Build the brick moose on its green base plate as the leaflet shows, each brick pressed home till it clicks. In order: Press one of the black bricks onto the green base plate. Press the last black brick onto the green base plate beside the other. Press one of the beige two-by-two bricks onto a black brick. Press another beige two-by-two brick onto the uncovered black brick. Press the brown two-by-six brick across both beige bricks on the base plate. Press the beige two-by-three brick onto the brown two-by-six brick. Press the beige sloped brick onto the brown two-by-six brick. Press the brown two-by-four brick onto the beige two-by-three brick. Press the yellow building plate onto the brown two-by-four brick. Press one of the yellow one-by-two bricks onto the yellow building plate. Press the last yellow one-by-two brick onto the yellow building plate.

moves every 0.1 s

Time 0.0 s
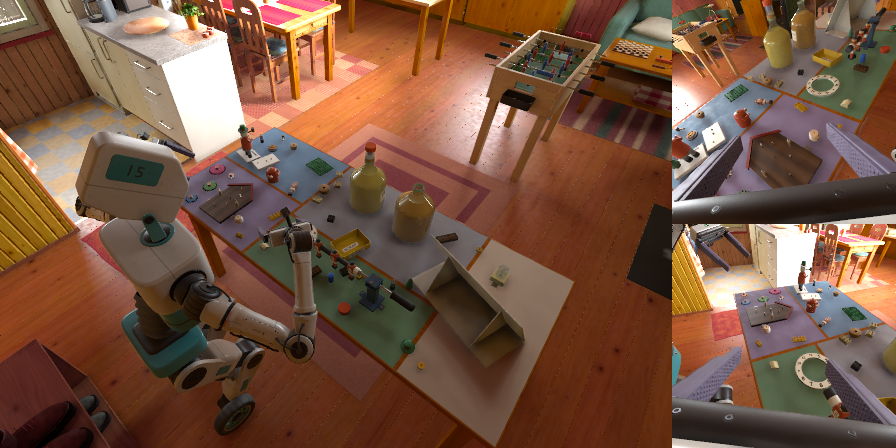C548 R446741467462556574591509541128e471756364 L344747556580559512508510401128e251758509

hold
R500497500 L500497500
R500490500e500491501 L500490500e500490501
R500482500e500482500 L500482500e500482500
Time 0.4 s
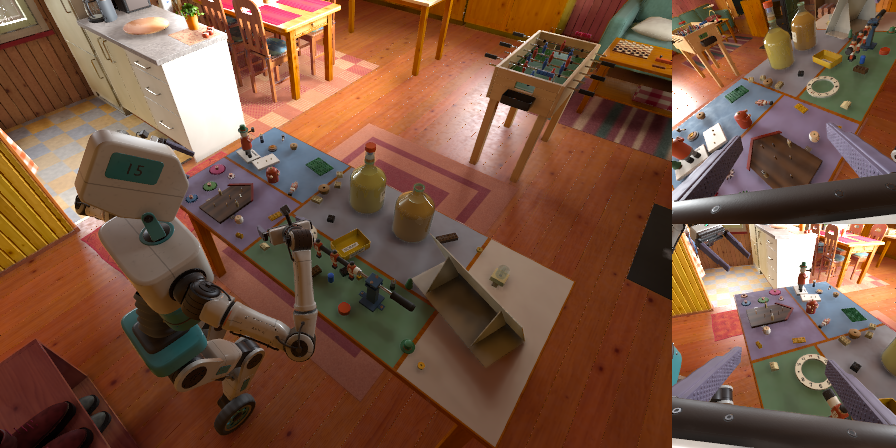C548 R446738467462556574591509541128e471755365 L344743556580559512508510401128e251756509

R500477500e500478500 L500478500e500478500
R500479500e500479500 L500479500e500479500
R500484500e499482498 L500484500e500482498
R500493500e499490498 L500492500
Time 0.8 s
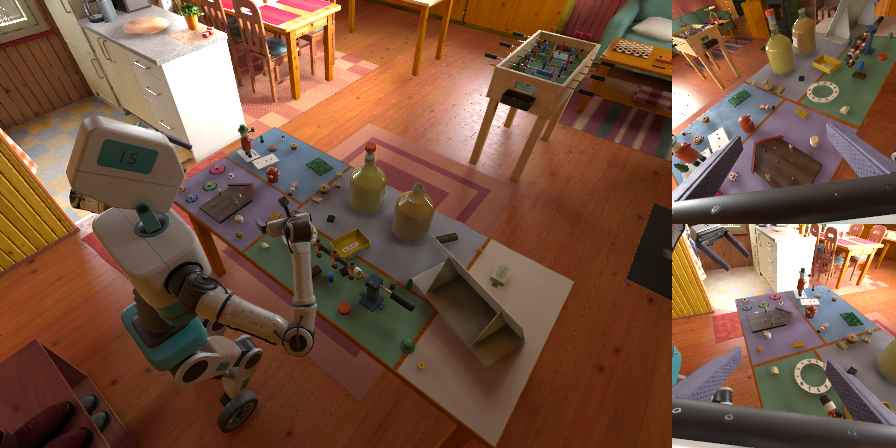C548 R446730467462556574591509541128e471746364 L344735556580559512508510401128e251747509

hold
hold
hold
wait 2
L501499499
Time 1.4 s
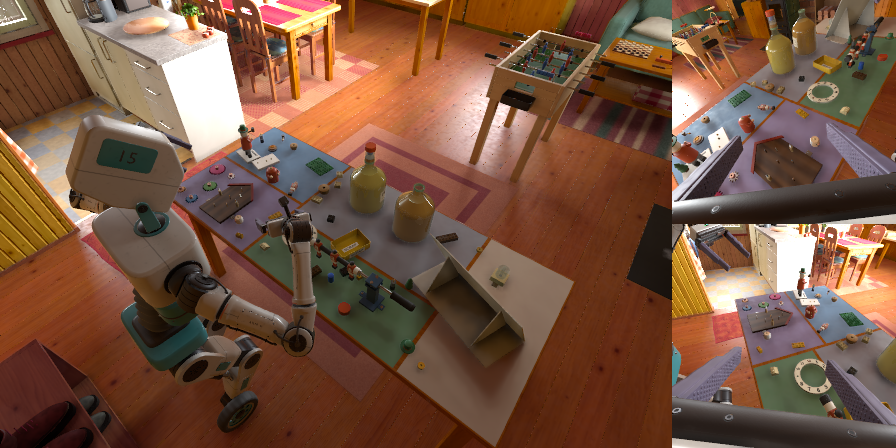C548 R446730467462556574591509541128e471745364 L344735556580559512508510401128e251747509

L503497498499501498500
L507493496497501496500
L511489494495502494500
L515484491493502493500
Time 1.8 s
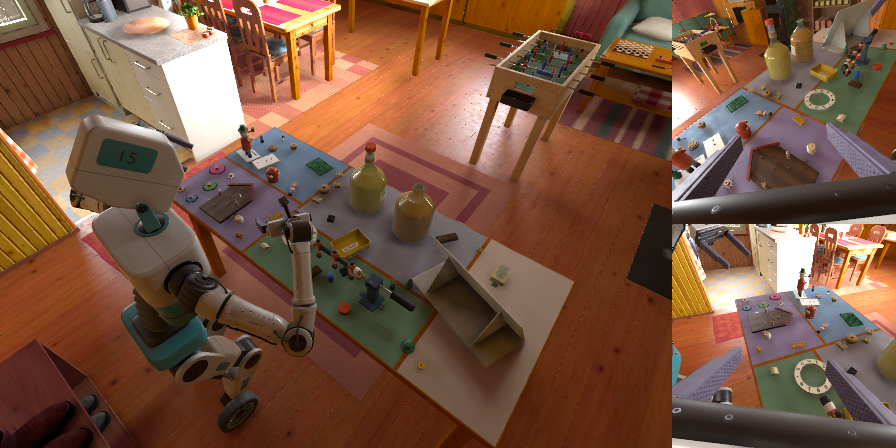C548 R446730467462556574591509541128e471745364 L347732554583555509506506400128e252746510

L518480488491503491500
L521474486489504489500
L522470485486504487500
L522464484484505486500
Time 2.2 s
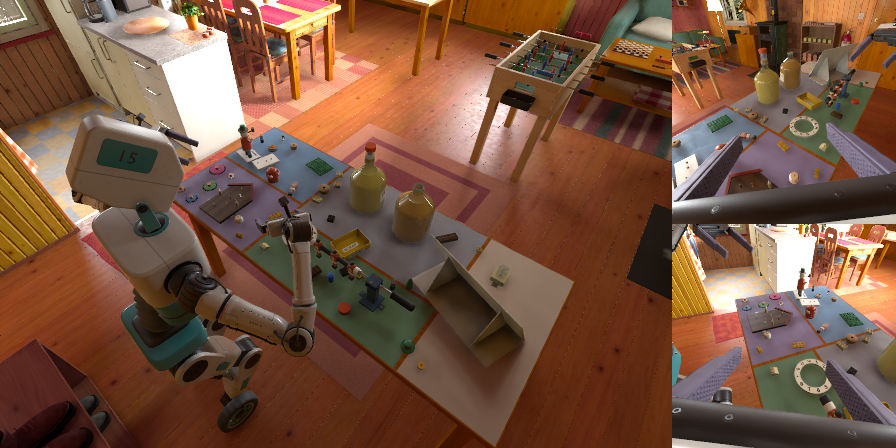C548 R446730467462556574591509541128e471745364 L356722548591542496501488401128e253744514

L521459484482505485500e508495513
L518460489483505486500e509497513
L513471499489504488500e509500511
L507487508497502492500e509506508
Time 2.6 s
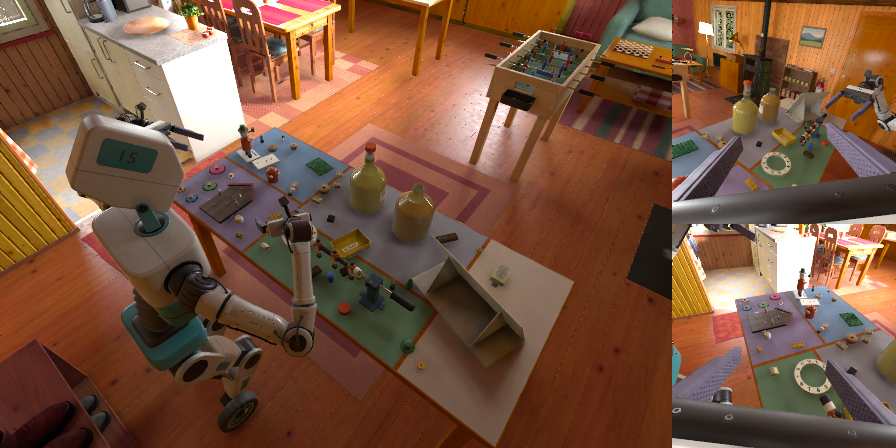C548 R446730467462556574591509541128e471745364 L363706544596521482489467406128e257742519

L504500514504501495500e510510507
L503508518508500498500e512511508
L504513519509500499500e513513508
L507514518510501499500e515512509
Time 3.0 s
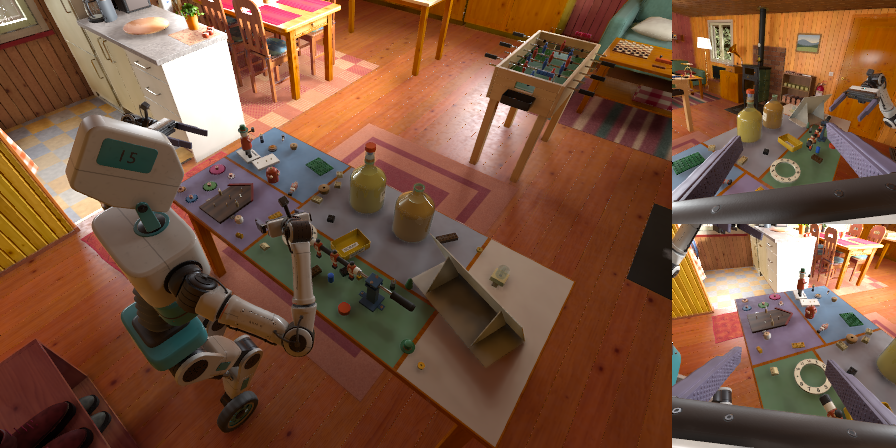C548 R446730467462556574591509541128e471745364 L365708551597518482487476404128e262746523

L510515517511501500500e516511510
L512515516512502501500e518508512
L514515515512503501500e520508513
L517513513512503501500e521506513
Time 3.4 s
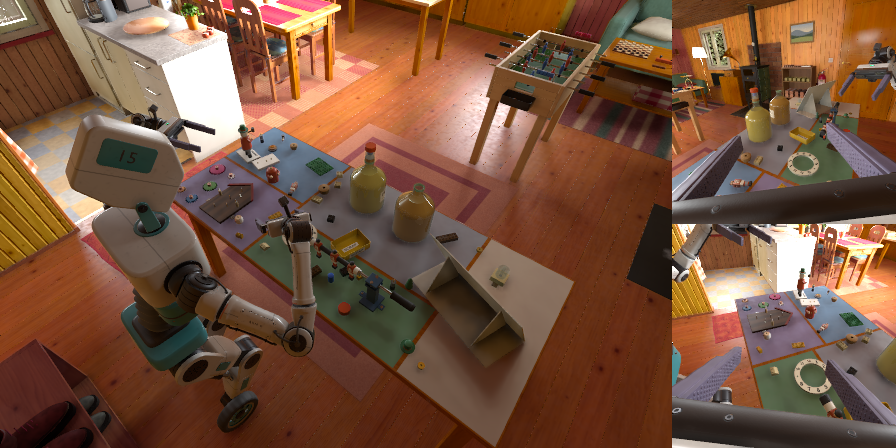C548 R446730467462556574591509541128e471745364 L370715558596522482483493402128e270750528

L520510511511504501500e523504514
L523505508510504501500e525502515
L526502505507504500500e526501515
L530499503504505500500e528500515
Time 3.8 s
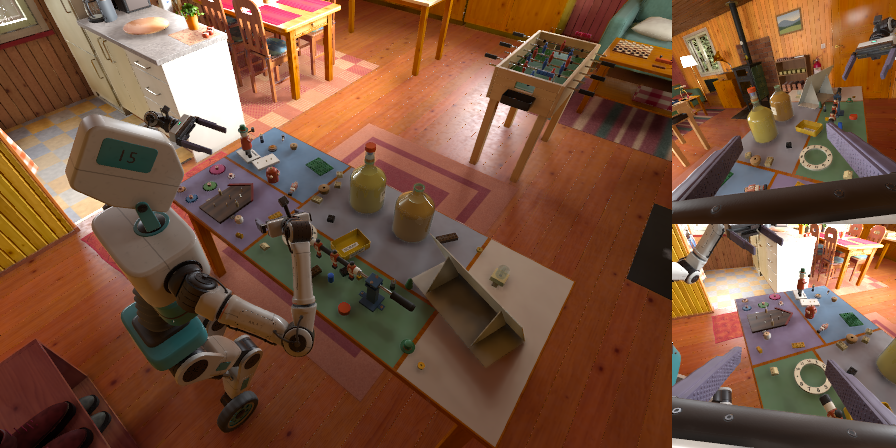C548 R446730467462556574591509541128e471745364 L380718562594525479477507403128e281751534

L535499499499505500500e533499516
L542502495494505502500e537499515
L549504490491505504500
L553504484490506507500
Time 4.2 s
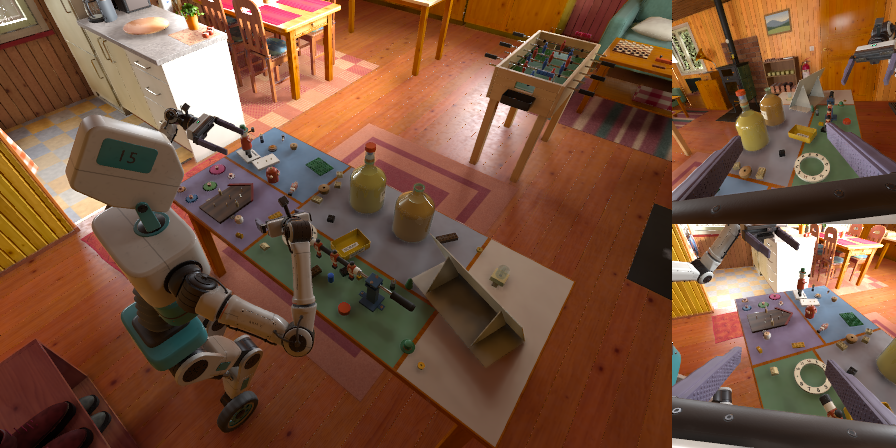C548 R446730467462556574591509541128e471745364 L398719560591527469468500405128e297750541

L554504479491506509500
L553503475493505510500
L551502473496504511500e541478508
L547501471499503512500e538474506
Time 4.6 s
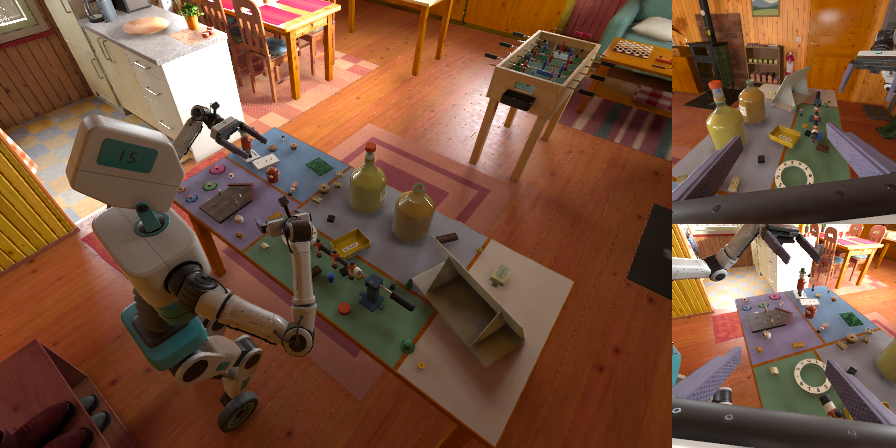C548 R446730468462556574591509541128e471745364 L422720549583537458461484409128e317743546

L543500471501502512500e537473503
L539501473502502512500e535472500
L535501475504500512500e532467499
L530500478506499512500e528468496
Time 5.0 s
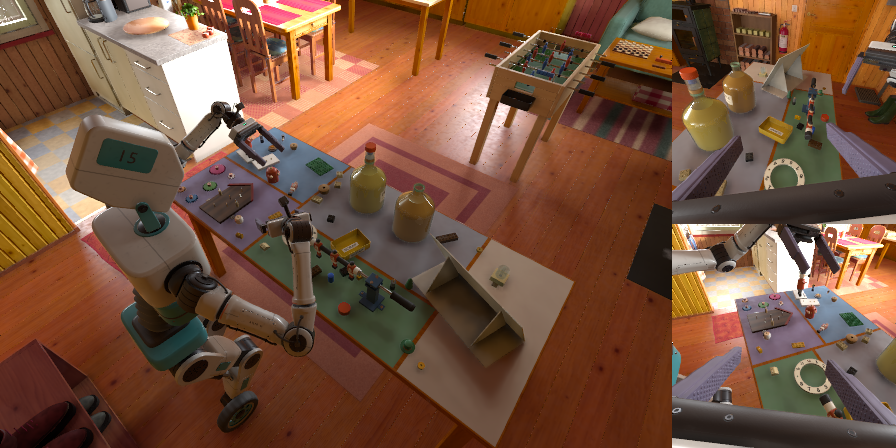C548 R446730468462556574591509541128e471745364 L439721537573553457462480410128e333730546

L525500481507498511500e525468495
L522500485508497510500e521469493
L519499489509496508500e520473492
L515498492509496507500e518475491
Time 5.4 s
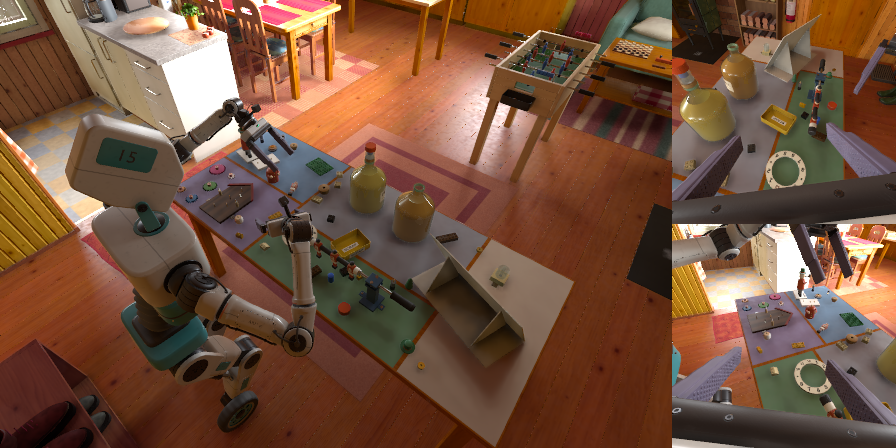C548 R446730467462556574591509541128e471745364 L449720530565568467468486406128e344716543

L512498494508496507500e514475491
L510497497507495506500e512476491
L508497498507496504500e510480492
L507498499507496503500e508484493
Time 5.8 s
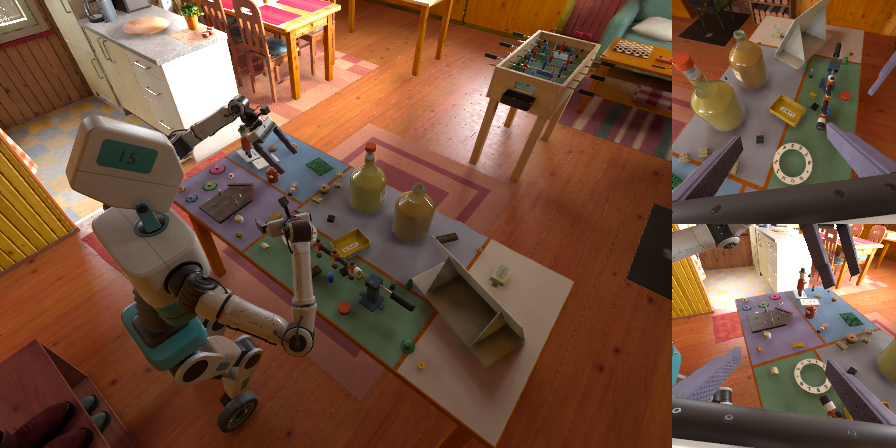C548 R446730467462556574591509541128e471745364 L454719528560577480475494403128e349707539

L505497501505497503500e506486494
L503497501504498502500e505490495
L502498501503498501500
hold
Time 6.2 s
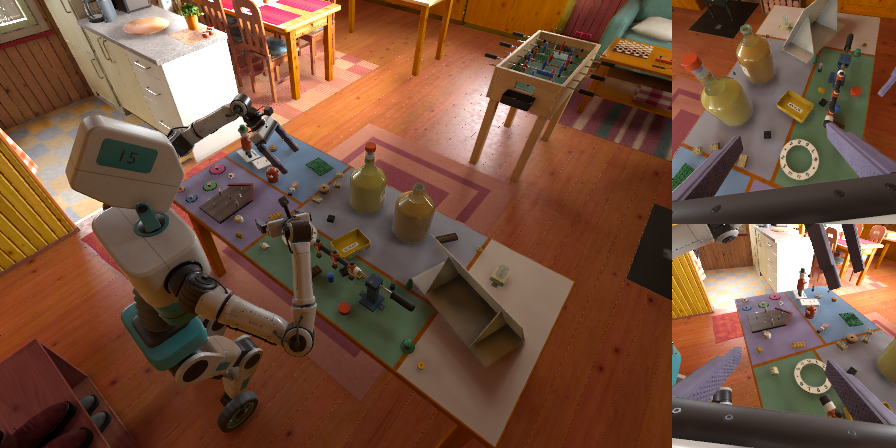C548 R446730467462556574591509541128e471745364 L455718529558580487479500402128e351702537

hold
R502500497498503499460
R505500493496507498460
R508501489495511497460
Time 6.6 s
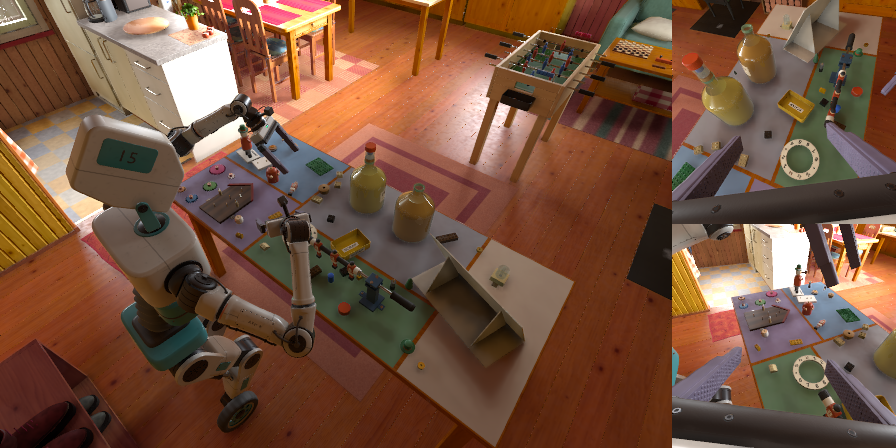C548 R447730466466558574593509536118e471743362 L455718529558580488479500402128e351702537

R510501487493514497460
R511501486492516497460
R510501487491516497500
R509502488490516497500
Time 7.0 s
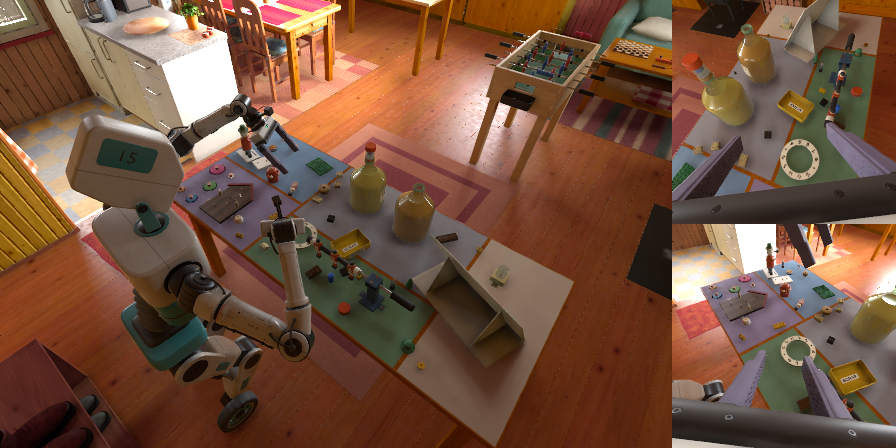C548 R451731460486568572599507513056e471736357 L455718529558580488479500402128e351702537

R509502489490516498500
R509501489491516499500
R508501489491516500500
R508501490490516500500
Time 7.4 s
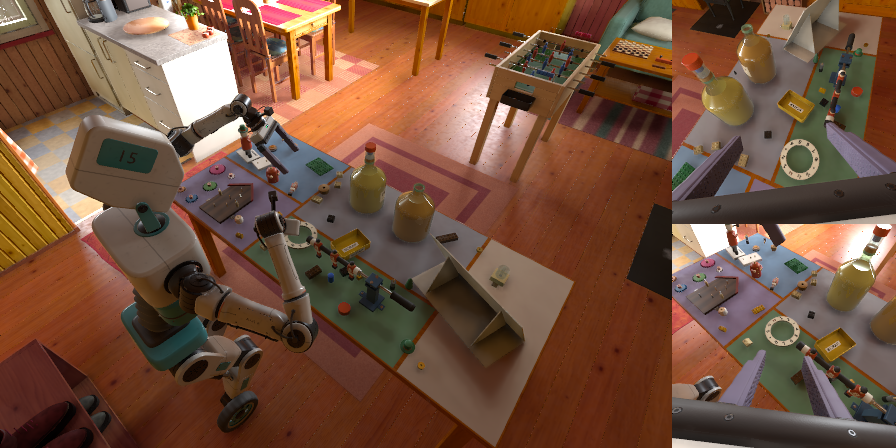C548 R455731455504578563599505488056e474730362 L455718529558580488479500402128e351702537

R507501491490516500500e507483518
R508501490491516501500e504479510
R508501489491516502500e502477506 Le500501500
R508501489491516503500e501476505 Le501500500
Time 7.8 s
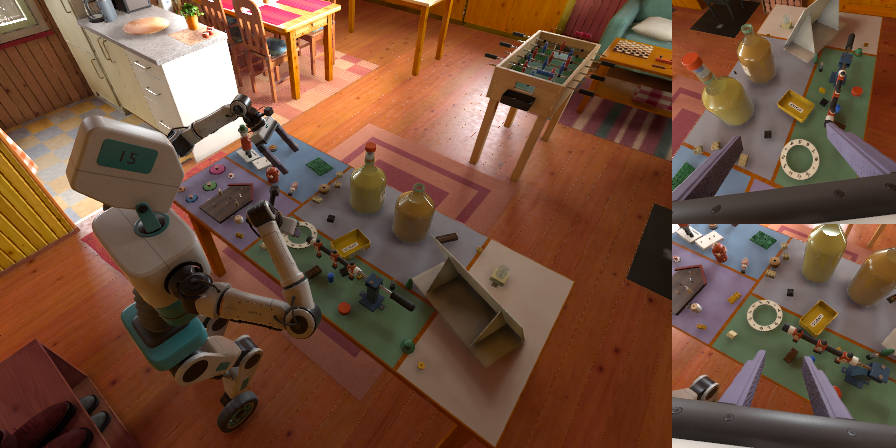C548 R459732451516586549593503463056e476721367 L455718529558580488479500402128e351702536

R508501489491516503500e500477504
R509502488491516503500e499479503
R510501487491516504500e498479501
R510501488493515504500e498485500
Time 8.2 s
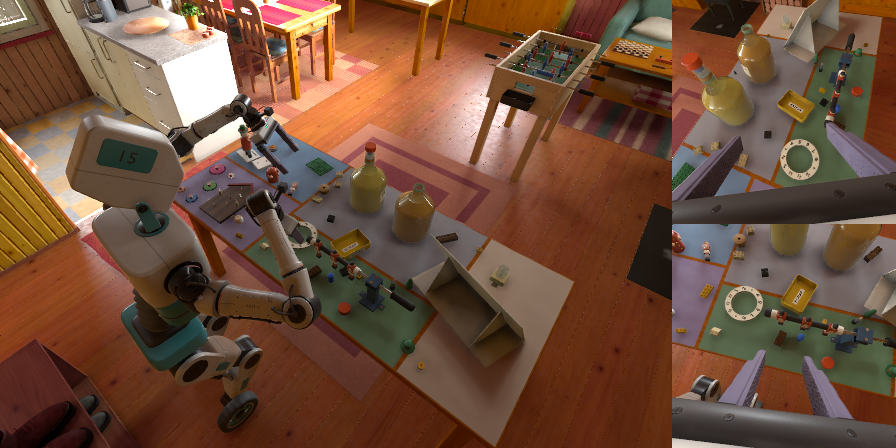C548 R463732446521593531581501441056e475712368 L455718529558580488479500402128e351702537

R509501489494513503500e498488499
R509501489495509503500e498492495
R508500489497505502500e497495491
R505501493
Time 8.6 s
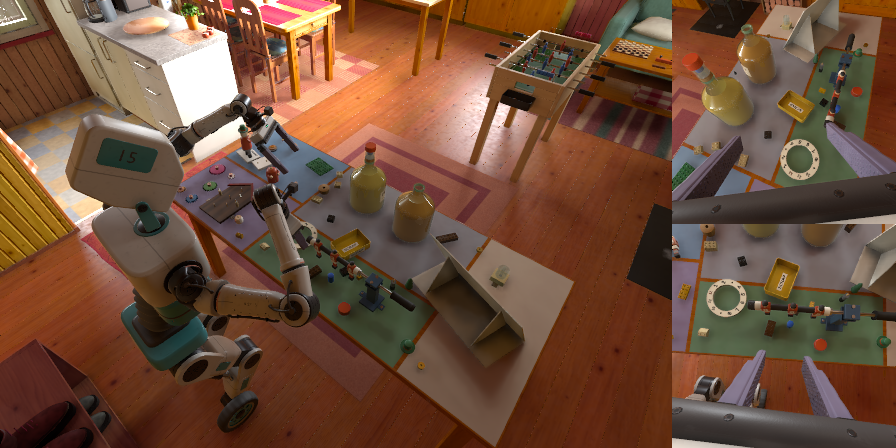C548 R466732441521595522572500430056e474708366 L455718529558580487479500402128e351702537

hold
R500500500
hold
hold
B500500504
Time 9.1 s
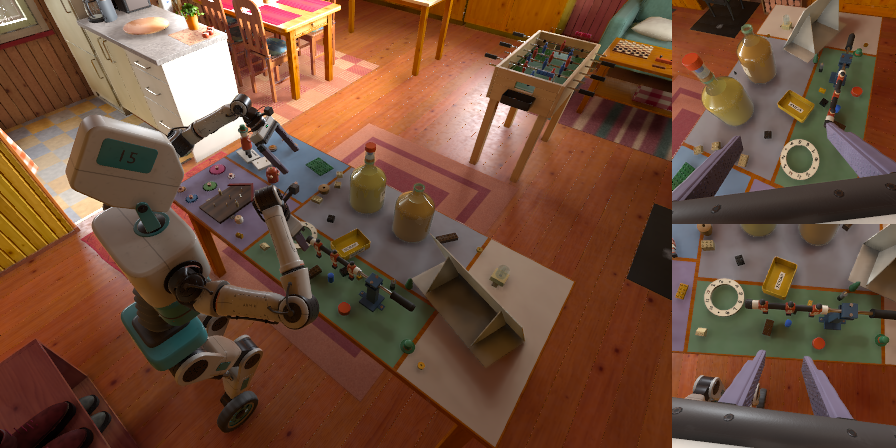C548 R467732440521595522571500430056e474708366 L455718529558580488479500402128e351702537

B500500512
B500500521
R499500501 L499500501 B500500530
B500500538
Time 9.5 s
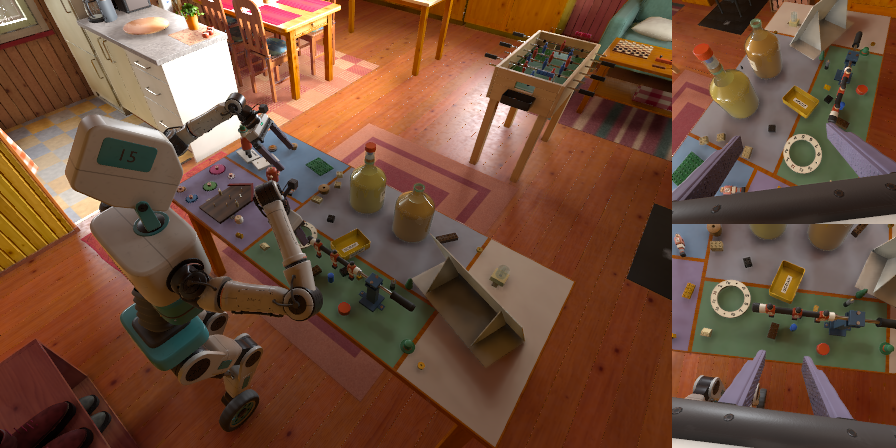C548 R465733447520595523575500434056e477708373 L449718535559580491485500401128e344702537

R500500501 L499500501 B500500546
R500500501 B500500553
B500500559
B500500564
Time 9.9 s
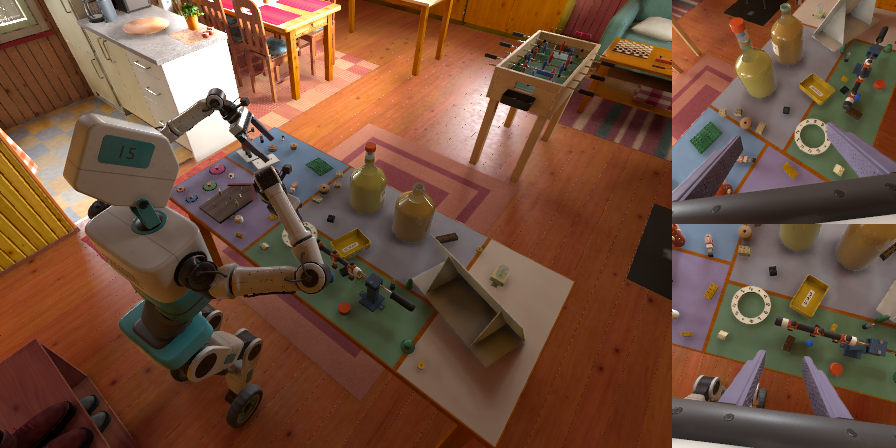C548 R460733465516595526585500447056e483708394 L429718549560580500501500400128e326702535

B500500570
L499500500 B500500574
R499500501 B500500577
B500500580
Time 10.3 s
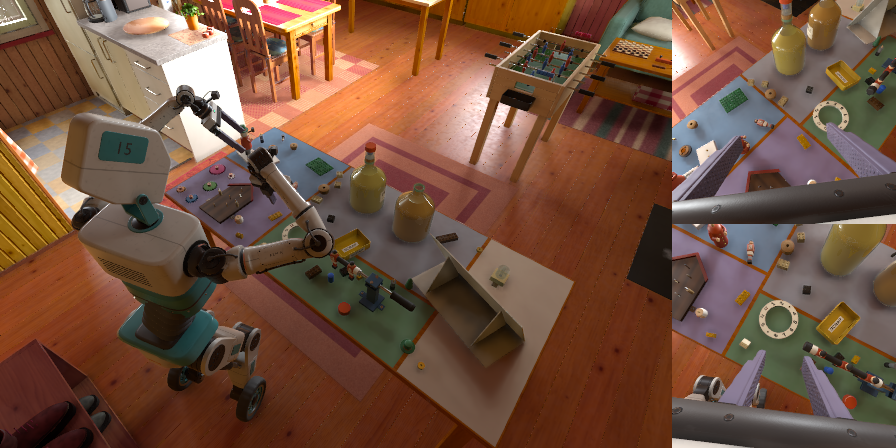C548 R447733489510595528594500467056e485708424 L398718564558580513523500403128e301702527

L500500500 B500500582
B500500582
B500500581
B500500580
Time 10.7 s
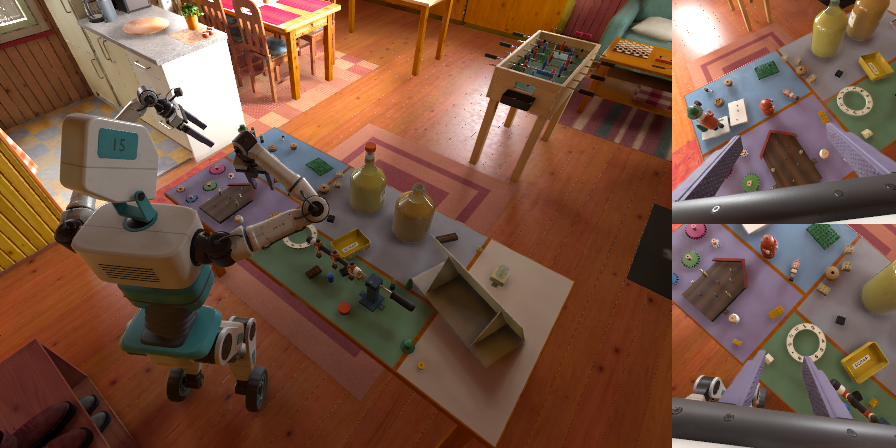C548 R426733511503595530600500491056e480708458 L361718572553580527546500411128e276702512

B500500577
B500500574
B500500570
B500500565
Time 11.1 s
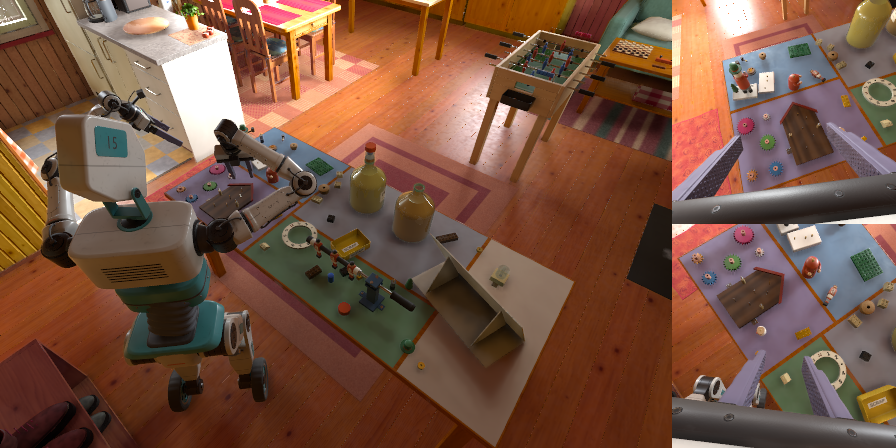C548 R404733526496595530599500514056e467708487 L326718571546580539565500424128e257702493

B500500559
R501500500 L501500500 B500500553
B500500546
B500500539
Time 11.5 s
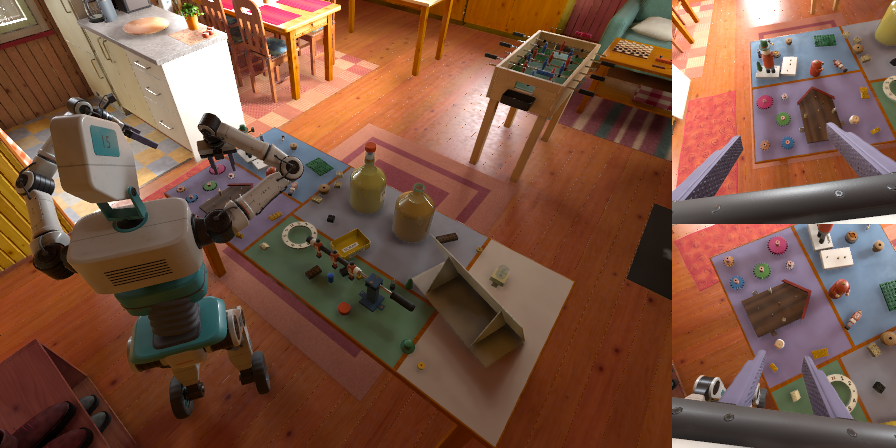C548 R386733534491595529595500530056e455708505 L302718565539580546576500436128e246702477

B500500531
R501500499 L501500500 B500500522
B500500513
L502500501 B501500505
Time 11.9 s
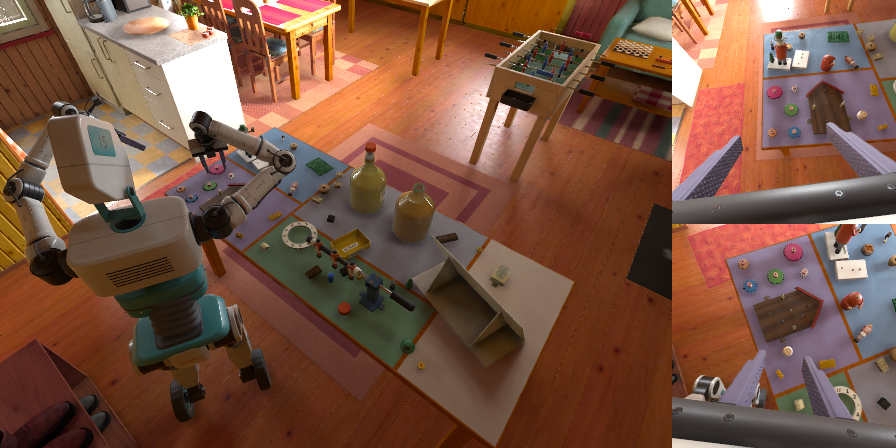C548 R378733536489595528593500537056e449708513 L292718561535580548581500441128e243702469

R501500500 B506500506
B514500513
B525501523
R498500502 L497501501 B535501532
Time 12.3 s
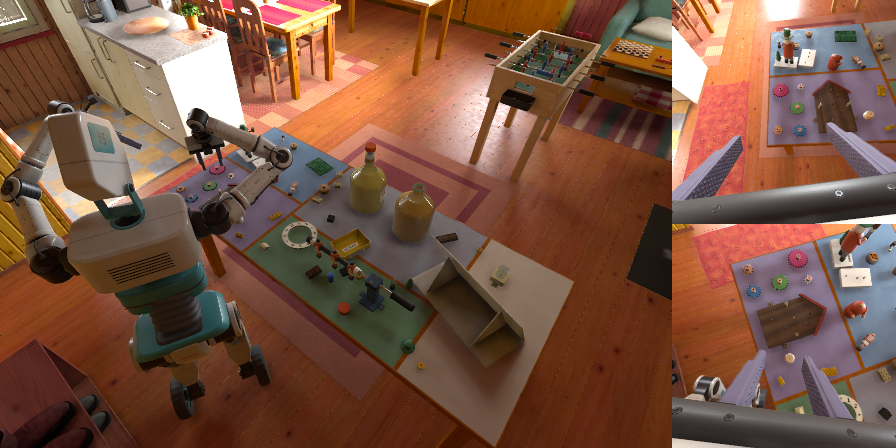C548 R371732542487595528591500541056e443708521 L285718564533580550583500444128e239702471

B543501540
B550502547
R499501500 B556503554
B561503558
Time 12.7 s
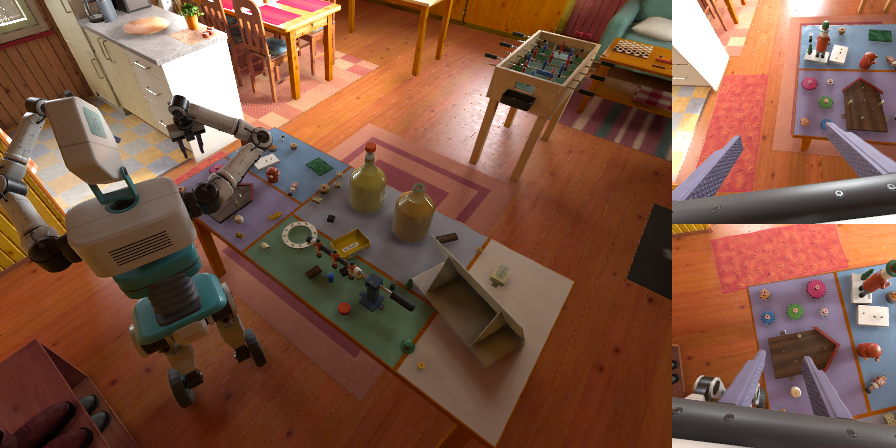C548 R345732564484595526585500553056e419708553 L256718573526580554590500457128e224702474

L498501500 B565504562
B568504564
B568504564
B567504563
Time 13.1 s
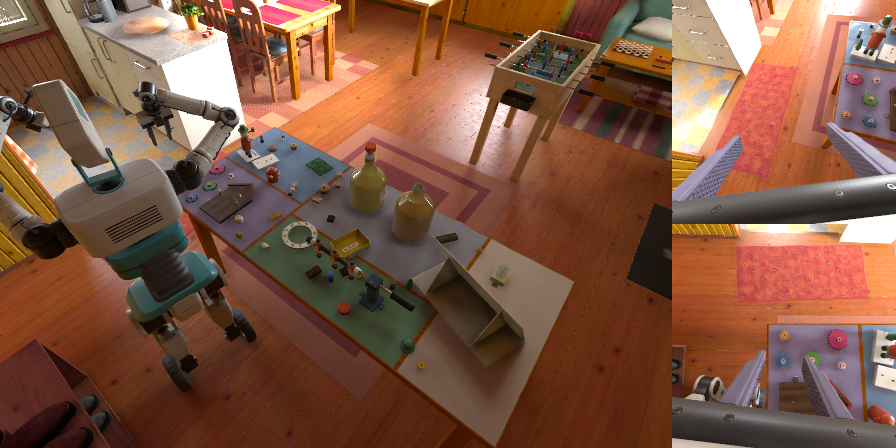C548 R304733586480595522573500568056e378708590 L214718579515580558597500475128e202702475

R500499500 B565504562
B562504559
B557503554
B551502548
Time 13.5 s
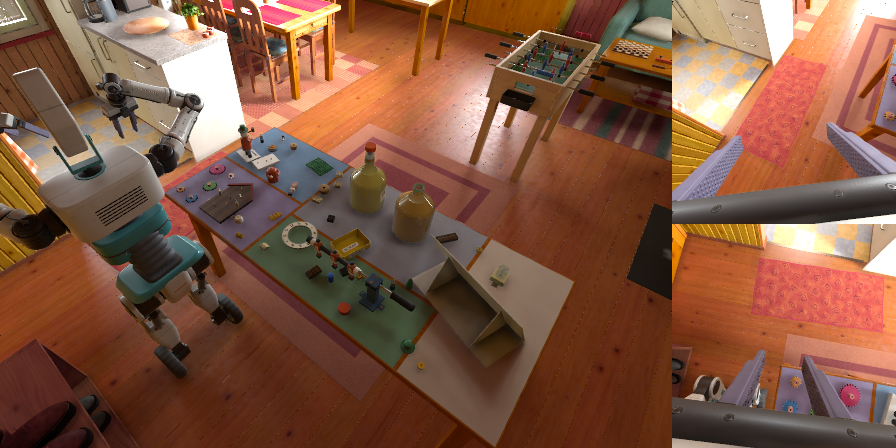C548 R262733600476595518560500580056e335708617 L176718576505580559600500492128e182702472

B544502541
L502499500 B535501534
B526501525
L502499500 B517500516
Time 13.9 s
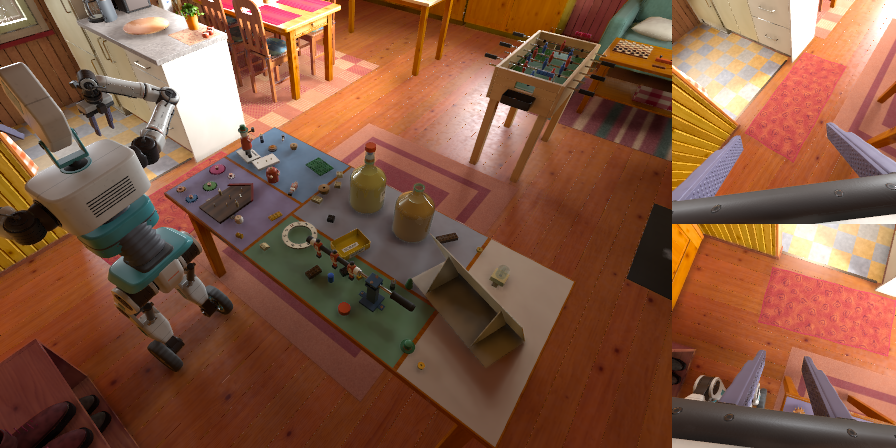C548 R236733604474595515551500586056e307708629 L153718572499580560600500503128e171702469

R503500500 L502499501
hold
hold
hold
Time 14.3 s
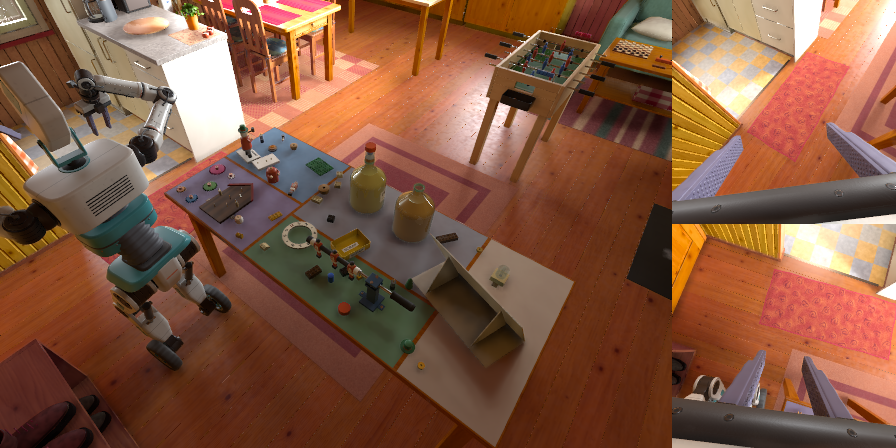C548 R235732605474595515550500587056e305708630 L152718572498580560600500504128e170702469

hold
hold
hold
hold
B502500498
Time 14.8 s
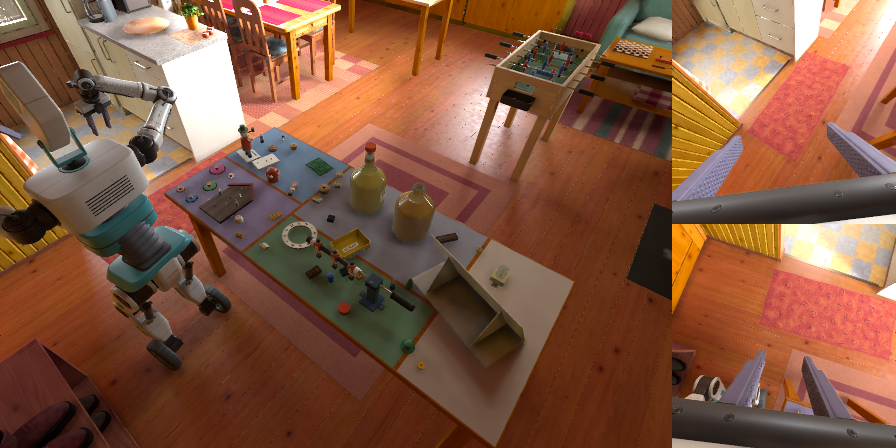C548 R234733605474595515550500587056e305708630 L151718572498580560600500504128e170702469

B505500495
B510500491
B514500487
B519500483
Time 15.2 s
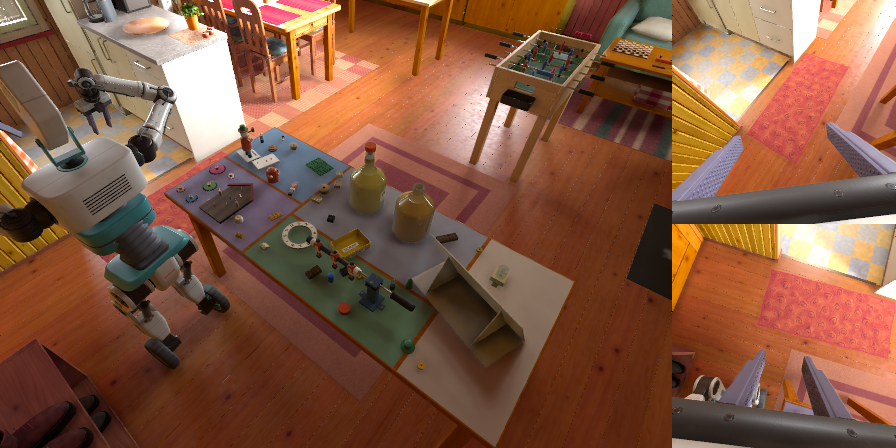C548 R234733608474595516552500585056e305708632 L150718577499580560600500501128e166702474

B523499479
L500500501 B527499476
B530499472
B534499469
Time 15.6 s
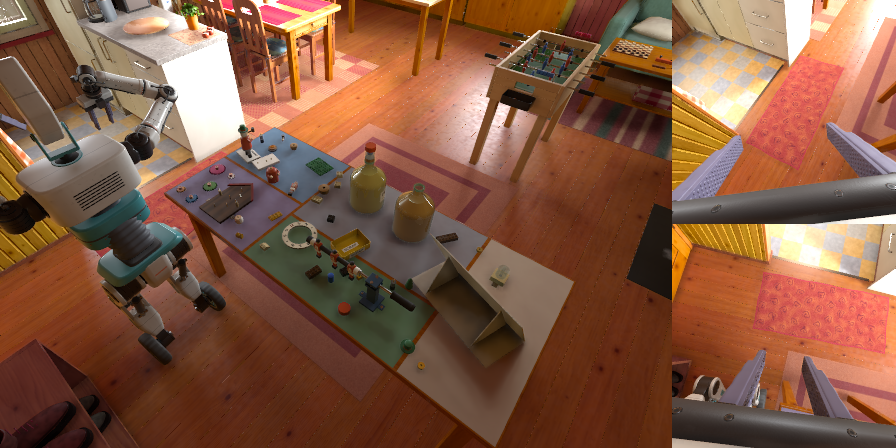C548 R233733617475595518558500581056e305708636 L147718593503580559600500494128e155702489

B538499465
L500501501 B542499462
R501500501 B545499458
B549498455
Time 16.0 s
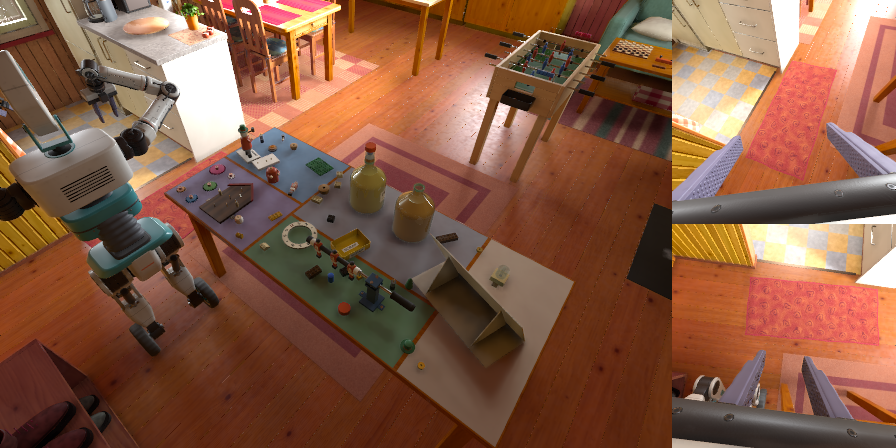C548 R232733632478595520567500574056e306708642 L144718617510580559599500483128e140702513

B552497452
B555497450
B557497447
B560497445
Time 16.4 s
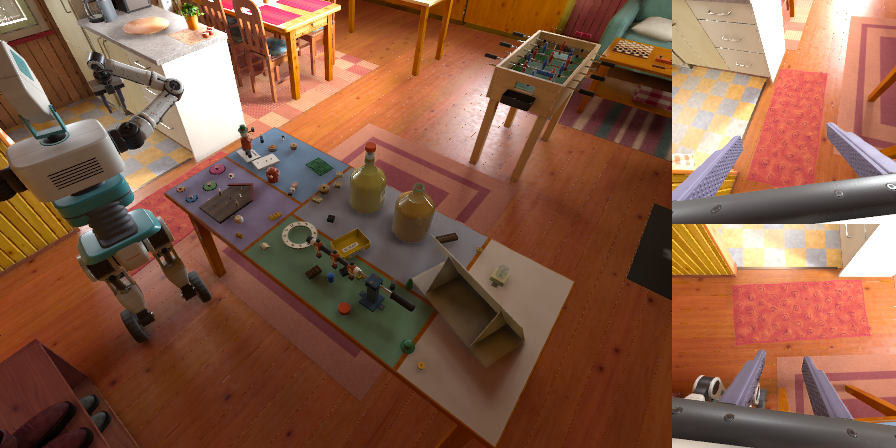C548 R234732652481595524578500563056e309708650 L145718651519580556595500468128e125702548

L501500501 B563497443
B565497440
B567496438
B569496437
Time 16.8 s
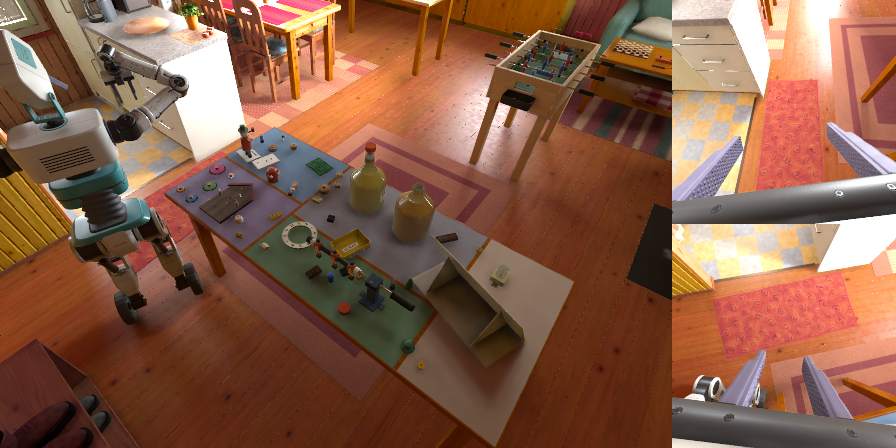C548 R240732675485595527588500548056e314708660 L152718690529580552587500451128e114702593

B571496435
B572496434
B573495433
B574495432
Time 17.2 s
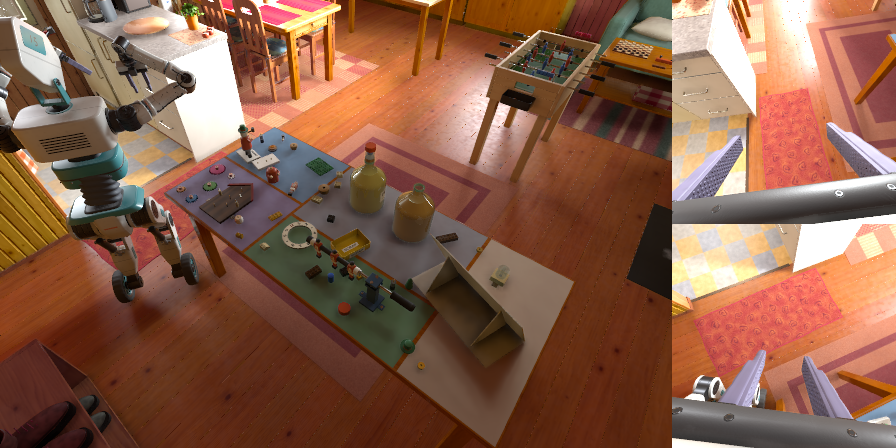C548 R251732698491595529596500529056e320708669 L168718731539580545576500435128e112702643

R501501500 B574495431
B575495431
B575495431
B575495431
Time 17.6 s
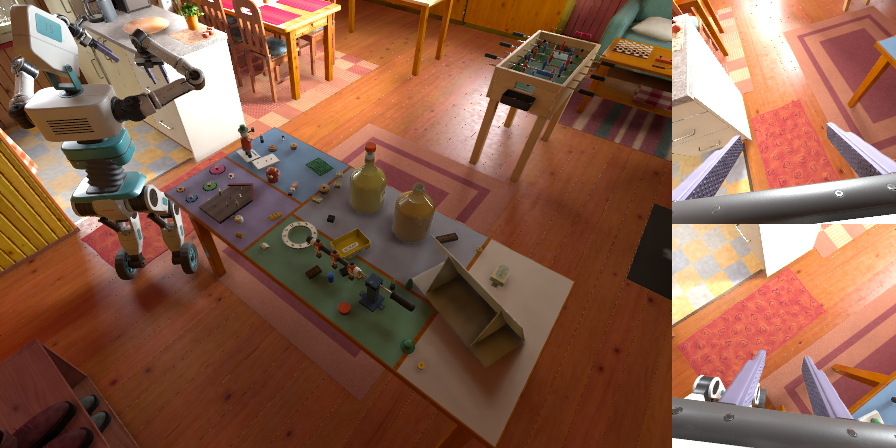C548 R268733720497595530600500509056e329708677 L194718769547580536561500420128e120702695

B575495431
B574496432
B573496432
B573496433
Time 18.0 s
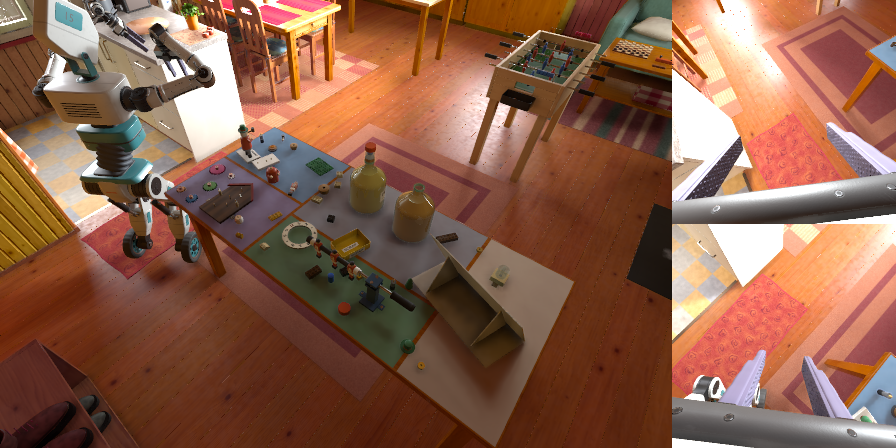C548 R289733737504595530599500488056e340708682 L226718801554580525543500410128e139702744

B572495434
B570496436
B568496438
B566496439
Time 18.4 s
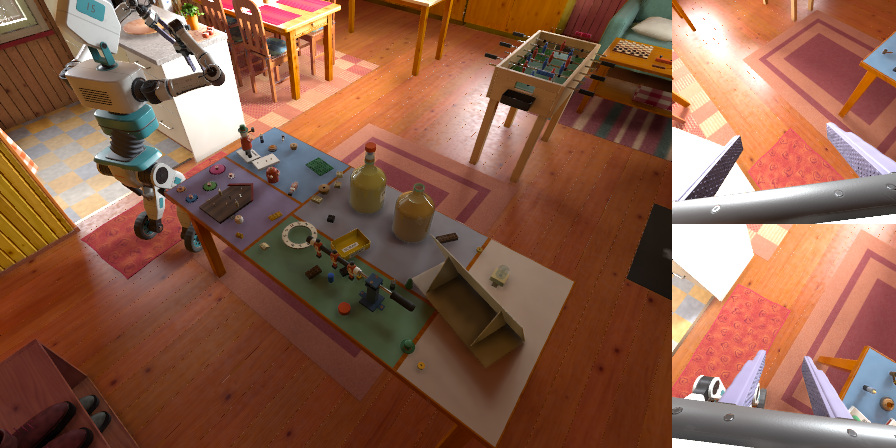C548 R311733750509595529595500469056e350708686 L262718825558580514524500403128e165702786

B564496441
B562497443
B559497446
B556498448
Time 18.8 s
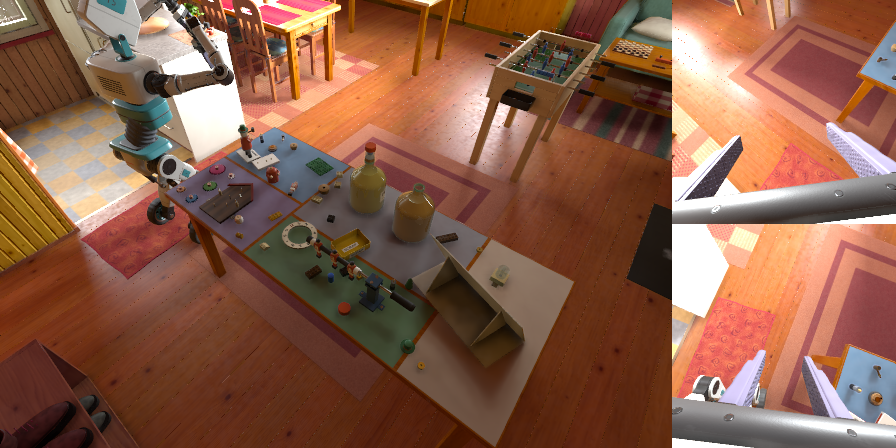C548 R333733757514595527588500453056e360708687 L298718839559580504507500400128e196702818

R500500500 B553498451
B550498454
B547498457
B544498460
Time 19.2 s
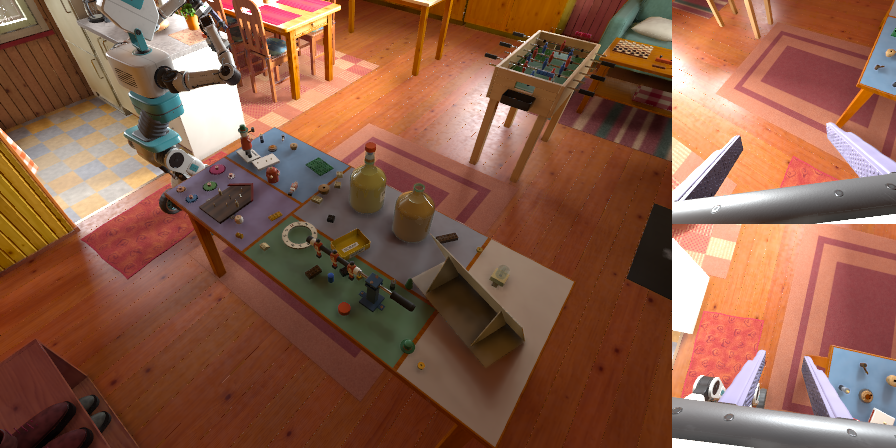C548 R349733760518595525581500442056e368708687 L325718845559580496494500400128e224702839

L499499500 B541498463
B537499466
B532500470
B528500474
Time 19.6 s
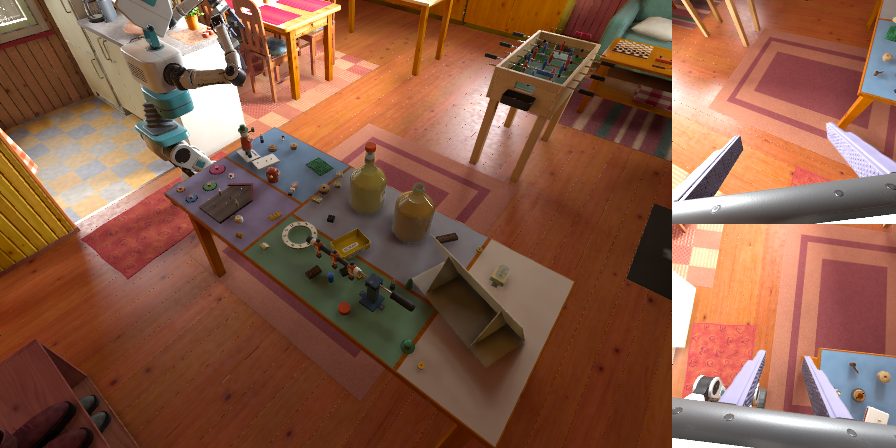C548 R365733760520595522574500432056e374708686 L351718849558580489482500402128e246702853

R499499500 B525499477
L500500500 B521499481
B517500485
R499500500 L498500501 B512500488
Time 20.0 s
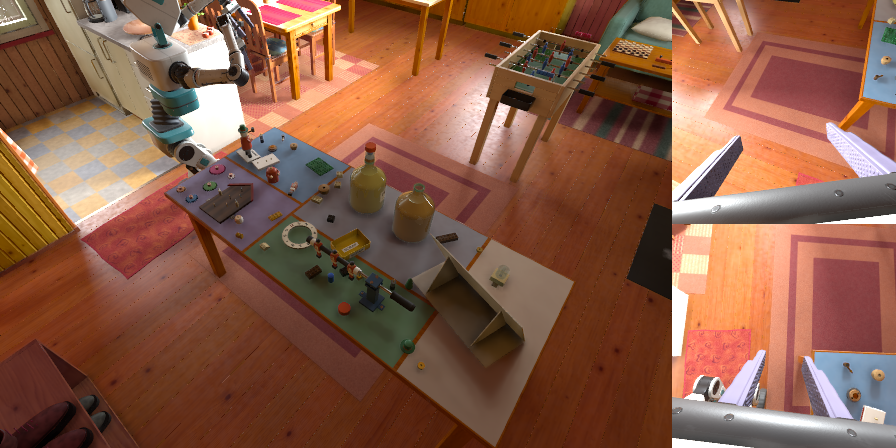C548 R373733760522595521570500428056e378708685 L364718849558580486476500403128e260702859

B508500492
R500500500
L500499499
hold
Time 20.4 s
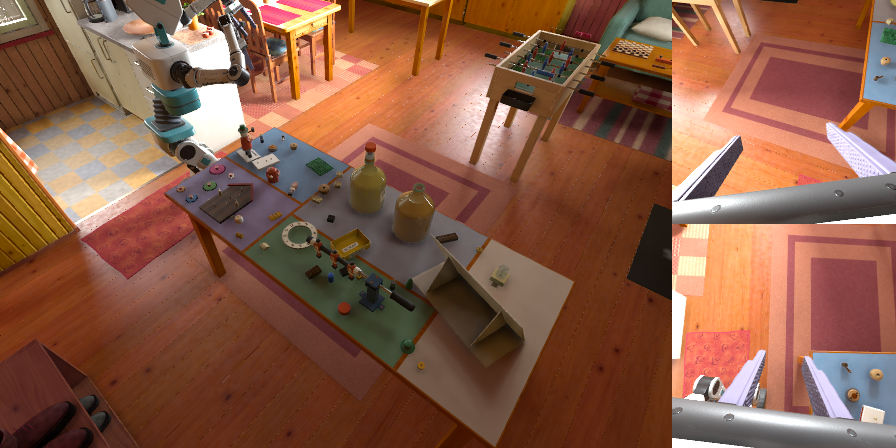C548 R374733760522595521569500427056e378708685 L366718849558580485475500403128e263702861

hold
hold
hold
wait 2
B502500499
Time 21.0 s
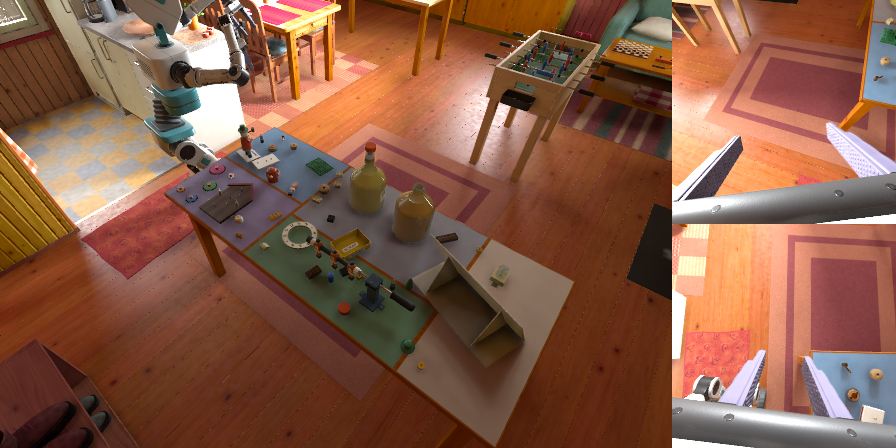C548 R374733760522595521569500427056e378708685 L366718849558580485475500403128e263702861

B505500497
B509500495
B513500493
B516500491
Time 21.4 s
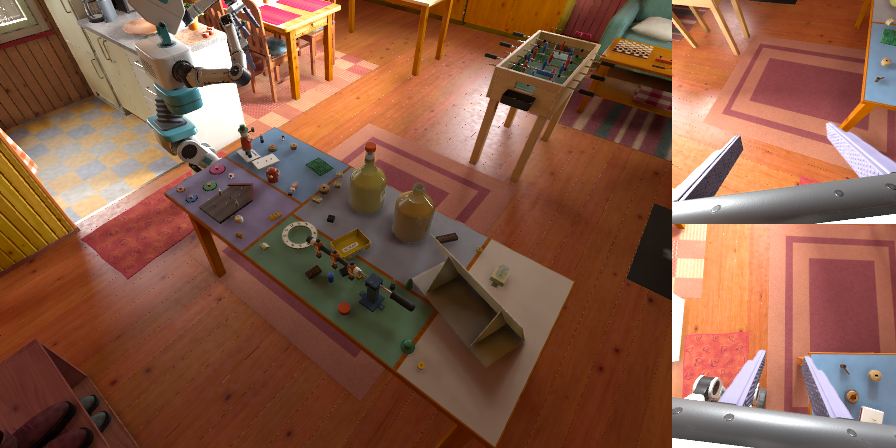C548 R378733761522595520567500426056e380708686 L371718850557580484473500404128e267702863

B519500489
B522500488
B526499486
B529499484
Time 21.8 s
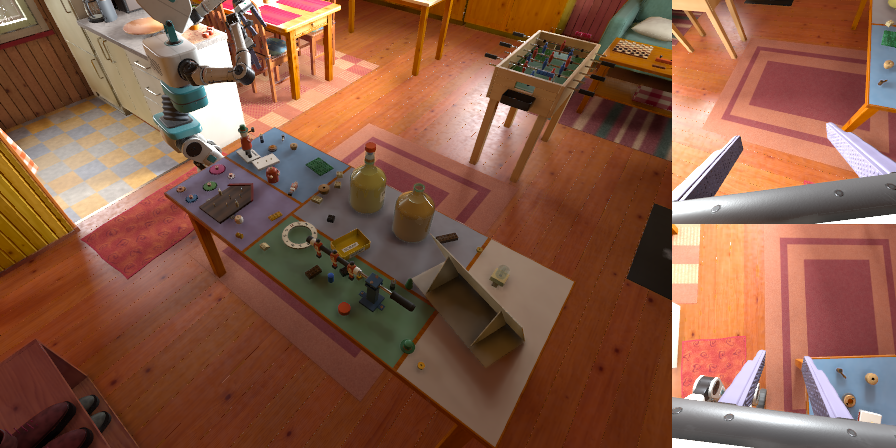C548 R386732763523595519564500423056e385708688 L383718852557580482470500405128e278702869

B532500482
B535500481
R500500500 L500500500 B538499479
B540499477
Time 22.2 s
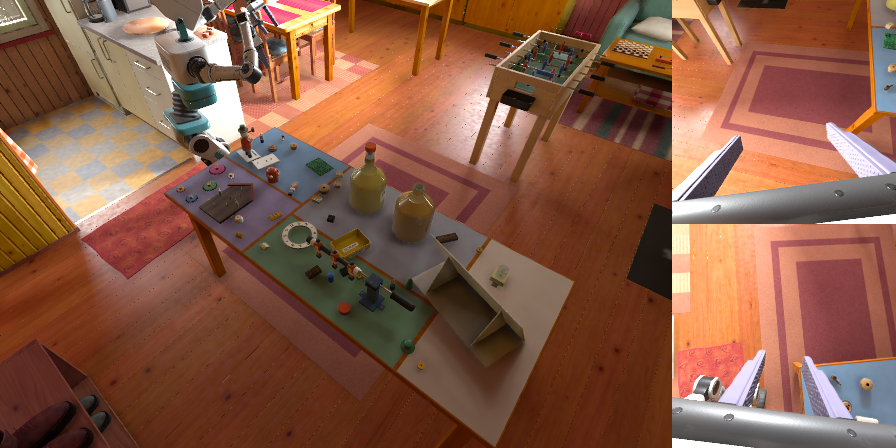C548 R399733765524595518559500420056e393708690 L401718855556580478464500407128e297702877

B543499475
B546499474
B549499473
B552499472
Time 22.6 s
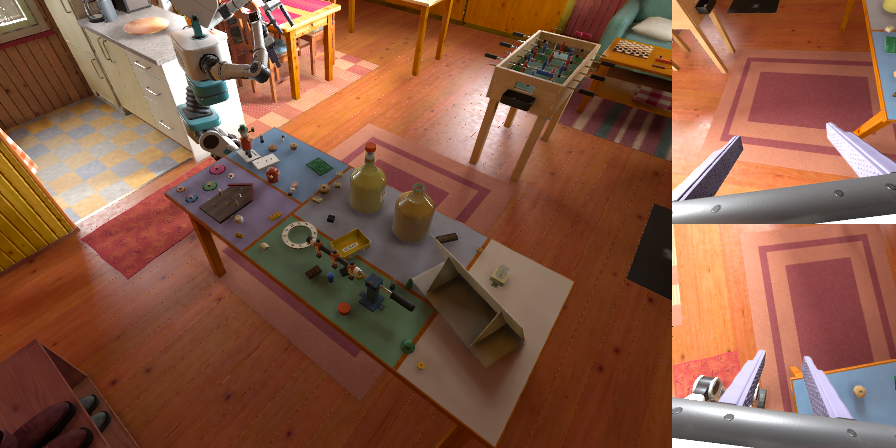C548 R415733767526595516553500415056e403708692 L425718856554580474456500410128e322702887

B555498470
B557498468
B558498467
B560498466
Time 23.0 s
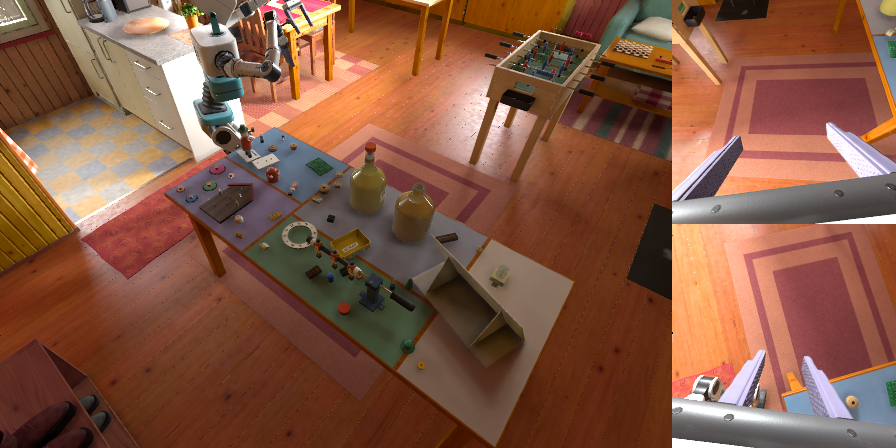C548 R436733767527595513544500410056e416708694 L454718855551580469448500415128e355702896

B563498465
B565498464
B566498463
L500500499 B568498462
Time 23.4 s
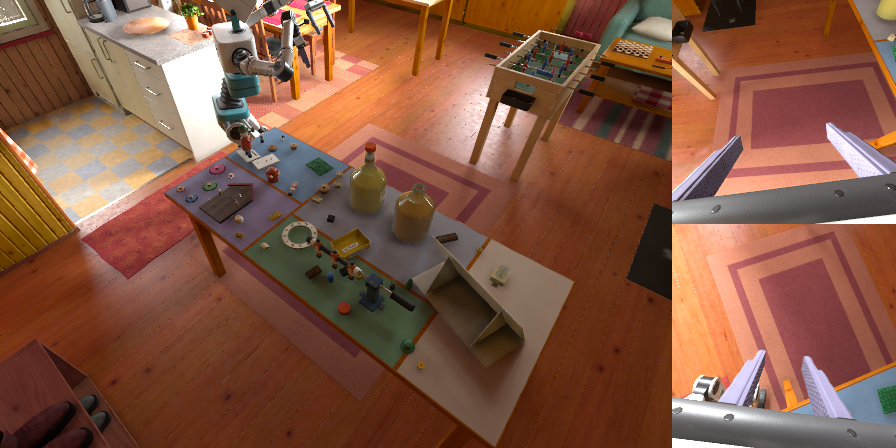C548 R459733766528595510534500406056e431708695 L487718850547580463439500421128e392702902

B570498461
B571497461
B572497460
B573497459
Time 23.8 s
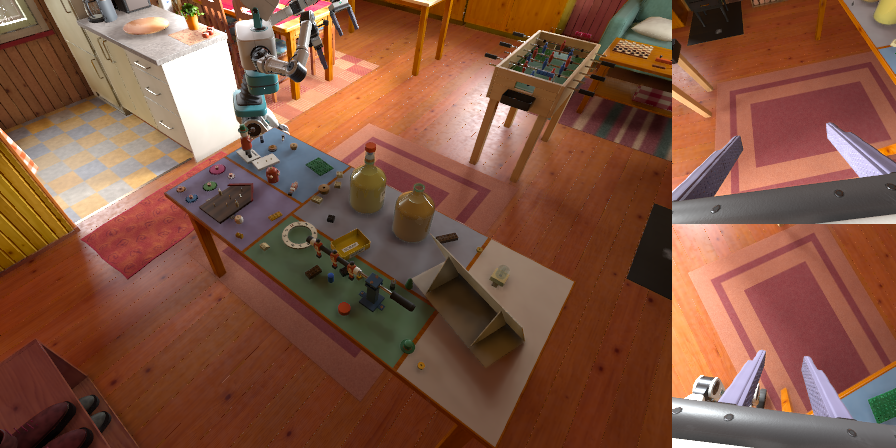C548 R485733761530595507522500403056e448708694 L523718841542580458430500429128e434702904

B574497459
B574497459
B575497458
B576497457
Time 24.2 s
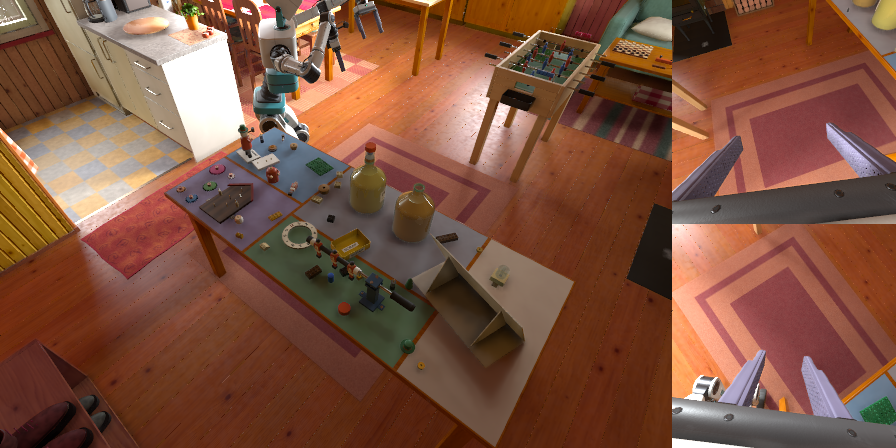C548 R510733752530595503510500400056e465708691 L558718827537580453421500439128e478702901

B576497457
B576497458
B576497458
B576497458
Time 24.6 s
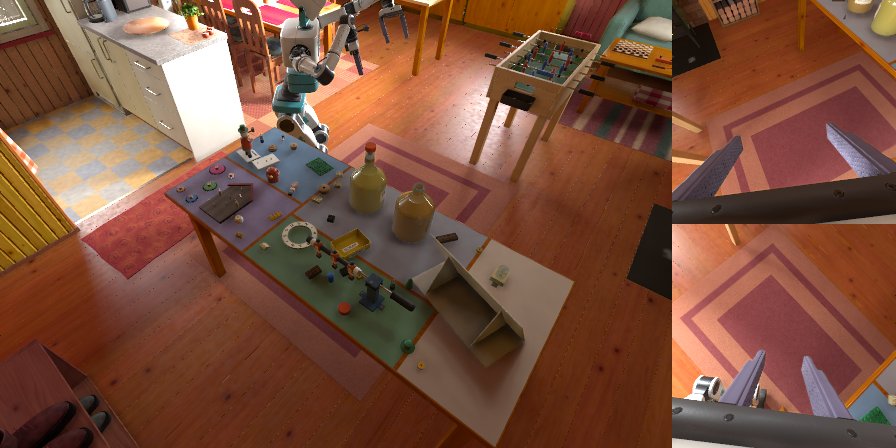C548 R535733740530595499497500400056e482708685 L592718809530580449414500449128e522702892

B576498458
B575498458
B575497458
B574497459
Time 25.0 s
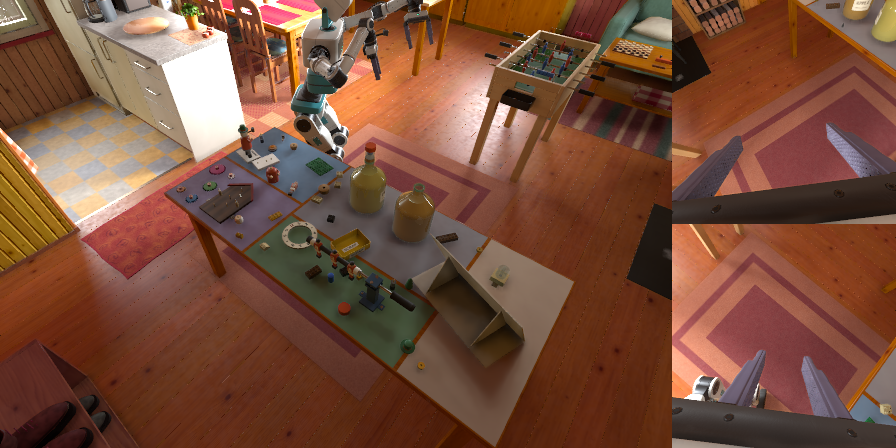C548 R557733726530595495484500401056e499708678 L623718786523580445408500461128e565702877

B573497459
B572497460
B571497460
B569498461
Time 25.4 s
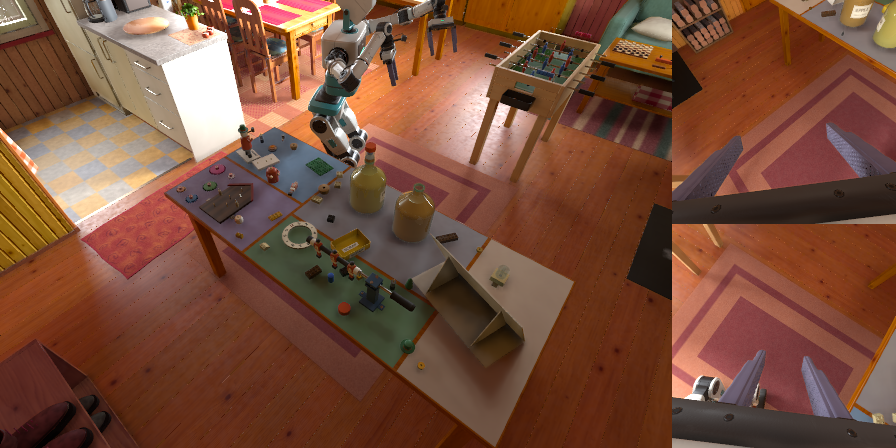C548 R577733709529595492472500404056e513708668 L650718761516580443404500472128e603702858

B568498462
B566498463
B565498464
B563498465
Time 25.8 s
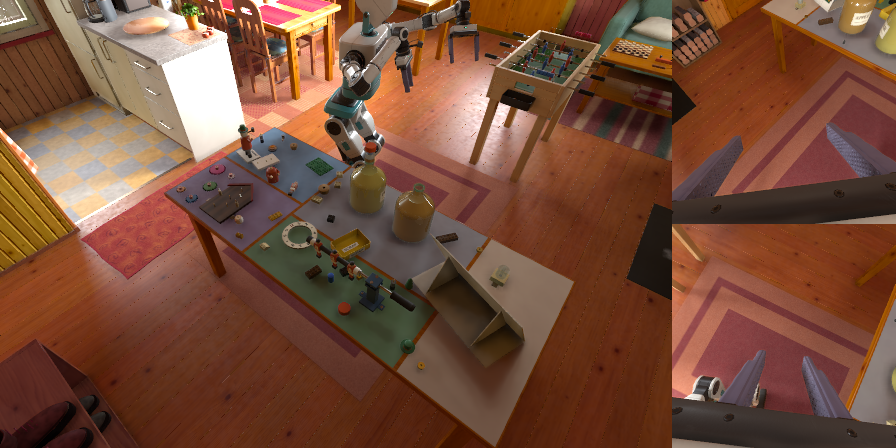C548 R593733691528595488461500408056e525708659 L671718735510580441401500483128e636702837

B561498466
L500500500 B558498468
B556498469
B554498470
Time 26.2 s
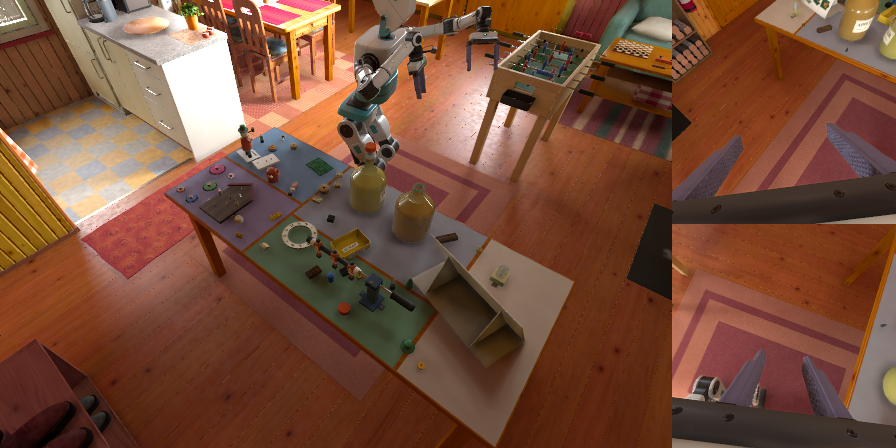C548 R606733675527595486453500412056e535708648 L688718710504580441400500493128e663702815

B552499471
B549499473
B546499474
B543499476
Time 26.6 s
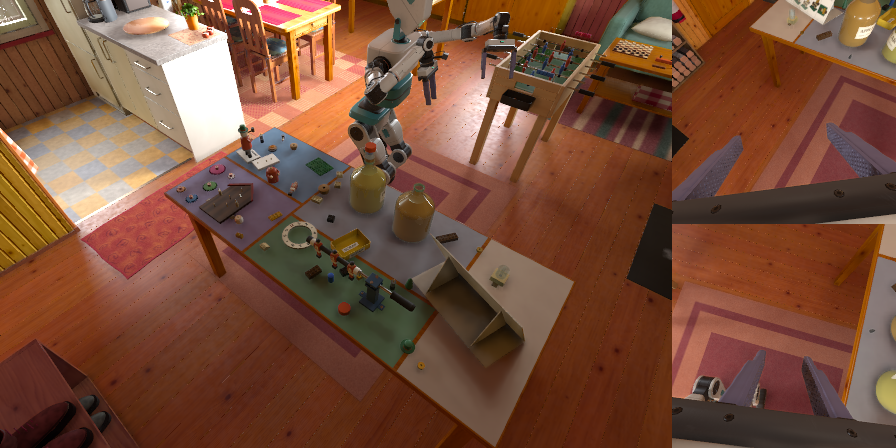C548 R615733660525595484446500416056e542708639 L699718689499580441400500501128e684702795

B541499477
B538499479
B535500480
B532500482
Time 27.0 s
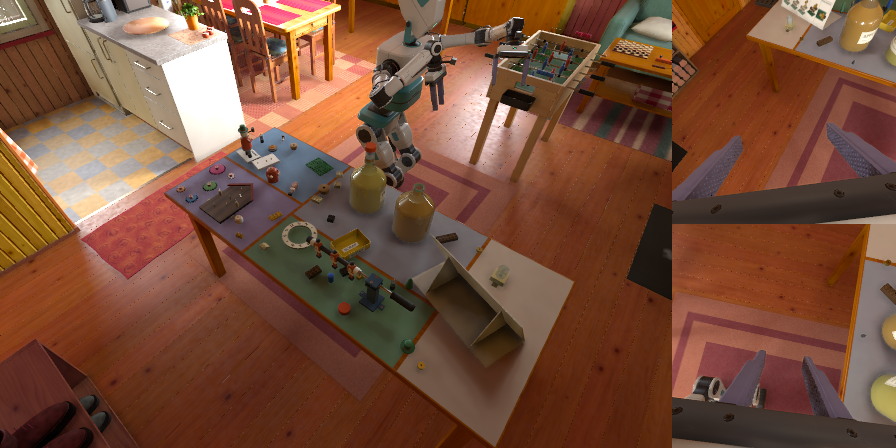C548 R621733648524595482440500420056e547708632 L707718671495580441400500508128e699702777

L501499501 B528500484
B525499486
B522499488
B519500490
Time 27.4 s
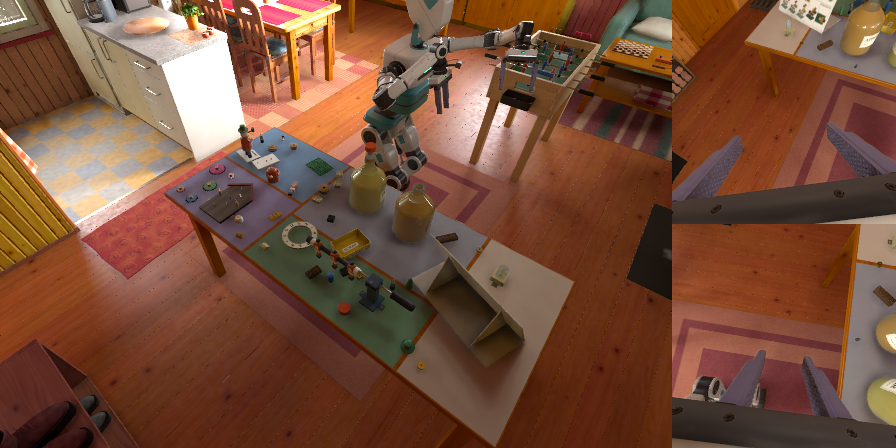C548 R625733640523595481437500422056e551708627 L712718660493580441401500512128e709702765

B516500491
B512500493
R500500500 L499500500 B509500495
B505500497
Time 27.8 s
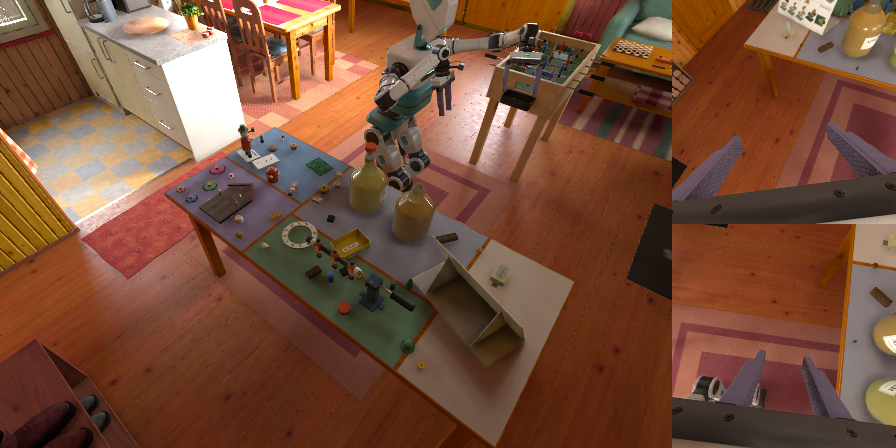C548 R626733636523595481436500424056e552708624 L714718654492580441401500514128e713702759

L500500501
hold
hold
hold
hold
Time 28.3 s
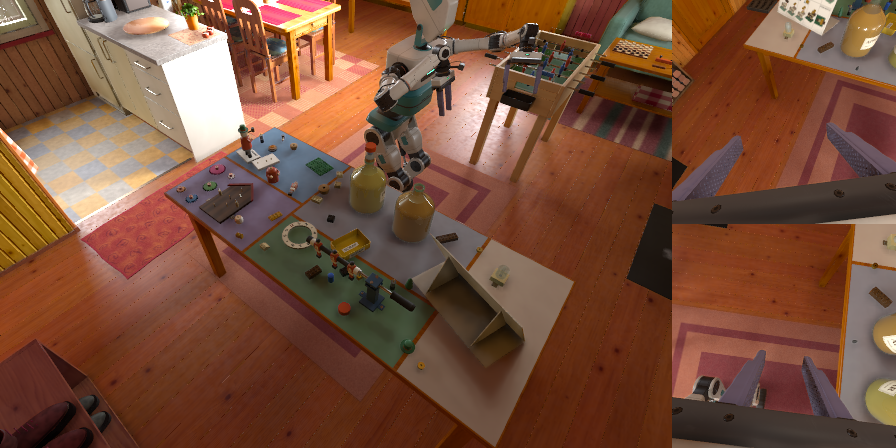C548 R626733636523595481436500424056e552708624 L714718655492580441401500514128e714702759

B502500498
B508500492
B516500484
B525499476
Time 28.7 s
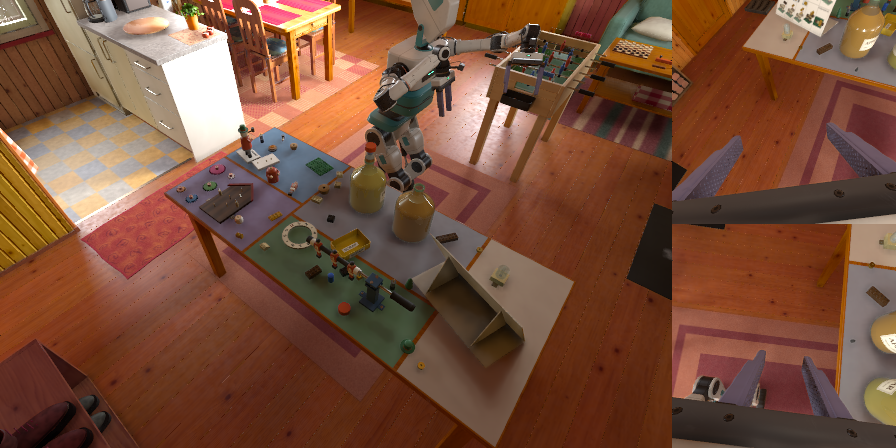C548 R626732634523595480434500425056e552708623 L714718650491580441401500516128e716702754

L500501498 B533499468
B541499460
R499501499 B548498454
B554497448
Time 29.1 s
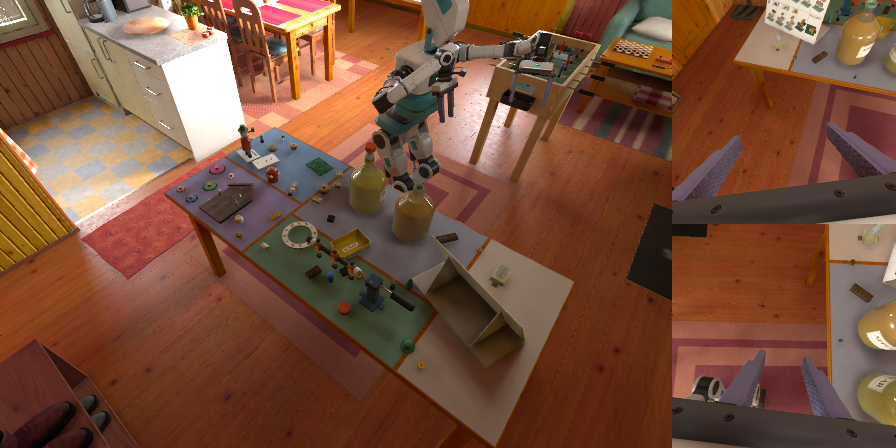C548 R624733619520595477425500433056e549708617 L713718625484580443404500527128e728702728

B558497443
L499500499 B562497438
B566496435
B569496433
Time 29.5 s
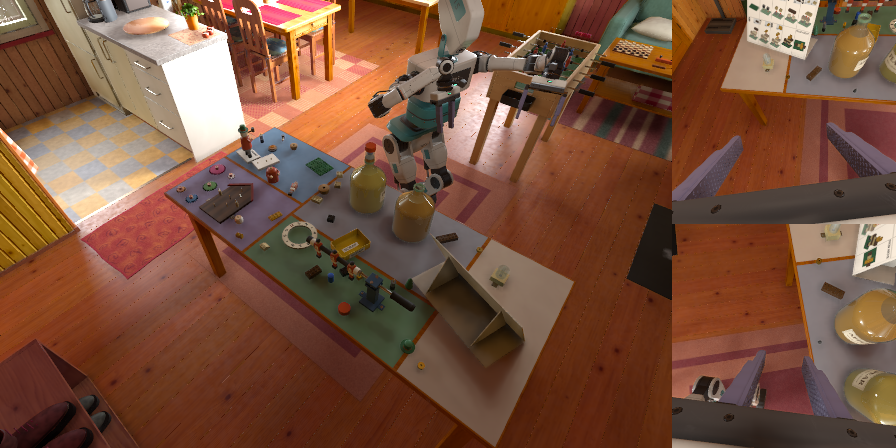C548 R619733601516595474416500446056e544708609 L708718592475580446409500542128e740702685

B570495432
B569495432
L499500500 B568496433
B567496434
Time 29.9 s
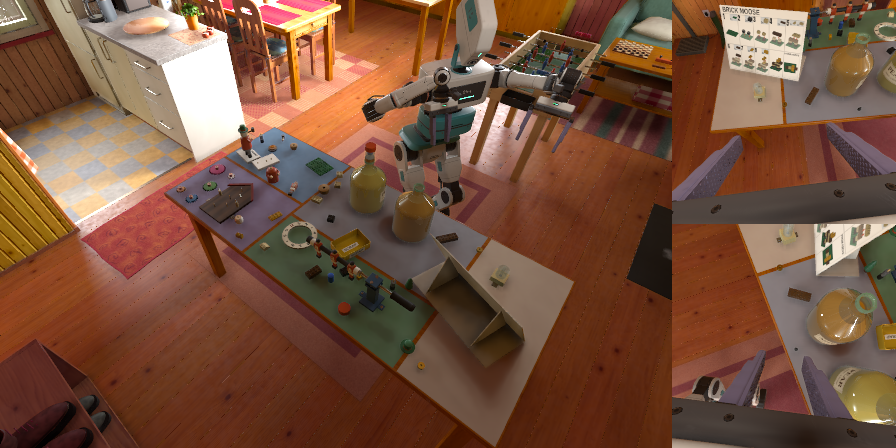C548 R606733574510595471406500467056e536708601 L691718545463580454422500562128e744702635

B564496437
B559497441
B554497447
B549498452
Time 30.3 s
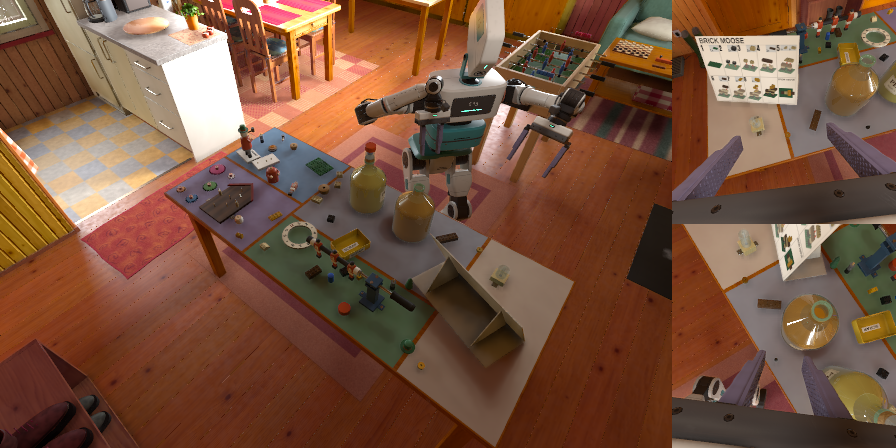C548 R593733557505595470401500484056e528708596 L670718513455580461434500575128e739702592

B542498459
L501499500 B535499466
R500499501 B527499473
L501499501 B519500481
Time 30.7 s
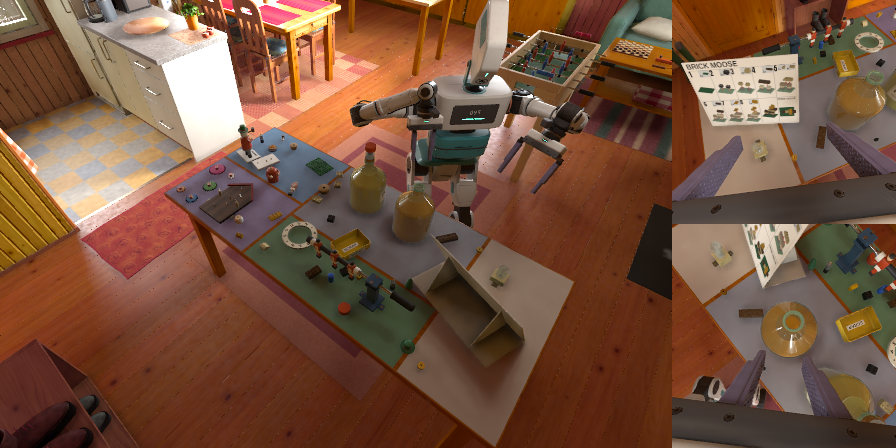C548 R583733547502595470400500495056e523708593 L656718495451580466443500582128e732702566

B510500490
R501499501 L501499501
hold
hold
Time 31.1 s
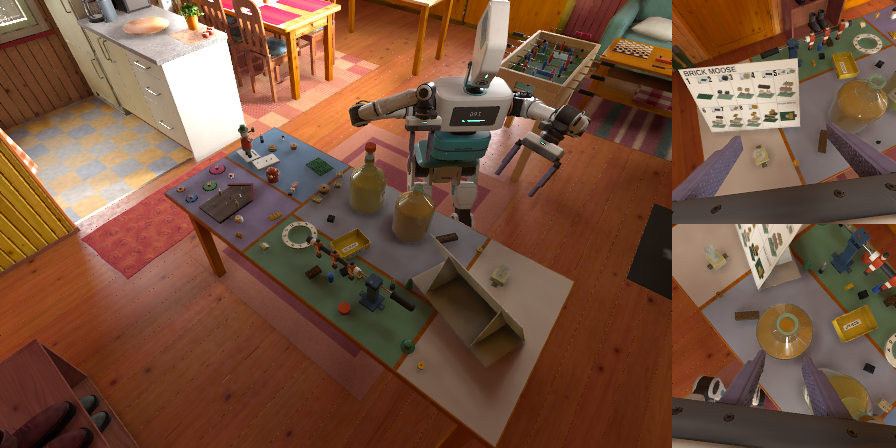C548 R581733546501595470400500497056e523708593 L653718493451580467444500583128e731702562

hold
L500501500
hold
hold
hold
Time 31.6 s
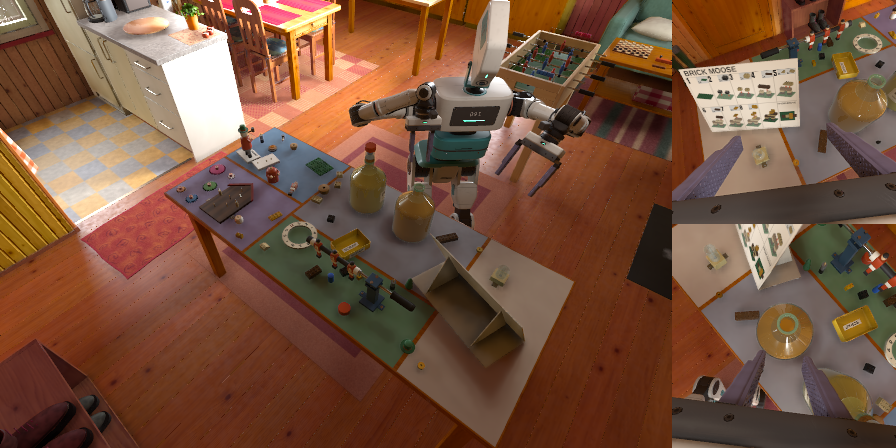C548 R581733546501595470400500497056e523708593 L653718493451580467444500583128e731702563

R491505498500501500500e495501509 L509502502501496499460
R480510496501503500500e490502518 L519504505501492498460
R469515494501504500500 L528505508502488497460
R463520492501505500500 L535507510503485497500
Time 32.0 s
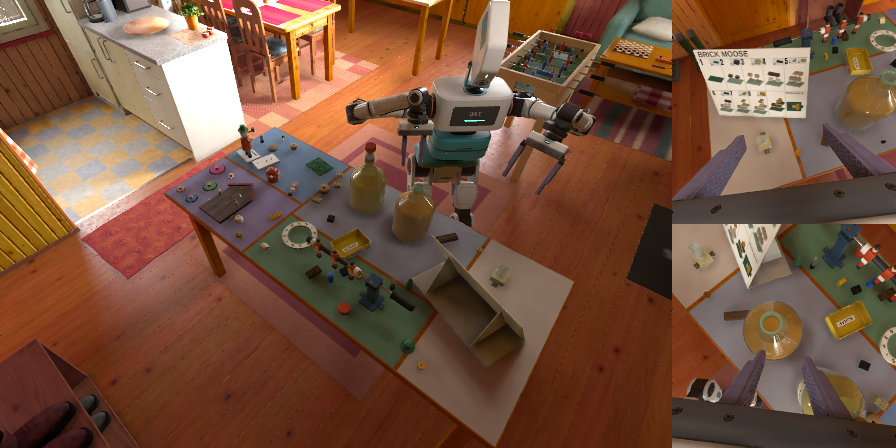C548 R571738544500596471400500501056e519710599 L663720495458583462433500574107e737702564

R458524490501506500500 L537508511504483497460
R456524490501505500500 L538507510504482497460
R455525491501505500500 L537507510504482497500
R456526492501505500500 L537508510505482497500
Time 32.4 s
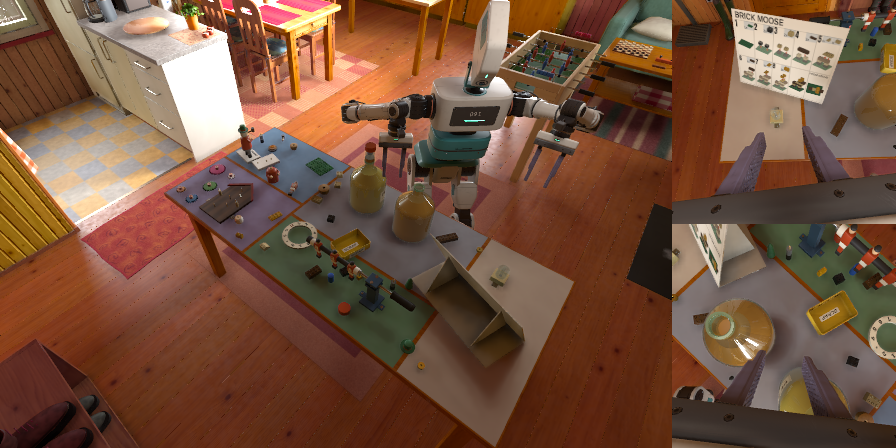C548 R552749540498596473400501509056e514716611 L679723500473586457415500553056e747702570

R457526493501504501500 L536508510505482497500
R457526495500504501500 L537507510505482497500
R457527497500504500500 L538507511505482498500
R457528499500504500500 L539508512506482498500
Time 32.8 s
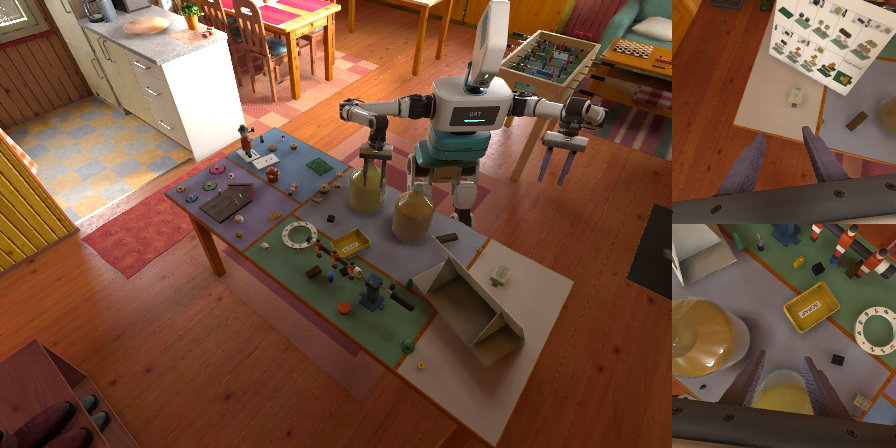C548 R533761538497597475401501515056e512719621 L696726504487590458404499528056e754702574

R458529500501503501500 L542509512506482498500
R458530501501503501500 L543509512505483499500
R459531503500504500500 L543509512505484499500
R460531504500504500500 L540508511505485499500
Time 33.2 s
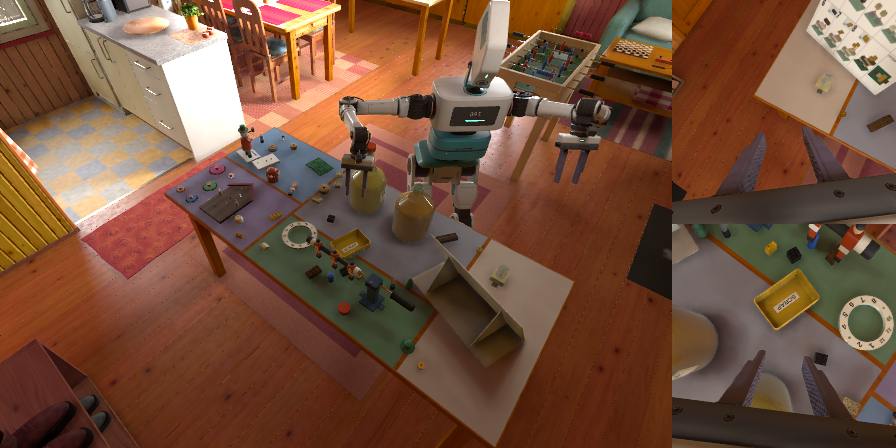C548 R515774539495597476402500520056e511720628 L714730510499593463400500503056e761703580

R461533505500503500500 L532506509503491500500
R463534506500503500500 L524505506501497500500
R464536508501504501500 L513503504
R467537508501504501500
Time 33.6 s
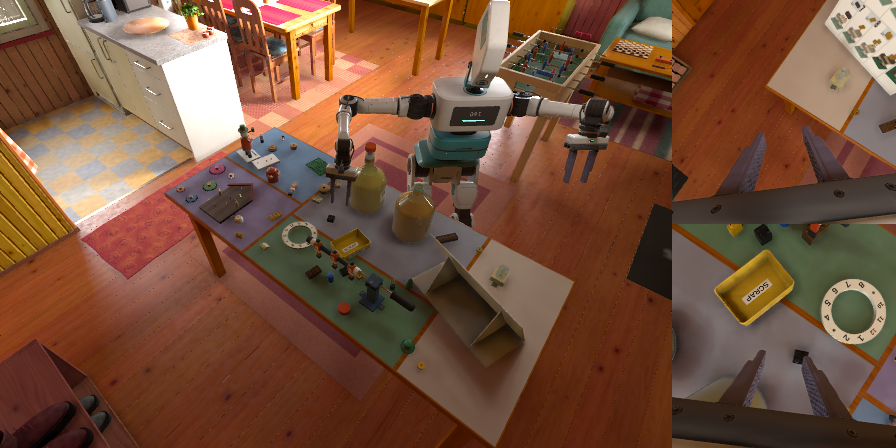C548 R499789542494597478403500525056e511720632 L723732512500593464400499498056e767705585

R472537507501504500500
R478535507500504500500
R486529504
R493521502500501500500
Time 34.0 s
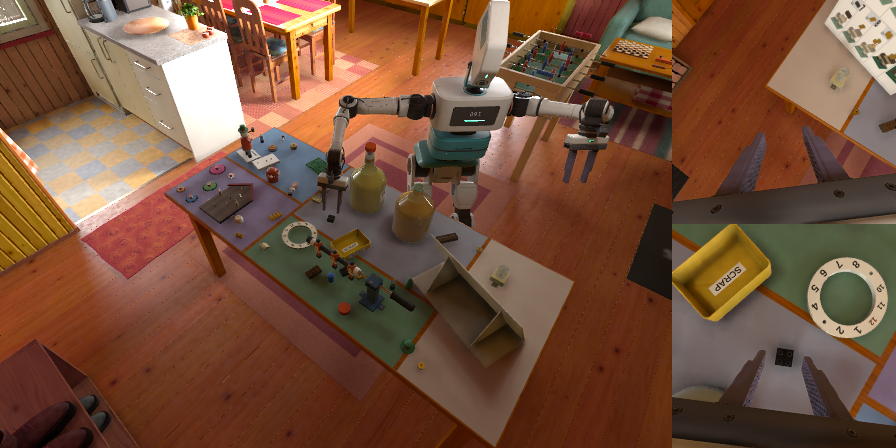C548 R491803544494597478404500529056e511721631 L723732512501594465400500498056e766705585

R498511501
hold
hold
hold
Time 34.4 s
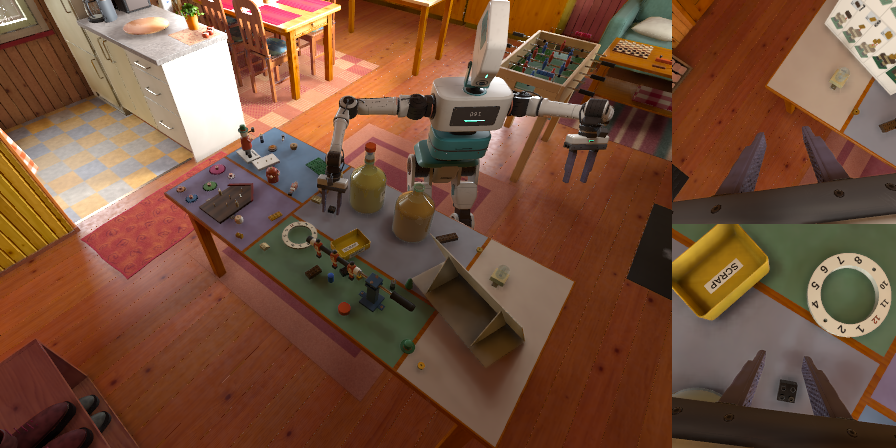C548 R491805545494597478404500529056e511721630 L723732512501594465400500498056e766705584

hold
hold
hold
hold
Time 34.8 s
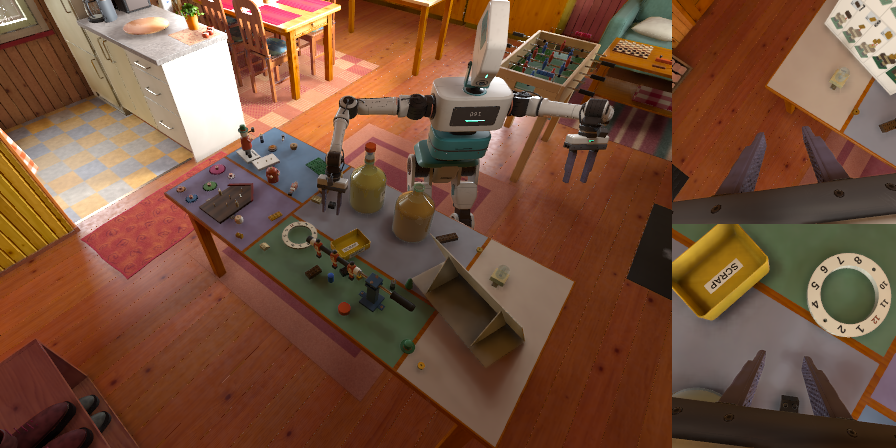C548 R491805545494597479404500529056e511721630 L723732512501594465400500498056e766705584

R500495505503500499500
R500490511506501498500
R500487516509501498500
R501487521511500497500
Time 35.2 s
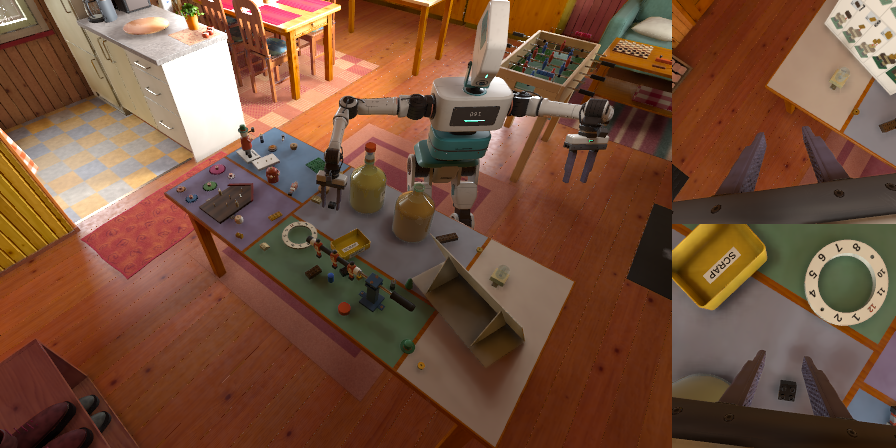C548 R491801550496599489405500530056e511721630 L723732512501594465400500498056e766705584

R501493523513500496500
R501501525513501496500
R502508523512501496500
R501512520511501496500
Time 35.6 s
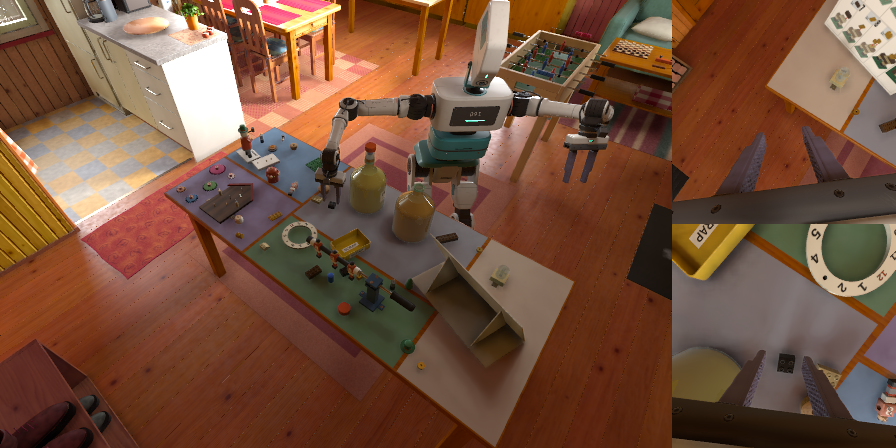C548 R491802560502600507405500531056e511721627 L722732512501594465400500498056e766705584

R500513513508500497500
R500511507505500499500
R500506504
R500502501501500500500
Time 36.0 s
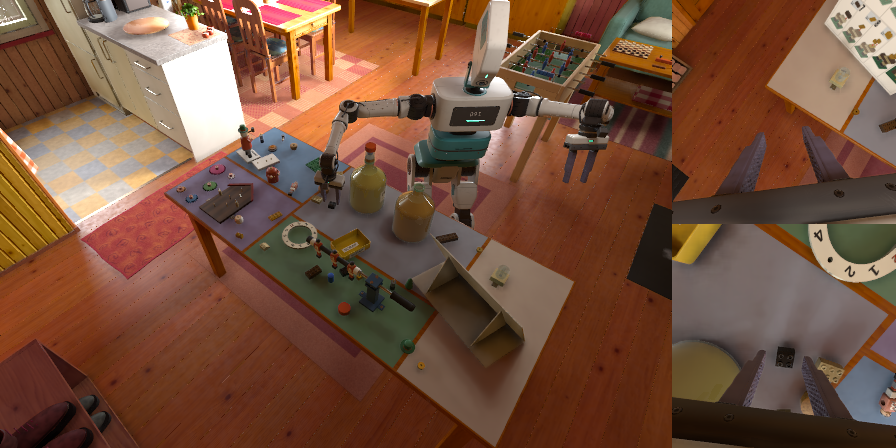C548 R491805563504599513405500531056e512723624 L722732512501594465400500498056e766705584

hold
hold
R501506506
R501513511
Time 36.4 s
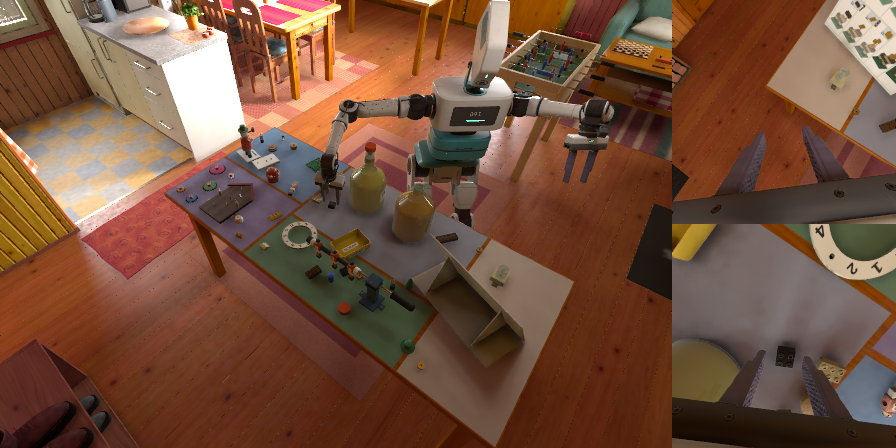C548 R491807565504599513405500531056e511723624 L723732512501594465400500498056e766705584

R500519511 L500500500
R500520506500499500500
R500517503
R500511500499500500460
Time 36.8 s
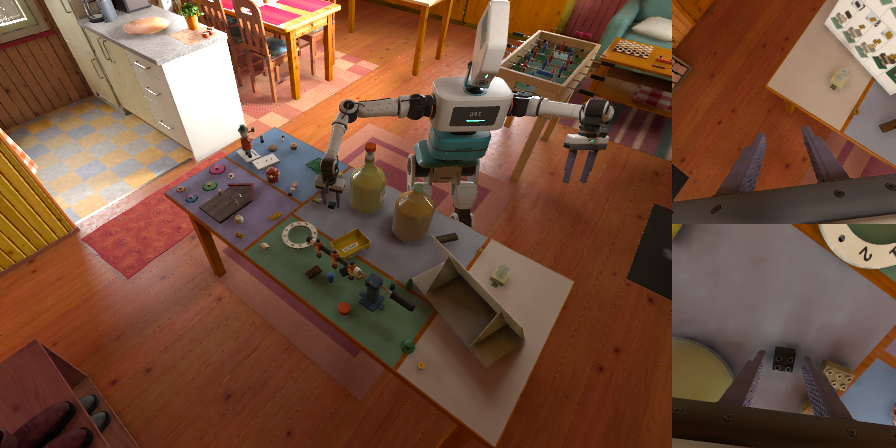C548 R491815567504599514405500530056e511723625 L723732512501594465400500498056e766705584

R500506500500500500460
R500503500500500500460
R500501500
R500500500500500500460
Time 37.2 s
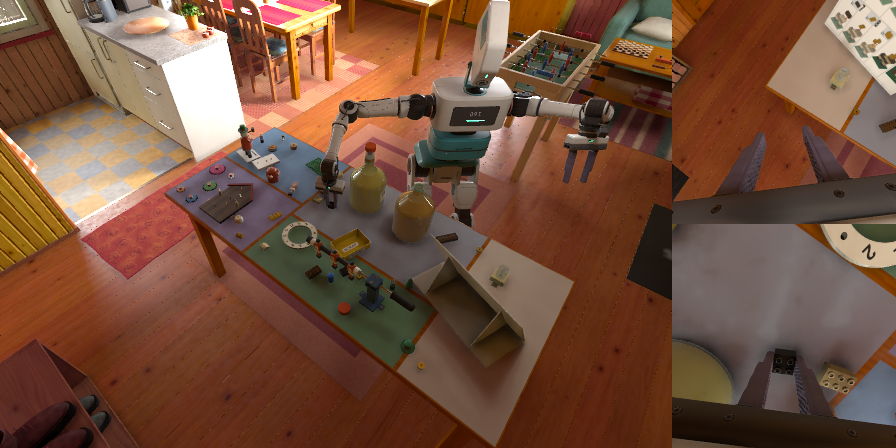C548 R492816567504599513405500531031e511723625 L723732512501594465400500498056e766705584

R500499500500500500469
hold
R500500500
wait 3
R500489498
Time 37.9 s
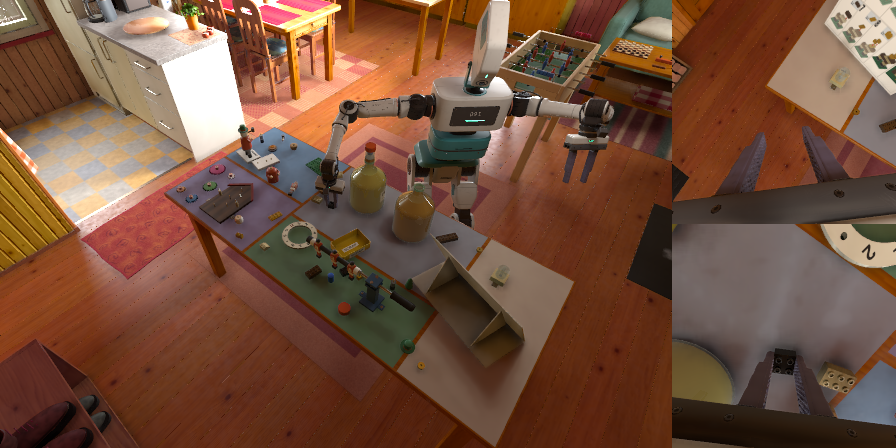C548 R492816567504599513405500531030e511723625 L723732512501594465400500498056e766705584

R501477495
R504468485497503501500
R508464474495505502500
R512461467494506502500
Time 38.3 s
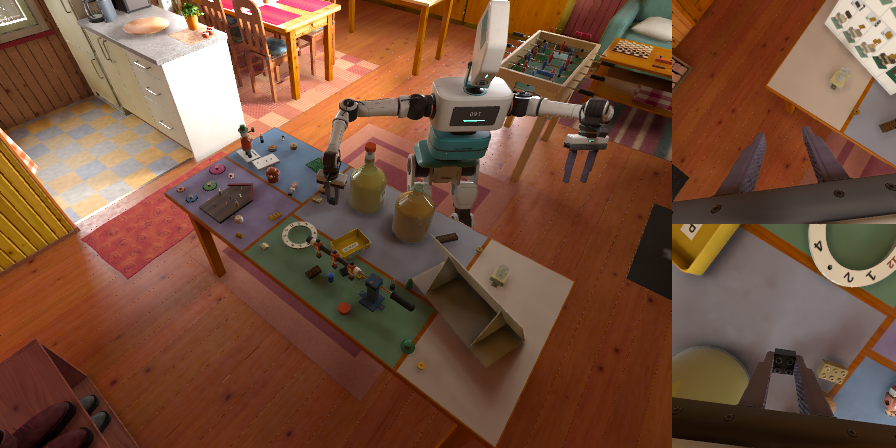C548 R494801559503600508406500535030e511722626 L723732512501594465400500498056e766705584

R517461465494506502500
R520462466494506502500
R524463467495505502500
R527463470495505503500
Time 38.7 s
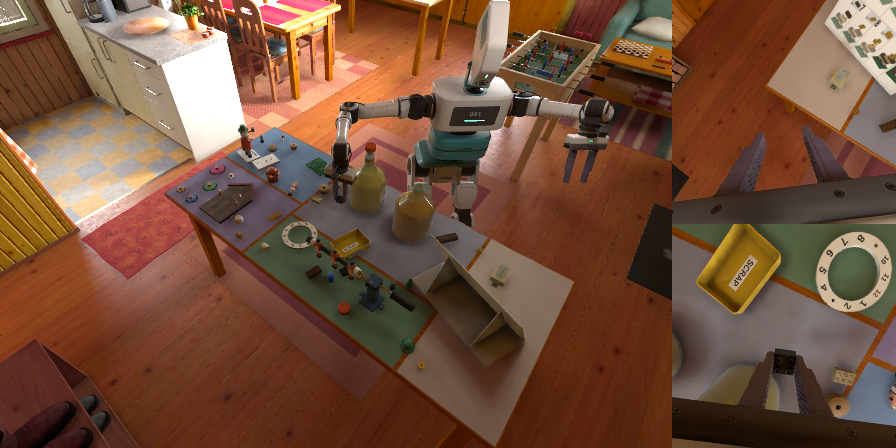C548 R503784544500600499410500543030e512722620 L723732512501594465400500498056e766705584

R529463472494505503500
R530462474494506503500
R530462475494506503500
R531463475493507504500
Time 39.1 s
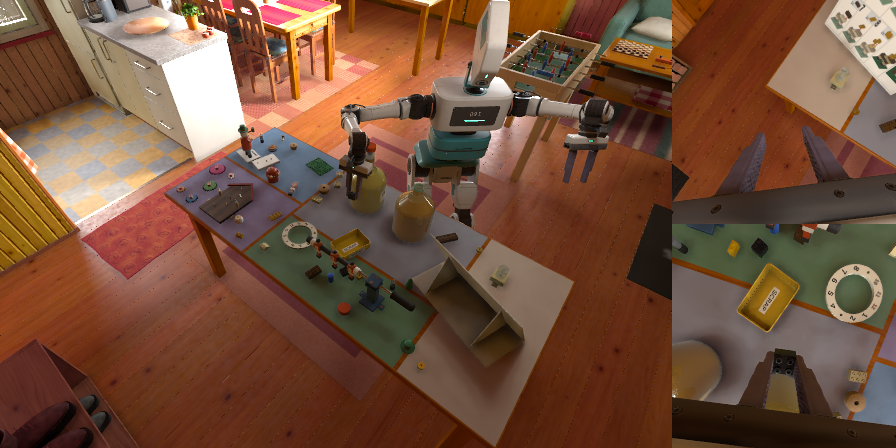C548 R516768533494599490414500551030e513722613 L723732512501594465400500498056e766705584

R531463476493507504500
R528464477493508504500e508491477 Le500500500
R524468477493508505500
R520475481495505504500
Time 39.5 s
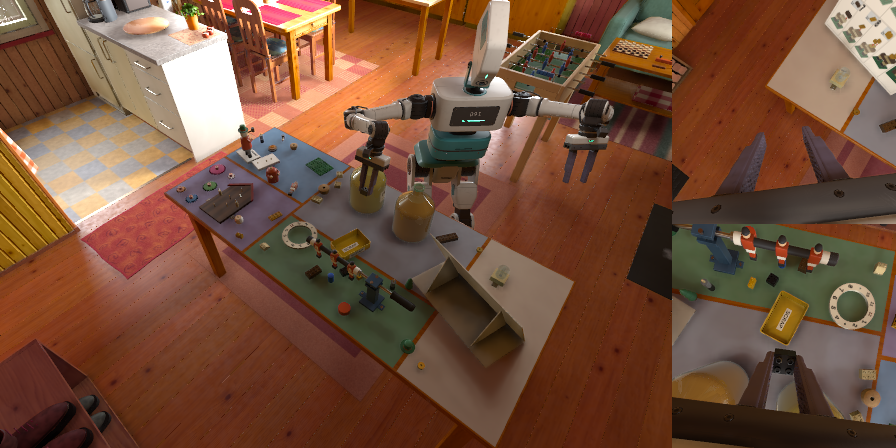C548 R528753523485597481421499561030e517718602 L723732512501594465400500498056e766705584

R515484487497502502500
R508492493499501500500
hold
hold
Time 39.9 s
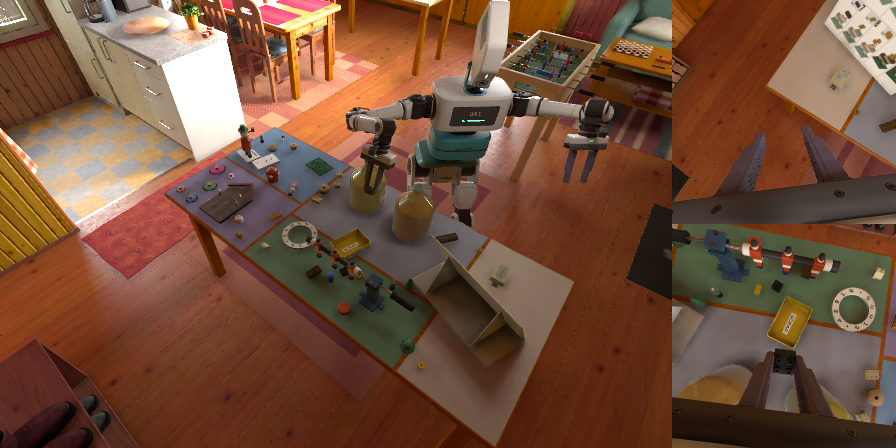C548 R531750520484597480421500562030e519717597 L722732512501594465400500498056e766705584

hold
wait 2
B500500496
B501500490
B502500482
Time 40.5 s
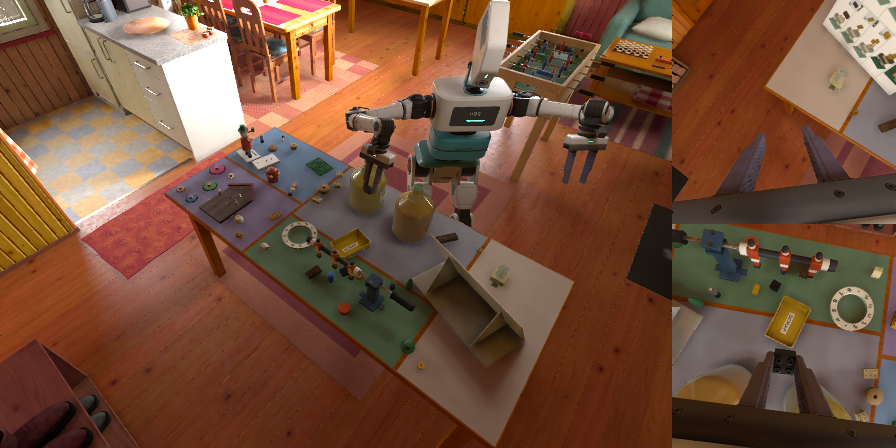C548 R529750522484597480422500563030e518717599 L721732511500594465400500499056e766705583

B503500475
R499500501 L499500499 B504500467
R499500501 B505500461
B506500454
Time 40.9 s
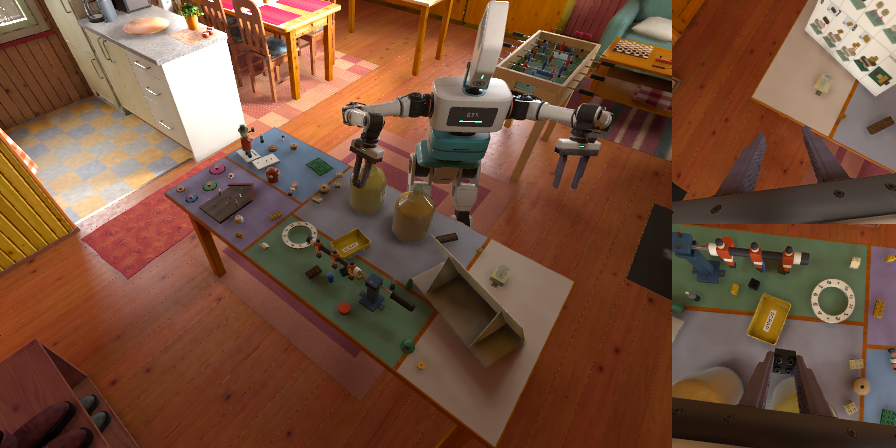C548 R518750532482597482428500570030e514717610 L708732503497594465400500508056e759705570

L499500500 B507499448
R499500501 B507499442
B508500437
B508500433
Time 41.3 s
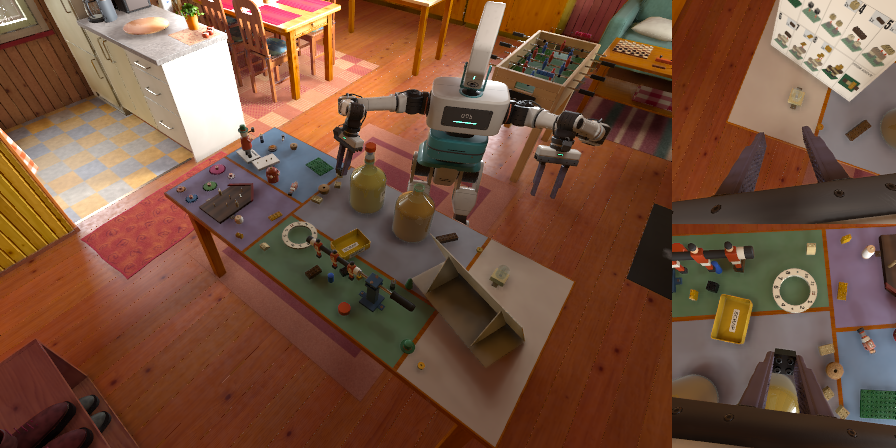C548 R500750554479597485442500581030e510717631 L681732492491594466403500526056e744705549

B509499429
L499500500 B509499425
B509499422
B510499420
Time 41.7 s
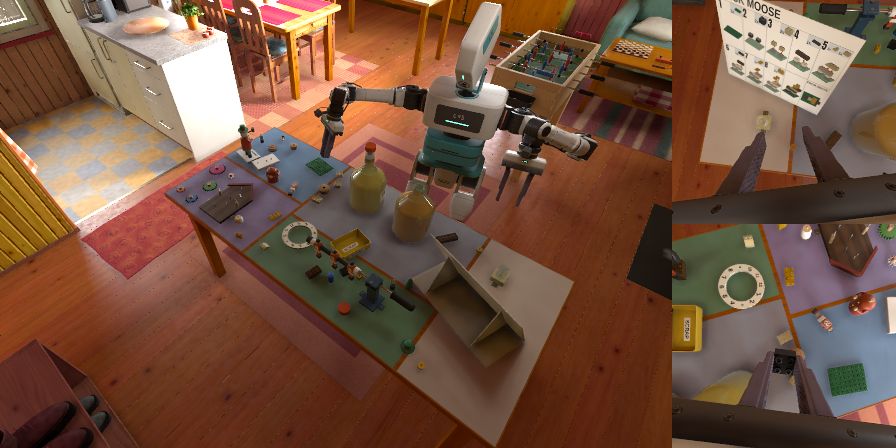C548 R483750586476597490461500592030e510717659 L646732484483594469412500547056e719705526

R500500501 B510500418
B510500417
B510499416
B511499417
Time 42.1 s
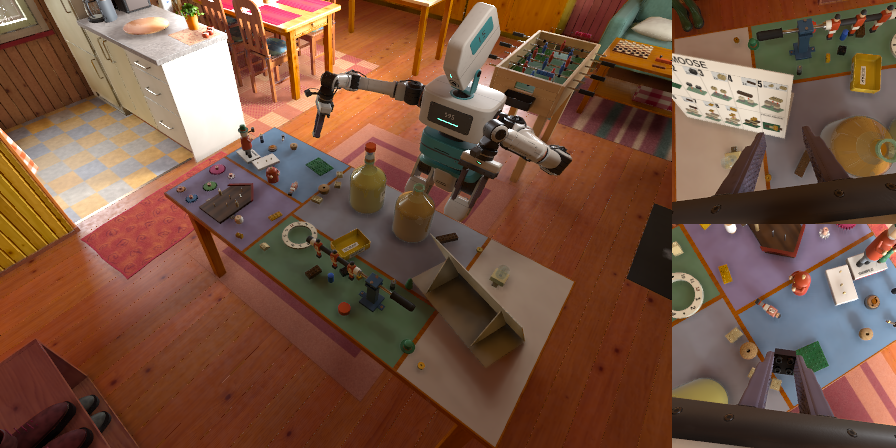C548 R473750625475597496486500599030e518717689 L605732486476594474426500567056e687705508

B510499418
B510499420
B509499422
B509500425
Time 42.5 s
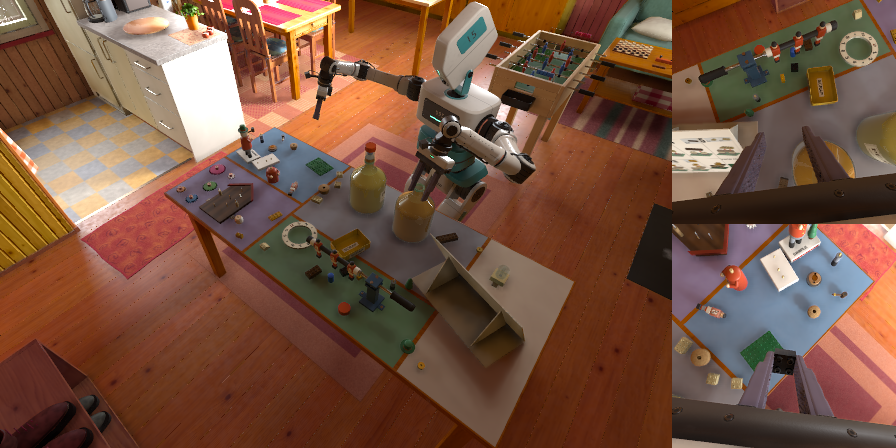C548 R472750664475597503510500599030e532717715 L567732497471594481445500583056e652705498

B509500429
R500500499 B509500433
B508499438
B507499443
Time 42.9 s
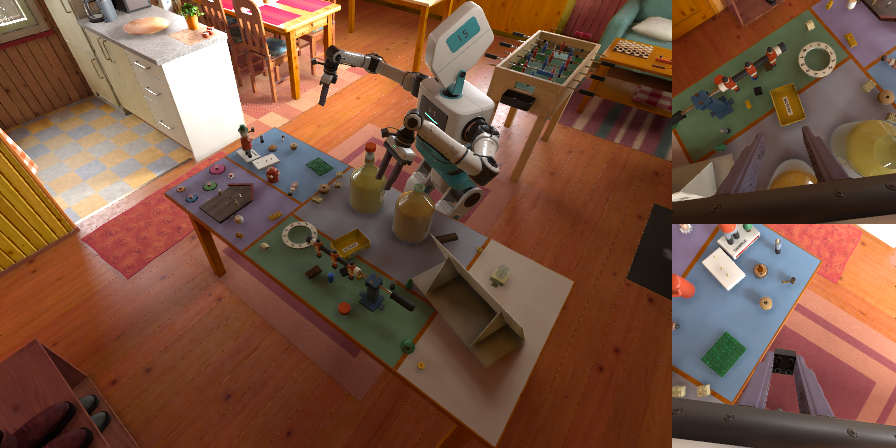C548 R480750696476597508530500595030e548717734 L538732513467594487463500593056e621705497

B506500449
L501500499 B505500455
R500499499 B505500462
B504500469
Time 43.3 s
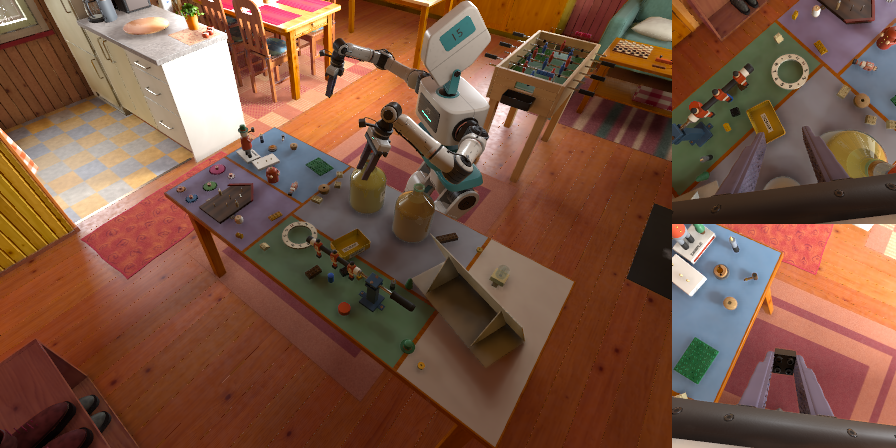C548 R488750717477597511543500590030e561717745 L521732527466594492476500597056e601705500

R499500499 B503500476
L501500499 B502500483
R500500499 B501500490
hold
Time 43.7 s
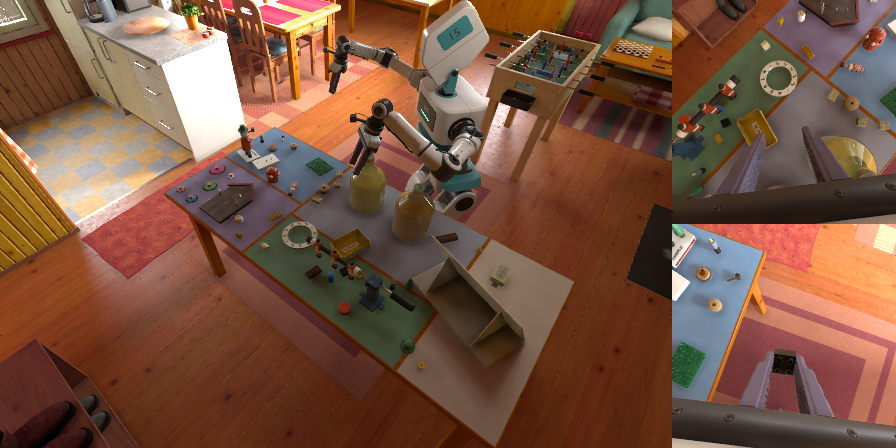C548 R492750724478597512548500587030e567717748 L514732534465594494482500598056e593705502

hold
hold
hold
R499506491499501499500 L500508494500498501500
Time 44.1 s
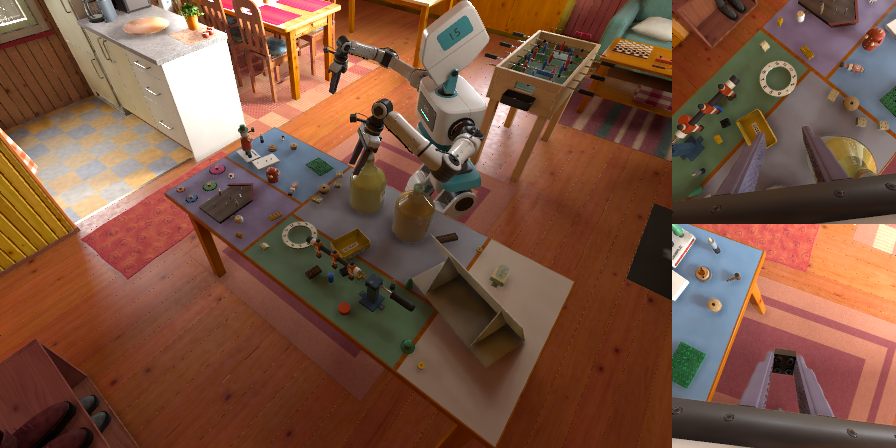C548 R492750724478597513548500588030e567717748 L514732533465594494482500598056e593705502

R497512481498503497500 L499517486499496502500
R495519471498504495500 L498526477499495503500
R495524463497505495500 L498533472500495504500
R494528459496506495500 L498537468500494504500
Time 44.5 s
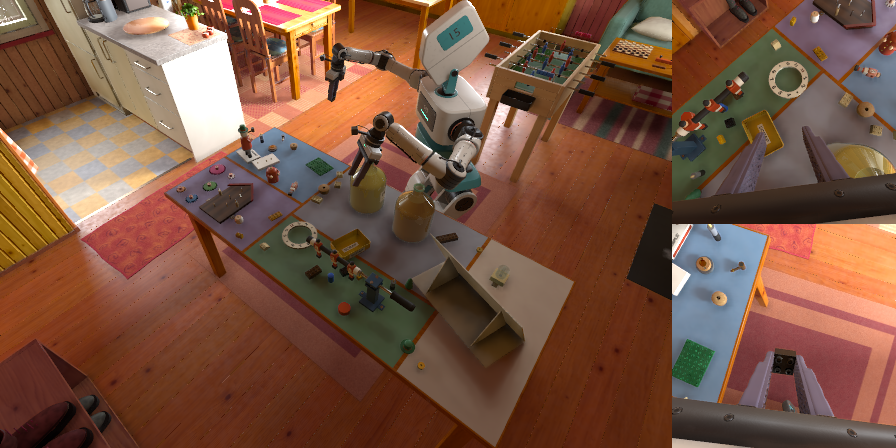C548 R491758712484598510553500585030e560719743 L514743525462592490475500597056e599711497

R494529458496506494500 L499538467499494503500
R493530458496506494500 L498538467499495502500
R494530458496505495500 L498538467499496502500
R494530458496505496500 L498538467499496503500
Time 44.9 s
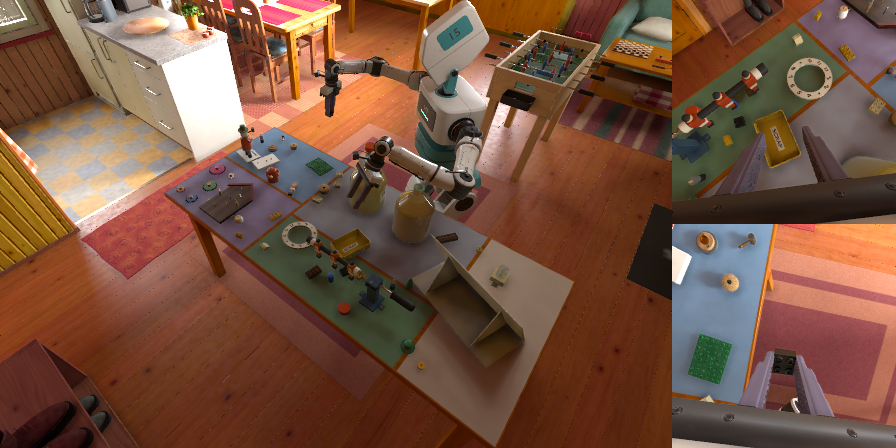C548 R488771694494600506561499579030e550723733 L513759510459590486468500595056e608718493

R494529458496505497500 L499538467499496503500
R494528457496504497500 L499538467499496503500
R493528457497504497500 L499538466499496502500
R493528457497504497500 L499538466499496502500
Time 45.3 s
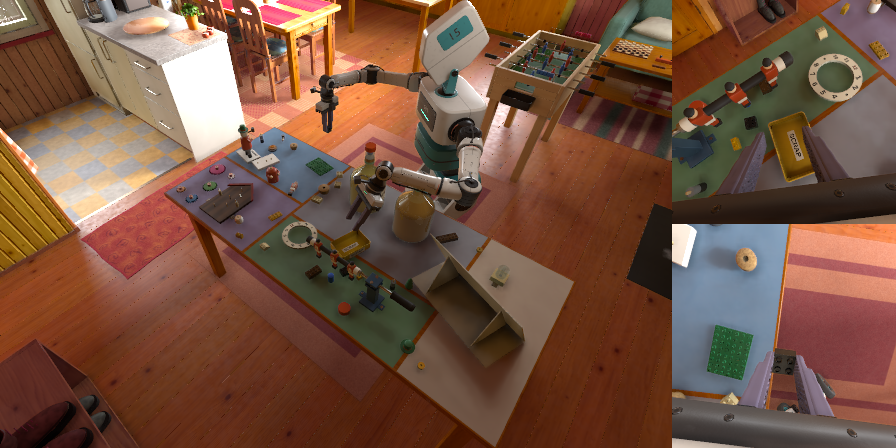C548 R485783675500600501566500575030e543728721 L512776496457589483462500593056e614724491

R493528457497503497500 L499538467499496503500
R494528457496503497500 L500538467498496503500e506507499
R494528457496504497500 L500537467498496503500e505505499
R493528457497504498500 L499535470499495503500
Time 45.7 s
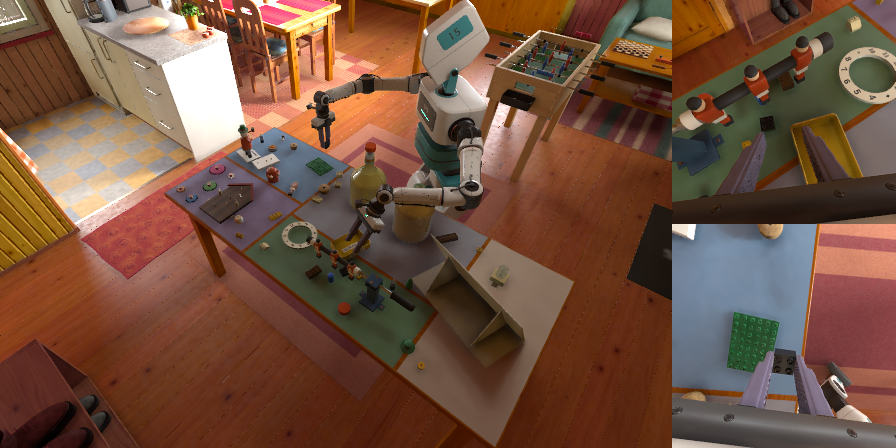C548 R482796657505600496570499571030e537734706 L512793481455586478457500590056e617727490

R493528458497504498500 L497531474499495503500
R494526464497504498500 L496525482499497502500
R496525471497504498500 L495518489499498501500
R497519481497502499500 L497509494
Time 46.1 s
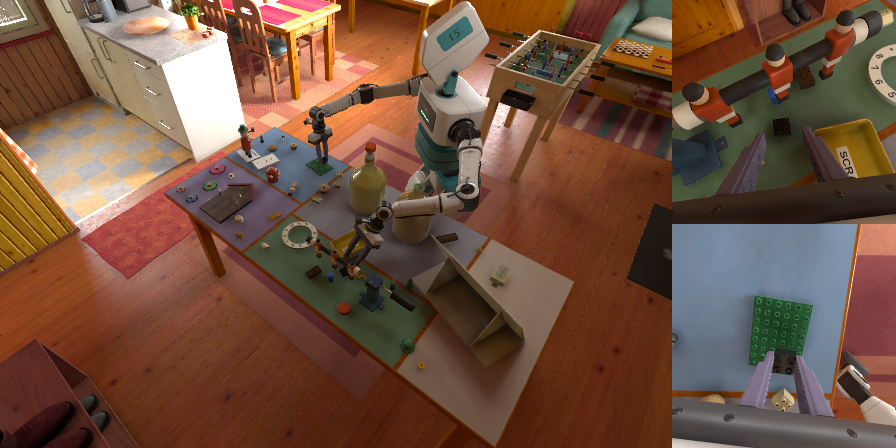C548 R480808641509599491574499567030e535739690 L510804472454585475452500588056e615731491

R498514490 L499503498
R499509496
R499506499500500500500
hold
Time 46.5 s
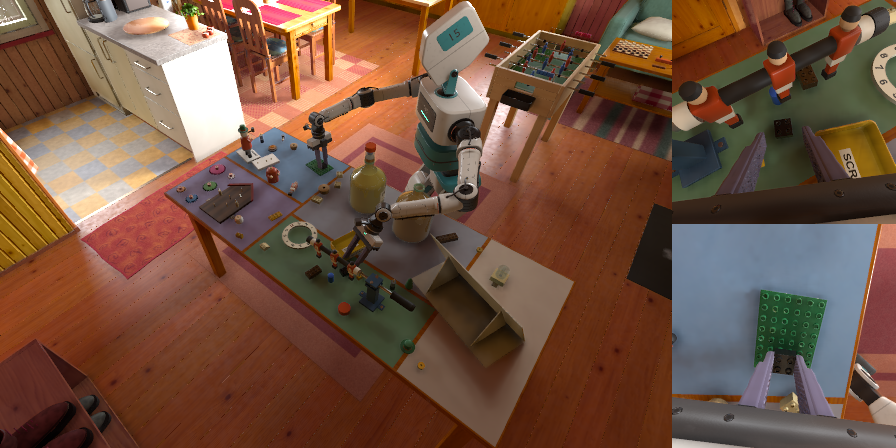C548 R479812638509599489575500567030e535740686 L510805472454585474452500587056e615731491

hold
hold
R500501500 L496509497
R500503500 L491518495
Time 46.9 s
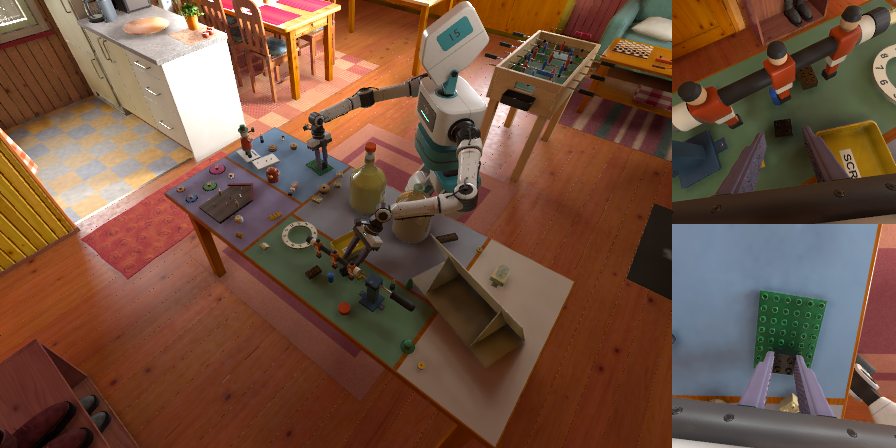C548 R479812638509599489575500567030e535740686 L510805472453585474452500587056e614731491

R500504499 L490520494
R500504500 L491516495
R500505500 L494512496
R500507500 L496508497500500500460
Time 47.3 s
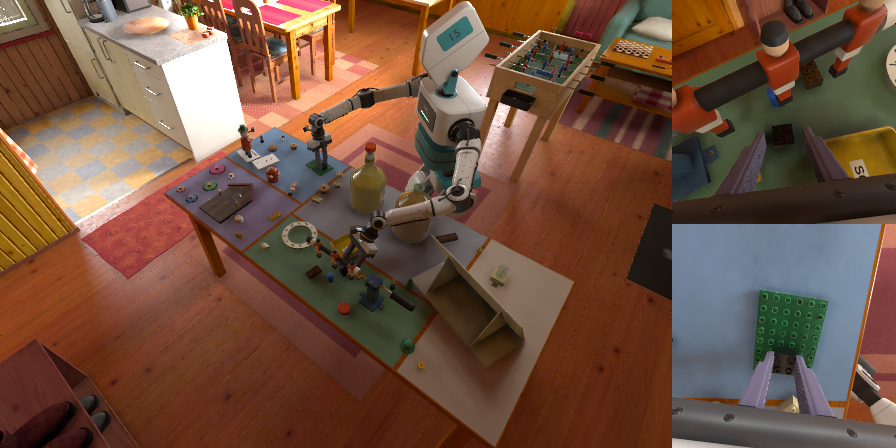C548 R479814638509599489574500567030e536741686 L506814469454585474452500587056e609735493

R500509500 L497505499500500500460
R500511500 L498503499500500500460
L499501500500500500460
L499501500500500500469
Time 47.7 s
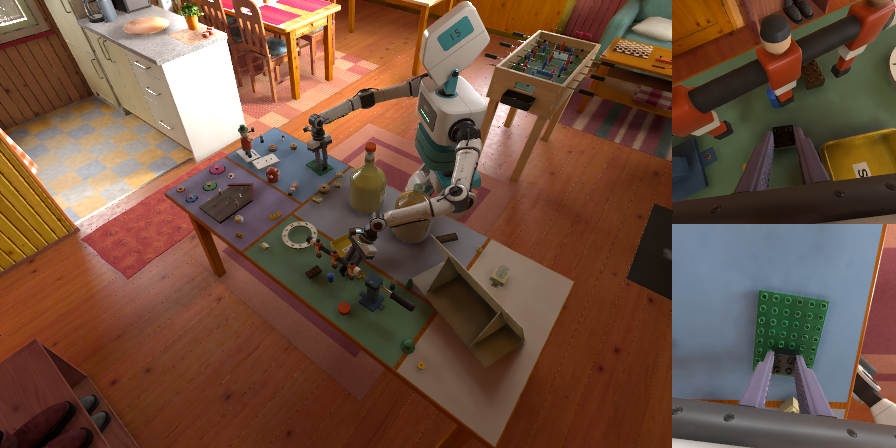C548 R479815638509599490574500567030e536741685 L505815469453585475452500588030e607735494

hold
hold
R500510500
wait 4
L499502500
hold
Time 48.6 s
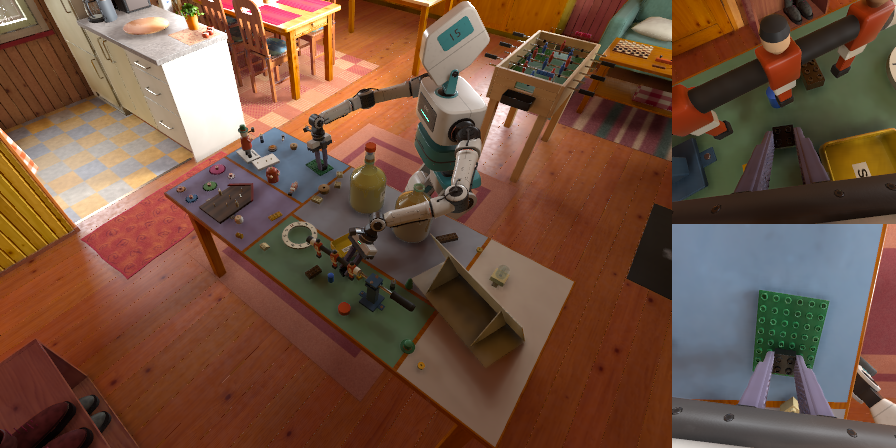C548 R479815638509599489574500567030e536741685 L505815469453585475452500588030e608735494

hold
R501506500500501500511 L504493503
R501502500 L509483506
R501501500500500500500 L511474509
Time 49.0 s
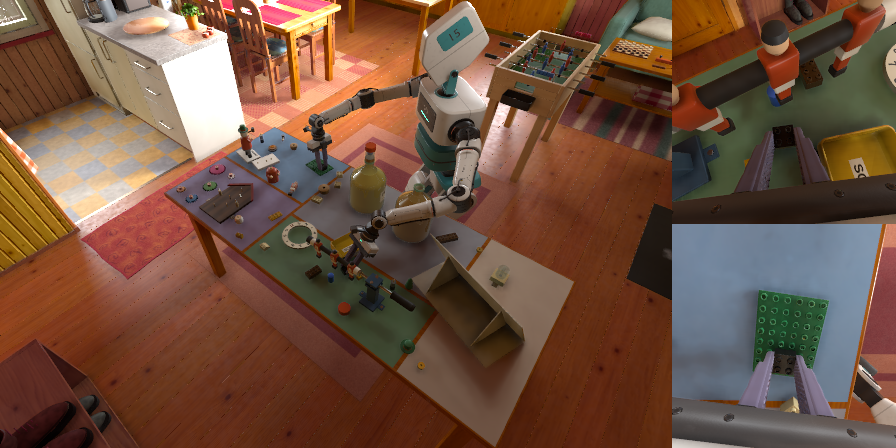C548 R479815638509599490575500566035e536741686 L507811470453585474452500588030e611734492

L510470514
R500499500 L505469523500504500500
L498468532500508500500
R499499500 L493468539500510500500
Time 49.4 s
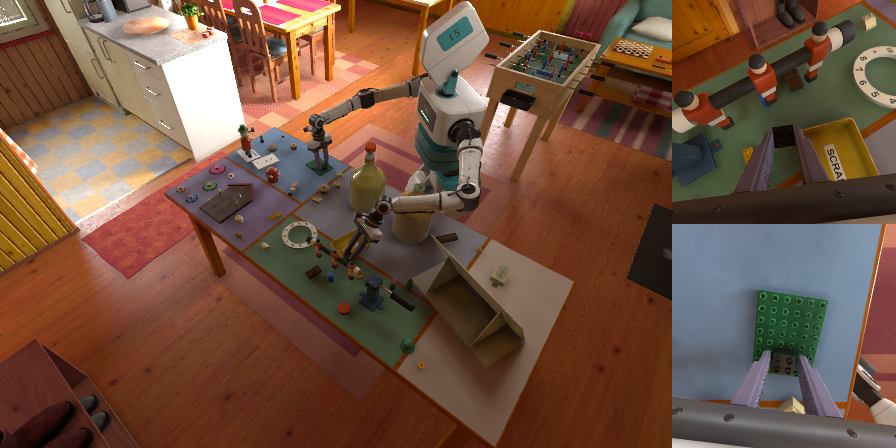C548 R479815638509599490575500566041e536741686 L509798480452584477457500590030e616730491

R499496500 L491468541500510500500
R500488500 L490469543500510500500e493490501
R501480501 L490469543500509500500
R503479502501498501500 L489470544500508500500
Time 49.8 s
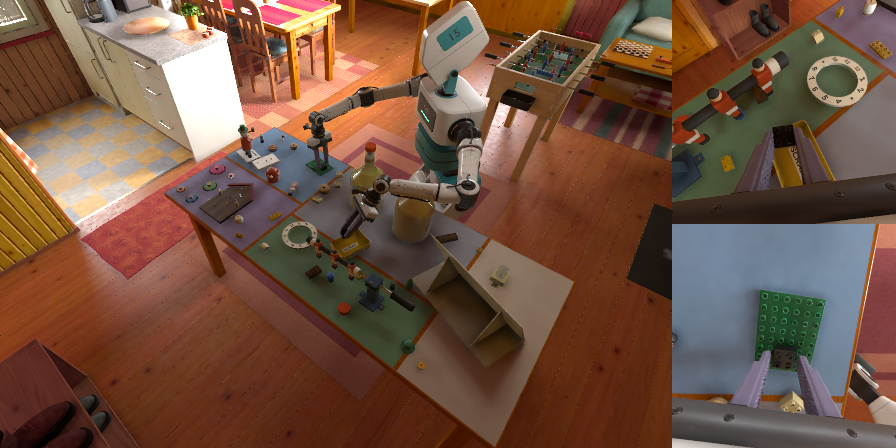C548 R479810638509599490575500567041e535739687 L505784498448584484470500595030e613726491

R506482504502495501515 L489471544500508500500
R511483508503491502500 L489471544500509500500
R515483511504487504500 L490470543500509501500
R520484514504485505500 L490470544500508501500
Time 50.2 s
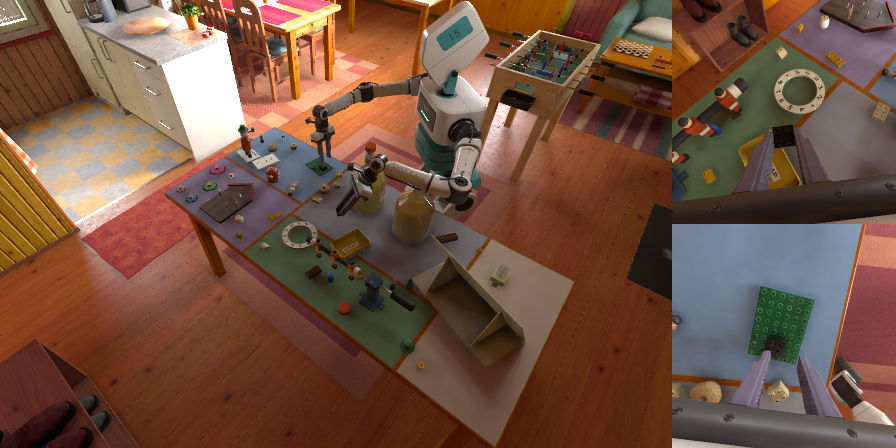C548 R484802641506600495566500576041e535737695 L501771517446584490483500598030e605723494

R522485515504484505500 L490472544501508500500
R523486517504483506500 L490472545500509500500
R524486516504483506500 L490472545500509500500e476487513
R524487516503483506500 L491472546500509501500e477485514
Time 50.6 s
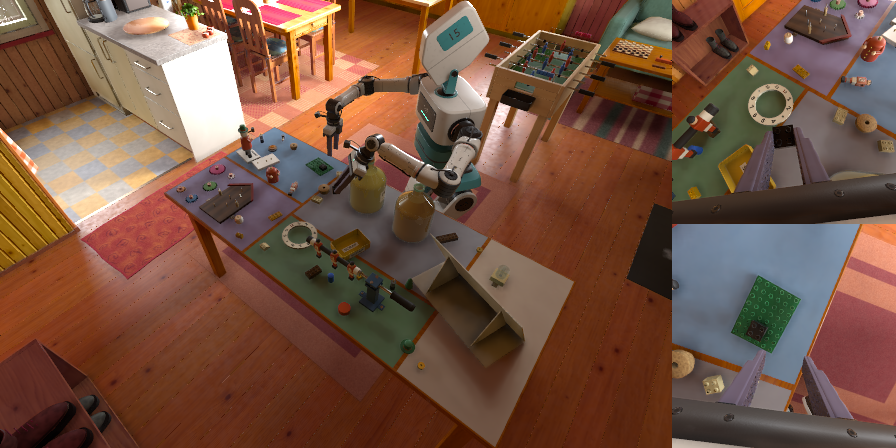C548 R494795648496600501545500589056e538734709 L496758537445584497496500600030e594719499

R522488515503484506500 L491473546501510501500
R520490514503484506500 L492474546500510501500
R519490513502483506500 L492474547500511501500
R519491513501483506500 L493476549500512500500
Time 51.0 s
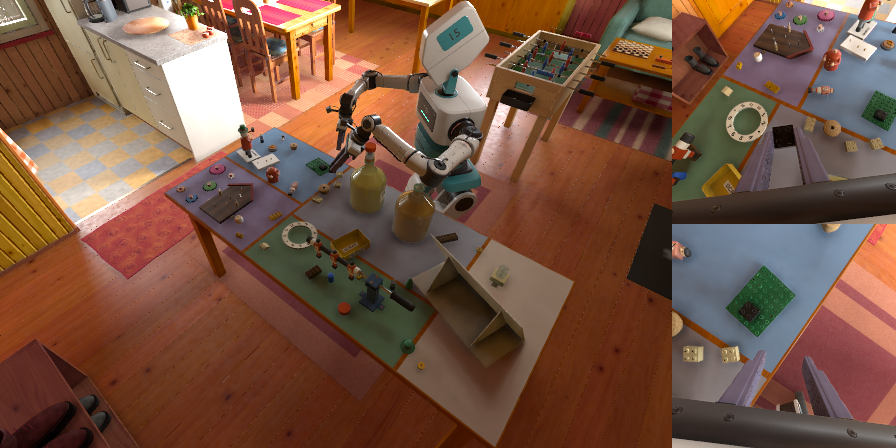C548 R502791654487599503524500597056e543732721 L493748555445583504509500600030e584713506

R517491512501484507500e513493523 L493477549501512501500
R516492511501484507500e514492523 L494479550501512501500
R516494510501484506500 L495480549500512501500
R515495510500485506500 L495483547500511501500
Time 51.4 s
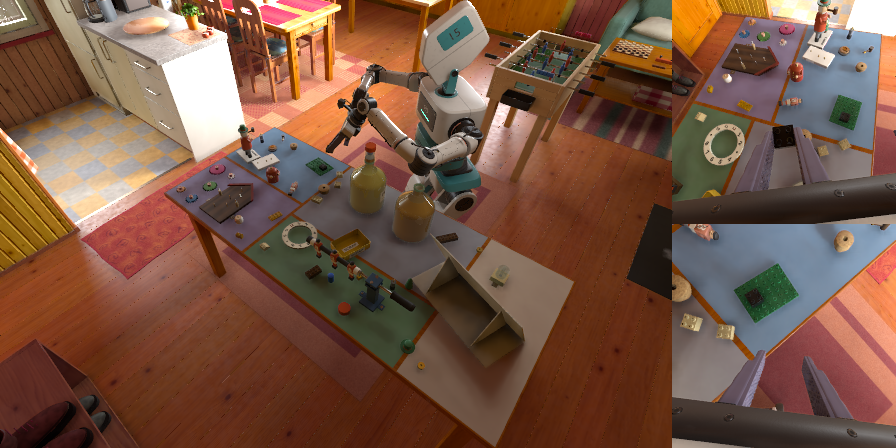C548 R510787659474597499496500600056e549730731 L490737579446583516529500596030e575708517

R513495509499487505500 L495484543501509501500
R512496509499491503500 L497488533501505501500
R511497508500495502500 L498492523
R507498505 L498496512500500500500
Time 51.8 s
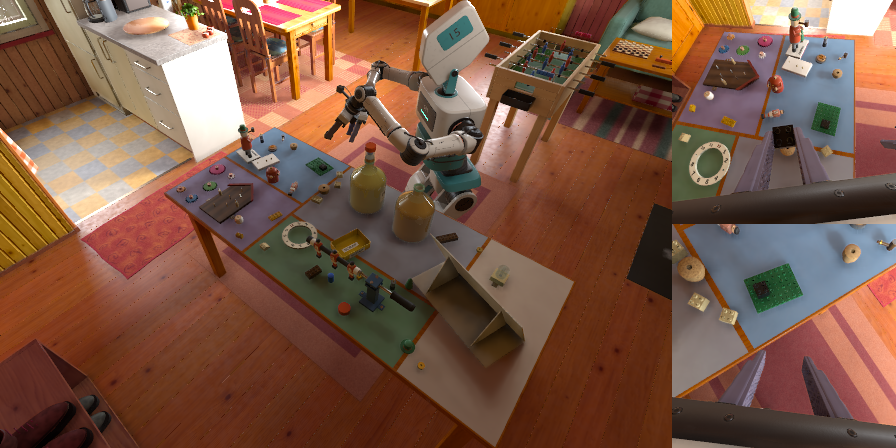C548 R516785663468595494482500598056e556729739 L489732594447582521537500593030e569705526

hold
R500500500500500499500
hold
hold
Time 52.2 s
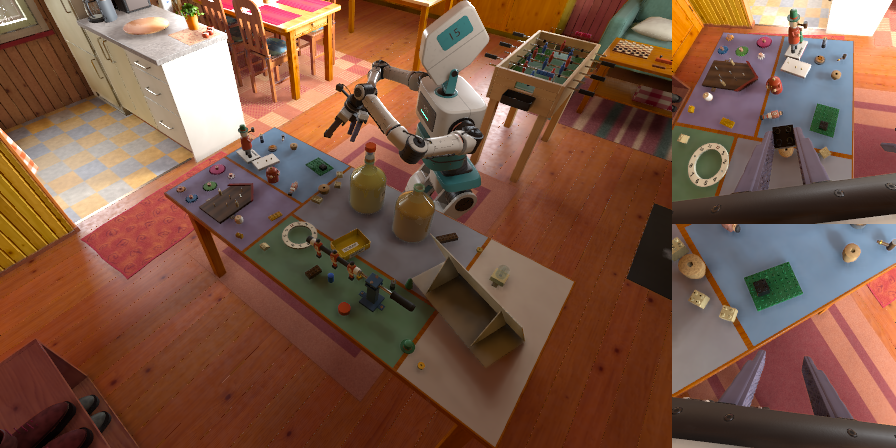C548 R516785664469595494482500598056e557729740 L489732595447582521537500593030e568704527

hold
hold
hold
L501499500
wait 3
B500500498
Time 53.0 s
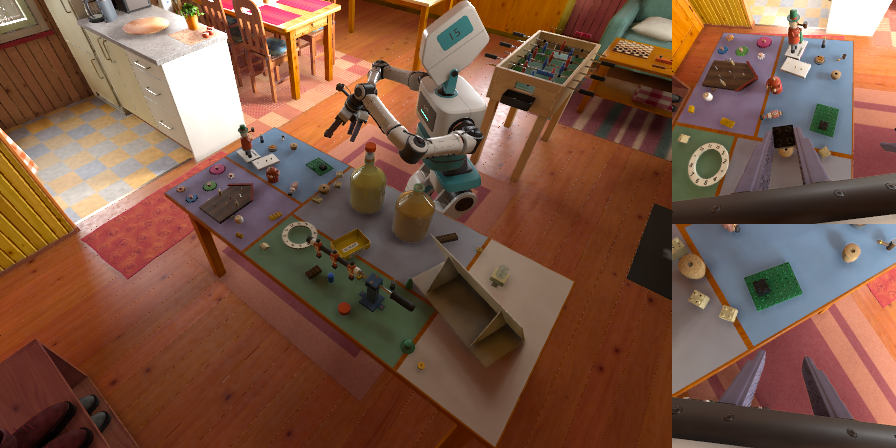C548 R516785664469595494482500598056e557729740 L489731595447582521537500593030e568704527

B501500492
B502500484
B502500476
B503500467
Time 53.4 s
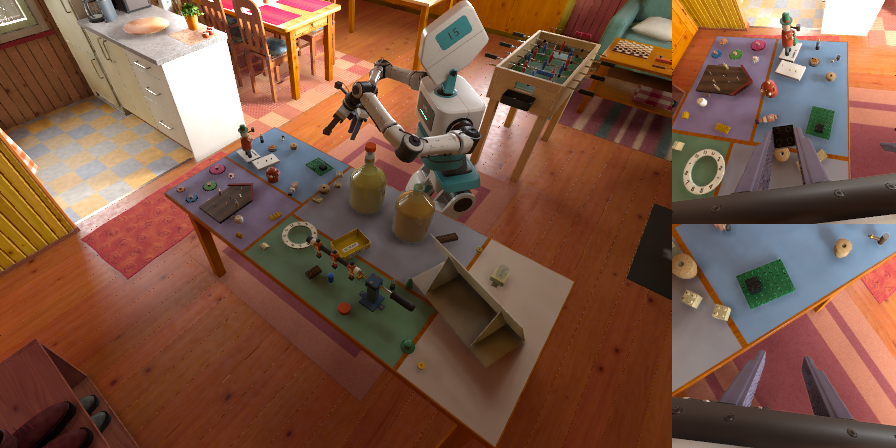C548 R517785667469595495485500599056e561729743 L487731600448582523540500592030e563704530

L500500501 B504500459
B505500452
B506500445
R500500501 L500500501 B506499439
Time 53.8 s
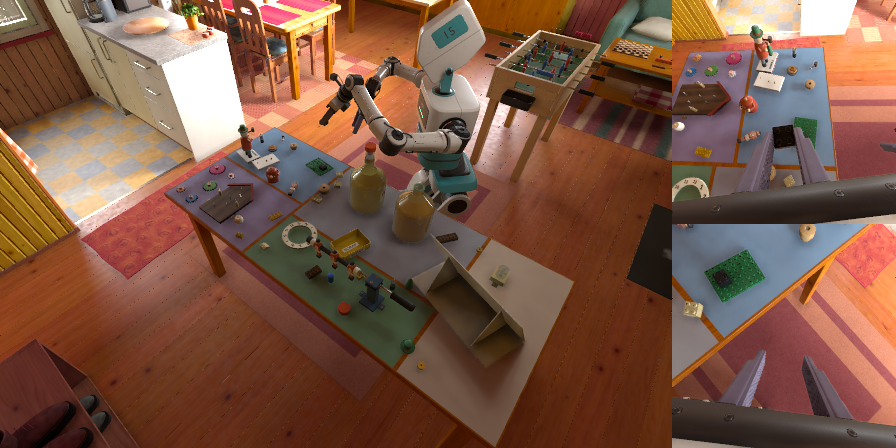C548 R522785685468595500500500600056e576729752 L483731622452582530553500585030e548704541

B507499434
B507500429
B508500425
R501500500 B508499422
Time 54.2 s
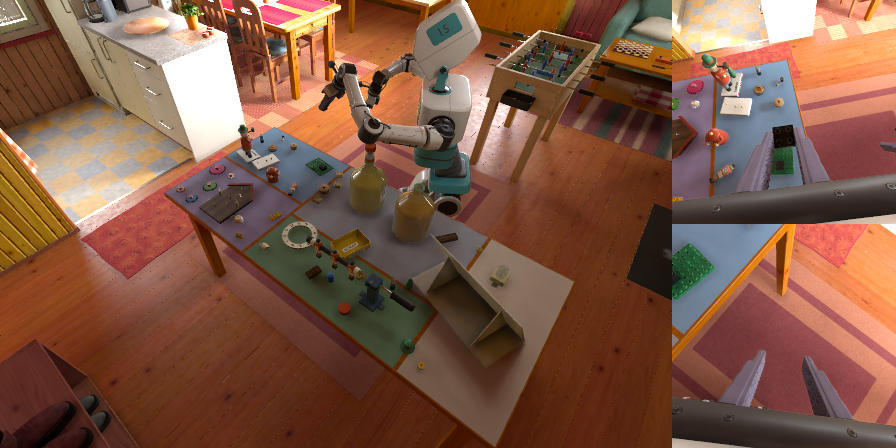C548 R534785707469595507521500598056e601729761 L482732655460583540570500571030e529704561

L500500501500501500500 B508499419
B508499418
B508500418
B508500419
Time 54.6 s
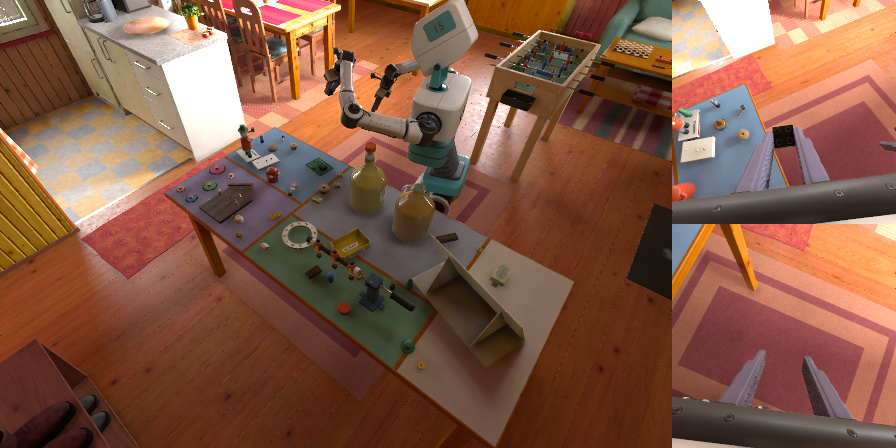C548 R553785729472595514545500589056e632729765 L490732691471583548586500551030e512704589

B508499420
B508499422
B508500425
B507500429
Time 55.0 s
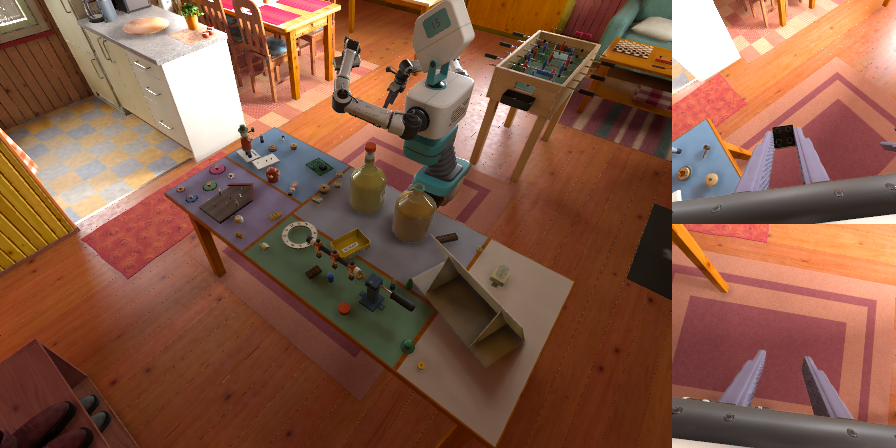C548 R576785745476595521565500576056e661729761 L506732724484583554596500529030e503704619

B507499434
R500500500 B506499440
B506500446
L499499499 B505500453
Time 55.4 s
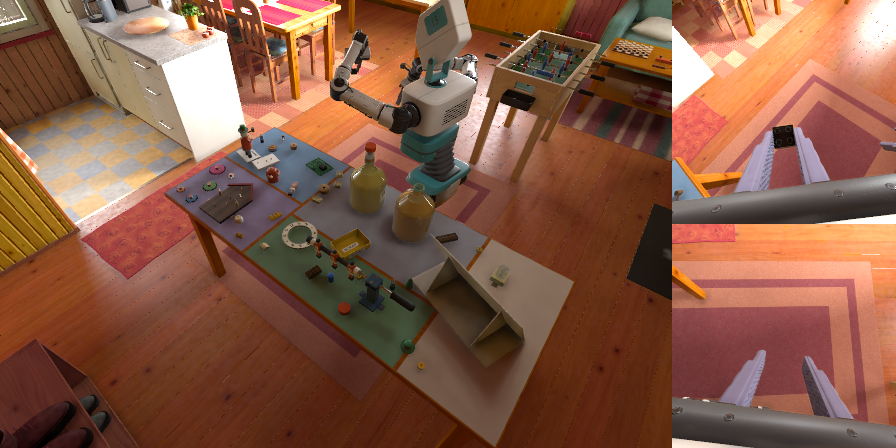C548 R596785754480595525578500563056e683729754 L523732746494583556599500511030e501704644

R499500500 B504500460
R499500500 L499500499 B503500468
B502500476
B501500485
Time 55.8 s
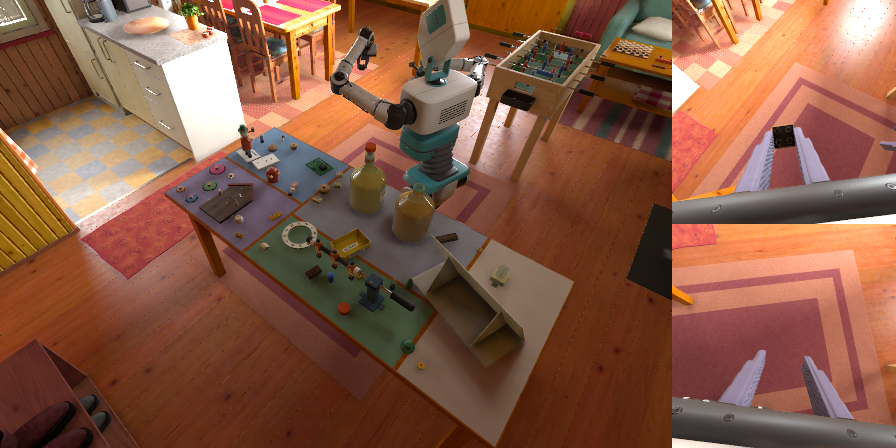C548 R608785757483595527584500555056e694729748 L534731756500583556600500501030e502704657

R499500500 L499500499 B501500493
B504500501
B511500508
L500501501500499500500 B520500514
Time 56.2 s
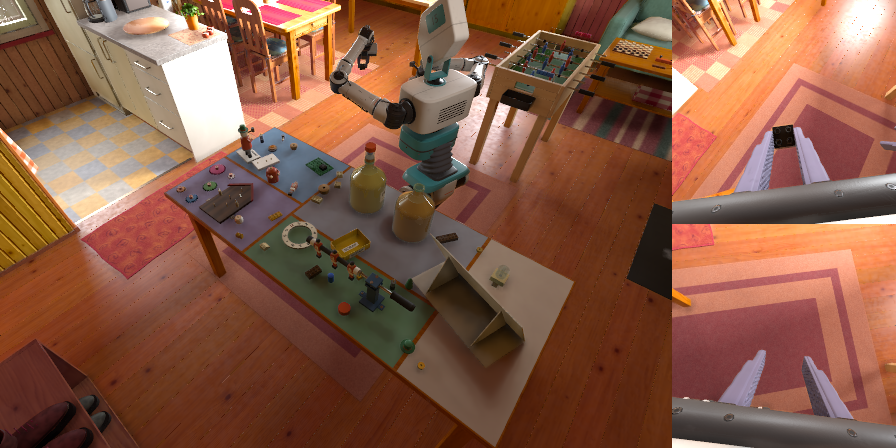C548 R607785759483595527584500554056e692729750 L533731757500582557600500501030e500704658

B529501520
B537501525
R499500500 L498500500 B545501530
B552501535
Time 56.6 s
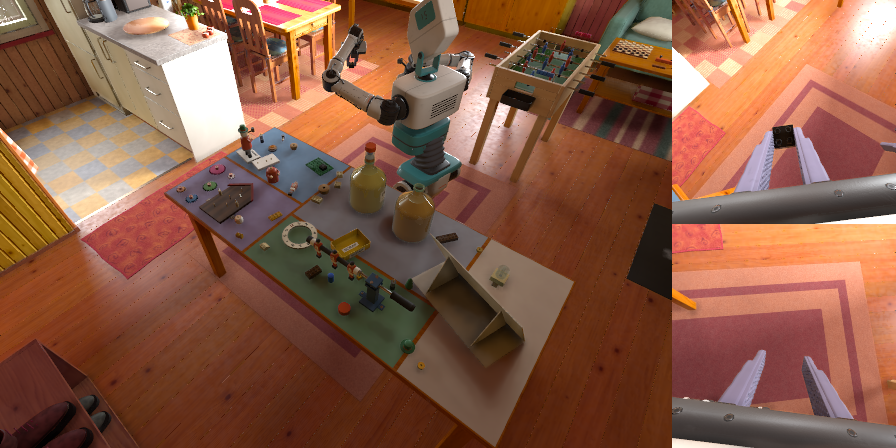C548 R589785770481595525580500560056e675729768 L515731763495582556600500509030e490704662

B557502539
L499501500 B562503542
R499500500 B565503544
B568503546
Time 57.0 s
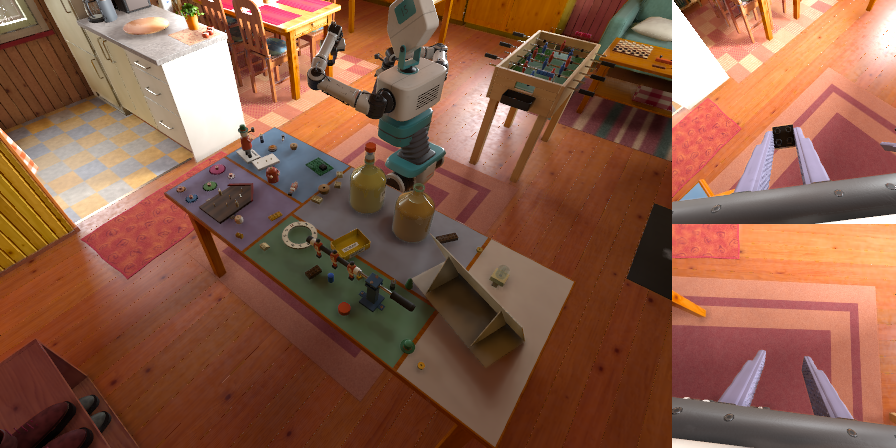C548 R561785785478595523573500569056e642729795 L488731770489582556598500520030e472704667

B569503547
B569503547
B568503547
R500500499 B565503545
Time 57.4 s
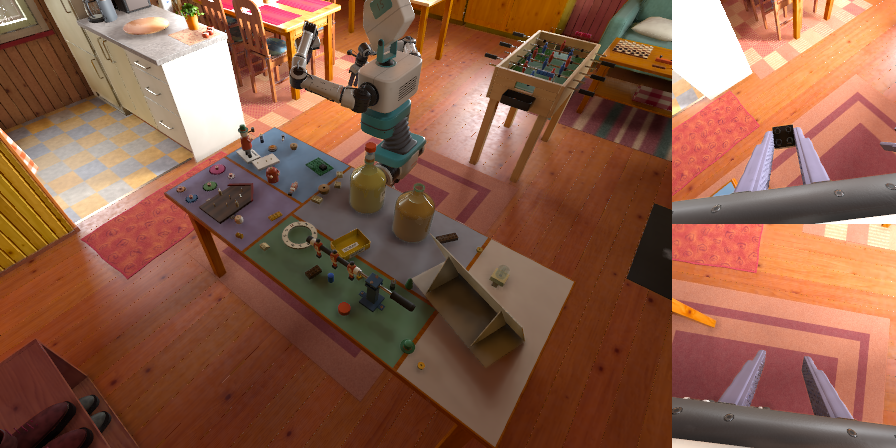C548 R517785800475595519561500580056e600729821 L448731774480582553594500535030e450704670

B561502542
B557502539
B552502535
B545502531
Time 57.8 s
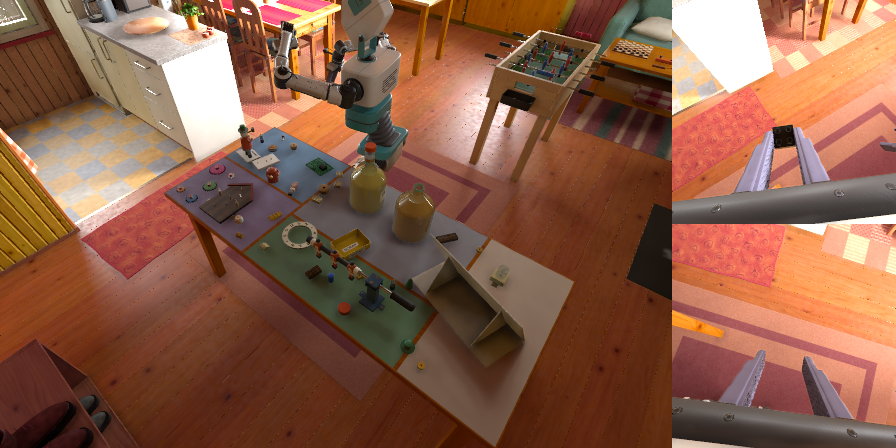C548 R482785807473595516551500586056e563729838 L417732773474583550589500546030e432704670

B537501526
R501499500 L502499500 B529500520
B521500514
R502499501 B512500508
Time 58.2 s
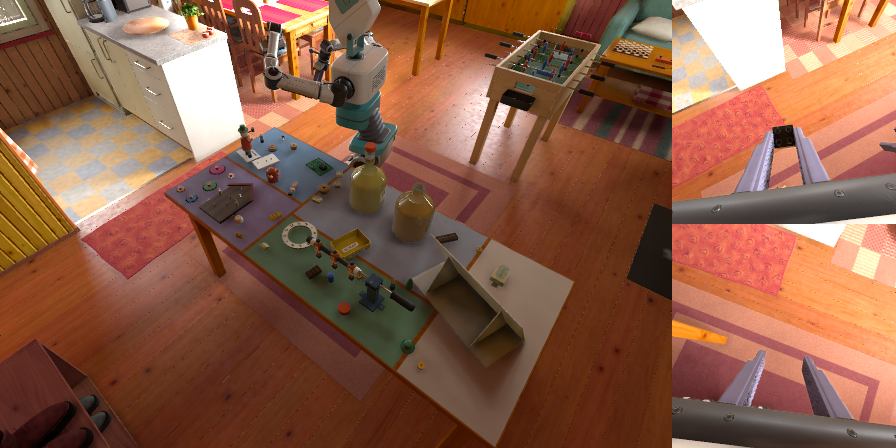C548 R465785809472595514545500589056e542729845 L402732771471583549586500551030e423704669

L501499500
hold
R500500500
hold
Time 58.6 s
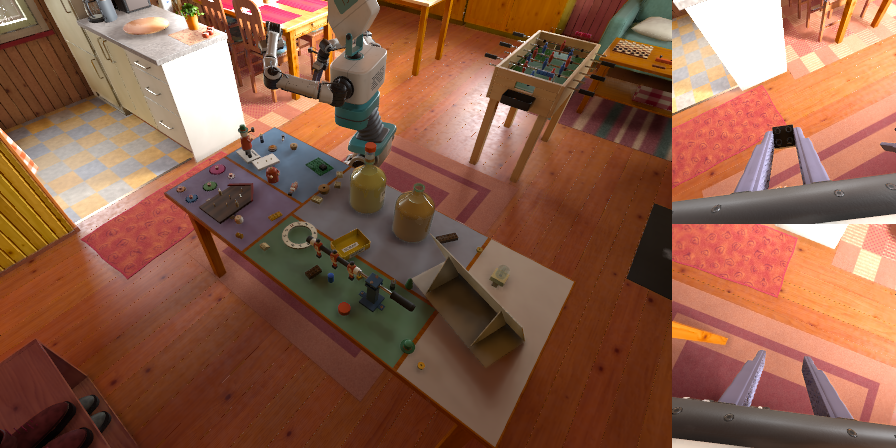C548 R463785809472595514545500589056e541729845 L400731771470582548585500552030e422704669

hold
hold
hold
B498500503
B495500511
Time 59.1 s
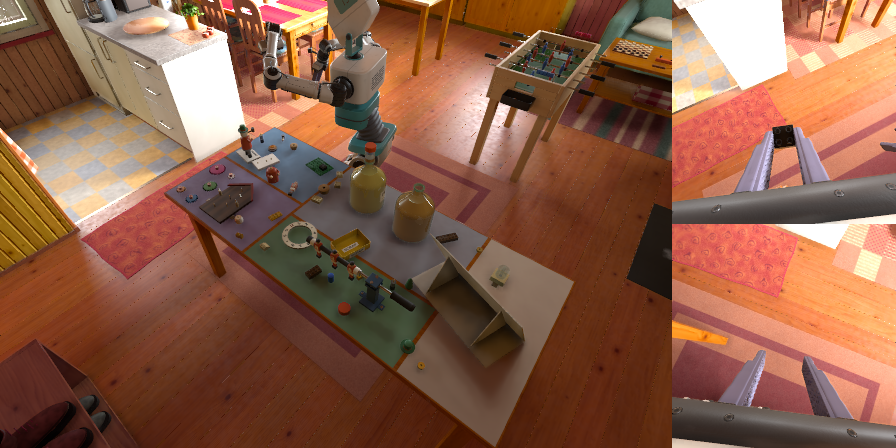C548 R463785809472595514544500590056e541729845 L400732770470583548585500553030e423704669

B490500521
B486500530
B482499538
L500499499 B478499546
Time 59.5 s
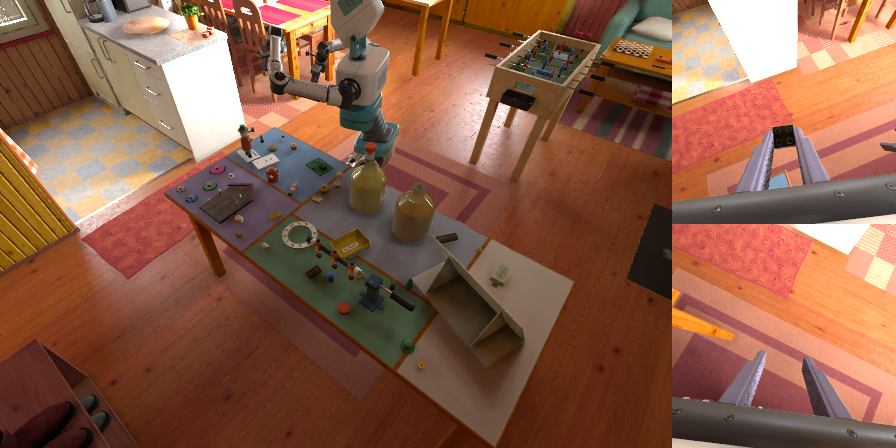C548 R459785798471595511535500594056e535729843 L401732754466583545579500561030e432704657

R499500499 L500500499 B474499554
B471499561
B468498566
B466497571
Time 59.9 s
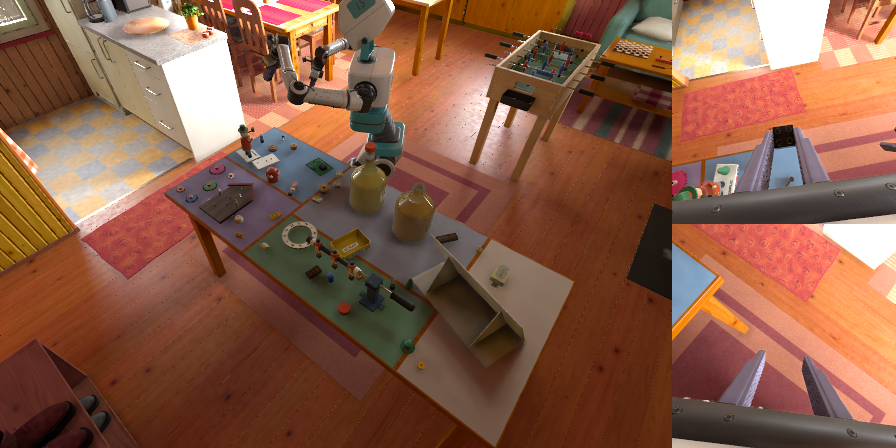C548 R456785777469595505517500599056e522729836 L407732722458582538567500575030e454704634

L501499500 B464497575
B463497579
L500500499 B462497580
B462497581
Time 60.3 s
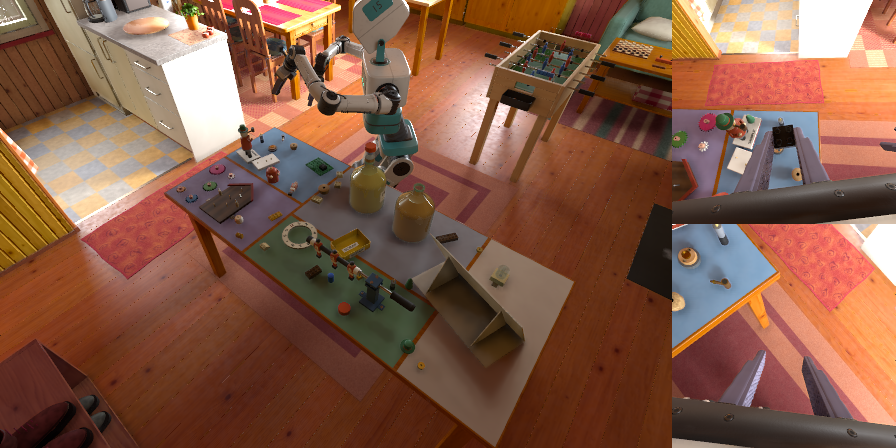C548 R457785751469595498493500600056e507729824 L423732685450582527547500588030e490704612

B462497581
B463497580
B464498577
B465498574
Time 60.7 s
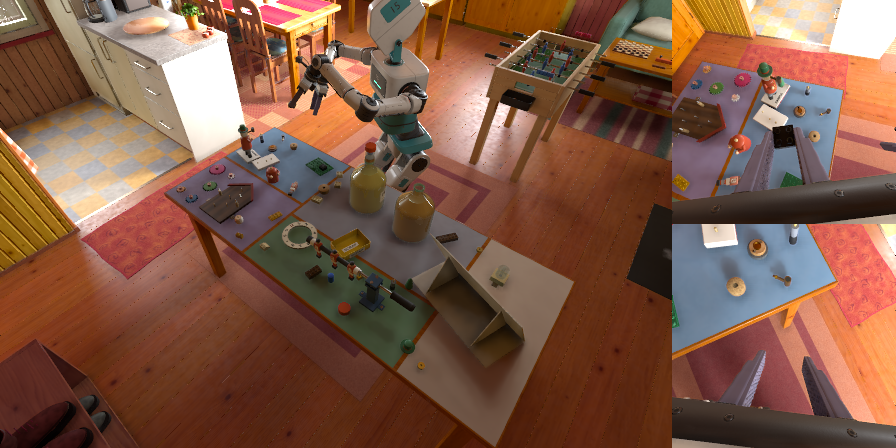C548 R465785725470595491469500595056e496729808 L447732654445582514524500597030e530704598

B467498569
B470498564
B473498558
L499500501 B476499551
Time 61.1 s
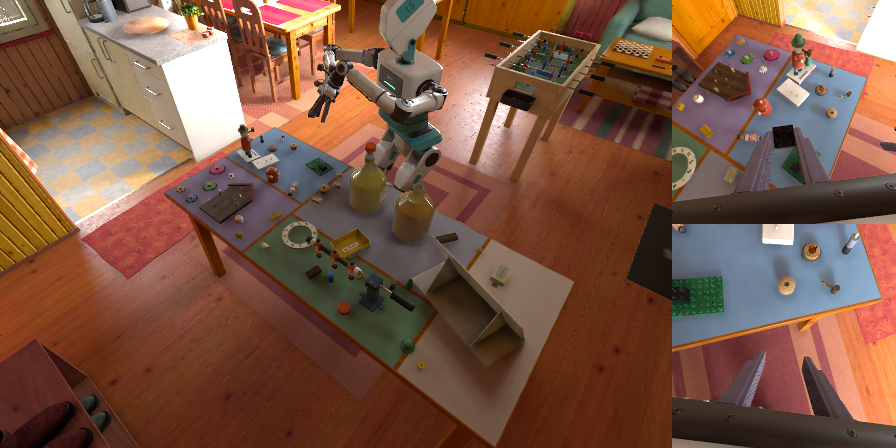C548 R475785707472595485452500588056e490729793 L471732633443582503506500600030e565704594

B479500543
R500500501 B483500534
B488499525
B493499517
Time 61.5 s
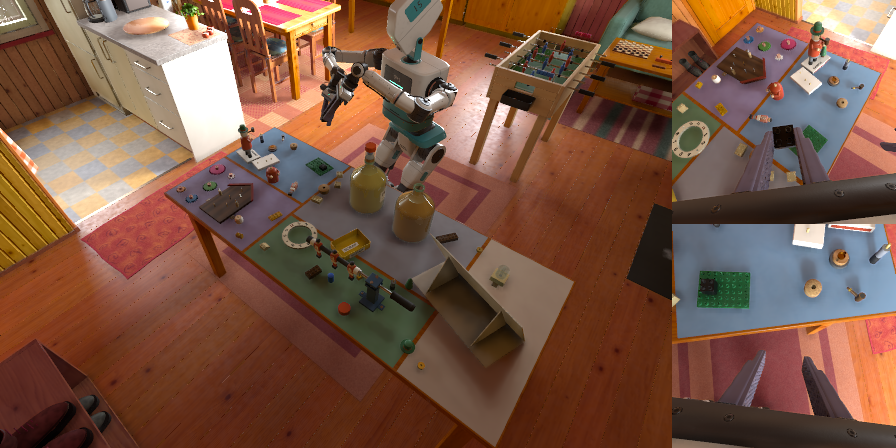C548 R482785699474595482443500582056e488729785 L485731625443582498496500600030e584704595

R499501501 L498501501
hold
hold
hold
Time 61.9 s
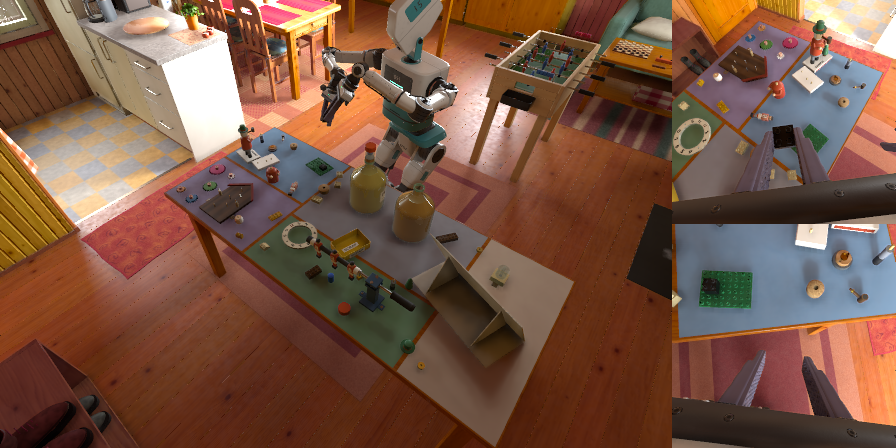C548 R482785699474595482443500582056e488729785 L485732625444583497495500600030e585704596

hold
L499503501500503500500
L498507502500507500500
L497514504500512500500
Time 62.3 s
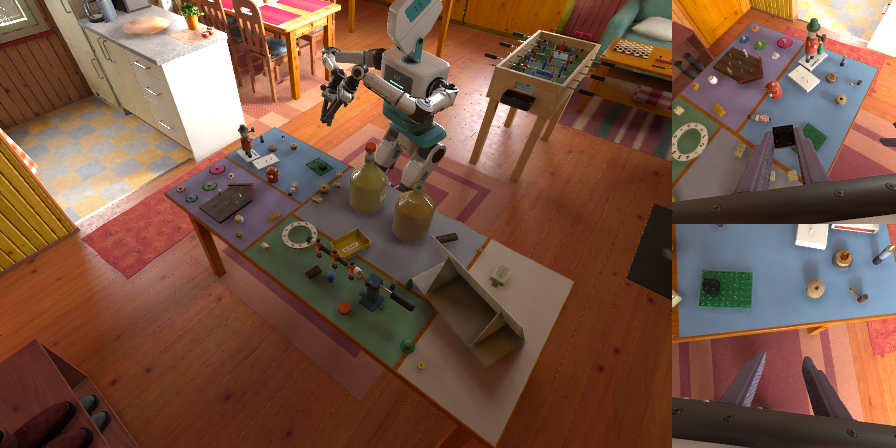C548 R482785699474595482443500582056e488729785 L485733626443582501503500600030e586705595

L495522507500515499500
L493533511500516499500
L491541514500517499500
L490545515500516499500
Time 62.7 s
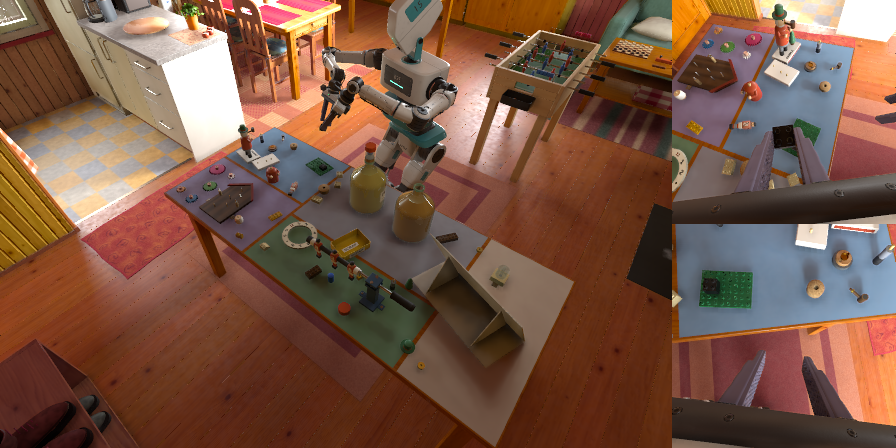C548 R482785699474595482443500582056e488729785 L481749631447584515527500596030e584714595

L490546515500514500500
L489547515500513500500
L489547516500513500500
L489547516500512500500
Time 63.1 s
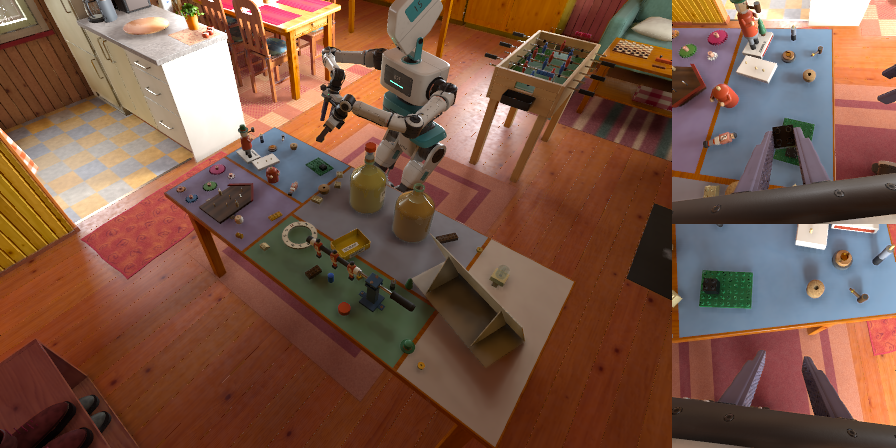C548 R482785699474595482443500582056e488729785 L477769637452584525546500589030e580725597

L489547516500512500500
L489546516499512500500
L490546516499511500500
L490546516500512500500
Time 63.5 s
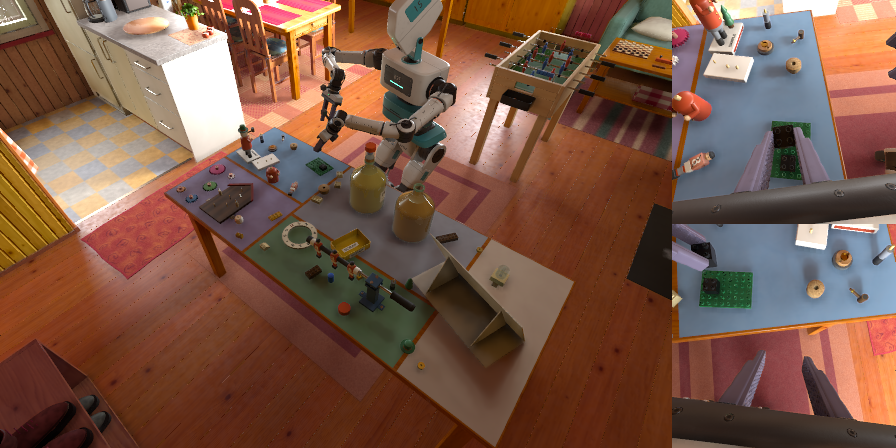C548 R482785699474595482443500582056e488729785 L472790645457584533561500579030e575735604

L490546515500513499500
L492541512499512500500
L494535509499510500500
L496525505499506500500
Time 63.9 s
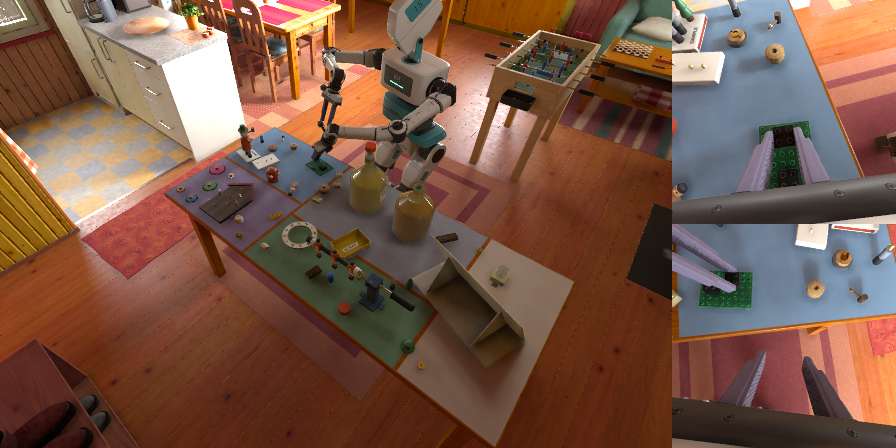C548 R482785699474595482443500582056e488729785 L469807650464585539574499568030e568743615

L498517502
L500511500
L500506500
L500502500500501500500
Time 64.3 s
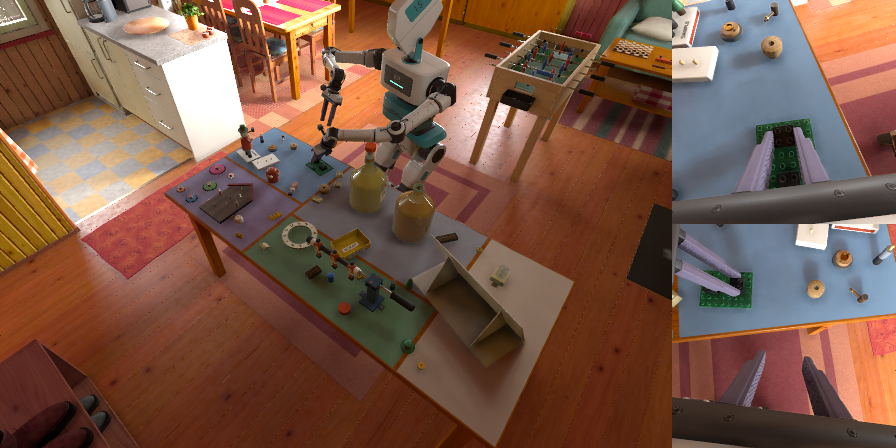C548 R482785699474595482443500582056e488729785 L469811650464585539574500567030e567745617

L500500500
hold
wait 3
L499499501
hold
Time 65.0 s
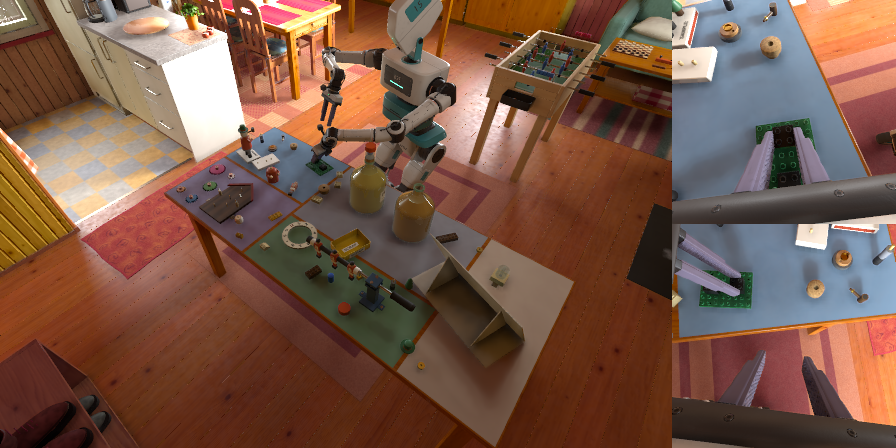C548 R482785699474595482443500582056e488729785 L468811650465585539575500566030e567745618

hold
hold
L501501498
L501502497501499500500
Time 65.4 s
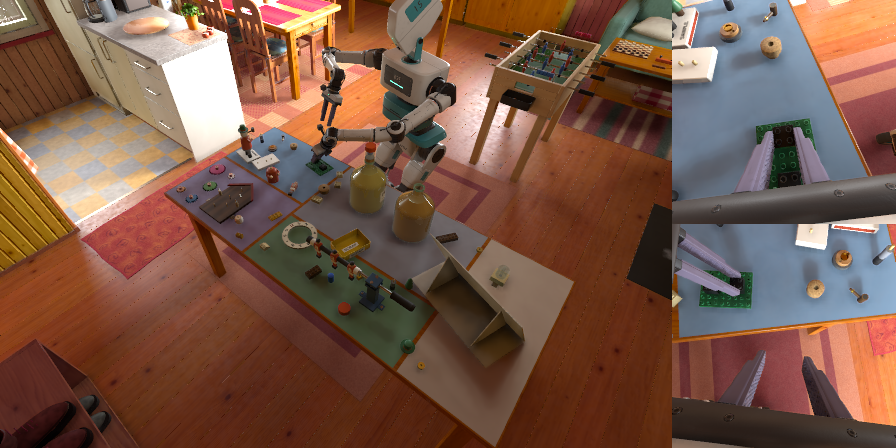C548 R482785699474595482443500582056e488729785 L469811650465585539575500567030e567745618

L501502498
L500502499
L500503500
L500504501
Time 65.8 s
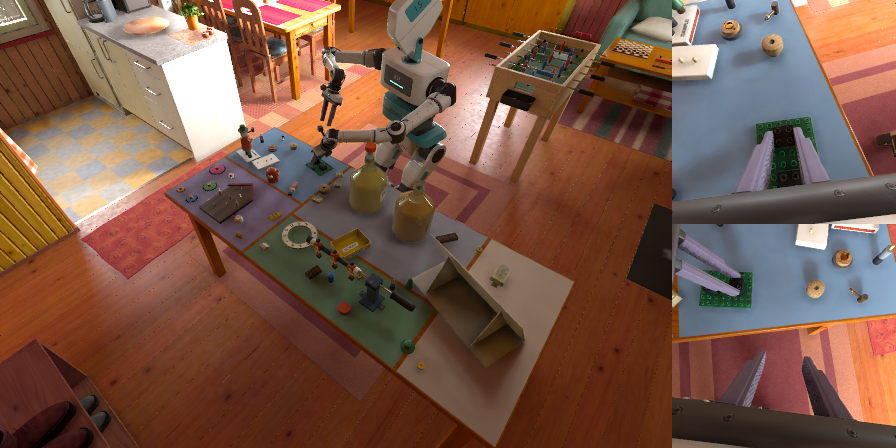C548 R482785699474595482443500582056e488729785 L469812649464585540574499567030e567746618

L500505501
L500507500
L501509500
L501511500
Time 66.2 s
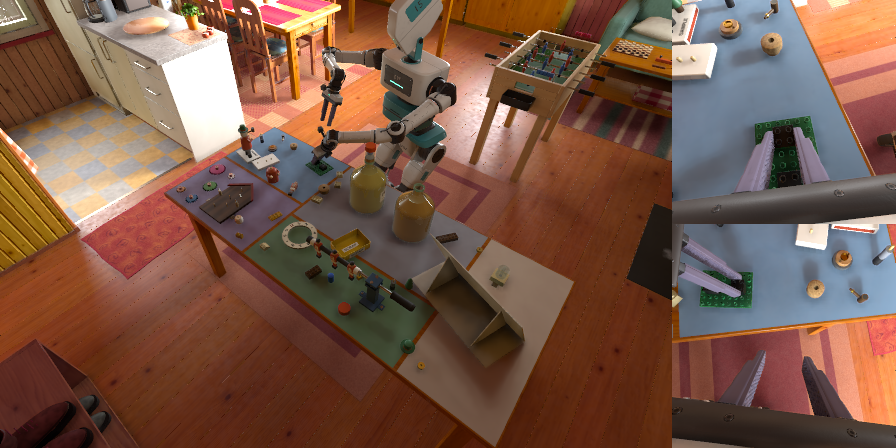C548 R482785699474595482443500582056e488729785 L468813649464584540574500567030e567747618

L501510500499500500500
hold
hold
L501506499499500500511
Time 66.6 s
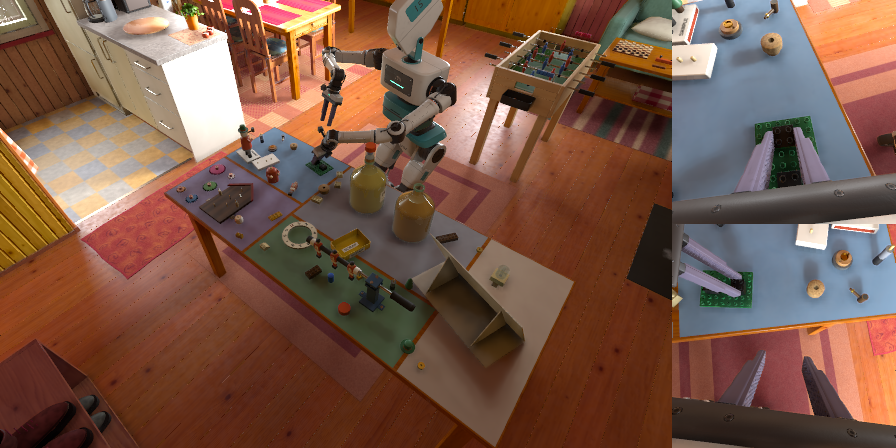C548 R482785699474595482443500582056e488729785 L468813649464584540574500567030e567747618

L501502500
L501501500
hold
L500501500500500500500
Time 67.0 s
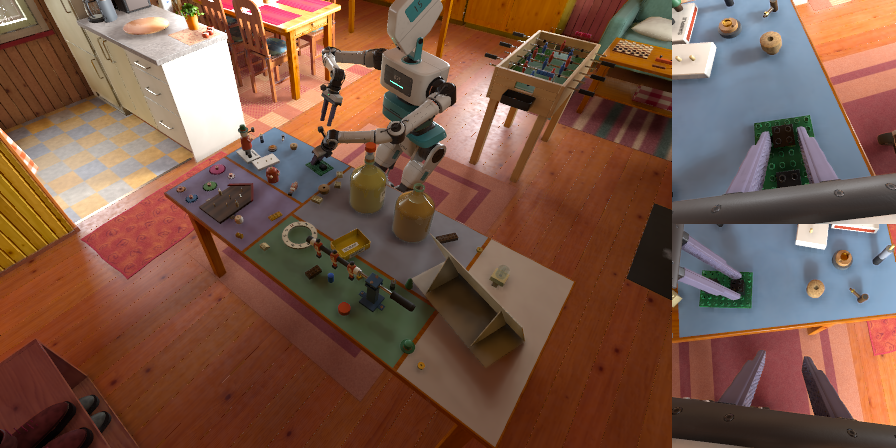C548 R482785699474595482443500582056e488729785 L469813649464585539574500567041e567747618

hold
L500498500
L500496500
L500488499
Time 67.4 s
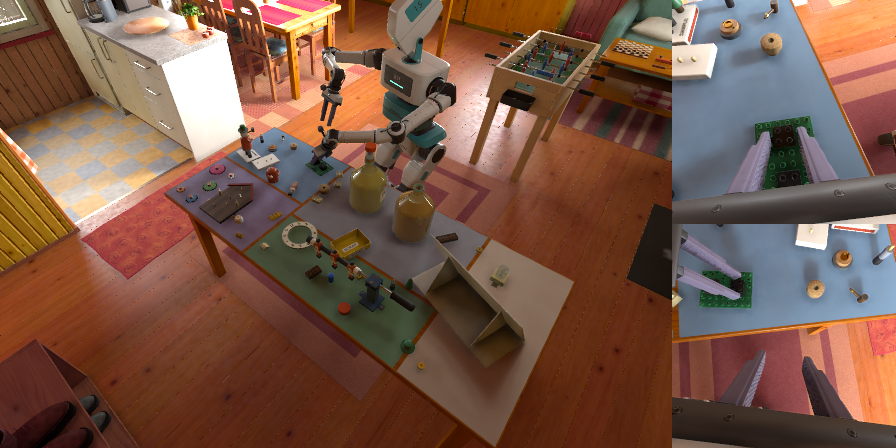C548 R482785699474595482443500582056e488729785 L469812649464585540574500567041e567746617

L502479499
L510476496500498499500
R501500498 L520477492500495499515
R503502490500496500500 L533479487499492499500
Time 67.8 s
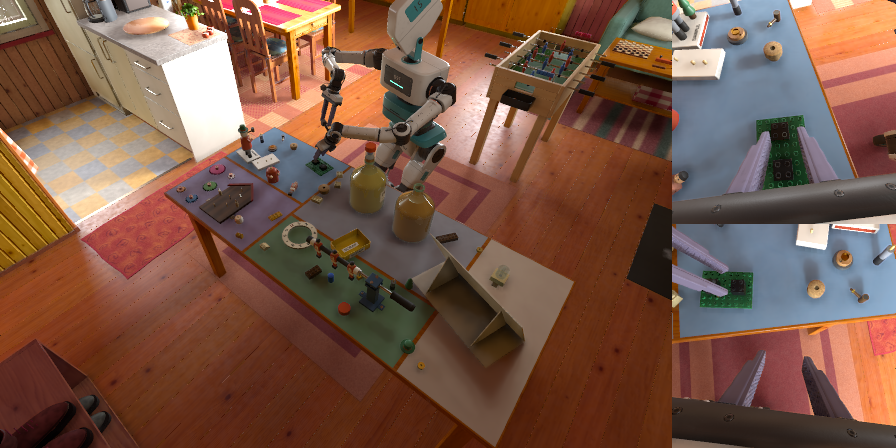C548 R482785698474595482442500582056e488729784 L475802647463585537570500571041e572743609

R505504480500492501500 L543478484499490499500
R508506469500488501500 L548480483500490499500
R510506462499485501500 L549483482500491498500
R510506459499483501500 L549484481500492498500
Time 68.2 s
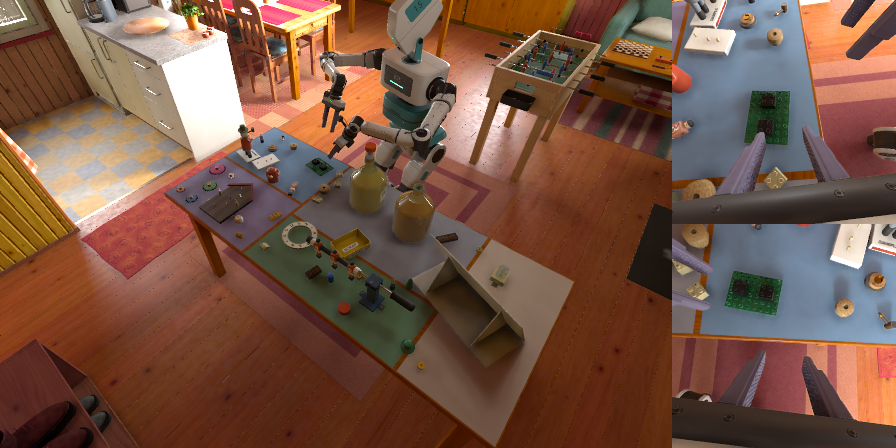C548 R486788684477594477427499569056e485731774 L495794639458586530559501581056e591739592

R510505459499482500500 L549484480500493498500
R511505458499482500500 L549486479500494498500
R511506456498482501500 L549487478500494498500
R512508454498482501500e499502466 L549487477500493499500
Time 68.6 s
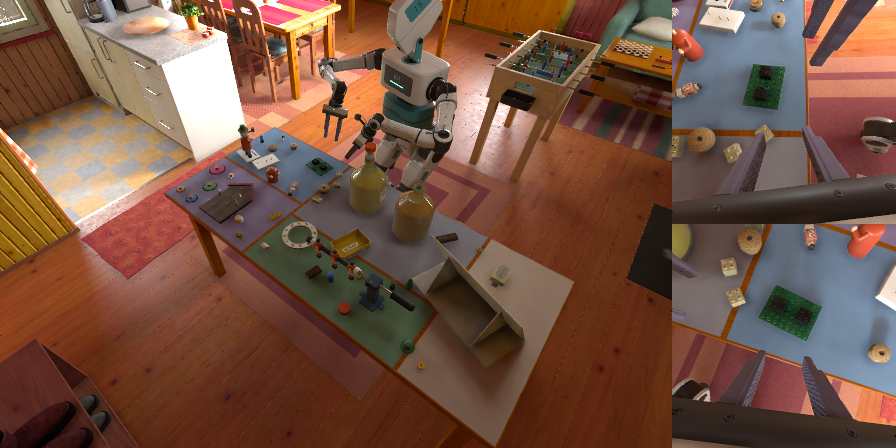C548 R490790665484594470411500547056e483734760 L517787630457587525550500586056e611735583

R513510452498482501500e501503464 L549488476499493499500
R513510451499483500500 L548489475500494498500
R513512450499484500500 L548489474500494498500
R513513450498484501500 L548491473500494498500
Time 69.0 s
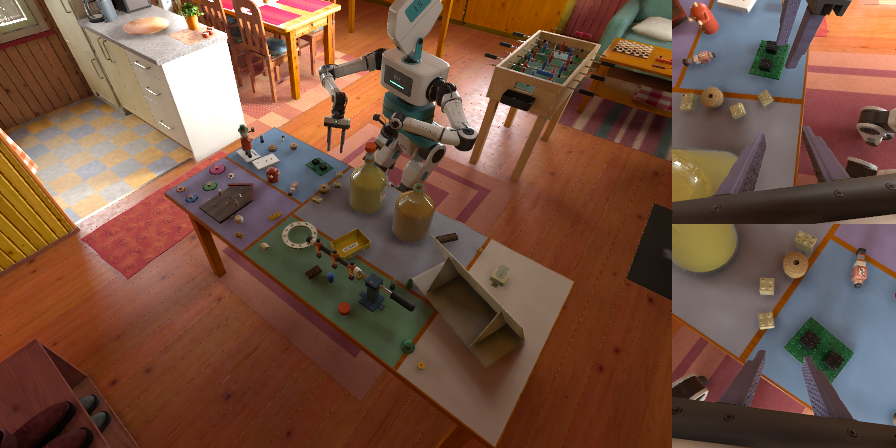C548 R496795643492594466403500522056e485736742 L538782619455587520541500591056e635731581

R513514452498484501500 L547492472500494498500
R511515458498485500500 L547492471500495498500
R509516466498486500500 L546493471500495499500
R506516477498490500500 L546494470500494499500
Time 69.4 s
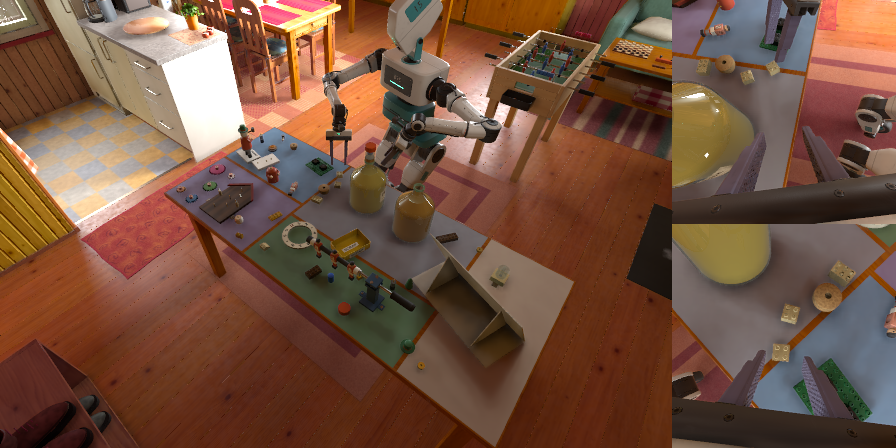C548 R500802626500593463400500500056e490739727 L558779607455588516533500594056e660724587

R503514487499495500500 L545494468500494499500
R501509495 L544496467499494498500
L543497466499494498500
L543498464500493498500e531492527
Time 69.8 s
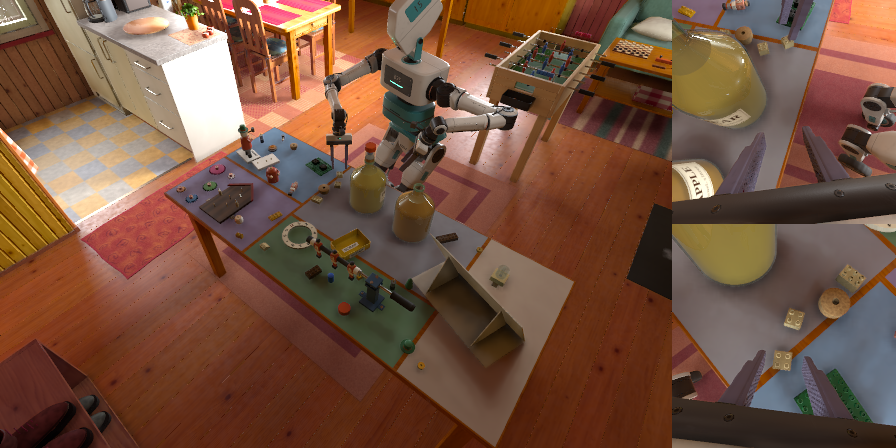C548 R501805624501593463400500498056e492741724 L578777592455589511524500597056e679717599

L542499463500493499500
L540501461500494499500
L539503460500493498500
R500500500 L537504458500493498500
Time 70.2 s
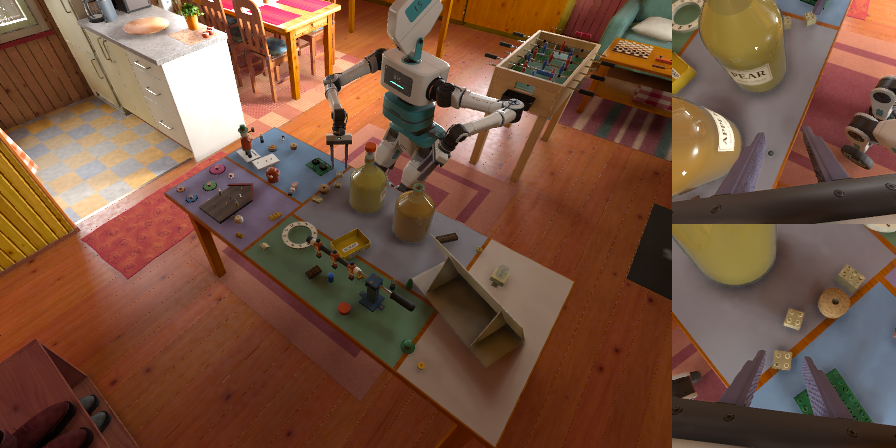C548 R501805624501593463400500498056e492741724 L595778575455589506514500599056e689715609

L535506457499493498500e505501506
L533508456499493498500
L531509454499492499500
L528512453500492498500
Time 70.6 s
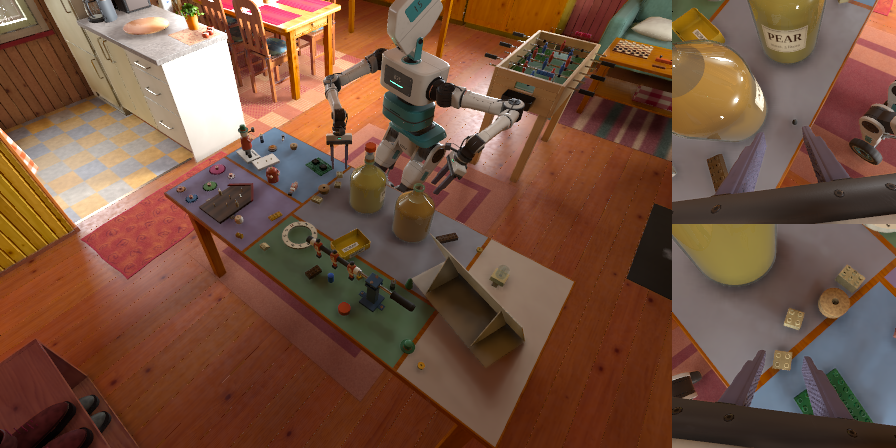C548 R501805624501593463400500498056e492741724 L609781555456590501503500600056e690715610

L525514452500492498500
L522517451499491498500
L519520451499491498500
L514522451500490498500
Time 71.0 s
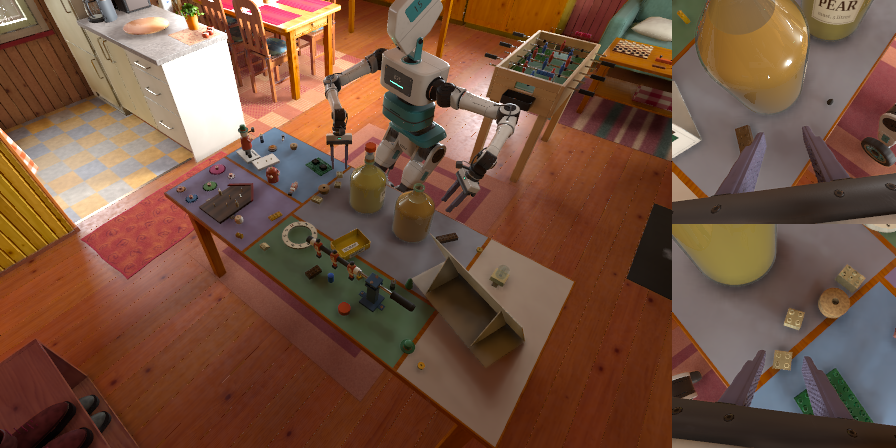C548 R501805624501593463400500498056e492741724 L618789534459591497490499600056e683717603

L510525451500490498500
L506528455499489498500
L502529461499490498500
L500526473499493499500
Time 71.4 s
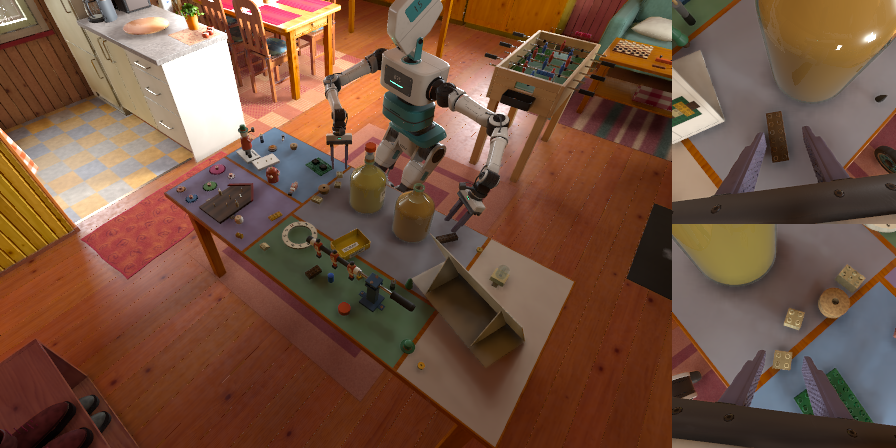C548 R501805624501593463400500498056e492741724 L621800516462592492476499597056e671722593

L498521484
L499512493
L499504498
hold
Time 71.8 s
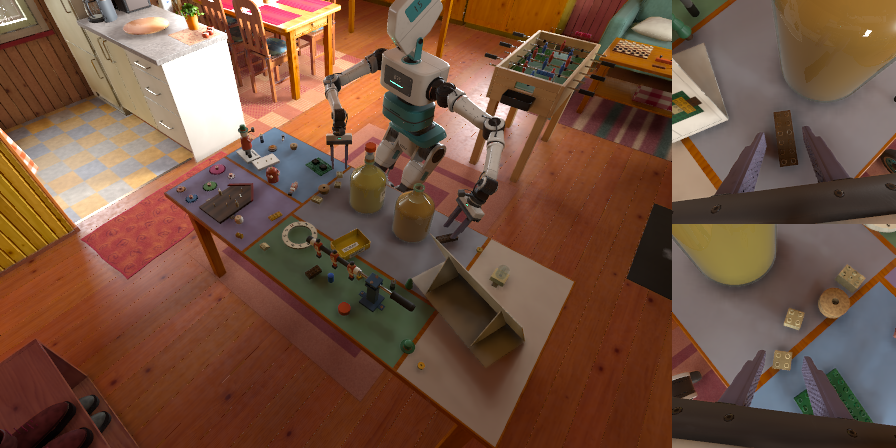C548 R501805624501593463400500498056e492741724 L621805513462592490475500597056e667725590

hold
R501508500500499500500 L500509500
R501516500 L500517501
R500520500 L500520501
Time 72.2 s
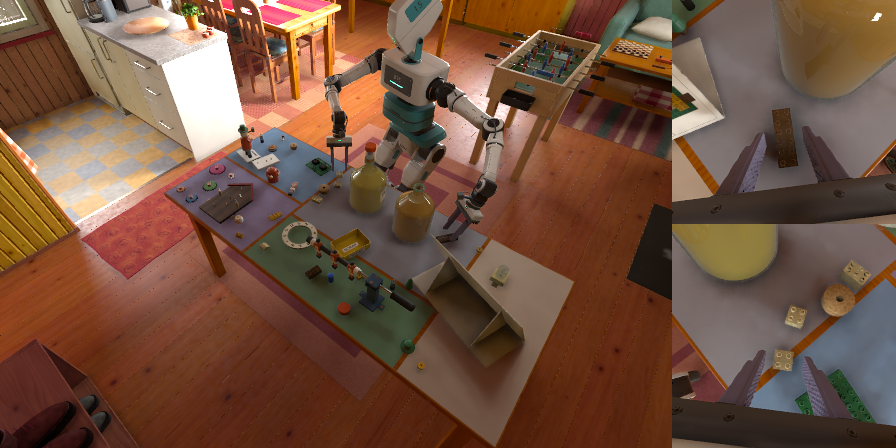C548 R501809624501593463400500497056e493743724 L621810513462592490475500597056e666725590

R500518500 L500517500
R500514500 L500514500
R500510500500500500460 L500510500500500499460
R500506500500500500460 L500506500500500500460
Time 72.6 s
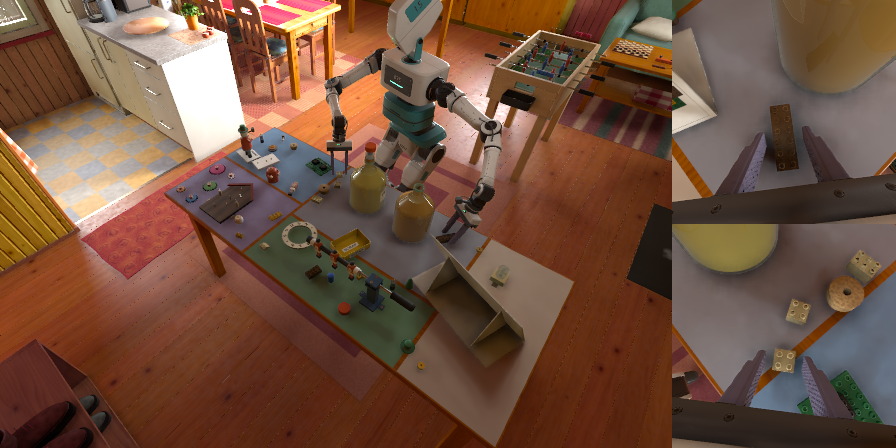C548 R501815624501593463400500497056e494746724 L621815513462592490475500597056e664727589

R500503500500500500460 L500503500500500500460
L500501500
L499500500500500500460
R500500500500500500460 L499500500500500500490
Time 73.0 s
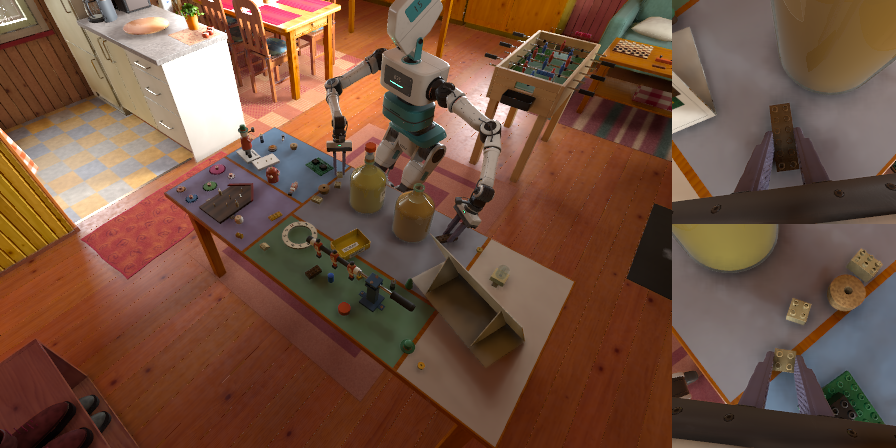C548 R501816624501593463400500497031e494746724 L621816513462592490475500597030e664727589

L500500500500500500490
L500500500500500500490
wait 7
R499491501 L501489501
R498482502500501500500 L503477504500501500500
R494481505500505500500 L508466513500507500500
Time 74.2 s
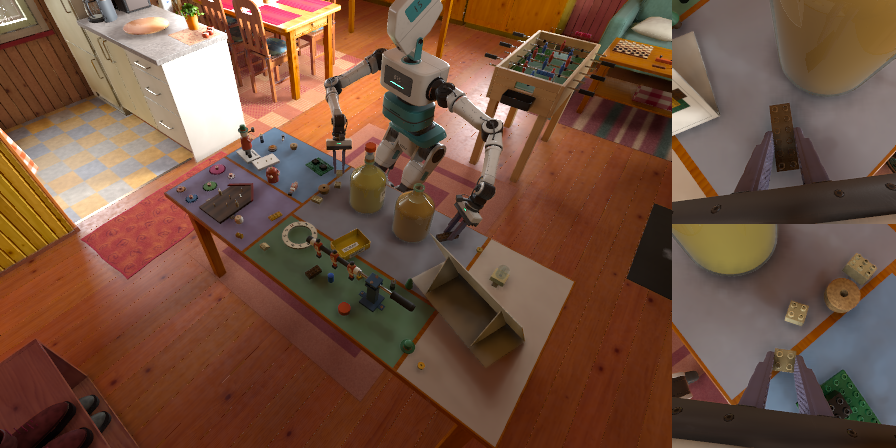C548 R501812625501593463400500498030e493744724 L621811514462592490475500597030e666726590

R491485507500509500500 L511462523500513499500
R484486512500513500500 L510463533500516499500
R478487516500516500500 L506466541501517500500e529488521
R474490519500518500500 L499471547501517500500e526492521
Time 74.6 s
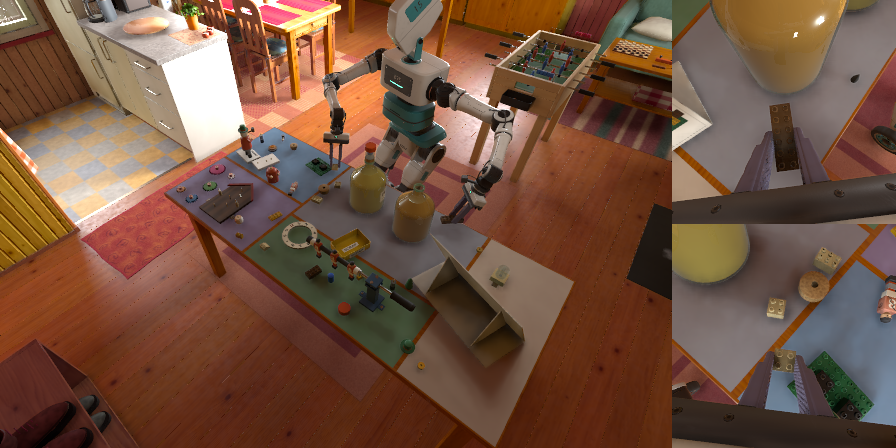C548 R494806630494593463401500516030e490741729 L625795527462592498497501600030e678719598

R472493520500518500500 L492478550501517499500
R472497521501518500500 L485485551501516499500
R473499521501518500500 L480490551501515499500
R474499521500518500500 L475494549501514500500
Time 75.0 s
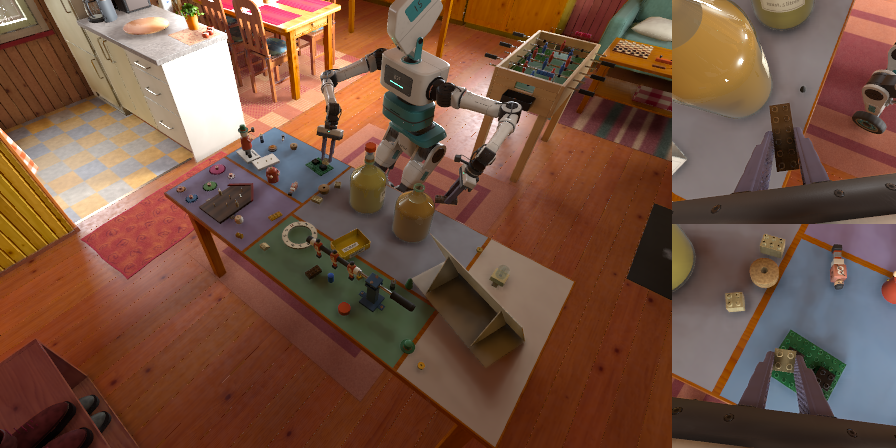C548 R482804639484593467409500542030e487740736 L620787549464593506520501598030e687716606

R474499520500518500500 L471496548501514500500
R477499518500518500500 L468499547501514500500e500501500
R479500516501518501500 L467500545501513500500e497504496
R484501512501515501500 L466501544501513500500e492504491
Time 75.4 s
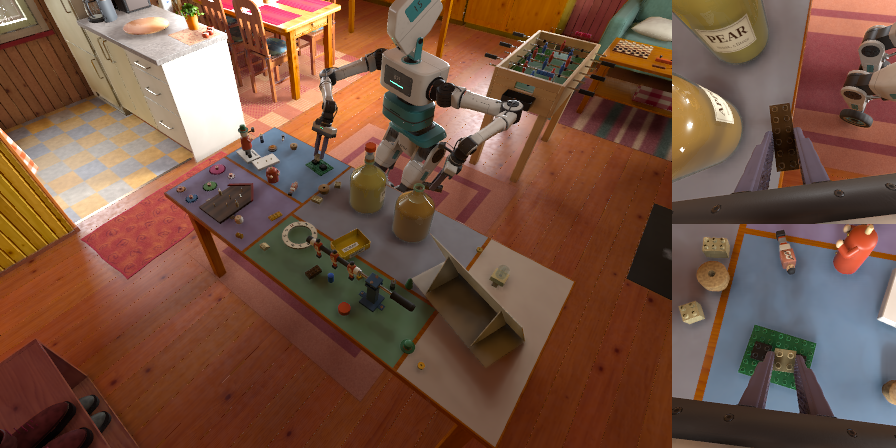C548 R472803647476593472424500565030e486740741 L607786569467593513540501592030e687715607

R489503509500511500500 L466501543501513500500e489503488
R493507505500507500500 L466501543500513500500e487506486
R496508503 L466499543500513500500
R499507501500501500500 L466497543500514499500
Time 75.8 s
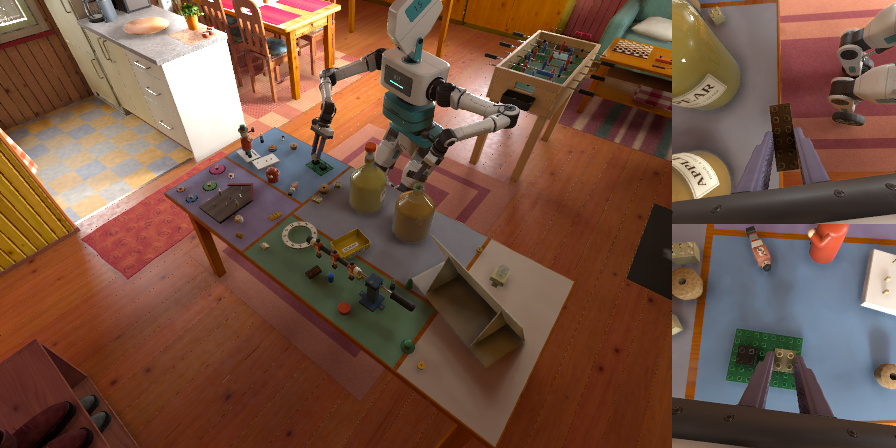C548 R469805649472593476432499574030e486740741 L592787588471594519557501582030e682718601

R500505501 L467497543500515499500
R500503500 L471497541500514500500
L475496537500512500500
L480497530501507500500
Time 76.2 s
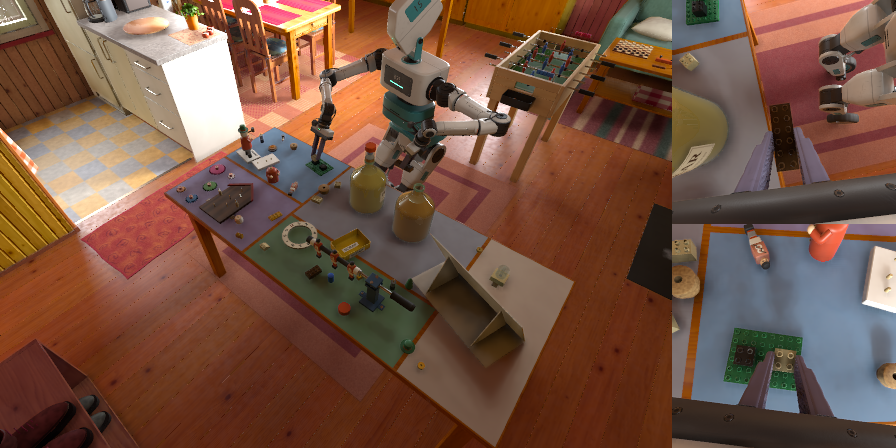C548 R468807650472593475433500574030e486741741 L579785606477594524573500569030e670721592

L486499521
L493500511
L498500504500500501500
hold
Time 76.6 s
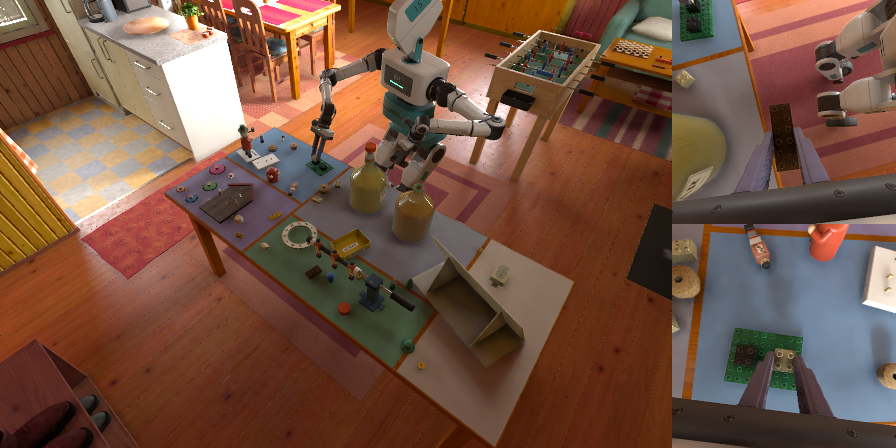C548 R468807650473593475433500574030e486741741 L575785612477594525574500567030e666723589

hold
R500502501
R500504502
R500504501
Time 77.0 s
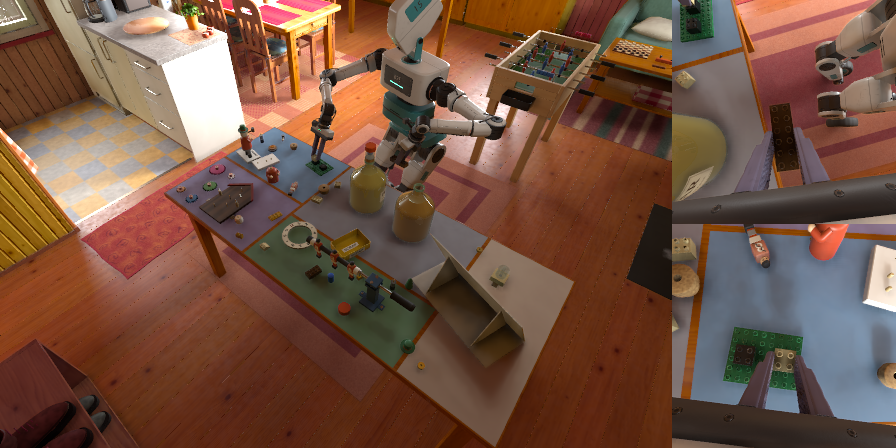C548 R469808650473593475433500574030e486742742 L575785612477594525574500567030e666723589

R500504500
R500505500
R500508500
R500511500 L499500499
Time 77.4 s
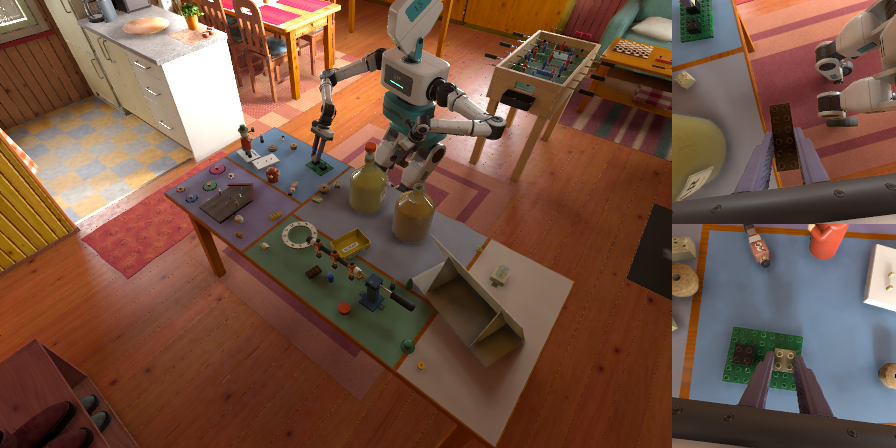C548 R468808650472593475433500574030e486742742 L575785612477594525574500567030e666723589

R500514501 L499500499
R500515501
hold
hold
R500509501
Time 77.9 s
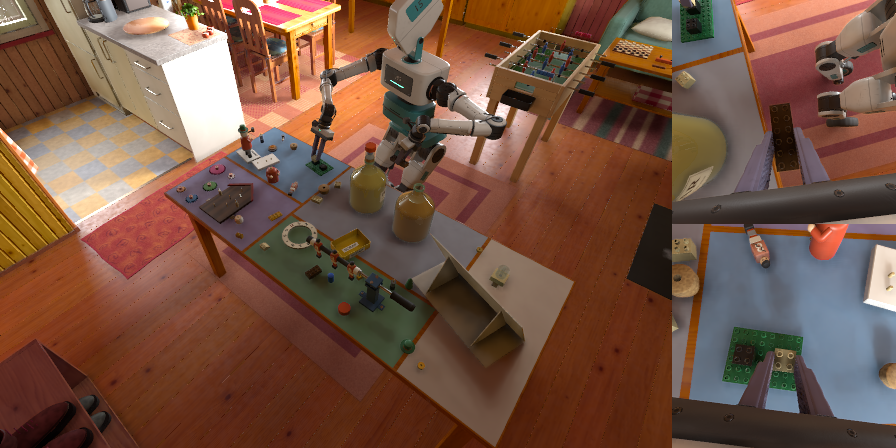C548 R468808650472593474433500574030e486742742 L575785612476594525574500567030e666723589

R500503500
R500499500
R501497500
hold
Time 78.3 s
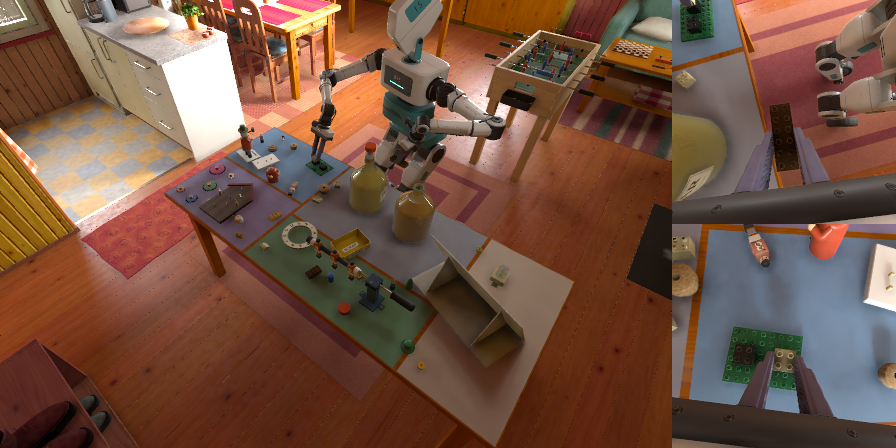C548 R469808650473593475433500574030e486742742 L575785612477594525574500567030e666723589

R500500500
R499503500
R500504500
R500505500
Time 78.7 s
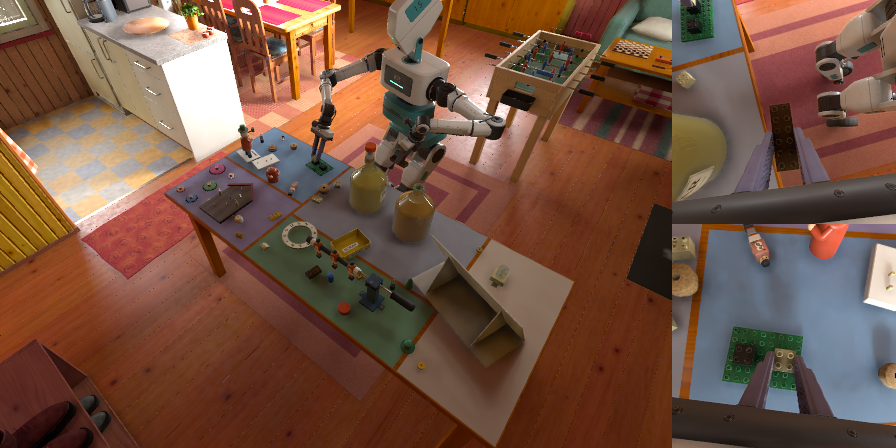C548 R468808650472593475433500574030e486742742 L575785612477594525574500567030e666723589

R500508500
R500511500
R500514501
R500515501
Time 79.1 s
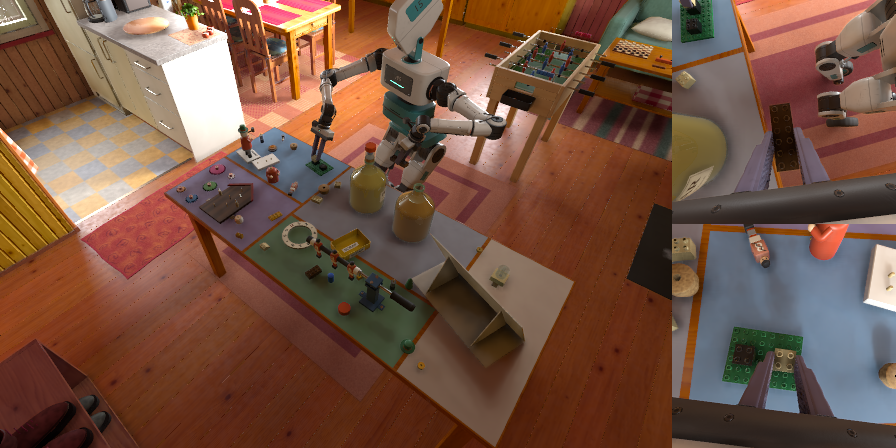C548 R468808650472593474433500574030e487742742 L575785612476594525574500567030e666723589

hold
hold
R500509501
R500503501
R501499500
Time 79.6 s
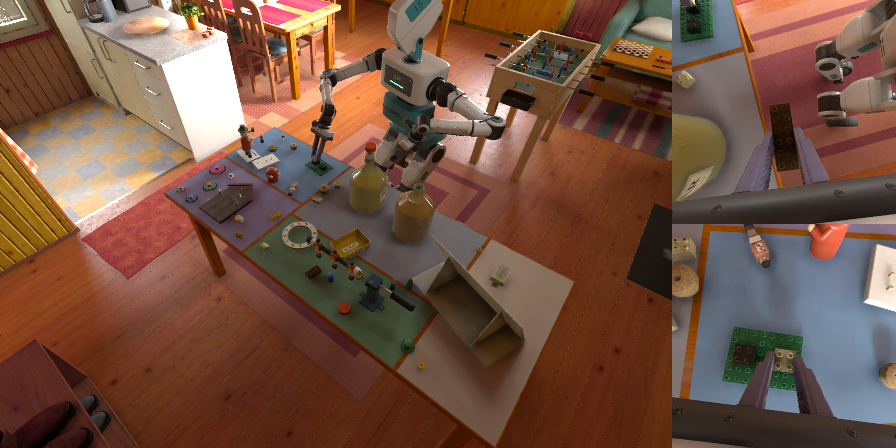C548 R468808650472593475433500574030e486742742 L575785612477594525574500567030e666723589

R501497500
R500497500
R499500500
R499503500
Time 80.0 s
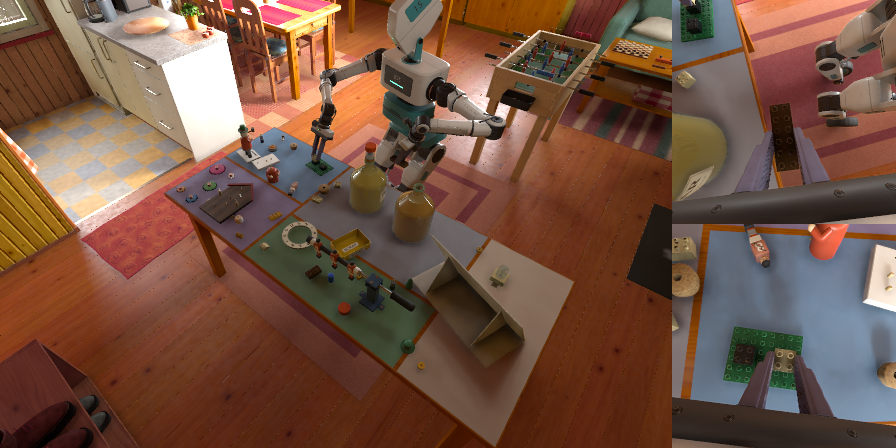C548 R469808650473593475433500574030e486742742 L575785612477594525574500567030e666723589

R500504500
R501505500
R500508500
R500511500
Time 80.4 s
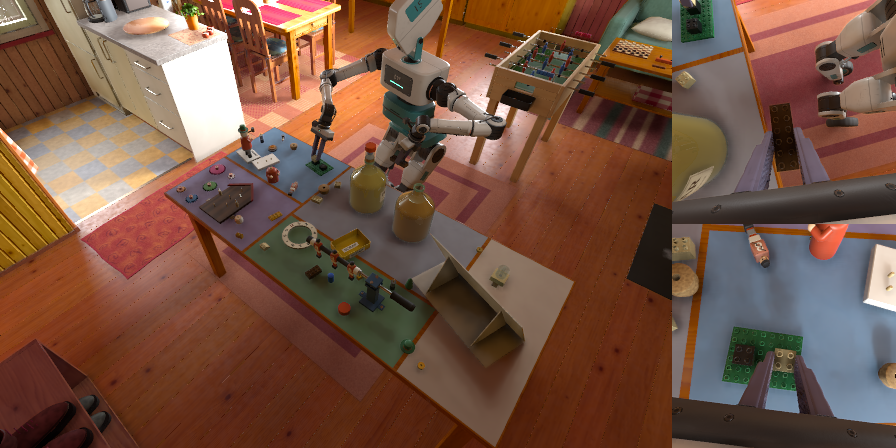C548 R468808650472593475433500574030e487742742 L575785612477594525574500567030e666723589

R500514500
R500515500
hold
hold
R500509501
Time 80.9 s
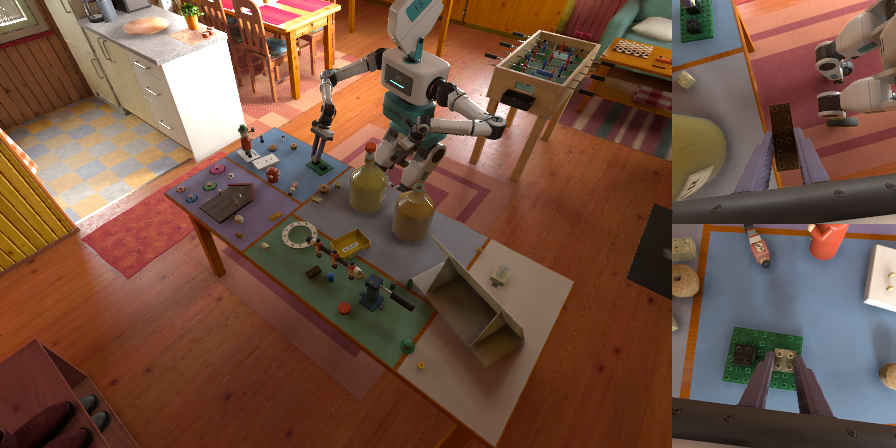C548 R468808650472593474433500574030e487742742 L575785612476594525574501567030e666723589

R500503501
R501499500
R501497500
R500497500
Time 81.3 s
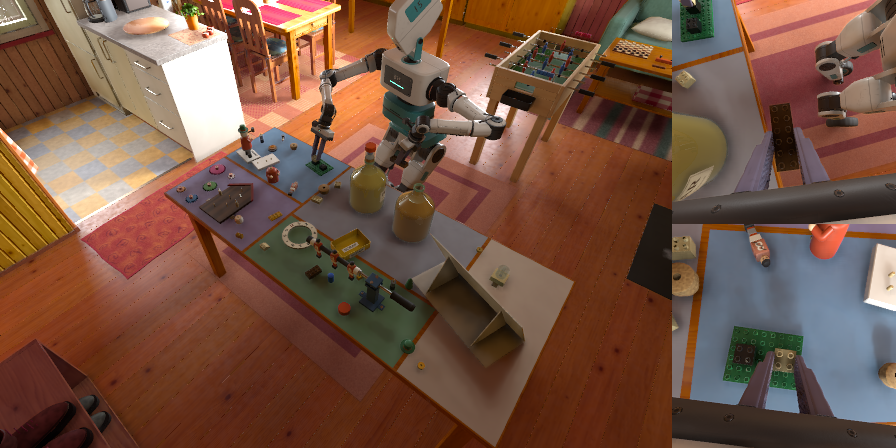C548 R469808650473593476433500574030e486742741 L575785612477594525574500567030e666723589

R499500500
R499503500
R500504500
R500502499
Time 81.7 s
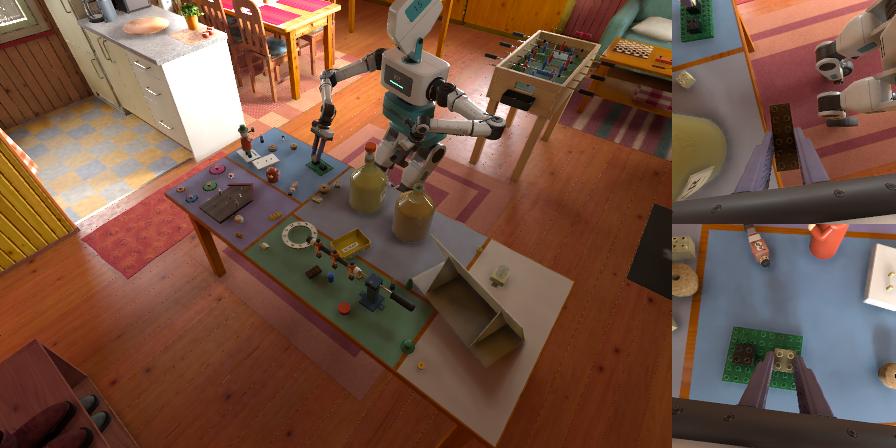C548 R468808650472593475433500574030e487742742 L575785612477594525574500567030e666723589

R499502499
R499502500
R499502502
R501502502
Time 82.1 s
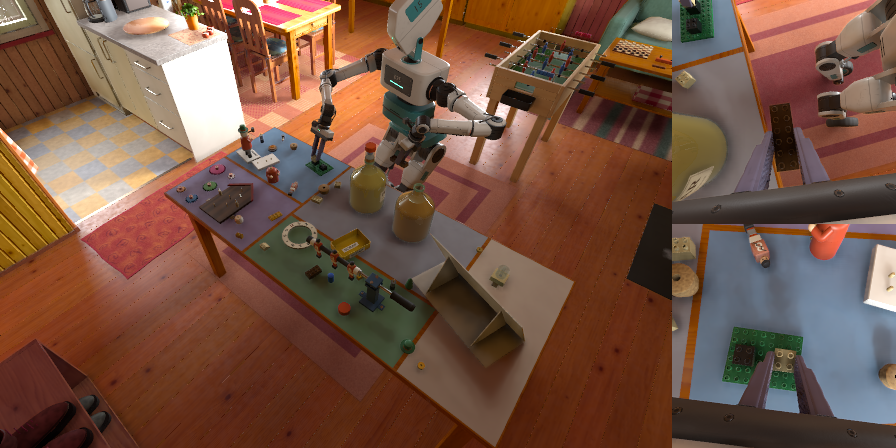C548 R468808650473593475433500574030e487742742 L575785612477594525574500567030e666723589

R502502502
R502502500
R501502499
R500502499
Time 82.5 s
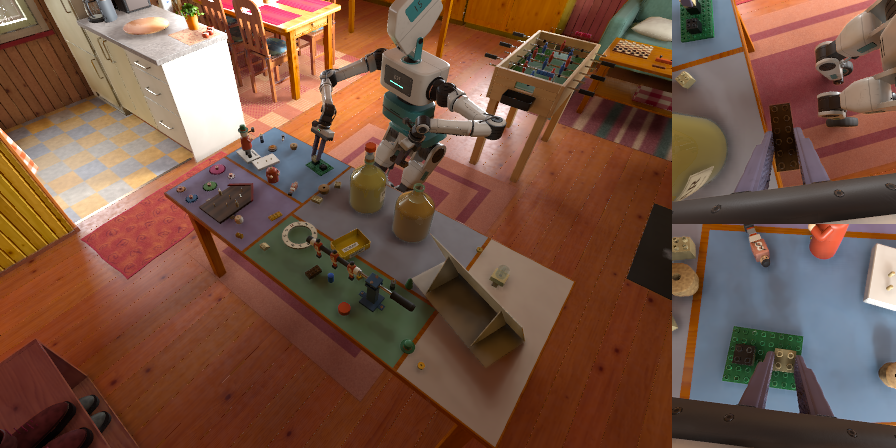C548 R469808650472593475433500574030e487742742 L575785612477594525574500567030e666723589

R499502500
R499504501
R499507501
R499510501
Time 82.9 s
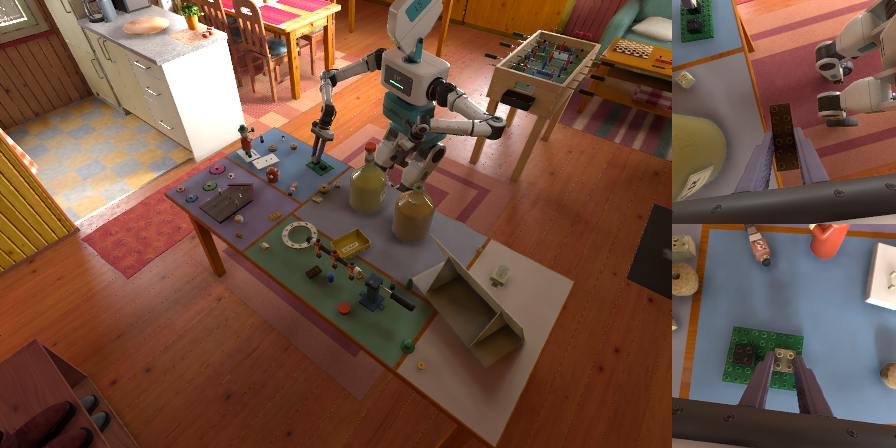C548 R469809650472593475433500574030e487743742 L575785612477594525574500567030e666723589

R499511501
R499511501
hold
hold
R499506501500500500511
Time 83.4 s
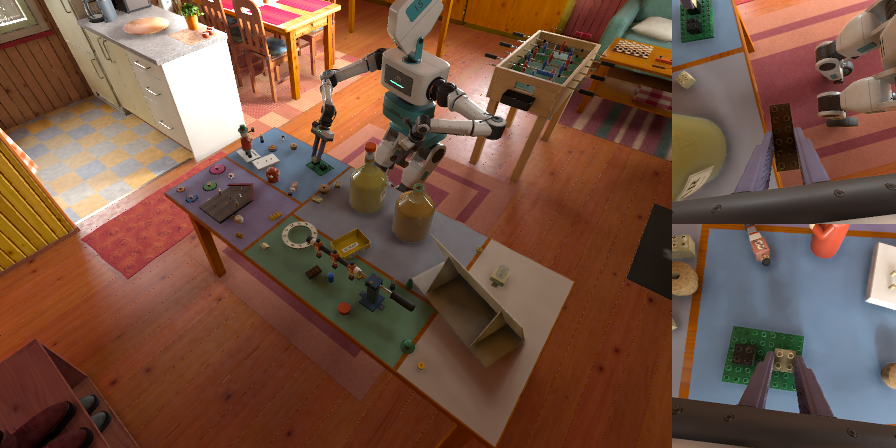C548 R469809650472593475433500574030e487743742 L575785612477594525574500567030e666723589

R499502501
hold
R500500500
R500499500500500500500
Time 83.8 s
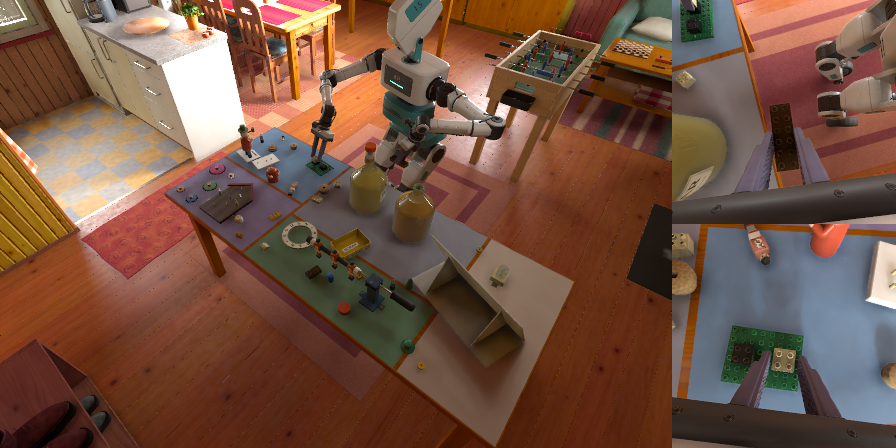C548 R469810650472593475433500574041e487743742 L575785612477594525574500567030e666723589

R500498500
hold
R500496499
R500489500
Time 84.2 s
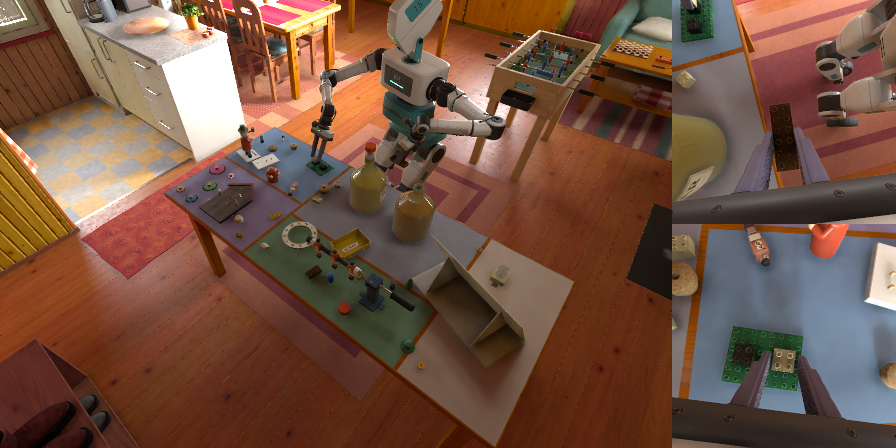C548 R469808650473593475433500574041e487743742 L575785612477594525574500567030e666723589

R500481499e497488499
R502479496500498500500
R506481491500495500515
R513484481499491501500
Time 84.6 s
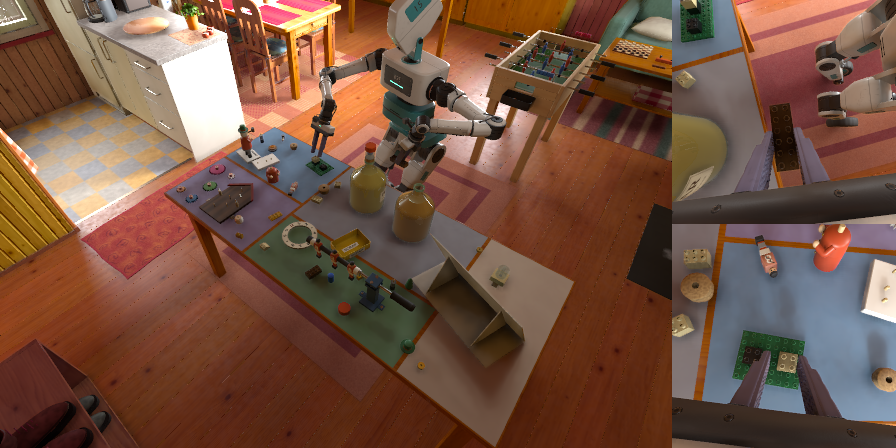C548 R470800647474593473429500570041e486738741 L575785612477594525574500567030e666723589

R519486471499487501500
R525487463499484501500
R529487458498483501500
R530490456498483501500
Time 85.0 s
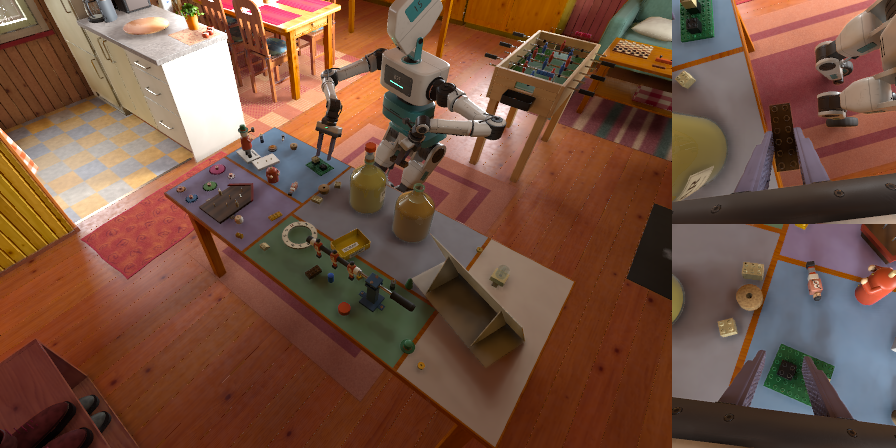C548 R481794630479592466414500551056e488736730 L575785612477594525574500567030e666723589

R530494456498483501500
R530502456498482501500
R528509457498482501500
R524517463498484500500
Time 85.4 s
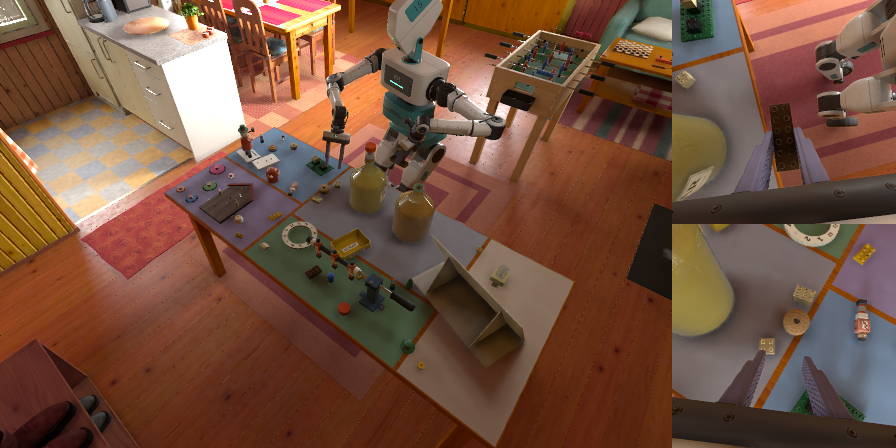C548 R494796612488591460404500527056e496736715 L575785612477594525574500567030e666723589

R519522471498486500500
R513523481498491500500
R507519490498495500500
R502511496
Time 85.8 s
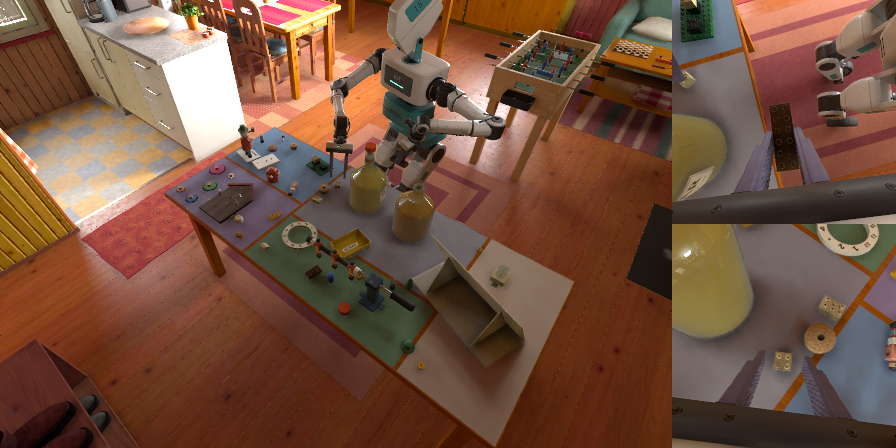C548 R499804604494590457401500515056e502740709 L575785612477594525574500567030e666723589

hold
hold
hold
R500508500
R500516500
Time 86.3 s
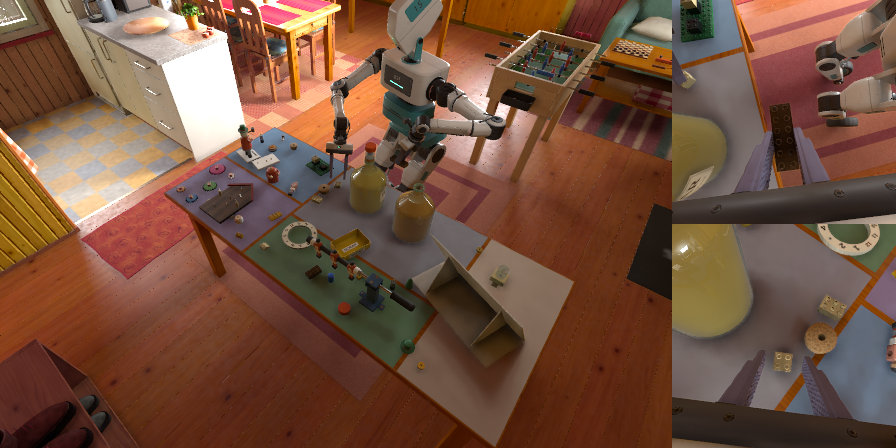C548 R499806604493590456401500515056e502742709 L575785612477594525574500567030e666723589

R500520500
R500518500
R500514500
R500510500500500501460
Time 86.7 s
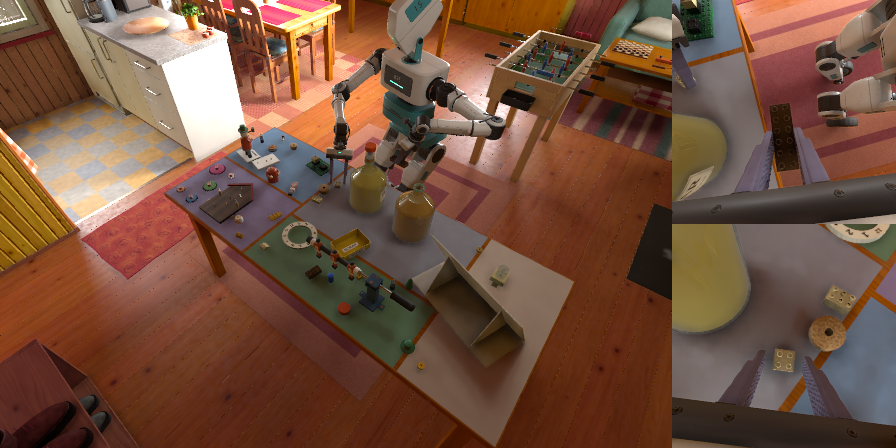C548 R499814604494590457401500515056e504745708 L575785612477594525574500567030e666723589

R500506500500500501460
R500502500500500500460
R500501500
hold
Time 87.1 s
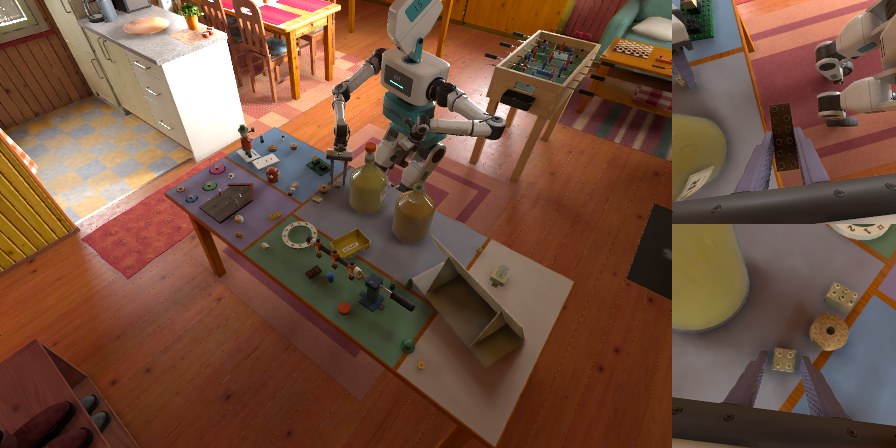C548 R499815604493590457401500515039e504746708 L575785612477594525574500567030e666723589

R500500500500500500461
hold
hold
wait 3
R500489501
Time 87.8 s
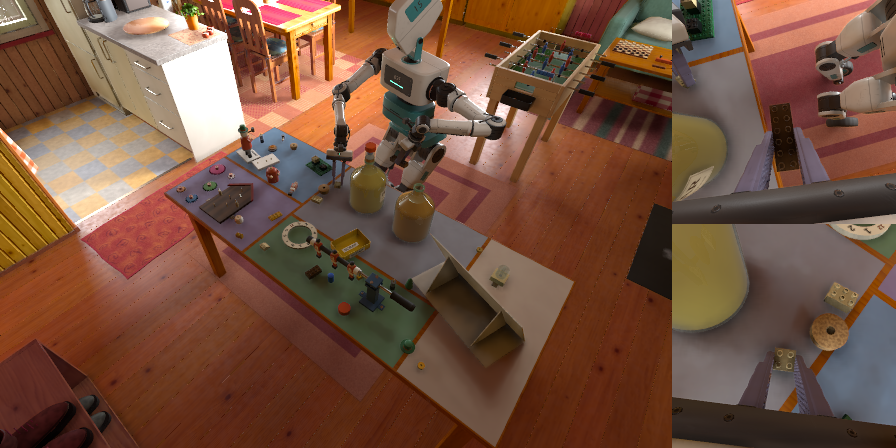C548 R499815604493590457401500515030e504746708 L575785612477594525574500567030e666723589

R498478504500501500500
R492471513500507500500
R486469523500514500500
R481471532500517499500
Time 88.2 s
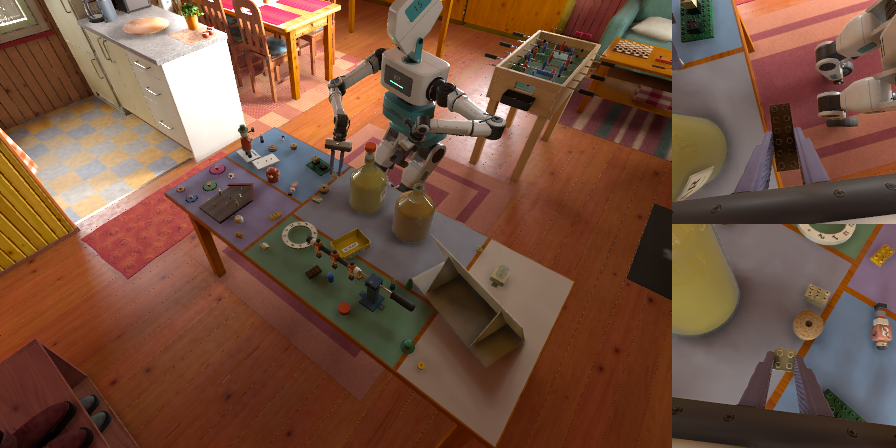C548 R494802611487589457404500529030e498741714 L575785612477594525574500567030e666723589

R478476537501518499500
R478486538501519500500
R479496536501520500500
R481506534501519500500
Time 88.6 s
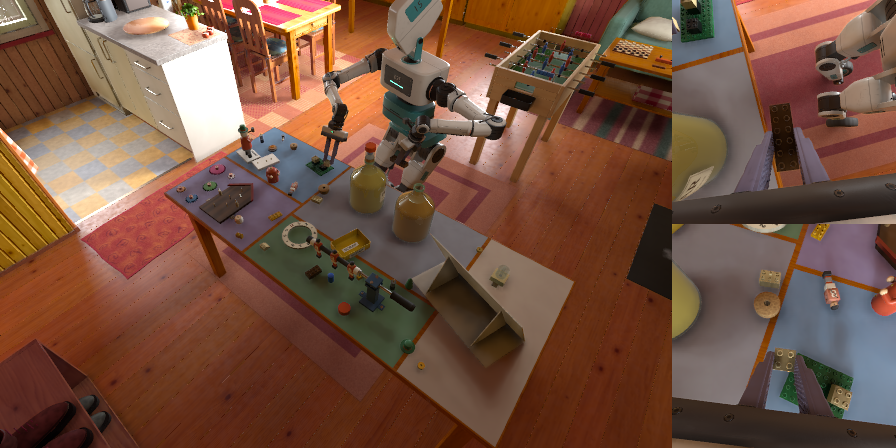C548 R485797627476590463416500555030e491738725 L575785612477594525574500567030e666723589

R483512531500518500500
R486514524500517500500
R490514518501514500500
R495513510501509500500
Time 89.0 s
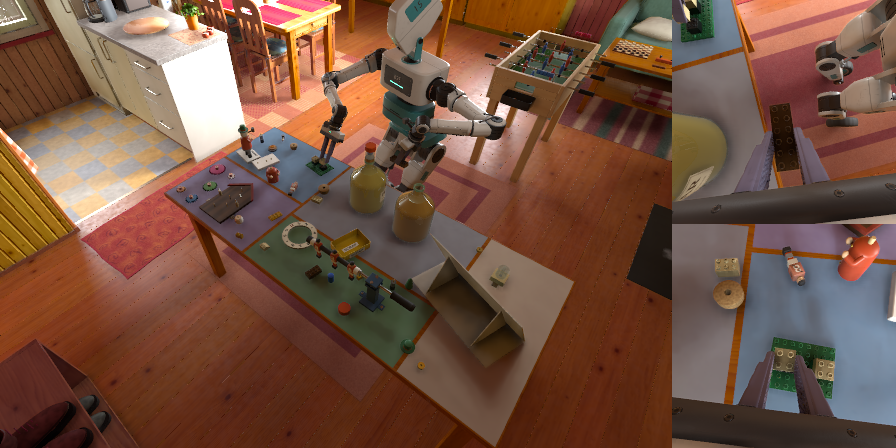C548 R480803637468590470431500572030e489741731 L575785612477594525574500567030e666723589

R497512506500505500500
R499510503
R499506501
hold
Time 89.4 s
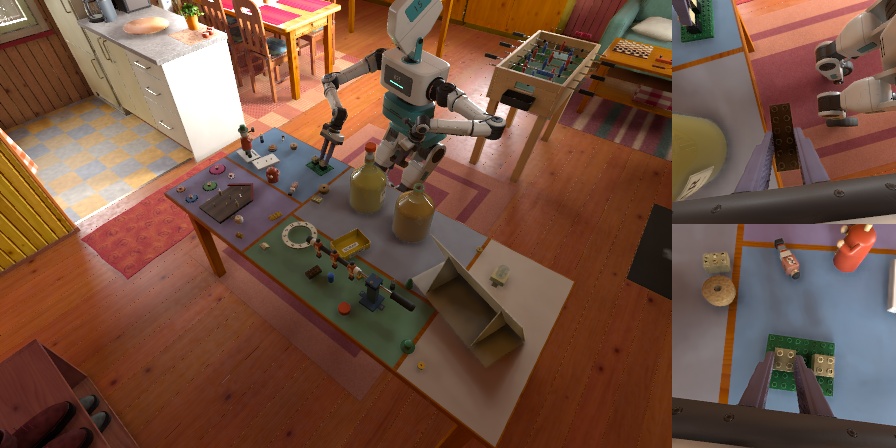C548 R479807638467590471433500574030e489743732 L575785612477594525574500567030e666723589

hold
hold
R501502499
R501504499
R500504499
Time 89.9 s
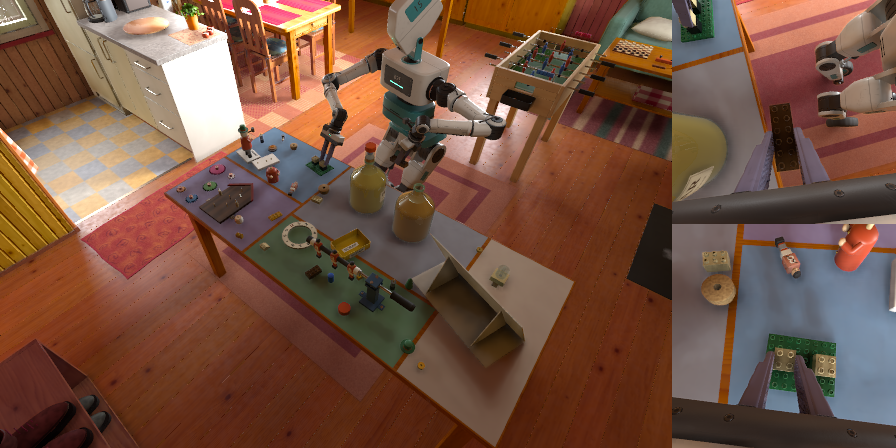C548 R480808638467590471433500574030e490743732 L575785612477594525574500567030e666723589

R500504499
R500505500
R501507500
R501511500
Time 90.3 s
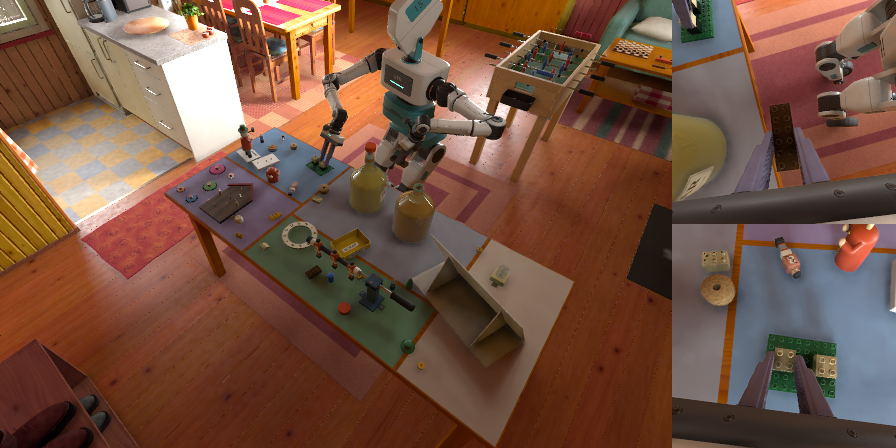C548 R479808638467589470433500574030e490744732 L575785612477594525574500567030e666723589

R501514500
R501515501
hold
hold
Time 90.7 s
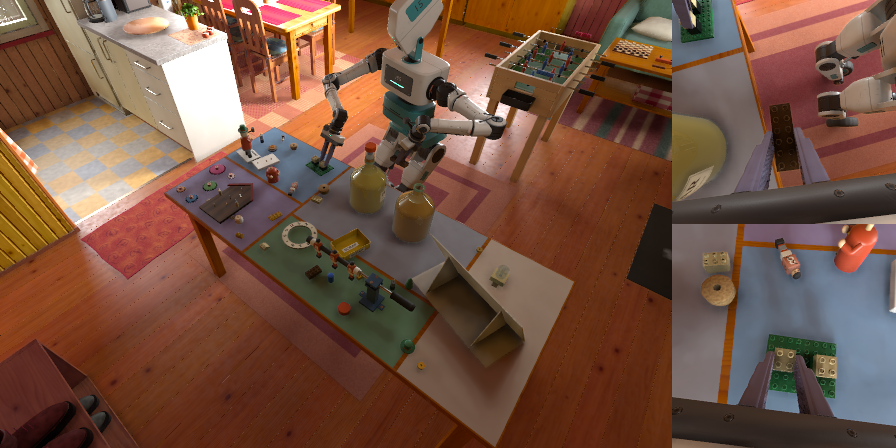C548 R479808638466589470433500574030e490744732 L575785612477594525574500567030e666723589

R501508501
R501502501
R501499500
R501497500
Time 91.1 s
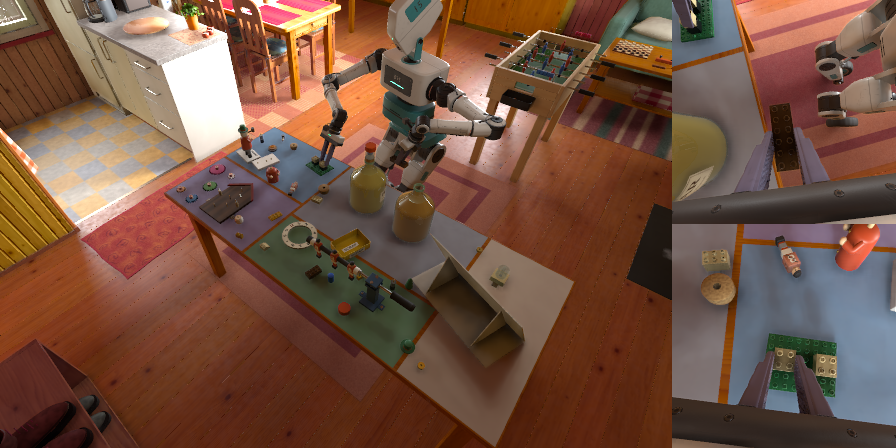C548 R480808638467590471433500574030e490744732 L575785612477594525574500567030e666723589

hold
R500500501
R499503501
R500504500
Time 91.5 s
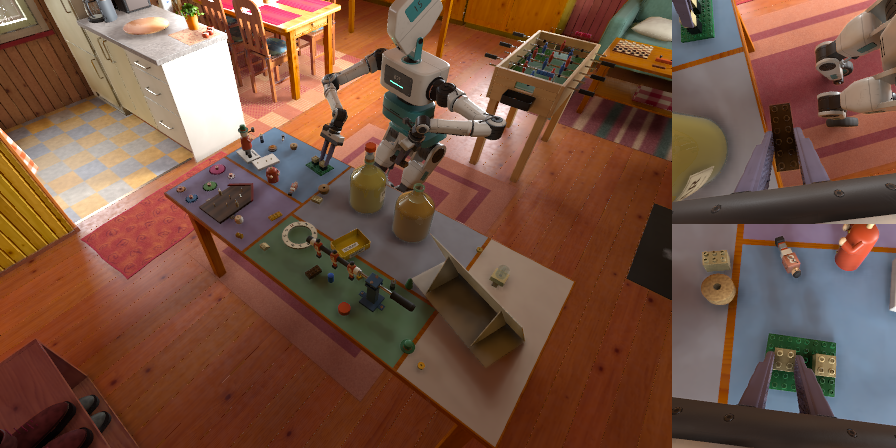C548 R479808638467590471433500574030e490744732 L575785612477594525574500567030e666723589

R500505500
R500507500
R500510500
R500512501
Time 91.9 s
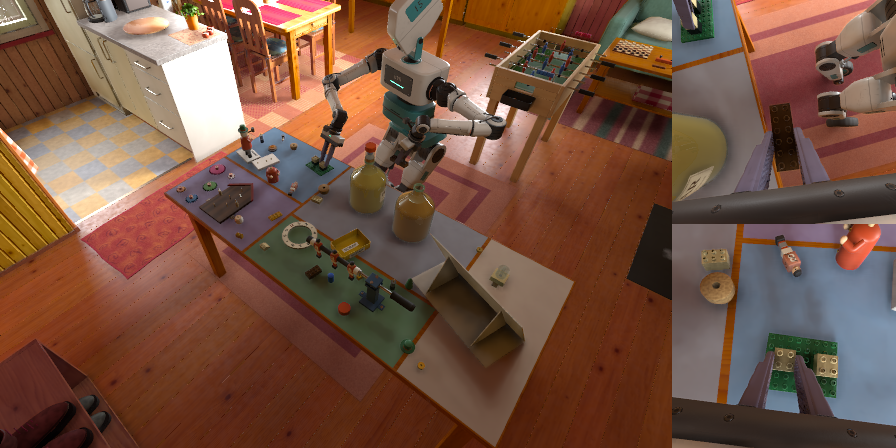C548 R480809638467589470433500574030e490744732 L575785612477594525574500567030e666723589

R500511501
hold
hold
R500506501501500499511
R500502501
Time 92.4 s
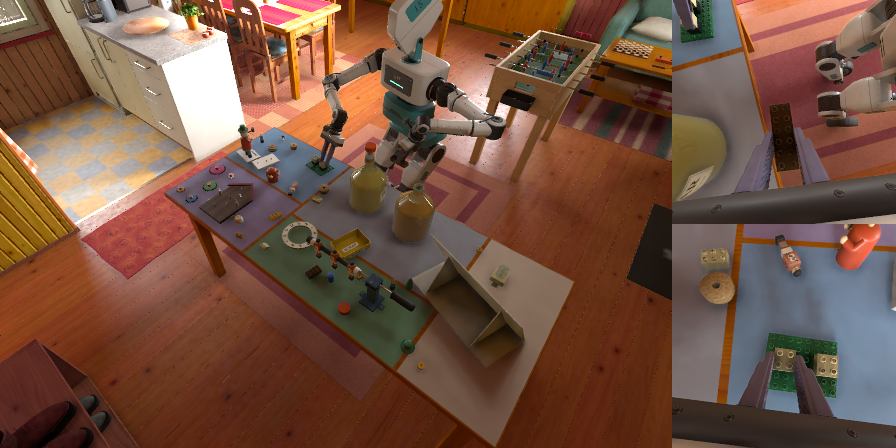C548 R480809638467590471433500574030e490744732 L575785612477594525574500567030e666723589

hold
R500501500
hold
hold
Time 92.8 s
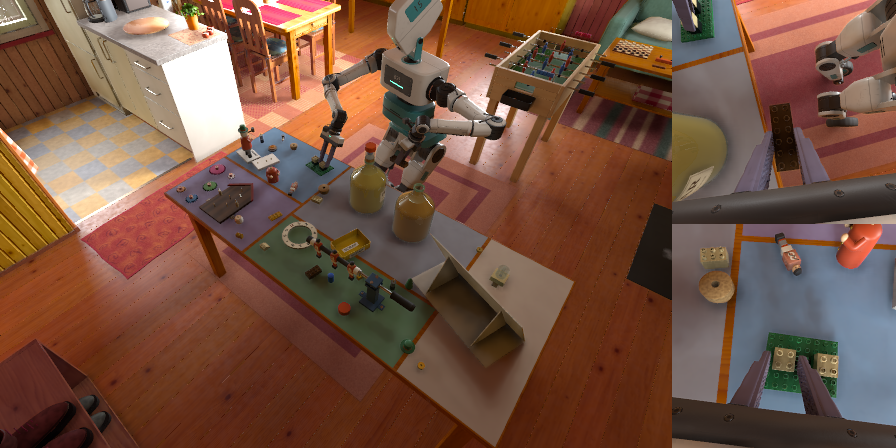C548 R480809638468590471433500574041e490744732 L575785612477594525574500567030e666723589

R500498500
R500496500 L498500501
R500488500 L490501503
R501481501 L479501506
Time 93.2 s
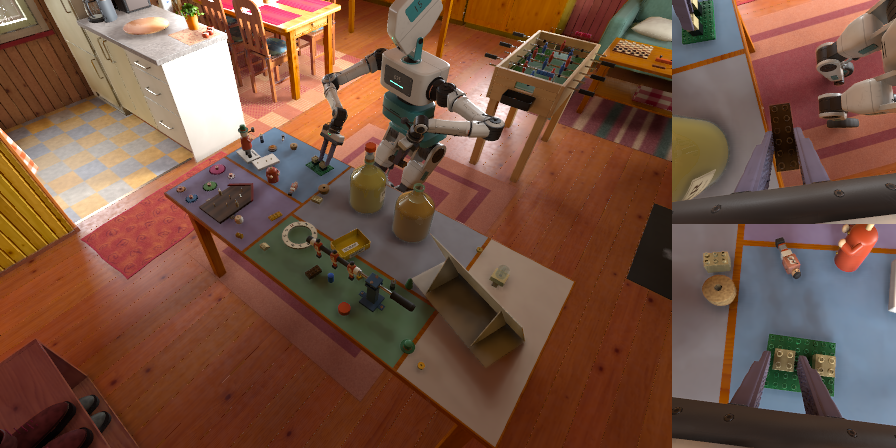C548 R480806638468590471433500574041e490743732 L572785613477594525574500567030e664723588

R505477506500499500500 L466500510
R511477512501497499515 L456498513500500501500
R520480522502494498500 L451498515e446509486
R528483530502491498500 L450498515501500501500e445504490
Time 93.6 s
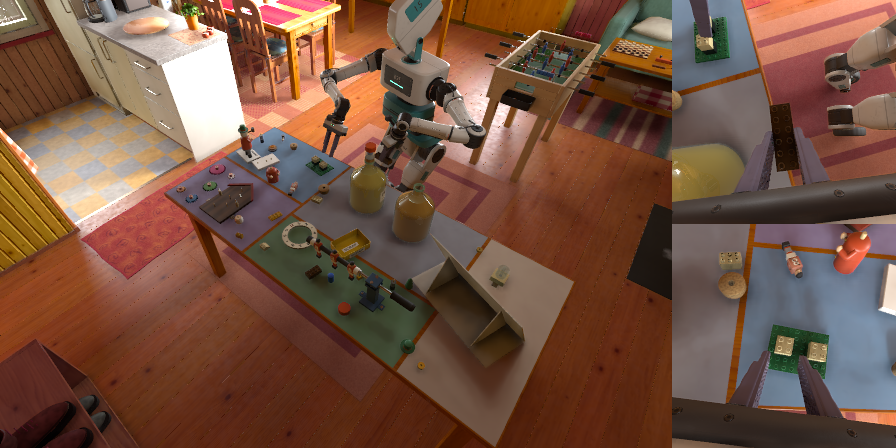C548 R486796645471591470428500569054e487739736 L553784619477594526574500567030e644728582

R533485535503490497500e492490526 L449499515e448505493
R535486537504490497500 L449500515
R535485537504489497500 L450502515500499502500
R535485536504488497500 L450504516
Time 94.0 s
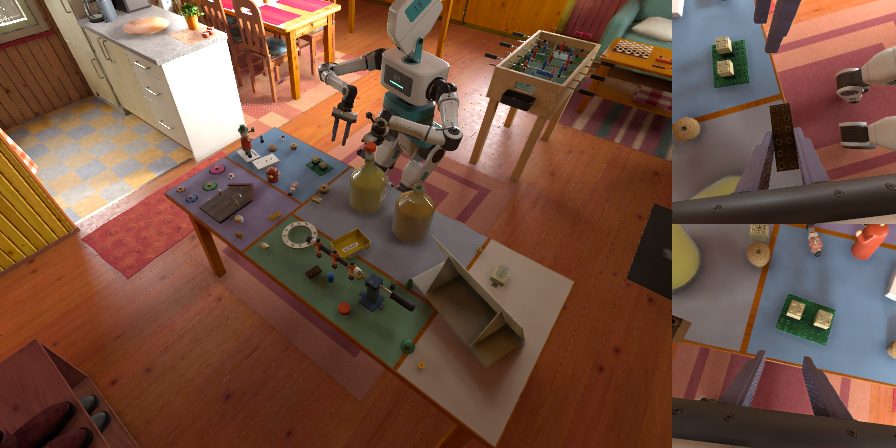C548 R501789661479593470418500557056e484736747 L531785625476593527574500567030e620730581

R533487535504488497500 L450506515
R530489531504490497500 L449507515501500501500
R524493524503493498500 L450509515
R517496517 L451510515
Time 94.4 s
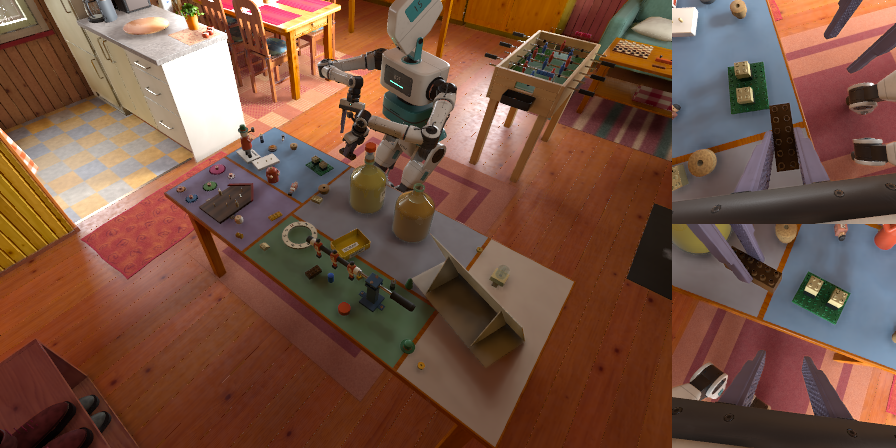C548 R513785673485595471411500546056e483733754 L509788632476593528574499567030e598733587

R509498509501499499500 L450511514500500502500
L450511514
R500501500 L451513514
L452515514500499502500
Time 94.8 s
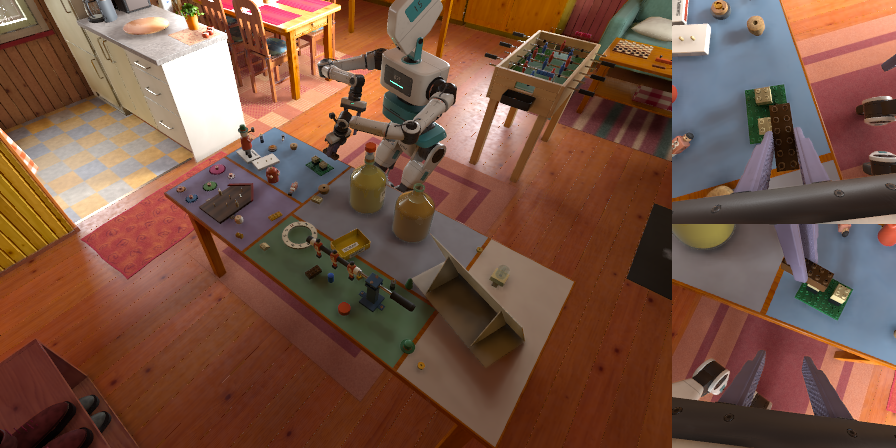C548 R514785674486595472411500545056e483733755 L488793639475593528574499567030e579734599

L457516512
L465516509
L477515505500500501500
L487514502
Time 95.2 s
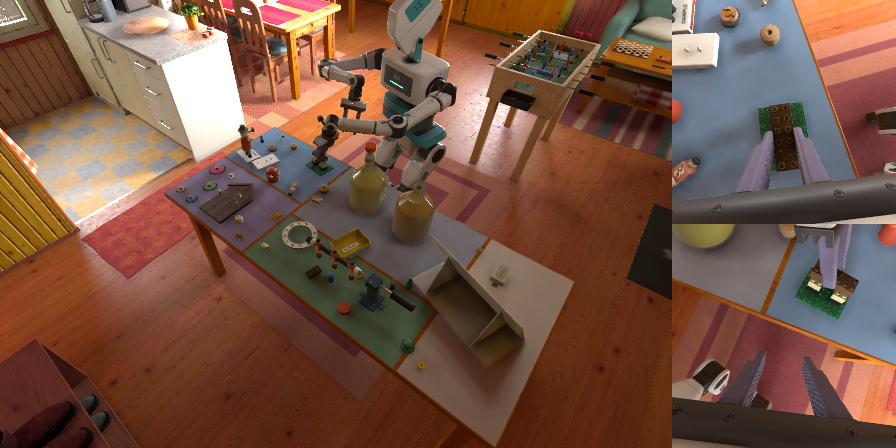C548 R514785674486595472411500546056e483733755 L475799643474592529574500567030e567736613

L494510500
L498506500
hold
hold
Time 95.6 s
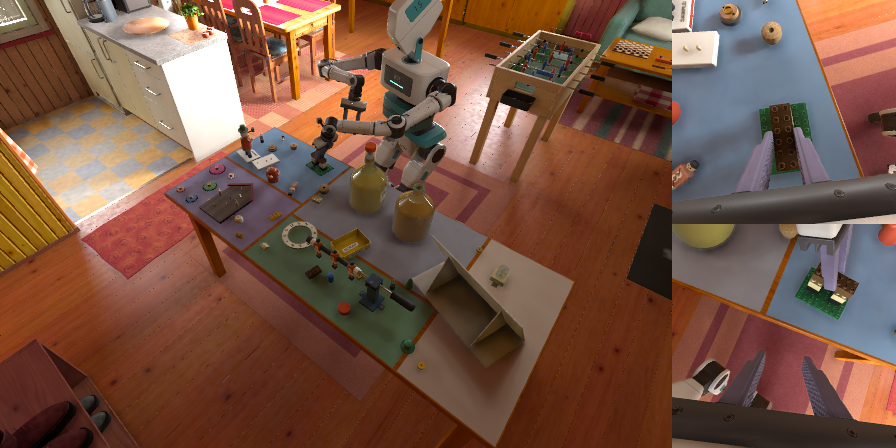C548 R514785674486595472411500545056e483733755 L474802643474592528574500567030e566737615

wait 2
L501501500
L502501500
L502502499
L501502500
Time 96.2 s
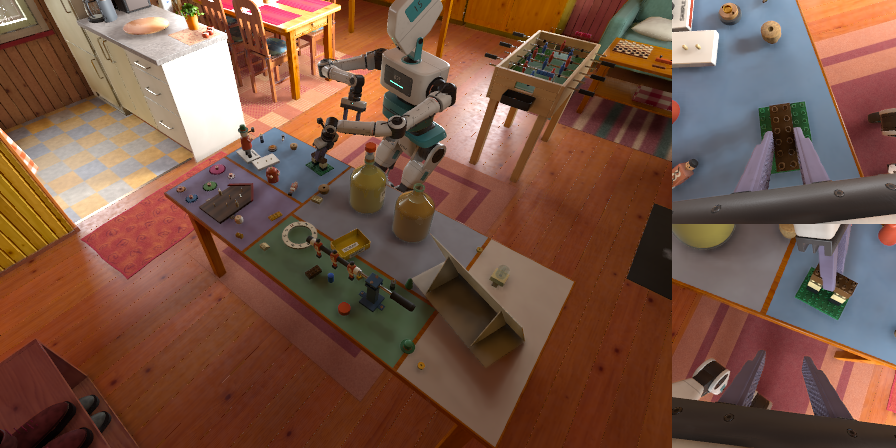C548 R514785674486595472411500545056e483733755 L474802643474592528574500567030e567737614

L500503500
L500504500
L500506500
L500508500
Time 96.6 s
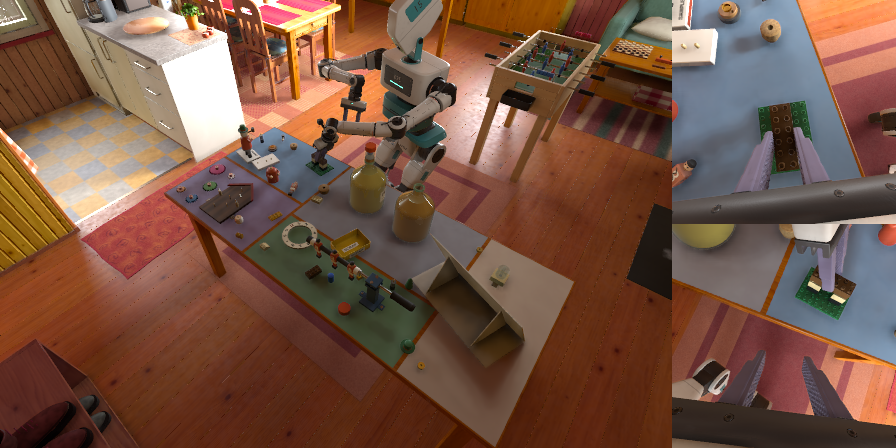C548 R514785674486595472411500546056e483733755 L474803643474592529574500567030e567738614

L500512500
L500516500
L500517500
hold
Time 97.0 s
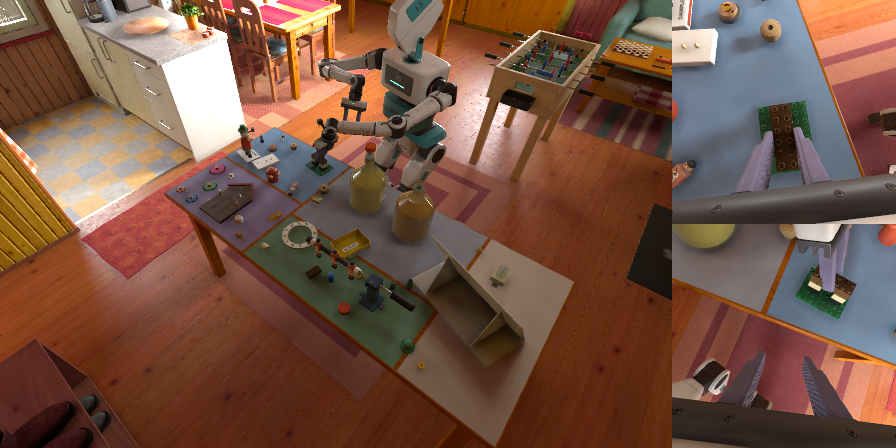C548 R515785674486595472411500545056e483733755 L474803643474592529574500567030e566738615

hold
L501509500
L501502500
L501499500
L500496500
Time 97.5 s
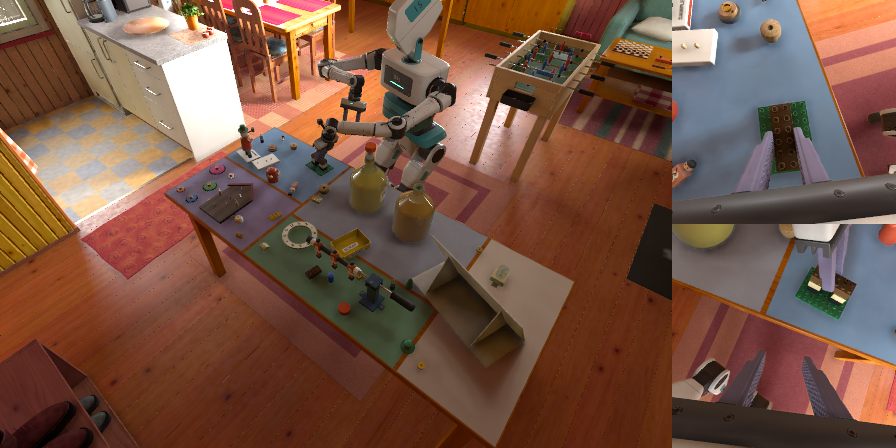C548 R514785674486595472411500546056e483733755 L474803643474592529574500567030e567738614

L500497500
L500500501
L500503500
L500504500
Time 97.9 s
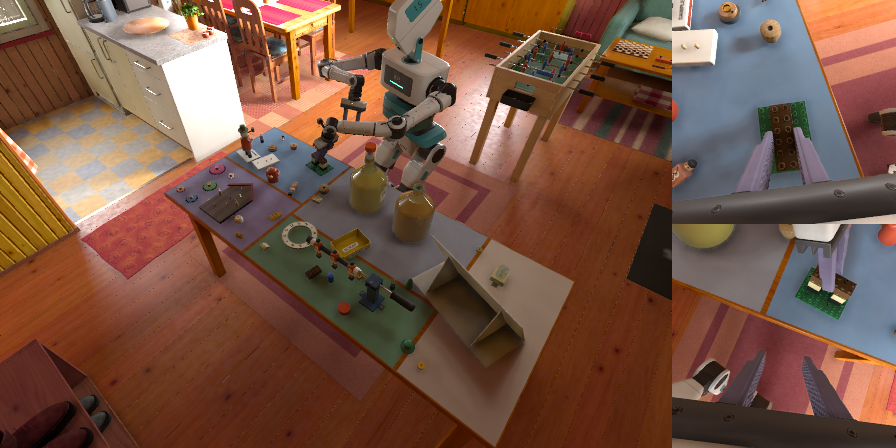C548 R514785674486595472411500546056e483733755 L474803643474592529574500567030e566738614

L500506500
L500508500
L500511500
L500515500
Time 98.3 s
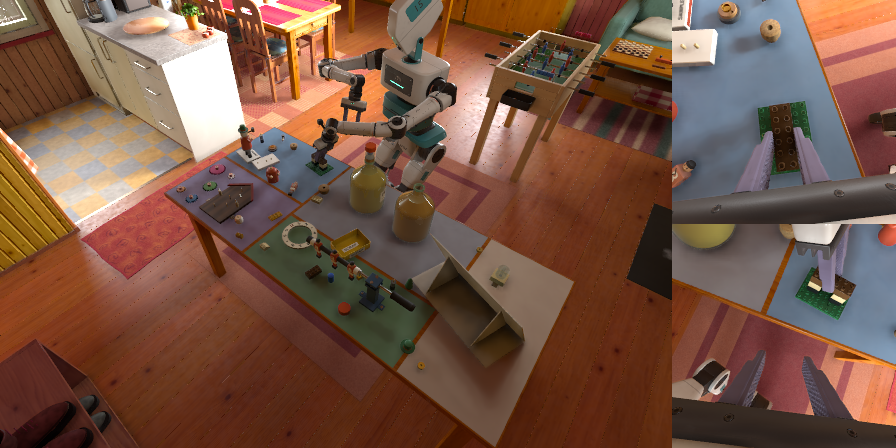C548 R515785674486595472411500545056e483733755 L474804643473592529574501567030e567738615

L500515500
hold
hold
L500507500500500500511
L500502500
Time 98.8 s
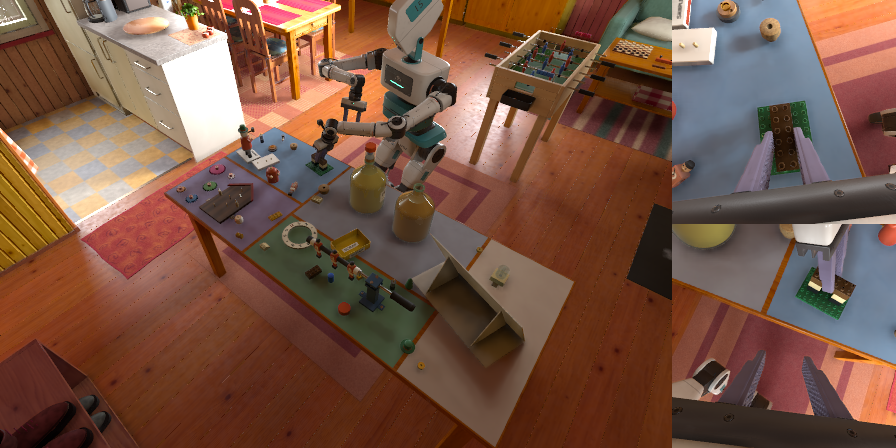C548 R515785674486595472411500545056e483733755 L474804643473592529574500567030e566739615

R499500500 L500501500
hold
L500501500
L500499500
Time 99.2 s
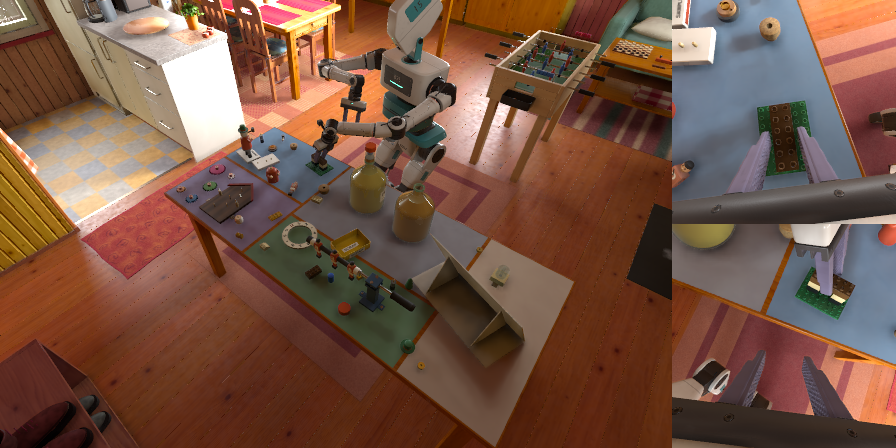C548 R514785674486595472411500546056e483733755 L474805643474592529574500567041e567739615

L500498500
L500496499
L500488499
L500478499500499500500
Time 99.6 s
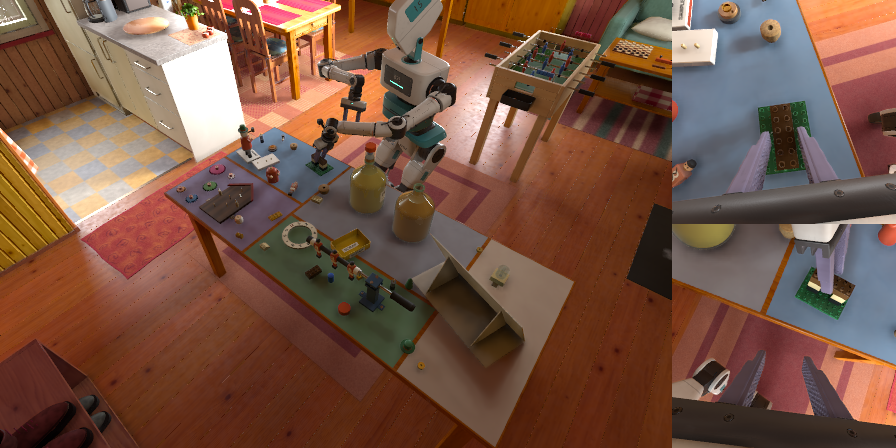C548 R514785674486595472411500545056e483733755 L474802643473592529574500567041e567737614

L502474496500497500500
L504474490500493500531
L506472483500488499500
L508470478500484499500
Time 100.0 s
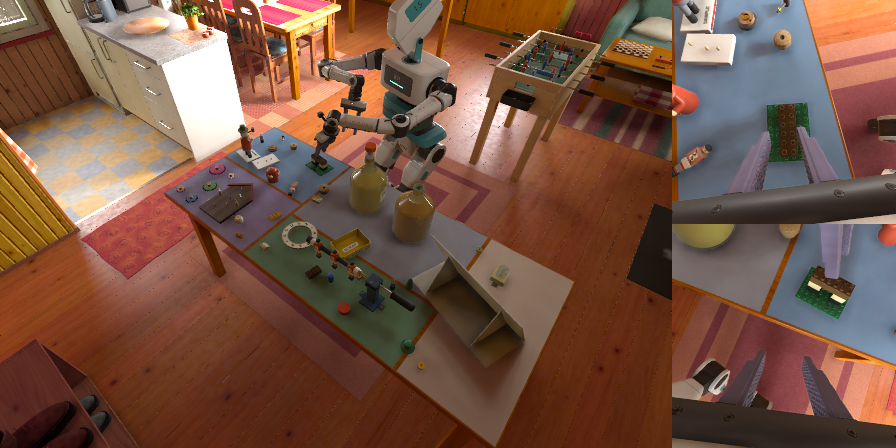C548 R514785674486595472411500545056e483733755 L476790639471592526566500575041e569732609

L510468475500482500500
L511468472501481500500
L511468471501481500500
L511469471500482500500
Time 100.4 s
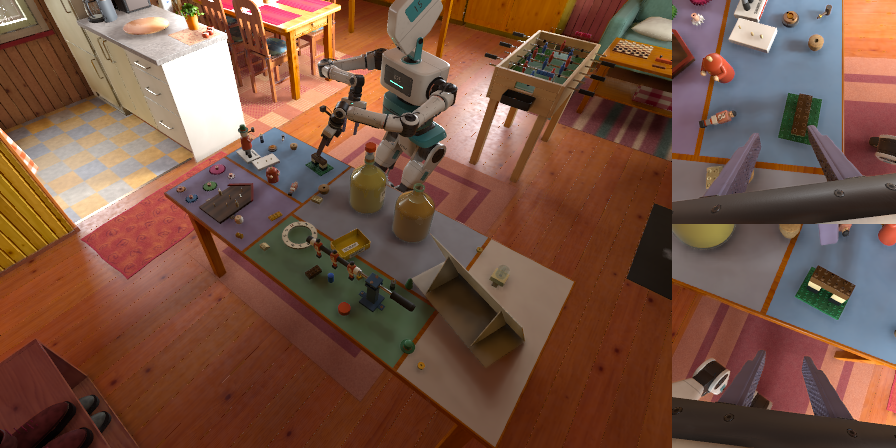C548 R514785674486595472411500545056e483733755 L480776627464592517543500590072e577725600

L510469473500482500500
L509470474500481499500
L509473475500481499500
L509475477500482500500
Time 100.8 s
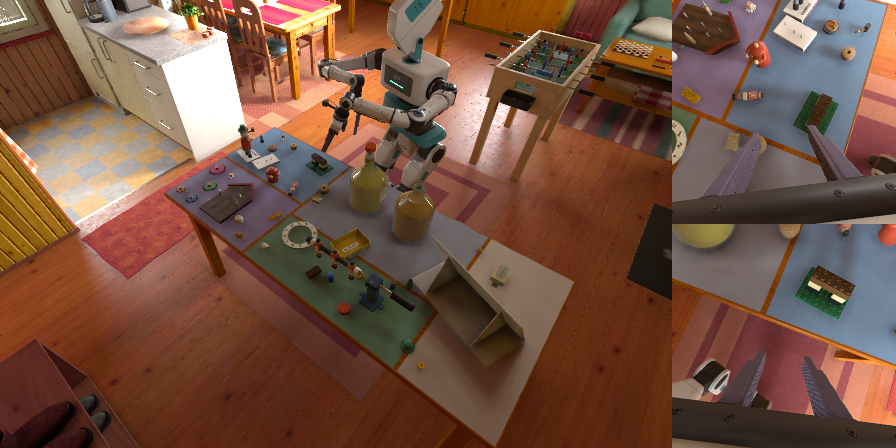C548 R514785674486595472411500546056e483733755 L484763615461592506515500599072e582718596

L508476480500482500500
L507478481500481499500
L506480483500481499500
L506481484500481500500
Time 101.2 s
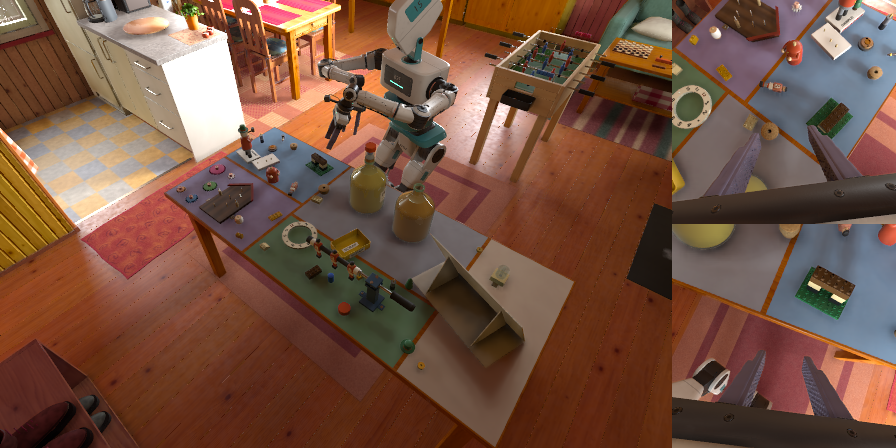C548 R514785674486595472411500546056e483733755 L488753607461592496487499599072e584712595

L506482485499482500500
L505483485499482500500
L504485486500483500500
L505487488500485500500
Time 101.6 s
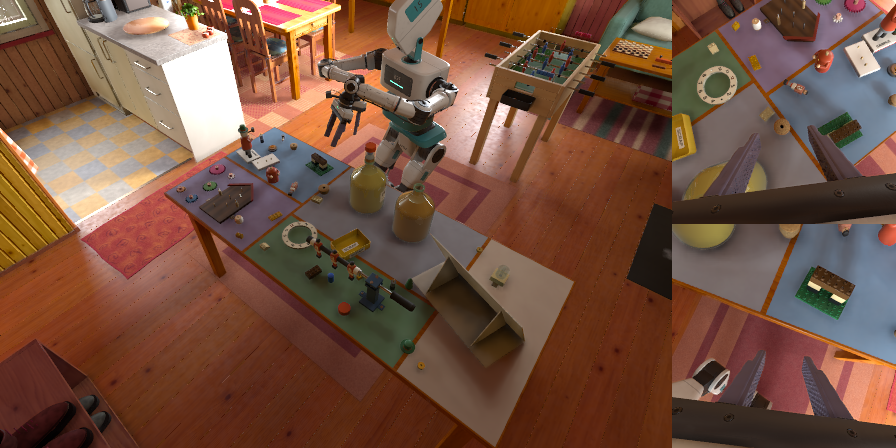C548 R514785674486595472411500546056e483733755 L490746601464592485461500592072e584707596

L505487488500491500500
L504487489500496499500
L502492493
L501498498
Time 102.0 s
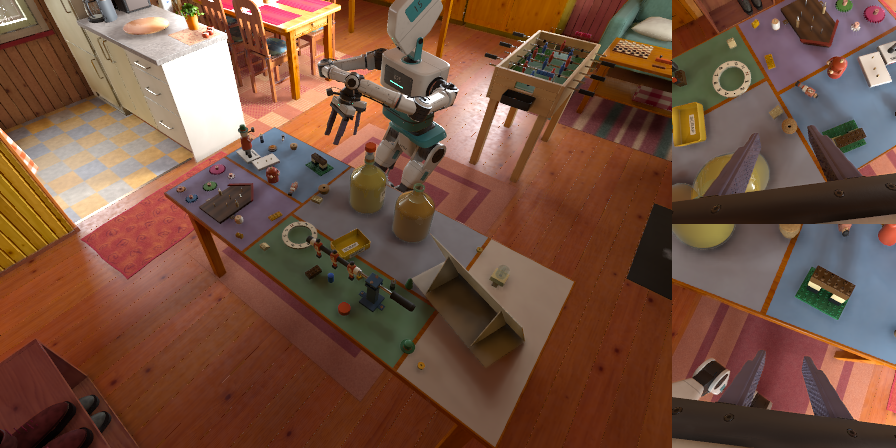C548 R514785674486595472411500545056e483733755 L492741596466592482453500588072e584704597

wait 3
L500500500
B501500498
B502500494
B504500488
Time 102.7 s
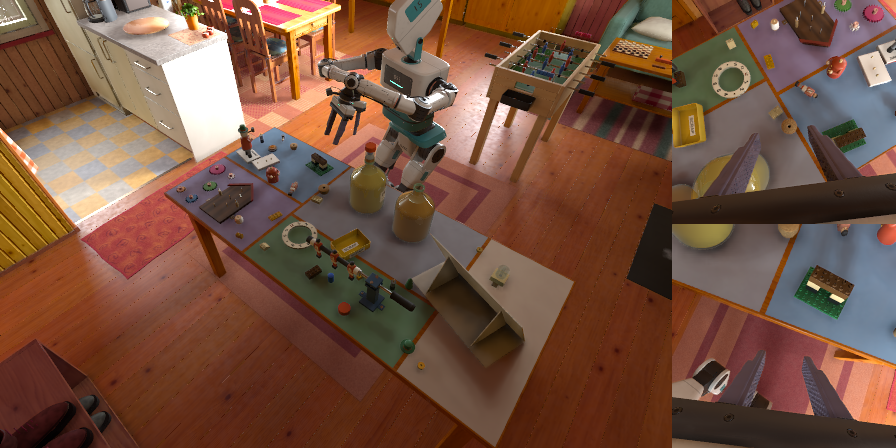C548 R514785675486595472411500546056e483733756 L491741597466592482454500589072e583704596

B507500481
B510500474
L499501501 B512499467
L499500501 B514499461
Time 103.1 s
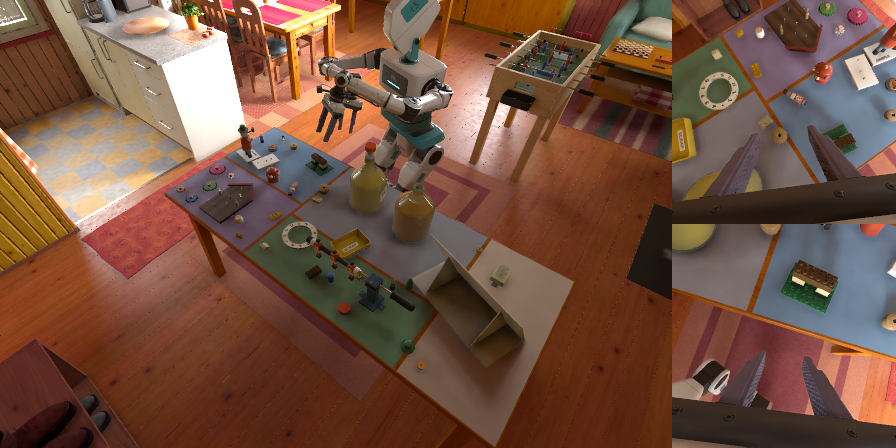C548 R509785679484595473414500552056e483733763 L481741602465592484459500591072e571704596

R499500501 L499500501 B516499455
B518500450
B519499445
L499500501 B521499440
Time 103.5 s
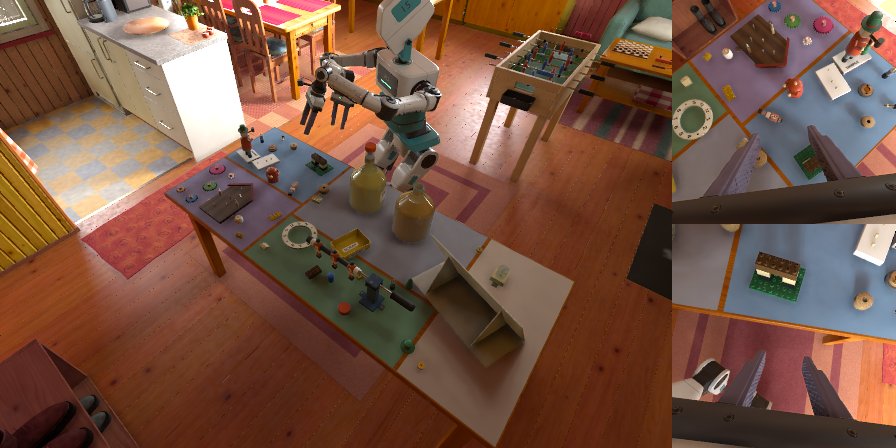C548 R497785691480595476424500565056e485733777 L457741620463592490475500597072e547704599

B523499435
R500500501 B525499431
B526498427
B527498424
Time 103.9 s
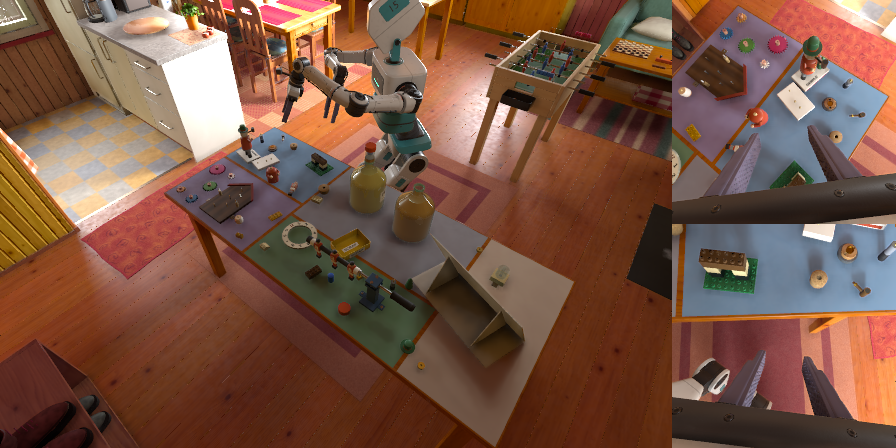C548 R485785708475595481439500579056e492733795 L431741647462592498495500600072e515704609

B527498422
B528498420
B529497417
L500500501 B530497416
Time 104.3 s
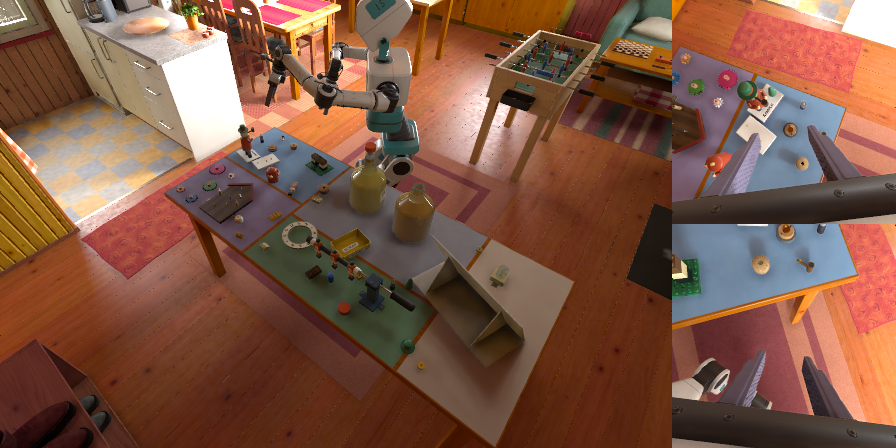C548 R476785732471595487460500592056e504733814 L409741686462592507519500598072e481704628

B530498416
B530498416
B530498416
B529498417
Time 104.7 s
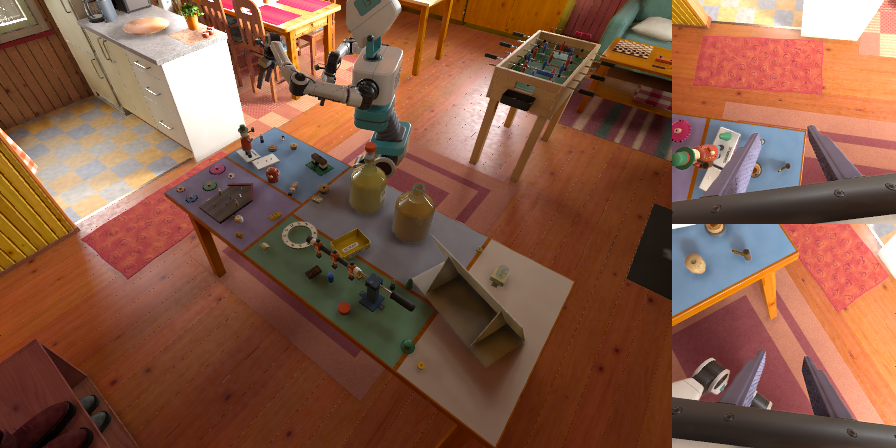C548 R473785758469595495485500599056e521733831 L397741731466592517544500590072e451704656

B528498419
B528498421
B527498423
B526498426
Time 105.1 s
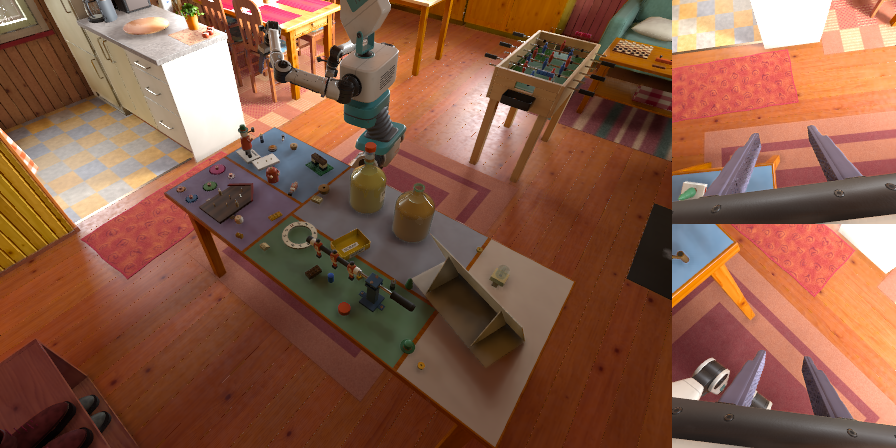C548 R477785782469595503509500600056e541733842 L396741775471592524564500577072e431704689

B525498430
B524498434
B522499439
L500500499 B520499444
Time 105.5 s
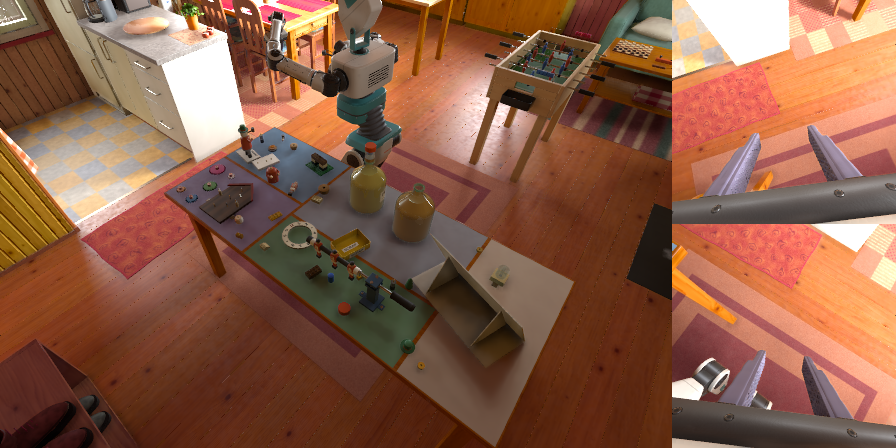C548 R484785802470595509529500596056e559733847 L403741811476592530578500562072e420704720

R500500499 B518499448
B516499454
L500500500 B514500460
B512500466
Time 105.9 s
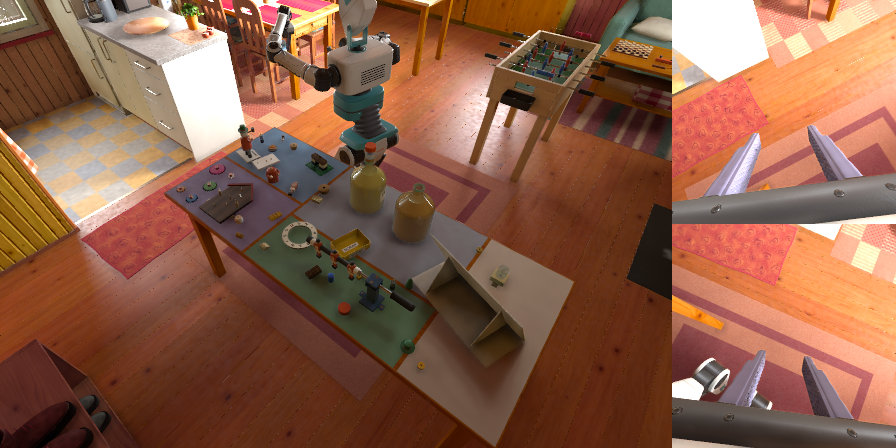C548 R492785814471595513542500591056e572733848 L413741835481592533586500550072e417704742

B510500472
B508500478
R499500500 B505500485
L499500499 B503500492
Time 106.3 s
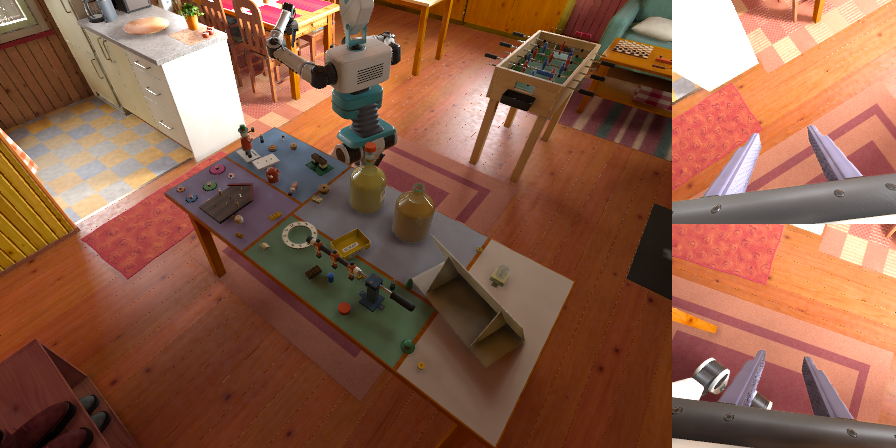C548 R496785820472595515549500587056e578733848 L419741846483592534590500544072e416704753

hold
L499500499
hold
hold
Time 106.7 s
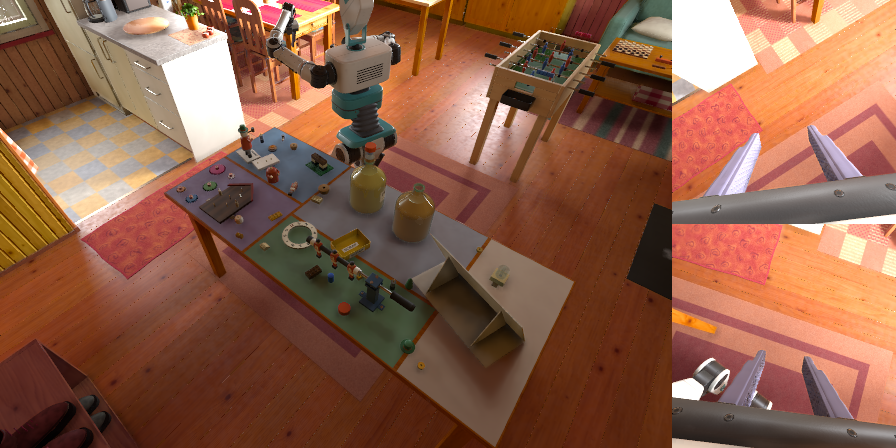C548 R496785820472595515549500587056e578733848 L419741846483592535590500544072e416704753

hold
hold
B502500501
B504500504
B508500507
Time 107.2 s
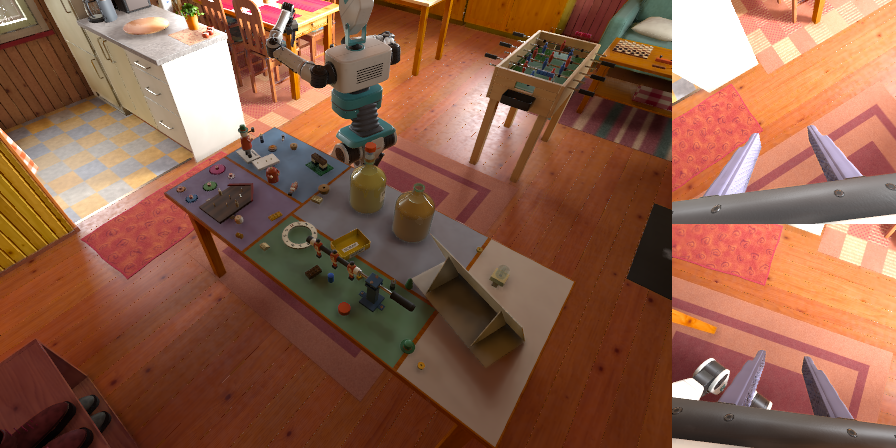C548 R495785821472595515548500588056e577733849 L417741846483592535590500544072e415704753

B512500510
B516500513
B519500516
B522501519
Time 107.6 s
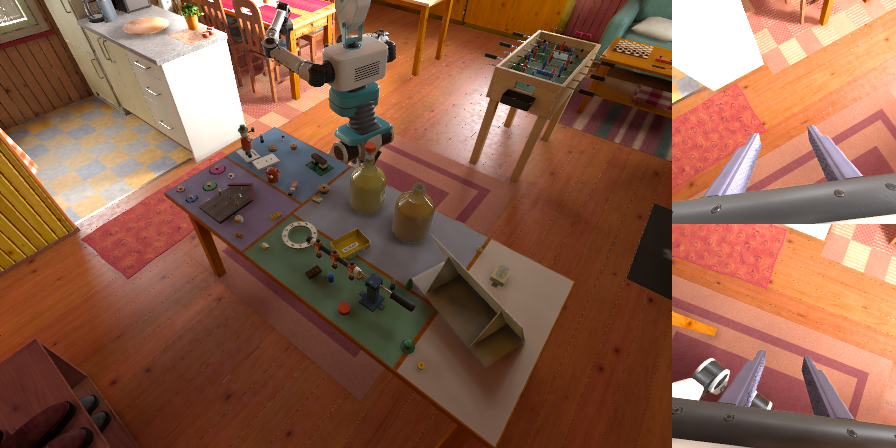C548 R487785825472595514544500590056e569733856 L408741847481592534588500548072e411704754

B526501522
B529501525
L499501500 B532501528
B535501531
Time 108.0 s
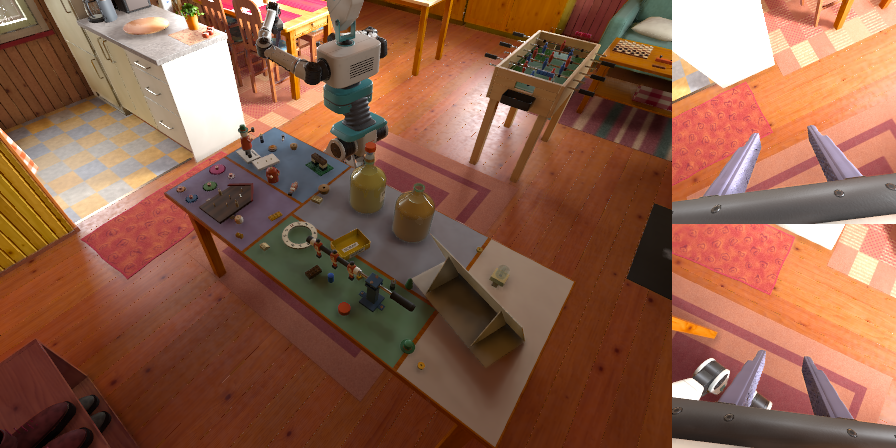C548 R472785832471595512537500593056e552733869 L392741847479592532584500555072e402704755

B539501534
R499500500 B542501536
B545501538
B547502540
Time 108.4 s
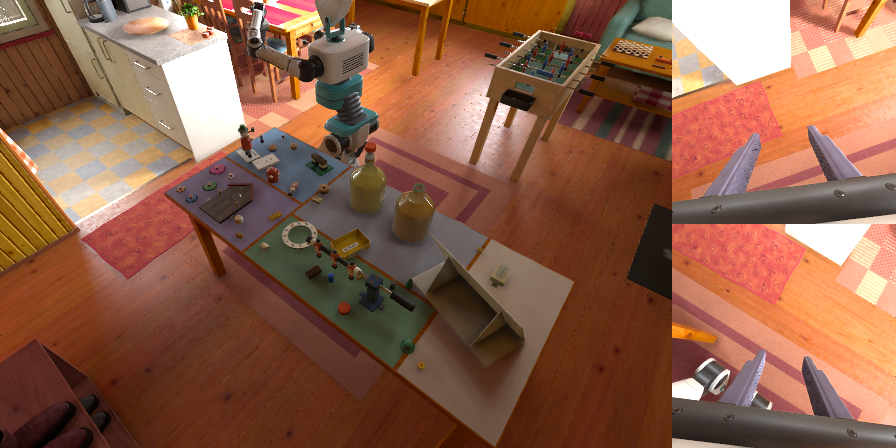C548 R449785840470595508527500596056e526733885 L368741846475592530577500564072e389704755

B550502543
L499500499 B553502546
B555502548
B557503549
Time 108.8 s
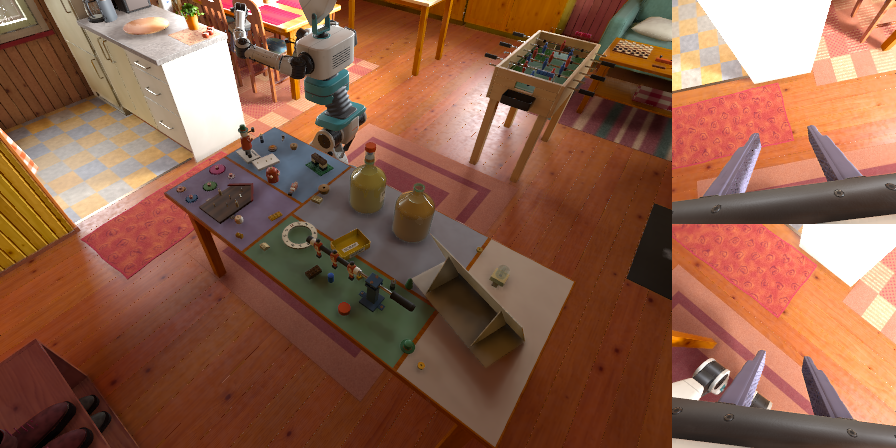C548 R421785846469595504513500599056e491733901 L339741840471592526567500574072e373704754

B560503551
B562503554
B564503556
B566504557
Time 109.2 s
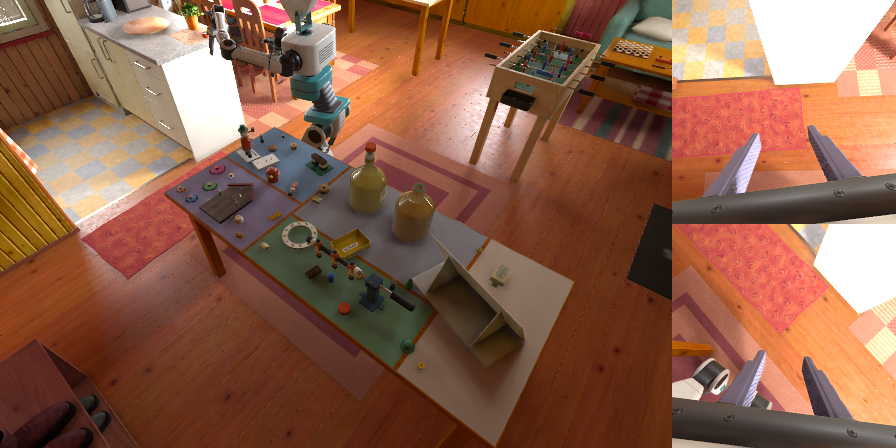C548 R386785848469595499496500600056e447733913 L307741829467592521554500584072e355704749

B568504558
B569504559
B570504560
R500500499 B572504562
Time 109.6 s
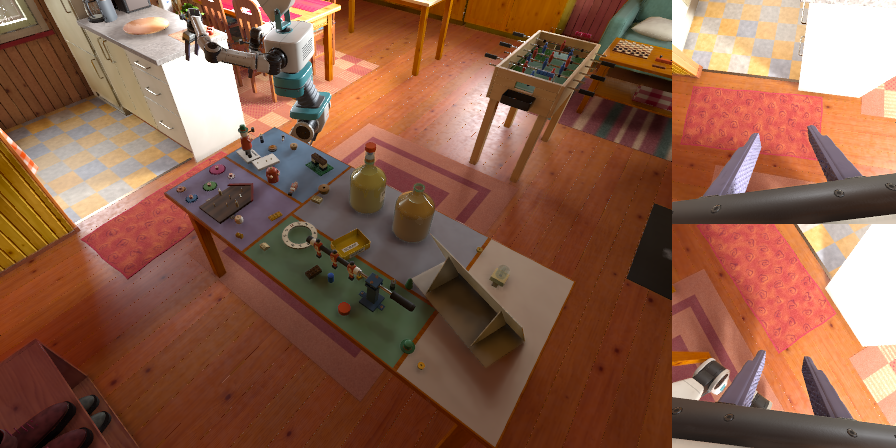C548 R353785844469595494480500598056e397733919 L278741813465592515540500592072e335704740

B573504563
B574504564
B575504564
B575504565
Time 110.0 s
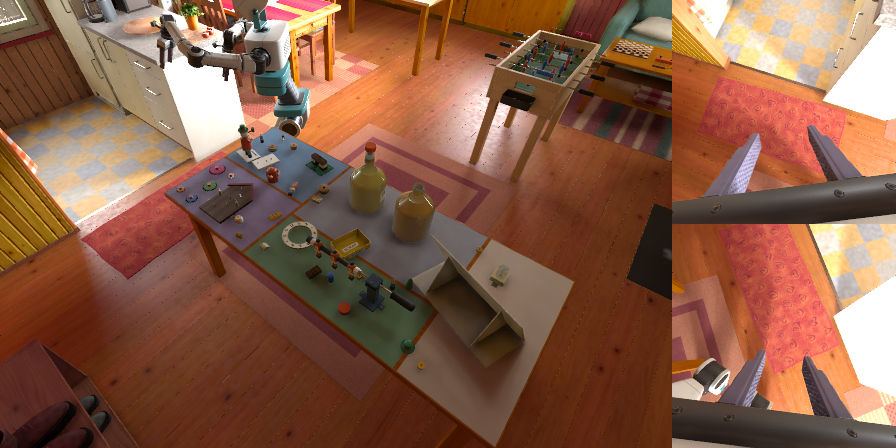C548 R309785831471595487460500591056e342733914 L242741784462592507519500598072e317704728

B575505565
B576505565
B576505565
B576504566
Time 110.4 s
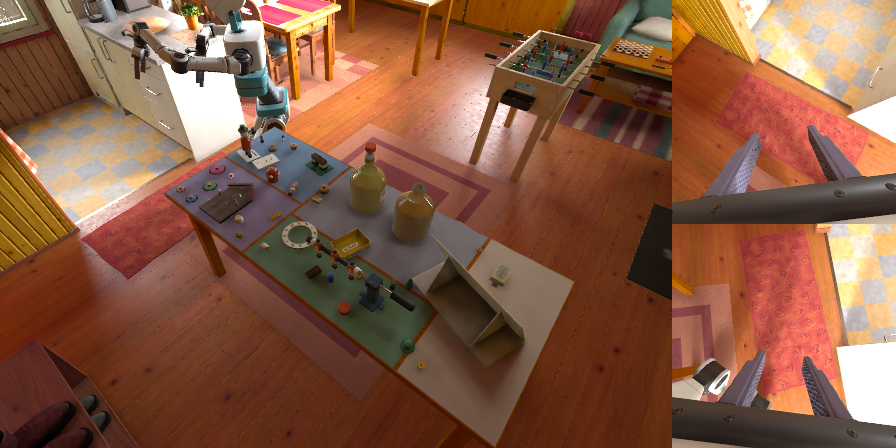C548 R272785810475595482442500582056e289733899 L216741751461592500499500600072e301704711

B576504566
B575505565
B575505564
B574504564
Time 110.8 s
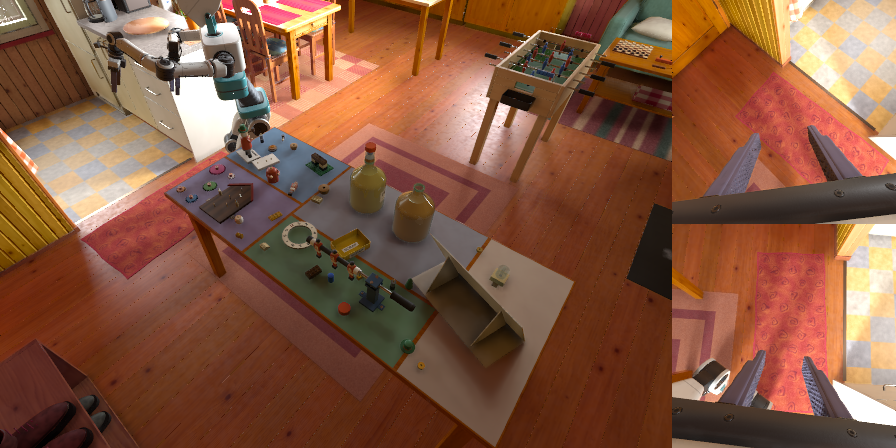C548 R241785783479595477427500569056e239733873 L198741714462592492479500598072e288704691

B573504563
B572504562
B571504561
B569504560
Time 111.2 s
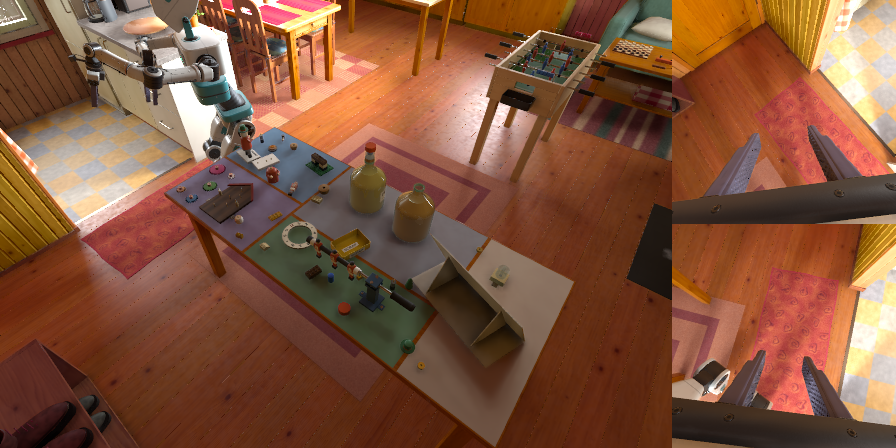C548 R217785752483595473416500554056e198733840 L187741676464592485461500592072e280704670

B568504558
B566503557
B565503556
B563503554
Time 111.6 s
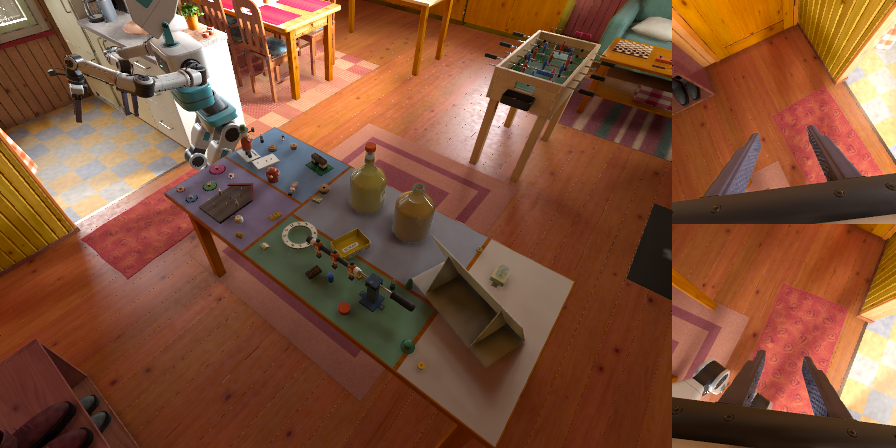C548 R200785720488595471408500538056e165733803 L183741640468592479446500584072e276704650

R500500500 B561503552
B558503550
B556503548
B553502546
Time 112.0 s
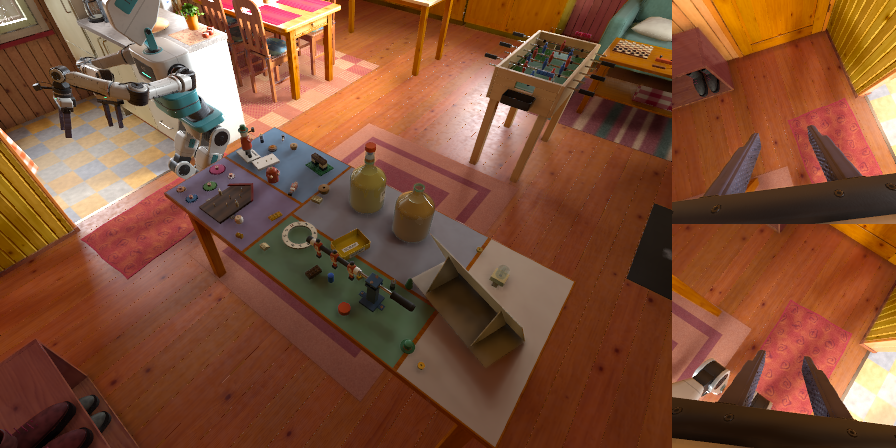C548 R190785693492595470403500526056e143733766 L185741612471592475435500576072e276704632

B551502544
B548502542
B545502539
B542501536
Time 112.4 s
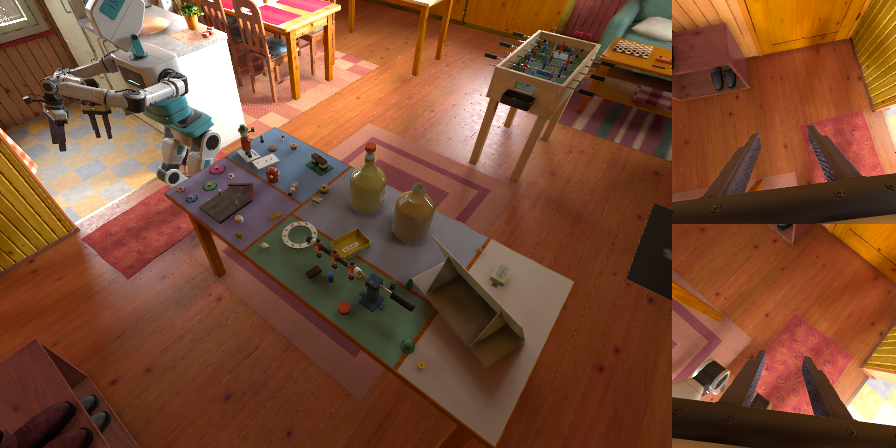C548 R185785664497595469401500512056e129733733 L191741583474592471425500566072e278704617

B539501534
B536501531
B533501529
B530501526
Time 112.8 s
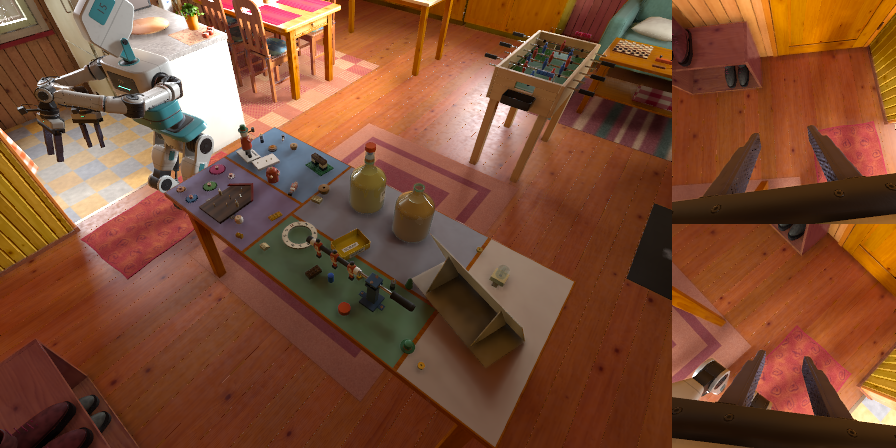C548 R183785645499595469400500502056e121733707 L197741565477592469419500559072e280704606

L499500501 B527500523
B524500520
R499500501 B520500517
B516500514
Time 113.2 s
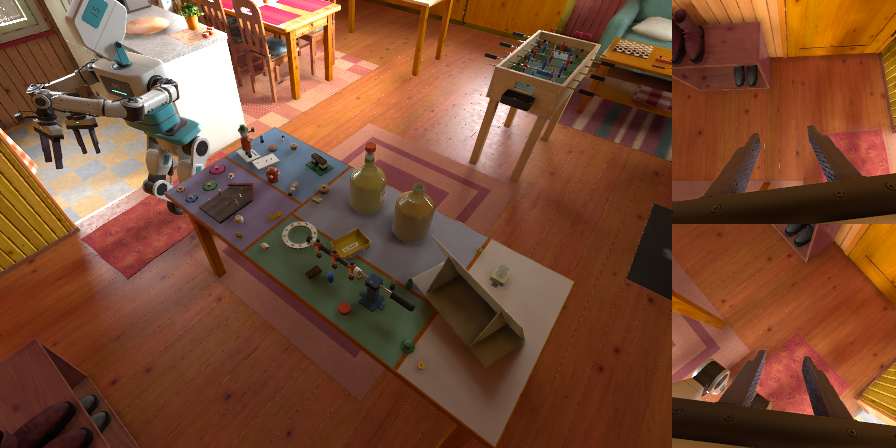C548 R183785633501595469400500497056e117733690 L201741553479592468416500554072e282704599

B512500511
B509500508
B506500505
hold
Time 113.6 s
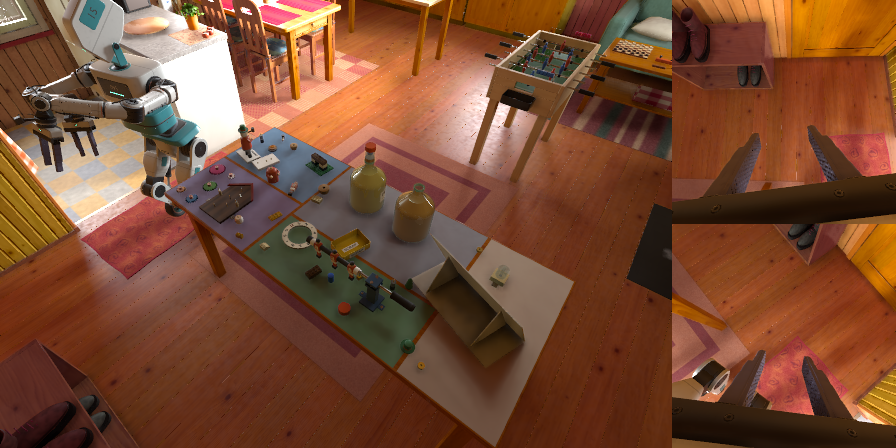C548 R183785628502595469400500494056e115733683 L203741549480592467415500552072e283704597

hold
hold
B502500501
B509500504
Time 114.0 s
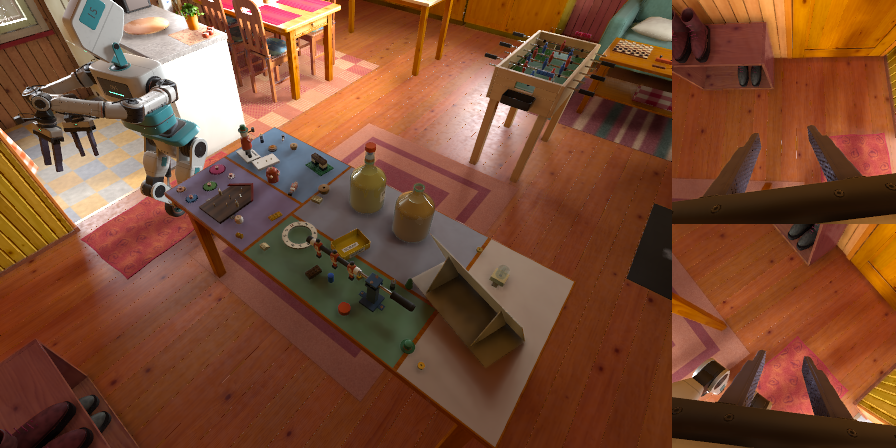C548 R183785628502595468400500494056e115733682 L204741549480592467415500552072e283704596

B519500509
B529500513
B537501517
B545501521
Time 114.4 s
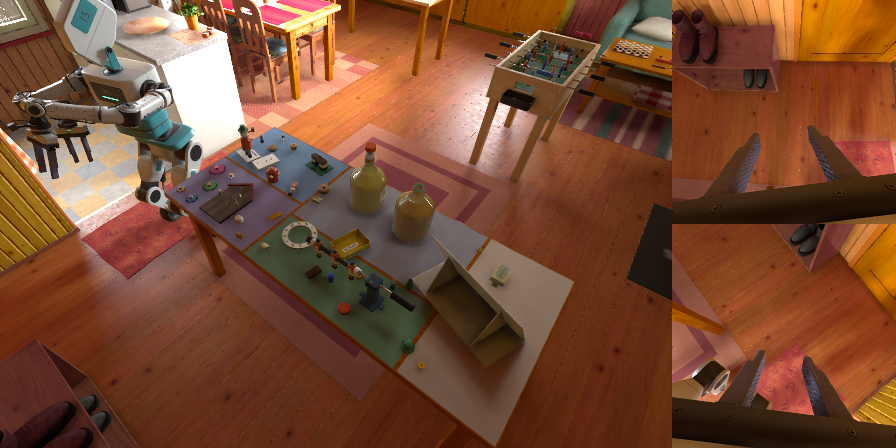C548 R181785613503595468401500490056e112733667 L205741535481592466413500548072e283704588

L501501499 B552501525
B558501527
B563502529
B566502531
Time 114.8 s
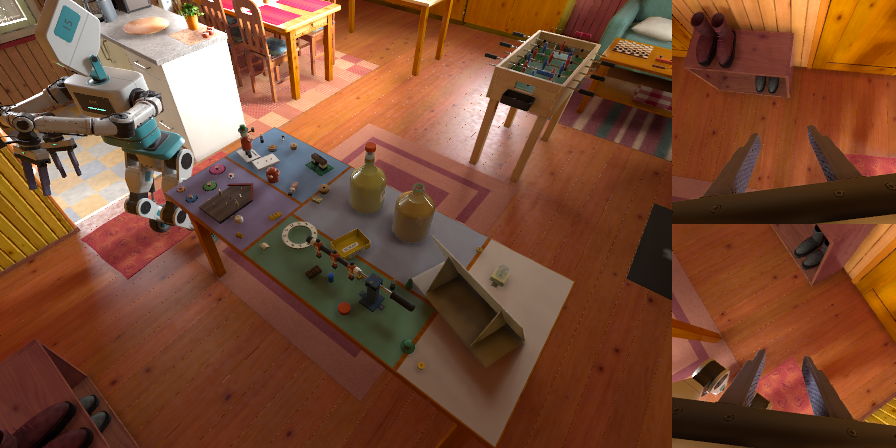C548 R180785584506595469402500481056e106733634 L210741509484592465409500541072e283704569

B568502532
B569502532
B568502532
R501500500 B565502531
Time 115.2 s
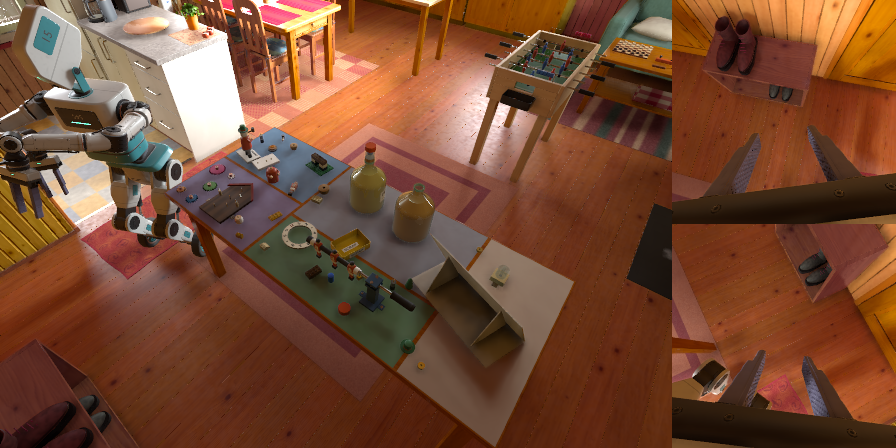C548 R181785551509595470404500472056e103733593 L219741479488592464405500532072e285704546

B562502529
B557502527
B551501524
B544501521
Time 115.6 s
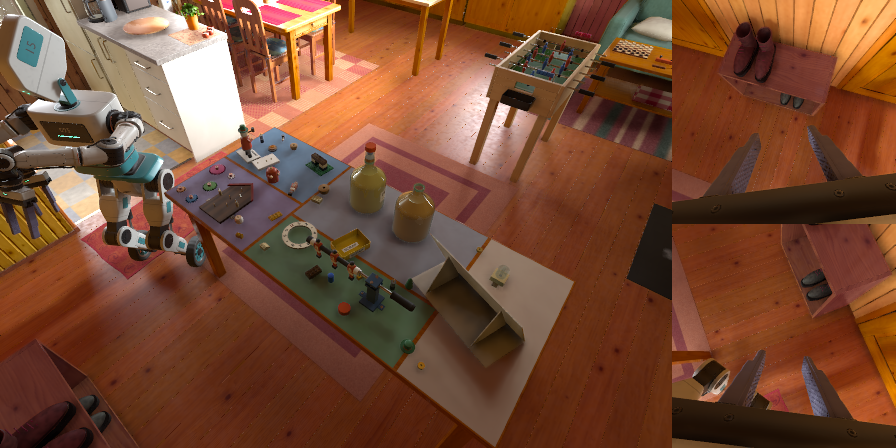C548 R185785524511595471407500464056e103733559 L228741455491592463403500524072e289704526

B537501517
L499499501 B528500513
B518500509
R499499501 B508500504
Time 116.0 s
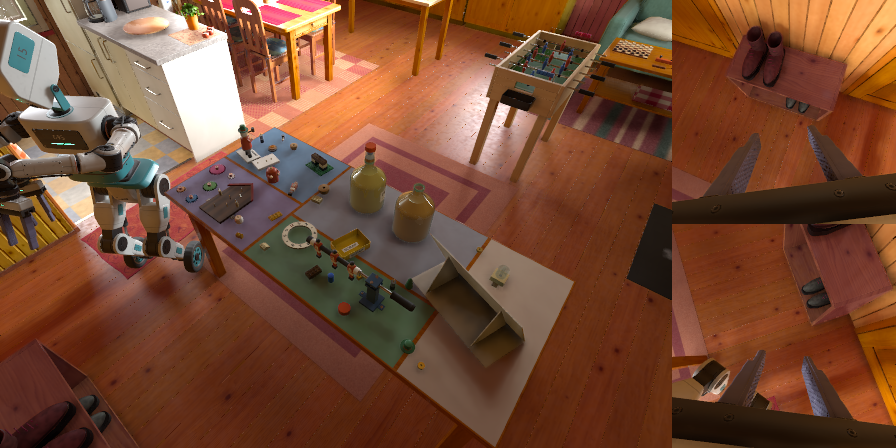C548 R187785512512595471408500461056e105733541 L232741445492592463402500521072e291704517

B504500503
B506500508
B513500515
B520500523
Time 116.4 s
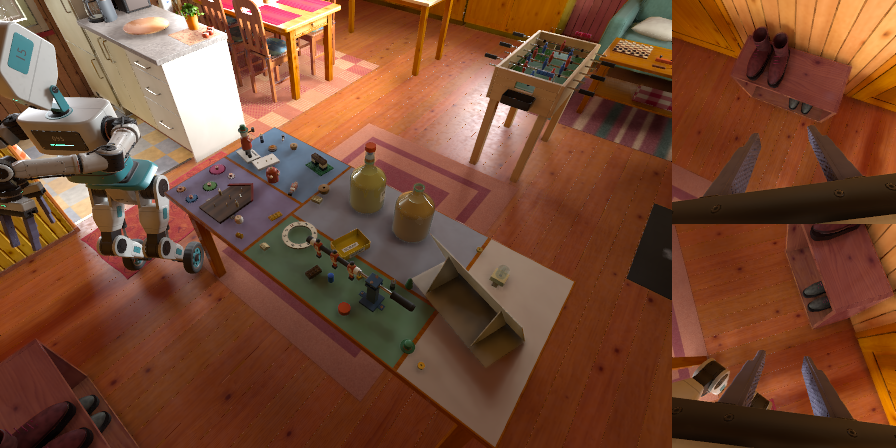C548 R189785508513595471409500458056e106733536 L237741442493592462402500518072e293704516

L502501499 B526501530
B531501537
B537501543
R501501499 B542502549
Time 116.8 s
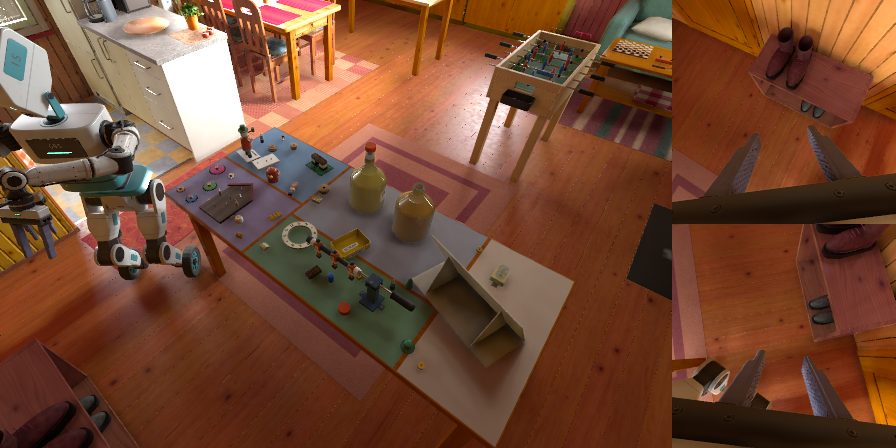C548 R201785492517595473415500448056e114733511 L256741432498592461400500506072e303704512

B547502555
B551503560
B555503565
L501501500 B559504569
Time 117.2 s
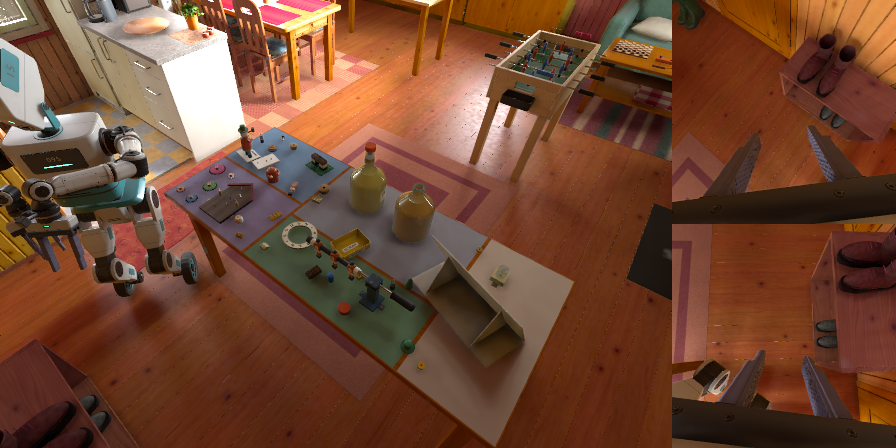C548 R223785468521595477426500433056e133733473 L288741420505592462401500487072e318704507

B562504574
B565505577
L501500500 B567505579
B569505581
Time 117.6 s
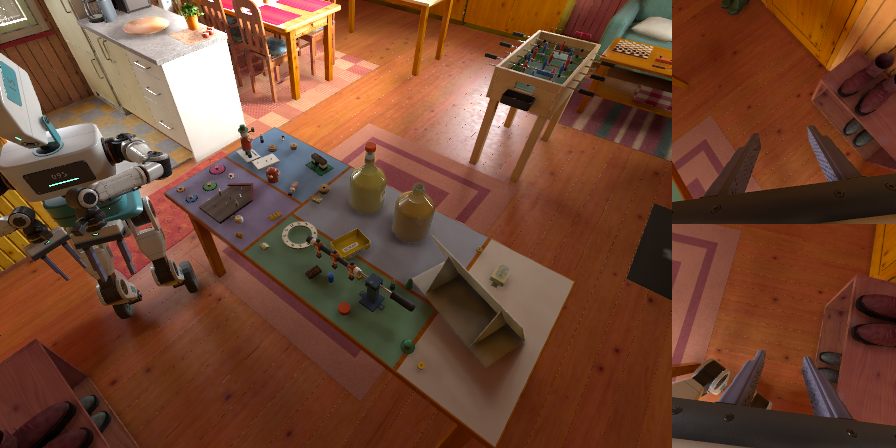C548 R256785445526595483444500417056e167733429 L332741414514592464407500464072e340704506

B569505583
B570506583
B570506583
B570505583
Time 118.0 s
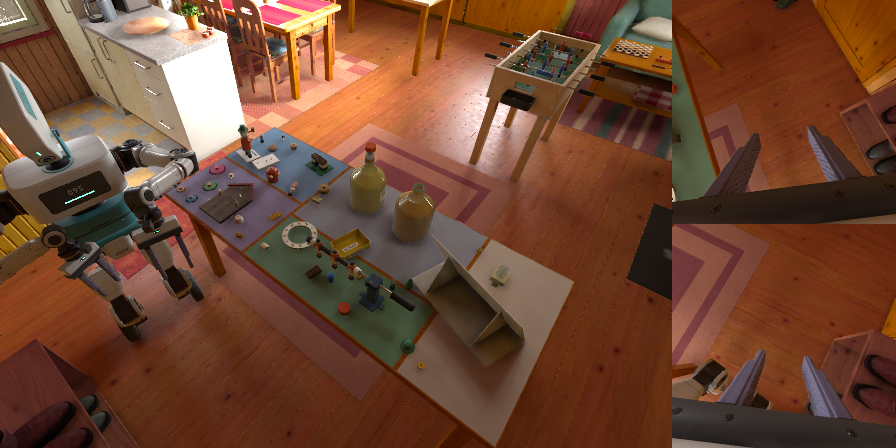C548 R297785430530595490467500406056e215733393 L378741419522592469419500442072e363704510

B569505582
B568505580
B565505577
B563504574
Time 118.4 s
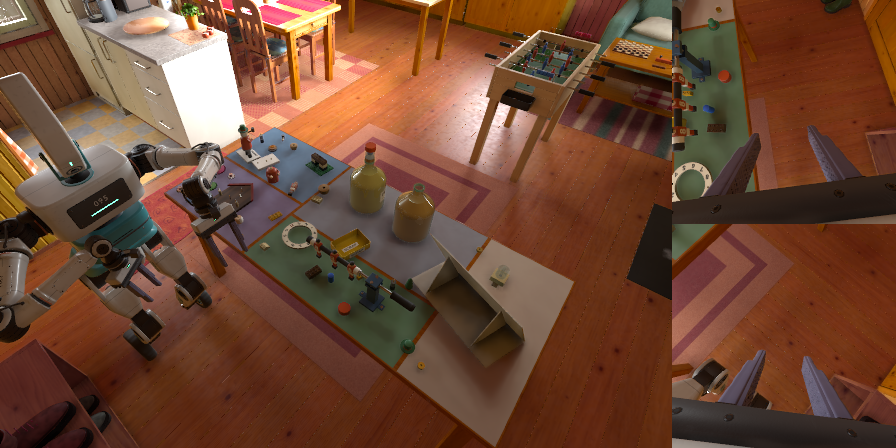C548 R338785426531595497490500400056e268733369 L419741434529592475435500424072e383704519

B560504571
B556504567
B552503562
B547502556
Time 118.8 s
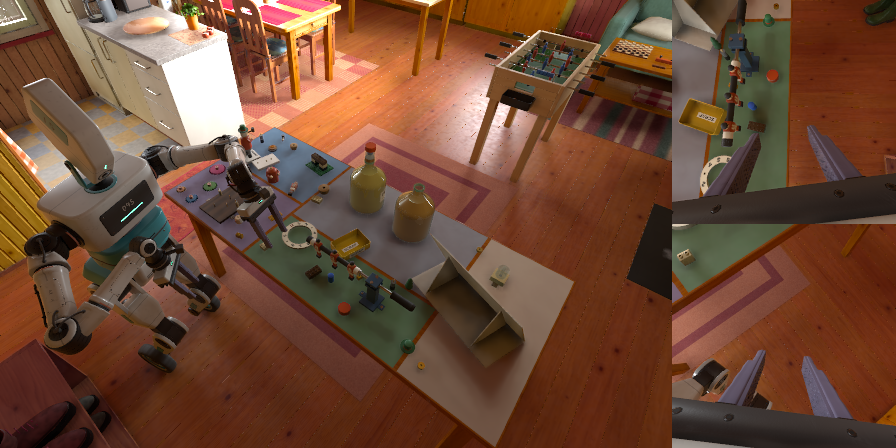C548 R372785430531595503510500401056e316733361 L450741454534592481451500413072e398704531

B543502551
B538502545
B532501538
L499499499 B526501531
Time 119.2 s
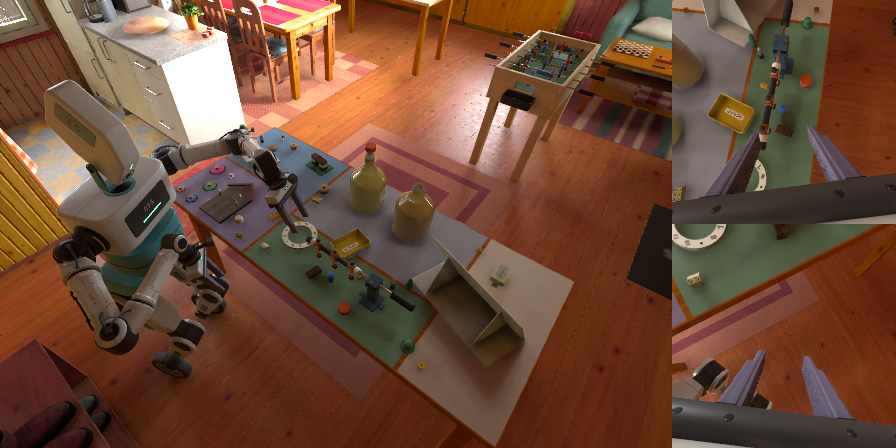C548 R391785436530595507522500402056e349733360 L466741469535592485462500407072e406704540

B521500525
R499499500 B515500518
R499500499 L500500499 B509500510
hold
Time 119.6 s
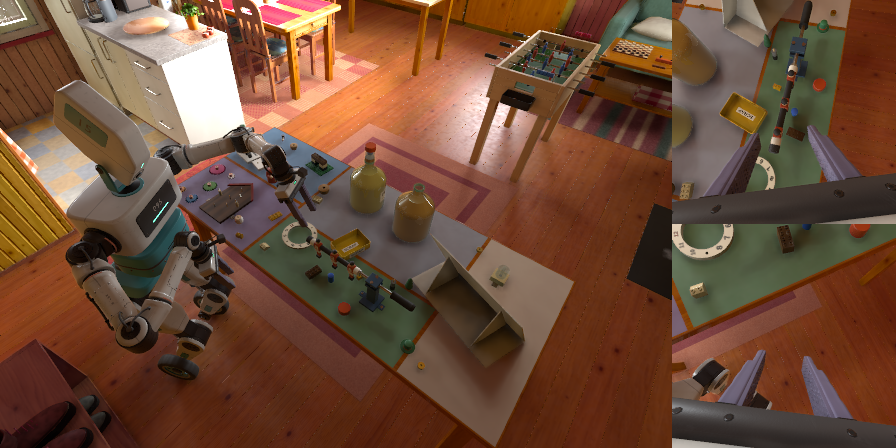C548 R400785439530595509527500404056e362733361 L473741476536592487467500405072e409704544

hold
hold
hold
hold
R510500504500498499500 L500505508500496500500
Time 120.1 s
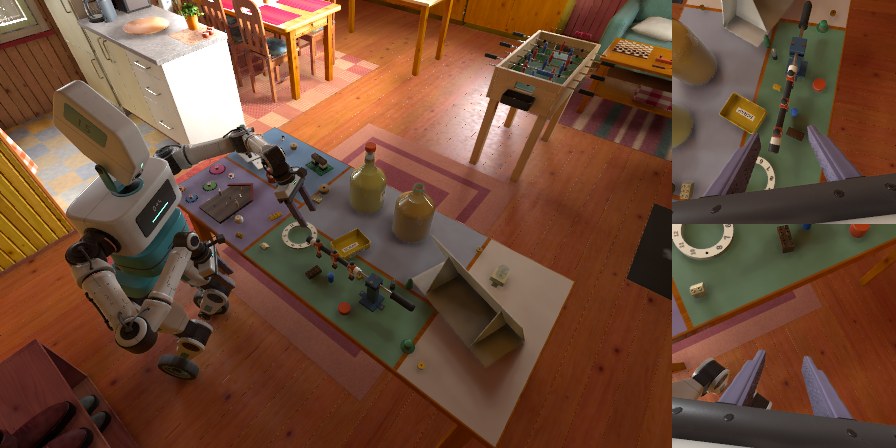C548 R400785439530595509527500404056e362733361 L473741476536592488467500405072e409704544

R521500508501496498500 L500510518500492500500
R532500514501494497500 L501516528500487500500
R541500518501493496500 L500519533500484499500
R546499519502492495500 L500520537500482499500
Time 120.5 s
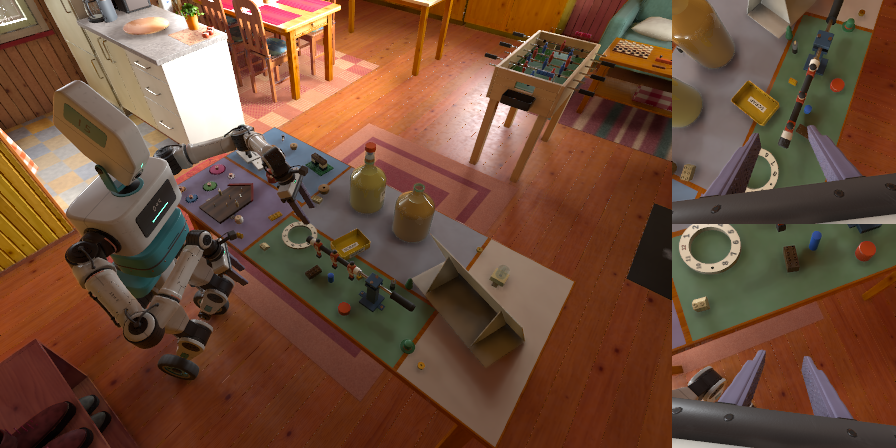C548 R413785444533594512535500406056e367734366 L473747487539592494485500401072e409707552

R548497519502492495500 L500521539500481499500
R549497520502492495500 L500522539500481500500
R549499520503492495500 L500522541500481500500
R548503520503493495500 L500524544500481500500
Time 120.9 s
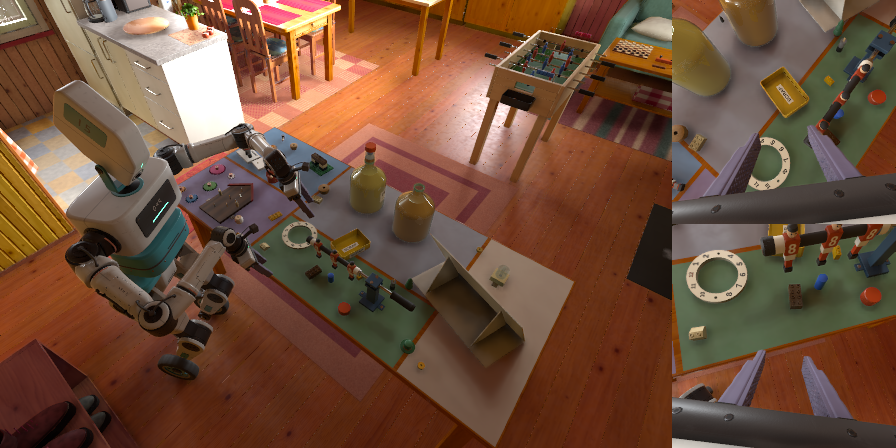C548 R434785453537591519546500411056e373734375 L473757504540592505514500401072e406712562

R548506520502494495500 L500525545500482499500
R547510520502494496500 L500527547501482499500
R546513519502494496500 L500527548501482500500
R544518518503494496500 L500528548501483500500
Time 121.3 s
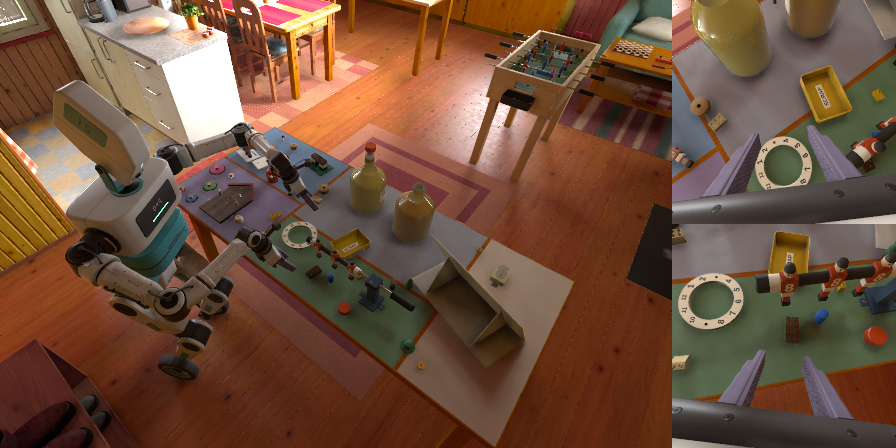C548 R455789461539588526554500416056e379736387 L473768524538591517540500408072e402717572

R542522518503494496500 L500528549500484500500
R537525515502494496500 L500528549500485499500
R530526513502495496500 L500528548501486499500
R519524508502497497500 L500528547501486500500e489506515
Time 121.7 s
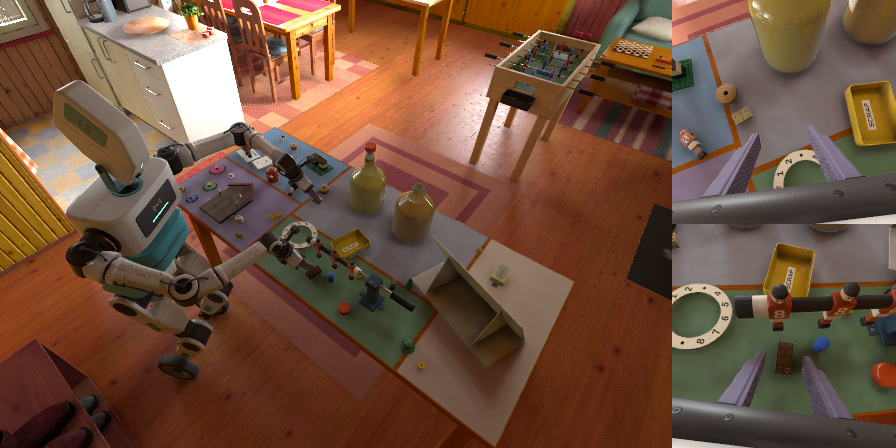C548 R471799468540586532562500421056e383741402 L473781546534591525560500420072e396723581

R510520505501498498500 L500528548501485500500
R505512502 L500529547500485499500
L499530546500485500500
L500529541501485500500
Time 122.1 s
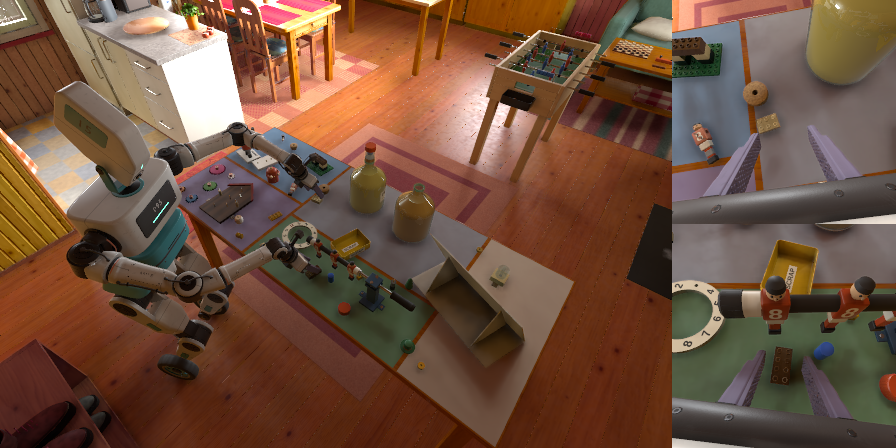C548 R473805469541585533563500422056e383744405 L473793566527591532577500436072e392726586

L500528534501485499500
L500524522501490499500
L500519513501495500500
L500510505
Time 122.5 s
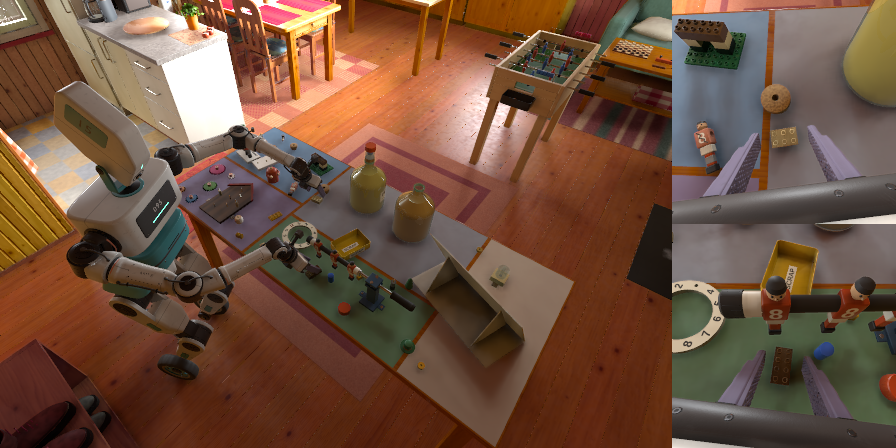C548 R473805469541585533563500422056e383744405 L473804577522590538586500449072e392730586

L500503501
hold
L500500500
R500501500 L500501500
R500508500 L500508500
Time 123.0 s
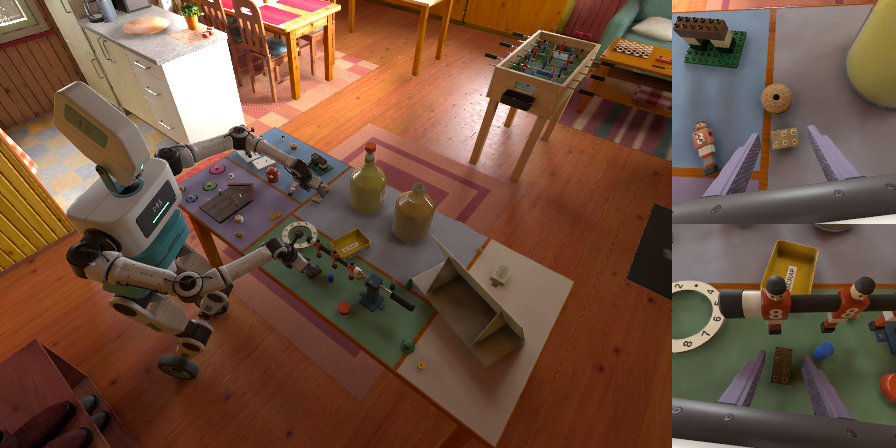C548 R473805469541585533563500422056e383744405 L473805577522590538586500449072e392730585

R499516500 L500516501
R499519500 L500519501
R500518500 L500518500
R500514500 L499514499
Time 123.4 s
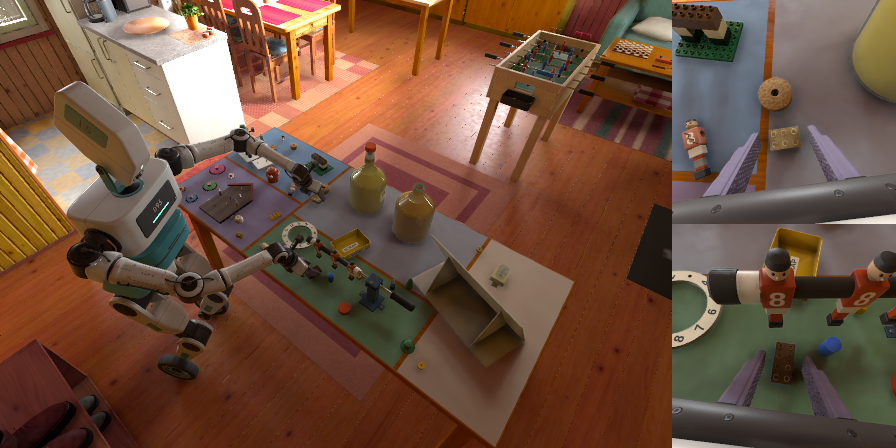C548 R473812469541585533563500422056e382747407 L473812578522590538586500449072e393733584

R500510500500501500460 L499510499499500500460
R500506500500501500460 L500505500499501500460
R500503500500500500460 L500503500500501500460
L500501500500500500460
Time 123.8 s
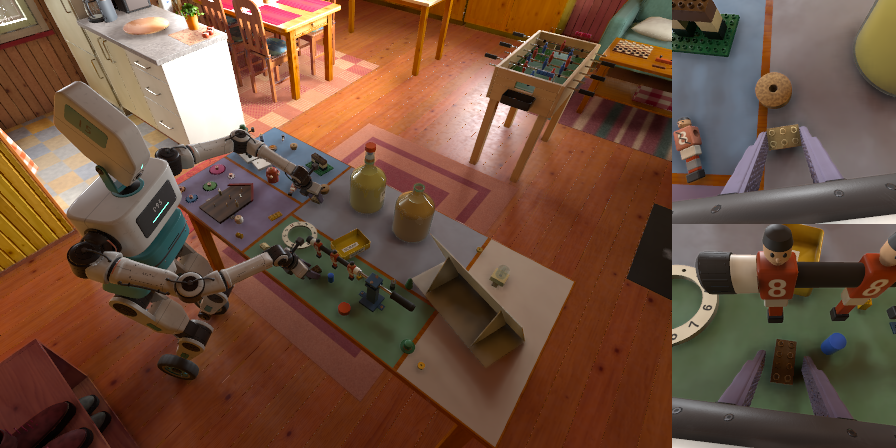C548 R473815469541585533562500422056e382748408 L473815578522590537586500448047e393734584

L500501500500500500490
R500500500500500500461 L500501500500500500490
L500501500500500500490
hold
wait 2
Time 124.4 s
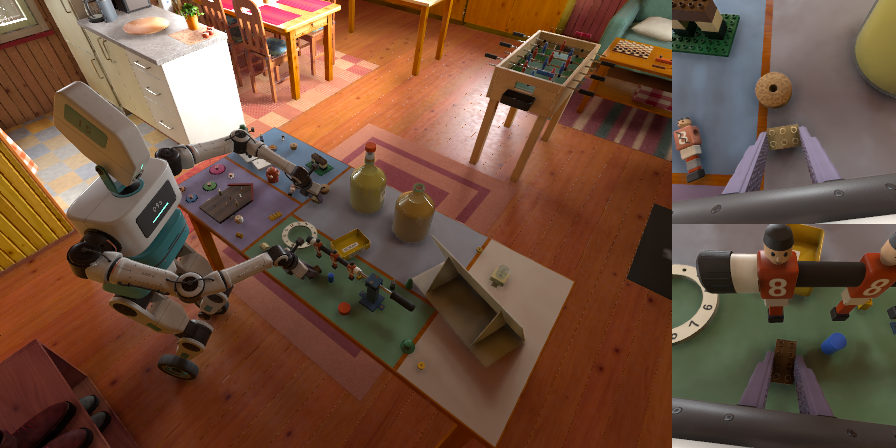C548 R473815469541585533563500422030e382748408 L473815578522590537586500448046e393734584

R499490499 L500490501
R496479495500501500500 L500477504
R489471486500504500500 L499464513500502500500
R482468478500507500500 L498459524500504500500
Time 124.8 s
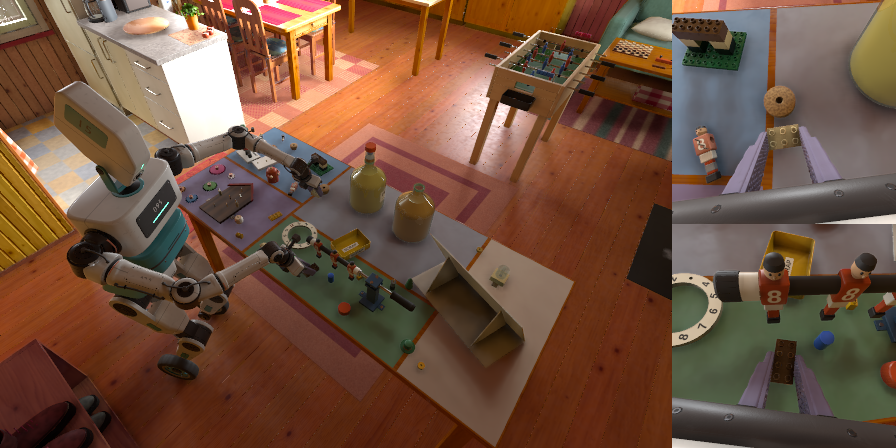C548 R470806465543585531559500419030e381745401 L473804581523590537584500446046e391731587

R477466472500510501500 L497461535500504500500e481481520
R473466468500511501500 L497467542500505500500
R472467466500511501500 L497473548500505500500
R472468466500511501500 L497478551500505500500
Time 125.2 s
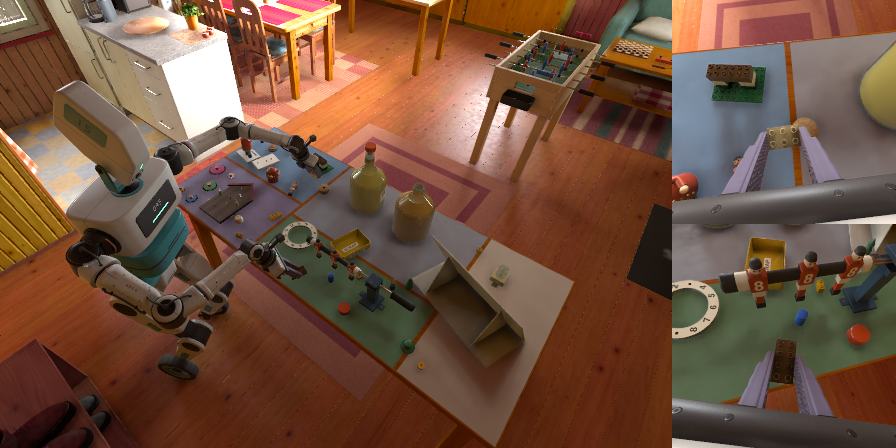C548 R458791451548585524545500411030e376740382 L471790600526590534580500440046e382725595

R472468466500512501500 L496485553501506500500
R471469465500514501500 L496490553501506499500
R470472464500516501500 L496495554500506499500
R469476464500517501500 L496500555500506500500
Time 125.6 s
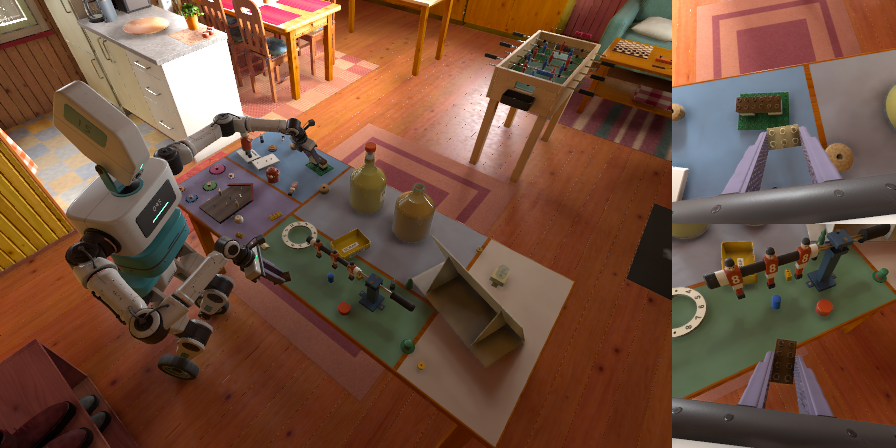C548 R446778436552585514525500403030e368734368 L469787624529590532575500433046e375724600

R471482465500518501500 L496505555501505500500
R472489466500519501500 L496509553501505500500
R473496467500519501500e485494485 L497513547501506500500
R472501467499519501500e485495486 L498515539501506499500
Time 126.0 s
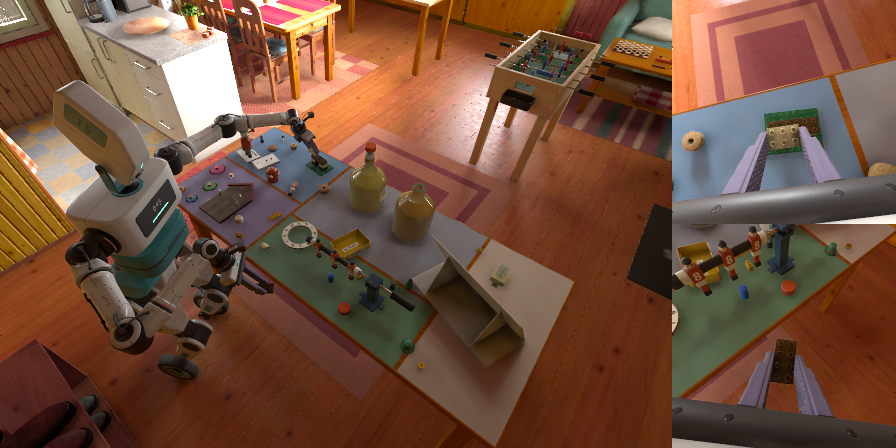C548 R433774421553585499498501400030e361731359 L468791646531590529569500427046e376725600

R473504467499518501500 L499516526501504499500
R474505469500516501500 L499515514
R479503475500510501500 L500510504
R484501481 L500505501
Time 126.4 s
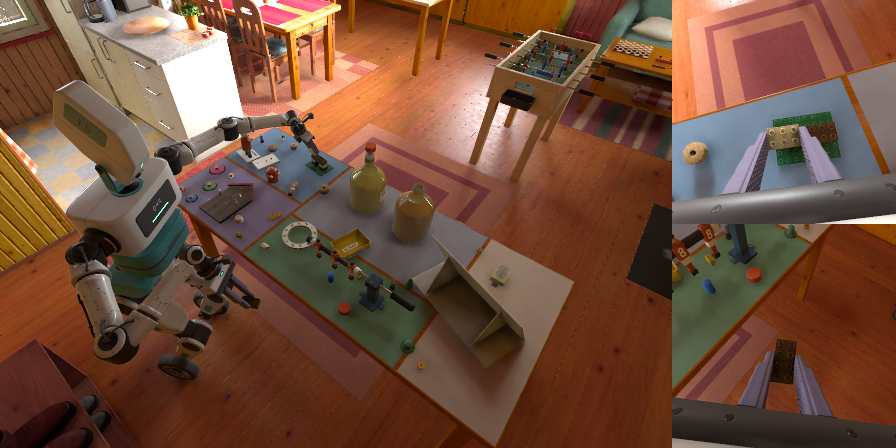C548 R423775409551585489479500402030e353731353 L467796651533590529567500426046e379727598

R491500489
R497500497500500500500
hold
L500501500
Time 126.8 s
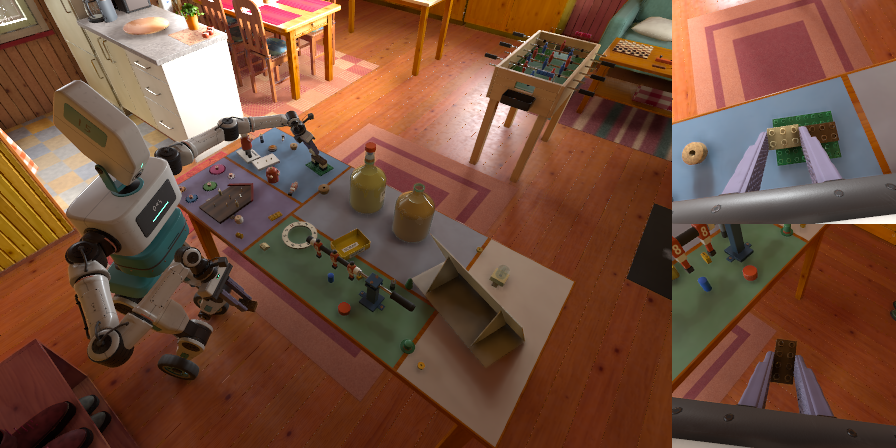C548 R421775408551585489479500402030e350731351 L467797651533590529567500426046e379728598

hold
L500502500
L500503501
L500503501
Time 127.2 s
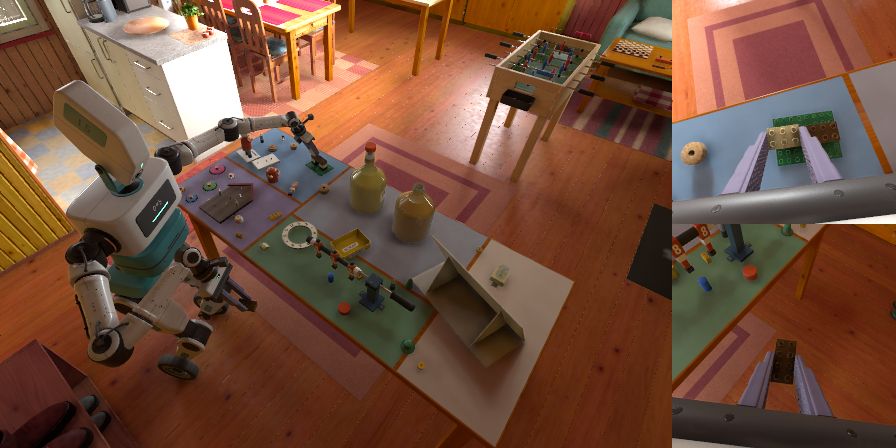C548 R421775408551585489479500402030e350731351 L467798652532590529567500426046e379728598

L500504500
L500505499
L500507500
L500510500499500501500
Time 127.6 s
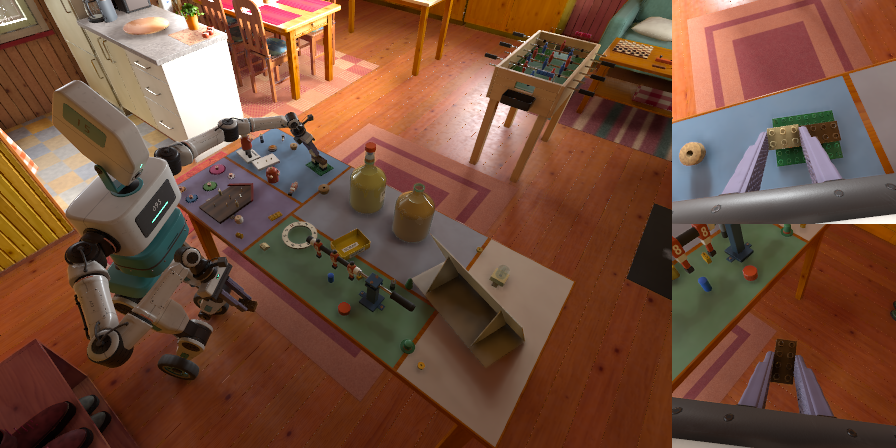C548 R421775408552585489479500402030e350731351 L467799652533590529567499426046e379728598

R501501500 L500512500
L499511500
hold
hold
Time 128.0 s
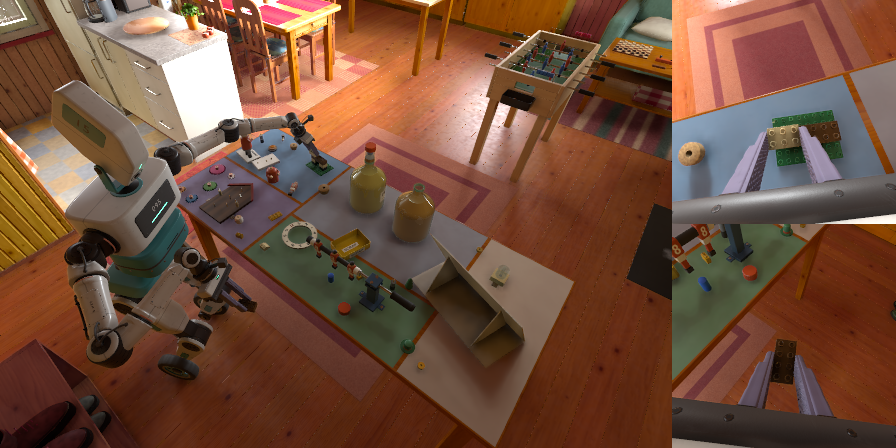C548 R421776407552585489479500402030e350731351 L467799652533590529567500426046e380729597

L500507499500500501511
L500503500
L499502500
hold
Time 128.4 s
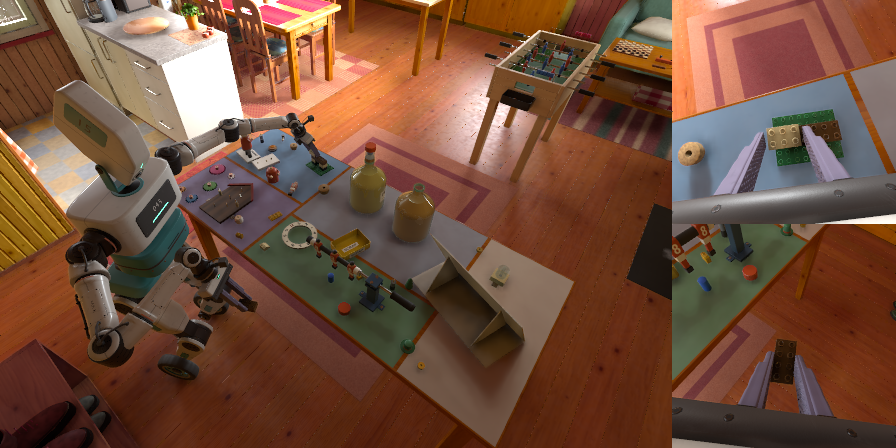C548 R422776408551585489479500402030e350731351 L467800651532590529567500426057e379729597

L500499500
hold
L500498499
L500496500
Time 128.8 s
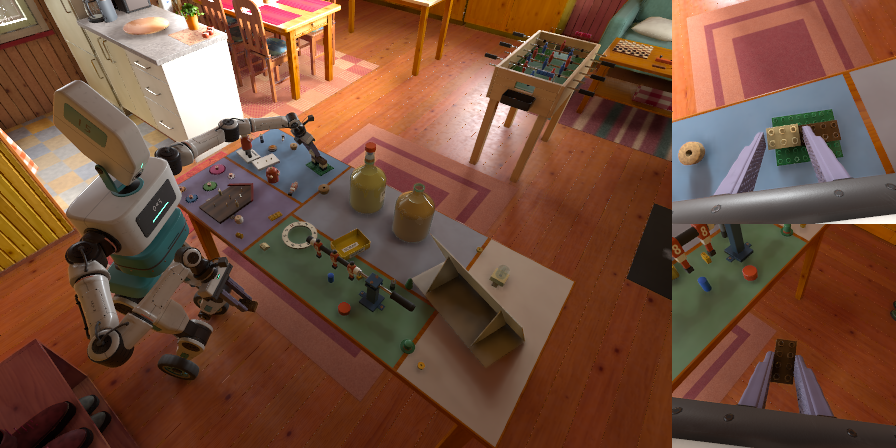C548 R422775408551585489479500402030e350731351 L467799651532590529567500426057e379729597

L500488501
L500481498
L497481491
L494485481499500501500
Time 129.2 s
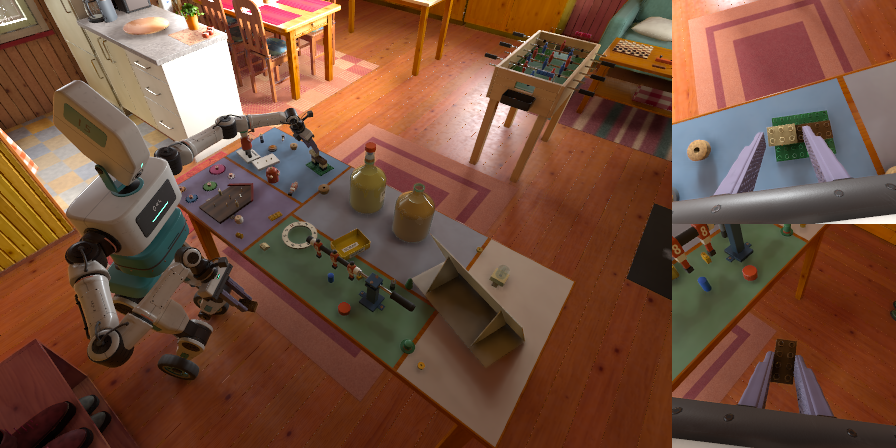C548 R422775408551585489479500402030e350731351 L466792649532590529567500426057e377726599

L489489468
L485492456499499501500
L482495450499499501500
L483497448498499502500
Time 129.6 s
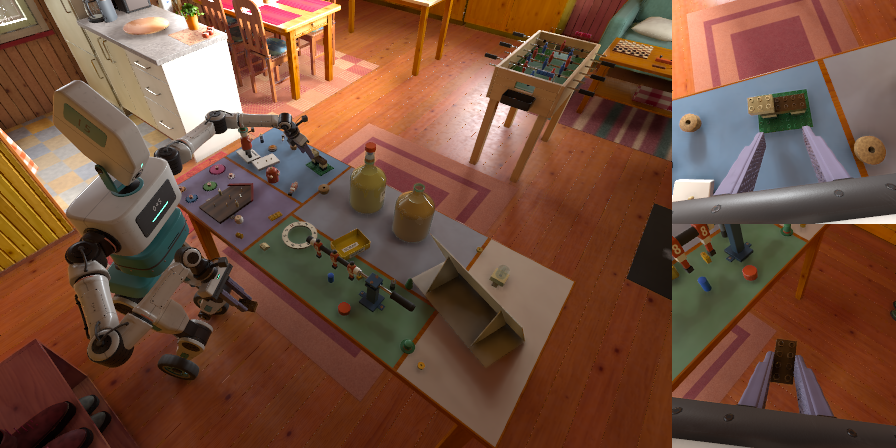C548 R422776408551585489479500402030e350731351 L460788630531591529568500427057e365723606

L483498448
L483498448
L482498447498500501500
L482497447498500502500
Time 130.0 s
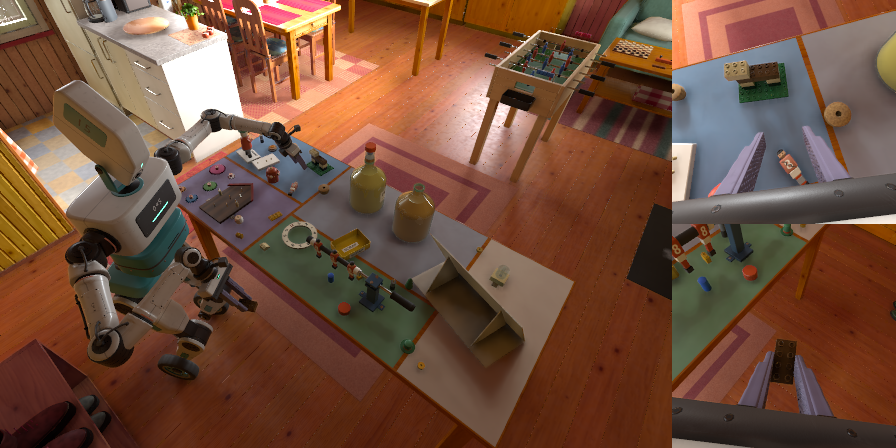C548 R422776408551585489479500402030e350731351 L452787607530591527568500427057e360723608

L483497447
L483498447498499502500
L483498447
L483498447
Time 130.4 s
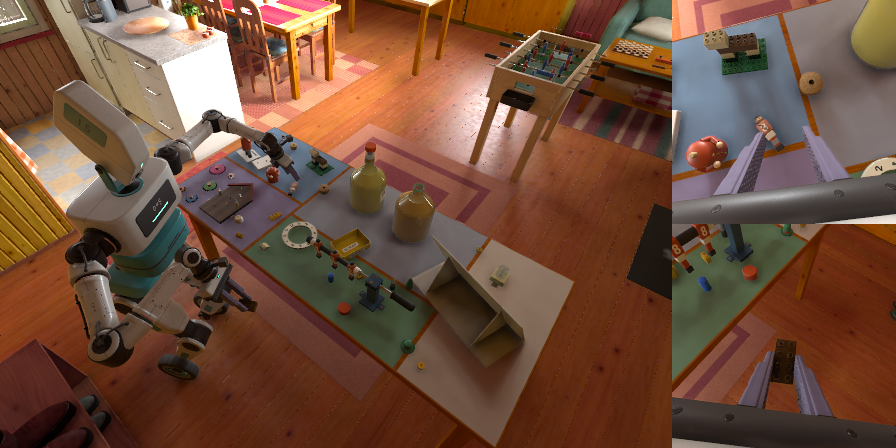C548 R422776408551585489479500402030e350731351 L445785584528592527569500428057e362723607

Re500501500 L483498447499500502500e517498493
L483498448498500502500
L483498448
L482500448499499502500
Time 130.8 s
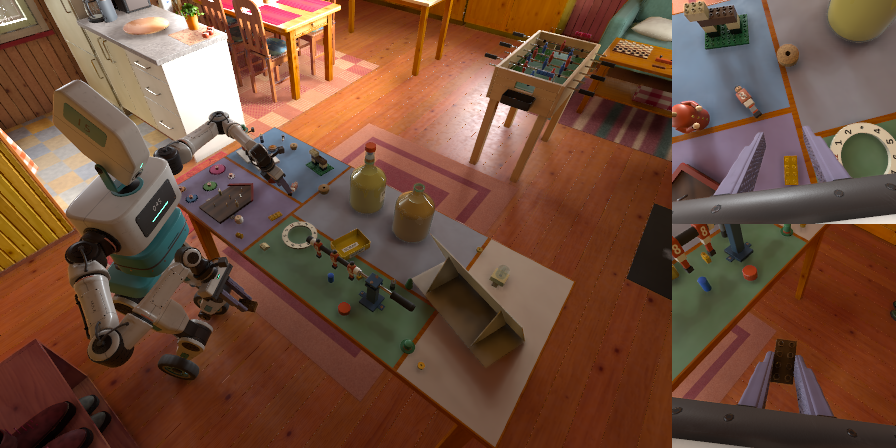C548 R422775408551585489479500402030e350732351 L437785562527593525569500428057e370723603

L483501448499499502500
L483502448e532500480
L483504448498500501500
L483505448
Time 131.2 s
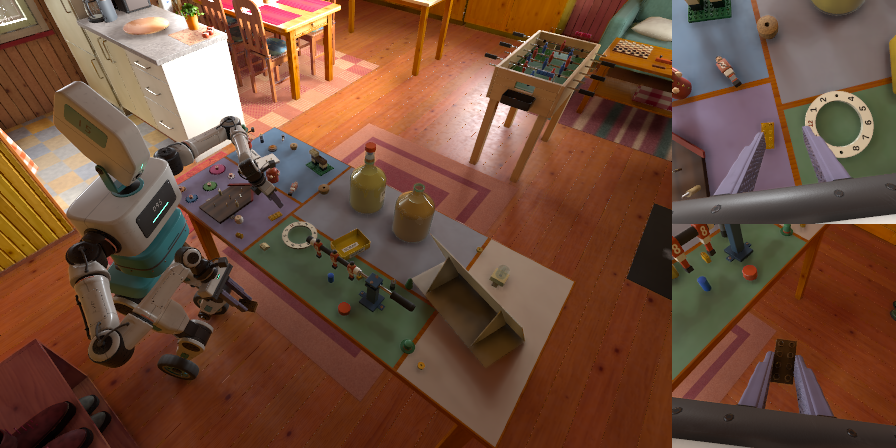C548 R422776408551585489479500402030e350732351 L430786539525594524570500428057e384723594

L483508448499499502500
L483512449499499502500
L484516450498499502500
L484521453
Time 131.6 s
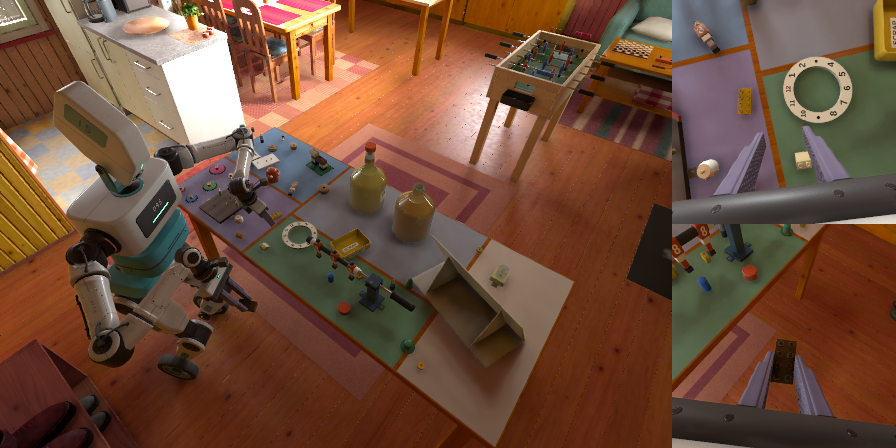C548 R422775408551585489479500402030e350732351 L422791517523595523571500429057e398727578

L486526459498500501500
L488529467498500501500
L493527479e507511482
L497522489e503507490
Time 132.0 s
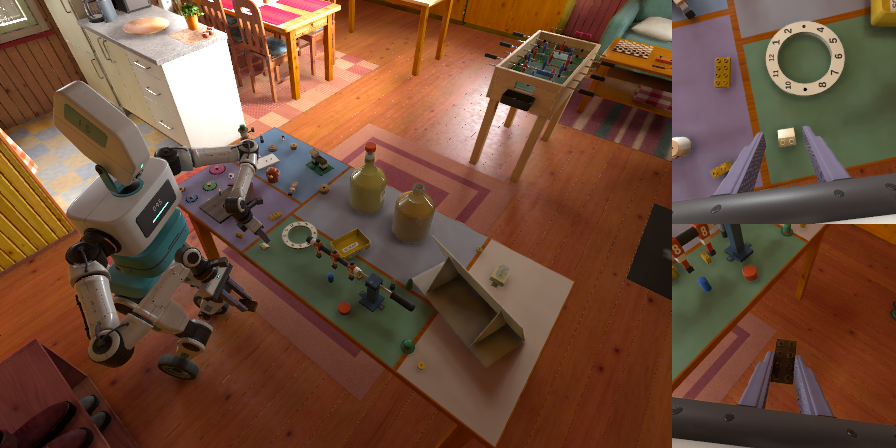C548 R422775408551585489479500402030e350732351 L418803505522595522571500430057e405734565

L499513496e500506497
hold
hold
hold
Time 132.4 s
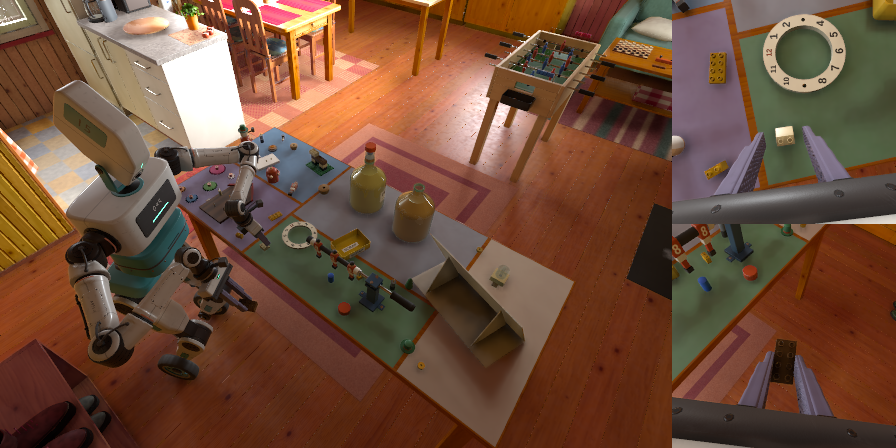C548 R422776408551585489479500402030e350732351 L418805504522595522571500429057e405736564

L500508500
L500516501
L500519501
L501517500
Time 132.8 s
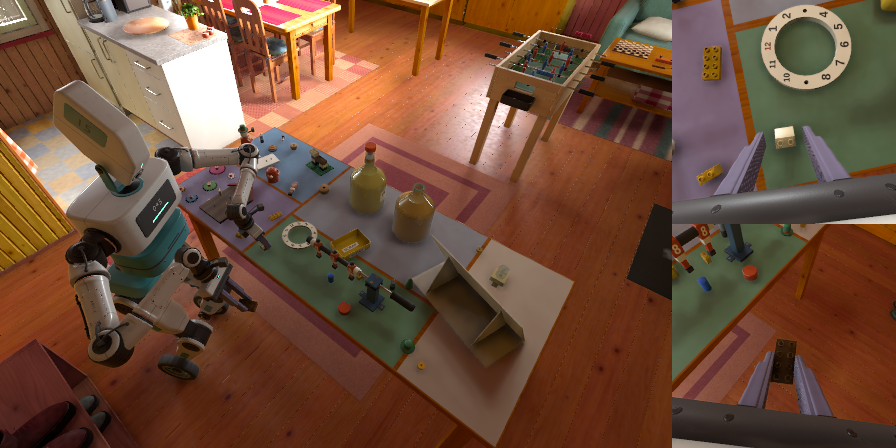C548 R422776408551585489479500402030e350732351 L418812504522595522571500429057e404738564

L500514499
L500510500500500500460
L500506500500500500460
L500503500500500500460
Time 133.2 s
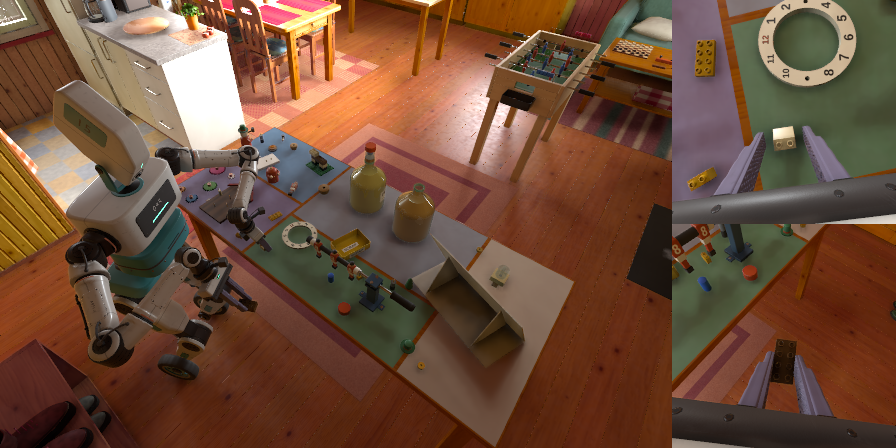C548 R422776408551585489479500402030e350732351 L418816504522595522571500429055e404740564

hold
L500500500500500500460
L500500500500500500490
L500500500500500500490
L500500500500500500490
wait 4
L501490500
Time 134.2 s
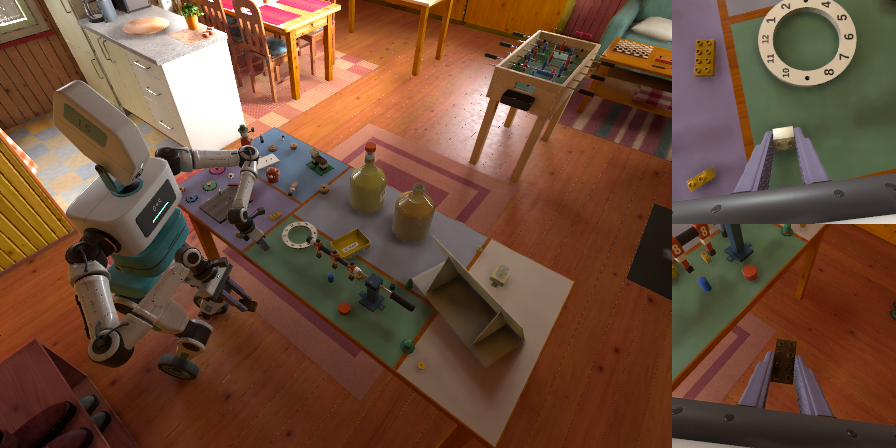C548 R422776408551585489479500402030e350732351 L418816504522595522571500429030e404741564

L503480502
L511473507500503500500
L519470513500506500500
L526467518500507500500
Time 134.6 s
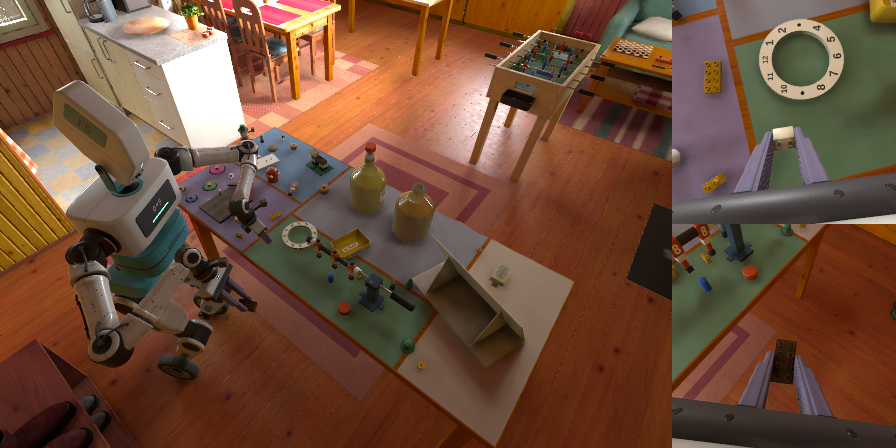C548 R422776408551585489479500402030e350732351 L423805507523595521568500426030e403735568

L529468520500507500500
L531469521500508500500
L533469522501508499500e491481518
L533469522501509499500e492481514
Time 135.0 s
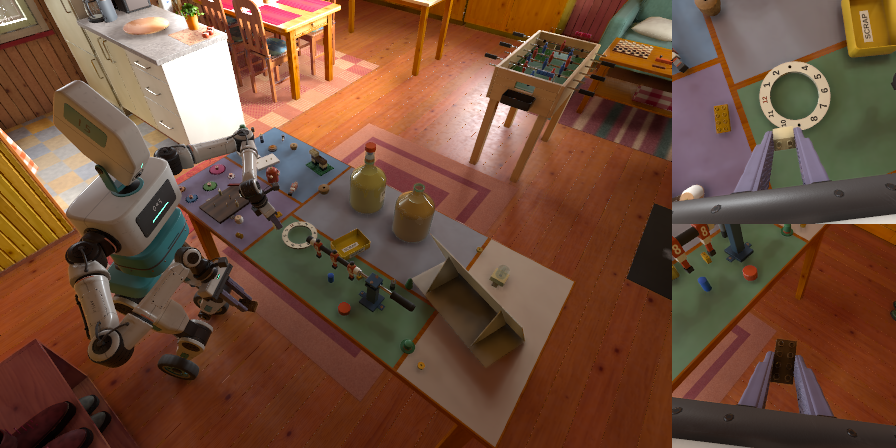C548 R422775408551585489479500402030e350732351 L436791516525595518558500419030e399726577

L532469521501510499500
L531468521500511499500
L531468521500512499500
L528471519500512500500
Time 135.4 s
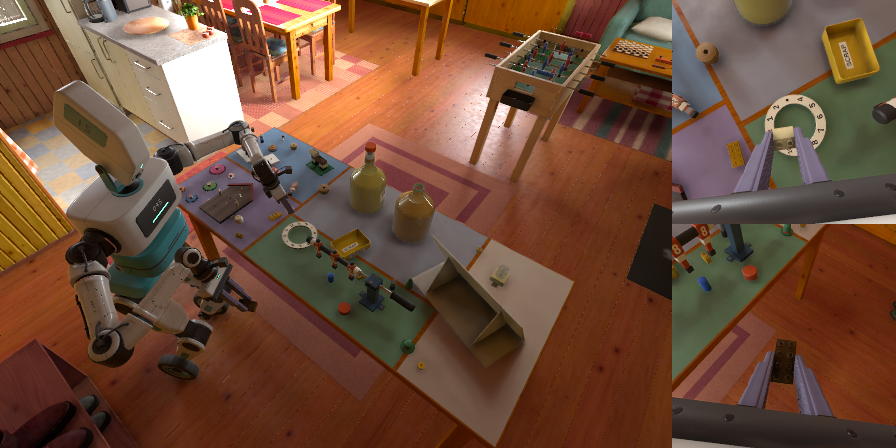C548 R422776408551585489479500402030e350732351 L448779524528595514547500411030e396720582

L525474517501511500500
L520479513501507499500
L513485509
L507493505
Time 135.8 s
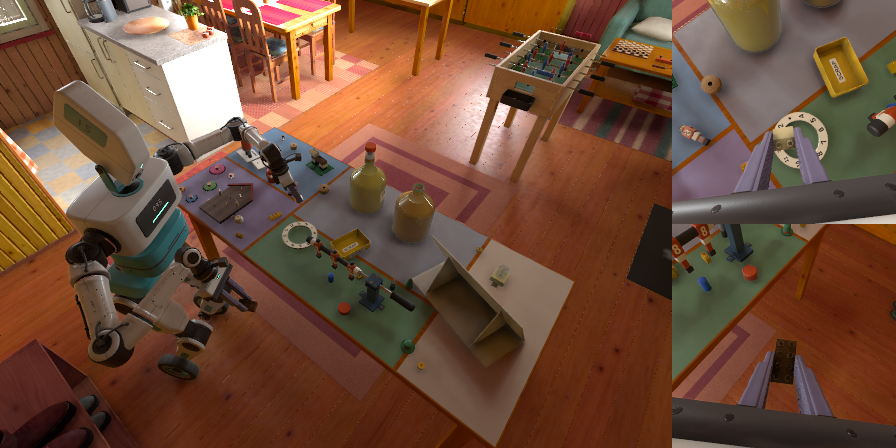C548 R422776408551585489479500402030e350732351 L458768531530595511535500406030e394718583

L502498502500500500500
L500500500
hold
hold
B497500497
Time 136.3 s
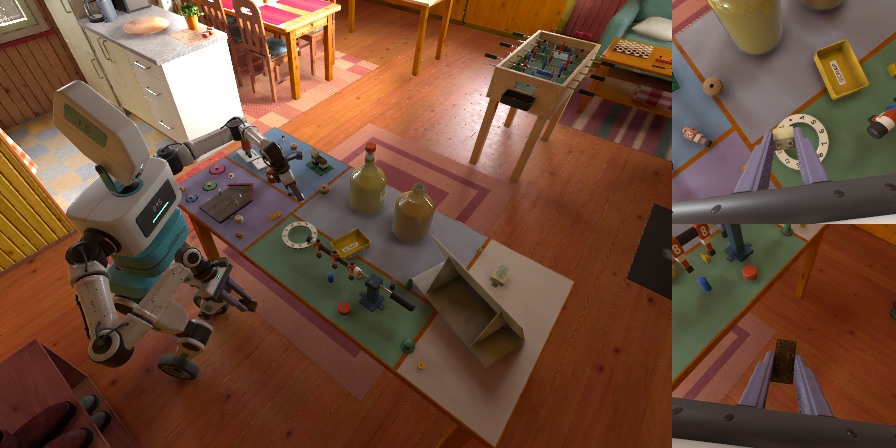C548 R421776408551585489479500402030e350732351 L459767532530595511534500406030e395717583

B493500493
B489500487
B484500482
B479501477
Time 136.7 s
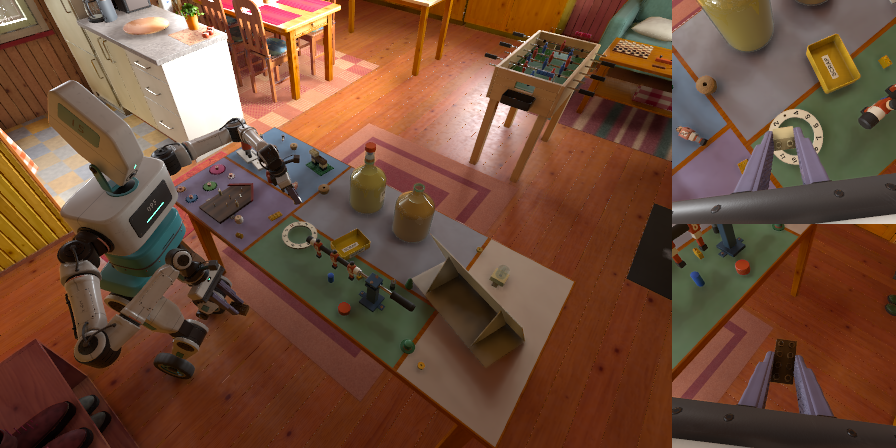C548 R413776404551585487475500403030e341732351 L456768526530595510530500405030e394717581

B475501472
R499499500 B471501467
L500500499 B466501462
B462501457
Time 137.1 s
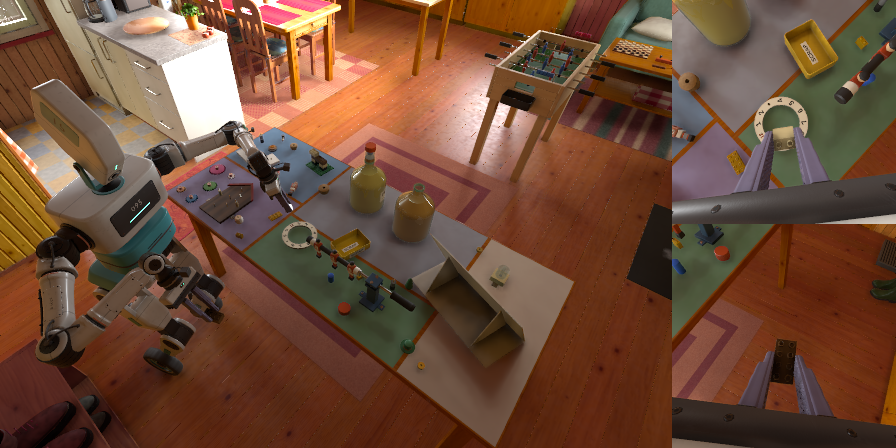C548 R391776397549585481464500407030e316732352 L447768514531595506520500402030e392717576

R499499500 B458502453
B454502449
L500500500 B451502445
R499500500 B448503441
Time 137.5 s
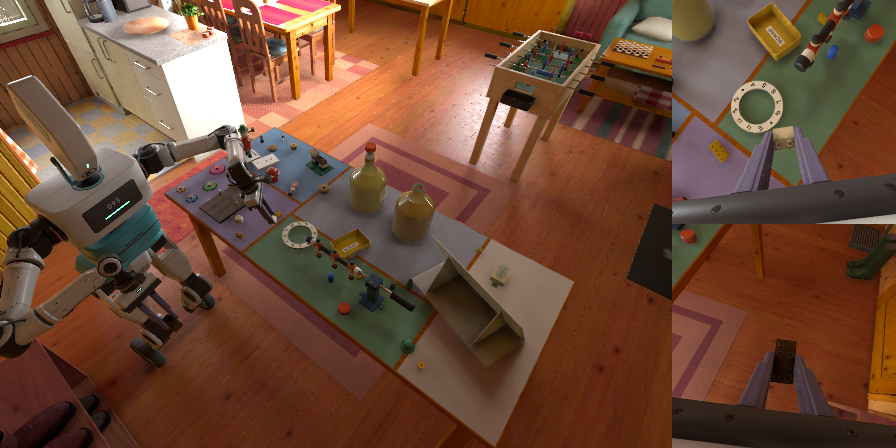C548 R358775391546585474450500413030e277732358 L431767497532595501504500400030e387717567

L500499499 B444504437
B441504434
B438504431
B436504428
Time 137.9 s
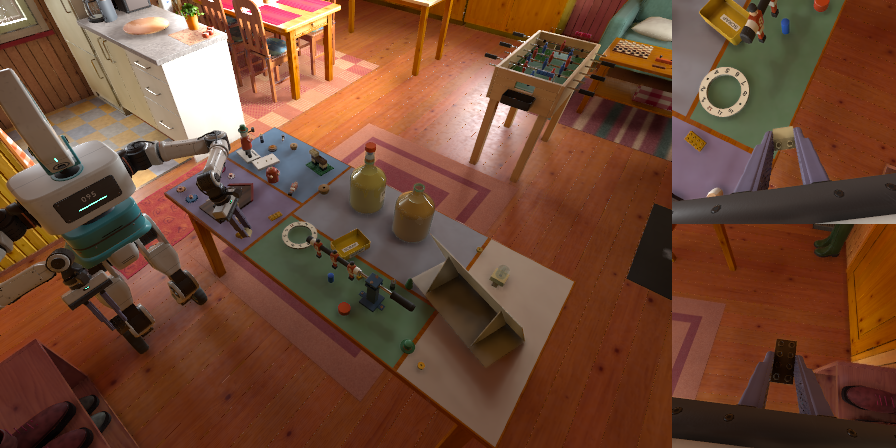C548 R314776391539585465433500425030e230732374 L408767480531595495484500401030e379717558

L500500500 B434504425
L500500500499501500500 B432505422
B429505421
B428505419
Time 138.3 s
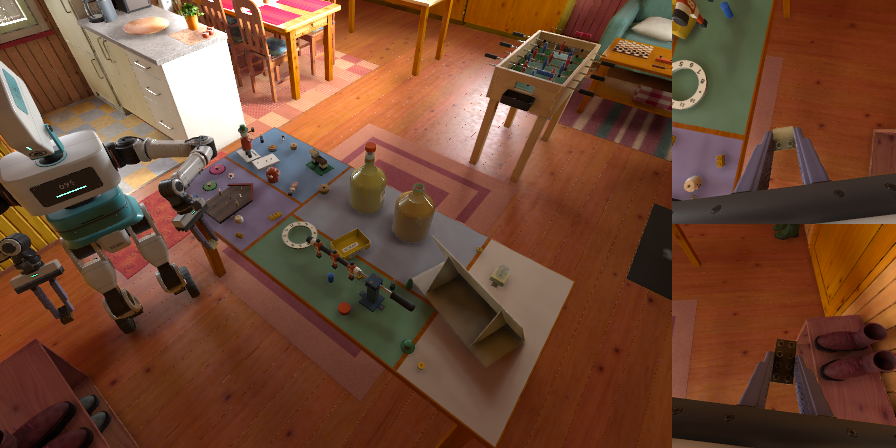C548 R264776402530585457418500443030e179732405 L377767466529595487460500408030e367717549

R499499500 B427506418
B426506417
B426506416
B426506416
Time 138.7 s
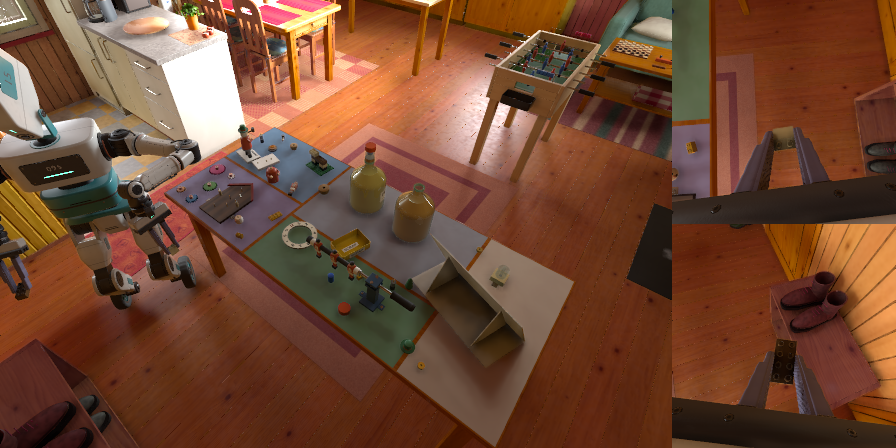C548 R216775427518585451406500466030e134732451 L341767461525595480438500421030e353717543

B425506416
B425505416
B426505417
B428506418
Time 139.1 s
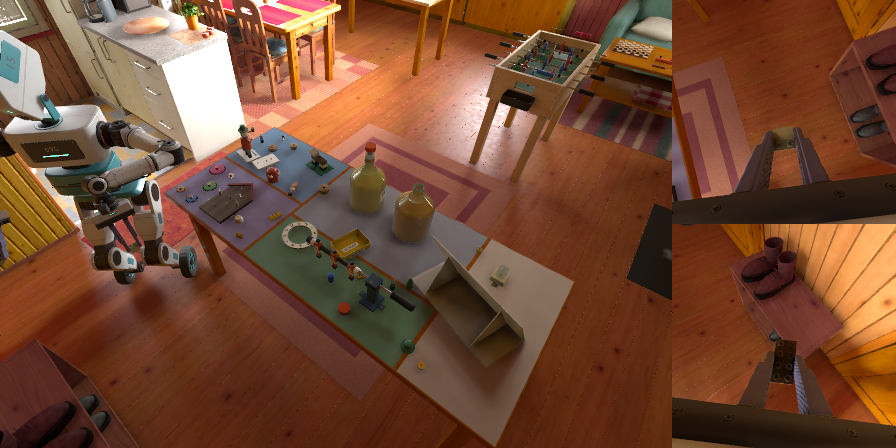C548 R175775463505585448400500491030e102732508 L305767464519595475420500439030e337717541

B429506419
R501500500 B430505420
B431505422
B433505425
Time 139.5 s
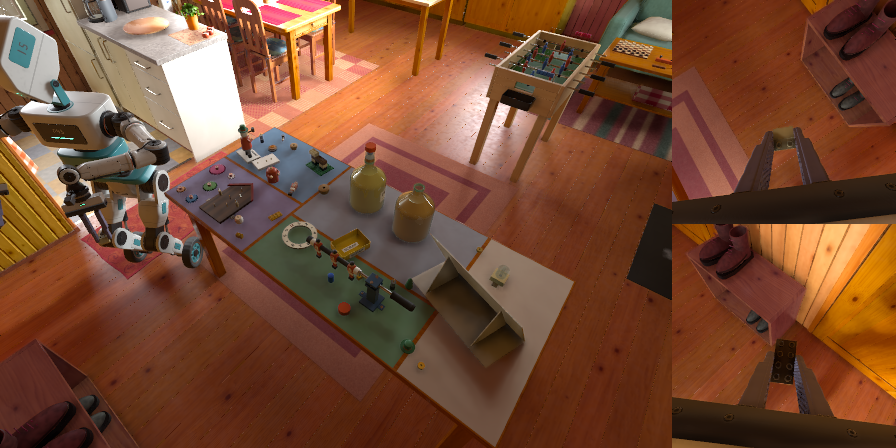C548 R146775506492585448401500515030e087732567 L272767476512595471408500460030e322717543

B435504428
B438504430
B441504433
B444503436
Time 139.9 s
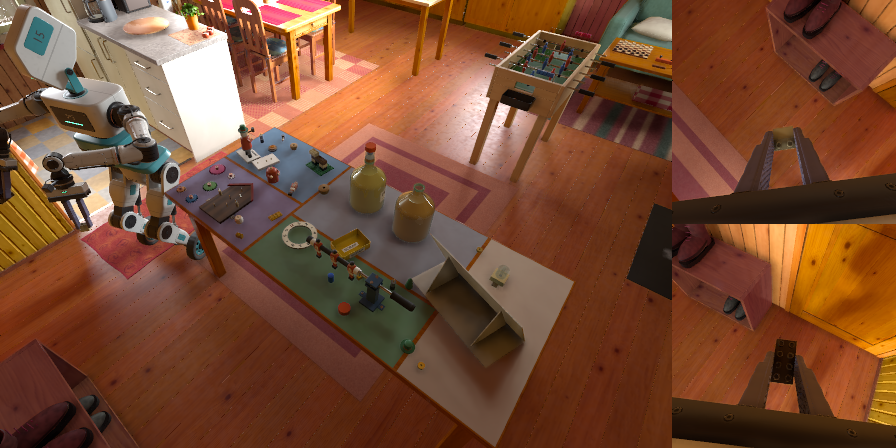C548 R130775548482585451406500535030e085732621 L247767492506595469402500480030e310717547

R501500499 B447502440
B450502444
B454502448
L501501500 B457502453
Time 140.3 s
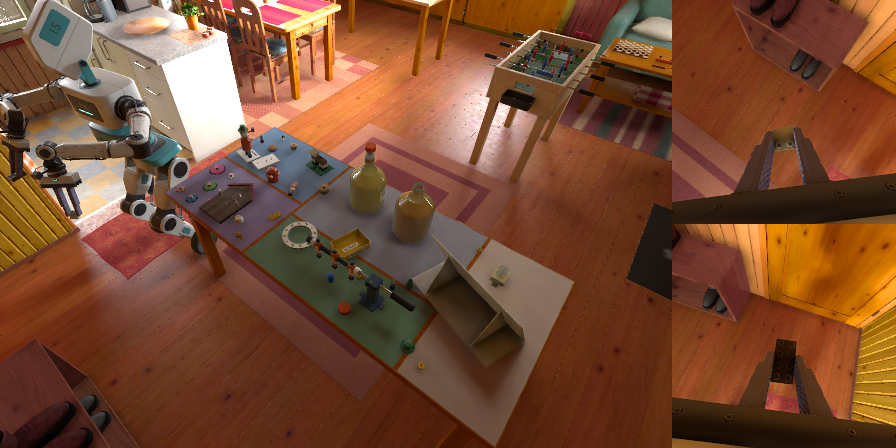C548 R124775583474585454414500550030e092732664 L230767508501595468400500497030e300717553

B461502457
L501500500 B466502461
R501500499 B470501466
B474500471
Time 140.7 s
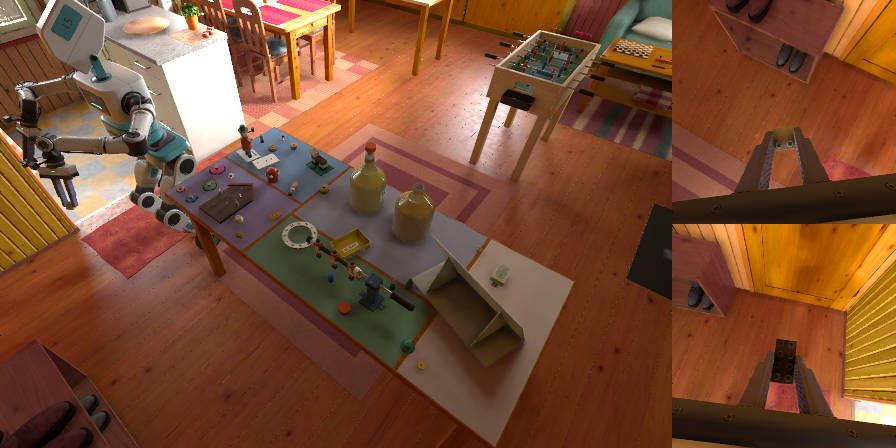C548 R124775607469585458420500560030e101732693 L221767521497595468400499508030e295717558

B479500476
B484500481
L501501499 B488500487
R500501499 B492500492
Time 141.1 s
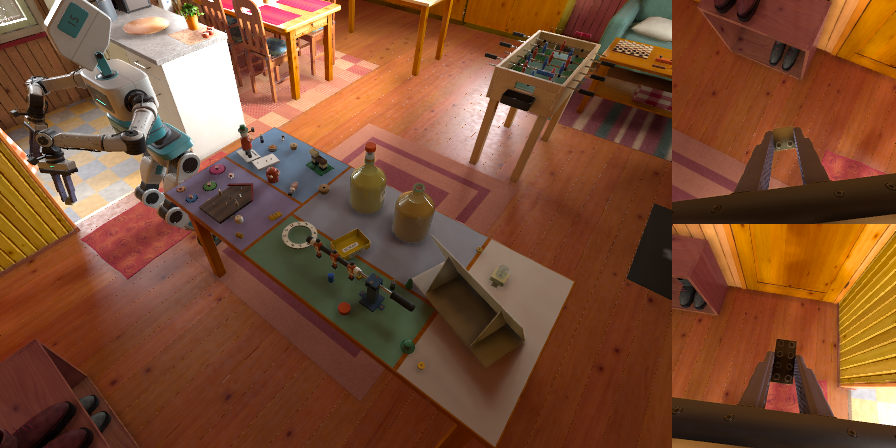C548 R124775617467585459423500564030e107732707 L217767527495595468401499513030e293717560

hold
hold
L500501499500499499500
hold
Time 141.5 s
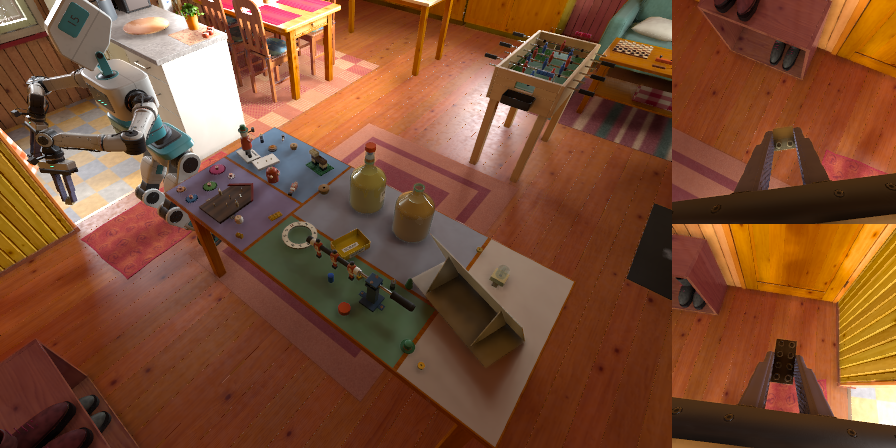C548 R124776618466585460423500564030e107732708 L217768527496595469401500513030e292717560

hold
hold
B495500504
B486500510
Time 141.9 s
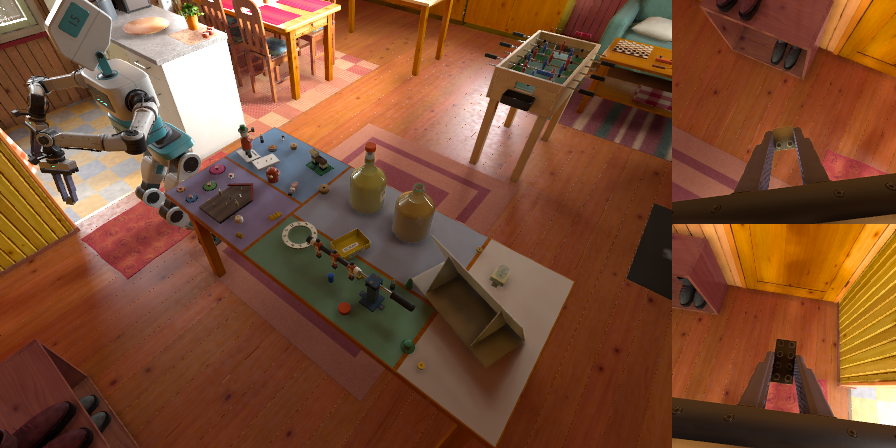C548 R125776618467585460423500564030e108732708 L218768528497595469401501512030e293717561

B475500518
B465499525
R501499500 L502499501 B456499531
B449498536
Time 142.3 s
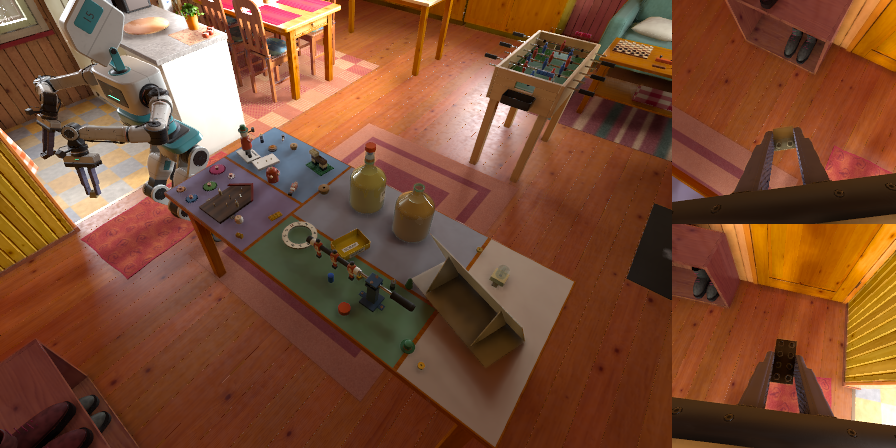C548 R141776622470585457418500557030e115732710 L241768540499595468400500504030e310717576

B443498541
B438497544
B434497547
B433497548
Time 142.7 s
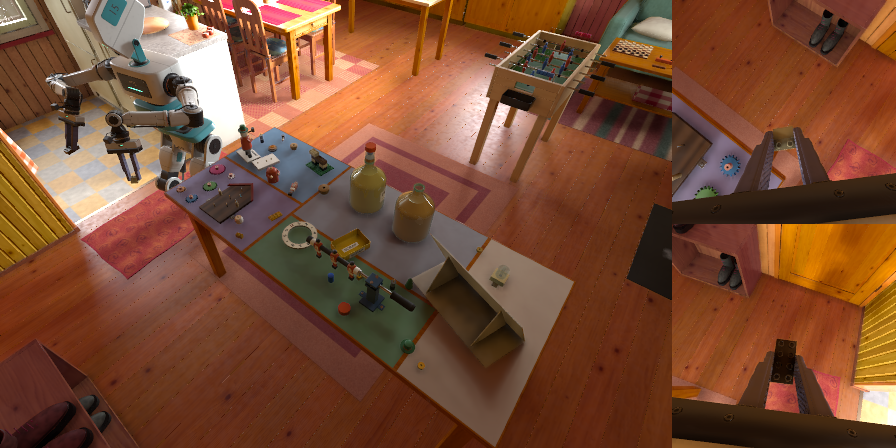C548 R167776632476585453411500545030e129732715 L278767564503595468400500490030e340717609

R501500500 L501500500 B433497548
B434497547
B437497546
B442498542
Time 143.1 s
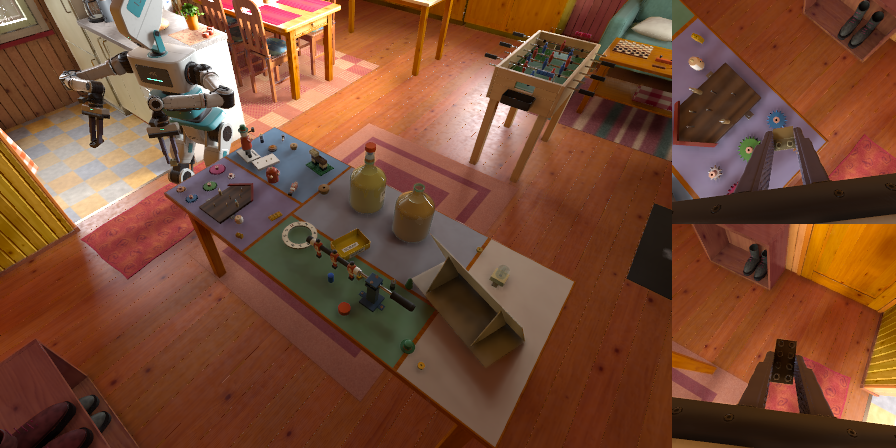C548 R192775645483585450405500532030e142732722 L311767594507595469403500476030e367718648

B448498538
B455499532
R499500500 L498500499 B464499526
B473499520
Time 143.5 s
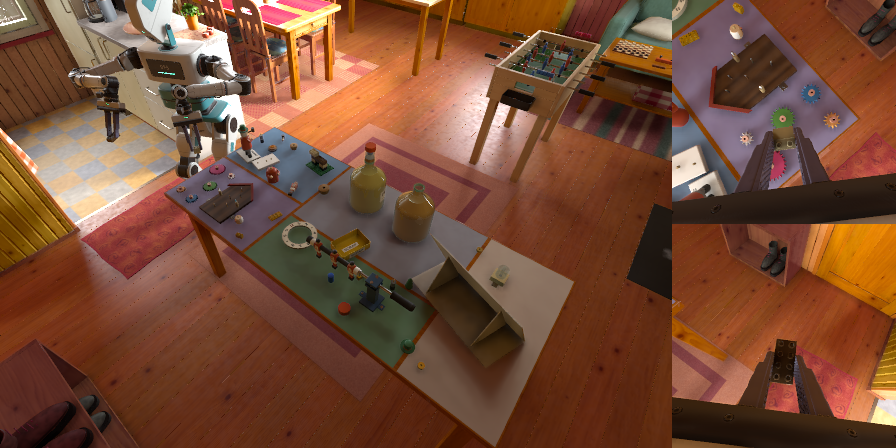C548 R207775656488585449403500523030e151732728 L330767616510595470405500468030e382718677

R499501499 B483500513
R499501500 B493500506
L499501499 B501500506
R499501499 B508500513
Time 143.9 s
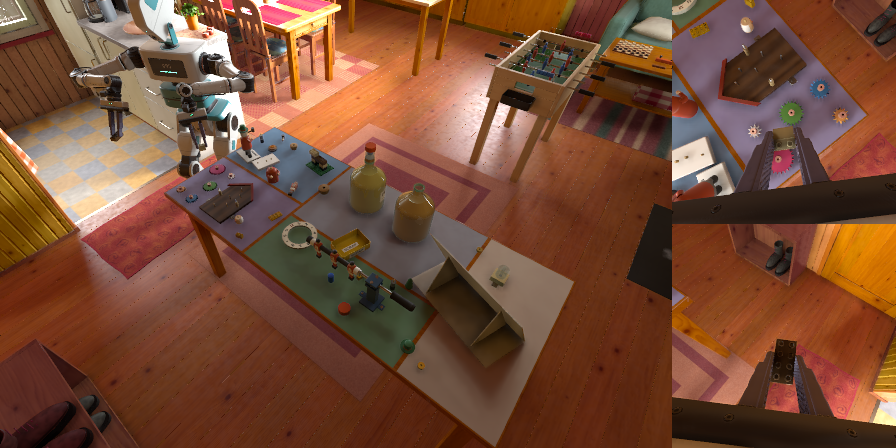C548 R210776656489585448402500521030e153732729 L334767619511595470406500465030e385717684

B514501525
R501500499 L502501500 B519501536
B524501546
R501500499 L501500500 B528501555
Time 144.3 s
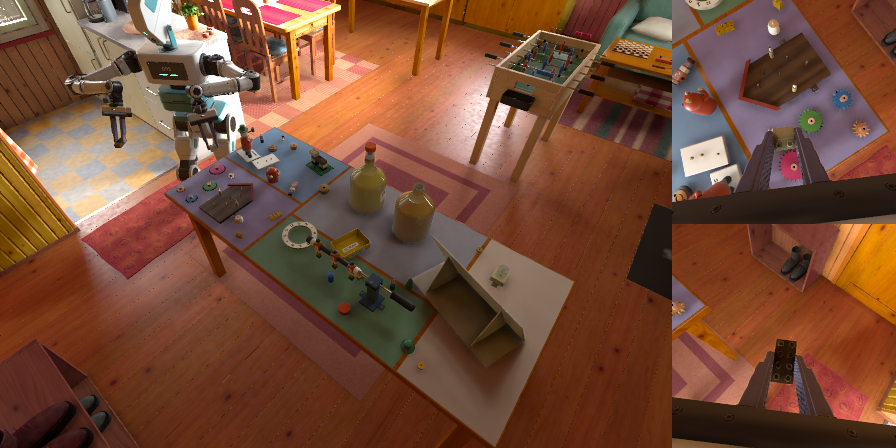C548 R222775640495585448400500509030e157732708 L350767618515595472411500454030e392718687

B532502562
B536502568
L501501500 B539503574
B540503577
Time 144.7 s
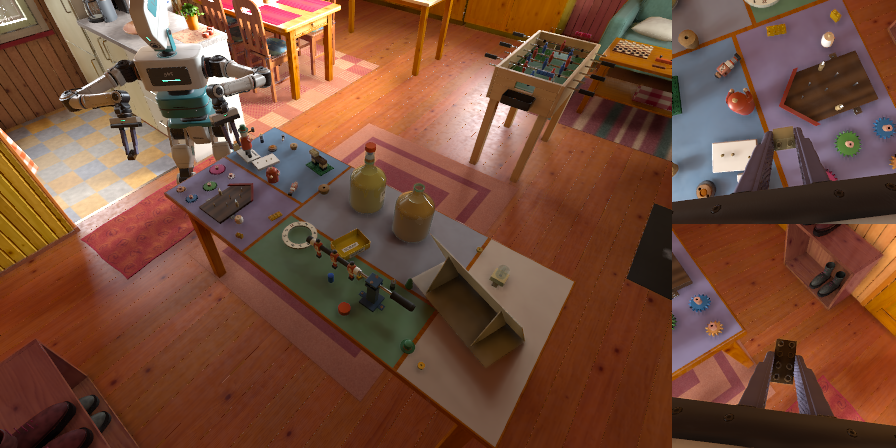C548 R250776614506585448401500488030e170732669 L379767620520595475423500436030e405718697

R501500500 L501500501 B541503579
B541503579
B540503577
B539503574
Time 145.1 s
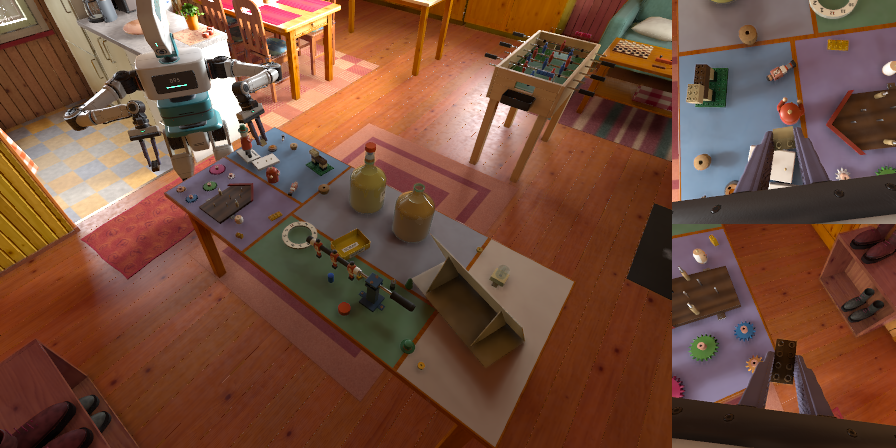C548 R285776594518585451406500465030e196732628 L410767630525595481440500420030e417718711

L500500500 B537502570
B533502564
B529502557
B525501548
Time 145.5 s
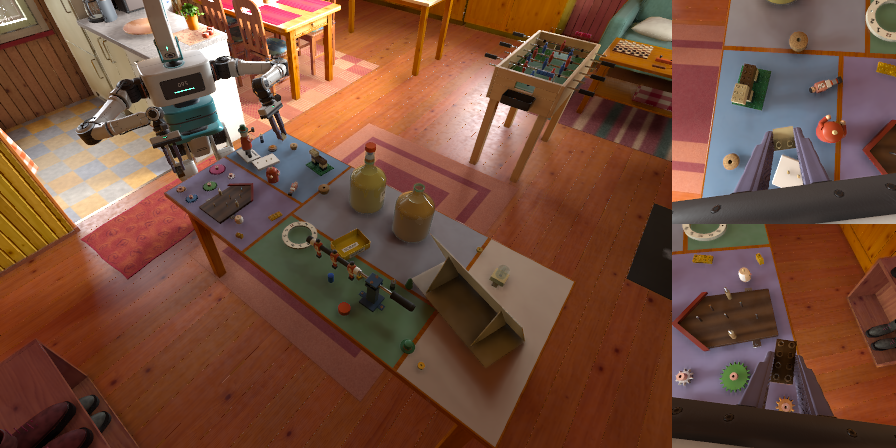C548 R317776584527585455415500448030e223732599 L432768643528595486456500410030e424718724

L499500500 B520501539
R498500500 B515500528
L499499499 B509500518
R498499500
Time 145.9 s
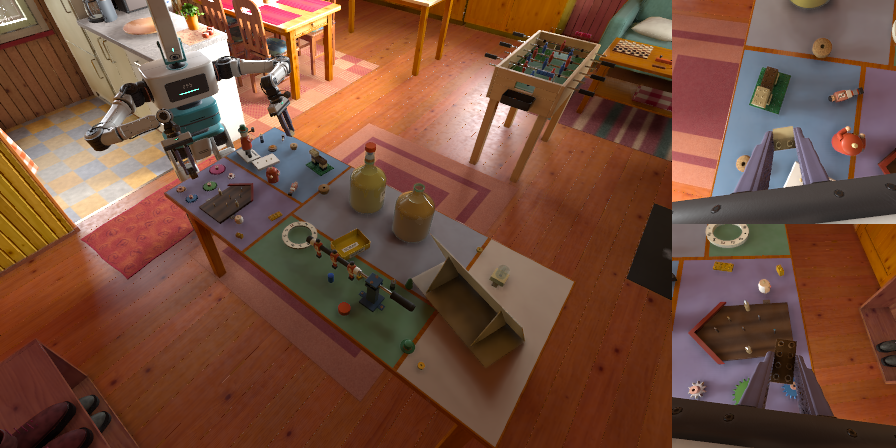C548 R329776581531585457419500441030e238732588 L440768649529595488463500407030e426718730

hold
hold
hold
hold
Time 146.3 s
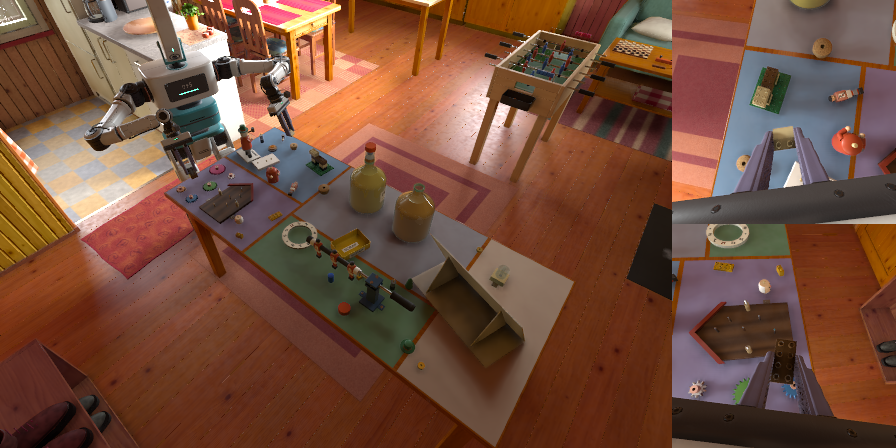C548 R329775582531585457419500442030e237732588 L439767649530595488463500407030e426717730

hold
L508505499500503500500
L517510497500506500500
L525516497500510500500
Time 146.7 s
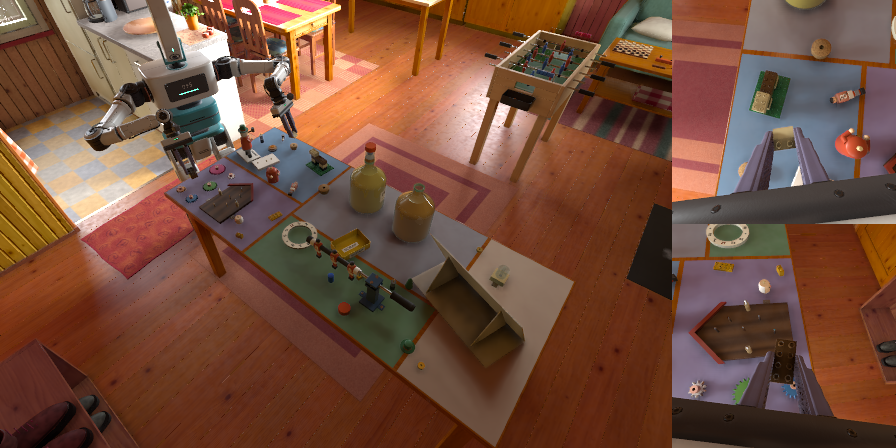C548 R329775582531585457419500442030e237732588 L444770648529595487457500410030e426718731

L530519496500514500500
L534521495500515500500
L538522494500515500500
L540523493500514500500
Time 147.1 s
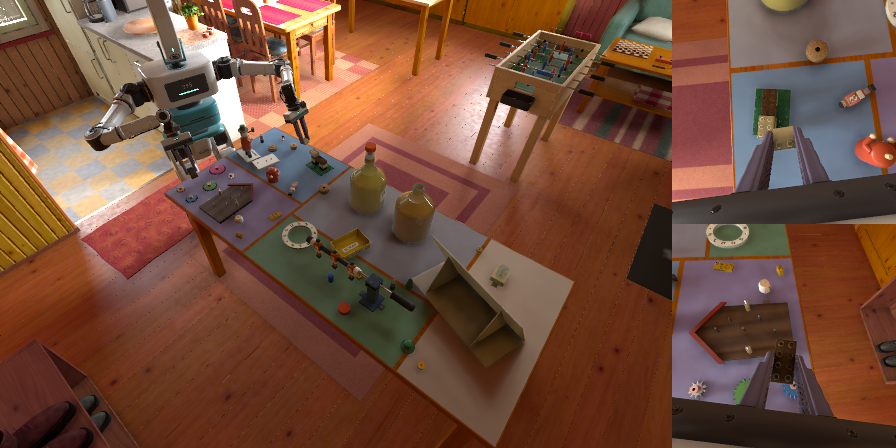C548 R329775582531585457419500442030e237732588 L460780646524595482438500421030e426722732

L540523493499513500500
L535522494499511499500
L527520496500509499500
L516516497500506499500
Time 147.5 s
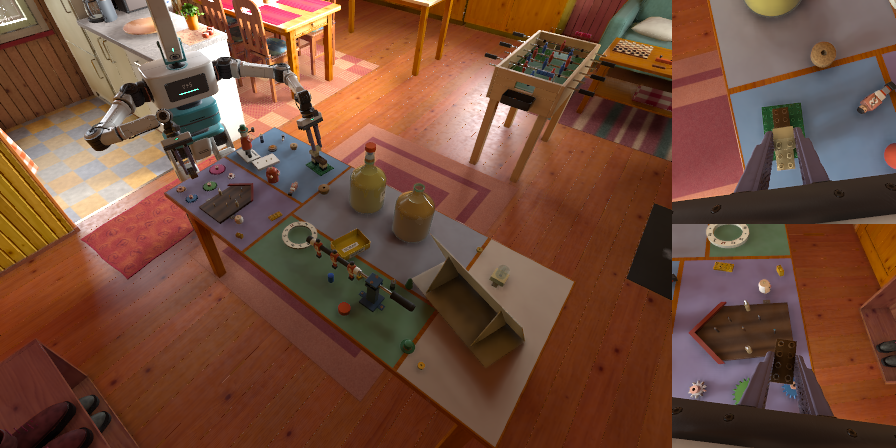C548 R329775582531585457419500442030e237732588 L473789644521595478427500432030e426726726

L508513498
L503509499
L501506500
hold
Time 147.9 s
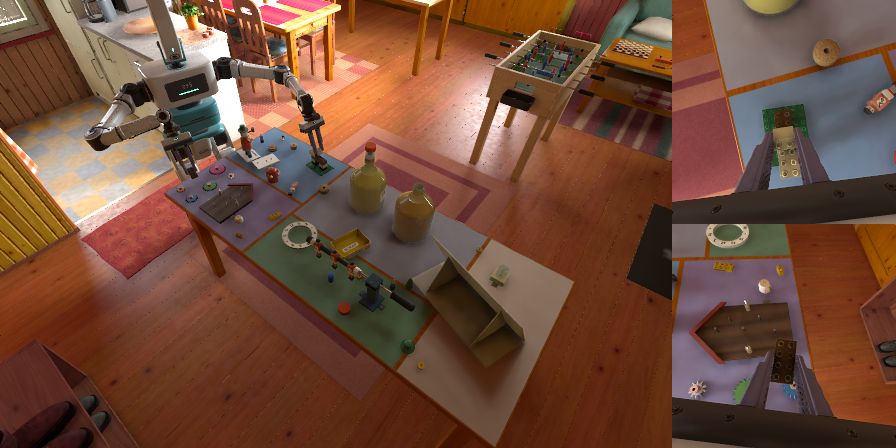C548 R329775582531585457419500442030e238732588 L475793644521595477426500433030e426727725

hold
hold
L500504499
L500509499
L499511500
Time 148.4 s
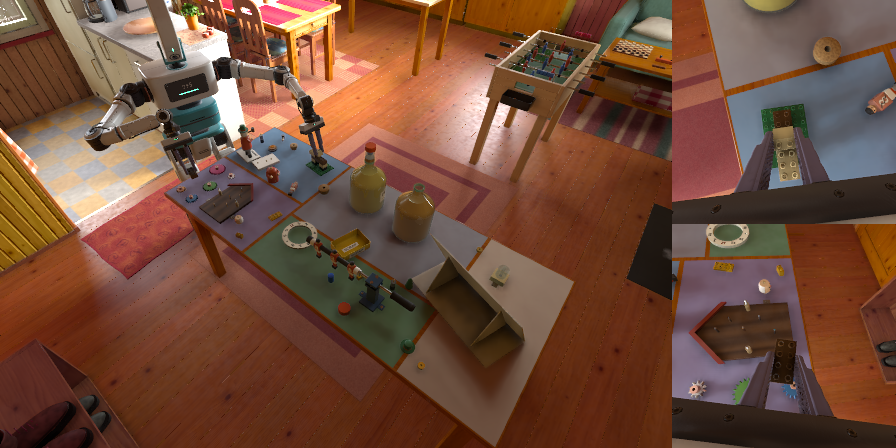C548 R329775582531585457419500442030e238732588 L475795643521595478426500433030e425728725

L499509501
L499507501
L499506501
L499505501
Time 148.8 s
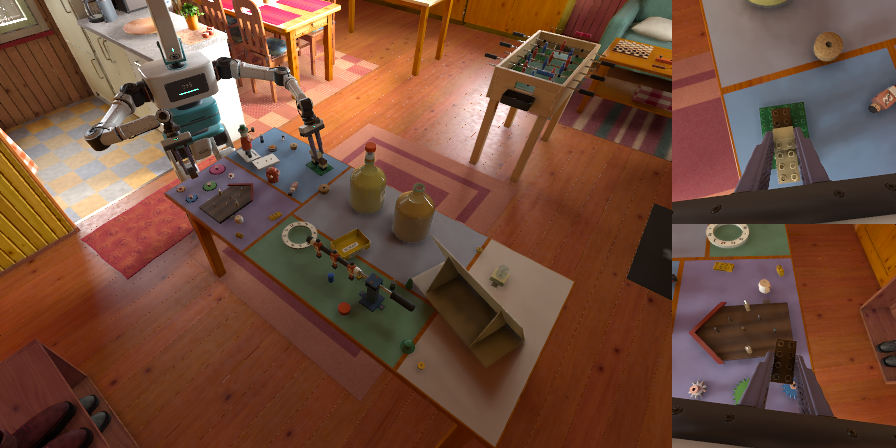C548 R329775582531585457419500442030e238732588 L474798644521595477426500432030e425730725

L500505501
L500505500
L500507500
L500511500
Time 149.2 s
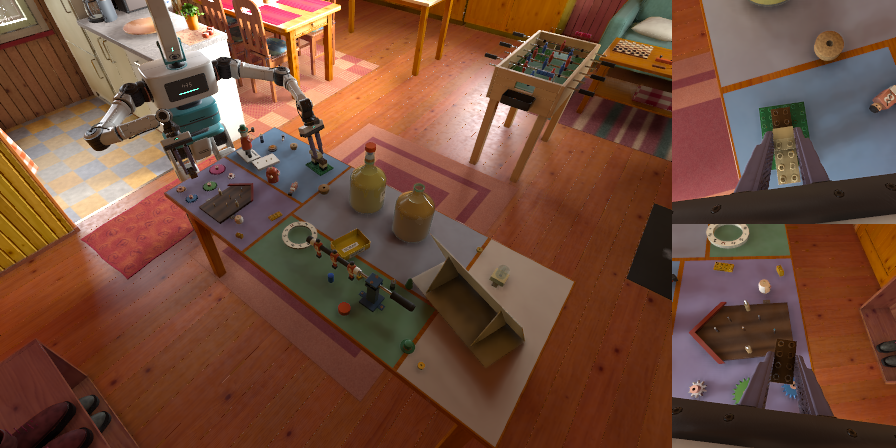C548 R328775582531585457419500442030e238732588 L474799644522595477426501432030e425730725

L500514501
L500515501
hold
hold
L500508501
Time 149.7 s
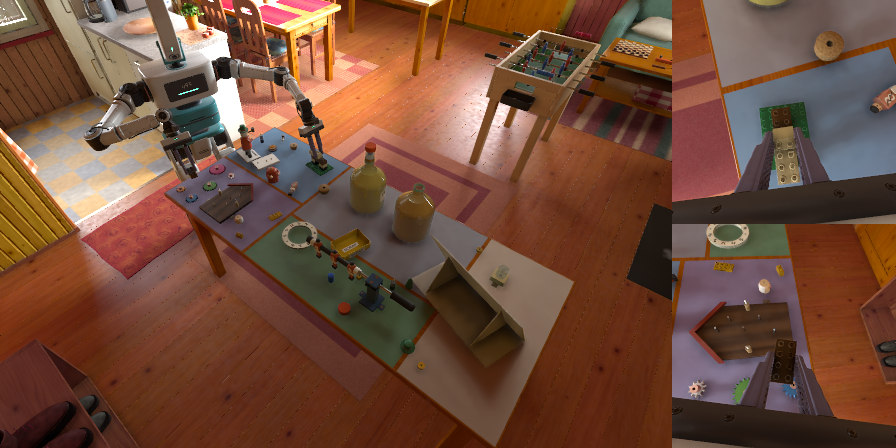C548 R328775582531585457419500442030e237732588 L474799644522595477426501432030e425730725

L500502501
L500499500
L500497500500500501500
L500497501
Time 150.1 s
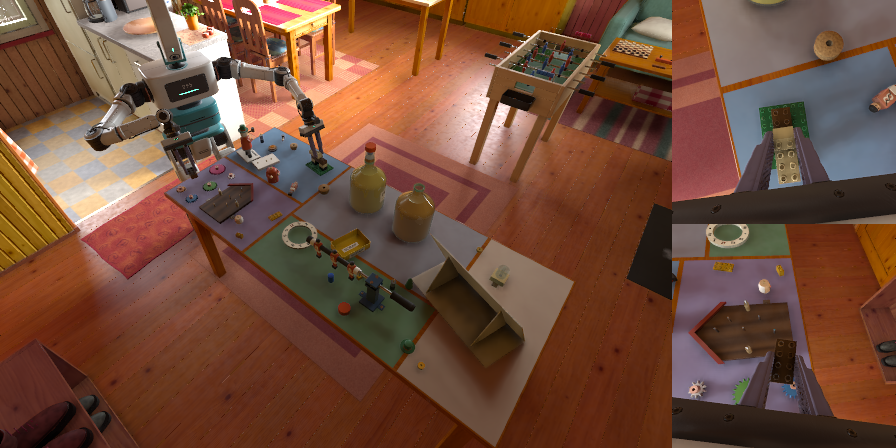C548 R329775582531585457419500442030e237732588 L474798644521595477426500433030e425730725

L500500501
L501502501
L501504500
L500505500
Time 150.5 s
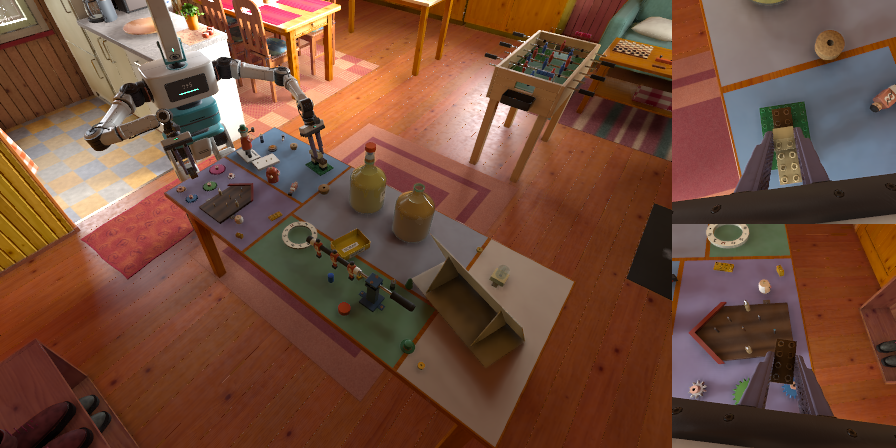C548 R329775582531585457419500442030e238732588 L474799644521595477426500433030e425730726

L499507500
L499511500
L499514500
hold
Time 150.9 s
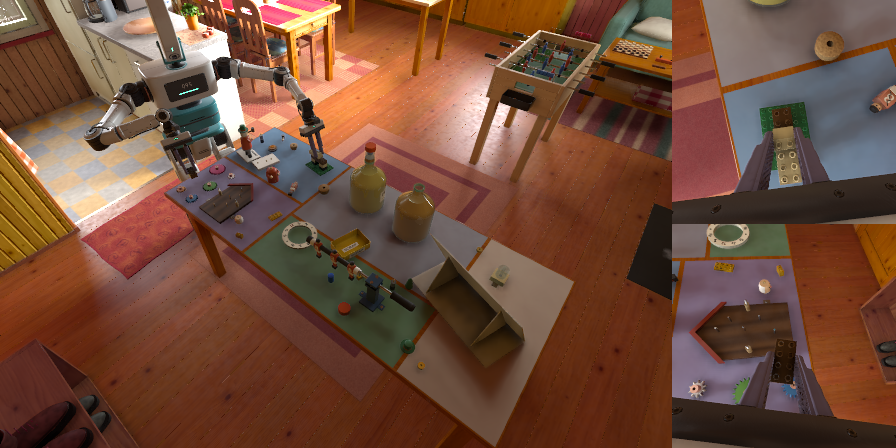C548 R328775582531585457419500441030e238732588 L474799644521595476426500432030e425730726

L499515500
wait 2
L499508500
L499502500
L499499500
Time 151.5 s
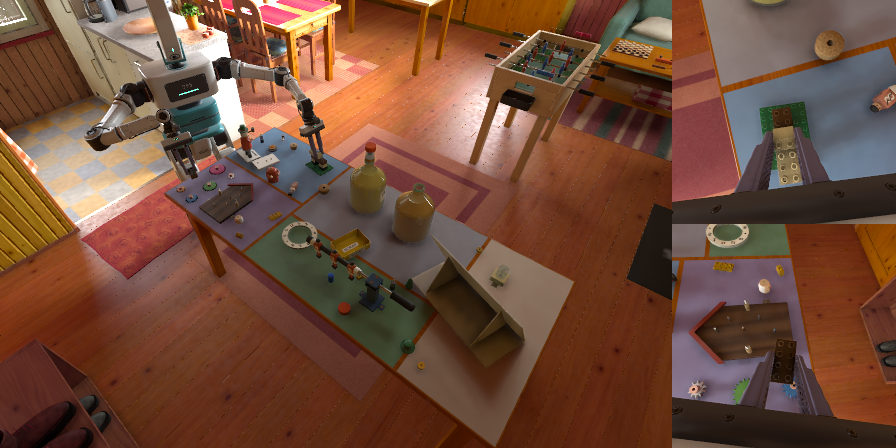C548 R329776582531585457419500442030e237732588 L474799644521595477426500433030e425730726

L499497500
hold
L500500500
L500503500
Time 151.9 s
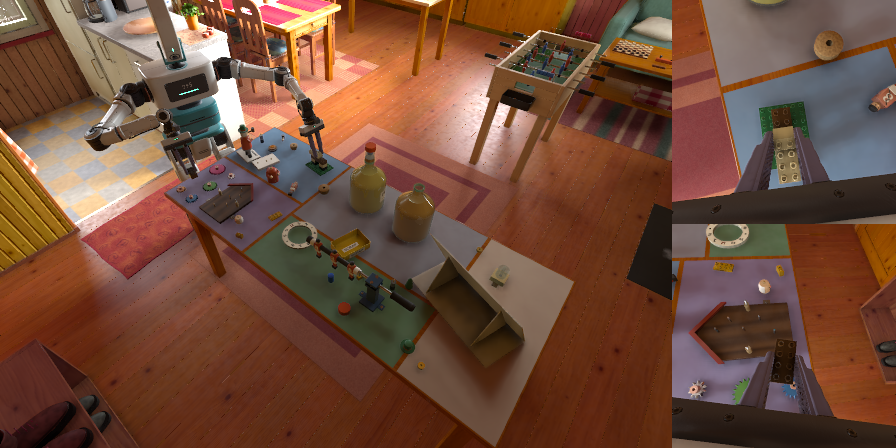C548 R329775582531585457419500442030e237732588 L474798644521595477426500433030e425730726

L500504501
L500505501
L500507500
L500510500
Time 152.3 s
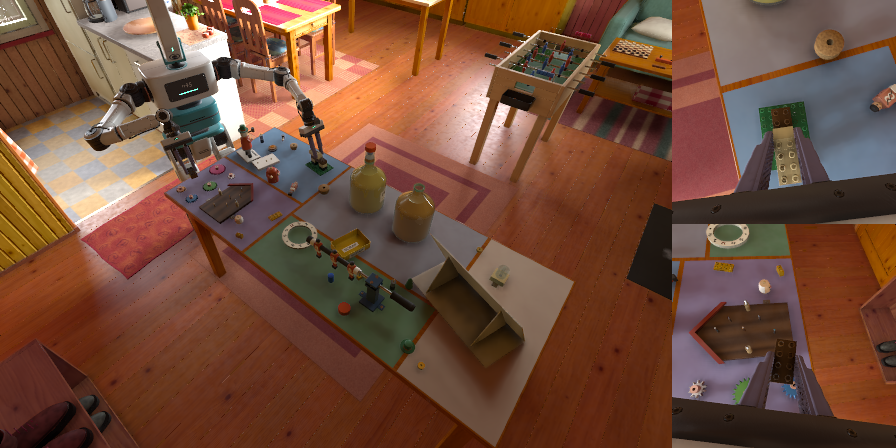C548 R328775582531585457419500442030e238732588 L474799644521595477426500432030e425730726

L500512501
L500511501
hold
hold
R497499492500503500500 L500506501500500501511
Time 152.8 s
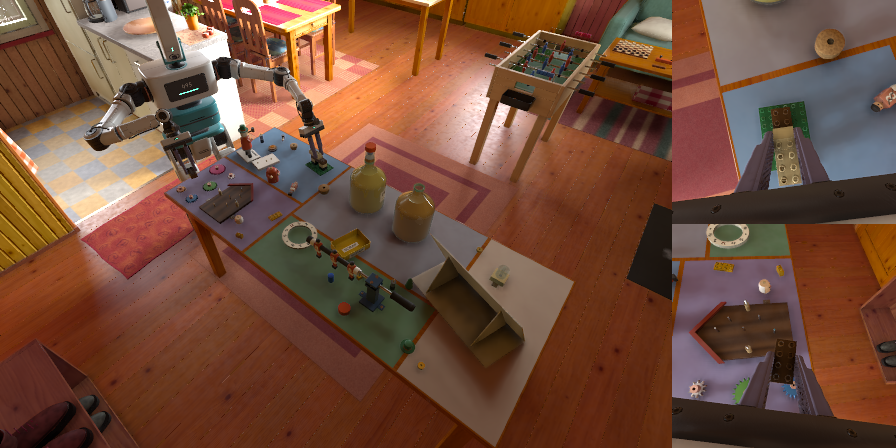C548 R328775582531585457419500442030e237732588 L474800644521595477426500432030e425731726

R493498484500507500500 L500502501
R488496476500512500500 L500501501
R485495471499515500500 L500500500500500500500
R483495469499517500500
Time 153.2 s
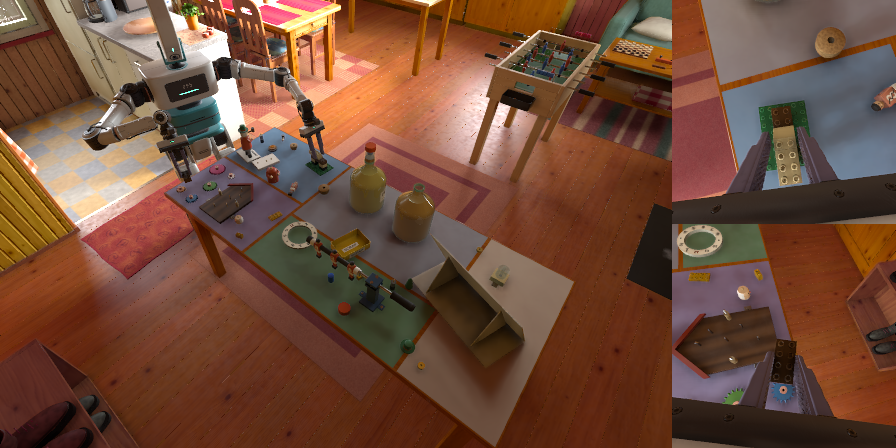C548 R324774572524585453411500455030e236731588 L474800644521595477426500432041e425731726

R484495469499517500500 L500499499
R485495470499518500500 L500499499
R485495471498518500500 L500496500
R485495473498517500500 L500488500
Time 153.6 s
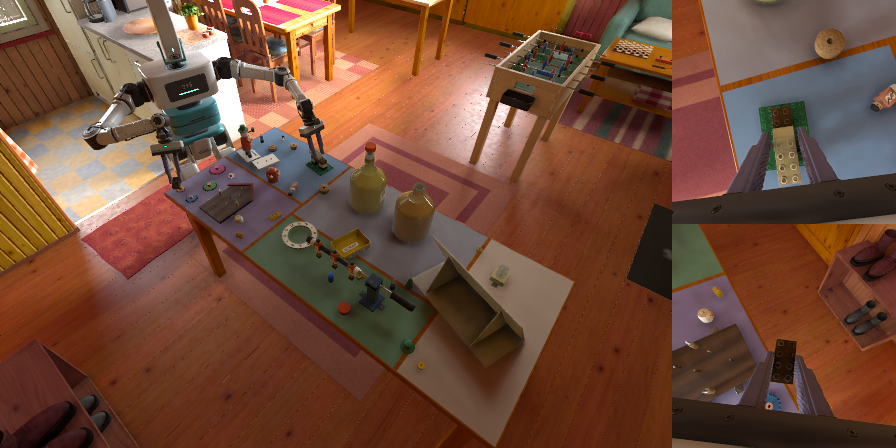C548 R317772559510584447402500481030e236730588 L474799644521595477426500432041e425730726

R486496474499517500500 L498480500
R486496474499517500500 L491478500
R487496474499517500500 L482480500500501500500
R487496475499518500500 L468484499500502500500e501491515
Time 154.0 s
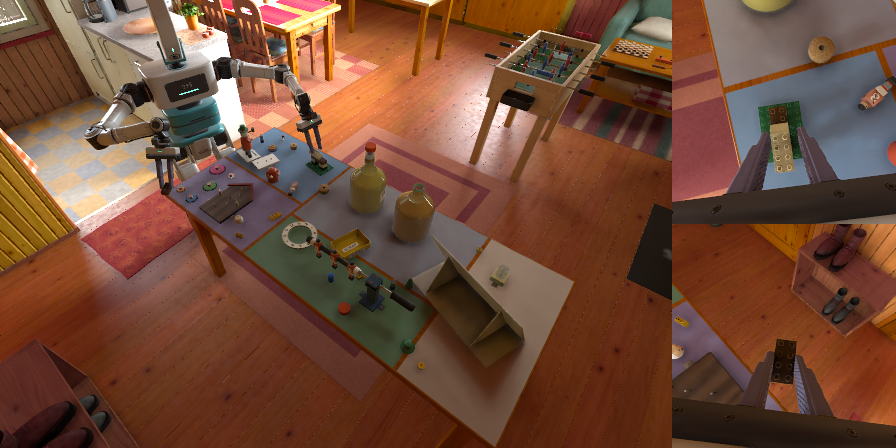C548 R310770548496584445400500506030e240730587 L470791644521595477426500433041e426727728

R486495474499518500500 L456487499500502500500e501492516
R486495473498517500500 L450491499500503500500e501494513
R485496473498517500500e512493498 L448492499500503500500
R486496475499516500500e510494499 L447491499500503500500
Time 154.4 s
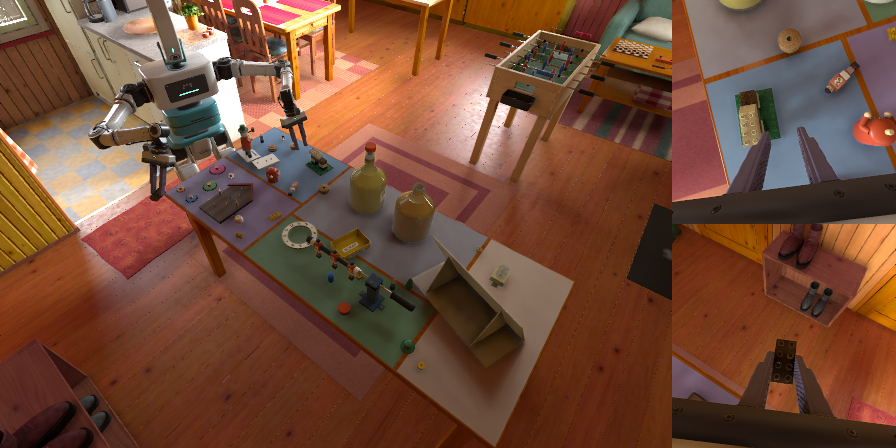C548 R304768536482583447406500533030e245728586 L450786644521595476423501436041e426724735

R487495476499513500500e511495499 L446489499499503501500
R489497479499508500500 L447489500499503501500
R491497483499504500500 L449488499500503500500
R495498490 L451487498500503500500
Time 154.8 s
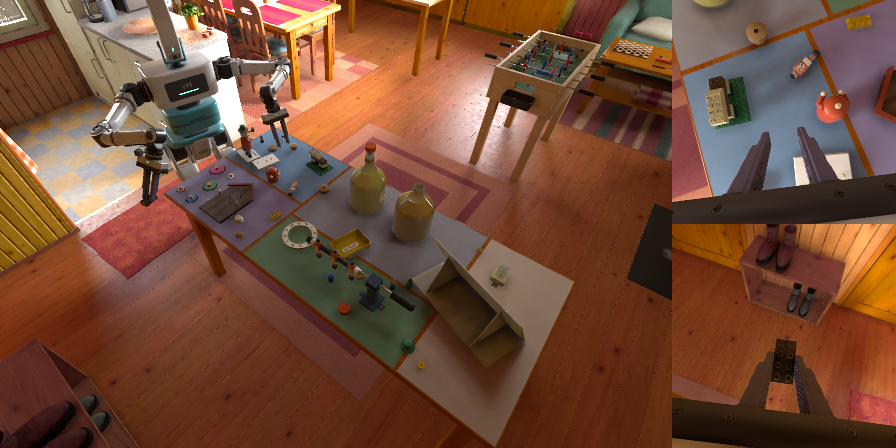C548 R299767527474583450411500546030e247726586 L427781644521594474421501439041e426722735

L456488499500503501500
L466491500500502501500
L476494500
L487497499
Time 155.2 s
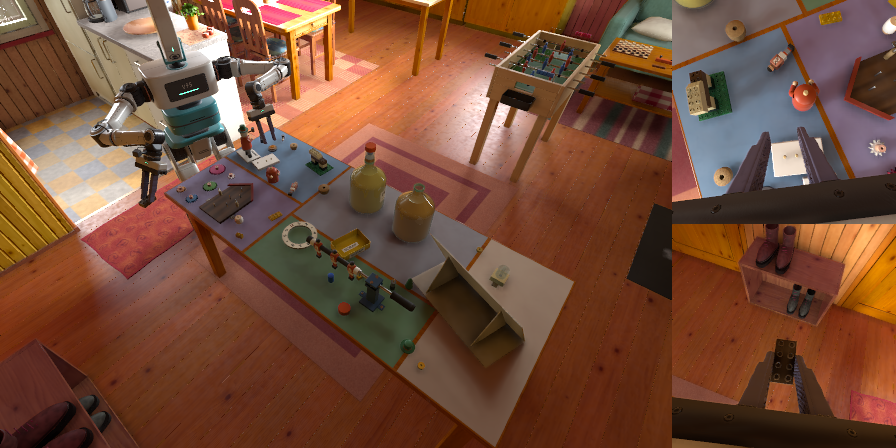C548 R299766526474582450411500546030e247726586 L412776643520594473419500441041e426721731

hold
L500500500
hold
hold
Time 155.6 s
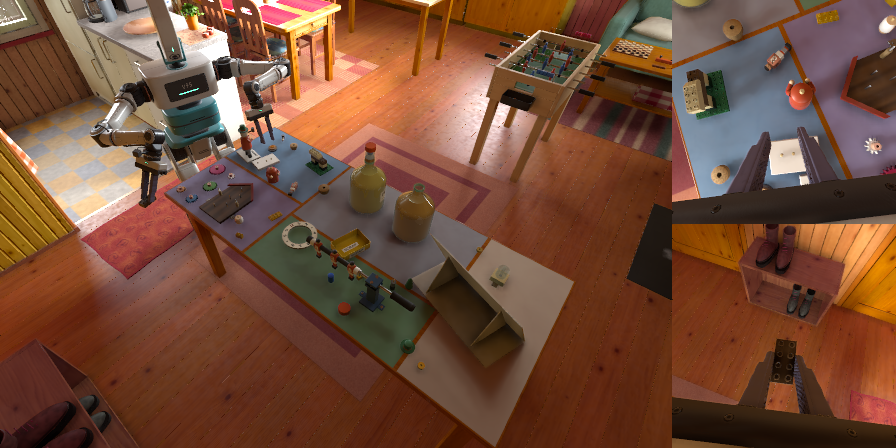C548 R299766526474583450411500546030e247726586 L411776643520594473419500441041e426721730

B500500504
B500500511
B500500520
R501500500 L500500501 B500500528
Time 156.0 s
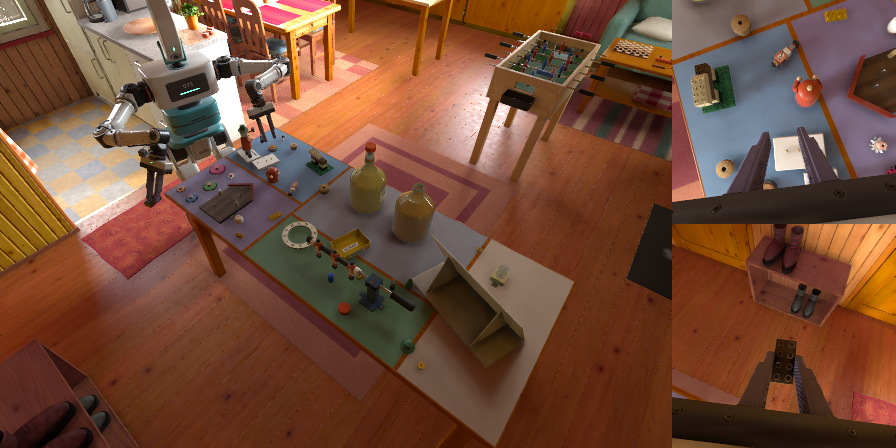C548 R307766527477583449409500542030e251726585 L413776648521594474422500438041e425721734

B500500536
R501500501 B500500543
R501500501 B500500550
L501501501 B500500556
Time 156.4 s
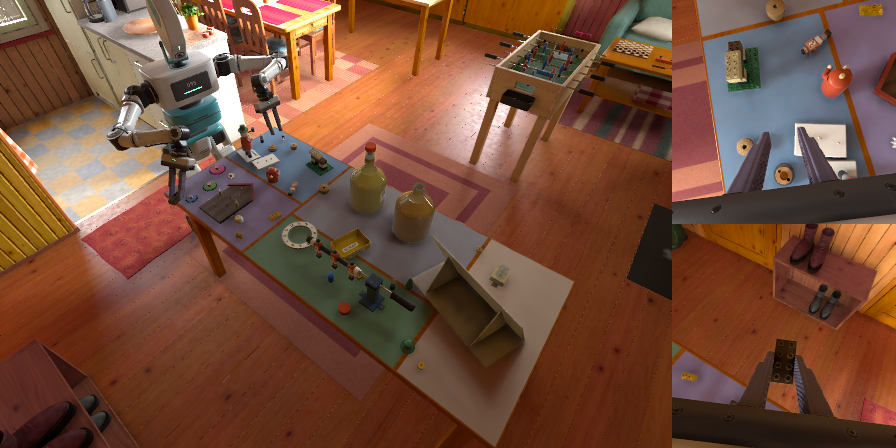C548 R332767530484583446404500529030e268726581 L420776666524594477431500428041e421721751

R501500500 B500500562
R501499500500499500500 L500500501 B500500567
B500500571
B500500575
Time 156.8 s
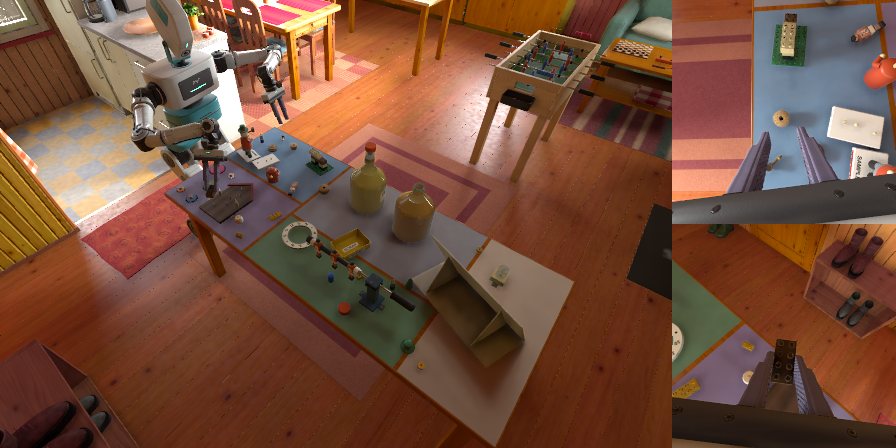C548 R368766542496583444400500508030e294726578 L427776693528594482447500415041e410721777

B500500579
R501500501 B500500581
B500500582
R500500500 B500500582
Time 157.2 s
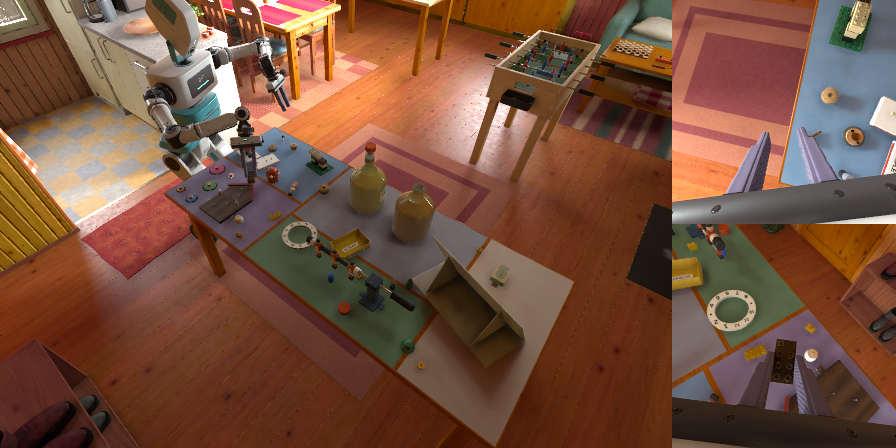C548 R407766566509583444401500483030e326726583 L426776727532594490470500405041e390721803

B500500582
B500500581
B500500579
B500500576
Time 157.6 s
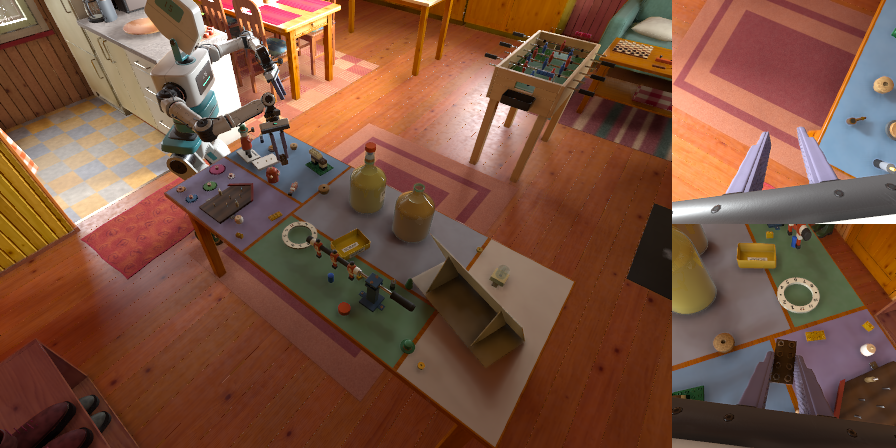C548 R438766598523583448408500460030e356726595 L418776759533594498494500400041e364721824

B500500573
B500500569
B500500563
B500500557
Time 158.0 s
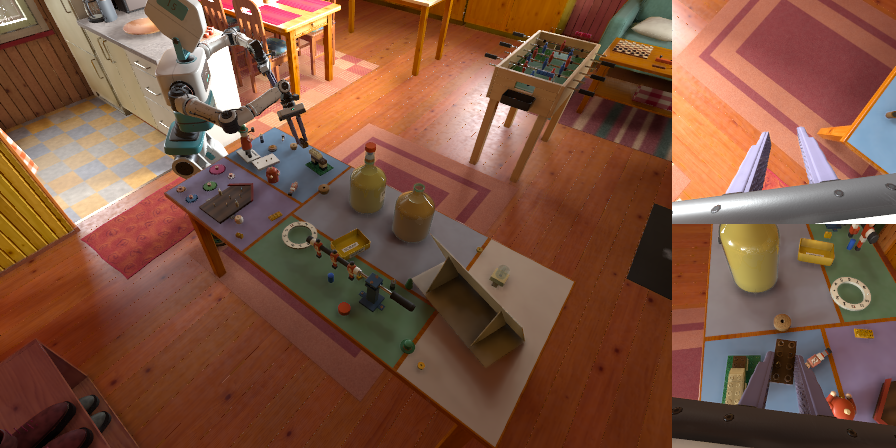C548 R458766630533583454418500442030e378726611 L405776783533594505514500401041e338721837

R499500499 B500500552
B500500545
R500500499 B500500538
L501500499 B500500530
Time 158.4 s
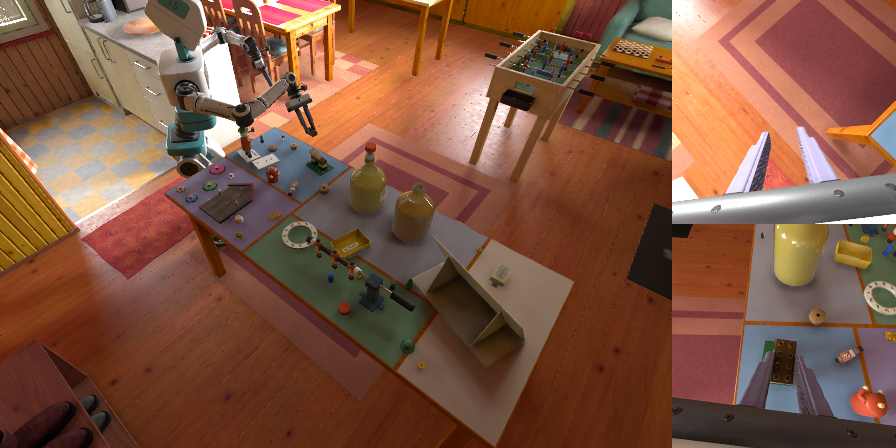C548 R466766652538583459427500432030e391726623 L395776797532594509527500404041e320721842

R500500499 B500500522
B500500514
R500500498 L500500499
hold
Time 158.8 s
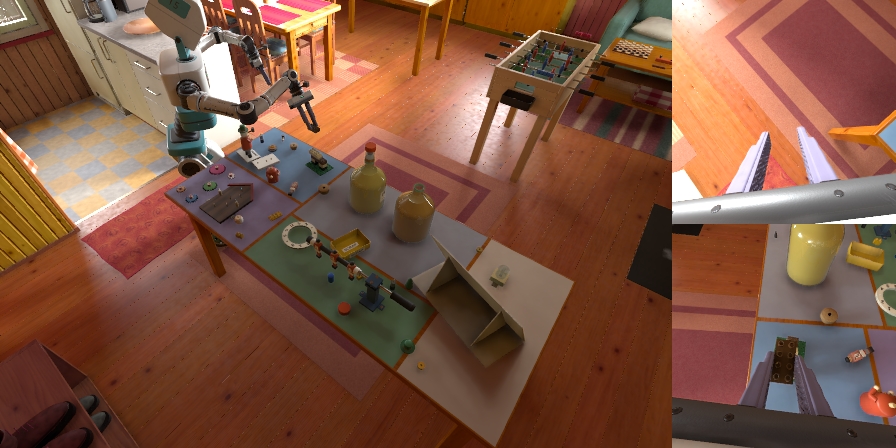C548 R468766658540583460429500429030e395726628 L392776801532594510530500405041e314721843

hold
hold
hold
R499509498501501501500 L499491505
R498520495 L497481510500499500500
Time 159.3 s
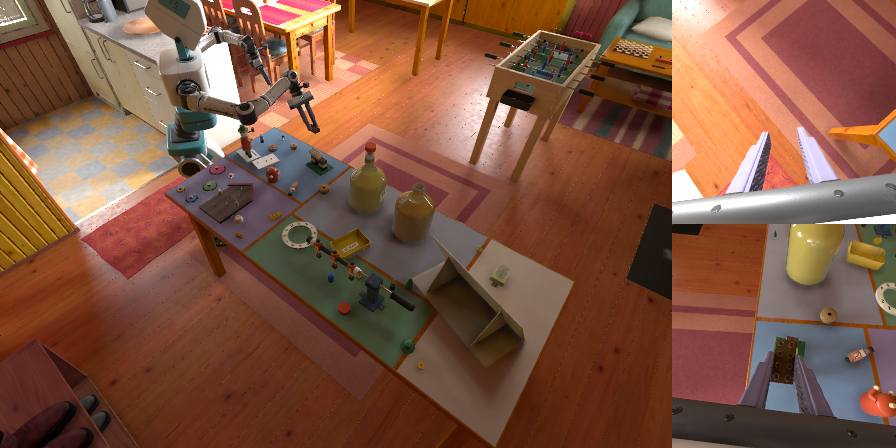C548 R468768657539583460429500430030e395727627 L392775801532594510530500405041e314720843

R497532492501501501500 L495471516500498500500
R496539491502501501500 L494464521500497500500
R496539493502501501500 L493459524500496500500
R496534494501501501500 L492457524500496500500
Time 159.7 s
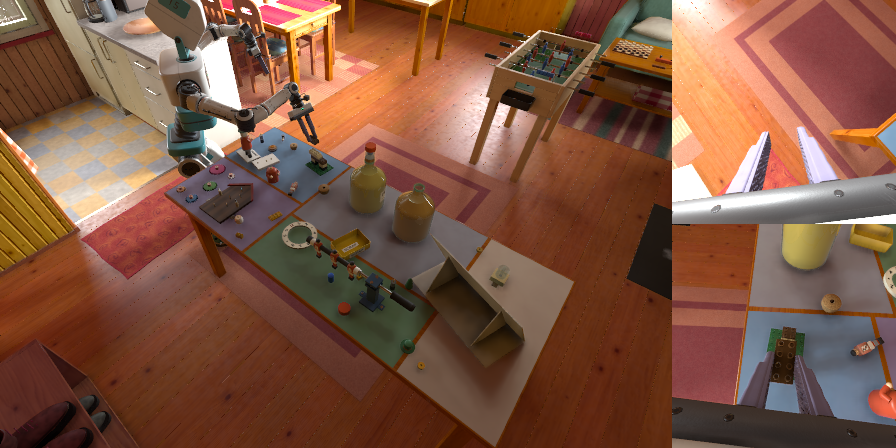C548 R466783654537584462428501431030e392733623 L389760810532594511534500406041e309716844

R498525497 L492457524500495500500
R499517498 L493458524500495500500
R500510499 L494460523501495501500
R500506500 L494464520501494501500
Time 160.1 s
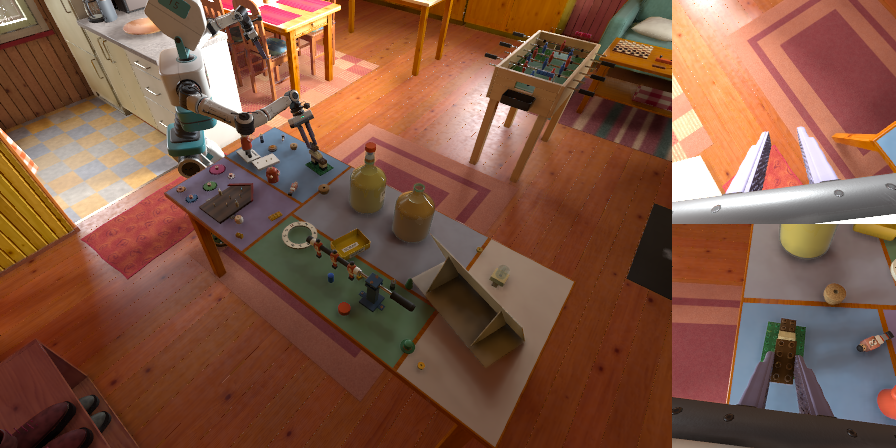C548 R466791653537585462427501431030e391736622 L386741820531594513541500409041e306710844

R500503500 L495473515500495500500
L497481511e497491499
L499490507501499500500
L500497502501499500500
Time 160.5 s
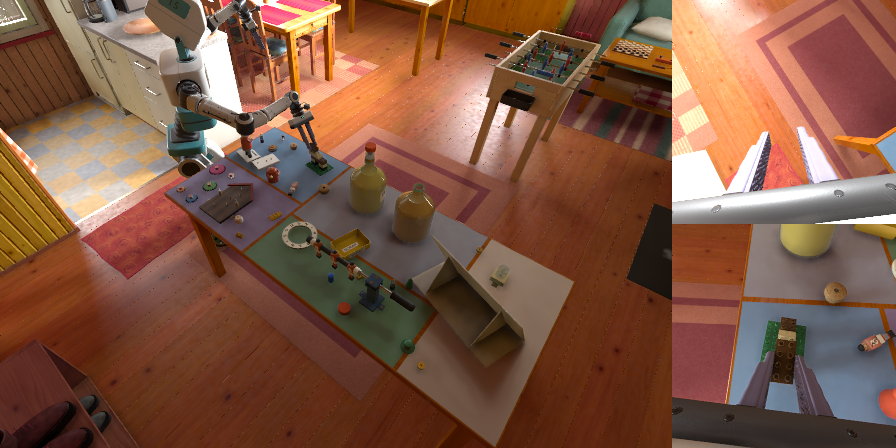C548 R466792653537585462427500431030e391737622 L384732825530594515545500411041e306706844

hold
hold
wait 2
R500501500
R500503499
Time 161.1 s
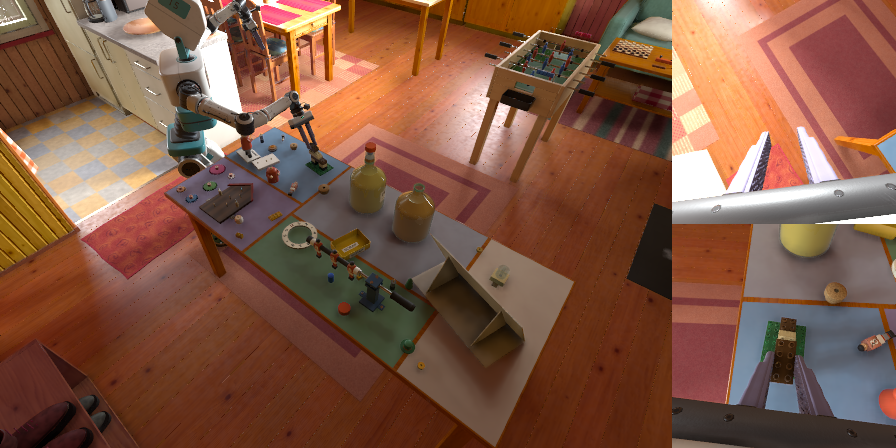C548 R466792653537585462427501431030e391737622 L384732825530594515546500411041e306706844

R500504499
R500504499
R500505500
R499508500
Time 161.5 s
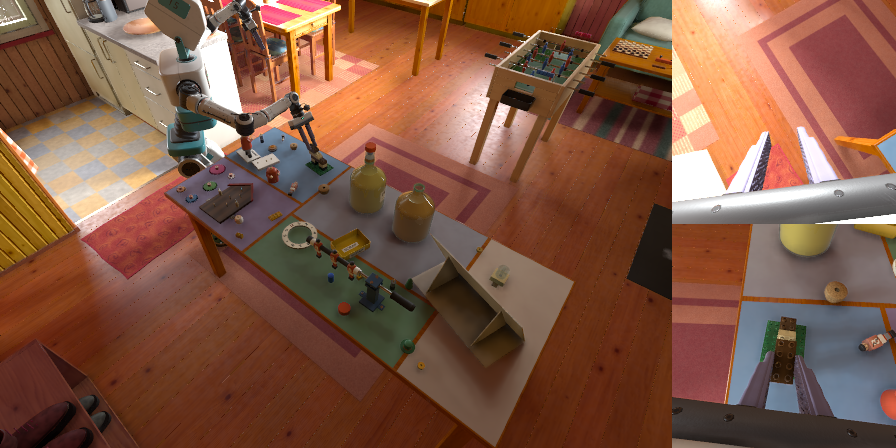C548 R466794653537585462427501431030e391737622 L384732825530594515546500411041e306706844

R500511500500501501500
R500513500
R499512500
hold
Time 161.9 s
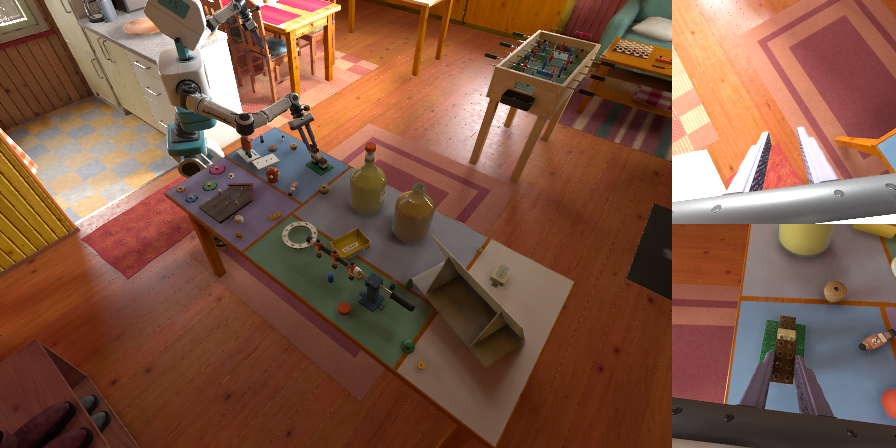C548 R466794653537584461427500432030e391738623 L384732825530594515546500411041e306706844

hold
R499507500501499501511
R499502500
R500501500
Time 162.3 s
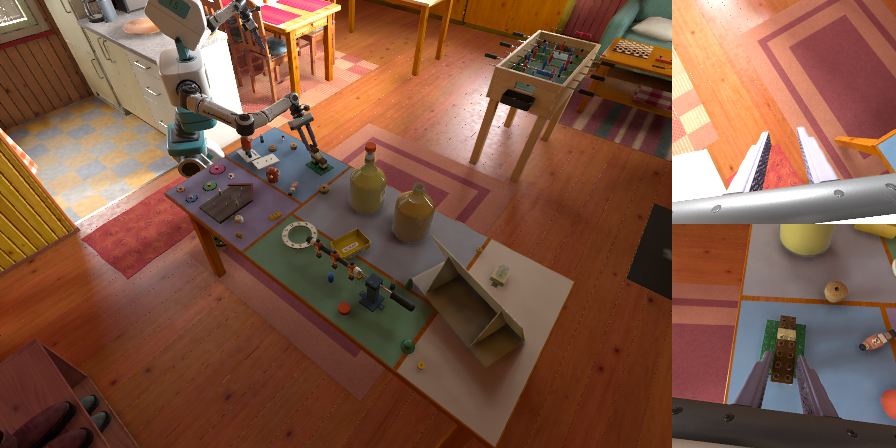C548 R466795653537584461427500432041e391738623 L384733825530594515546500411041e306707844

R500501500501500501500
hold
hold
R500499500
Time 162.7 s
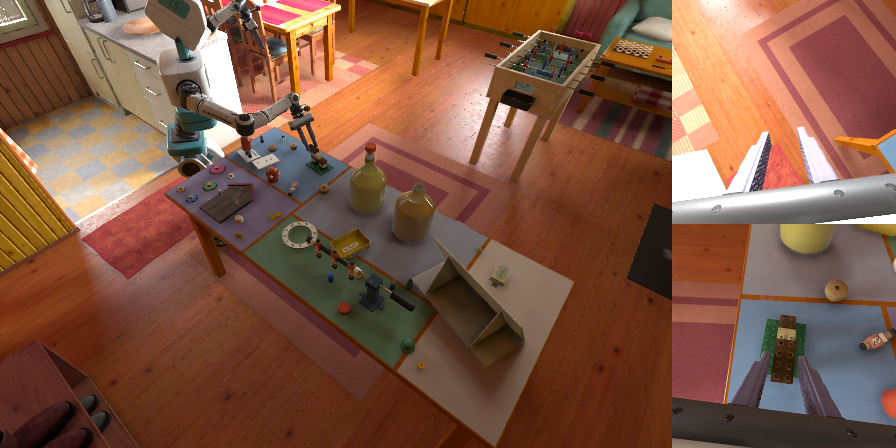C548 R466795653536585462427500432041e391738623 L384732825530594515546500411041e306706844

R500496500
R500488500
R500480499
R497477493501501501500
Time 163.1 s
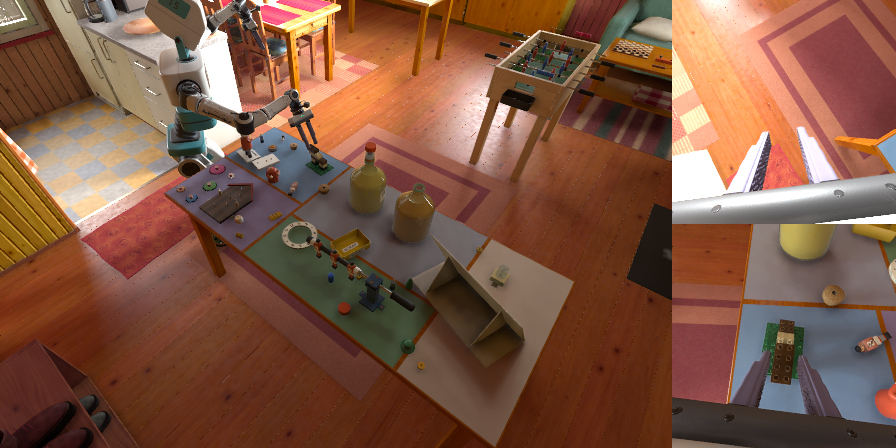C548 R466788652536585462427500432041e391736622 L384732825530594515546500411041e306706844

R494480484502501502540
R490484472503501503540
R485490461505501505540
R483494455505501505540
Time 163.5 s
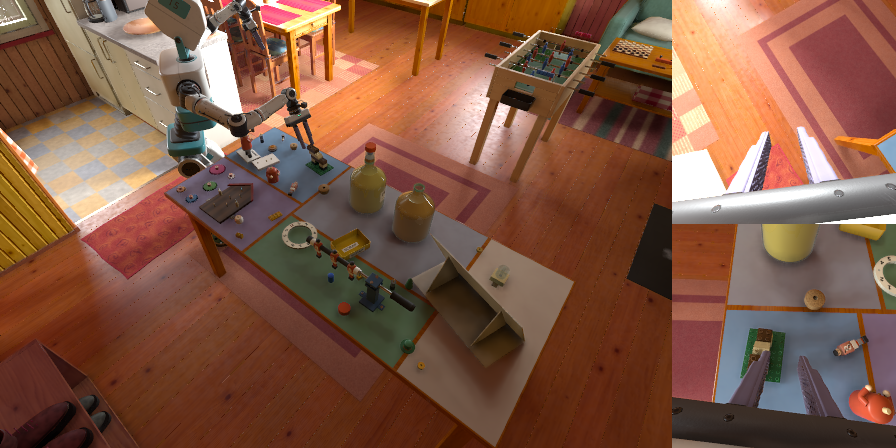C548 R460782639531589466426500433054e386732612 L384732825530594515545500411041e306706844

R481497453504501504540
R481499452504502504523
R481500452504502504500
R480501452504501504500
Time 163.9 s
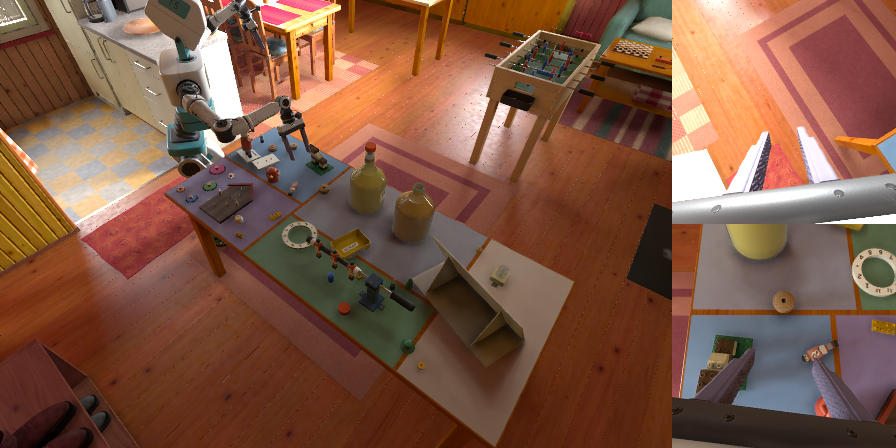C548 R452782618525592471425500434088e374729598 L384732825530594515545500411041e306706844

R480501452504501503500
R480502452503501503500
R481503452503501504500
R481505453504501504500
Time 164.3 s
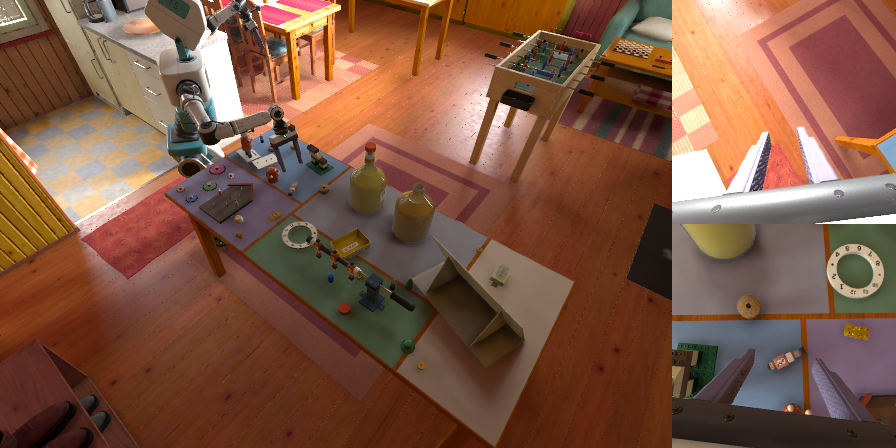C548 R443783597520595476424500435088e361726588 L384732825530594515545500411041e306706844

R481506453504501503500
R480509453503501503500
R481511453503501503500
R481514454503501503500
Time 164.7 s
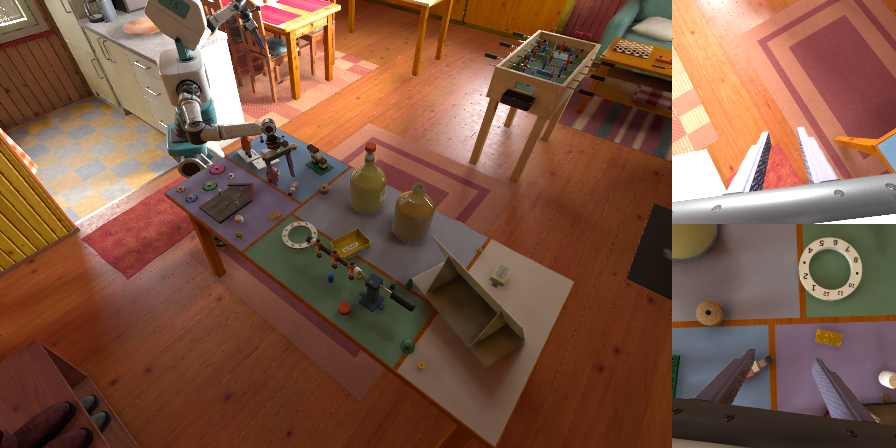C548 R435787576516597481423500436088e350722583 L384732825530594515545500411041e306706844

R481516454504501503500
R482520456504501503500
R483524458503501503500
R486527465503501503500 L500500500
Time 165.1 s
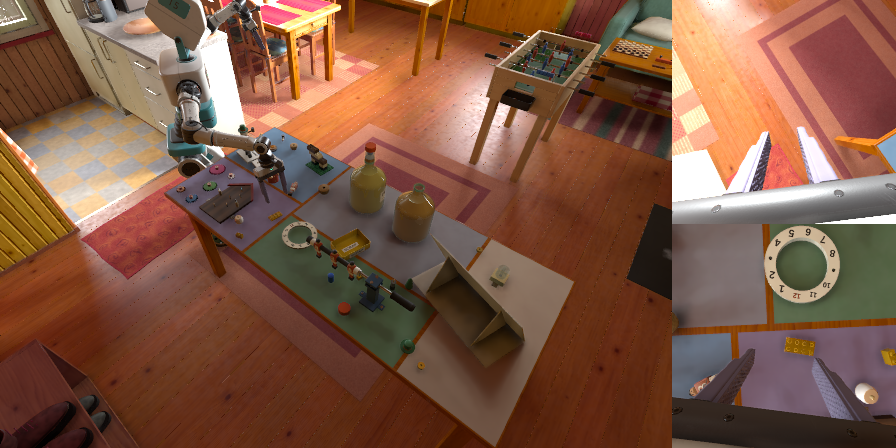C548 R427796558511599487422500437088e346720581 L384732825530594515545500411041e306706844

R489528472503501503500
R493526482502501502500
R496521490
R498511496
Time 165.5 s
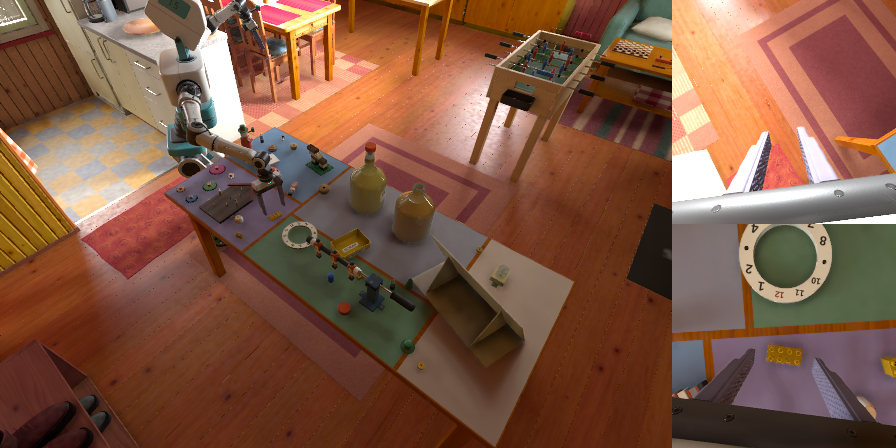C548 R424807551508599490421500438088e350723582 L384732825530594515546500411041e306706844

hold
R500500500
hold
R500502500
R500508500
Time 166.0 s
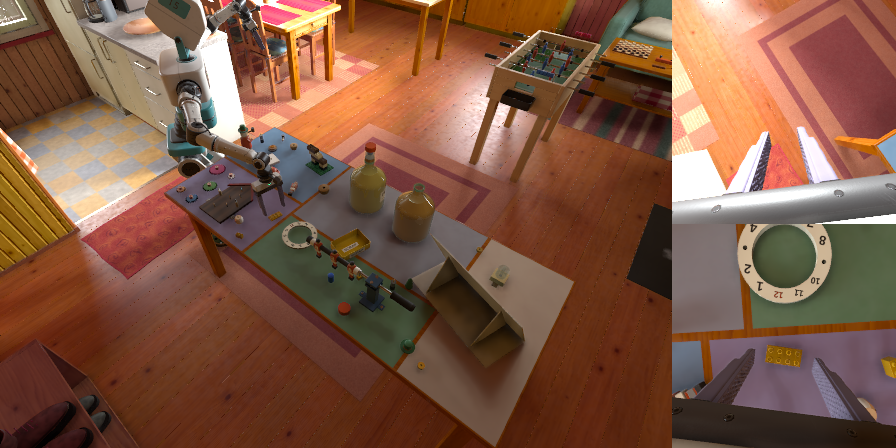C548 R424807551508599489421500438088e350723582 L384732825530594515546500411041e306706844

R500515500
R500519501
R500519501
R500514500
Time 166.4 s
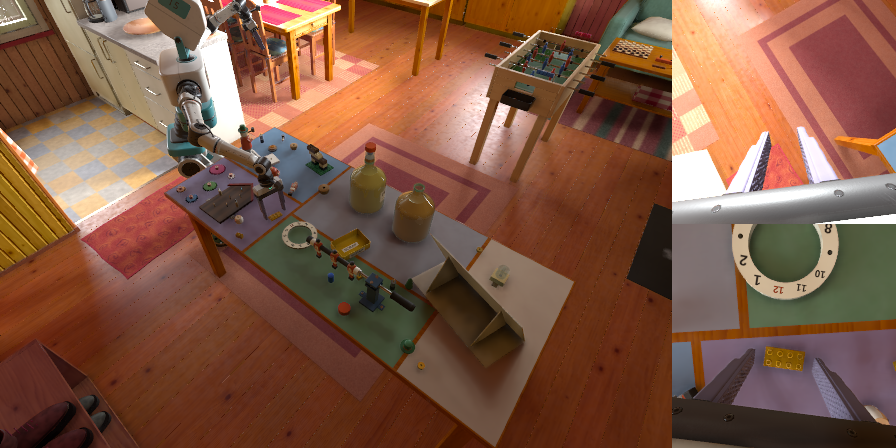C548 R424815551508599489421500438088e352725583 L384732825530594515545500411041e306706844

R500509500500500499460
R500506500500500500460
R500503500500500500460
R500501501500500500460
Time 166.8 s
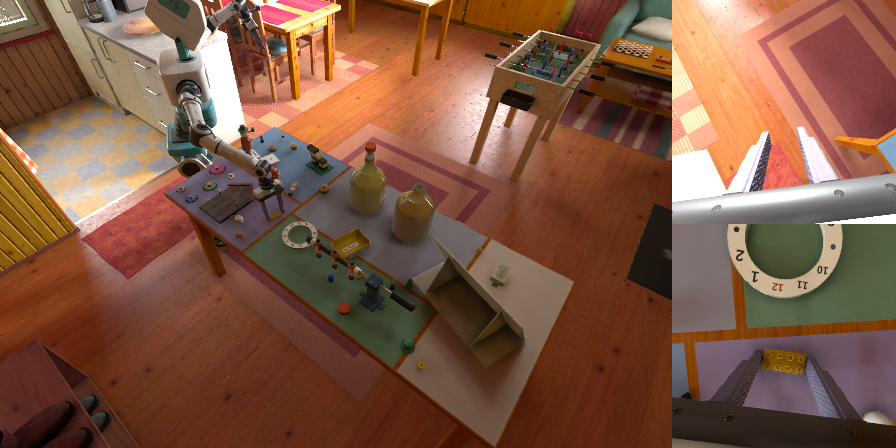C548 R424817551509599490421500438063e352726584 L384732825530594515546500411041e306706844

R499500500500500500460
R500500500500500500490
R500500499500500500490
R500500500500500500490
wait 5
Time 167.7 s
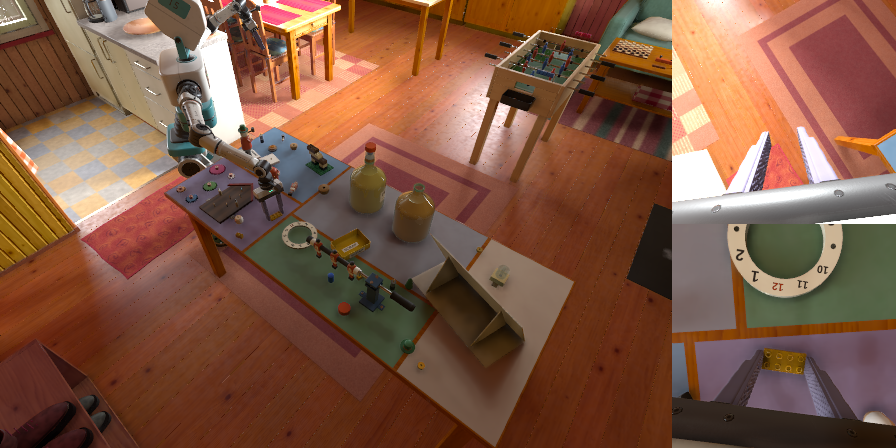C548 R424817551509599490421500438063e352725583 L384732825530594515546500411041e306706844

R501489501
R502476503
R505465512
R510461522500499500500
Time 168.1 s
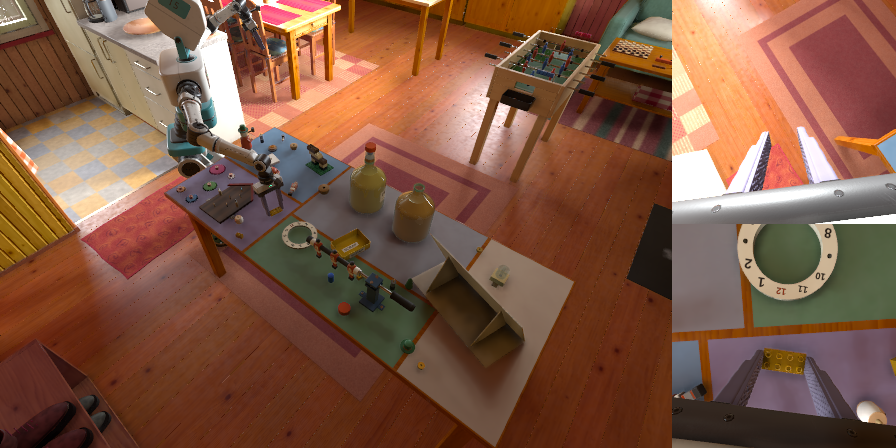C548 R425808553509599489421501438063e350723582 L384732825530594516546500411041e306706844

R514462531
R517466537500499500500
R519471542500498500500
R519475544
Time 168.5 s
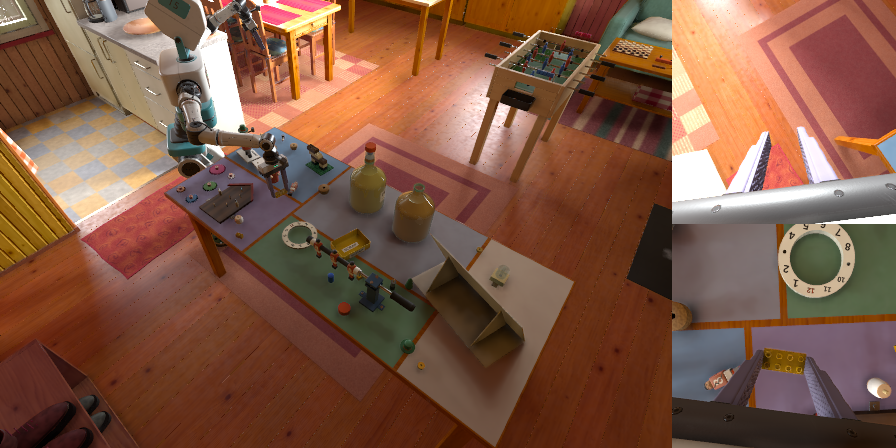C548 R432793569509599489423500437063e351722583 L384732825530594516546500411041e306706844

R520479546
R521482547501499501500e524505511
R522485548e527504514
R522488549500498500500e528504516
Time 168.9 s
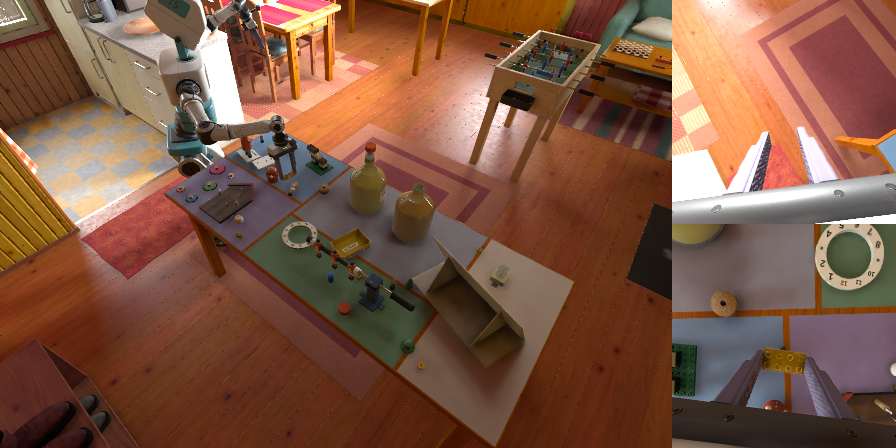C548 R441785589509599490423500436063e361725588 L384732825530594516546500411041e306706844

R522491549e527505518
R522492549e529504521
R522495550500499500500
R522498550500498500500
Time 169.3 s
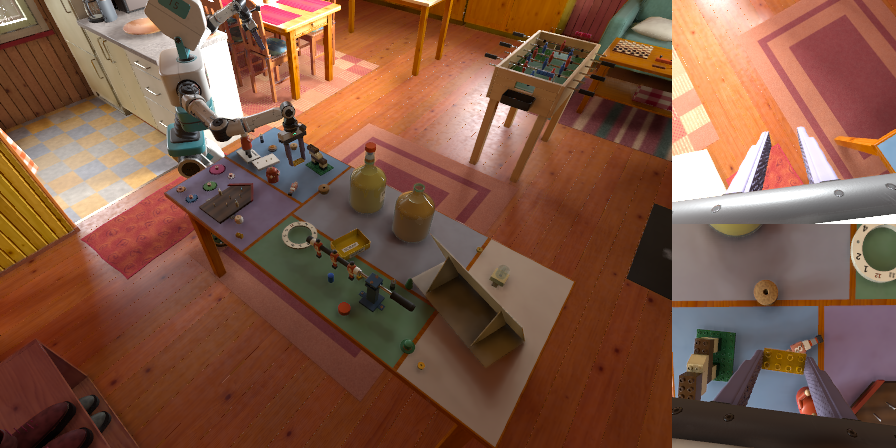C548 R451781611509599490425500434063e374727597 L384732825530594516546500411041e306706844

R523500550
R523502550501499499500
R522504550500498499500
R521507548
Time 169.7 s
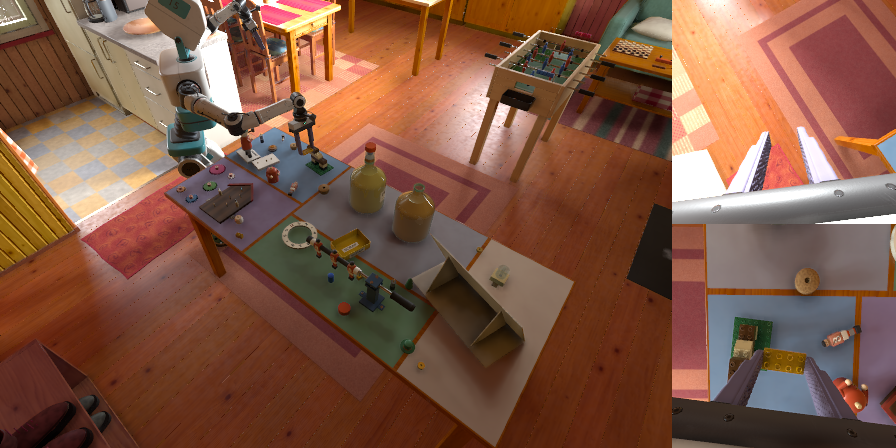C548 R461782632509599490426500433063e386728611 L384732825530594516546500411041e306706844

R520509544500499500500
R517511537501499500500
R511513525
R506513513500499499500
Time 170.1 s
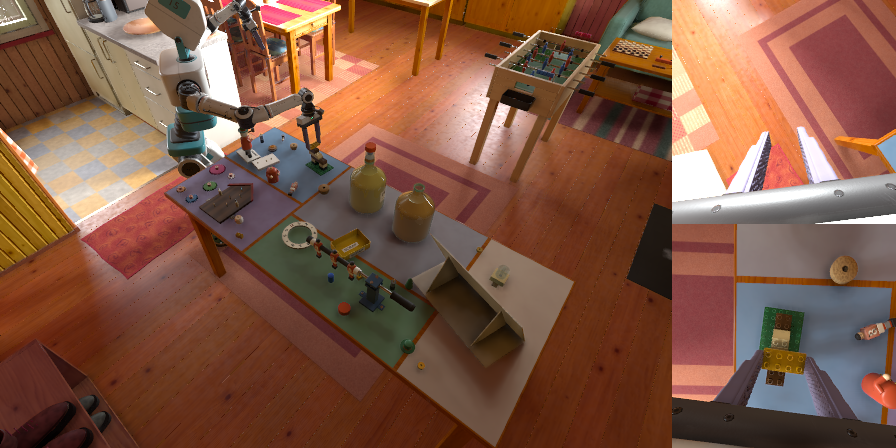C548 R468786648509599491427500432063e394729625 L384732825530594516546500411041e306706844

R503509505
R501505502500500500500
hold
hold
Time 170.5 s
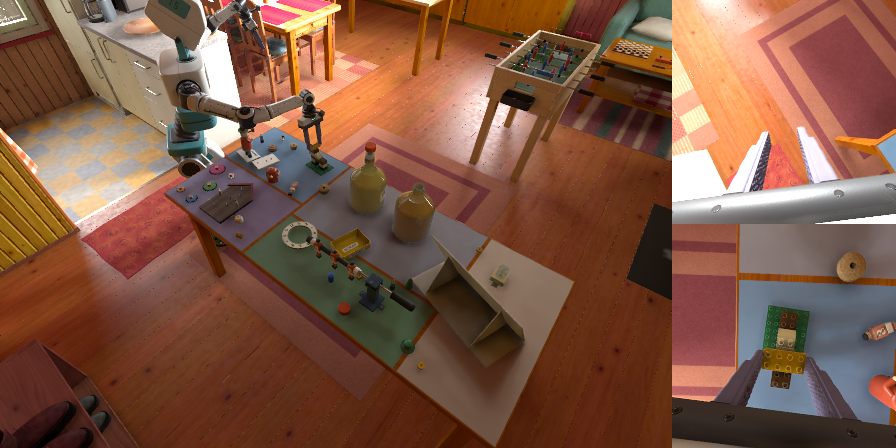C548 R469789650509599490427500431063e394730626 L384732825530594515546500411041e306706844

hold
R500502499
R500503500
R500504500
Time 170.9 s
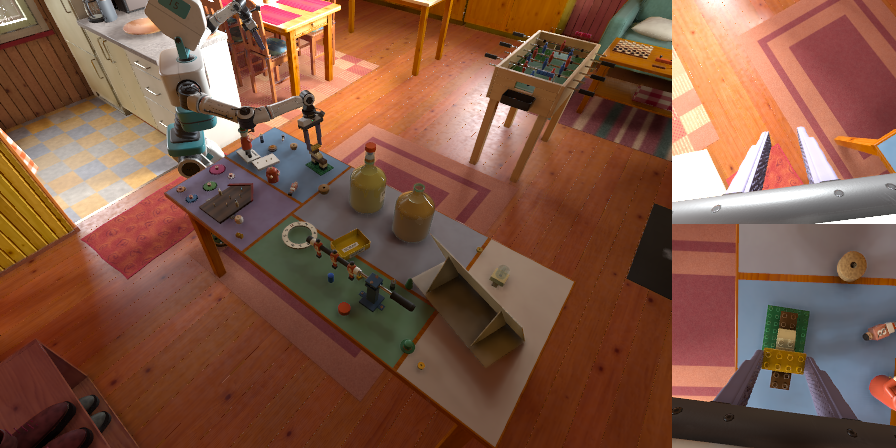C548 R469790650509599490427500431063e394731626 L384732825530594515546500411041e306706844

R500504500
R500506500
R500508500
R500511500
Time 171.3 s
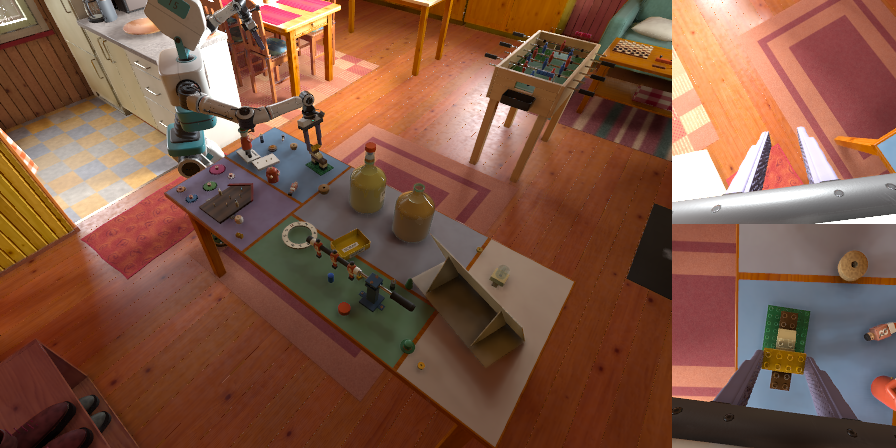C548 R469791650510599491427501431063e394731626 L384732825530594515545500411041e306706844

R500515500
hold
R500516500
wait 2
R500509500
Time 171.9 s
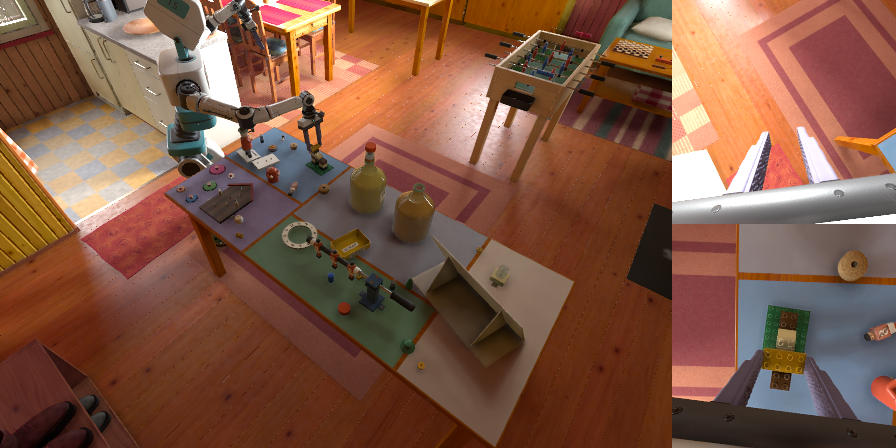C548 R469791650510599490427501431063e394731626 L384732825530594515546500411041e306706844

R500502500
R500499500
R500496500
R500497500
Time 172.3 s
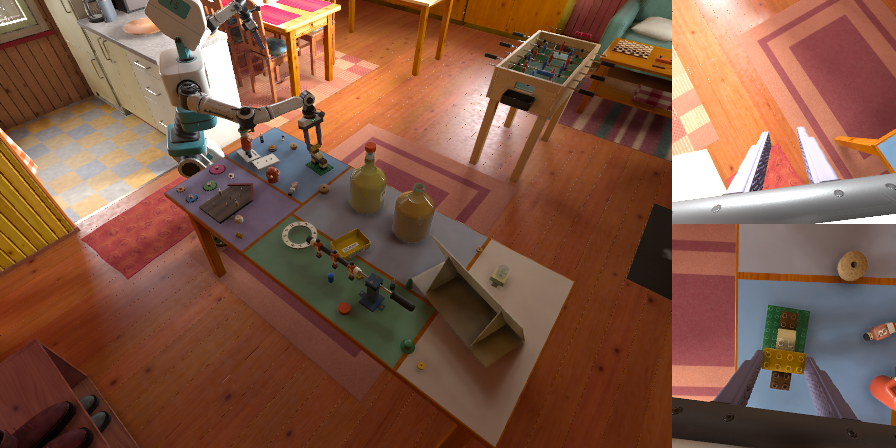C548 R469790650509599490427500431063e394731626 L384732825530594515546500411041e306707844

R500500500
R500503500
R500504500
R500506500
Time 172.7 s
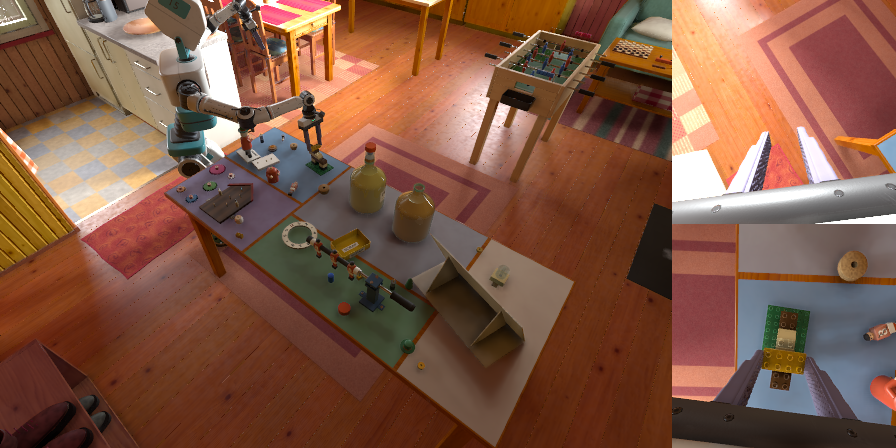C548 R469791650509599490427500431063e394731626 L384732825530594515545500411041e306706844

R500508500
R500511500
R500515500
hold
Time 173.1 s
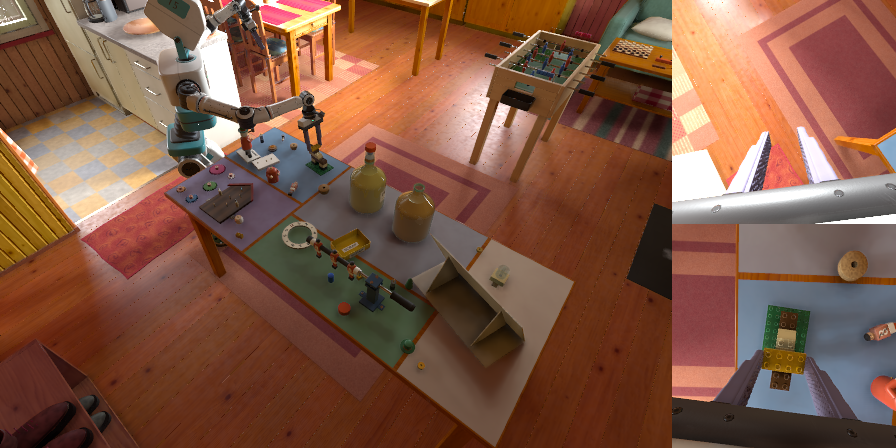C548 R469791650510599490427500431063e394731626 L384732825530594515545500411041e306706844

hold
hold
R500509500
R500502500
R500499500
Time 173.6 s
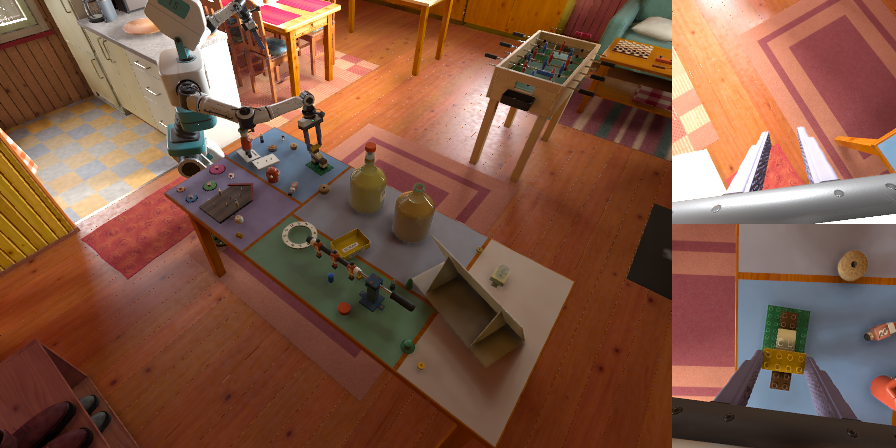C548 R469791650509599490427500431063e394731626 L384732825530594515546500411041e306707844

R500496500
R499497500
R500500500
R500503500
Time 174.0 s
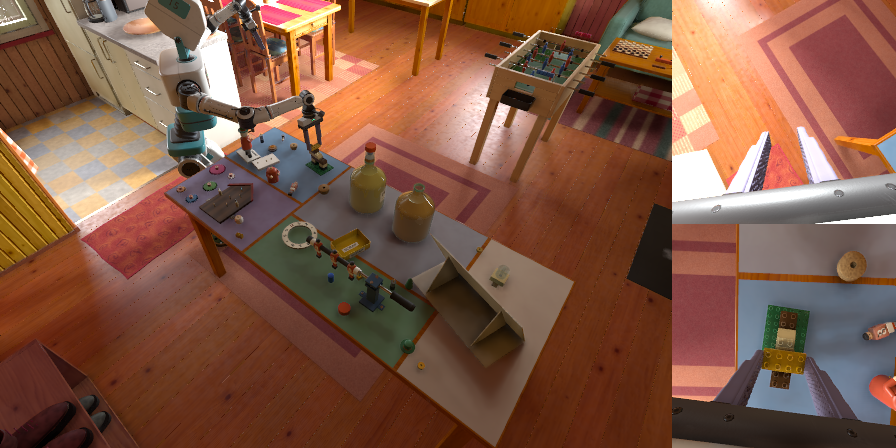C548 R469790650509599490427500431063e394731626 L384732825530594515546500411041e306706844

R500504501
R500506500
R500507500
R500510500
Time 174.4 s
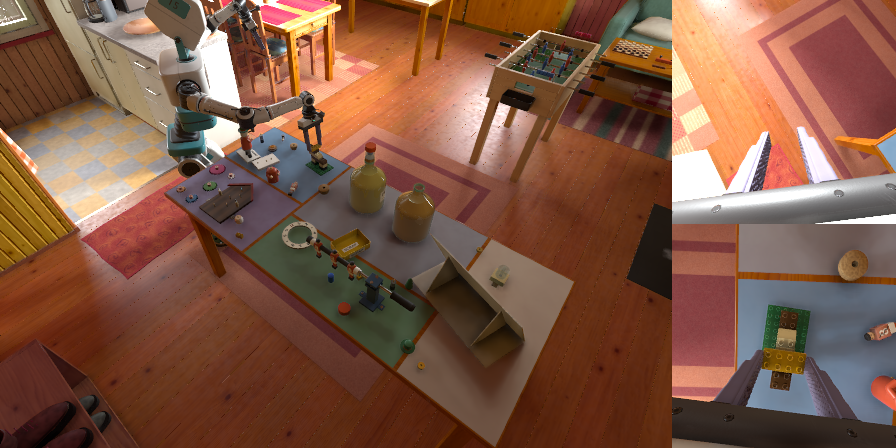C548 R469791650510599490427500431063e394731626 L384732825530594515546500411041e306706844

R500513500
R500511500
hold
hold
R500506500500500500510
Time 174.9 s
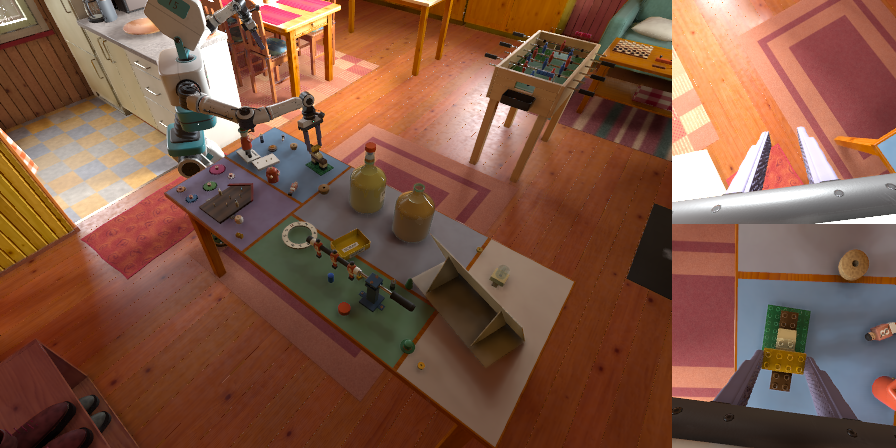C548 R469792650510599490427500431063e394732626 L384732825530594515545500411041e306706844

R500502500
R500501500
hold
hold
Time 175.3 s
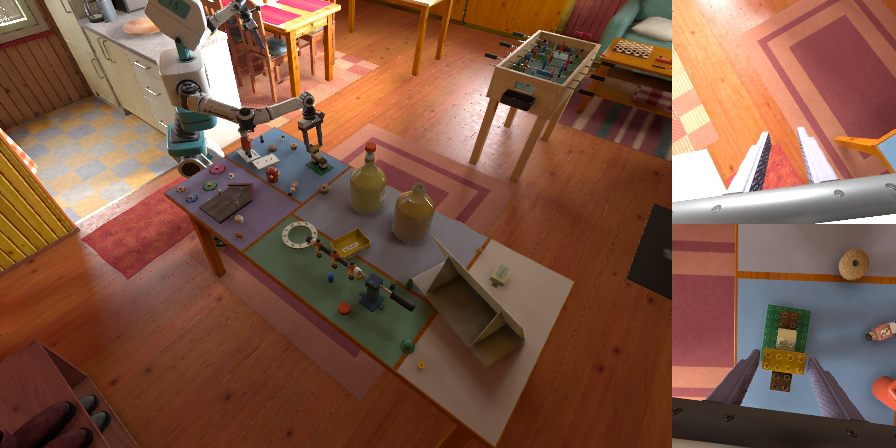C548 R469792650510599490427500431073e394732626 L384732825530594515546500411041e306707844

R500499500
R500498500
R500496500
R500489500
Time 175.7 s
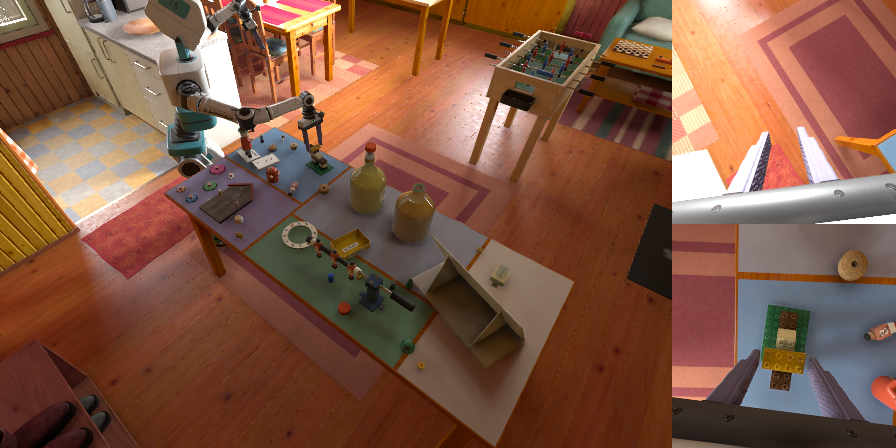C548 R469791650510599490427500431073e394731626 L384732825530594515546500411041e306706844

R499482499
R496482494500501500500
R492487487500503500483
R485494475499508499500
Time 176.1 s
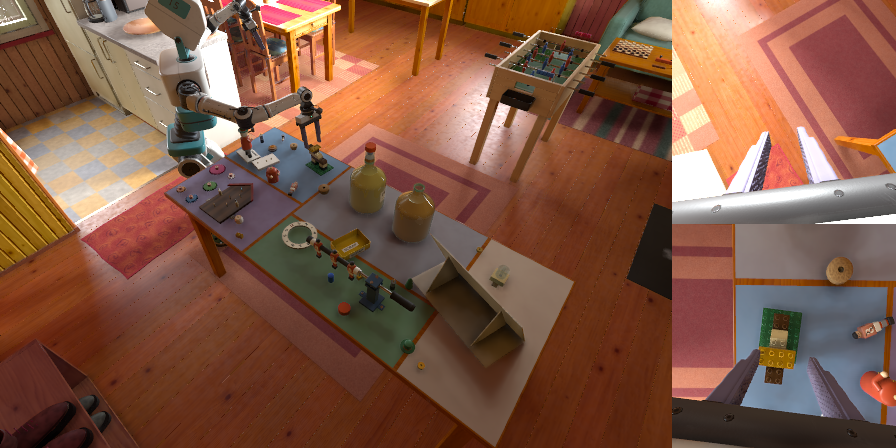C548 R466784646510599490425501434073e393729623 L384732825530594515546500411041e306706844

R479499465498513499500
R474502458497515499500
R472502455497514499500
R471502453498513499500
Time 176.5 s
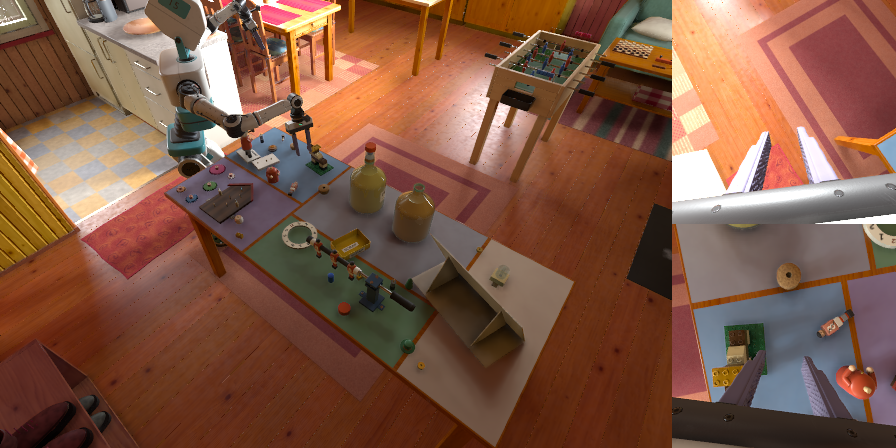C548 R455784627510598483413501451056e383730607 L384732825530594515545500411041e306706844

R471502452498512499500
R470501452498512500500
R470500453498511500500
R471500453498511500500
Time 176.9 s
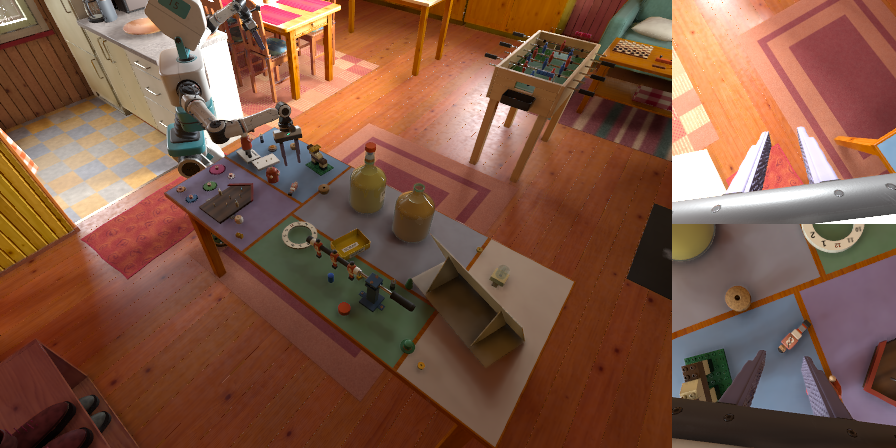C548 R442785607508597479406501467056e369728593 L384732825530594515545500411041e306706844

R471499453498511500500
R471498453498511500500
R471498453497511500500
R471499453497511500500
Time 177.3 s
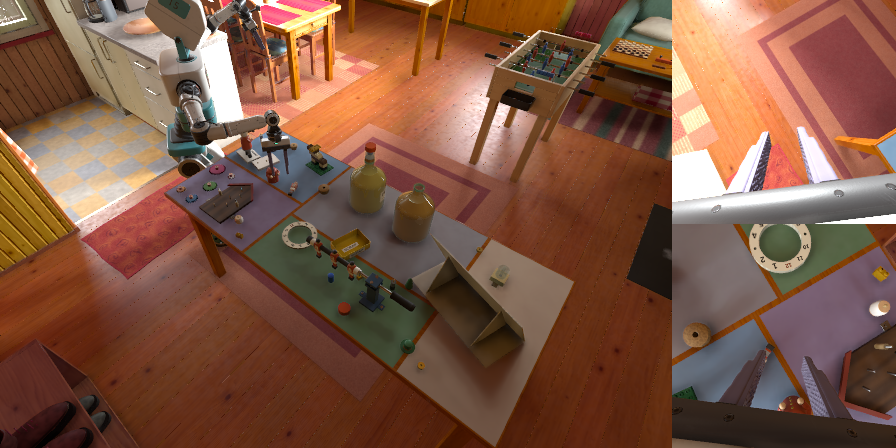C548 R429784586505597474401501483056e355723585 L384732825530594515546500411041e306706844

R471499453498511500500
R471499453498510500500
R471499453498510500500
R471500453498511501500
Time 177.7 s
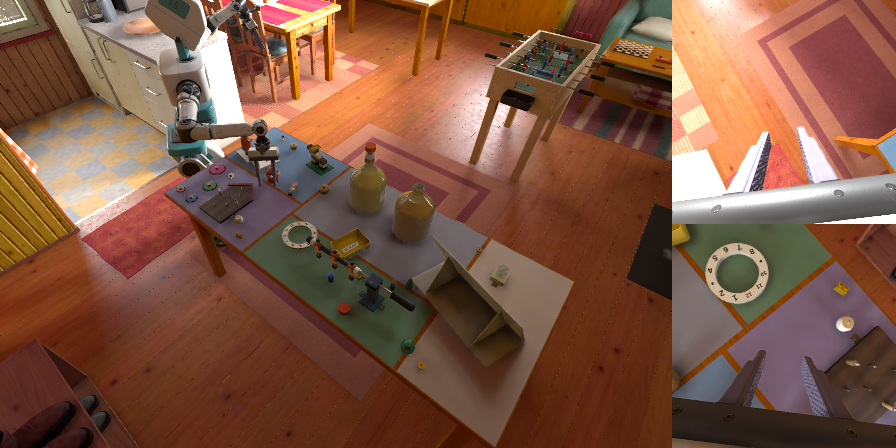C548 R416784565501596471400501499056e342718580 L384732825530594515545500411041e306706844

R471502452497511501500
R471504453497511500500e480496496
R471506453498511500500e483498497
R471509454498511500500
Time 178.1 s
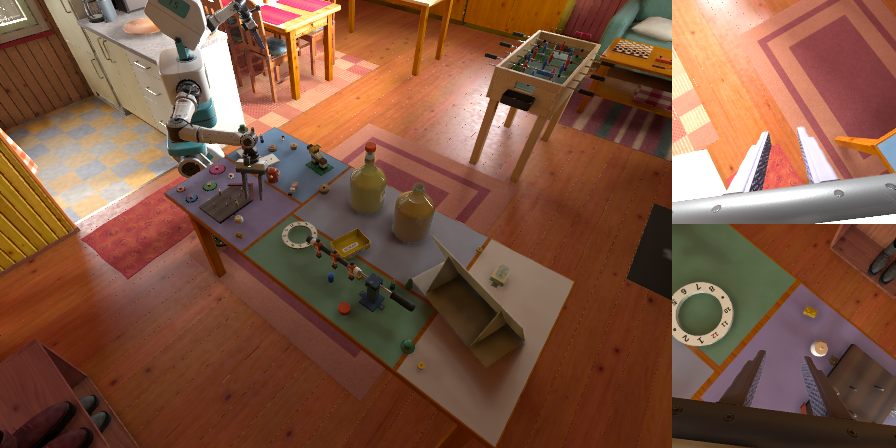C548 R403786545495595469401500516056e334715579 L384732825530594515545500411041e306706844

R471512454497511501500
R473516455497512501500
R474521457497513501500
R478526464497512501500
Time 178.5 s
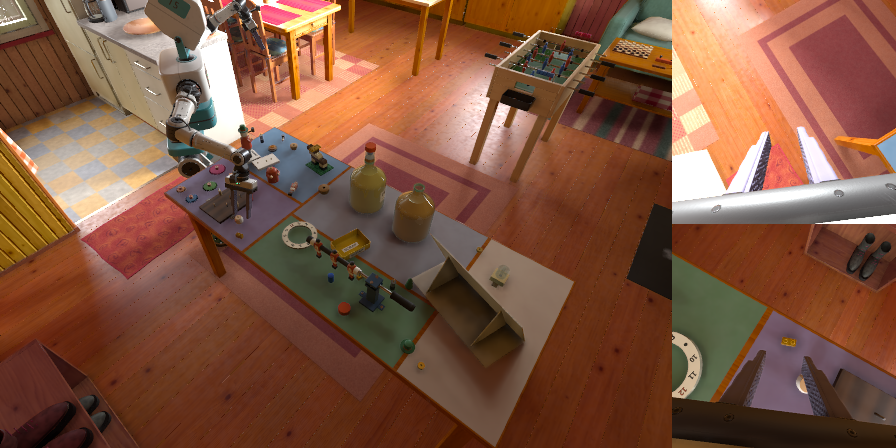C548 R391794526487593467406499534056e332714578 L384732825530594515545500411041e306706844

R482529471497510501500
R489528482498505500500
R495522492
R499512498
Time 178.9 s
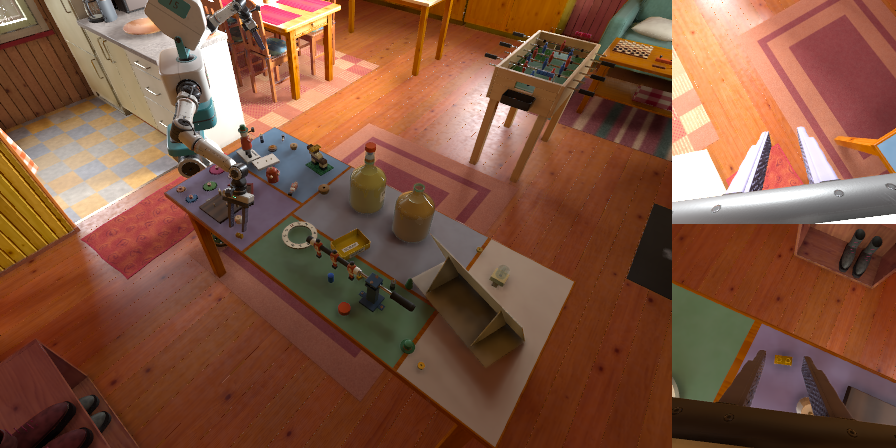C548 R387805519485593466409500540056e337717579 L384732825530594515546500411041e306706844

hold
R500500500
hold
R500501500
R500508500
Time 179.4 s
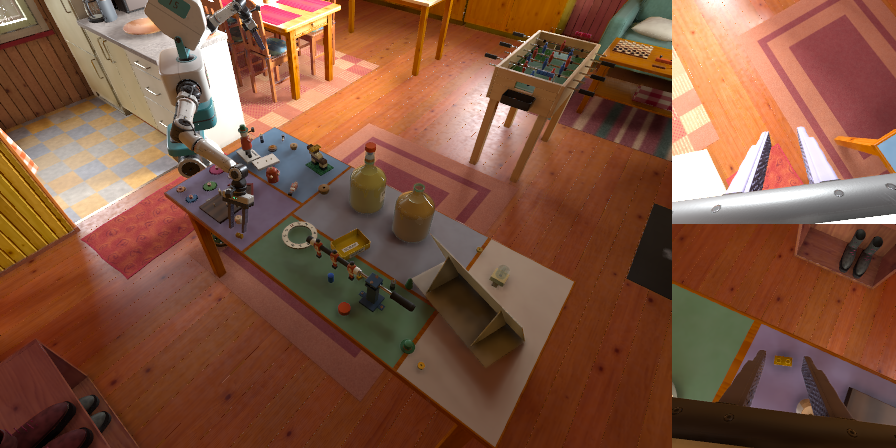C548 R387805519485593466408500540056e337717579 L384732825530594515546500411041e306706844

R500516500500499500500
R500519500
R500518500
R500514500
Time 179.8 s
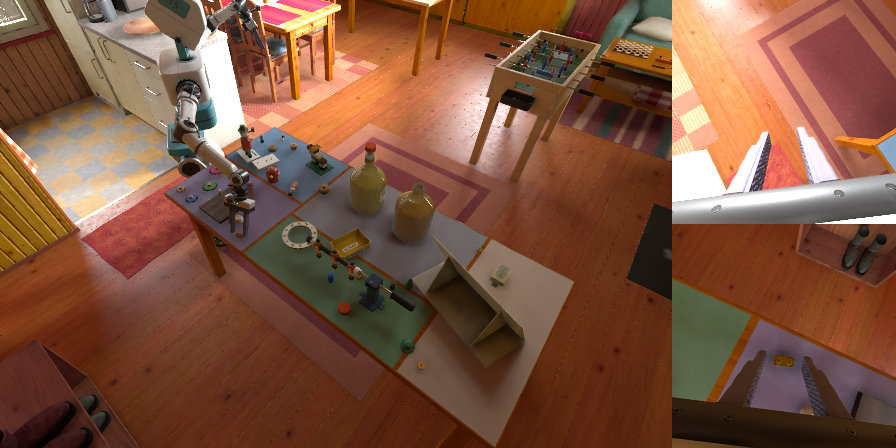C548 R387813519485593465408500540056e340718580 L384732825530594515545500411041e306706844

R500510500500500500460
R500505500500500500460
R500502500500500500460
R500501500500500500460
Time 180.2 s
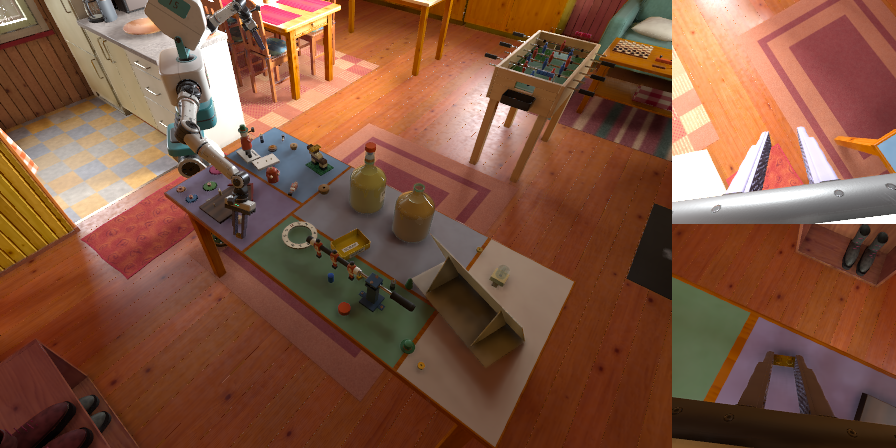C548 R387815519485593466408500540031e341719580 L384732825530594515546500411041e306706844

R500501500500500500469
hold
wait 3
R501490502
R502479505500499500500
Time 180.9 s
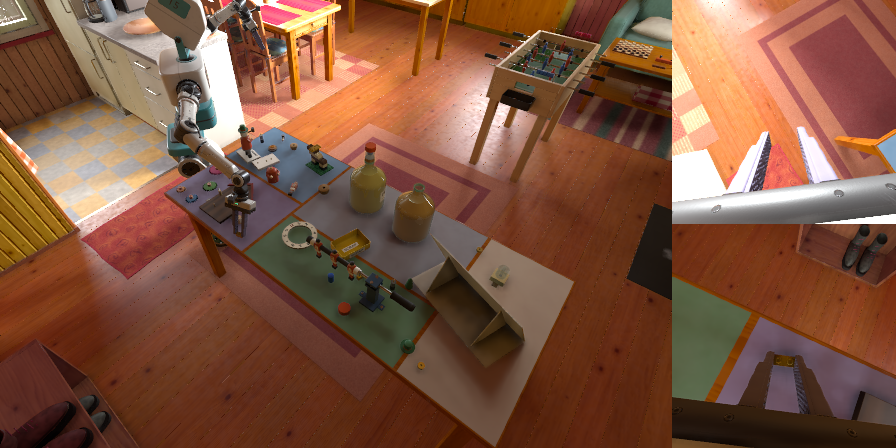C548 R387812520485593465408500539030e340719580 L385732825530594516546500411041e306706844

R505472512500495500500
R509470520500490500500e477490497
R512470528500486500500e476491497
R513470533500483500500
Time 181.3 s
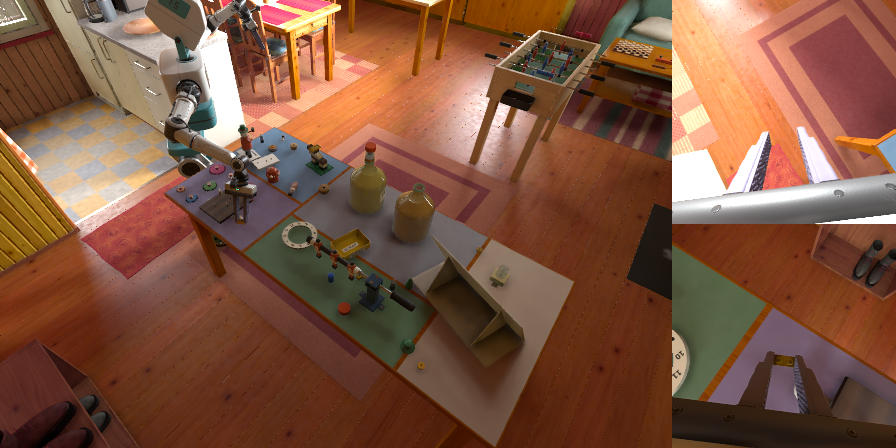C548 R392799529492592463403501523030e331714578 L384732825530594515545500411041e306706844

R515471538500481501500
R517472542501481501500
R518473544501482500500
R518474545501483500500
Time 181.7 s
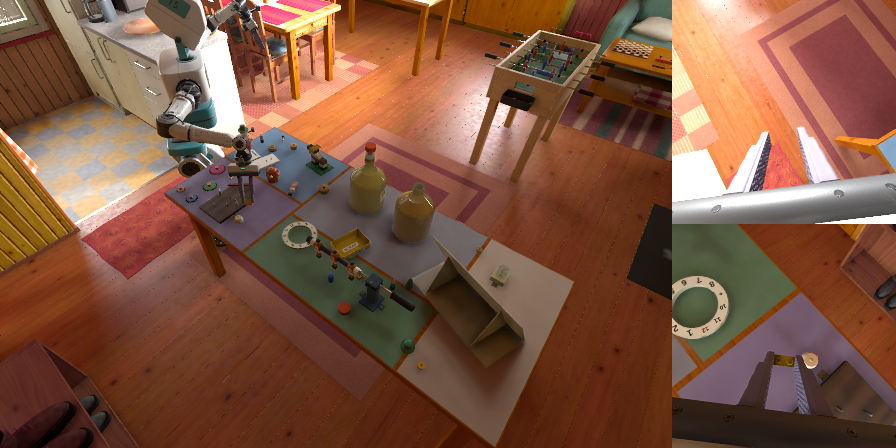C548 R399787548502592462400501495030e324710578 L384732825530594516546500411041e306706844

R519475546500483500500
R519476547500483501500e504503500
R519476547501483501500e506507499
R519477547501483500500
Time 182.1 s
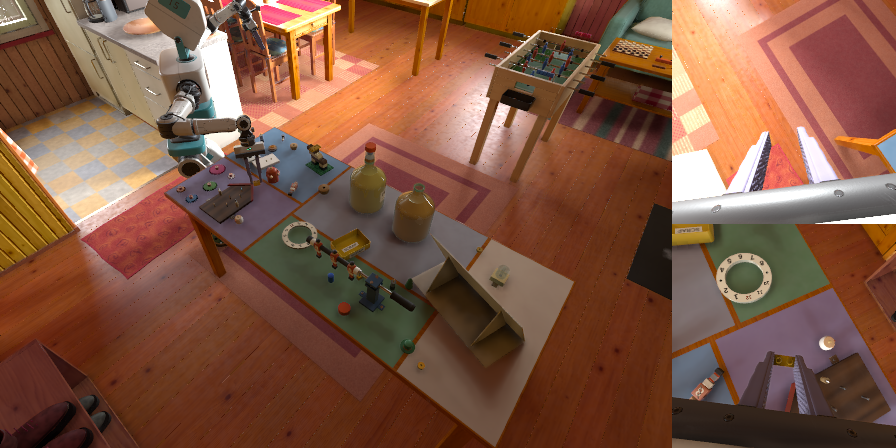C548 R407776568512592464405500470030e325711578 L385732825530594515545500411041e306706844

R519478548500483500500
R519479549500482500500
R519479548501482500500
R519479548501482500500
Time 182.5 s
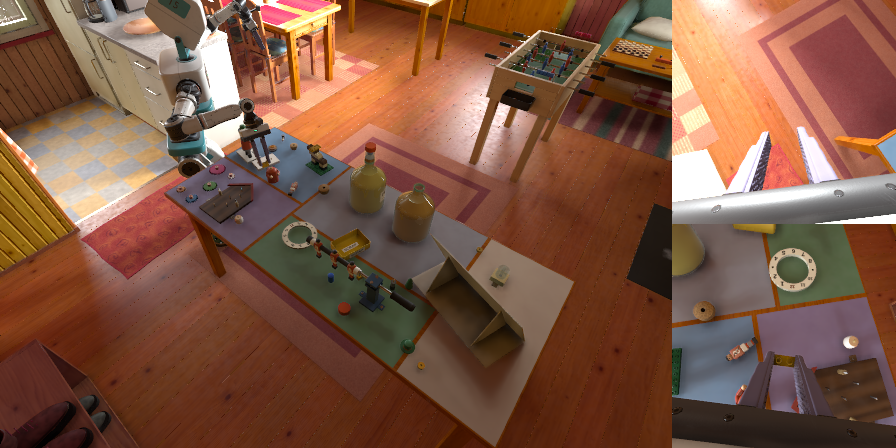C548 R416766589521592468416500445030e333714579 L384732825530594516546500411041e306706844

R518480548500481500500
R518481547500481500500
R518482545500481500500
R517482544500481500500
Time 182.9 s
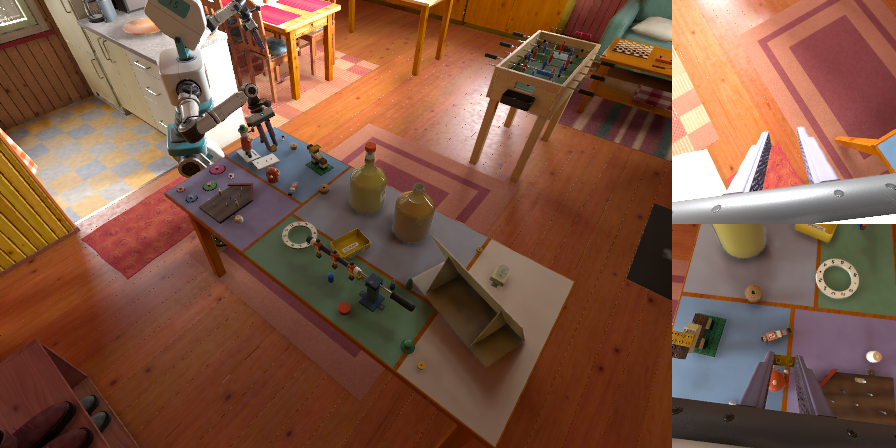C548 R423758609529592475436500423030e346718581 L384732825530594516546500411041e306706844

R516483542500481500500
R515484541500481500500
R515485539501481500500
R514484537501481500500
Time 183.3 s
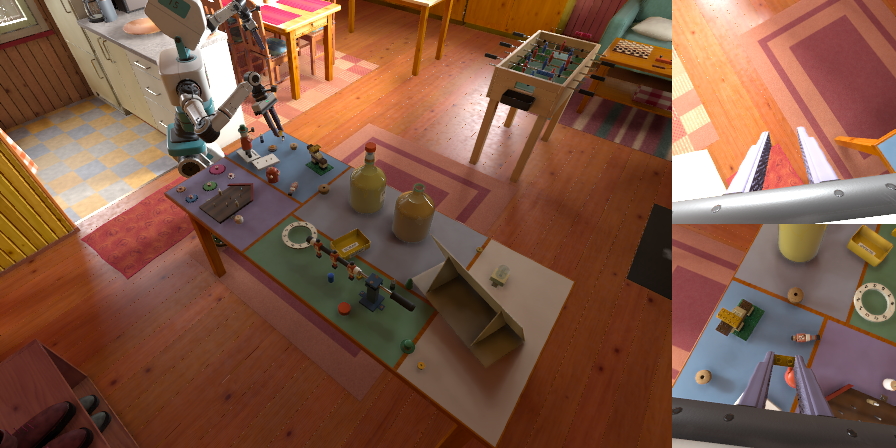C548 R430751627535593485460500408030e360722587 L384732825530594516546500411041e306706844

R513485536500481500500
R513486535500481499500
R513486534500481499500
R513485534500481500500e521496516
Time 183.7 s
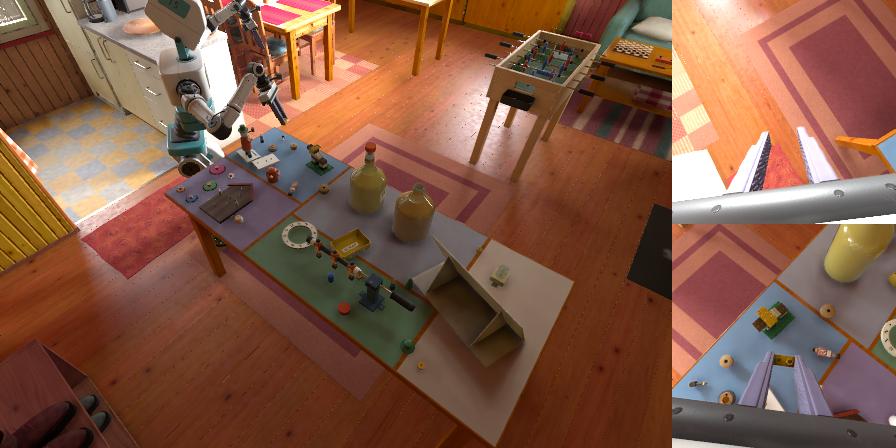C548 R436744642538592495488500401030e371723594 L384732825530594516546500411041e306706844

R513486533500481500500e518491515 Le499500500
R512487532500481500500e515489515
R512486532501482499500e514488515
R512486532501482499500e514490515
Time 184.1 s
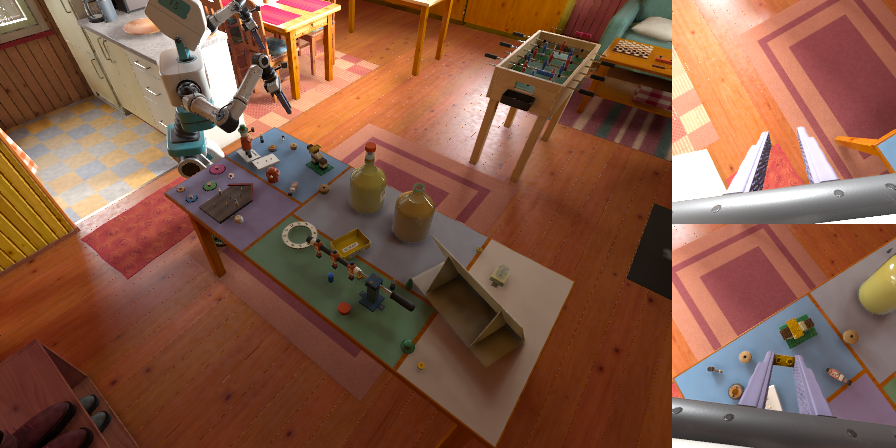C548 R441738656538592506516500401030e378719601 L384733825530594515546500411041e306706844

R512486532501485499500e516489519
R512487532500489500500e516486521
R511489528500494500500e514487520
R509491522
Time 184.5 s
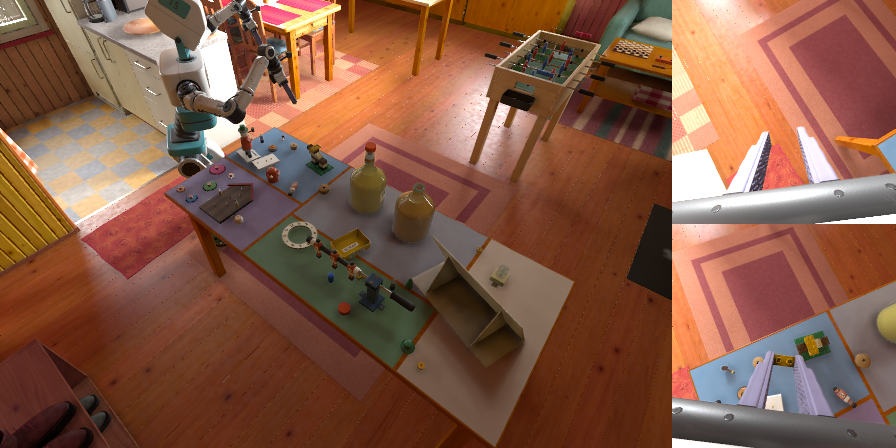C548 R446733669536593511530500405030e385713610 L384732825530594515546500411041e306706844

R505495511
R501499503500500499500
R500500500
hold
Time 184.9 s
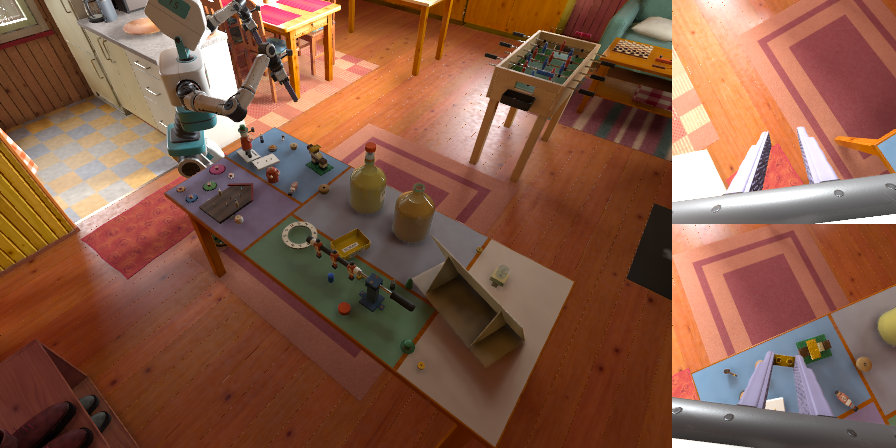C548 R447732671537592512530500405030e387713612 L384732825530594516546500411041e306706844

hold
B501500505
B503500515
B506500527
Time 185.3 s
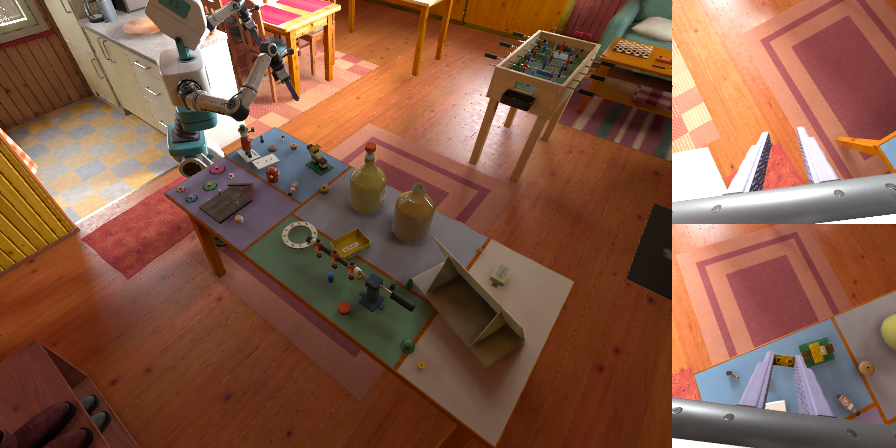C548 R448732674537592512532500405030e389713614 L383732827530594516547500412041e304706844

R500500502 B508500537
L499500501 B510500546
R500500501 L499500501 B511501555
L499500501 B513501563
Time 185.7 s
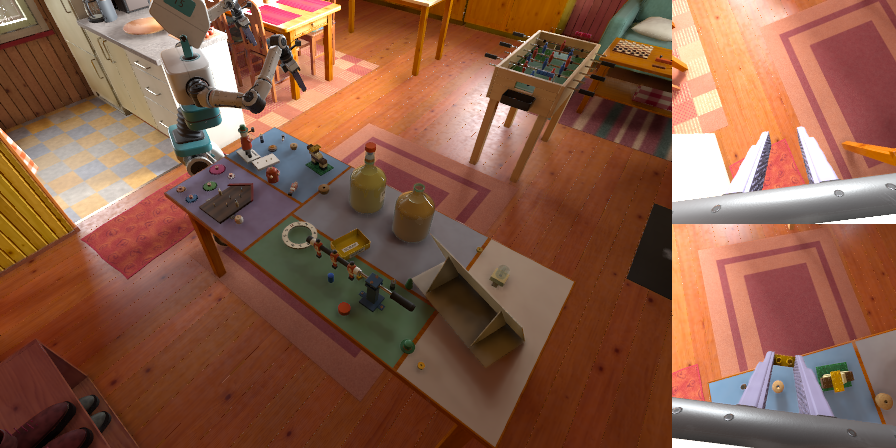C548 R455732697535592517545500410030e405712630 L369732839527594520559500419041e289706846

B515501569
R500500501 B516501573
B516501576
B516501579
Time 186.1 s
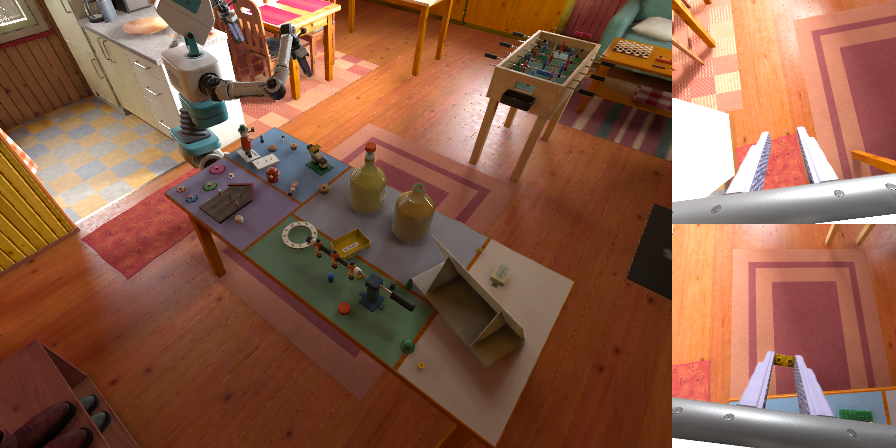C548 R460732741529592525565500424030e426712659 L342732858522594526577500436041e265706845

L499500500 B516501579
B516501577
B516501574
R500500500 B515501570
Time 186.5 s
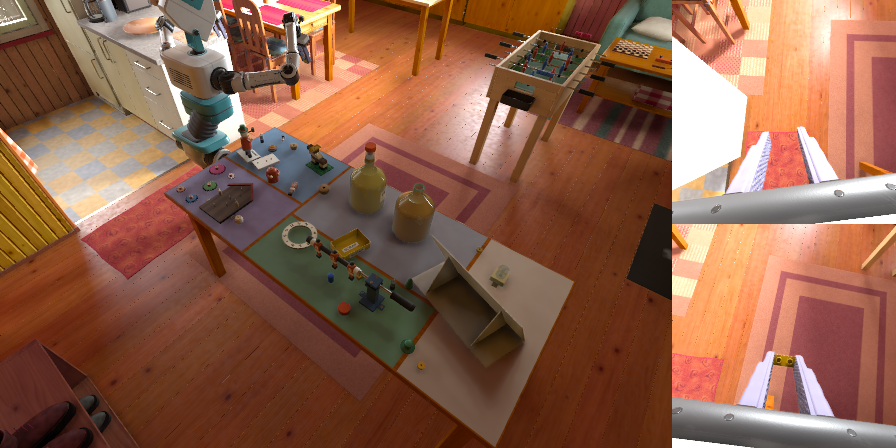C548 R454732782523592531581500441030e440712695 L312732868515594530590500456041e240706837

B513501564
B512501557
B510501549
R501500499 L501500500 B508500540
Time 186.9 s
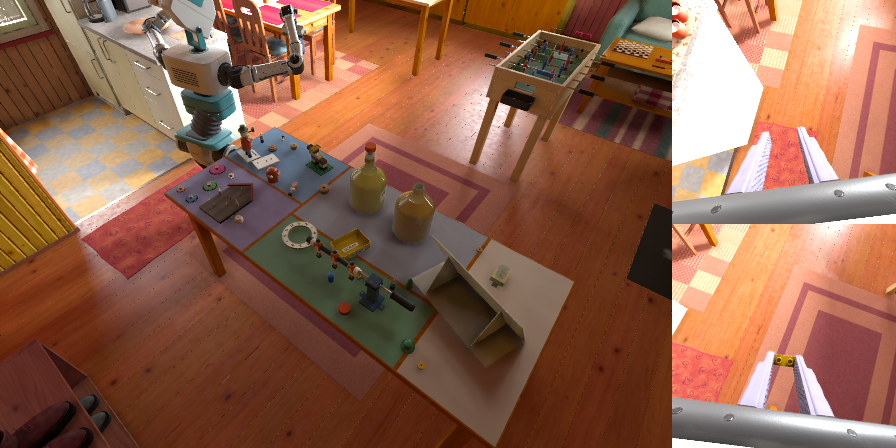C548 R444732810517592534590500456030e445712723 L290732871510594532596500471041e223706828

L501500500 B506500530
B504500519
R501500499 L501500500
L501500500 B502500500
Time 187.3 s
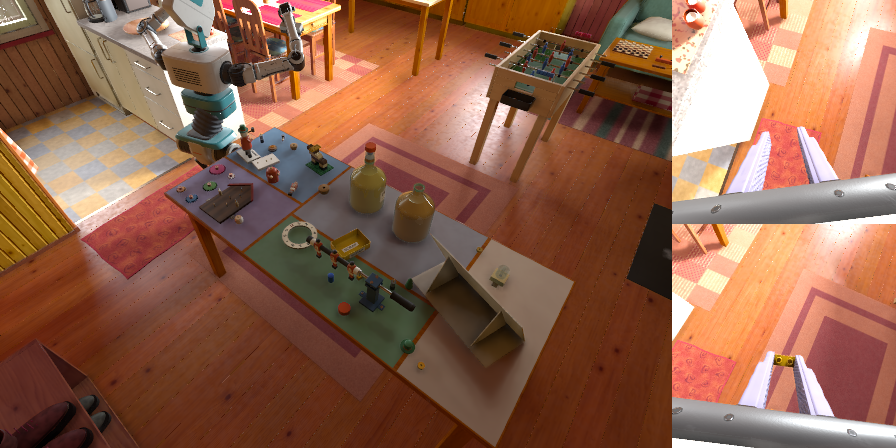C548 R441732817516592535592500460030e446713733 L284732871508594533597500476041e218706824

B505500496
B508500493
B512500490
B515500487
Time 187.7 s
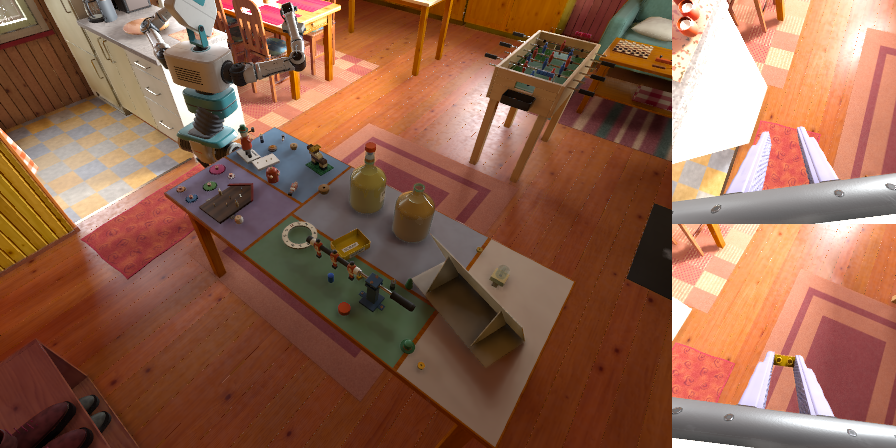C548 R444732817516592535591500458030e447713733 L288732875509594533597500474041e221706829

L501500500 B519500485
B522500482
B525499479
R501500499 L501500501 B528499476
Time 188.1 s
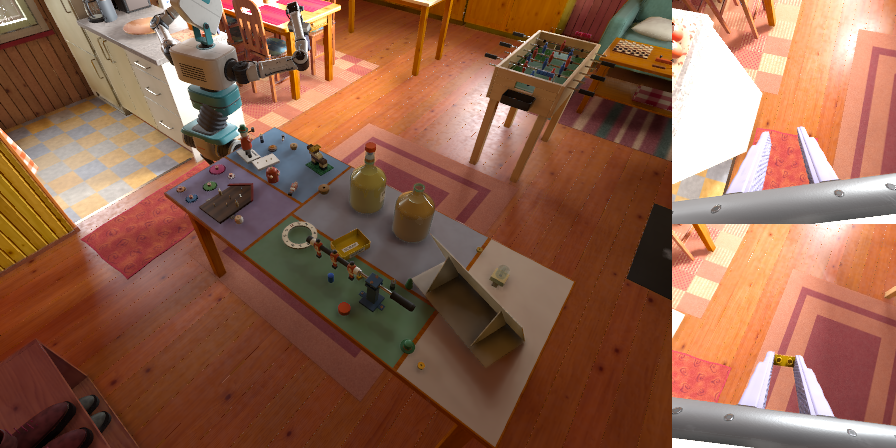C548 R453732818518592534588500453030e451713734 L300732884511594532595500469041e231706842

B532499474
B535499471
R500501501 B538499468
B541499465
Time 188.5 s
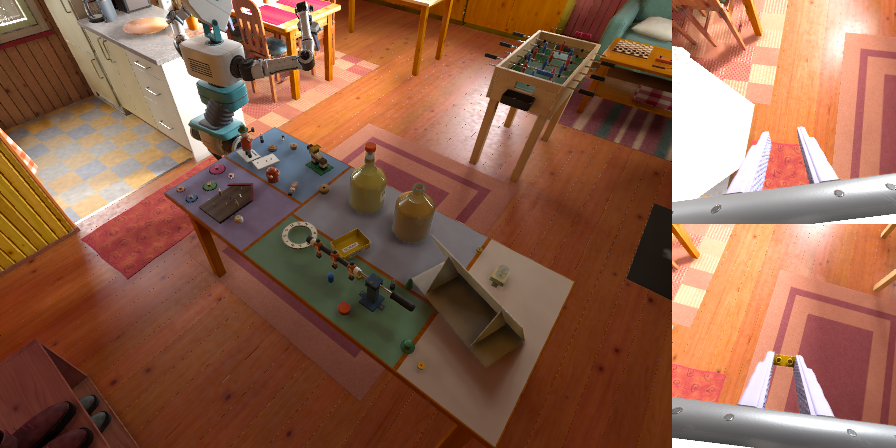C548 R469732819522592532583500445030e458713735 L324732900514594531591500459041e249706862

B544499463
B547498461
B549498459
B552498457
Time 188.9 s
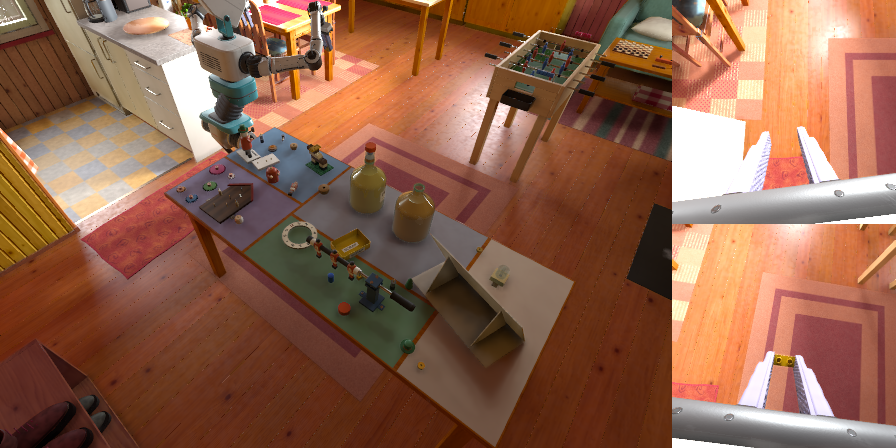C548 R489732817525592529576500435030e467713736 L355732915517594529586500448041e275706887

B555498455
L501500500 B557497452
B559497450
B561497449
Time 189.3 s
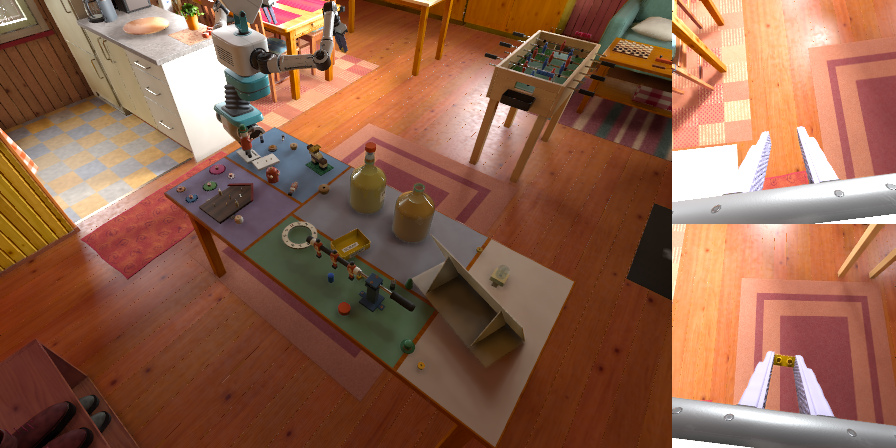C548 R512732812529592525566500424030e479713735 L394732929521594526577500436041e310706912

R500500499 B563497447
B565497445
B567497444
B569496443
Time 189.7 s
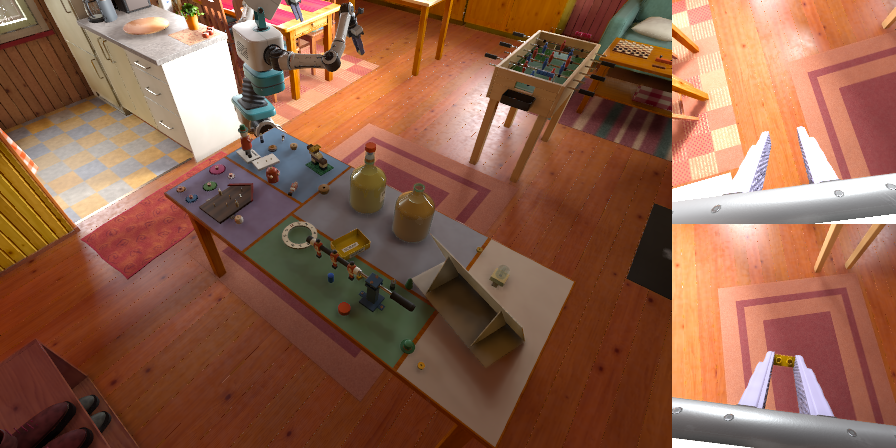C548 R538732803533592520552500415030e492713732 L441732938525594522565500424041e354706935

B570496442
B571496440
B572496439
B574496438
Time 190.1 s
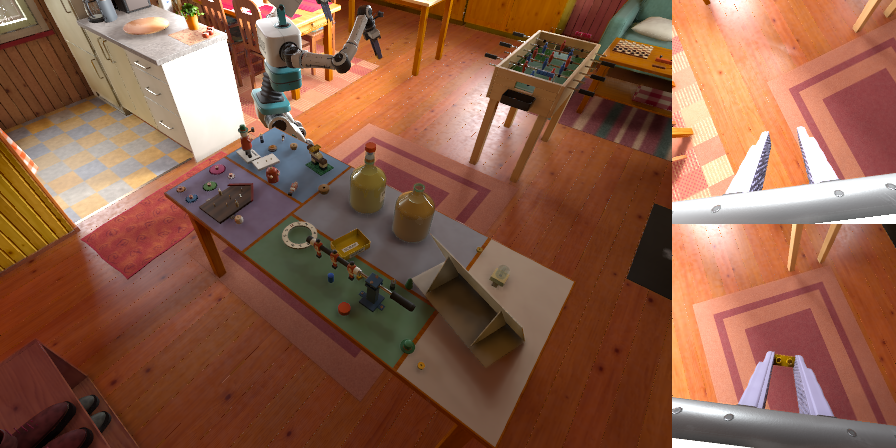C548 R563732788536592514536500407030e505713726 L493732938529594517550500414041e407706951

B575496438
B575496437
B575495437
R500500499 B575495437
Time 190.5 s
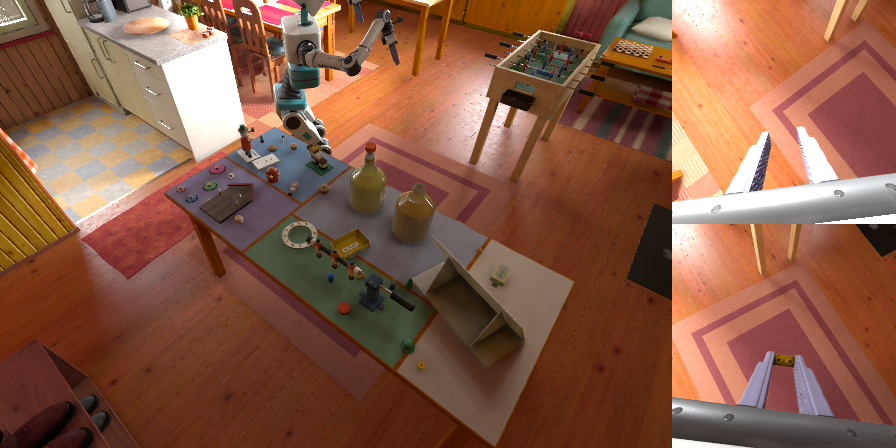C548 R586732767538592506517500401030e517713718 L546732928532594511533500406041e464706957

B576496436
B576496436
B576496436
B576495437
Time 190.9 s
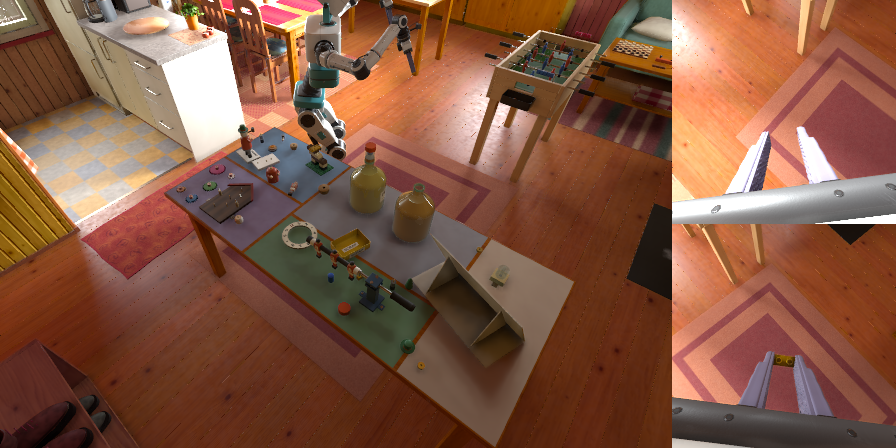C548 R606732742539592499497500400030e528713707 L597732908533594505514500401041e522706952

B575495437
B575496438
B574496438
B573496439
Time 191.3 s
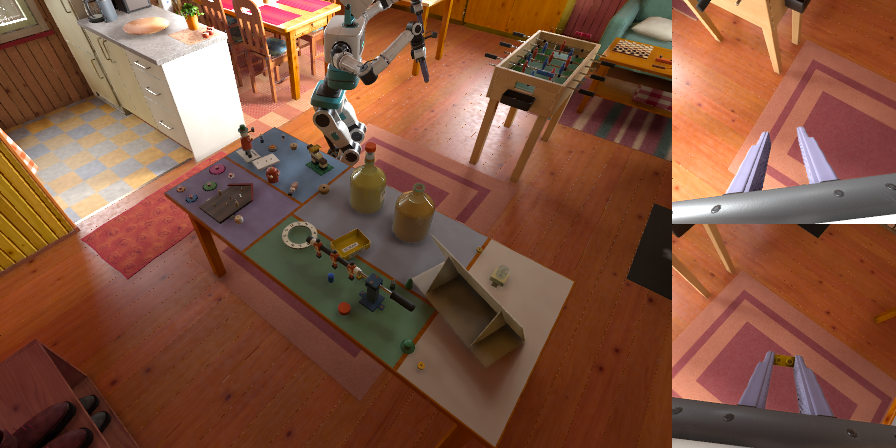C548 R619732714538592491479500402030e537713695 L643732879533594498495500400041e578706936

B572496440
B571496441
B569496442
B567496443
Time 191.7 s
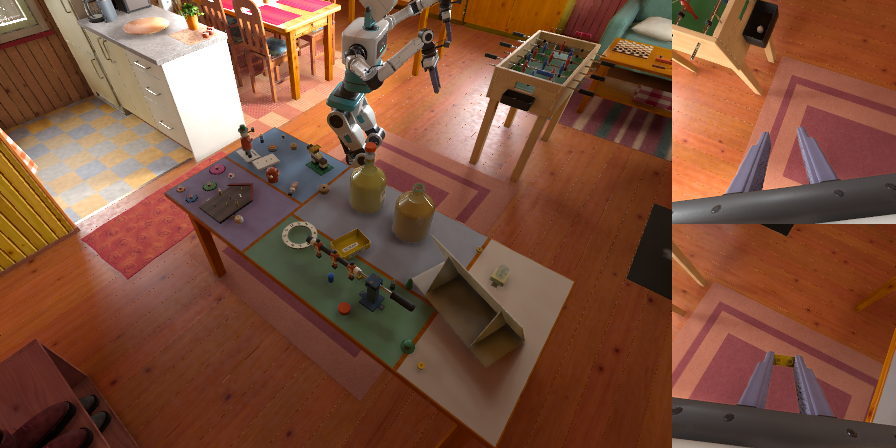C548 R627732686536592485462500408030e543713682 L680732844533594493477500403041e626706912

B566497444
B565497446
B563497448
B560497449
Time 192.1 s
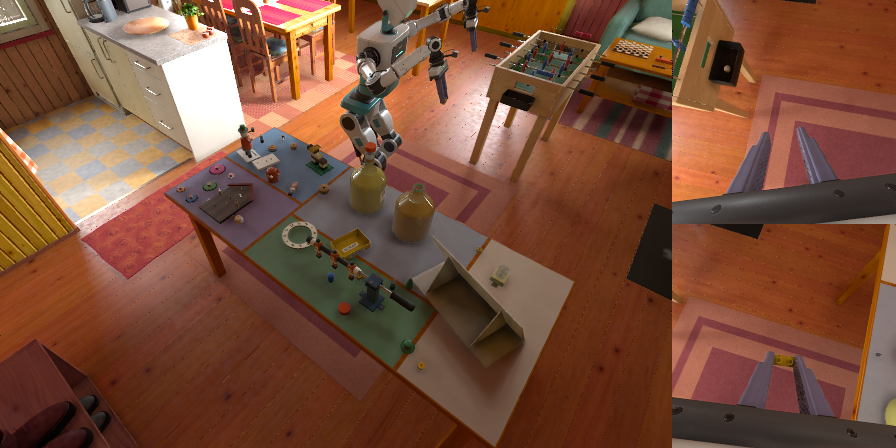C548 R630732660533592479447500415030e546713669 L707732806531594487462500408041e666706882

B558498451
B556498453
B553498455
R500500500 B551498458
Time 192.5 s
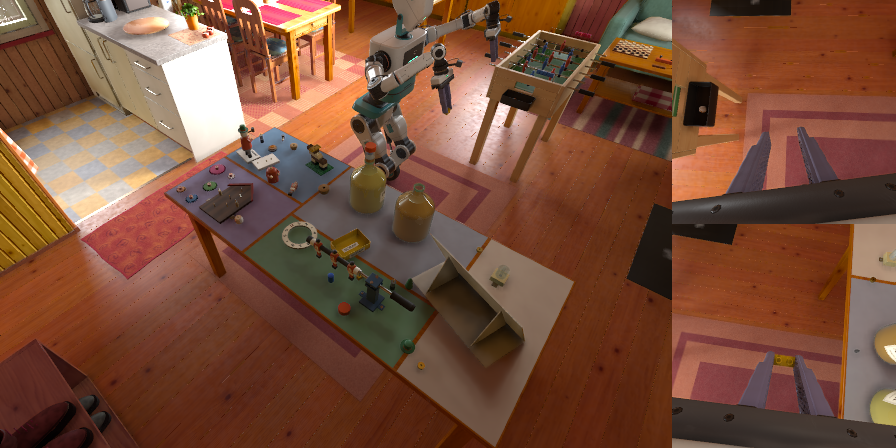C548 R629732637529592475435500424030e547713658 L726732771529594483449500414041e697706851

B548498460
B546498462
B543498464
R500500500 B540499467
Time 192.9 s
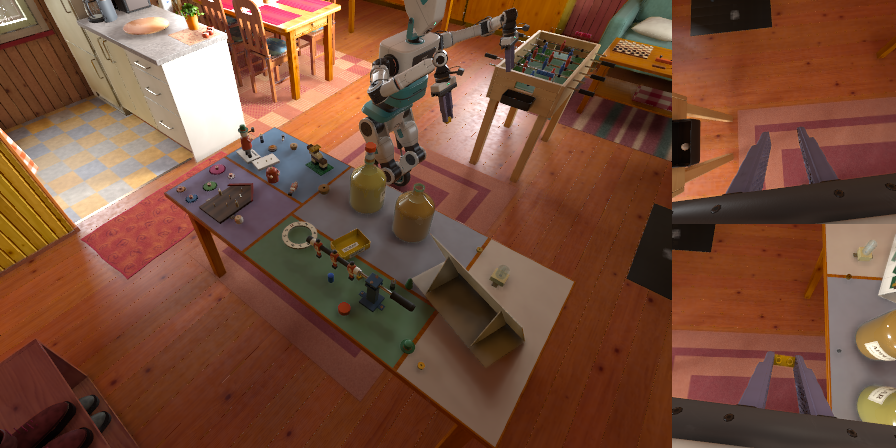C548 R625732618526592472427500431030e546713648 L737732741527594480440500420041e718706823

L500500501 B536499469
B533499472
B530499475
B527500477
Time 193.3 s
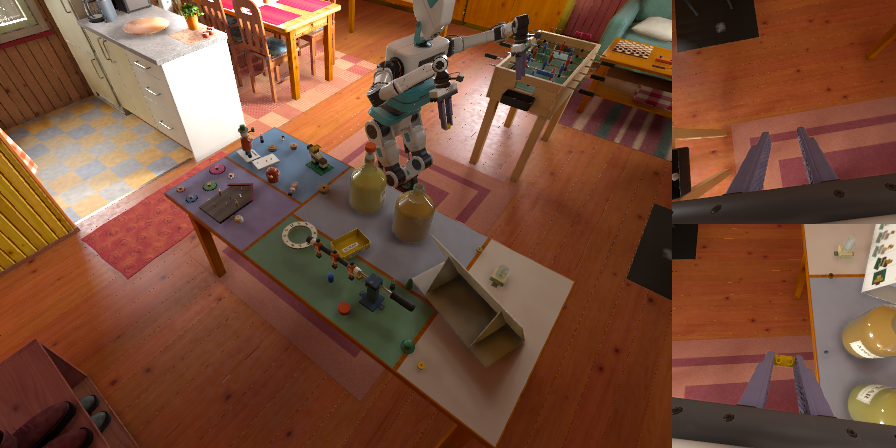C548 R622732605524592470422500438030e545713641 L743732719525594478433500426041e731706801

B524500480
B521500483
R501500500 L500500501 B517500486
B513500489
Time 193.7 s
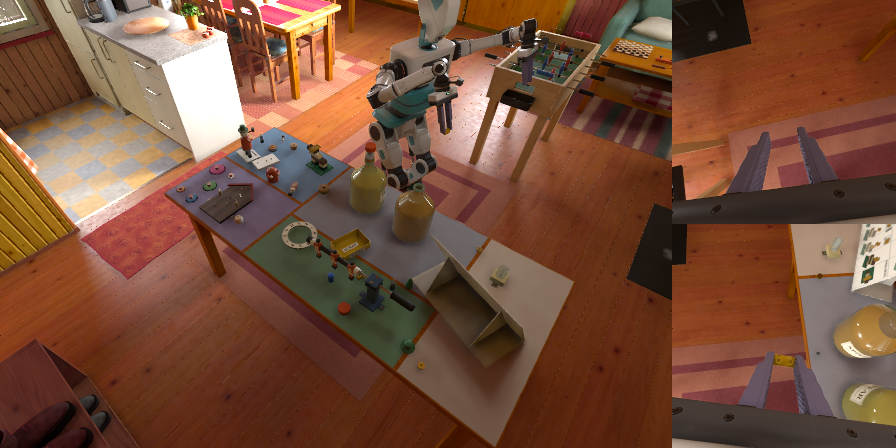C548 R619732598522592469419500442030e545713637 L746732705524594477430500429041e739706787

B510500491
B507500494
hold
hold
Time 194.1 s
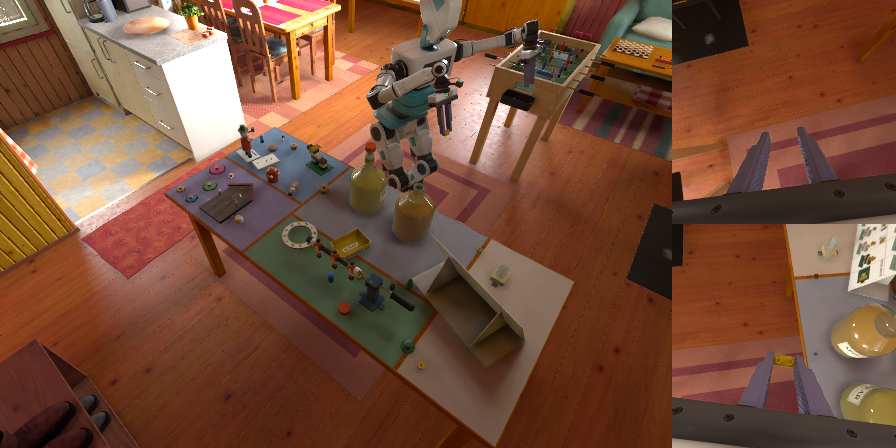C548 R619732596522592468418500443030e544713636 L747733701524594476429500430041e741706782

hold
hold
R500500500
hold
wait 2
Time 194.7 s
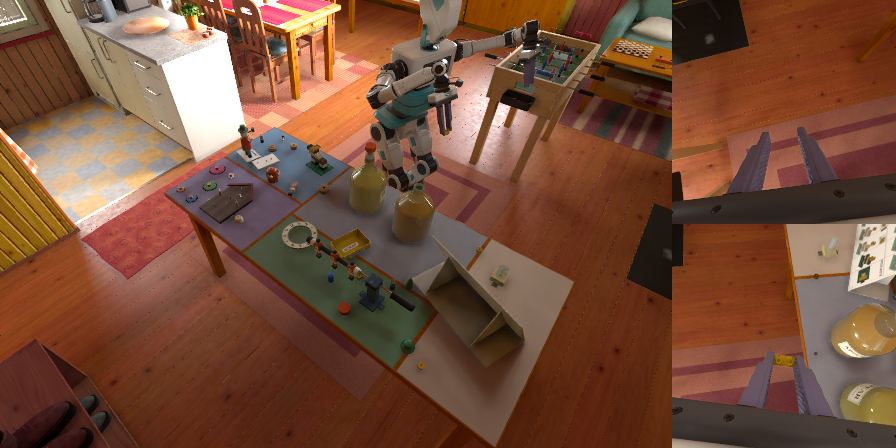C548 R618732596522592468418500443030e544713636 L747732701524594476429500430041e741706782

B501500499
B505500495
B513500488
B521500480
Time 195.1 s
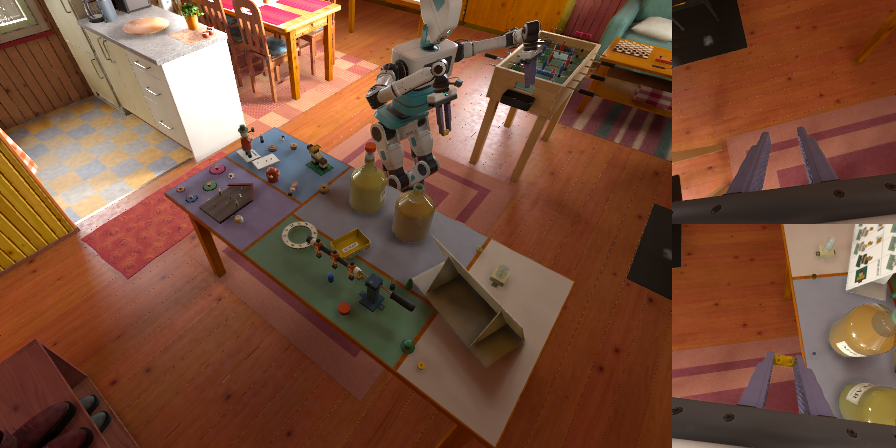C548 R617732594522592467417500444030e544713635 L747732697523594475427500431041e743706778

B529499472
R499501499 L500501498 B537499464
B544498458
B550498452
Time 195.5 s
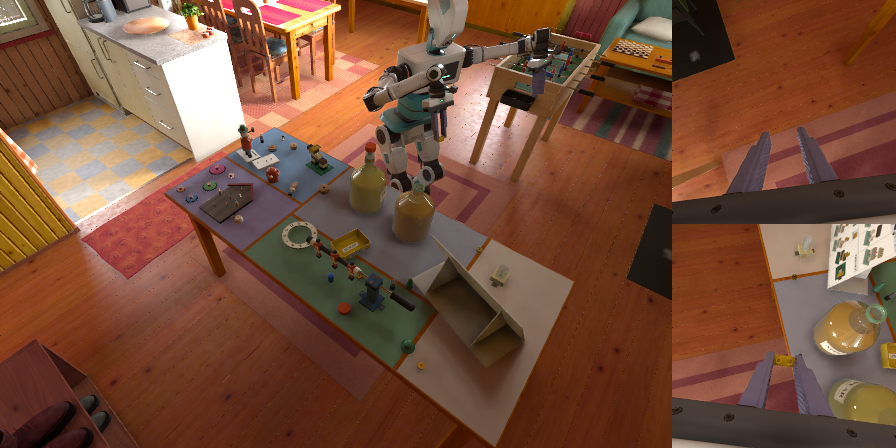C548 R608732581518592465412500453030e540713630 L749732670521594473421500439041e753706750

L500500499 B555497447
B559497442
B563496438
L499500499 B567496435
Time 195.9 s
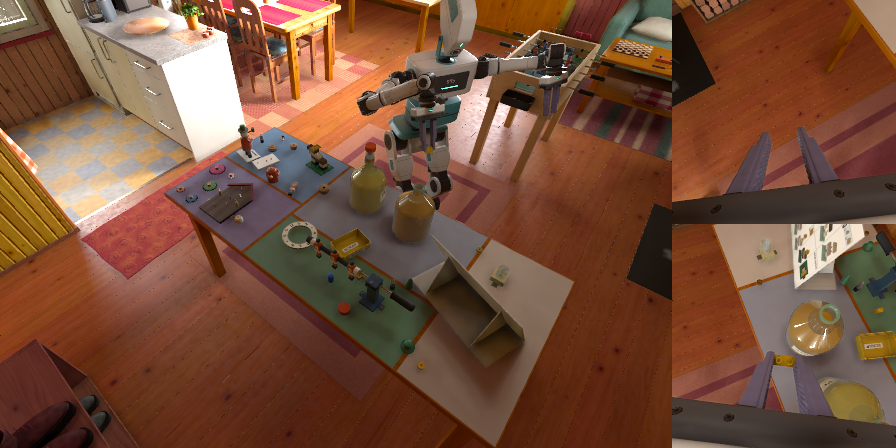C548 R591732562512592463405500469030e532713621 L745732625516594470411500454041e763706703

R499501500 B569496433
B570496432
B570495431
B570495432
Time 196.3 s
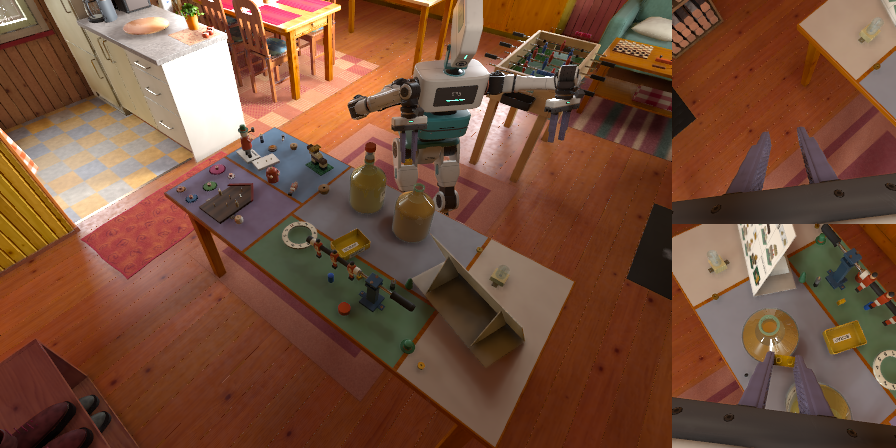C548 R566732543504592461401500489030e521713613 L730732572509594468404500473041e764706645

B568496434
B565496436
B562496439
B558497444
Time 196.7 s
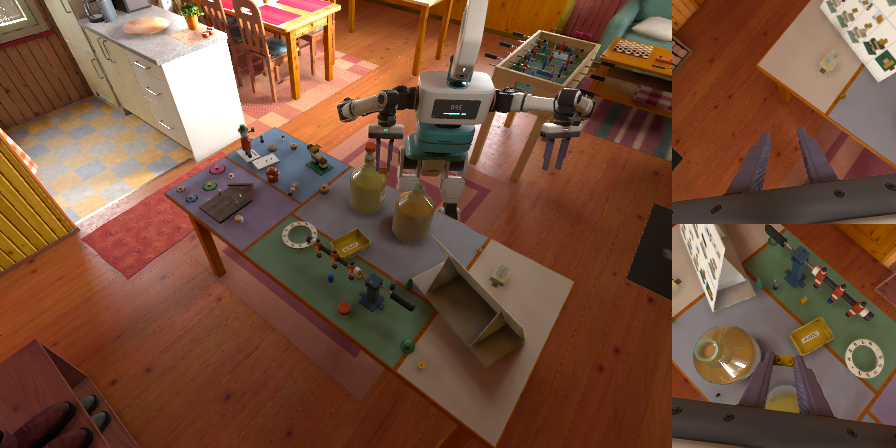C548 R540732530496592461400500509030e509713608 L706733527503594467400500492041e753706592

B553498449
R501499500 B546498455
L501499501 B540498461
B533499468
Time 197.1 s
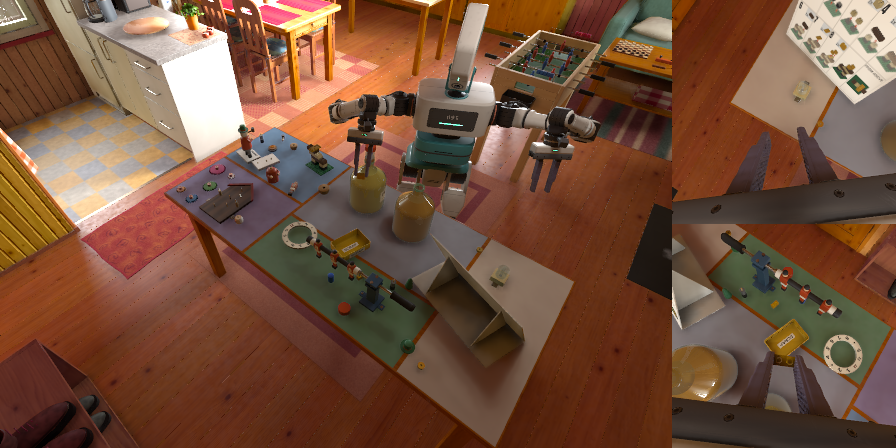C548 R519732523491592462403500523030e500713605 L683733497498594467400500506041e740706555

B526500475
L501500501 B518500483
R502499500 L502500502 B509500490
B503500495
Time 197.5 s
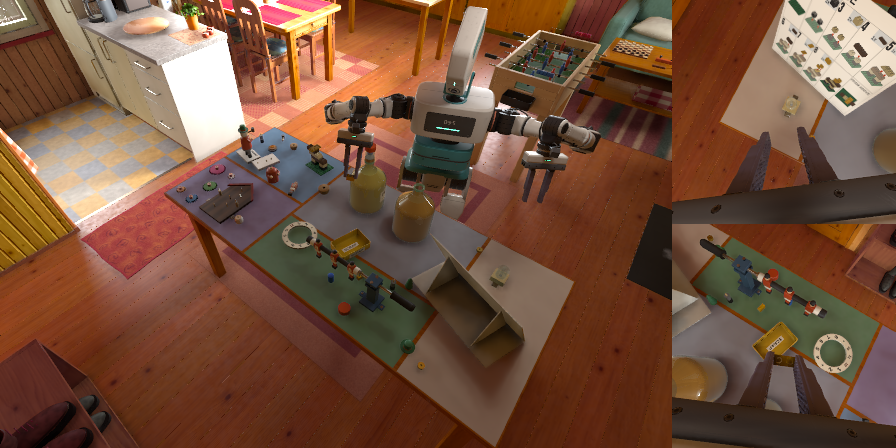C548 R511732521489592463404500528030e496713604 L674733487496594467401500512041e733706541

B500500492
B499500483
B500500472
R498500501 L498499500 B501500462
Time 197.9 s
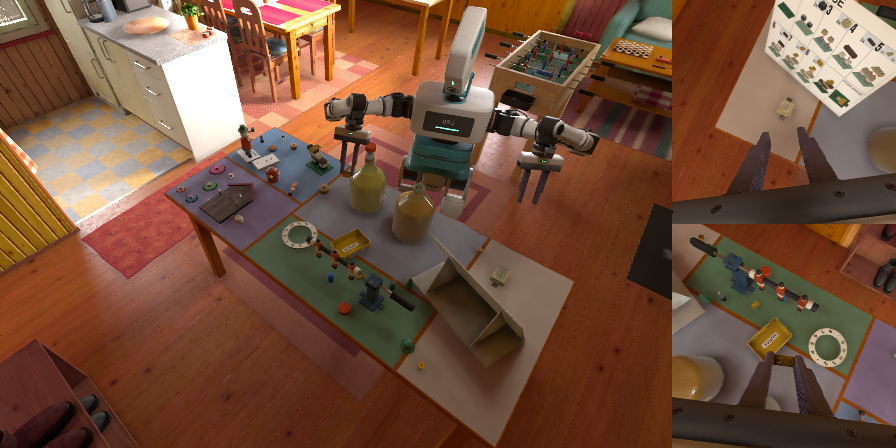C548 R506732528487592464406500533030e495713611 L667733485494594467401500517041e729706537

B501500453
B500500445
R500500501 B500500439
L499500500 B500500433
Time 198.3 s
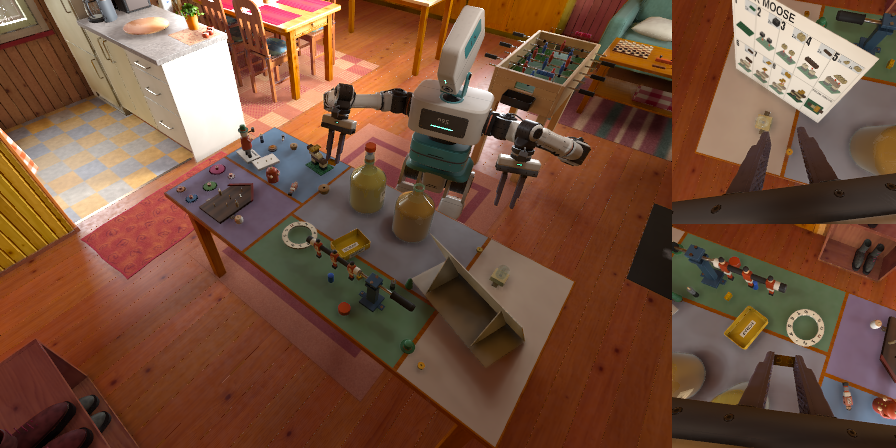C548 R491732549481592466412500548030e494713633 L643732481489594468405500533041e712706522

B500500427
R499500501 B500500423
B500500422
B500500421
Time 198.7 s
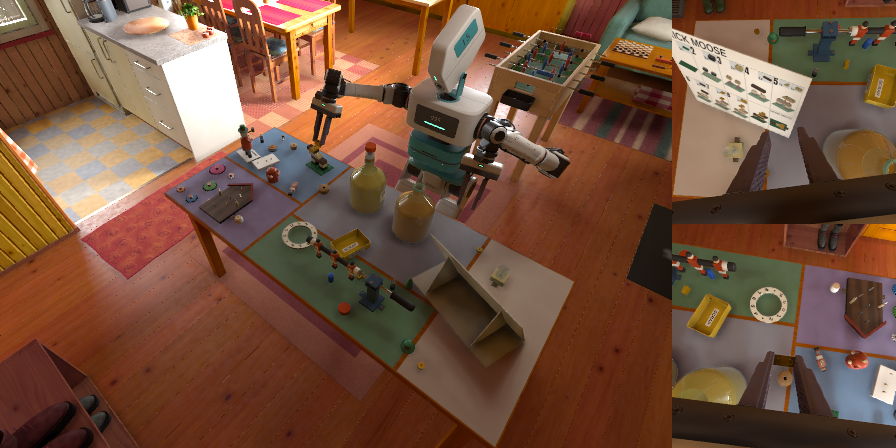C548 R477732583474592471425500567030e499713664 L608732481482594472415500553041e685706505

B500500420
B500500422
B500500425
B500500429
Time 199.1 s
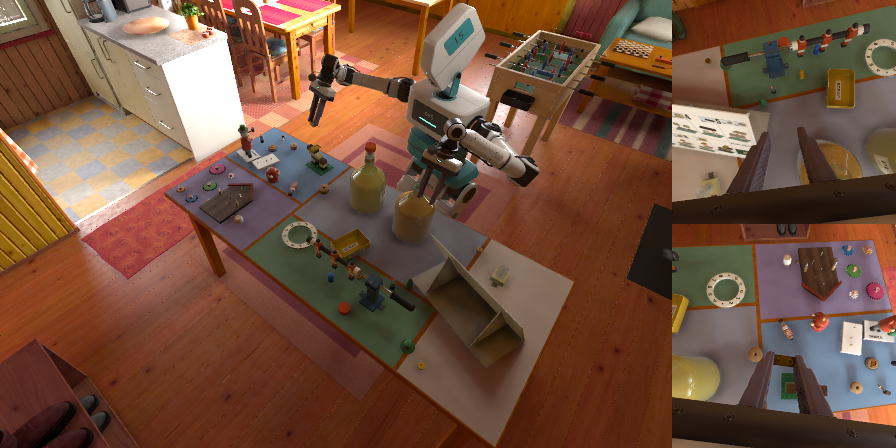C548 R470732620468592478443500582030e511713694 L574732490476594477430500572041e655706495

B500500433
B500500440
B500500448
R500500499 B500500456
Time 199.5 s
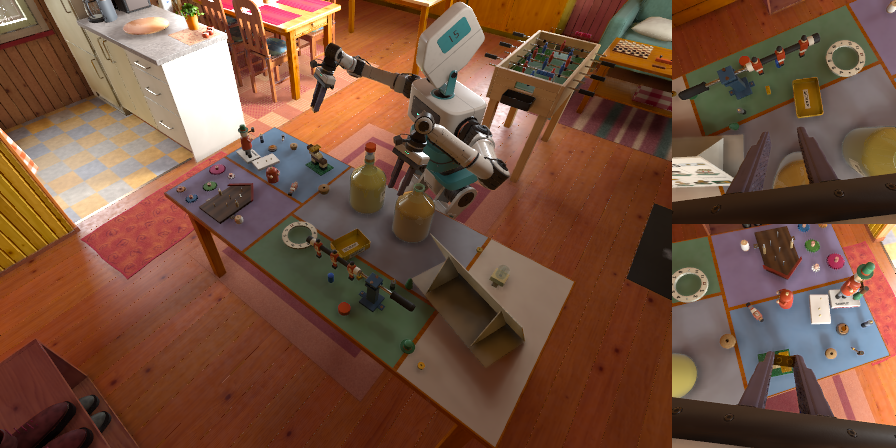C548 R471732649464592484459500591030e525713714 L550732503472594481445500583041e630706493

L501500499 B500500464
R500500499 B500500474
R500500499 B500500484
R500500498 L501500499 B500500493
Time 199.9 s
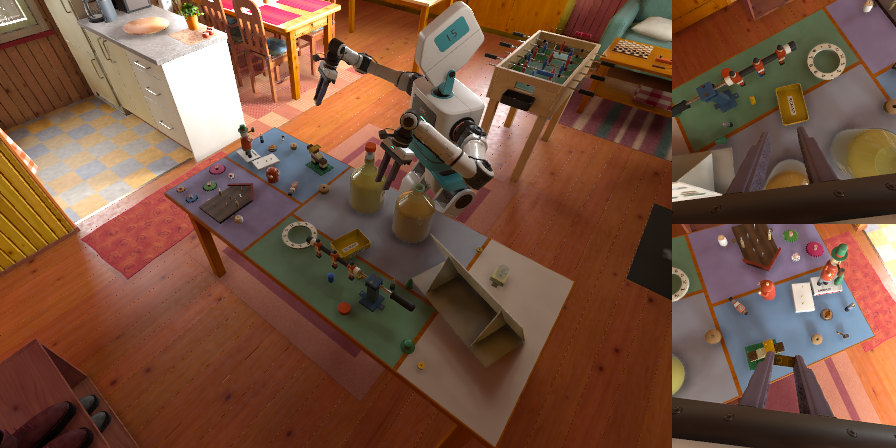C548 R474732662463592487467500594030e532713723 L540732510471594484452500588041e619706493

hold
hold
hold
hold
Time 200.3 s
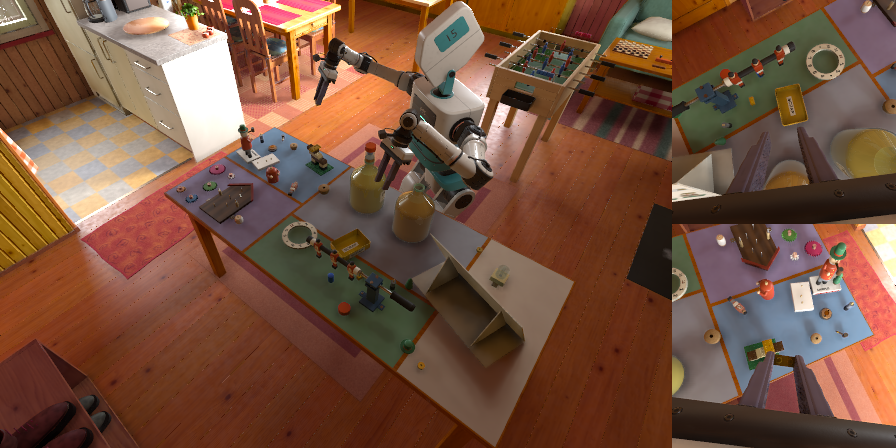C548 R474732662463592488468500595030e532713723 L540732510470594484452500588041e619706493

R499506498500497500500 L498509494500499501500
R498514495500493500500 L496519488499497501500
R495527491500490500500 L493530481499496501500
R493537489500488500500 L490536476499497502500
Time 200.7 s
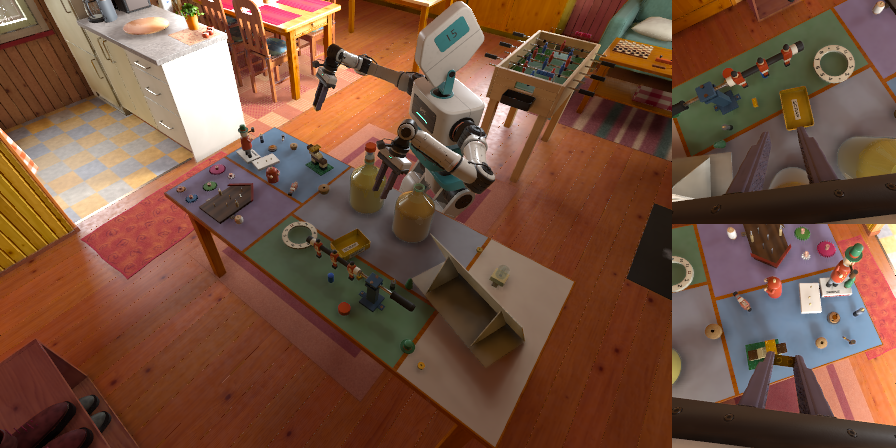C548 R472741660465592484457500590030e533716723 L537742504470593482449500586041e621710492

R492543487500488499500 L489541472499497502500
R491545486500489499500 L490543471499497502500
R491546484500490500500 L489543472499497502500
R491546484500491500500 L489543472499497502500
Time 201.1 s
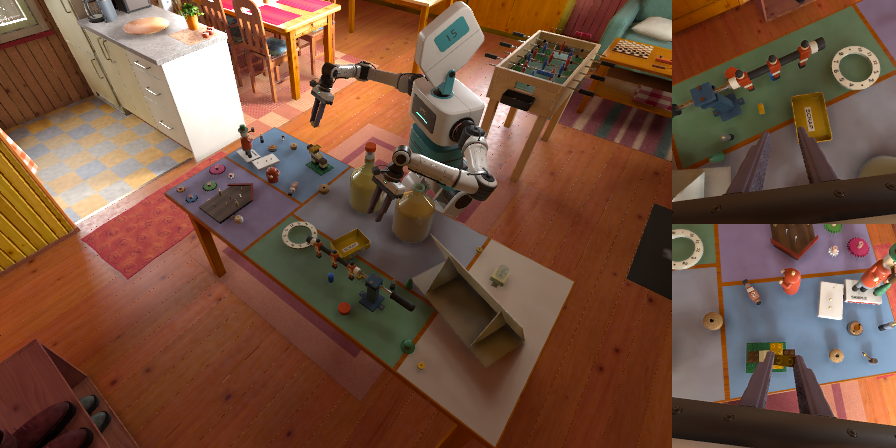C548 R469760653469593479443500582030e532723723 L532761492468593479445500584041e625717491

R490545484500492500500 L489542472499497502500
R491544485500492500500 L489542471499498502500
R492540486500492501500 L489542471499498502500
R494533490500493501500 L489542471499497501500e494509501
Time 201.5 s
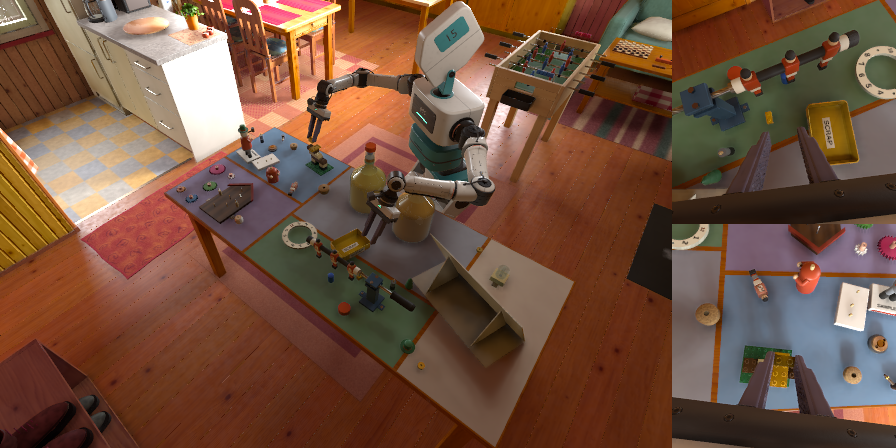C548 R465779647472593476433499575030e531731720 L528780479467592477442500581041e625723490

R497524494500496500500 L488542471498497501500e491509502
R498517498 L488541471498497502500e490510502
R499510499 L490539474499497502500
R500505500 L491535477499498502500
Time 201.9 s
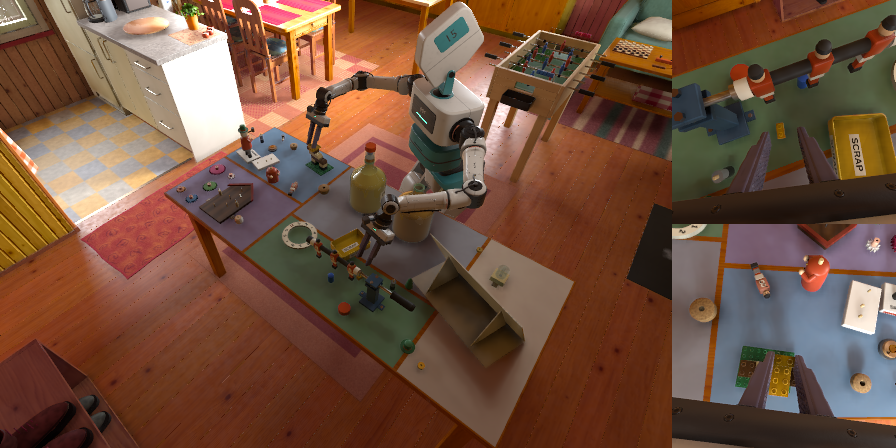C548 R464785646472593475432499573030e531734719 L523797467467591474438500579041e620727491

L493529485499498502500
L496522492
R500500500 L498511497
hold
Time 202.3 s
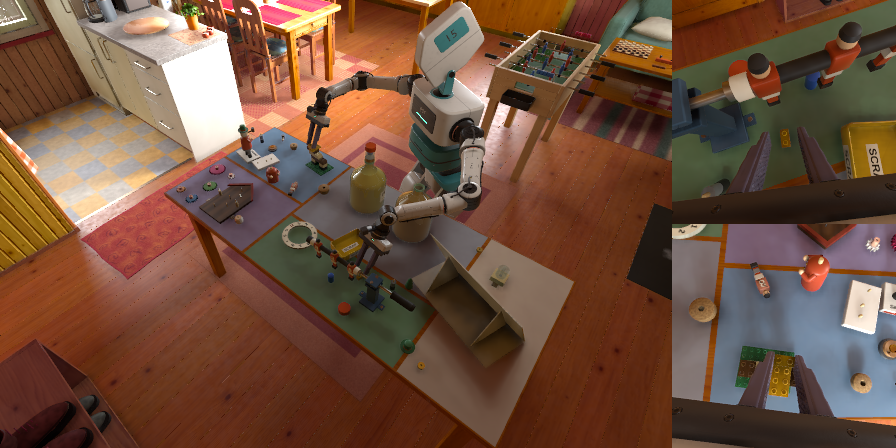C548 R464786646472593475432499573030e531734719 L522805463466590473437500578041e618731492

hold
R500502500499499500500 L500508501
R500503499 L500516500500499500500
R500504500 L500520500
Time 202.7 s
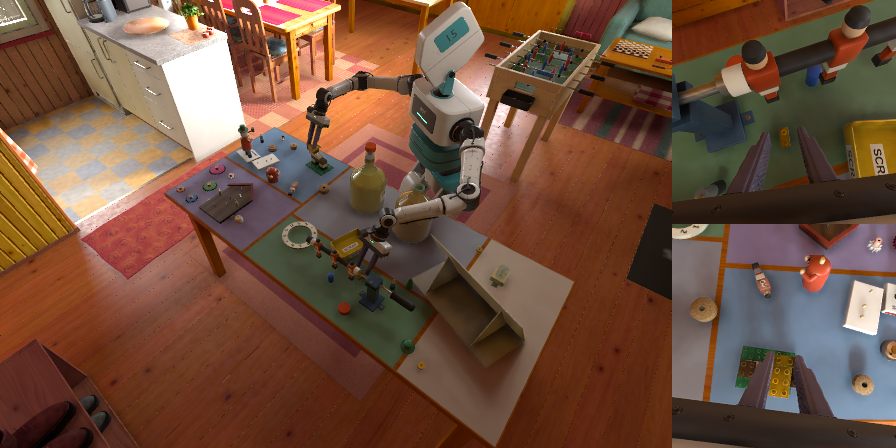C548 R464787646473593474431500573030e531735720 L522809463466590473437500577041e617732493

R500504500 L500517500
R500503500 L501514500
R500502500 L500509500499500500460
L500506500
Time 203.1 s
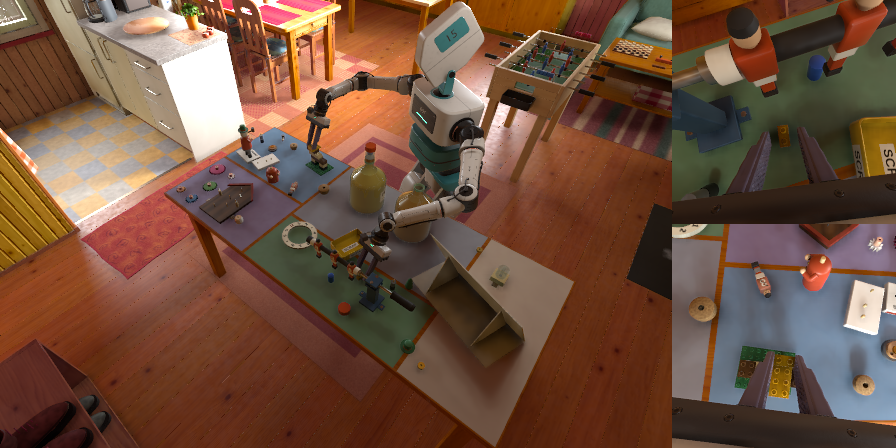C548 R464787646472593474431500573030e531735720 L522815463466590472437501577041e616734493

L499503500
hold
L500500500
hold
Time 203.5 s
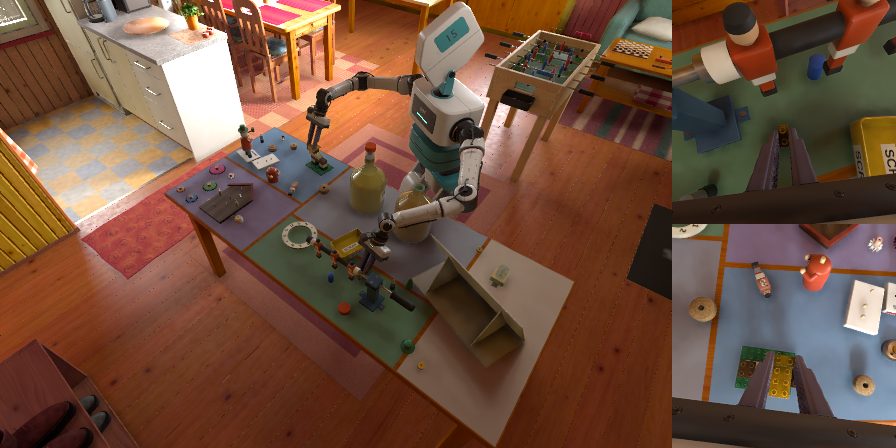C548 R464787646472592474431500573030e531735720 L522815463466590472437501577014e616735493

hold
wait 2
R500505500
R500508500
hold
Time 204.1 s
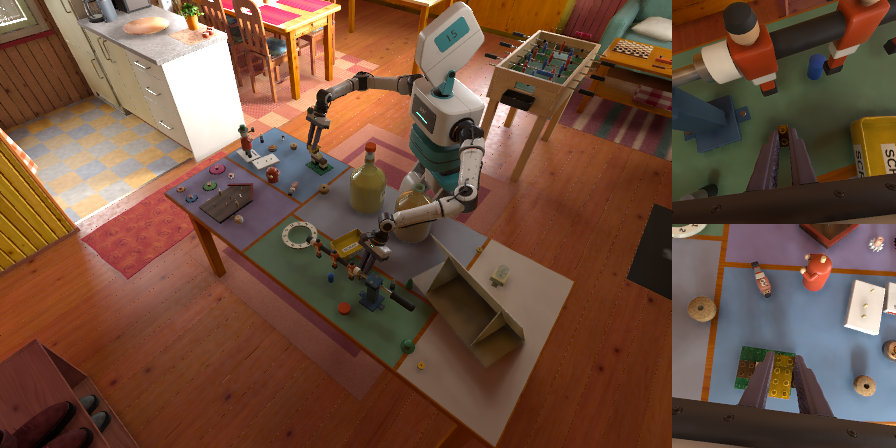C548 R464788646472592473431500573030e532735720 L522815463466590472437501577014e616735493

R501506501
hold
hold
R501504501501500499511 L500490501
R501502501 L501477501
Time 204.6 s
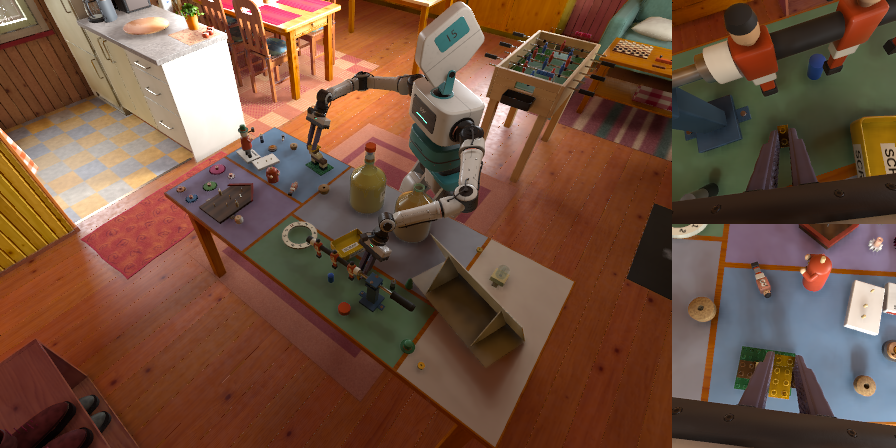C548 R464788646472592473431500573030e532735720 L522814463466590472437501577014e616734493

R501501501 L505464501
L510456500500499501500
L512451498
R500499499 L512450495
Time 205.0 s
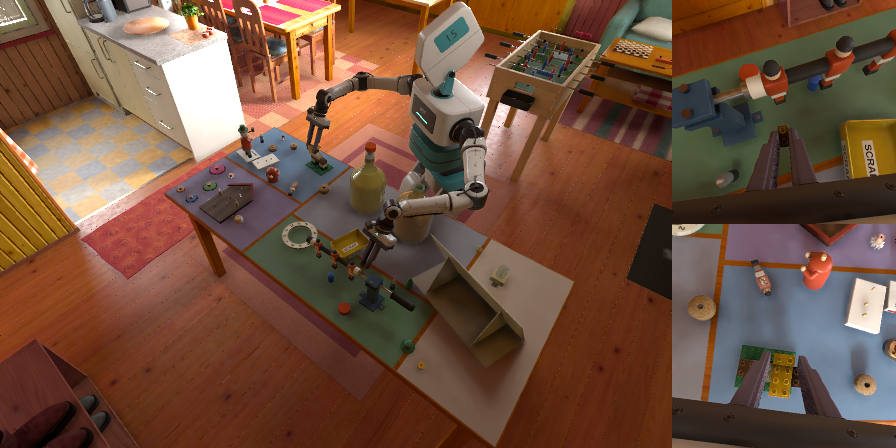C548 R464788646473593474431500573041e532735720 L525795463465589471436500577014e623728491

R499499499 L511450491500500500500
R499497500 L510450488499500501500
R500489500e500498500 L509450486e506484499
R501482500e499490501 L508451484499499500500
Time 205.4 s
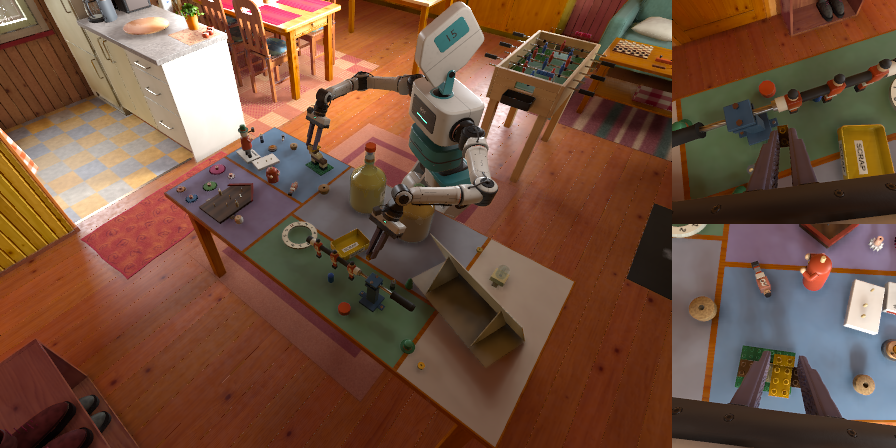C548 R464786646473593474431500573041e531735719 L530773458464589470436500577014e628722490

R504482501501501500500 L507451482
R508486502501503500500 L506452480
R519492502500506499500 L506452479499500501500
R530497503500510499540 L506453479499499502500
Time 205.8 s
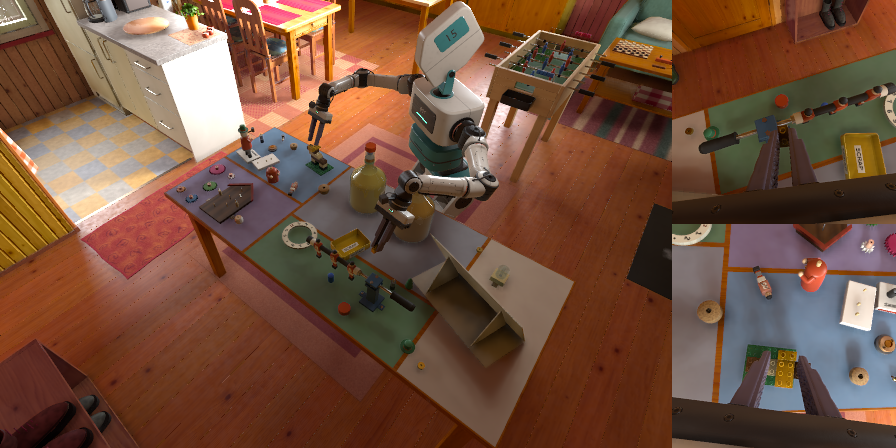C548 R468780646472593476435500576041e532731722 L533752450464588470436500577014e626716490

R539502503501512498540 L506456480
R545506502502513498540 L505460482498499501500
R547508501502514498540 L504468486
R547508500501515497540 L503477491
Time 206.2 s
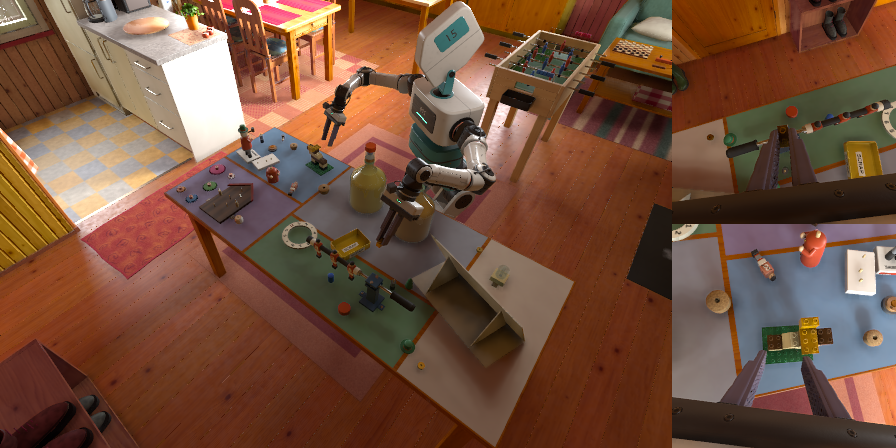C548 R487782647469594484451499587065e536732727 L535735442463587468435500576014e621710492

R543508499500514497535 L501488496
R538507500500512498500 L500497499
R530505500501508498500
R521503500
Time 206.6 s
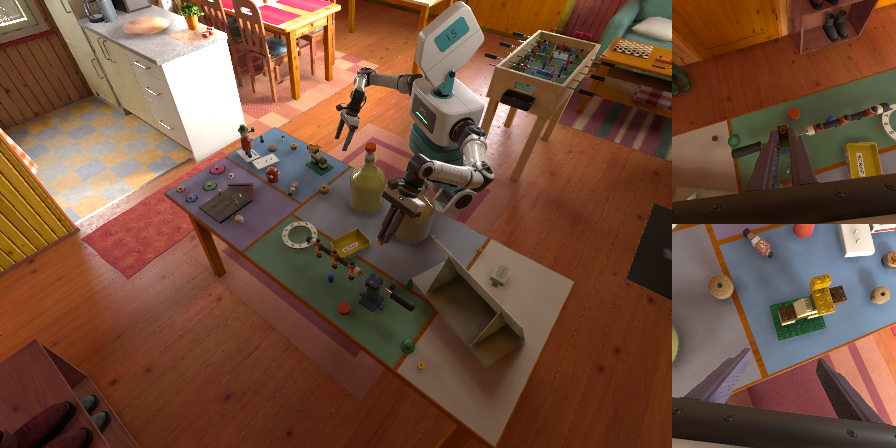C548 R503784647469594489467500594100e536733727 L536732441463587468435500576014e620708492

R511502500500501499500
hold
hold
hold
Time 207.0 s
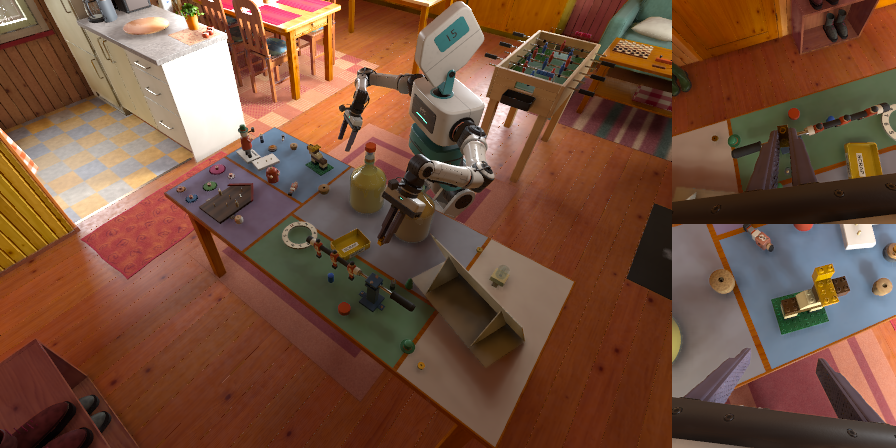C548 R506785647470595490468500595100e537733728 L536732441463587468435500576014e620708492

hold
hold
B497500495
B492500487
B485500477
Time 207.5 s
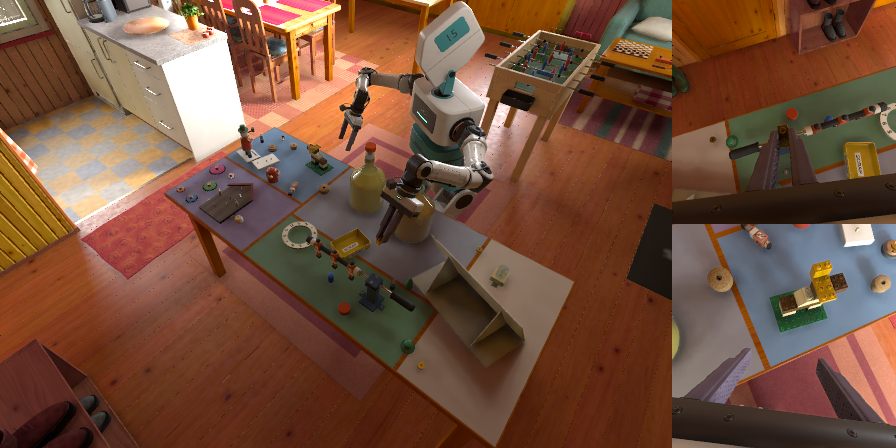C548 R508785650470595490469500595100e540733730 L534732443462587469436500577014e619709493

L499498501 B479501468
R501500501 L499499501 B474501459
B469501450
R500500501 L500500501 B465502443
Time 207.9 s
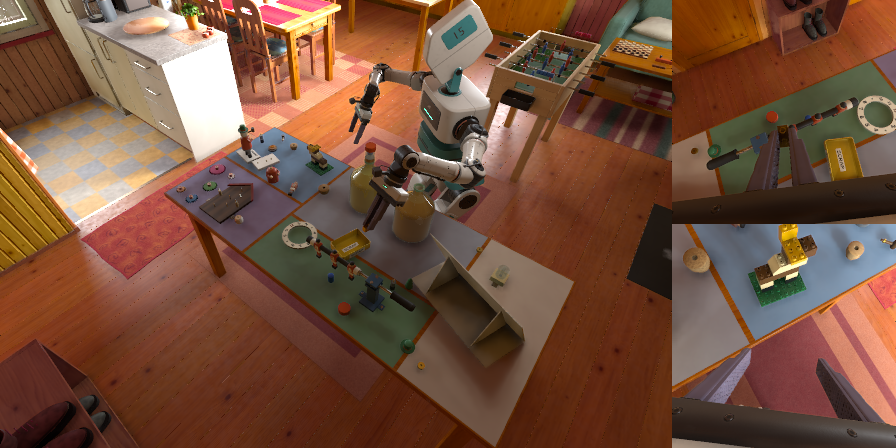C548 R522785667469595494481500598100e563733743 L522732459459587473446500584014e613708498

B461503437
B457503431
R501500500 L500500500 B454503426
B452503423
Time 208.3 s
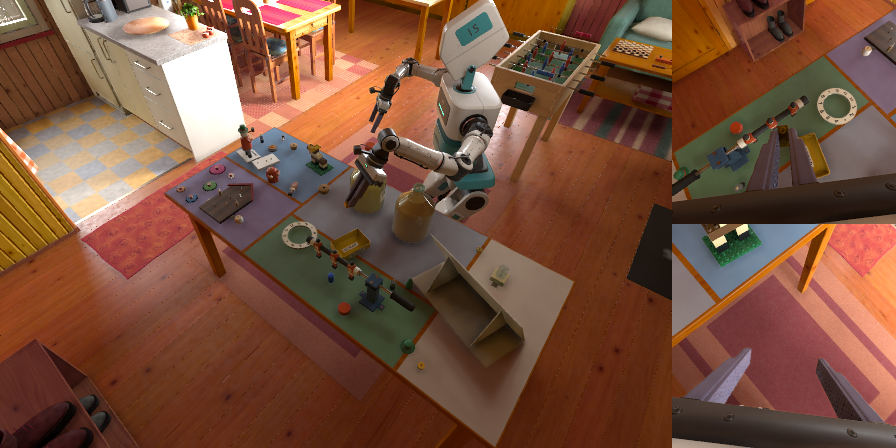C548 R550785693468595500502500600100e606733758 L508732489454587482464500593014e604708509

L500499500500500501500 B451503421
L500500500 B450504420
L500500500 B450504419
B451504420
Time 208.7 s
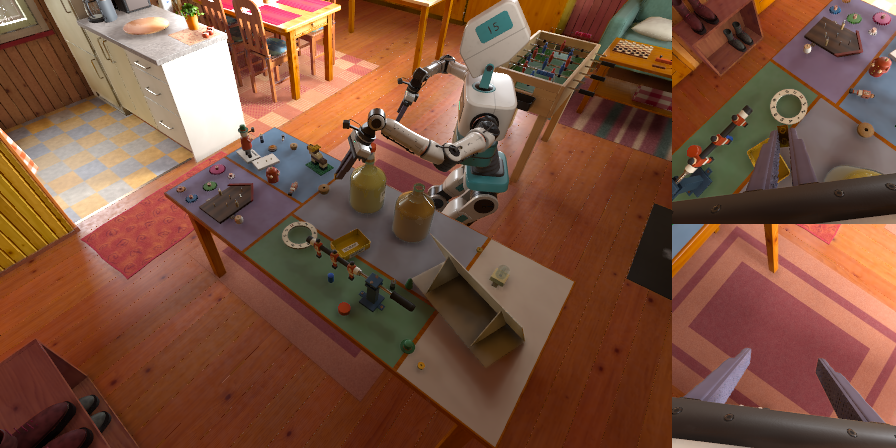C548 R590785714469595508526500597100e660733764 L499732528451587494488500599014e598708522

B452504422
B454503426
B457503431
B460502436
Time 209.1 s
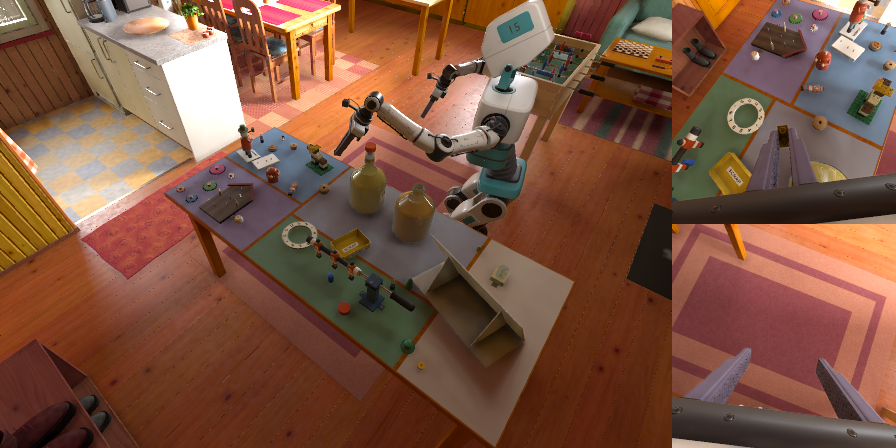C548 R625785724471595514545500589100e710733758 L499732560451587504508500600014e594708536

B464502442
L500500499 B469501449
R499500500 B474501458
L499501499 B479501466
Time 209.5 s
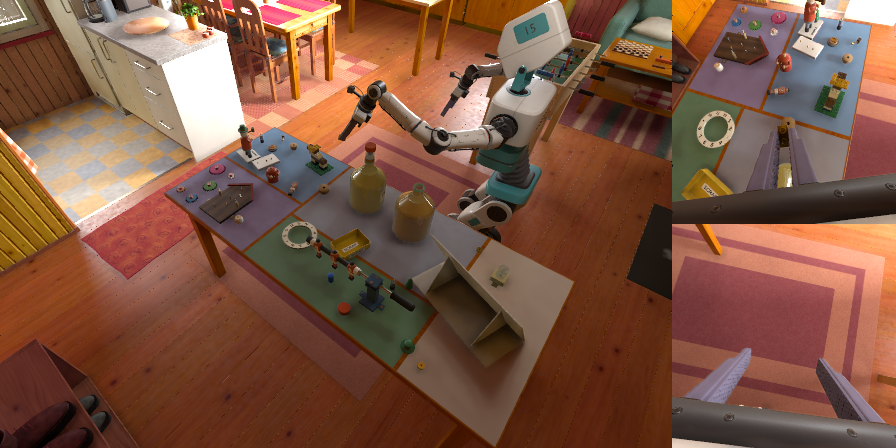C548 R659785727474595519560500580100e743733747 L505732588452587513526500597014e594708546

B484501475
R499500500 L500501499 B490500484
R498500500 L500501498 B497500493
B503500492
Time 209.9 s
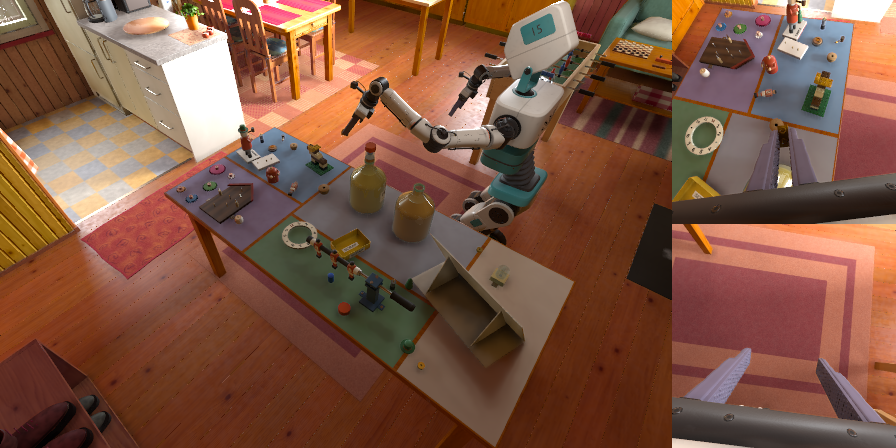C548 R668785727475595521564500576100e753733742 L507732596453587515531500595014e594709549

B509500480
R501501501 L500500502 B515499465
L500499504 B520499451
R501501501 B524498440
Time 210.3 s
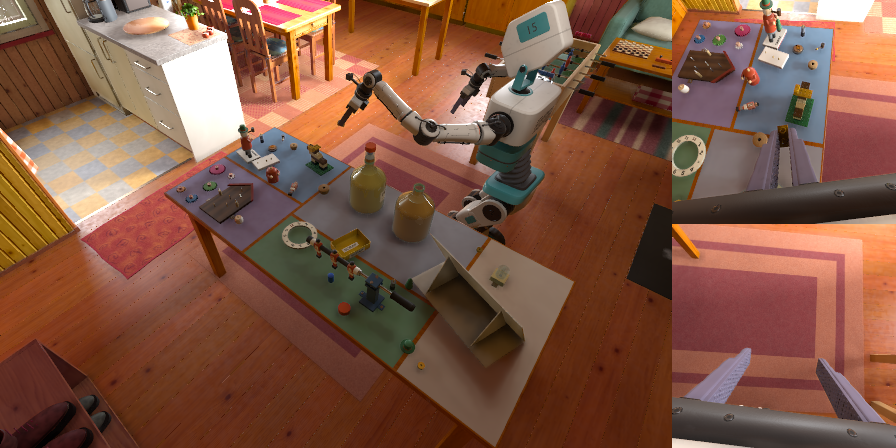C548 R675785735478595523572500570100e761733742 L502732620455587520540500592014e585709565

B527498433
L500500501 B529498429
B530498428
B529498430
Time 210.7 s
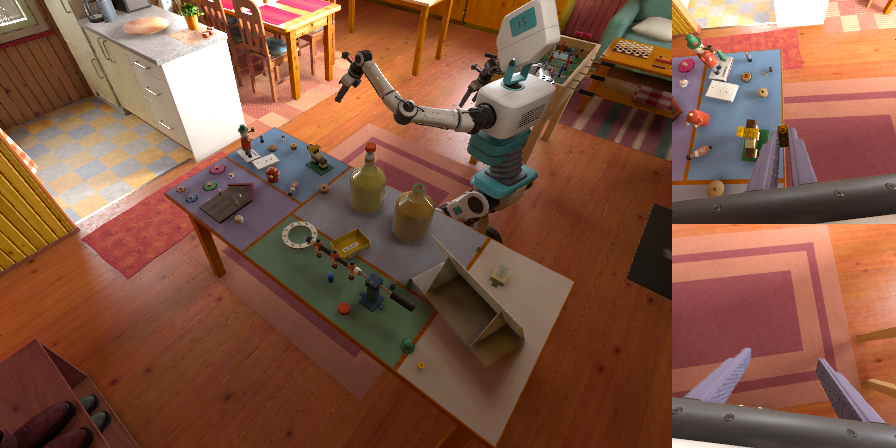C548 R694785750483595527585500553100e779733739 L500732674460587529559500581014e569708604

B526499436
B523499444
B518499455
B513499468
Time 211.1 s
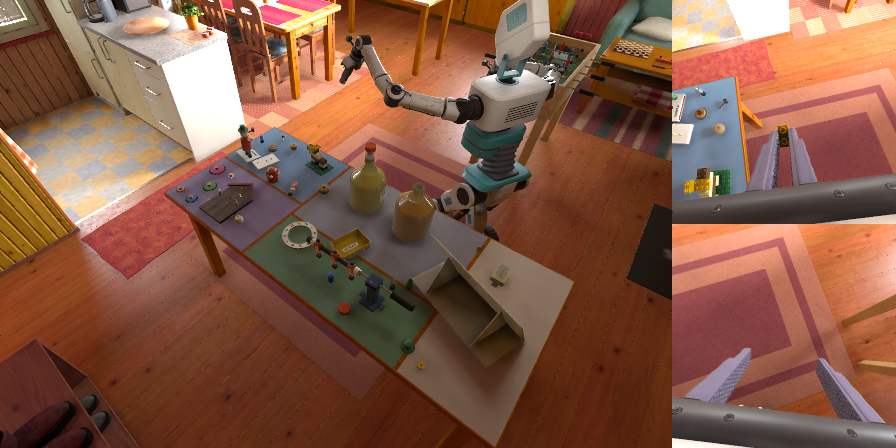C548 R710785759488595529593500538100e793733733 L507732718465587535572500570014e562708636

L500499498 B507500483
R498499499 L499499496
hold
hold
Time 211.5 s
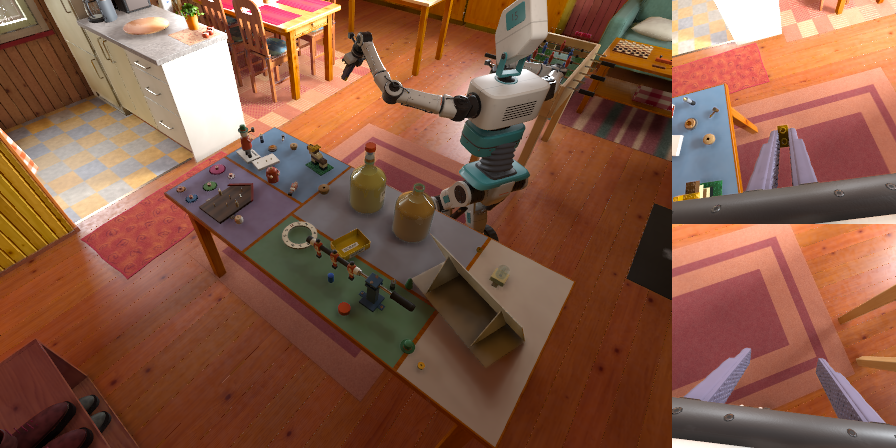C548 R713785760489595530594500535100e794733732 L508732724467587537574500568014e562709641

hold
hold
R500500500
hold
hold
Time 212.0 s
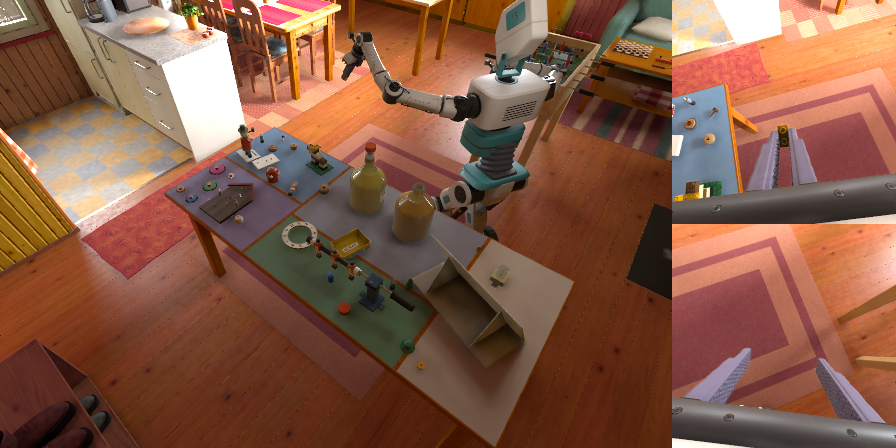C548 R713785760489595530594500535100e794733732 L508732724467587537574500568014e562709641

L496505492
L491512483
L486519473500500499500
L483524466499500499500
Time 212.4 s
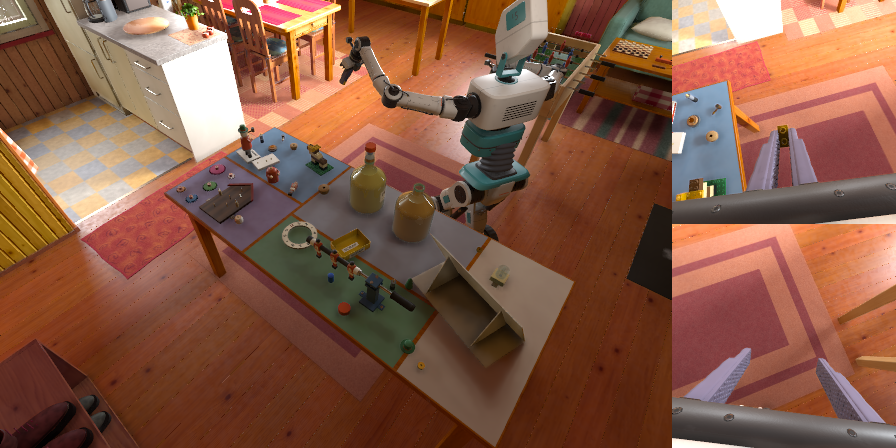C548 R713785760489595530594500535100e794733732 L505736718467587536574500568014e560712635

L482527463499500499500
L482529462499499499500
L481529462499499499500
L481529461499500499500
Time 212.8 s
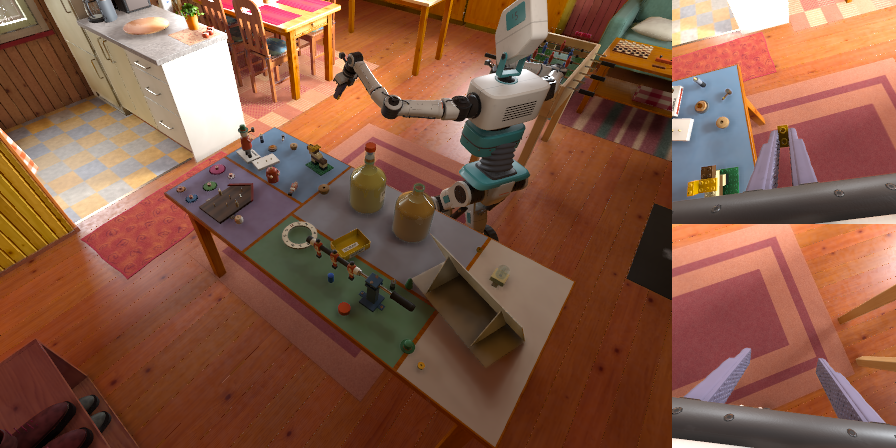C548 R713785760489595530594500535100e794733732 L497749701468588535573500568014e560717621

L480528461499500499500
L480528461
L480527461499500499500
L480527460
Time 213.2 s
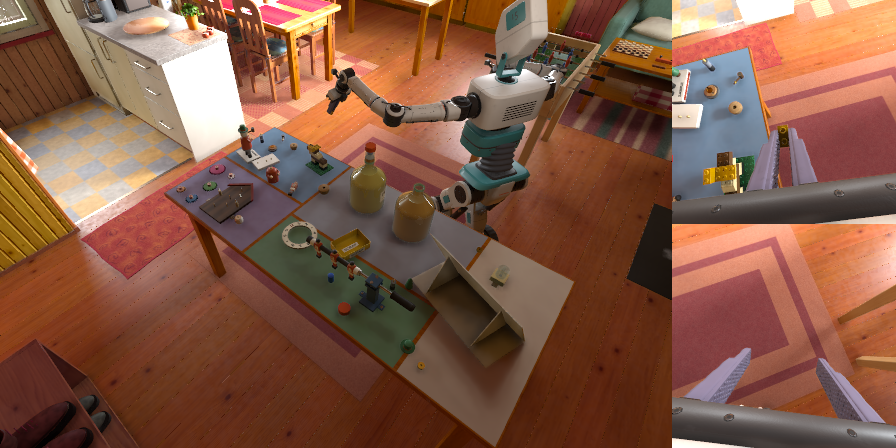C548 R713785760489595530594500535100e794733732 L488761684469589534573500568014e561720611

L480526460
L480526460499499500500
L480527460
L481527462
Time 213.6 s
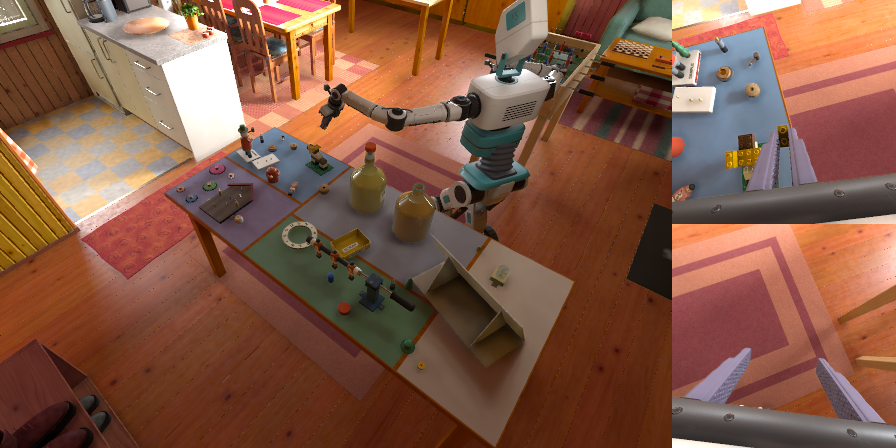C548 R713785760489595530594500535100e794733732 L479773667469589533573500569014e563721604

L483525467500500499500
L486523473
L491519482499500500500
L495515490
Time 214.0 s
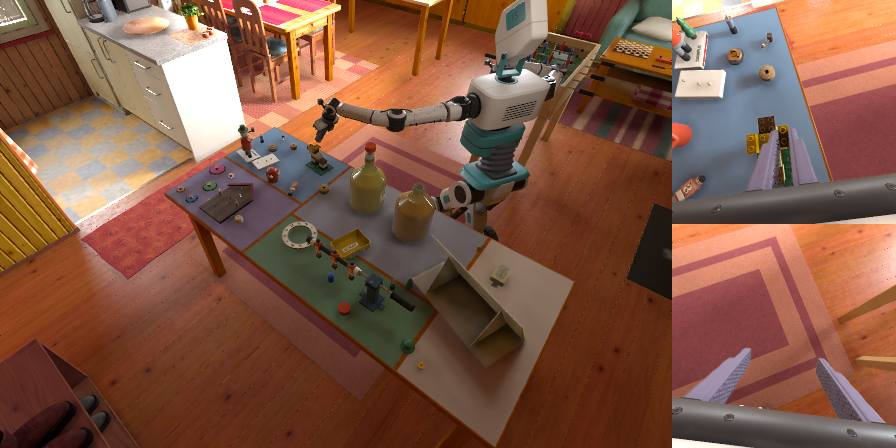C548 R713785760489595530594500535100e794733732 L473783655470590533573499568014e563722604

L498509496
L500505500
L500502500
hold
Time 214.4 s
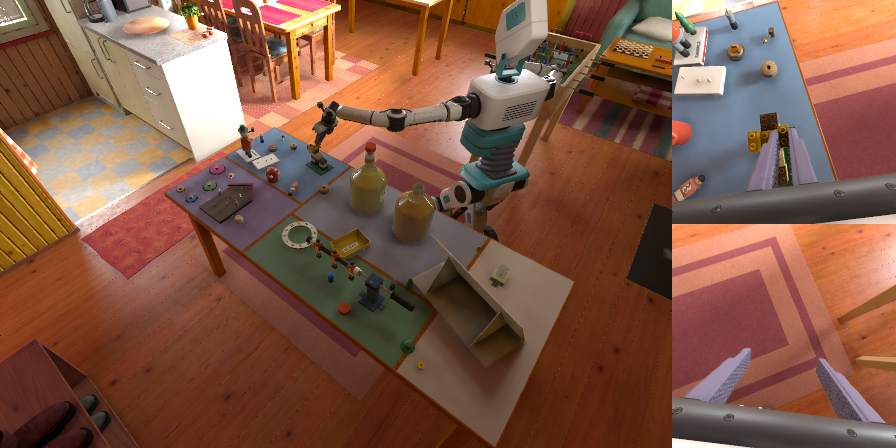C548 R713785760489595530594500535100e794733732 L473786654470590532573500569014e563722604

hold
hold
L501502501
L501503500500499500500
L500504499
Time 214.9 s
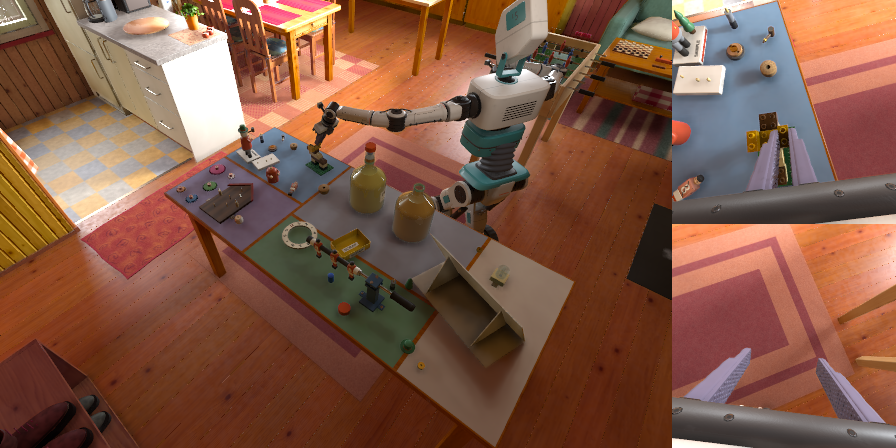C548 R713785760489595530594500535100e794733732 L473786654470590532573500569014e563722604

L500504500
L500503500
L500503500
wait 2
L500500500
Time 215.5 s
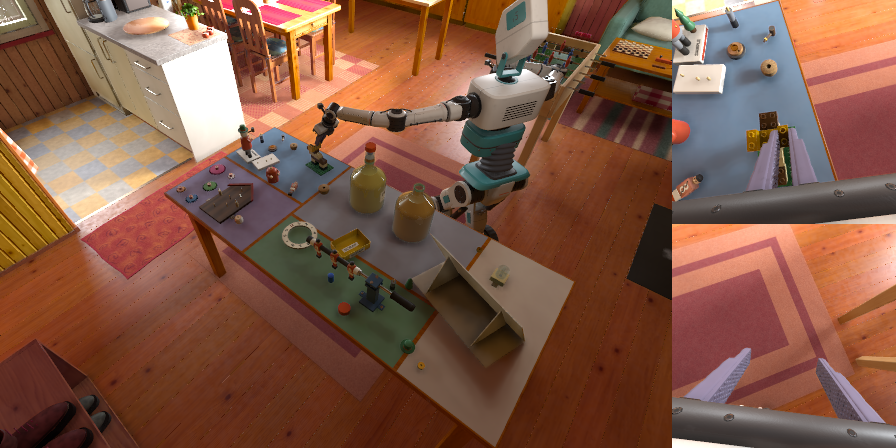C548 R713785760489595530594500535100e794733732 L473787654469590532572500569014e563722604

L500497500
hold
L500499500
L500502500
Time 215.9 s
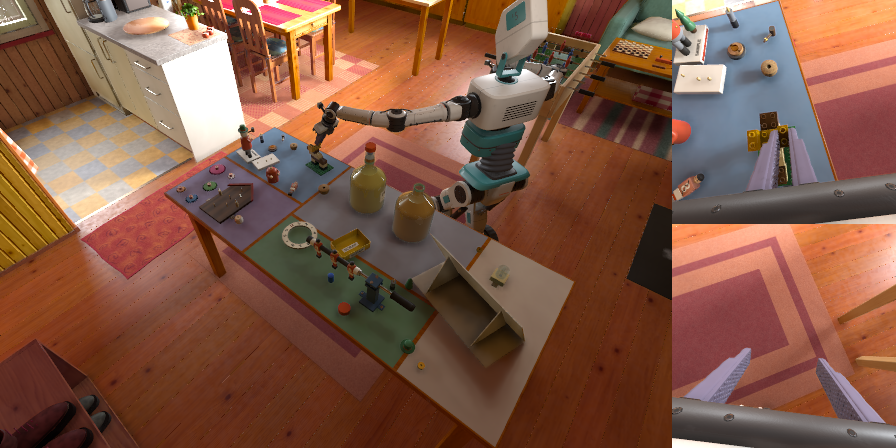C548 R713785760489595530594500535100e794733732 L473786654469590532572500569014e563722604

L500504500
L500504500
L500503500
hold
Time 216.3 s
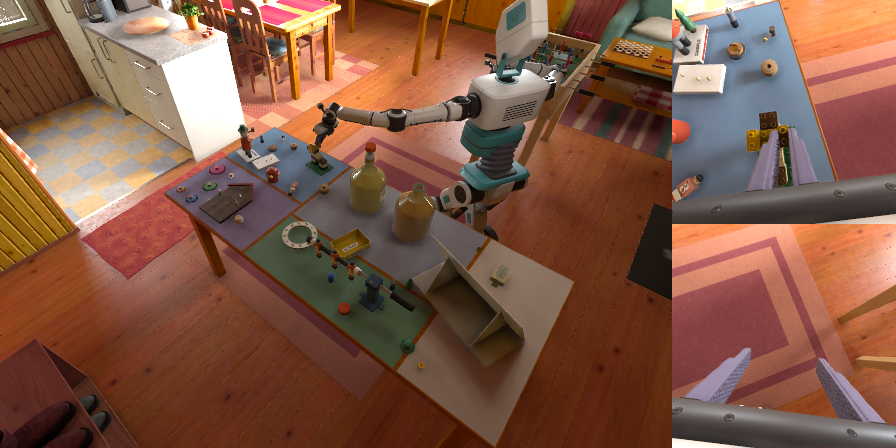C548 R713785760489595530594500535100e794733732 L473787654469590532572500569014e563722604

hold
L500500500
L500497500
L500497500500499500500
L500499500
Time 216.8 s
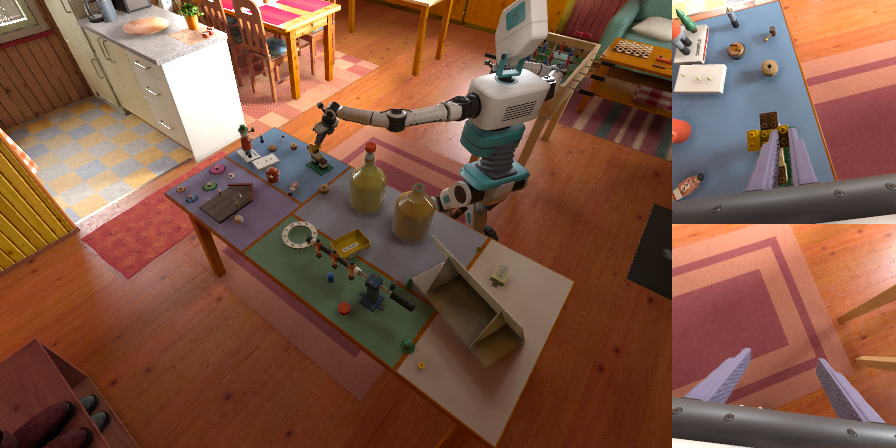C548 R713785760489595530594500535100e794733732 L473786654469590532572500570014e563722604

L499502500
L499504500
L500504500
hold
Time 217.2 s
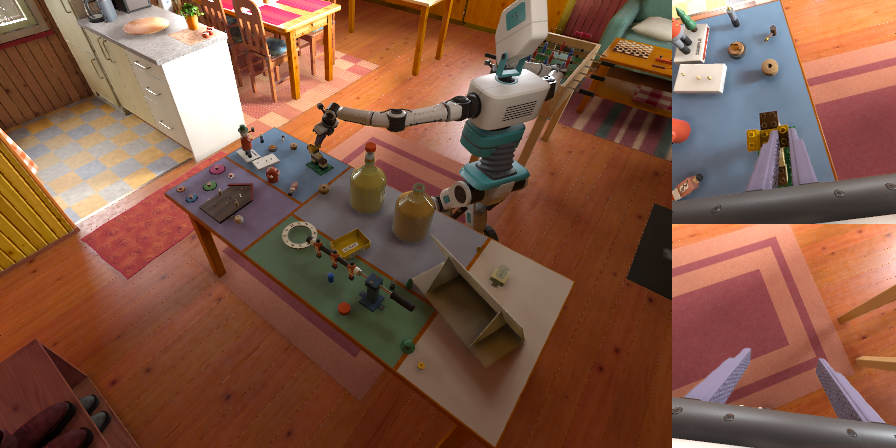C548 R713785760489595530594500535100e794733732 L473787654469590532572500570014e563722604

L501502500
hold
L500502499
hold
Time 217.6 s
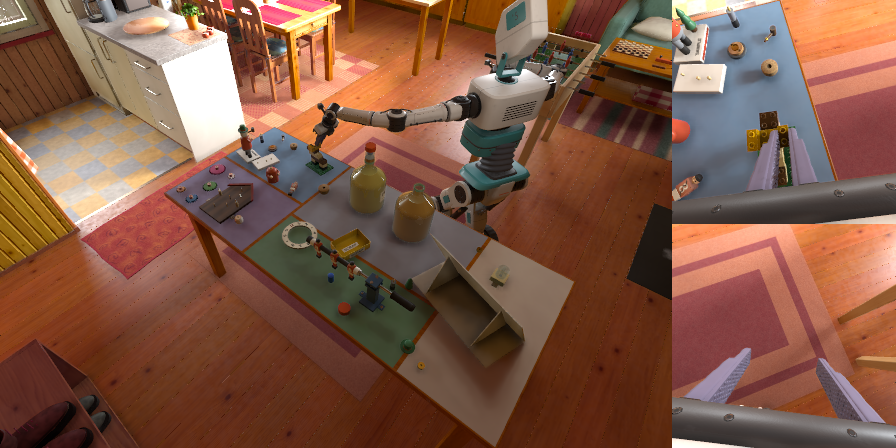C548 R713785760489595530594500535100e794733732 L473787654469589532572500570014e563722604

hold
L500505499
L500508499
hold
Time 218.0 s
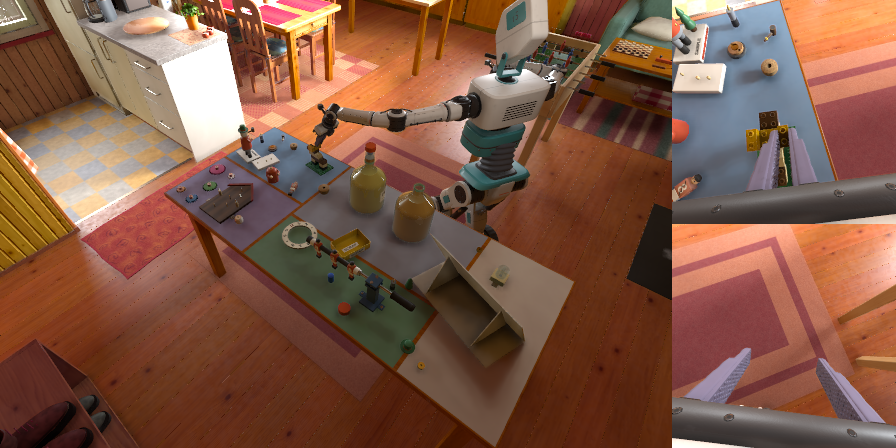C548 R713785760489595530594500535100e794733732 L473788654468589532572500570014e563722604

hold
hold
L500503499499500499511
L500501499
hold
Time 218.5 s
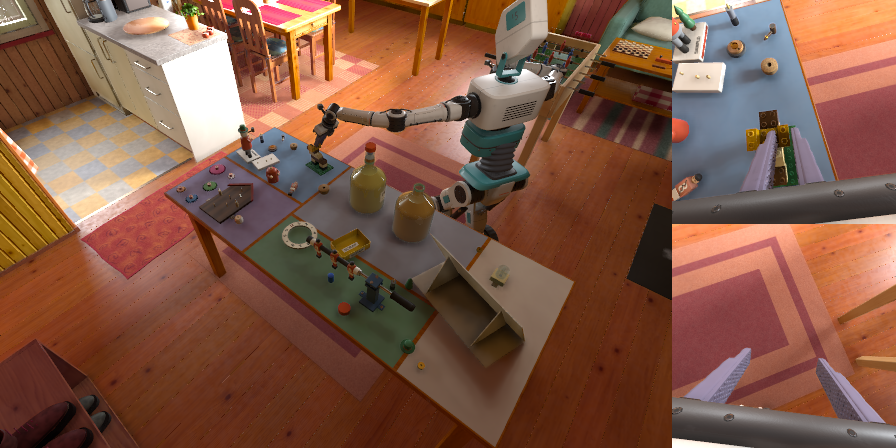C548 R713785760489595530594500535100e794733732 L473788654469590531572500570025e563722604

L500500500
hold
L500499501
L500498500
L500496500
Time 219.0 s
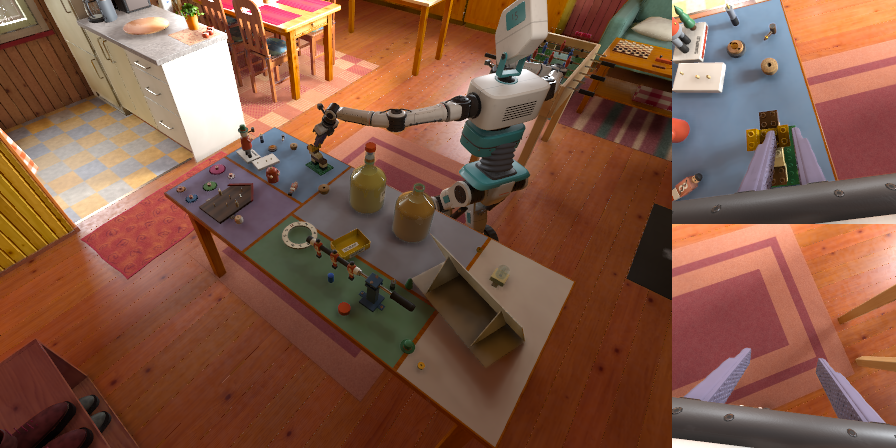C548 R713785760489595530594500535100e794733732 L473788654469590531572500570025e563722604

L500488500
L501479501
L507474505
L515473512500500499540
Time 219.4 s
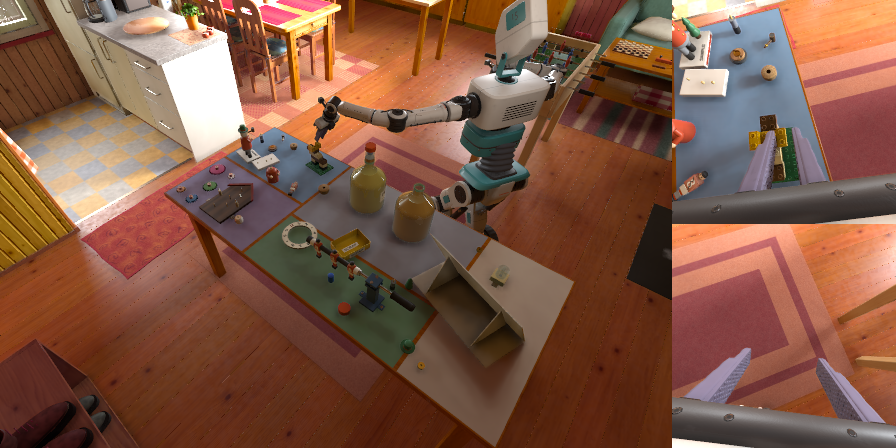C548 R713785760489595530594500535100e794733732 L475779655469590531572500570025e563721602

L525474520499500499540
L533476527499500499540
L536477529499500499540
L537477530499500498540
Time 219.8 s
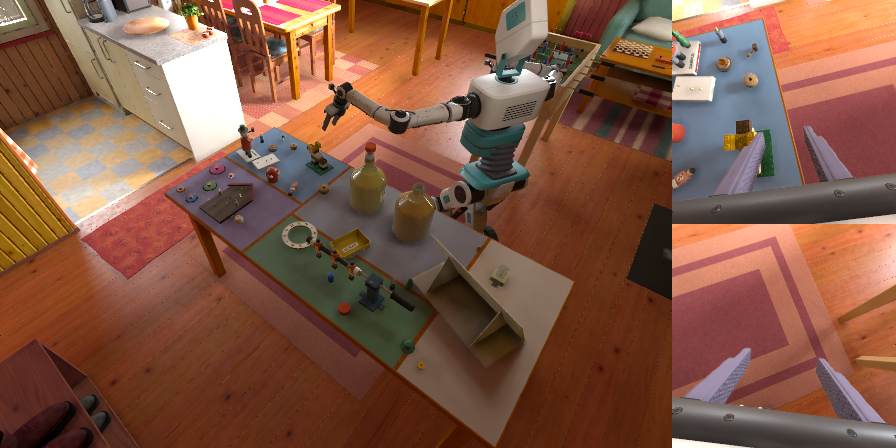C548 R713785760489595530594500535100e794733732 L489768667470591530571500570070e565720598

L538477530498500497540
L537476530
L534477528498501498500
L531479525498501498500
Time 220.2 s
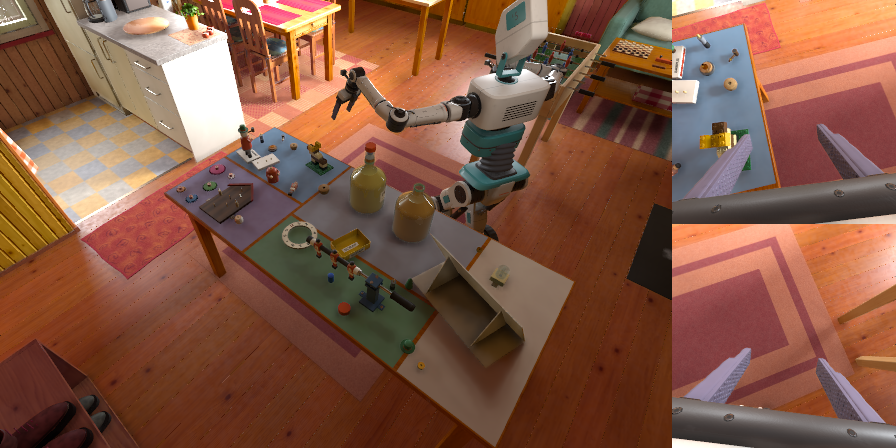C548 R713785760489595530594500535100e794733732 L505757679473592527572501570100e564720601

L524484520
L517489514500500499500
L509495507
hold
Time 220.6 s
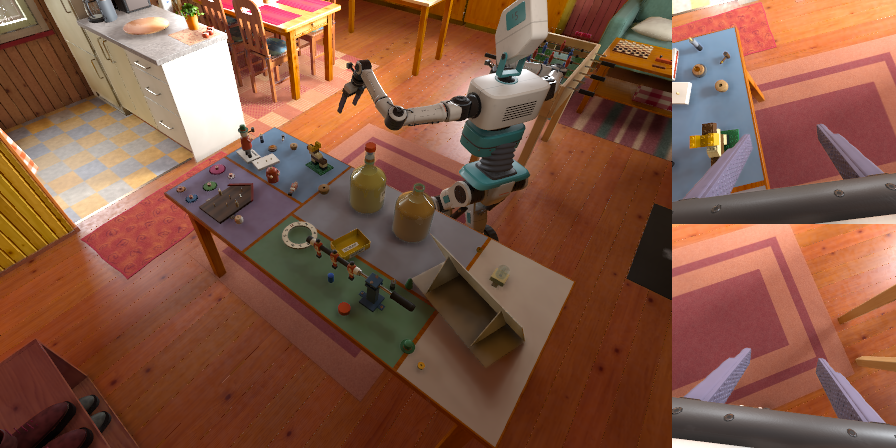C548 R713785760489595530594500535100e794733732 L511753684473593527572500570100e562720605

L500500500
hold
hold
hold
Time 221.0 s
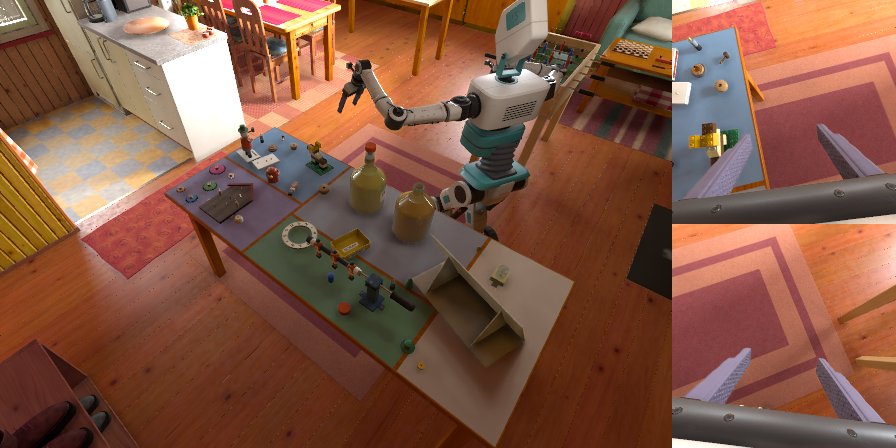C548 R713785760489595530594500535100e794733732 L511753684474593527572500570100e562720606

hold
hold
hold
hold
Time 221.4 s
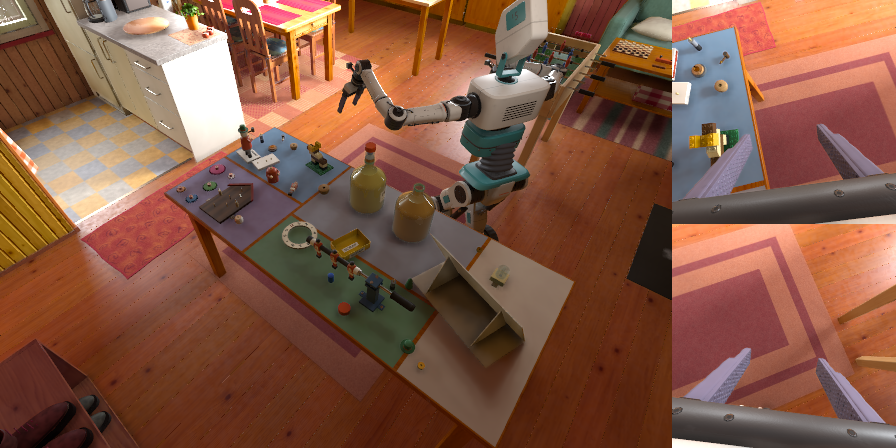C548 R713785760489595530594500535100e794733732 L511753684474593527572500570100e562720606

done
